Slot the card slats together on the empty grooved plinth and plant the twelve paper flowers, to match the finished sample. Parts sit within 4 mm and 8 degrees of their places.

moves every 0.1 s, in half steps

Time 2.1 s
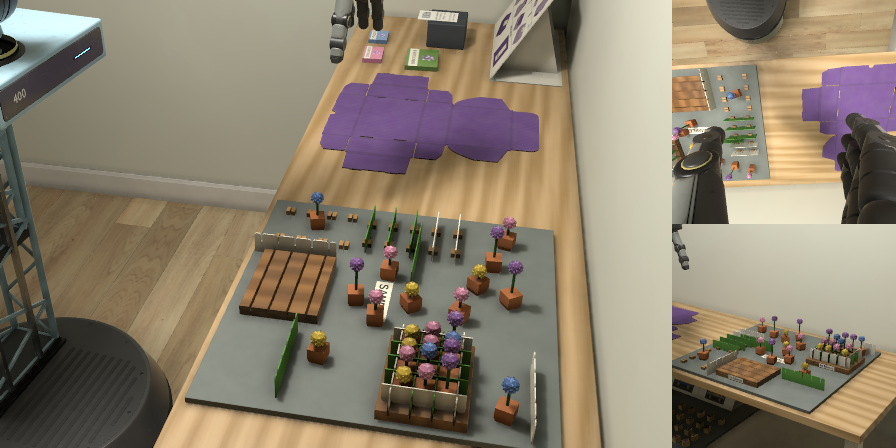C533 R509646642500600500529500596152t500408676i530590678m500590678r470590678e417520601

hold
B503500496
B511500484
B522499469
R505502492 B532499455
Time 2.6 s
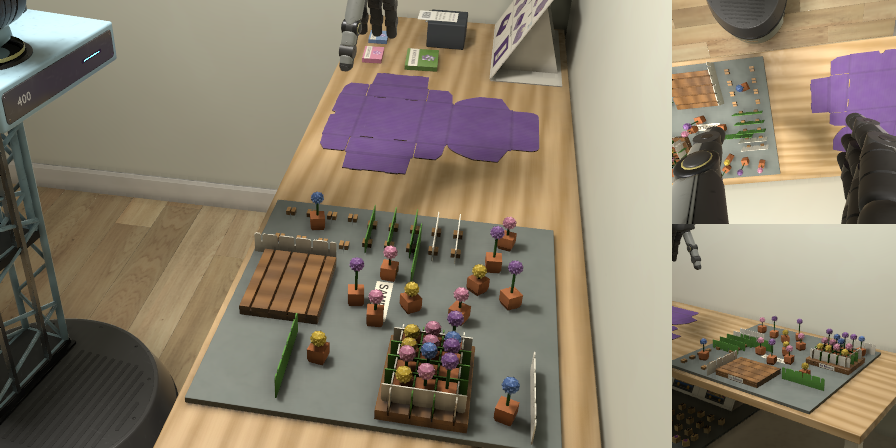C533 R517646628501600499535500594152t500408676i530590678m500590678r470590678e421520595

B539498446
R500500496 B543498438
B546497435
B546497436
B542498442
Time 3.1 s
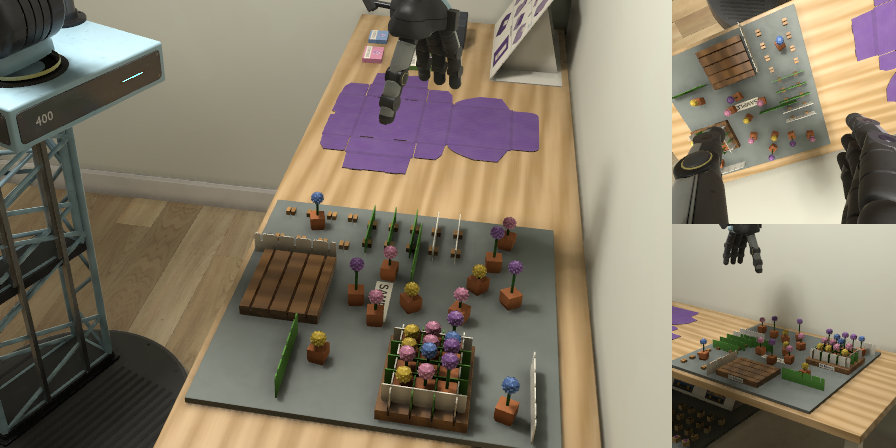C533 R537646573500600500556500583152t500408676i530590678m500590678r470590678e435520564

B535498451
B527499462
R498498502 B517499477
R500498506
R499498510
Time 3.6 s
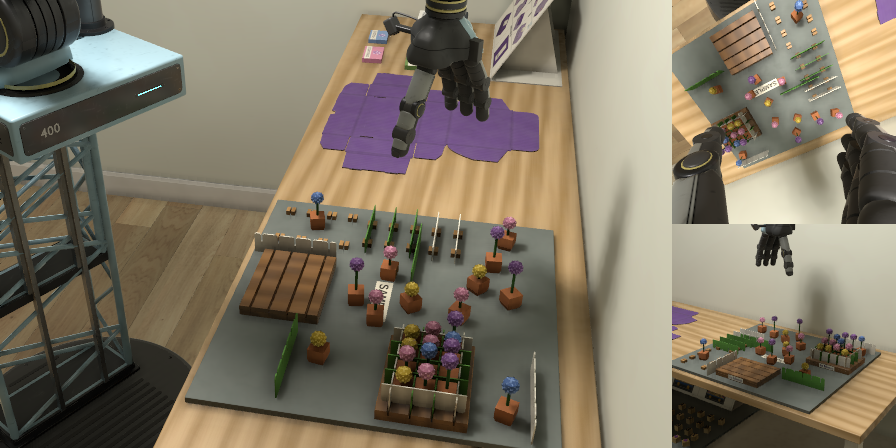C533 R541646551500600500564500577152t500408676i530590678m500590678r470590678e440520547

R498498506
hold
hold
hold
hold
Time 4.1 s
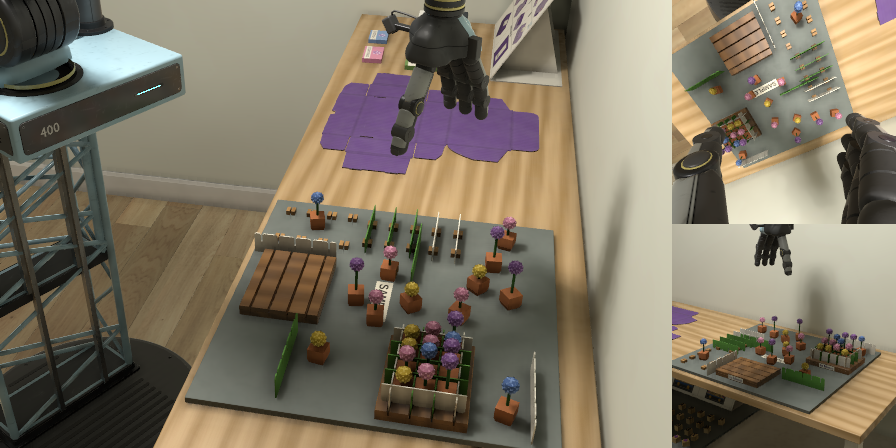C533 R541646551500600500564500577152t500408676i530590678m500590678r470590678e440520548

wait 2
Ri500504499r500504499
Ri500514494r500514494
Ri500522488r500522488
Ri500522487r500522487
Ri500517489r500517489
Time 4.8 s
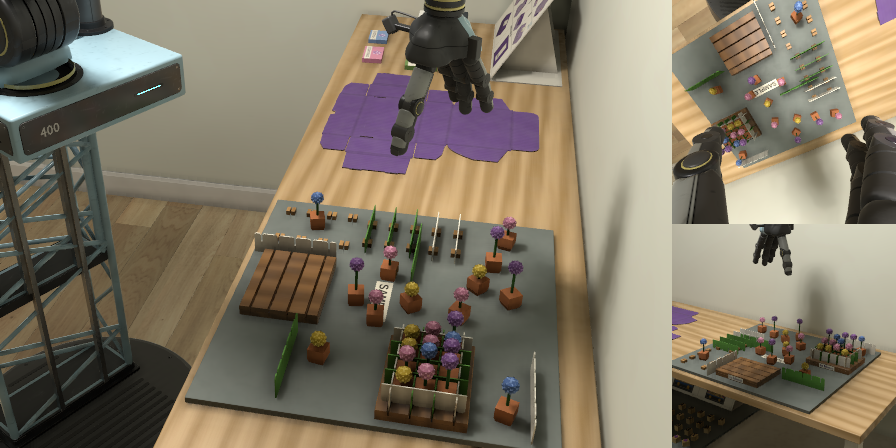C533 R541646551500600500564500577152t500407676i530610669m500590678r470610669e440520548

Ri500514489r500514489
hold
hold
Ri500505496r500505496
Ri500502498r500502498
Ri500493505r500493505
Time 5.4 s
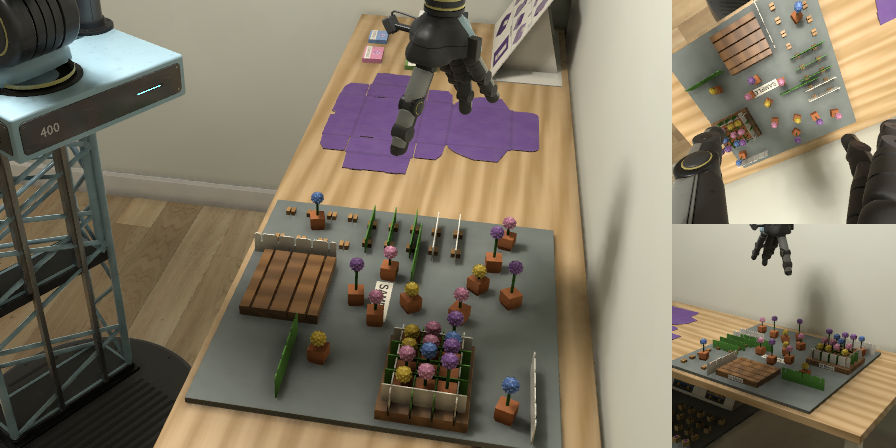C533 R541646551500600500564500577152t500407676i530622660m500590678r470622660e440520548

Ri500479514r500479514
Ri500472517r500472517
Ri500476513r500476513
hold
hold
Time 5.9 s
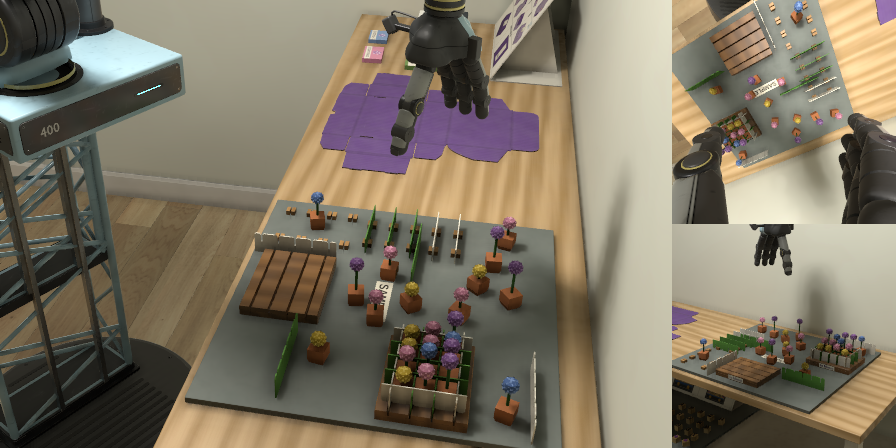C533 R541646551500600500564500577152t500407676i530591678m500590678r470591678e440520548

hold
R505500490500504500500t500501500
R511504479500510500500t500504500i500496500m500496500r500495500
R521518463502516500500t500507500i500492500m500493500r500492500
R525532450502522498500t500510500i500490500m500490500r500490500
R530542442500526498500t500511500i500489500m500490500r500490500
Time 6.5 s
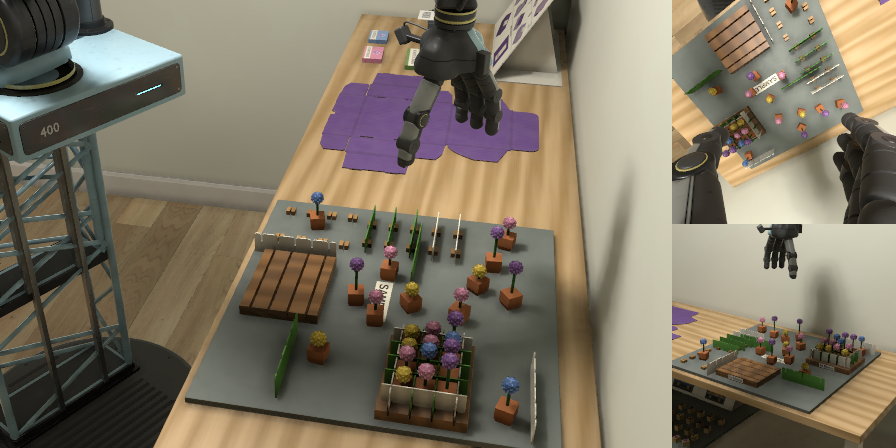C533 R545650544501600501572499569145t500414676i530583678m500583679r470583678e444524545

R530544442500526498500t500509500i500489500m500489500r500490500
R532546444500524498500t500507500i500489500m500489500r500489500
R532546442500524498500t500506499i500489499m500490499r500489499
R530546444500526498500t500506499i500489499m500490499r500489499
R530546444500526498500t500507499i500489500m500489500r500489500
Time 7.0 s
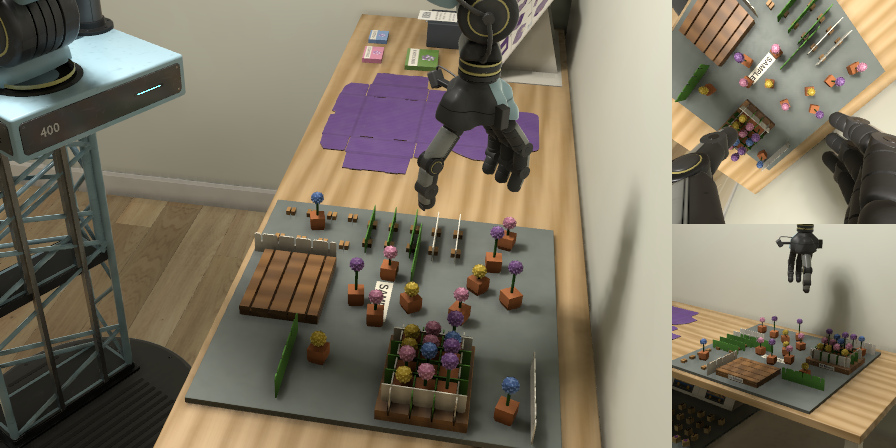C533 R553662528501600501587498549117t500426676i530566678m500567678r470566678e453535539

R530548446500524496500t500508499i500489500m500489500r500489500
R528550446500524496500t500509500i500489500m500488500r500489500
R528548446498524498500t500509500i500488500m500488500r500488500
R530548446498524498500t500510500i500488500m500488500r500488500
R530550446500524498500t500510500i500488500m500488500r500488500
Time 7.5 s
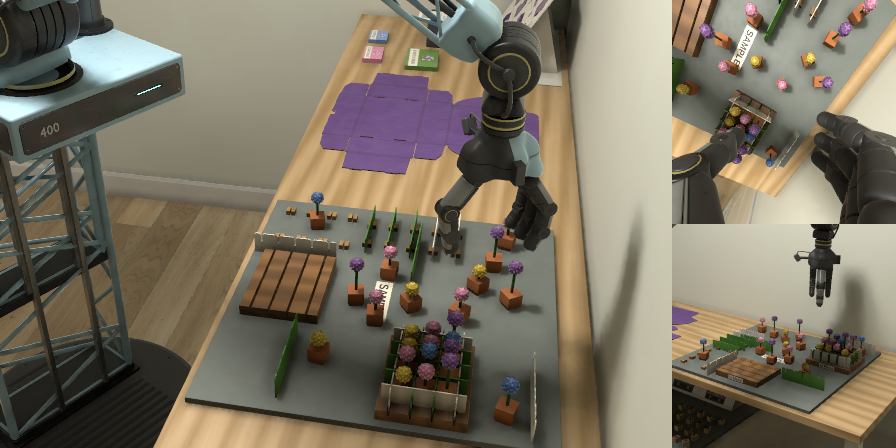C533 R561675513503600501596497528089t500437676i530549678m500550678r470550678e462548533

R528550446500524498500t500510500i500488500m500488500r500488500
R530550448498524496500t500510500i500488500m500488500r500488500
R530550448498524496500t500510500i500488500m500488500r500488500
R528550448500524498500t500511500i500488500m500488500r500488500
R528552446500524498500t500512500i500488500m500488500r500488500
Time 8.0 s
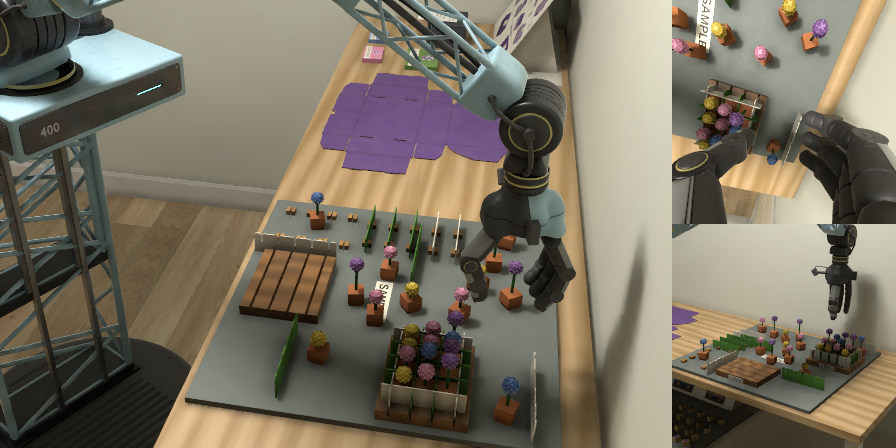C533 R569689498504600501600496505058t500451676i530532678m500532678r470532678e470564528

R527554450498522496500t500512500i500488500m500488500r500488500
R527554452498522496500t500512500i500489500m500489500r500489500
R525552454498520498500t500512500i500495500m500495500r500495500
R523548459498518498500t500512500i500496500m500495500r500495500
R516536473498512498500t500512500
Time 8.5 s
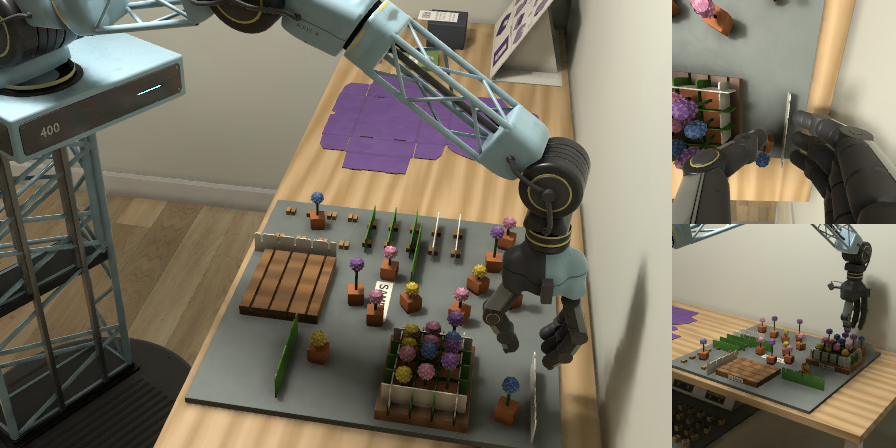C533 R576703485505600500599495485029t500467676i530519678m500520678r470520678e477583524

R507522484498506498500t500512500r500498500
R503510492t500502499i500498499m500498499r500498499
R500504498500502498500t500508497i500495498m500495498r500495498
R500502500t500502500i500499500m500501500r500500501
Rt500503501i500501501m500501501r500501501
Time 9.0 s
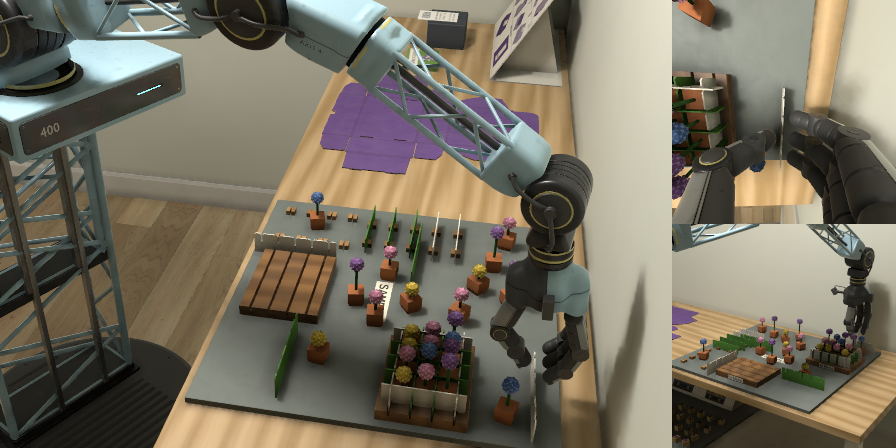C533 R577707483506600499598494482014t500478674i530515677m500515677r470515677e477587524

Rt500502501
Rt500503499i500499500m500498500r500498499
Rt500502500i500501500m500501500r500501500
hold
R500502500i500501500m500501500
R500512502
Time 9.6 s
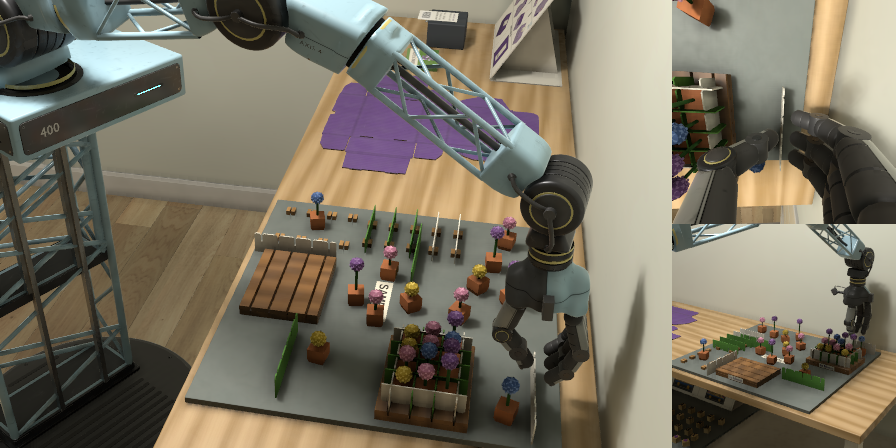C533 R577707483506600499598494482014t500480676i530518678m500518678r470517678e477587524

R500526502
R500538502
R500542500
R500532500
R498516500
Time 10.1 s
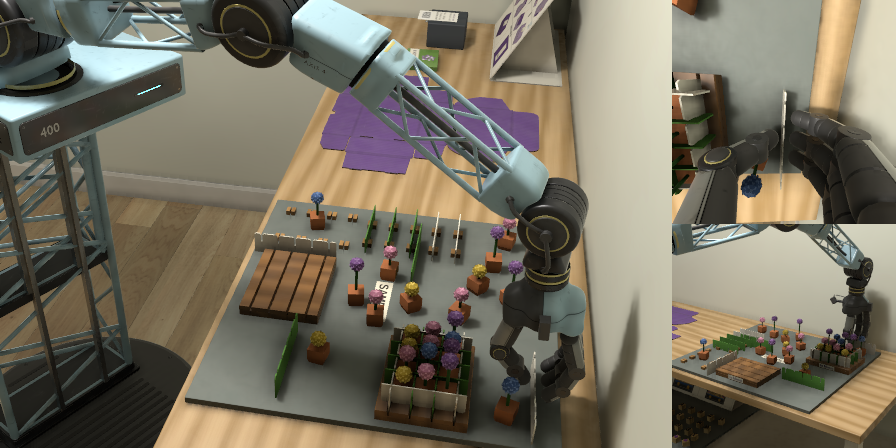C533 R578716483506600499598494482014t500480676i530518678m500518678r470517678e479593523

R498506500
hold
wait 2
Rt500501500i500499500m500498500r500498500
Rt500504500i500495500m500495500r500495500
hold
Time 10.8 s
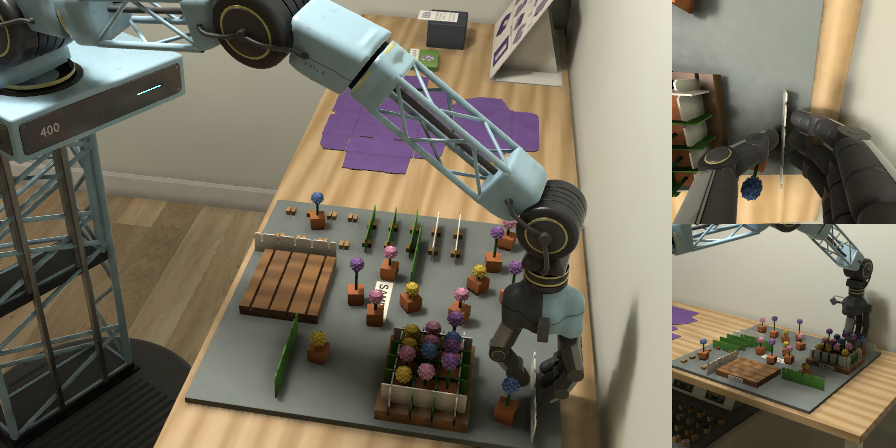C533 R577717483506600499598494482012t500481676i530517678m500516678r470516678e479593523

Rt500504500i500495500m500495500r500495500
Rt500504500i500495500m500495500r500495500
Rt500504500i500495500m500495500r500495500
Rt500504500i500495500m500495500r500495500
Rt500504500i500496500
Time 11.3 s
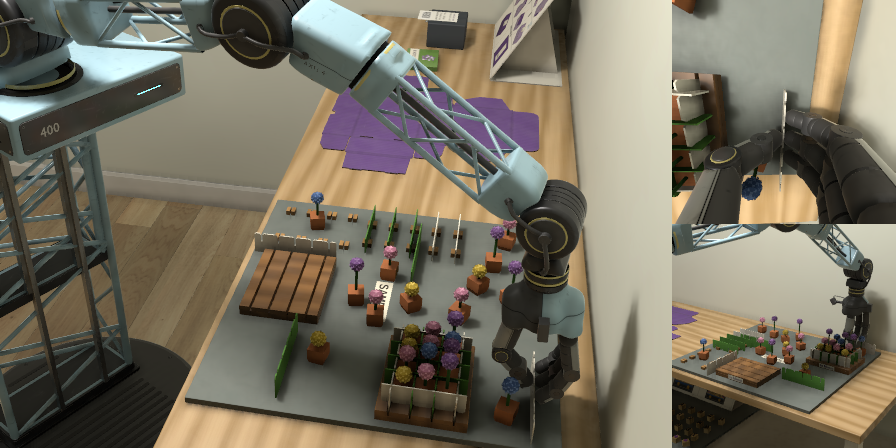C533 R577717483506600499598494482000t500486676i530509678m500509678r470509678e479593523

Rt500503498i500499499m500498499r500498499
Rt500508496i500497498m500497498r500497498
Rt500511494i500495497m500495497r500495497
hold
R500496500t500510496m500494498r500494498
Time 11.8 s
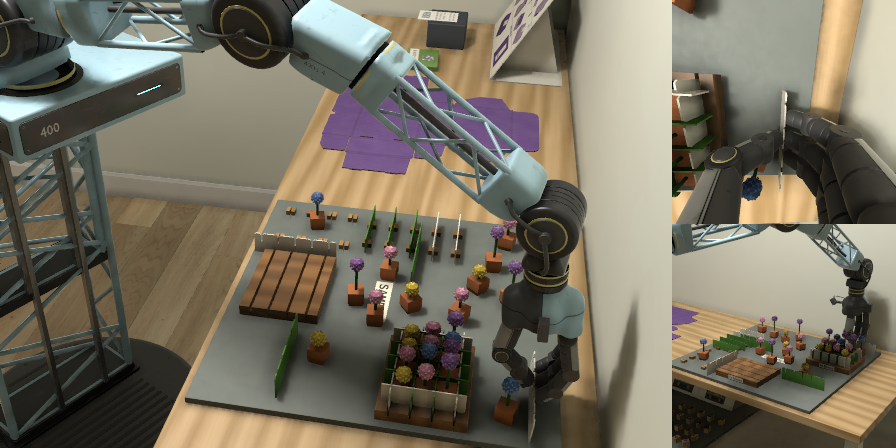C533 R577717483506600499598494482000t500488675i530509678m500508678r470508678e479593523

R500486500
R500472500
R498446500
R496422504e482446497
R481404515e470416498
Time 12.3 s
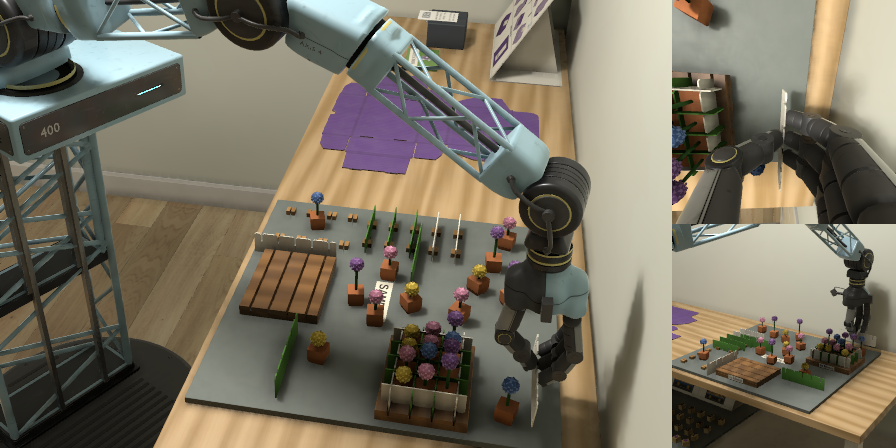C533 R577705483507600499598493482000t500488675i530509678m500508678r470508678e477585523

R464400528e462394505
R447412545e455384515
R432434554
R420454563
R409466572500500500500
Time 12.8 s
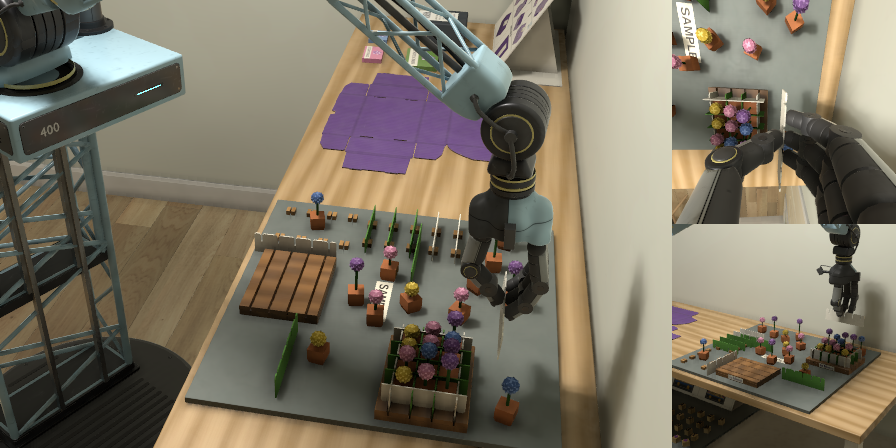C533 R562685496507600499598493482000t500488675i530509678m500508678r470508678e464555528

R400476580
R398486581
R398498581
R398506581
R398510581
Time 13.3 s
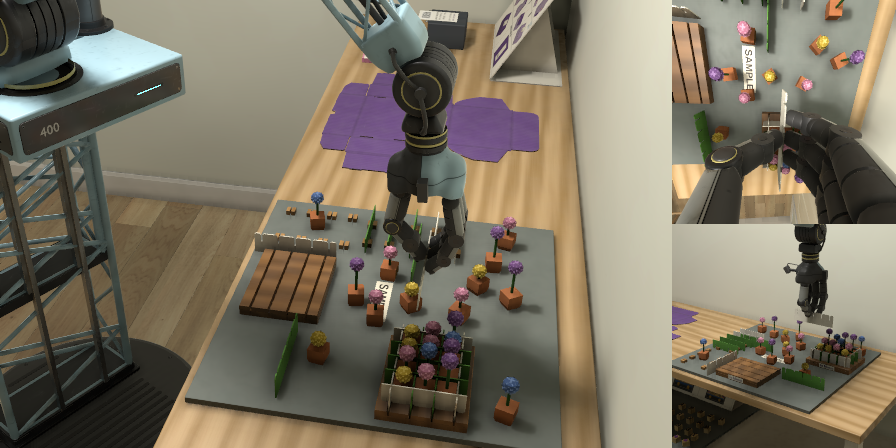C533 R535682518508600498598492482000t500488675i530509678m500508678r470508678e450532539

R398516579502500500500
R400524580
R400530580
R405536578
R409542572
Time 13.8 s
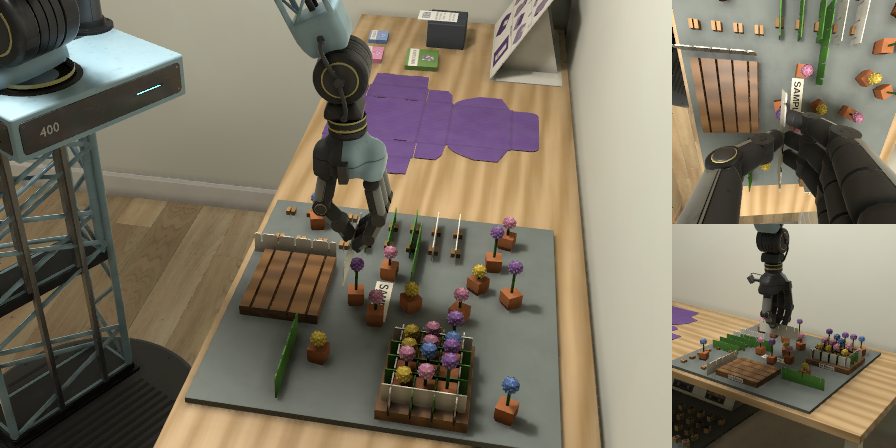C533 R508690540509600498598491482000t500488675i530509678m500508678r470508678e444521550

R424548561500500500500
R443550544
R466544526
R487532511
R496518504
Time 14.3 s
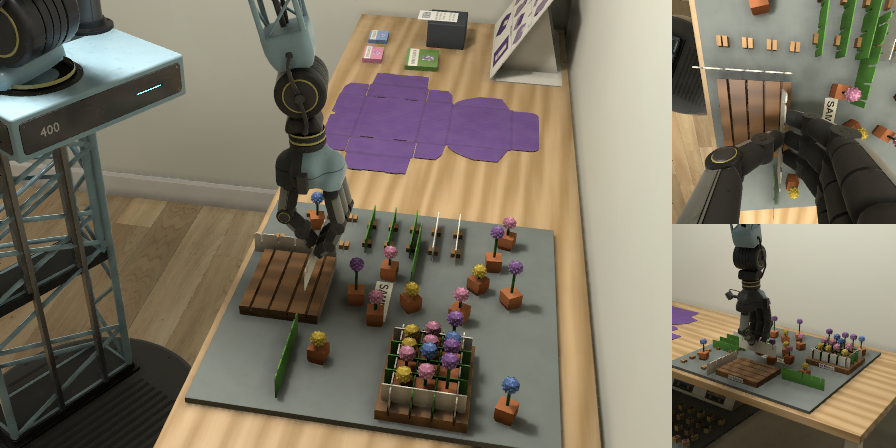C533 R495701550509600498598491482000t500488675i530509678m500508678r470508678e450524557

R500508500
R500504500
hold
hold
hold
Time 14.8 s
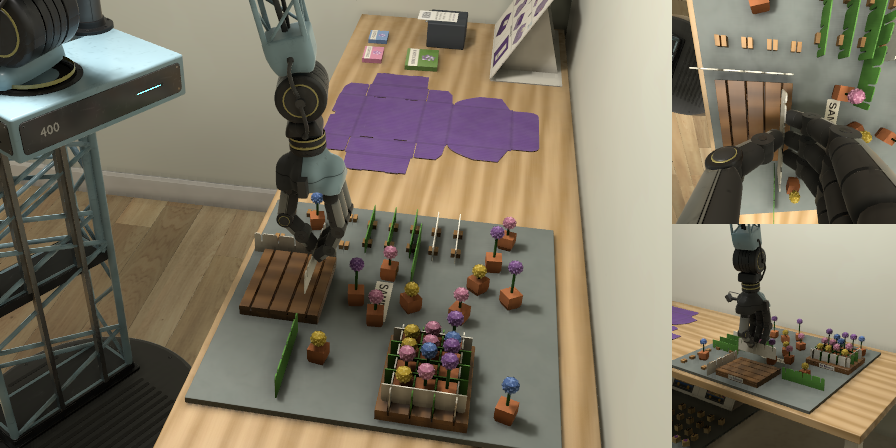C533 R495703550509600499598491482000t500488675i530509678m500508678r470508678e451525557

R500510498500500498500
R500520498498500496500
R500530500498498496500
R500534502498498496500
R500530500
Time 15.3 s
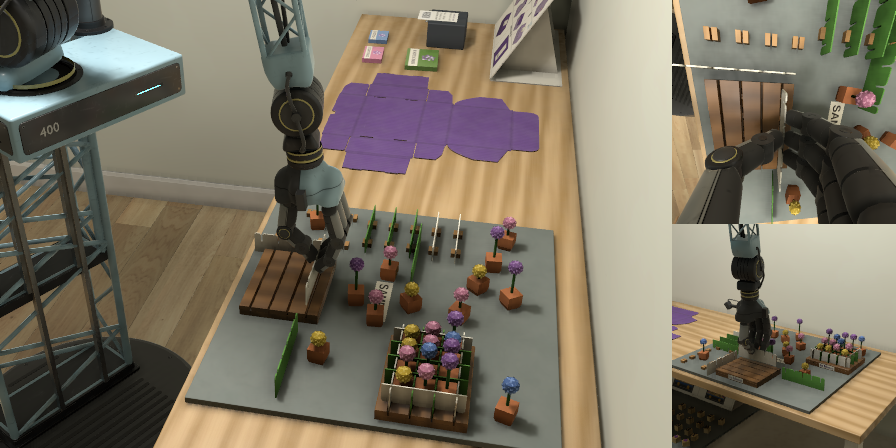C533 R495710550512599498598488483000t500488675i530509678m500508678r470508678e456529558

R500520500
R500510500500500498500
hold
hold
hold
R500502500
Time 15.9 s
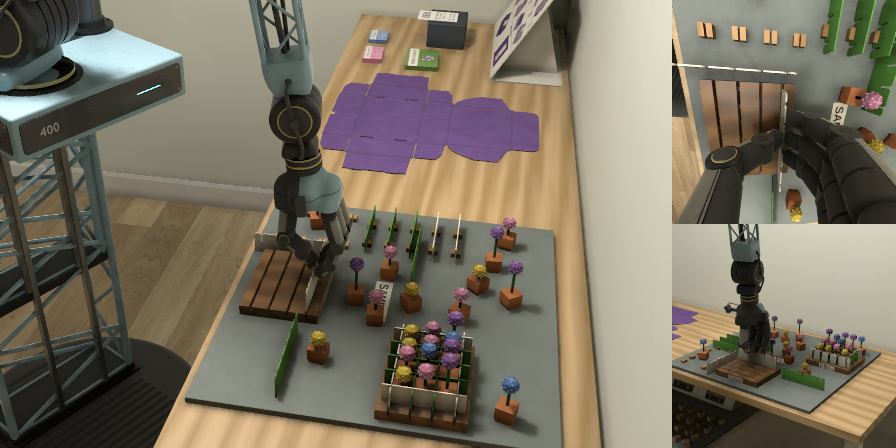C533 R495712550513599498598487483000t500488675i530509678m500508678r470508678e458531558

R500506500500500498500
R500508500
R498508500
R500508500
R500510500
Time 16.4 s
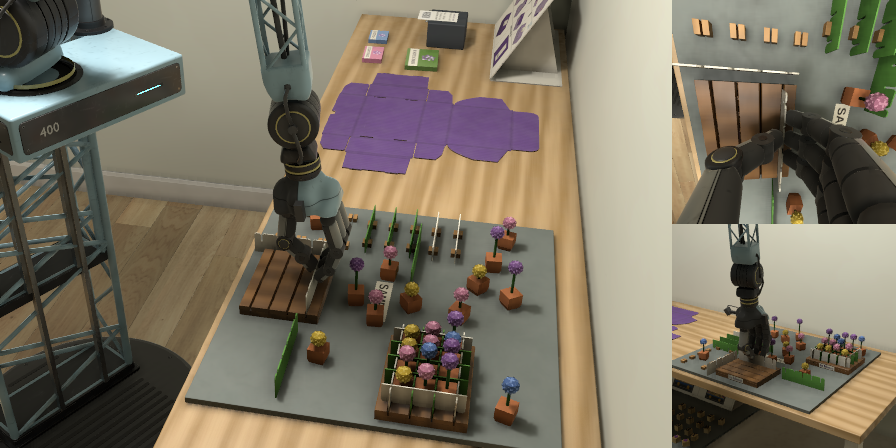C533 R495714550514599498597486483000t500488675i530509678m500508678r470508678e460533558

hold
R500500500
hold
hold
hold
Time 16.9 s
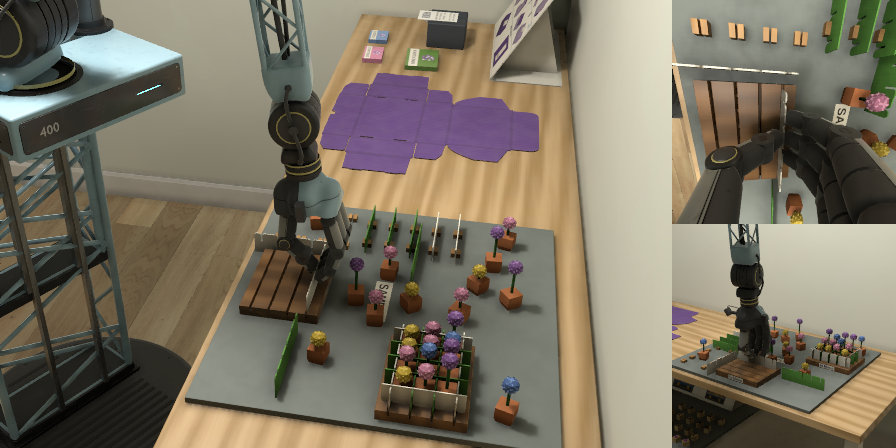C533 R495714550514599498597486483000t500488675i530509678m500508678r470508678e460533558

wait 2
Rt500508497i500496499r500495498
Rt500503499i500498500m500498499r500498499
Rt500499500i500501500m500501500r500501500
hold
Rt500499500m500501500r500501500
R500500498t500499500i500501500m500501500r500501500
R500494498t500498500i500503500m500503500r500503500
R498488500t500493500i500507500m500507500r500507500
R498482500m500507500r500507500
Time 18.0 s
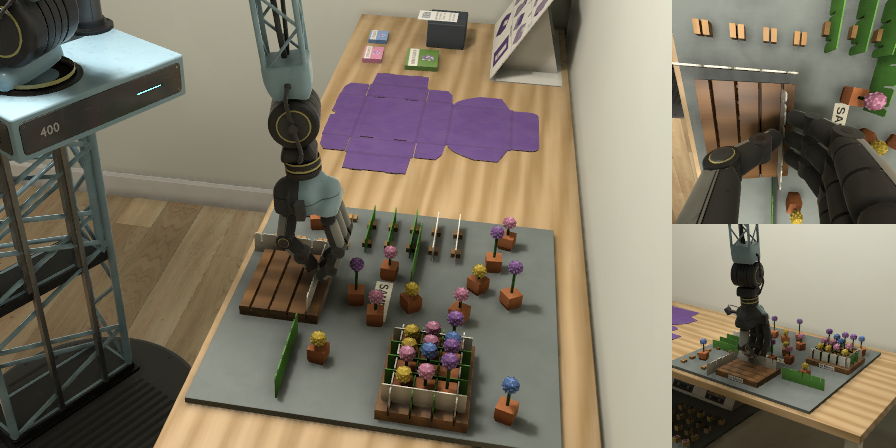C533 R495713550514599498598486483005t500484676i530512678m500512678r470512678e459532558

R500478500t500496500
R500476500r500503500
R500474500i500501500
R500462500
R500454500
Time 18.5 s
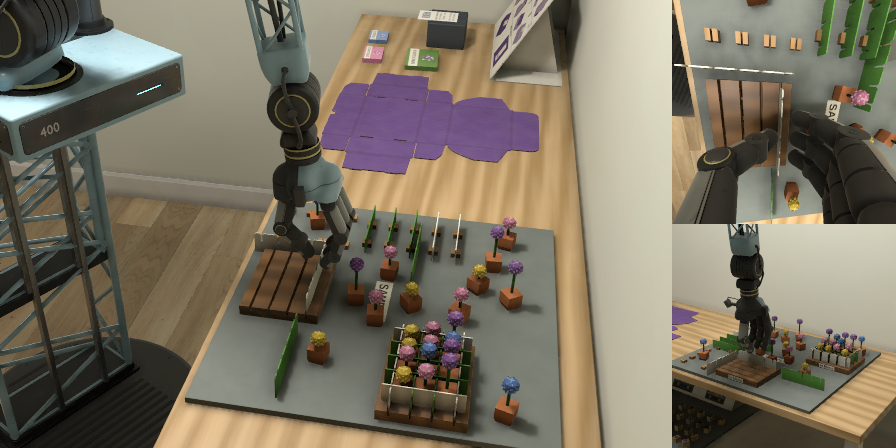C533 R495705550514599498597486483014t500480676i530517678m500517678r470517678e453526558

R500458500
R500472500
R500488500
hold
hold
Ri500501500m500501500r500501500
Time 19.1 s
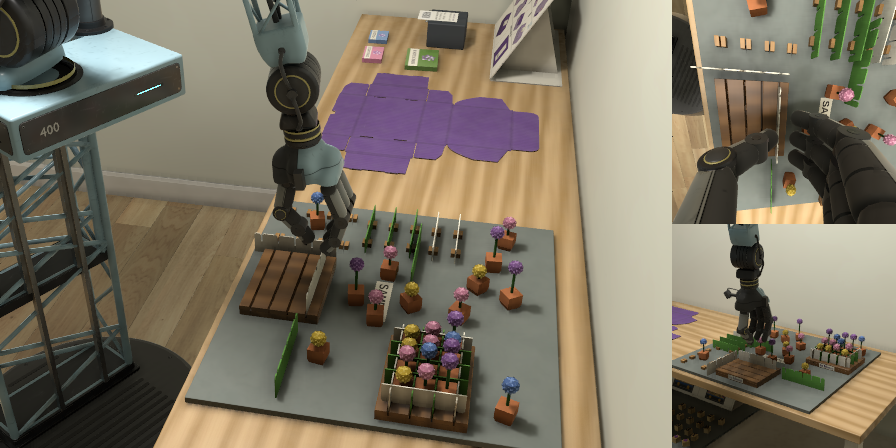C533 R495699550514599498597486483014t500480676i530517678m500517678r470517678e447522558

Rt500490504i500515504m500511503r500516504
Rt500469508i500548506m500534507r500549506
Rt500442505i500581495m500552504r500581494
Rt500437498i500588478m500561497r500580483
Rt500454494i500562475m500545493r500555480
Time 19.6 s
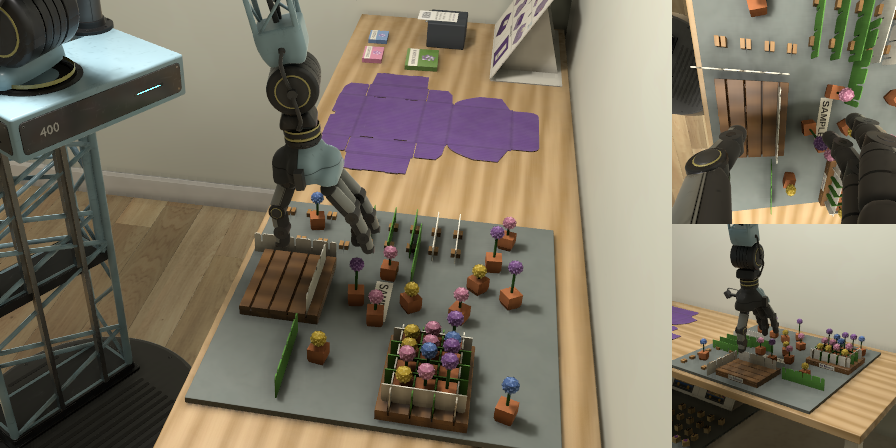C533 R495699550514599498597486483126t500426682i530602673m500575683r470599674e447522558

hold
Rt500486495i500514489m500509497r500516489
Rr500512490
R500498500t500498498m500499500
R504494500500506500500t500505499m500495499
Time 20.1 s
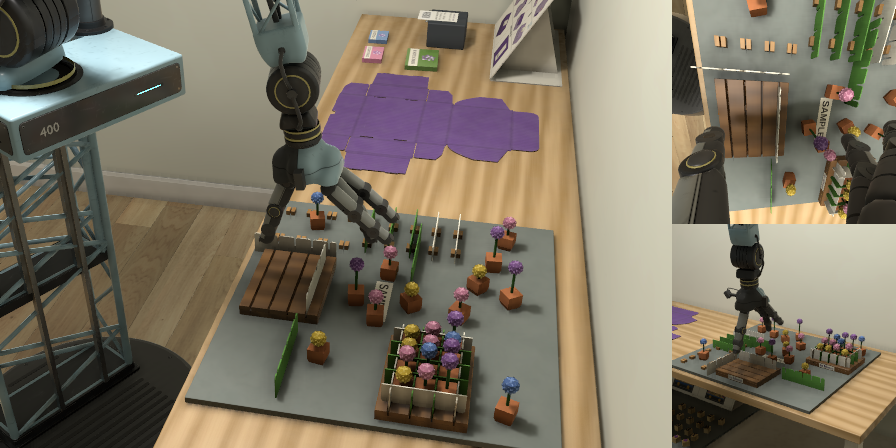C533 R495699550514599498597486482152t500408677i530624657m500589679r470621660e447521558

R508490503500516500500t500509500m500492500
R514490505500530500500t500510499m500490499
R520492507500542502500t500510499m500490499
R527494510500556502500t500509500m500489500
R533496512500566502500t500507500m500490500
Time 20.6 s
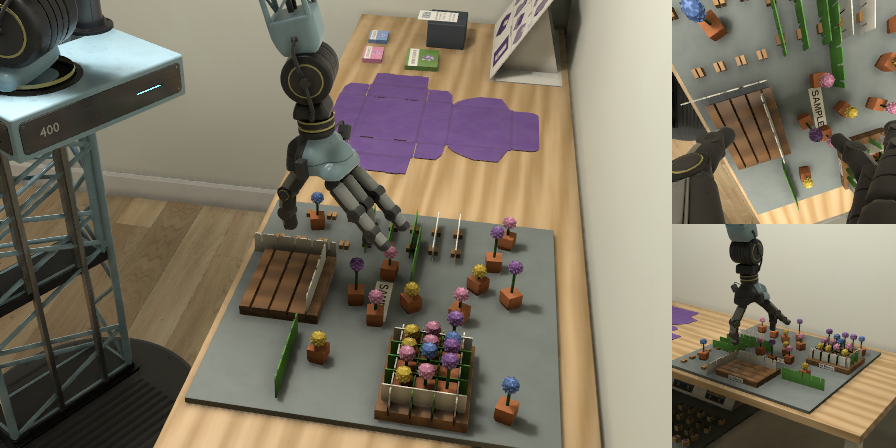C533 R501697552511599494583487446128t500422676i530624657m500574678r470620661e450521567

R535500514500570502500t500506500m500489500
R537500513500570502500t500506499m500489500
R537502513500572500500t500507499m500488500
R535502512500572500500t500508499m500488500
R535504512500570502500t500508500m500488500
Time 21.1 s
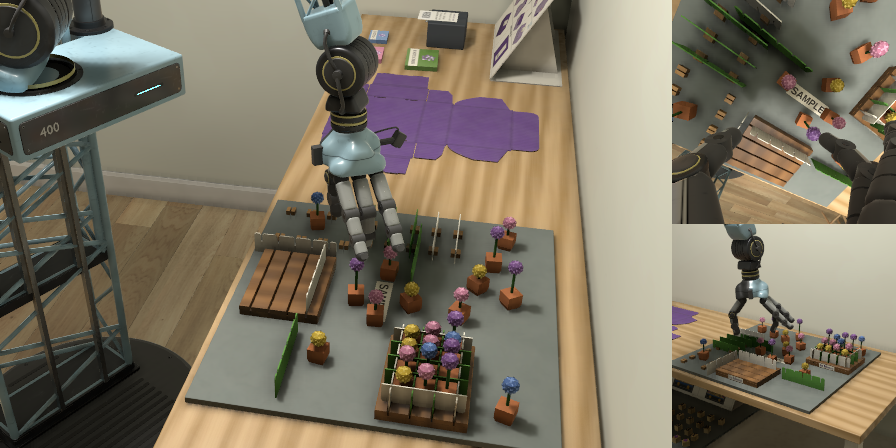C533 R510697555503599490530489405101t500432676i530624657m500557678r470620661e458526585

R535504512500570502500t500508500m500488500
R535504510500570500500t500509500m500488500
R535506510500570500500t500509500m500488500
R535508510500570500500t500510500m500488500
R535508512500570498500t500510500m500488500
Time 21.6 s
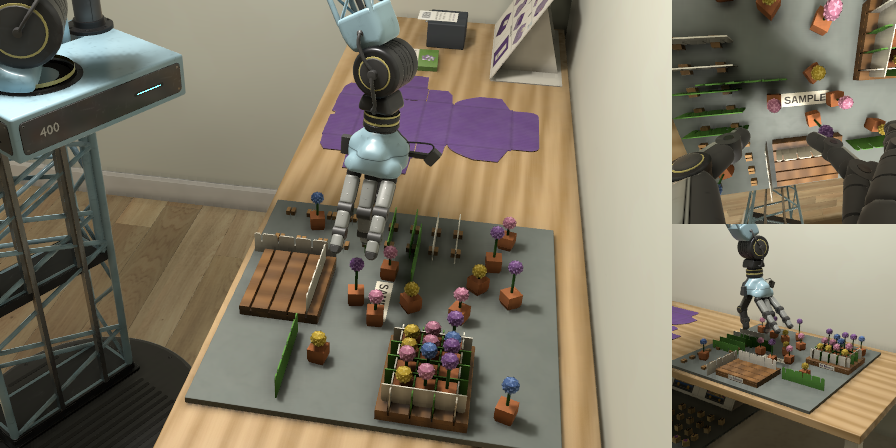C533 R520699558496600491463490407073t500443676i530624657m500539678r470620661e465535600

R535506512500570498500t500510500m500488500
R533506510500570498500t500510500m500488500
R536508508500570498500t500511500m500488500
R535510510502570498500t500511500m500488500
R533510510502570498500t500512500m500495500
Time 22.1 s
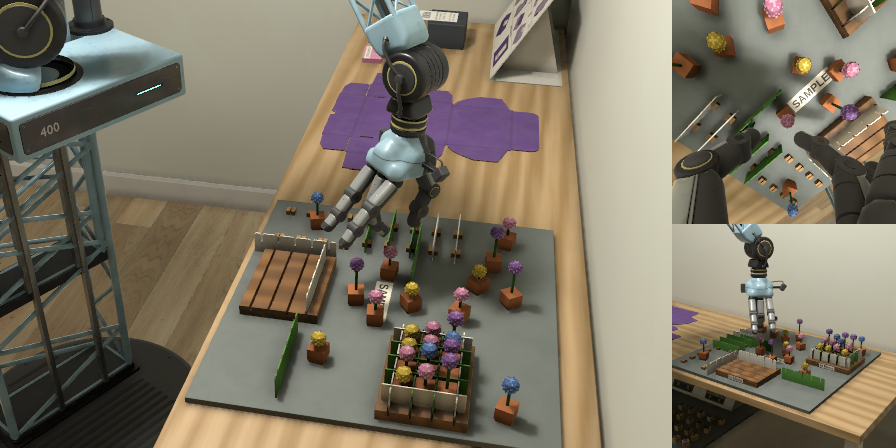C533 R530701562493600496413492451041t500458676i530624657m500522678r470620661e472545610

R534512508500572498500t500512500m500495500
R533514510500570498500t500512500m500496500
R531514510500566498500t500512500
R526514508500554498500t500512500m500498500
R520514507500542498500t500502500m500498500
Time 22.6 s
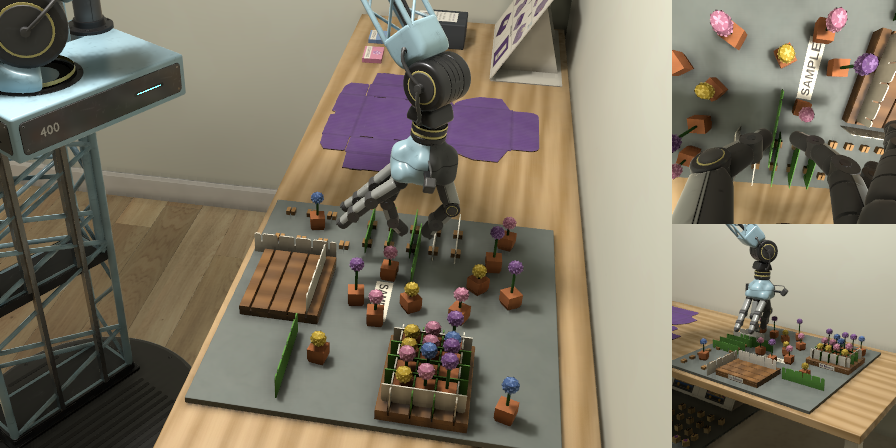C533 R538704564493600500401493508020t500474676i530624657m500518678r470620661e477555617

R514512503500528498500t500503499i500498502m500494498r500503497
R508508501500514498500t500502500i500501500m500499500r500505496
R502506500500506500500t500505500m500501500
R500504500500502500500
Rt500502500
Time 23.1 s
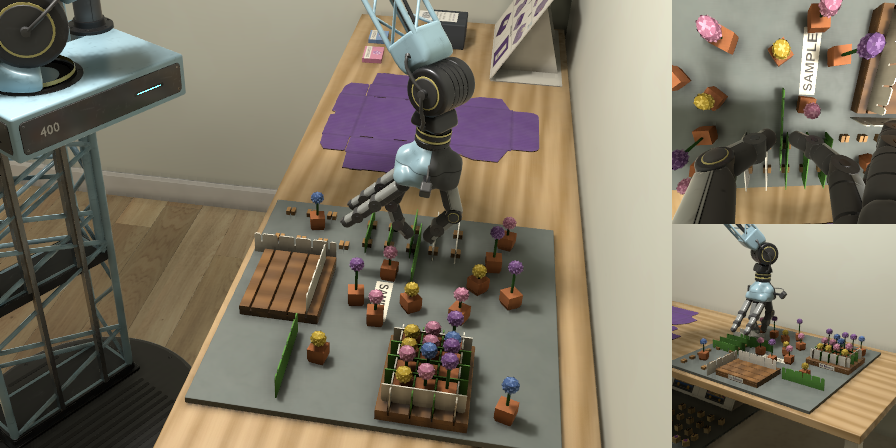C533 R539706565494600501402493519016t500478676i530624658m500517678r470623659e479558618

Rt500503499i500499500m500494498r500501499
Rt500501500i500501499m500501500r500502498
Rt500502500m500498500
Ri500503497m500503501r500503497
Ri500505496m500502501
R500502500
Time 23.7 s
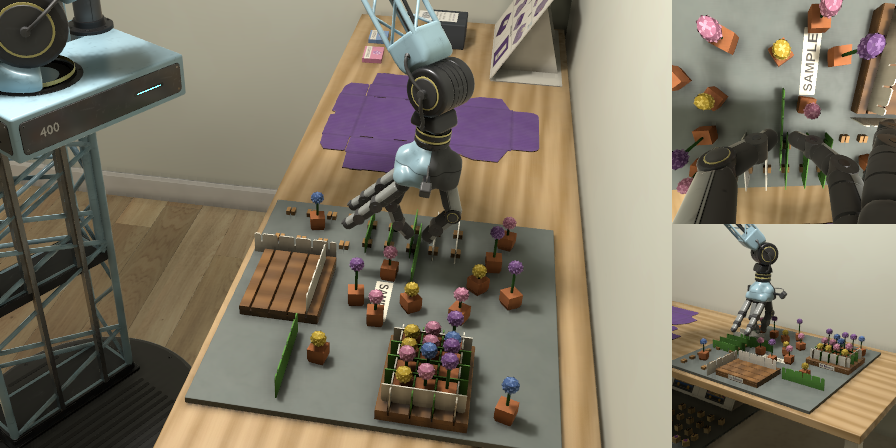C533 R539706564494600501402494519013t500480676i530621660m500516678r470622659e479558618

R500508502r500504496
R500518502i500501499
R500530502
R500538500
R500536500
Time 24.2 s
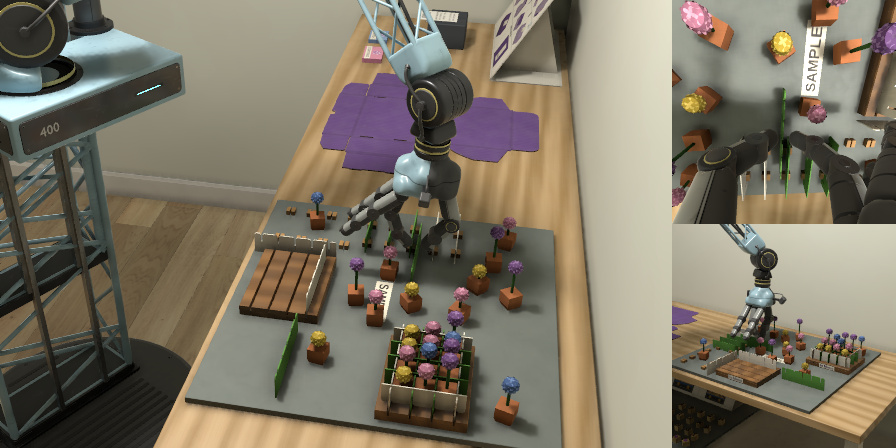C533 R539712565493600501402493519014t500480676i530625657m500517678r470622659e481562617

R500528502
R498516502
R498508500
R500504498
hold
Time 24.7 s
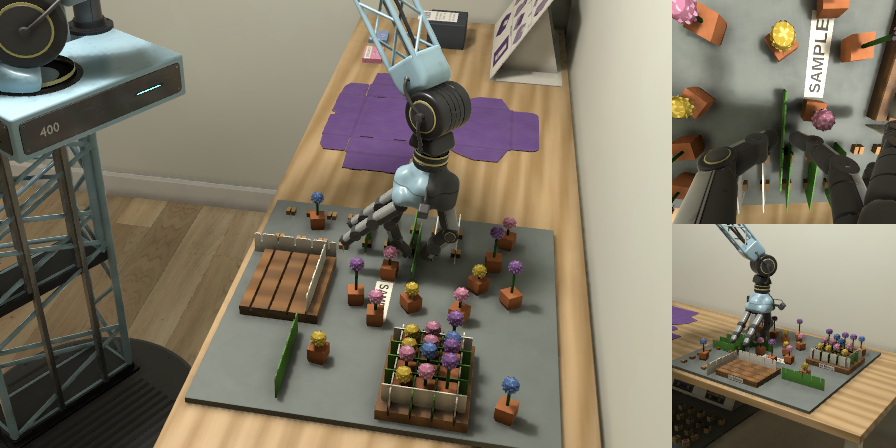C533 R539717565494600501402494519014t500480676i530625657m500517678r470622659e482565617

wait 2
Rt500503500m500496500r500503497
Rt500505500m500495500
Rm500495500
Rt500505500m500494500r500503497
Rt500505500m500495500
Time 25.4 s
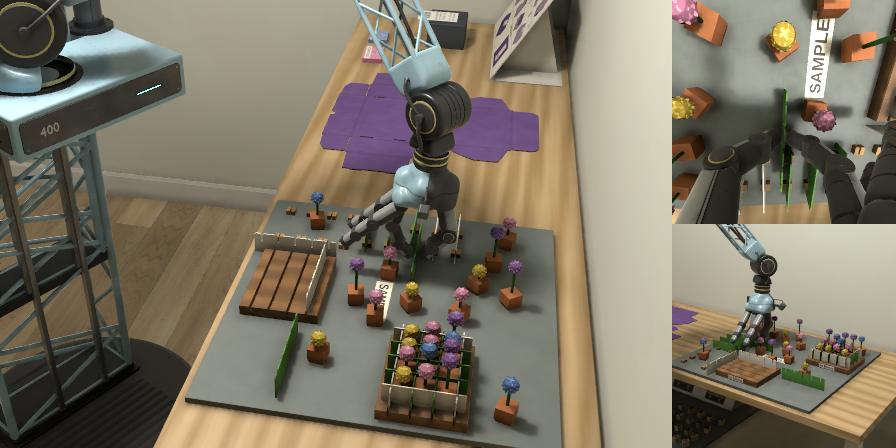C533 R539717565494600501402494519004t500485676i530625657m500512678r470621660e482565616

Rm500495500
Rt500505500
Rt500503499i500499501m500493497r500503497
R498492500t500507496i500494505m500487493r500499500
R498482500t500510495i500493506m500481490r500496504
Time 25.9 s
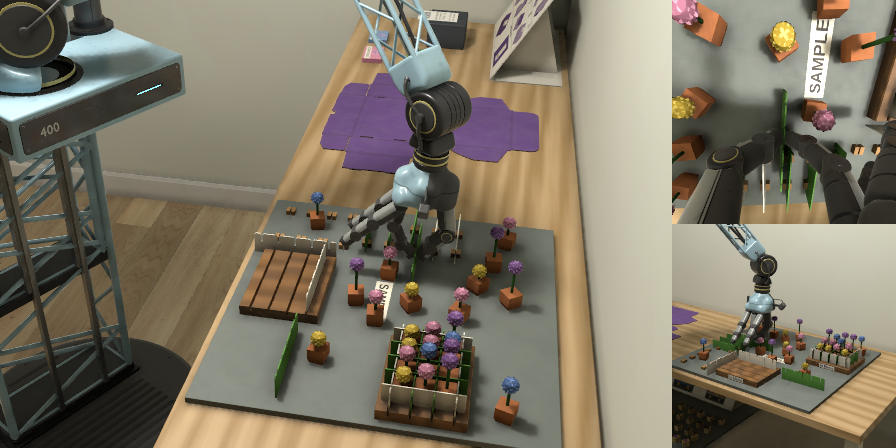C533 R539716565494600501402494519000t500488676i530623658m500509678r470619662e482564617

R498460498i500493506r500494505
R494434498i500492506r500494504
R478412493t500510496i500492506r500494504
R455400483i500492506m500483492r500495504
R430410469i500492505r500493504
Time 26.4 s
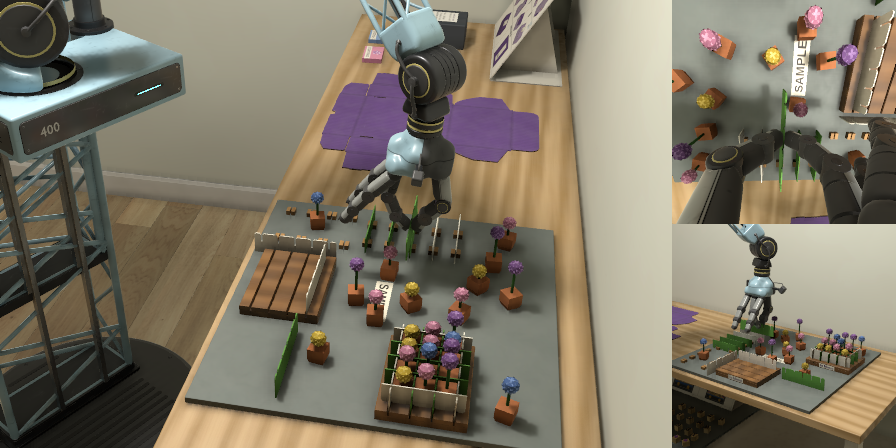C533 R534698563494600501402494519000t500488675i530612667m500508678r470610669e473550617

R403436459i500492505r500493504
R387470454500500504500
R381496452i500494503r500495503
R381516452r500495503e482470463
R385530452502498504500e495482456
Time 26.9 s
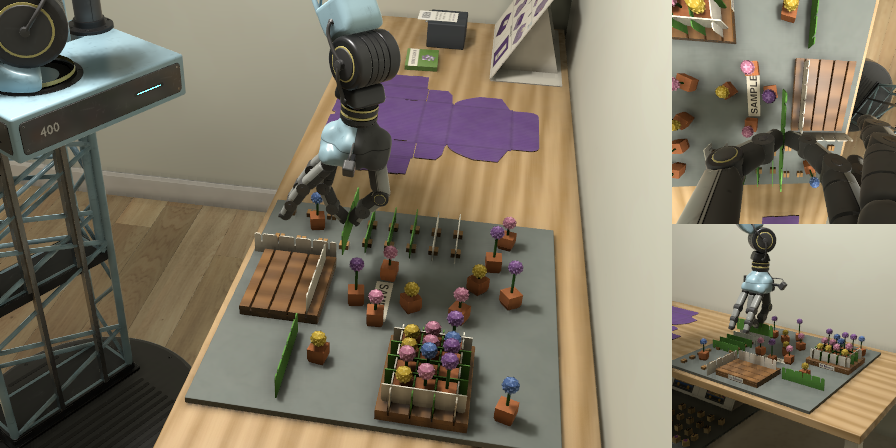C533 R505691551494600501402494519000t500488675i530601673m500508678r470601674e463534609

R399540459i500496502r500498501e505494452
R418544466i500496502
R445540478
R473532490
R492522497i500497501r500499500
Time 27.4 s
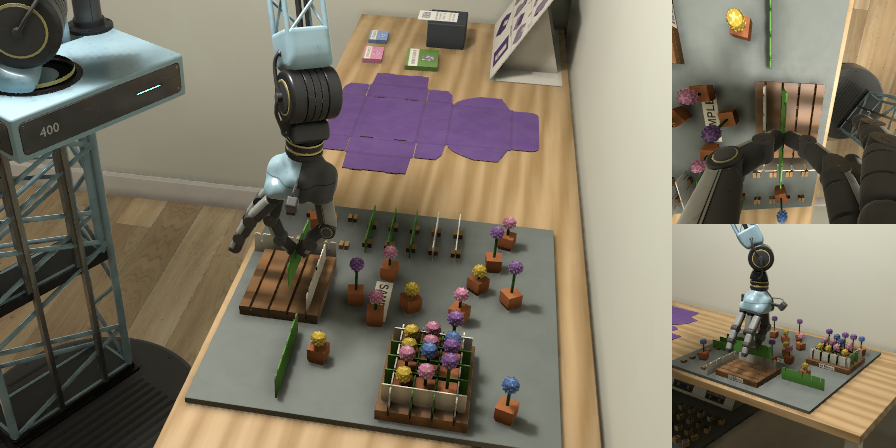C533 R486701544492600502402492518000t500488675i530597676m500508678r470599675e465534597

R498512498
hold
R500500500r500497501
hold
hold
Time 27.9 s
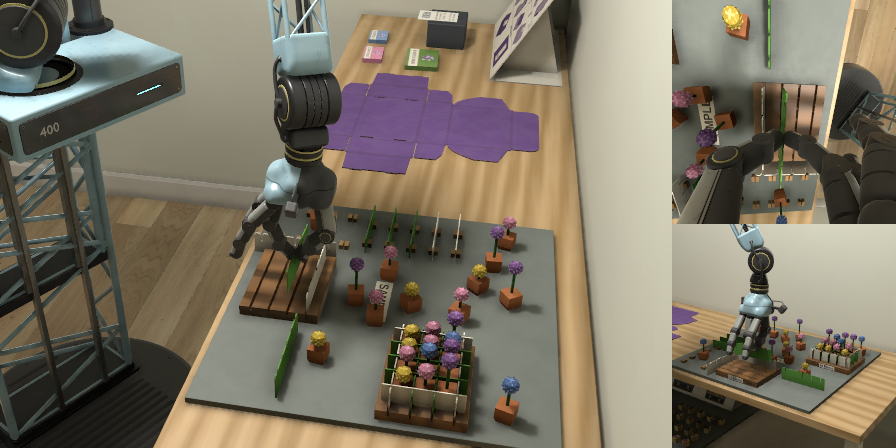C533 R486703544492600502402492518000t500488675i530594676m500508678r470596676e466535597

hold
R500510500502500500500
R500520502506500500500
R502530500508500501500
R500532500508500501500
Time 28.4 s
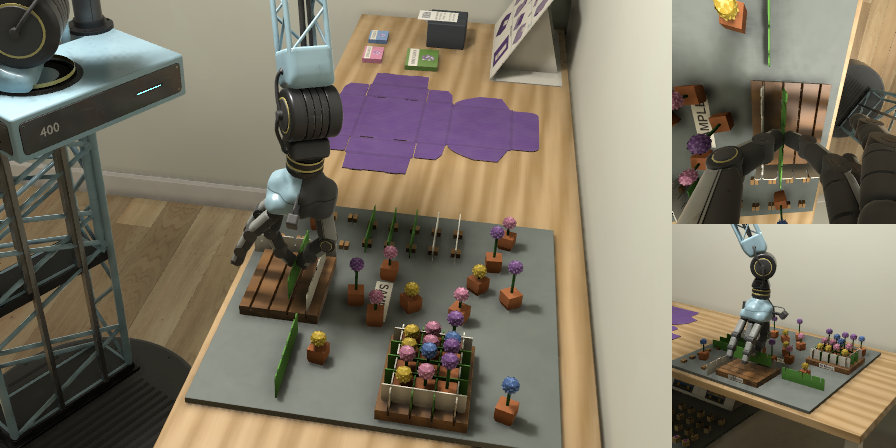C533 R486708544491599506402491518000t500488675i530594676m500508678r470595676e469538593

R500526500
R500518500502500500500
R500510500
hold
hold
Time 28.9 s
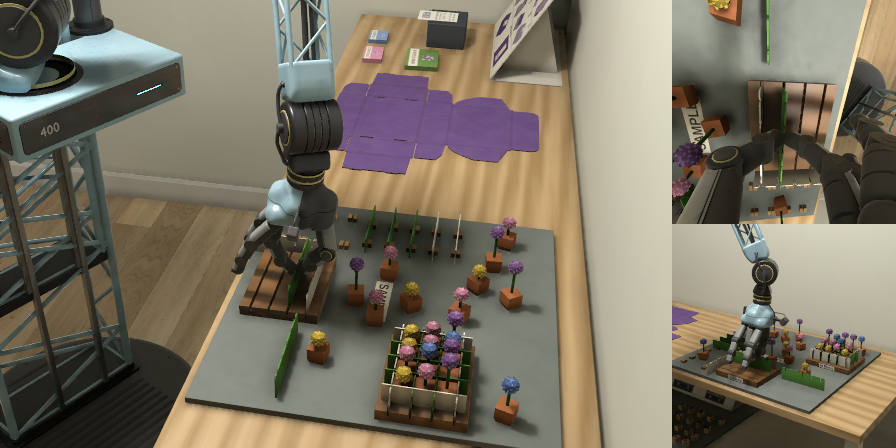C533 R486711544491599507402490518000t500488675i530594676m500508678r470595676e472541590

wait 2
R498500500
R498504498502500502500
R498506498
R500508500500500500500
R500510502
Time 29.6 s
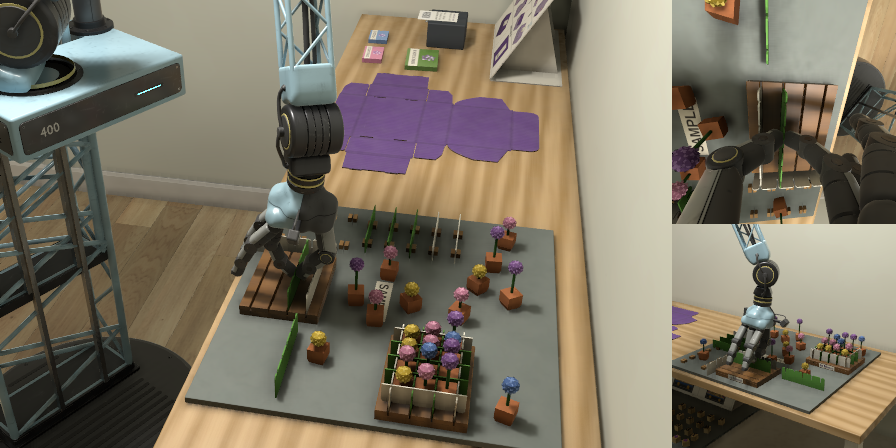C533 R486713544491599508402489518000t500488675i530594676m500508678r470595676e472542589

R498510500
R500508498
R500506500
R498500500
hold
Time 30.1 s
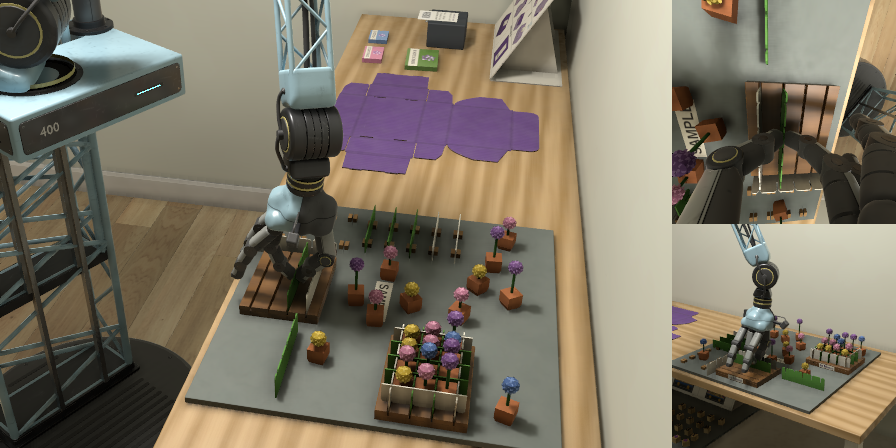C533 R486714544491599508402489518000t500488675i530594676m500508678r470595676e473543588

R500500500
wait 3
Rt500509496m500486494
R500502500t500503499m500495498
Rt500499500m500501500
R500500500
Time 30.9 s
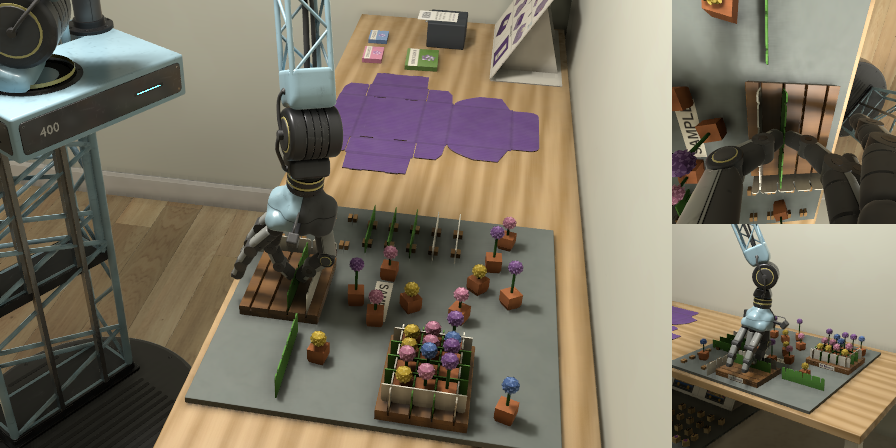C533 R486714544491599508402489518000t500488675i530594676m500509678r470595676e473543588

Rt500499500
R498500500t500499500m500500499
R496494500t500497500m500502500
R496486502t500492500i500509496m500508500r500508496
R496480502t500492500i500519490m500508500r500517491
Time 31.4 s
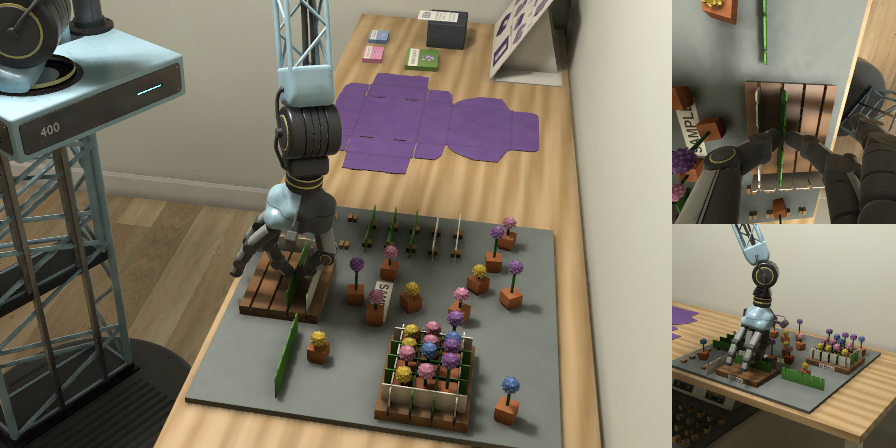C533 R485713544491599508402489518004t500484676i530596676m500512678r470596676e472542589

R496478500t500495500i500523486m500506500r500517490
R498474498t500499500i500519487m500502500r500516489
R500472494r500514490
R498472468i500508493r500511491
R496472434498500500500r500507494
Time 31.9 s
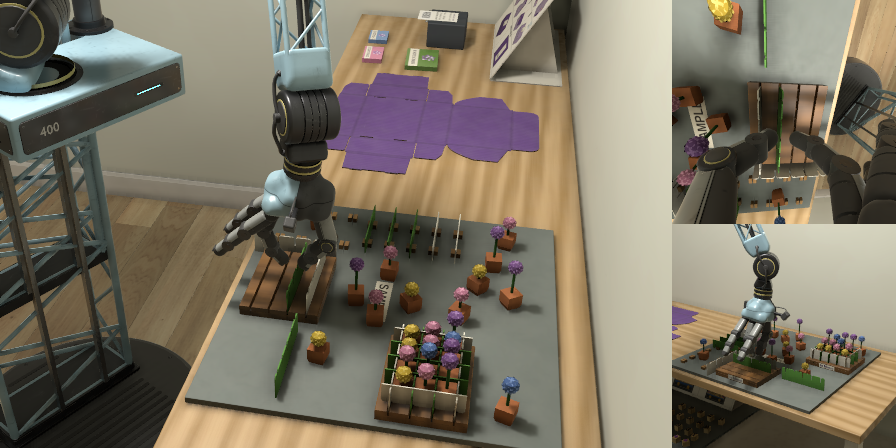C533 R485706541491599508402489518014t500480676i530621660m500518678r470621660e469537590

R497478402496500498500r500504497
R496486383494498498500i500502498
R496496375494498498500
R496502377494500498500
R495508393
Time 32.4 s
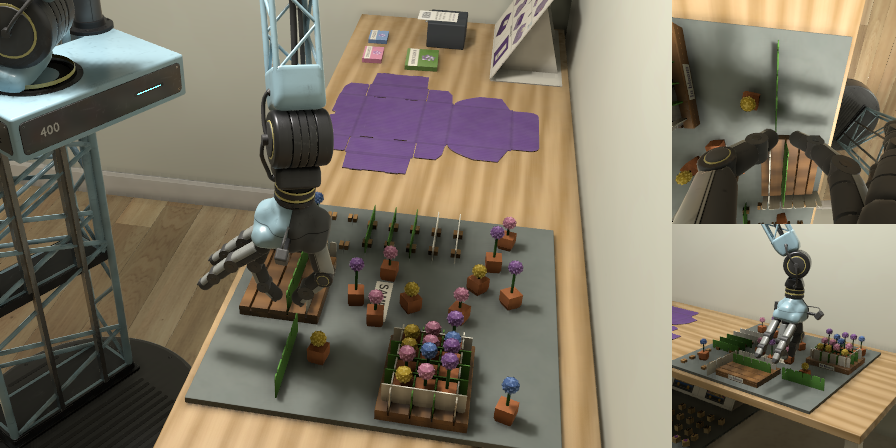C533 R484703511492600503402492517014t500480676i530624657m500518678r470625657e470540574

R498512416496500498500
R498516446
R498514470
R499510488498500498500
R500508496
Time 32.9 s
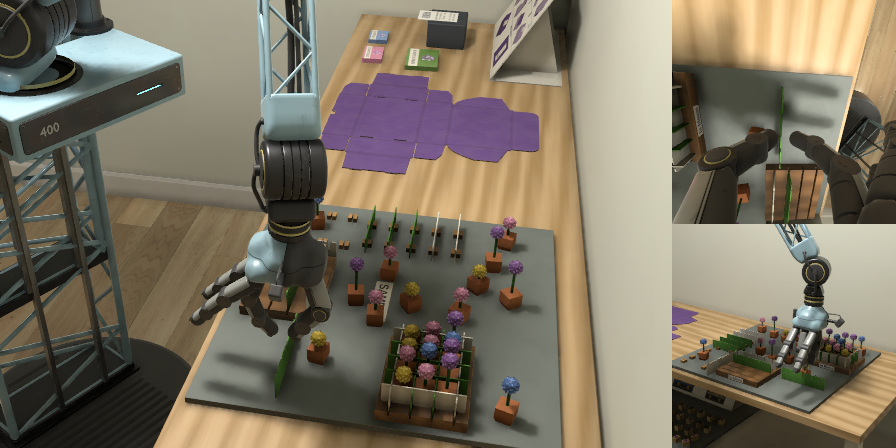C533 R483706497494600502402493517014t500480676i530624657m500518678r470625657e472545563

hold
hold
hold
R500508500
R500518500
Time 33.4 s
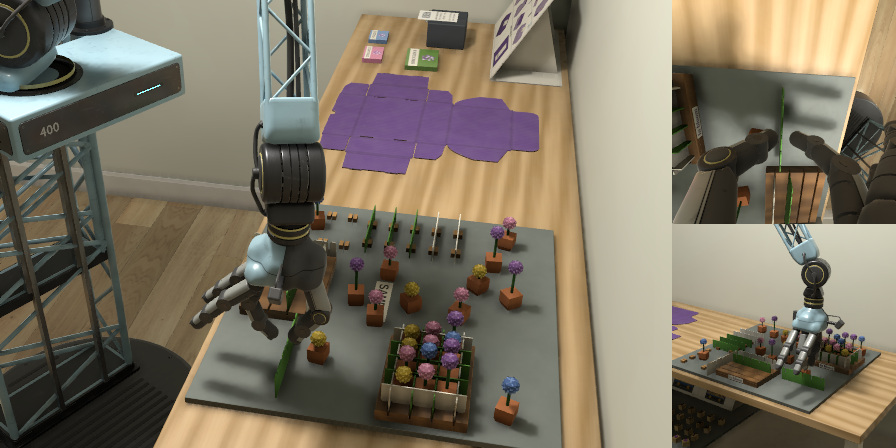C533 R483708497494600502402494517014t500480676i530624657m500518678r470625657e472545563

R502530502
R502538502
R500536500
R500528500
R500516500
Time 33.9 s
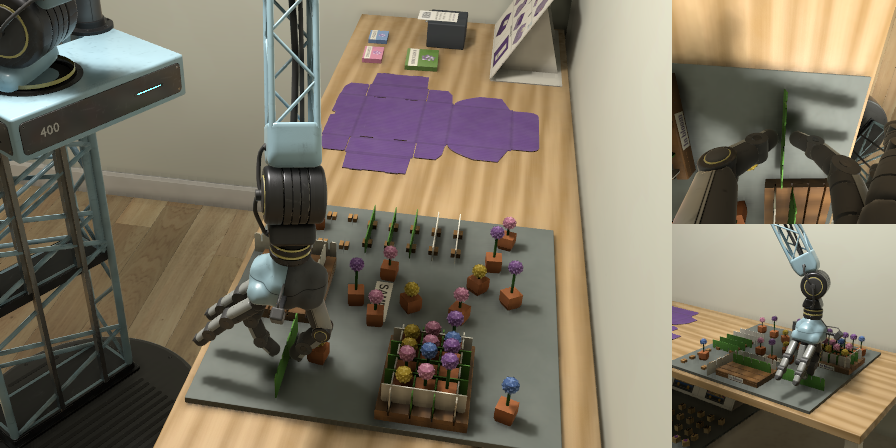C533 R484716497494600502402494517014t500480676i530624657m500518678r470625657e475551559

R498508500
hold
R500500500
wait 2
Rt500501500m500499500
Rt500504500m500495500
hold
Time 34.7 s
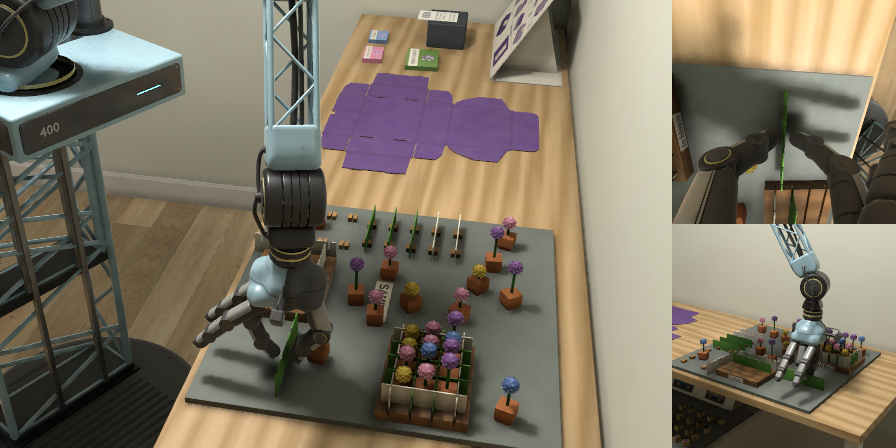C533 R483717497494600502402494517012t500481676i530624657m500516678r470625657e476551559

Rt500504500m500495500
Rt500504500m500495500
Rt500504500m500495500
Rt500504500m500495500
Rt500504500m500496500
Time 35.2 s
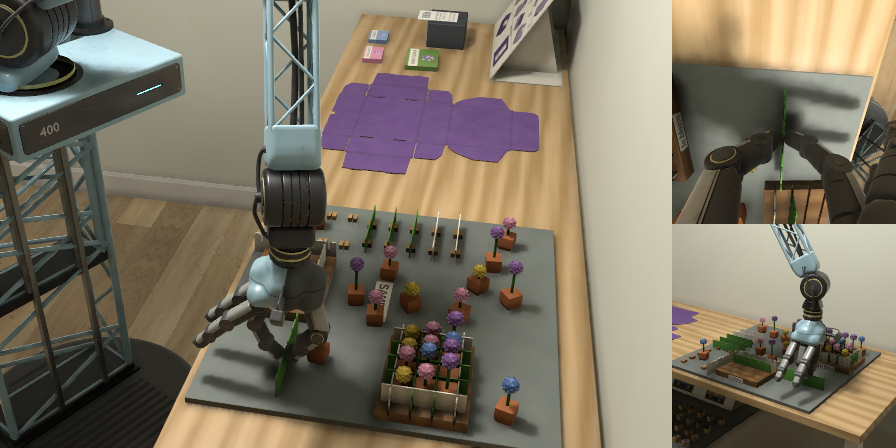C533 R483717497494600502402494517000t500486676i530624657m500510678r470625657e476551559

Rt500501499m500496498
Rt500505497i500495504m500490495r500497503
Rt500509496i500493506m500484492r500493506
Rt500511495i500492506m500484492r500492507
Ri500492506r500492506
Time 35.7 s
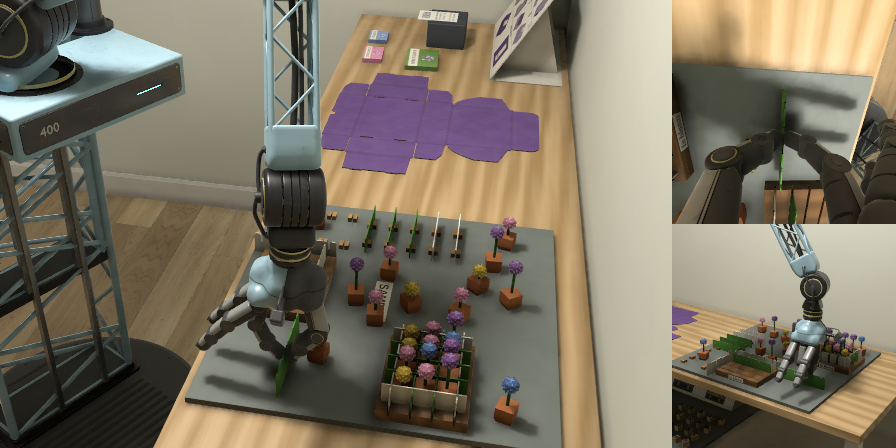C533 R483717497494600502402494517000t500488675i530619662m500508677r470619662e476551559

Ri500492506r500492506
R500498500i500492505r500492506
R500488500i500492505r500492505
R500474500i500492505r500492505
R497448508i500492505r500495503
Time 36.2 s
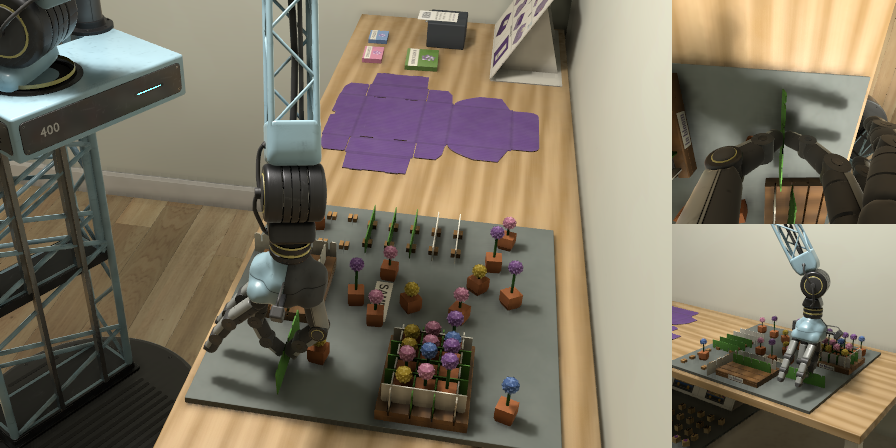C533 R484714497494600502402494517000t500488675i530607669m500508677r470607670e475550560

R497428520i500492504r500494503
R495420552500500502500i500492504r500494503e471442574
R490426584i500493504e466440592
R489450609i500495503r500495502
R486474621500502504500r500495502
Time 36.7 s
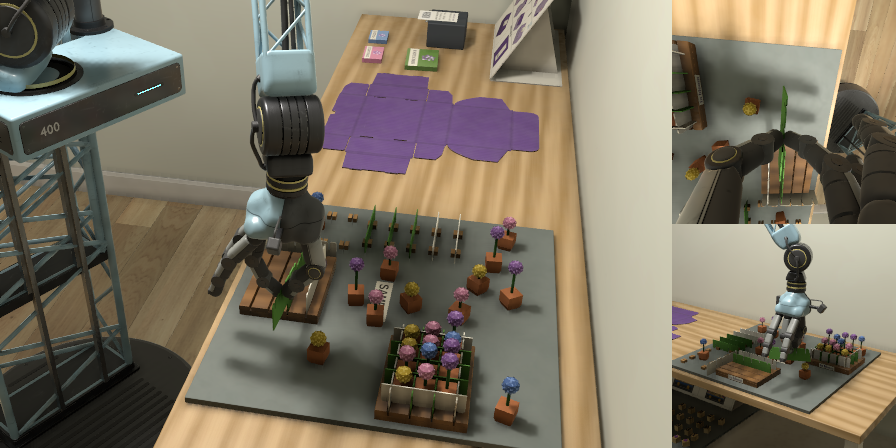C533 R482696514494600501402494517000t500488675i530596676m500508677r470600674e465534579

R486496625
R486510621502500504500r500497501
R487522601
R491530578
R495530544502502502500
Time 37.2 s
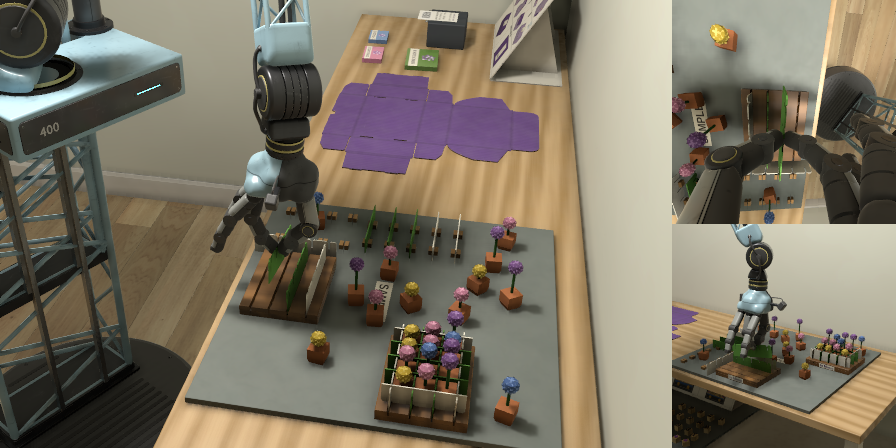C533 R478699543492600501402492518000t500488675i530595676m500508677r470595676e462530595

R499524518
R500516504
R500508500
hold
hold
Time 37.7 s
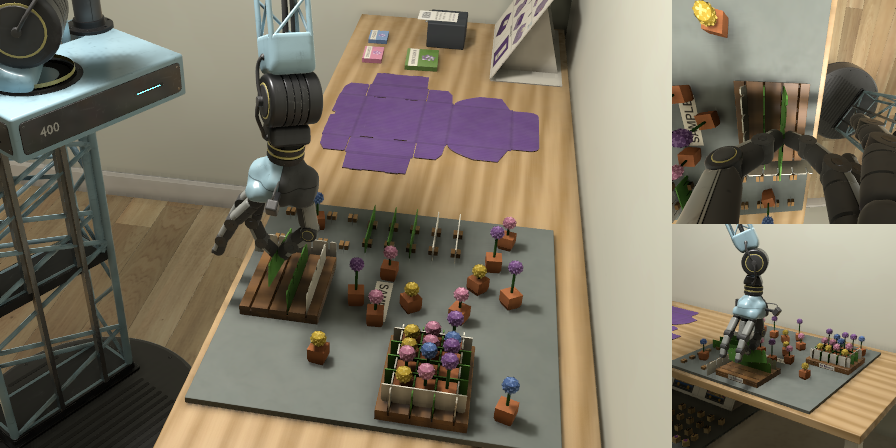C533 R478703545491600502402491519000t500488675i530595676m500508677r470595676e464533595

hold
hold
R498508498506498498500
R498516496512498499500
R498524494516500499500
R498528496516500499500
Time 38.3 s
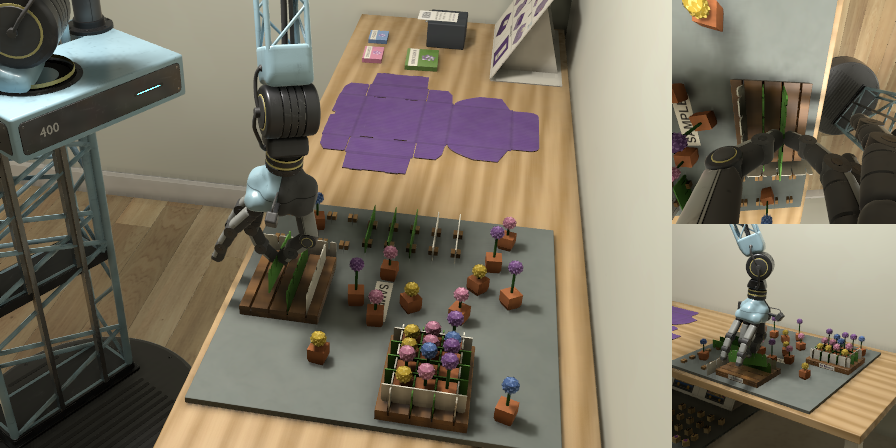C533 R478706545492599509402490518000t500488675i530595676m500508677r470595676e466534587

R498526498512498499500
R498520498508498501500
R500512500
hold
hold
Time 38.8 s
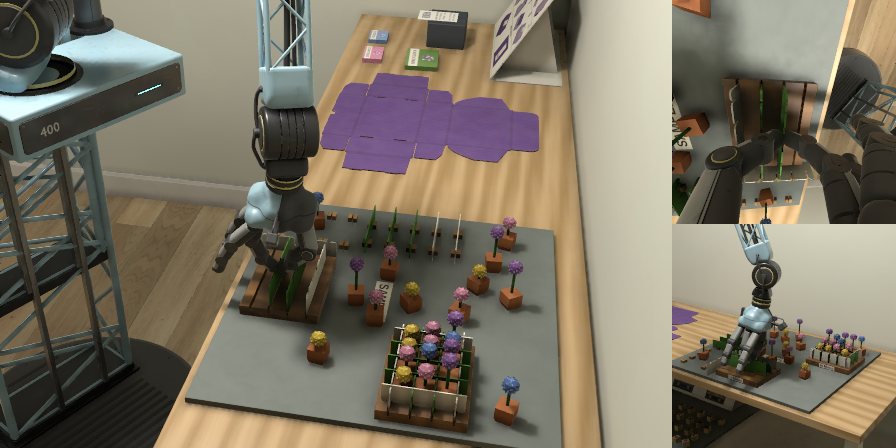C533 R478711545491598515402489516000t500488675i530595676m500508677r470595676e469538580

hold
R500500500502502498500
R500502502504502498500
R498502500508500499500
R500504500508500499500
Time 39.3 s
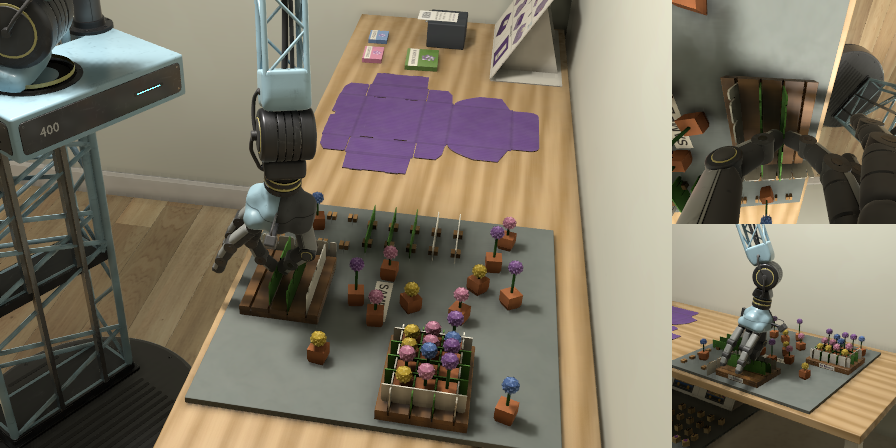C533 R478711545492598518402489516000t500488675i530595676m500508677r470595676e469538577

R500506500506502498500
R500508502
R500508502502500500500
R500508500
R500508498
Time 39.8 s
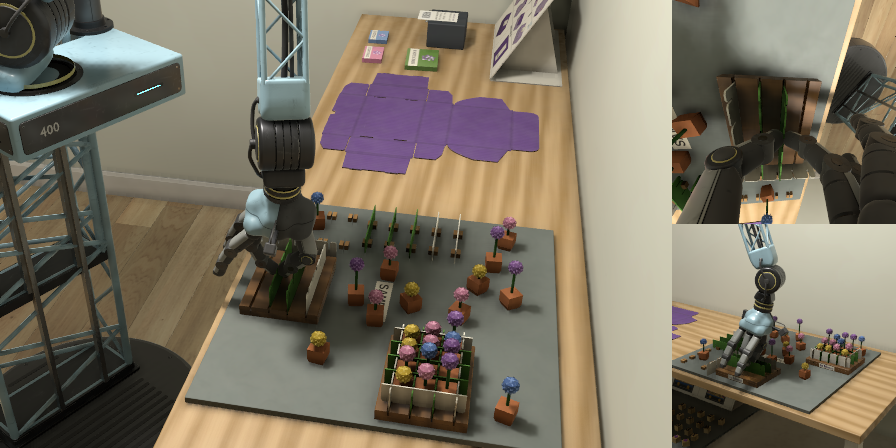C533 R478713545493597522402489516000t500488675i530595676m500508677r470595676e470540574

R498508498
R500506500
R500500500
hold
hold
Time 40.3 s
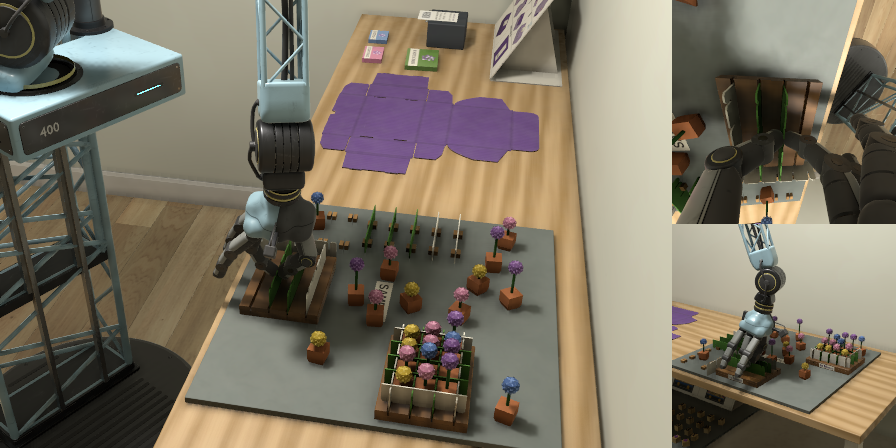C533 R478714545493597522402489516000t500488675i530595676m500508677r470595676e470540574

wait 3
Rt500507498m500488495
Rt500502499m500496498
Rt500499500m500501500
hold
Rt500499500
R498500500t500499500m500500499
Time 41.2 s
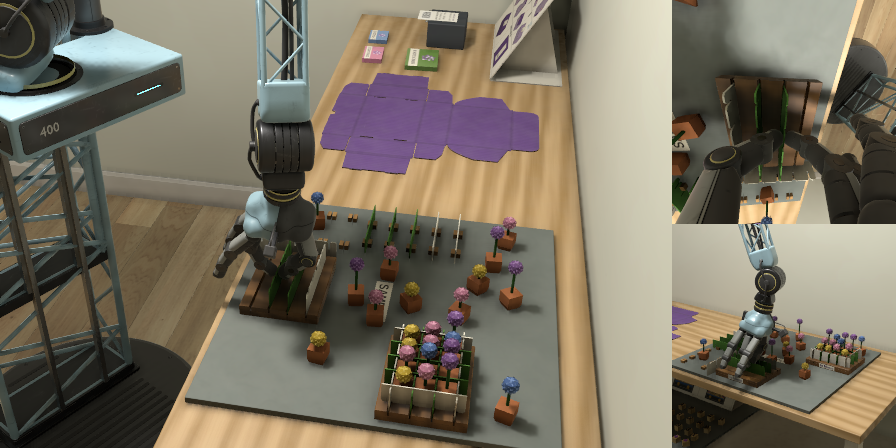C533 R478714545493597521402489516000t500487675i530595676m500510678r470595676e470540574

R496494500t500497500m500503500
R496486500t500493500i500510495m500508500r500510495
R496480502t500493500i500518490r500517491
R496478502t500495501i500520489r500517491
R498474502500498500500t500499501i500516489r500516490
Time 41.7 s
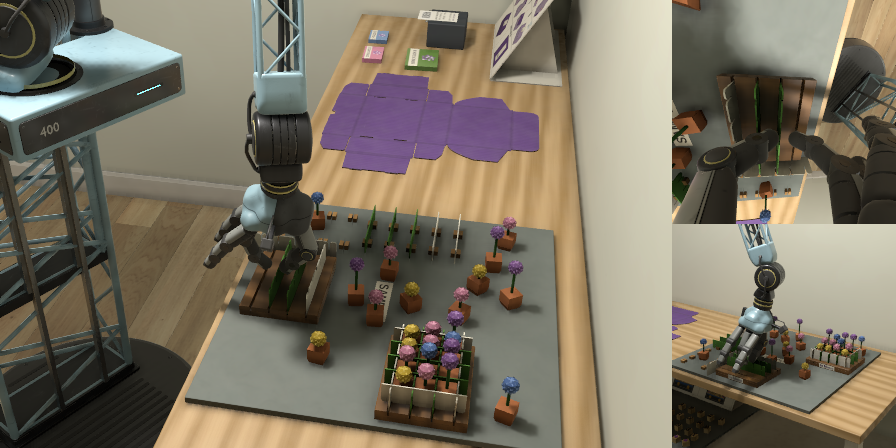C533 R477710545493597521402489517013t500480675i530610668m500517678r470609669e468537575

R500472504498494500500i500513490r500514490
R497472516496478500500i500509492r500511491
R496476530494458500500i500507494r500507494
R495482544492440499500
R493488550492432497500r500505496
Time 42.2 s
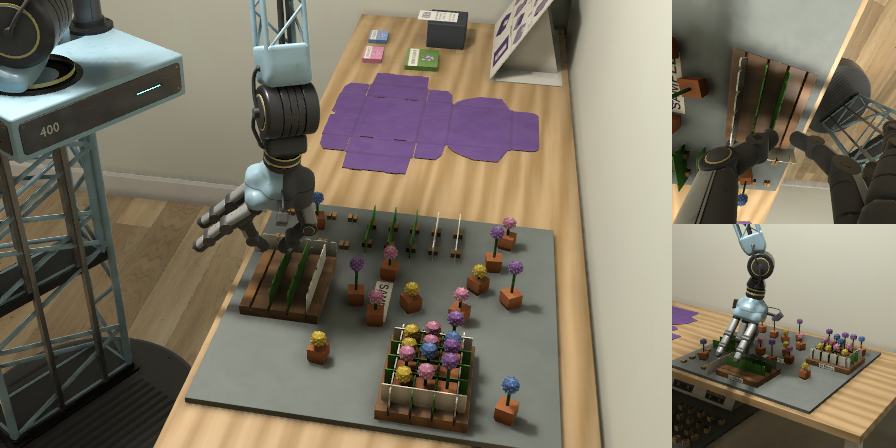C533 R476704551489598515401490488014t500481676i530624657m500518678r470621660e463531585

R493492552492428495500
R491496551492426495500r500503497
R490498553492426493500
R491500551492428493500
R491502549495428492500
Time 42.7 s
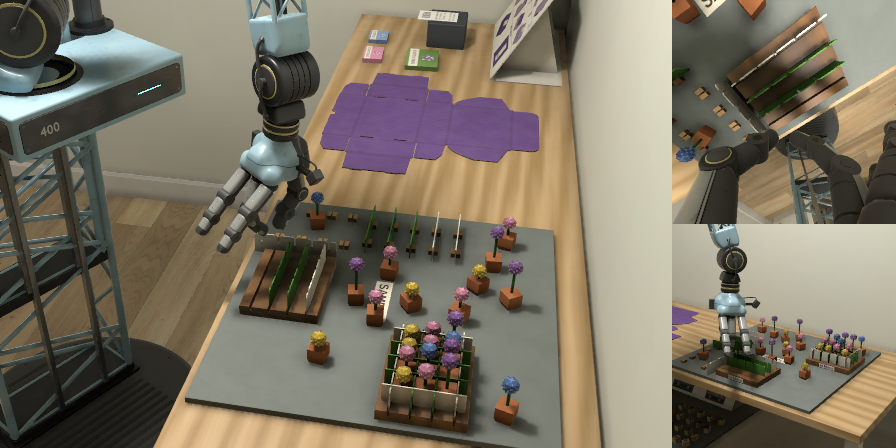C533 R474703565489599499432492428014t500481676i530624657m500518678r470624657e456525595

R489506549497430492500
R491510542499440492500
R494512534500452494500
R494512524500466496500
R497510516500480498500
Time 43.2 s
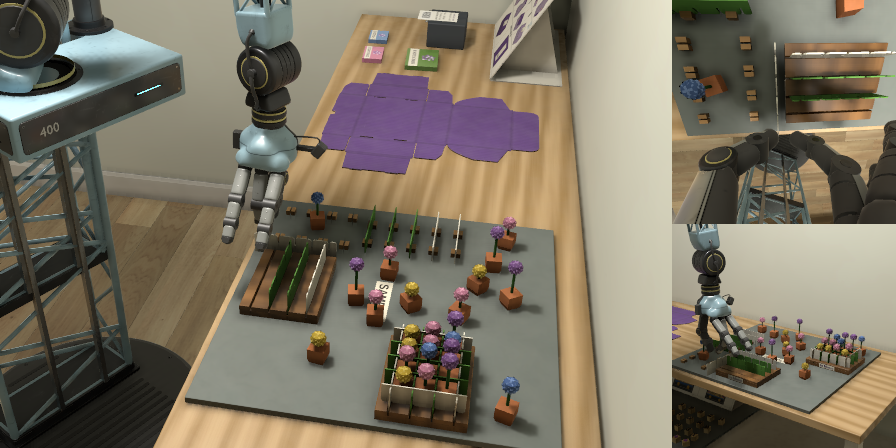C533 R472705575498600493477493403014t500481676i530625657m500518678r470624657e454523595

R498508506500492498500
R500506502502498498500
hold
R500500500500500500500
R498500500
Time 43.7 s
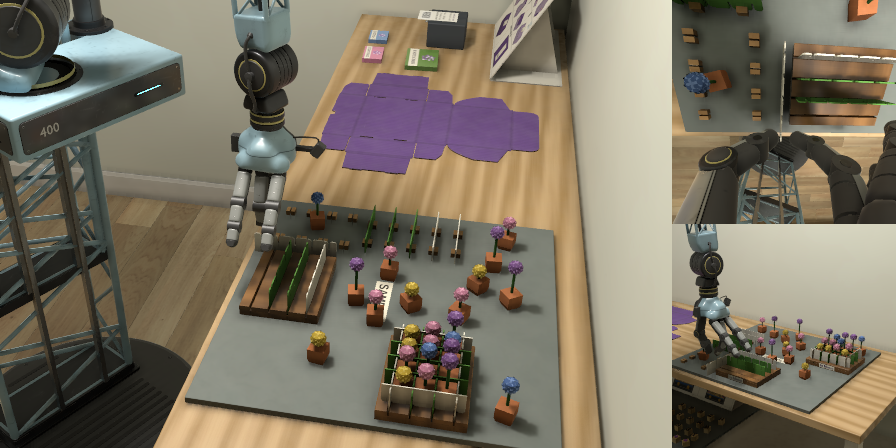C533 R472707576499600494481493402014t500481676i530625657m500518678r470624657e455524594

hold
hold
R500500500
R500502500
R500514500
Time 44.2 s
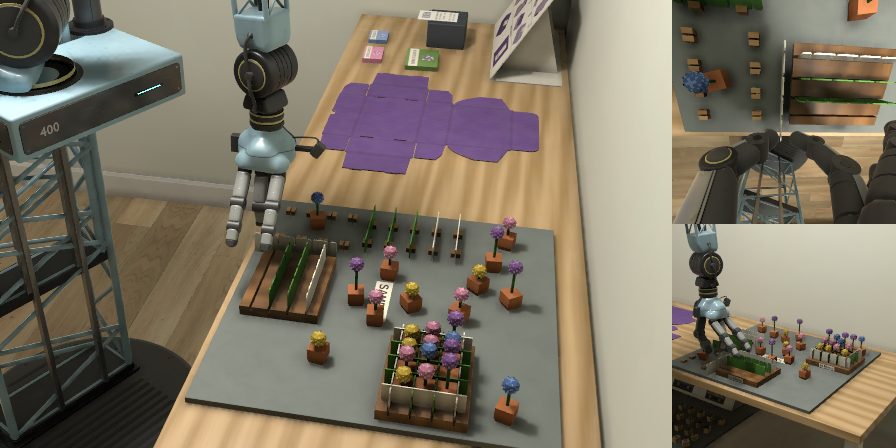C533 R472707576499600493481493402014t500481676i530625657m500518678r470624657e455524593

R500528502
R502540502
R500544500
R500534500
R500518500
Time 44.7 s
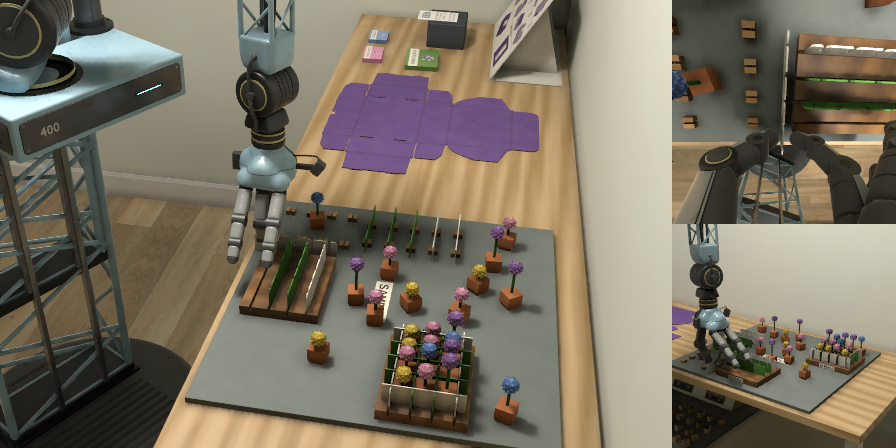C533 R472716577499600493481493402014t500481676i530625657m500518678r470624657e464532589

hold
hold
hold
Rt500504500m500498501
R500500500t500505500m500496501
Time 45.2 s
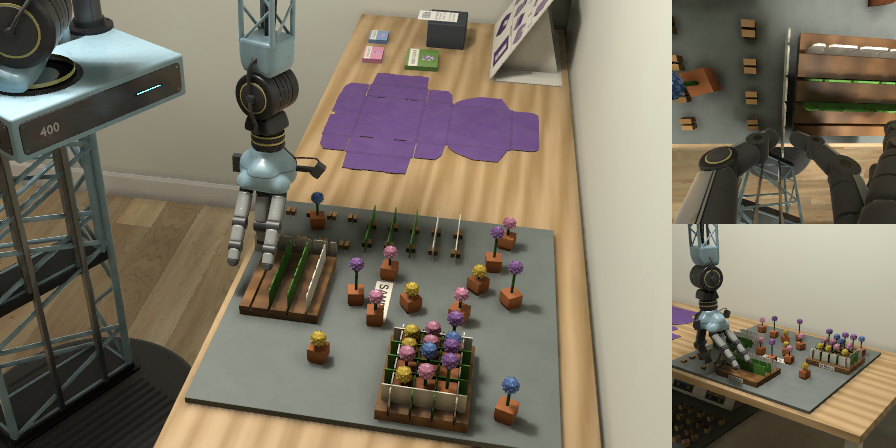C533 R472717577499600493481493402013t500481676i530625657m500518678r470624657e465533588

Rt500505500m500496500
Rt500505500m500494500
Rt500505500m500494500
Rt500505500m500495500
Rt500501499m500498499
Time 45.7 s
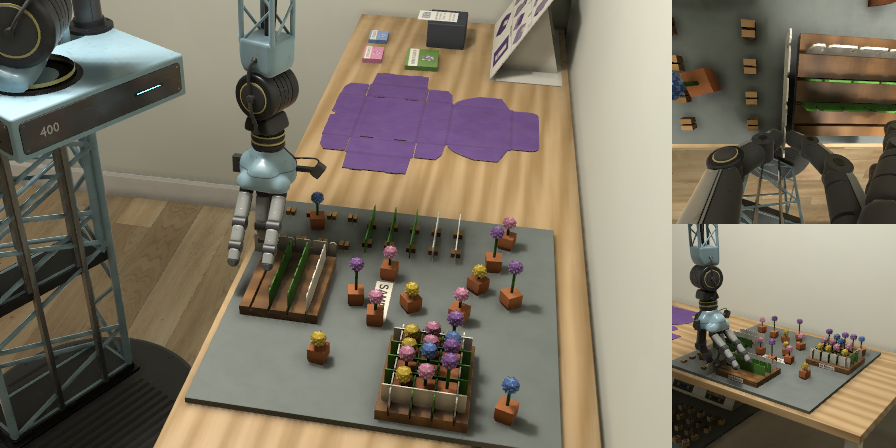C533 R472717577499600493481493402000t500488676i530625657m500511679r470624657e465533588

Rt500505498i500498502m500492496r500498502
R500494500t500508496i500493506m500486493r500493506
R500484500t500511495m500482492
R498464500i500492506m500484492r500492506
R500440500i500492506m500484493r500492506
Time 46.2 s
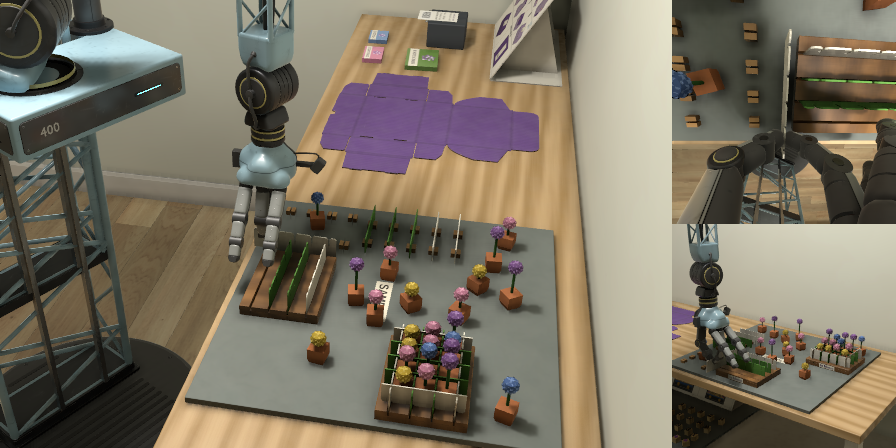C533 R472713576499600493481493402000t500489675i530618663m500509677r470618663e461529590

R500430500500508500500i500492506r500492506
R500432496500522500500i500492505r500492505
R503450492500540502500i500492505r500492505
R505476490498556502500i500492505r500492505
R505496490498566502500i500492505r500492505
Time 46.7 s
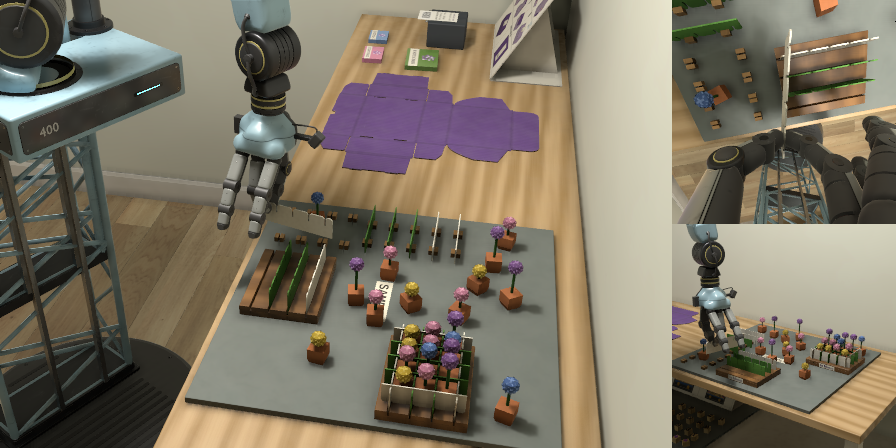C533 R473699575497600494454494411000t500489675i530606671m500509677r470606671e448519601

R505502488498568502500i500492505r500492505
R505502486498568502500
R505502488498568502500
R505502490498566500500
R503504488498566500500
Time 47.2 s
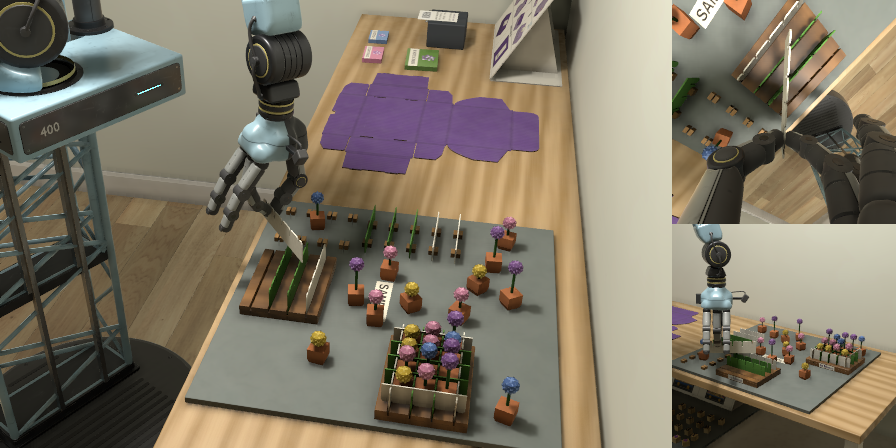C533 R474699572493600497410492458000t500489675i530598675m500509677r470598675e451523609

R503504486500566500500
R505506488500564502500
R505506490500556502500
R503508492500544500500
R500510494500530500500
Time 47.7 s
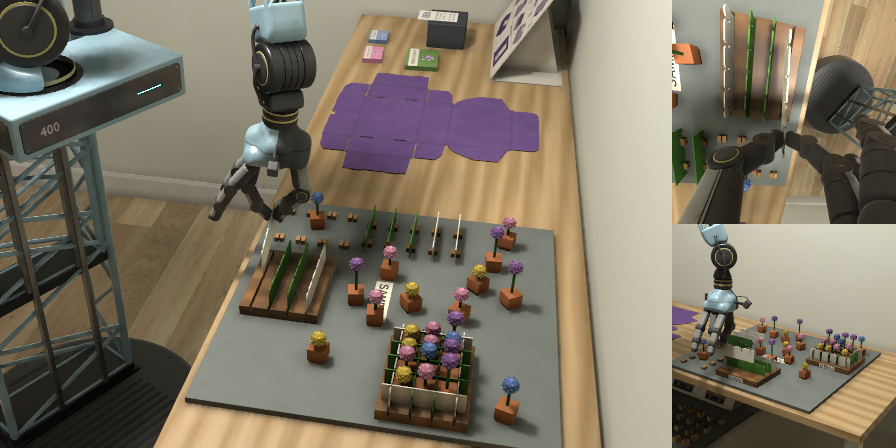C533 R475701570491600501401491512000t500489675i530598675m500509677r470598676e456528613

R500512496500514500500
R500512500
R500508500
R500504498
hold
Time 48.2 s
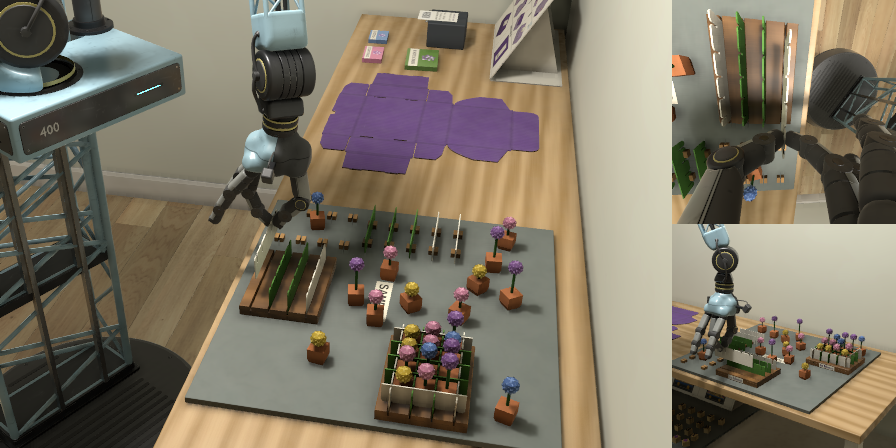C533 R475703569491600502402491518000t500489675i530598675m500509677r470598676e458530612

hold
R498500500
hold
R500500500500502500500
hold
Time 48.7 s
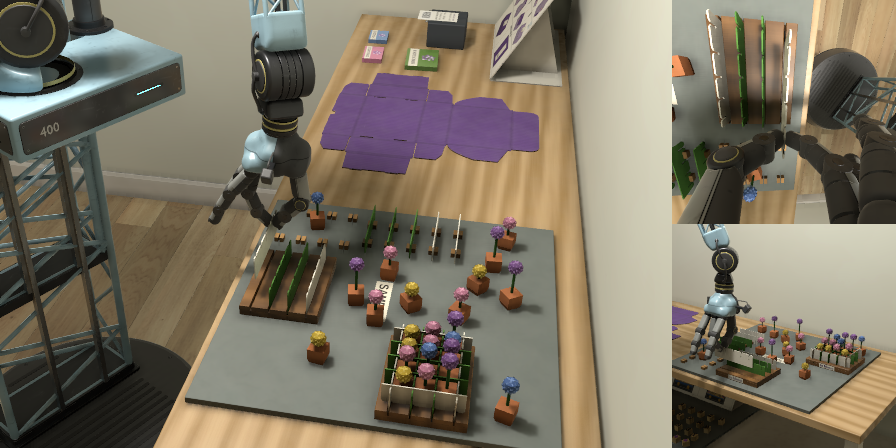C533 R475703569491600502402491519000t500489675i530598675m500509677r470598676e458530612

hold
R498504494
R497510486
R495516482498500502500
R495522480
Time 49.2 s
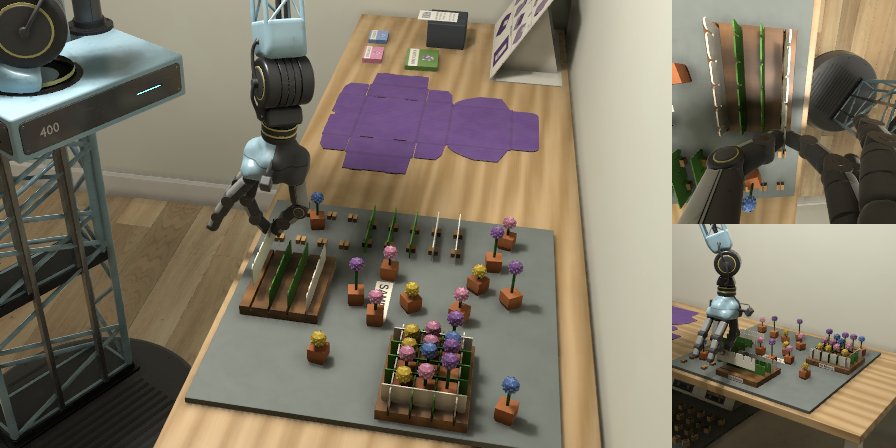C533 R474706566490600501402490518000t500489675i530598675m500509677r470598676e460532610

R497524482498500502500
R497524480
R497520488
R496514494
R498508498498502500500
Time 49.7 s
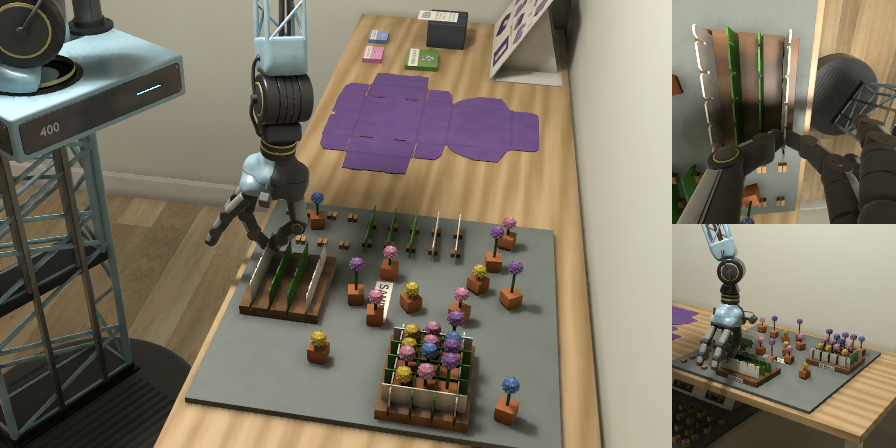C533 R473712563490599500402490519000t500489675i530598675m500509677r470598676e466536606

R500502500
R500500502500500500500
hold
hold
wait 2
R500502498
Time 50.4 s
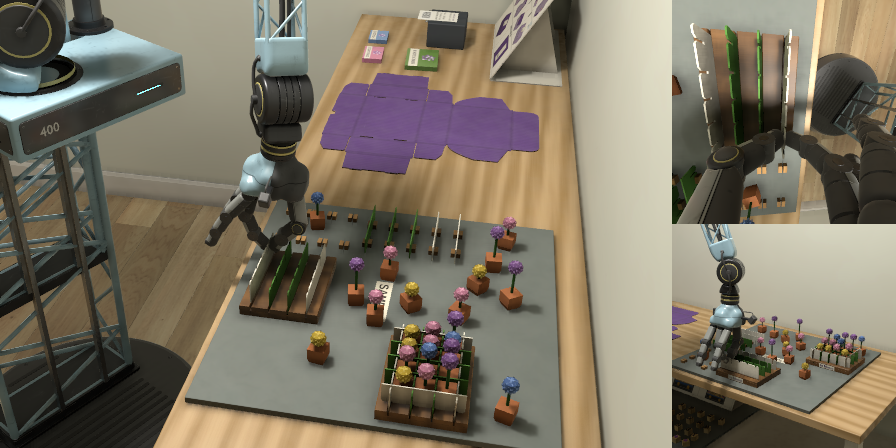C533 R473712563490599500402490519000t500489675i530598675m500509677r470598676e466536606

R500506498500498502500
R500510500
R500510500
R500508500
R500508500
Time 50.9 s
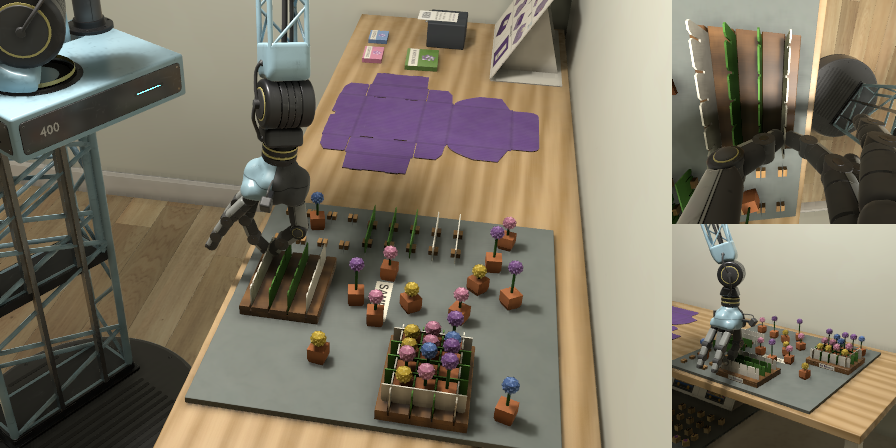C533 R473714563489599500402489518000t500489675i530598675m500509677r470598676e468538606

hold
R500502498
R500500500
R500500500
hold
hold
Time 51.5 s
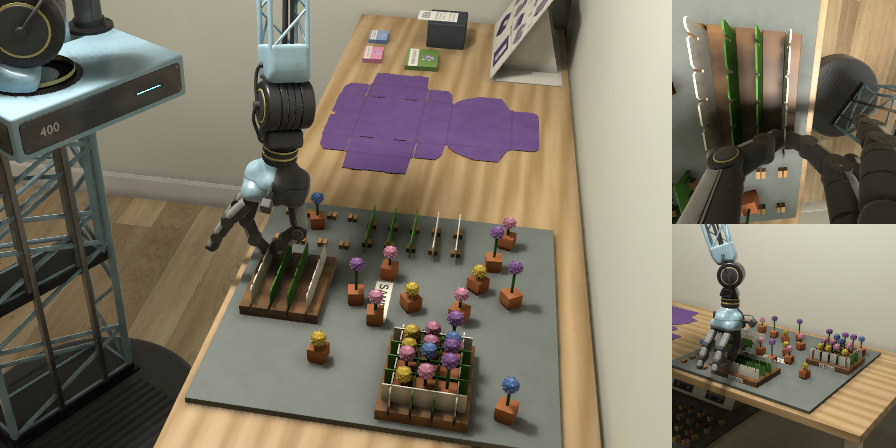C533 R474715563489599500402489518000t500489675i530598675m500509677r470598676e468539605

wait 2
Rt500507497m500490496
R500502498t500502499m500498499
Rt500499500m500501500
R498500500
R498500500t500499500
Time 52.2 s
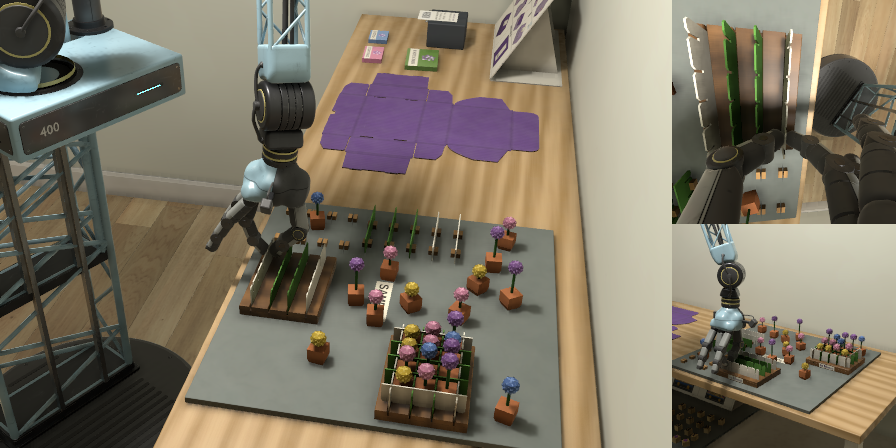C533 R473715563489599500402489518000t500488675i530598675m500511678r470598676e468539605

Rt500498500m500500499
R498494500t500496500m500503500
R496486500t500492500i500511494m500507500r500511494
R494480500i500518488r500515491
R496478502t500495500i500519487m500504500r500514491
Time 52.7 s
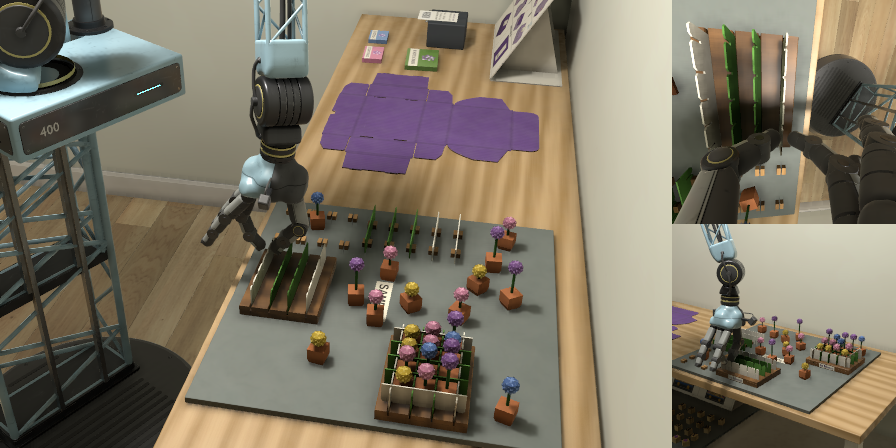C533 R473712563489599500402489518011t500482675i530607671m500516678r470606671e466537606

R500474502t500498500i500515488r500510493
R504472502500494500500i500511491r500510492
R516476507500476500500r500510492
R529478510500460500500i500504497r500509493
R543482515500444500500
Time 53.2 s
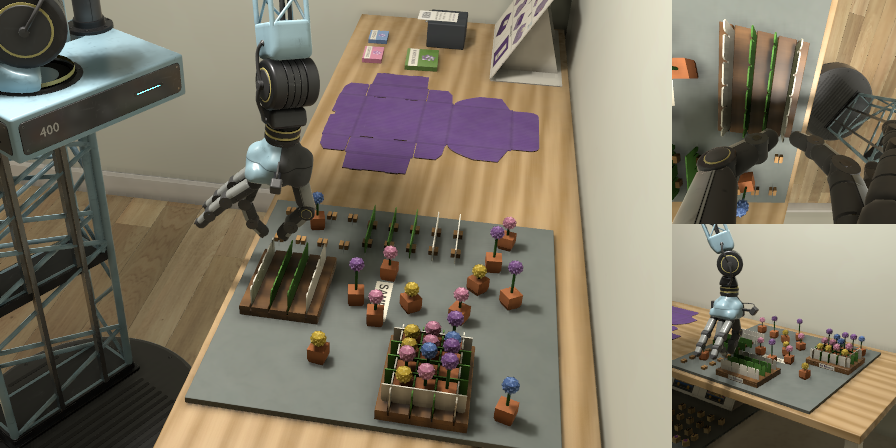C533 R476705564489599498401489502014t500480675i530623658m500517678r470622659e461532610

R551486519500432498500i500501499
R553488522500428498500r500501499
R553488520500428498500
R553490520500428500500
R555492520502428500500r500502498
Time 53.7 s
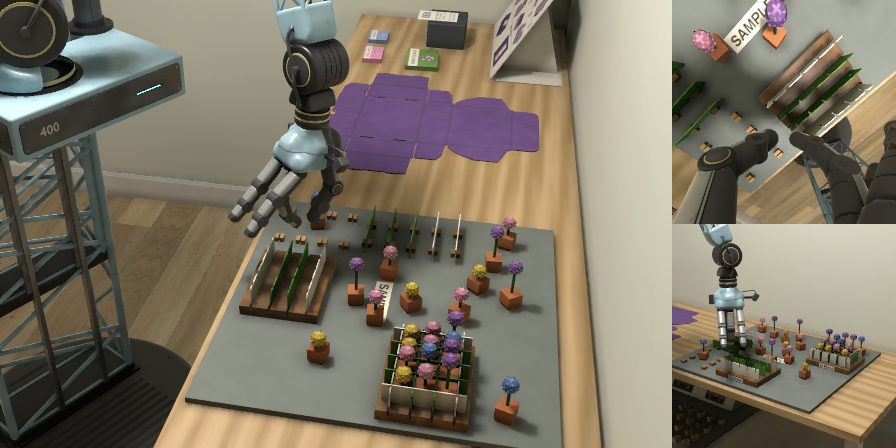C533 R490702569493599492421490440014t500480675i530624657m500517678r470623658e458530613

R553494522502428498500
R553494518502430498500
R553494518502430498500
R553496520502428500500
R553496520502428500500
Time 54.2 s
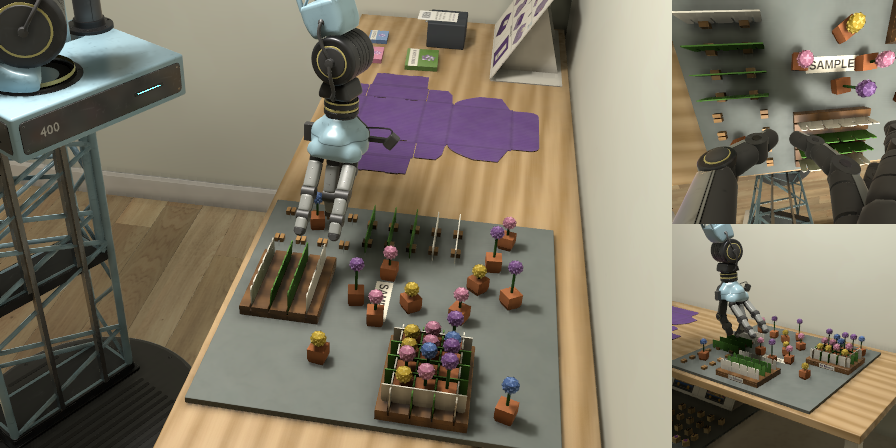C533 R505700575499600491478491403014t500480675i530624657m500517678r470623659e459529608

R553496520502428500500
R553498520502430500500
R553500518502430500500
R555502520502428500500
R553504520502428500500
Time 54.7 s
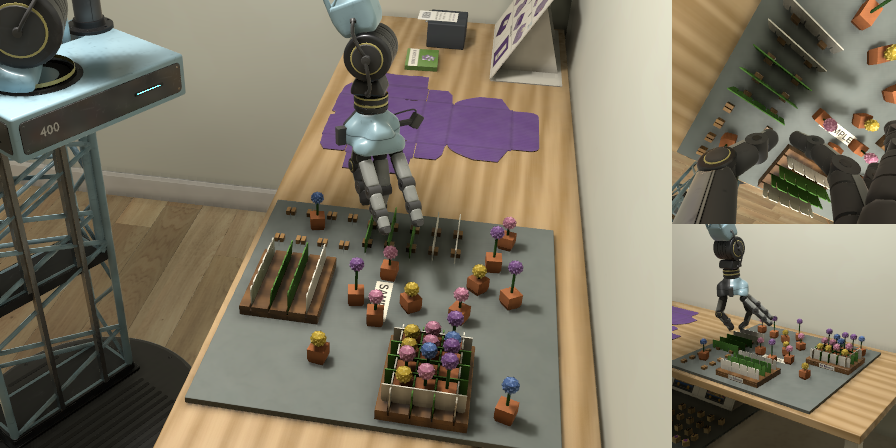C533 R520700580504600493545492411014t500480675i530624657m500517678r470623659e462531600

R553506518502430500500
R553508518502430500500
R553510518502430500500
R551516517502434500500
R543520515502444500500
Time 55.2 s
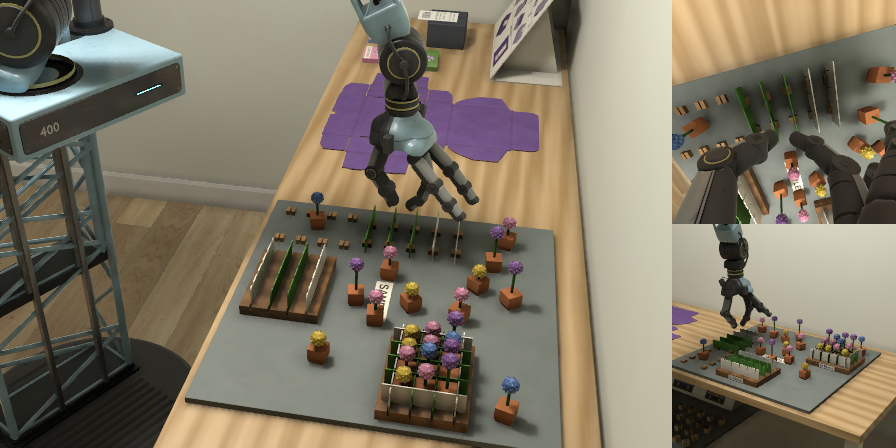C533 R535703585506600497591494458014t500480675i530624657m500517678r470623659e468537589

R533524510500456500500
R520522505500474498500
R508518505502488498500
R504510500502494498500
R502506500500498500500
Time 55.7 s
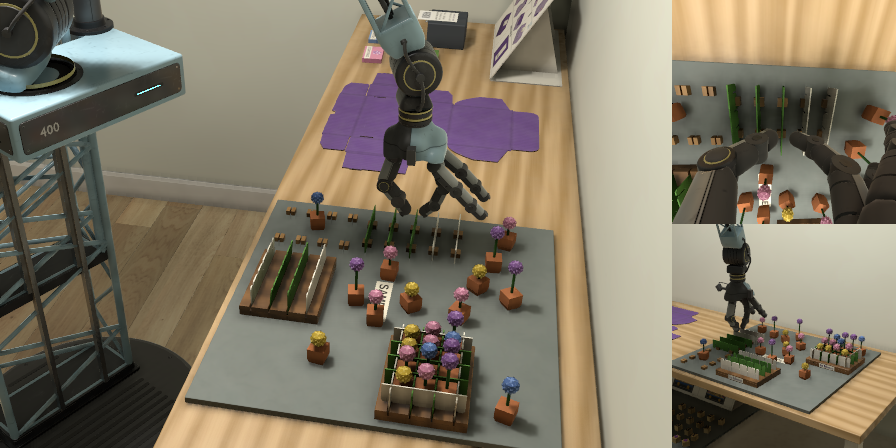C533 R540708587506600499598493481014t500480675i530624657m500517678r470623659e473542585

hold
hold
R498500498
hold
hold
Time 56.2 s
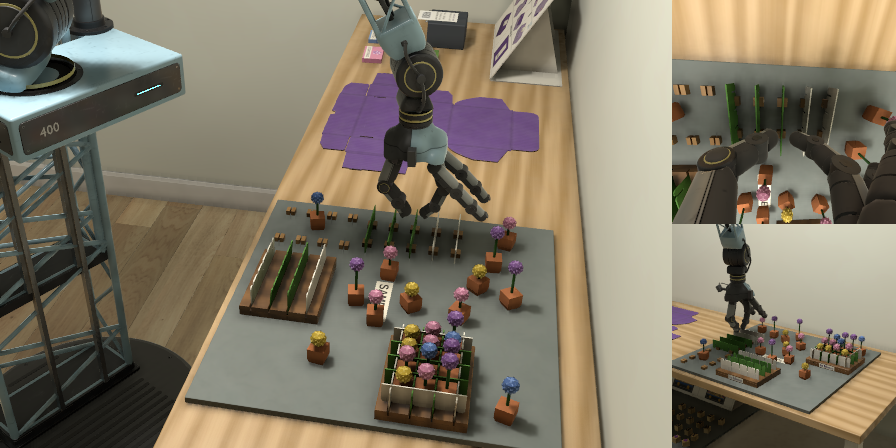C533 R540708587506600499598494481014t500480675i530624657m500517678r470623659e473542585

hold
R500508500
R500518502
R500530504
R500538502
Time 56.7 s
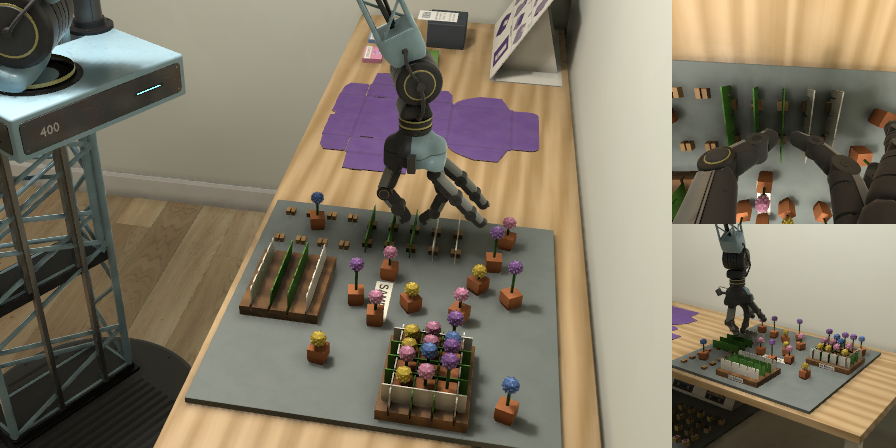C533 R540713587506600499598494481014t500480675i530624657m500517678r470623659e475545585

R498534500
R498526500
R500516500
R500510500
hold
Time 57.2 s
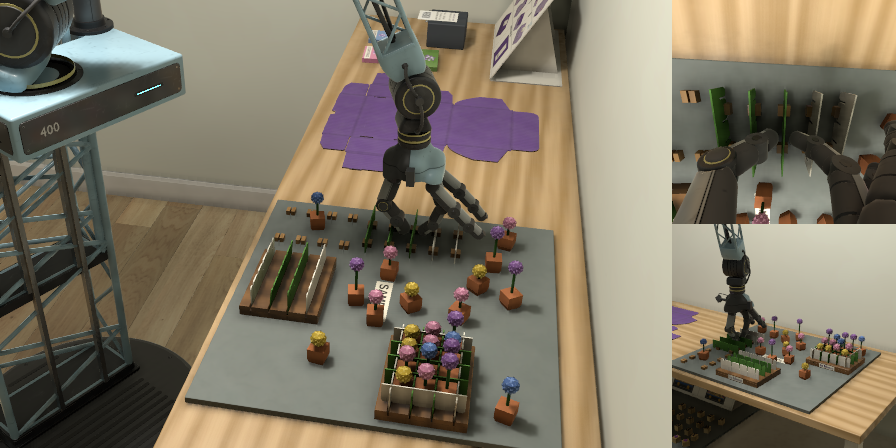C533 R540719587506600499598494481014t500480675i530624657m500517678r470623659e478550586

hold
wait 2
Rt500501500m500499500r500502498
Rt500504500m500496500
hold
Rt500504500m500496500
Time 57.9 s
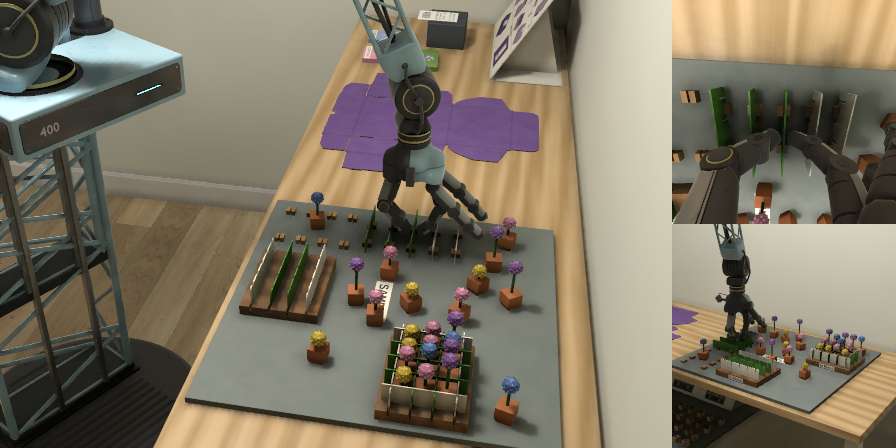C533 R540719587506600499598494481008t500483675i530624657m500514678r470622659e478550586

Rt500504500m500496500
Rt500504500m500496500
Rt500504500m500496500
Rt500504500m500496500
Rt500504500m500496500
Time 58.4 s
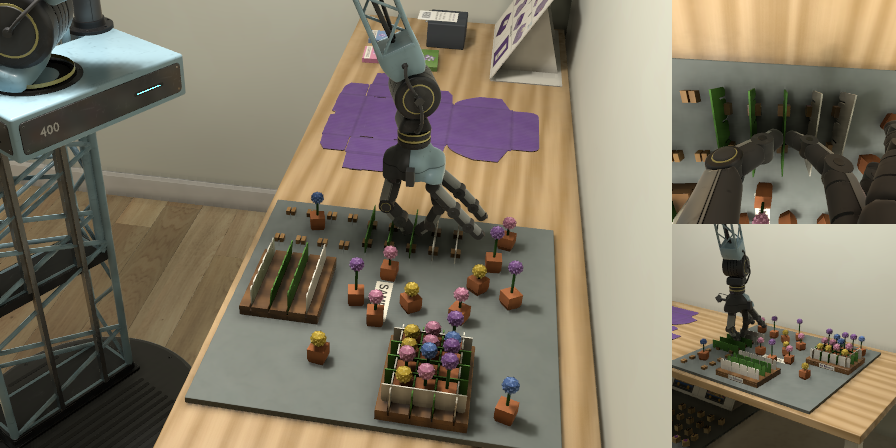C533 R540719587506600499598494481000t500488676i530624657m500510678r470622659e478550586

Rt500502499i500499501m500494498r500502498
R500498500t500506497i500495504m500488494r500498501
R500488500t500510495i500493506m500483491r500494505
R496474498500502500500i500492506r500492506
R483456487500512500500t500511495i500492506m500484492r500494505
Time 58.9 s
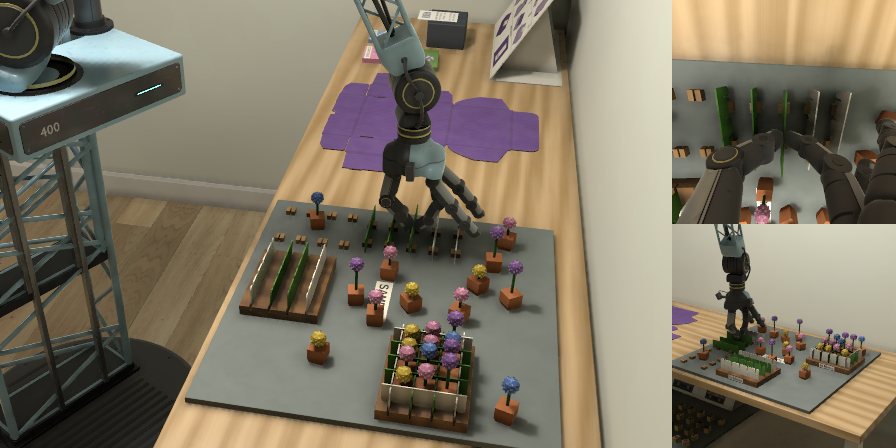C533 R539715587506600499598494479000t500489675i530617663m500508677r470612667e477548586

R466442474500524500500i500492506r500495503
R443438454500544498500i500492505r500498501
R422444439500560498500i500492505r500498501
R410454430500568500500i500492505r500494503
R409464428500570500500i500492504r500494504
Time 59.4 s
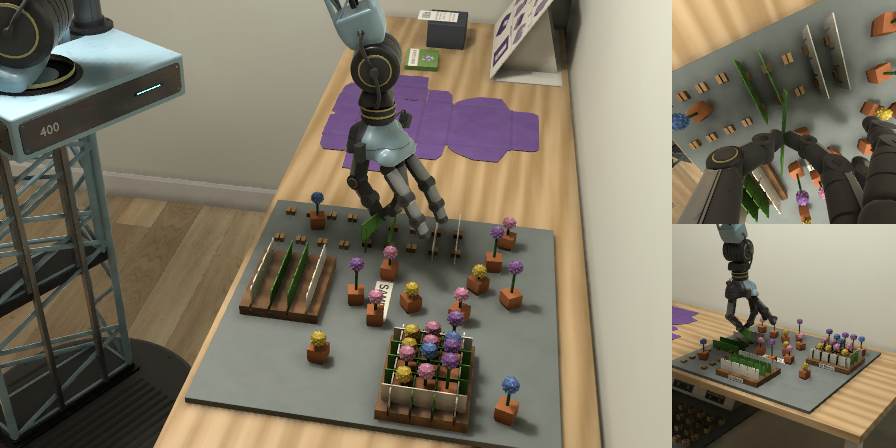C533 R521700572507600496576492435000t500489675i530606670m500508677r470606671e463531585

R407472426498572502500i500492504r500494504
R407476426498572502500i500493504r500494503
R407484428498570502500r500498501
R407490426498570502500i500496503
R411498426498570500500i500496502r500499500
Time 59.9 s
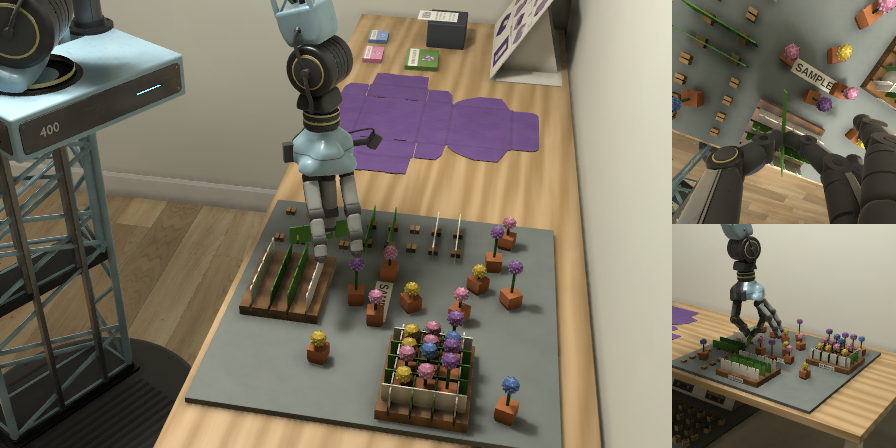C533 R495696552503600492519492402000t500489675i530597675m500508677r470601674e453522584

R414510432498566502500
R432524443498554502500
R451534459498538502500r500497501
R471534478500520502500r500496501
R490526493
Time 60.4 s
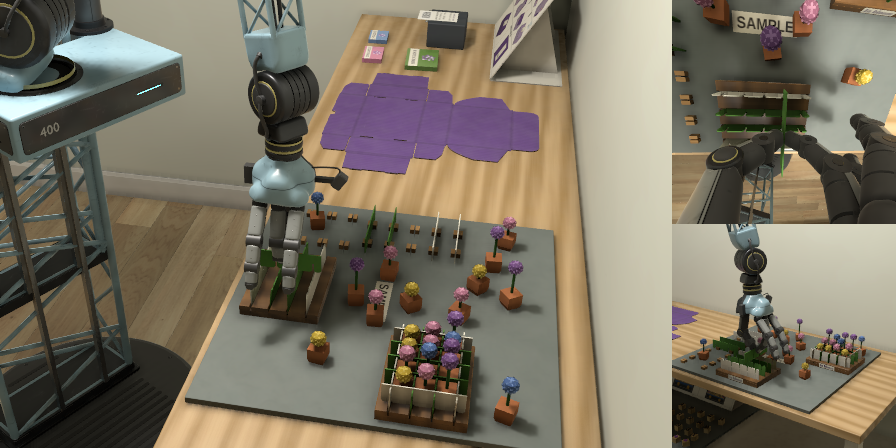C533 R481703541499600491481491402000t500489675i530595676m500508677r470596676e455524576

R500514500
R500508500498500500500
hold
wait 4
R500500500
R500504498
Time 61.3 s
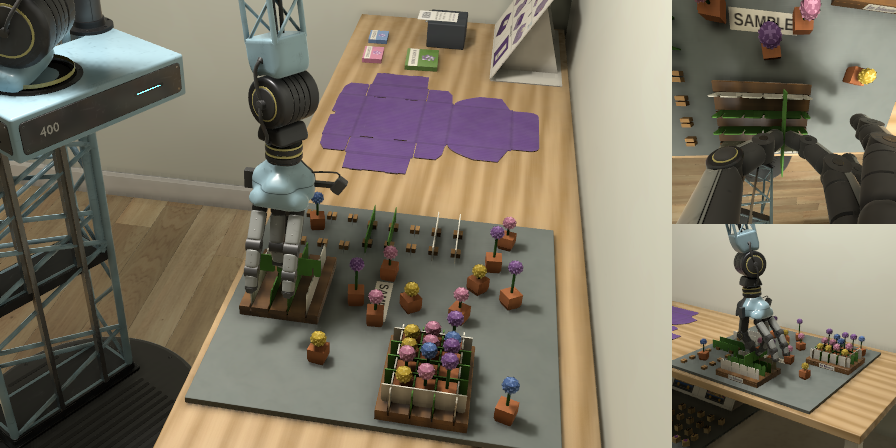C533 R481704541499600491481491402000t500489675i530595676m500508677r470595676e457526576

R500508498
R500510498
R500510500
R500510502
R500512502
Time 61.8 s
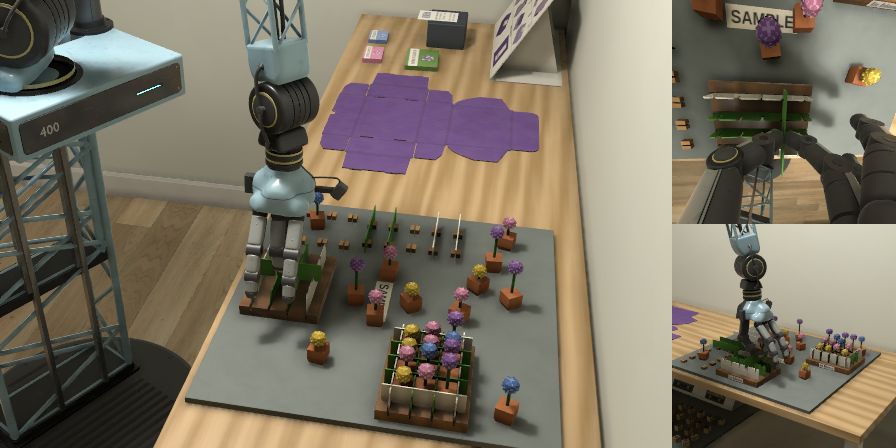C533 R481707541499600491481491402000t500489675i530595676m500508677r470595676e459528575

R500512500
R500510498
R500510498
R500510500
R500508500
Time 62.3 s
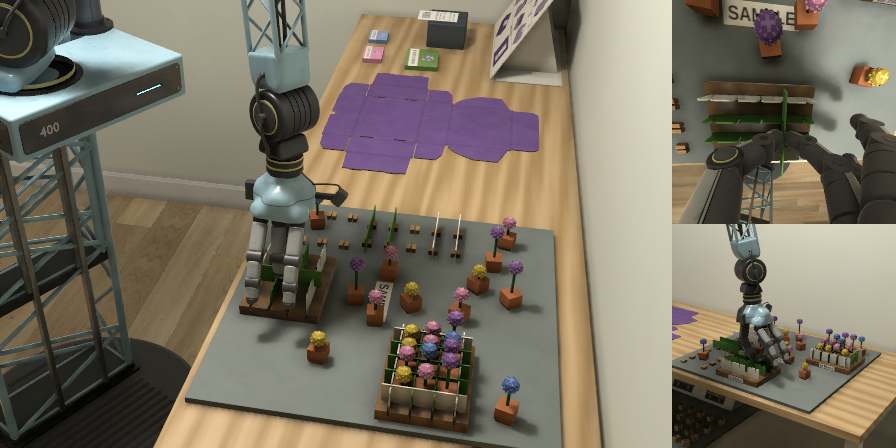C533 R481710541499600491481491402000t500489675i530595676m500508677r470595676e461530573

R498506500
R498506500
R500506502
R500508502
R500510500
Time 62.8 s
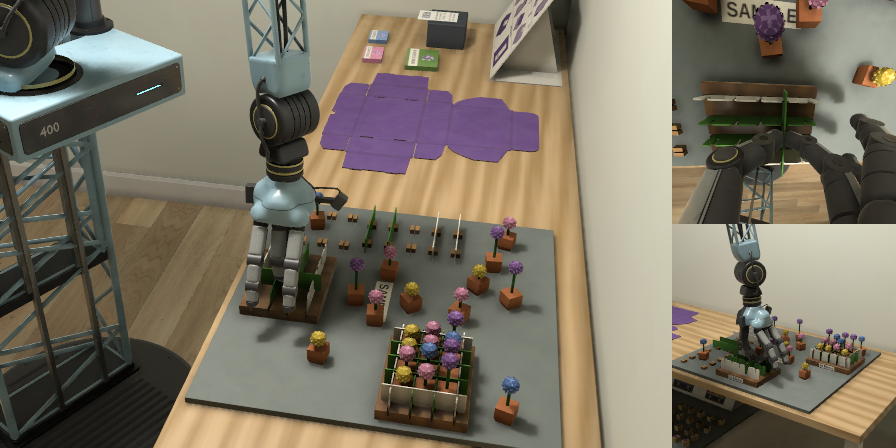C533 R481712541499600491481491402000t500489675i530595676m500508677r470595676e463532572

R500512500
R498512500
R498510500
R498508500
R500500500
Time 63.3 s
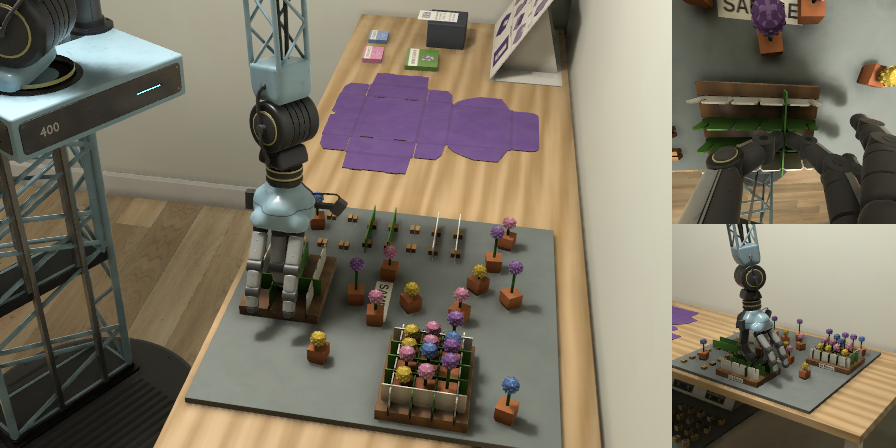C533 R481714541499600491482491402000t500489675i530595676m500508677r470595676e464534570

hold
hold
hold
hold
hold
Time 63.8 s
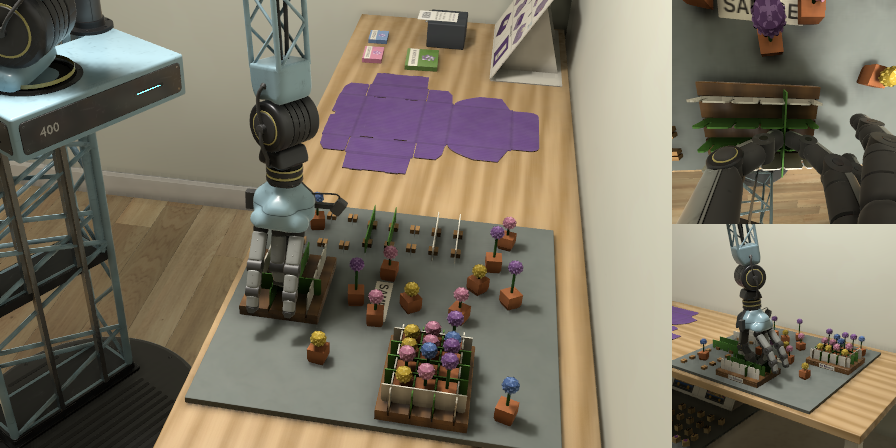C533 R481714541499600491482491402000t500489675i530595676m500508677r470595676e464533570

hold
hold
hold
hold
Rt500510496m500485493
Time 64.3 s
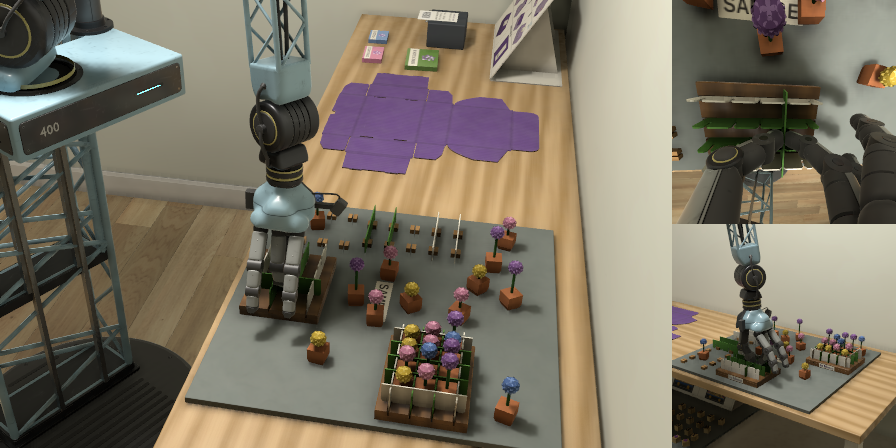C533 R481714541499600491481491402000t500489675i530595676m500508677r470595676e464533570

Rt500505498m500493497
R500502500t500499500m500499500
Rm500501500
R500500500t500499500
R500496500t500499500m500501500
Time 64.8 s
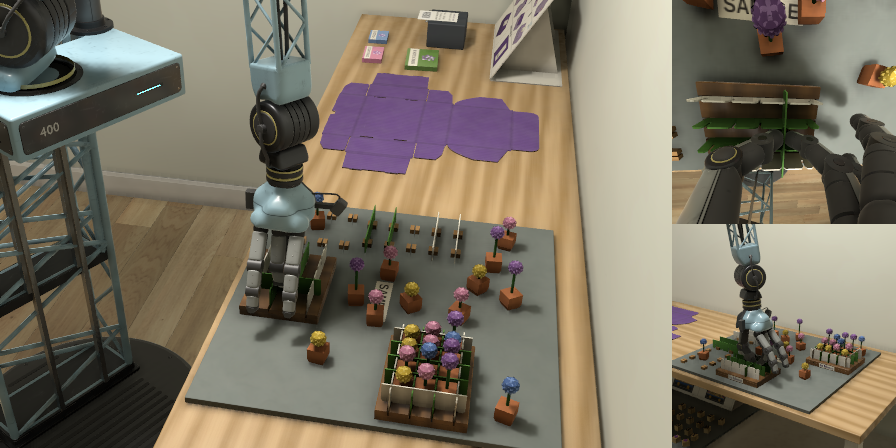C533 R481714541499600491482491402000t500487675i530595676m500510678r470595676e464533570

R500492500t500498500i500502499m500502500r500502499
R498486500t500494500i500505497m500506500r500505498
R498478498t500493500i500516492m500506500r500515492
R500474498t500495500i500517491r500517491
R504470502500498500500i500520487r500519488
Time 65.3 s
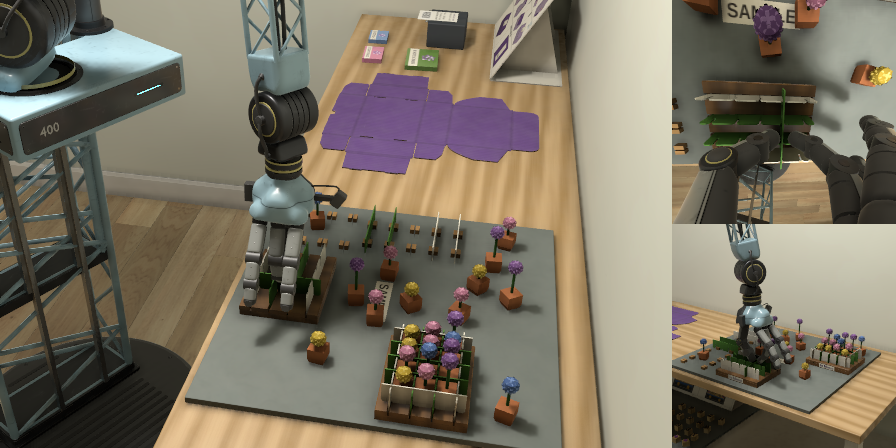C533 R481710541499600491481491402012t500481675i530608670m500516678r470607670e461530573

R517462517502486500500i500514490r500516489
R532452530502472500500i500511491r500512491
R551456550500454502500i500507494
R566466565500440502500r500503497
R571478573502434500500i500505496
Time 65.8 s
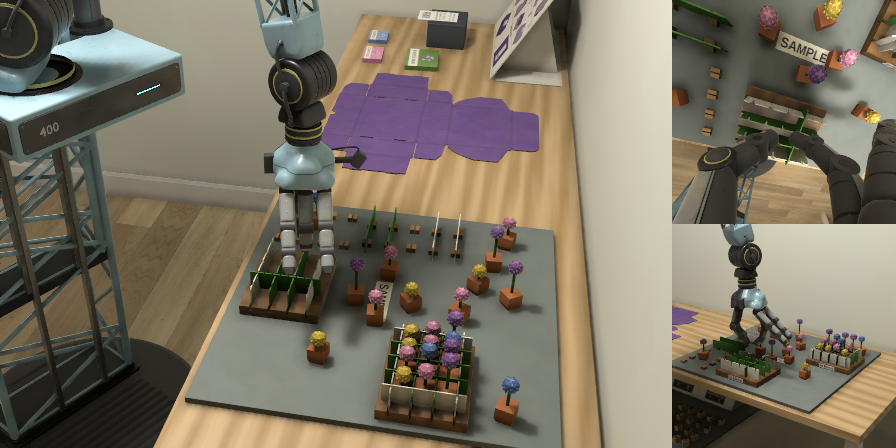C533 R492699551501600491514491401013t500481675i530621661m500517678r470624658e455523583

R573486571502432500500
R573494571502430500500i500504496r500504497
R573500575502432500500i500501499r500503497
R573506573502432500500r500504497
R573510571502432500500r500501499
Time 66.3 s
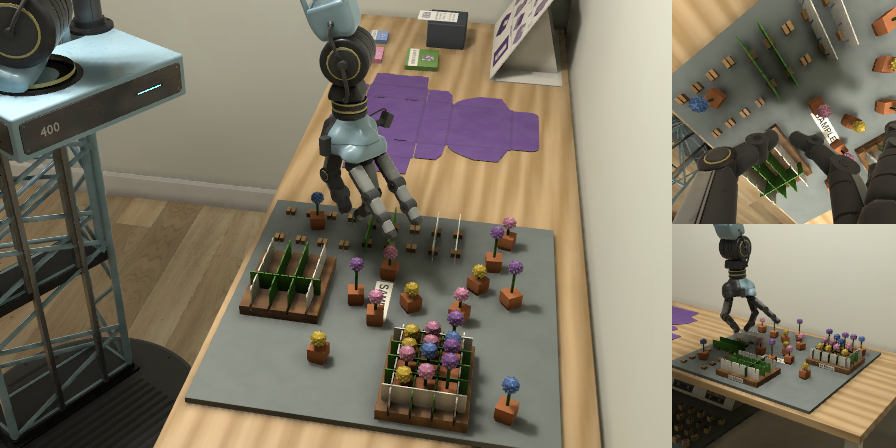C533 R512698571505600494572493431013t500481675i530625657m500517678r470624657e457526587

R571518571504434500500
R568526567504438500500
R557534554502448500500r500502498
R541536541500462500500
R522530524500478500500
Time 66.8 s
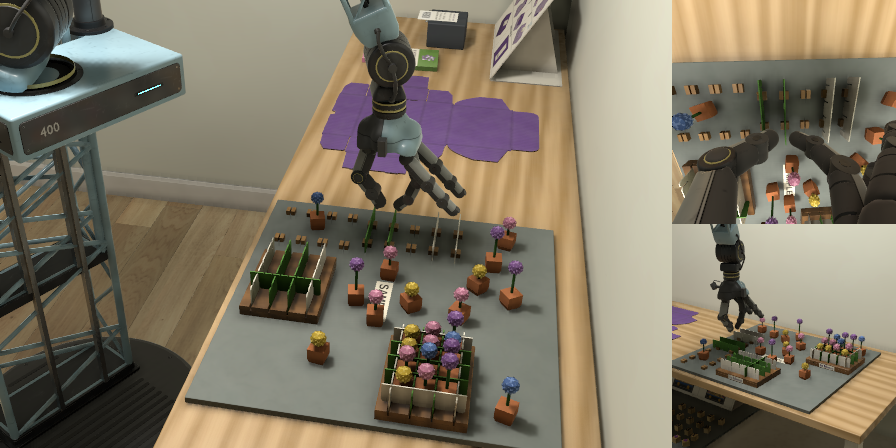C533 R529705587505600498597495477013t500481675i530625657m500517678r470622659e467536587

R509522509502490498500
R502514500
R500506500
R500502502
hold
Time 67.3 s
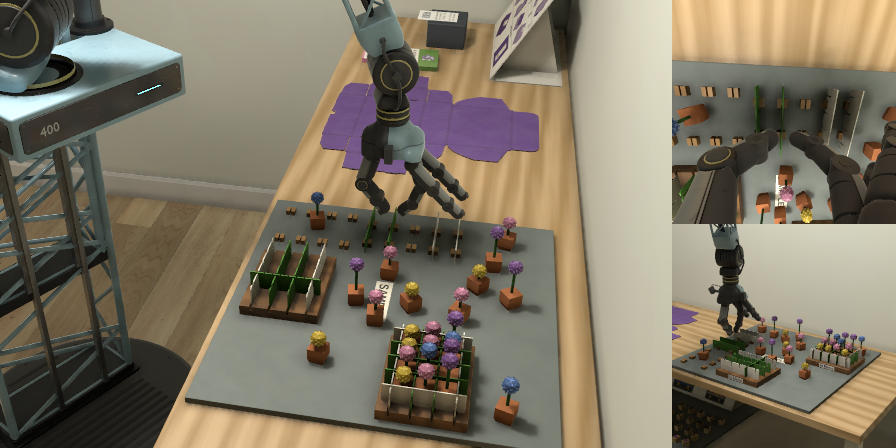C533 R530709589506600499598494481013t500481675i530625657m500517678r470623659e470539586

hold
R500508500
R500516502
R500530504
R498540504
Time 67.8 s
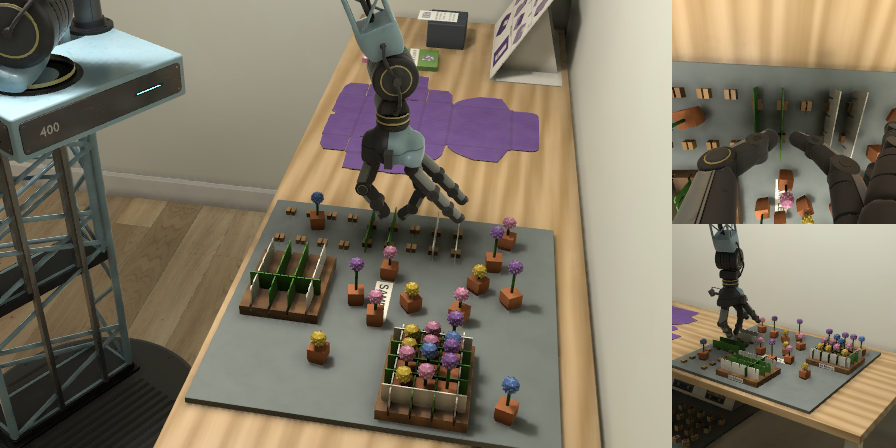C533 R530712589506600499598494481013t500481675i530625657m500517678r470623659e472541587

R498536502
R498526500
R498516500
R500510500
hold
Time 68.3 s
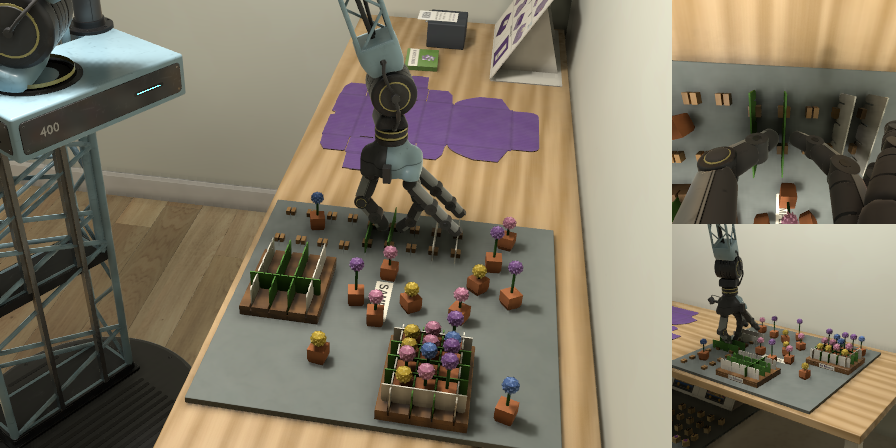C533 R530719590506600499598494481013t500481675i530625657m500517678r470623659e475546587

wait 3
Rm500499500r500502498
Rt500504500m500495500
hold
Rt500504501m500495500
Rt500504501m500495500
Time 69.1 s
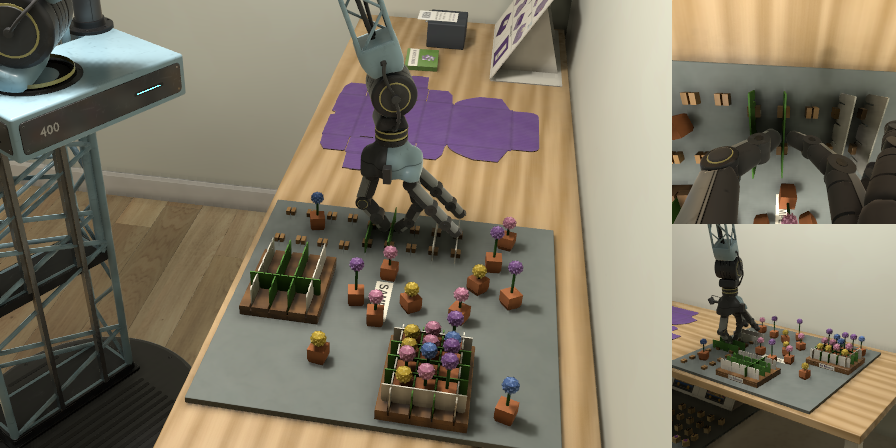C533 R530719590506600499598494481006t500484675i530625657m500513678r470622660e476546587

Rt500504500m500495500
Rt500505500m500495500
Rt500505500
Rt500504498i500498501m500494497r500502498
Rt500507496i500494505m500488493r500499501
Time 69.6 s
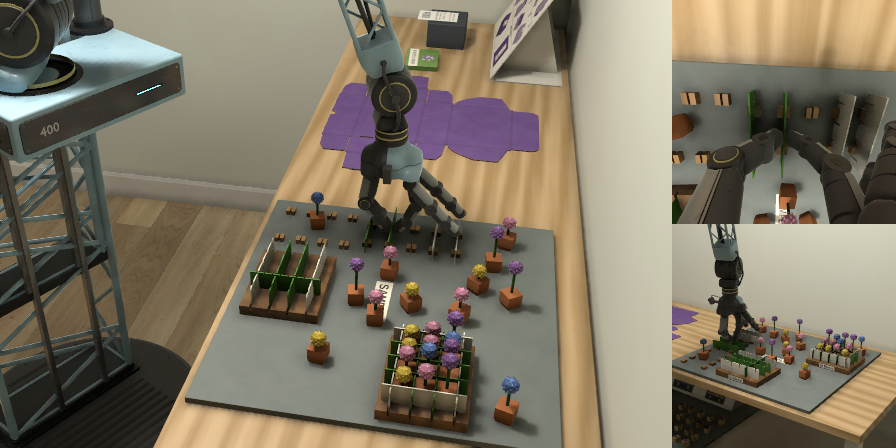C533 R530719590506600499598494481000t500488676i530624657m500509679r470622660e476546587

Rt500510494i500493506m500482490r500495504
Rt500510495i500492506m500483492r500492506
R498498500i500492506r500491507
R498488500i500492506r500492506
R498472498i500492505r500492505
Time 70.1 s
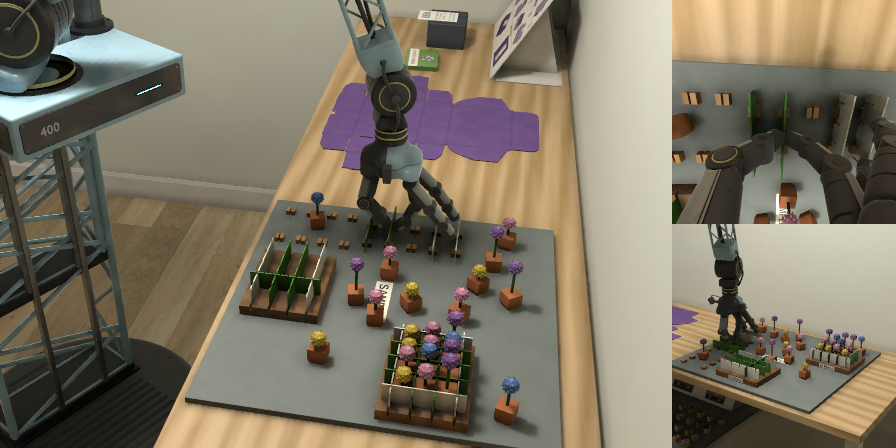C533 R530718590506600499598494481000t500488675i530613666m500508677r470612667e475545587

R494448494500496500500i500492505r500496503
R487432487500486500500i500492505r500497502
R462442467500462500500i500492505r500496502
R437462446500442500500i500492505r500499501
R430476437502434500500i500493504r500499500
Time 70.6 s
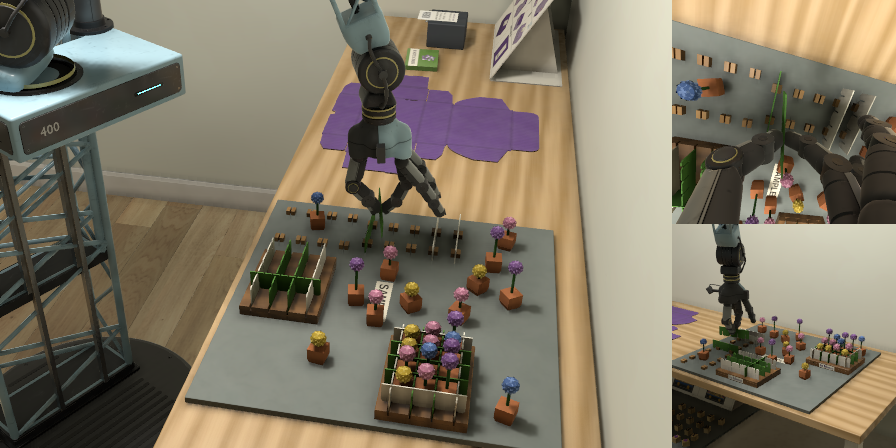C533 R522705583507600500600493507000t500488675i530601673m500508677r470605672e464533578

R432480439502436500500r500498501
R436484444502438500500r500498501
R437488446502440500500r500496502
R438490444502440500500
R438492444502440500500
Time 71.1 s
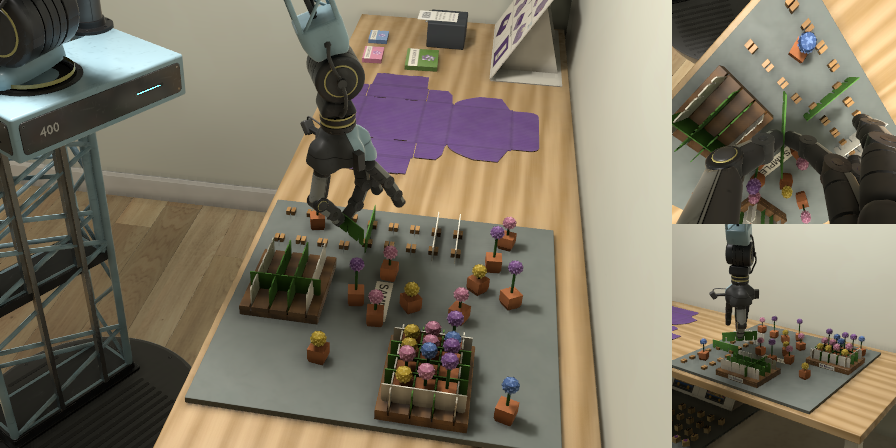C533 R504701568506600505578492562000t500488675i530597676m500508677r470602673e452527554

R438494444502442500500i500499500r500497501e458488439
R438496444502442500500e459490449
R437498446500440500500i500499500r500497501e456496435
R441504448500444500500i500498501r500496502e459504431
R449510454502452500500e468508438
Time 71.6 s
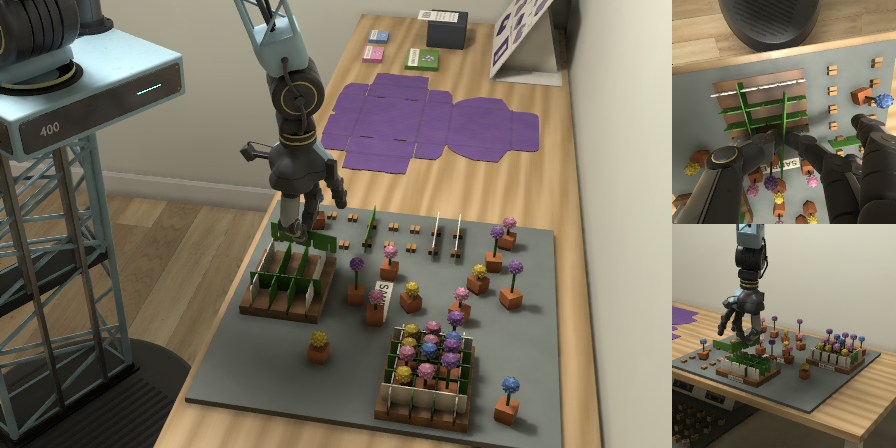C533 R487700553503600508534491594000t500488675i530596676m500508677r470598675e440525537

R466516472502468500500e483512457
R485518487500486500500
R496516496500496502500
R500510500
hold
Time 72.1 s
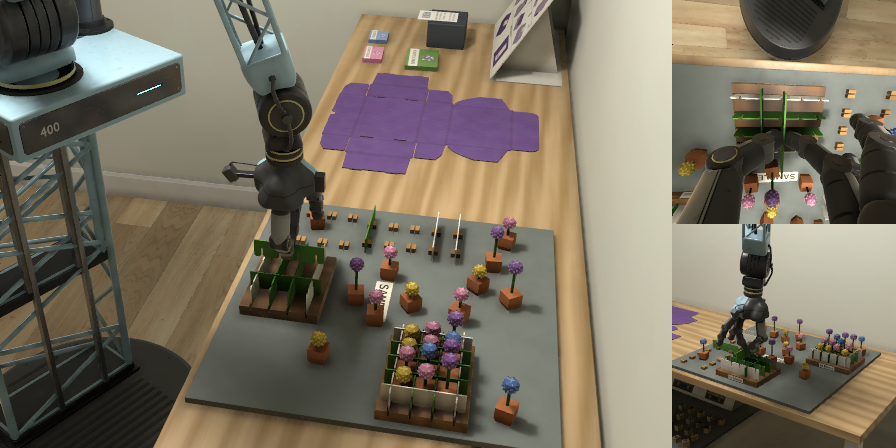C533 R483704549501600509519491598000t500488675i530594677m500508677r470595676e439528530

hold
R500500500
hold
hold
hold
hold
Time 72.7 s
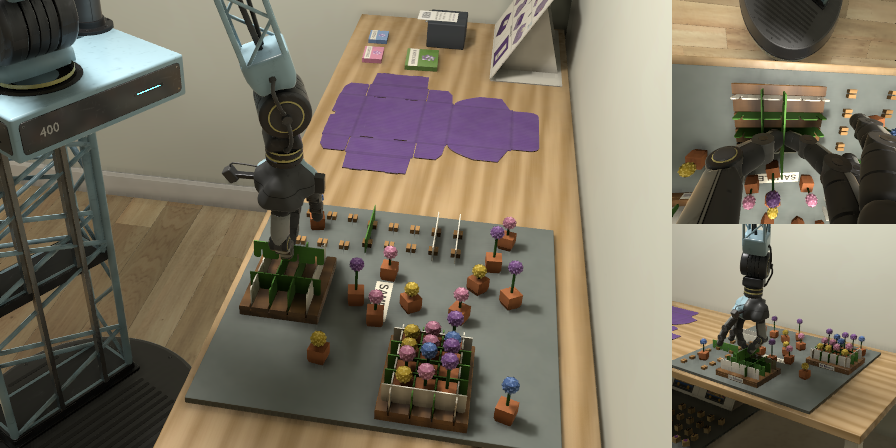C533 R482704549501600509519491598000t500488675i530594677m500508677r470595676e440528530

R500502500498500500500
R500504500
R500506500
R500506498
R500508498
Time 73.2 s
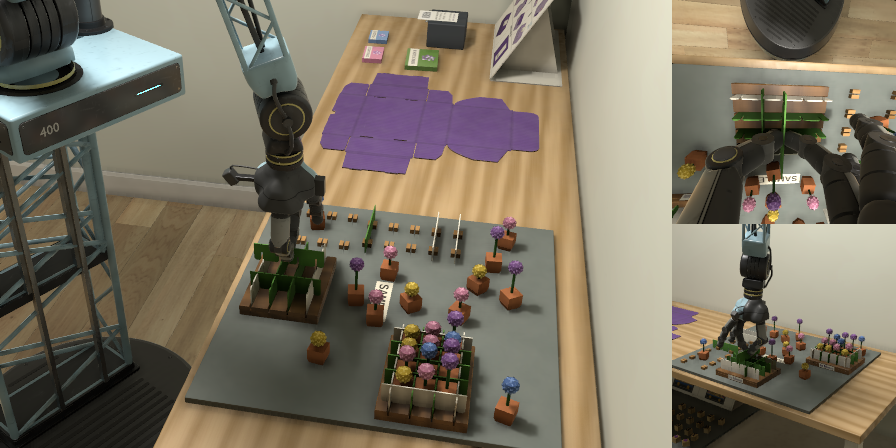C533 R483705548501600509519491598000t500488675i530594677m500508677r470595676e441529531

R500510500
R500512502
R500510500
R500510500
R498512500
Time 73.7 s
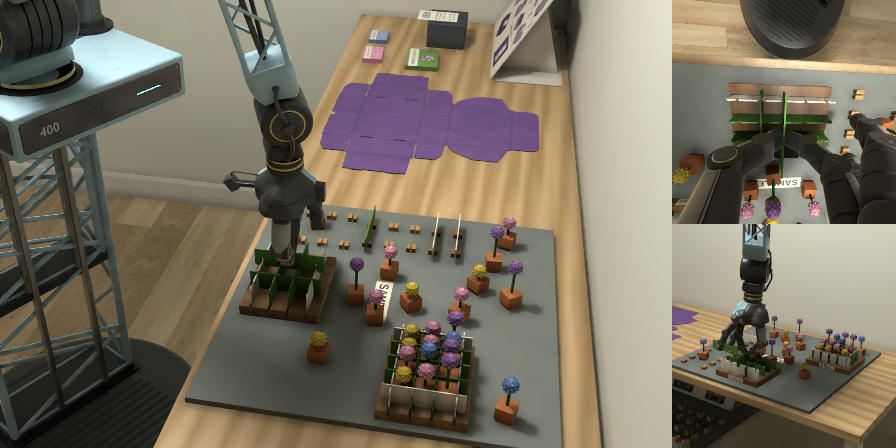C533 R483708549501600509519491598000t500488675i530594677m500508677r470595676e444531532

R498512500
R500510500
R500510500498500500500
R500512500
R500512500
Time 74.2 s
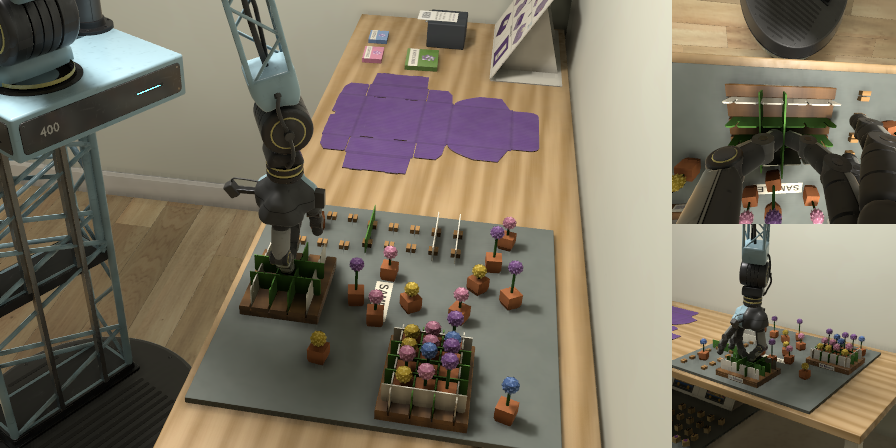C533 R483712549501600508519492598000t500488675i530594677m500508677r470595676e447533533

R500510500
R500510500
R500510500
R500510500
R500510500
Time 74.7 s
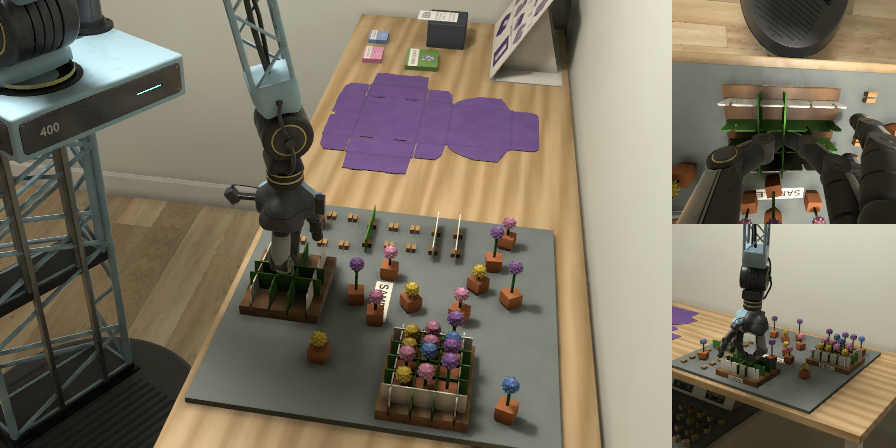C533 R483715549501600508519492598000t500488675i530594677m500508677r470595676e450535533

hold
R500500500
hold
R500500500
hold
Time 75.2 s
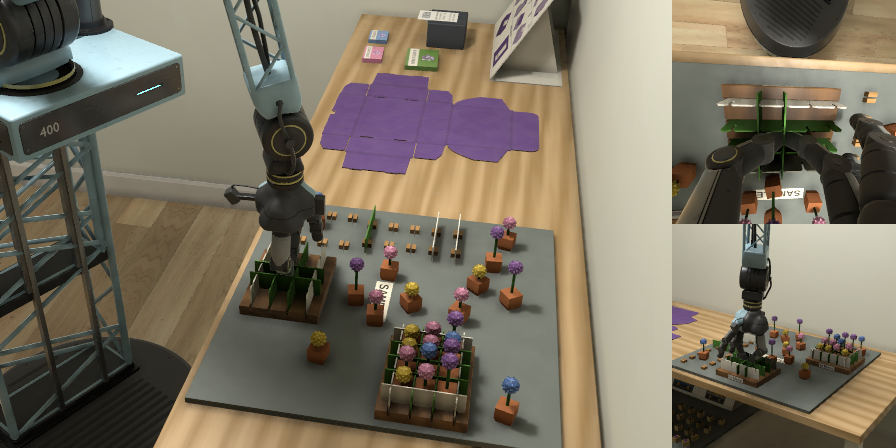C533 R483715549501600508519492598000t500488675i530594677m500508677r470595676e450535534

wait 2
Rt500507498m500488495
R500502500t500502500m500496499
Rt500499500m500501500
R500500500
R500498500t500499499
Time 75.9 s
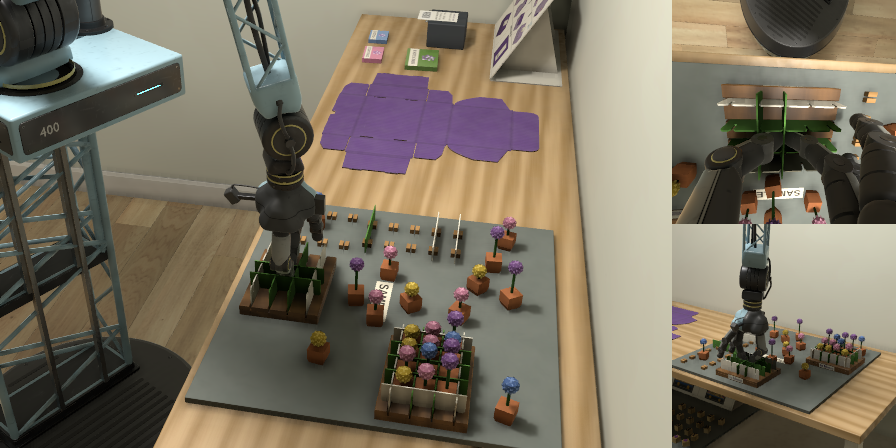C533 R483714549501600508519492598000t500487675i530594677m500510678r470595676e450535534

R500494500t500499500m500501500
R500486500t500496500m500503500
R500478500t500493500i500511494m500508500r500511494
R500474500t500493500i500517491m500507500r500517491
R504474502500498500500t500496500i500521487m500505500r500517490
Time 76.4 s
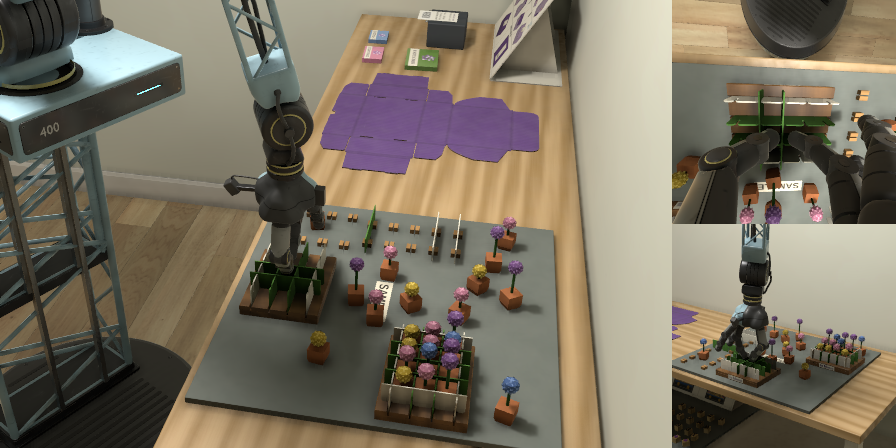C533 R483709549501600508519492598012t500481675i530606671m500516678r470608670e446532533

R525472514502482500500i500516489r500516489
R552472528500466502500i500513490r500513489
R578474539500450500500i500510492r500511491
R593478550500440500500
R601482553500434500500
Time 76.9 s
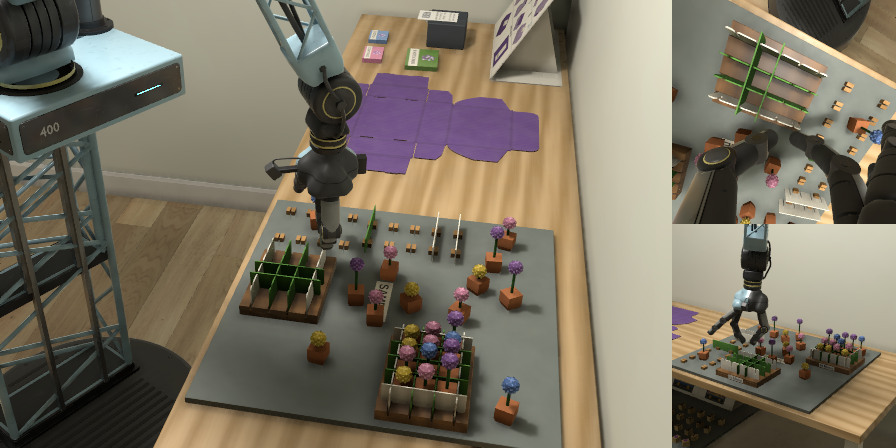C533 R501702558497600507477493597014t500480675i530623658m500517678r470624658e447533531

R603488555500432500500
R605492555500432498500i500501499r500501499
R604494557502434498500
R602498557500434498500
R601502555500434498500
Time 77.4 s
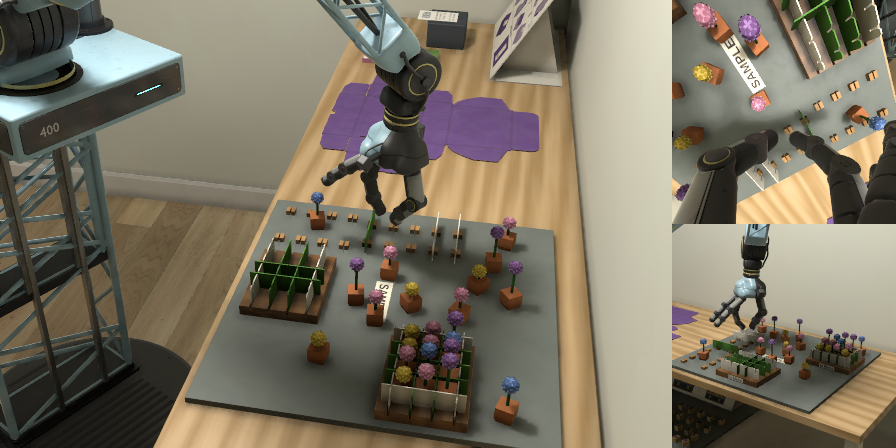C533 R529701573494600504423492564014t500480675i530624657m500517678r470625657e460549529

R599508555500434498500
R593516550500438496500
R577526543500450496500
R556530532500464498500
R531526518500478498500
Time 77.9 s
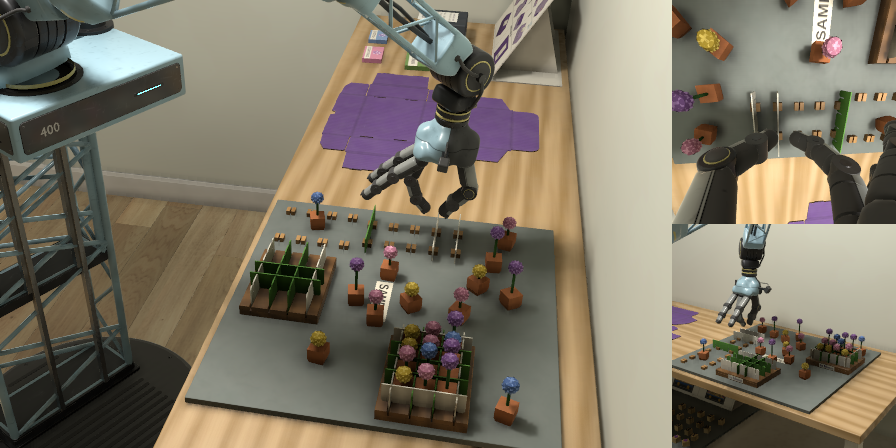C533 R550706584492600502403492521014t500480675i530624657m500517678r470625657e475568533

R514520507
R504512502500498496500
R500508500
hold
R500500500500500500500
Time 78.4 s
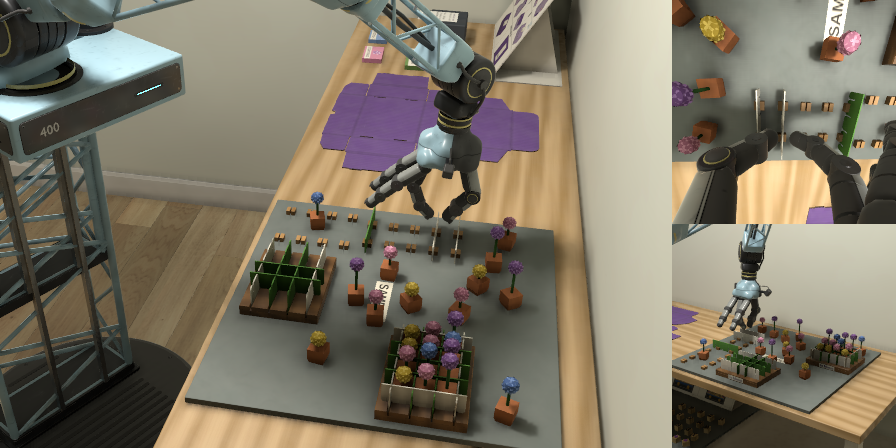C533 R551709585494600502402493519014t500480675i530624657m500517678r470625657e477571534

hold
hold
hold
R498512504
R498528506
R498540504
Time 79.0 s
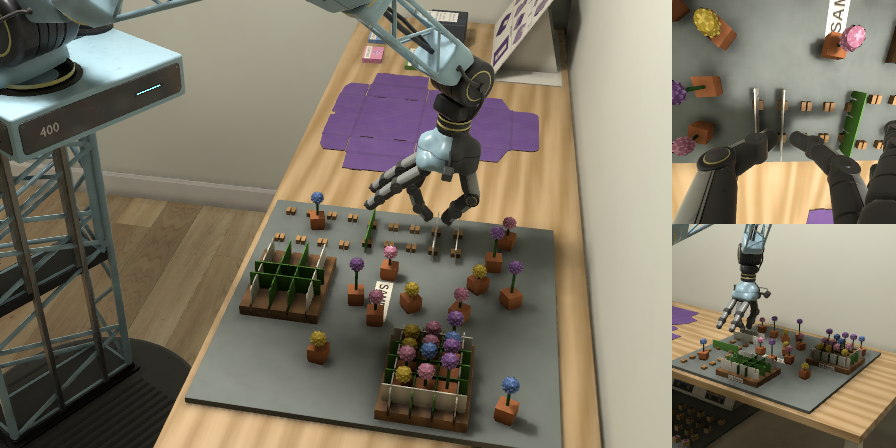C533 R551712586493600502402493519014t500480675i530624657m500517678r470625657e478572535

R500542500
R500532500
R500518502
hold
hold
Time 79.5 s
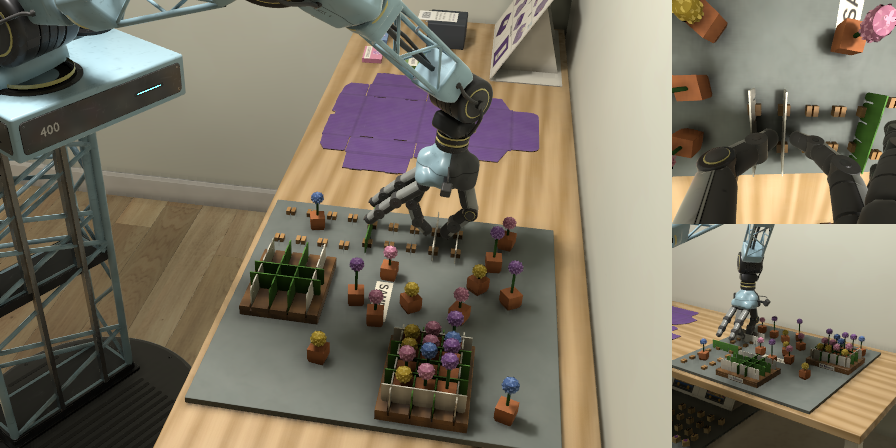C533 R551719586493600502402493519014t500480675i530624657m500517678r470625657e480577536

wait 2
Rt500502500m500497500
Rt500504500m500496500
Rm500496500
Rt500504500m500496500
Rt500504500m500496500
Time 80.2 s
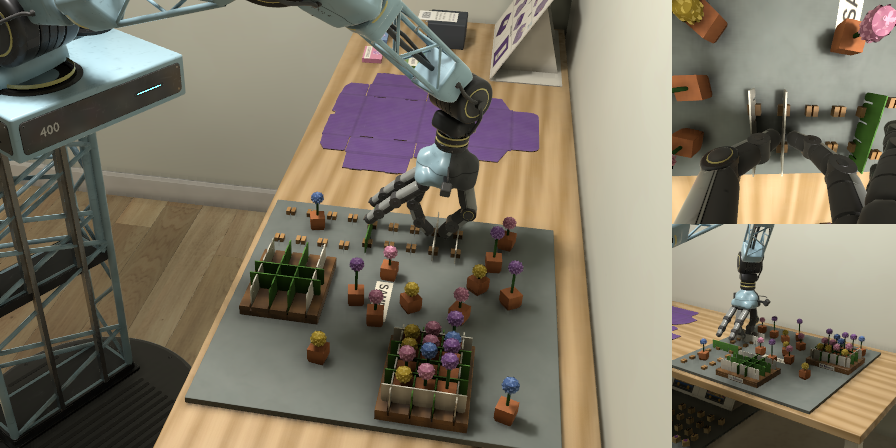C533 R551719586493600502402493519007t500484675i530624657m500513678r470625657e480577536

Rm500496500
Rt500504500m500496500
Rt500504500m500495500
Rm500499500
Rt500502499i500499501m500494497r500498502
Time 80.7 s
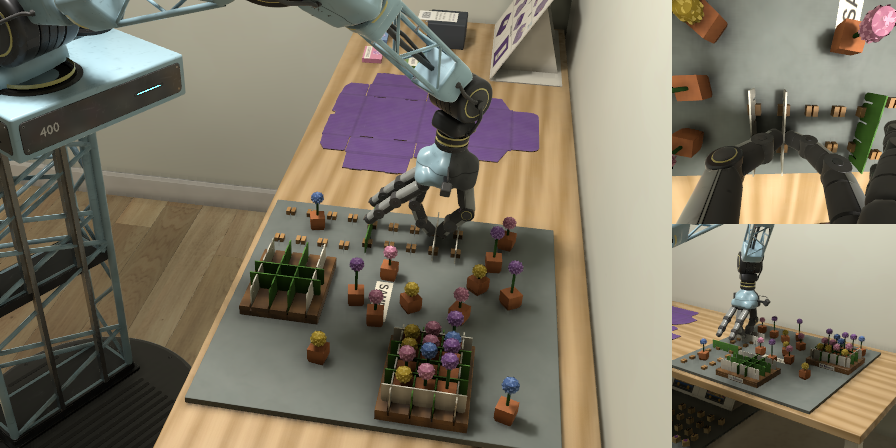C533 R551719586493600502402493519000t500487676i530624657m500510679r470625657e480577536

R500494500t500506497i500493506m500488494r500493506
R500482500t500509495m500482491
R494462496500502500500i500492506m500484492r500492506
R487438489500508500500t500510496i500492506m500484493r500492506
R466426474500522500500i500492506r500492506
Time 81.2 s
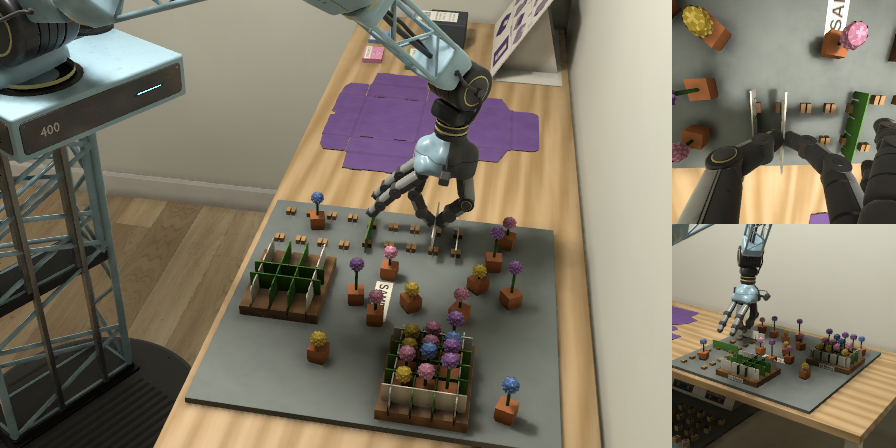C533 R549711585494600502403493522000t500488675i530616664m500508677r470616664e477570535

R439424452500538502500i500492505r500492505
R420436437500550502500i500492505r500492505e424412461
R409450428500558502500i500492505m500484492r500492505
R401464425502564504500i500492505r500492505
R397472423502564504500i500492505r500492505
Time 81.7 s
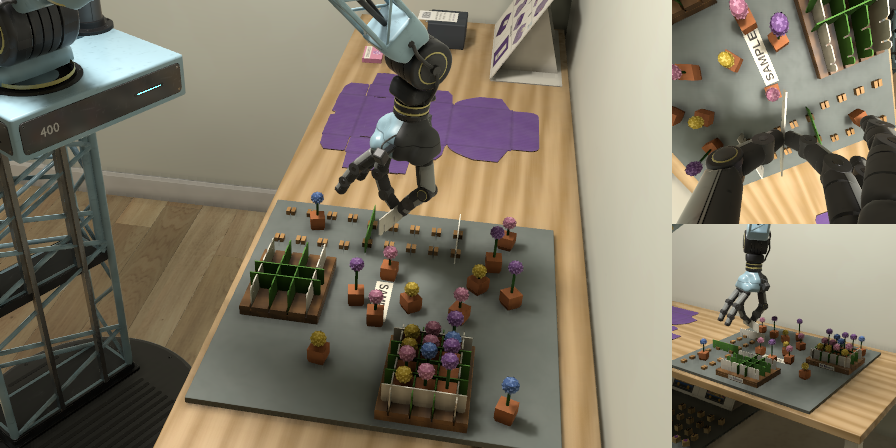C533 R528695569495600505423493564000t500488675i530604672m500508677r470604672e457547527

R397480421502564502500i500493504r500493504
R397488421502566502500
R397496421502566504500
R397502421502564504500
R399510423500564502500
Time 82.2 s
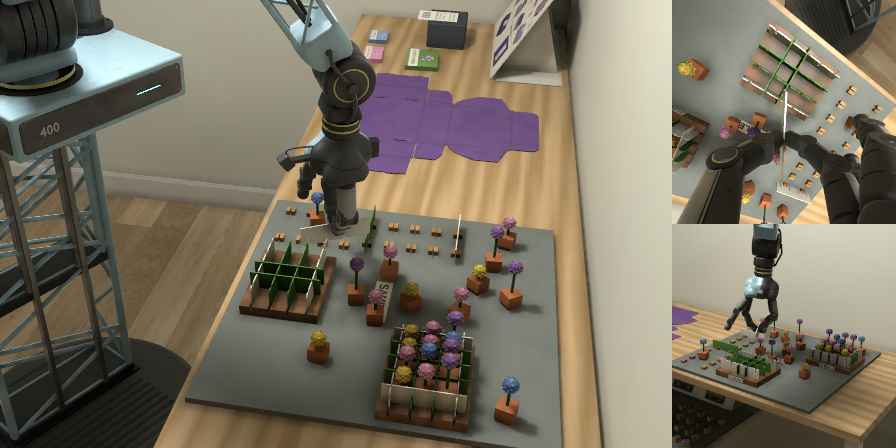C533 R500692548498600508475492596000t500488675i530597676m500508677r470598676e436530523

R401520425500562502500
R414530436500552502500
R435540452500540502500
R462538471500524500500
R485530489500510500500
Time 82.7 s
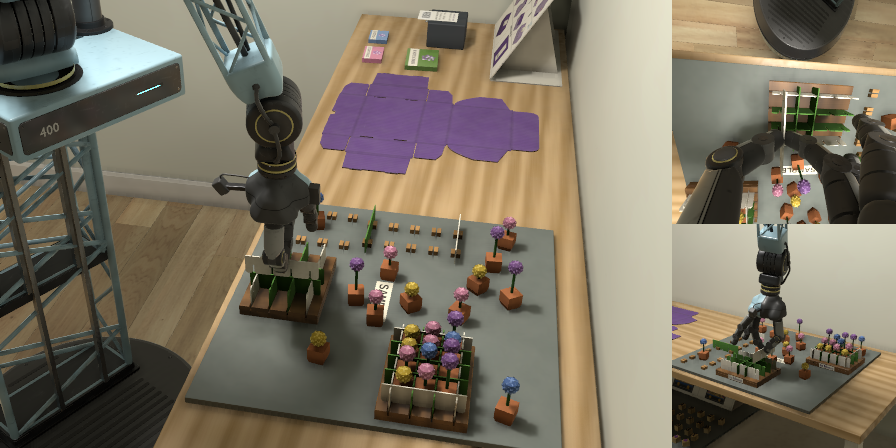C533 R480701533502600509518491598000t500488675i530597676m500508677r470597676e430528521

R494520498
R500510500
R500504500
hold
R500500500
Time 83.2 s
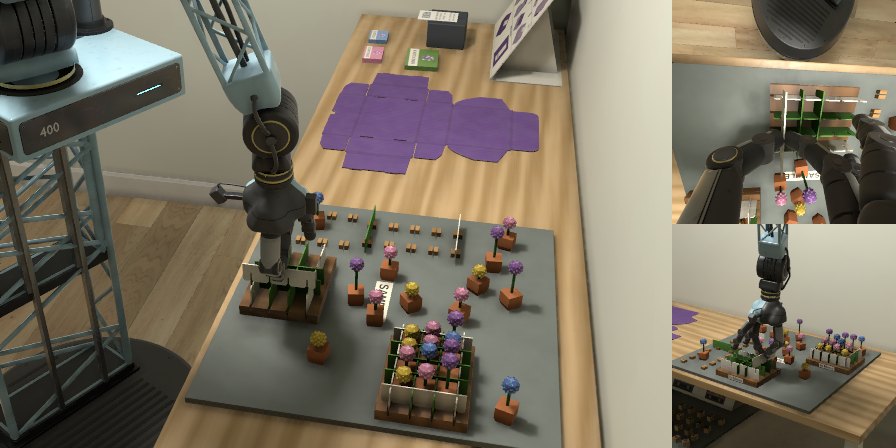C533 R480704533502600509519491598000t500488675i530597676m500508677r470597676e432529520

hold
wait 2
R500502500
R502504498504500500500
R504506498506500500500
R502510498
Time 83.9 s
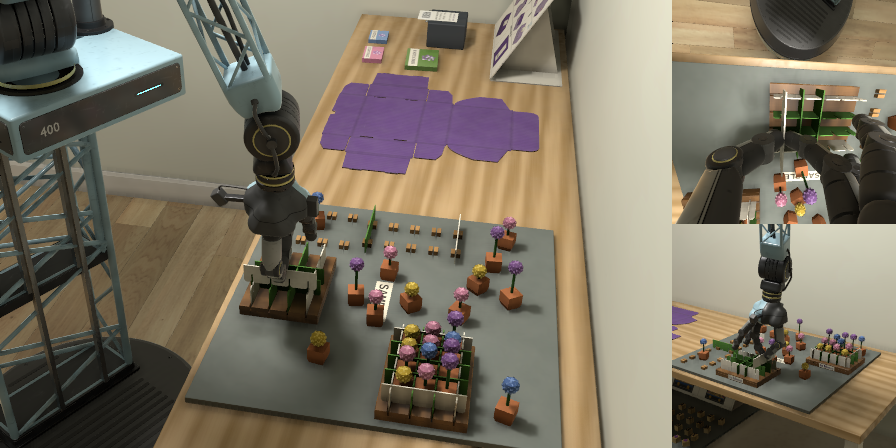C533 R480705532501599511519489598000t500488675i530597676m500508677r470597676e431531518

R500512500
R500512502
R500510500
R500510500
R500512500
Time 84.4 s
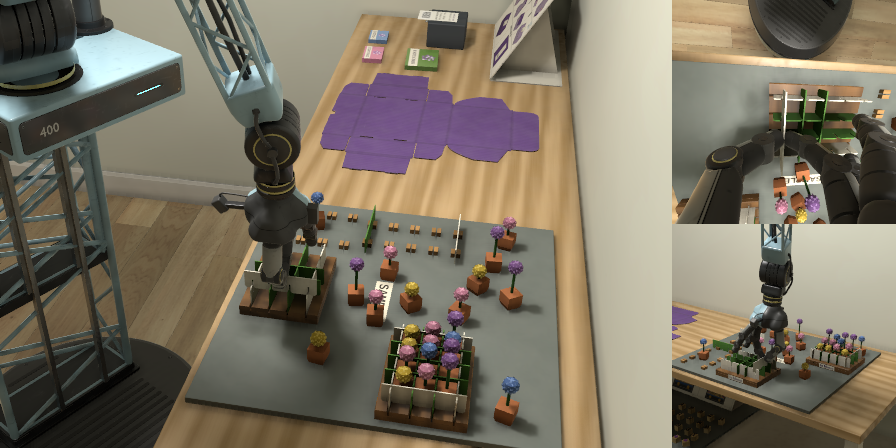C533 R480708532501599511519488598000t500488675i530597676m500508677r470597676e433533517

R500512500
R500510500
R498510500
R498512500
R500512500
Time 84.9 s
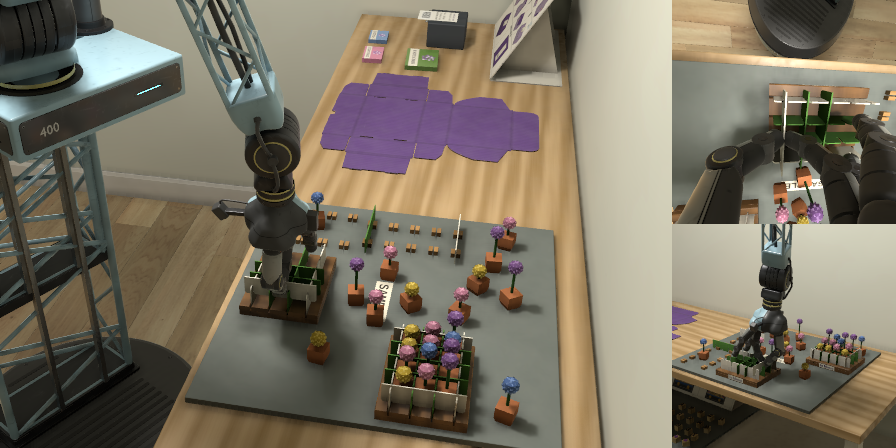C533 R480711532501599511519488598000t500488675i530597676m500508677r470597676e436535516

R500510500
R500510500
R500510500
R500510500
R500508500
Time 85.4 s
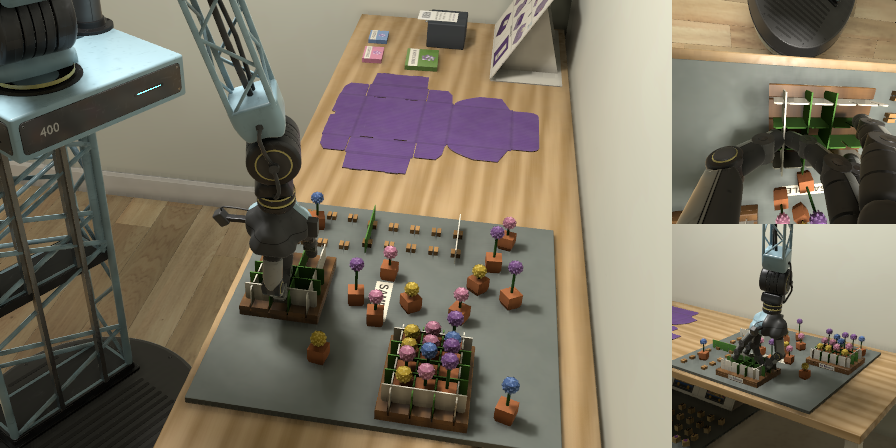C533 R480714532501599512519488598000t500489675i530597676m500508677r470597676e438538516

hold
R500500500
hold
hold
hold
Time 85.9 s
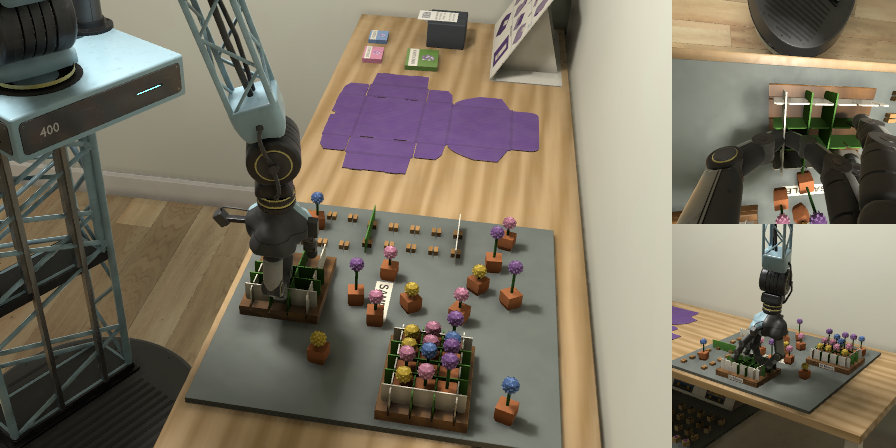C533 R480714532502599511519489598000t500489675i530597676m500508677r470597676e438538516

hold
hold
hold
Rt500505498m500492497
R498502500t500501500m500499500
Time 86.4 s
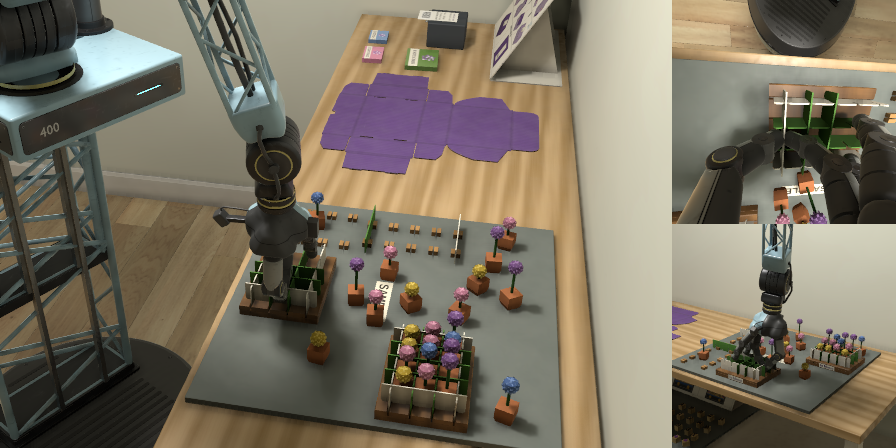C533 R480714532502599511519489598000t500488675i530597676m500509678r470597676e438537516

Rt500499500m500501500
R500500500
R500498500t500498500m500500499
R500494500t500498500m500500499
R500484500t500494500i500502499m500505500r500502499
R500476500t500492500i500514492m500508500r500514492
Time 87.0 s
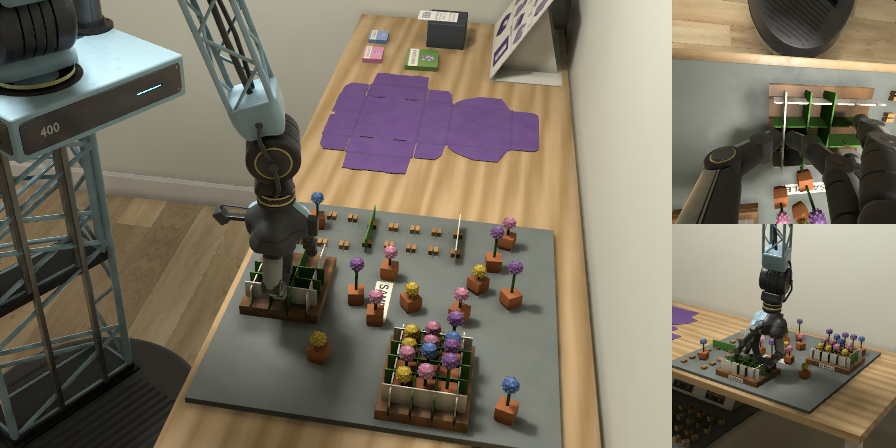C533 R480712532502599511519489598002t500485675i530597676m500511677r470597676e437536516

R500474500t500494500i500520487m500507500r500517490
R502476506500504500500t500497500i500520487m500504500r500516490
R514472523500518502500i500514490r500513491
R529470544498532502500i500509493r500510492
R540476559498544500500i500505496r500508493
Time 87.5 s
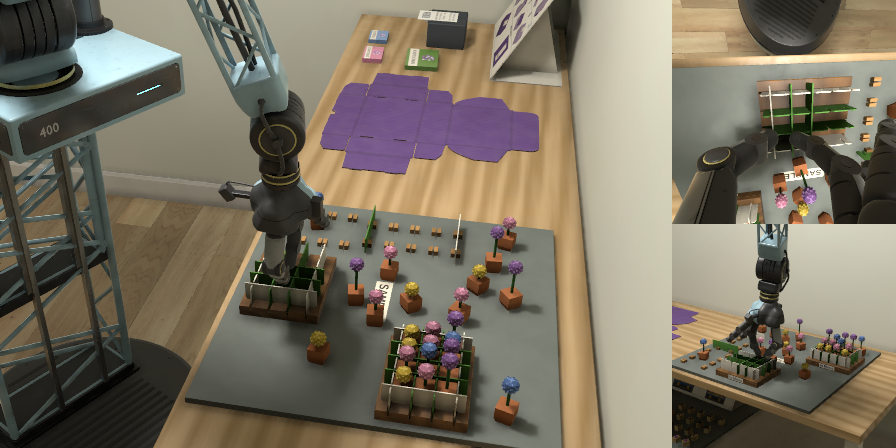C533 R483705537502599511531489594014t500480675i530621660m500518677r470619662e436530523

R544482567498550500500
R544486567498552500500i500502498r500505496
R544488567498550502500i500502498e535488573
R544490567498550502500m500500501r500504496e530494562
R544492567498552500500i500503497e532496564
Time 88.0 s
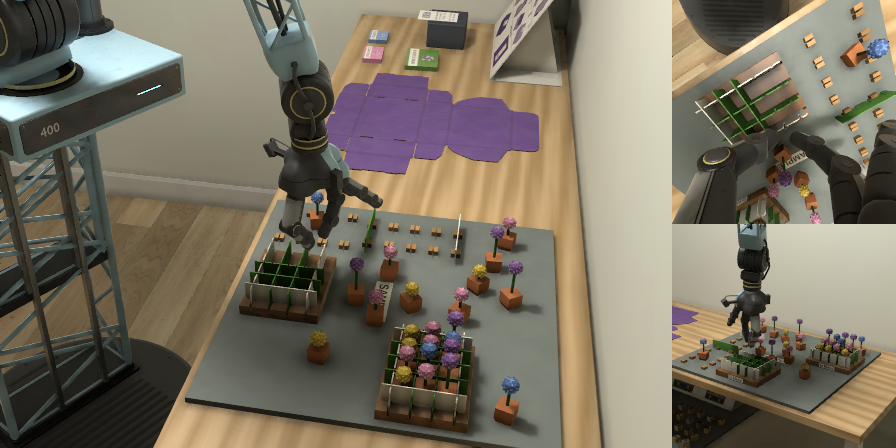C533 R495701555506600507572491569015t500480675i530622659m500518678r470624658e446526543

R547494571498554500500r500501499e533498568
R549496575500554502500e535502571
R547500573500556502500e533506568
R547502573498556500500e534510564
R547508573498554500500e536514567
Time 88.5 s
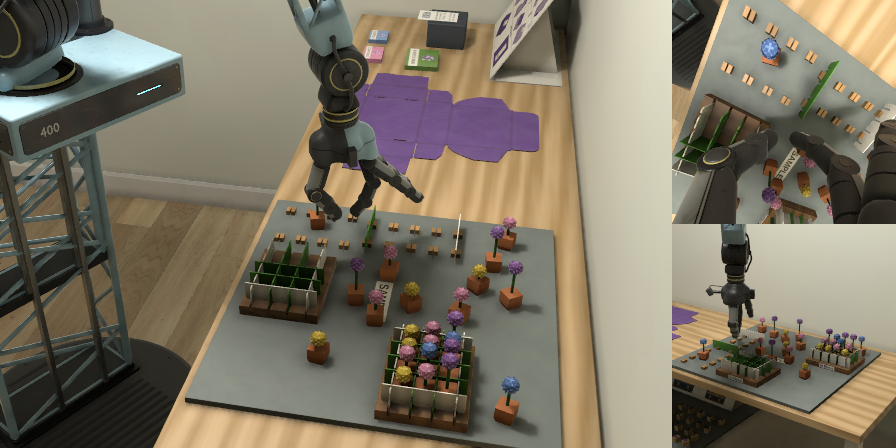C533 R509701575507600502597493524015t500480675i530622659m500518678r470625657e456527562

R547512573498554502500
R542520565500548502500
R534528554500540500500
R522528532500526500500
R511522515500512498500i500504496
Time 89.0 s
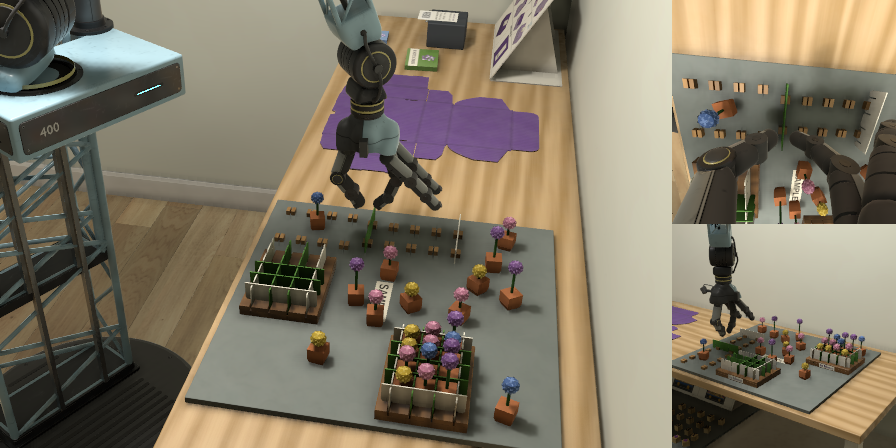C533 R519706590505600499598495483015t500480675i530622659m500518678r470625657e465534579

R504514506500504498500
R500508500
hold
hold
R498500500
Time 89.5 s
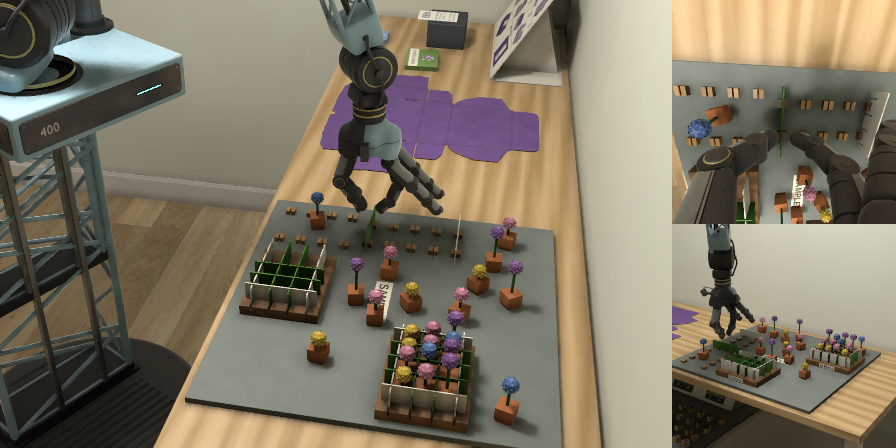C533 R520709591506600499598494481015t500480675i530622659m500518678r470625657e467535580

hold
hold
hold
R500512502
R500528502
R500542502
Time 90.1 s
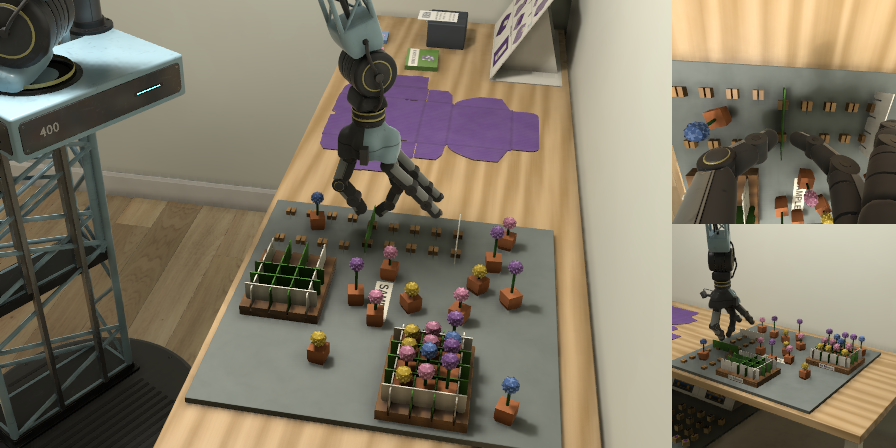C533 R519712591506600499598494481015t500480675i530622659m500518678r470625657e469537581

R500544502
R498532500
R500518498
hold
hold
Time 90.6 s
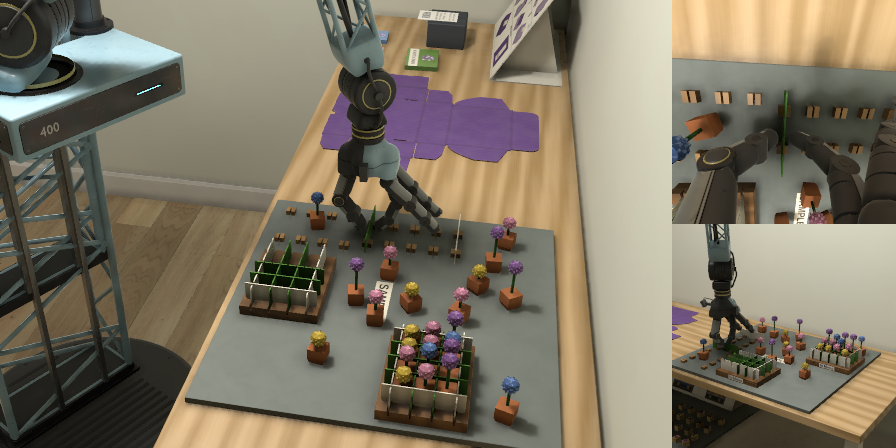C533 R520719591506600499598494481014t500480675i530622659m500518678r470625657e473543583

hold
Ri500502498m500497500
Rt500504501m500494500
hold
Rt500504500i500503497m500494499
Rt500505500m500494500
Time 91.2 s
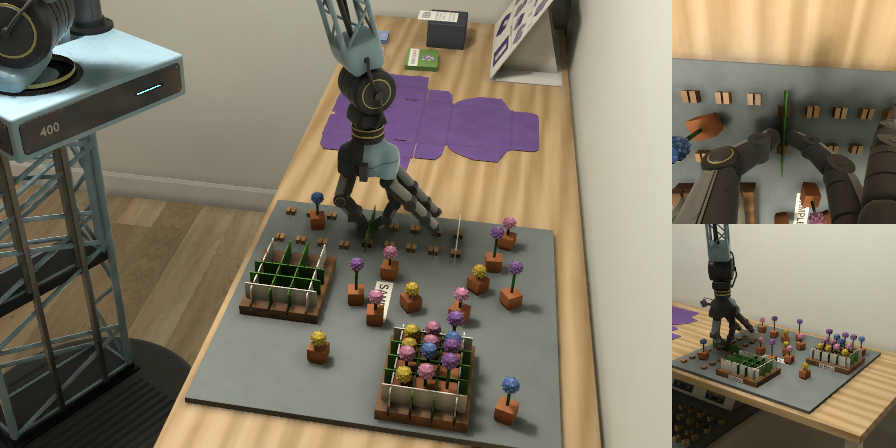C533 R520719591506600499598494482006t500483676i530621660m500512678r470625657e473543583

Rt500506500m500494500
Rm500496500
Rt500501499m500498499
R498498500t500504498i500503497m500492496r500497502
R498490500t500508496i500499501m500485493r500493506
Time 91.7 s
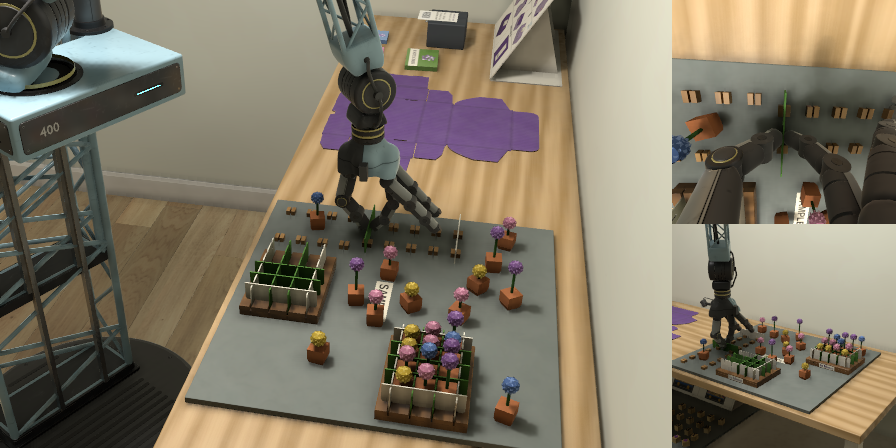C533 R519719591506600499598494482000t500486676i530620661m500509678r470624657e473543583

R498476498500498500500t500511495i500495504m500482491r500493506
R487462487500484500500i500493506r500492506
R474454474500466500500t500511495i500492506r500492506
R461452459500450500500i500493505m500483492r500492506
R453456451500440500500r500492505
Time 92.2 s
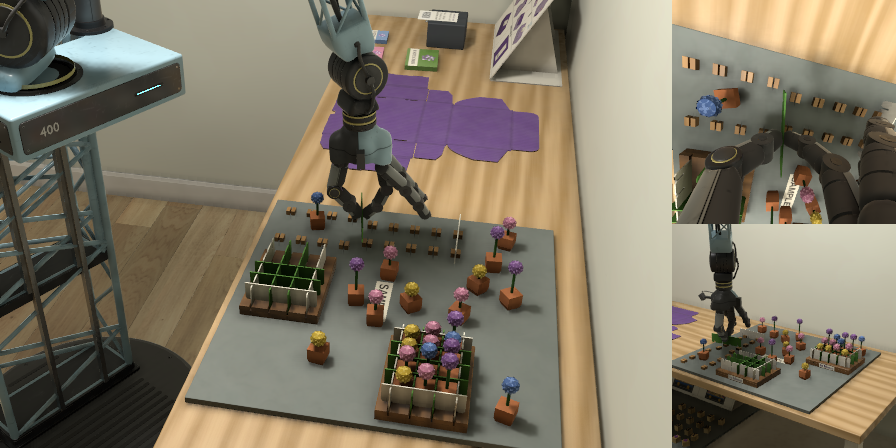C533 R514709586506600500600494505000t500487675i530610669m500507678r470613666e465534575

R451462451502438500500i500499501r500492505
R453468453502440500500r500492505
R457472453502442500500i500501499r500492505
R457476453502444500500r500492505e455480431
R455480453502444500500e455482447
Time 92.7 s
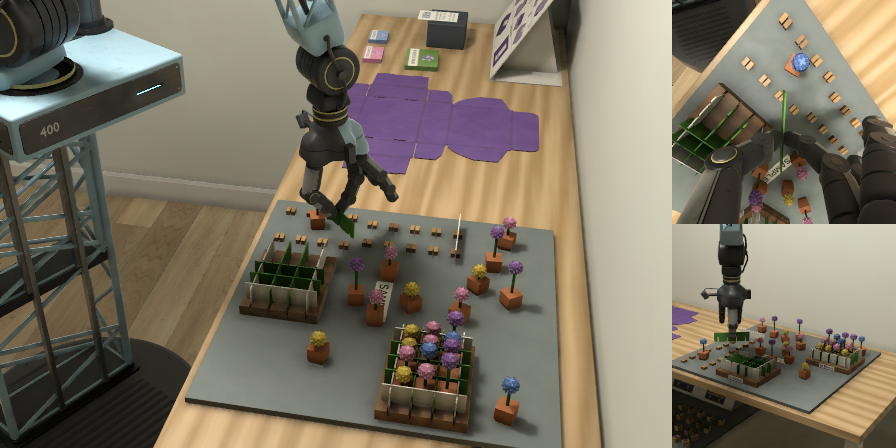C533 R502700573506600504581493558000t500487675i530607671m500507678r470601674e452526554

R455482455502444500500i500497502r500496502e455484451
R455484453502444500500e457486449
R455488453502442500500e460492441
R457496453502442500500e459502431
R461510459502448500500e470514434
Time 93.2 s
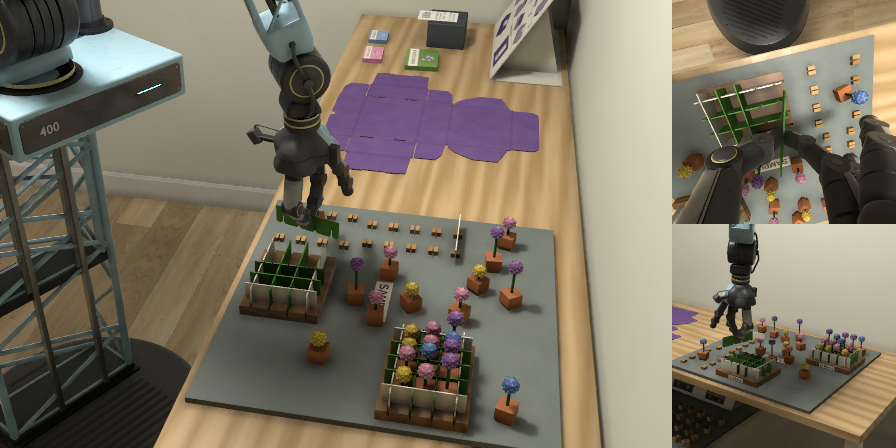C533 R489697561504600508539491592000t500487675i530605672m500507678r470597676e440523539

R466524466500458500500i500501499r500499500e490522447
R479530479500472500500e508522468
R491526491
R498516498i500498501r500498500
R500510502i500496502
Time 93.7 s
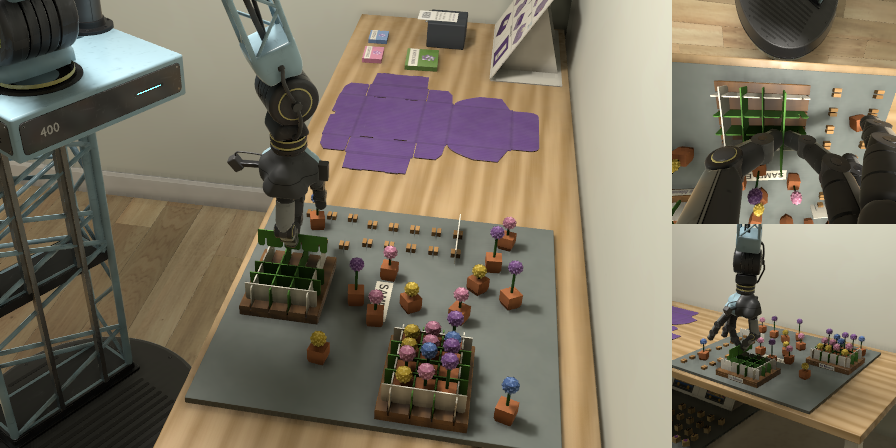C533 R484703556502600509518491598000t500487675i530605672m500507678r470595676e441528532

hold
hold
Ri500497502
hold
hold
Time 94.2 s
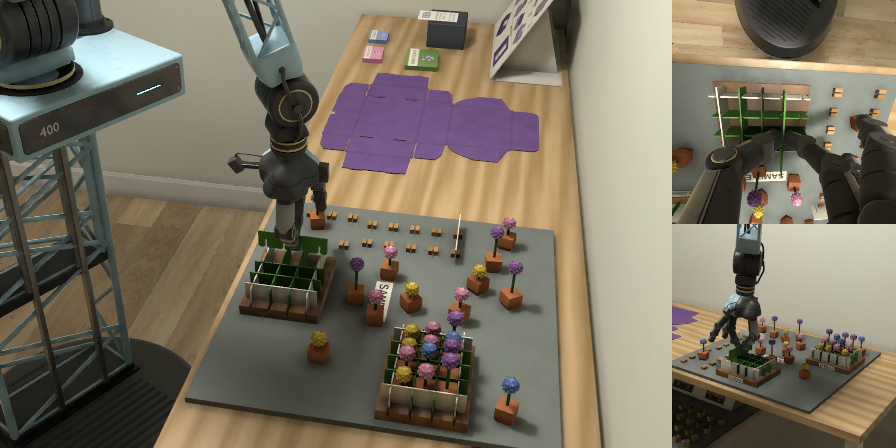C533 R484704556502600509519491598000t500487675i530600675m500507678r470594676e441528532

Ri500499500
R500502500i500501499
R500506500498500500500
R502506500i500499500
R502506502498500500500
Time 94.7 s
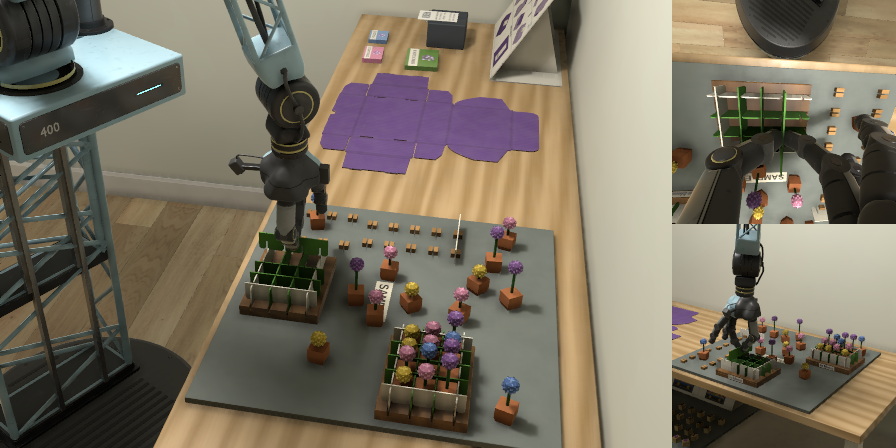C533 R485705556502600508519492598000t500487675i530599675m500507678r470594676e443529534

R500508500i500497501
R500510500i500497501
R500512500
R500512500
R500510500
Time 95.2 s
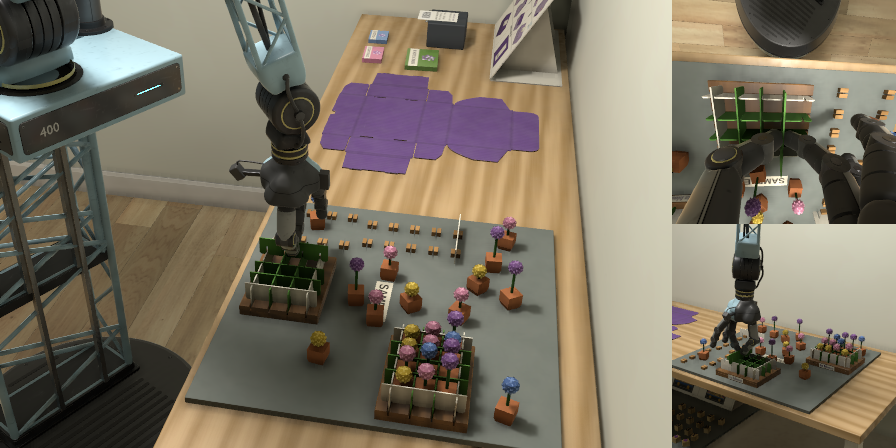C533 R485708556502600508519492598000t500487675i530595676m500507678r470594676e446530535

R498510500
R498512500
R500512500
R502510500
R500510500
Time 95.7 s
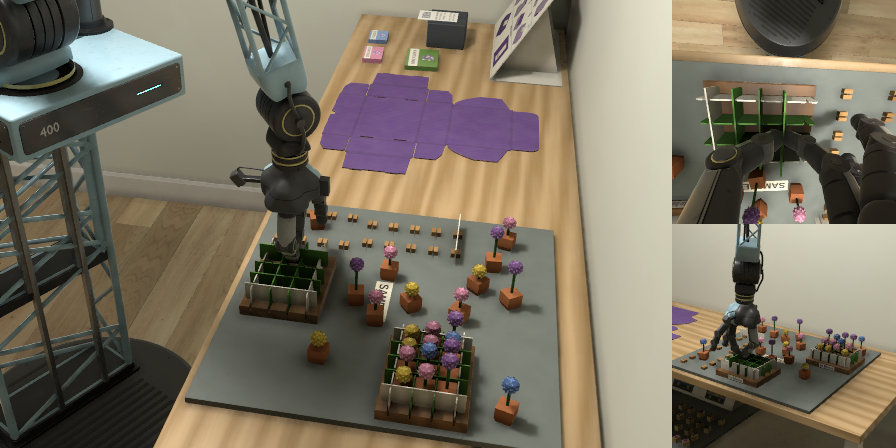C533 R485711556502600508519492598000t500487675i530595676m500507678r470594676e449532536

R498510500
R500512500
R500512500
R500510500
R500510500
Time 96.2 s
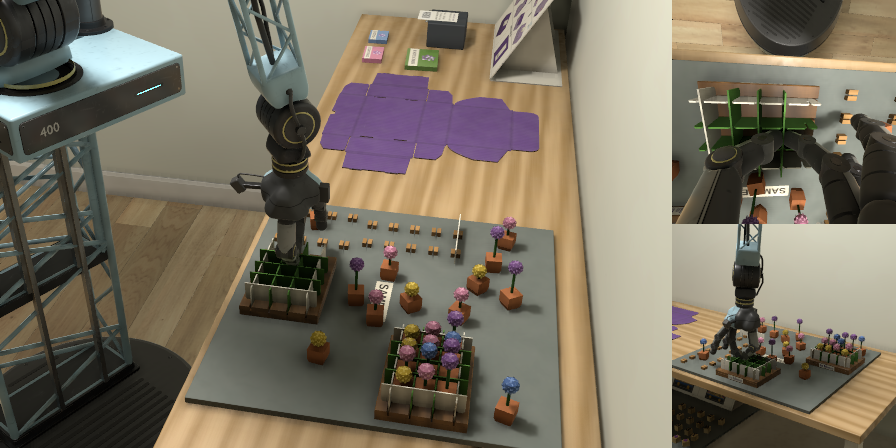C533 R485714556502600508519492598000t500487675i530595676m500507678r470594676e452534537

R500510500
hold
R500500500
hold
hold
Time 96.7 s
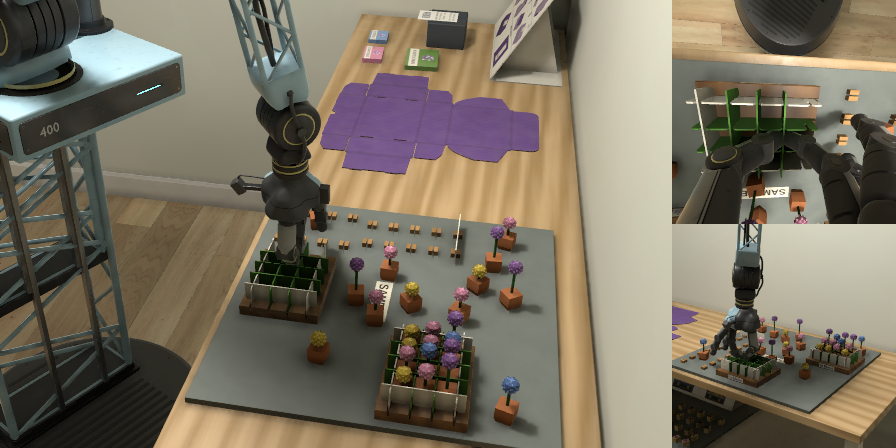C533 R485714557502600508519492598000t500488675i530595676m500507678r470594676e453535537

hold
hold
hold
hold
hold
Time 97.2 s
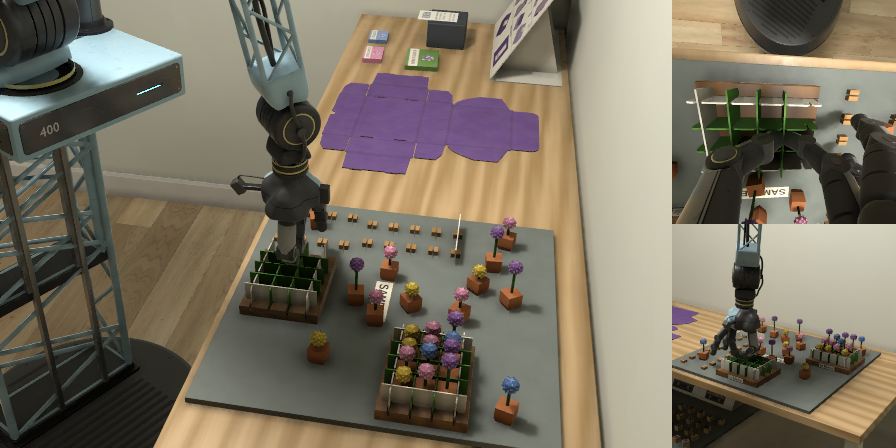C533 R485714557502600508519492598000t500488675i530595676m500507678r470594676e453535537

hold
hold
R498502498t500507498m500488495
Rt500502499m500497499
Rt500499500m500501500
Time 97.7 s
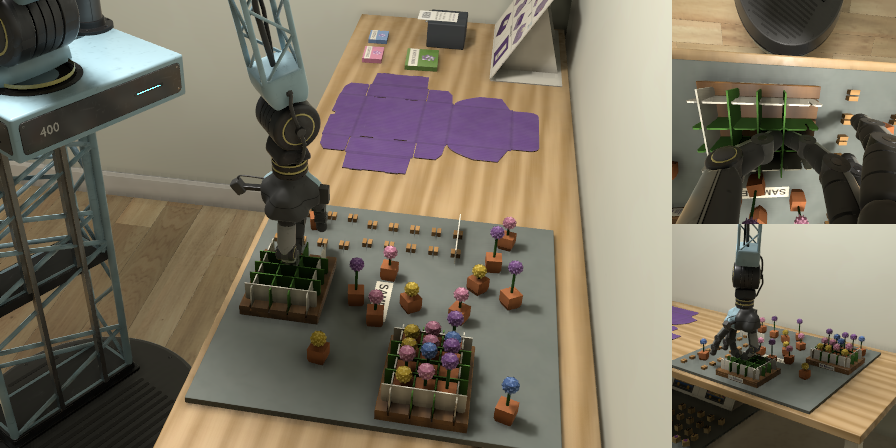C533 R485714556502600508519492598000t500487675i530595676m500508678r470594676e453535537

R500500500
R500498500t500499500
R498494500t500499500m500500499
R498486500t500496500i500504498m500504500r500504498
R500478500t500492500i500514492m500509500r500514493
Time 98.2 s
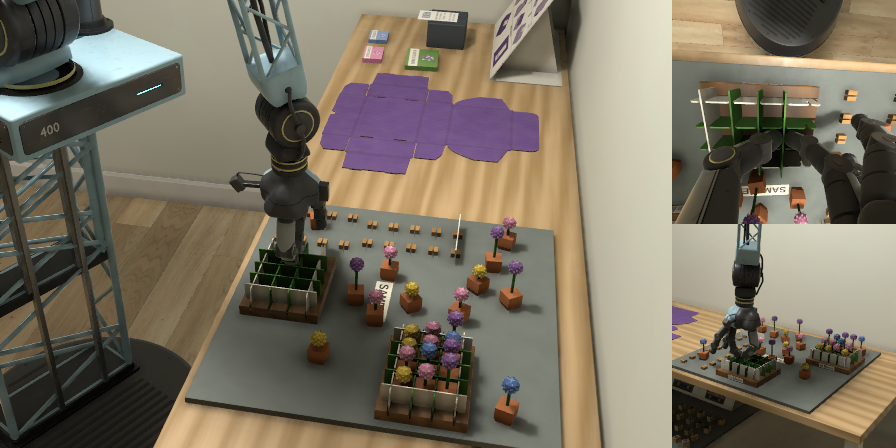C533 R484712556502600508519492598003t500485675i530597675m500511678r470595675e451534537

R502474502t500492500i500517491m500509500r500517491
R506474502500496500500t500495500i500516490m500505500r500521488
R529472510500482500500t500499500i500514490r500514491
R557470520500466500500t500502500i500512490r500512491
R584474530500452502500t500502500r500508493
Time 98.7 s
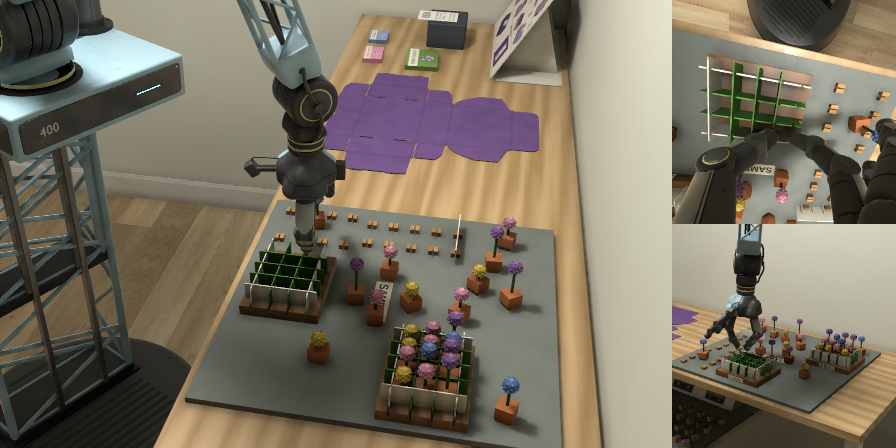C533 R493704559500600507500493600015t500479675i530620660m500518678r470620661e446531533

R604480537500440502500i500506496
R613484542500434500500
R617488542500432500500i500502499
R617490542500432500500
R615496542500432498500
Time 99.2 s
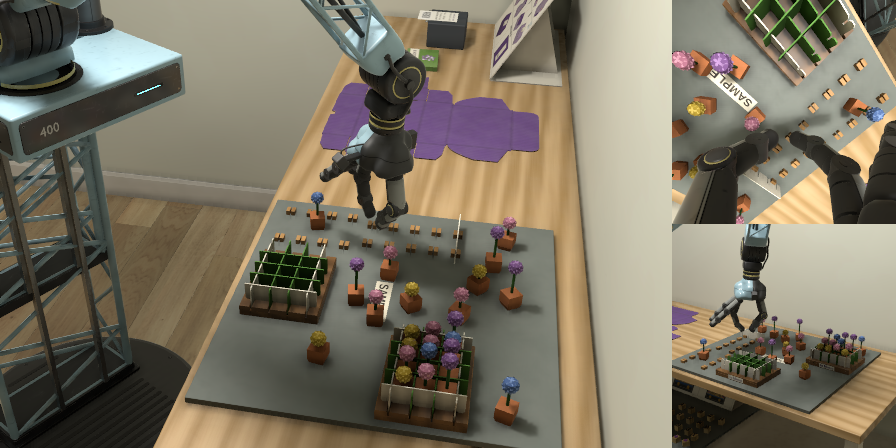C533 R524700570495600505441492581014t500480675i530625657m500518678r470624657e456547525

R615500542500434498500
R613504542500434498500
R612510540500434498500
R606516539500438496500
R586524534498450496500
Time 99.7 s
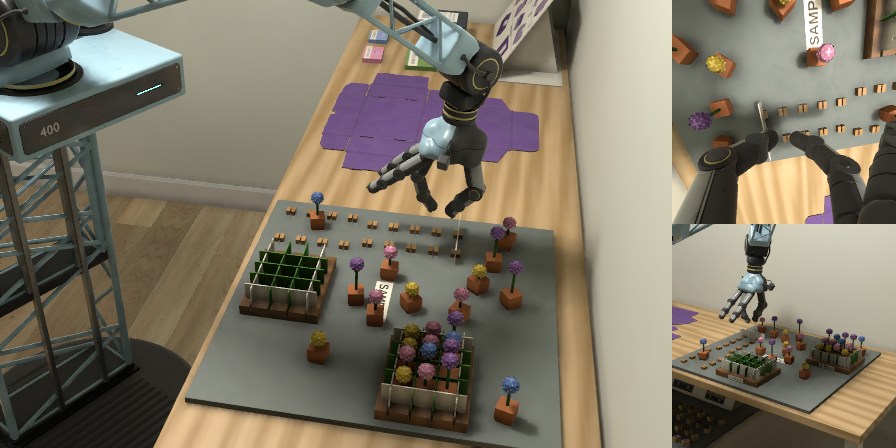C533 R554703581492600503406492532014t500480675i530625657m500518678r470624657e474569529

R563532524498464496500
R535528512498478496500
R514520505500490498500
R504512502500498498500
R502508500
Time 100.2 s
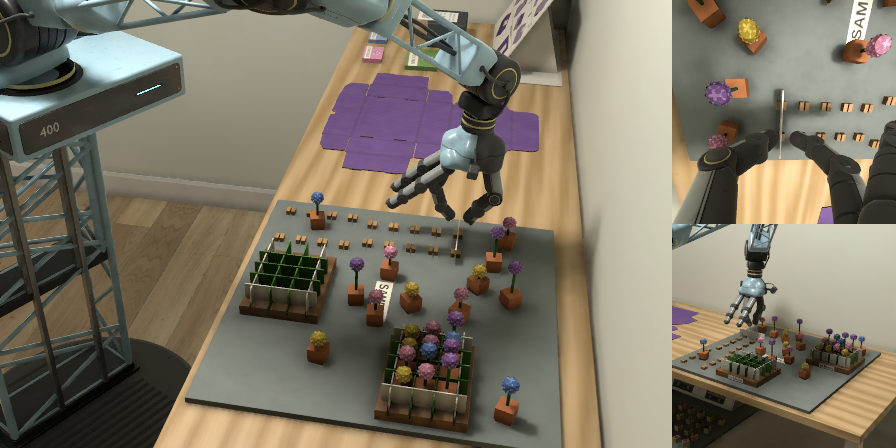C533 R561709583493600501402493519014t500480675i530625657m500518678r470624657e480579534

hold
hold
hold
hold
R500512500
R502526502
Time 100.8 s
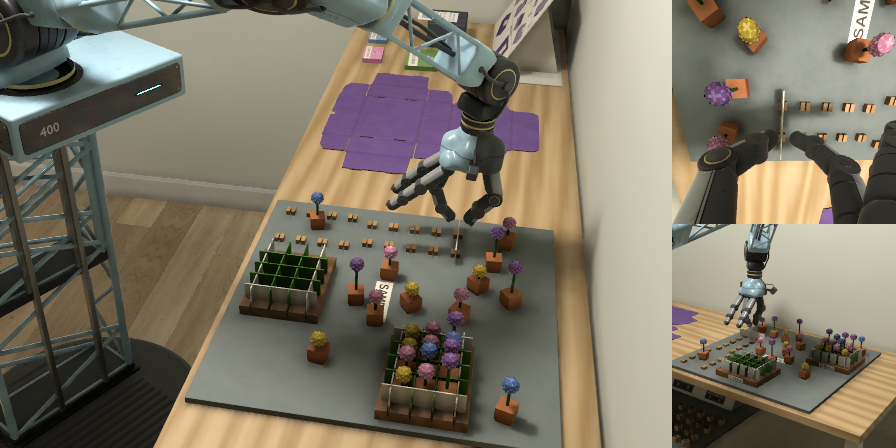C533 R561710583493600501402493519014t500480675i530625657m500518678r470624657e480580534

R502540502
R500544500
R498532500
R500514502
R500504502
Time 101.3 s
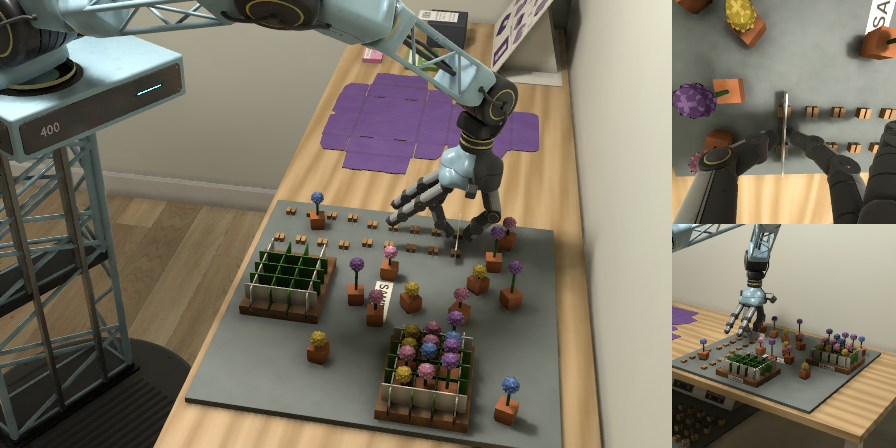C533 R561718583493600501402493519014t500480675i530625657m500518678r470624657e483585535

hold
hold
R498500500
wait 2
Rt500503500m500497500
Rt500504500m500495500
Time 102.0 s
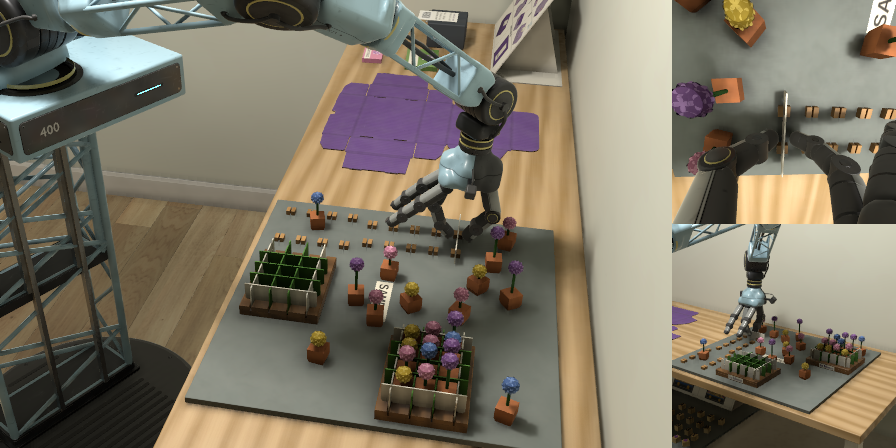C533 R561719583494600501402493519013t500481675i530625657m500517678r470624657e483585535

hold
Rt500504500m500495500
Rt500504500m500495500
Rt500504500m500495500
Rt500504500m500495500
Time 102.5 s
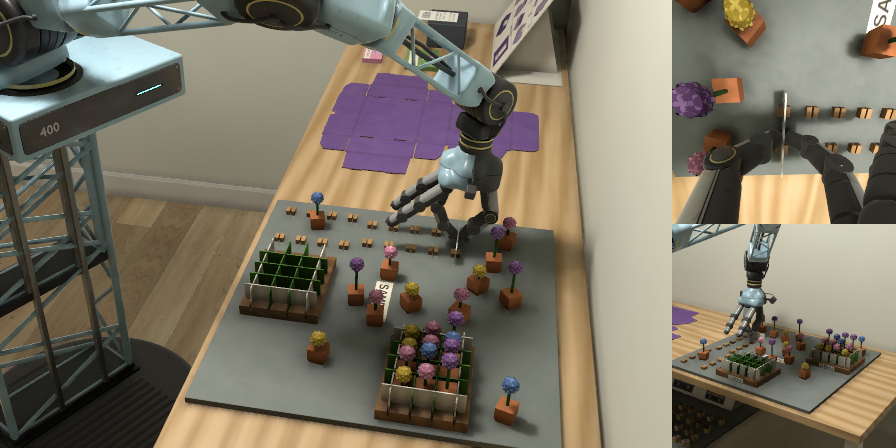C533 R561719583493600501402493519001t500486675i530625657m500510678r470624657e483585535

Rt500499500m500499499
Rt500503499i500499501m500493497r500498502
Rt500507497i500495504m500487494r500494505
Rt500511495i500491508m500483492r500493506
Rr500492506
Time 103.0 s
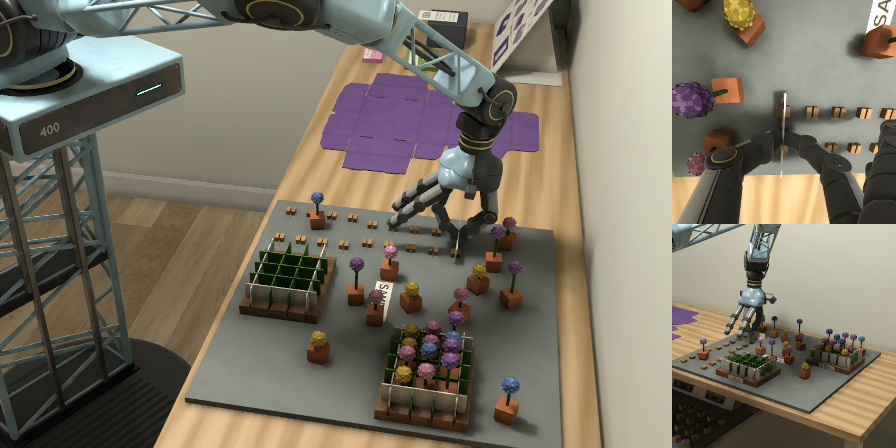C533 R561719583493600501402493519000t500487675i530621661m500508678r470620661e483585535

Rt500511495i500492506r500492506
Ri500492506r500492506
R500494500i500492506r500492505e498502494
R500482500i500492505r500492505
R486470495500508500500i500495503r500492505
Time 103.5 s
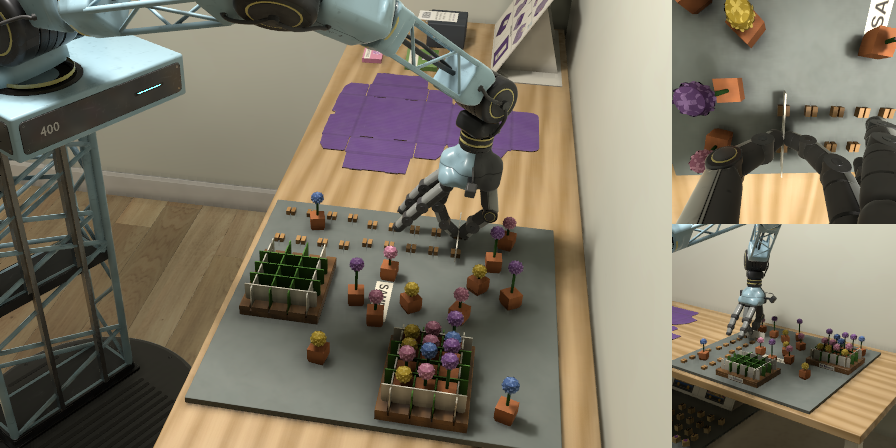C533 R561717583493600501402493519000t500488675i530609669m500508677r470608669e482585534

R463458489500522500500i500498501r500492505
R433452481500538500500i500496502r500492505
R408452474500554502500i500495503r500493504
R392456469502566502500
R384462468502570502500i500496502
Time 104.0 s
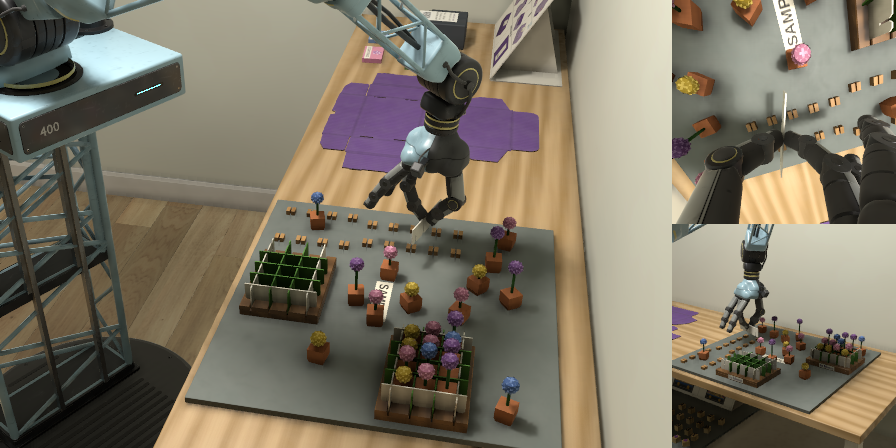C533 R542706578495600503417494556000t500488675i530602673m500508677r470598675e470563528

R382464468502570502500
R382468468502570504500
R382472468502570504500i500498501
R382478466502570502500
R382484468502568502500
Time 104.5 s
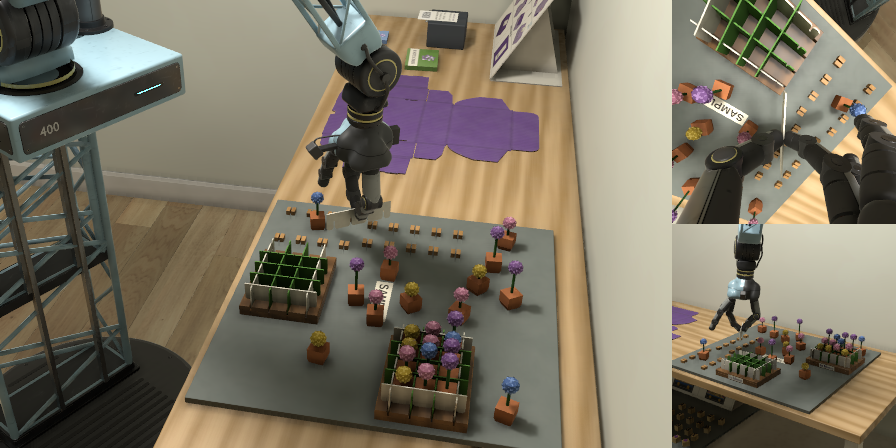C533 R510698570499600507470493595000t500488675i530599675m500508677r470597676e450537530

R384492470504566502500
R400506471502558502500
R423522477502546502500
R453530489502528502500
R478528495500512502500
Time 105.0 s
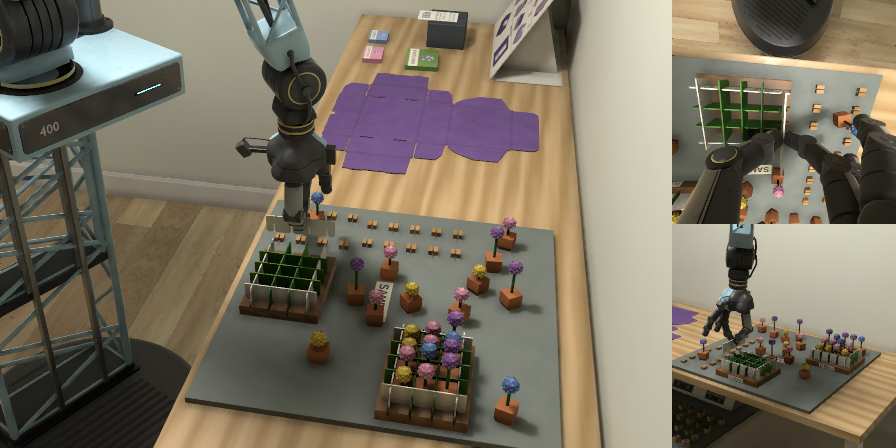C533 R486701564502600510517490598000t500488675i530598675m500508677r470597676e443526537

R494518498
R500510500
R500504500
R500502500
hold
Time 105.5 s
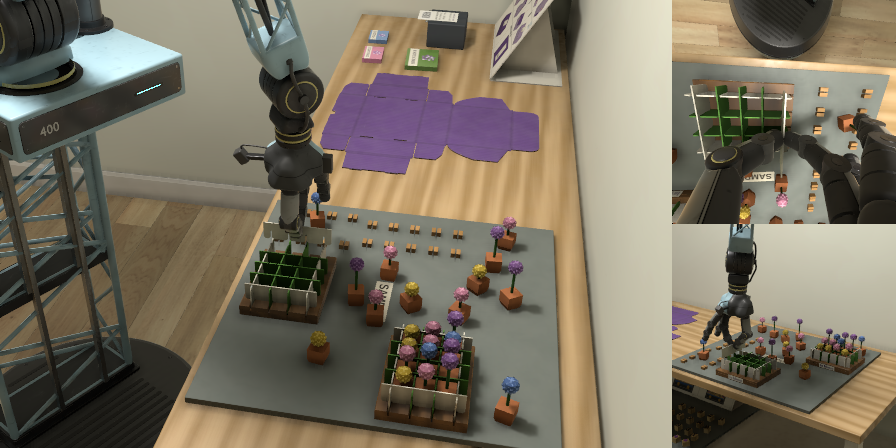C533 R486704564502600509518491598000t500488675i530598675m500508677r470597676e445528538

hold
hold
hold
R500502502
R500506502498500502500
R500508502
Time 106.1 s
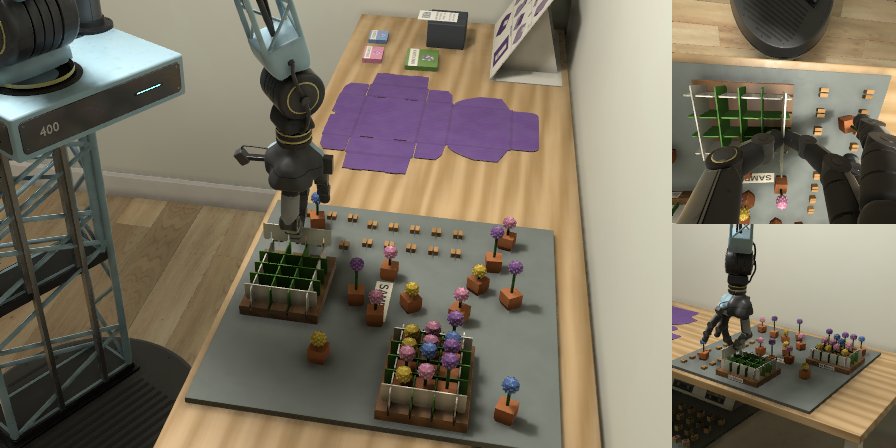C533 R486705564501600508518492598000t500488675i530598675m500508677r470597676e446528539

R502510502
R500512498
R500512498
R500510500
R500510502
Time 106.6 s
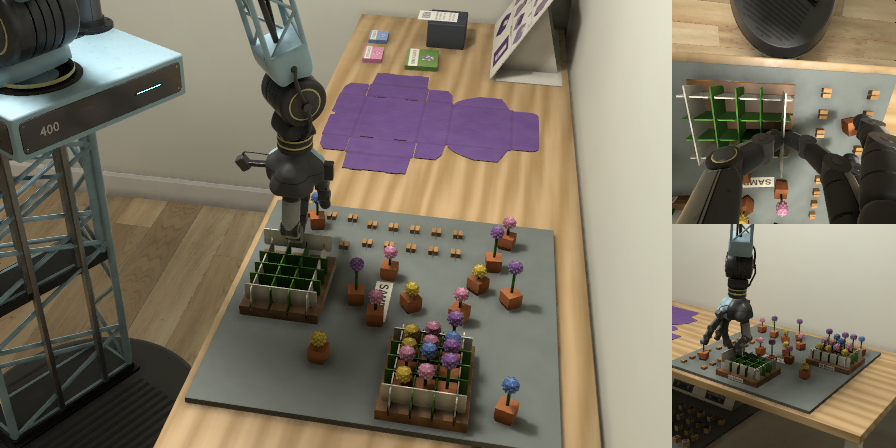C533 R486708564501600508518492598000t500488675i530598675m500508677r470597676e449530540

R500512500
R500512500
R500510500
R500510500
R500510500
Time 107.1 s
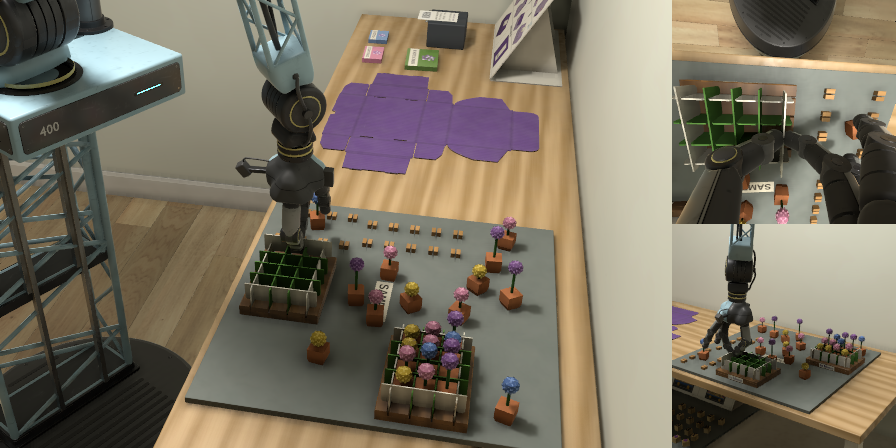C533 R486711564501600508518492598000t500488675i530598675m500508677r470597676e452532541

R498512500
R498512500
R500510500
R500510500
R500510500
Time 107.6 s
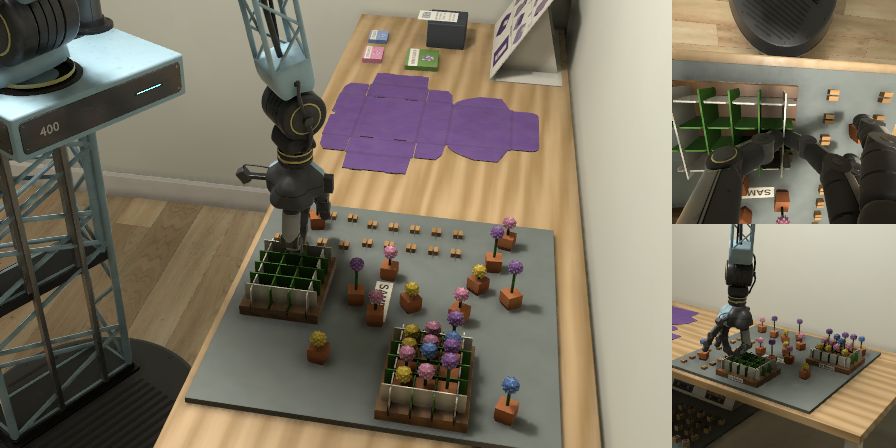C533 R486714564501600508518492598000t500488675i530598675m500508677r470597676e455534542

R500508500
R500500500
hold
hold
hold
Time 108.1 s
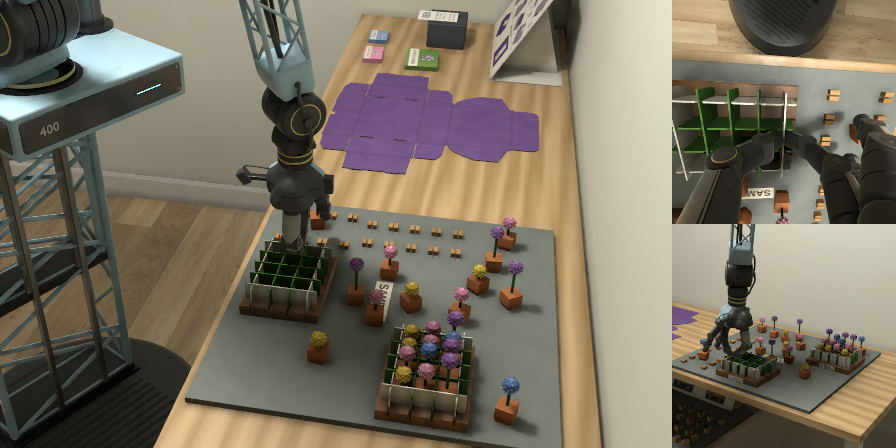C533 R486714564501600508518492598000t500488675i530598675m500508677r470597676e456535542

hold
hold
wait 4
Rt500509496i500499500m500486494
Rt500504498m500494497
Rt500499500i500501500m500500501
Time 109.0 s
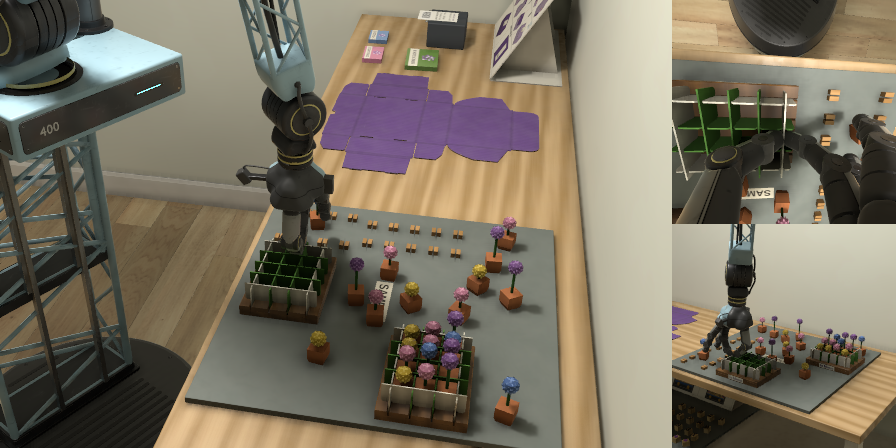C533 R486714564501600508518492598000t500488675i530597675m500508677r470597676e456535542

Ri500501500m500501500
R498498500t500499500
R498494500t500499500m500501499
R500484500t500498500m500501499
R500476500t500494500i500505497m500507499r500505497
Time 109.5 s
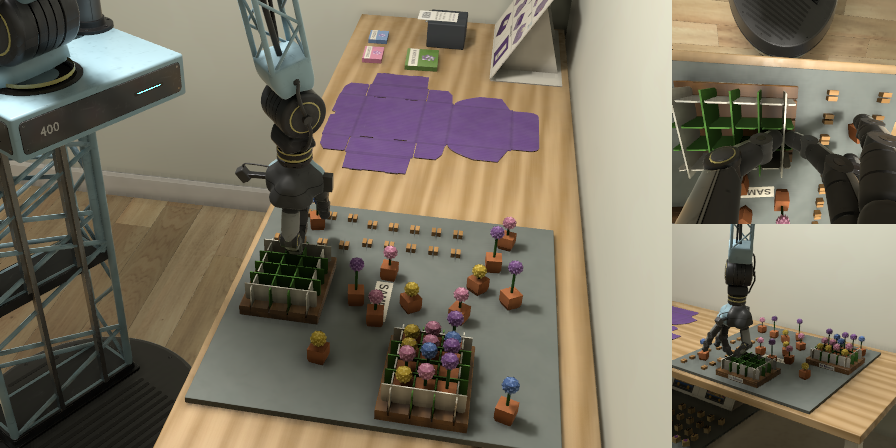C533 R486712564501600508518492598001t500486675i530598675m500510678r470597676e454533542

R502474500t500490500i500514492m500511500r500515491
R506474498500502500500t500487501i500519487m500513501r500520487
R535470492500506500500t500489501i500518487m500511501
R565468488500510500500t500493501r500514490
R593472482500516500500t500497500i500509493r500510493
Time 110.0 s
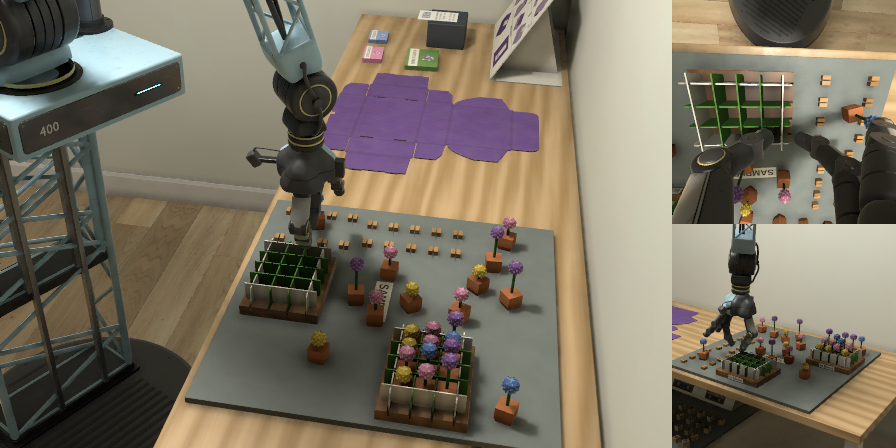C533 R493704563502600508522492597029t500473676i530615665m500525678r470618663e448530538

R612476477500518500500
R622478476498520500500i500507493r500502498
R624480474498520500500i500505496r500501499
R626482476500520500500i500505496r500502498
R624484478500520500500i500503497r500504497
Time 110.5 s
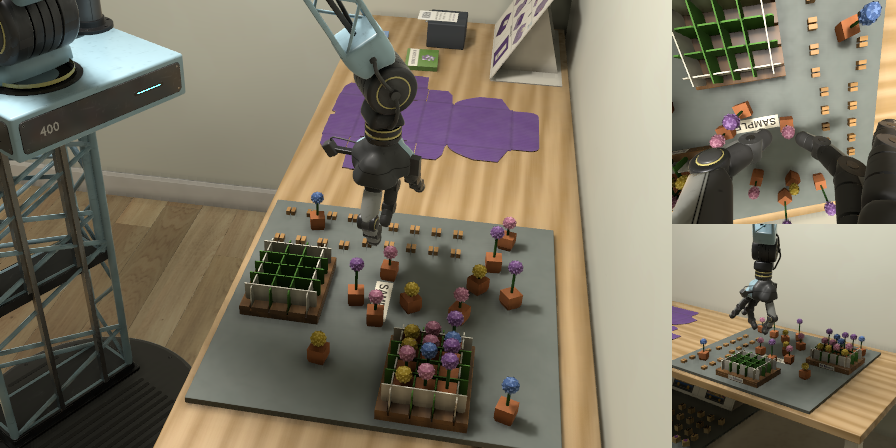C533 R525698556502600507540493591031t500472676i530621660m500526678r470622659e455539533

R624486476498520498500i500504497
R626490476498520498500r500502498
R624496476498518498500
R616502478498518498500
R585520484498514498500
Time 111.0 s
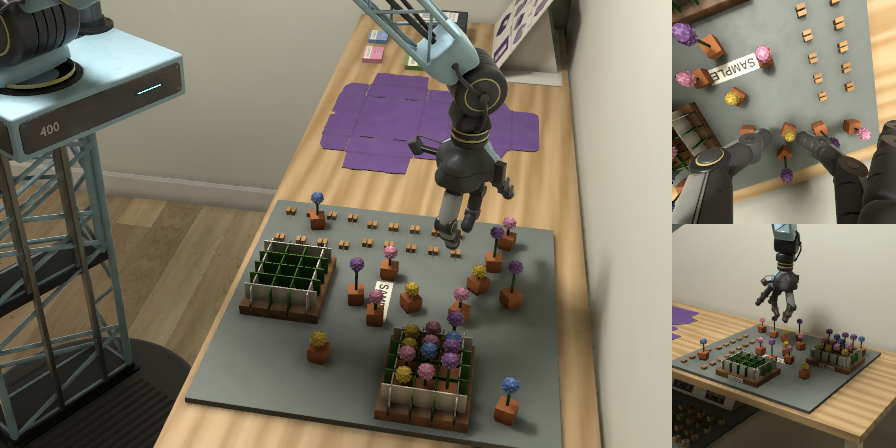C533 R559696550502600506556494583031t500472676i530624658m500526678r470625657e468554535

R553536490498508498500
R522536493
R506526498
R498514502
R498508500
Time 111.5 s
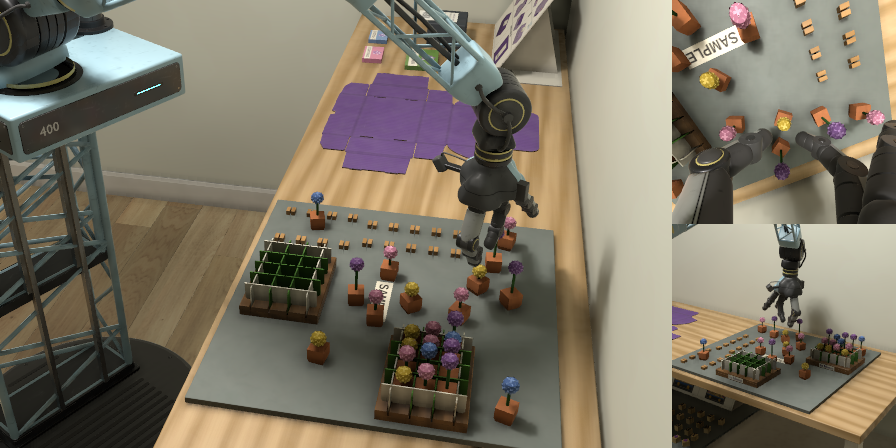C533 R566704548503600505559494581031t500472676i530624658m500526678r470625657e474563536

R500502500
hold
hold
hold
R500508500
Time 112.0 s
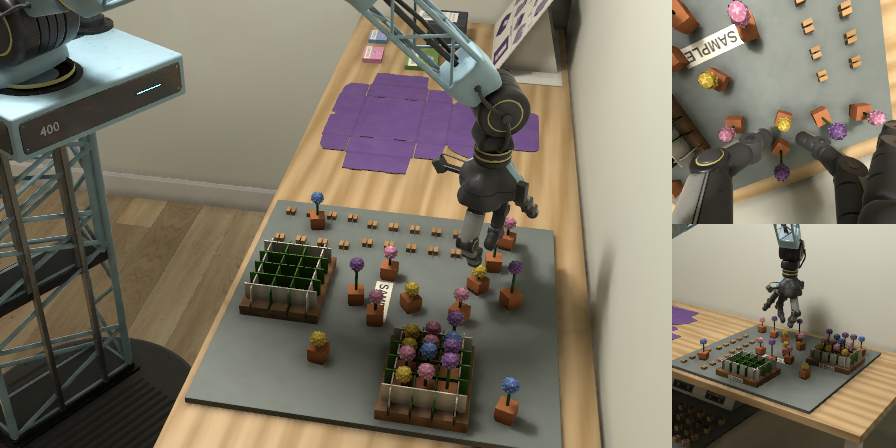C533 R566704548504600505559494581031t500472676i530624658m500526678r470625657e474562536

R500518502
R500530504
R502538504
R500536502
R500528500
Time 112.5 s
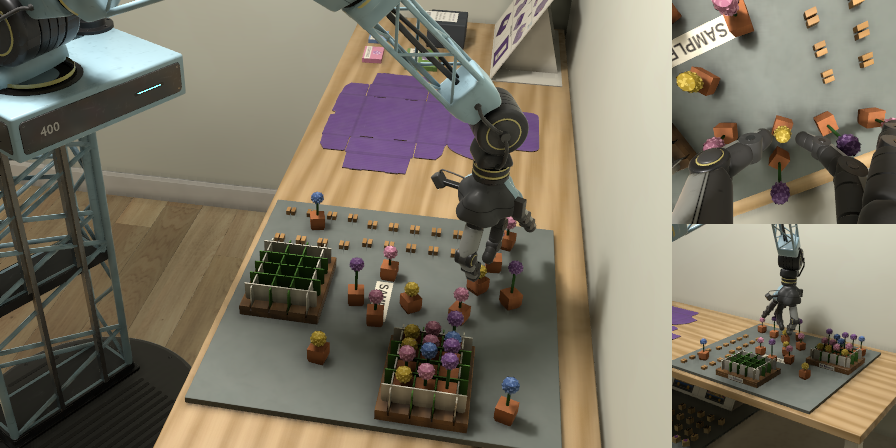C533 R566713549503600505559494581031t500472676i530624658m500526678r470625657e477568536

R498516498
R498510500
hold
hold
hold
Rt500503500m500497500
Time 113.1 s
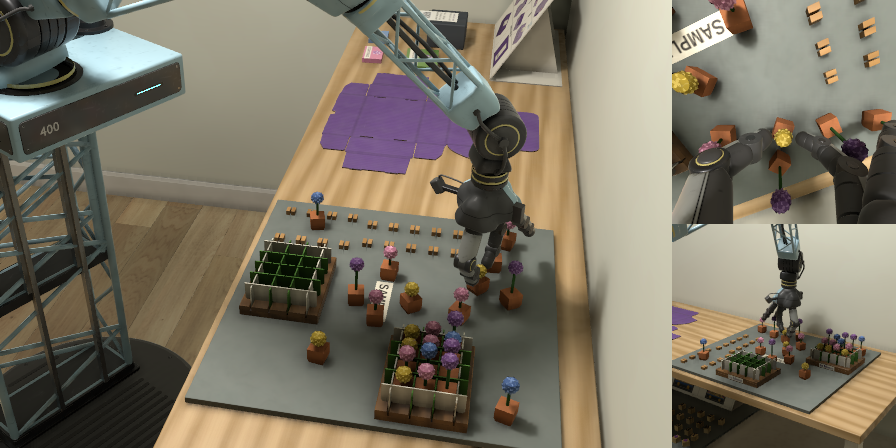C533 R566714549504600505559494581031t500472676i530624658m500526678r470625657e477569536

Rt500505500m500495500
hold
Rt500505500m500495500
Rt500505500m500495500
Rt500501500m500498500
Rt500503498i500499500m500493497r500497502
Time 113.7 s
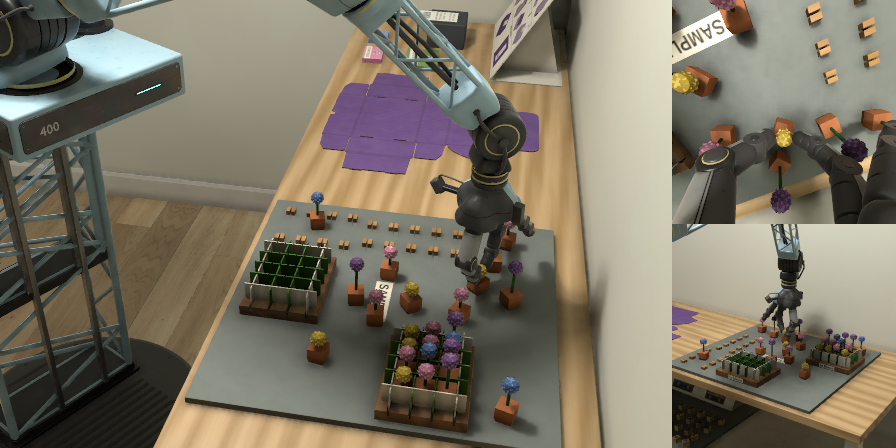C533 R566714549504600505559494581021t500477676i530624658m500521679r470625657e477569536

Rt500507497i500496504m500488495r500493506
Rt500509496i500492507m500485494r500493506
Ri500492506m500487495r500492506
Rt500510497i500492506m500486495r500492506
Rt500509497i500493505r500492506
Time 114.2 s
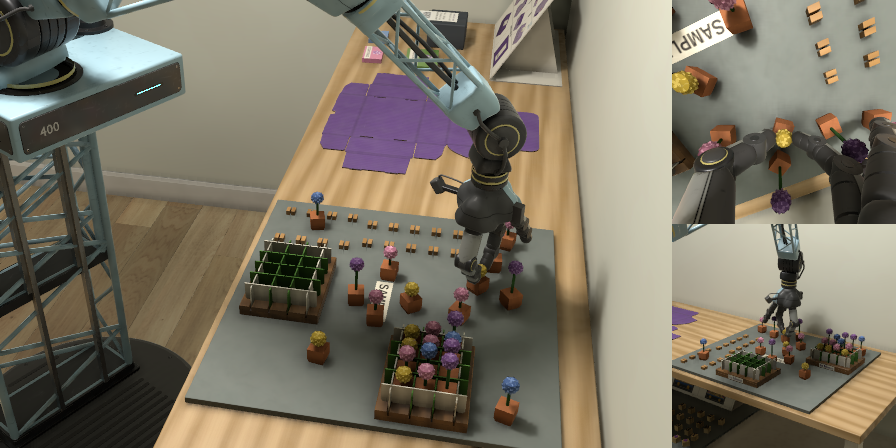C533 R566715549504600505559494581019t500478675i530613667m500520678r470614666e477569536

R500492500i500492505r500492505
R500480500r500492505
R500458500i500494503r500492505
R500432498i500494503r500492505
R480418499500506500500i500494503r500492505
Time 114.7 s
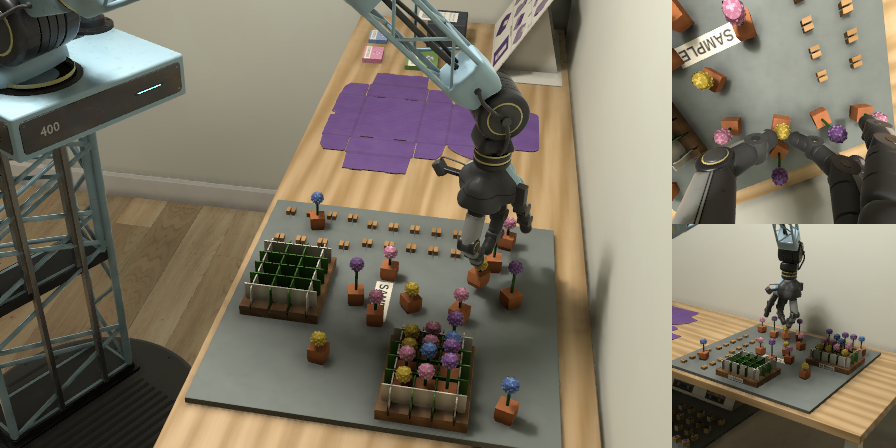C533 R566703549504600505559494580006t500482674i530603673m500511675r470602673e475563537

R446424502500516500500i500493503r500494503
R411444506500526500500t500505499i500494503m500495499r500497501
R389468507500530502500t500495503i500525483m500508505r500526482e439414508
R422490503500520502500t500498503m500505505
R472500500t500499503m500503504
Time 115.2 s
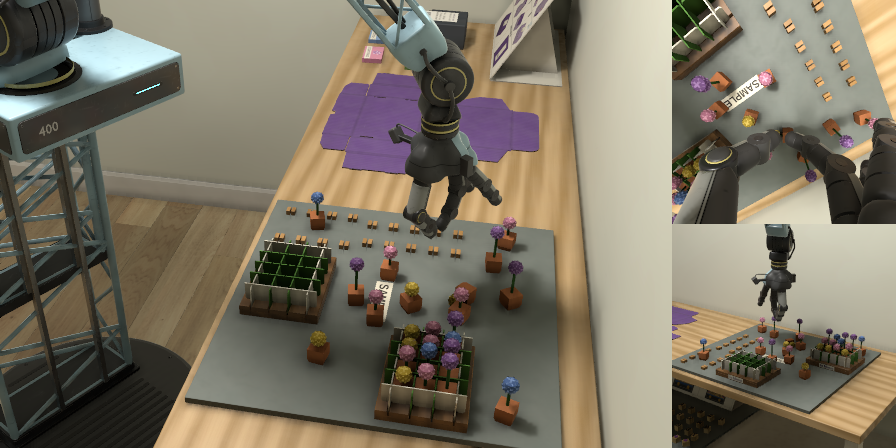C533 R545693550506600503574493567006t500483675i530621661m500512678r470621661e461542539

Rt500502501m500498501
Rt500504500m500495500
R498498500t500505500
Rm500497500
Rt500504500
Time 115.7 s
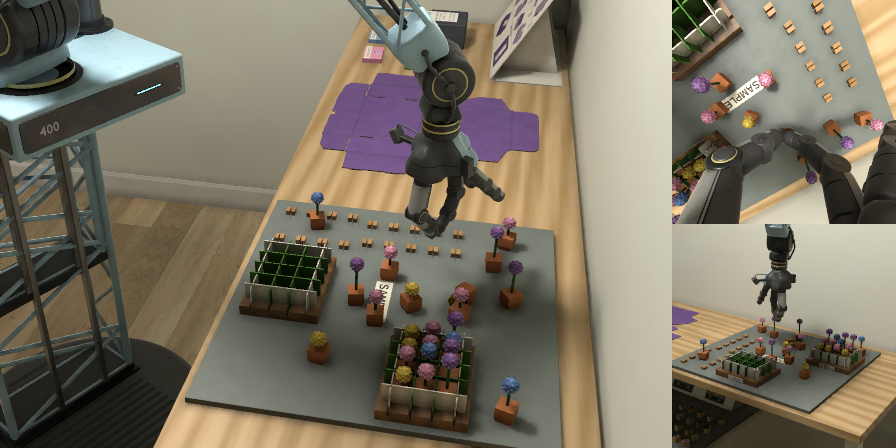C533 R545693550505600504574494568000t500487676i530625657m500508678r470624657e461542539

R498498498500502500500t500498500m500504500
R493496491500506500500t500494500m500507500
R485500479500512500500t500491500m500510500
R474514462500522500500t500489500m500512500
R465530450500530500500t500488500m500512500
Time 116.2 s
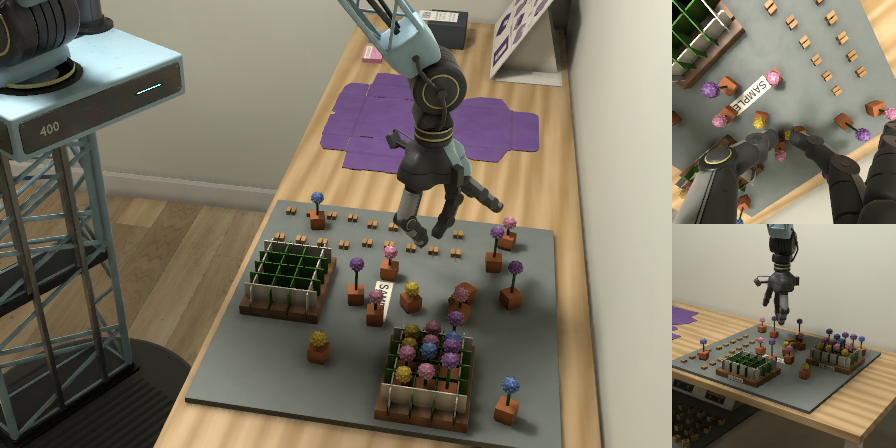C533 R541695544505600503582494557017t500479676i530625657m500519678r470625657e460541538

R463538447502530500500
R469540454502526500500
R480532469500518500500
R489522485498510500500
R496510496
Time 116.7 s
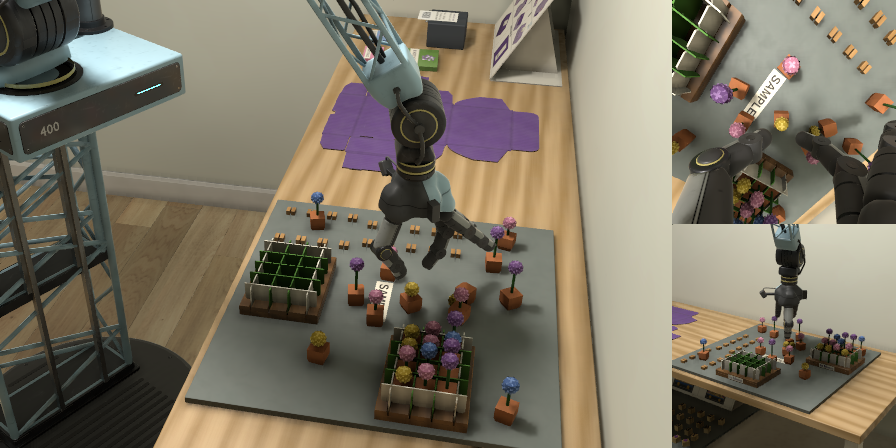C533 R535704536506600503591494542031t500472676i530625657m500526678r470625657e460544535

R498506498
hold
hold
hold
R498508502
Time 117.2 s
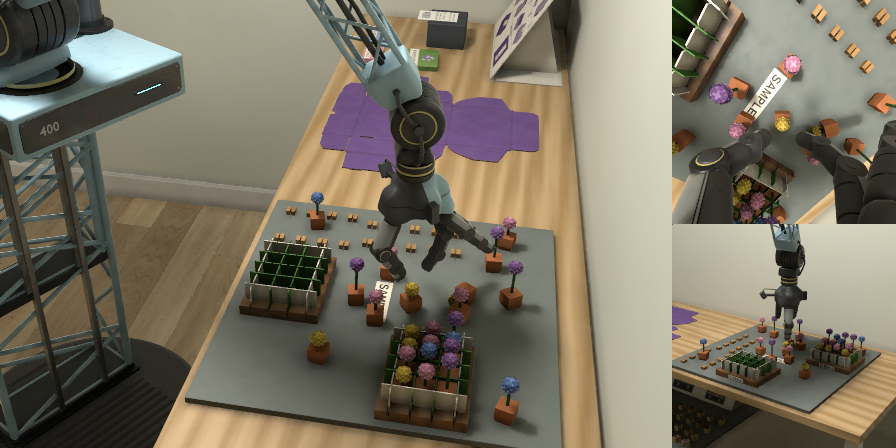C533 R535704535506600502591494542031t500472676i530625657m500526678r470625657e460544535

R498518502
R500530502500498500500
R500538500
R498538500
R500528500
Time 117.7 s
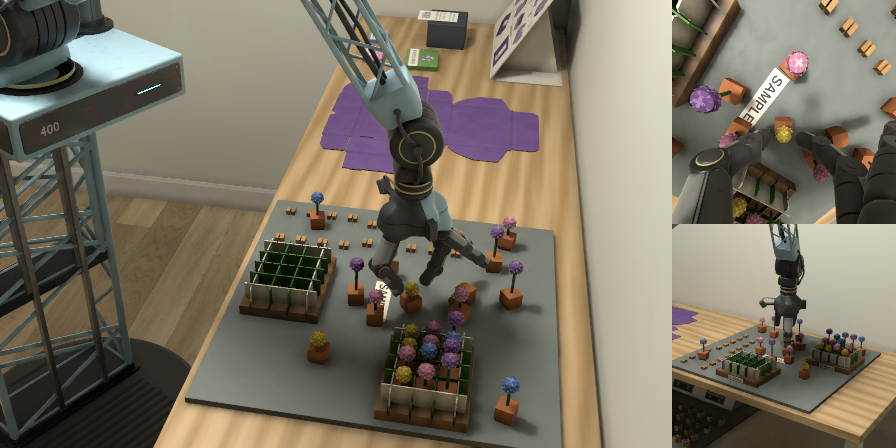C533 R535713536505600502590494543031t500472676i530625657m500526678r470625657e464549535

R500516500
R500508498
hold
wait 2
Rt500504500m500496500
Rt500505500m500494500
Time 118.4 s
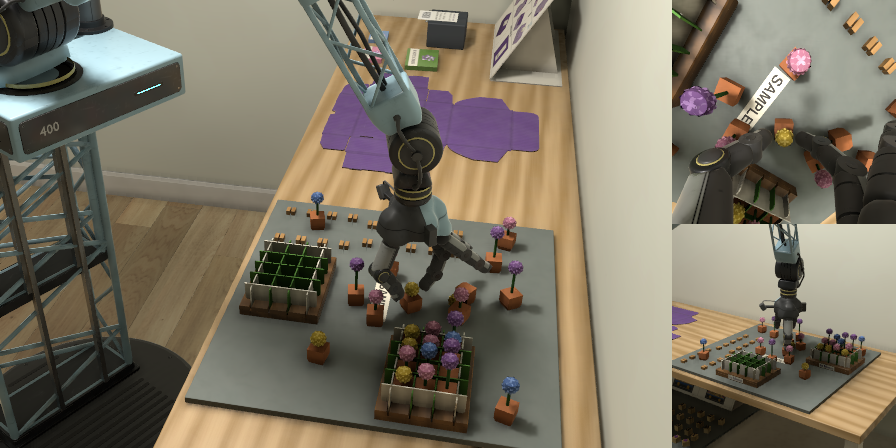C533 R535715536506600502590494543028t500473676i530625657m500524678r470625657e465551535

Rt500505500
Rt500505500m500494500
Rt500505500m500494500
Rt500503499m500495498
Rt500505498i500497503m500489496r500497503
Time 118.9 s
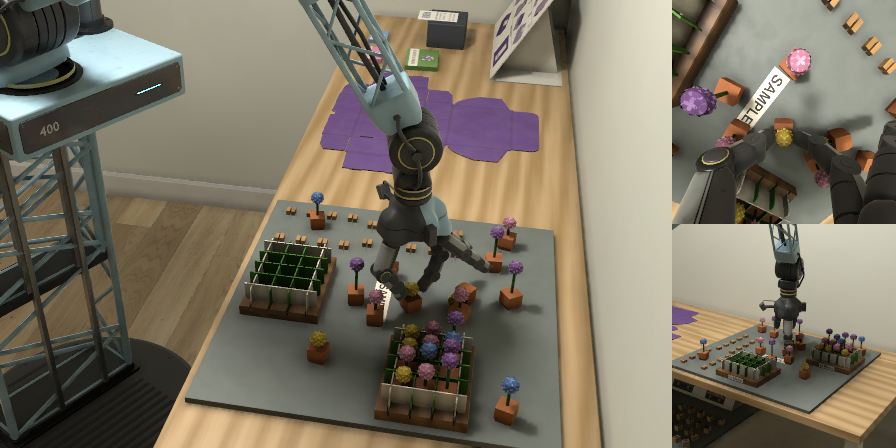C533 R535715536506600502590494543020t500477676i530625657m500520679r470625657e465551535

Rt500509496i500492506m500484493r500493506
Ri500491508r500491508
Rt500511496i500492506m500484494r500492507
R500494500i500492506r500492506
R500484500i500492506r500492506
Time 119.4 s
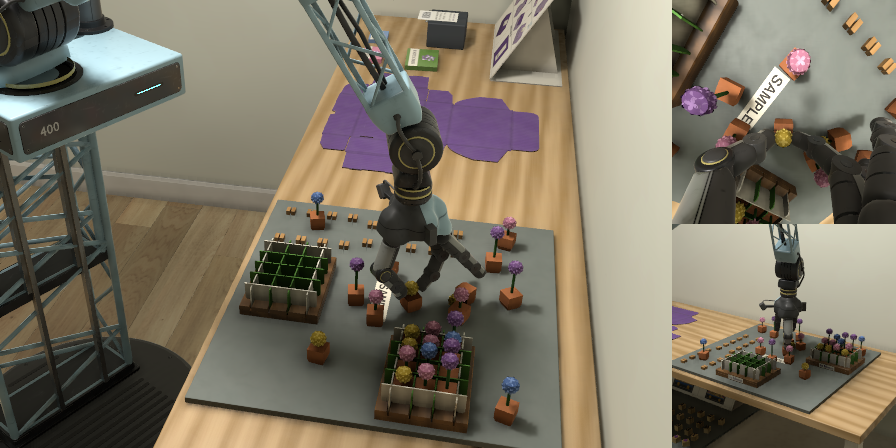C533 R535714536506600502590494543018t500477676i530613667m500519678r470613667e465550535

R498464502i500492505
R496440502i500492505r500495503
R483420507500506500500
R463408516502512500500i500494503r500499501
R440412526502518500500r500496502
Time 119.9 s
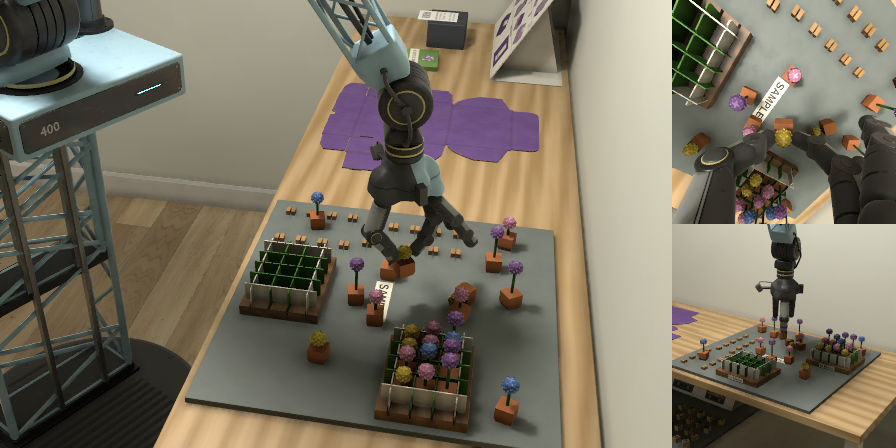C533 R530695538507600502593493537018t500477676i530602673m500519678r470608670e456537538

R417428537500526502500i500495502
R401454545500530502500i500495502r500497502
R390478549500534502500i500495502r500497502
R387498547500536502500
R388510549502534502500i500497501r500499500
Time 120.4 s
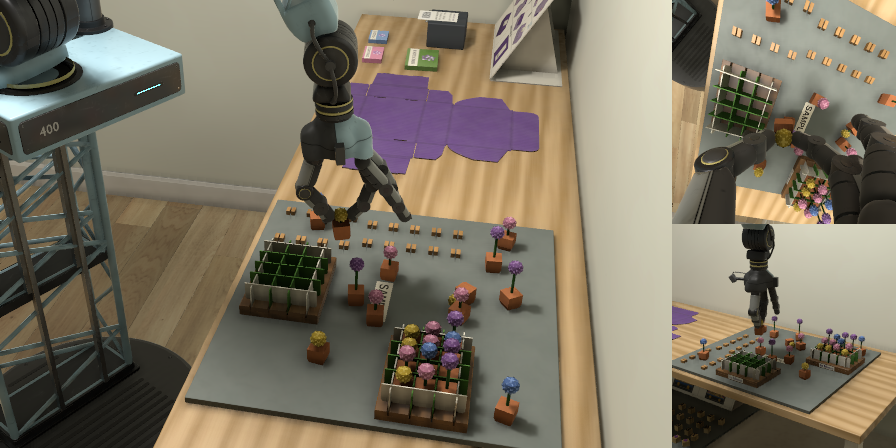C533 R502687551507600500599493508018t500477676i530596676m500519678r470602674e441518553

R392522549502532502500
R397532547500532502500r500500499
R411538540500528502500r500497501
R432538531500520502500r500495502
R457534517500512502500r500494503
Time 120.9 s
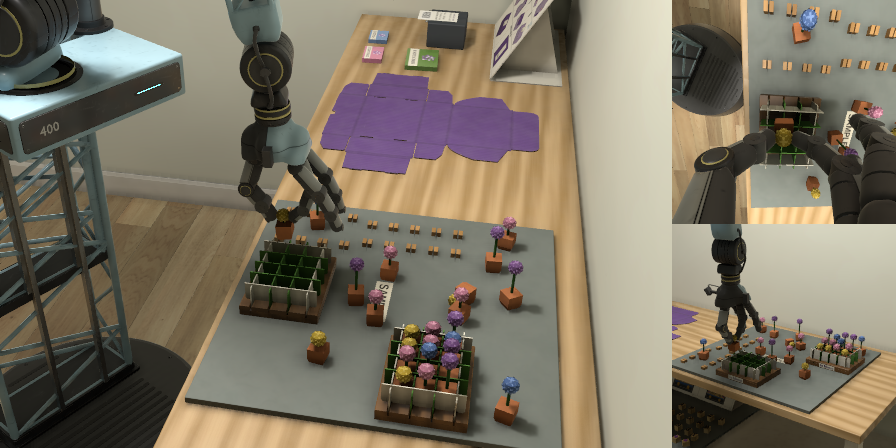C533 R479696561507600499598493483018t500477676i530594676m500519678r470599674e442515565

R480526507500506502500
R496518502
R500510500
R500504500
hold
hold
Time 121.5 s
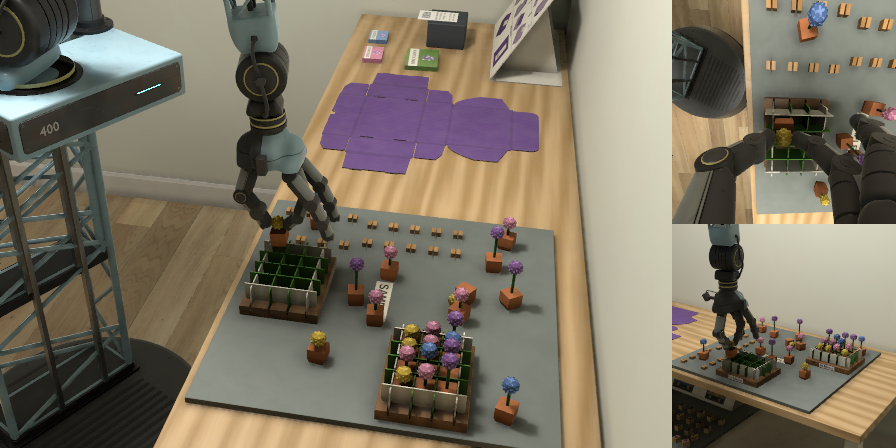C533 R477699562506600499598494481018t500477676i530594676m500519678r470595676e446518567

hold
R500500500
R500502500500502502500
R500504500502504504500
R500504500502504506500
R500504498502504506500
R500504500502502506500
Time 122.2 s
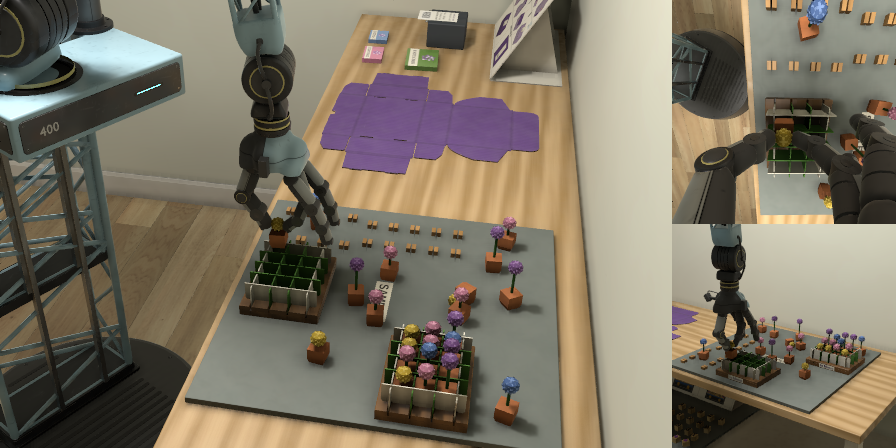C533 R477700562502600500598498479018t500477676i530594676m500519678r470595676e447519566

R500506500500502504500
R500508500
R500510500
R498510498
R498510498
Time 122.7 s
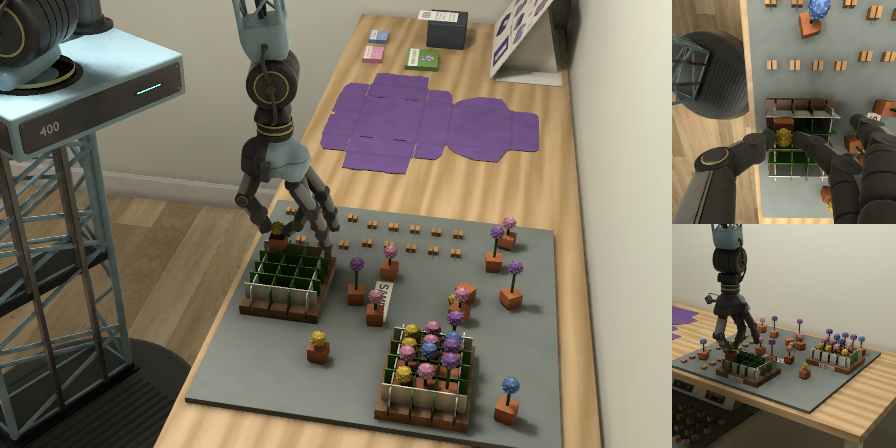C533 R477703562500600499597500478018t500477676i530594676m500519678r470595676e450521566

R500510500
R502512500
R500512500
R498510500
R498510502
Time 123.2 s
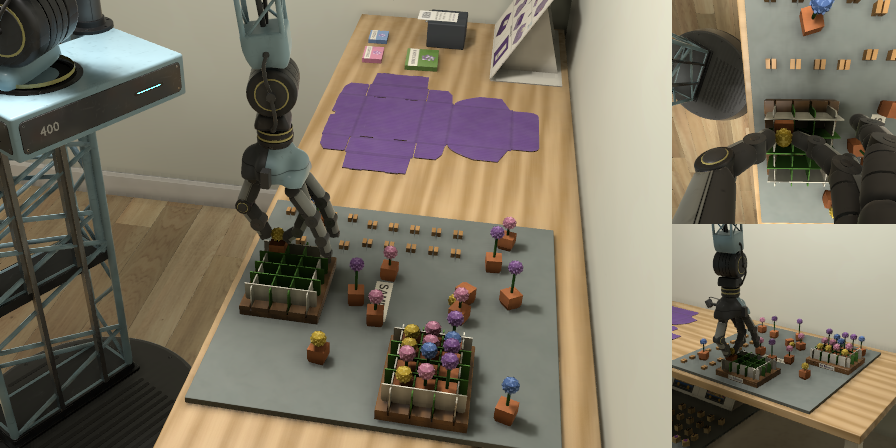C533 R477706562500600499597500478018t500477676i530594676m500519678r470595676e453524565

R500510500
R500510500
R500510500
R500512500
R500512500
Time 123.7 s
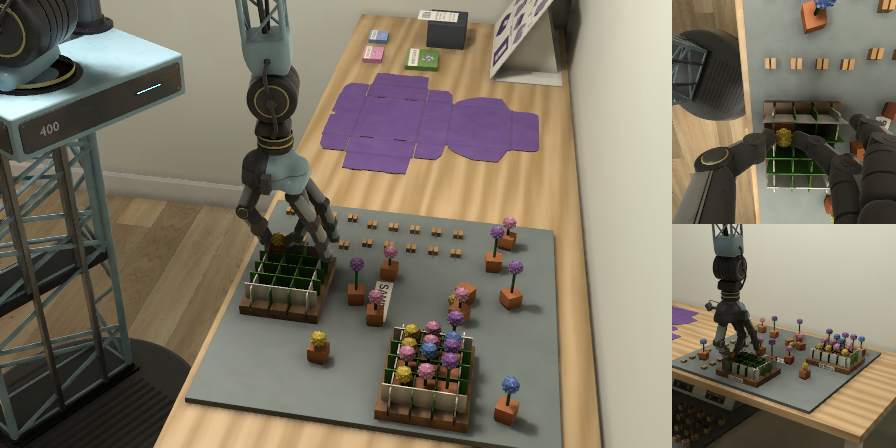C533 R477709562500600499597500478018t500477676i530594676m500519678r470595676e456526565

R500510500
R500500500
hold
hold
hold
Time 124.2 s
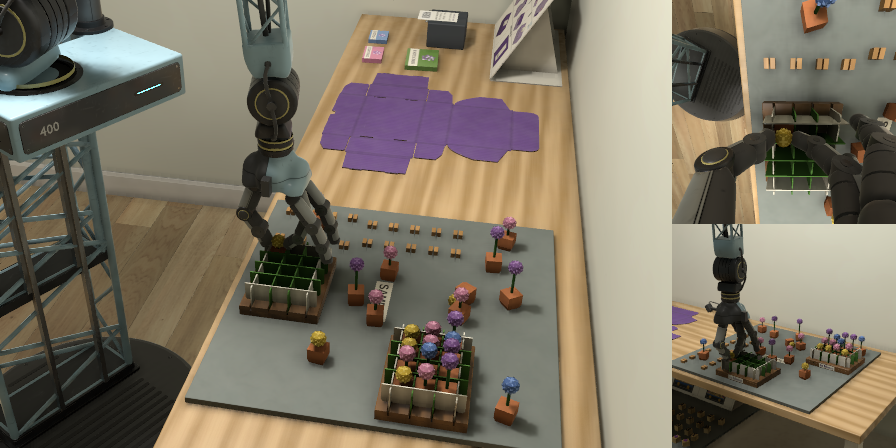C533 R477709562500600499597500478018t500477676i530594676m500519678r470595676e456527566

hold
hold
Rt500510497m500486495r500499500
Rt500505499m500493498
R498502500t500499500m500499500r500501500
Rm500501500r500501500
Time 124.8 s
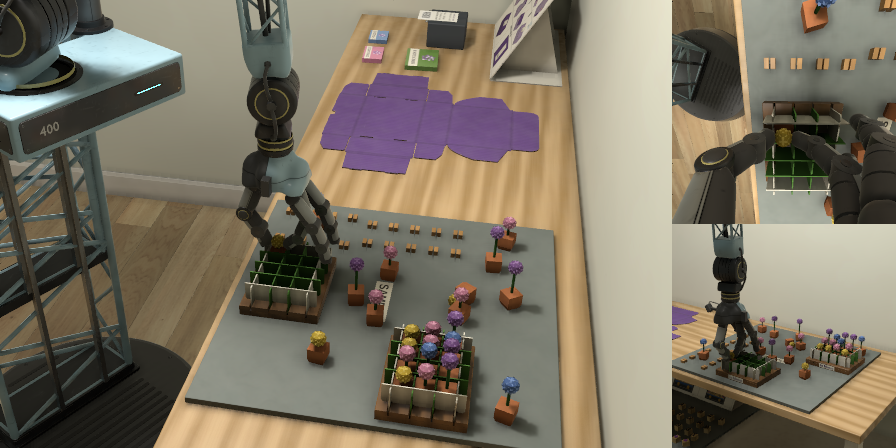C533 R477709562500600499597500478019t500477676i530594676m500519678r470595676e456527566

hold
Rt500500499m500501500
Rt500499499i500502499m500503500r500502499
Rt500495499i500506498m500507500r500505497
Rt500495500i500515492m500508501r500516491
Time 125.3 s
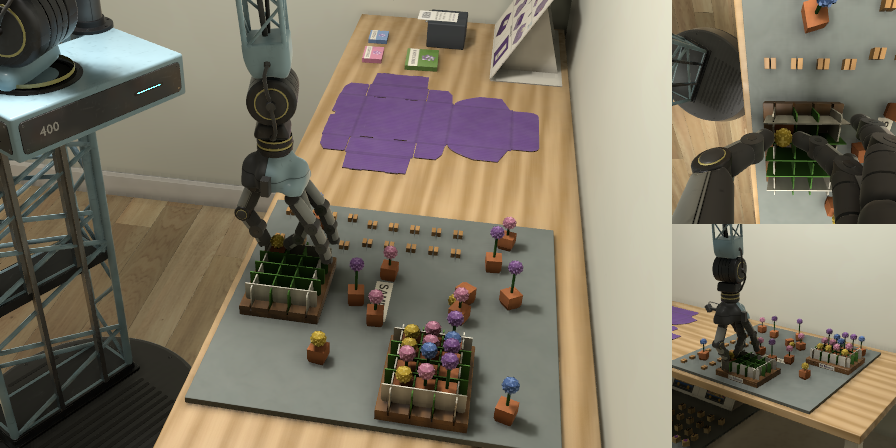C533 R477710562500600499597500478024t500474675i530596675m500521677r470597676e456527566

Ri500517491m500508501r500520488
Rt500499501i500516490m500503501r500518488
Rt500501500i500515489m500499500r500514489
R500498500t500501500i500512490r500509492
R500496500i500509493r500507495
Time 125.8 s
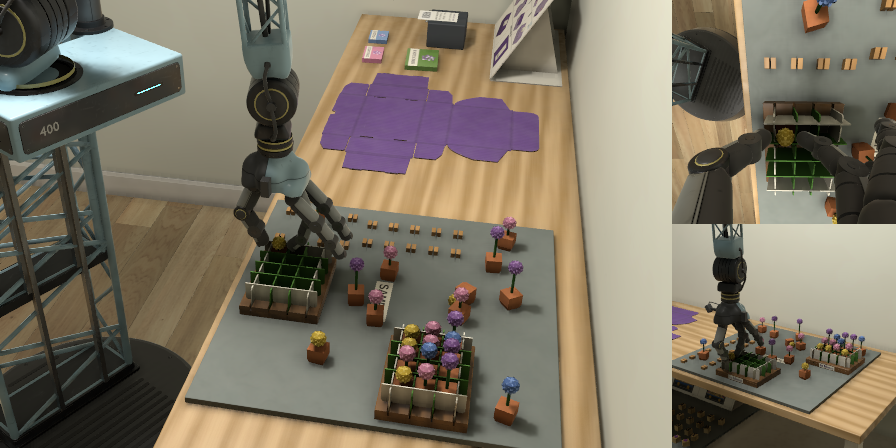C533 R477710562500600499597500478032t500471676i530619661m500527678r470621660e456527566

R500494500i500505496
R500488500
R500480498
R500476498i500501499
R500474500
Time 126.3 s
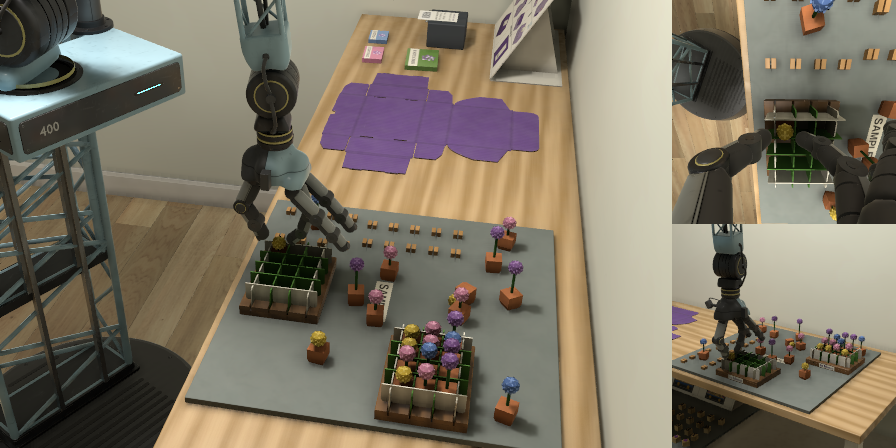C533 R477706562500600499597500478032t500471676i530624657m500526678r470624657e453523566

R520472493500496500500
R547470481500488500500
R577472465500482498500
R599474457502476498500
R611478453502474498500
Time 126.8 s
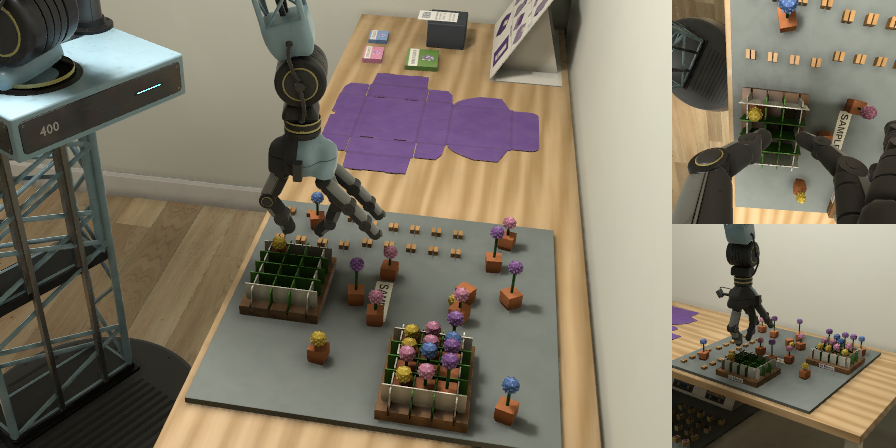C533 R492698555501600500600499490032t500471676i530625657m500526678r470624657e448522559

R616484450500472496500
R616488450500472496500
R616490450500474496500
R618494450500472496500
R617498452500472496500
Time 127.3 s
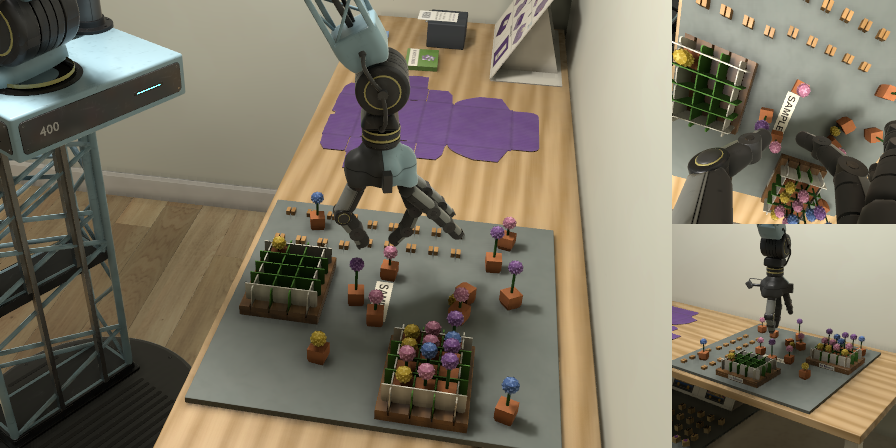C533 R524694541503600501598497517032t500471676i530625657m500526678r470624657e454532545

R614504451500474496500
R612510451500474496500
R597518458500476496500
R576528467500482496500
R550528479500488496500
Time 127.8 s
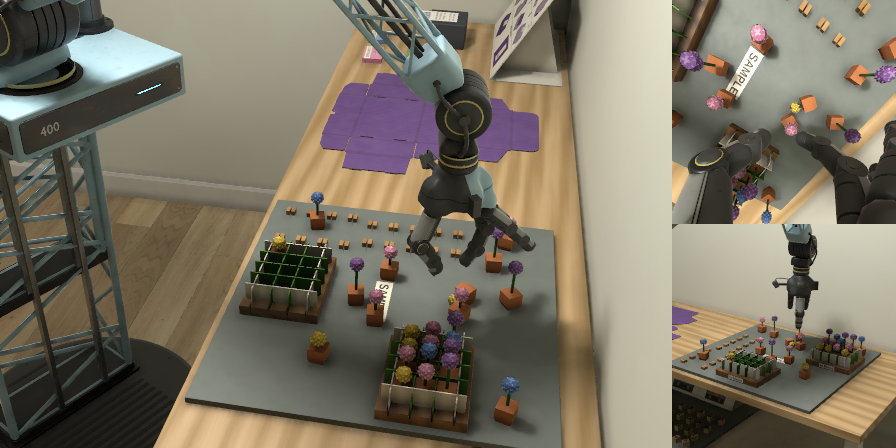C533 R551698529504600503592496539032t500471676i530625657m500526678r470624657e465550534

R523524490
R508516499
R502508500500500496500
R500504500
hold
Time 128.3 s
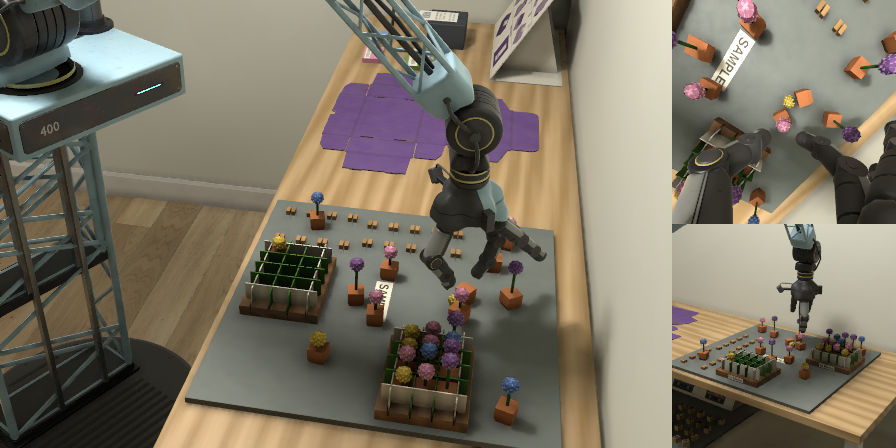C533 R555702528506600503591494541032t500471676i530625657m500526678r470624657e467554532

hold
R502514502
R502528502
R502542502
R500544502
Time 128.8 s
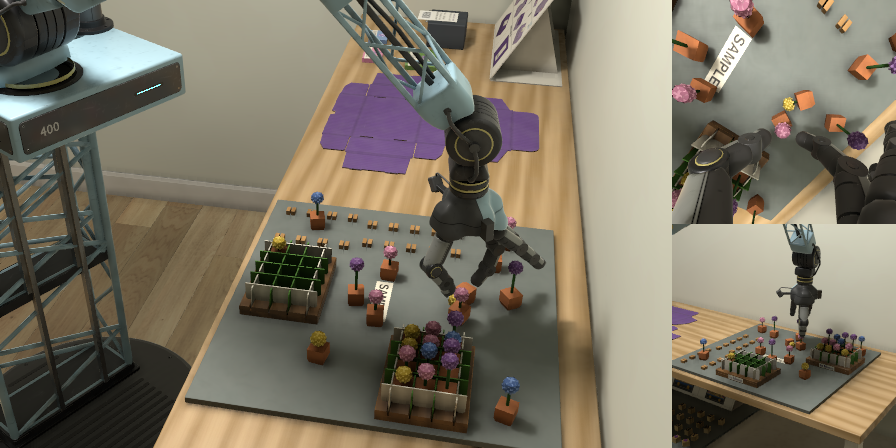C533 R555708528506600503591494541032t500471676i530625657m500526678r470624657e469558532

R500532500
R500518500
hold
hold
hold
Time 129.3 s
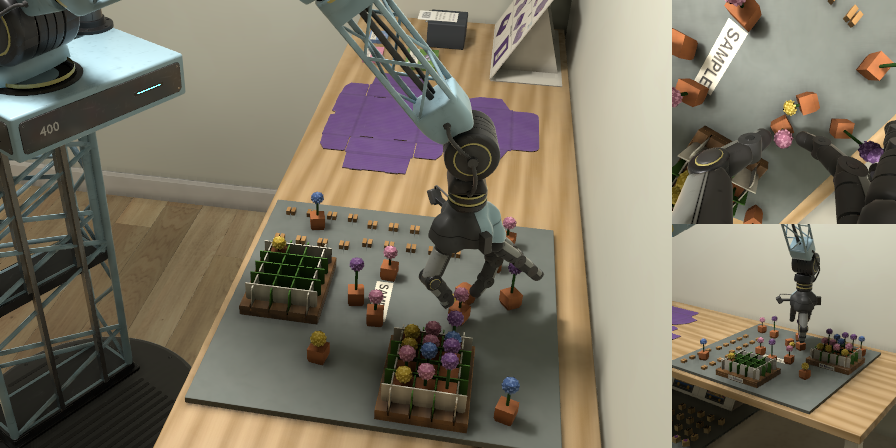C533 R555712528506600503591493541032t500471676i530625657m500526678r470624657e471561532

Rt500503500m500496500
Rt500505500m500495500
Rm500495500
Rt500505500m500495500
Rt500505500m500495500
Rm500495500
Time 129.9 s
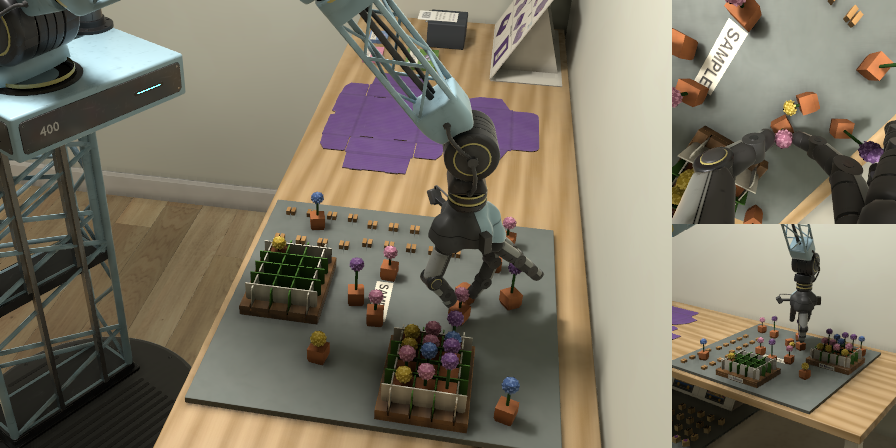C533 R555712528506600503591493541020t500477676i530625657m500520679r470624657e471561532

Rt500502499i500499501m500496498
Rt500505498i500494505m500490496r500495504
Rt500508496i500493506m500485493r500493506
Ri500492506r500493506
Rt500509497i500492506m500485495r500492506
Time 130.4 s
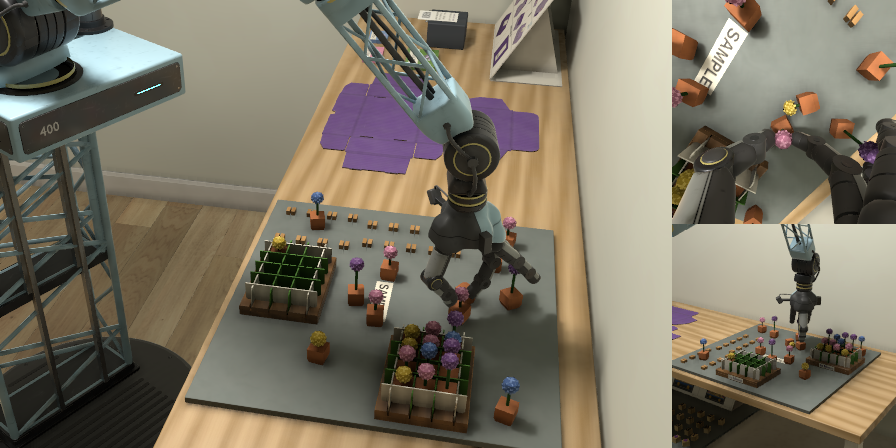C533 R555712528506600503591493541018t500477675i530617663m500518677r470618663e471561532

Ri500492506m500486495r500492506
R500494500i500492505r500492506
R500484500i500492505r500492505
R498464500i500492505r500492505
R496440502500498500500i500492505r500493504
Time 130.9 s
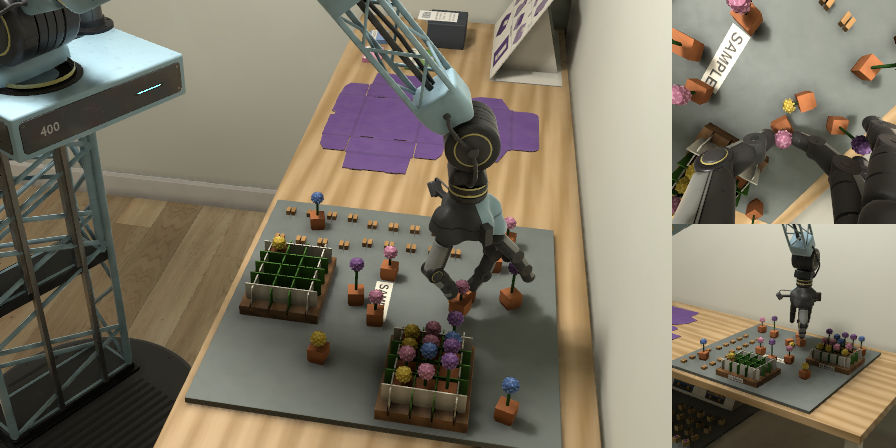C533 R555707529506600503591493541018t500478675i530606671m500518678r470606671e469558532

R473430510500494500500i500492505r500493504
R438434526500490502500i500491504r500494503
R409444538500484502500
R399450545500482500500i500495502r500496502
R395456547502482500500r500496502
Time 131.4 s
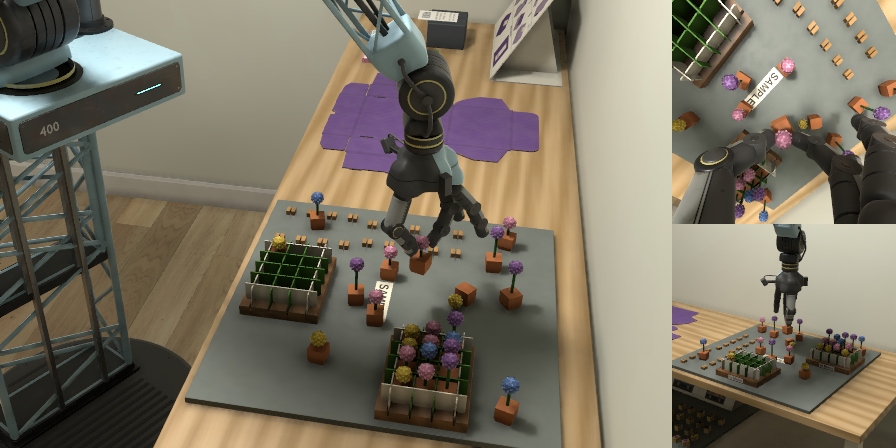C533 R535691538506600503585493552018t500478675i530595676m500518678r470598675e456538536

R393462547502482502500
R390468549502480502500
R388472549500480502500
R388480549500480502500
R388490549502480504500
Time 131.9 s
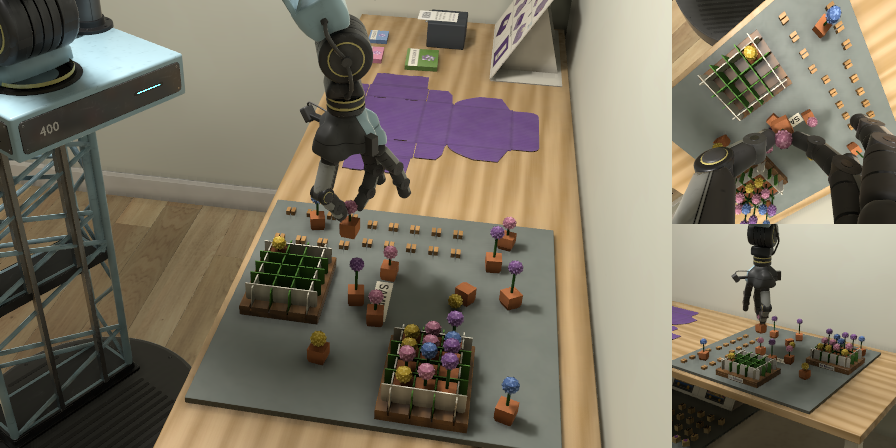C533 R506684551506600504574493567018t500478675i530595676m500518678r470596676e438520542

R393506547502482504500
R399526545502484502500
R421542537502486502500
R454552521500492502500
R479548509500496502500
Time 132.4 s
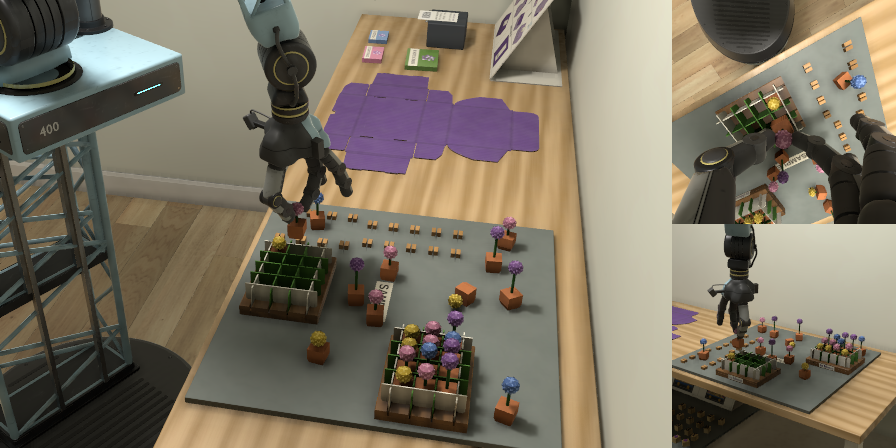C533 R485693560504600505565494575018t500478675i530595676m500518678r470596676e436517547

R492534503
R498518500
R500508500
hold
hold
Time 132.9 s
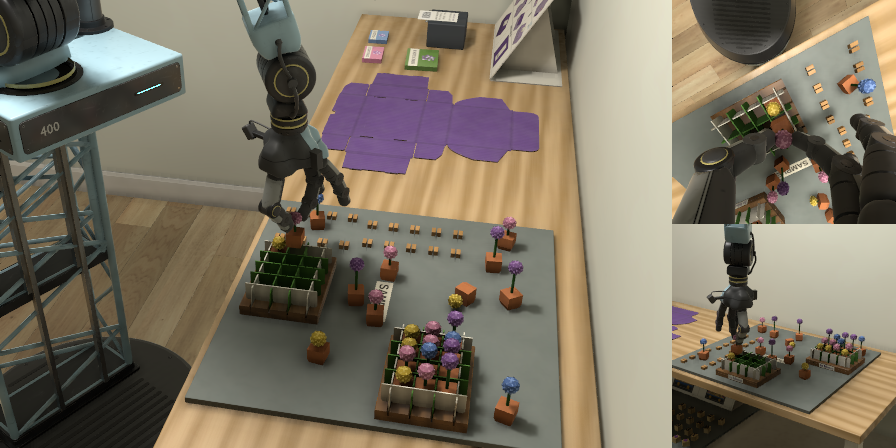C533 R485697561504600505565494576018t500478675i530595676m500518678r470596676e441520548

hold
hold
R500502500
R500504498
R500506498
R500506500498500502500
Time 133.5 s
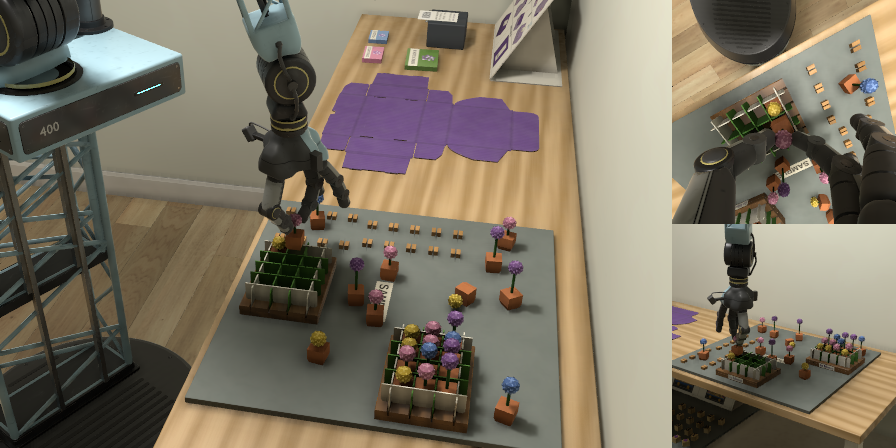C533 R485698560503600505565494576018t500478675i530595676m500518678r470596676e442521548

R502506500
R502508500
R500510500
R498510500
R500512500
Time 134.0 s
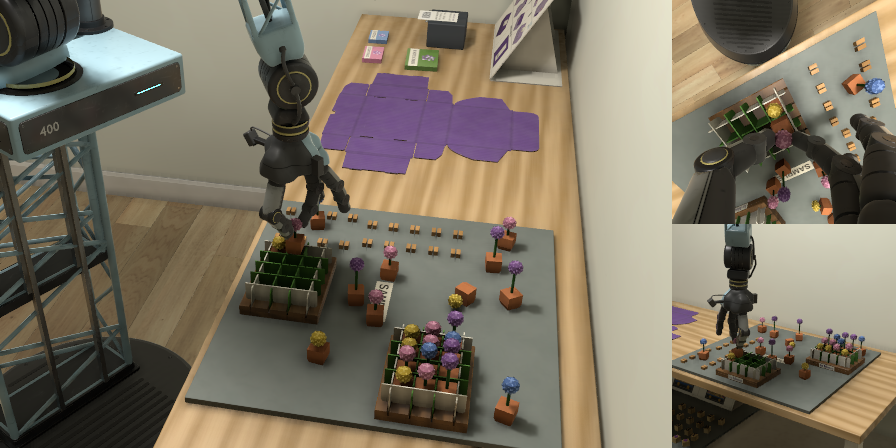C533 R485700560503600504565495576018t500478675i530595676m500518678r470596676e445522549

R500512500
R500510500
R500510500
R500510500
R500510500
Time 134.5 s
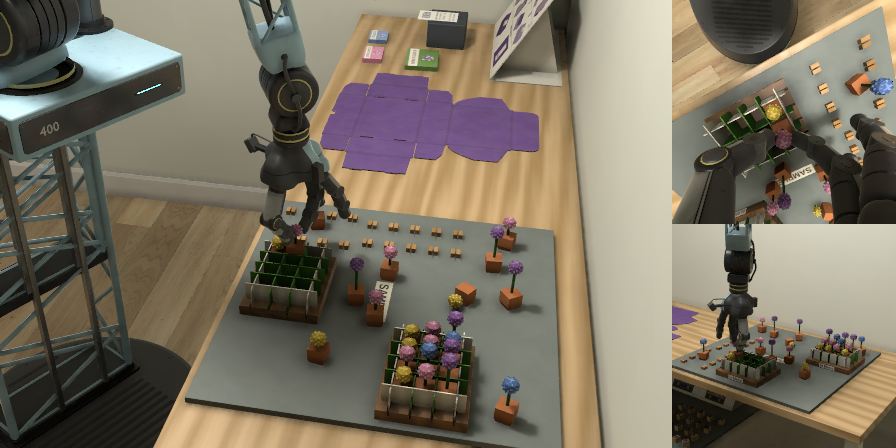C533 R485703560503600504565495576018t500478675i530595676m500518678r470596676e448524549

R498510500
R498512500
R500512500
R500510500
R500510500
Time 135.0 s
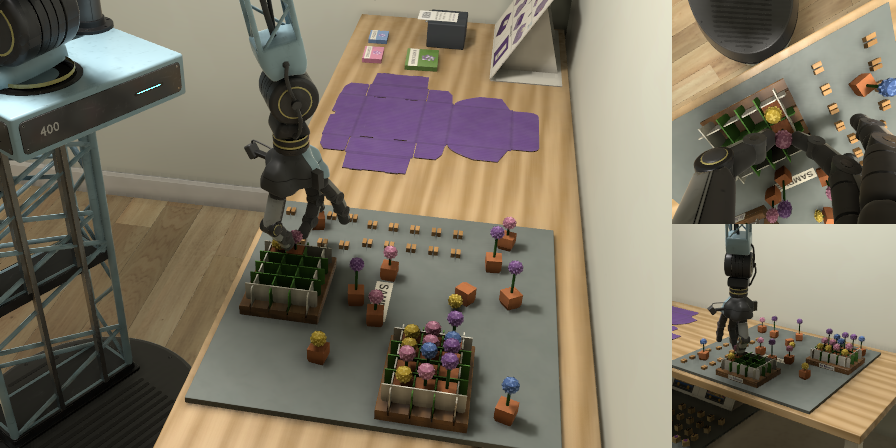C533 R485706560503600504565495576018t500478675i530595676m500518678r470596676e451526550

R500510500
R500510500
hold
R498502500
R500500500
R500500500
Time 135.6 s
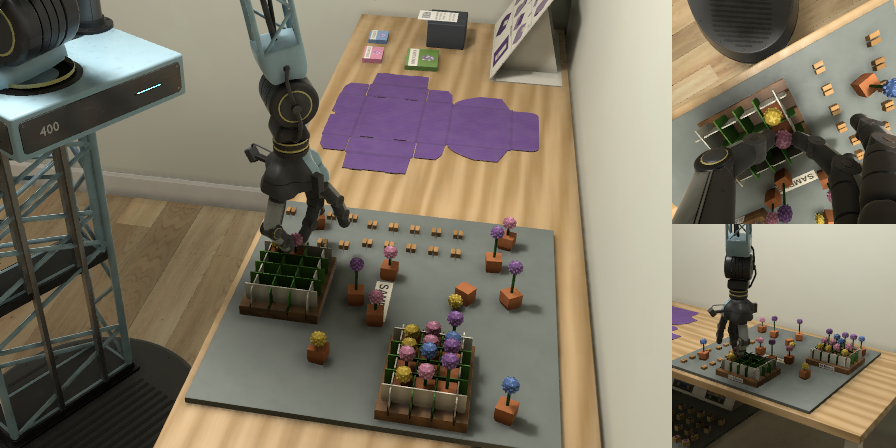C533 R485708560503600504565495576018t500478675i530595676m500518677r470596676e452528550

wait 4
Rt500506498m500492498
R500502500t500501500m500499500
Rt500499500m500501500
R500500500
R500496500t500499500
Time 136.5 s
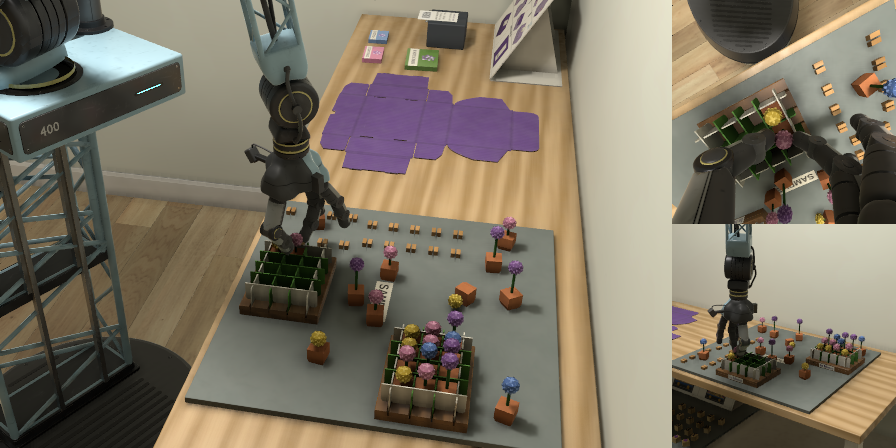C533 R485708560503600504565495576021t500476676i530595676m500520678r470596676e452528551

R498492500t500498500m500501500
R498484500t500495500m500504500
R500478500t500491500i500513493m500510500r500513493
R500474500i500520489m500508500r500517490
R504472498500502500500t500496500r500517490
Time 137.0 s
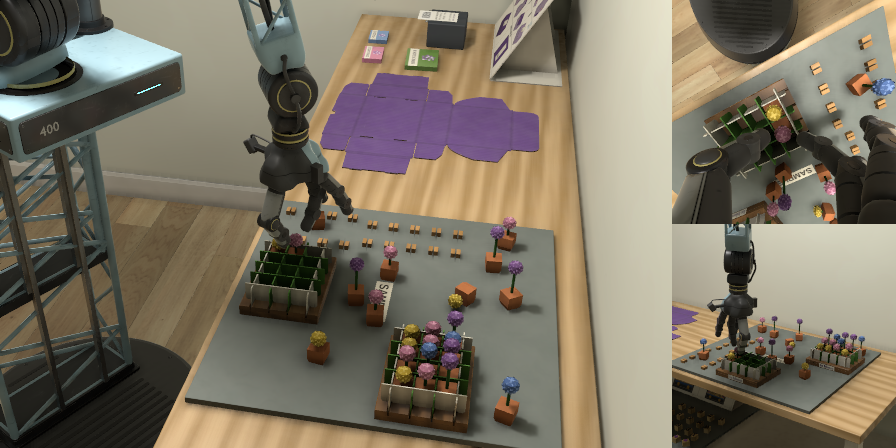C533 R485703560503600504565495576037t500468676i530608669m500528678r470608670e448525550

R524468494506514504500i500515490r500515489
R547464485511530509500i500512491r500513490e472502442
R568474476519546511500i500510492r500510492
R584488476525558512500r500506495
R592500472529562512500
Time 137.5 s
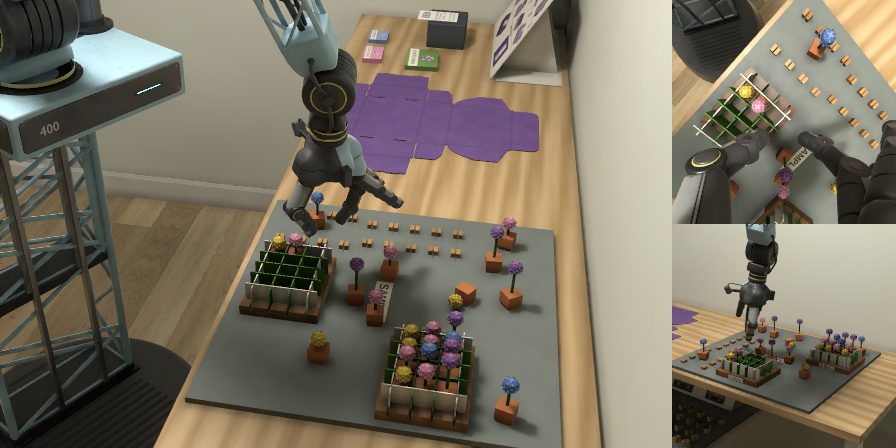C533 R501696556499598518589493545038t500468676i530624658m500529678r470624658e443528535

R594506470530564508500r500501499
R592512472530564502500i500501499
R590516474530564498500
R588520470530564494500
R590522470531566490500
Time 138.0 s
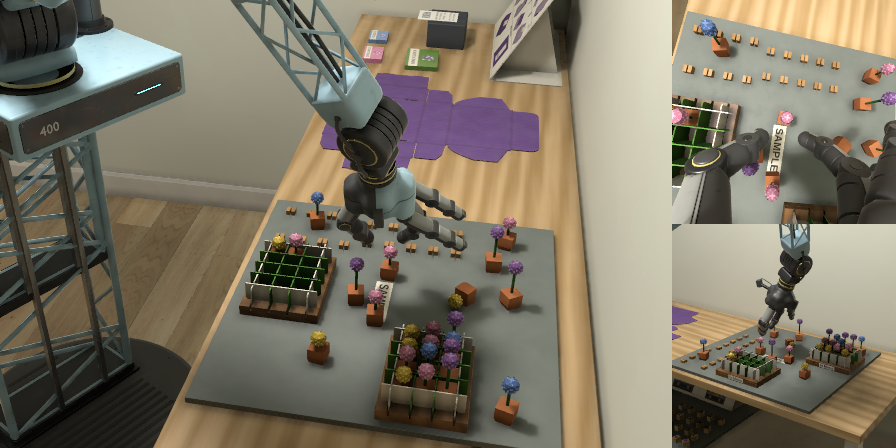C533 R526700549516590541598490485038t500468676i530625657m500529678r470625657e445545514

R590526474529566486500
R588528474527564484500
R584530476523564480500
R580532477522562477500
R567530480515552479500
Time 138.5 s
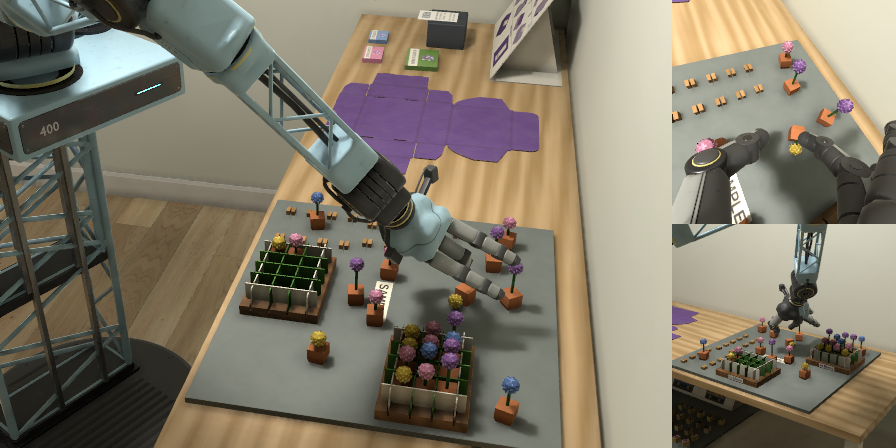C533 R550707542552575540572486432038t500468676i530625657m500529678r470625657e439568492

R551528483511540483500
R533522492507528488500
R518518495503516492500
R508512499500508494500
R502508500
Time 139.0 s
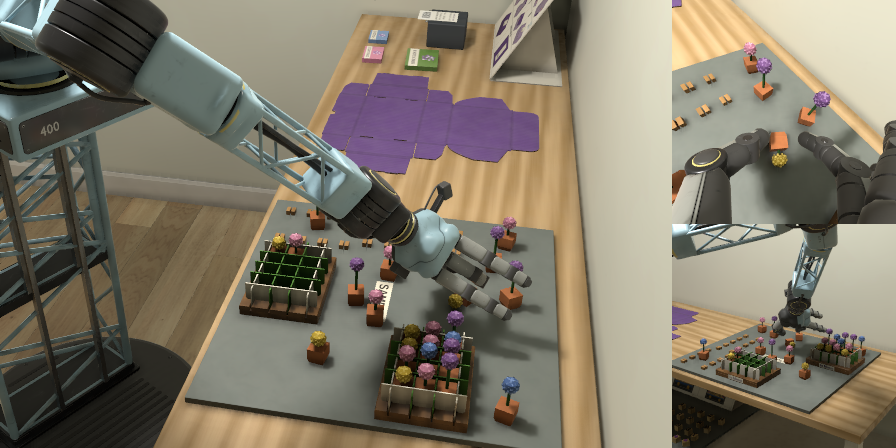C533 R557711540564569533557484420038t500468676i530625657m500529678r470625657e435585482

hold
hold
hold
hold
R500510502
R502524502
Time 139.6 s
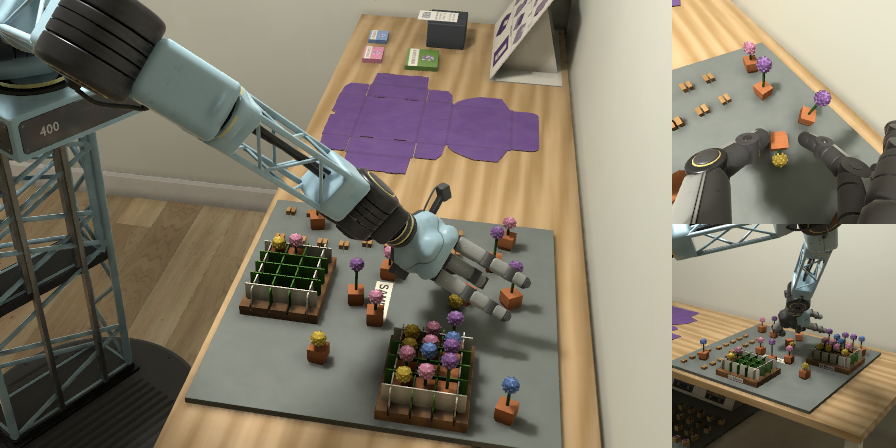C533 R557712540565569532557484420038t500468676i530625657m500529678r470625657e435587481

R502536502500498500500
R500540502
R500530500
R500520500
R500512500
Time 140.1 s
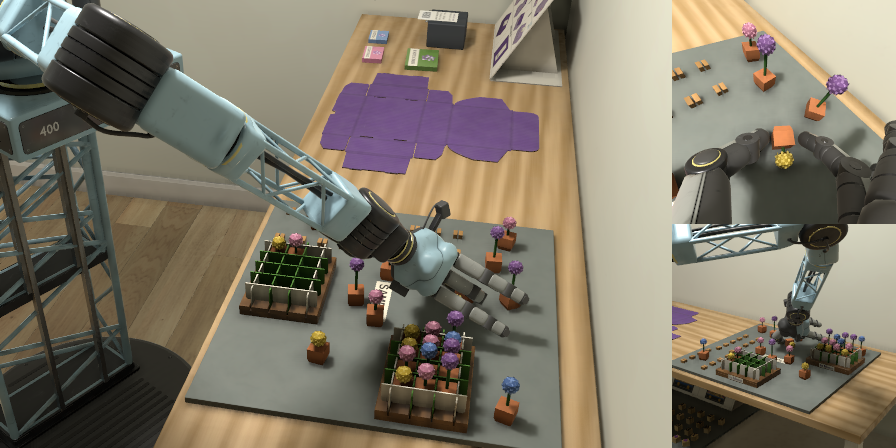C533 R557721540564569533558484420038t500468676i530625657m500529678r470625657e436595480

R500508500
hold
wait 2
Rt500503500m500497500
Rt500505500m500495500
hold
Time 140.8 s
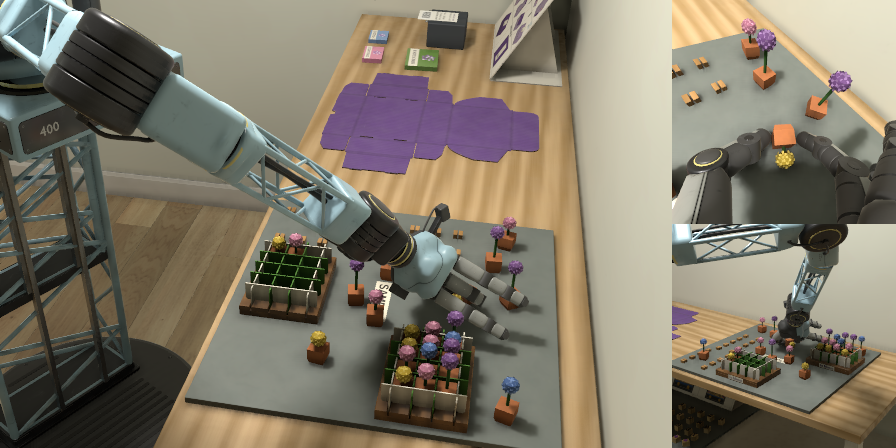C533 R557722540564569533558484420032t500471676i530625657m500526678r470625657e436596480

Rt500505500m500495500
Rt500505500m500495500
Rt500505500m500495500
Rt500501499m500498499
Rt500504498i500496503m500492497r500497503
Rt500507497i500493506m500487495r500493506
Rt500509497i500493506m500486495
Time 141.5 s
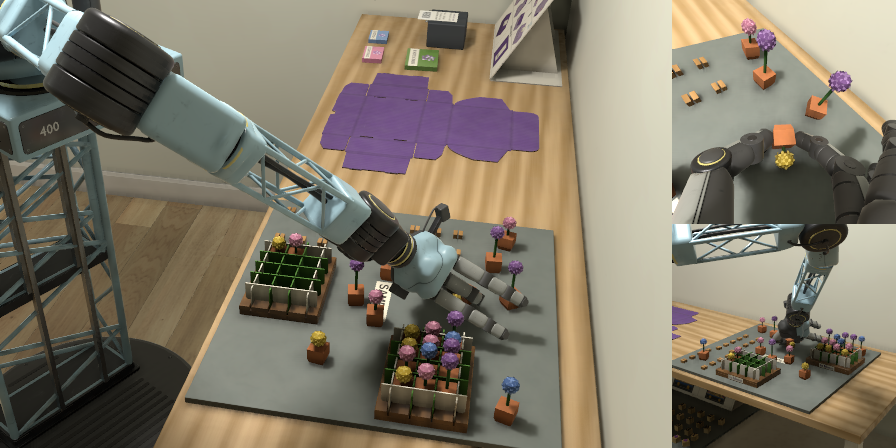C533 R557722540564569533558484420024t500474675i530622659m500522677r470622659e436596480

Rt500509497i500492506r500492506
Ri500492506r500492506
Ri500492506r500492506
Ri500492505r500492505
R500494500t500509497i500492505r500492505
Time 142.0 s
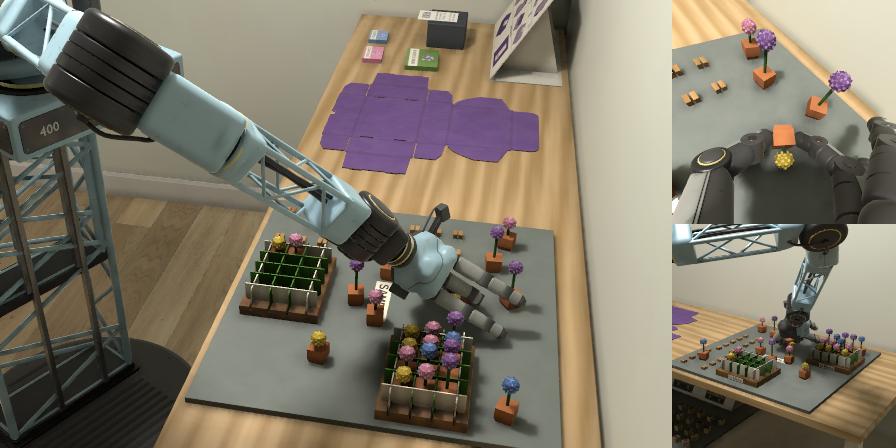C533 R557722540564569533558484420023t500475675i530610668m500521677r470610668e436596480

R498484500i500492505r500492505
R496478500498500504500i500492505r500492505
R494478498491500513500i500492504r500493504
R494480498487498519500
R496482498485498519500i500496502
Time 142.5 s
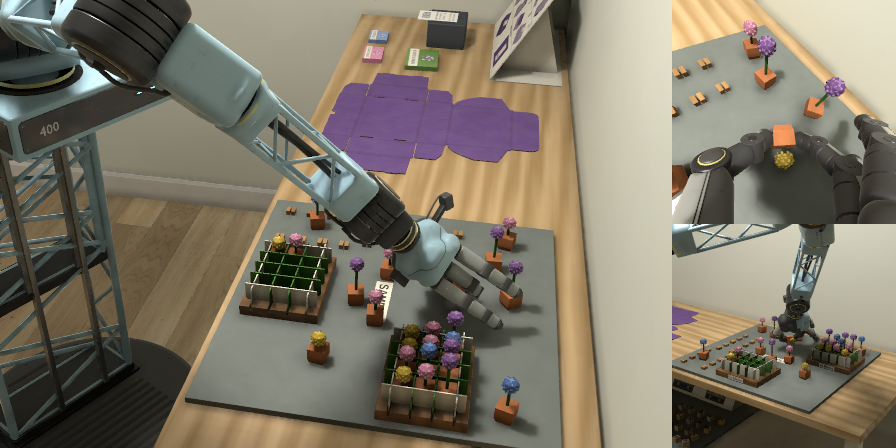C533 R556717540559575530560485421023t500475675i530598675m500521677r470600675e443581489

R494486494485500519500i500496502r500498500
R494490494485500519500
R496492496485500519500r500498501
R496494496485500519500i500499500r500497501
R494492496485500519500
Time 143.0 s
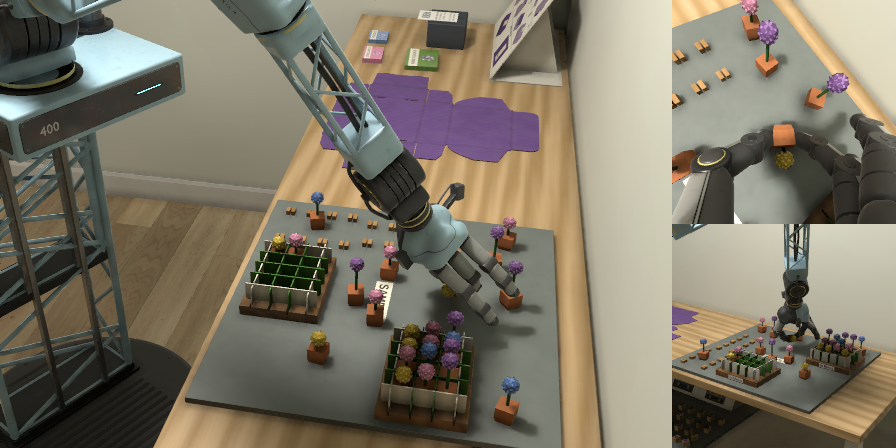C533 R554715538545587520562485423023t500475675i530594677m500521677r470597675e459560515

R494492496483500519500
R494494494483500519500
R494496496483500519500e544474617
R496494496483500517500
R494496496483498517500
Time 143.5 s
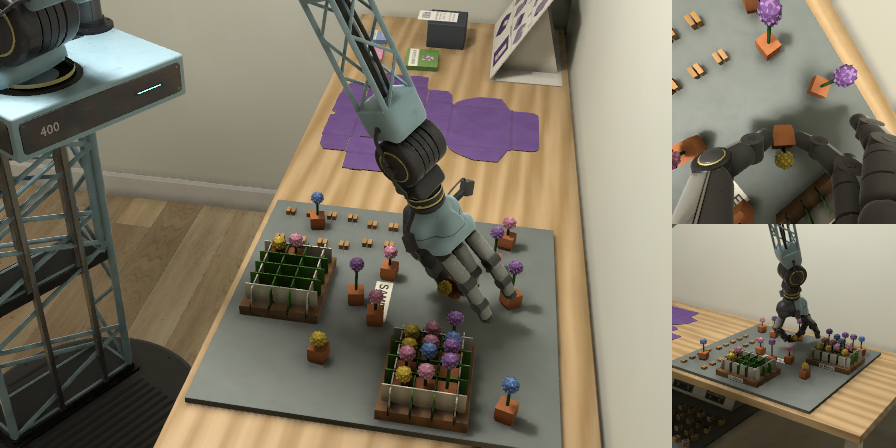C533 R552714537531595507565484426023t500475675i530594676m500521677r470594676e470551544

R494496496483498519500
R494496496483500519500e533502602
R494496496481500521500e531508602
R492498493476500524500e533518606
R492498493474500524500e531526606
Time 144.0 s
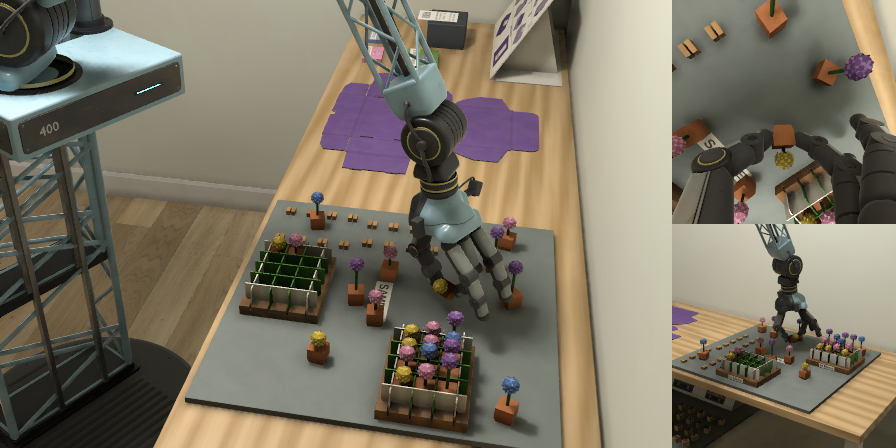C533 R550713535514599492568485429023t500475675i530594676m500521677r470594676e478552569

R490498493472500526500e527532598
R489500491466498532500e531548600
R487502491457498539500e537566603
R485508491451498543500e541588605
R485512487449498543500e539606603
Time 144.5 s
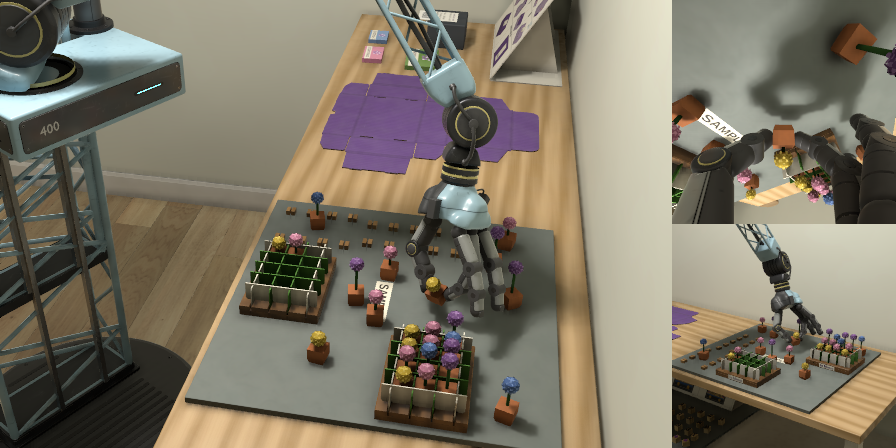C533 R546713532484591462574485434023t500475675i530594676m500521677r470594676e487565594

R485518489451498539500e534614586
R489524491458498531500
R491526491470498522500
R494524496483498513500
R496518498
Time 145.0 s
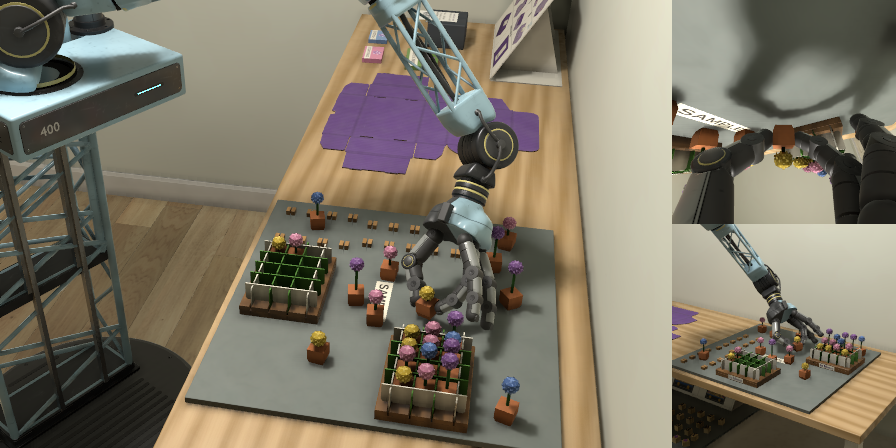C533 R543718530465569437578485439023t500475675i530594676m500521677r470594676e493589608

R498512500
R500504500498500500500
hold
hold
hold
hold
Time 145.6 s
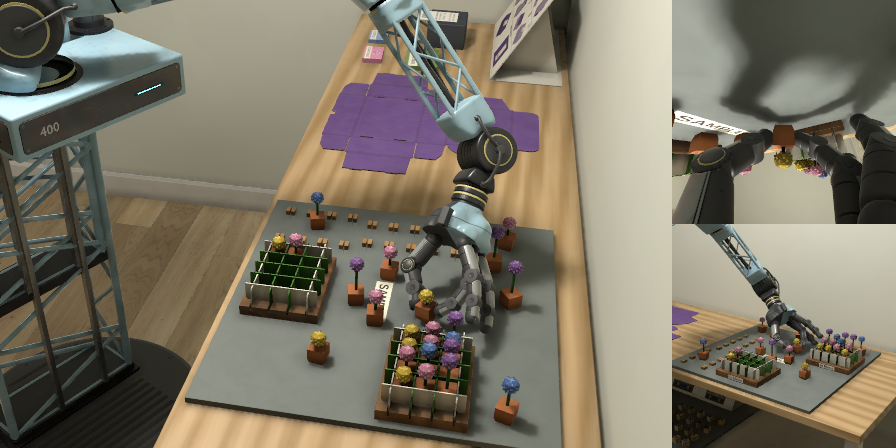C533 R543720530465568436578484440023t500475675i530594676m500521677r470594676e494591609

R500502498
R500504498
R498508500
R498508500
R500508500
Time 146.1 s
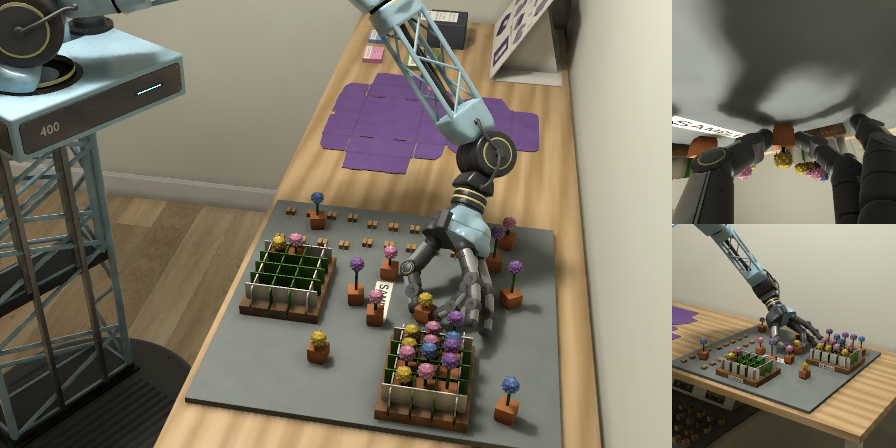C533 R543721530464568436578484440023t500475675i530594676m500521677r470594676e494592609

R500508500
R500510500
R500508500
R500498500
hold
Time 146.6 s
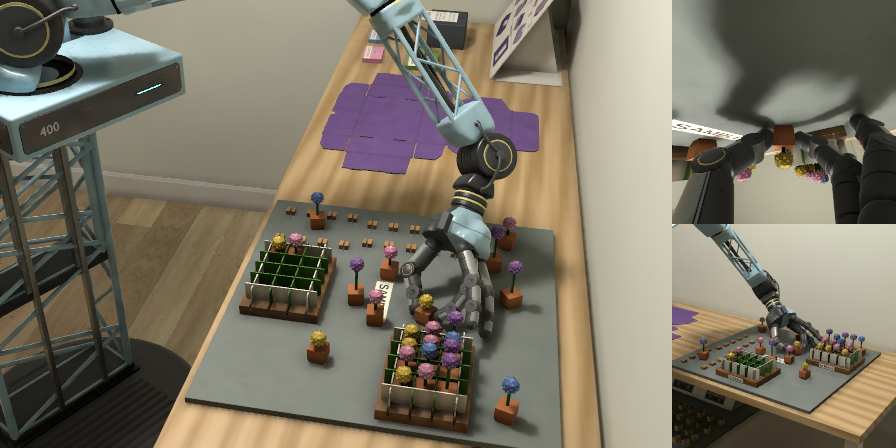C533 R543722530464568436578484440023t500475675i530594676m500521677r470594676e494593609

hold
hold
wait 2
Rt500504499m500494498
Rt500501500m500499500
Rt500499500m500501500
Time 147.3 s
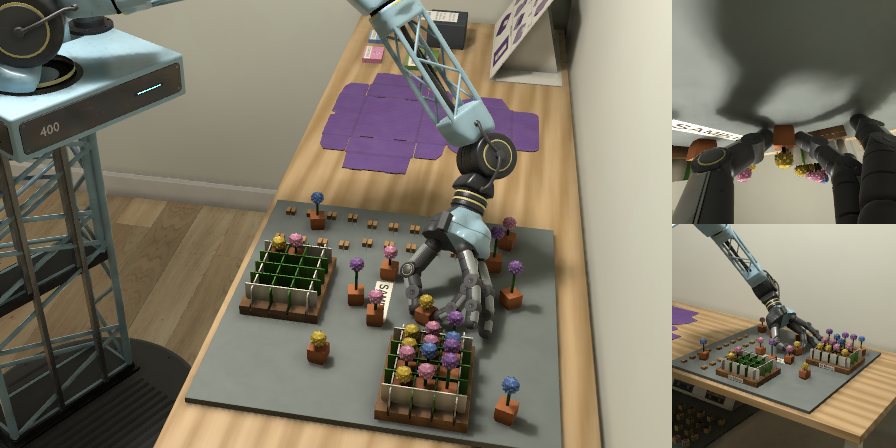C533 R543722530465568436578484440025t500475675i530594676m500523678r470594676e494593609

hold
Rt500499500m500500499
Rt500498500m500501500
Rt500494500i500502499m500505500r500502499
Rt500492500i500515492m500507500r500515492
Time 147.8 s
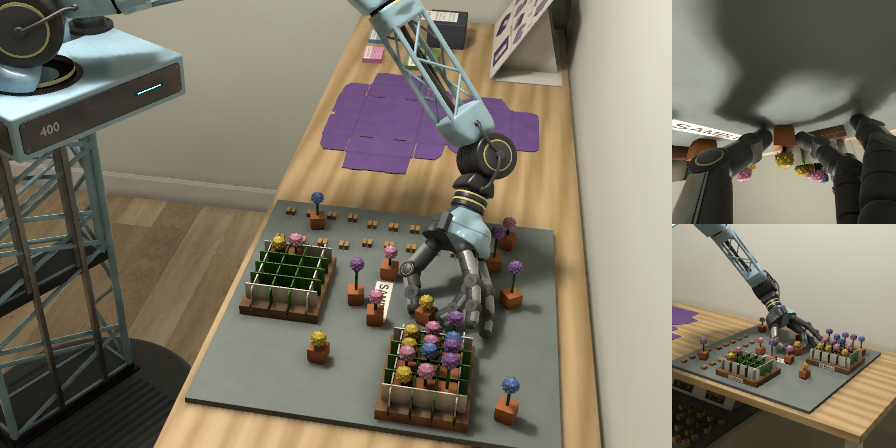C533 R543722530465568436578484440031t500471675i530595676m500526678r470595676e494593609

Ri500517491r500520489
Rt500494501i500517490
Ri500515490m500501501r500514490
Rt500496501i500513490r500512491
Ri500510492r500510492
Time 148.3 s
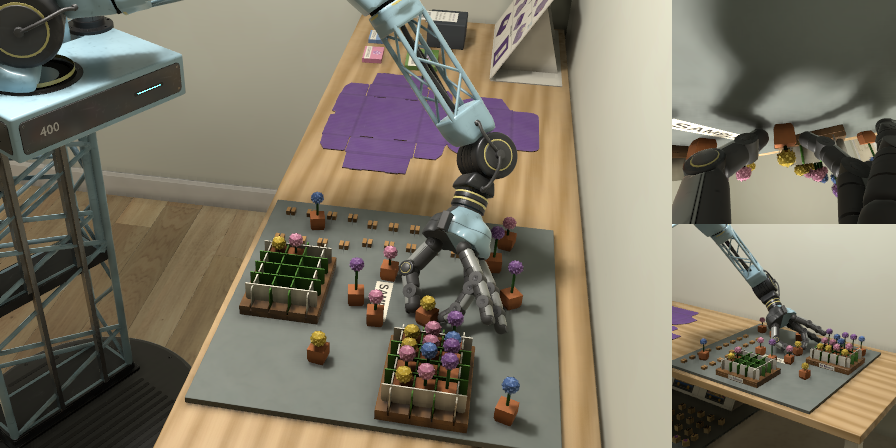C533 R543722530464568436578484440040t500467675i530620661m500531678r470621660e494593609

Rt500496501i500506495
R500498504
R503492510
R509482517
R513476521t500502500
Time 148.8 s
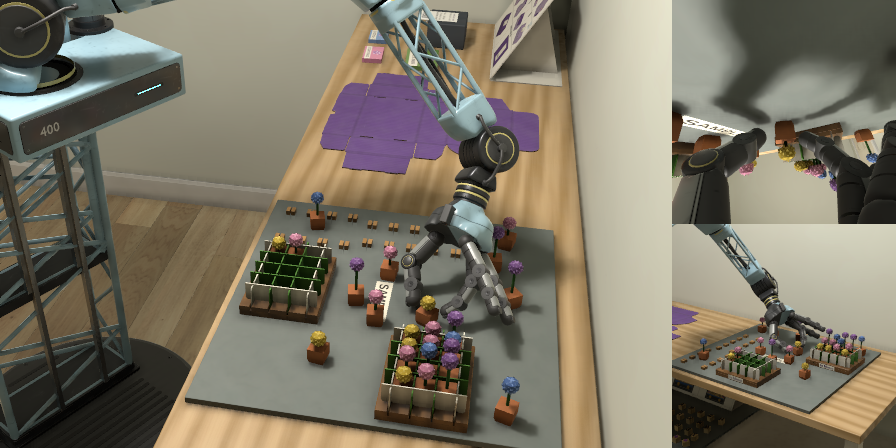C533 R545719532465568436578484440043t500464676i530624657m500530678r470624657e494591610

R511476521t500503500
R509480519
R507486513
hold
hold
R500500500
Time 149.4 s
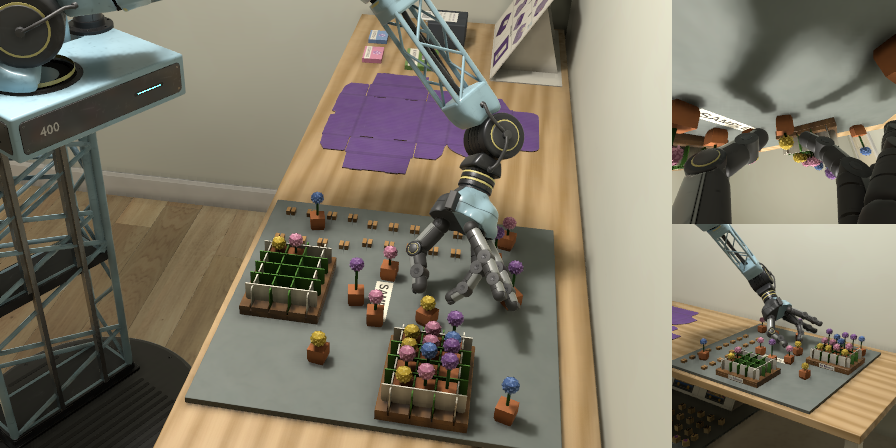C533 R546716536465568436578484440040t500467676i530624657m500530678r470624657e493589611

hold
R498494498504500498500t500504500m500496500
R496488496510498495500t500503499m500496499
R493478489521494489500t500506499i500496503m500491498r500496503e485434479
R487472483533492480500t500503500i500500499m500498500r500501500e474402468
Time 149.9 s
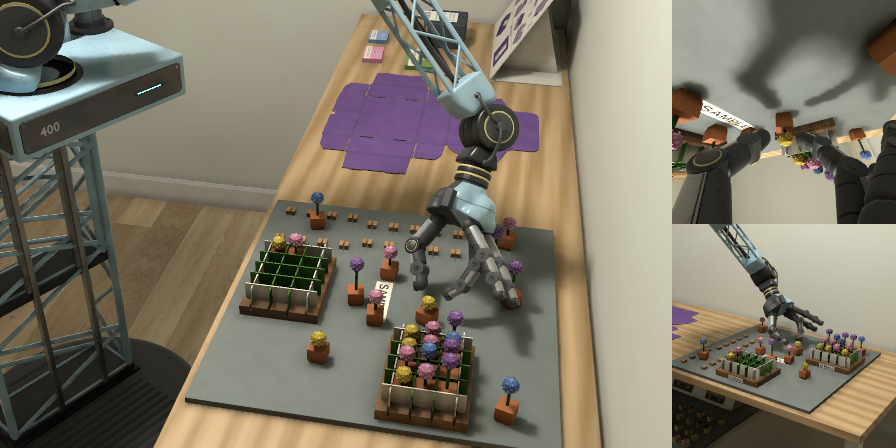C533 R546713535471577443579487441031t500470676i530622659m500525677r470622659e491582609

R485466479544490475500t500503499i500500499m500497499r500501500e465386450
R484466475550488473500t500506499i500497503m500493498r500497503e459384425
R484468475550488473500t500500501i500501499m500502500r500501500e457392399
R486474477546490475500t500499501i500502499m500503501e459410387
R487478479542492479500e462432383
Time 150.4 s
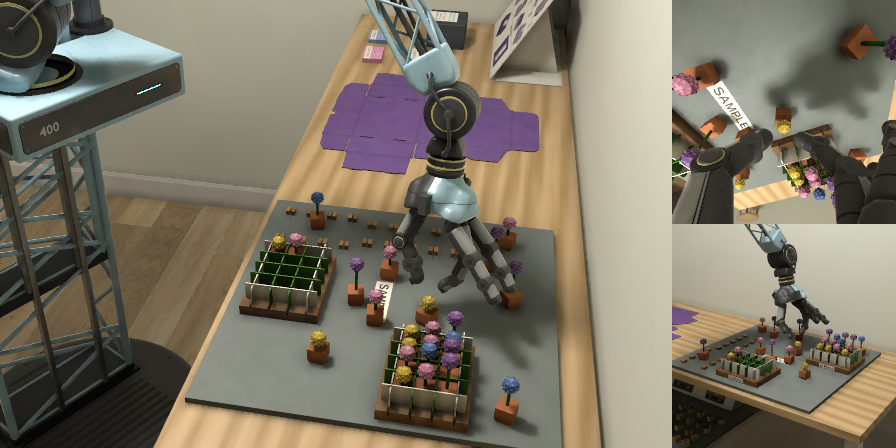C533 R542706529495597478583491445029t500473676i530624657m500524677r470623658e481554589

R491484483535492482500e464450385
R493490485529494488500e469466398
R495496490521496491500
R498500496512498495500
R500502498506500496500
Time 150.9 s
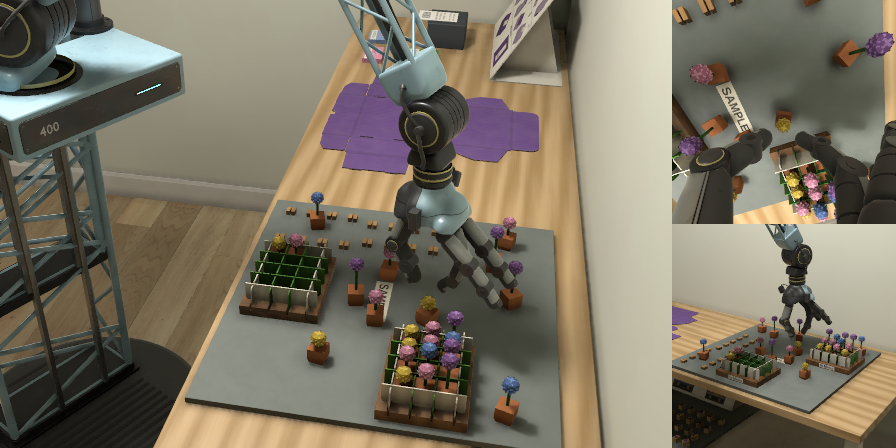C533 R541704527505600496585494448030t500472676i530625657m500525678r470625657e474546568

hold
hold
R498500500
hold
hold
R500514498500486500500
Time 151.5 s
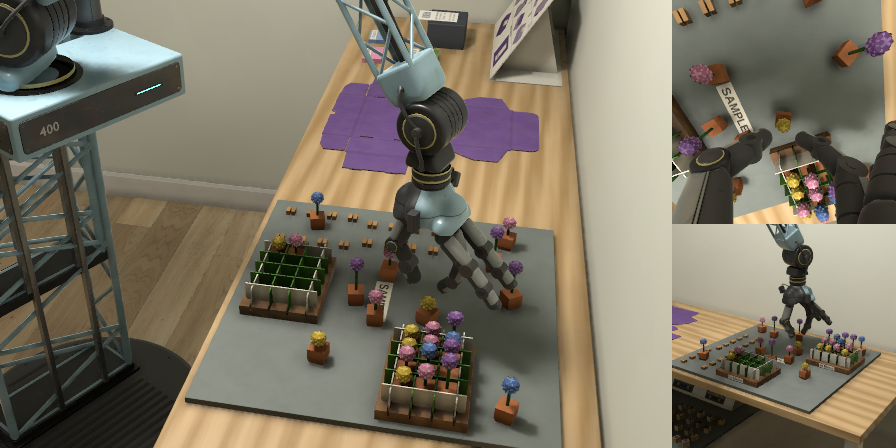C533 R541704527505600497585494447030t500472676i530625657m500525678r470625657e474546566

R502530498500474500500
R502542498502478500500
R500544500500490500500
R498532500500496500500
R500516500
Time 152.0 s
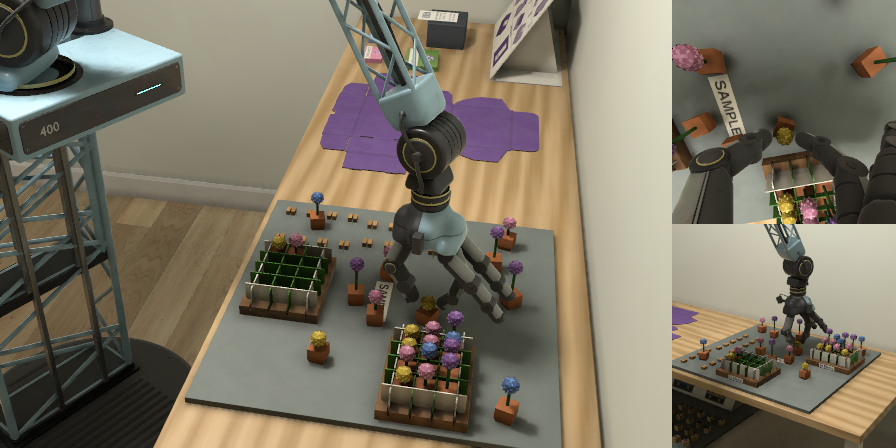C533 R541714527505600498592494461030t500472676i530625657m500525678r470625657e477552561

hold
R500502500
hold
hold
Rt500502500m500499500
Rt500505500m500496501
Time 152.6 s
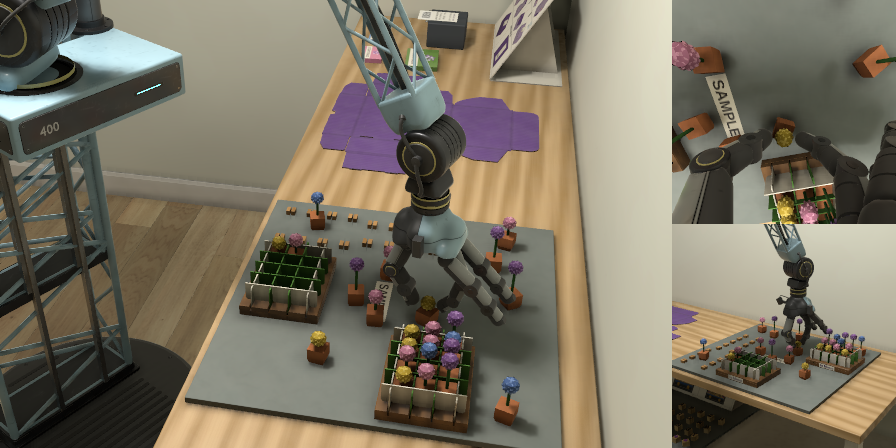C533 R541715527506600498592494461030t500472676i530625657m500525678r470625657e477552561

hold
Rt500505500m500495500
Rt500505500m500494500
Rt500502500m500497500
Rt500503499i500499501m500494498r500499501
Rt500507497i500495504m500488495r500494505
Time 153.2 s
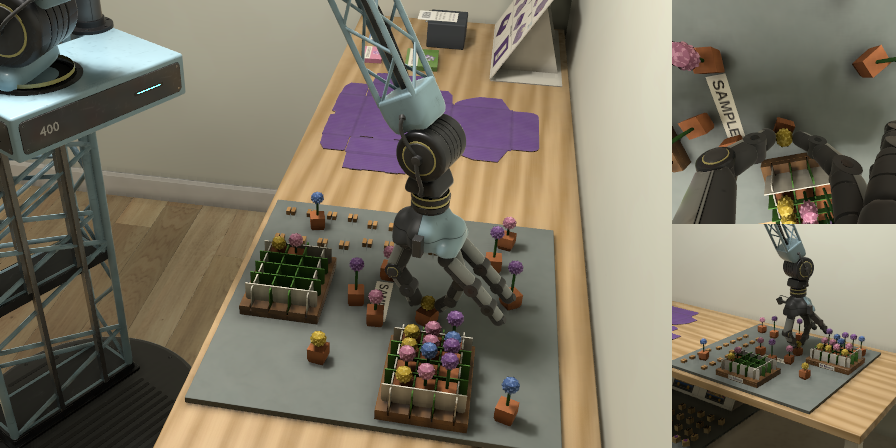C533 R541714527506600498592494461021t500477676i530625657m500521679r470624657e477552561

Rt500510496i500492507m500484493r500493506
Ri500492506r500492506
R500498500t500510496i500492506r500492506
R500488500i500492506m500485495r500492506
R500472500i500492505r500492505
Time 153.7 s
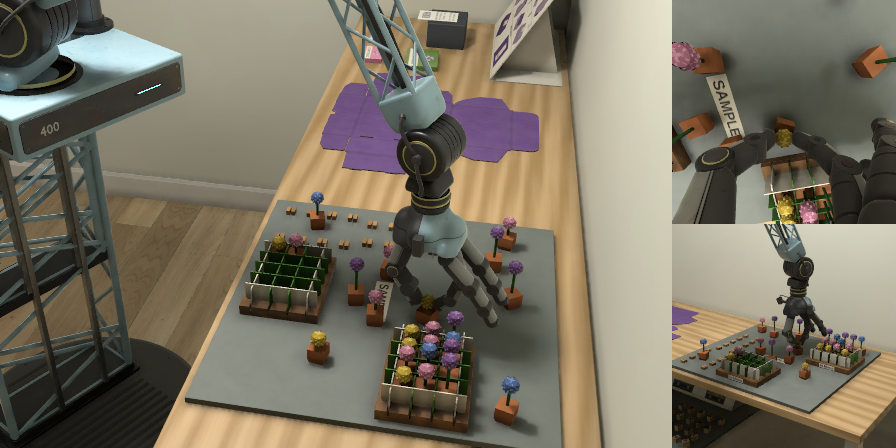C533 R541714527506600498592494461018t500478676i530614666m500520678r470614665e477552561

R498448500i500492505r500492505
R492426501i500492505r500492505
R468412504500494500500i500492505r500492505
R437412508500488500500i500492505r500492505
R407432514500482500500r500491504
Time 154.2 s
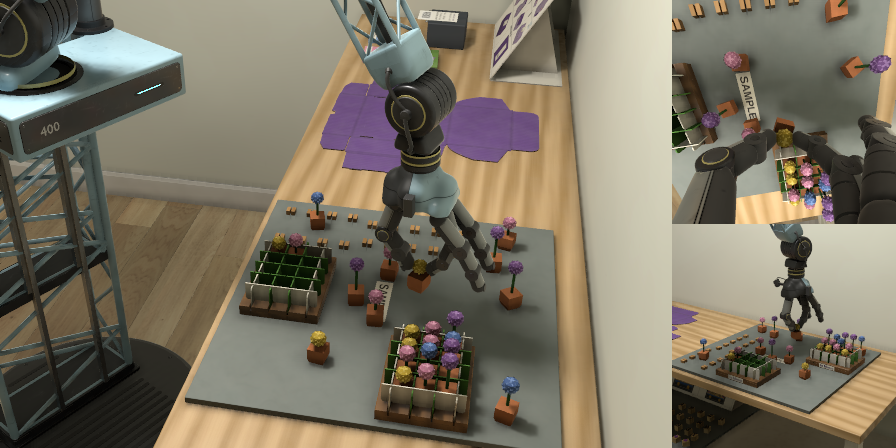C533 R534694528506600498593493465018t500478675i530602673m500520678r470602673e465536563

R387456518500478502500
R379478518500476502500
R375492518502474502500
R372504519502474502500
R374512520500474502500
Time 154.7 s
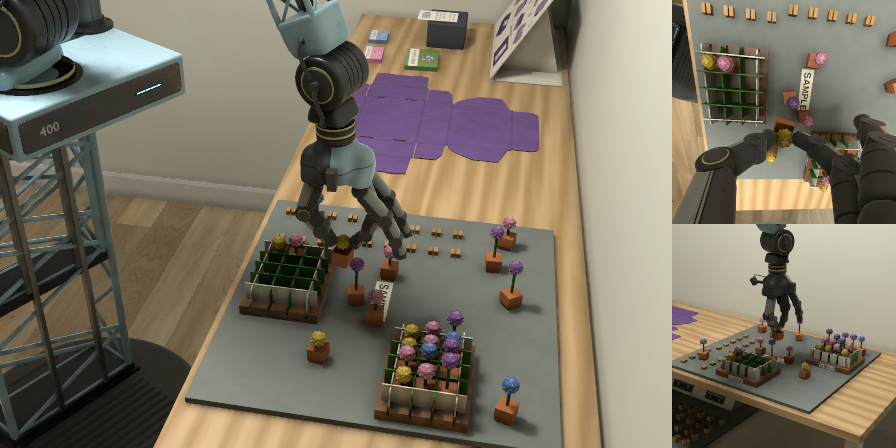C533 R502689533507600499599493487018t500478675i530599675m500520678r470595676e446519560

R378520520500476502500
R387524518502478502500
R405528514502482502500
R429530509502486502500
R461528507500492502500
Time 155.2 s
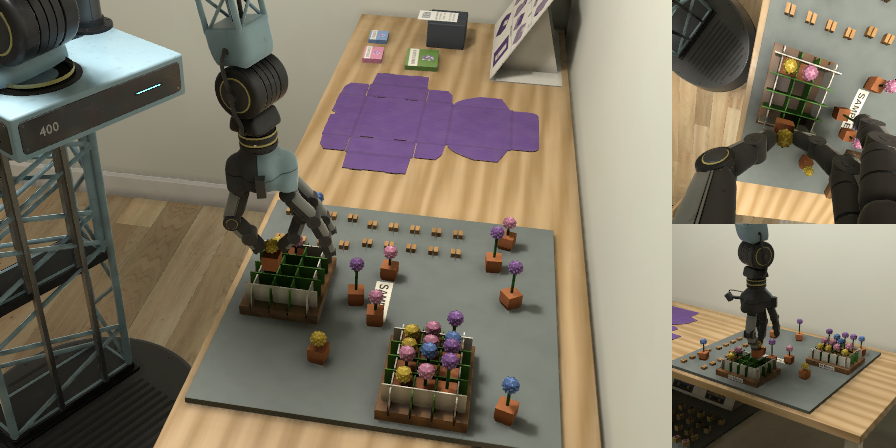C533 R474695538507600501600493506018t500478675i530599675m500520678r470595676e437516551

R486522503
R498514500
R500508500
hold
R500500500
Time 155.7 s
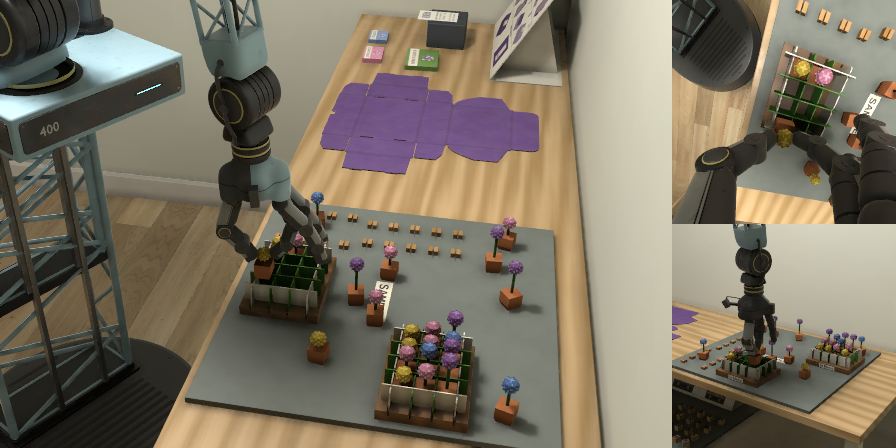C533 R473699538506600500600494507018t500478675i530599675m500520678r470595676e440519550

hold
hold
R500502500
R500504500
R500506500500502498500
R500508500
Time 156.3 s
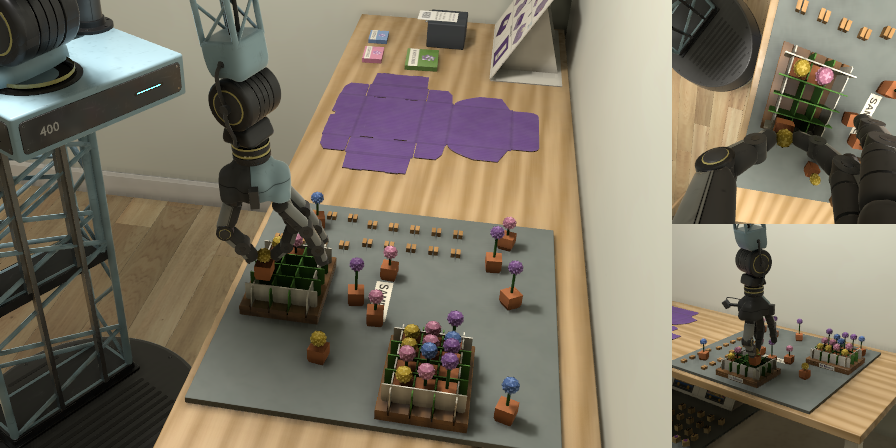C533 R473700538507600500600493507018t500478675i530599675m500520678r470595676e440519549

R498510500500502498500
R500510500
R500510500
R500510500
R498512500
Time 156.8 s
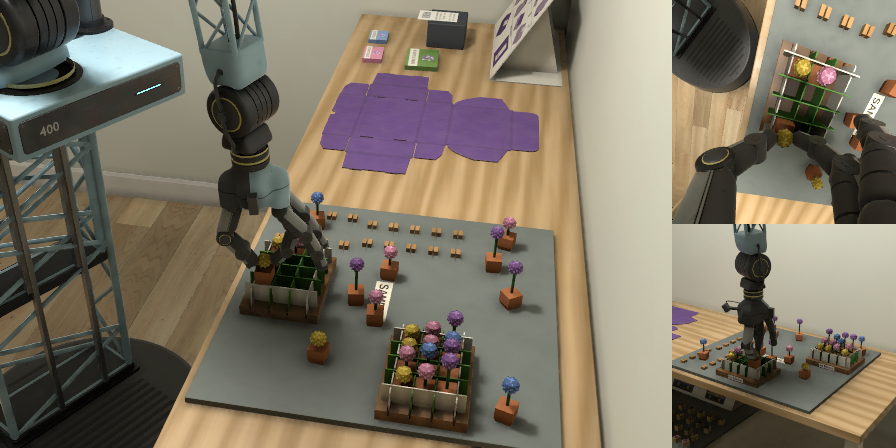C533 R473703538507600500600493506018t500478675i530599675m500520678r470595676e442521547

R498512500
R500510500
R500510500
R500510500
R500512500
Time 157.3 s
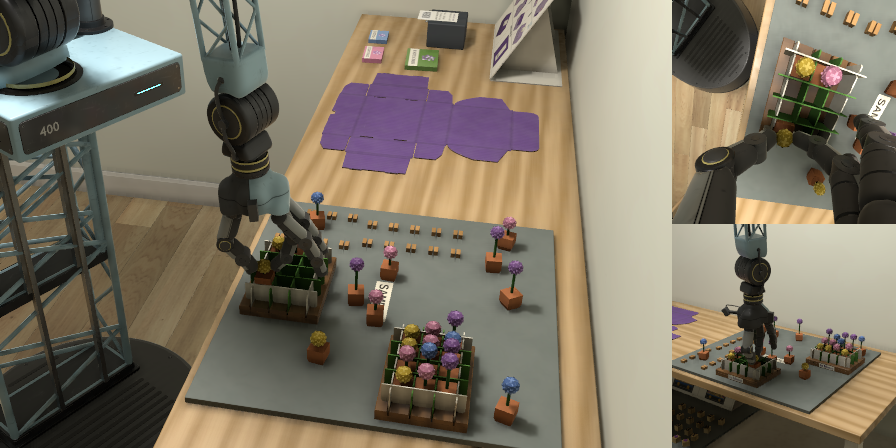C533 R473706538507600500600493506018t500478675i530599675m500520678r470595676e445524546

R500510500
R500510500
R498510498
R498512500
R500512500
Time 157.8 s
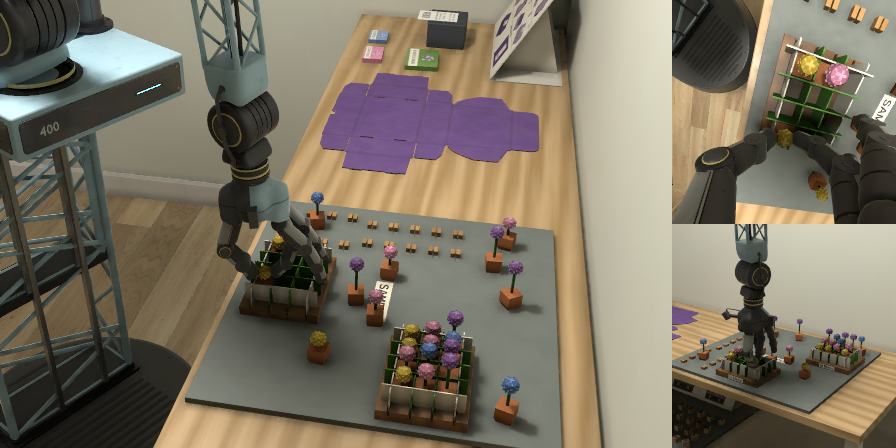C533 R472709538507600500600493506018t500478675i530599675m500520678r470595676e447526544

R500510500
R500508500
R500500500
hold
hold
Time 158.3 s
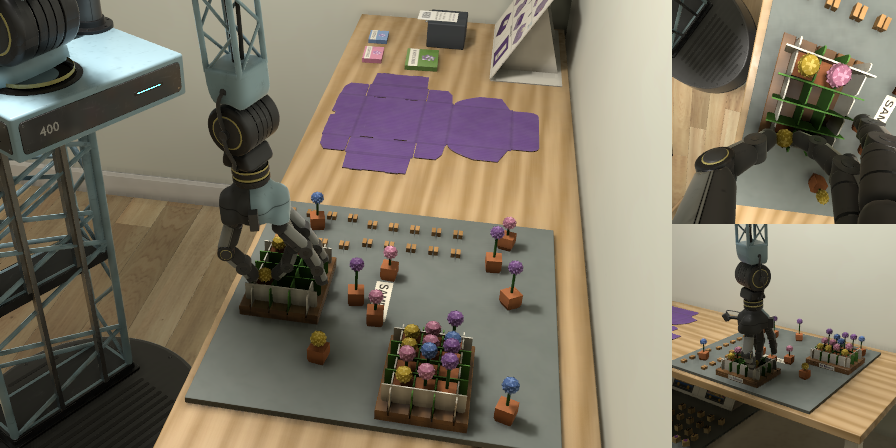C533 R473710538508600500600492506018t500479675i530599675m500520678r470595676e448527544

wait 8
Rt500505499m500491497
R498502500t500501500m500499500
Rt500499500m500501500
R500500500
R500498500t500499500m500500499
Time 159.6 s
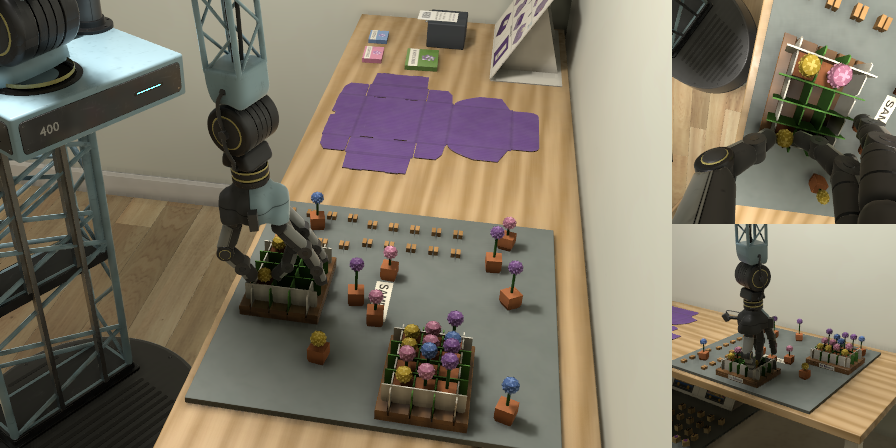C533 R473710538508600500600492506022t500477676i530599675m500522679r470595676e448527544

R500492500t500498500m500501500
R500484500t500495500i500502499m500504500r500502499
R500478500t500495500m500505500
R500472500i500508495m500503500r500510495
R506470502500502502500i500514491r500518490
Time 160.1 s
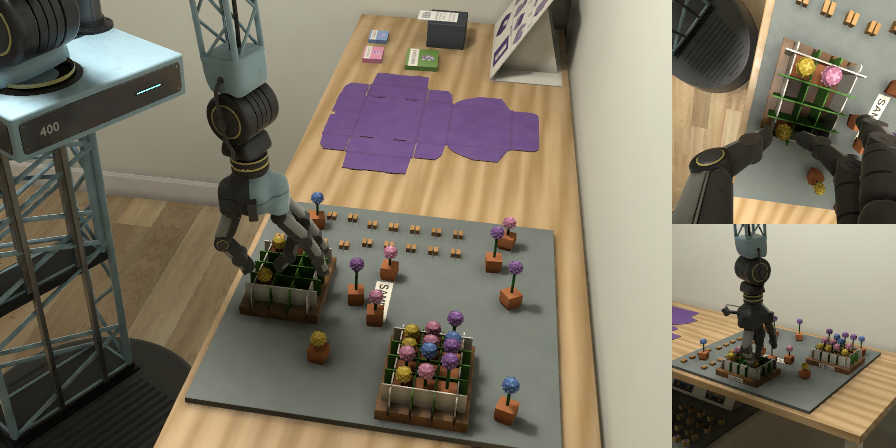C533 R473704538508600500600492506031t500472676i530603673m500526678r470601673e444523546

R531464512500512502500i500519487r500518490
R561462524500524500500i500516489r500514491
R586466536500534500500i500512491r500512491e516490567
R599476541500540500500i500506494r500509493e528502564
R605486541500542502500i500503497r500507494e538512561
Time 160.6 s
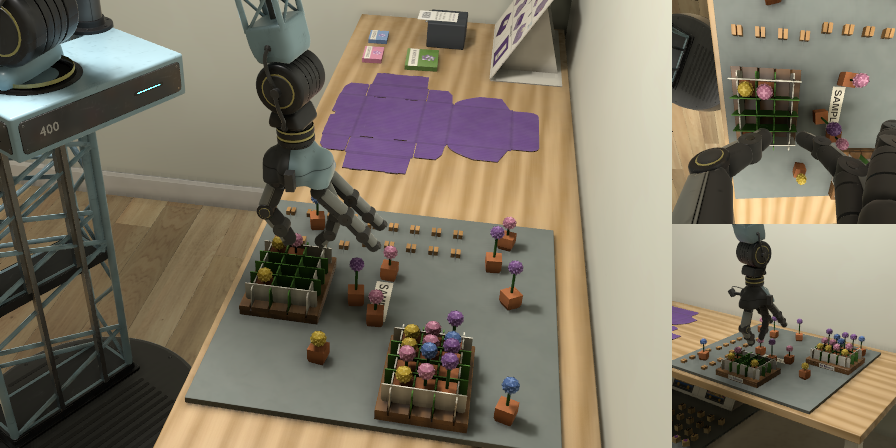C533 R493696546507600498597493477031t500472676i530622659m500526678r470623659e446520561

R605492543500542500500i500502498
R609494545500544500500i500505496
R613496548500546500500
R617500548498546500500i500503497
R621502548498546498500
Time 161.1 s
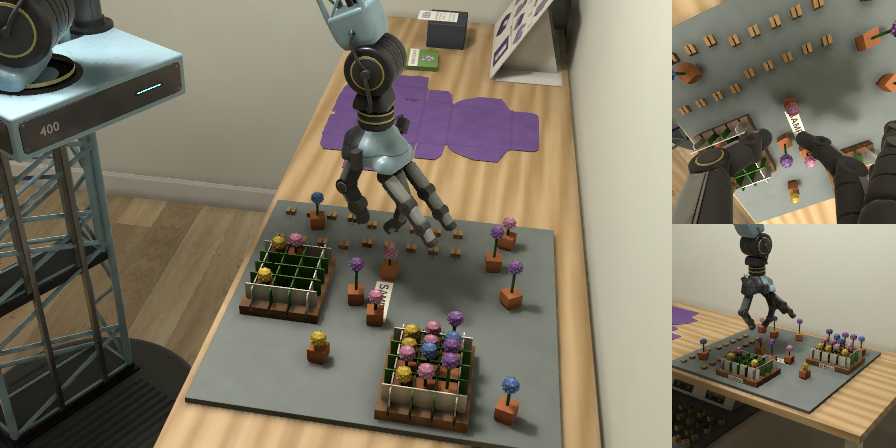C533 R524695558504600496579494439031t500472676i530625657m500526678r470624657e460528581

R623502550500548498500
R623504548500548498500
R623506548498548500500
R623508550498548500500
R623510550498548498500
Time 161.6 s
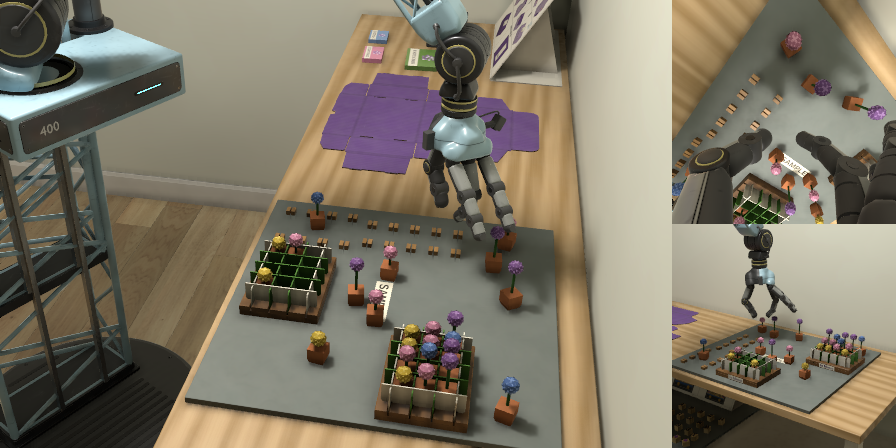C533 R557697572501600494543494410031t500472676i530624657m500526678r470624657e475546600

R621514548500548496500
R611516544500544498500
R594518536500536498500
R570518529500528496500
R541512515500518496500
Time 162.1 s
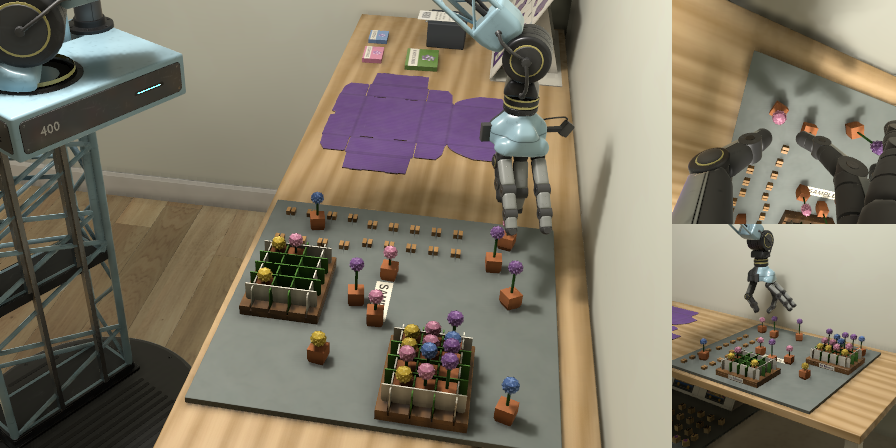C533 R582701582499600494509494401031t500472676i530624657m500526678r470624657e487569609

R522508505500508498500
R510506501500504498500
hold
hold
R500498498
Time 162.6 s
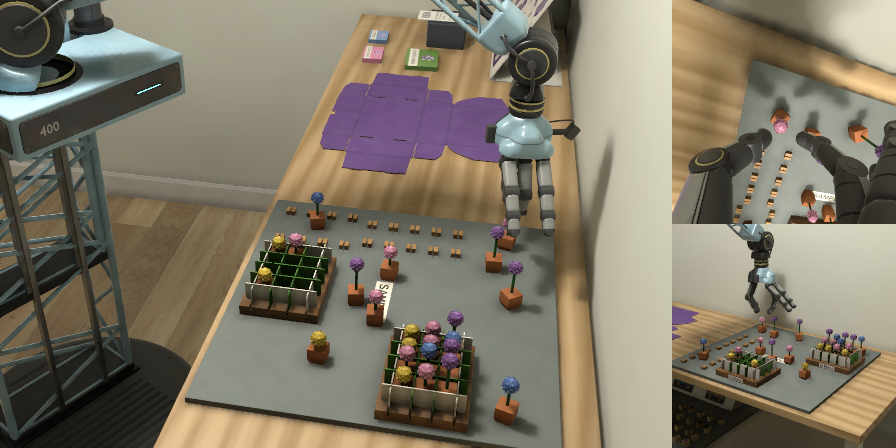C533 R584702583500600494506494400031t500472676i530624657m500526678r470624657e488573609

hold
hold
hold
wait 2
R498514504
R498528506
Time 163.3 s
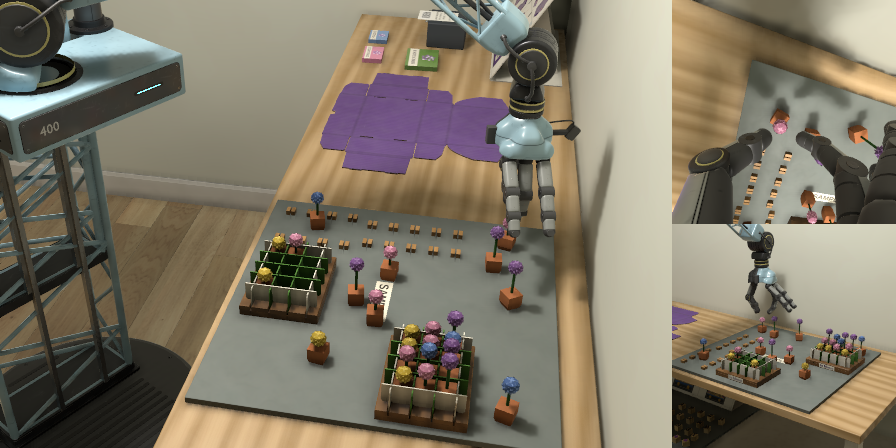C533 R584703583500600494506494400031t500472676i530624657m500526678r470624657e488573609

R498540504
R500542502
R498534500
R498518500
hold
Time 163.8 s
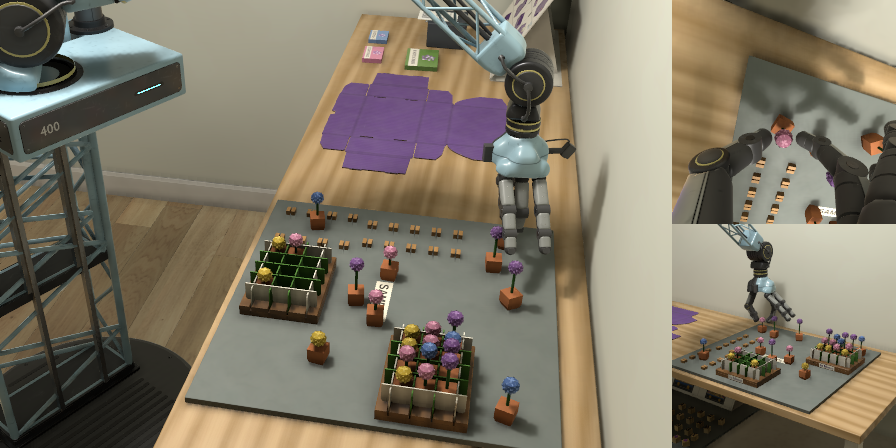C533 R584712583500600494506494400031t500472676i530624657m500526678r470624657e490579609

hold
R500500500
hold
Rt500501500m500497500
Rt500505500m500494500
hold
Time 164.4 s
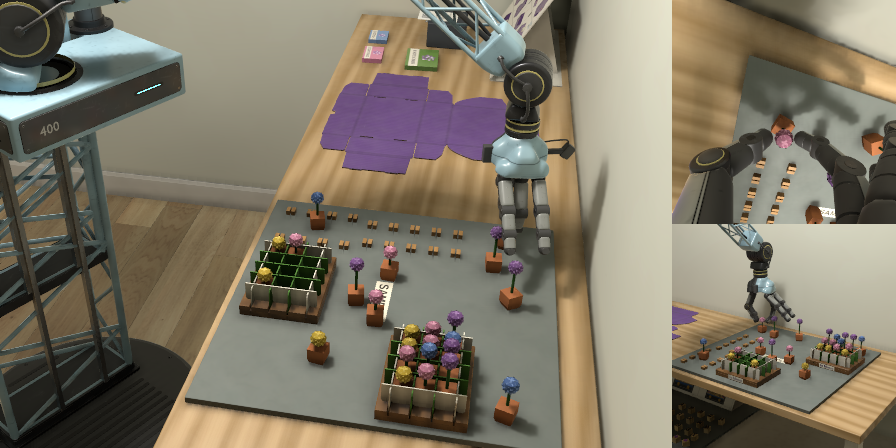C533 R584712583500600494506494400026t500474676i530624657m500523678r470624657e490579609

Rm500494499
Rt500504500m500494499
Rt500501500m500498500
Rt500503499i500499501m500495498r500499501
Rt500506498i500493506m500489496r500494505
Rt500509497m500485494r500493506
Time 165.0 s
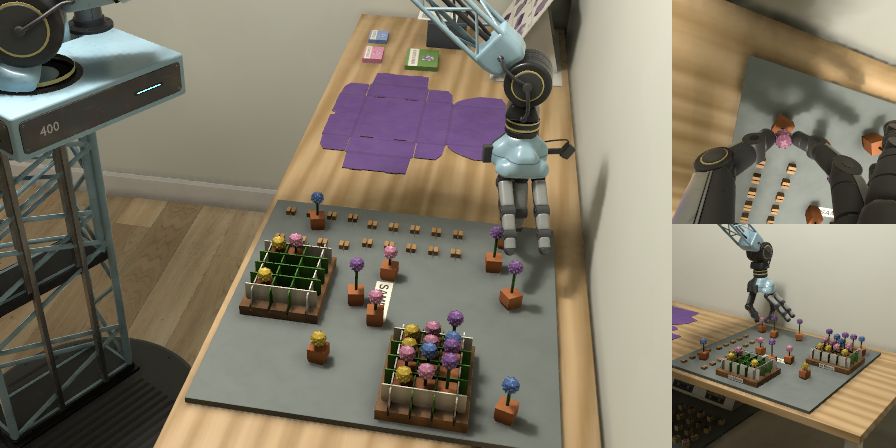C533 R584712583500600494506494400019t500477676i530623658m500519678r470623658e490579609

Ri500492506r500492506
R500498500t500510497i500492506r500492506
R500488500i500492506r500492506
R496474498i500492505r500492505
R481456491500498500500i500492505r500492505
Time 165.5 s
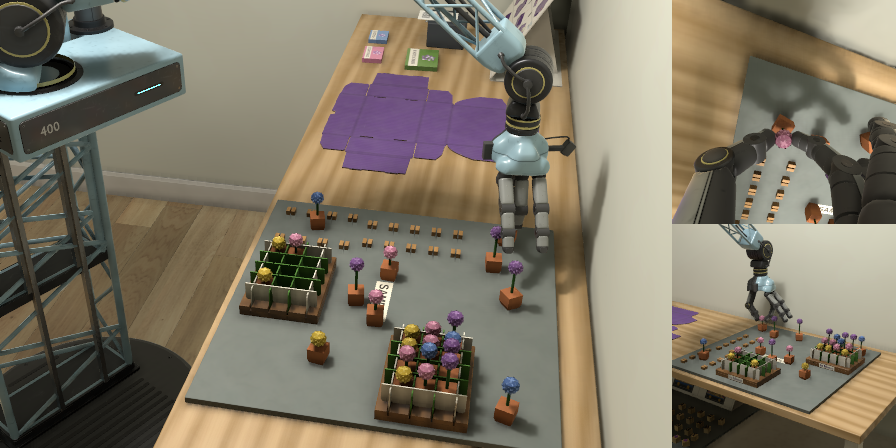C533 R584710583500600494506494400018t500477676i530611668m500519678r470611667e490577609

R461442481500496500500i500492505r500492505
R434440470500494500500i500492505r500492505
R410444460500494500500i500492505r500492505e452404497
R395450453500494502500i500493503r500491504
R391456451500492502500
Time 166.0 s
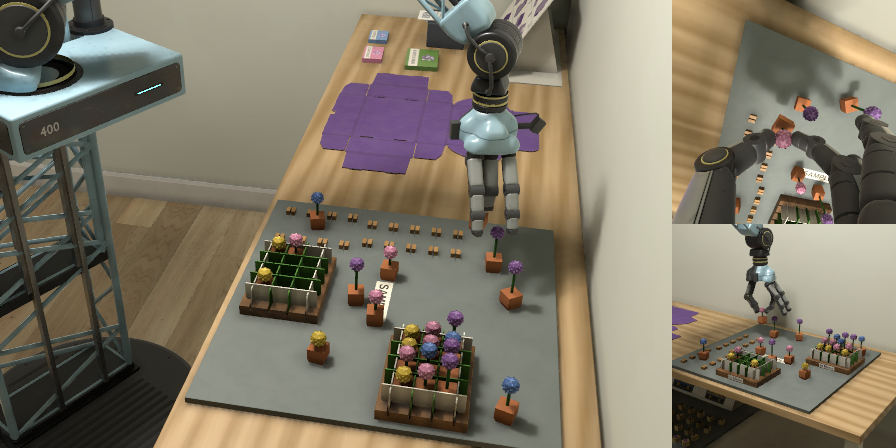C533 R565695575501600494511494401018t500477676i530599675m500519678r470599674e479554607

R389462448500492502500
R387466448500492504500i500497501r500498501
R387468450500492504500
R387472450500492502500
R387478446500492502500
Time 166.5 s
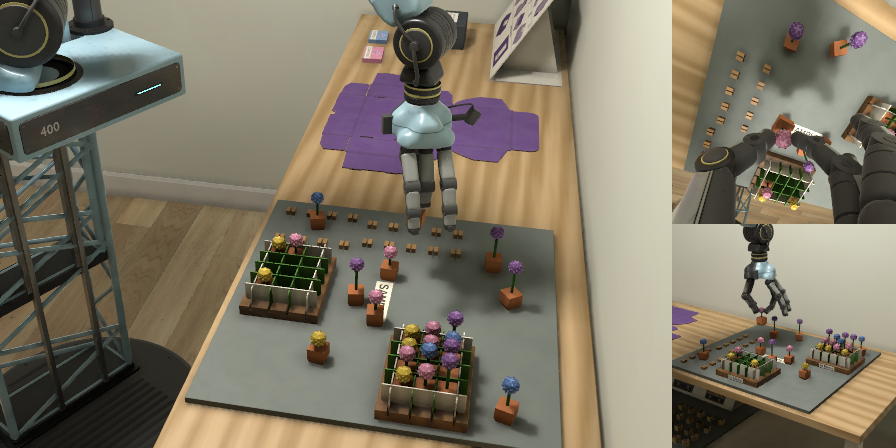C533 R534686561502600494519494402018t500477676i530595676m500519678r470594676e463532599

R387482446500492502500
R387486448500492502500
R385488448500490504500
R385496446500490504500
R387506448500492502500
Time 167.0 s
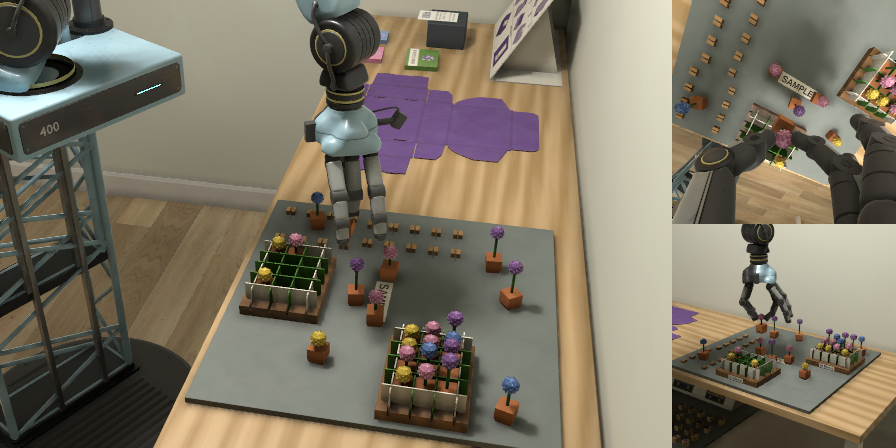C533 R503683547502600494528494404018t500477676i530594676m500519678r470594676e448518586

R391520451500494502500
R403534455500494502500
R432548469500494502500
R459552483
R482540493
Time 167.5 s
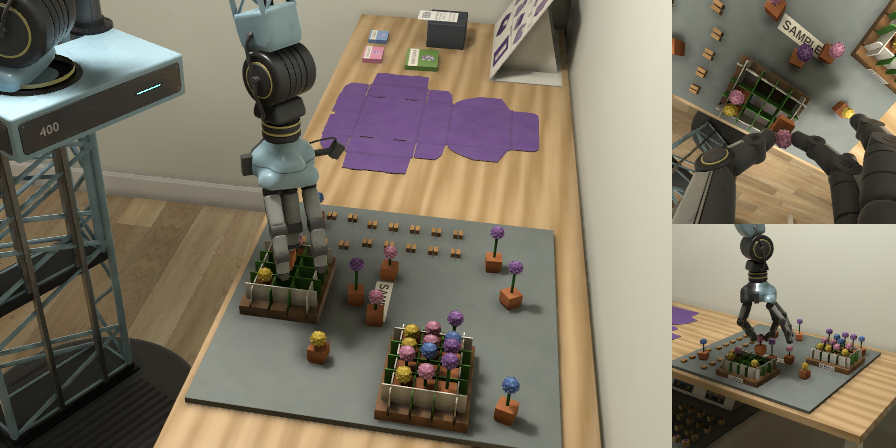C533 R481693537501600494533494406018t500477676i530594676m500519678r470594676e447518572

R494524498
R500512500
R500506500
hold
hold
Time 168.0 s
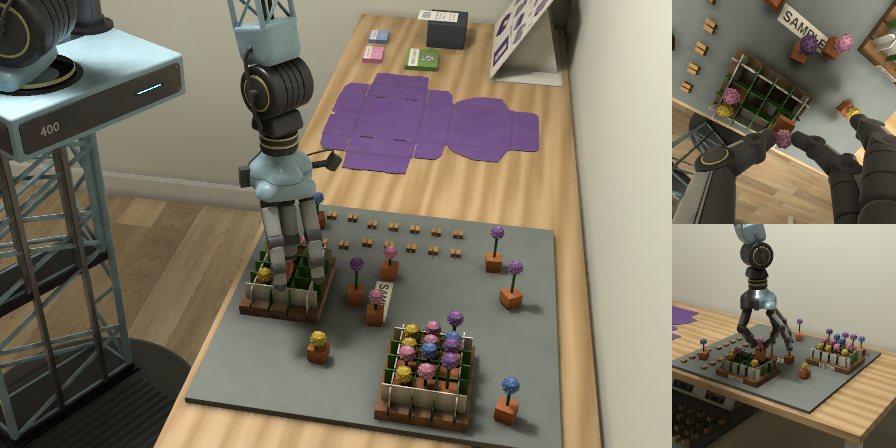C533 R481697537501600494533494406018t500477676i530594676m500519678r470594676e449520570

hold
R500502500
R498506498502500500500
R498508496
R498508496504502502500
R500508500
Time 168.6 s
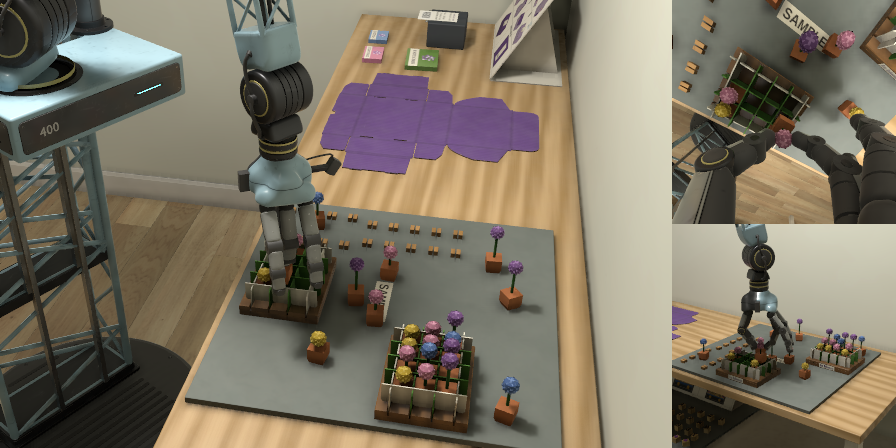C533 R480698537500600496532496405018t500477676i530594676m500519678r470594676e450521568

R500510500
R500512498
R498512498
R500510500
R500510502
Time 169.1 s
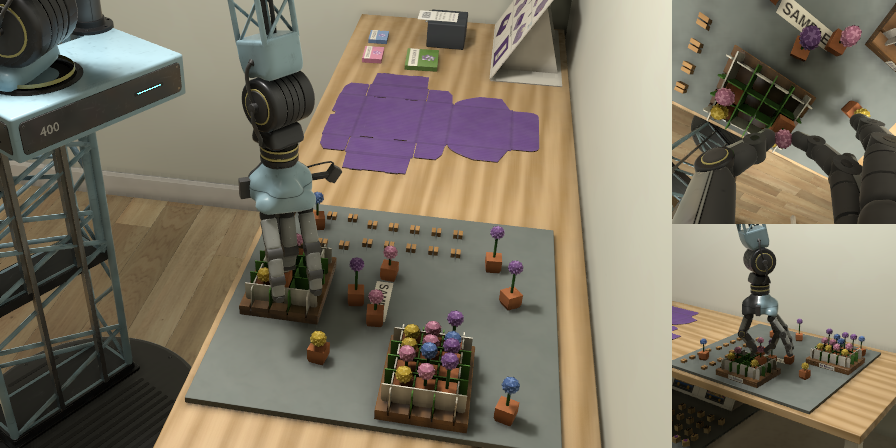C533 R480701536500600497532497405018t500477676i530594676m500519678r470594676e452523566

R500510502
R500510500
R500510500
R498512500
R498512500
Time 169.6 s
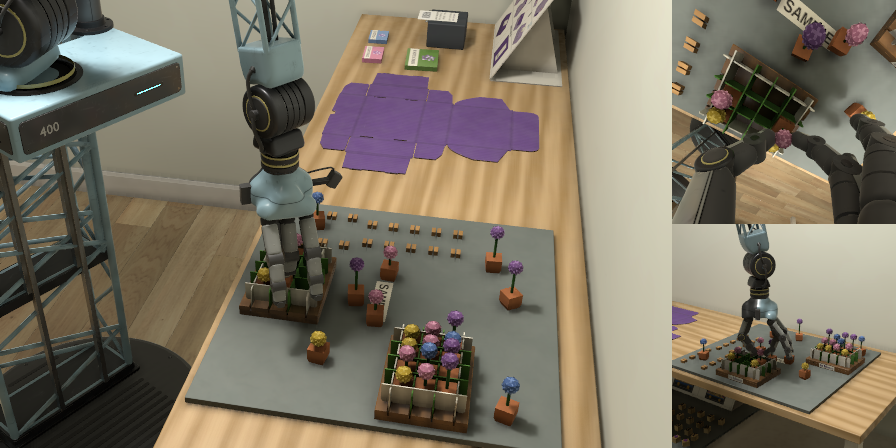C533 R480704537500600496532497405018t500477676i530594676m500519678r470594676e454525564

R498510498
R500510500t500510496m500487496
R500510500
R500510500
R500512500
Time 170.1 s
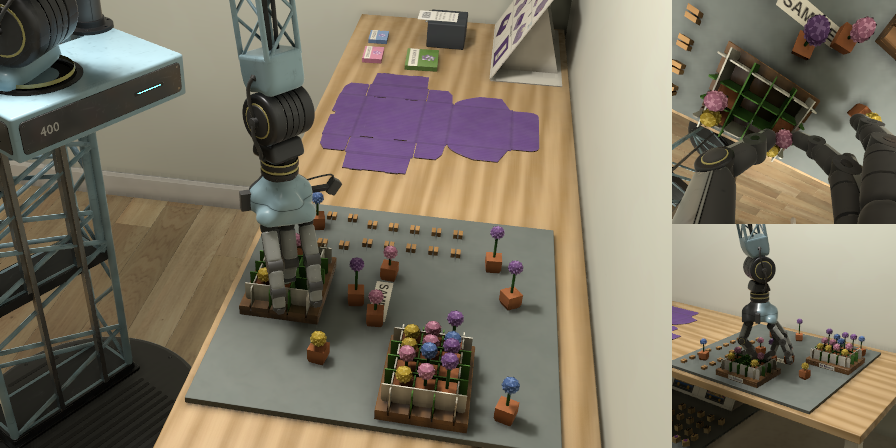C533 R480707537500600496532497405018t500478675i530594676m500519678r470594676e456527562

hold
R500504500
hold
hold
R498502500t500506498m500489496
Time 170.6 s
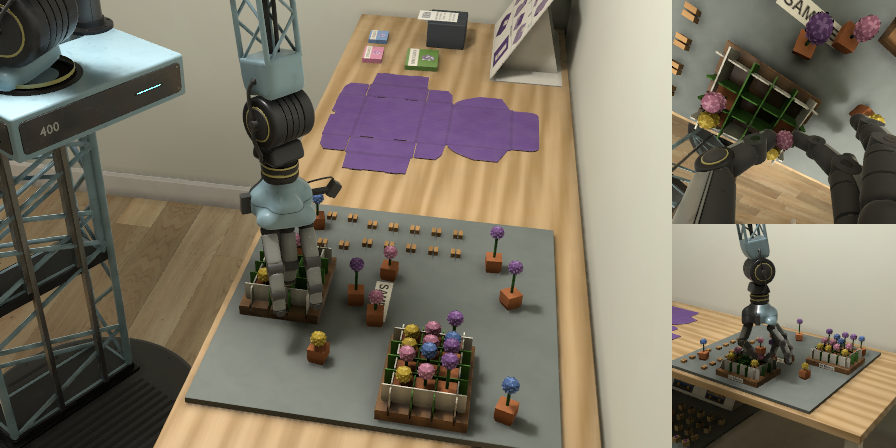C533 R480708537500600496532497405017t500479675i530594676m500519678r470594676e457528562

Rt500502499m500496499
Rt500499500m500501500
R500500500
R500498500t500499500m500501500
R500492498t500499500m500501500
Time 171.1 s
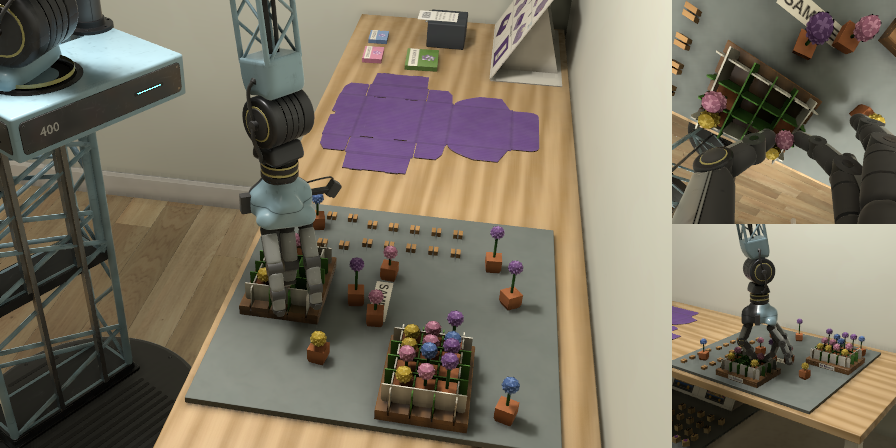C533 R480708537500600496532497405021t500477675i530594676m500521678r470594676e457528562

R500484500t500497500m500503500
R500478500t500495500m500504500
R500476500t500496500
R502472498500502500500i500509496m500503499r500509496
R507462484500510500500t500499501i500519490m500502500r500517491
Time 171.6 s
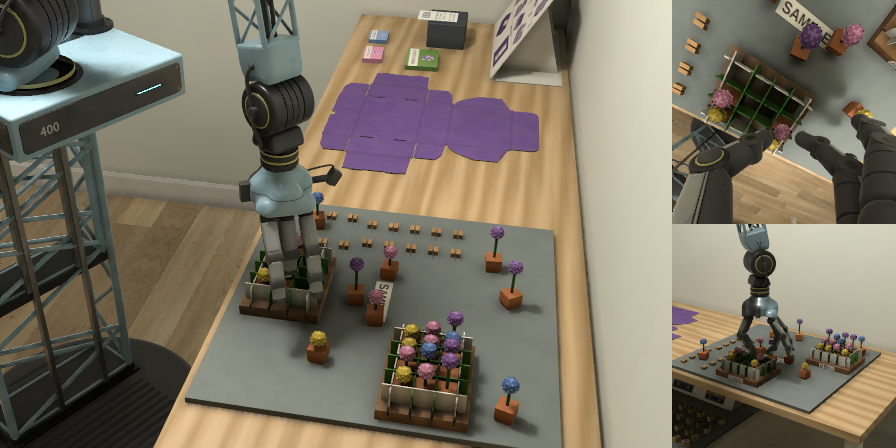C533 R481702536500600497530497405029t500473675i530598674m500525678r470598675e453524565

R516452465498520500500i500520489m500501500r500517491
R530464436498536500500t500499501i500518488r500516490
R544486411498552500500i500513490r500515489
R549510399498558500500i500509492r500512490e551544493
R547522403498556500500i500506495
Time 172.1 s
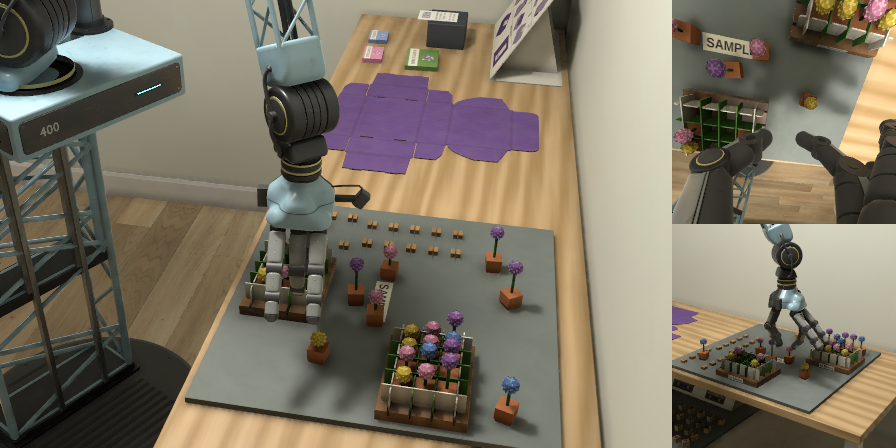C533 R490697515499600496489495401031t500472676i530622659m500526678r470622660e456526566

R539530422496546500500
R528532440496536500500r500502498
R517526463498522498500
R507518480498510498500
R503512492498504500500
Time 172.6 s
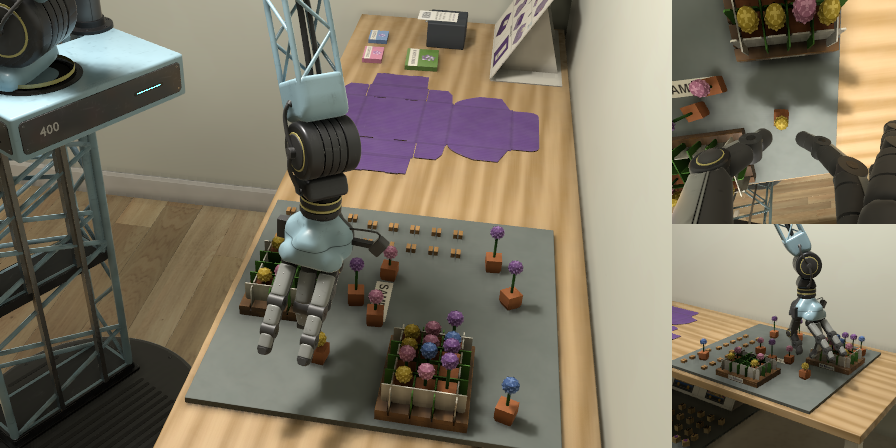C533 R496704503497600495465494406031t500472676i530624657m500526678r470624657e466538562

R502506498
hold
hold
hold
hold
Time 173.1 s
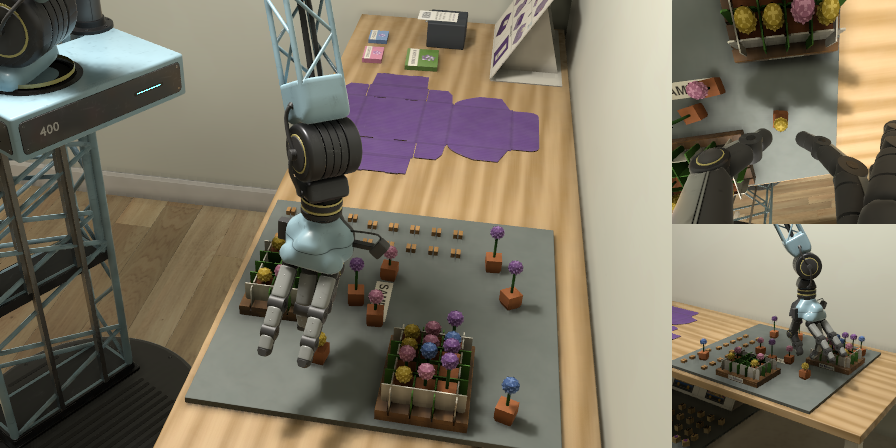C533 R496704503497600494465494407031t500472676i530624657m500526678r470624657e467538562

R500508502
R500518502
R502532502
R502540502
R500536500
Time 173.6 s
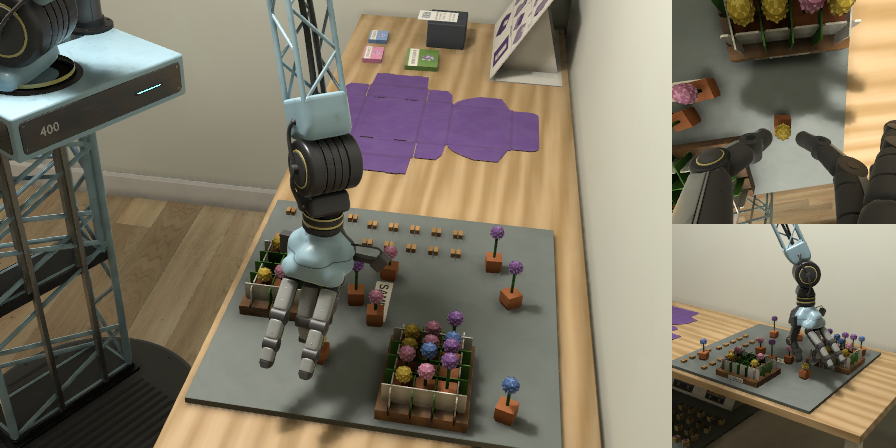C533 R496712504497600495465494407031t500472676i530624657m500526678r470624657e470542560

R498528500
R500516500
R500508502
hold
R498502500
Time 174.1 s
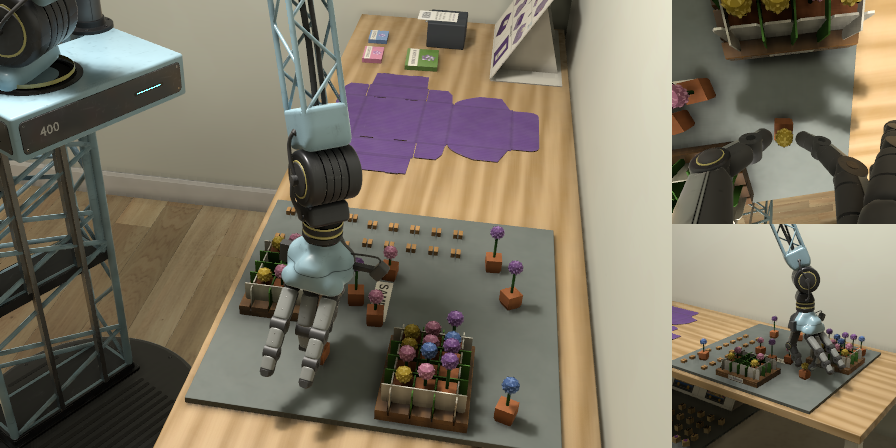C533 R496715504497600494465494407031t500472676i530624657m500526678r470624657e471545558

hold
hold
Rt500502500m500498500
Rt500505500m500494500
hold
Rt500505500m500494500
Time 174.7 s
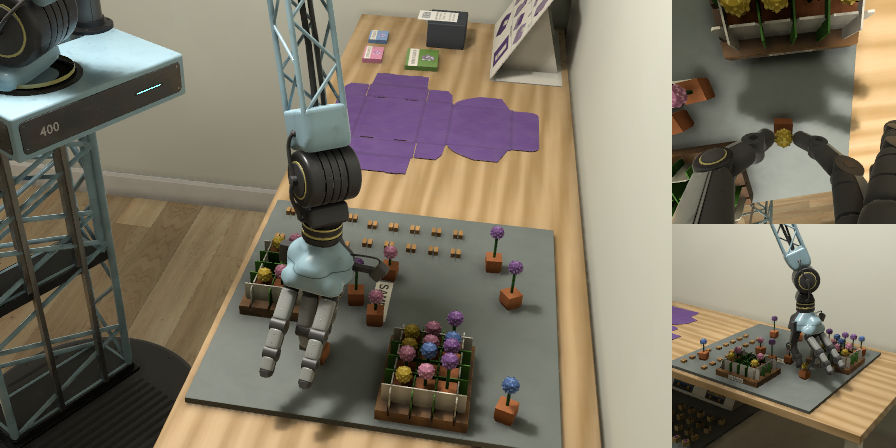C533 R496715504497600494465494407022t500476676i530624657m500522678r470624657e471545558

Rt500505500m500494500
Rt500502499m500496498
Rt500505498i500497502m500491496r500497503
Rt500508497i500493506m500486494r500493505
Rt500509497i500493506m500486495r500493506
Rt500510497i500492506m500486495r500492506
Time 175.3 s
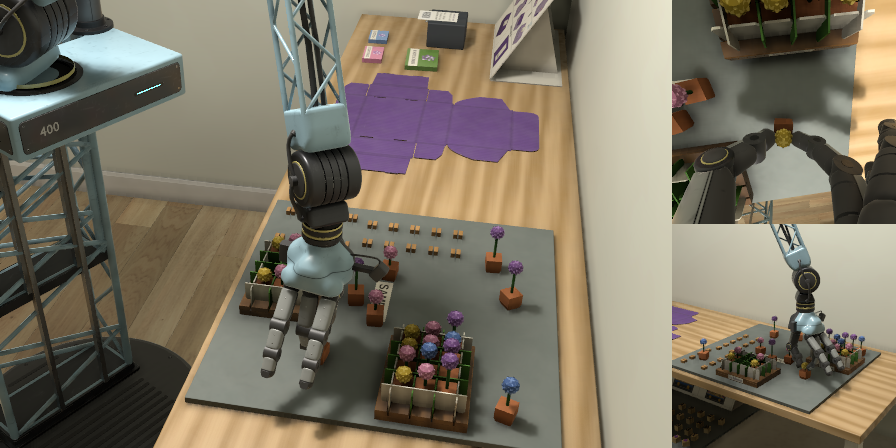C533 R496715504497600494465494407019t500477676i530619662m500519678r470619661e471545558

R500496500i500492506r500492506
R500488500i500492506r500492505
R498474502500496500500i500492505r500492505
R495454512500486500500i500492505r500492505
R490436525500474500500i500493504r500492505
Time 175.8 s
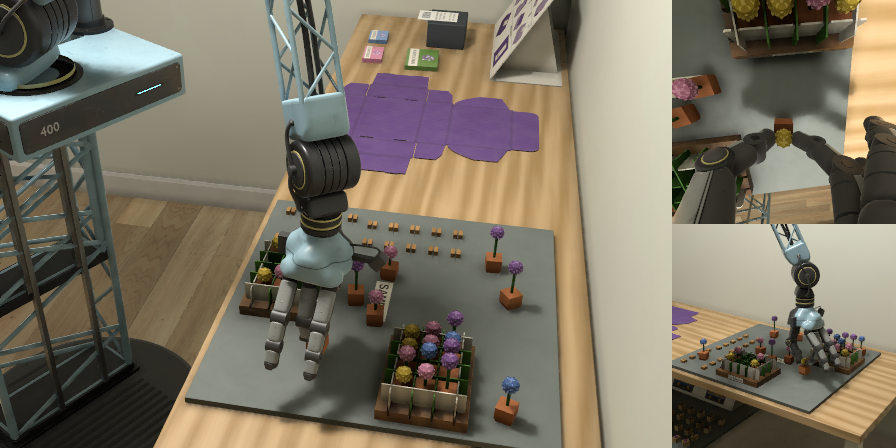C533 R496709505498600494469494405018t500477676i530607670m500519678r470608669e468541560

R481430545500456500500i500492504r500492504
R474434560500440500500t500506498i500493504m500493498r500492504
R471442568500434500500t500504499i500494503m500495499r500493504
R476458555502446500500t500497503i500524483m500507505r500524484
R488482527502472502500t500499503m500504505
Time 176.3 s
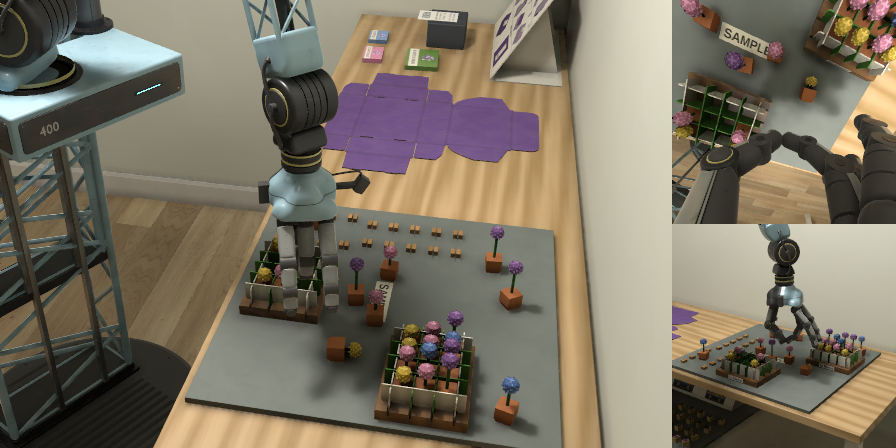C533 R490693520502600493518493402000t500486674i530602673m500507674r470602673e452523566

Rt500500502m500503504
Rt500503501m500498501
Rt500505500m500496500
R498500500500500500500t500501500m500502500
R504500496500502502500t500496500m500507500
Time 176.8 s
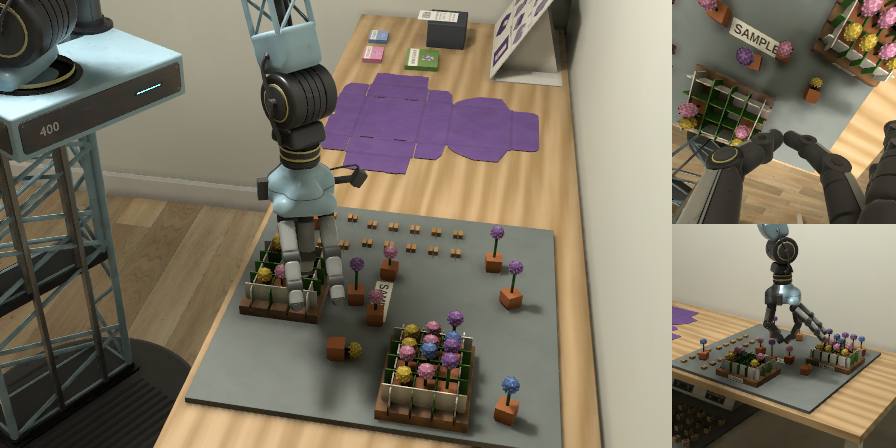C533 R489693520501600494522494403000t500487676i530624657m500509678r470624657e452523566

R511498491500506504500t500492500m500510500
R523508482497510510500t500489500m500512500
R536526470497516516500t500488500m500512500
R549548461497522520500t500487500m500512500e580578505
R555560456499526522500e578590477
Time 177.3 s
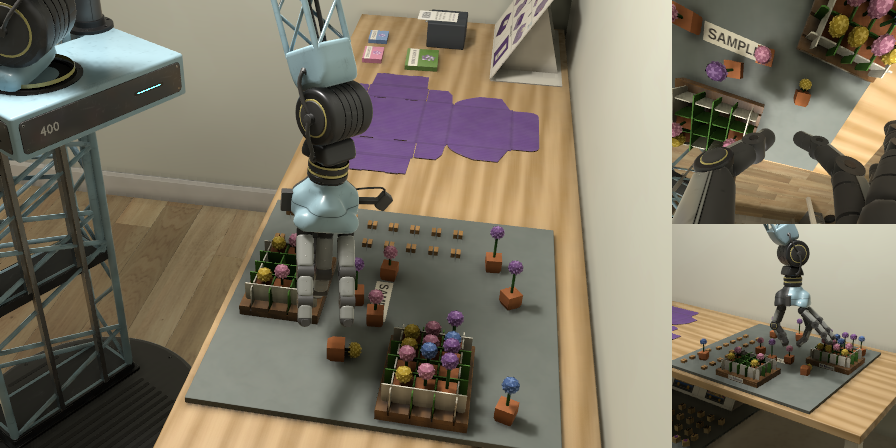C533 R497698514489599493510494401027t500474676i530624657m500525678r470624657e464534569

R547560457499524520500e568590470
R536554466499518516500e557580480
R523540480499512510500e539556489
R513524489498506504500
R504514494498502500500
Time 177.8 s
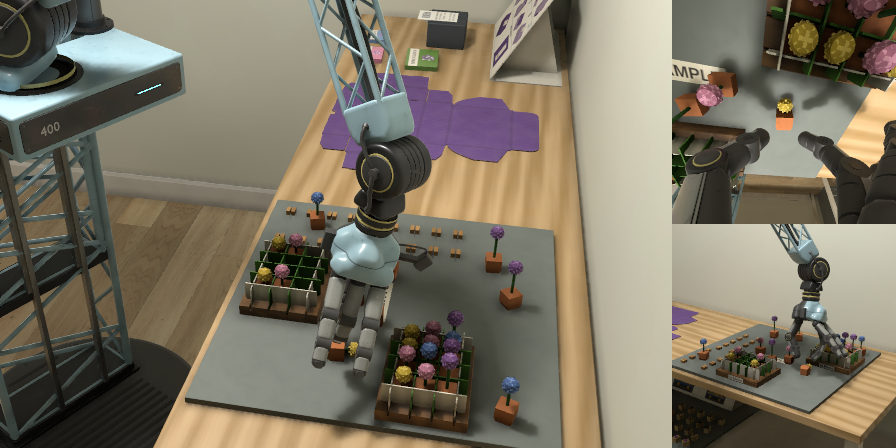C533 R505711506475597495495494400038t500468676i530624657m500529678r470624657e478552564

R500508498
R500504500500500500500
R500500500
hold
hold
hold
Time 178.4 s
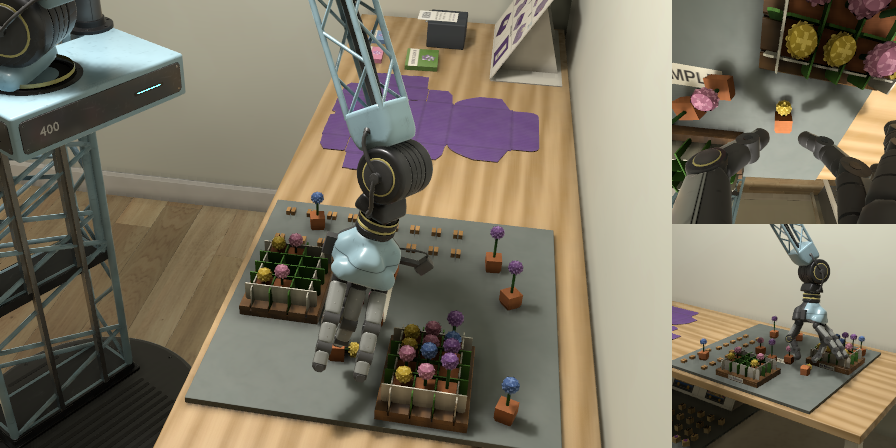C533 R505712506475597495495494400038t500468676i530624657m500529678r470624657e478553564

R500510500
R498524498500500498500
R498536498
R498540498
R500532500
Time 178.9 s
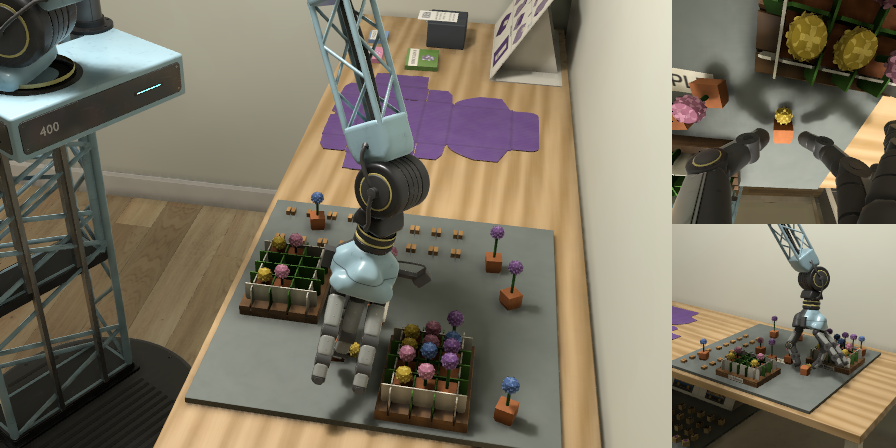C533 R505719506475597495495494400038t500468676i530624657m500529678r470624657e480558562

R500522500
R500512500
R500506500
R500502500
hold
hold
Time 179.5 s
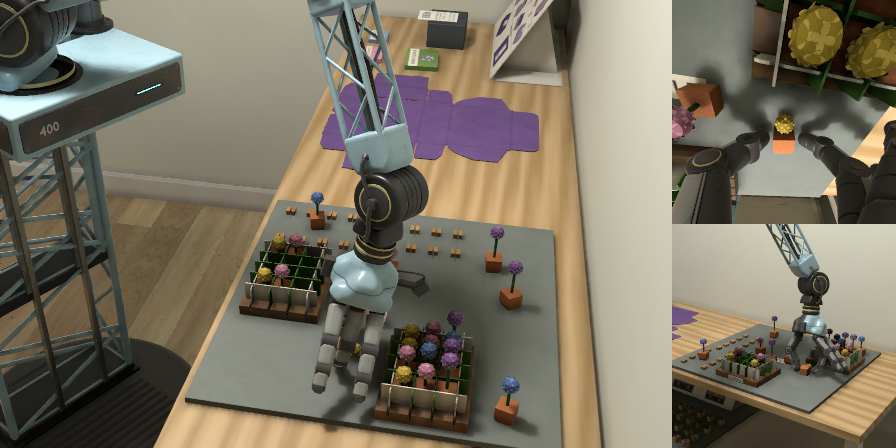C533 R505722506476597496495494400038t500468676i530624657m500529678r470624657e482560561

Rt500504500m500496500
Rt500505500m500495500
Rt500505500m500495500
Rt500505500m500495500
Rt500505500m500495500
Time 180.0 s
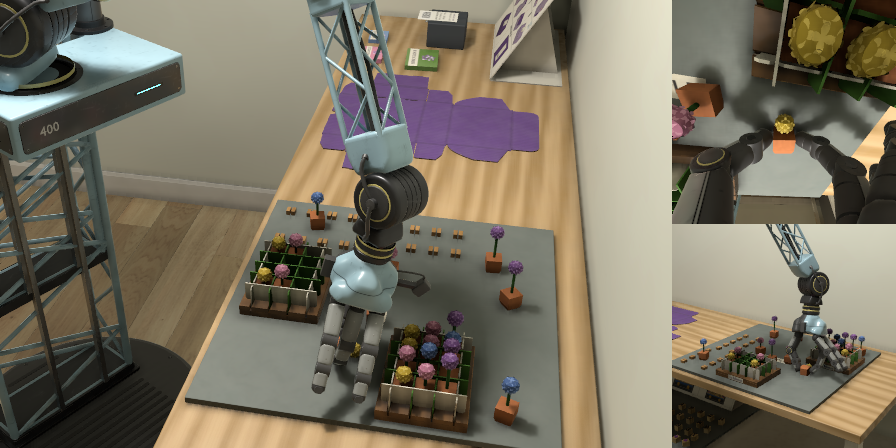C533 R505722506476597496495494400027t500473676i530624657m500524678r470624657e481560561

Rt500505500m500495500
Rt500501500m500499500
Rt500504498i500498502m500493497r500498502
Rt500508497i500494505m500488495r500494505
Rt500510496i500493506m500485494r500493506
Ri500492506r500492506
Rt500507498i500492506m500490497r500492506
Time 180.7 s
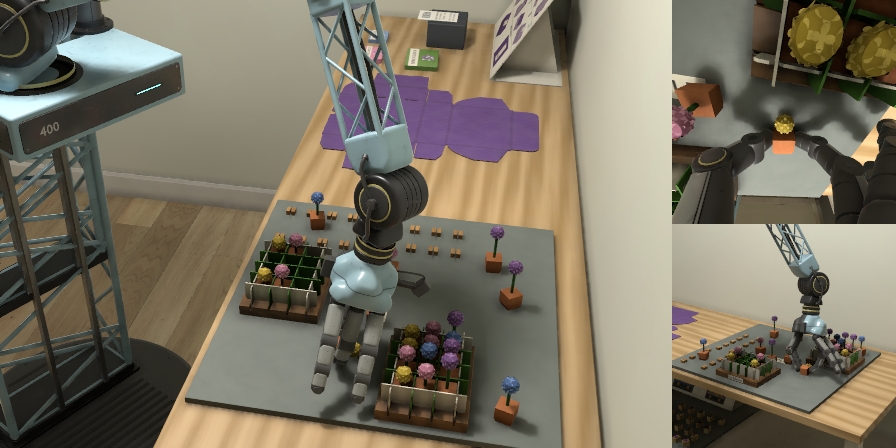C533 R505722506476597495495494400023t500475675i530618662m500521678r470618662e482560561

Rt500504499i500492506m500494498r500492506
Ri500492505r500492505
R500492500i500492505r500492505
R500480500i500492505r500492505
R482470493500506500500
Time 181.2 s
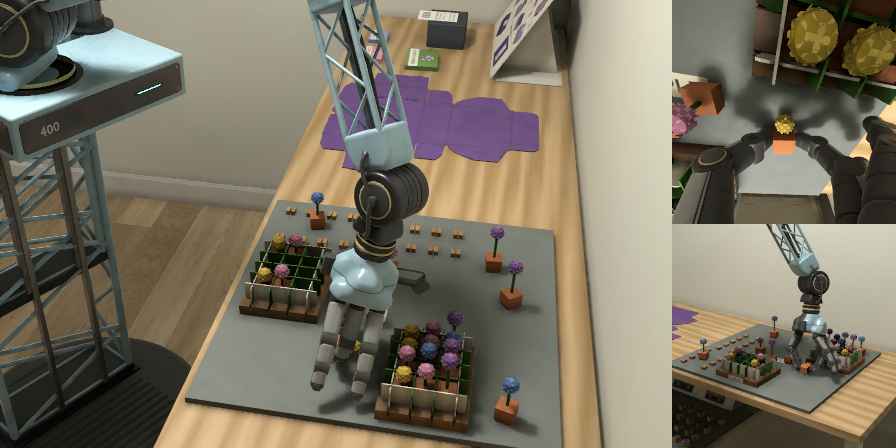C533 R505720506476597495495494400024t500475676i530606670m500522678r470606670e481559562

R451468479500516502500
R426480467502524502500
R414496462502528502500
R426512467502524504500i500499500r500499500
R455520479502514502500
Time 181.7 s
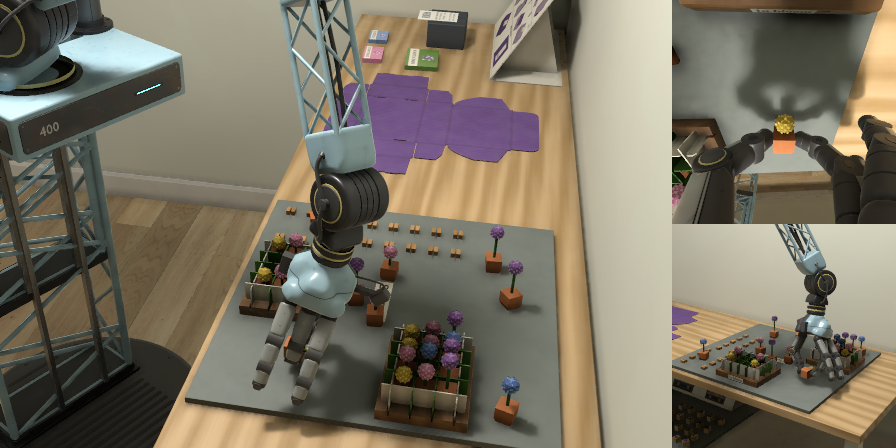C533 R487717498474596501475495403024t500475676i530603672m500522678r470603672e476554554

R481520491500506502500t500505499i500498501m500492498r500498501
R492514497t500504499m500493498
Ri500500501r500500501
R500502500i500501500r500501500
hold
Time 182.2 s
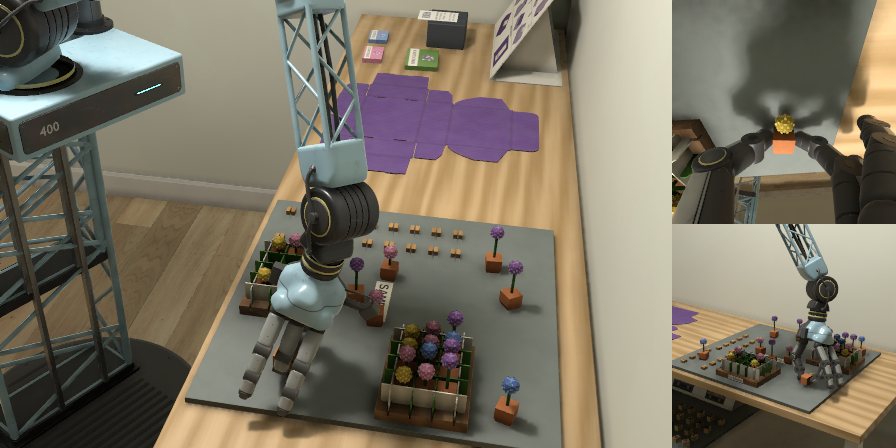C533 R485720497473596502473494404024t500475676i530602673m500522678r470602673e477556552

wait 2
R500500500
R500504500
R500506500
R500508500
R500506500
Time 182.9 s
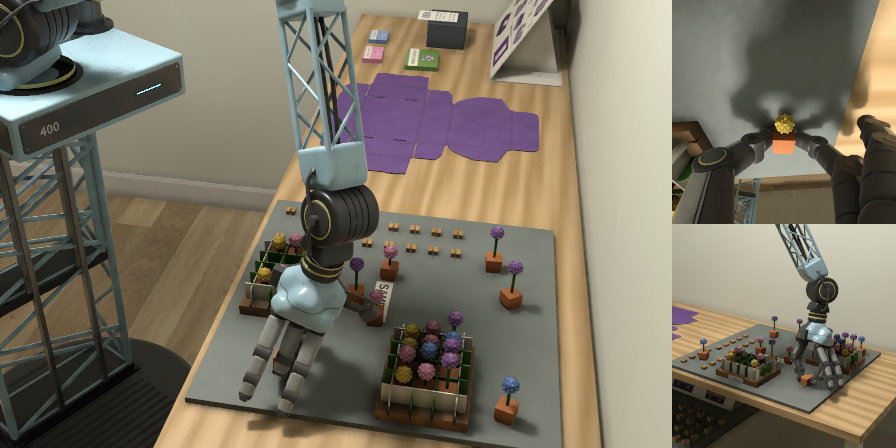C533 R485721497473596502473494404024t500475676i530602673m500522678r470602673e477557551

R500506500
R500508500
R500508500
R500500500t500506498i500499500m500491497
Ri500498501r500498501
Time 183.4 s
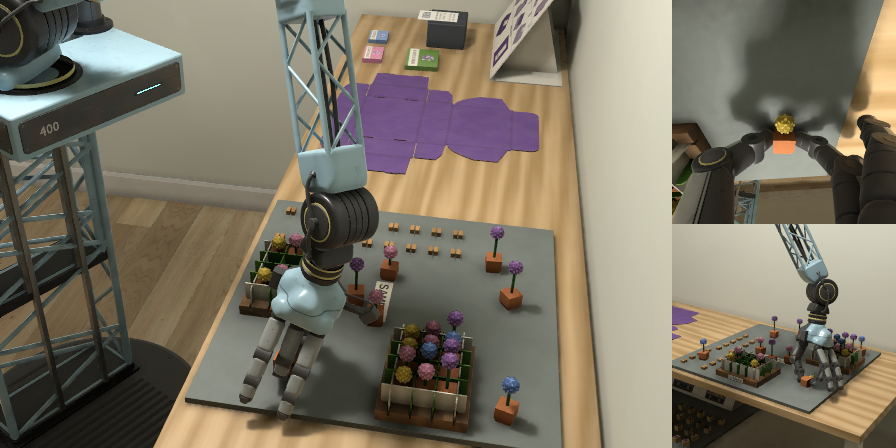C533 R485722497473596502473495404024t500475676i530602673m500522678r470602673e477557551

Ri500496502r500497501
Ri500495502
Rr500496502
Ri500496501r500495502
Rt500503499i500499500m500495498r500498501
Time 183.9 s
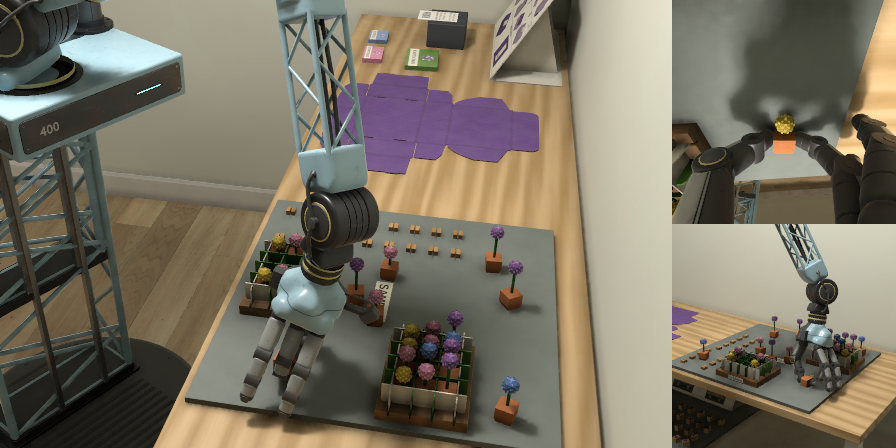C533 R485722497473596502473494404023t500475675i530596675m500522678r470598675e477557551

Rt500501500i500502500m500499500r500501499
Rt500499500i500503499m500501500r500503498
Rr500503499
Rt500498500m500501500
Rt500498500
Rt500495500m500504500
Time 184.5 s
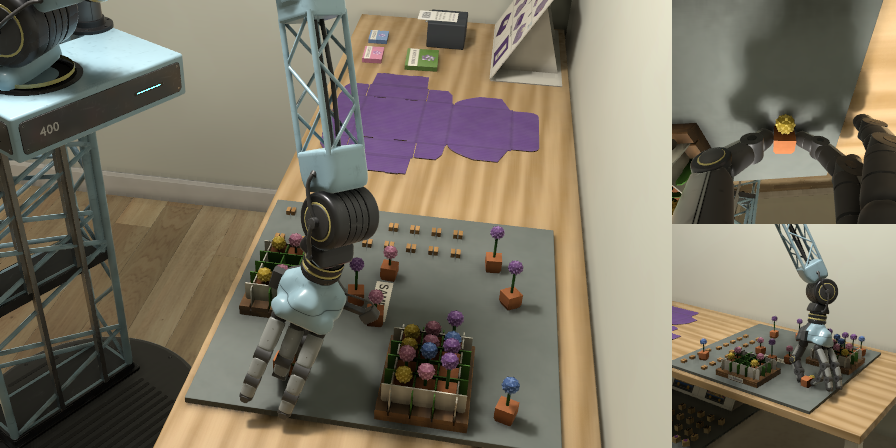C533 R485722497473596502473494404027t500474676i530598675m500524678r470600674e477557551

Rt500492500i500512493m500506500r500511493
Rt500491500i500519489r500516490
Rt500491500i500520488r500516490
Ri500515489r500514490
Rr500510492
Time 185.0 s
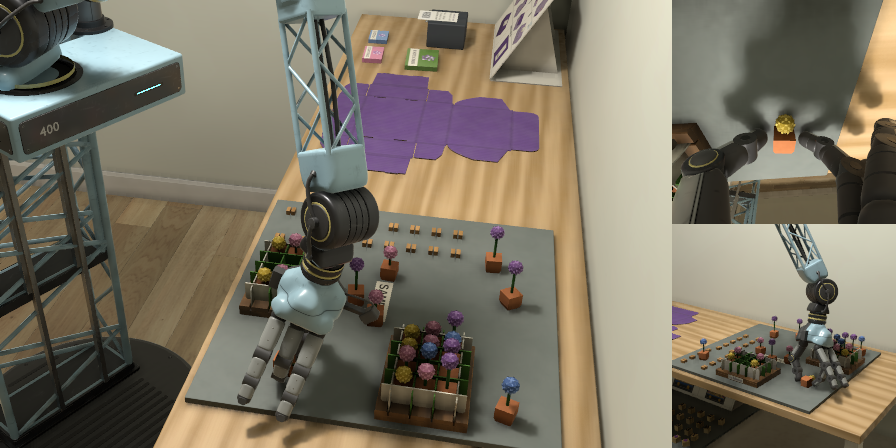C533 R485722497473596502473494404042t500465675i530619662m500530678r470617664e477557551

Rt500497501i500505496r500508494
Rt500498501
Rt500499501i500505496r500502498
Rt500500501i500503497
R500496500t500501501r500502498
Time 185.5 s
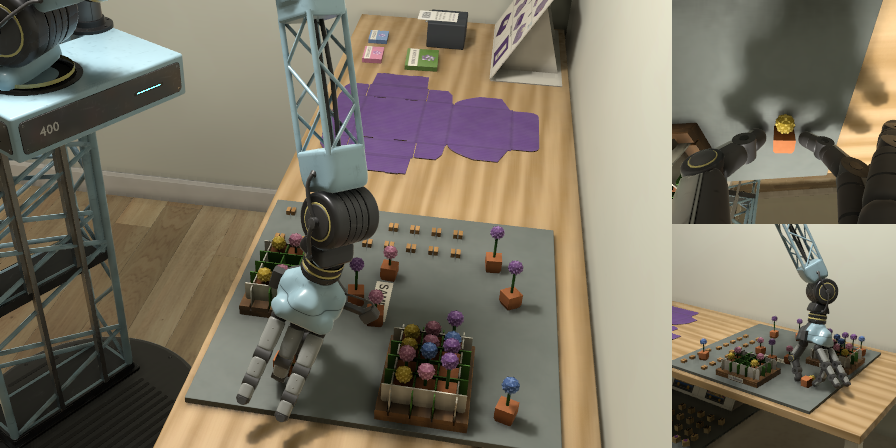C533 R485722497473596502473494404043t500464676i530623658m500530678r470622659e477557551

R502488498i500502498
R506478498t500503500i500504496
R510468499
R510466501
R508470501
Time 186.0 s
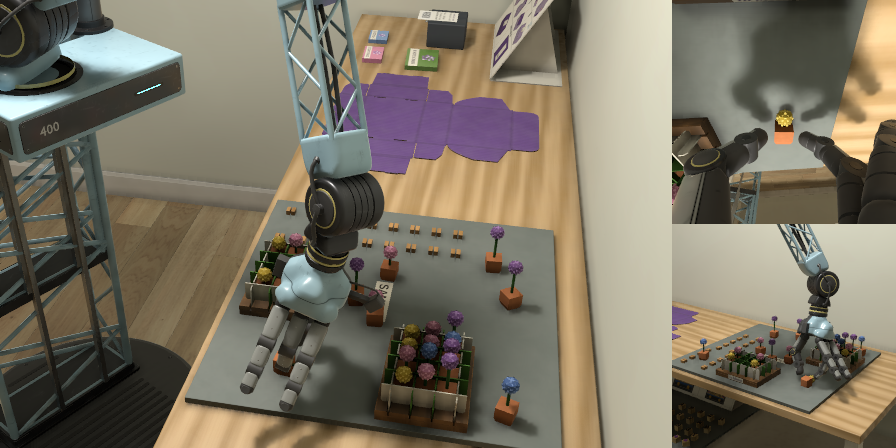C533 R487716497473596502473494404041t500466676i530622659m500530678r470623659e475553553

R504478498
R502490498
hold
hold
hold
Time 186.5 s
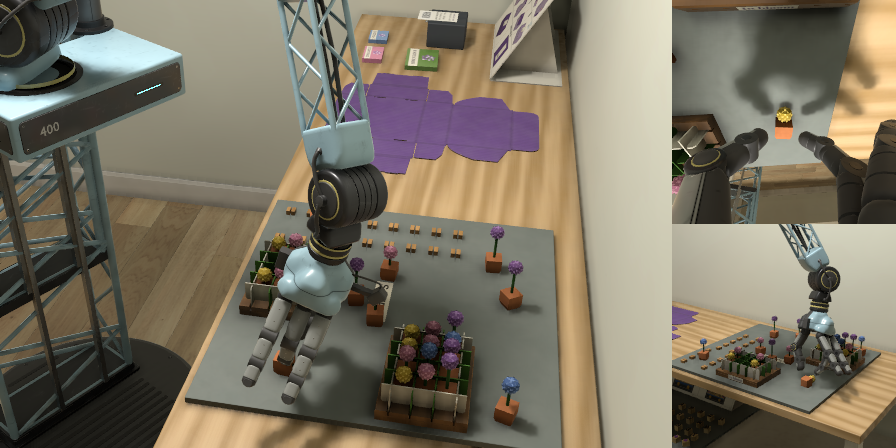C533 R488713497473596502473494404041t500466676i530622659m500530678r470623659e475552554

R500498500500494498500t500502500m500499500
R500496502498484494500
R498494502499470490500
R496494502497458484500
R496496500497444480500
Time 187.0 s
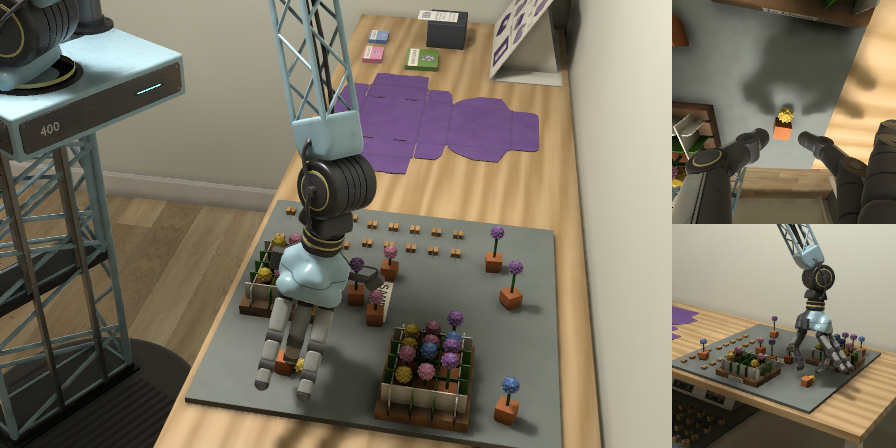C533 R487712497480598496493494400038t500468676i530622659m500529678r470623659e470546553

R494496502499436478500
R494496502503440478500
R496496500505446480500e435468427
R496498498505450480500e439478430
R496498500507452482500e439484424
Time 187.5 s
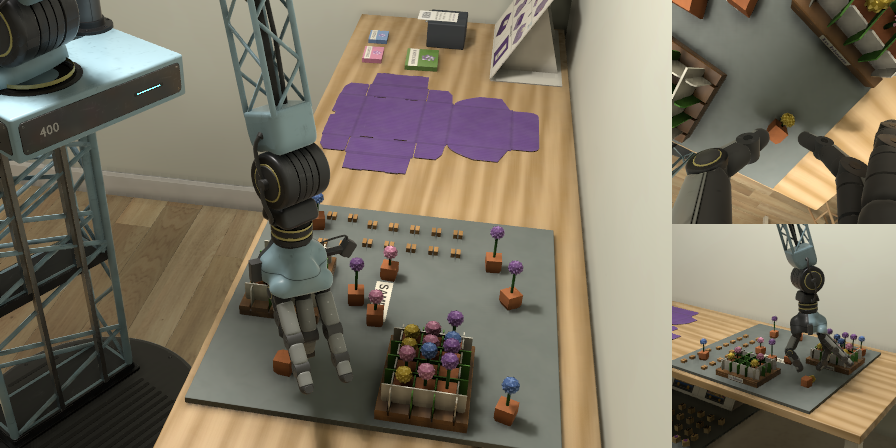C533 R487712497503600493545492411038t500468676i530622659m500529678r470623659e455537537

R496498498509454485500e435490417
R496498498511454485500e432498413
R498500498513454485500e430504415
R498498496513454487500e433510419
R498500496515450487500e437516422
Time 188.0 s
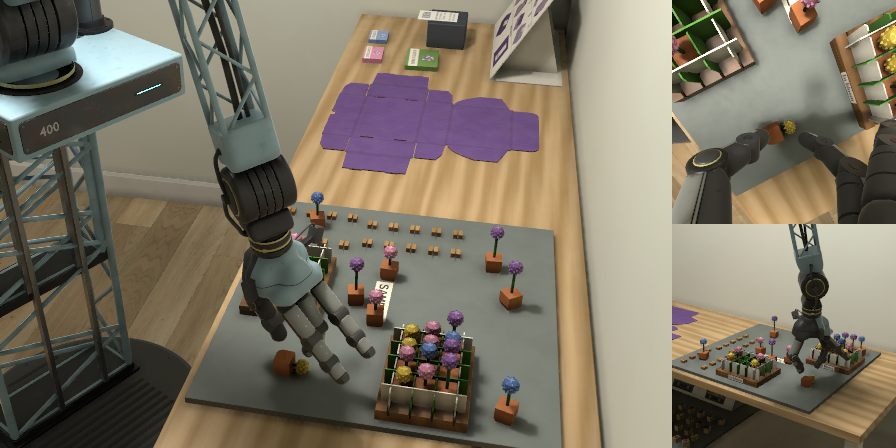C533 R487711497516599505579491439038t500468676i530622659m500529678r470623659e439536518

R498500496519446487500
R498500496521444489500
R500500494523438490500
R500500496525432492500
R500500496526432496500
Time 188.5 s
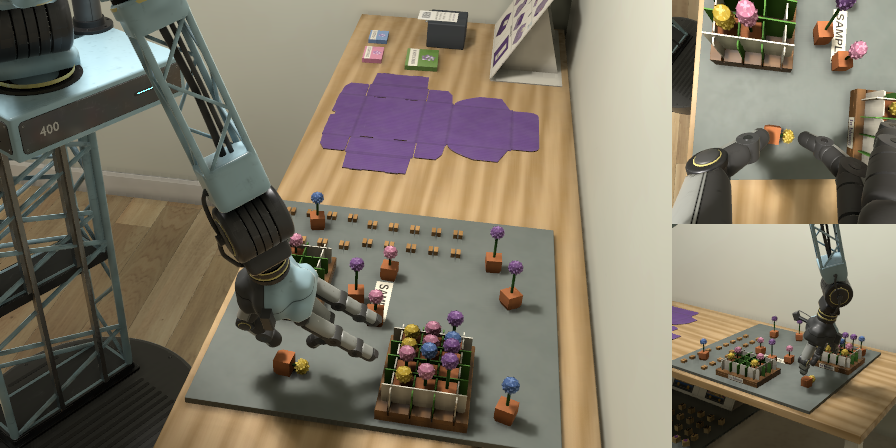C533 R487711497514594532599489490038t500468676i530622659m500529678r470623659e426545499

R502500496528432500500
R504502496528430502500e528570466
R504502496526430506500
R504502500525430510500
R504502500523430514500
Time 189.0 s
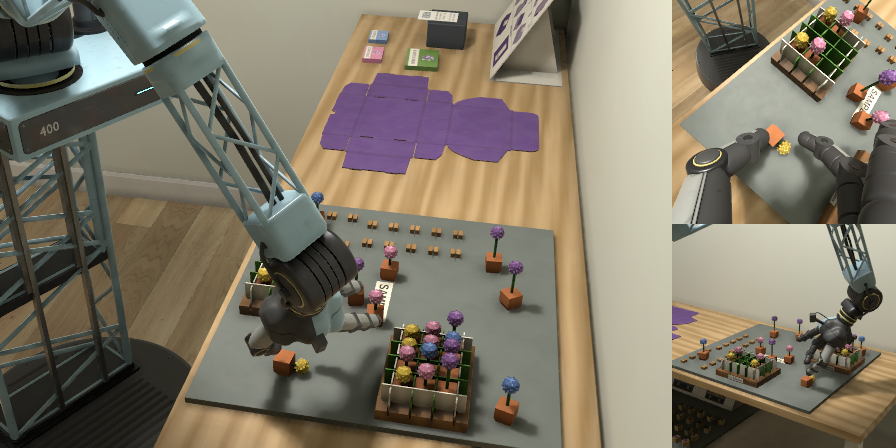C533 R487710496483583553585486550038t500468676i530622659m500529678r470623659e434563491

R504504500521432515500
R506502502517434517500
R504502504513442517500
R502502504509454515500
R498502502505472512500
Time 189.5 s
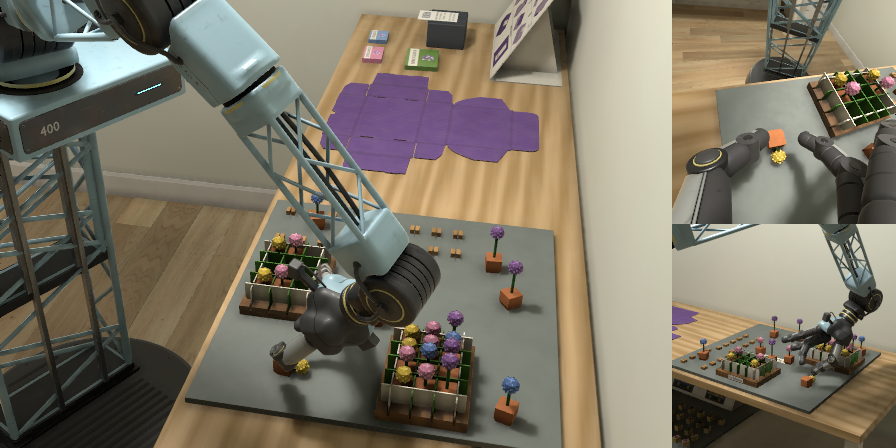C533 R487711496446571544548483586038t500468676i530622659m500529678r470623659e450578496

R496502502501486508500
R496504502500494504500
R498504502
hold
hold
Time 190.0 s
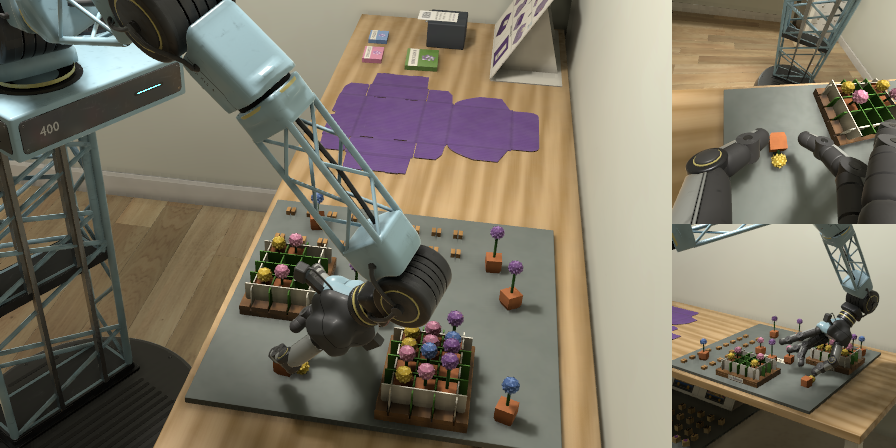C533 R486711496440569541543484589038t500468676i530622659m500529678r470623659e453580497

hold
R498512500500500498500
R498526500500498498500
R498536498
R500540498
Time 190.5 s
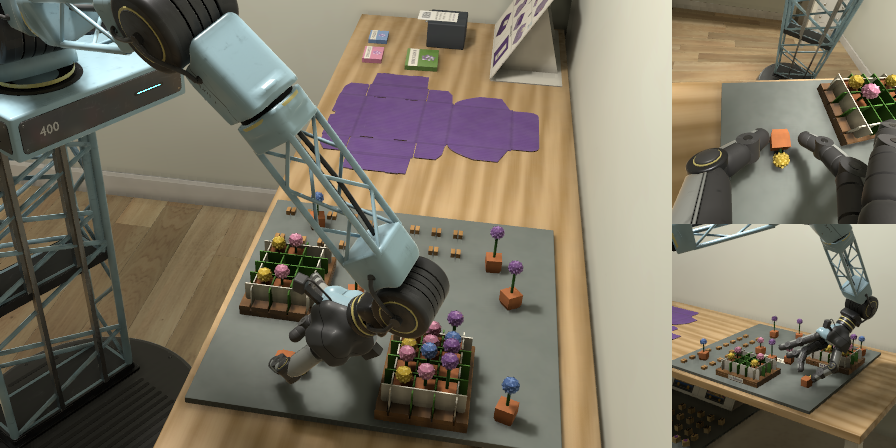C533 R486717496441569541542484589038t500468676i530622659m500529678r470623659e454583496

R498532500498500498500
R498522500
R500512500
R500508500
R500504500
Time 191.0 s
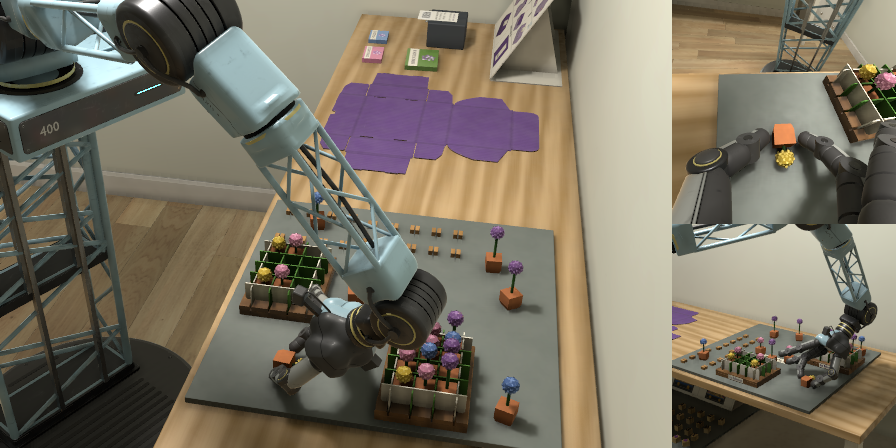C533 R486722496441570540542484589037t500469676i530622659m500529678r470623659e455587496

hold
hold
Rt500504500i500503498m500496500r500502498
Rt500506500m500495500
Rm500495500
Rt500506500m500495500r500502498
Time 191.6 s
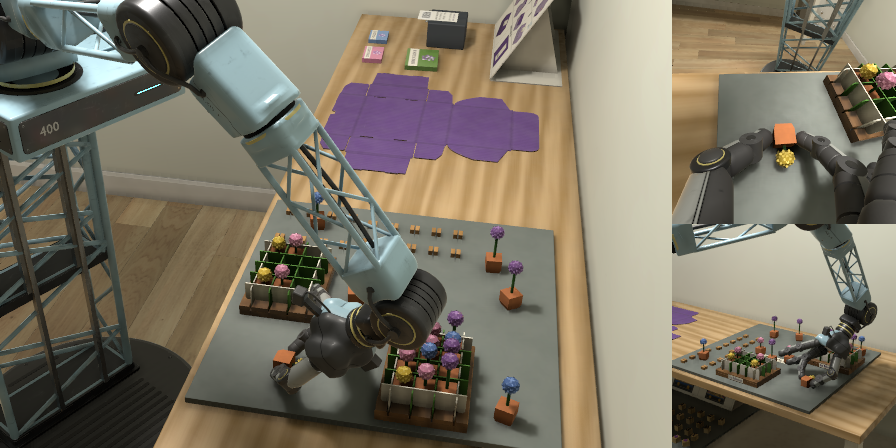C533 R486722496441570540542485589029t500473676i530624657m500525678r470622659e455587496

Rt500506500m500495500
Rt500503500m500495500
Rt500504498i500499501m500495498r500502498
Rt500507497i500494505m500489496r500499501
Rt500510496i500493506m500485494r500495504
Rt500507498i500492506m500490497r500492506
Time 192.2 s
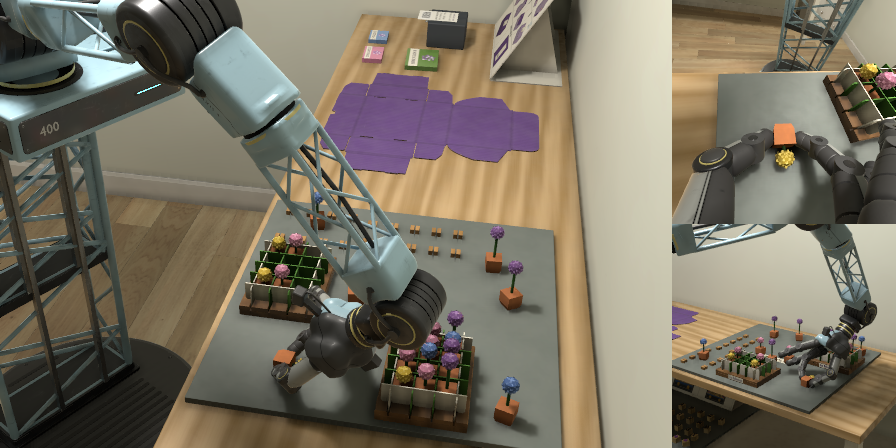C533 R486722496441570540542484589023t500475676i530619661m500522678r470618663e455587496

Rt500504499i500492506m500495498r500492506
Ri500492506r500493505
Ri500492505r500493504
Ri500492505m500494498r500495503
R500494500i500492505r500496502
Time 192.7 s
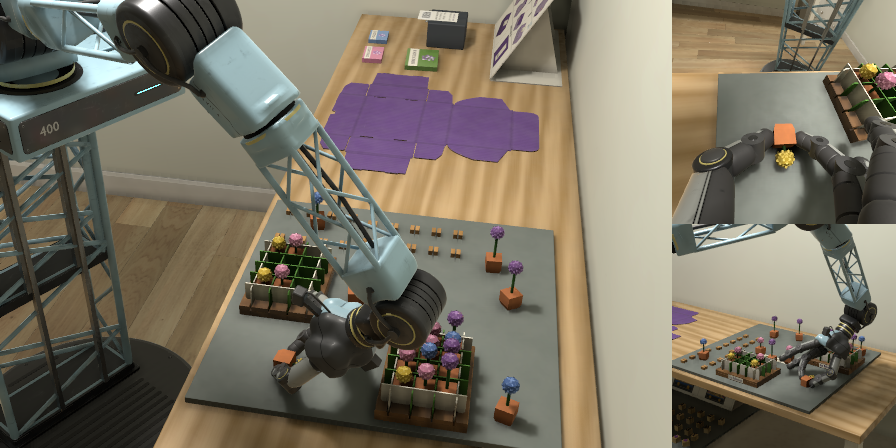C533 R486722496441570540542484589025t500475676i530608669m500523678r470608670e455587496

R500482500i500494504r500495503
R496474500497502492500
R492474497490508477500
R486476495482512463500m500493498r500498501
R484482493479514456500t500506498i500497501m500492498r500496502
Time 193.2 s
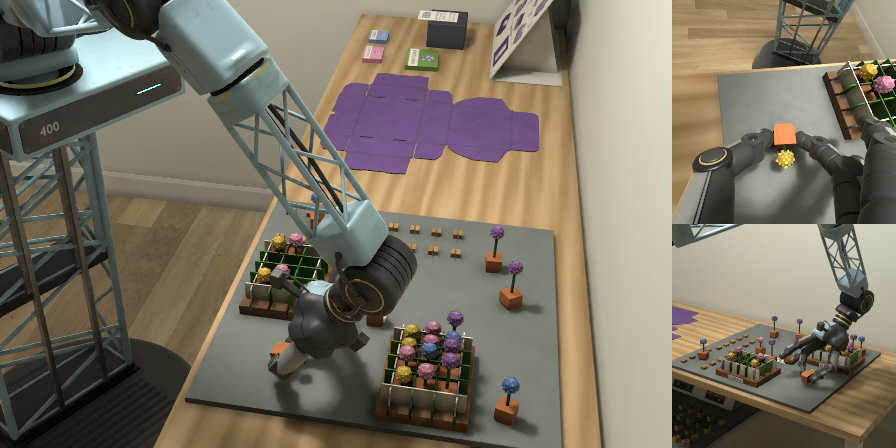C533 R484717495458584536544485588024t500475676i530603673m500523678r470603672e446572495

R482486493477516452500t500507498i500496502m500490497r500495502
R484490495477516452500t500508497i500495502m500489496r500495503e410408496
R484492495477514454500t500509497i500495502m500488496r500495502e416420500
R484494495477514456500t500510497m500486496r500496502e431432507
R486494497477514458500e445440514
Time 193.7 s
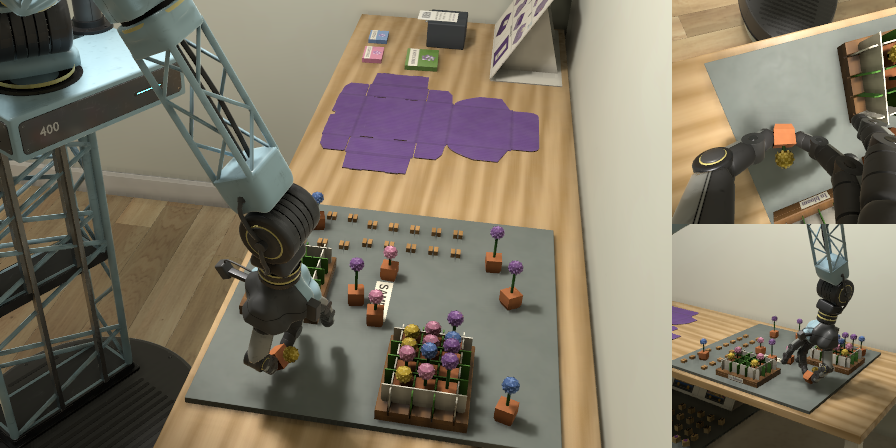C533 R481715494500598518550485585023t500475676i530596675m500522678r470596676e426549496

R486496497477514460500t500509497
R484498497477512460500i500499501m500486495
R486500497478512462500
R488502499478512464500
R490502499476512464500e519494515
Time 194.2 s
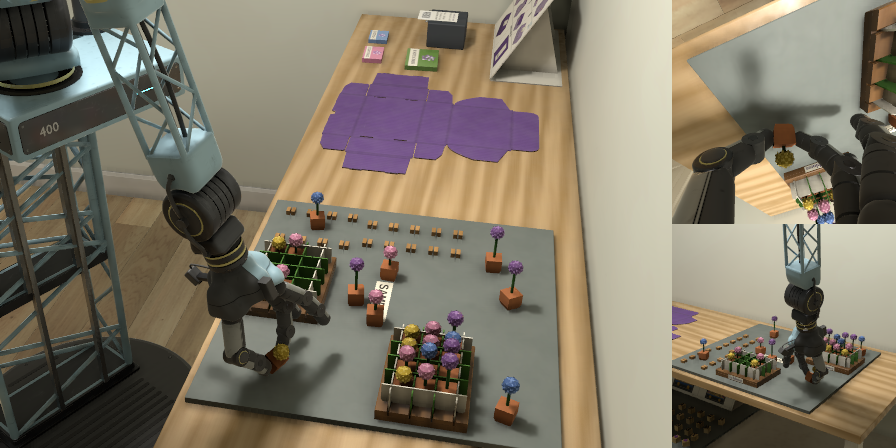C533 R479715493534594495555484582023t500475676i530595676m500522678r470595676e422539502

R488504497476512464500e511512493
R484508495474512464500e498534468
R486510495474512464500e484554445
R488512497474512466500e486572435
R488516497474512468500e498588436
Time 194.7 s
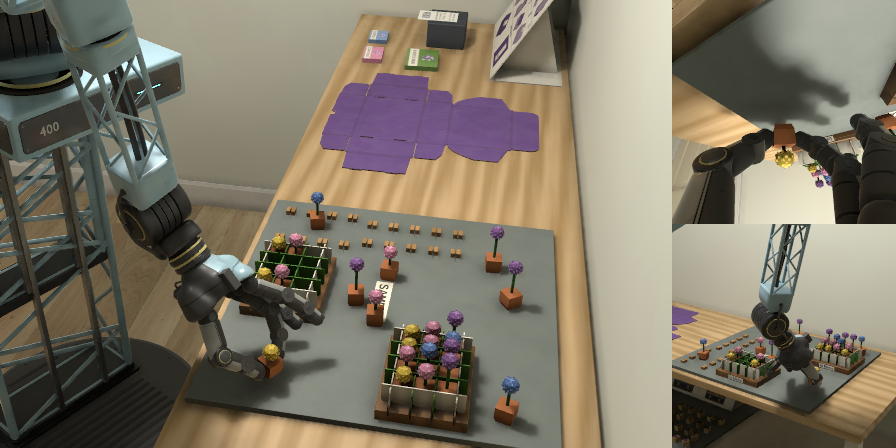C533 R476716491559575470559485579023t500475676i530595676m500522678r470595676e421549493

R492520497482508475500e507584448
R496522500489504485500e508562464
R498518502494502494500t500508497m500488496r500499500
R500512500t500506498i500499500m500491497
Rt500504499i500501499m500495499r500501499
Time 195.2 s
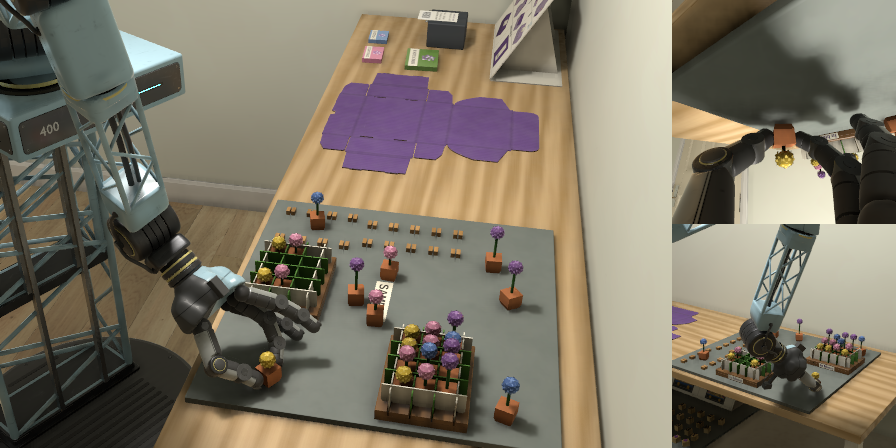C533 R475720491565567463560485578024t500475676i530594676m500522678r470594676e422563485

R500502500i500504498r500504498
Ri500506497r500506497
Ri500506497m500494498r500506498
hold
hold
Ri500502499r500501499
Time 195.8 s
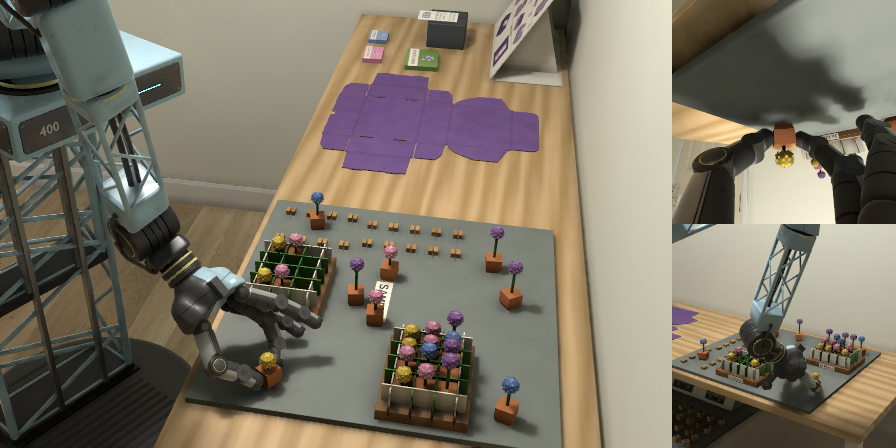C533 R475720491565567463560485578024t500475676i530601673m500523678r470602673e422563485

R500504500
R500508500
R500510500
R500508500
R500508500
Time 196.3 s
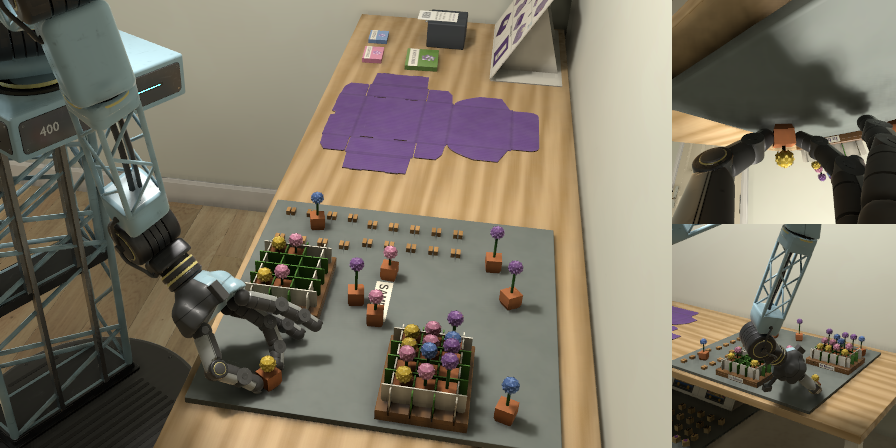C533 R475722491565567463560485578024t500475676i530602672m500523678r470602672e423565484

R500510500
R500498500t500505498m500492497r500499501
R500498502i500497502m500490497r500497502
Ri500495503r500495503
Ri500494503r500494503
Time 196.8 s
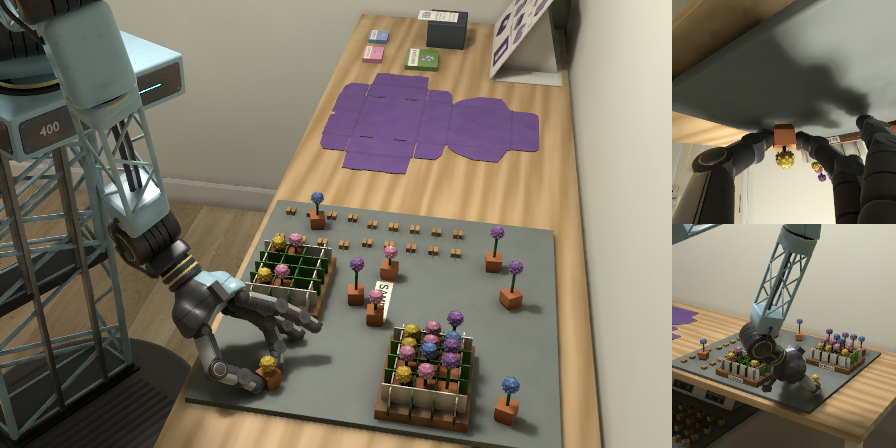C533 R475722491565567463560485578024t500475676i530600674m500523678r470600674e423565484

hold
hold
Rt500504499m500494499
Rt500501500i500501500m500498500r500501500
Rt500499500m500501500
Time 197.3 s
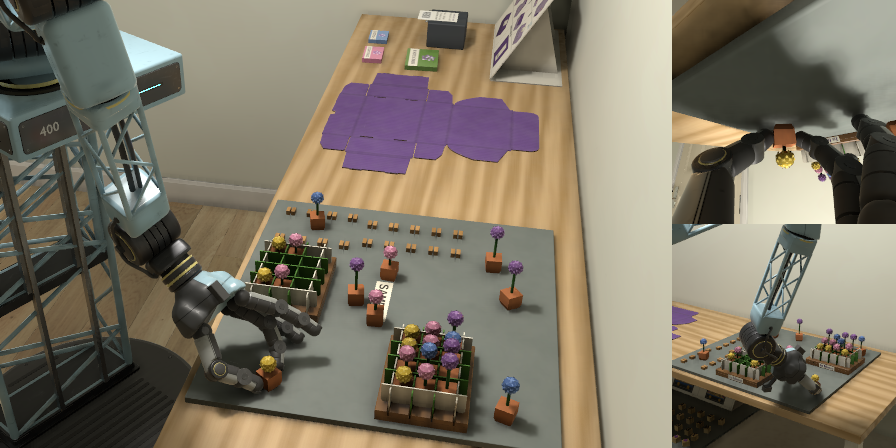C533 R475722491565567463560485578025t500475676i530597675m500523678r470597676e423565484

hold
Rt500499500
Rt500499500m500501500
Rt500496500m500503500
Rt500493500i500510494m500507500r500510494
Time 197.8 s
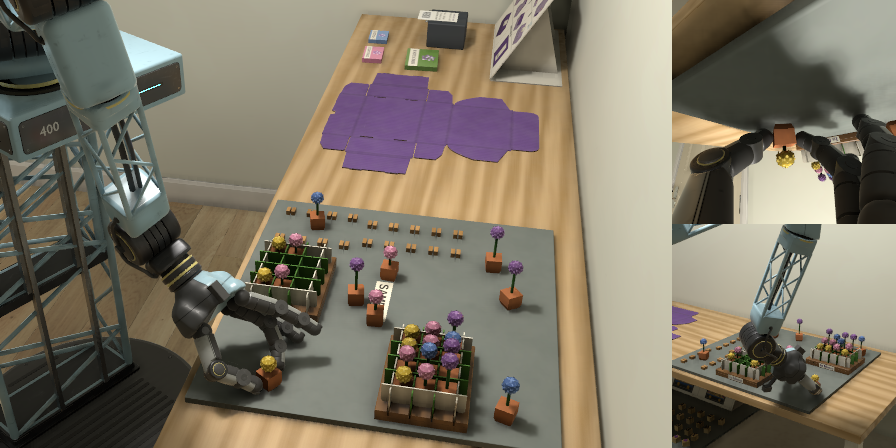C533 R475722491565567463560485578030t500472676i530597675m500525678r470597676e423565484

Rt500492500i500517490m500506500r500518489
Rt500492500i500518489m500504500r500520487
Ri500517488r500516489
Rt500495500i500512491r500511491
Ri500509493r500507494
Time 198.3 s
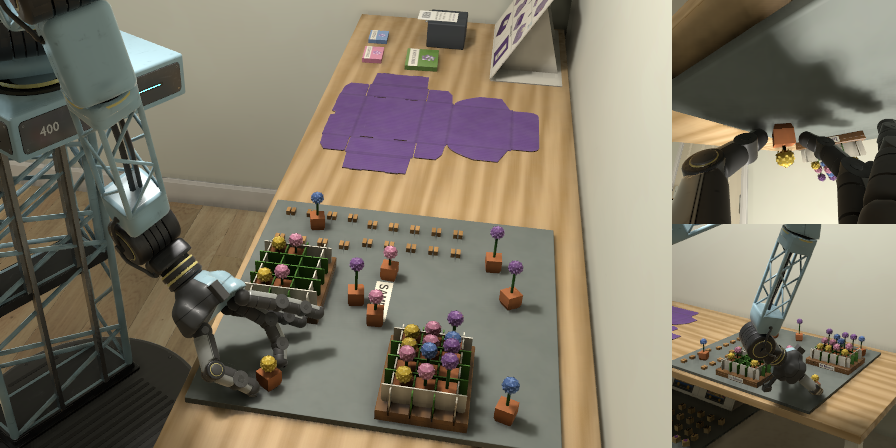C533 R475722491565567463560485578041t500466675i530622660m500530678r470621660e423565484

Rr500505496
hold
Rt500498501
R498500500t500499501
R492494503
R485486507
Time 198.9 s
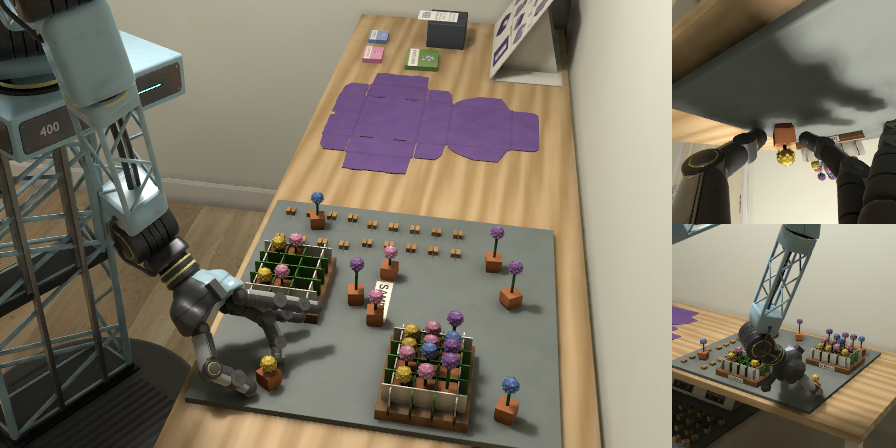C533 R474721491565567463560485578043t500464676i530624657m500530678r470625657e423564484

R481478511t500502500
R479476513
R479478511t500503500
R483484509
R492490505
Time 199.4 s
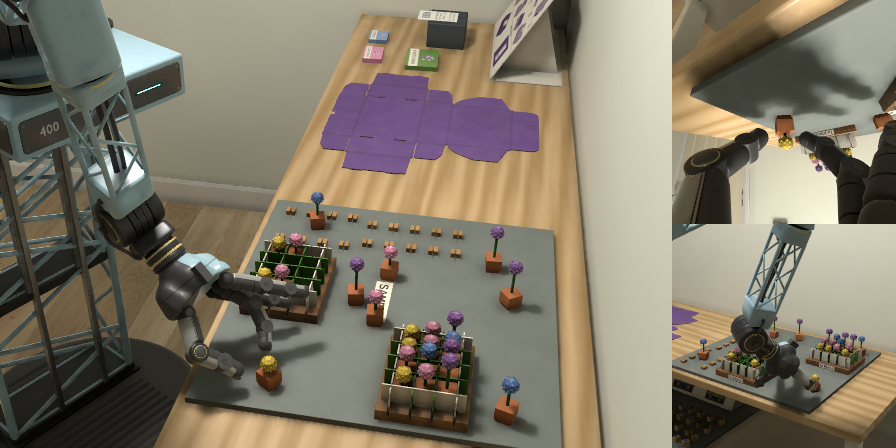C533 R469716494565567463560485578040t500467676i530624657m500530678r470625657e420559486

hold
hold
hold
R504494498504500506500t500504500m500496500
R506484494509502513500t500503499m500496499
R511478493514502523500t500506499i500497502m500491498r500497502
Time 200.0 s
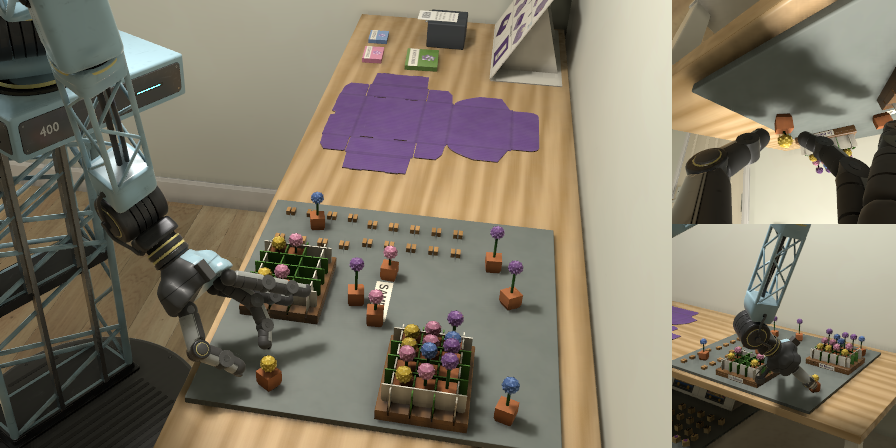C533 R470714494562571465561485578035t500469676i530624657m500528678r470625657e420554489

R515476491518502529500t500502500i500500499m500498500r500500499e518404583
R519474491522504534500t500502500i500501499m500497500r500500499e528408596
R519476491524504534500t500499500m500502501r500502498e520422586
R517476487524504534500t500500501e513442569
R517478487524504534500e514458555
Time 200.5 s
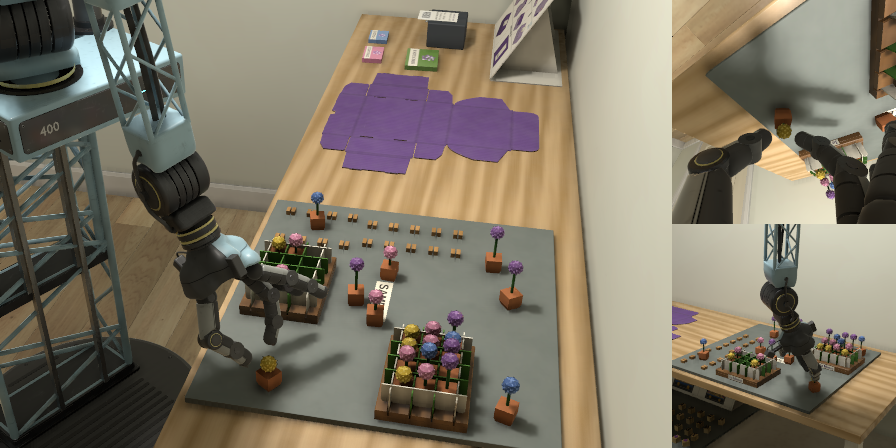C533 R473709491538590479567488573030t500471676i530625657m500525678r470624657e424533509

R519480489524504534500
R519482487526504534500
R519484487526504534500
R515488489522504530500
R511494493515502521500
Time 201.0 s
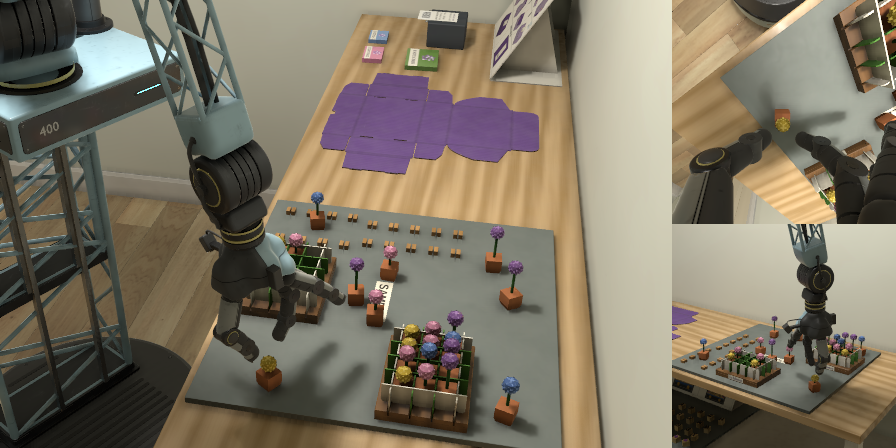C533 R477705489510599500572493569031t500472676i530625657m500526678r470624657e431531517

R506500494509500513500
R502502496
R502502498502502502500
hold
R500500500500500500500
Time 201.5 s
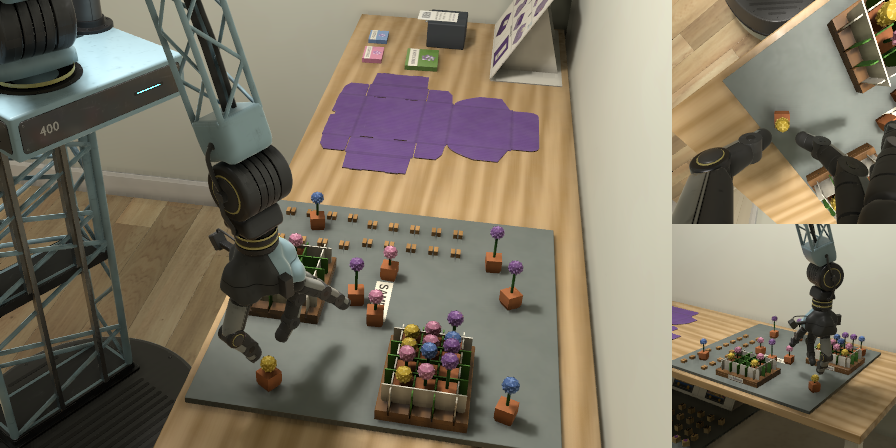C533 R478705488505600504573494568031t500472676i530625657m500526678r470624657e433533517

hold
hold
R498514502500496500500
R498530502500494500500
R500542502500496500500
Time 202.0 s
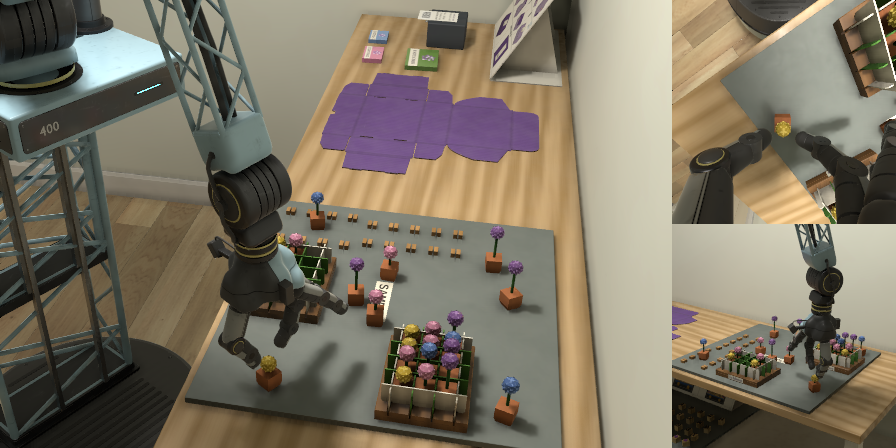C533 R478709489505600504571494570031t500472676i530625657m500526678r470624657e434535515

R500544500500498500500
R500534500500498500500
R500518500
Rt500500499
hold
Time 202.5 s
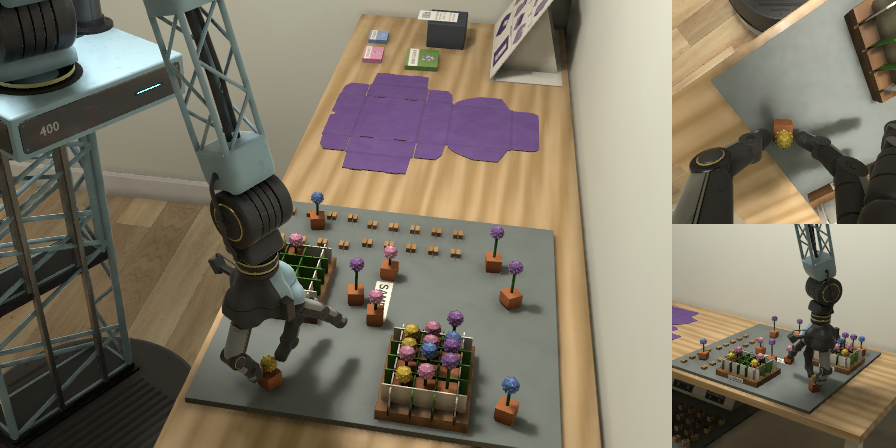C533 R478715489504600505570494571031t500472676i530625657m500526678r470624657e437540512

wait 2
Rt500501500m500499500
Rt500504500m500496500
hold
Rt500504500m500496500
Rt500504500m500496500
Rt500504500m500496500
Rt500499500m500499500
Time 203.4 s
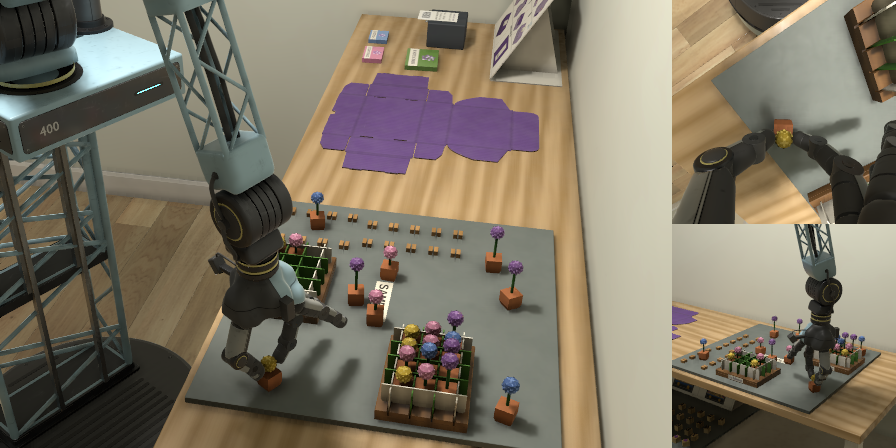C533 R478715489504600505570494571021t500477676i530625657m500521678r470624657e437540512

Rt500502499i500498501m500495498r500499502
Rt500506498i500494505m500489496r500496504
Rt500509497i500493506m500486495r500493506
Rt500509497i500492506r500493506
Rt500510497i500492506r500492506
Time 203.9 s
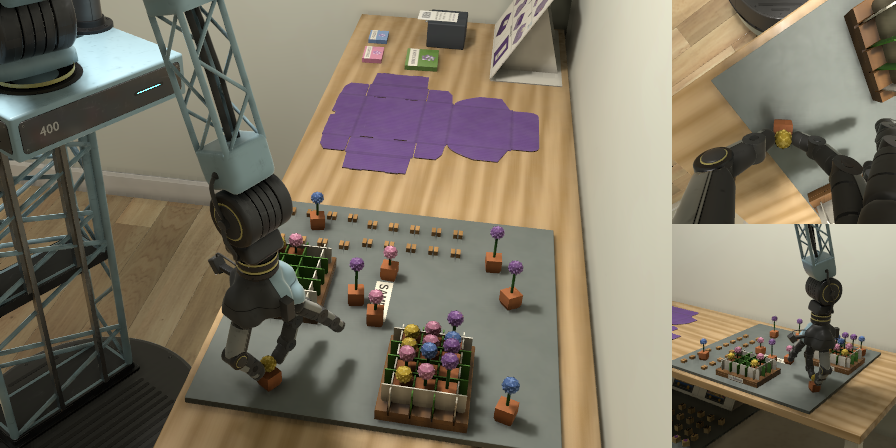C533 R478715489504600505570494571019t500477675i530616664m500519677r470618663e437540512

R500498500i500492506r500492506
R500488500i500492505r500492506
R500474504500502500500i500492505m500487495r500492505
R498456526500512500500i500492505r500492505e493462540
R498444554500524500500i500492505r500492505e496446564
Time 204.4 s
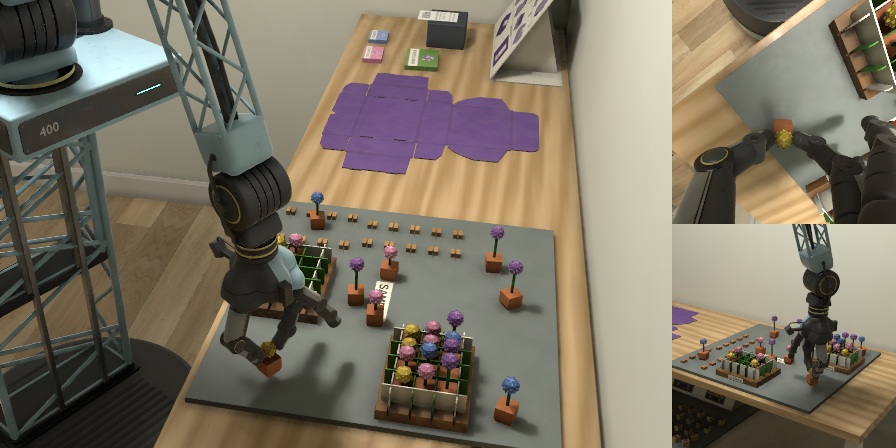C533 R477708492505600504575493566019t500477675i530605671m500519677r470606671e436535516

R498436584500534500500i500492505r500492505e498436586
R495436604500544500500
R495442610500546502500
R495450608500546502500
R497460604502544500500
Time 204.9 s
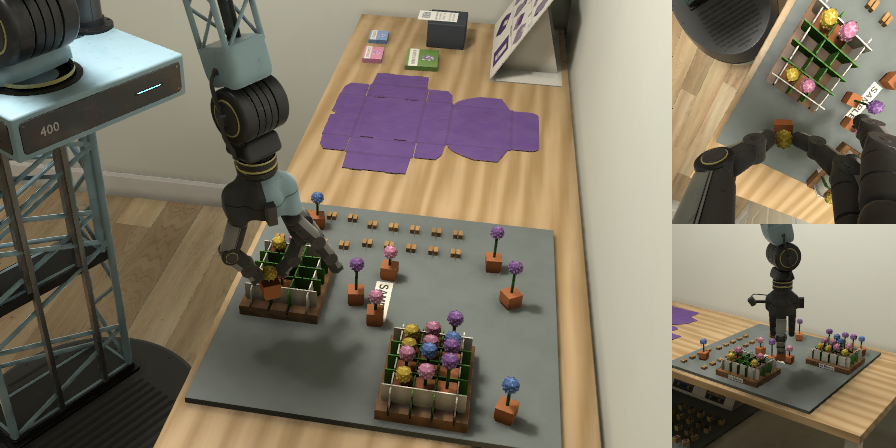C533 R477693520507600501595493531019t500477675i530598675m500519677r470599675e435518543

R495468602502544500500e489464577
R495476600502542502500e489470567
R495488600502542502500e498480560
R495502598500542500500e508490557
R498522584500534500500e527506542
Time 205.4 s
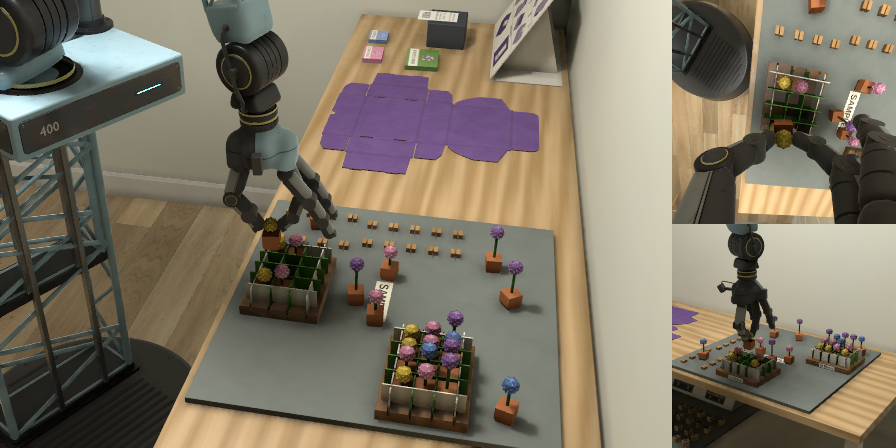C533 R476689547507600499599493491019t500477675i530598675m500519677r470599675e434512562

R498548562502524500500
R500554536502516500500
R499540514
R498522502
R498512498
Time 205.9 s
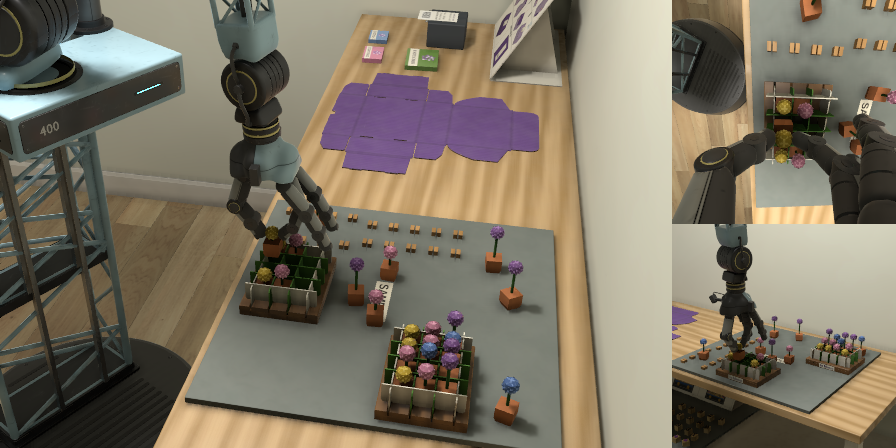C533 R475700554507600499598493482019t500477675i530598675m500519677r470599675e445518564

hold
R502500500
hold
R500500500
hold
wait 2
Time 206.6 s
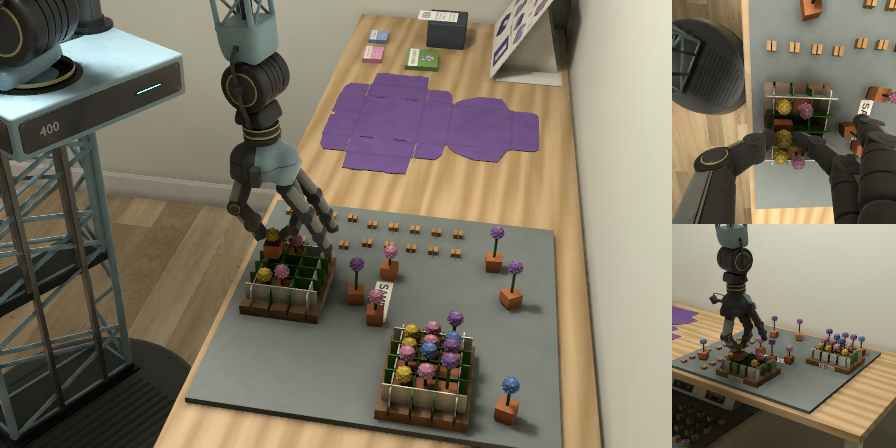C533 R476700554507600499598493482019t500477675i530598675m500519677r470599675e446519563

hold
R500504500
R500506500
R500506500500500502500
R500506500
R500510500
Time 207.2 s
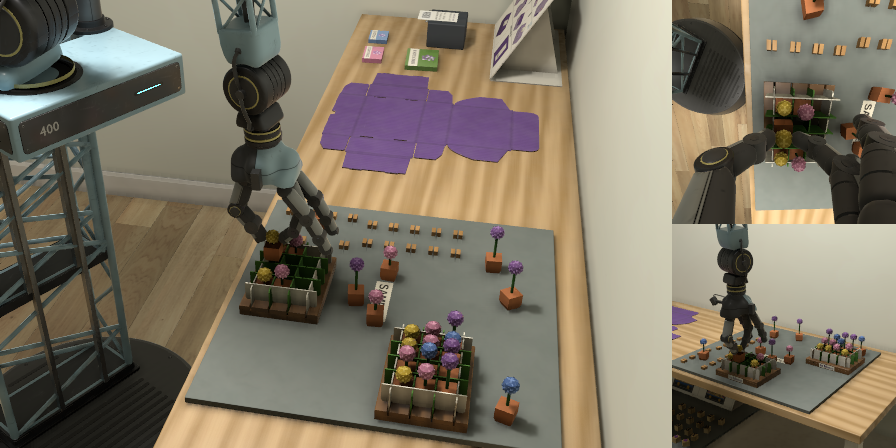C533 R476702554506600499598494482019t500477675i530598675m500519677r470599675e447520563

R500512500
R500510500
R498510500
R498510500
R500512500
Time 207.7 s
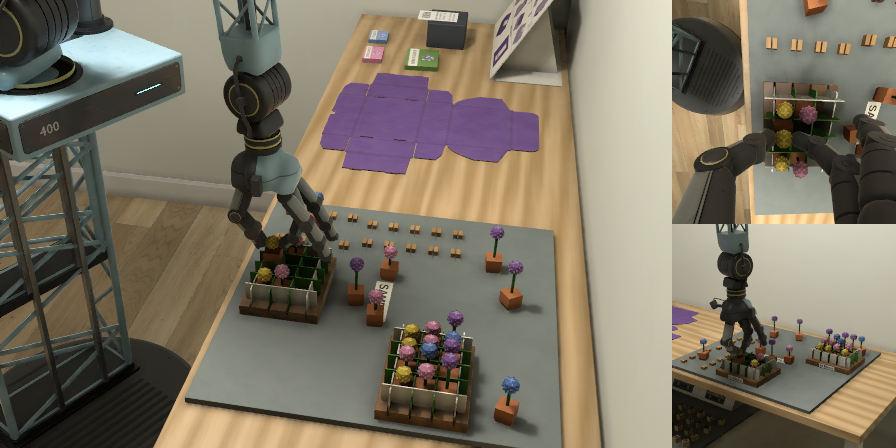C533 R476705554506600499598494482019t500477675i530598675m500519677r470599675e450522562

R500512500
R500510500
R500510500
R500510500
R500512500
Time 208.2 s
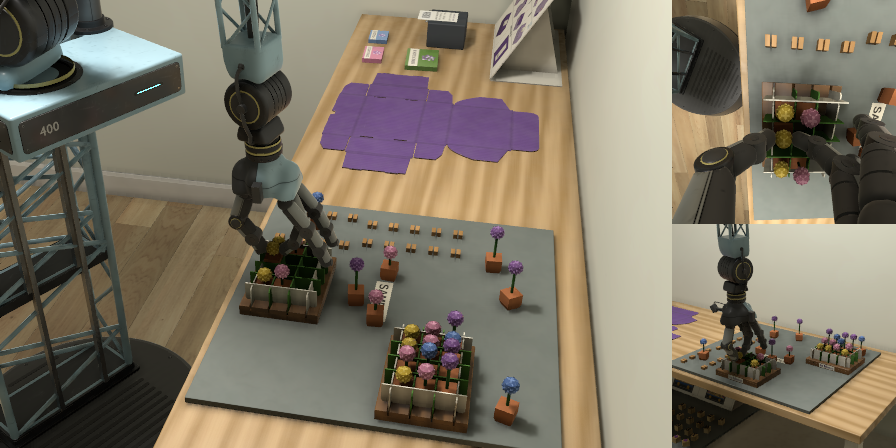C533 R476708554506600499598494482019t500477675i530598675m500519677r470599675e453525560

R498512500
R498510500
R500510500
R500510500
R500508500
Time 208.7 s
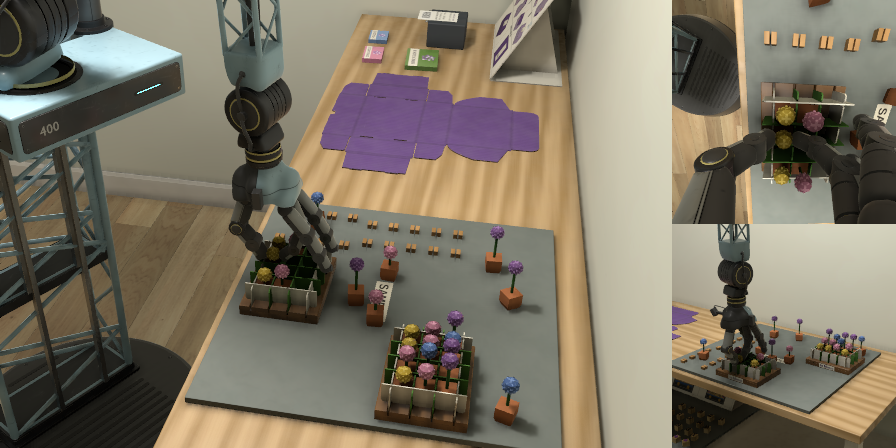C533 R476711554506600499598494482018t500478675i530598675m500519677r470599675e455527559

R500500500
hold
hold
hold
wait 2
Rt500505498m500492498
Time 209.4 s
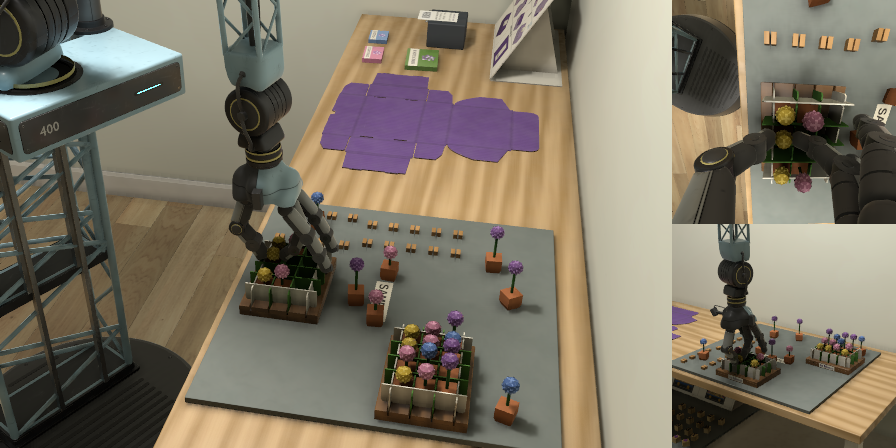C533 R476710554506600499598494482018t500478675i530598675m500519677r470599675e455527559

Rt500501500m500499500
Rt500499500m500501500
R498500502
R500498502t500499500
R500494500t500498500m500500499
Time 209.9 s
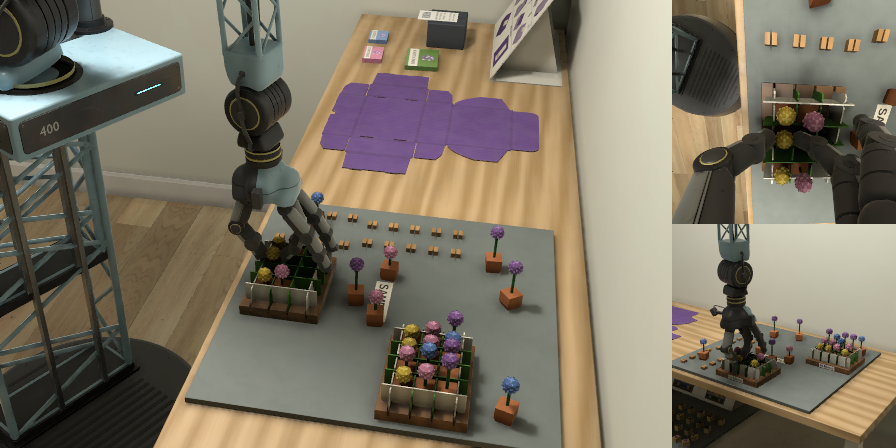C533 R476710554506600499598494482022t500476676i530598675m500521678r470599675e455527559

R500484498t500496500m500503500
R500476500m500503500
R500474500i500502499r500502499
R504474500i500514492m500502500r500513492
R526468502500494500500i500520487r500514491
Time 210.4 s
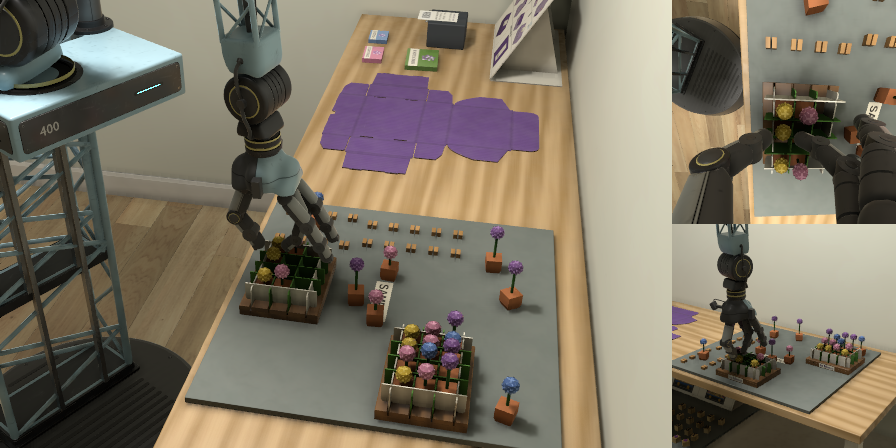C533 R476705554506600499598494482029t500472676i530601674m500524677r470602674e450522562

R554464504500486500500i500519487r500514491
R584464506500480500500i500514489m500501500r500513490
R604468509500476500500i500509493m500501501r500512491
R614476510500472500500
R620484510500472500500i500503497r500505495
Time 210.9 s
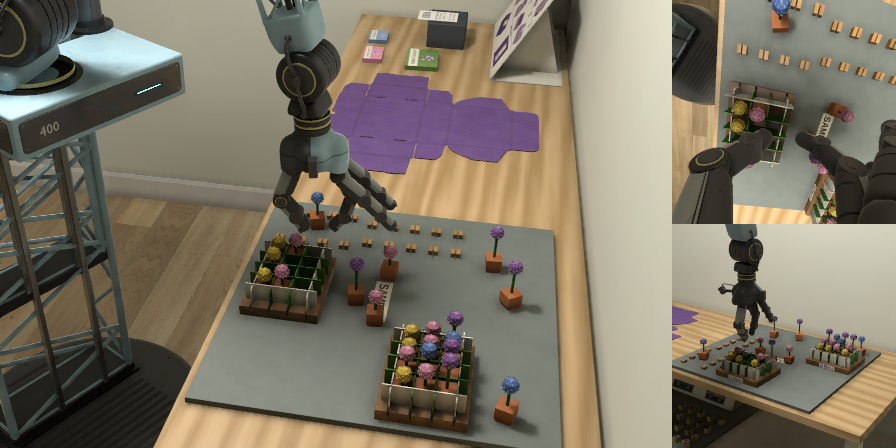C533 R499696556506600500600494502030t500472676i530623658m500526678r470622659e450521568

R618494510500472500500
R612504509500474498500
R590518508500478498500r500502499
R564528504500484498500
R534528502
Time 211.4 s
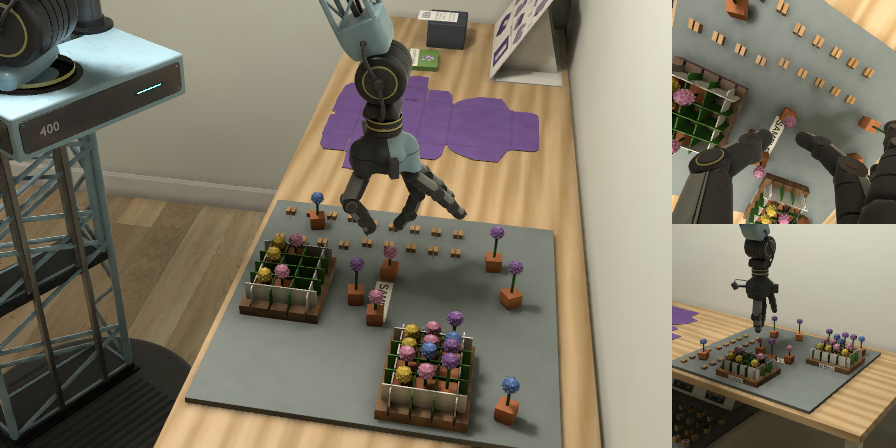C533 R525698558505600501597495523030t500472676i530624657m500526678r470625656e461531567

R512522501502498498500
R502512502
R500508500500500498500
hold
hold
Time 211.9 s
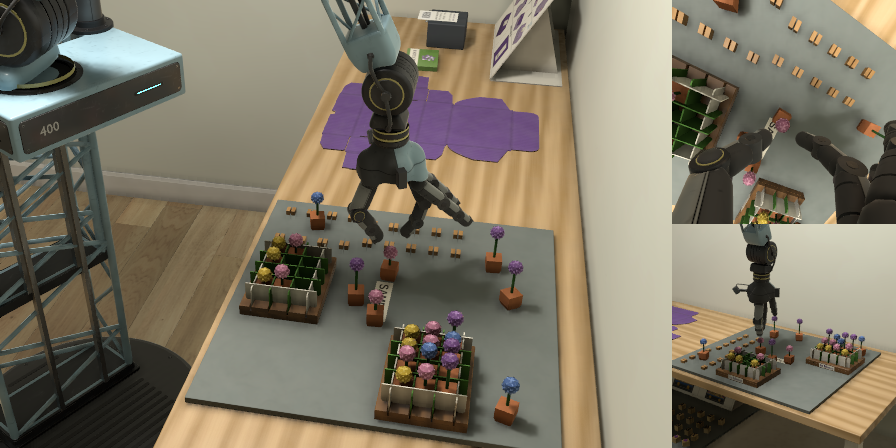C533 R527702558506600502597494524030t500472676i530624657m500526678r470625657e464534565

hold
R500508500
R500518502
R500532500
R500540500
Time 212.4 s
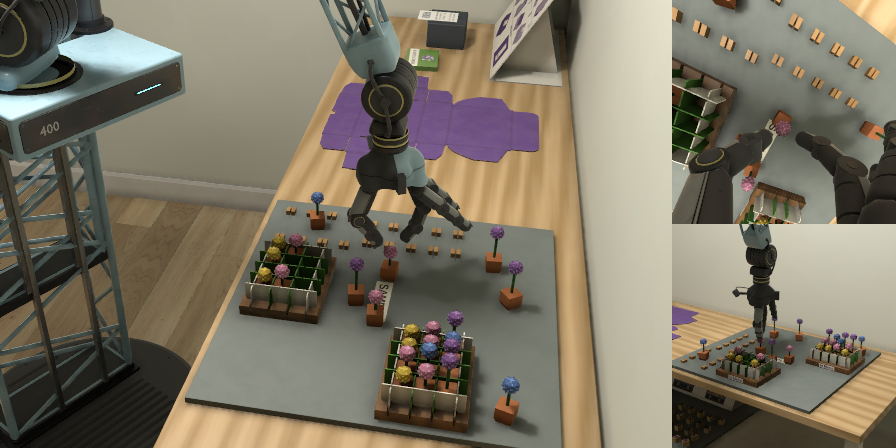C533 R527706558506600502597494524030t500472676i530624657m500526678r470625657e466536565

R500538500
R502528500
R500516500
R500508500
hold
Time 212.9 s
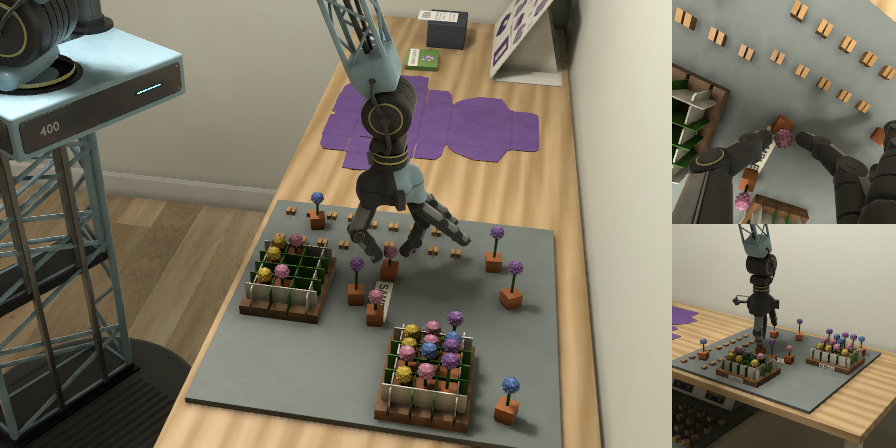C533 R527712558506600502597494524030t500472676i530624657m500526678r470625657e470541564

hold
R498500500
hold
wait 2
Rt500503500m500496500
Rt500504500m500494500
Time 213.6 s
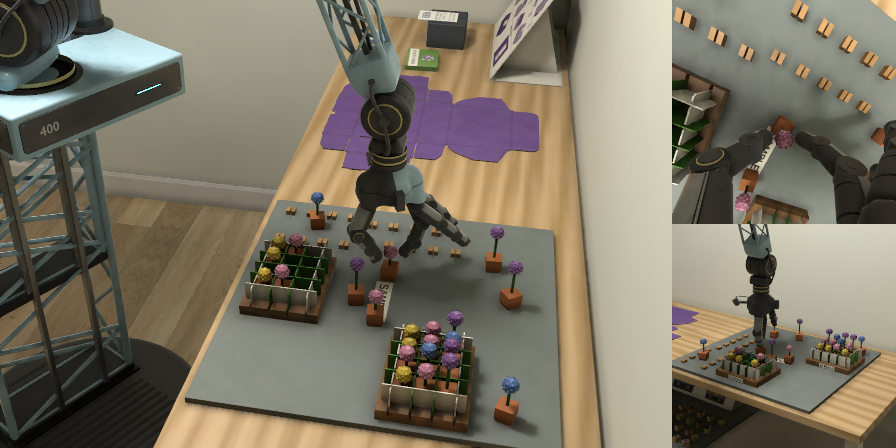C533 R527713558506600502597494524028t500473676i530624657m500524678r470625657e470541564

Rt500504500
Rt500504501m500494500
Rt500504501m500494500
Rt500500501m500499499
R500500500t500503498i500499501m500494497r500499501
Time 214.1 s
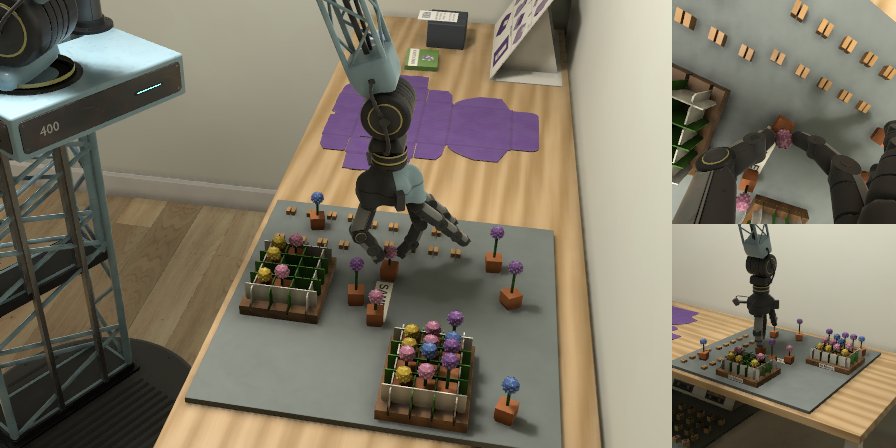C533 R527712558506600502597494524020t500476677i530624657m500520679r470625657e470541564

Rt500507497i500494505m500488495r500495504
Rt500510496i500493506m500485495r500492507
Ri500492506m500486495r500492506
Ri500492506m500486495r500492506
Ri500492506r500492506
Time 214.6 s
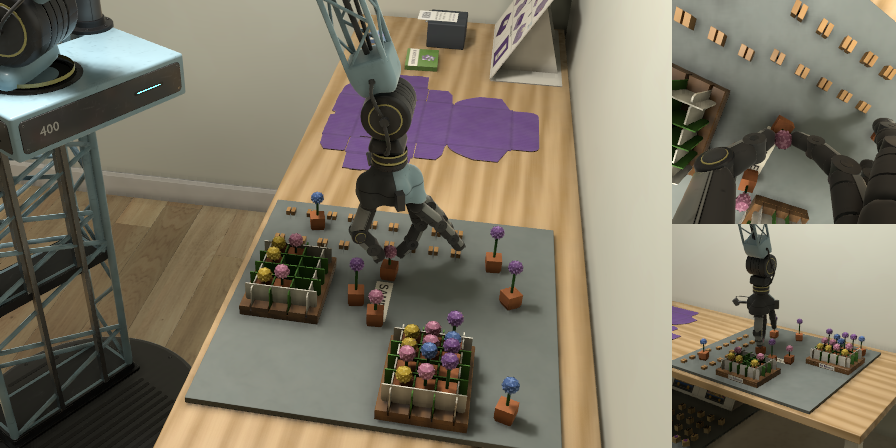C533 R527713558506600502597494524018t500477676i530615665m500518678r470615665e470541564

R500492500i500492505r500492505
R500480500i500492505r500492505
R488460497i500492505r500492505
R470440492i500492505r500492505
R441430486500498500500i500492505r500492505
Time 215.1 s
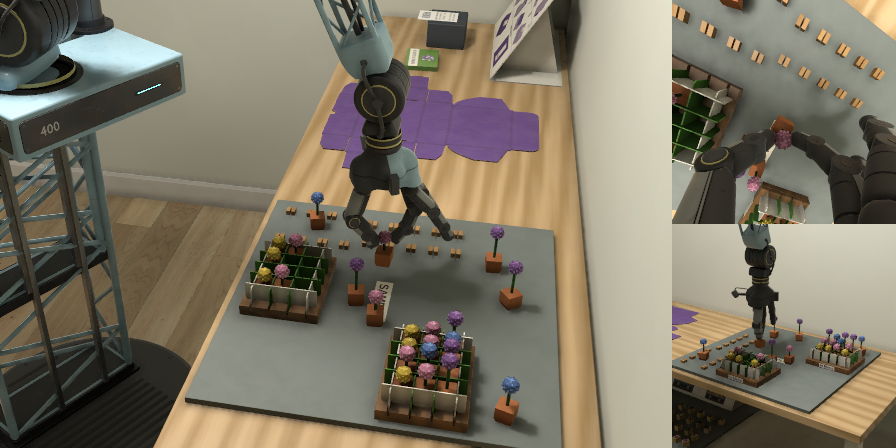C533 R523702557507600502597493525018t500477676i530603672m500518678r470603673e464535565

R411432478500496500500i500491504
R390442473500494500500
R378454470500494500500
R374468469500494500500
R372482469502494502500
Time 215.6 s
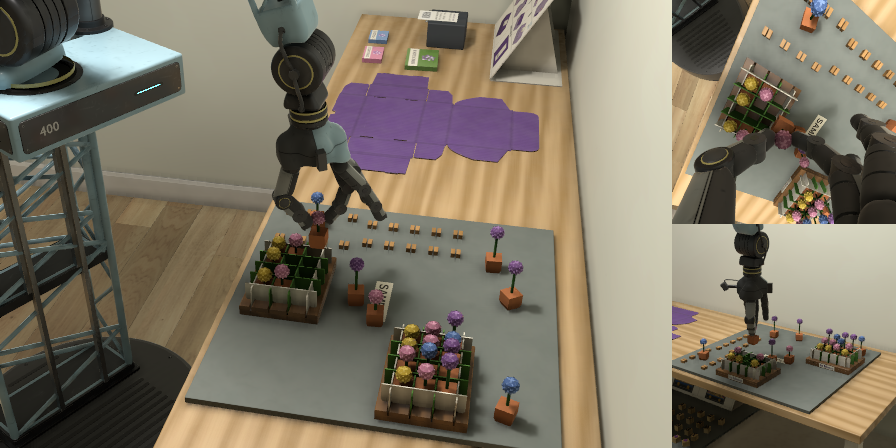C533 R492690550508600502595492530017t500477676i530595676m500518678r470599675e442517559

R384502472502494502500
R407524478500496502500
R441536486500496502500
R472534494
R492524497
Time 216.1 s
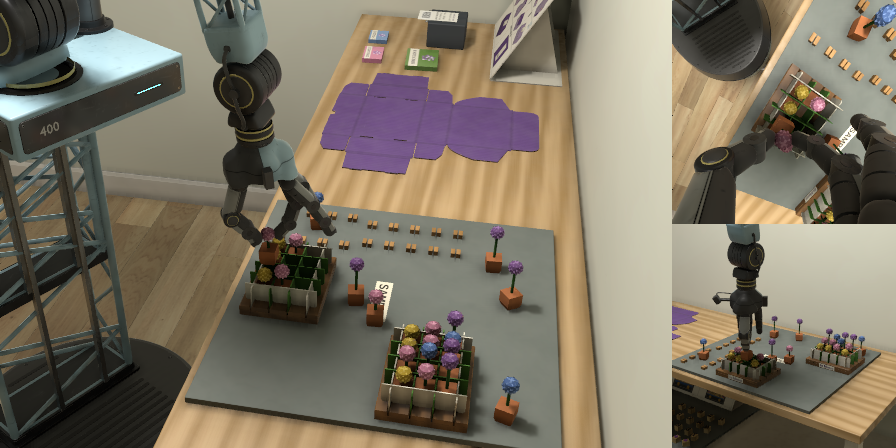C533 R474696546507600502594492533017t500477676i530595676m500518678r470599675e436516551

R498514500
R500506500
hold
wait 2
R500502500
R500504500500502502500
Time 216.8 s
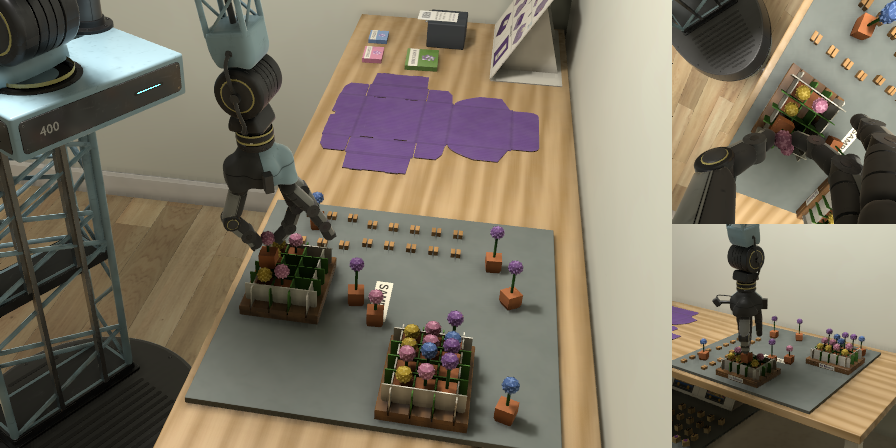C533 R474698546507600502594493533017t500477676i530595676m500518678r470599675e439517551

R502506500
R502506500500502502500
R500508500
R500510500
R500510500
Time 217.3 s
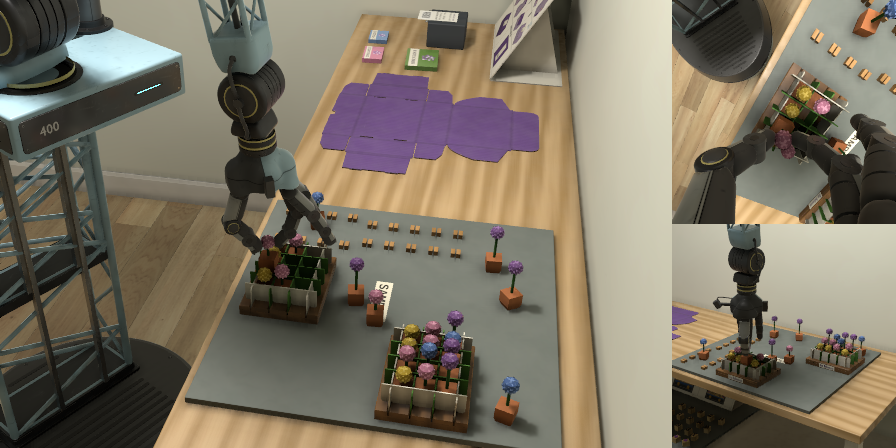C533 R474700546506600502595494532017t500477676i530595676m500518678r470599675e441519551

R500510500
R500510500
R500512500t500510497i500499501m500487496
R500512500
R500510500
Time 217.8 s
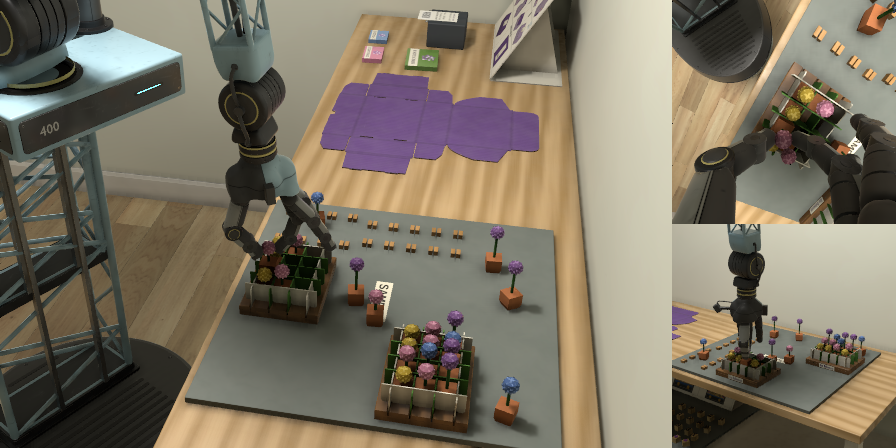C533 R474703546506600502595494532017t500478676i530595676m500518678r470599675e444521550

R500510500
R500510500
R500512500
R500512500
R500510500
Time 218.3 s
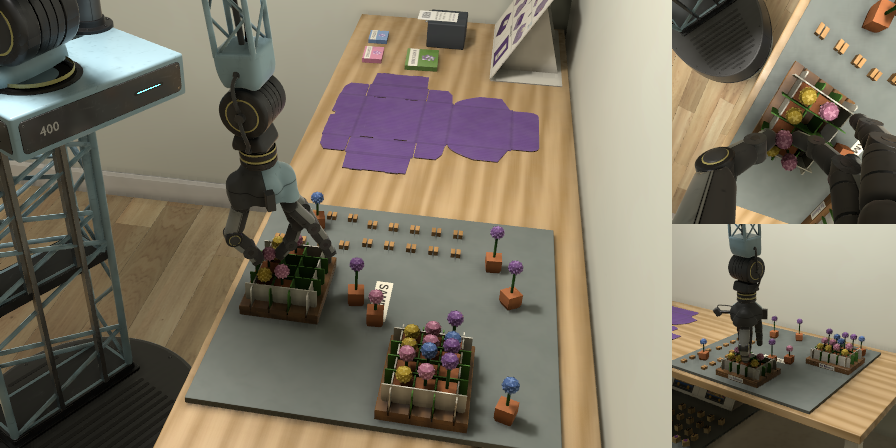C533 R474706546506600502595494532017t500478676i530594677m500519678r470599675e447524549

R500510500
R498510500
R500510500
R500508500
hold
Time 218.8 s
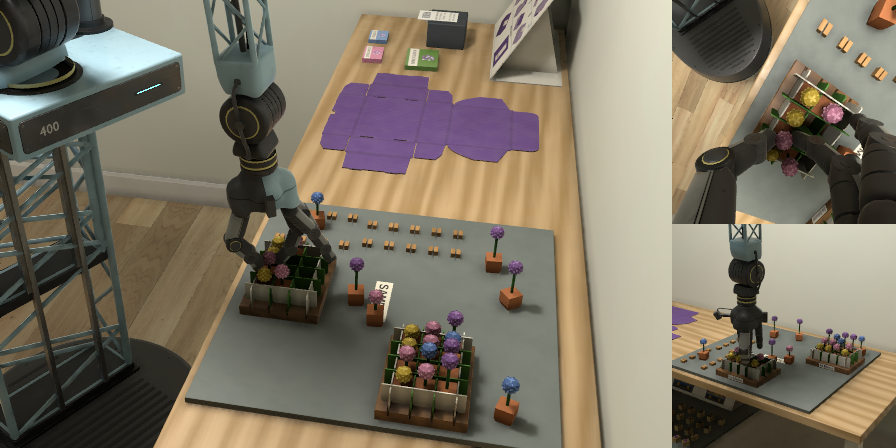C533 R474709546506600502595494532017t500478675i530594677m500518678r470599675e449526548

R500500500
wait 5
Rt500508497
Rt500504499m500494498
R500502500t500499500m500500501
R500500500m500501500
Rt500499500
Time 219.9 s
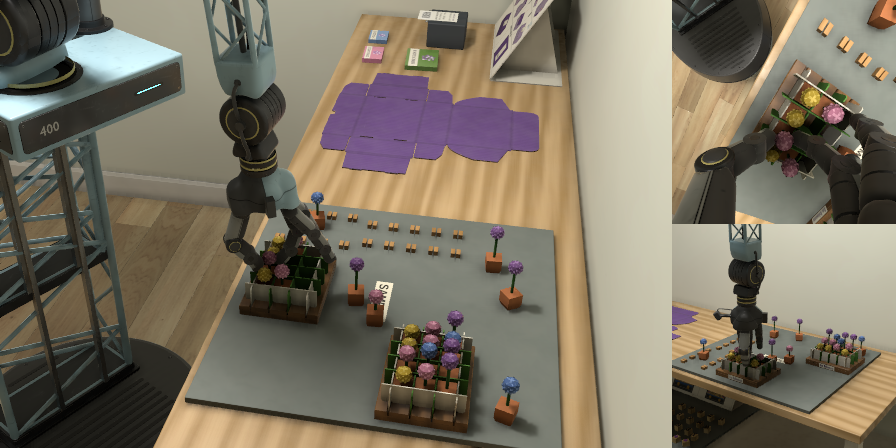C533 R474709546506600502595494532019t500477676i530594677m500520679r470599675e449526548

R500496500t500499500m500501499
R500492500t500498500
R500484500t500494500i500504498m500506500r500503498
R498478500t500494500i500516491m500506500r500514491
R498476500i500517491r500516490
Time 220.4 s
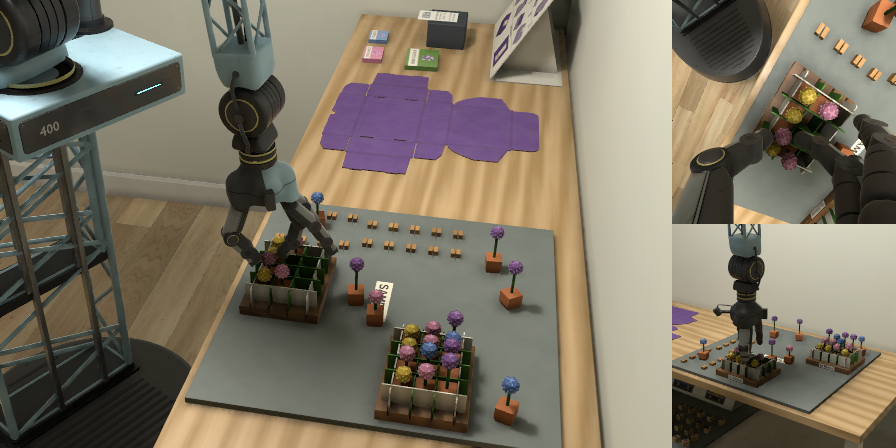C533 R474705546506600502595494532030t500472676i530602672m500525678r470605671e447523549

R504474498t500498500i500516490r500516489
R525470490500494500500t500501500i500515490r500514489
R548466479500488500500t500501500i500513490r500510492
R572466467500482500500i500510492r500507494
R593472460500478502500i500506495r500504497
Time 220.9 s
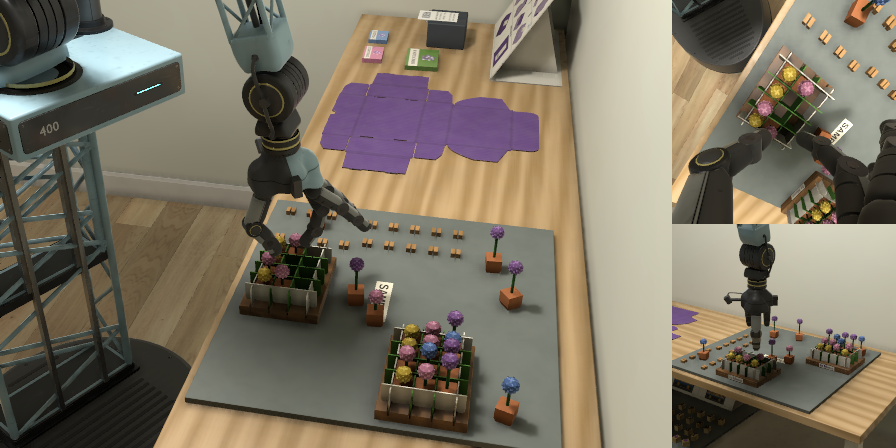C533 R486696541506600502591494542031t500472676i530622659m500526678r470623658e441520549

R605480455500476500500
R607488455500474500500
R603498455500474500500
R597510458500476498500
R578524467500482498500
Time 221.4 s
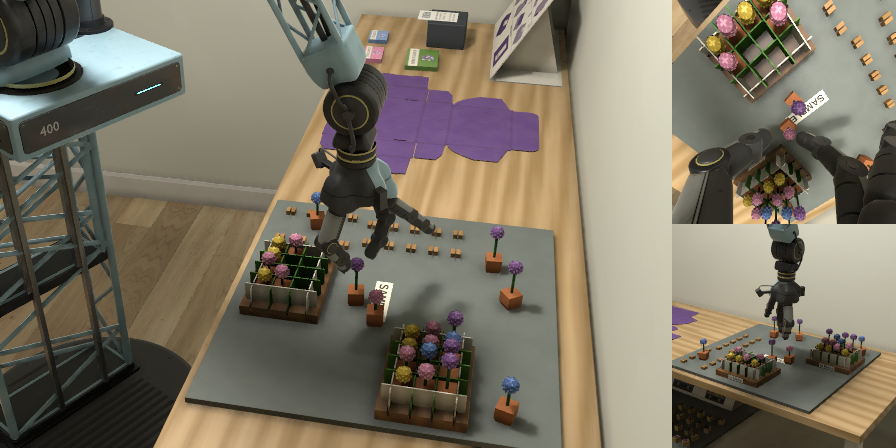C533 R514696529504600504579495561031t500472676i530625657m500526678r470625657e448529539

R554532476500488498500
R529530488500494498500
R512522497
R502512500
R500506500
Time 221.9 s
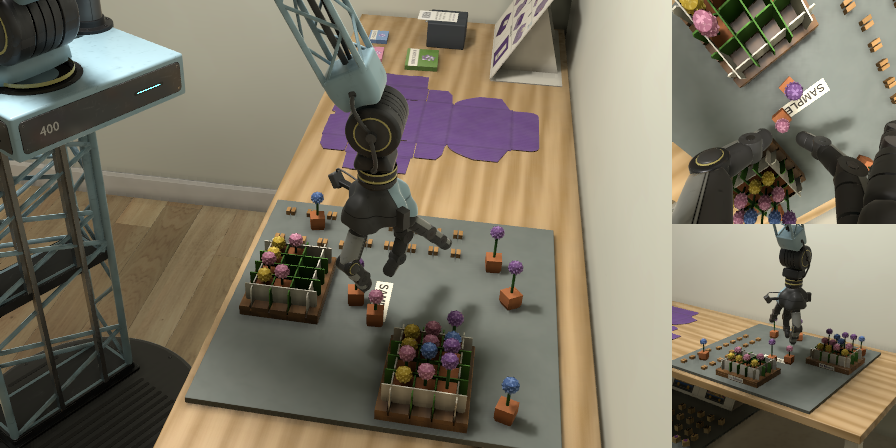C533 R520702526504600504576494565031t500472676i530625657m500526678r470625657e454537535

hold
hold
hold
R500508500
R500518500
R500532500
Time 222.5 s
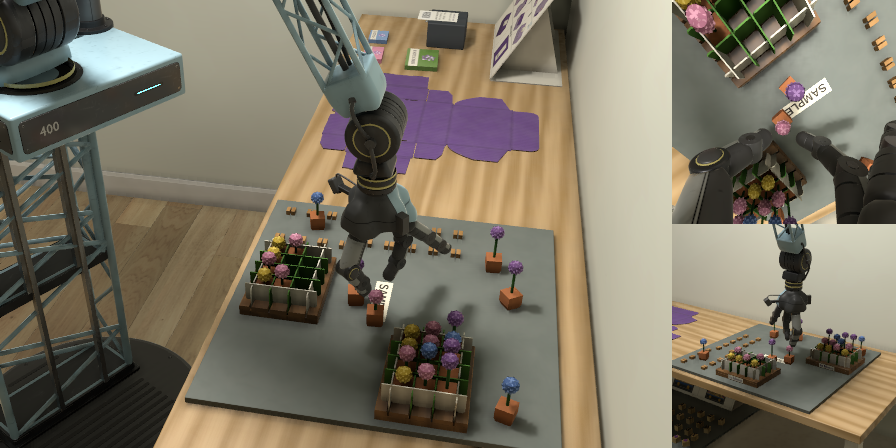C533 R520705526504600504576494564031t500472676i530625657m500526678r470625657e455538535

R500538500500502500500
R500536500
R500528500
R498518500
R498510500
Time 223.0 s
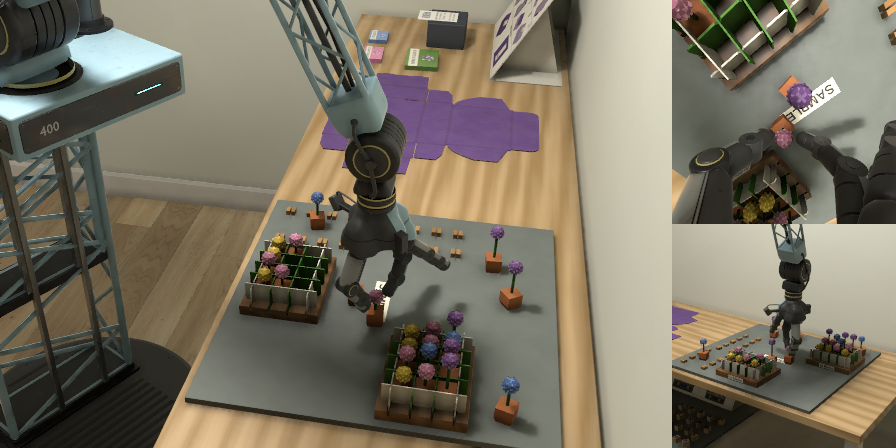C533 R520712526504600504577494564031t500472676i530625657m500526678r470625657e459544533

hold
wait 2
Rt500503500m500496500
Rt500505500m500494500
hold
Rt500505500m500494500
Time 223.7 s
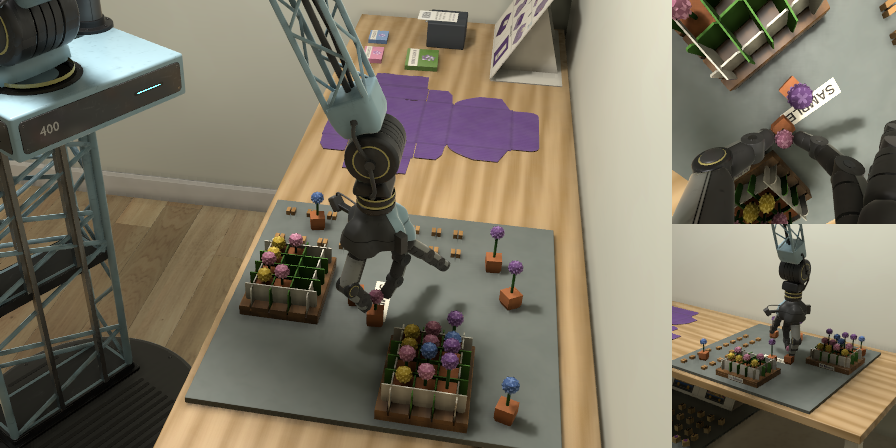C533 R520713526504600504577494564023t500475676i530625657m500522678r470625657e459544533

Rt500505500m500494500
Rt500502500m500499500
Rt500503499i500499501m500494498r500499501
Rt500506497i500495504m500488495r500496504
Rt500509496i500491507m500484493r500492507
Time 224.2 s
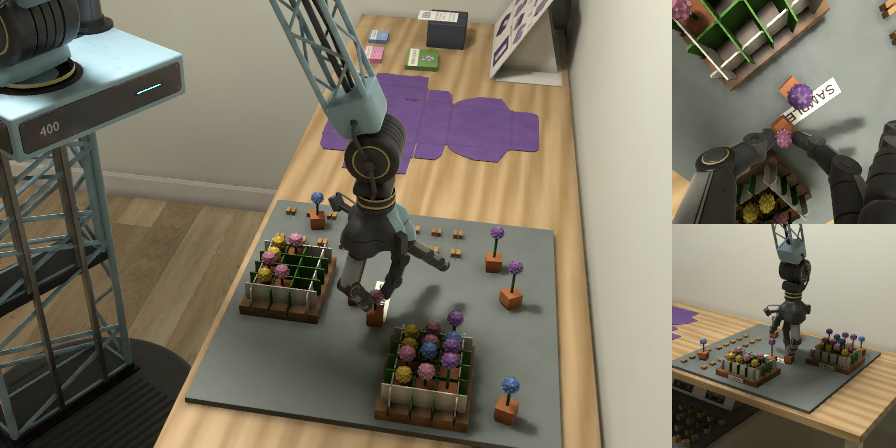C533 R520713526504600504577494564019t500478676i530624658m500520678r470624658e459544533

Ri500492507m500485494r500491507
Rt500510497i500492506m500485494r500492507
Ri500492506r500492506
R500492500t500509497i500492506r500492505
R500480500i500497502r500492505
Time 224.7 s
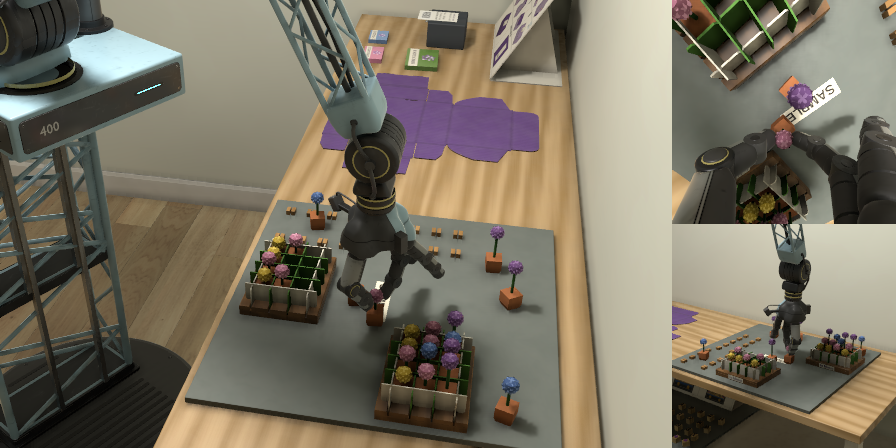C533 R520712526504600504577494564017t500478675i530607671m500519678r470611668e459543533

R498458502500498500500r500493504
R496434504500494500500r500492504
R485410509500484500500i500499500r500493504
R469394520500466500500i500498501m500485495r500493503
R454402531500446500500i500497502r500494503e421430511
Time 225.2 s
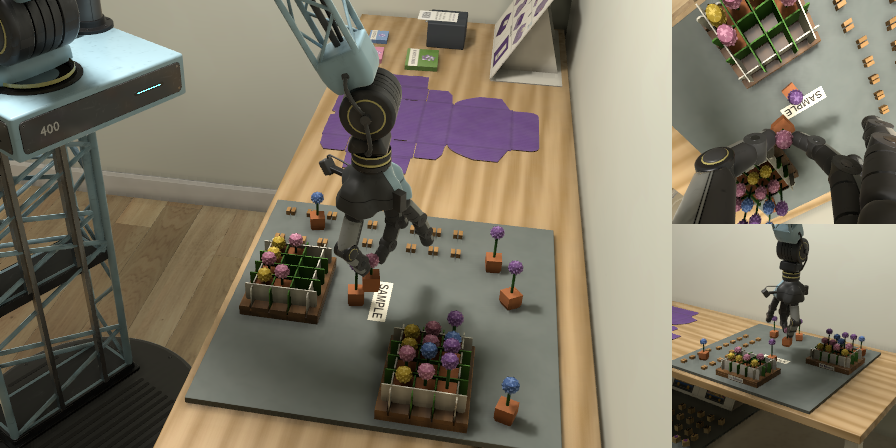C533 R516693529504600504567494574017t500478675i530606671m500519678r470600674e446530536

R443426538502434500500i500495503e427444505
R439454544502428502500e440460496
R437476544500426502500i500498501r500498501
R437494544502426502500i500499500
R437508544502426502500
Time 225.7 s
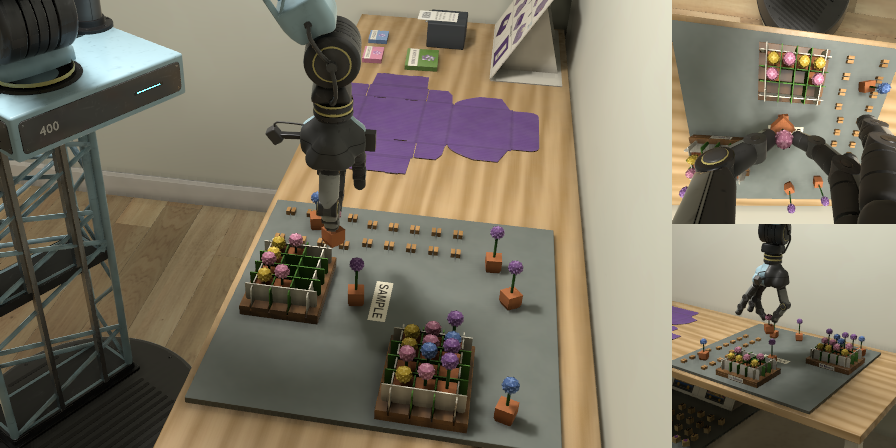C533 R500681540501600506507494600017t500478675i530602673m500519678r470595676e431519536

R437522544502428500500i500498501
R439534546502428500500i500496502
R445546538500436500500
R458556529500452500500
R473552520502470502500
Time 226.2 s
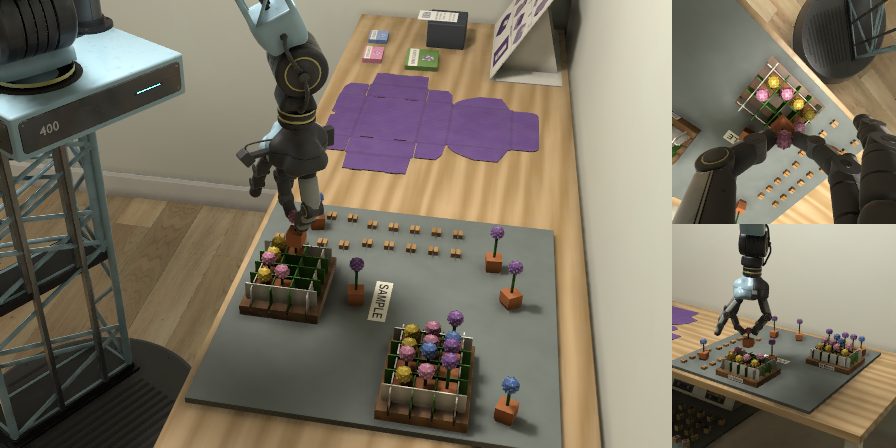C533 R485691551498600505449494586017t500478675i530598675m500519678r470595676e432521533

R487538509500486502500
R496522502i500498500
R500512500
hold
Ri500498501
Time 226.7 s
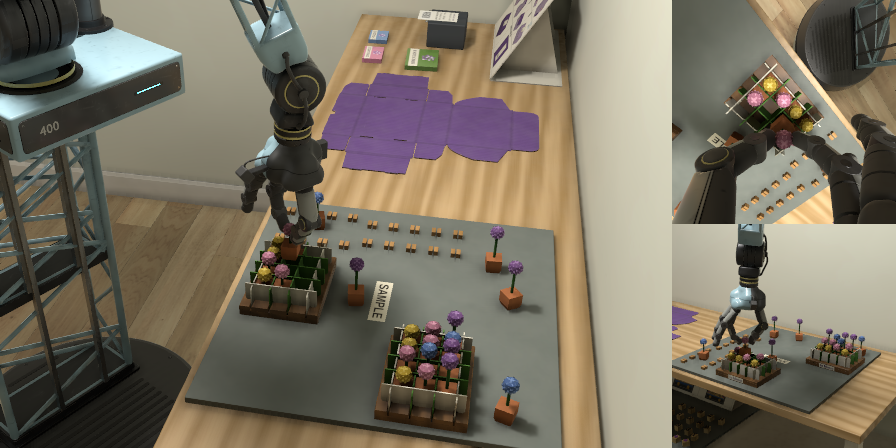C533 R483697552497600505443494582017t500478675i530596675m500519678r470595676e437525533

hold
hold
hold
R500502500
R500504502500500498500
R500504502
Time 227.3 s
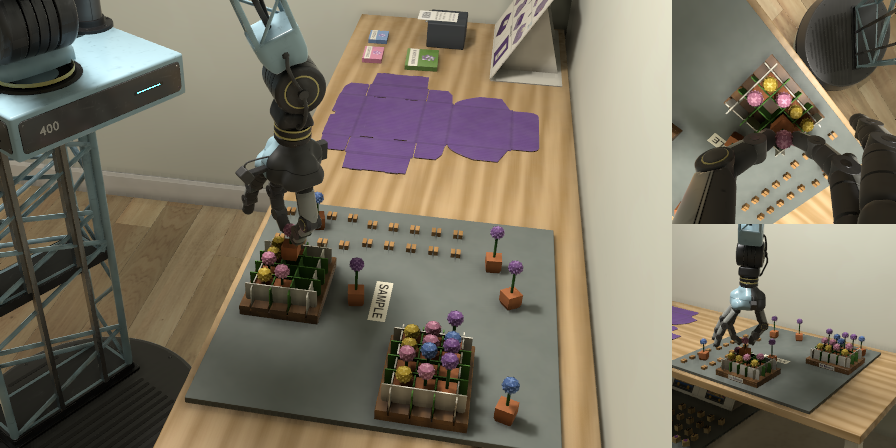C533 R484698552497600505443494582017t500478675i530594677m500519678r470595676e438525533

R500504502
R500506502
R500510500
R500510500
R500510500
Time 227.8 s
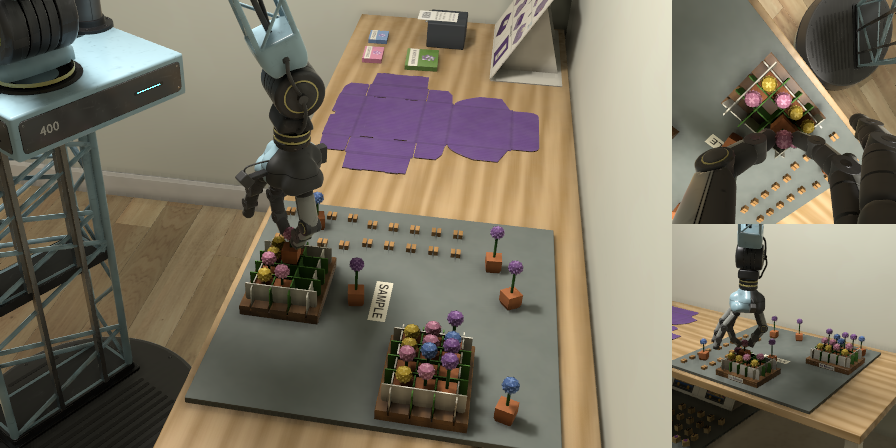C533 R484700553497600505443494582017t500478675i530594677m500519678r470595676e440526533

R500510500
R500512500
R500512500
R500510500
R500510500
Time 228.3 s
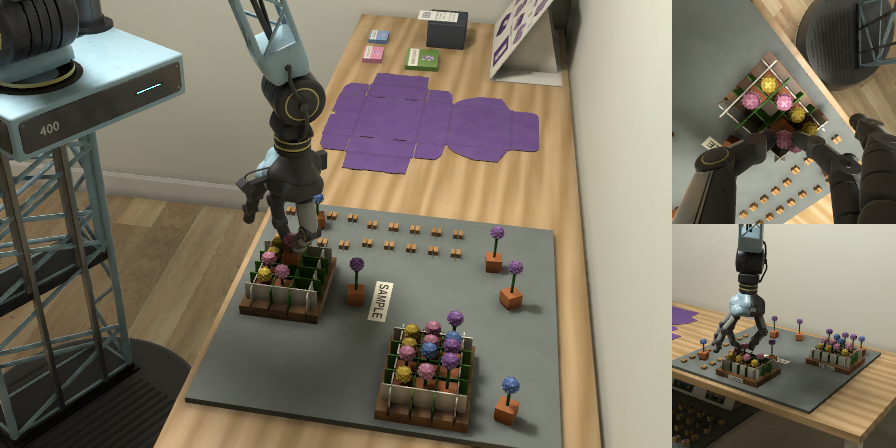C533 R484703553497600505443494582017t500478675i530594677m500519678r470595676e442528533

R500510500
R500510500
R500510500
R500512500
R500512500
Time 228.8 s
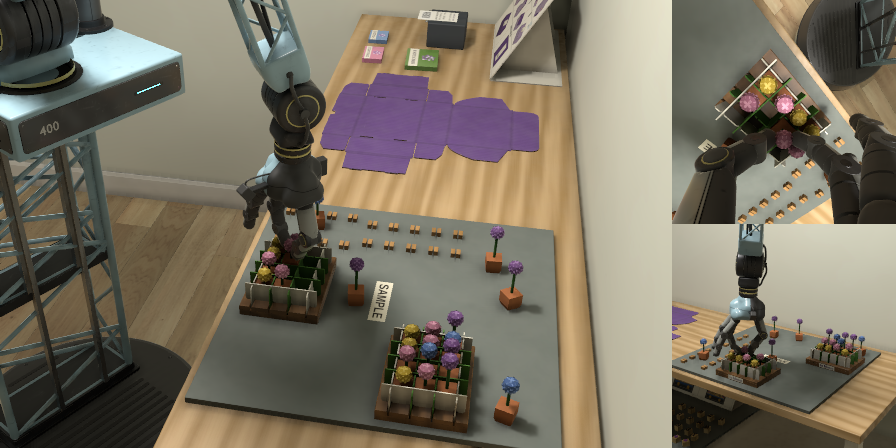C533 R484706553497600505443494582017t500478675i530594677m500519678r470595676e445530534

R500510500
R500510500
R500508500
hold
R500500500
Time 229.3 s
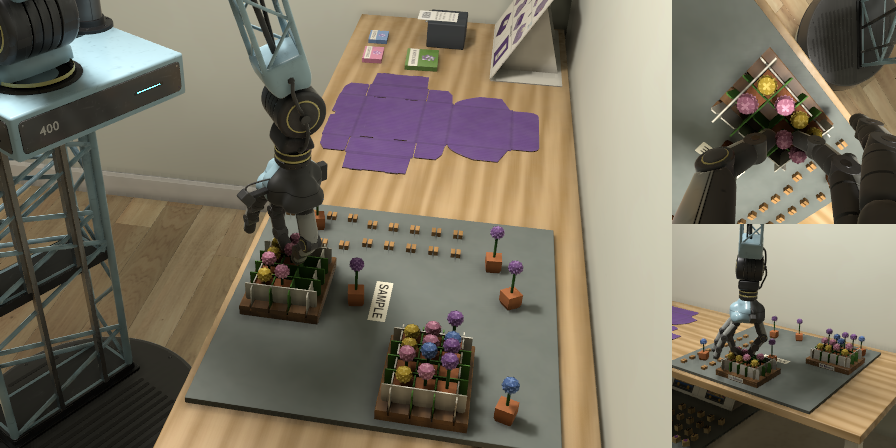C533 R484708553497600505444494582017t500478675i530594677m500519678r470595676e447531534

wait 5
Rt500506498m500490496
R498502500t500501499m500498499
Rt500499500m500501500
R500500500
R500496500t500499500m500501500
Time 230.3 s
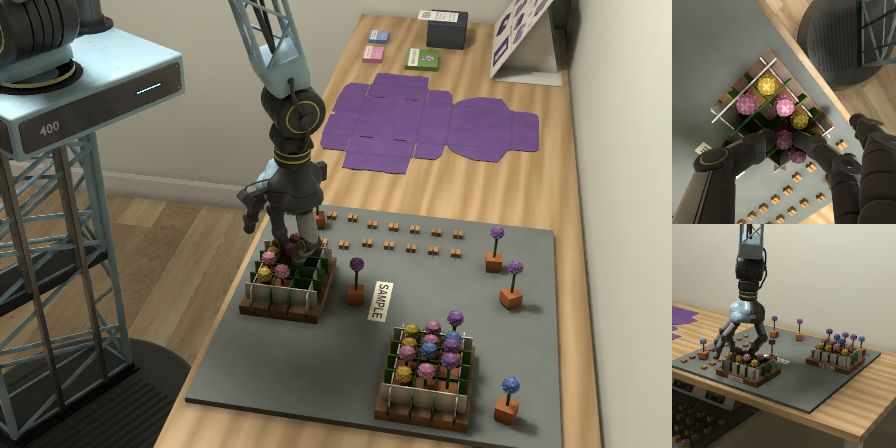C533 R484708553497600505443494582020t500477675i530594677m500521678r470595676e447531534

R500492500t500499500
R500484500t500496500m500503500
R500478500500502500500t500494500i500513494m500506500r500512494
R498476500i500517491m500505500r500519490
R500474504500504500500t500497500i500517490m500503500r500519489
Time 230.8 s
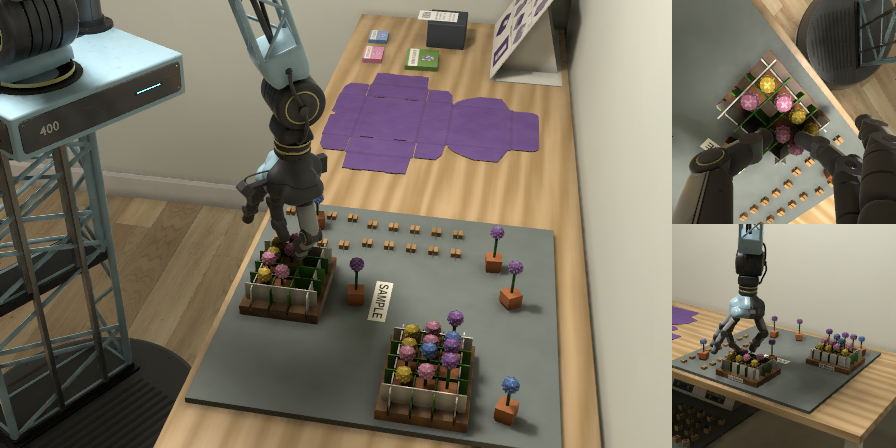C533 R484704553498600505444495583030t500472675i530604672m500525678r470605672e443528534

R505468520500516500500t500500501i500515490r500514491
R509466541500534500500i500514489
R514468561500550500500t500501500i500511491r500505496
R515472575500560500500i500507494r500508493
R517476579500566500500
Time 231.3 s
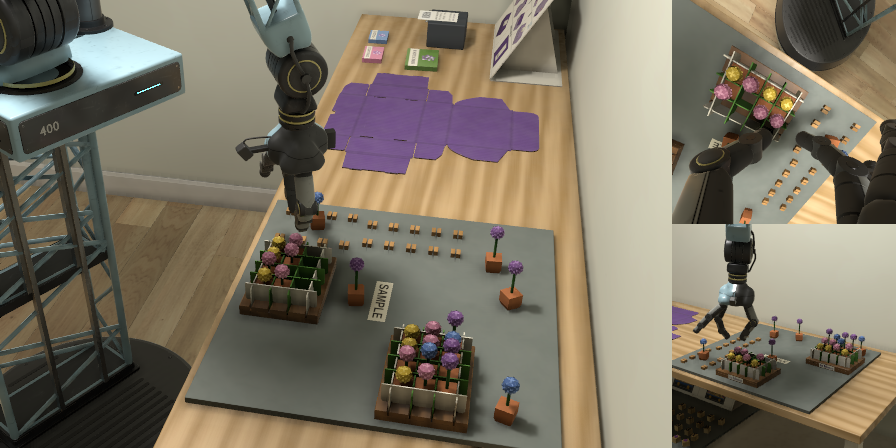C533 R487695565500600505477495597031t500472676i530622659m500526678r470619662e442521547

R517480581500566500500
R517486579502564500500
R515492575502562502500r500501499
R515500571502558500500
R515506569500554500500
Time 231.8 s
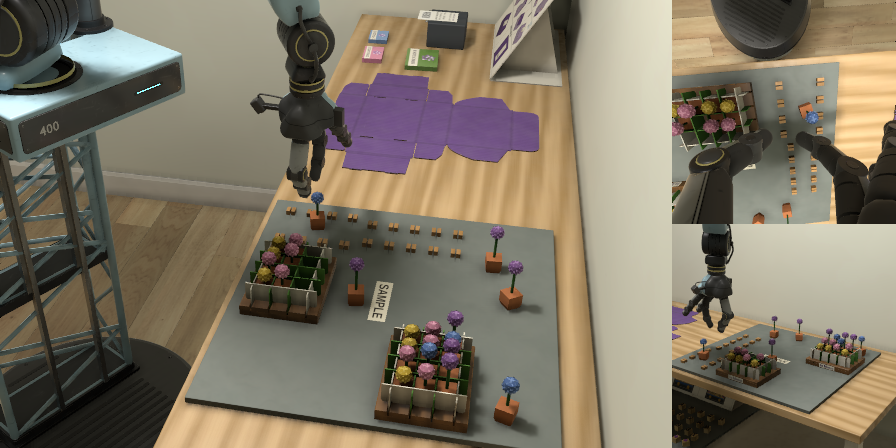C533 R491692586503600505536494593031t500472676i530624657m500526678r470624657e445517568

R512514561500550500500
R511524551500542500500
R508526537500530500500
R505522518500514500500
R500516506500504498500
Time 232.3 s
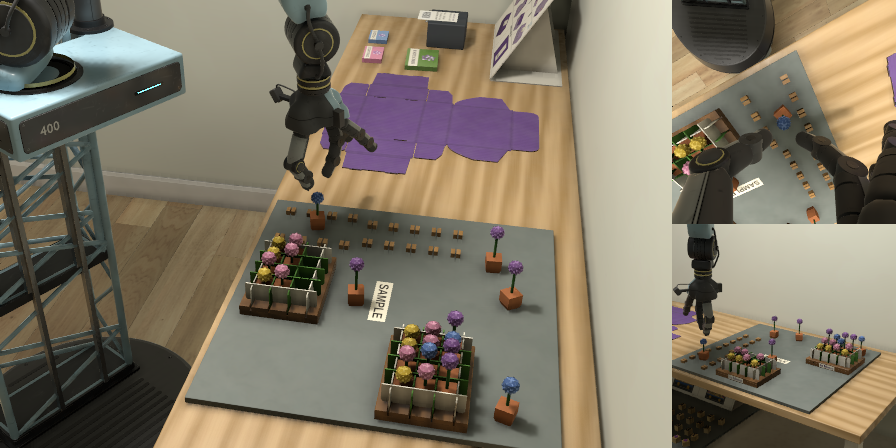C533 R494698598504600504566495575031t500472676i530624657m500526678r470624657e452521583

R500510500
hold
hold
R498500500
hold
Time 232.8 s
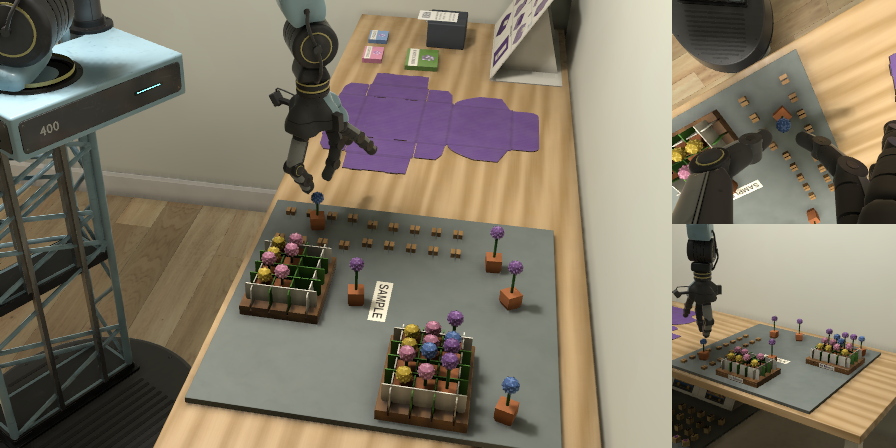C533 R494699598505600504565494575031t500472676i530624657m500526678r470624657e453521584

hold
hold
R500514502
R500528502500498500500
R500542502
R500544500
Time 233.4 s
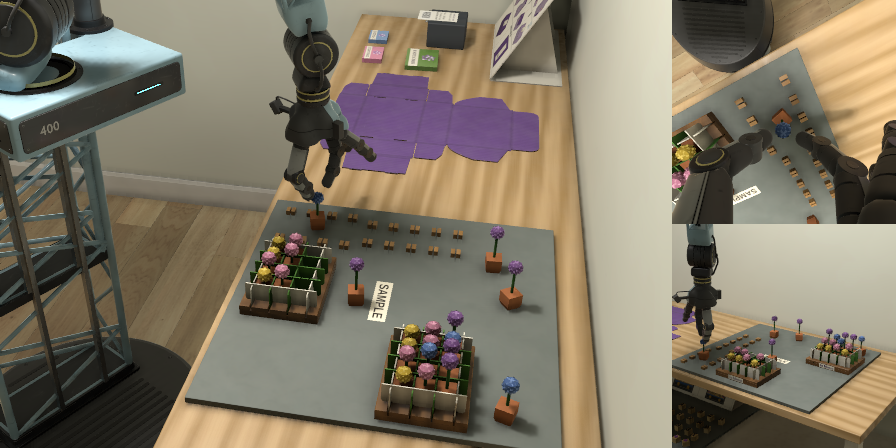C533 R494705599504600504565494576031t500472676i530624657m500526678r470624657e458525585

R498532500
R500516500
hold
R500500500
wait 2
Rt500503500m500496500
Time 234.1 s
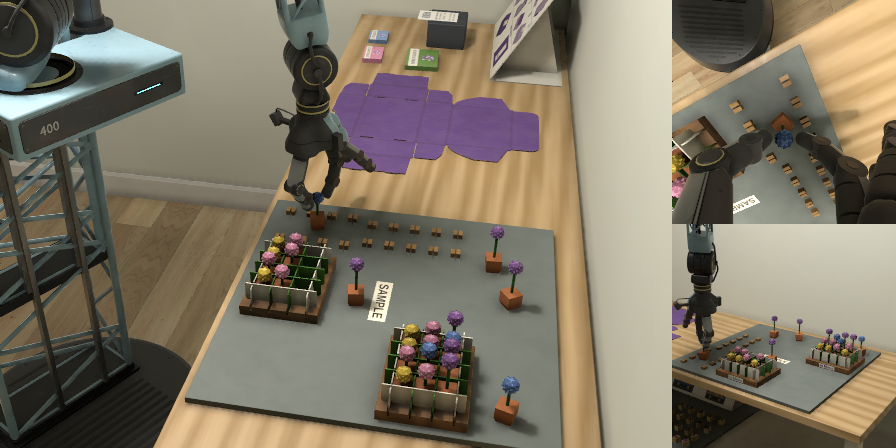C533 R494709599504600504565494576031t500472676i530624657m500526678r470624657e461529587

Rt500504500m500494500
Rt500504500
Rt500504500m500494500
Rt500504500m500494500
Rt500501500m500498499
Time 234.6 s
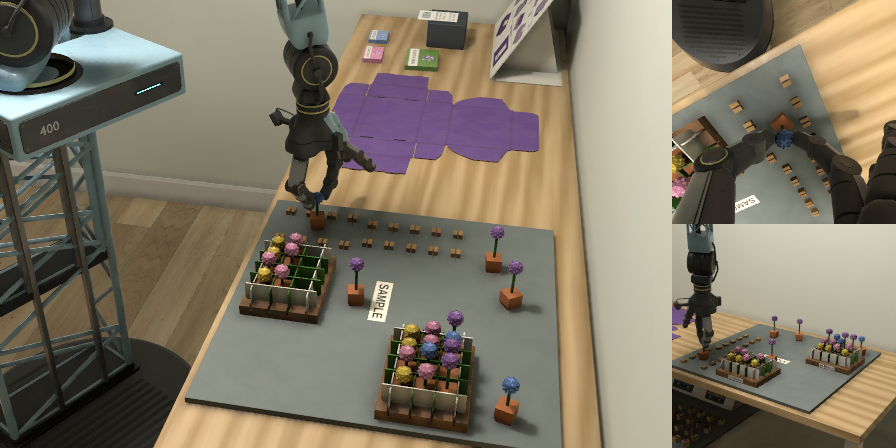C533 R494709599505600504565494576020t500477676i530624657m500520679r470624657e461529587

Rt500503499i500498501m500493497r500498502
Rt500507497i500493506m500488495r500493506
Rt500509496i500493506m500485494
Ri500492506r500492506
Rt500509497i500492506r500492506
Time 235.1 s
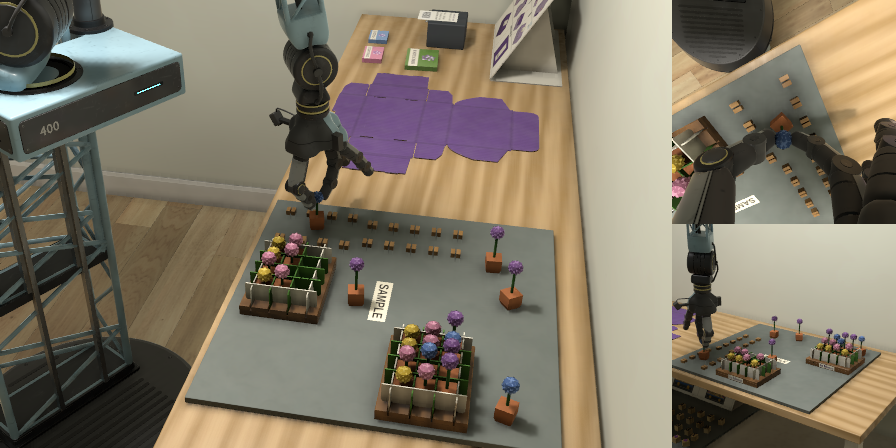C533 R494709599504600504565494576017t500478675i530616664m500518677r470616664e461529587

Ri500492506r500492506
R500494500i500492505r500492505
R500482500i500492505r500492505
R497462492i500492505r500492505
R493442478500502500500i500492505r500492505
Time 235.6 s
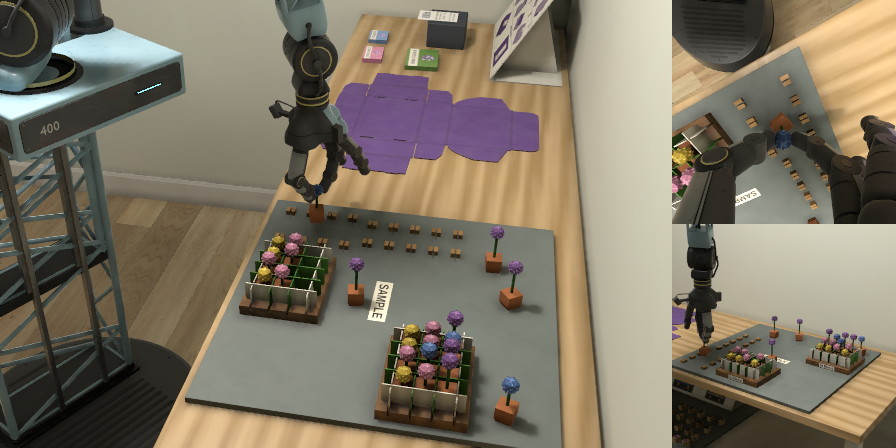C533 R494704598505600504565494576016t500478675i530604672m500518677r470605671e458526585

R489430451502508500500i500492504r500492504
R483428423502512500500
R478432402500514500500e424450443
R475442396500516500500i500496501r500496502e429458451
R477452392500516500500e435468450
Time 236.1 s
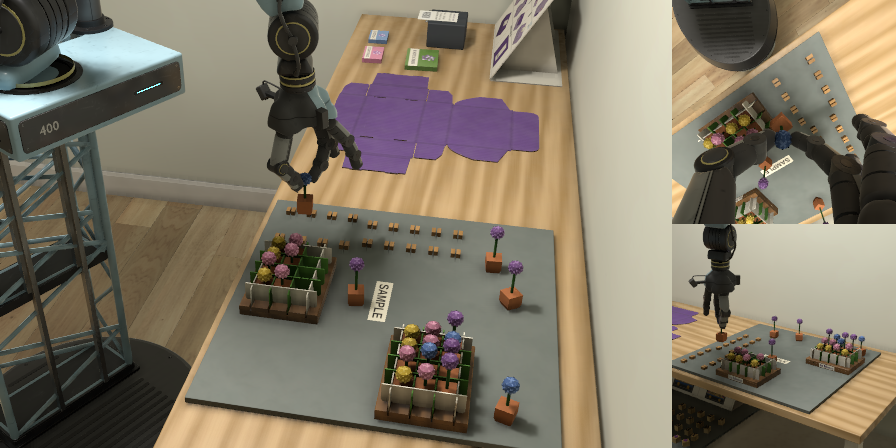C533 R488686575506600504573493567016t500478675i530596676m500517677r470597675e439512571

R476462386500516502500e443478446
R474474384500516502500e455486447
R476494384500516500500
R478520402500514500500
R488548441500510500500
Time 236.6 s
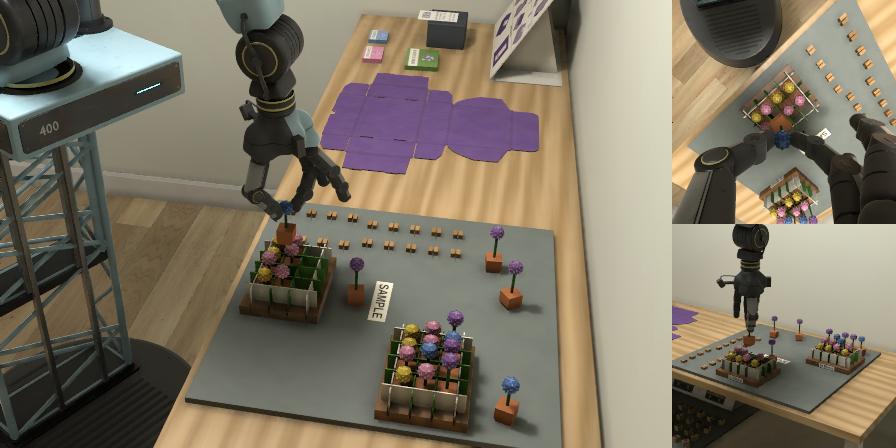C533 R482684546507600504582492556015t500479675i530594676m500517677r470595677e429510555

R495560478498504500500
R500548496
R500528502
R500512502
R500504502
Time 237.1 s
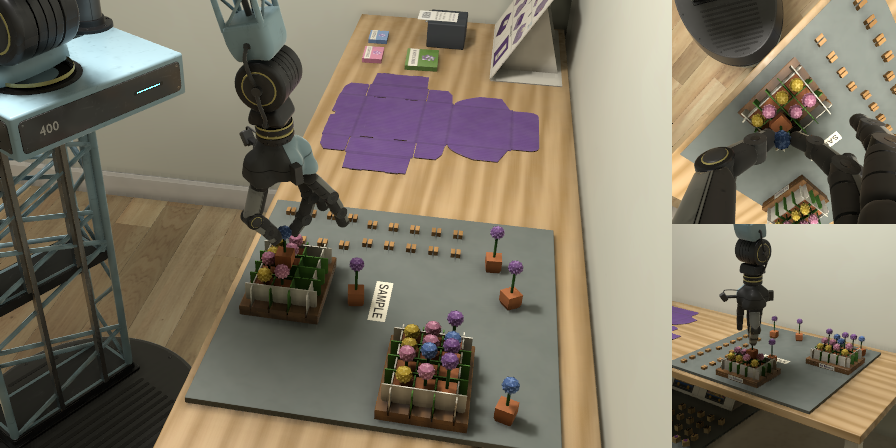C533 R482694545507600503583493556014t500479675i530594676m500517677r470595677e437516550

R500502500
hold
hold
hold
R500500500
R502504500
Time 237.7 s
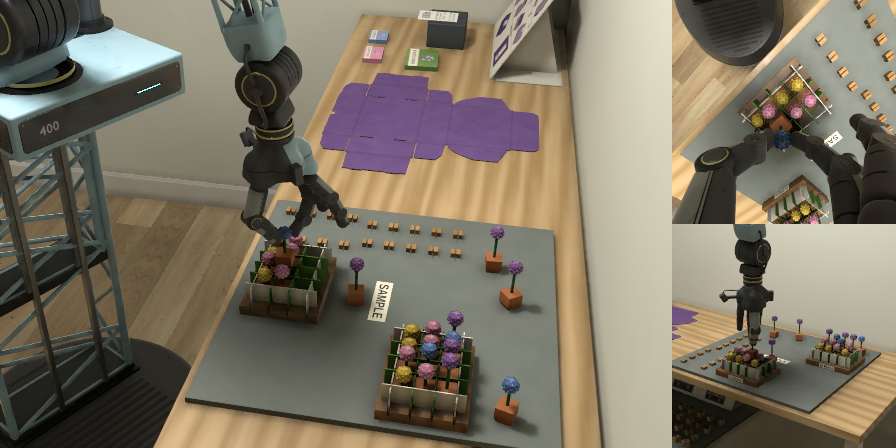C533 R482694545507600503583493556014t500479675i530594676m500516677r470595677e438517551

R502508500
R502508500500500498500
R502508500
R500510500
R500512500
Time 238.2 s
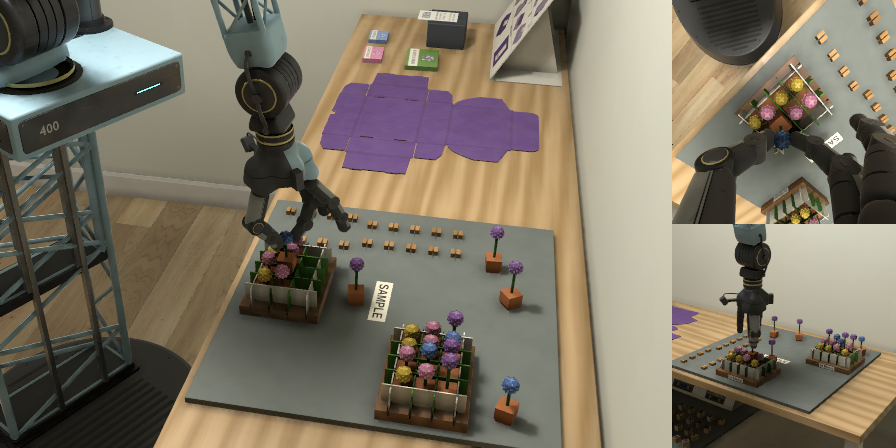C533 R482697545507600503583492556014t500479675i530594676m500516677r470595677e440518550

R500512500
R500510500
R500510500
R500510500t500508497m500489496
R500510500
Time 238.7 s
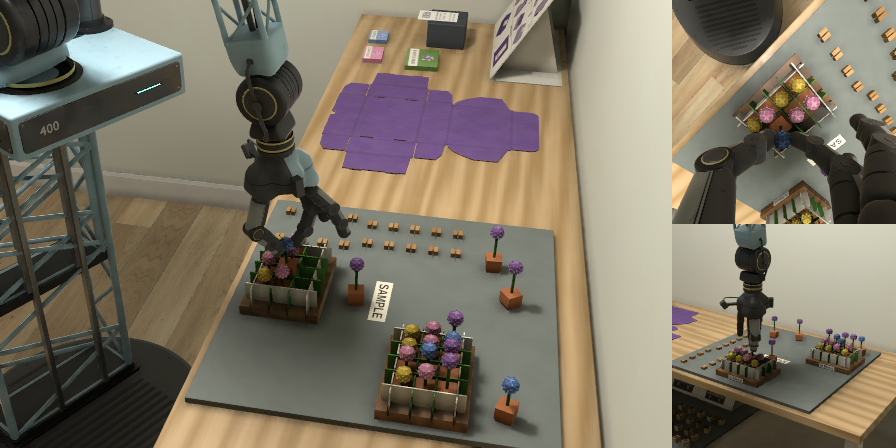C533 R482700545508600503583492556014t500479675i530594676m500516677r470595677e442520549

R500510500
R500512500
R500512500
R500510500
R500510500
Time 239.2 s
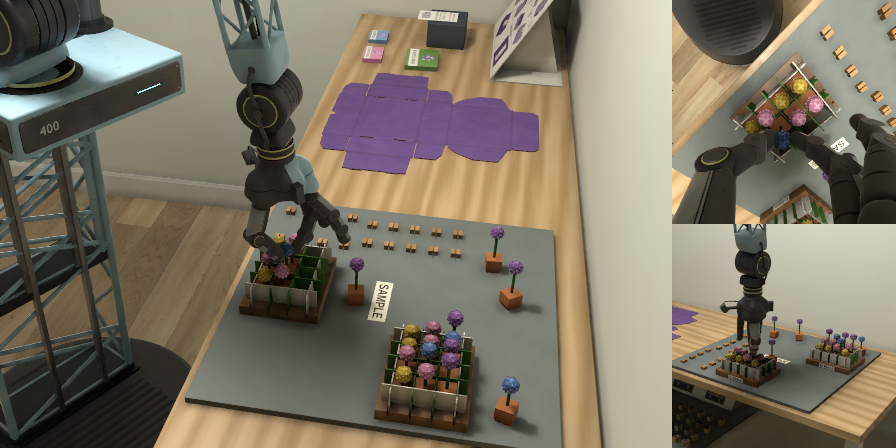C533 R482703545508600503583492556014t500479675i530594676m500516677r470595677e445523548

R498510500
R498512500
R500512500
R500508500
R500504500
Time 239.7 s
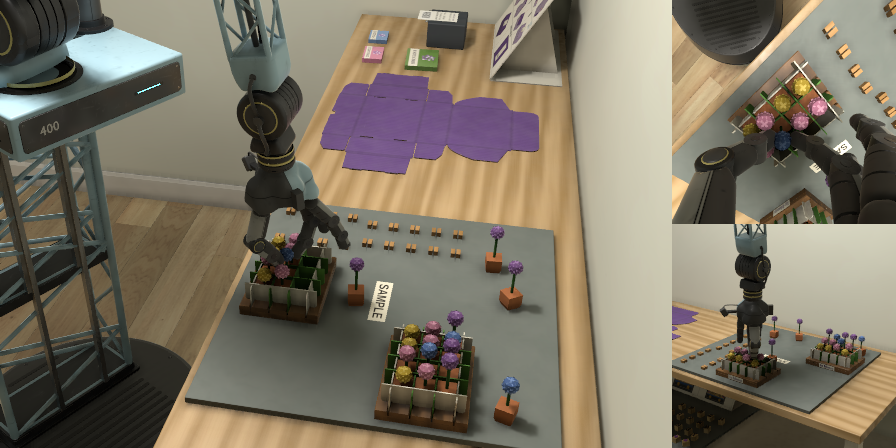C533 R482705545507600503583492556014t500479675i530594676m500516677r470595677e447525547

hold
hold
R500502500t500505499m500493498
Rt500501500m500498500
Rt500499500m500499500
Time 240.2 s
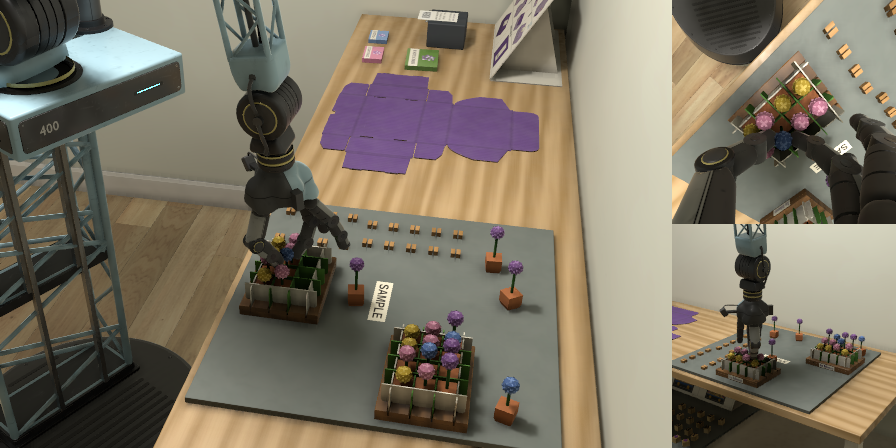C533 R482705545508600503583492556017t500478675i530594676m500518678r470595677e448525547

R500500500m500500499
R500496500t500499499m500500499
R500492500m500500499
R500486500t500496500i500504498m500504500r500504498
R500478500t500495500m500505500
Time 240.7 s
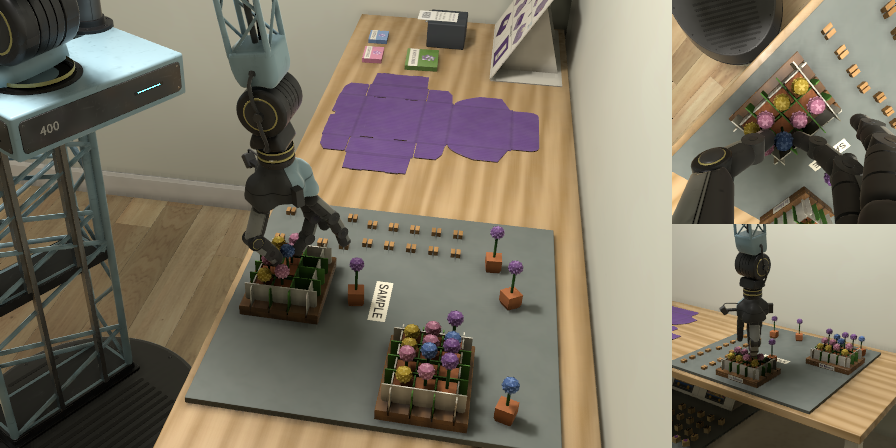C533 R482703545508600503583492556022t500475675i530595675m500521677r470596676e446524547

R500472500
R504472494500498500500t500498500i500506497r500506497
R528474476500494500500i500513493m500502500r500515491
R553476455500492500500t500500501i500520488r500516490
R575478435500488502500r500516489
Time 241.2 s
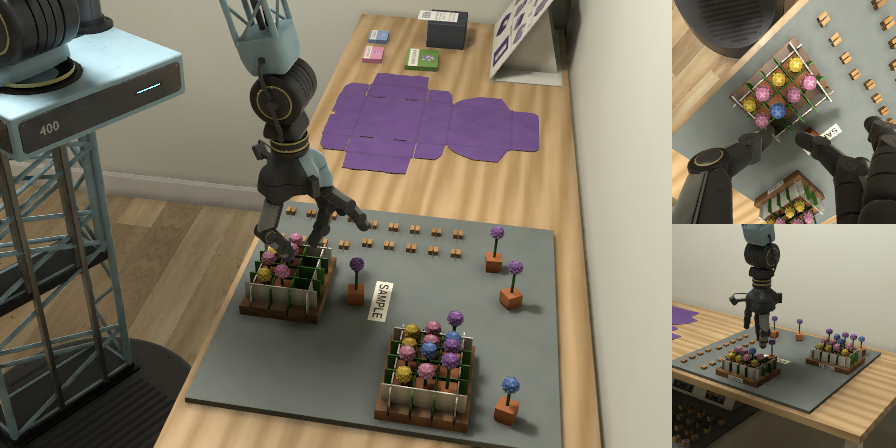C533 R490696538507600503580492560030t500472675i530612666m500525677r470611667e441520546

R587482422500486502500i500511492m500501501r500513490
R596484416500484500500i500508494r500510492e513532453
R598486416500484500500i500506495r500507495e519538453
R598488416500484500500t500499500r500504497e523544453
R598490416500486500500i500503498e525548454
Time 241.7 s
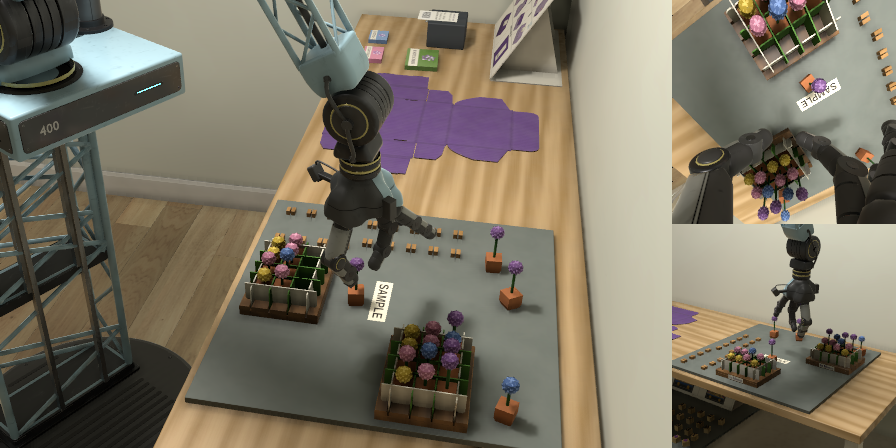C533 R516692515505600504570493571031t500472676i530623658m500526678r470625657e445530534

R598492416500486498500e527554456
R598492416500484498500i500501499r500503498
R596494416498484500500
R598496416498484500500r500503497
R596498418498486498500i500505496
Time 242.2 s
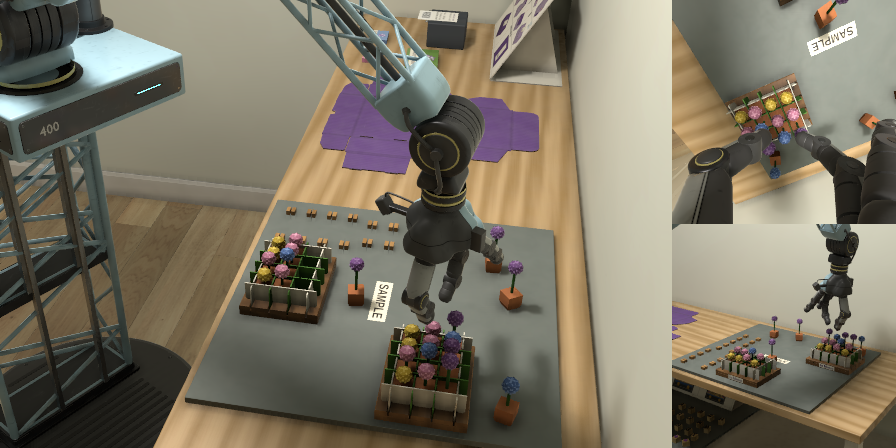C533 R542690492503600505558494581031t500471676i530620661m500526678r470625657e454547521

R592498418498486498500i500505496
R585502426498486498500
R581506433498488498500
R568514444498490500500
R547530459498492500500
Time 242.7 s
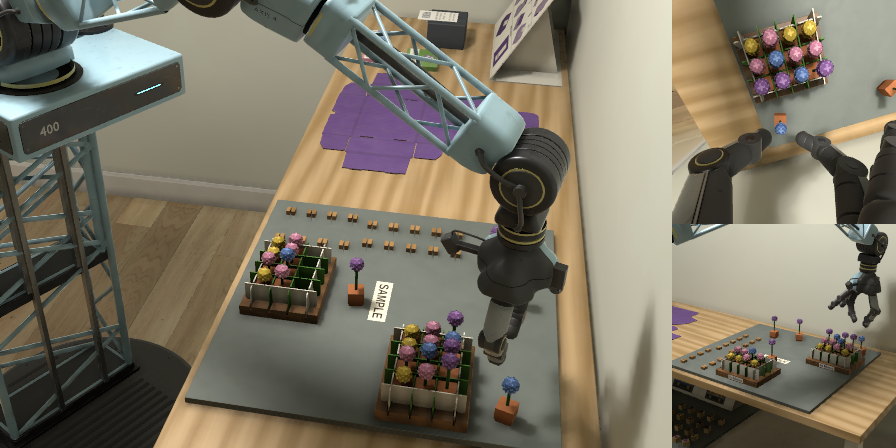C533 R563692474502600506549494587031t500471676i530625657m500526678r470625657e465572514

R528540476
R513532491
R504520498
R500510502
R500506500
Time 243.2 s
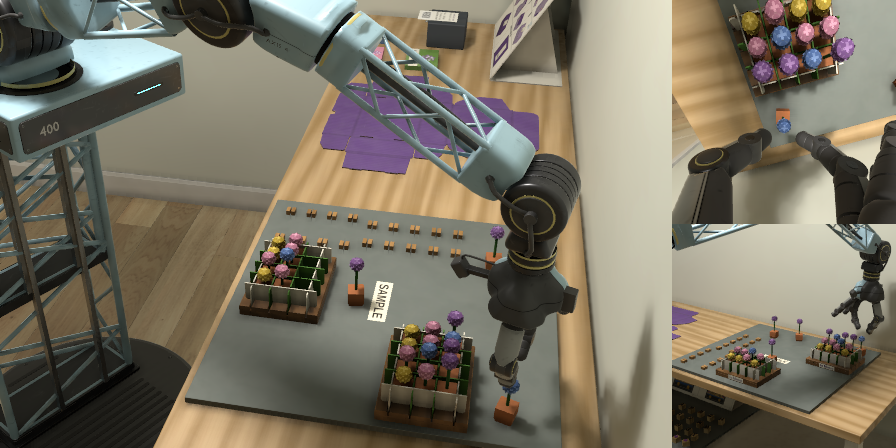C533 R566699472503600505548494588031t500471676i530625657m500526678r470625657e468582513

hold
hold
hold
R500506502
R500516502
R500532502
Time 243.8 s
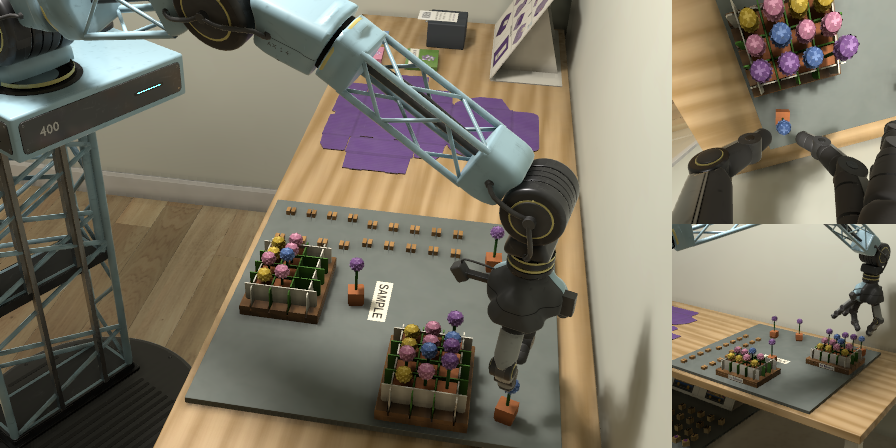C533 R566701472503600505548494588031t500471676i530625657m500526678r470625657e469583513

R502540502
R500538502
R500528500
R500516500
R500508500
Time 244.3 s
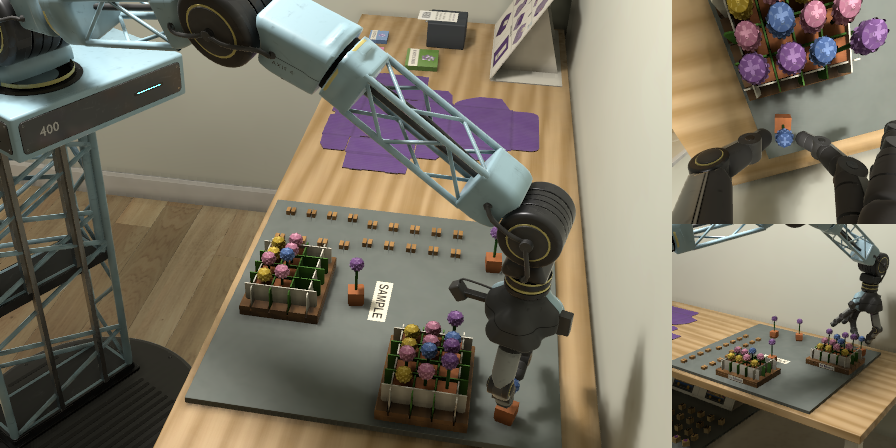C533 R566709472503600505548494588031t500471676i530625657m500526678r470625657e470588512

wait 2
R500500500t500501500m500498500
Rt500505500m500494500
hold
Rm500494500
Rt500505500m500494499
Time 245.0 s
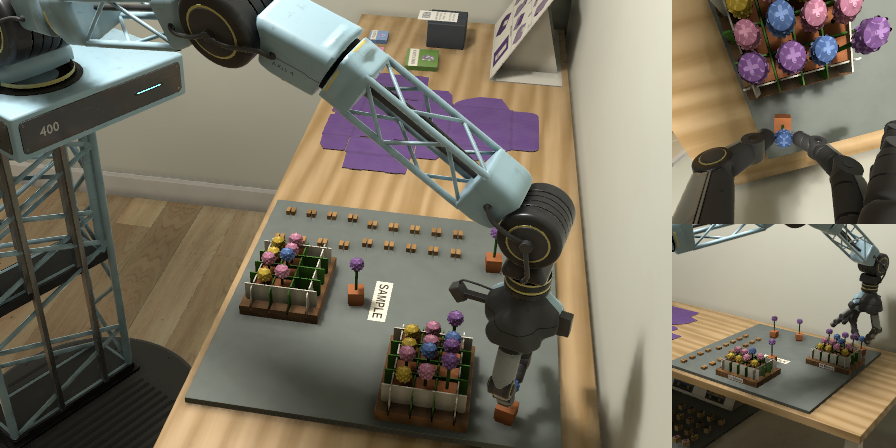C533 R566709472503600505548494588022t500475676i530625657m500521678r470625657e470588512

Rm500498499
Rt500503499i500499501m500495498r500499501
Rt500506498i500496504m500489496r500493506
Rt500508497i500492506m500484494
Rt500508497i500492507r500493506
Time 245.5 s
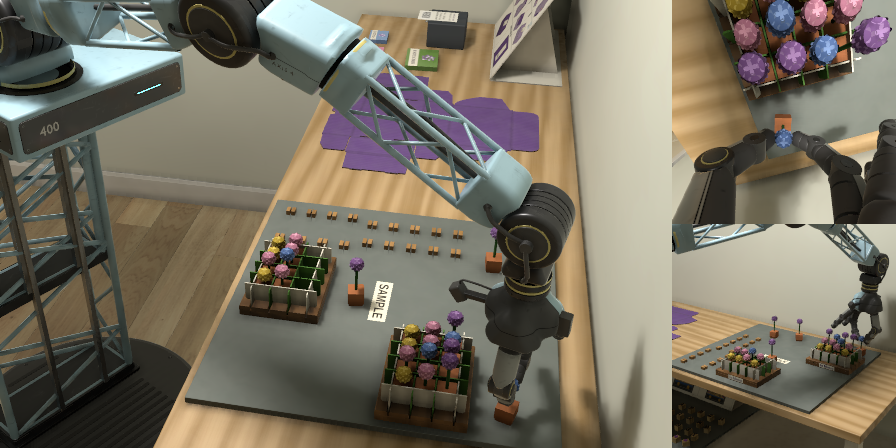C533 R566709472503600505548494588018t500477676i530619662m500519678r470619661e470588512

R500498500t500509497i500492506m500485495r500492506
R500488500i500492506r500492506
R498474500i500492506r500492506
R498450500i500492505r500492505
R500426500i500492505r500492505
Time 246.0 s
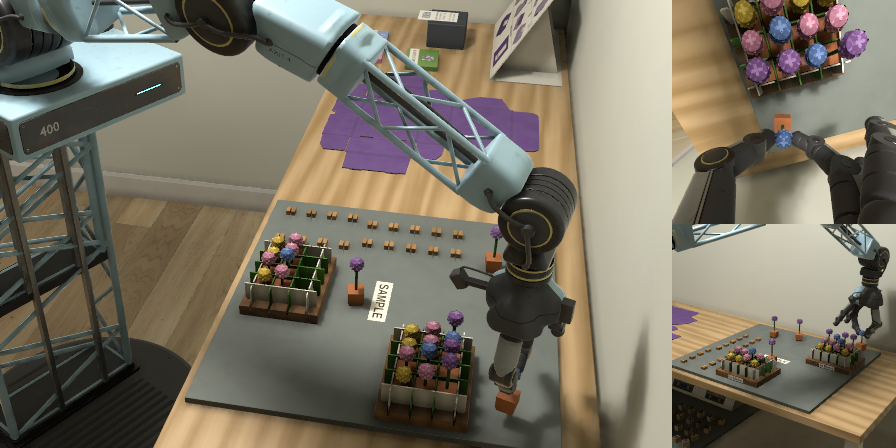C533 R566701472503600505548494588018t500477676i530608670m500518678r470608670e469584513

R496400504500498500500i500495503r500493504
R487390513i500495503r500492504
R470396530502496500500
R453414549502494500500i500496502r500494503e449398511
R437438566500492500500r500494502
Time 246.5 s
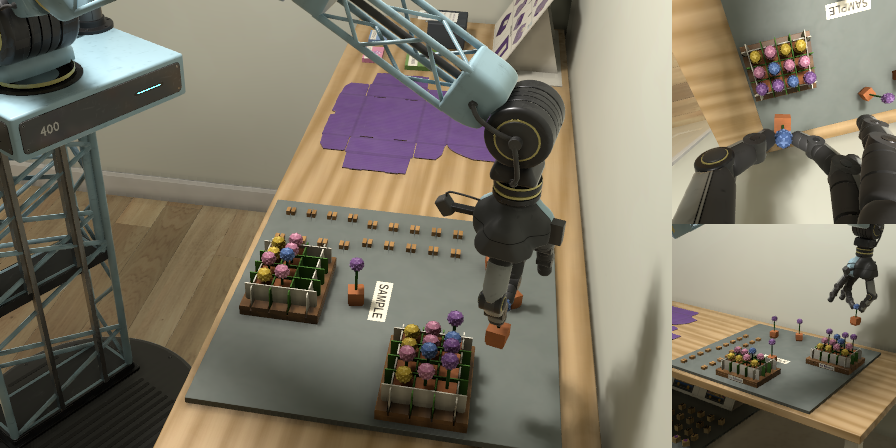C533 R558676480504600505544494589018t500477676i530601674m500518678r470598675e460561516

R425460579500492502500
R418480589502492502500i500498501r500497501
R416492591502490502500
R412502588502490502500
R412510590502490500500
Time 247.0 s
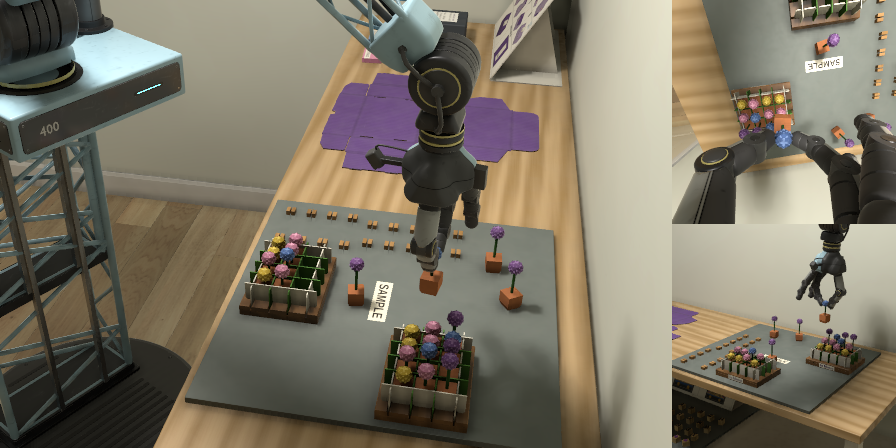C533 R536673504504600504537495593018t500477676i530599675m500518678r470595676e445536525

R414516590502490500500
R414520590502490502500
R416526589502490502500
R416530589502490502500
R416532587502490502500
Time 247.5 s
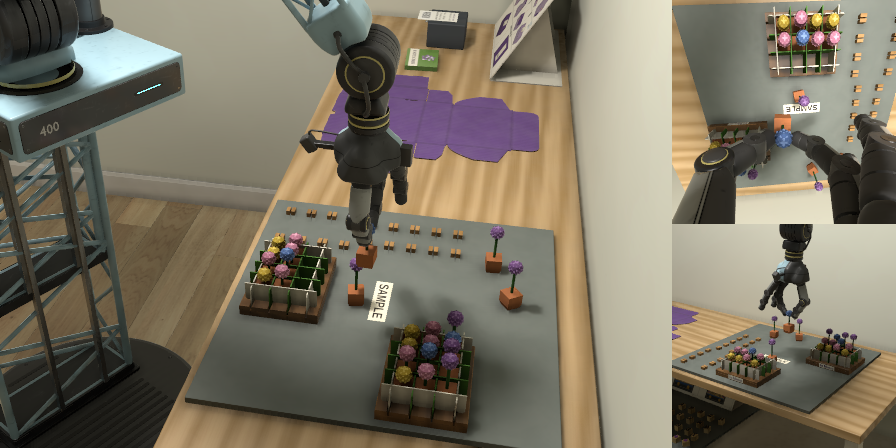C533 R513680529503600505528494596018t500477676i530599675m500518678r470595676e437524534

R416534585502490500500
R420538583500490500500
R425542577500490500500
R440540564502492502500
R455536547502494502500
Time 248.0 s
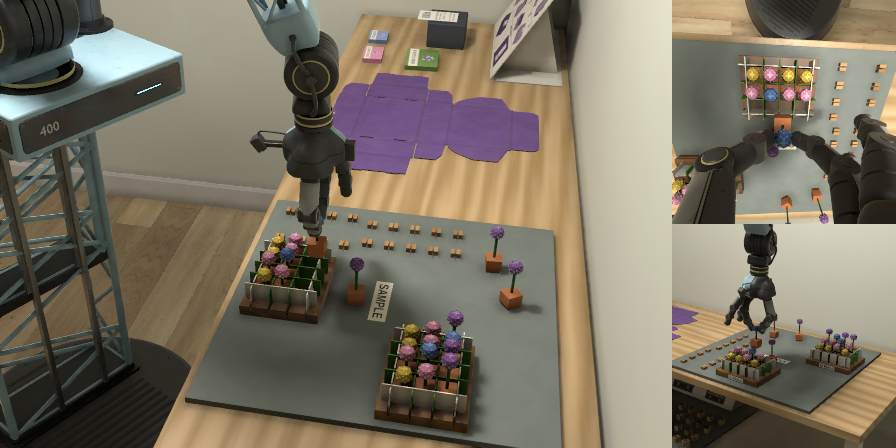C533 R494690549503600506519494598018t500477676i530599675m500518678r470595676e436519542

R472530526
R487522511
R498512502
R500506498
hold
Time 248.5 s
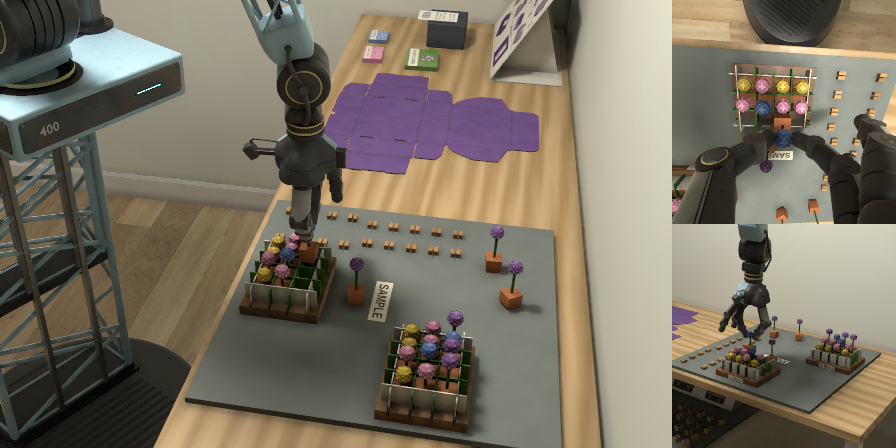C533 R491695551502600506519494598018t500477676i530599675m500518678r470595676e440521543

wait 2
R500500500
R502502500498502502500
R504506500
R502510500498502502500
R500510500
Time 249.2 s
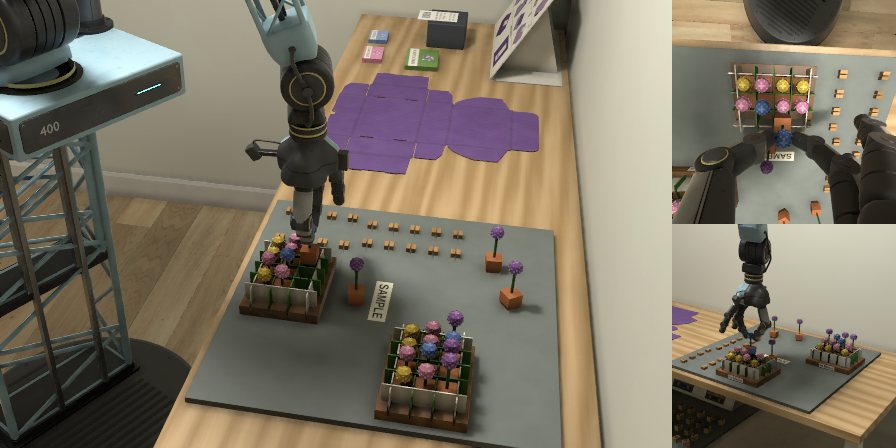C533 R492696551501600505520495598018t500477676i530599675m500518678r470595676e442522544

R500510500
R500510500
R500512500
R500510500
R500510500
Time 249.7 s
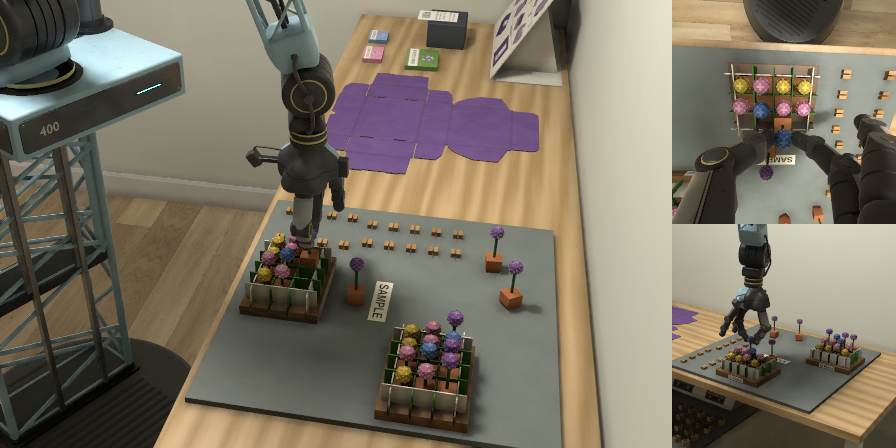C533 R492699551501600504520495598018t500477676i530599675m500518678r470595676e445524544

R498510500
R498512500
R500512500
R500510500
R500510500
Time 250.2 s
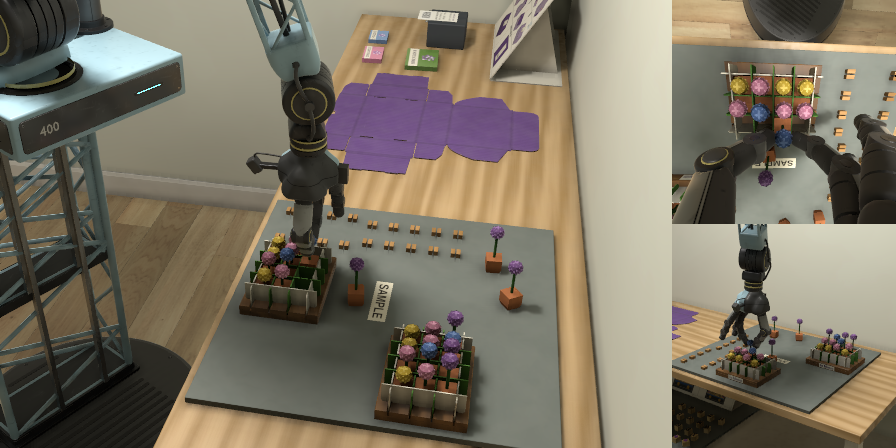C533 R492702551501600504520495598018t500477676i530599675m500518678r470595676e447526544

R500510500
R500510500
R500510500
R498510500
hold
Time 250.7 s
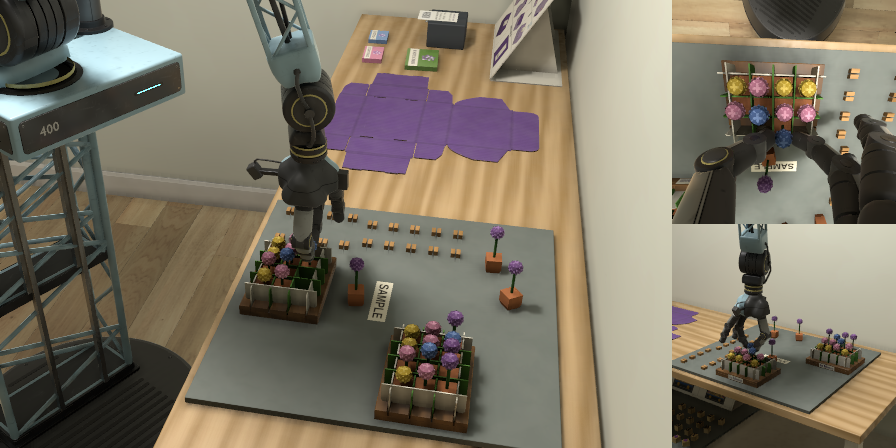C533 R492705551501600504520495598017t500478676i530599675m500518678r470595676e449528544

R500500500
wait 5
Rt500508497i500499500m500488496
Rt500503499m500495499
Rt500499500i500501500m500500501
Ri500501500m500501500
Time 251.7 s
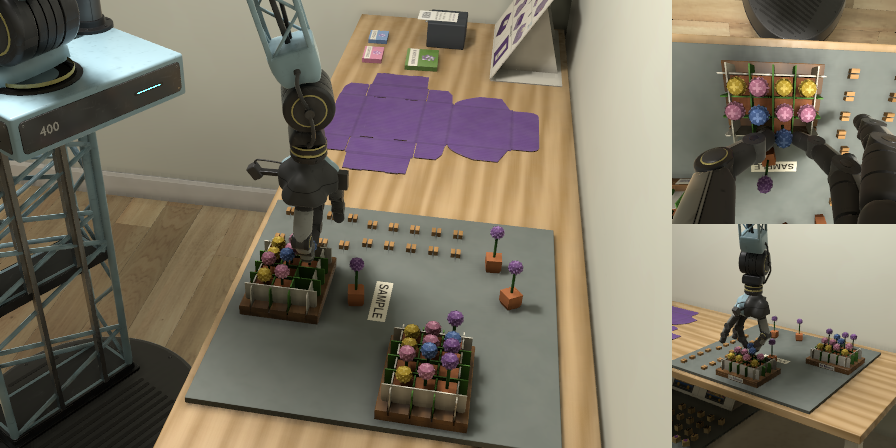C533 R492705551501600504520495598020t500477676i530599675m500520679r470595676e449528544

R498496500t500499500
R498492500t500499500m500501499
R500484500t500497500m500502499
R500478500t500494500i500506497m500506499r500507497
R500474500i500514492m500506500r500516492
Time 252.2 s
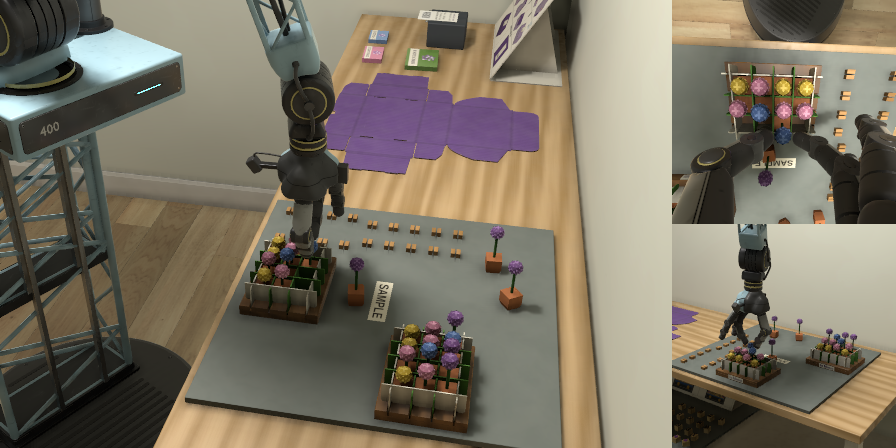C533 R492701551501600504520496598027t500473676i530602674m500523678r470598675e447526544

R506474500t500497500i500518488m500504500r500517491
R532474506500508500500t500501500i500515489r500516490
R563476510500514500500t500501500i500512490r500515489
R591480516500522500500i500509493r500512490
R609484519500526500500r500509493
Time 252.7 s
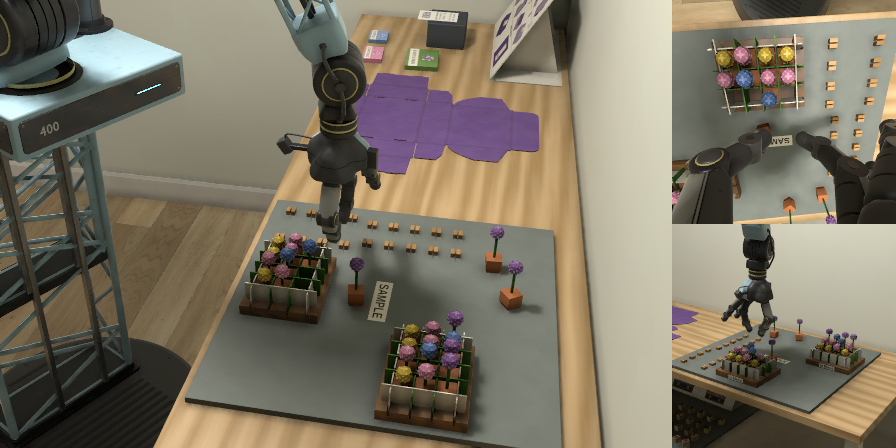C533 R507694554502600504533495594031t500472676i530622659m500526678r470621660e447525547

R619486522502528500500
R623490520502528500500i500501499
R621492520500528498500
R623494522500530498500
R623496524500530498500
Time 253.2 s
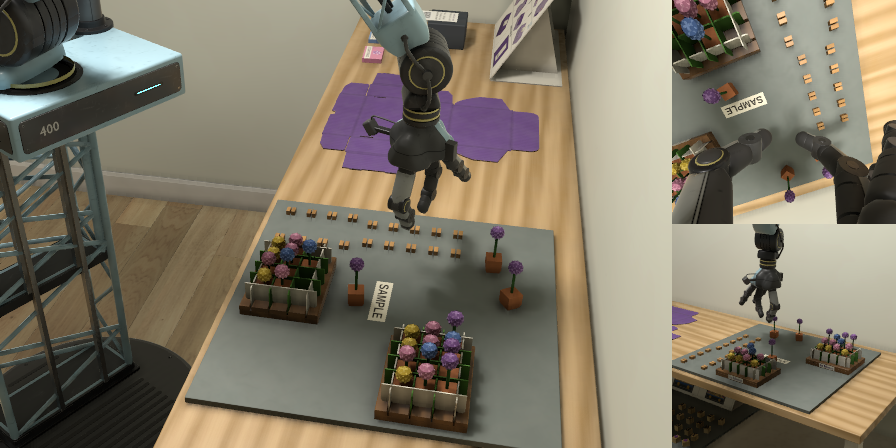C533 R541692559502600505557495582031t500472676i530624657m500526678r470624657e461535553

R621500520500528498500
R619502520500526498500
R613504520500526498500
R595508516498522496500
R573510513498518496500
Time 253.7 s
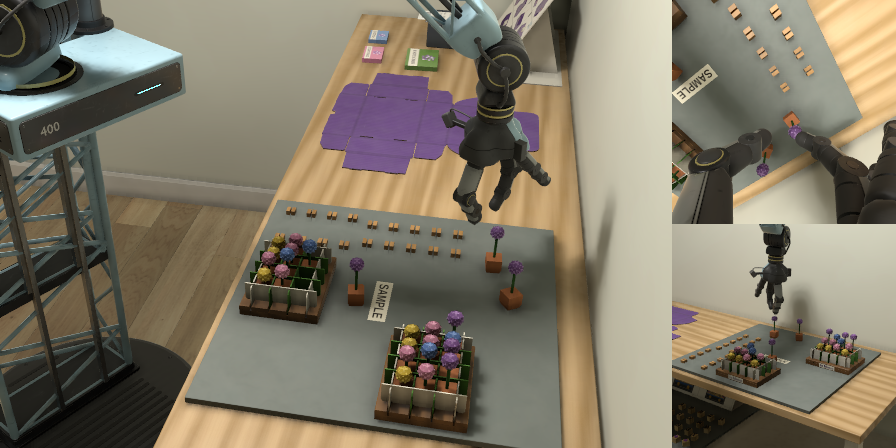C533 R570693564504600504575495566031t500472676i530624657m500526678r470624657e476551561

R546510507500512498500
R524510504500506498500
R510508501
R504504502
hold
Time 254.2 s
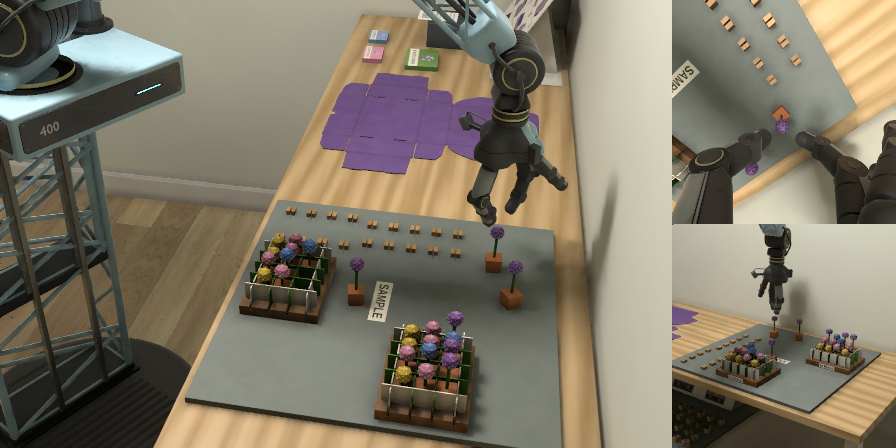C533 R575695565505600504578494563031t500472676i530624657m500526678r470624657e480556563

hold
hold
hold
hold
R500514498
R500528498
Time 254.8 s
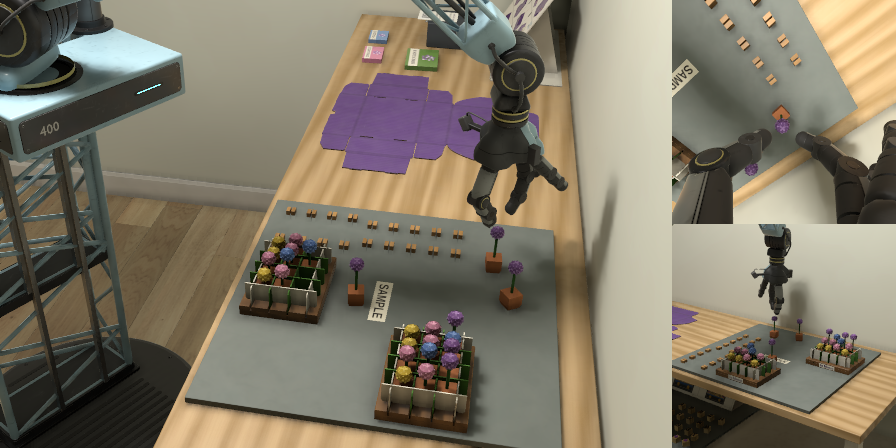C533 R575696565505600504578494563031t500472676i530624657m500526678r470624657e480557563

R500542498
R500544500
R498534500
R498516500
R498506500
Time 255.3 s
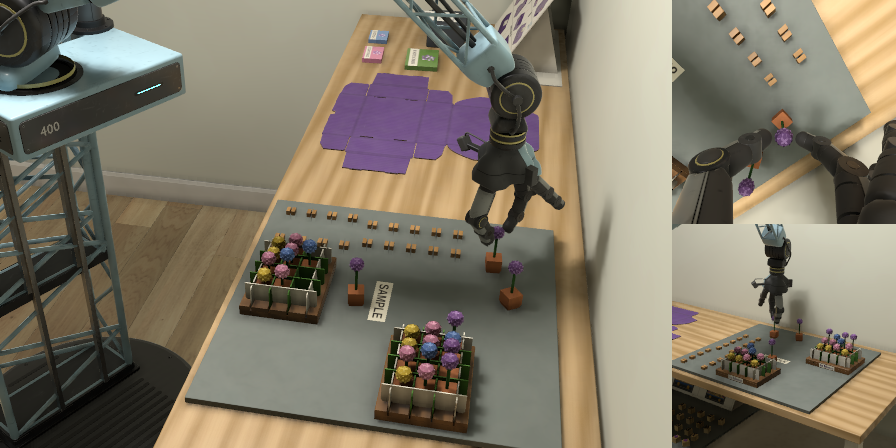C533 R575705565505600504578494563031t500472676i530624657m500526678r470624657e483562562

hold
hold
hold
Rt500501500m500499500
Rt500505500m500496500
hold
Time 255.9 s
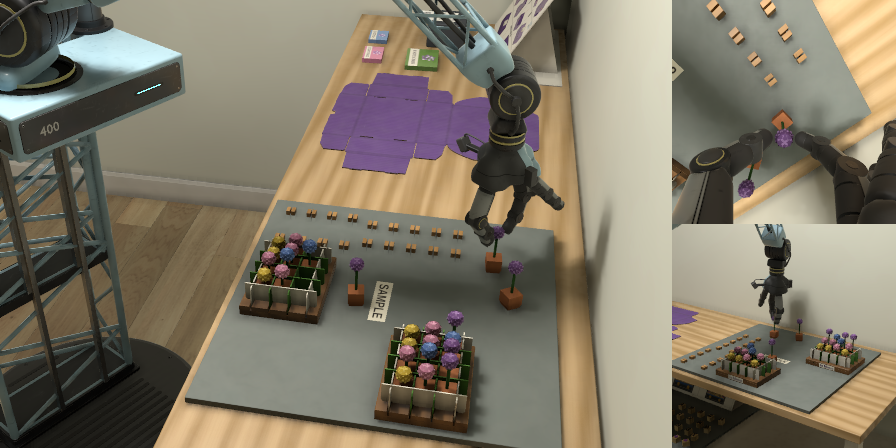C533 R575706565505600504578494563027t500474676i530624657m500524678r470624657e483562562

Rt500505500m500496500
Rt500505500m500496500
Rt500505500m500496500
Rt500501500m500499500
Rt500503499i500498502m500494498r500499501
Rt500506497i500493506m500488495r500495504
Rt500509496m500485494r500491508
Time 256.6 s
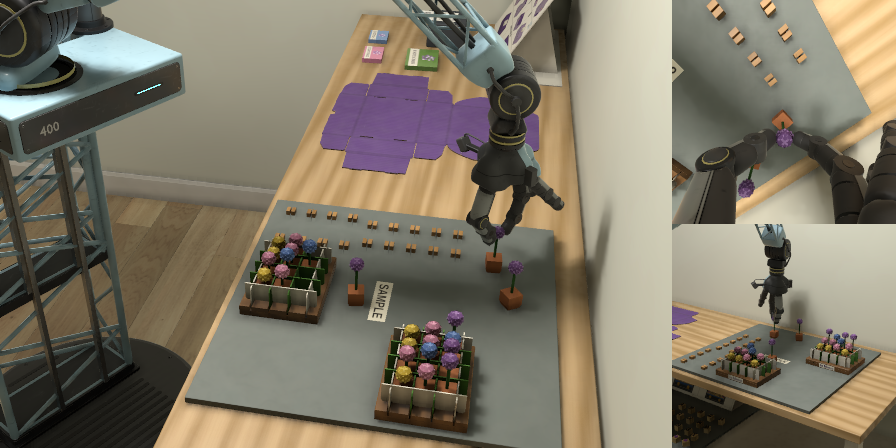C533 R575706565505600504578494563019t500478676i530623659m500521678r470623659e483562562

Ri500492506
Rt500509497i500492506r500492506
R500498500i500492506m500486495r500492506
R500486500i500492505r500492506
R494472498i500492505r500492505
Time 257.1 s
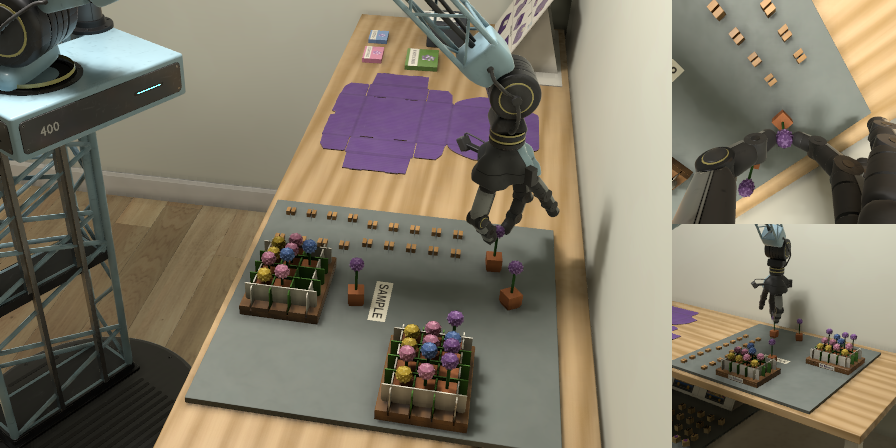C533 R575705565505600504578494563018t500479675i530610668m500520677r470611668e483562562

R468460492i500492505r500496502
R439452484500502500500i500492505r500499500
R410448474i500492504r500497502
R390448471500502500500i500495502r500494503
R380452468500504500500
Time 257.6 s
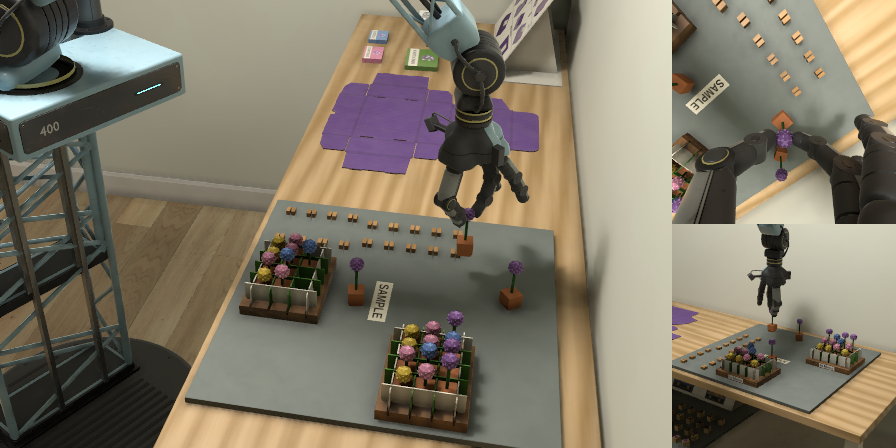C533 R557692560506600503578493562018t500479675i530599675m500520677r470604672e470543559

R376454468502504502500i500496502r500497501
R376458466r500496502e423424489
R376460466500504502500e420428495
R376462470500504502500r500495502e416434492
R374462467500504504500
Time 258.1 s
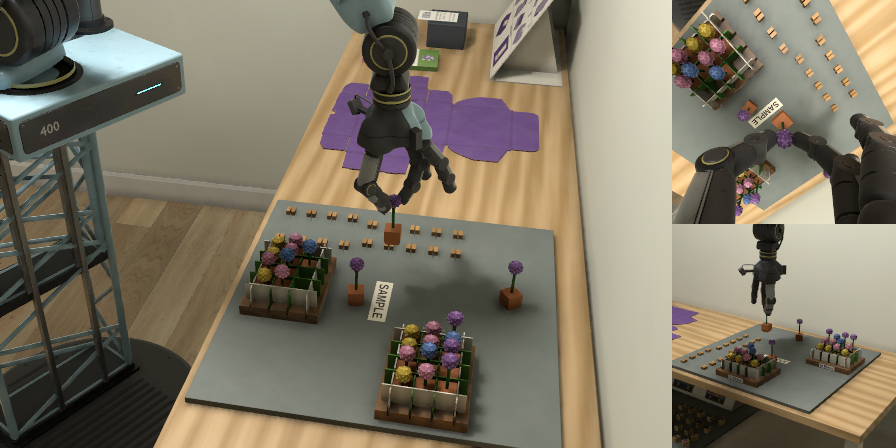C533 R523681552507600503580493559018t500479675i530595677m500520677r470597676e447521557

R374466465
R376472466502504502500
R388494468
R406520474500502502500
R445552486
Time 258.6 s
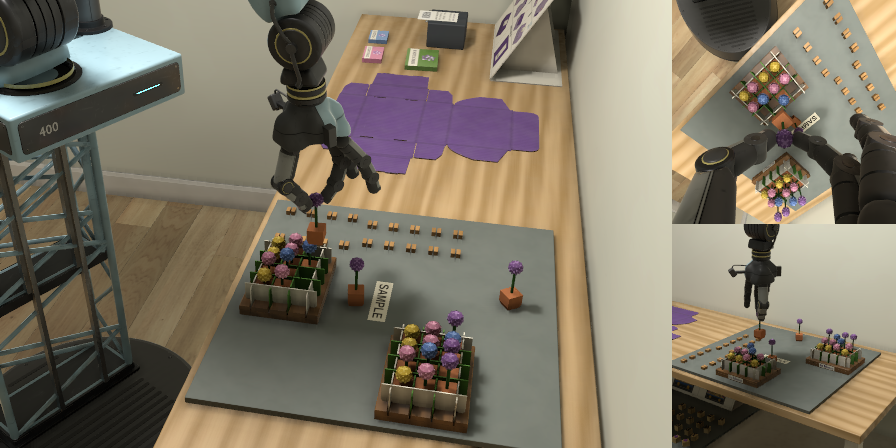C533 R492678543507600503582492557018t500479675i530595677m500520677r470595676e428510554

R482570495
R500562498
R502536500
R498516502
R498506500
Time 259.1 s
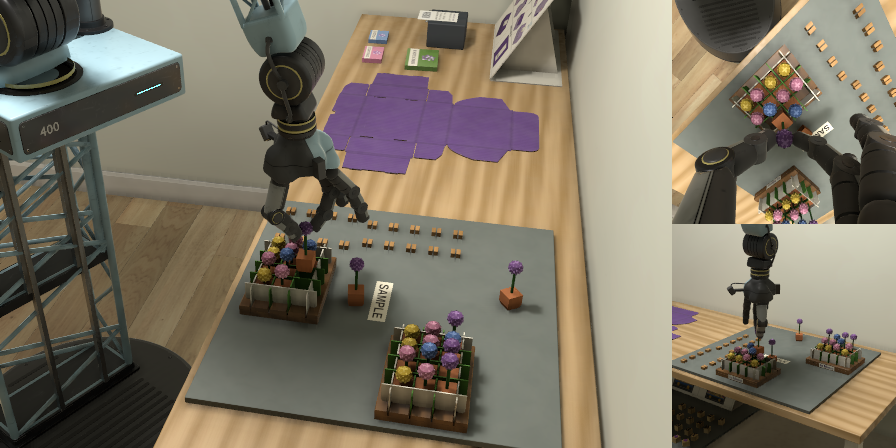C533 R490690543506600503582493557018t500479675i530595677m500520677r470595676e437517550

hold
R500500500
hold
hold
R500502500
R500506500500500502500
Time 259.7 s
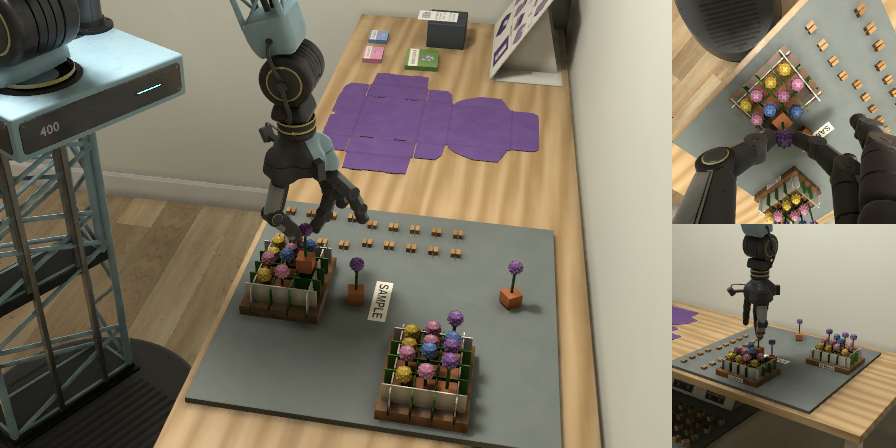C533 R490691543506600503582493557018t500479675i530595677m500520677r470595676e438517550

R500508500
R500510500
R500512500
R500512500
R500510500
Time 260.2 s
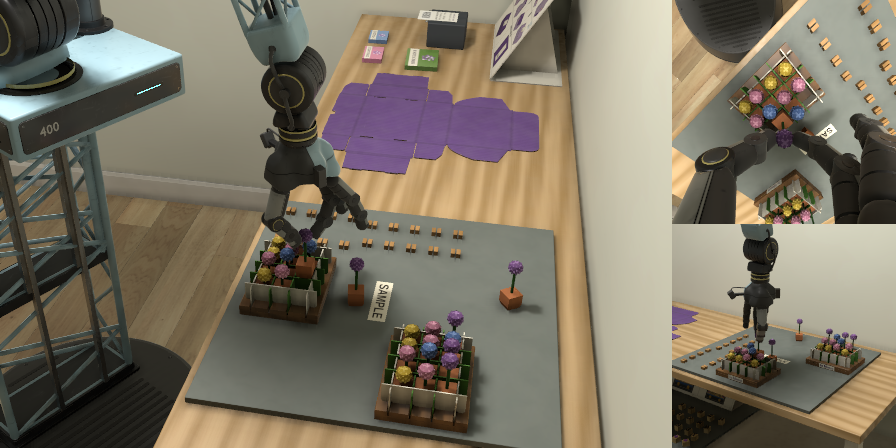C533 R490694543505600503582494557018t500479675i530595677m500520677r470595676e440519549

R500510500
R500510500
R500512500
R498512500
R498510500
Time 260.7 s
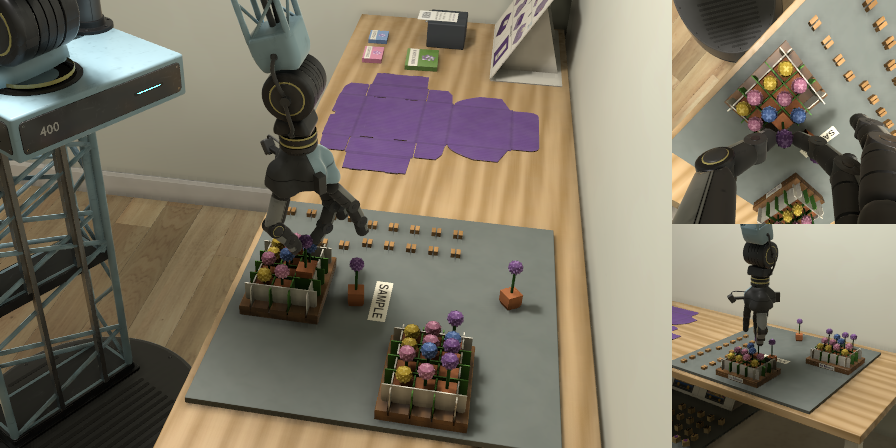C533 R490697543505600503582494557018t500479675i530595677m500520677r470595676e443521548

R500510500
R500510500
R500510500
R500510500
R500512500
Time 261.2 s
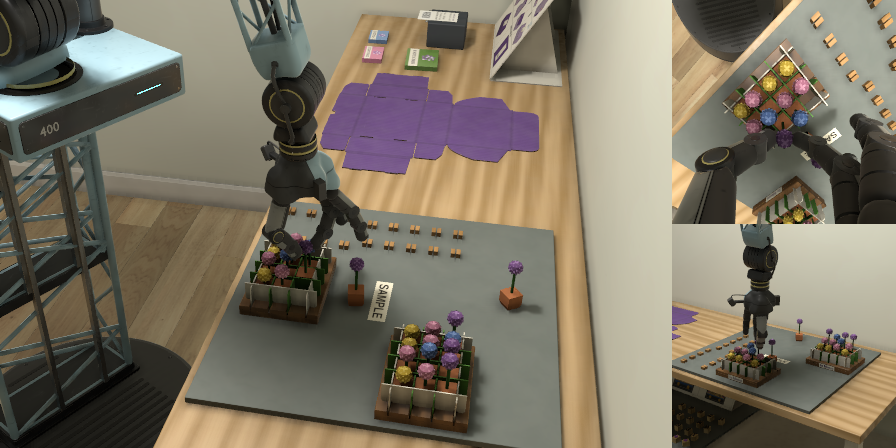C533 R490700543505600503582494557018t500479675i530595677m500520677r470595676e445523548

R500512498
R500508498
R500500500
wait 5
Rt500508497m500488496
Rt500503499m500494499
Rt500499500m500500501
Rm500501500
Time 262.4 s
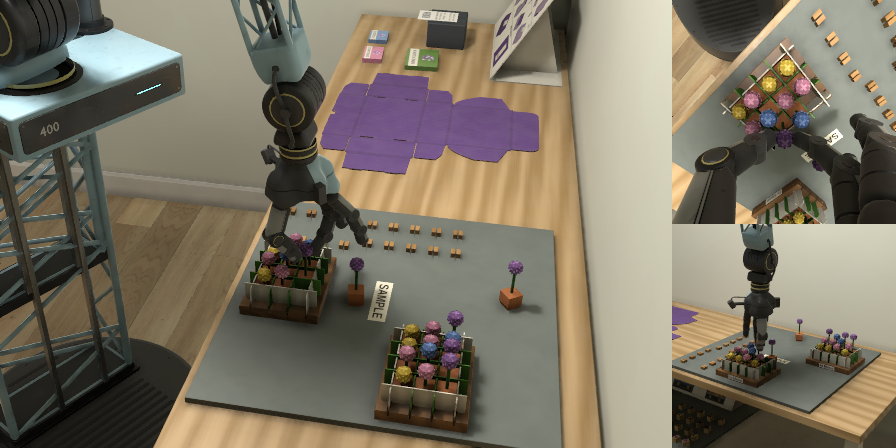C533 R490701543505600503582494557019t500478675i530595677m500521678r470595676e446524547

R500496500t500499500
R500492500t500499500m500501499
R498484500t500498500m500501499
R498478500t500496500m500503500
R500474500t500497500
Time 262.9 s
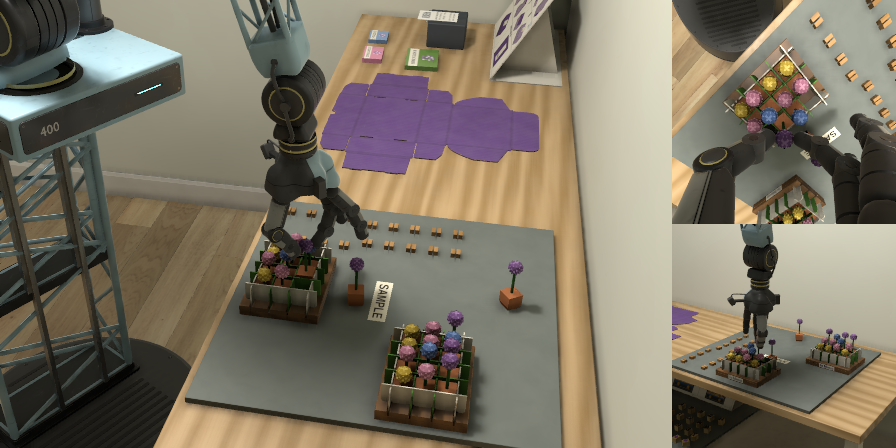C533 R490698543505600503582494557024t500476675i530595677m500523677r470595676e444522548

R506470500t500497500i500506497r500505497
R530462498500498500500i500517491r500516491
R558458498500494500500t500498500i500517491r500520488
R594466496500490500500i500516490m500501500r500519488
R619478494500488502500i500511492r500512491
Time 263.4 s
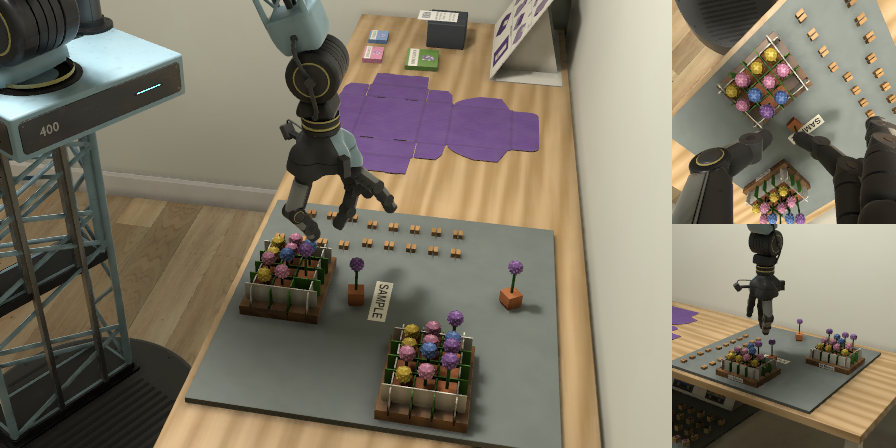C533 R502688542505600503580494560029t500472675i530612668m500525678r470613665e441519550

R629490495500486502500i500508493r500509494
R631498495500486500500i500509492r500506495
R631502495500486498500i500507494r500505496
R631506495500486498500
R631510495500486498500
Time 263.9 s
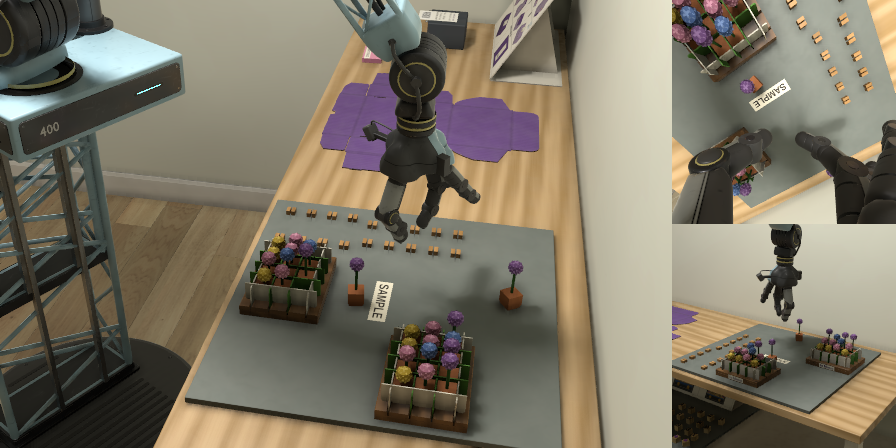C533 R537687540503600504571495570030t500472675i530624657m500525678r470620661e457534547

R631512495500486498500r500503497
R629516493500486498500
R623520494500488498500
R604522497500490496500r500503497
R580520497500492496500r500503497
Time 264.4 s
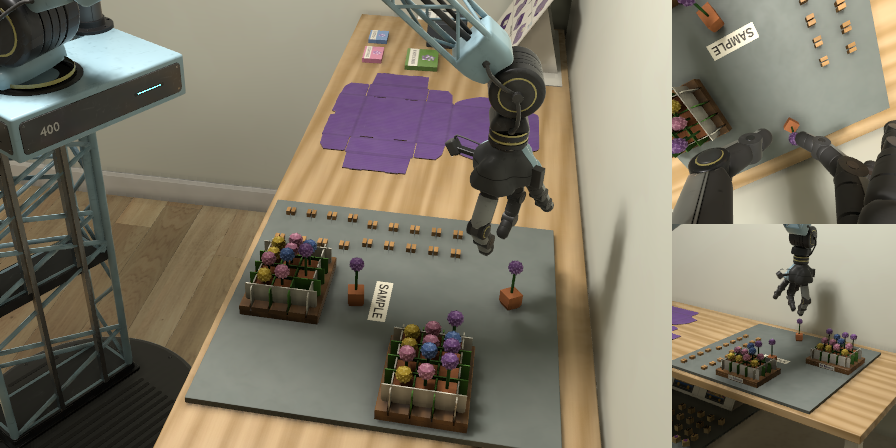C533 R571692539502600505562495578030t500472675i530624657m500525678r470619662e474557545

R552518497498494496500r500506495
R528514498498496498500r500507494
R512510499
R504504498
hold
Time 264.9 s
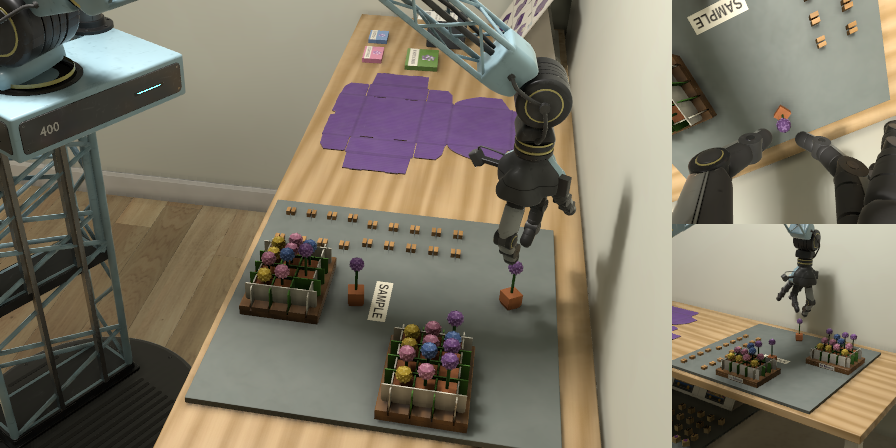C533 R579695538503600505559495580030t500472675i530624657m500525678r470624657e479565545

hold
hold
hold
R500508502
R500518502
R500532502
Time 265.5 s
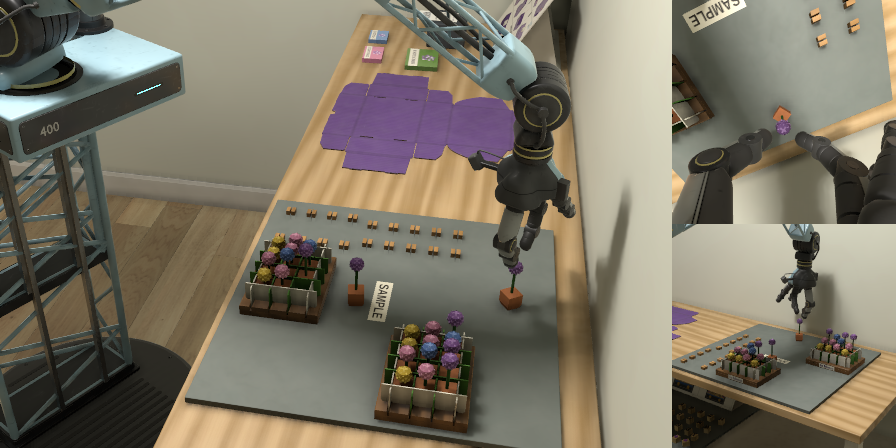C533 R579698539503600505559494580030t500472675i530624657m500525678r470625657e480566545

R500540502
R500536502
R500526500
R498516500
R500508500
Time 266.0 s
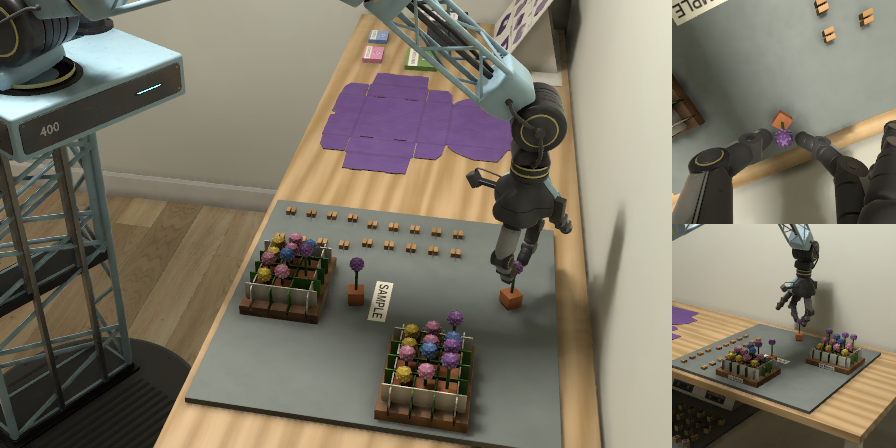C533 R579706539503600505559494580030t500472675i530624657m500525678r470625657e482571545

R500502500
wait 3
Rt500503500m500498500
Rt500504500m500496500
hold
Rt500504500m500496500
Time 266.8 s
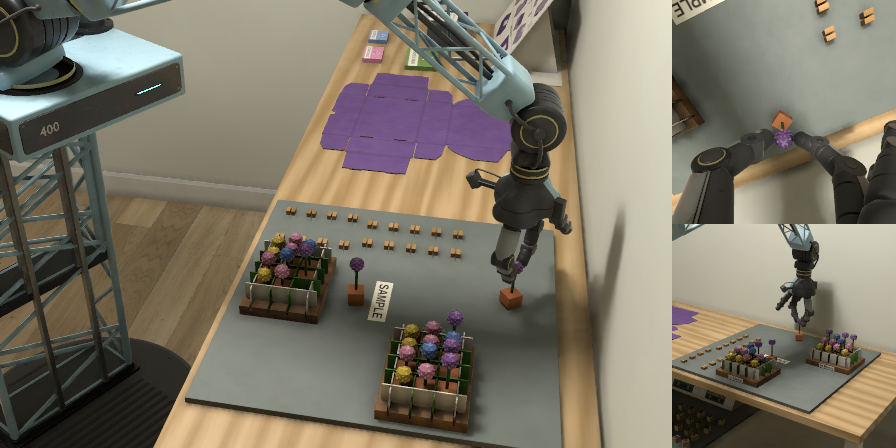C533 R579706539503600505559494580024t500475675i530624657m500523678r470625657e482571545

Rt500504500m500496500
Rt500504500
Rt500501500m500498500
Rt500504498i500496503m500493497r500498502
Rt500507497i500493506m500487495r500494505
Rt500508497i500493506m500486495r500490508
Rt500508497i500492506
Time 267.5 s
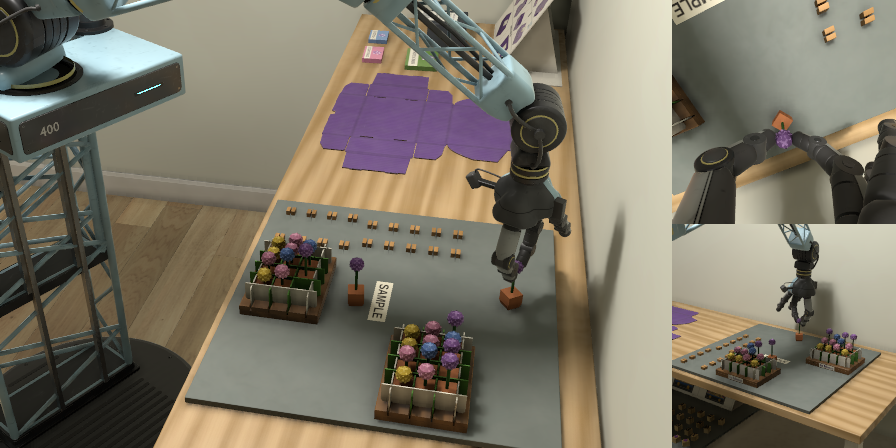C533 R579706539503600505559494580018t500478675i530619662m500520677r470619662e482571545

Ri500492506r500492506
R500492500i500492506r500492505
R500480500i500492505r500492505
R484466505500504500500i500492505r500492505
R453456511500510500500i500492505r500492505
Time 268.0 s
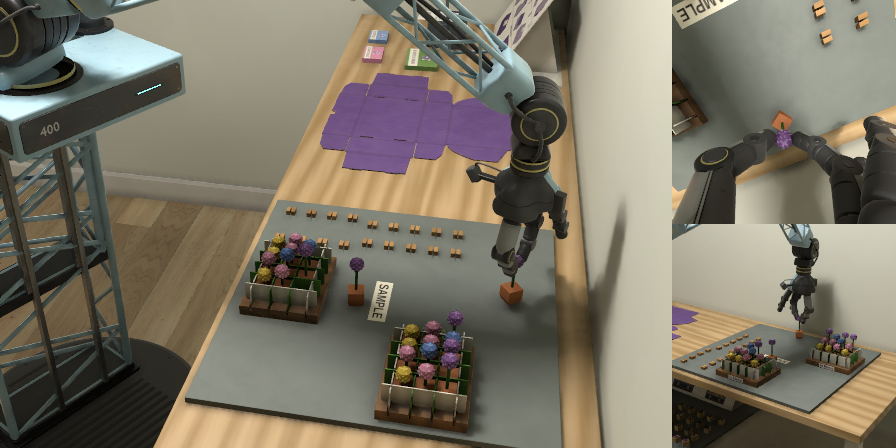C533 R578702539503600504560494580018t500478675i530607670m500519677r470608670e480567545

R423450517500514500500i500492504r500492505
R400448521500518500500r500492504
R386452524500522500500
R378454528502524500500i500495502
R376454528502526502500r500496501
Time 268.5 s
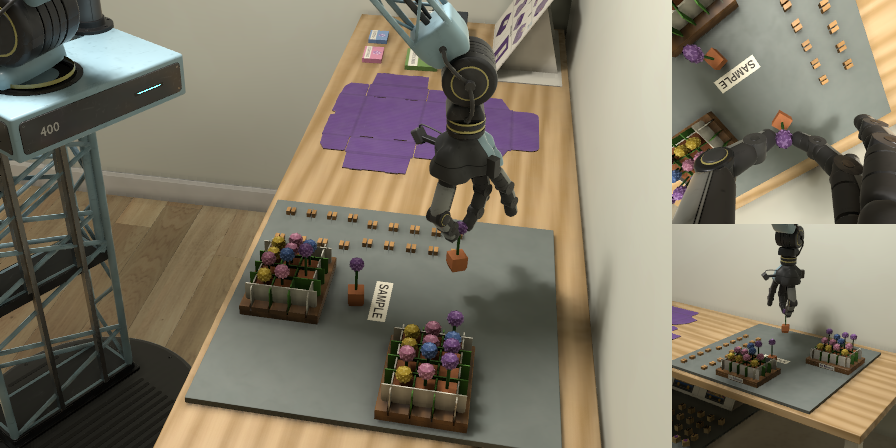C533 R551689546506600504574493567018t500478675i530598675m500519677r470597675e464540550

R374456526500526504500
R374460530500524504500
R374462530500524502500
R374464528502524502500
R372466529502524502500
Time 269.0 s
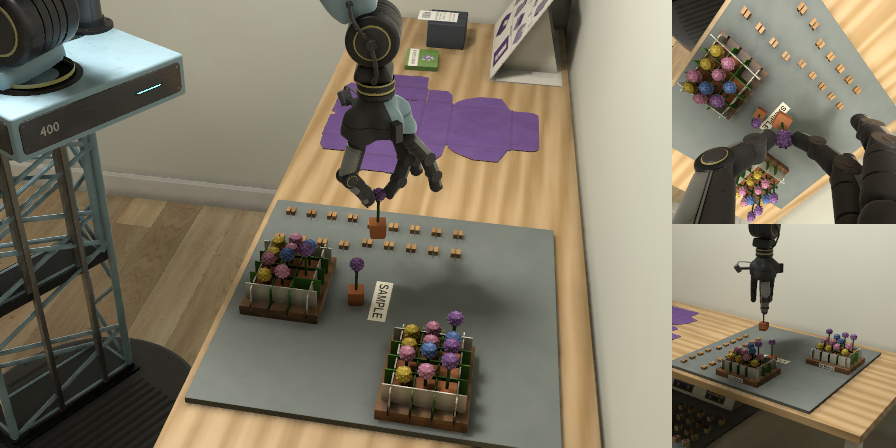C533 R517678553507600502587493548018t500478675i530595676m500519677r470594676e442517559

R378480528500524502500
R390504525500522504500
R421532517502516504500
R463562510
R490570501500502502500
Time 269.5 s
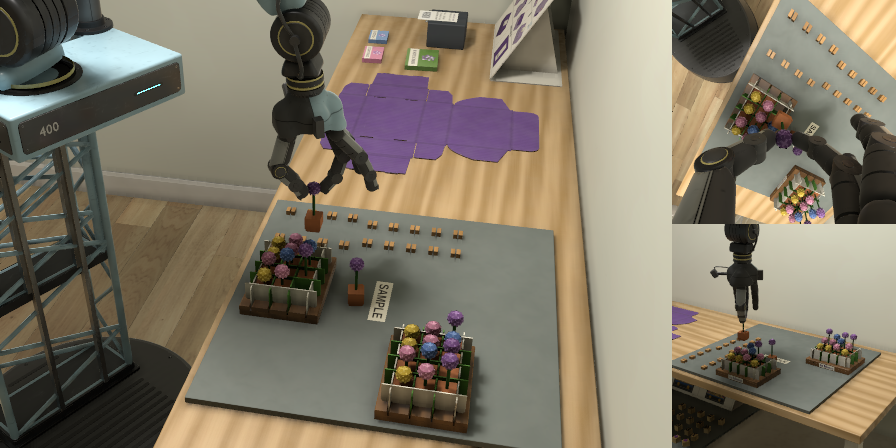C533 R493682559507600502594493533018t500478675i530595676m500519677r470594676e435511564

R500552500
R500526502
R498510500
hold
R500502500
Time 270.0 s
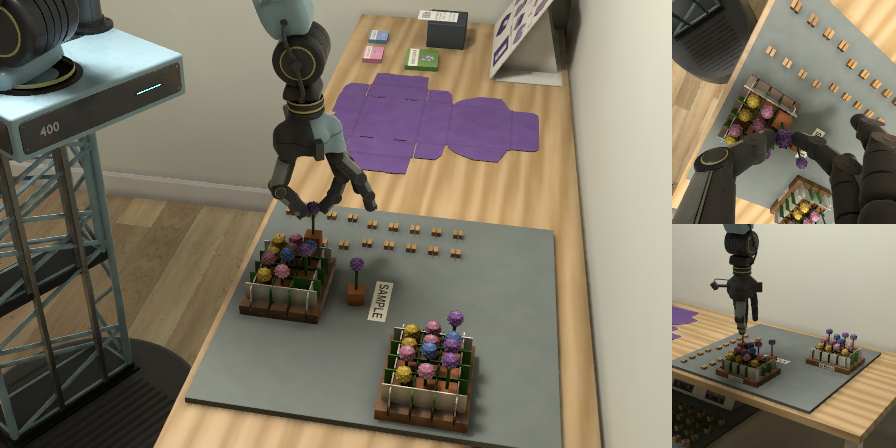C533 R493690559506600501594494533018t500478675i530595676m500519677r470594676e442516563

hold
hold
hold
R500502498
R500504498500502500500
R500506498
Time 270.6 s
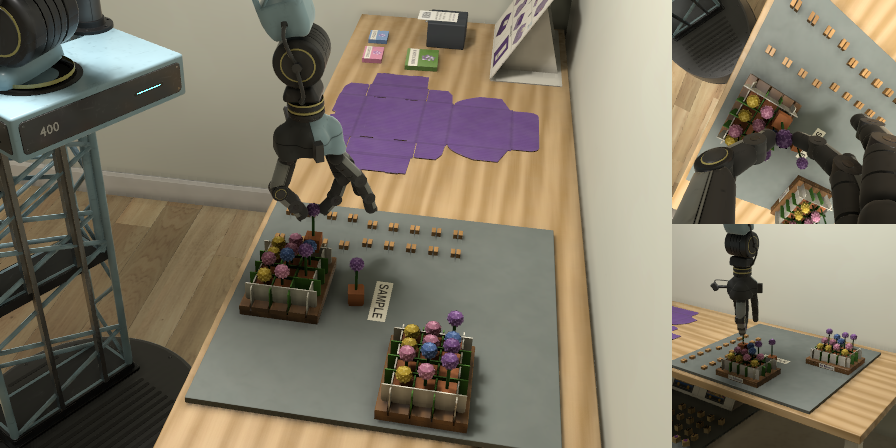C533 R493691559506600501595494532018t500478675i530595676m500519677r470594676e442516563

R500506500500502500500
R500508500
R500510500
R500510500
R500510500
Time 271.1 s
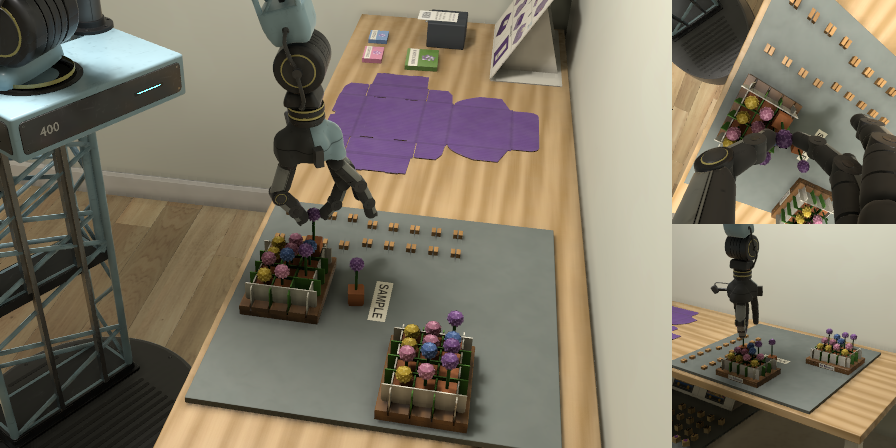C533 R493694559506600501595494532018t500478675i530595676m500519677r470594676e444518563

R498510500
R498512500
R500512500
R500510500
R500510500
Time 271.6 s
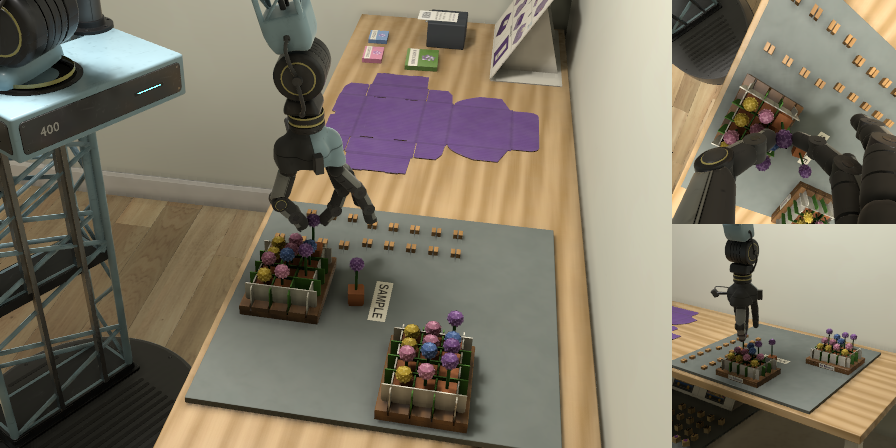C533 R493697559506600501595494532018t500478675i530595676m500519677r470594676e447520562

R500510500
R500512500
R500512500
R500510500
R500510500
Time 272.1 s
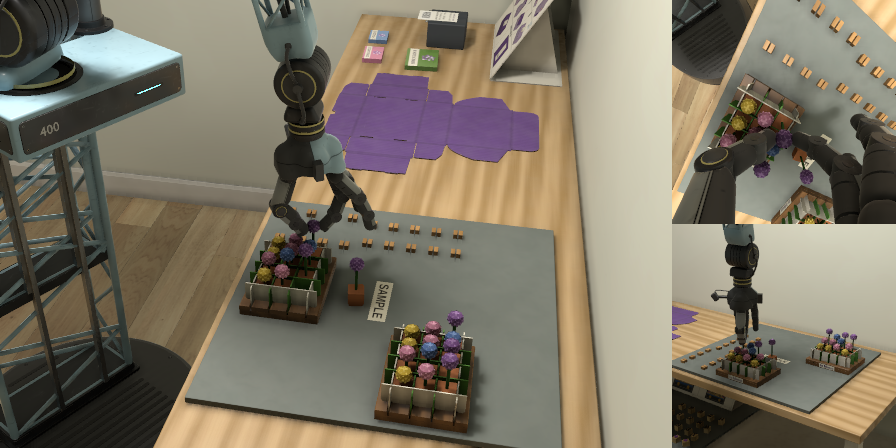C533 R493700559506600501595494531018t500478675i530595676m500519677r470594676e450522562

R500510500
R500510500
hold
R498502500
hold
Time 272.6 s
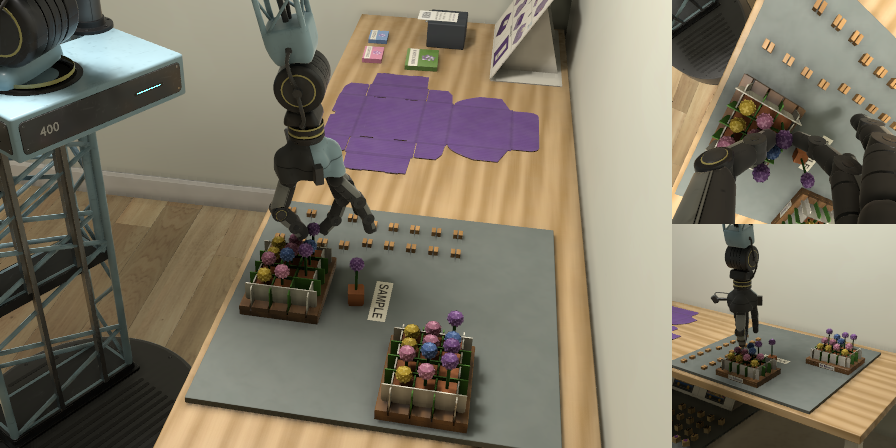C533 R493701559506600501595494532018t500478675i530595676m500519677r470594676e451523562

hold
R500502498t500506498m500490496
Rt500502499m500496499
R500502500t500499500m500501500
R500500500
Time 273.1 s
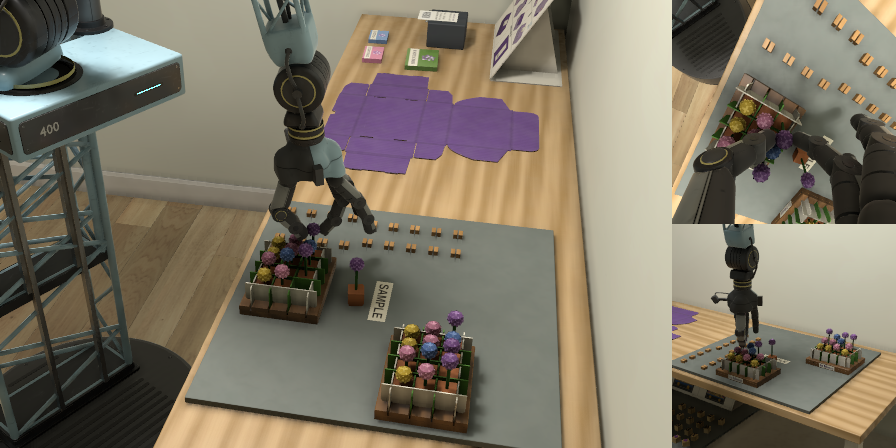C533 R493702559506600501595494532020t500477675i530595676m500521677r470594676e451523562

R500498500t500499500m500501500
R500492500t500499500
R500484500t500497500i500502499m500503500r500502499
R500478500t500496500m500503500
R500476500t500497500
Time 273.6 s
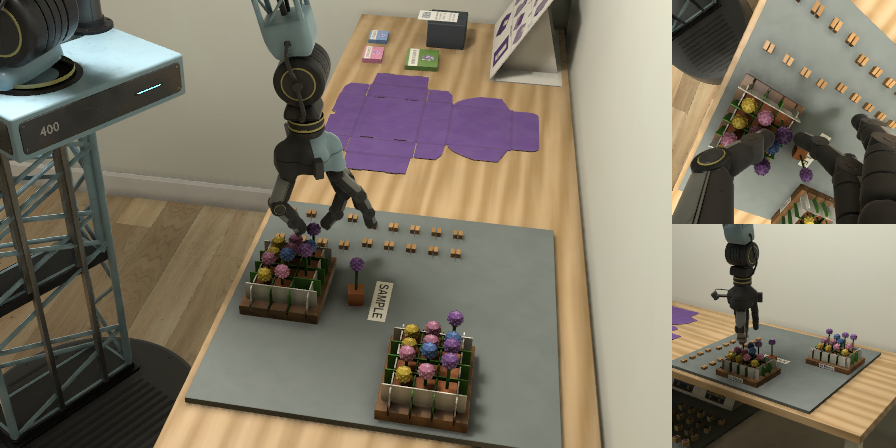C533 R493698559506600501595494532026t500474675i530596675m500524677r470595675e449521562

R502474498i500510495r500511495
R517472483500502500500i500519489m500501500r500519490
R536472464500504500500t500499501i500520488m500502501r500517490
R556480444502506500500i500517488r500516489
R567492434502508500500t500499501i500511491r500513490
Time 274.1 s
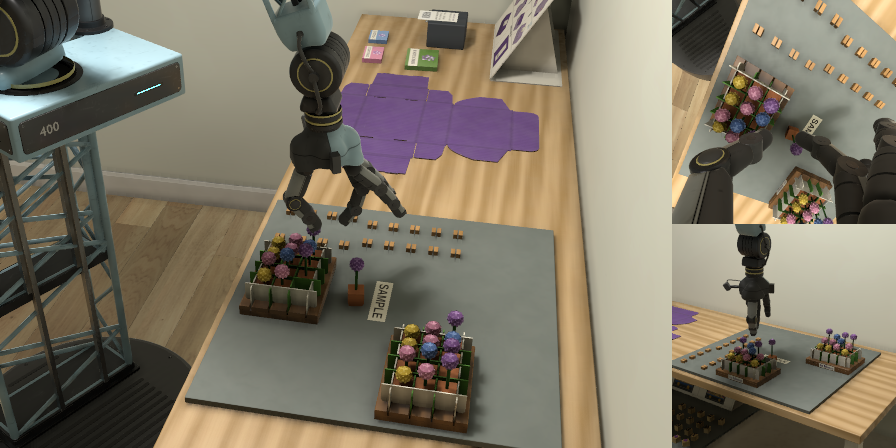C533 R502692550506600502596494528030t500472676i530618662m500526678r470616664e445519558

R560506438500508500500t500499500i500507494
R547512451500506500500r500506495
R530514470i500503498
R517514483
R506510494
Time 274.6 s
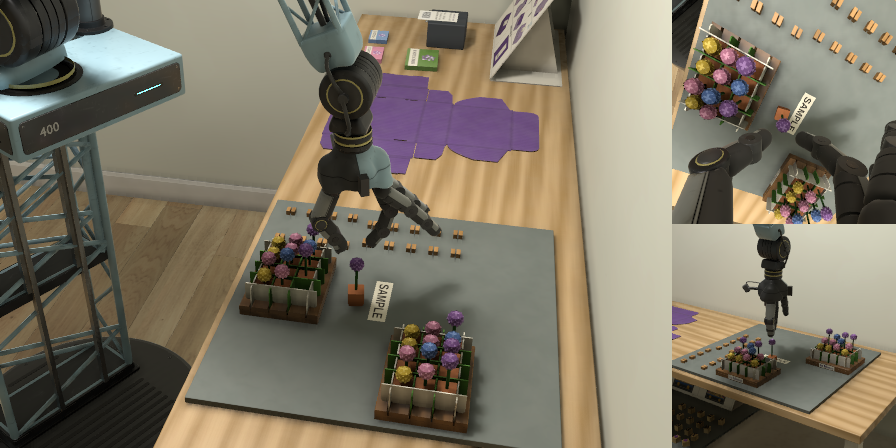C533 R512695540506600502597494525031t500472676i530625656m500526678r470624657e450526551

R502506498
hold
hold
hold
R500508500
R500518500
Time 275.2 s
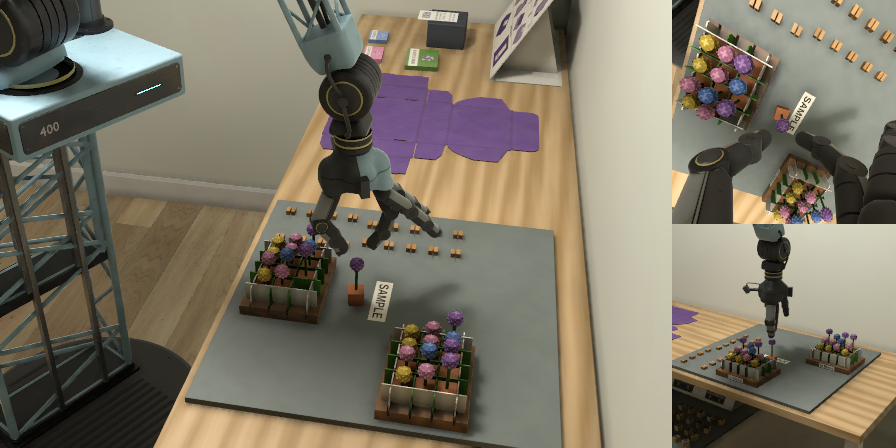C533 R512696540506600501597494525031t500472676i530625657m500526678r470624657e451527551

R502530500500502500500
R502538500
R500536500
R498528500
R498516500
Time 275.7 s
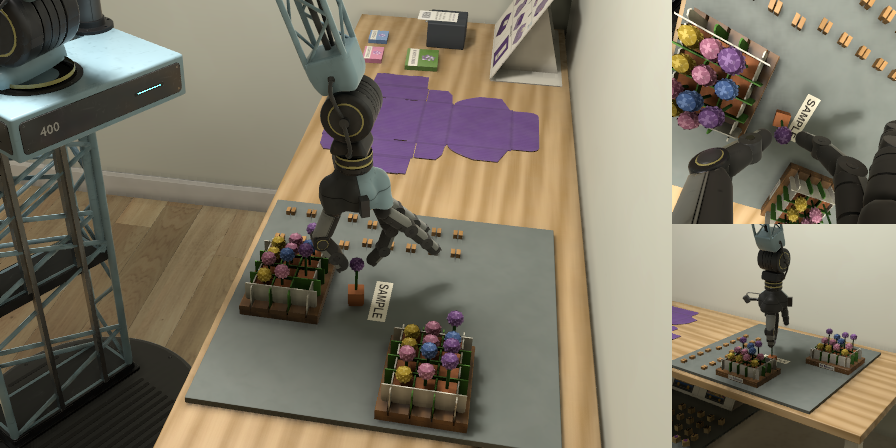C533 R512705540506600502597494524031t500472676i530625657m500526678r470624657e457532549

R500508500
R500504500
hold
hold
Rt500501500m500497500
Rt500505500m500494500
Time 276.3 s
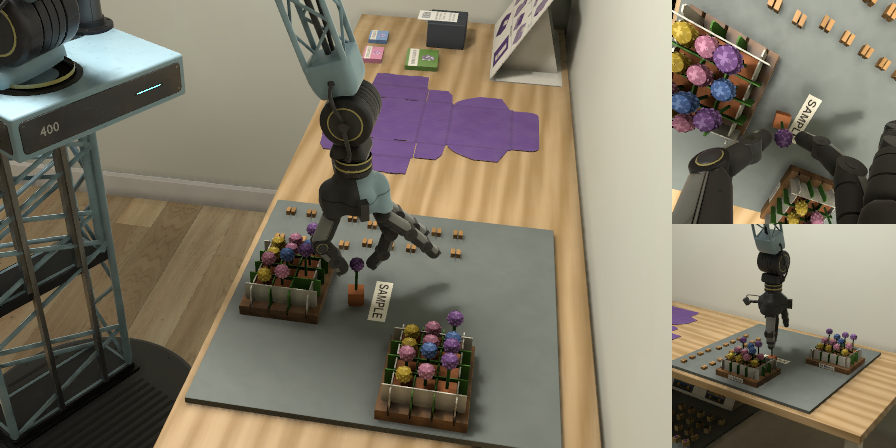C533 R512706540506600501597494524030t500472676i530625657m500525678r470624657e458533549

hold
Rm500494499
Rt500505500m500494499
Rt500501500m500498499
Rt500504499i500498501m500493498r500498502
Rt500507497i500494505m500488495r500493506
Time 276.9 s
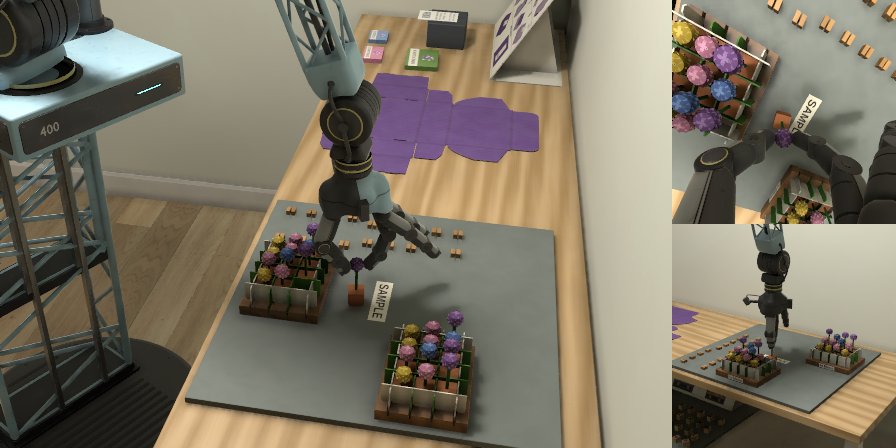C533 R512706540506600501597494524020t500476676i530624657m500520678r470624657e458533549

Rt500509496i500492507m500485494
Ri500492506r500492506
R500498500t500509497i500492506m500486495r500492506
R500488500i500492506r500492506
R498474500i500492505r500492505
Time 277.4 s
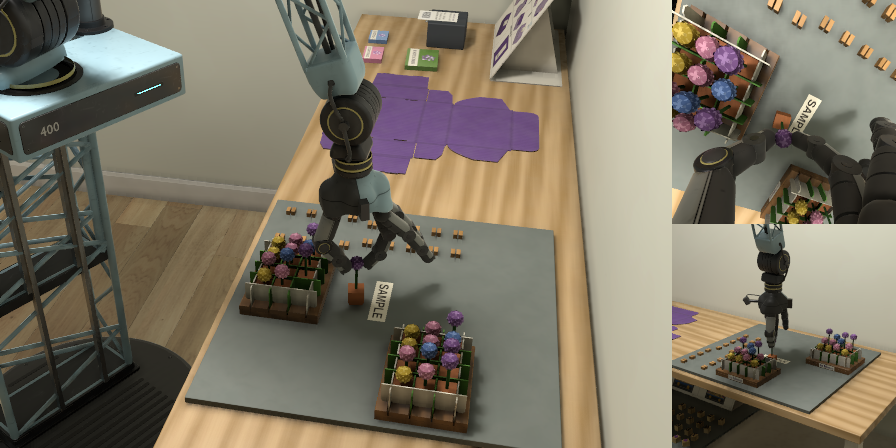C533 R512705540506600501597494524018t500477675i530613666m500518677r470613666e457532550

R488450497500502500500i500492505r500492505
R476428494500504500500i500492505r500492505
R460408491500508500500i500492505r500492505
R449396491500510500500i500493504r500492505
R441390488500512502500
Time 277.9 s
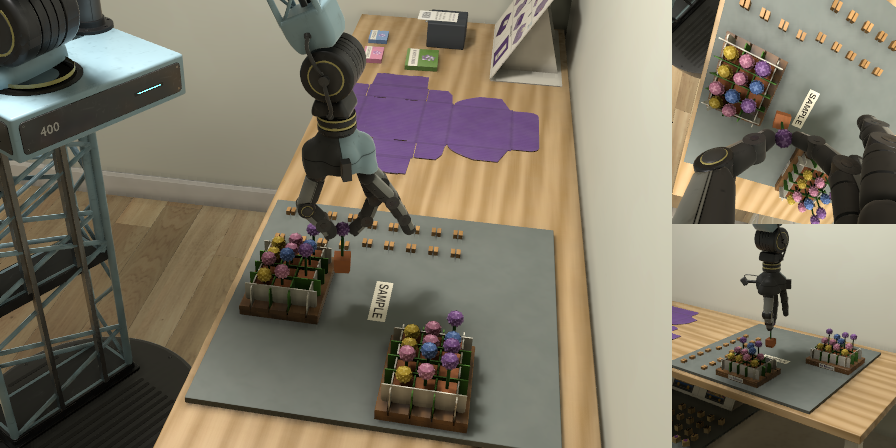C533 R504684538507600501598493519018t500477675i530601674m500518677r470601674e440517554

R437394488500514502500
R435420488502514502500
R437458488502514502500i500498501
R460528491
R488588497
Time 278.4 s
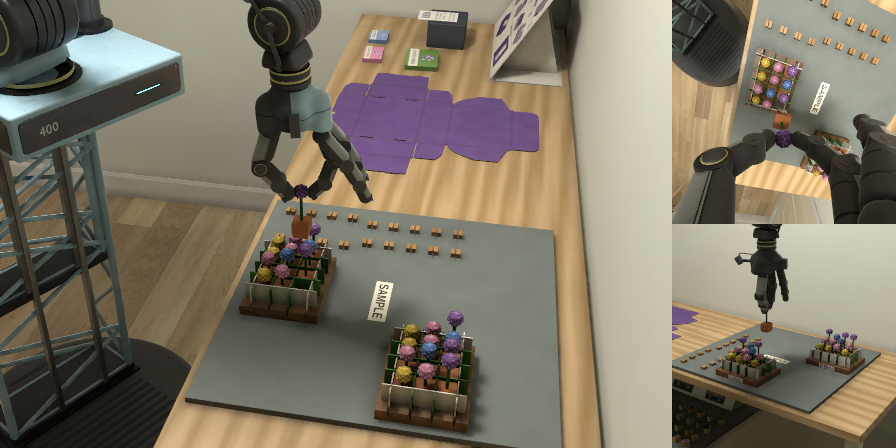C533 R488670535507600500599493507018t500477675i530598675m500518677r470598676e422506558

R502604498500500502500
R500582500
R496550502
R498530500
R500518500
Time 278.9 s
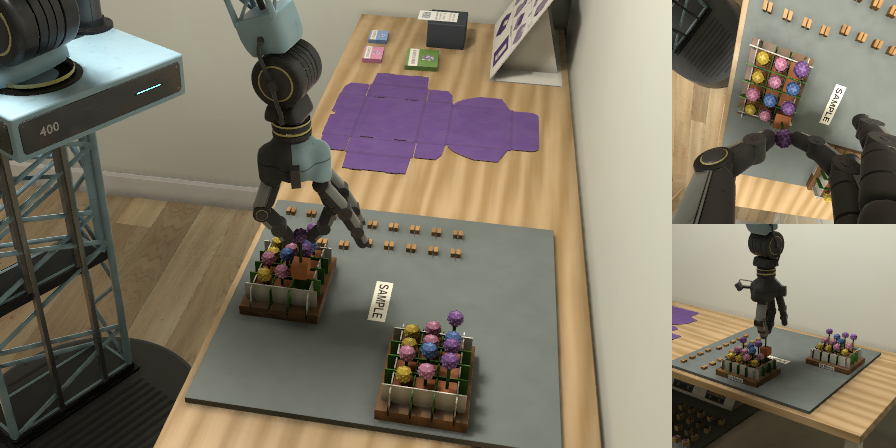C533 R488689535506600500600494507018t500477675i530597676m500518677r470598676e437516551

R500508500
hold
R500500500
hold
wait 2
R500502498
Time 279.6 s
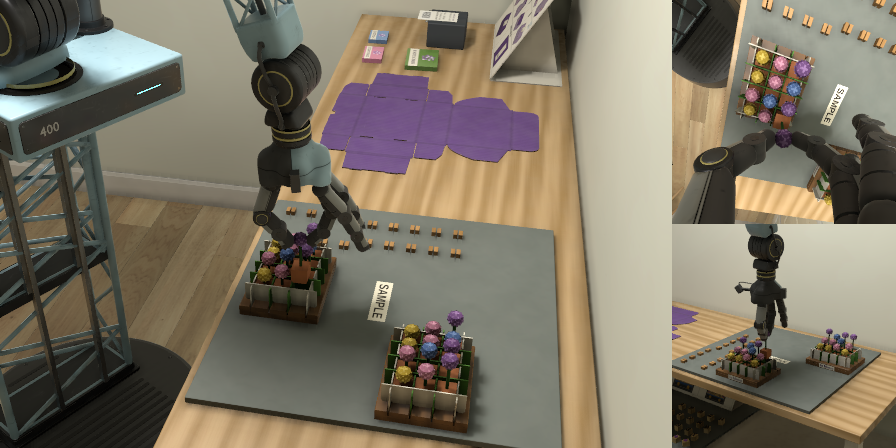C533 R488691535506600500600494507018t500477675i530597676m500518677r470598676e438517551

R500506498
R500510498500502500500
R500510498
R500510500
R498510500
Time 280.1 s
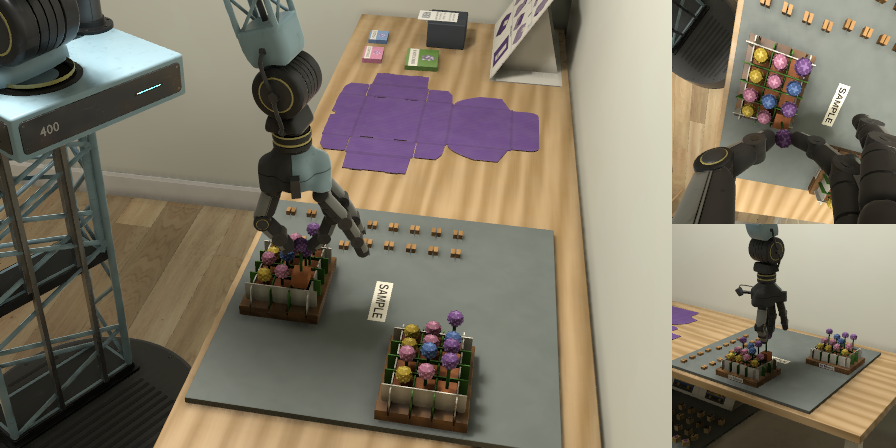C533 R488693535506600500600494507018t500477675i530597676m500518677r470598676e440518550

R498512500
R500512500
R500510500
R500510500
R500510500
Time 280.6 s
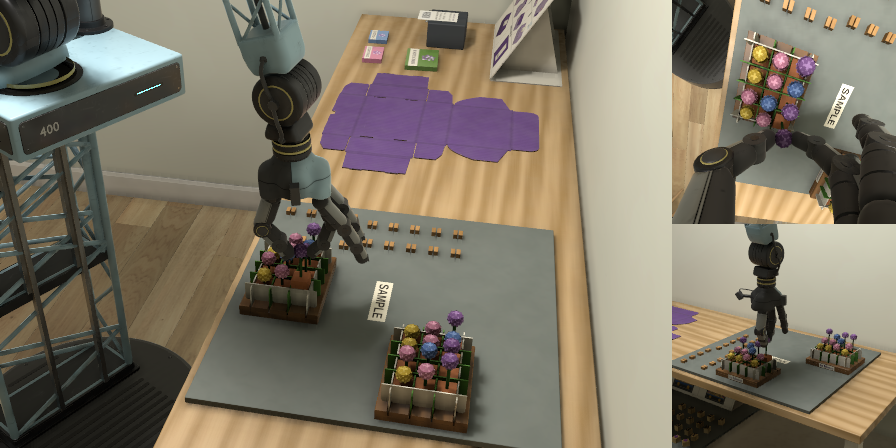C533 R488696535506600500600494507018t500477675i530597676m500518677r470598676e442520549

R500512500
R500512500
R500510500
R500510500
R500510500
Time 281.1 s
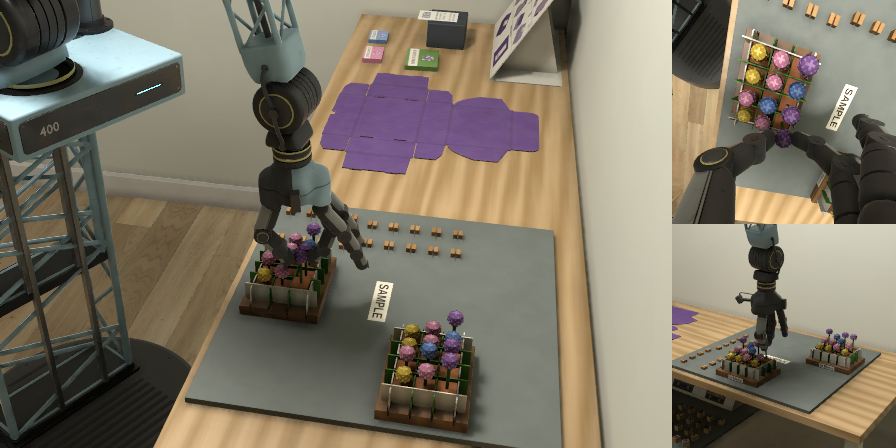C533 R488699535506600500600494507018t500477675i530597676m500518677r470598676e444522548

R500510500
R498512500
R498508500
R500504500
R500500500
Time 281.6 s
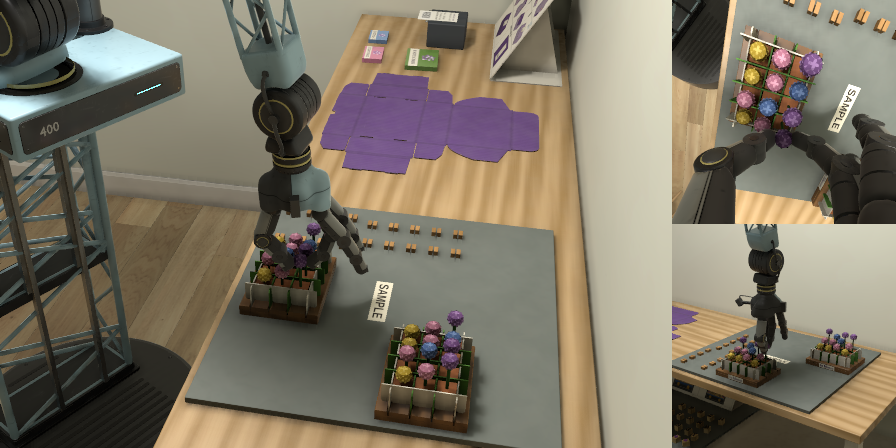C533 R488701535506600500600494507018t500478675i530597676m500518677r470598676e446524548

hold
hold
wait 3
Rt500506498m500491497
R500502500t500501500m500498500
R500500500t500499500m500501500
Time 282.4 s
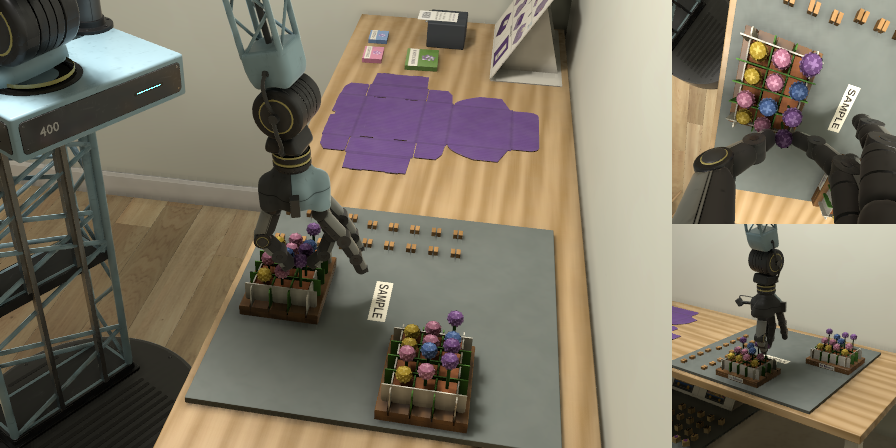C533 R488701535506600500600494507019t500477675i530597676m500519678r470598676e446524548

hold
R500496500t500499500m500501500
R500492500t500499500
R500486500t500496500m500503500
R500480500m500504499
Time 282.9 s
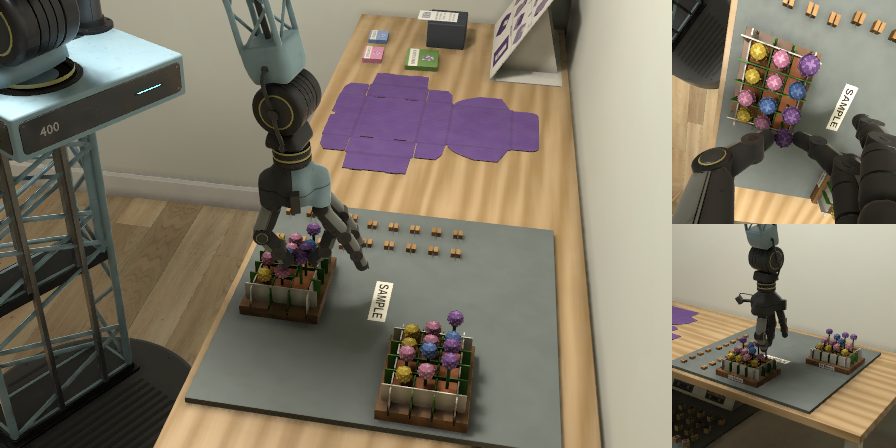C533 R488699535506600500600494507024t500474675i530597676m500522678r470598676e445523548

R500476500m500503500
R500474500i500512493m500503500r500512493
R500460500i500520488r500515491
R498442498500500502500i500520487m500502500r500516490
R497430484i500514490r500513490
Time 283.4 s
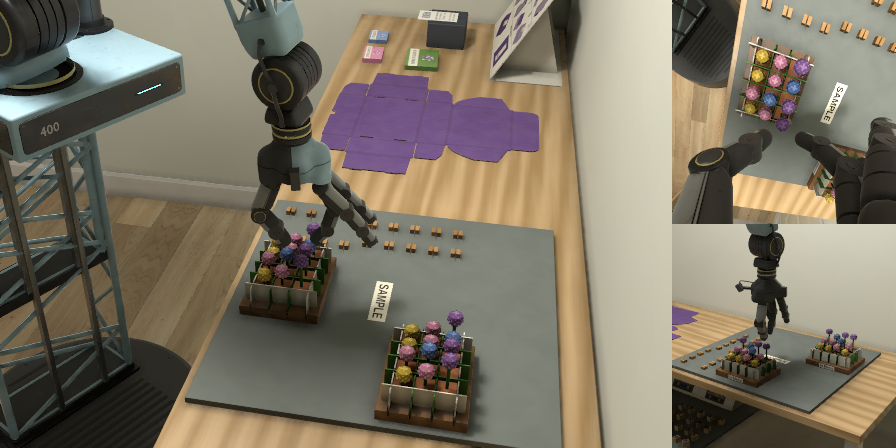C533 R488687535506600500600494507030t500472675i530616664m500525678r470613667e437516552

R496428472r500511491
R495438462i500509492r500510492
R493450459i500505496
R494464470i500505496
R497476482i500504496r500501499
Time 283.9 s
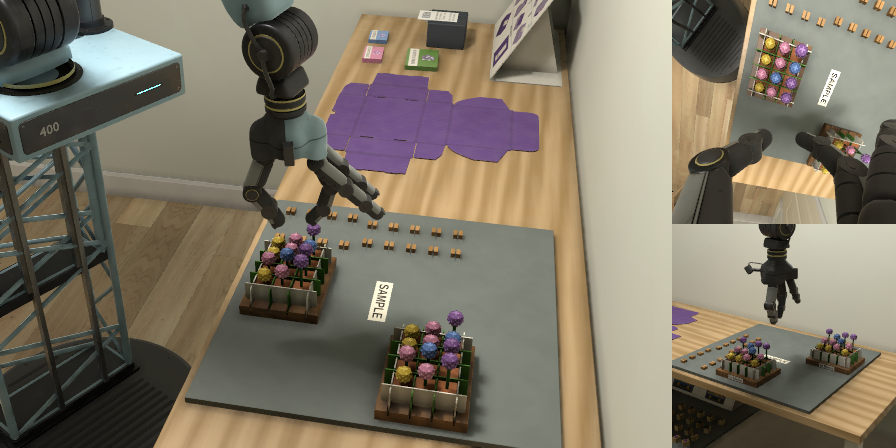C533 R487673526506600500600494507030t500472675i530622659m500526678r470625657e424509552

hold
hold
R500500500i500504496
Ri500503497r500502498
hold
hold
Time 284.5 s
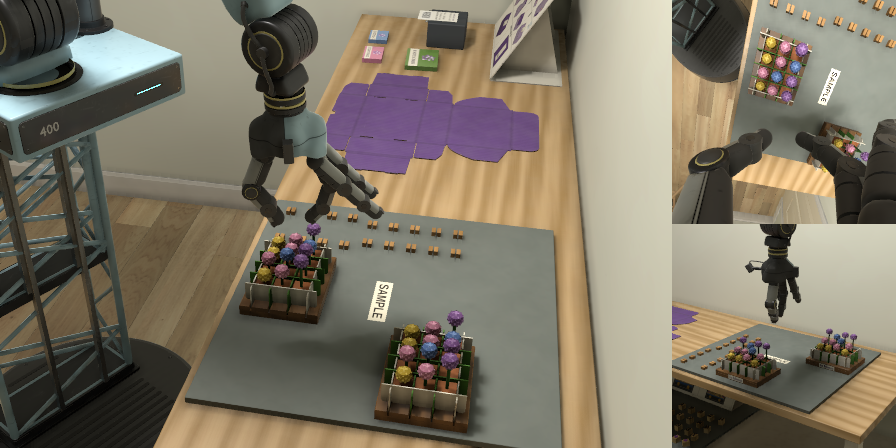C533 R487673525506600500600494507030t500472675i530620661m500526678r470623659e423508552

Ri500503497
Rr500503497
hold
Ri500503497
hold
Ri500503497
Ri500503497
Ri500503497
hold
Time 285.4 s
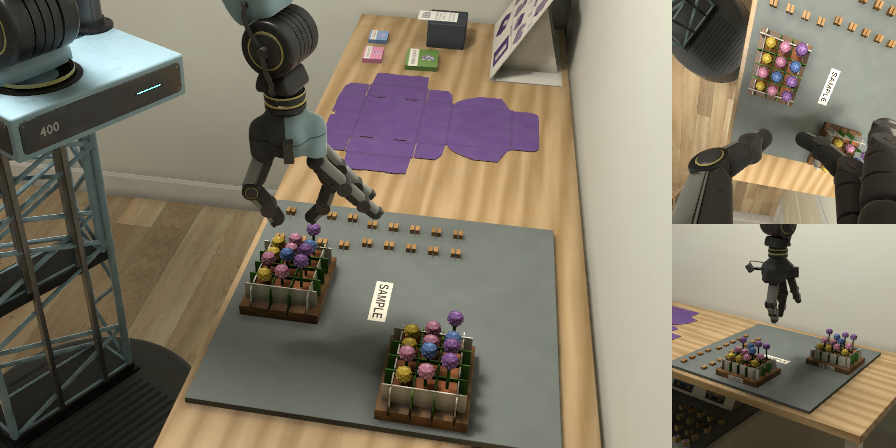C533 R487673525506600500600495507030t500472675i530616664m500526678r470622659e423508552

Ri500505496
hold
hold
Ri500505496
Ri500505496
done
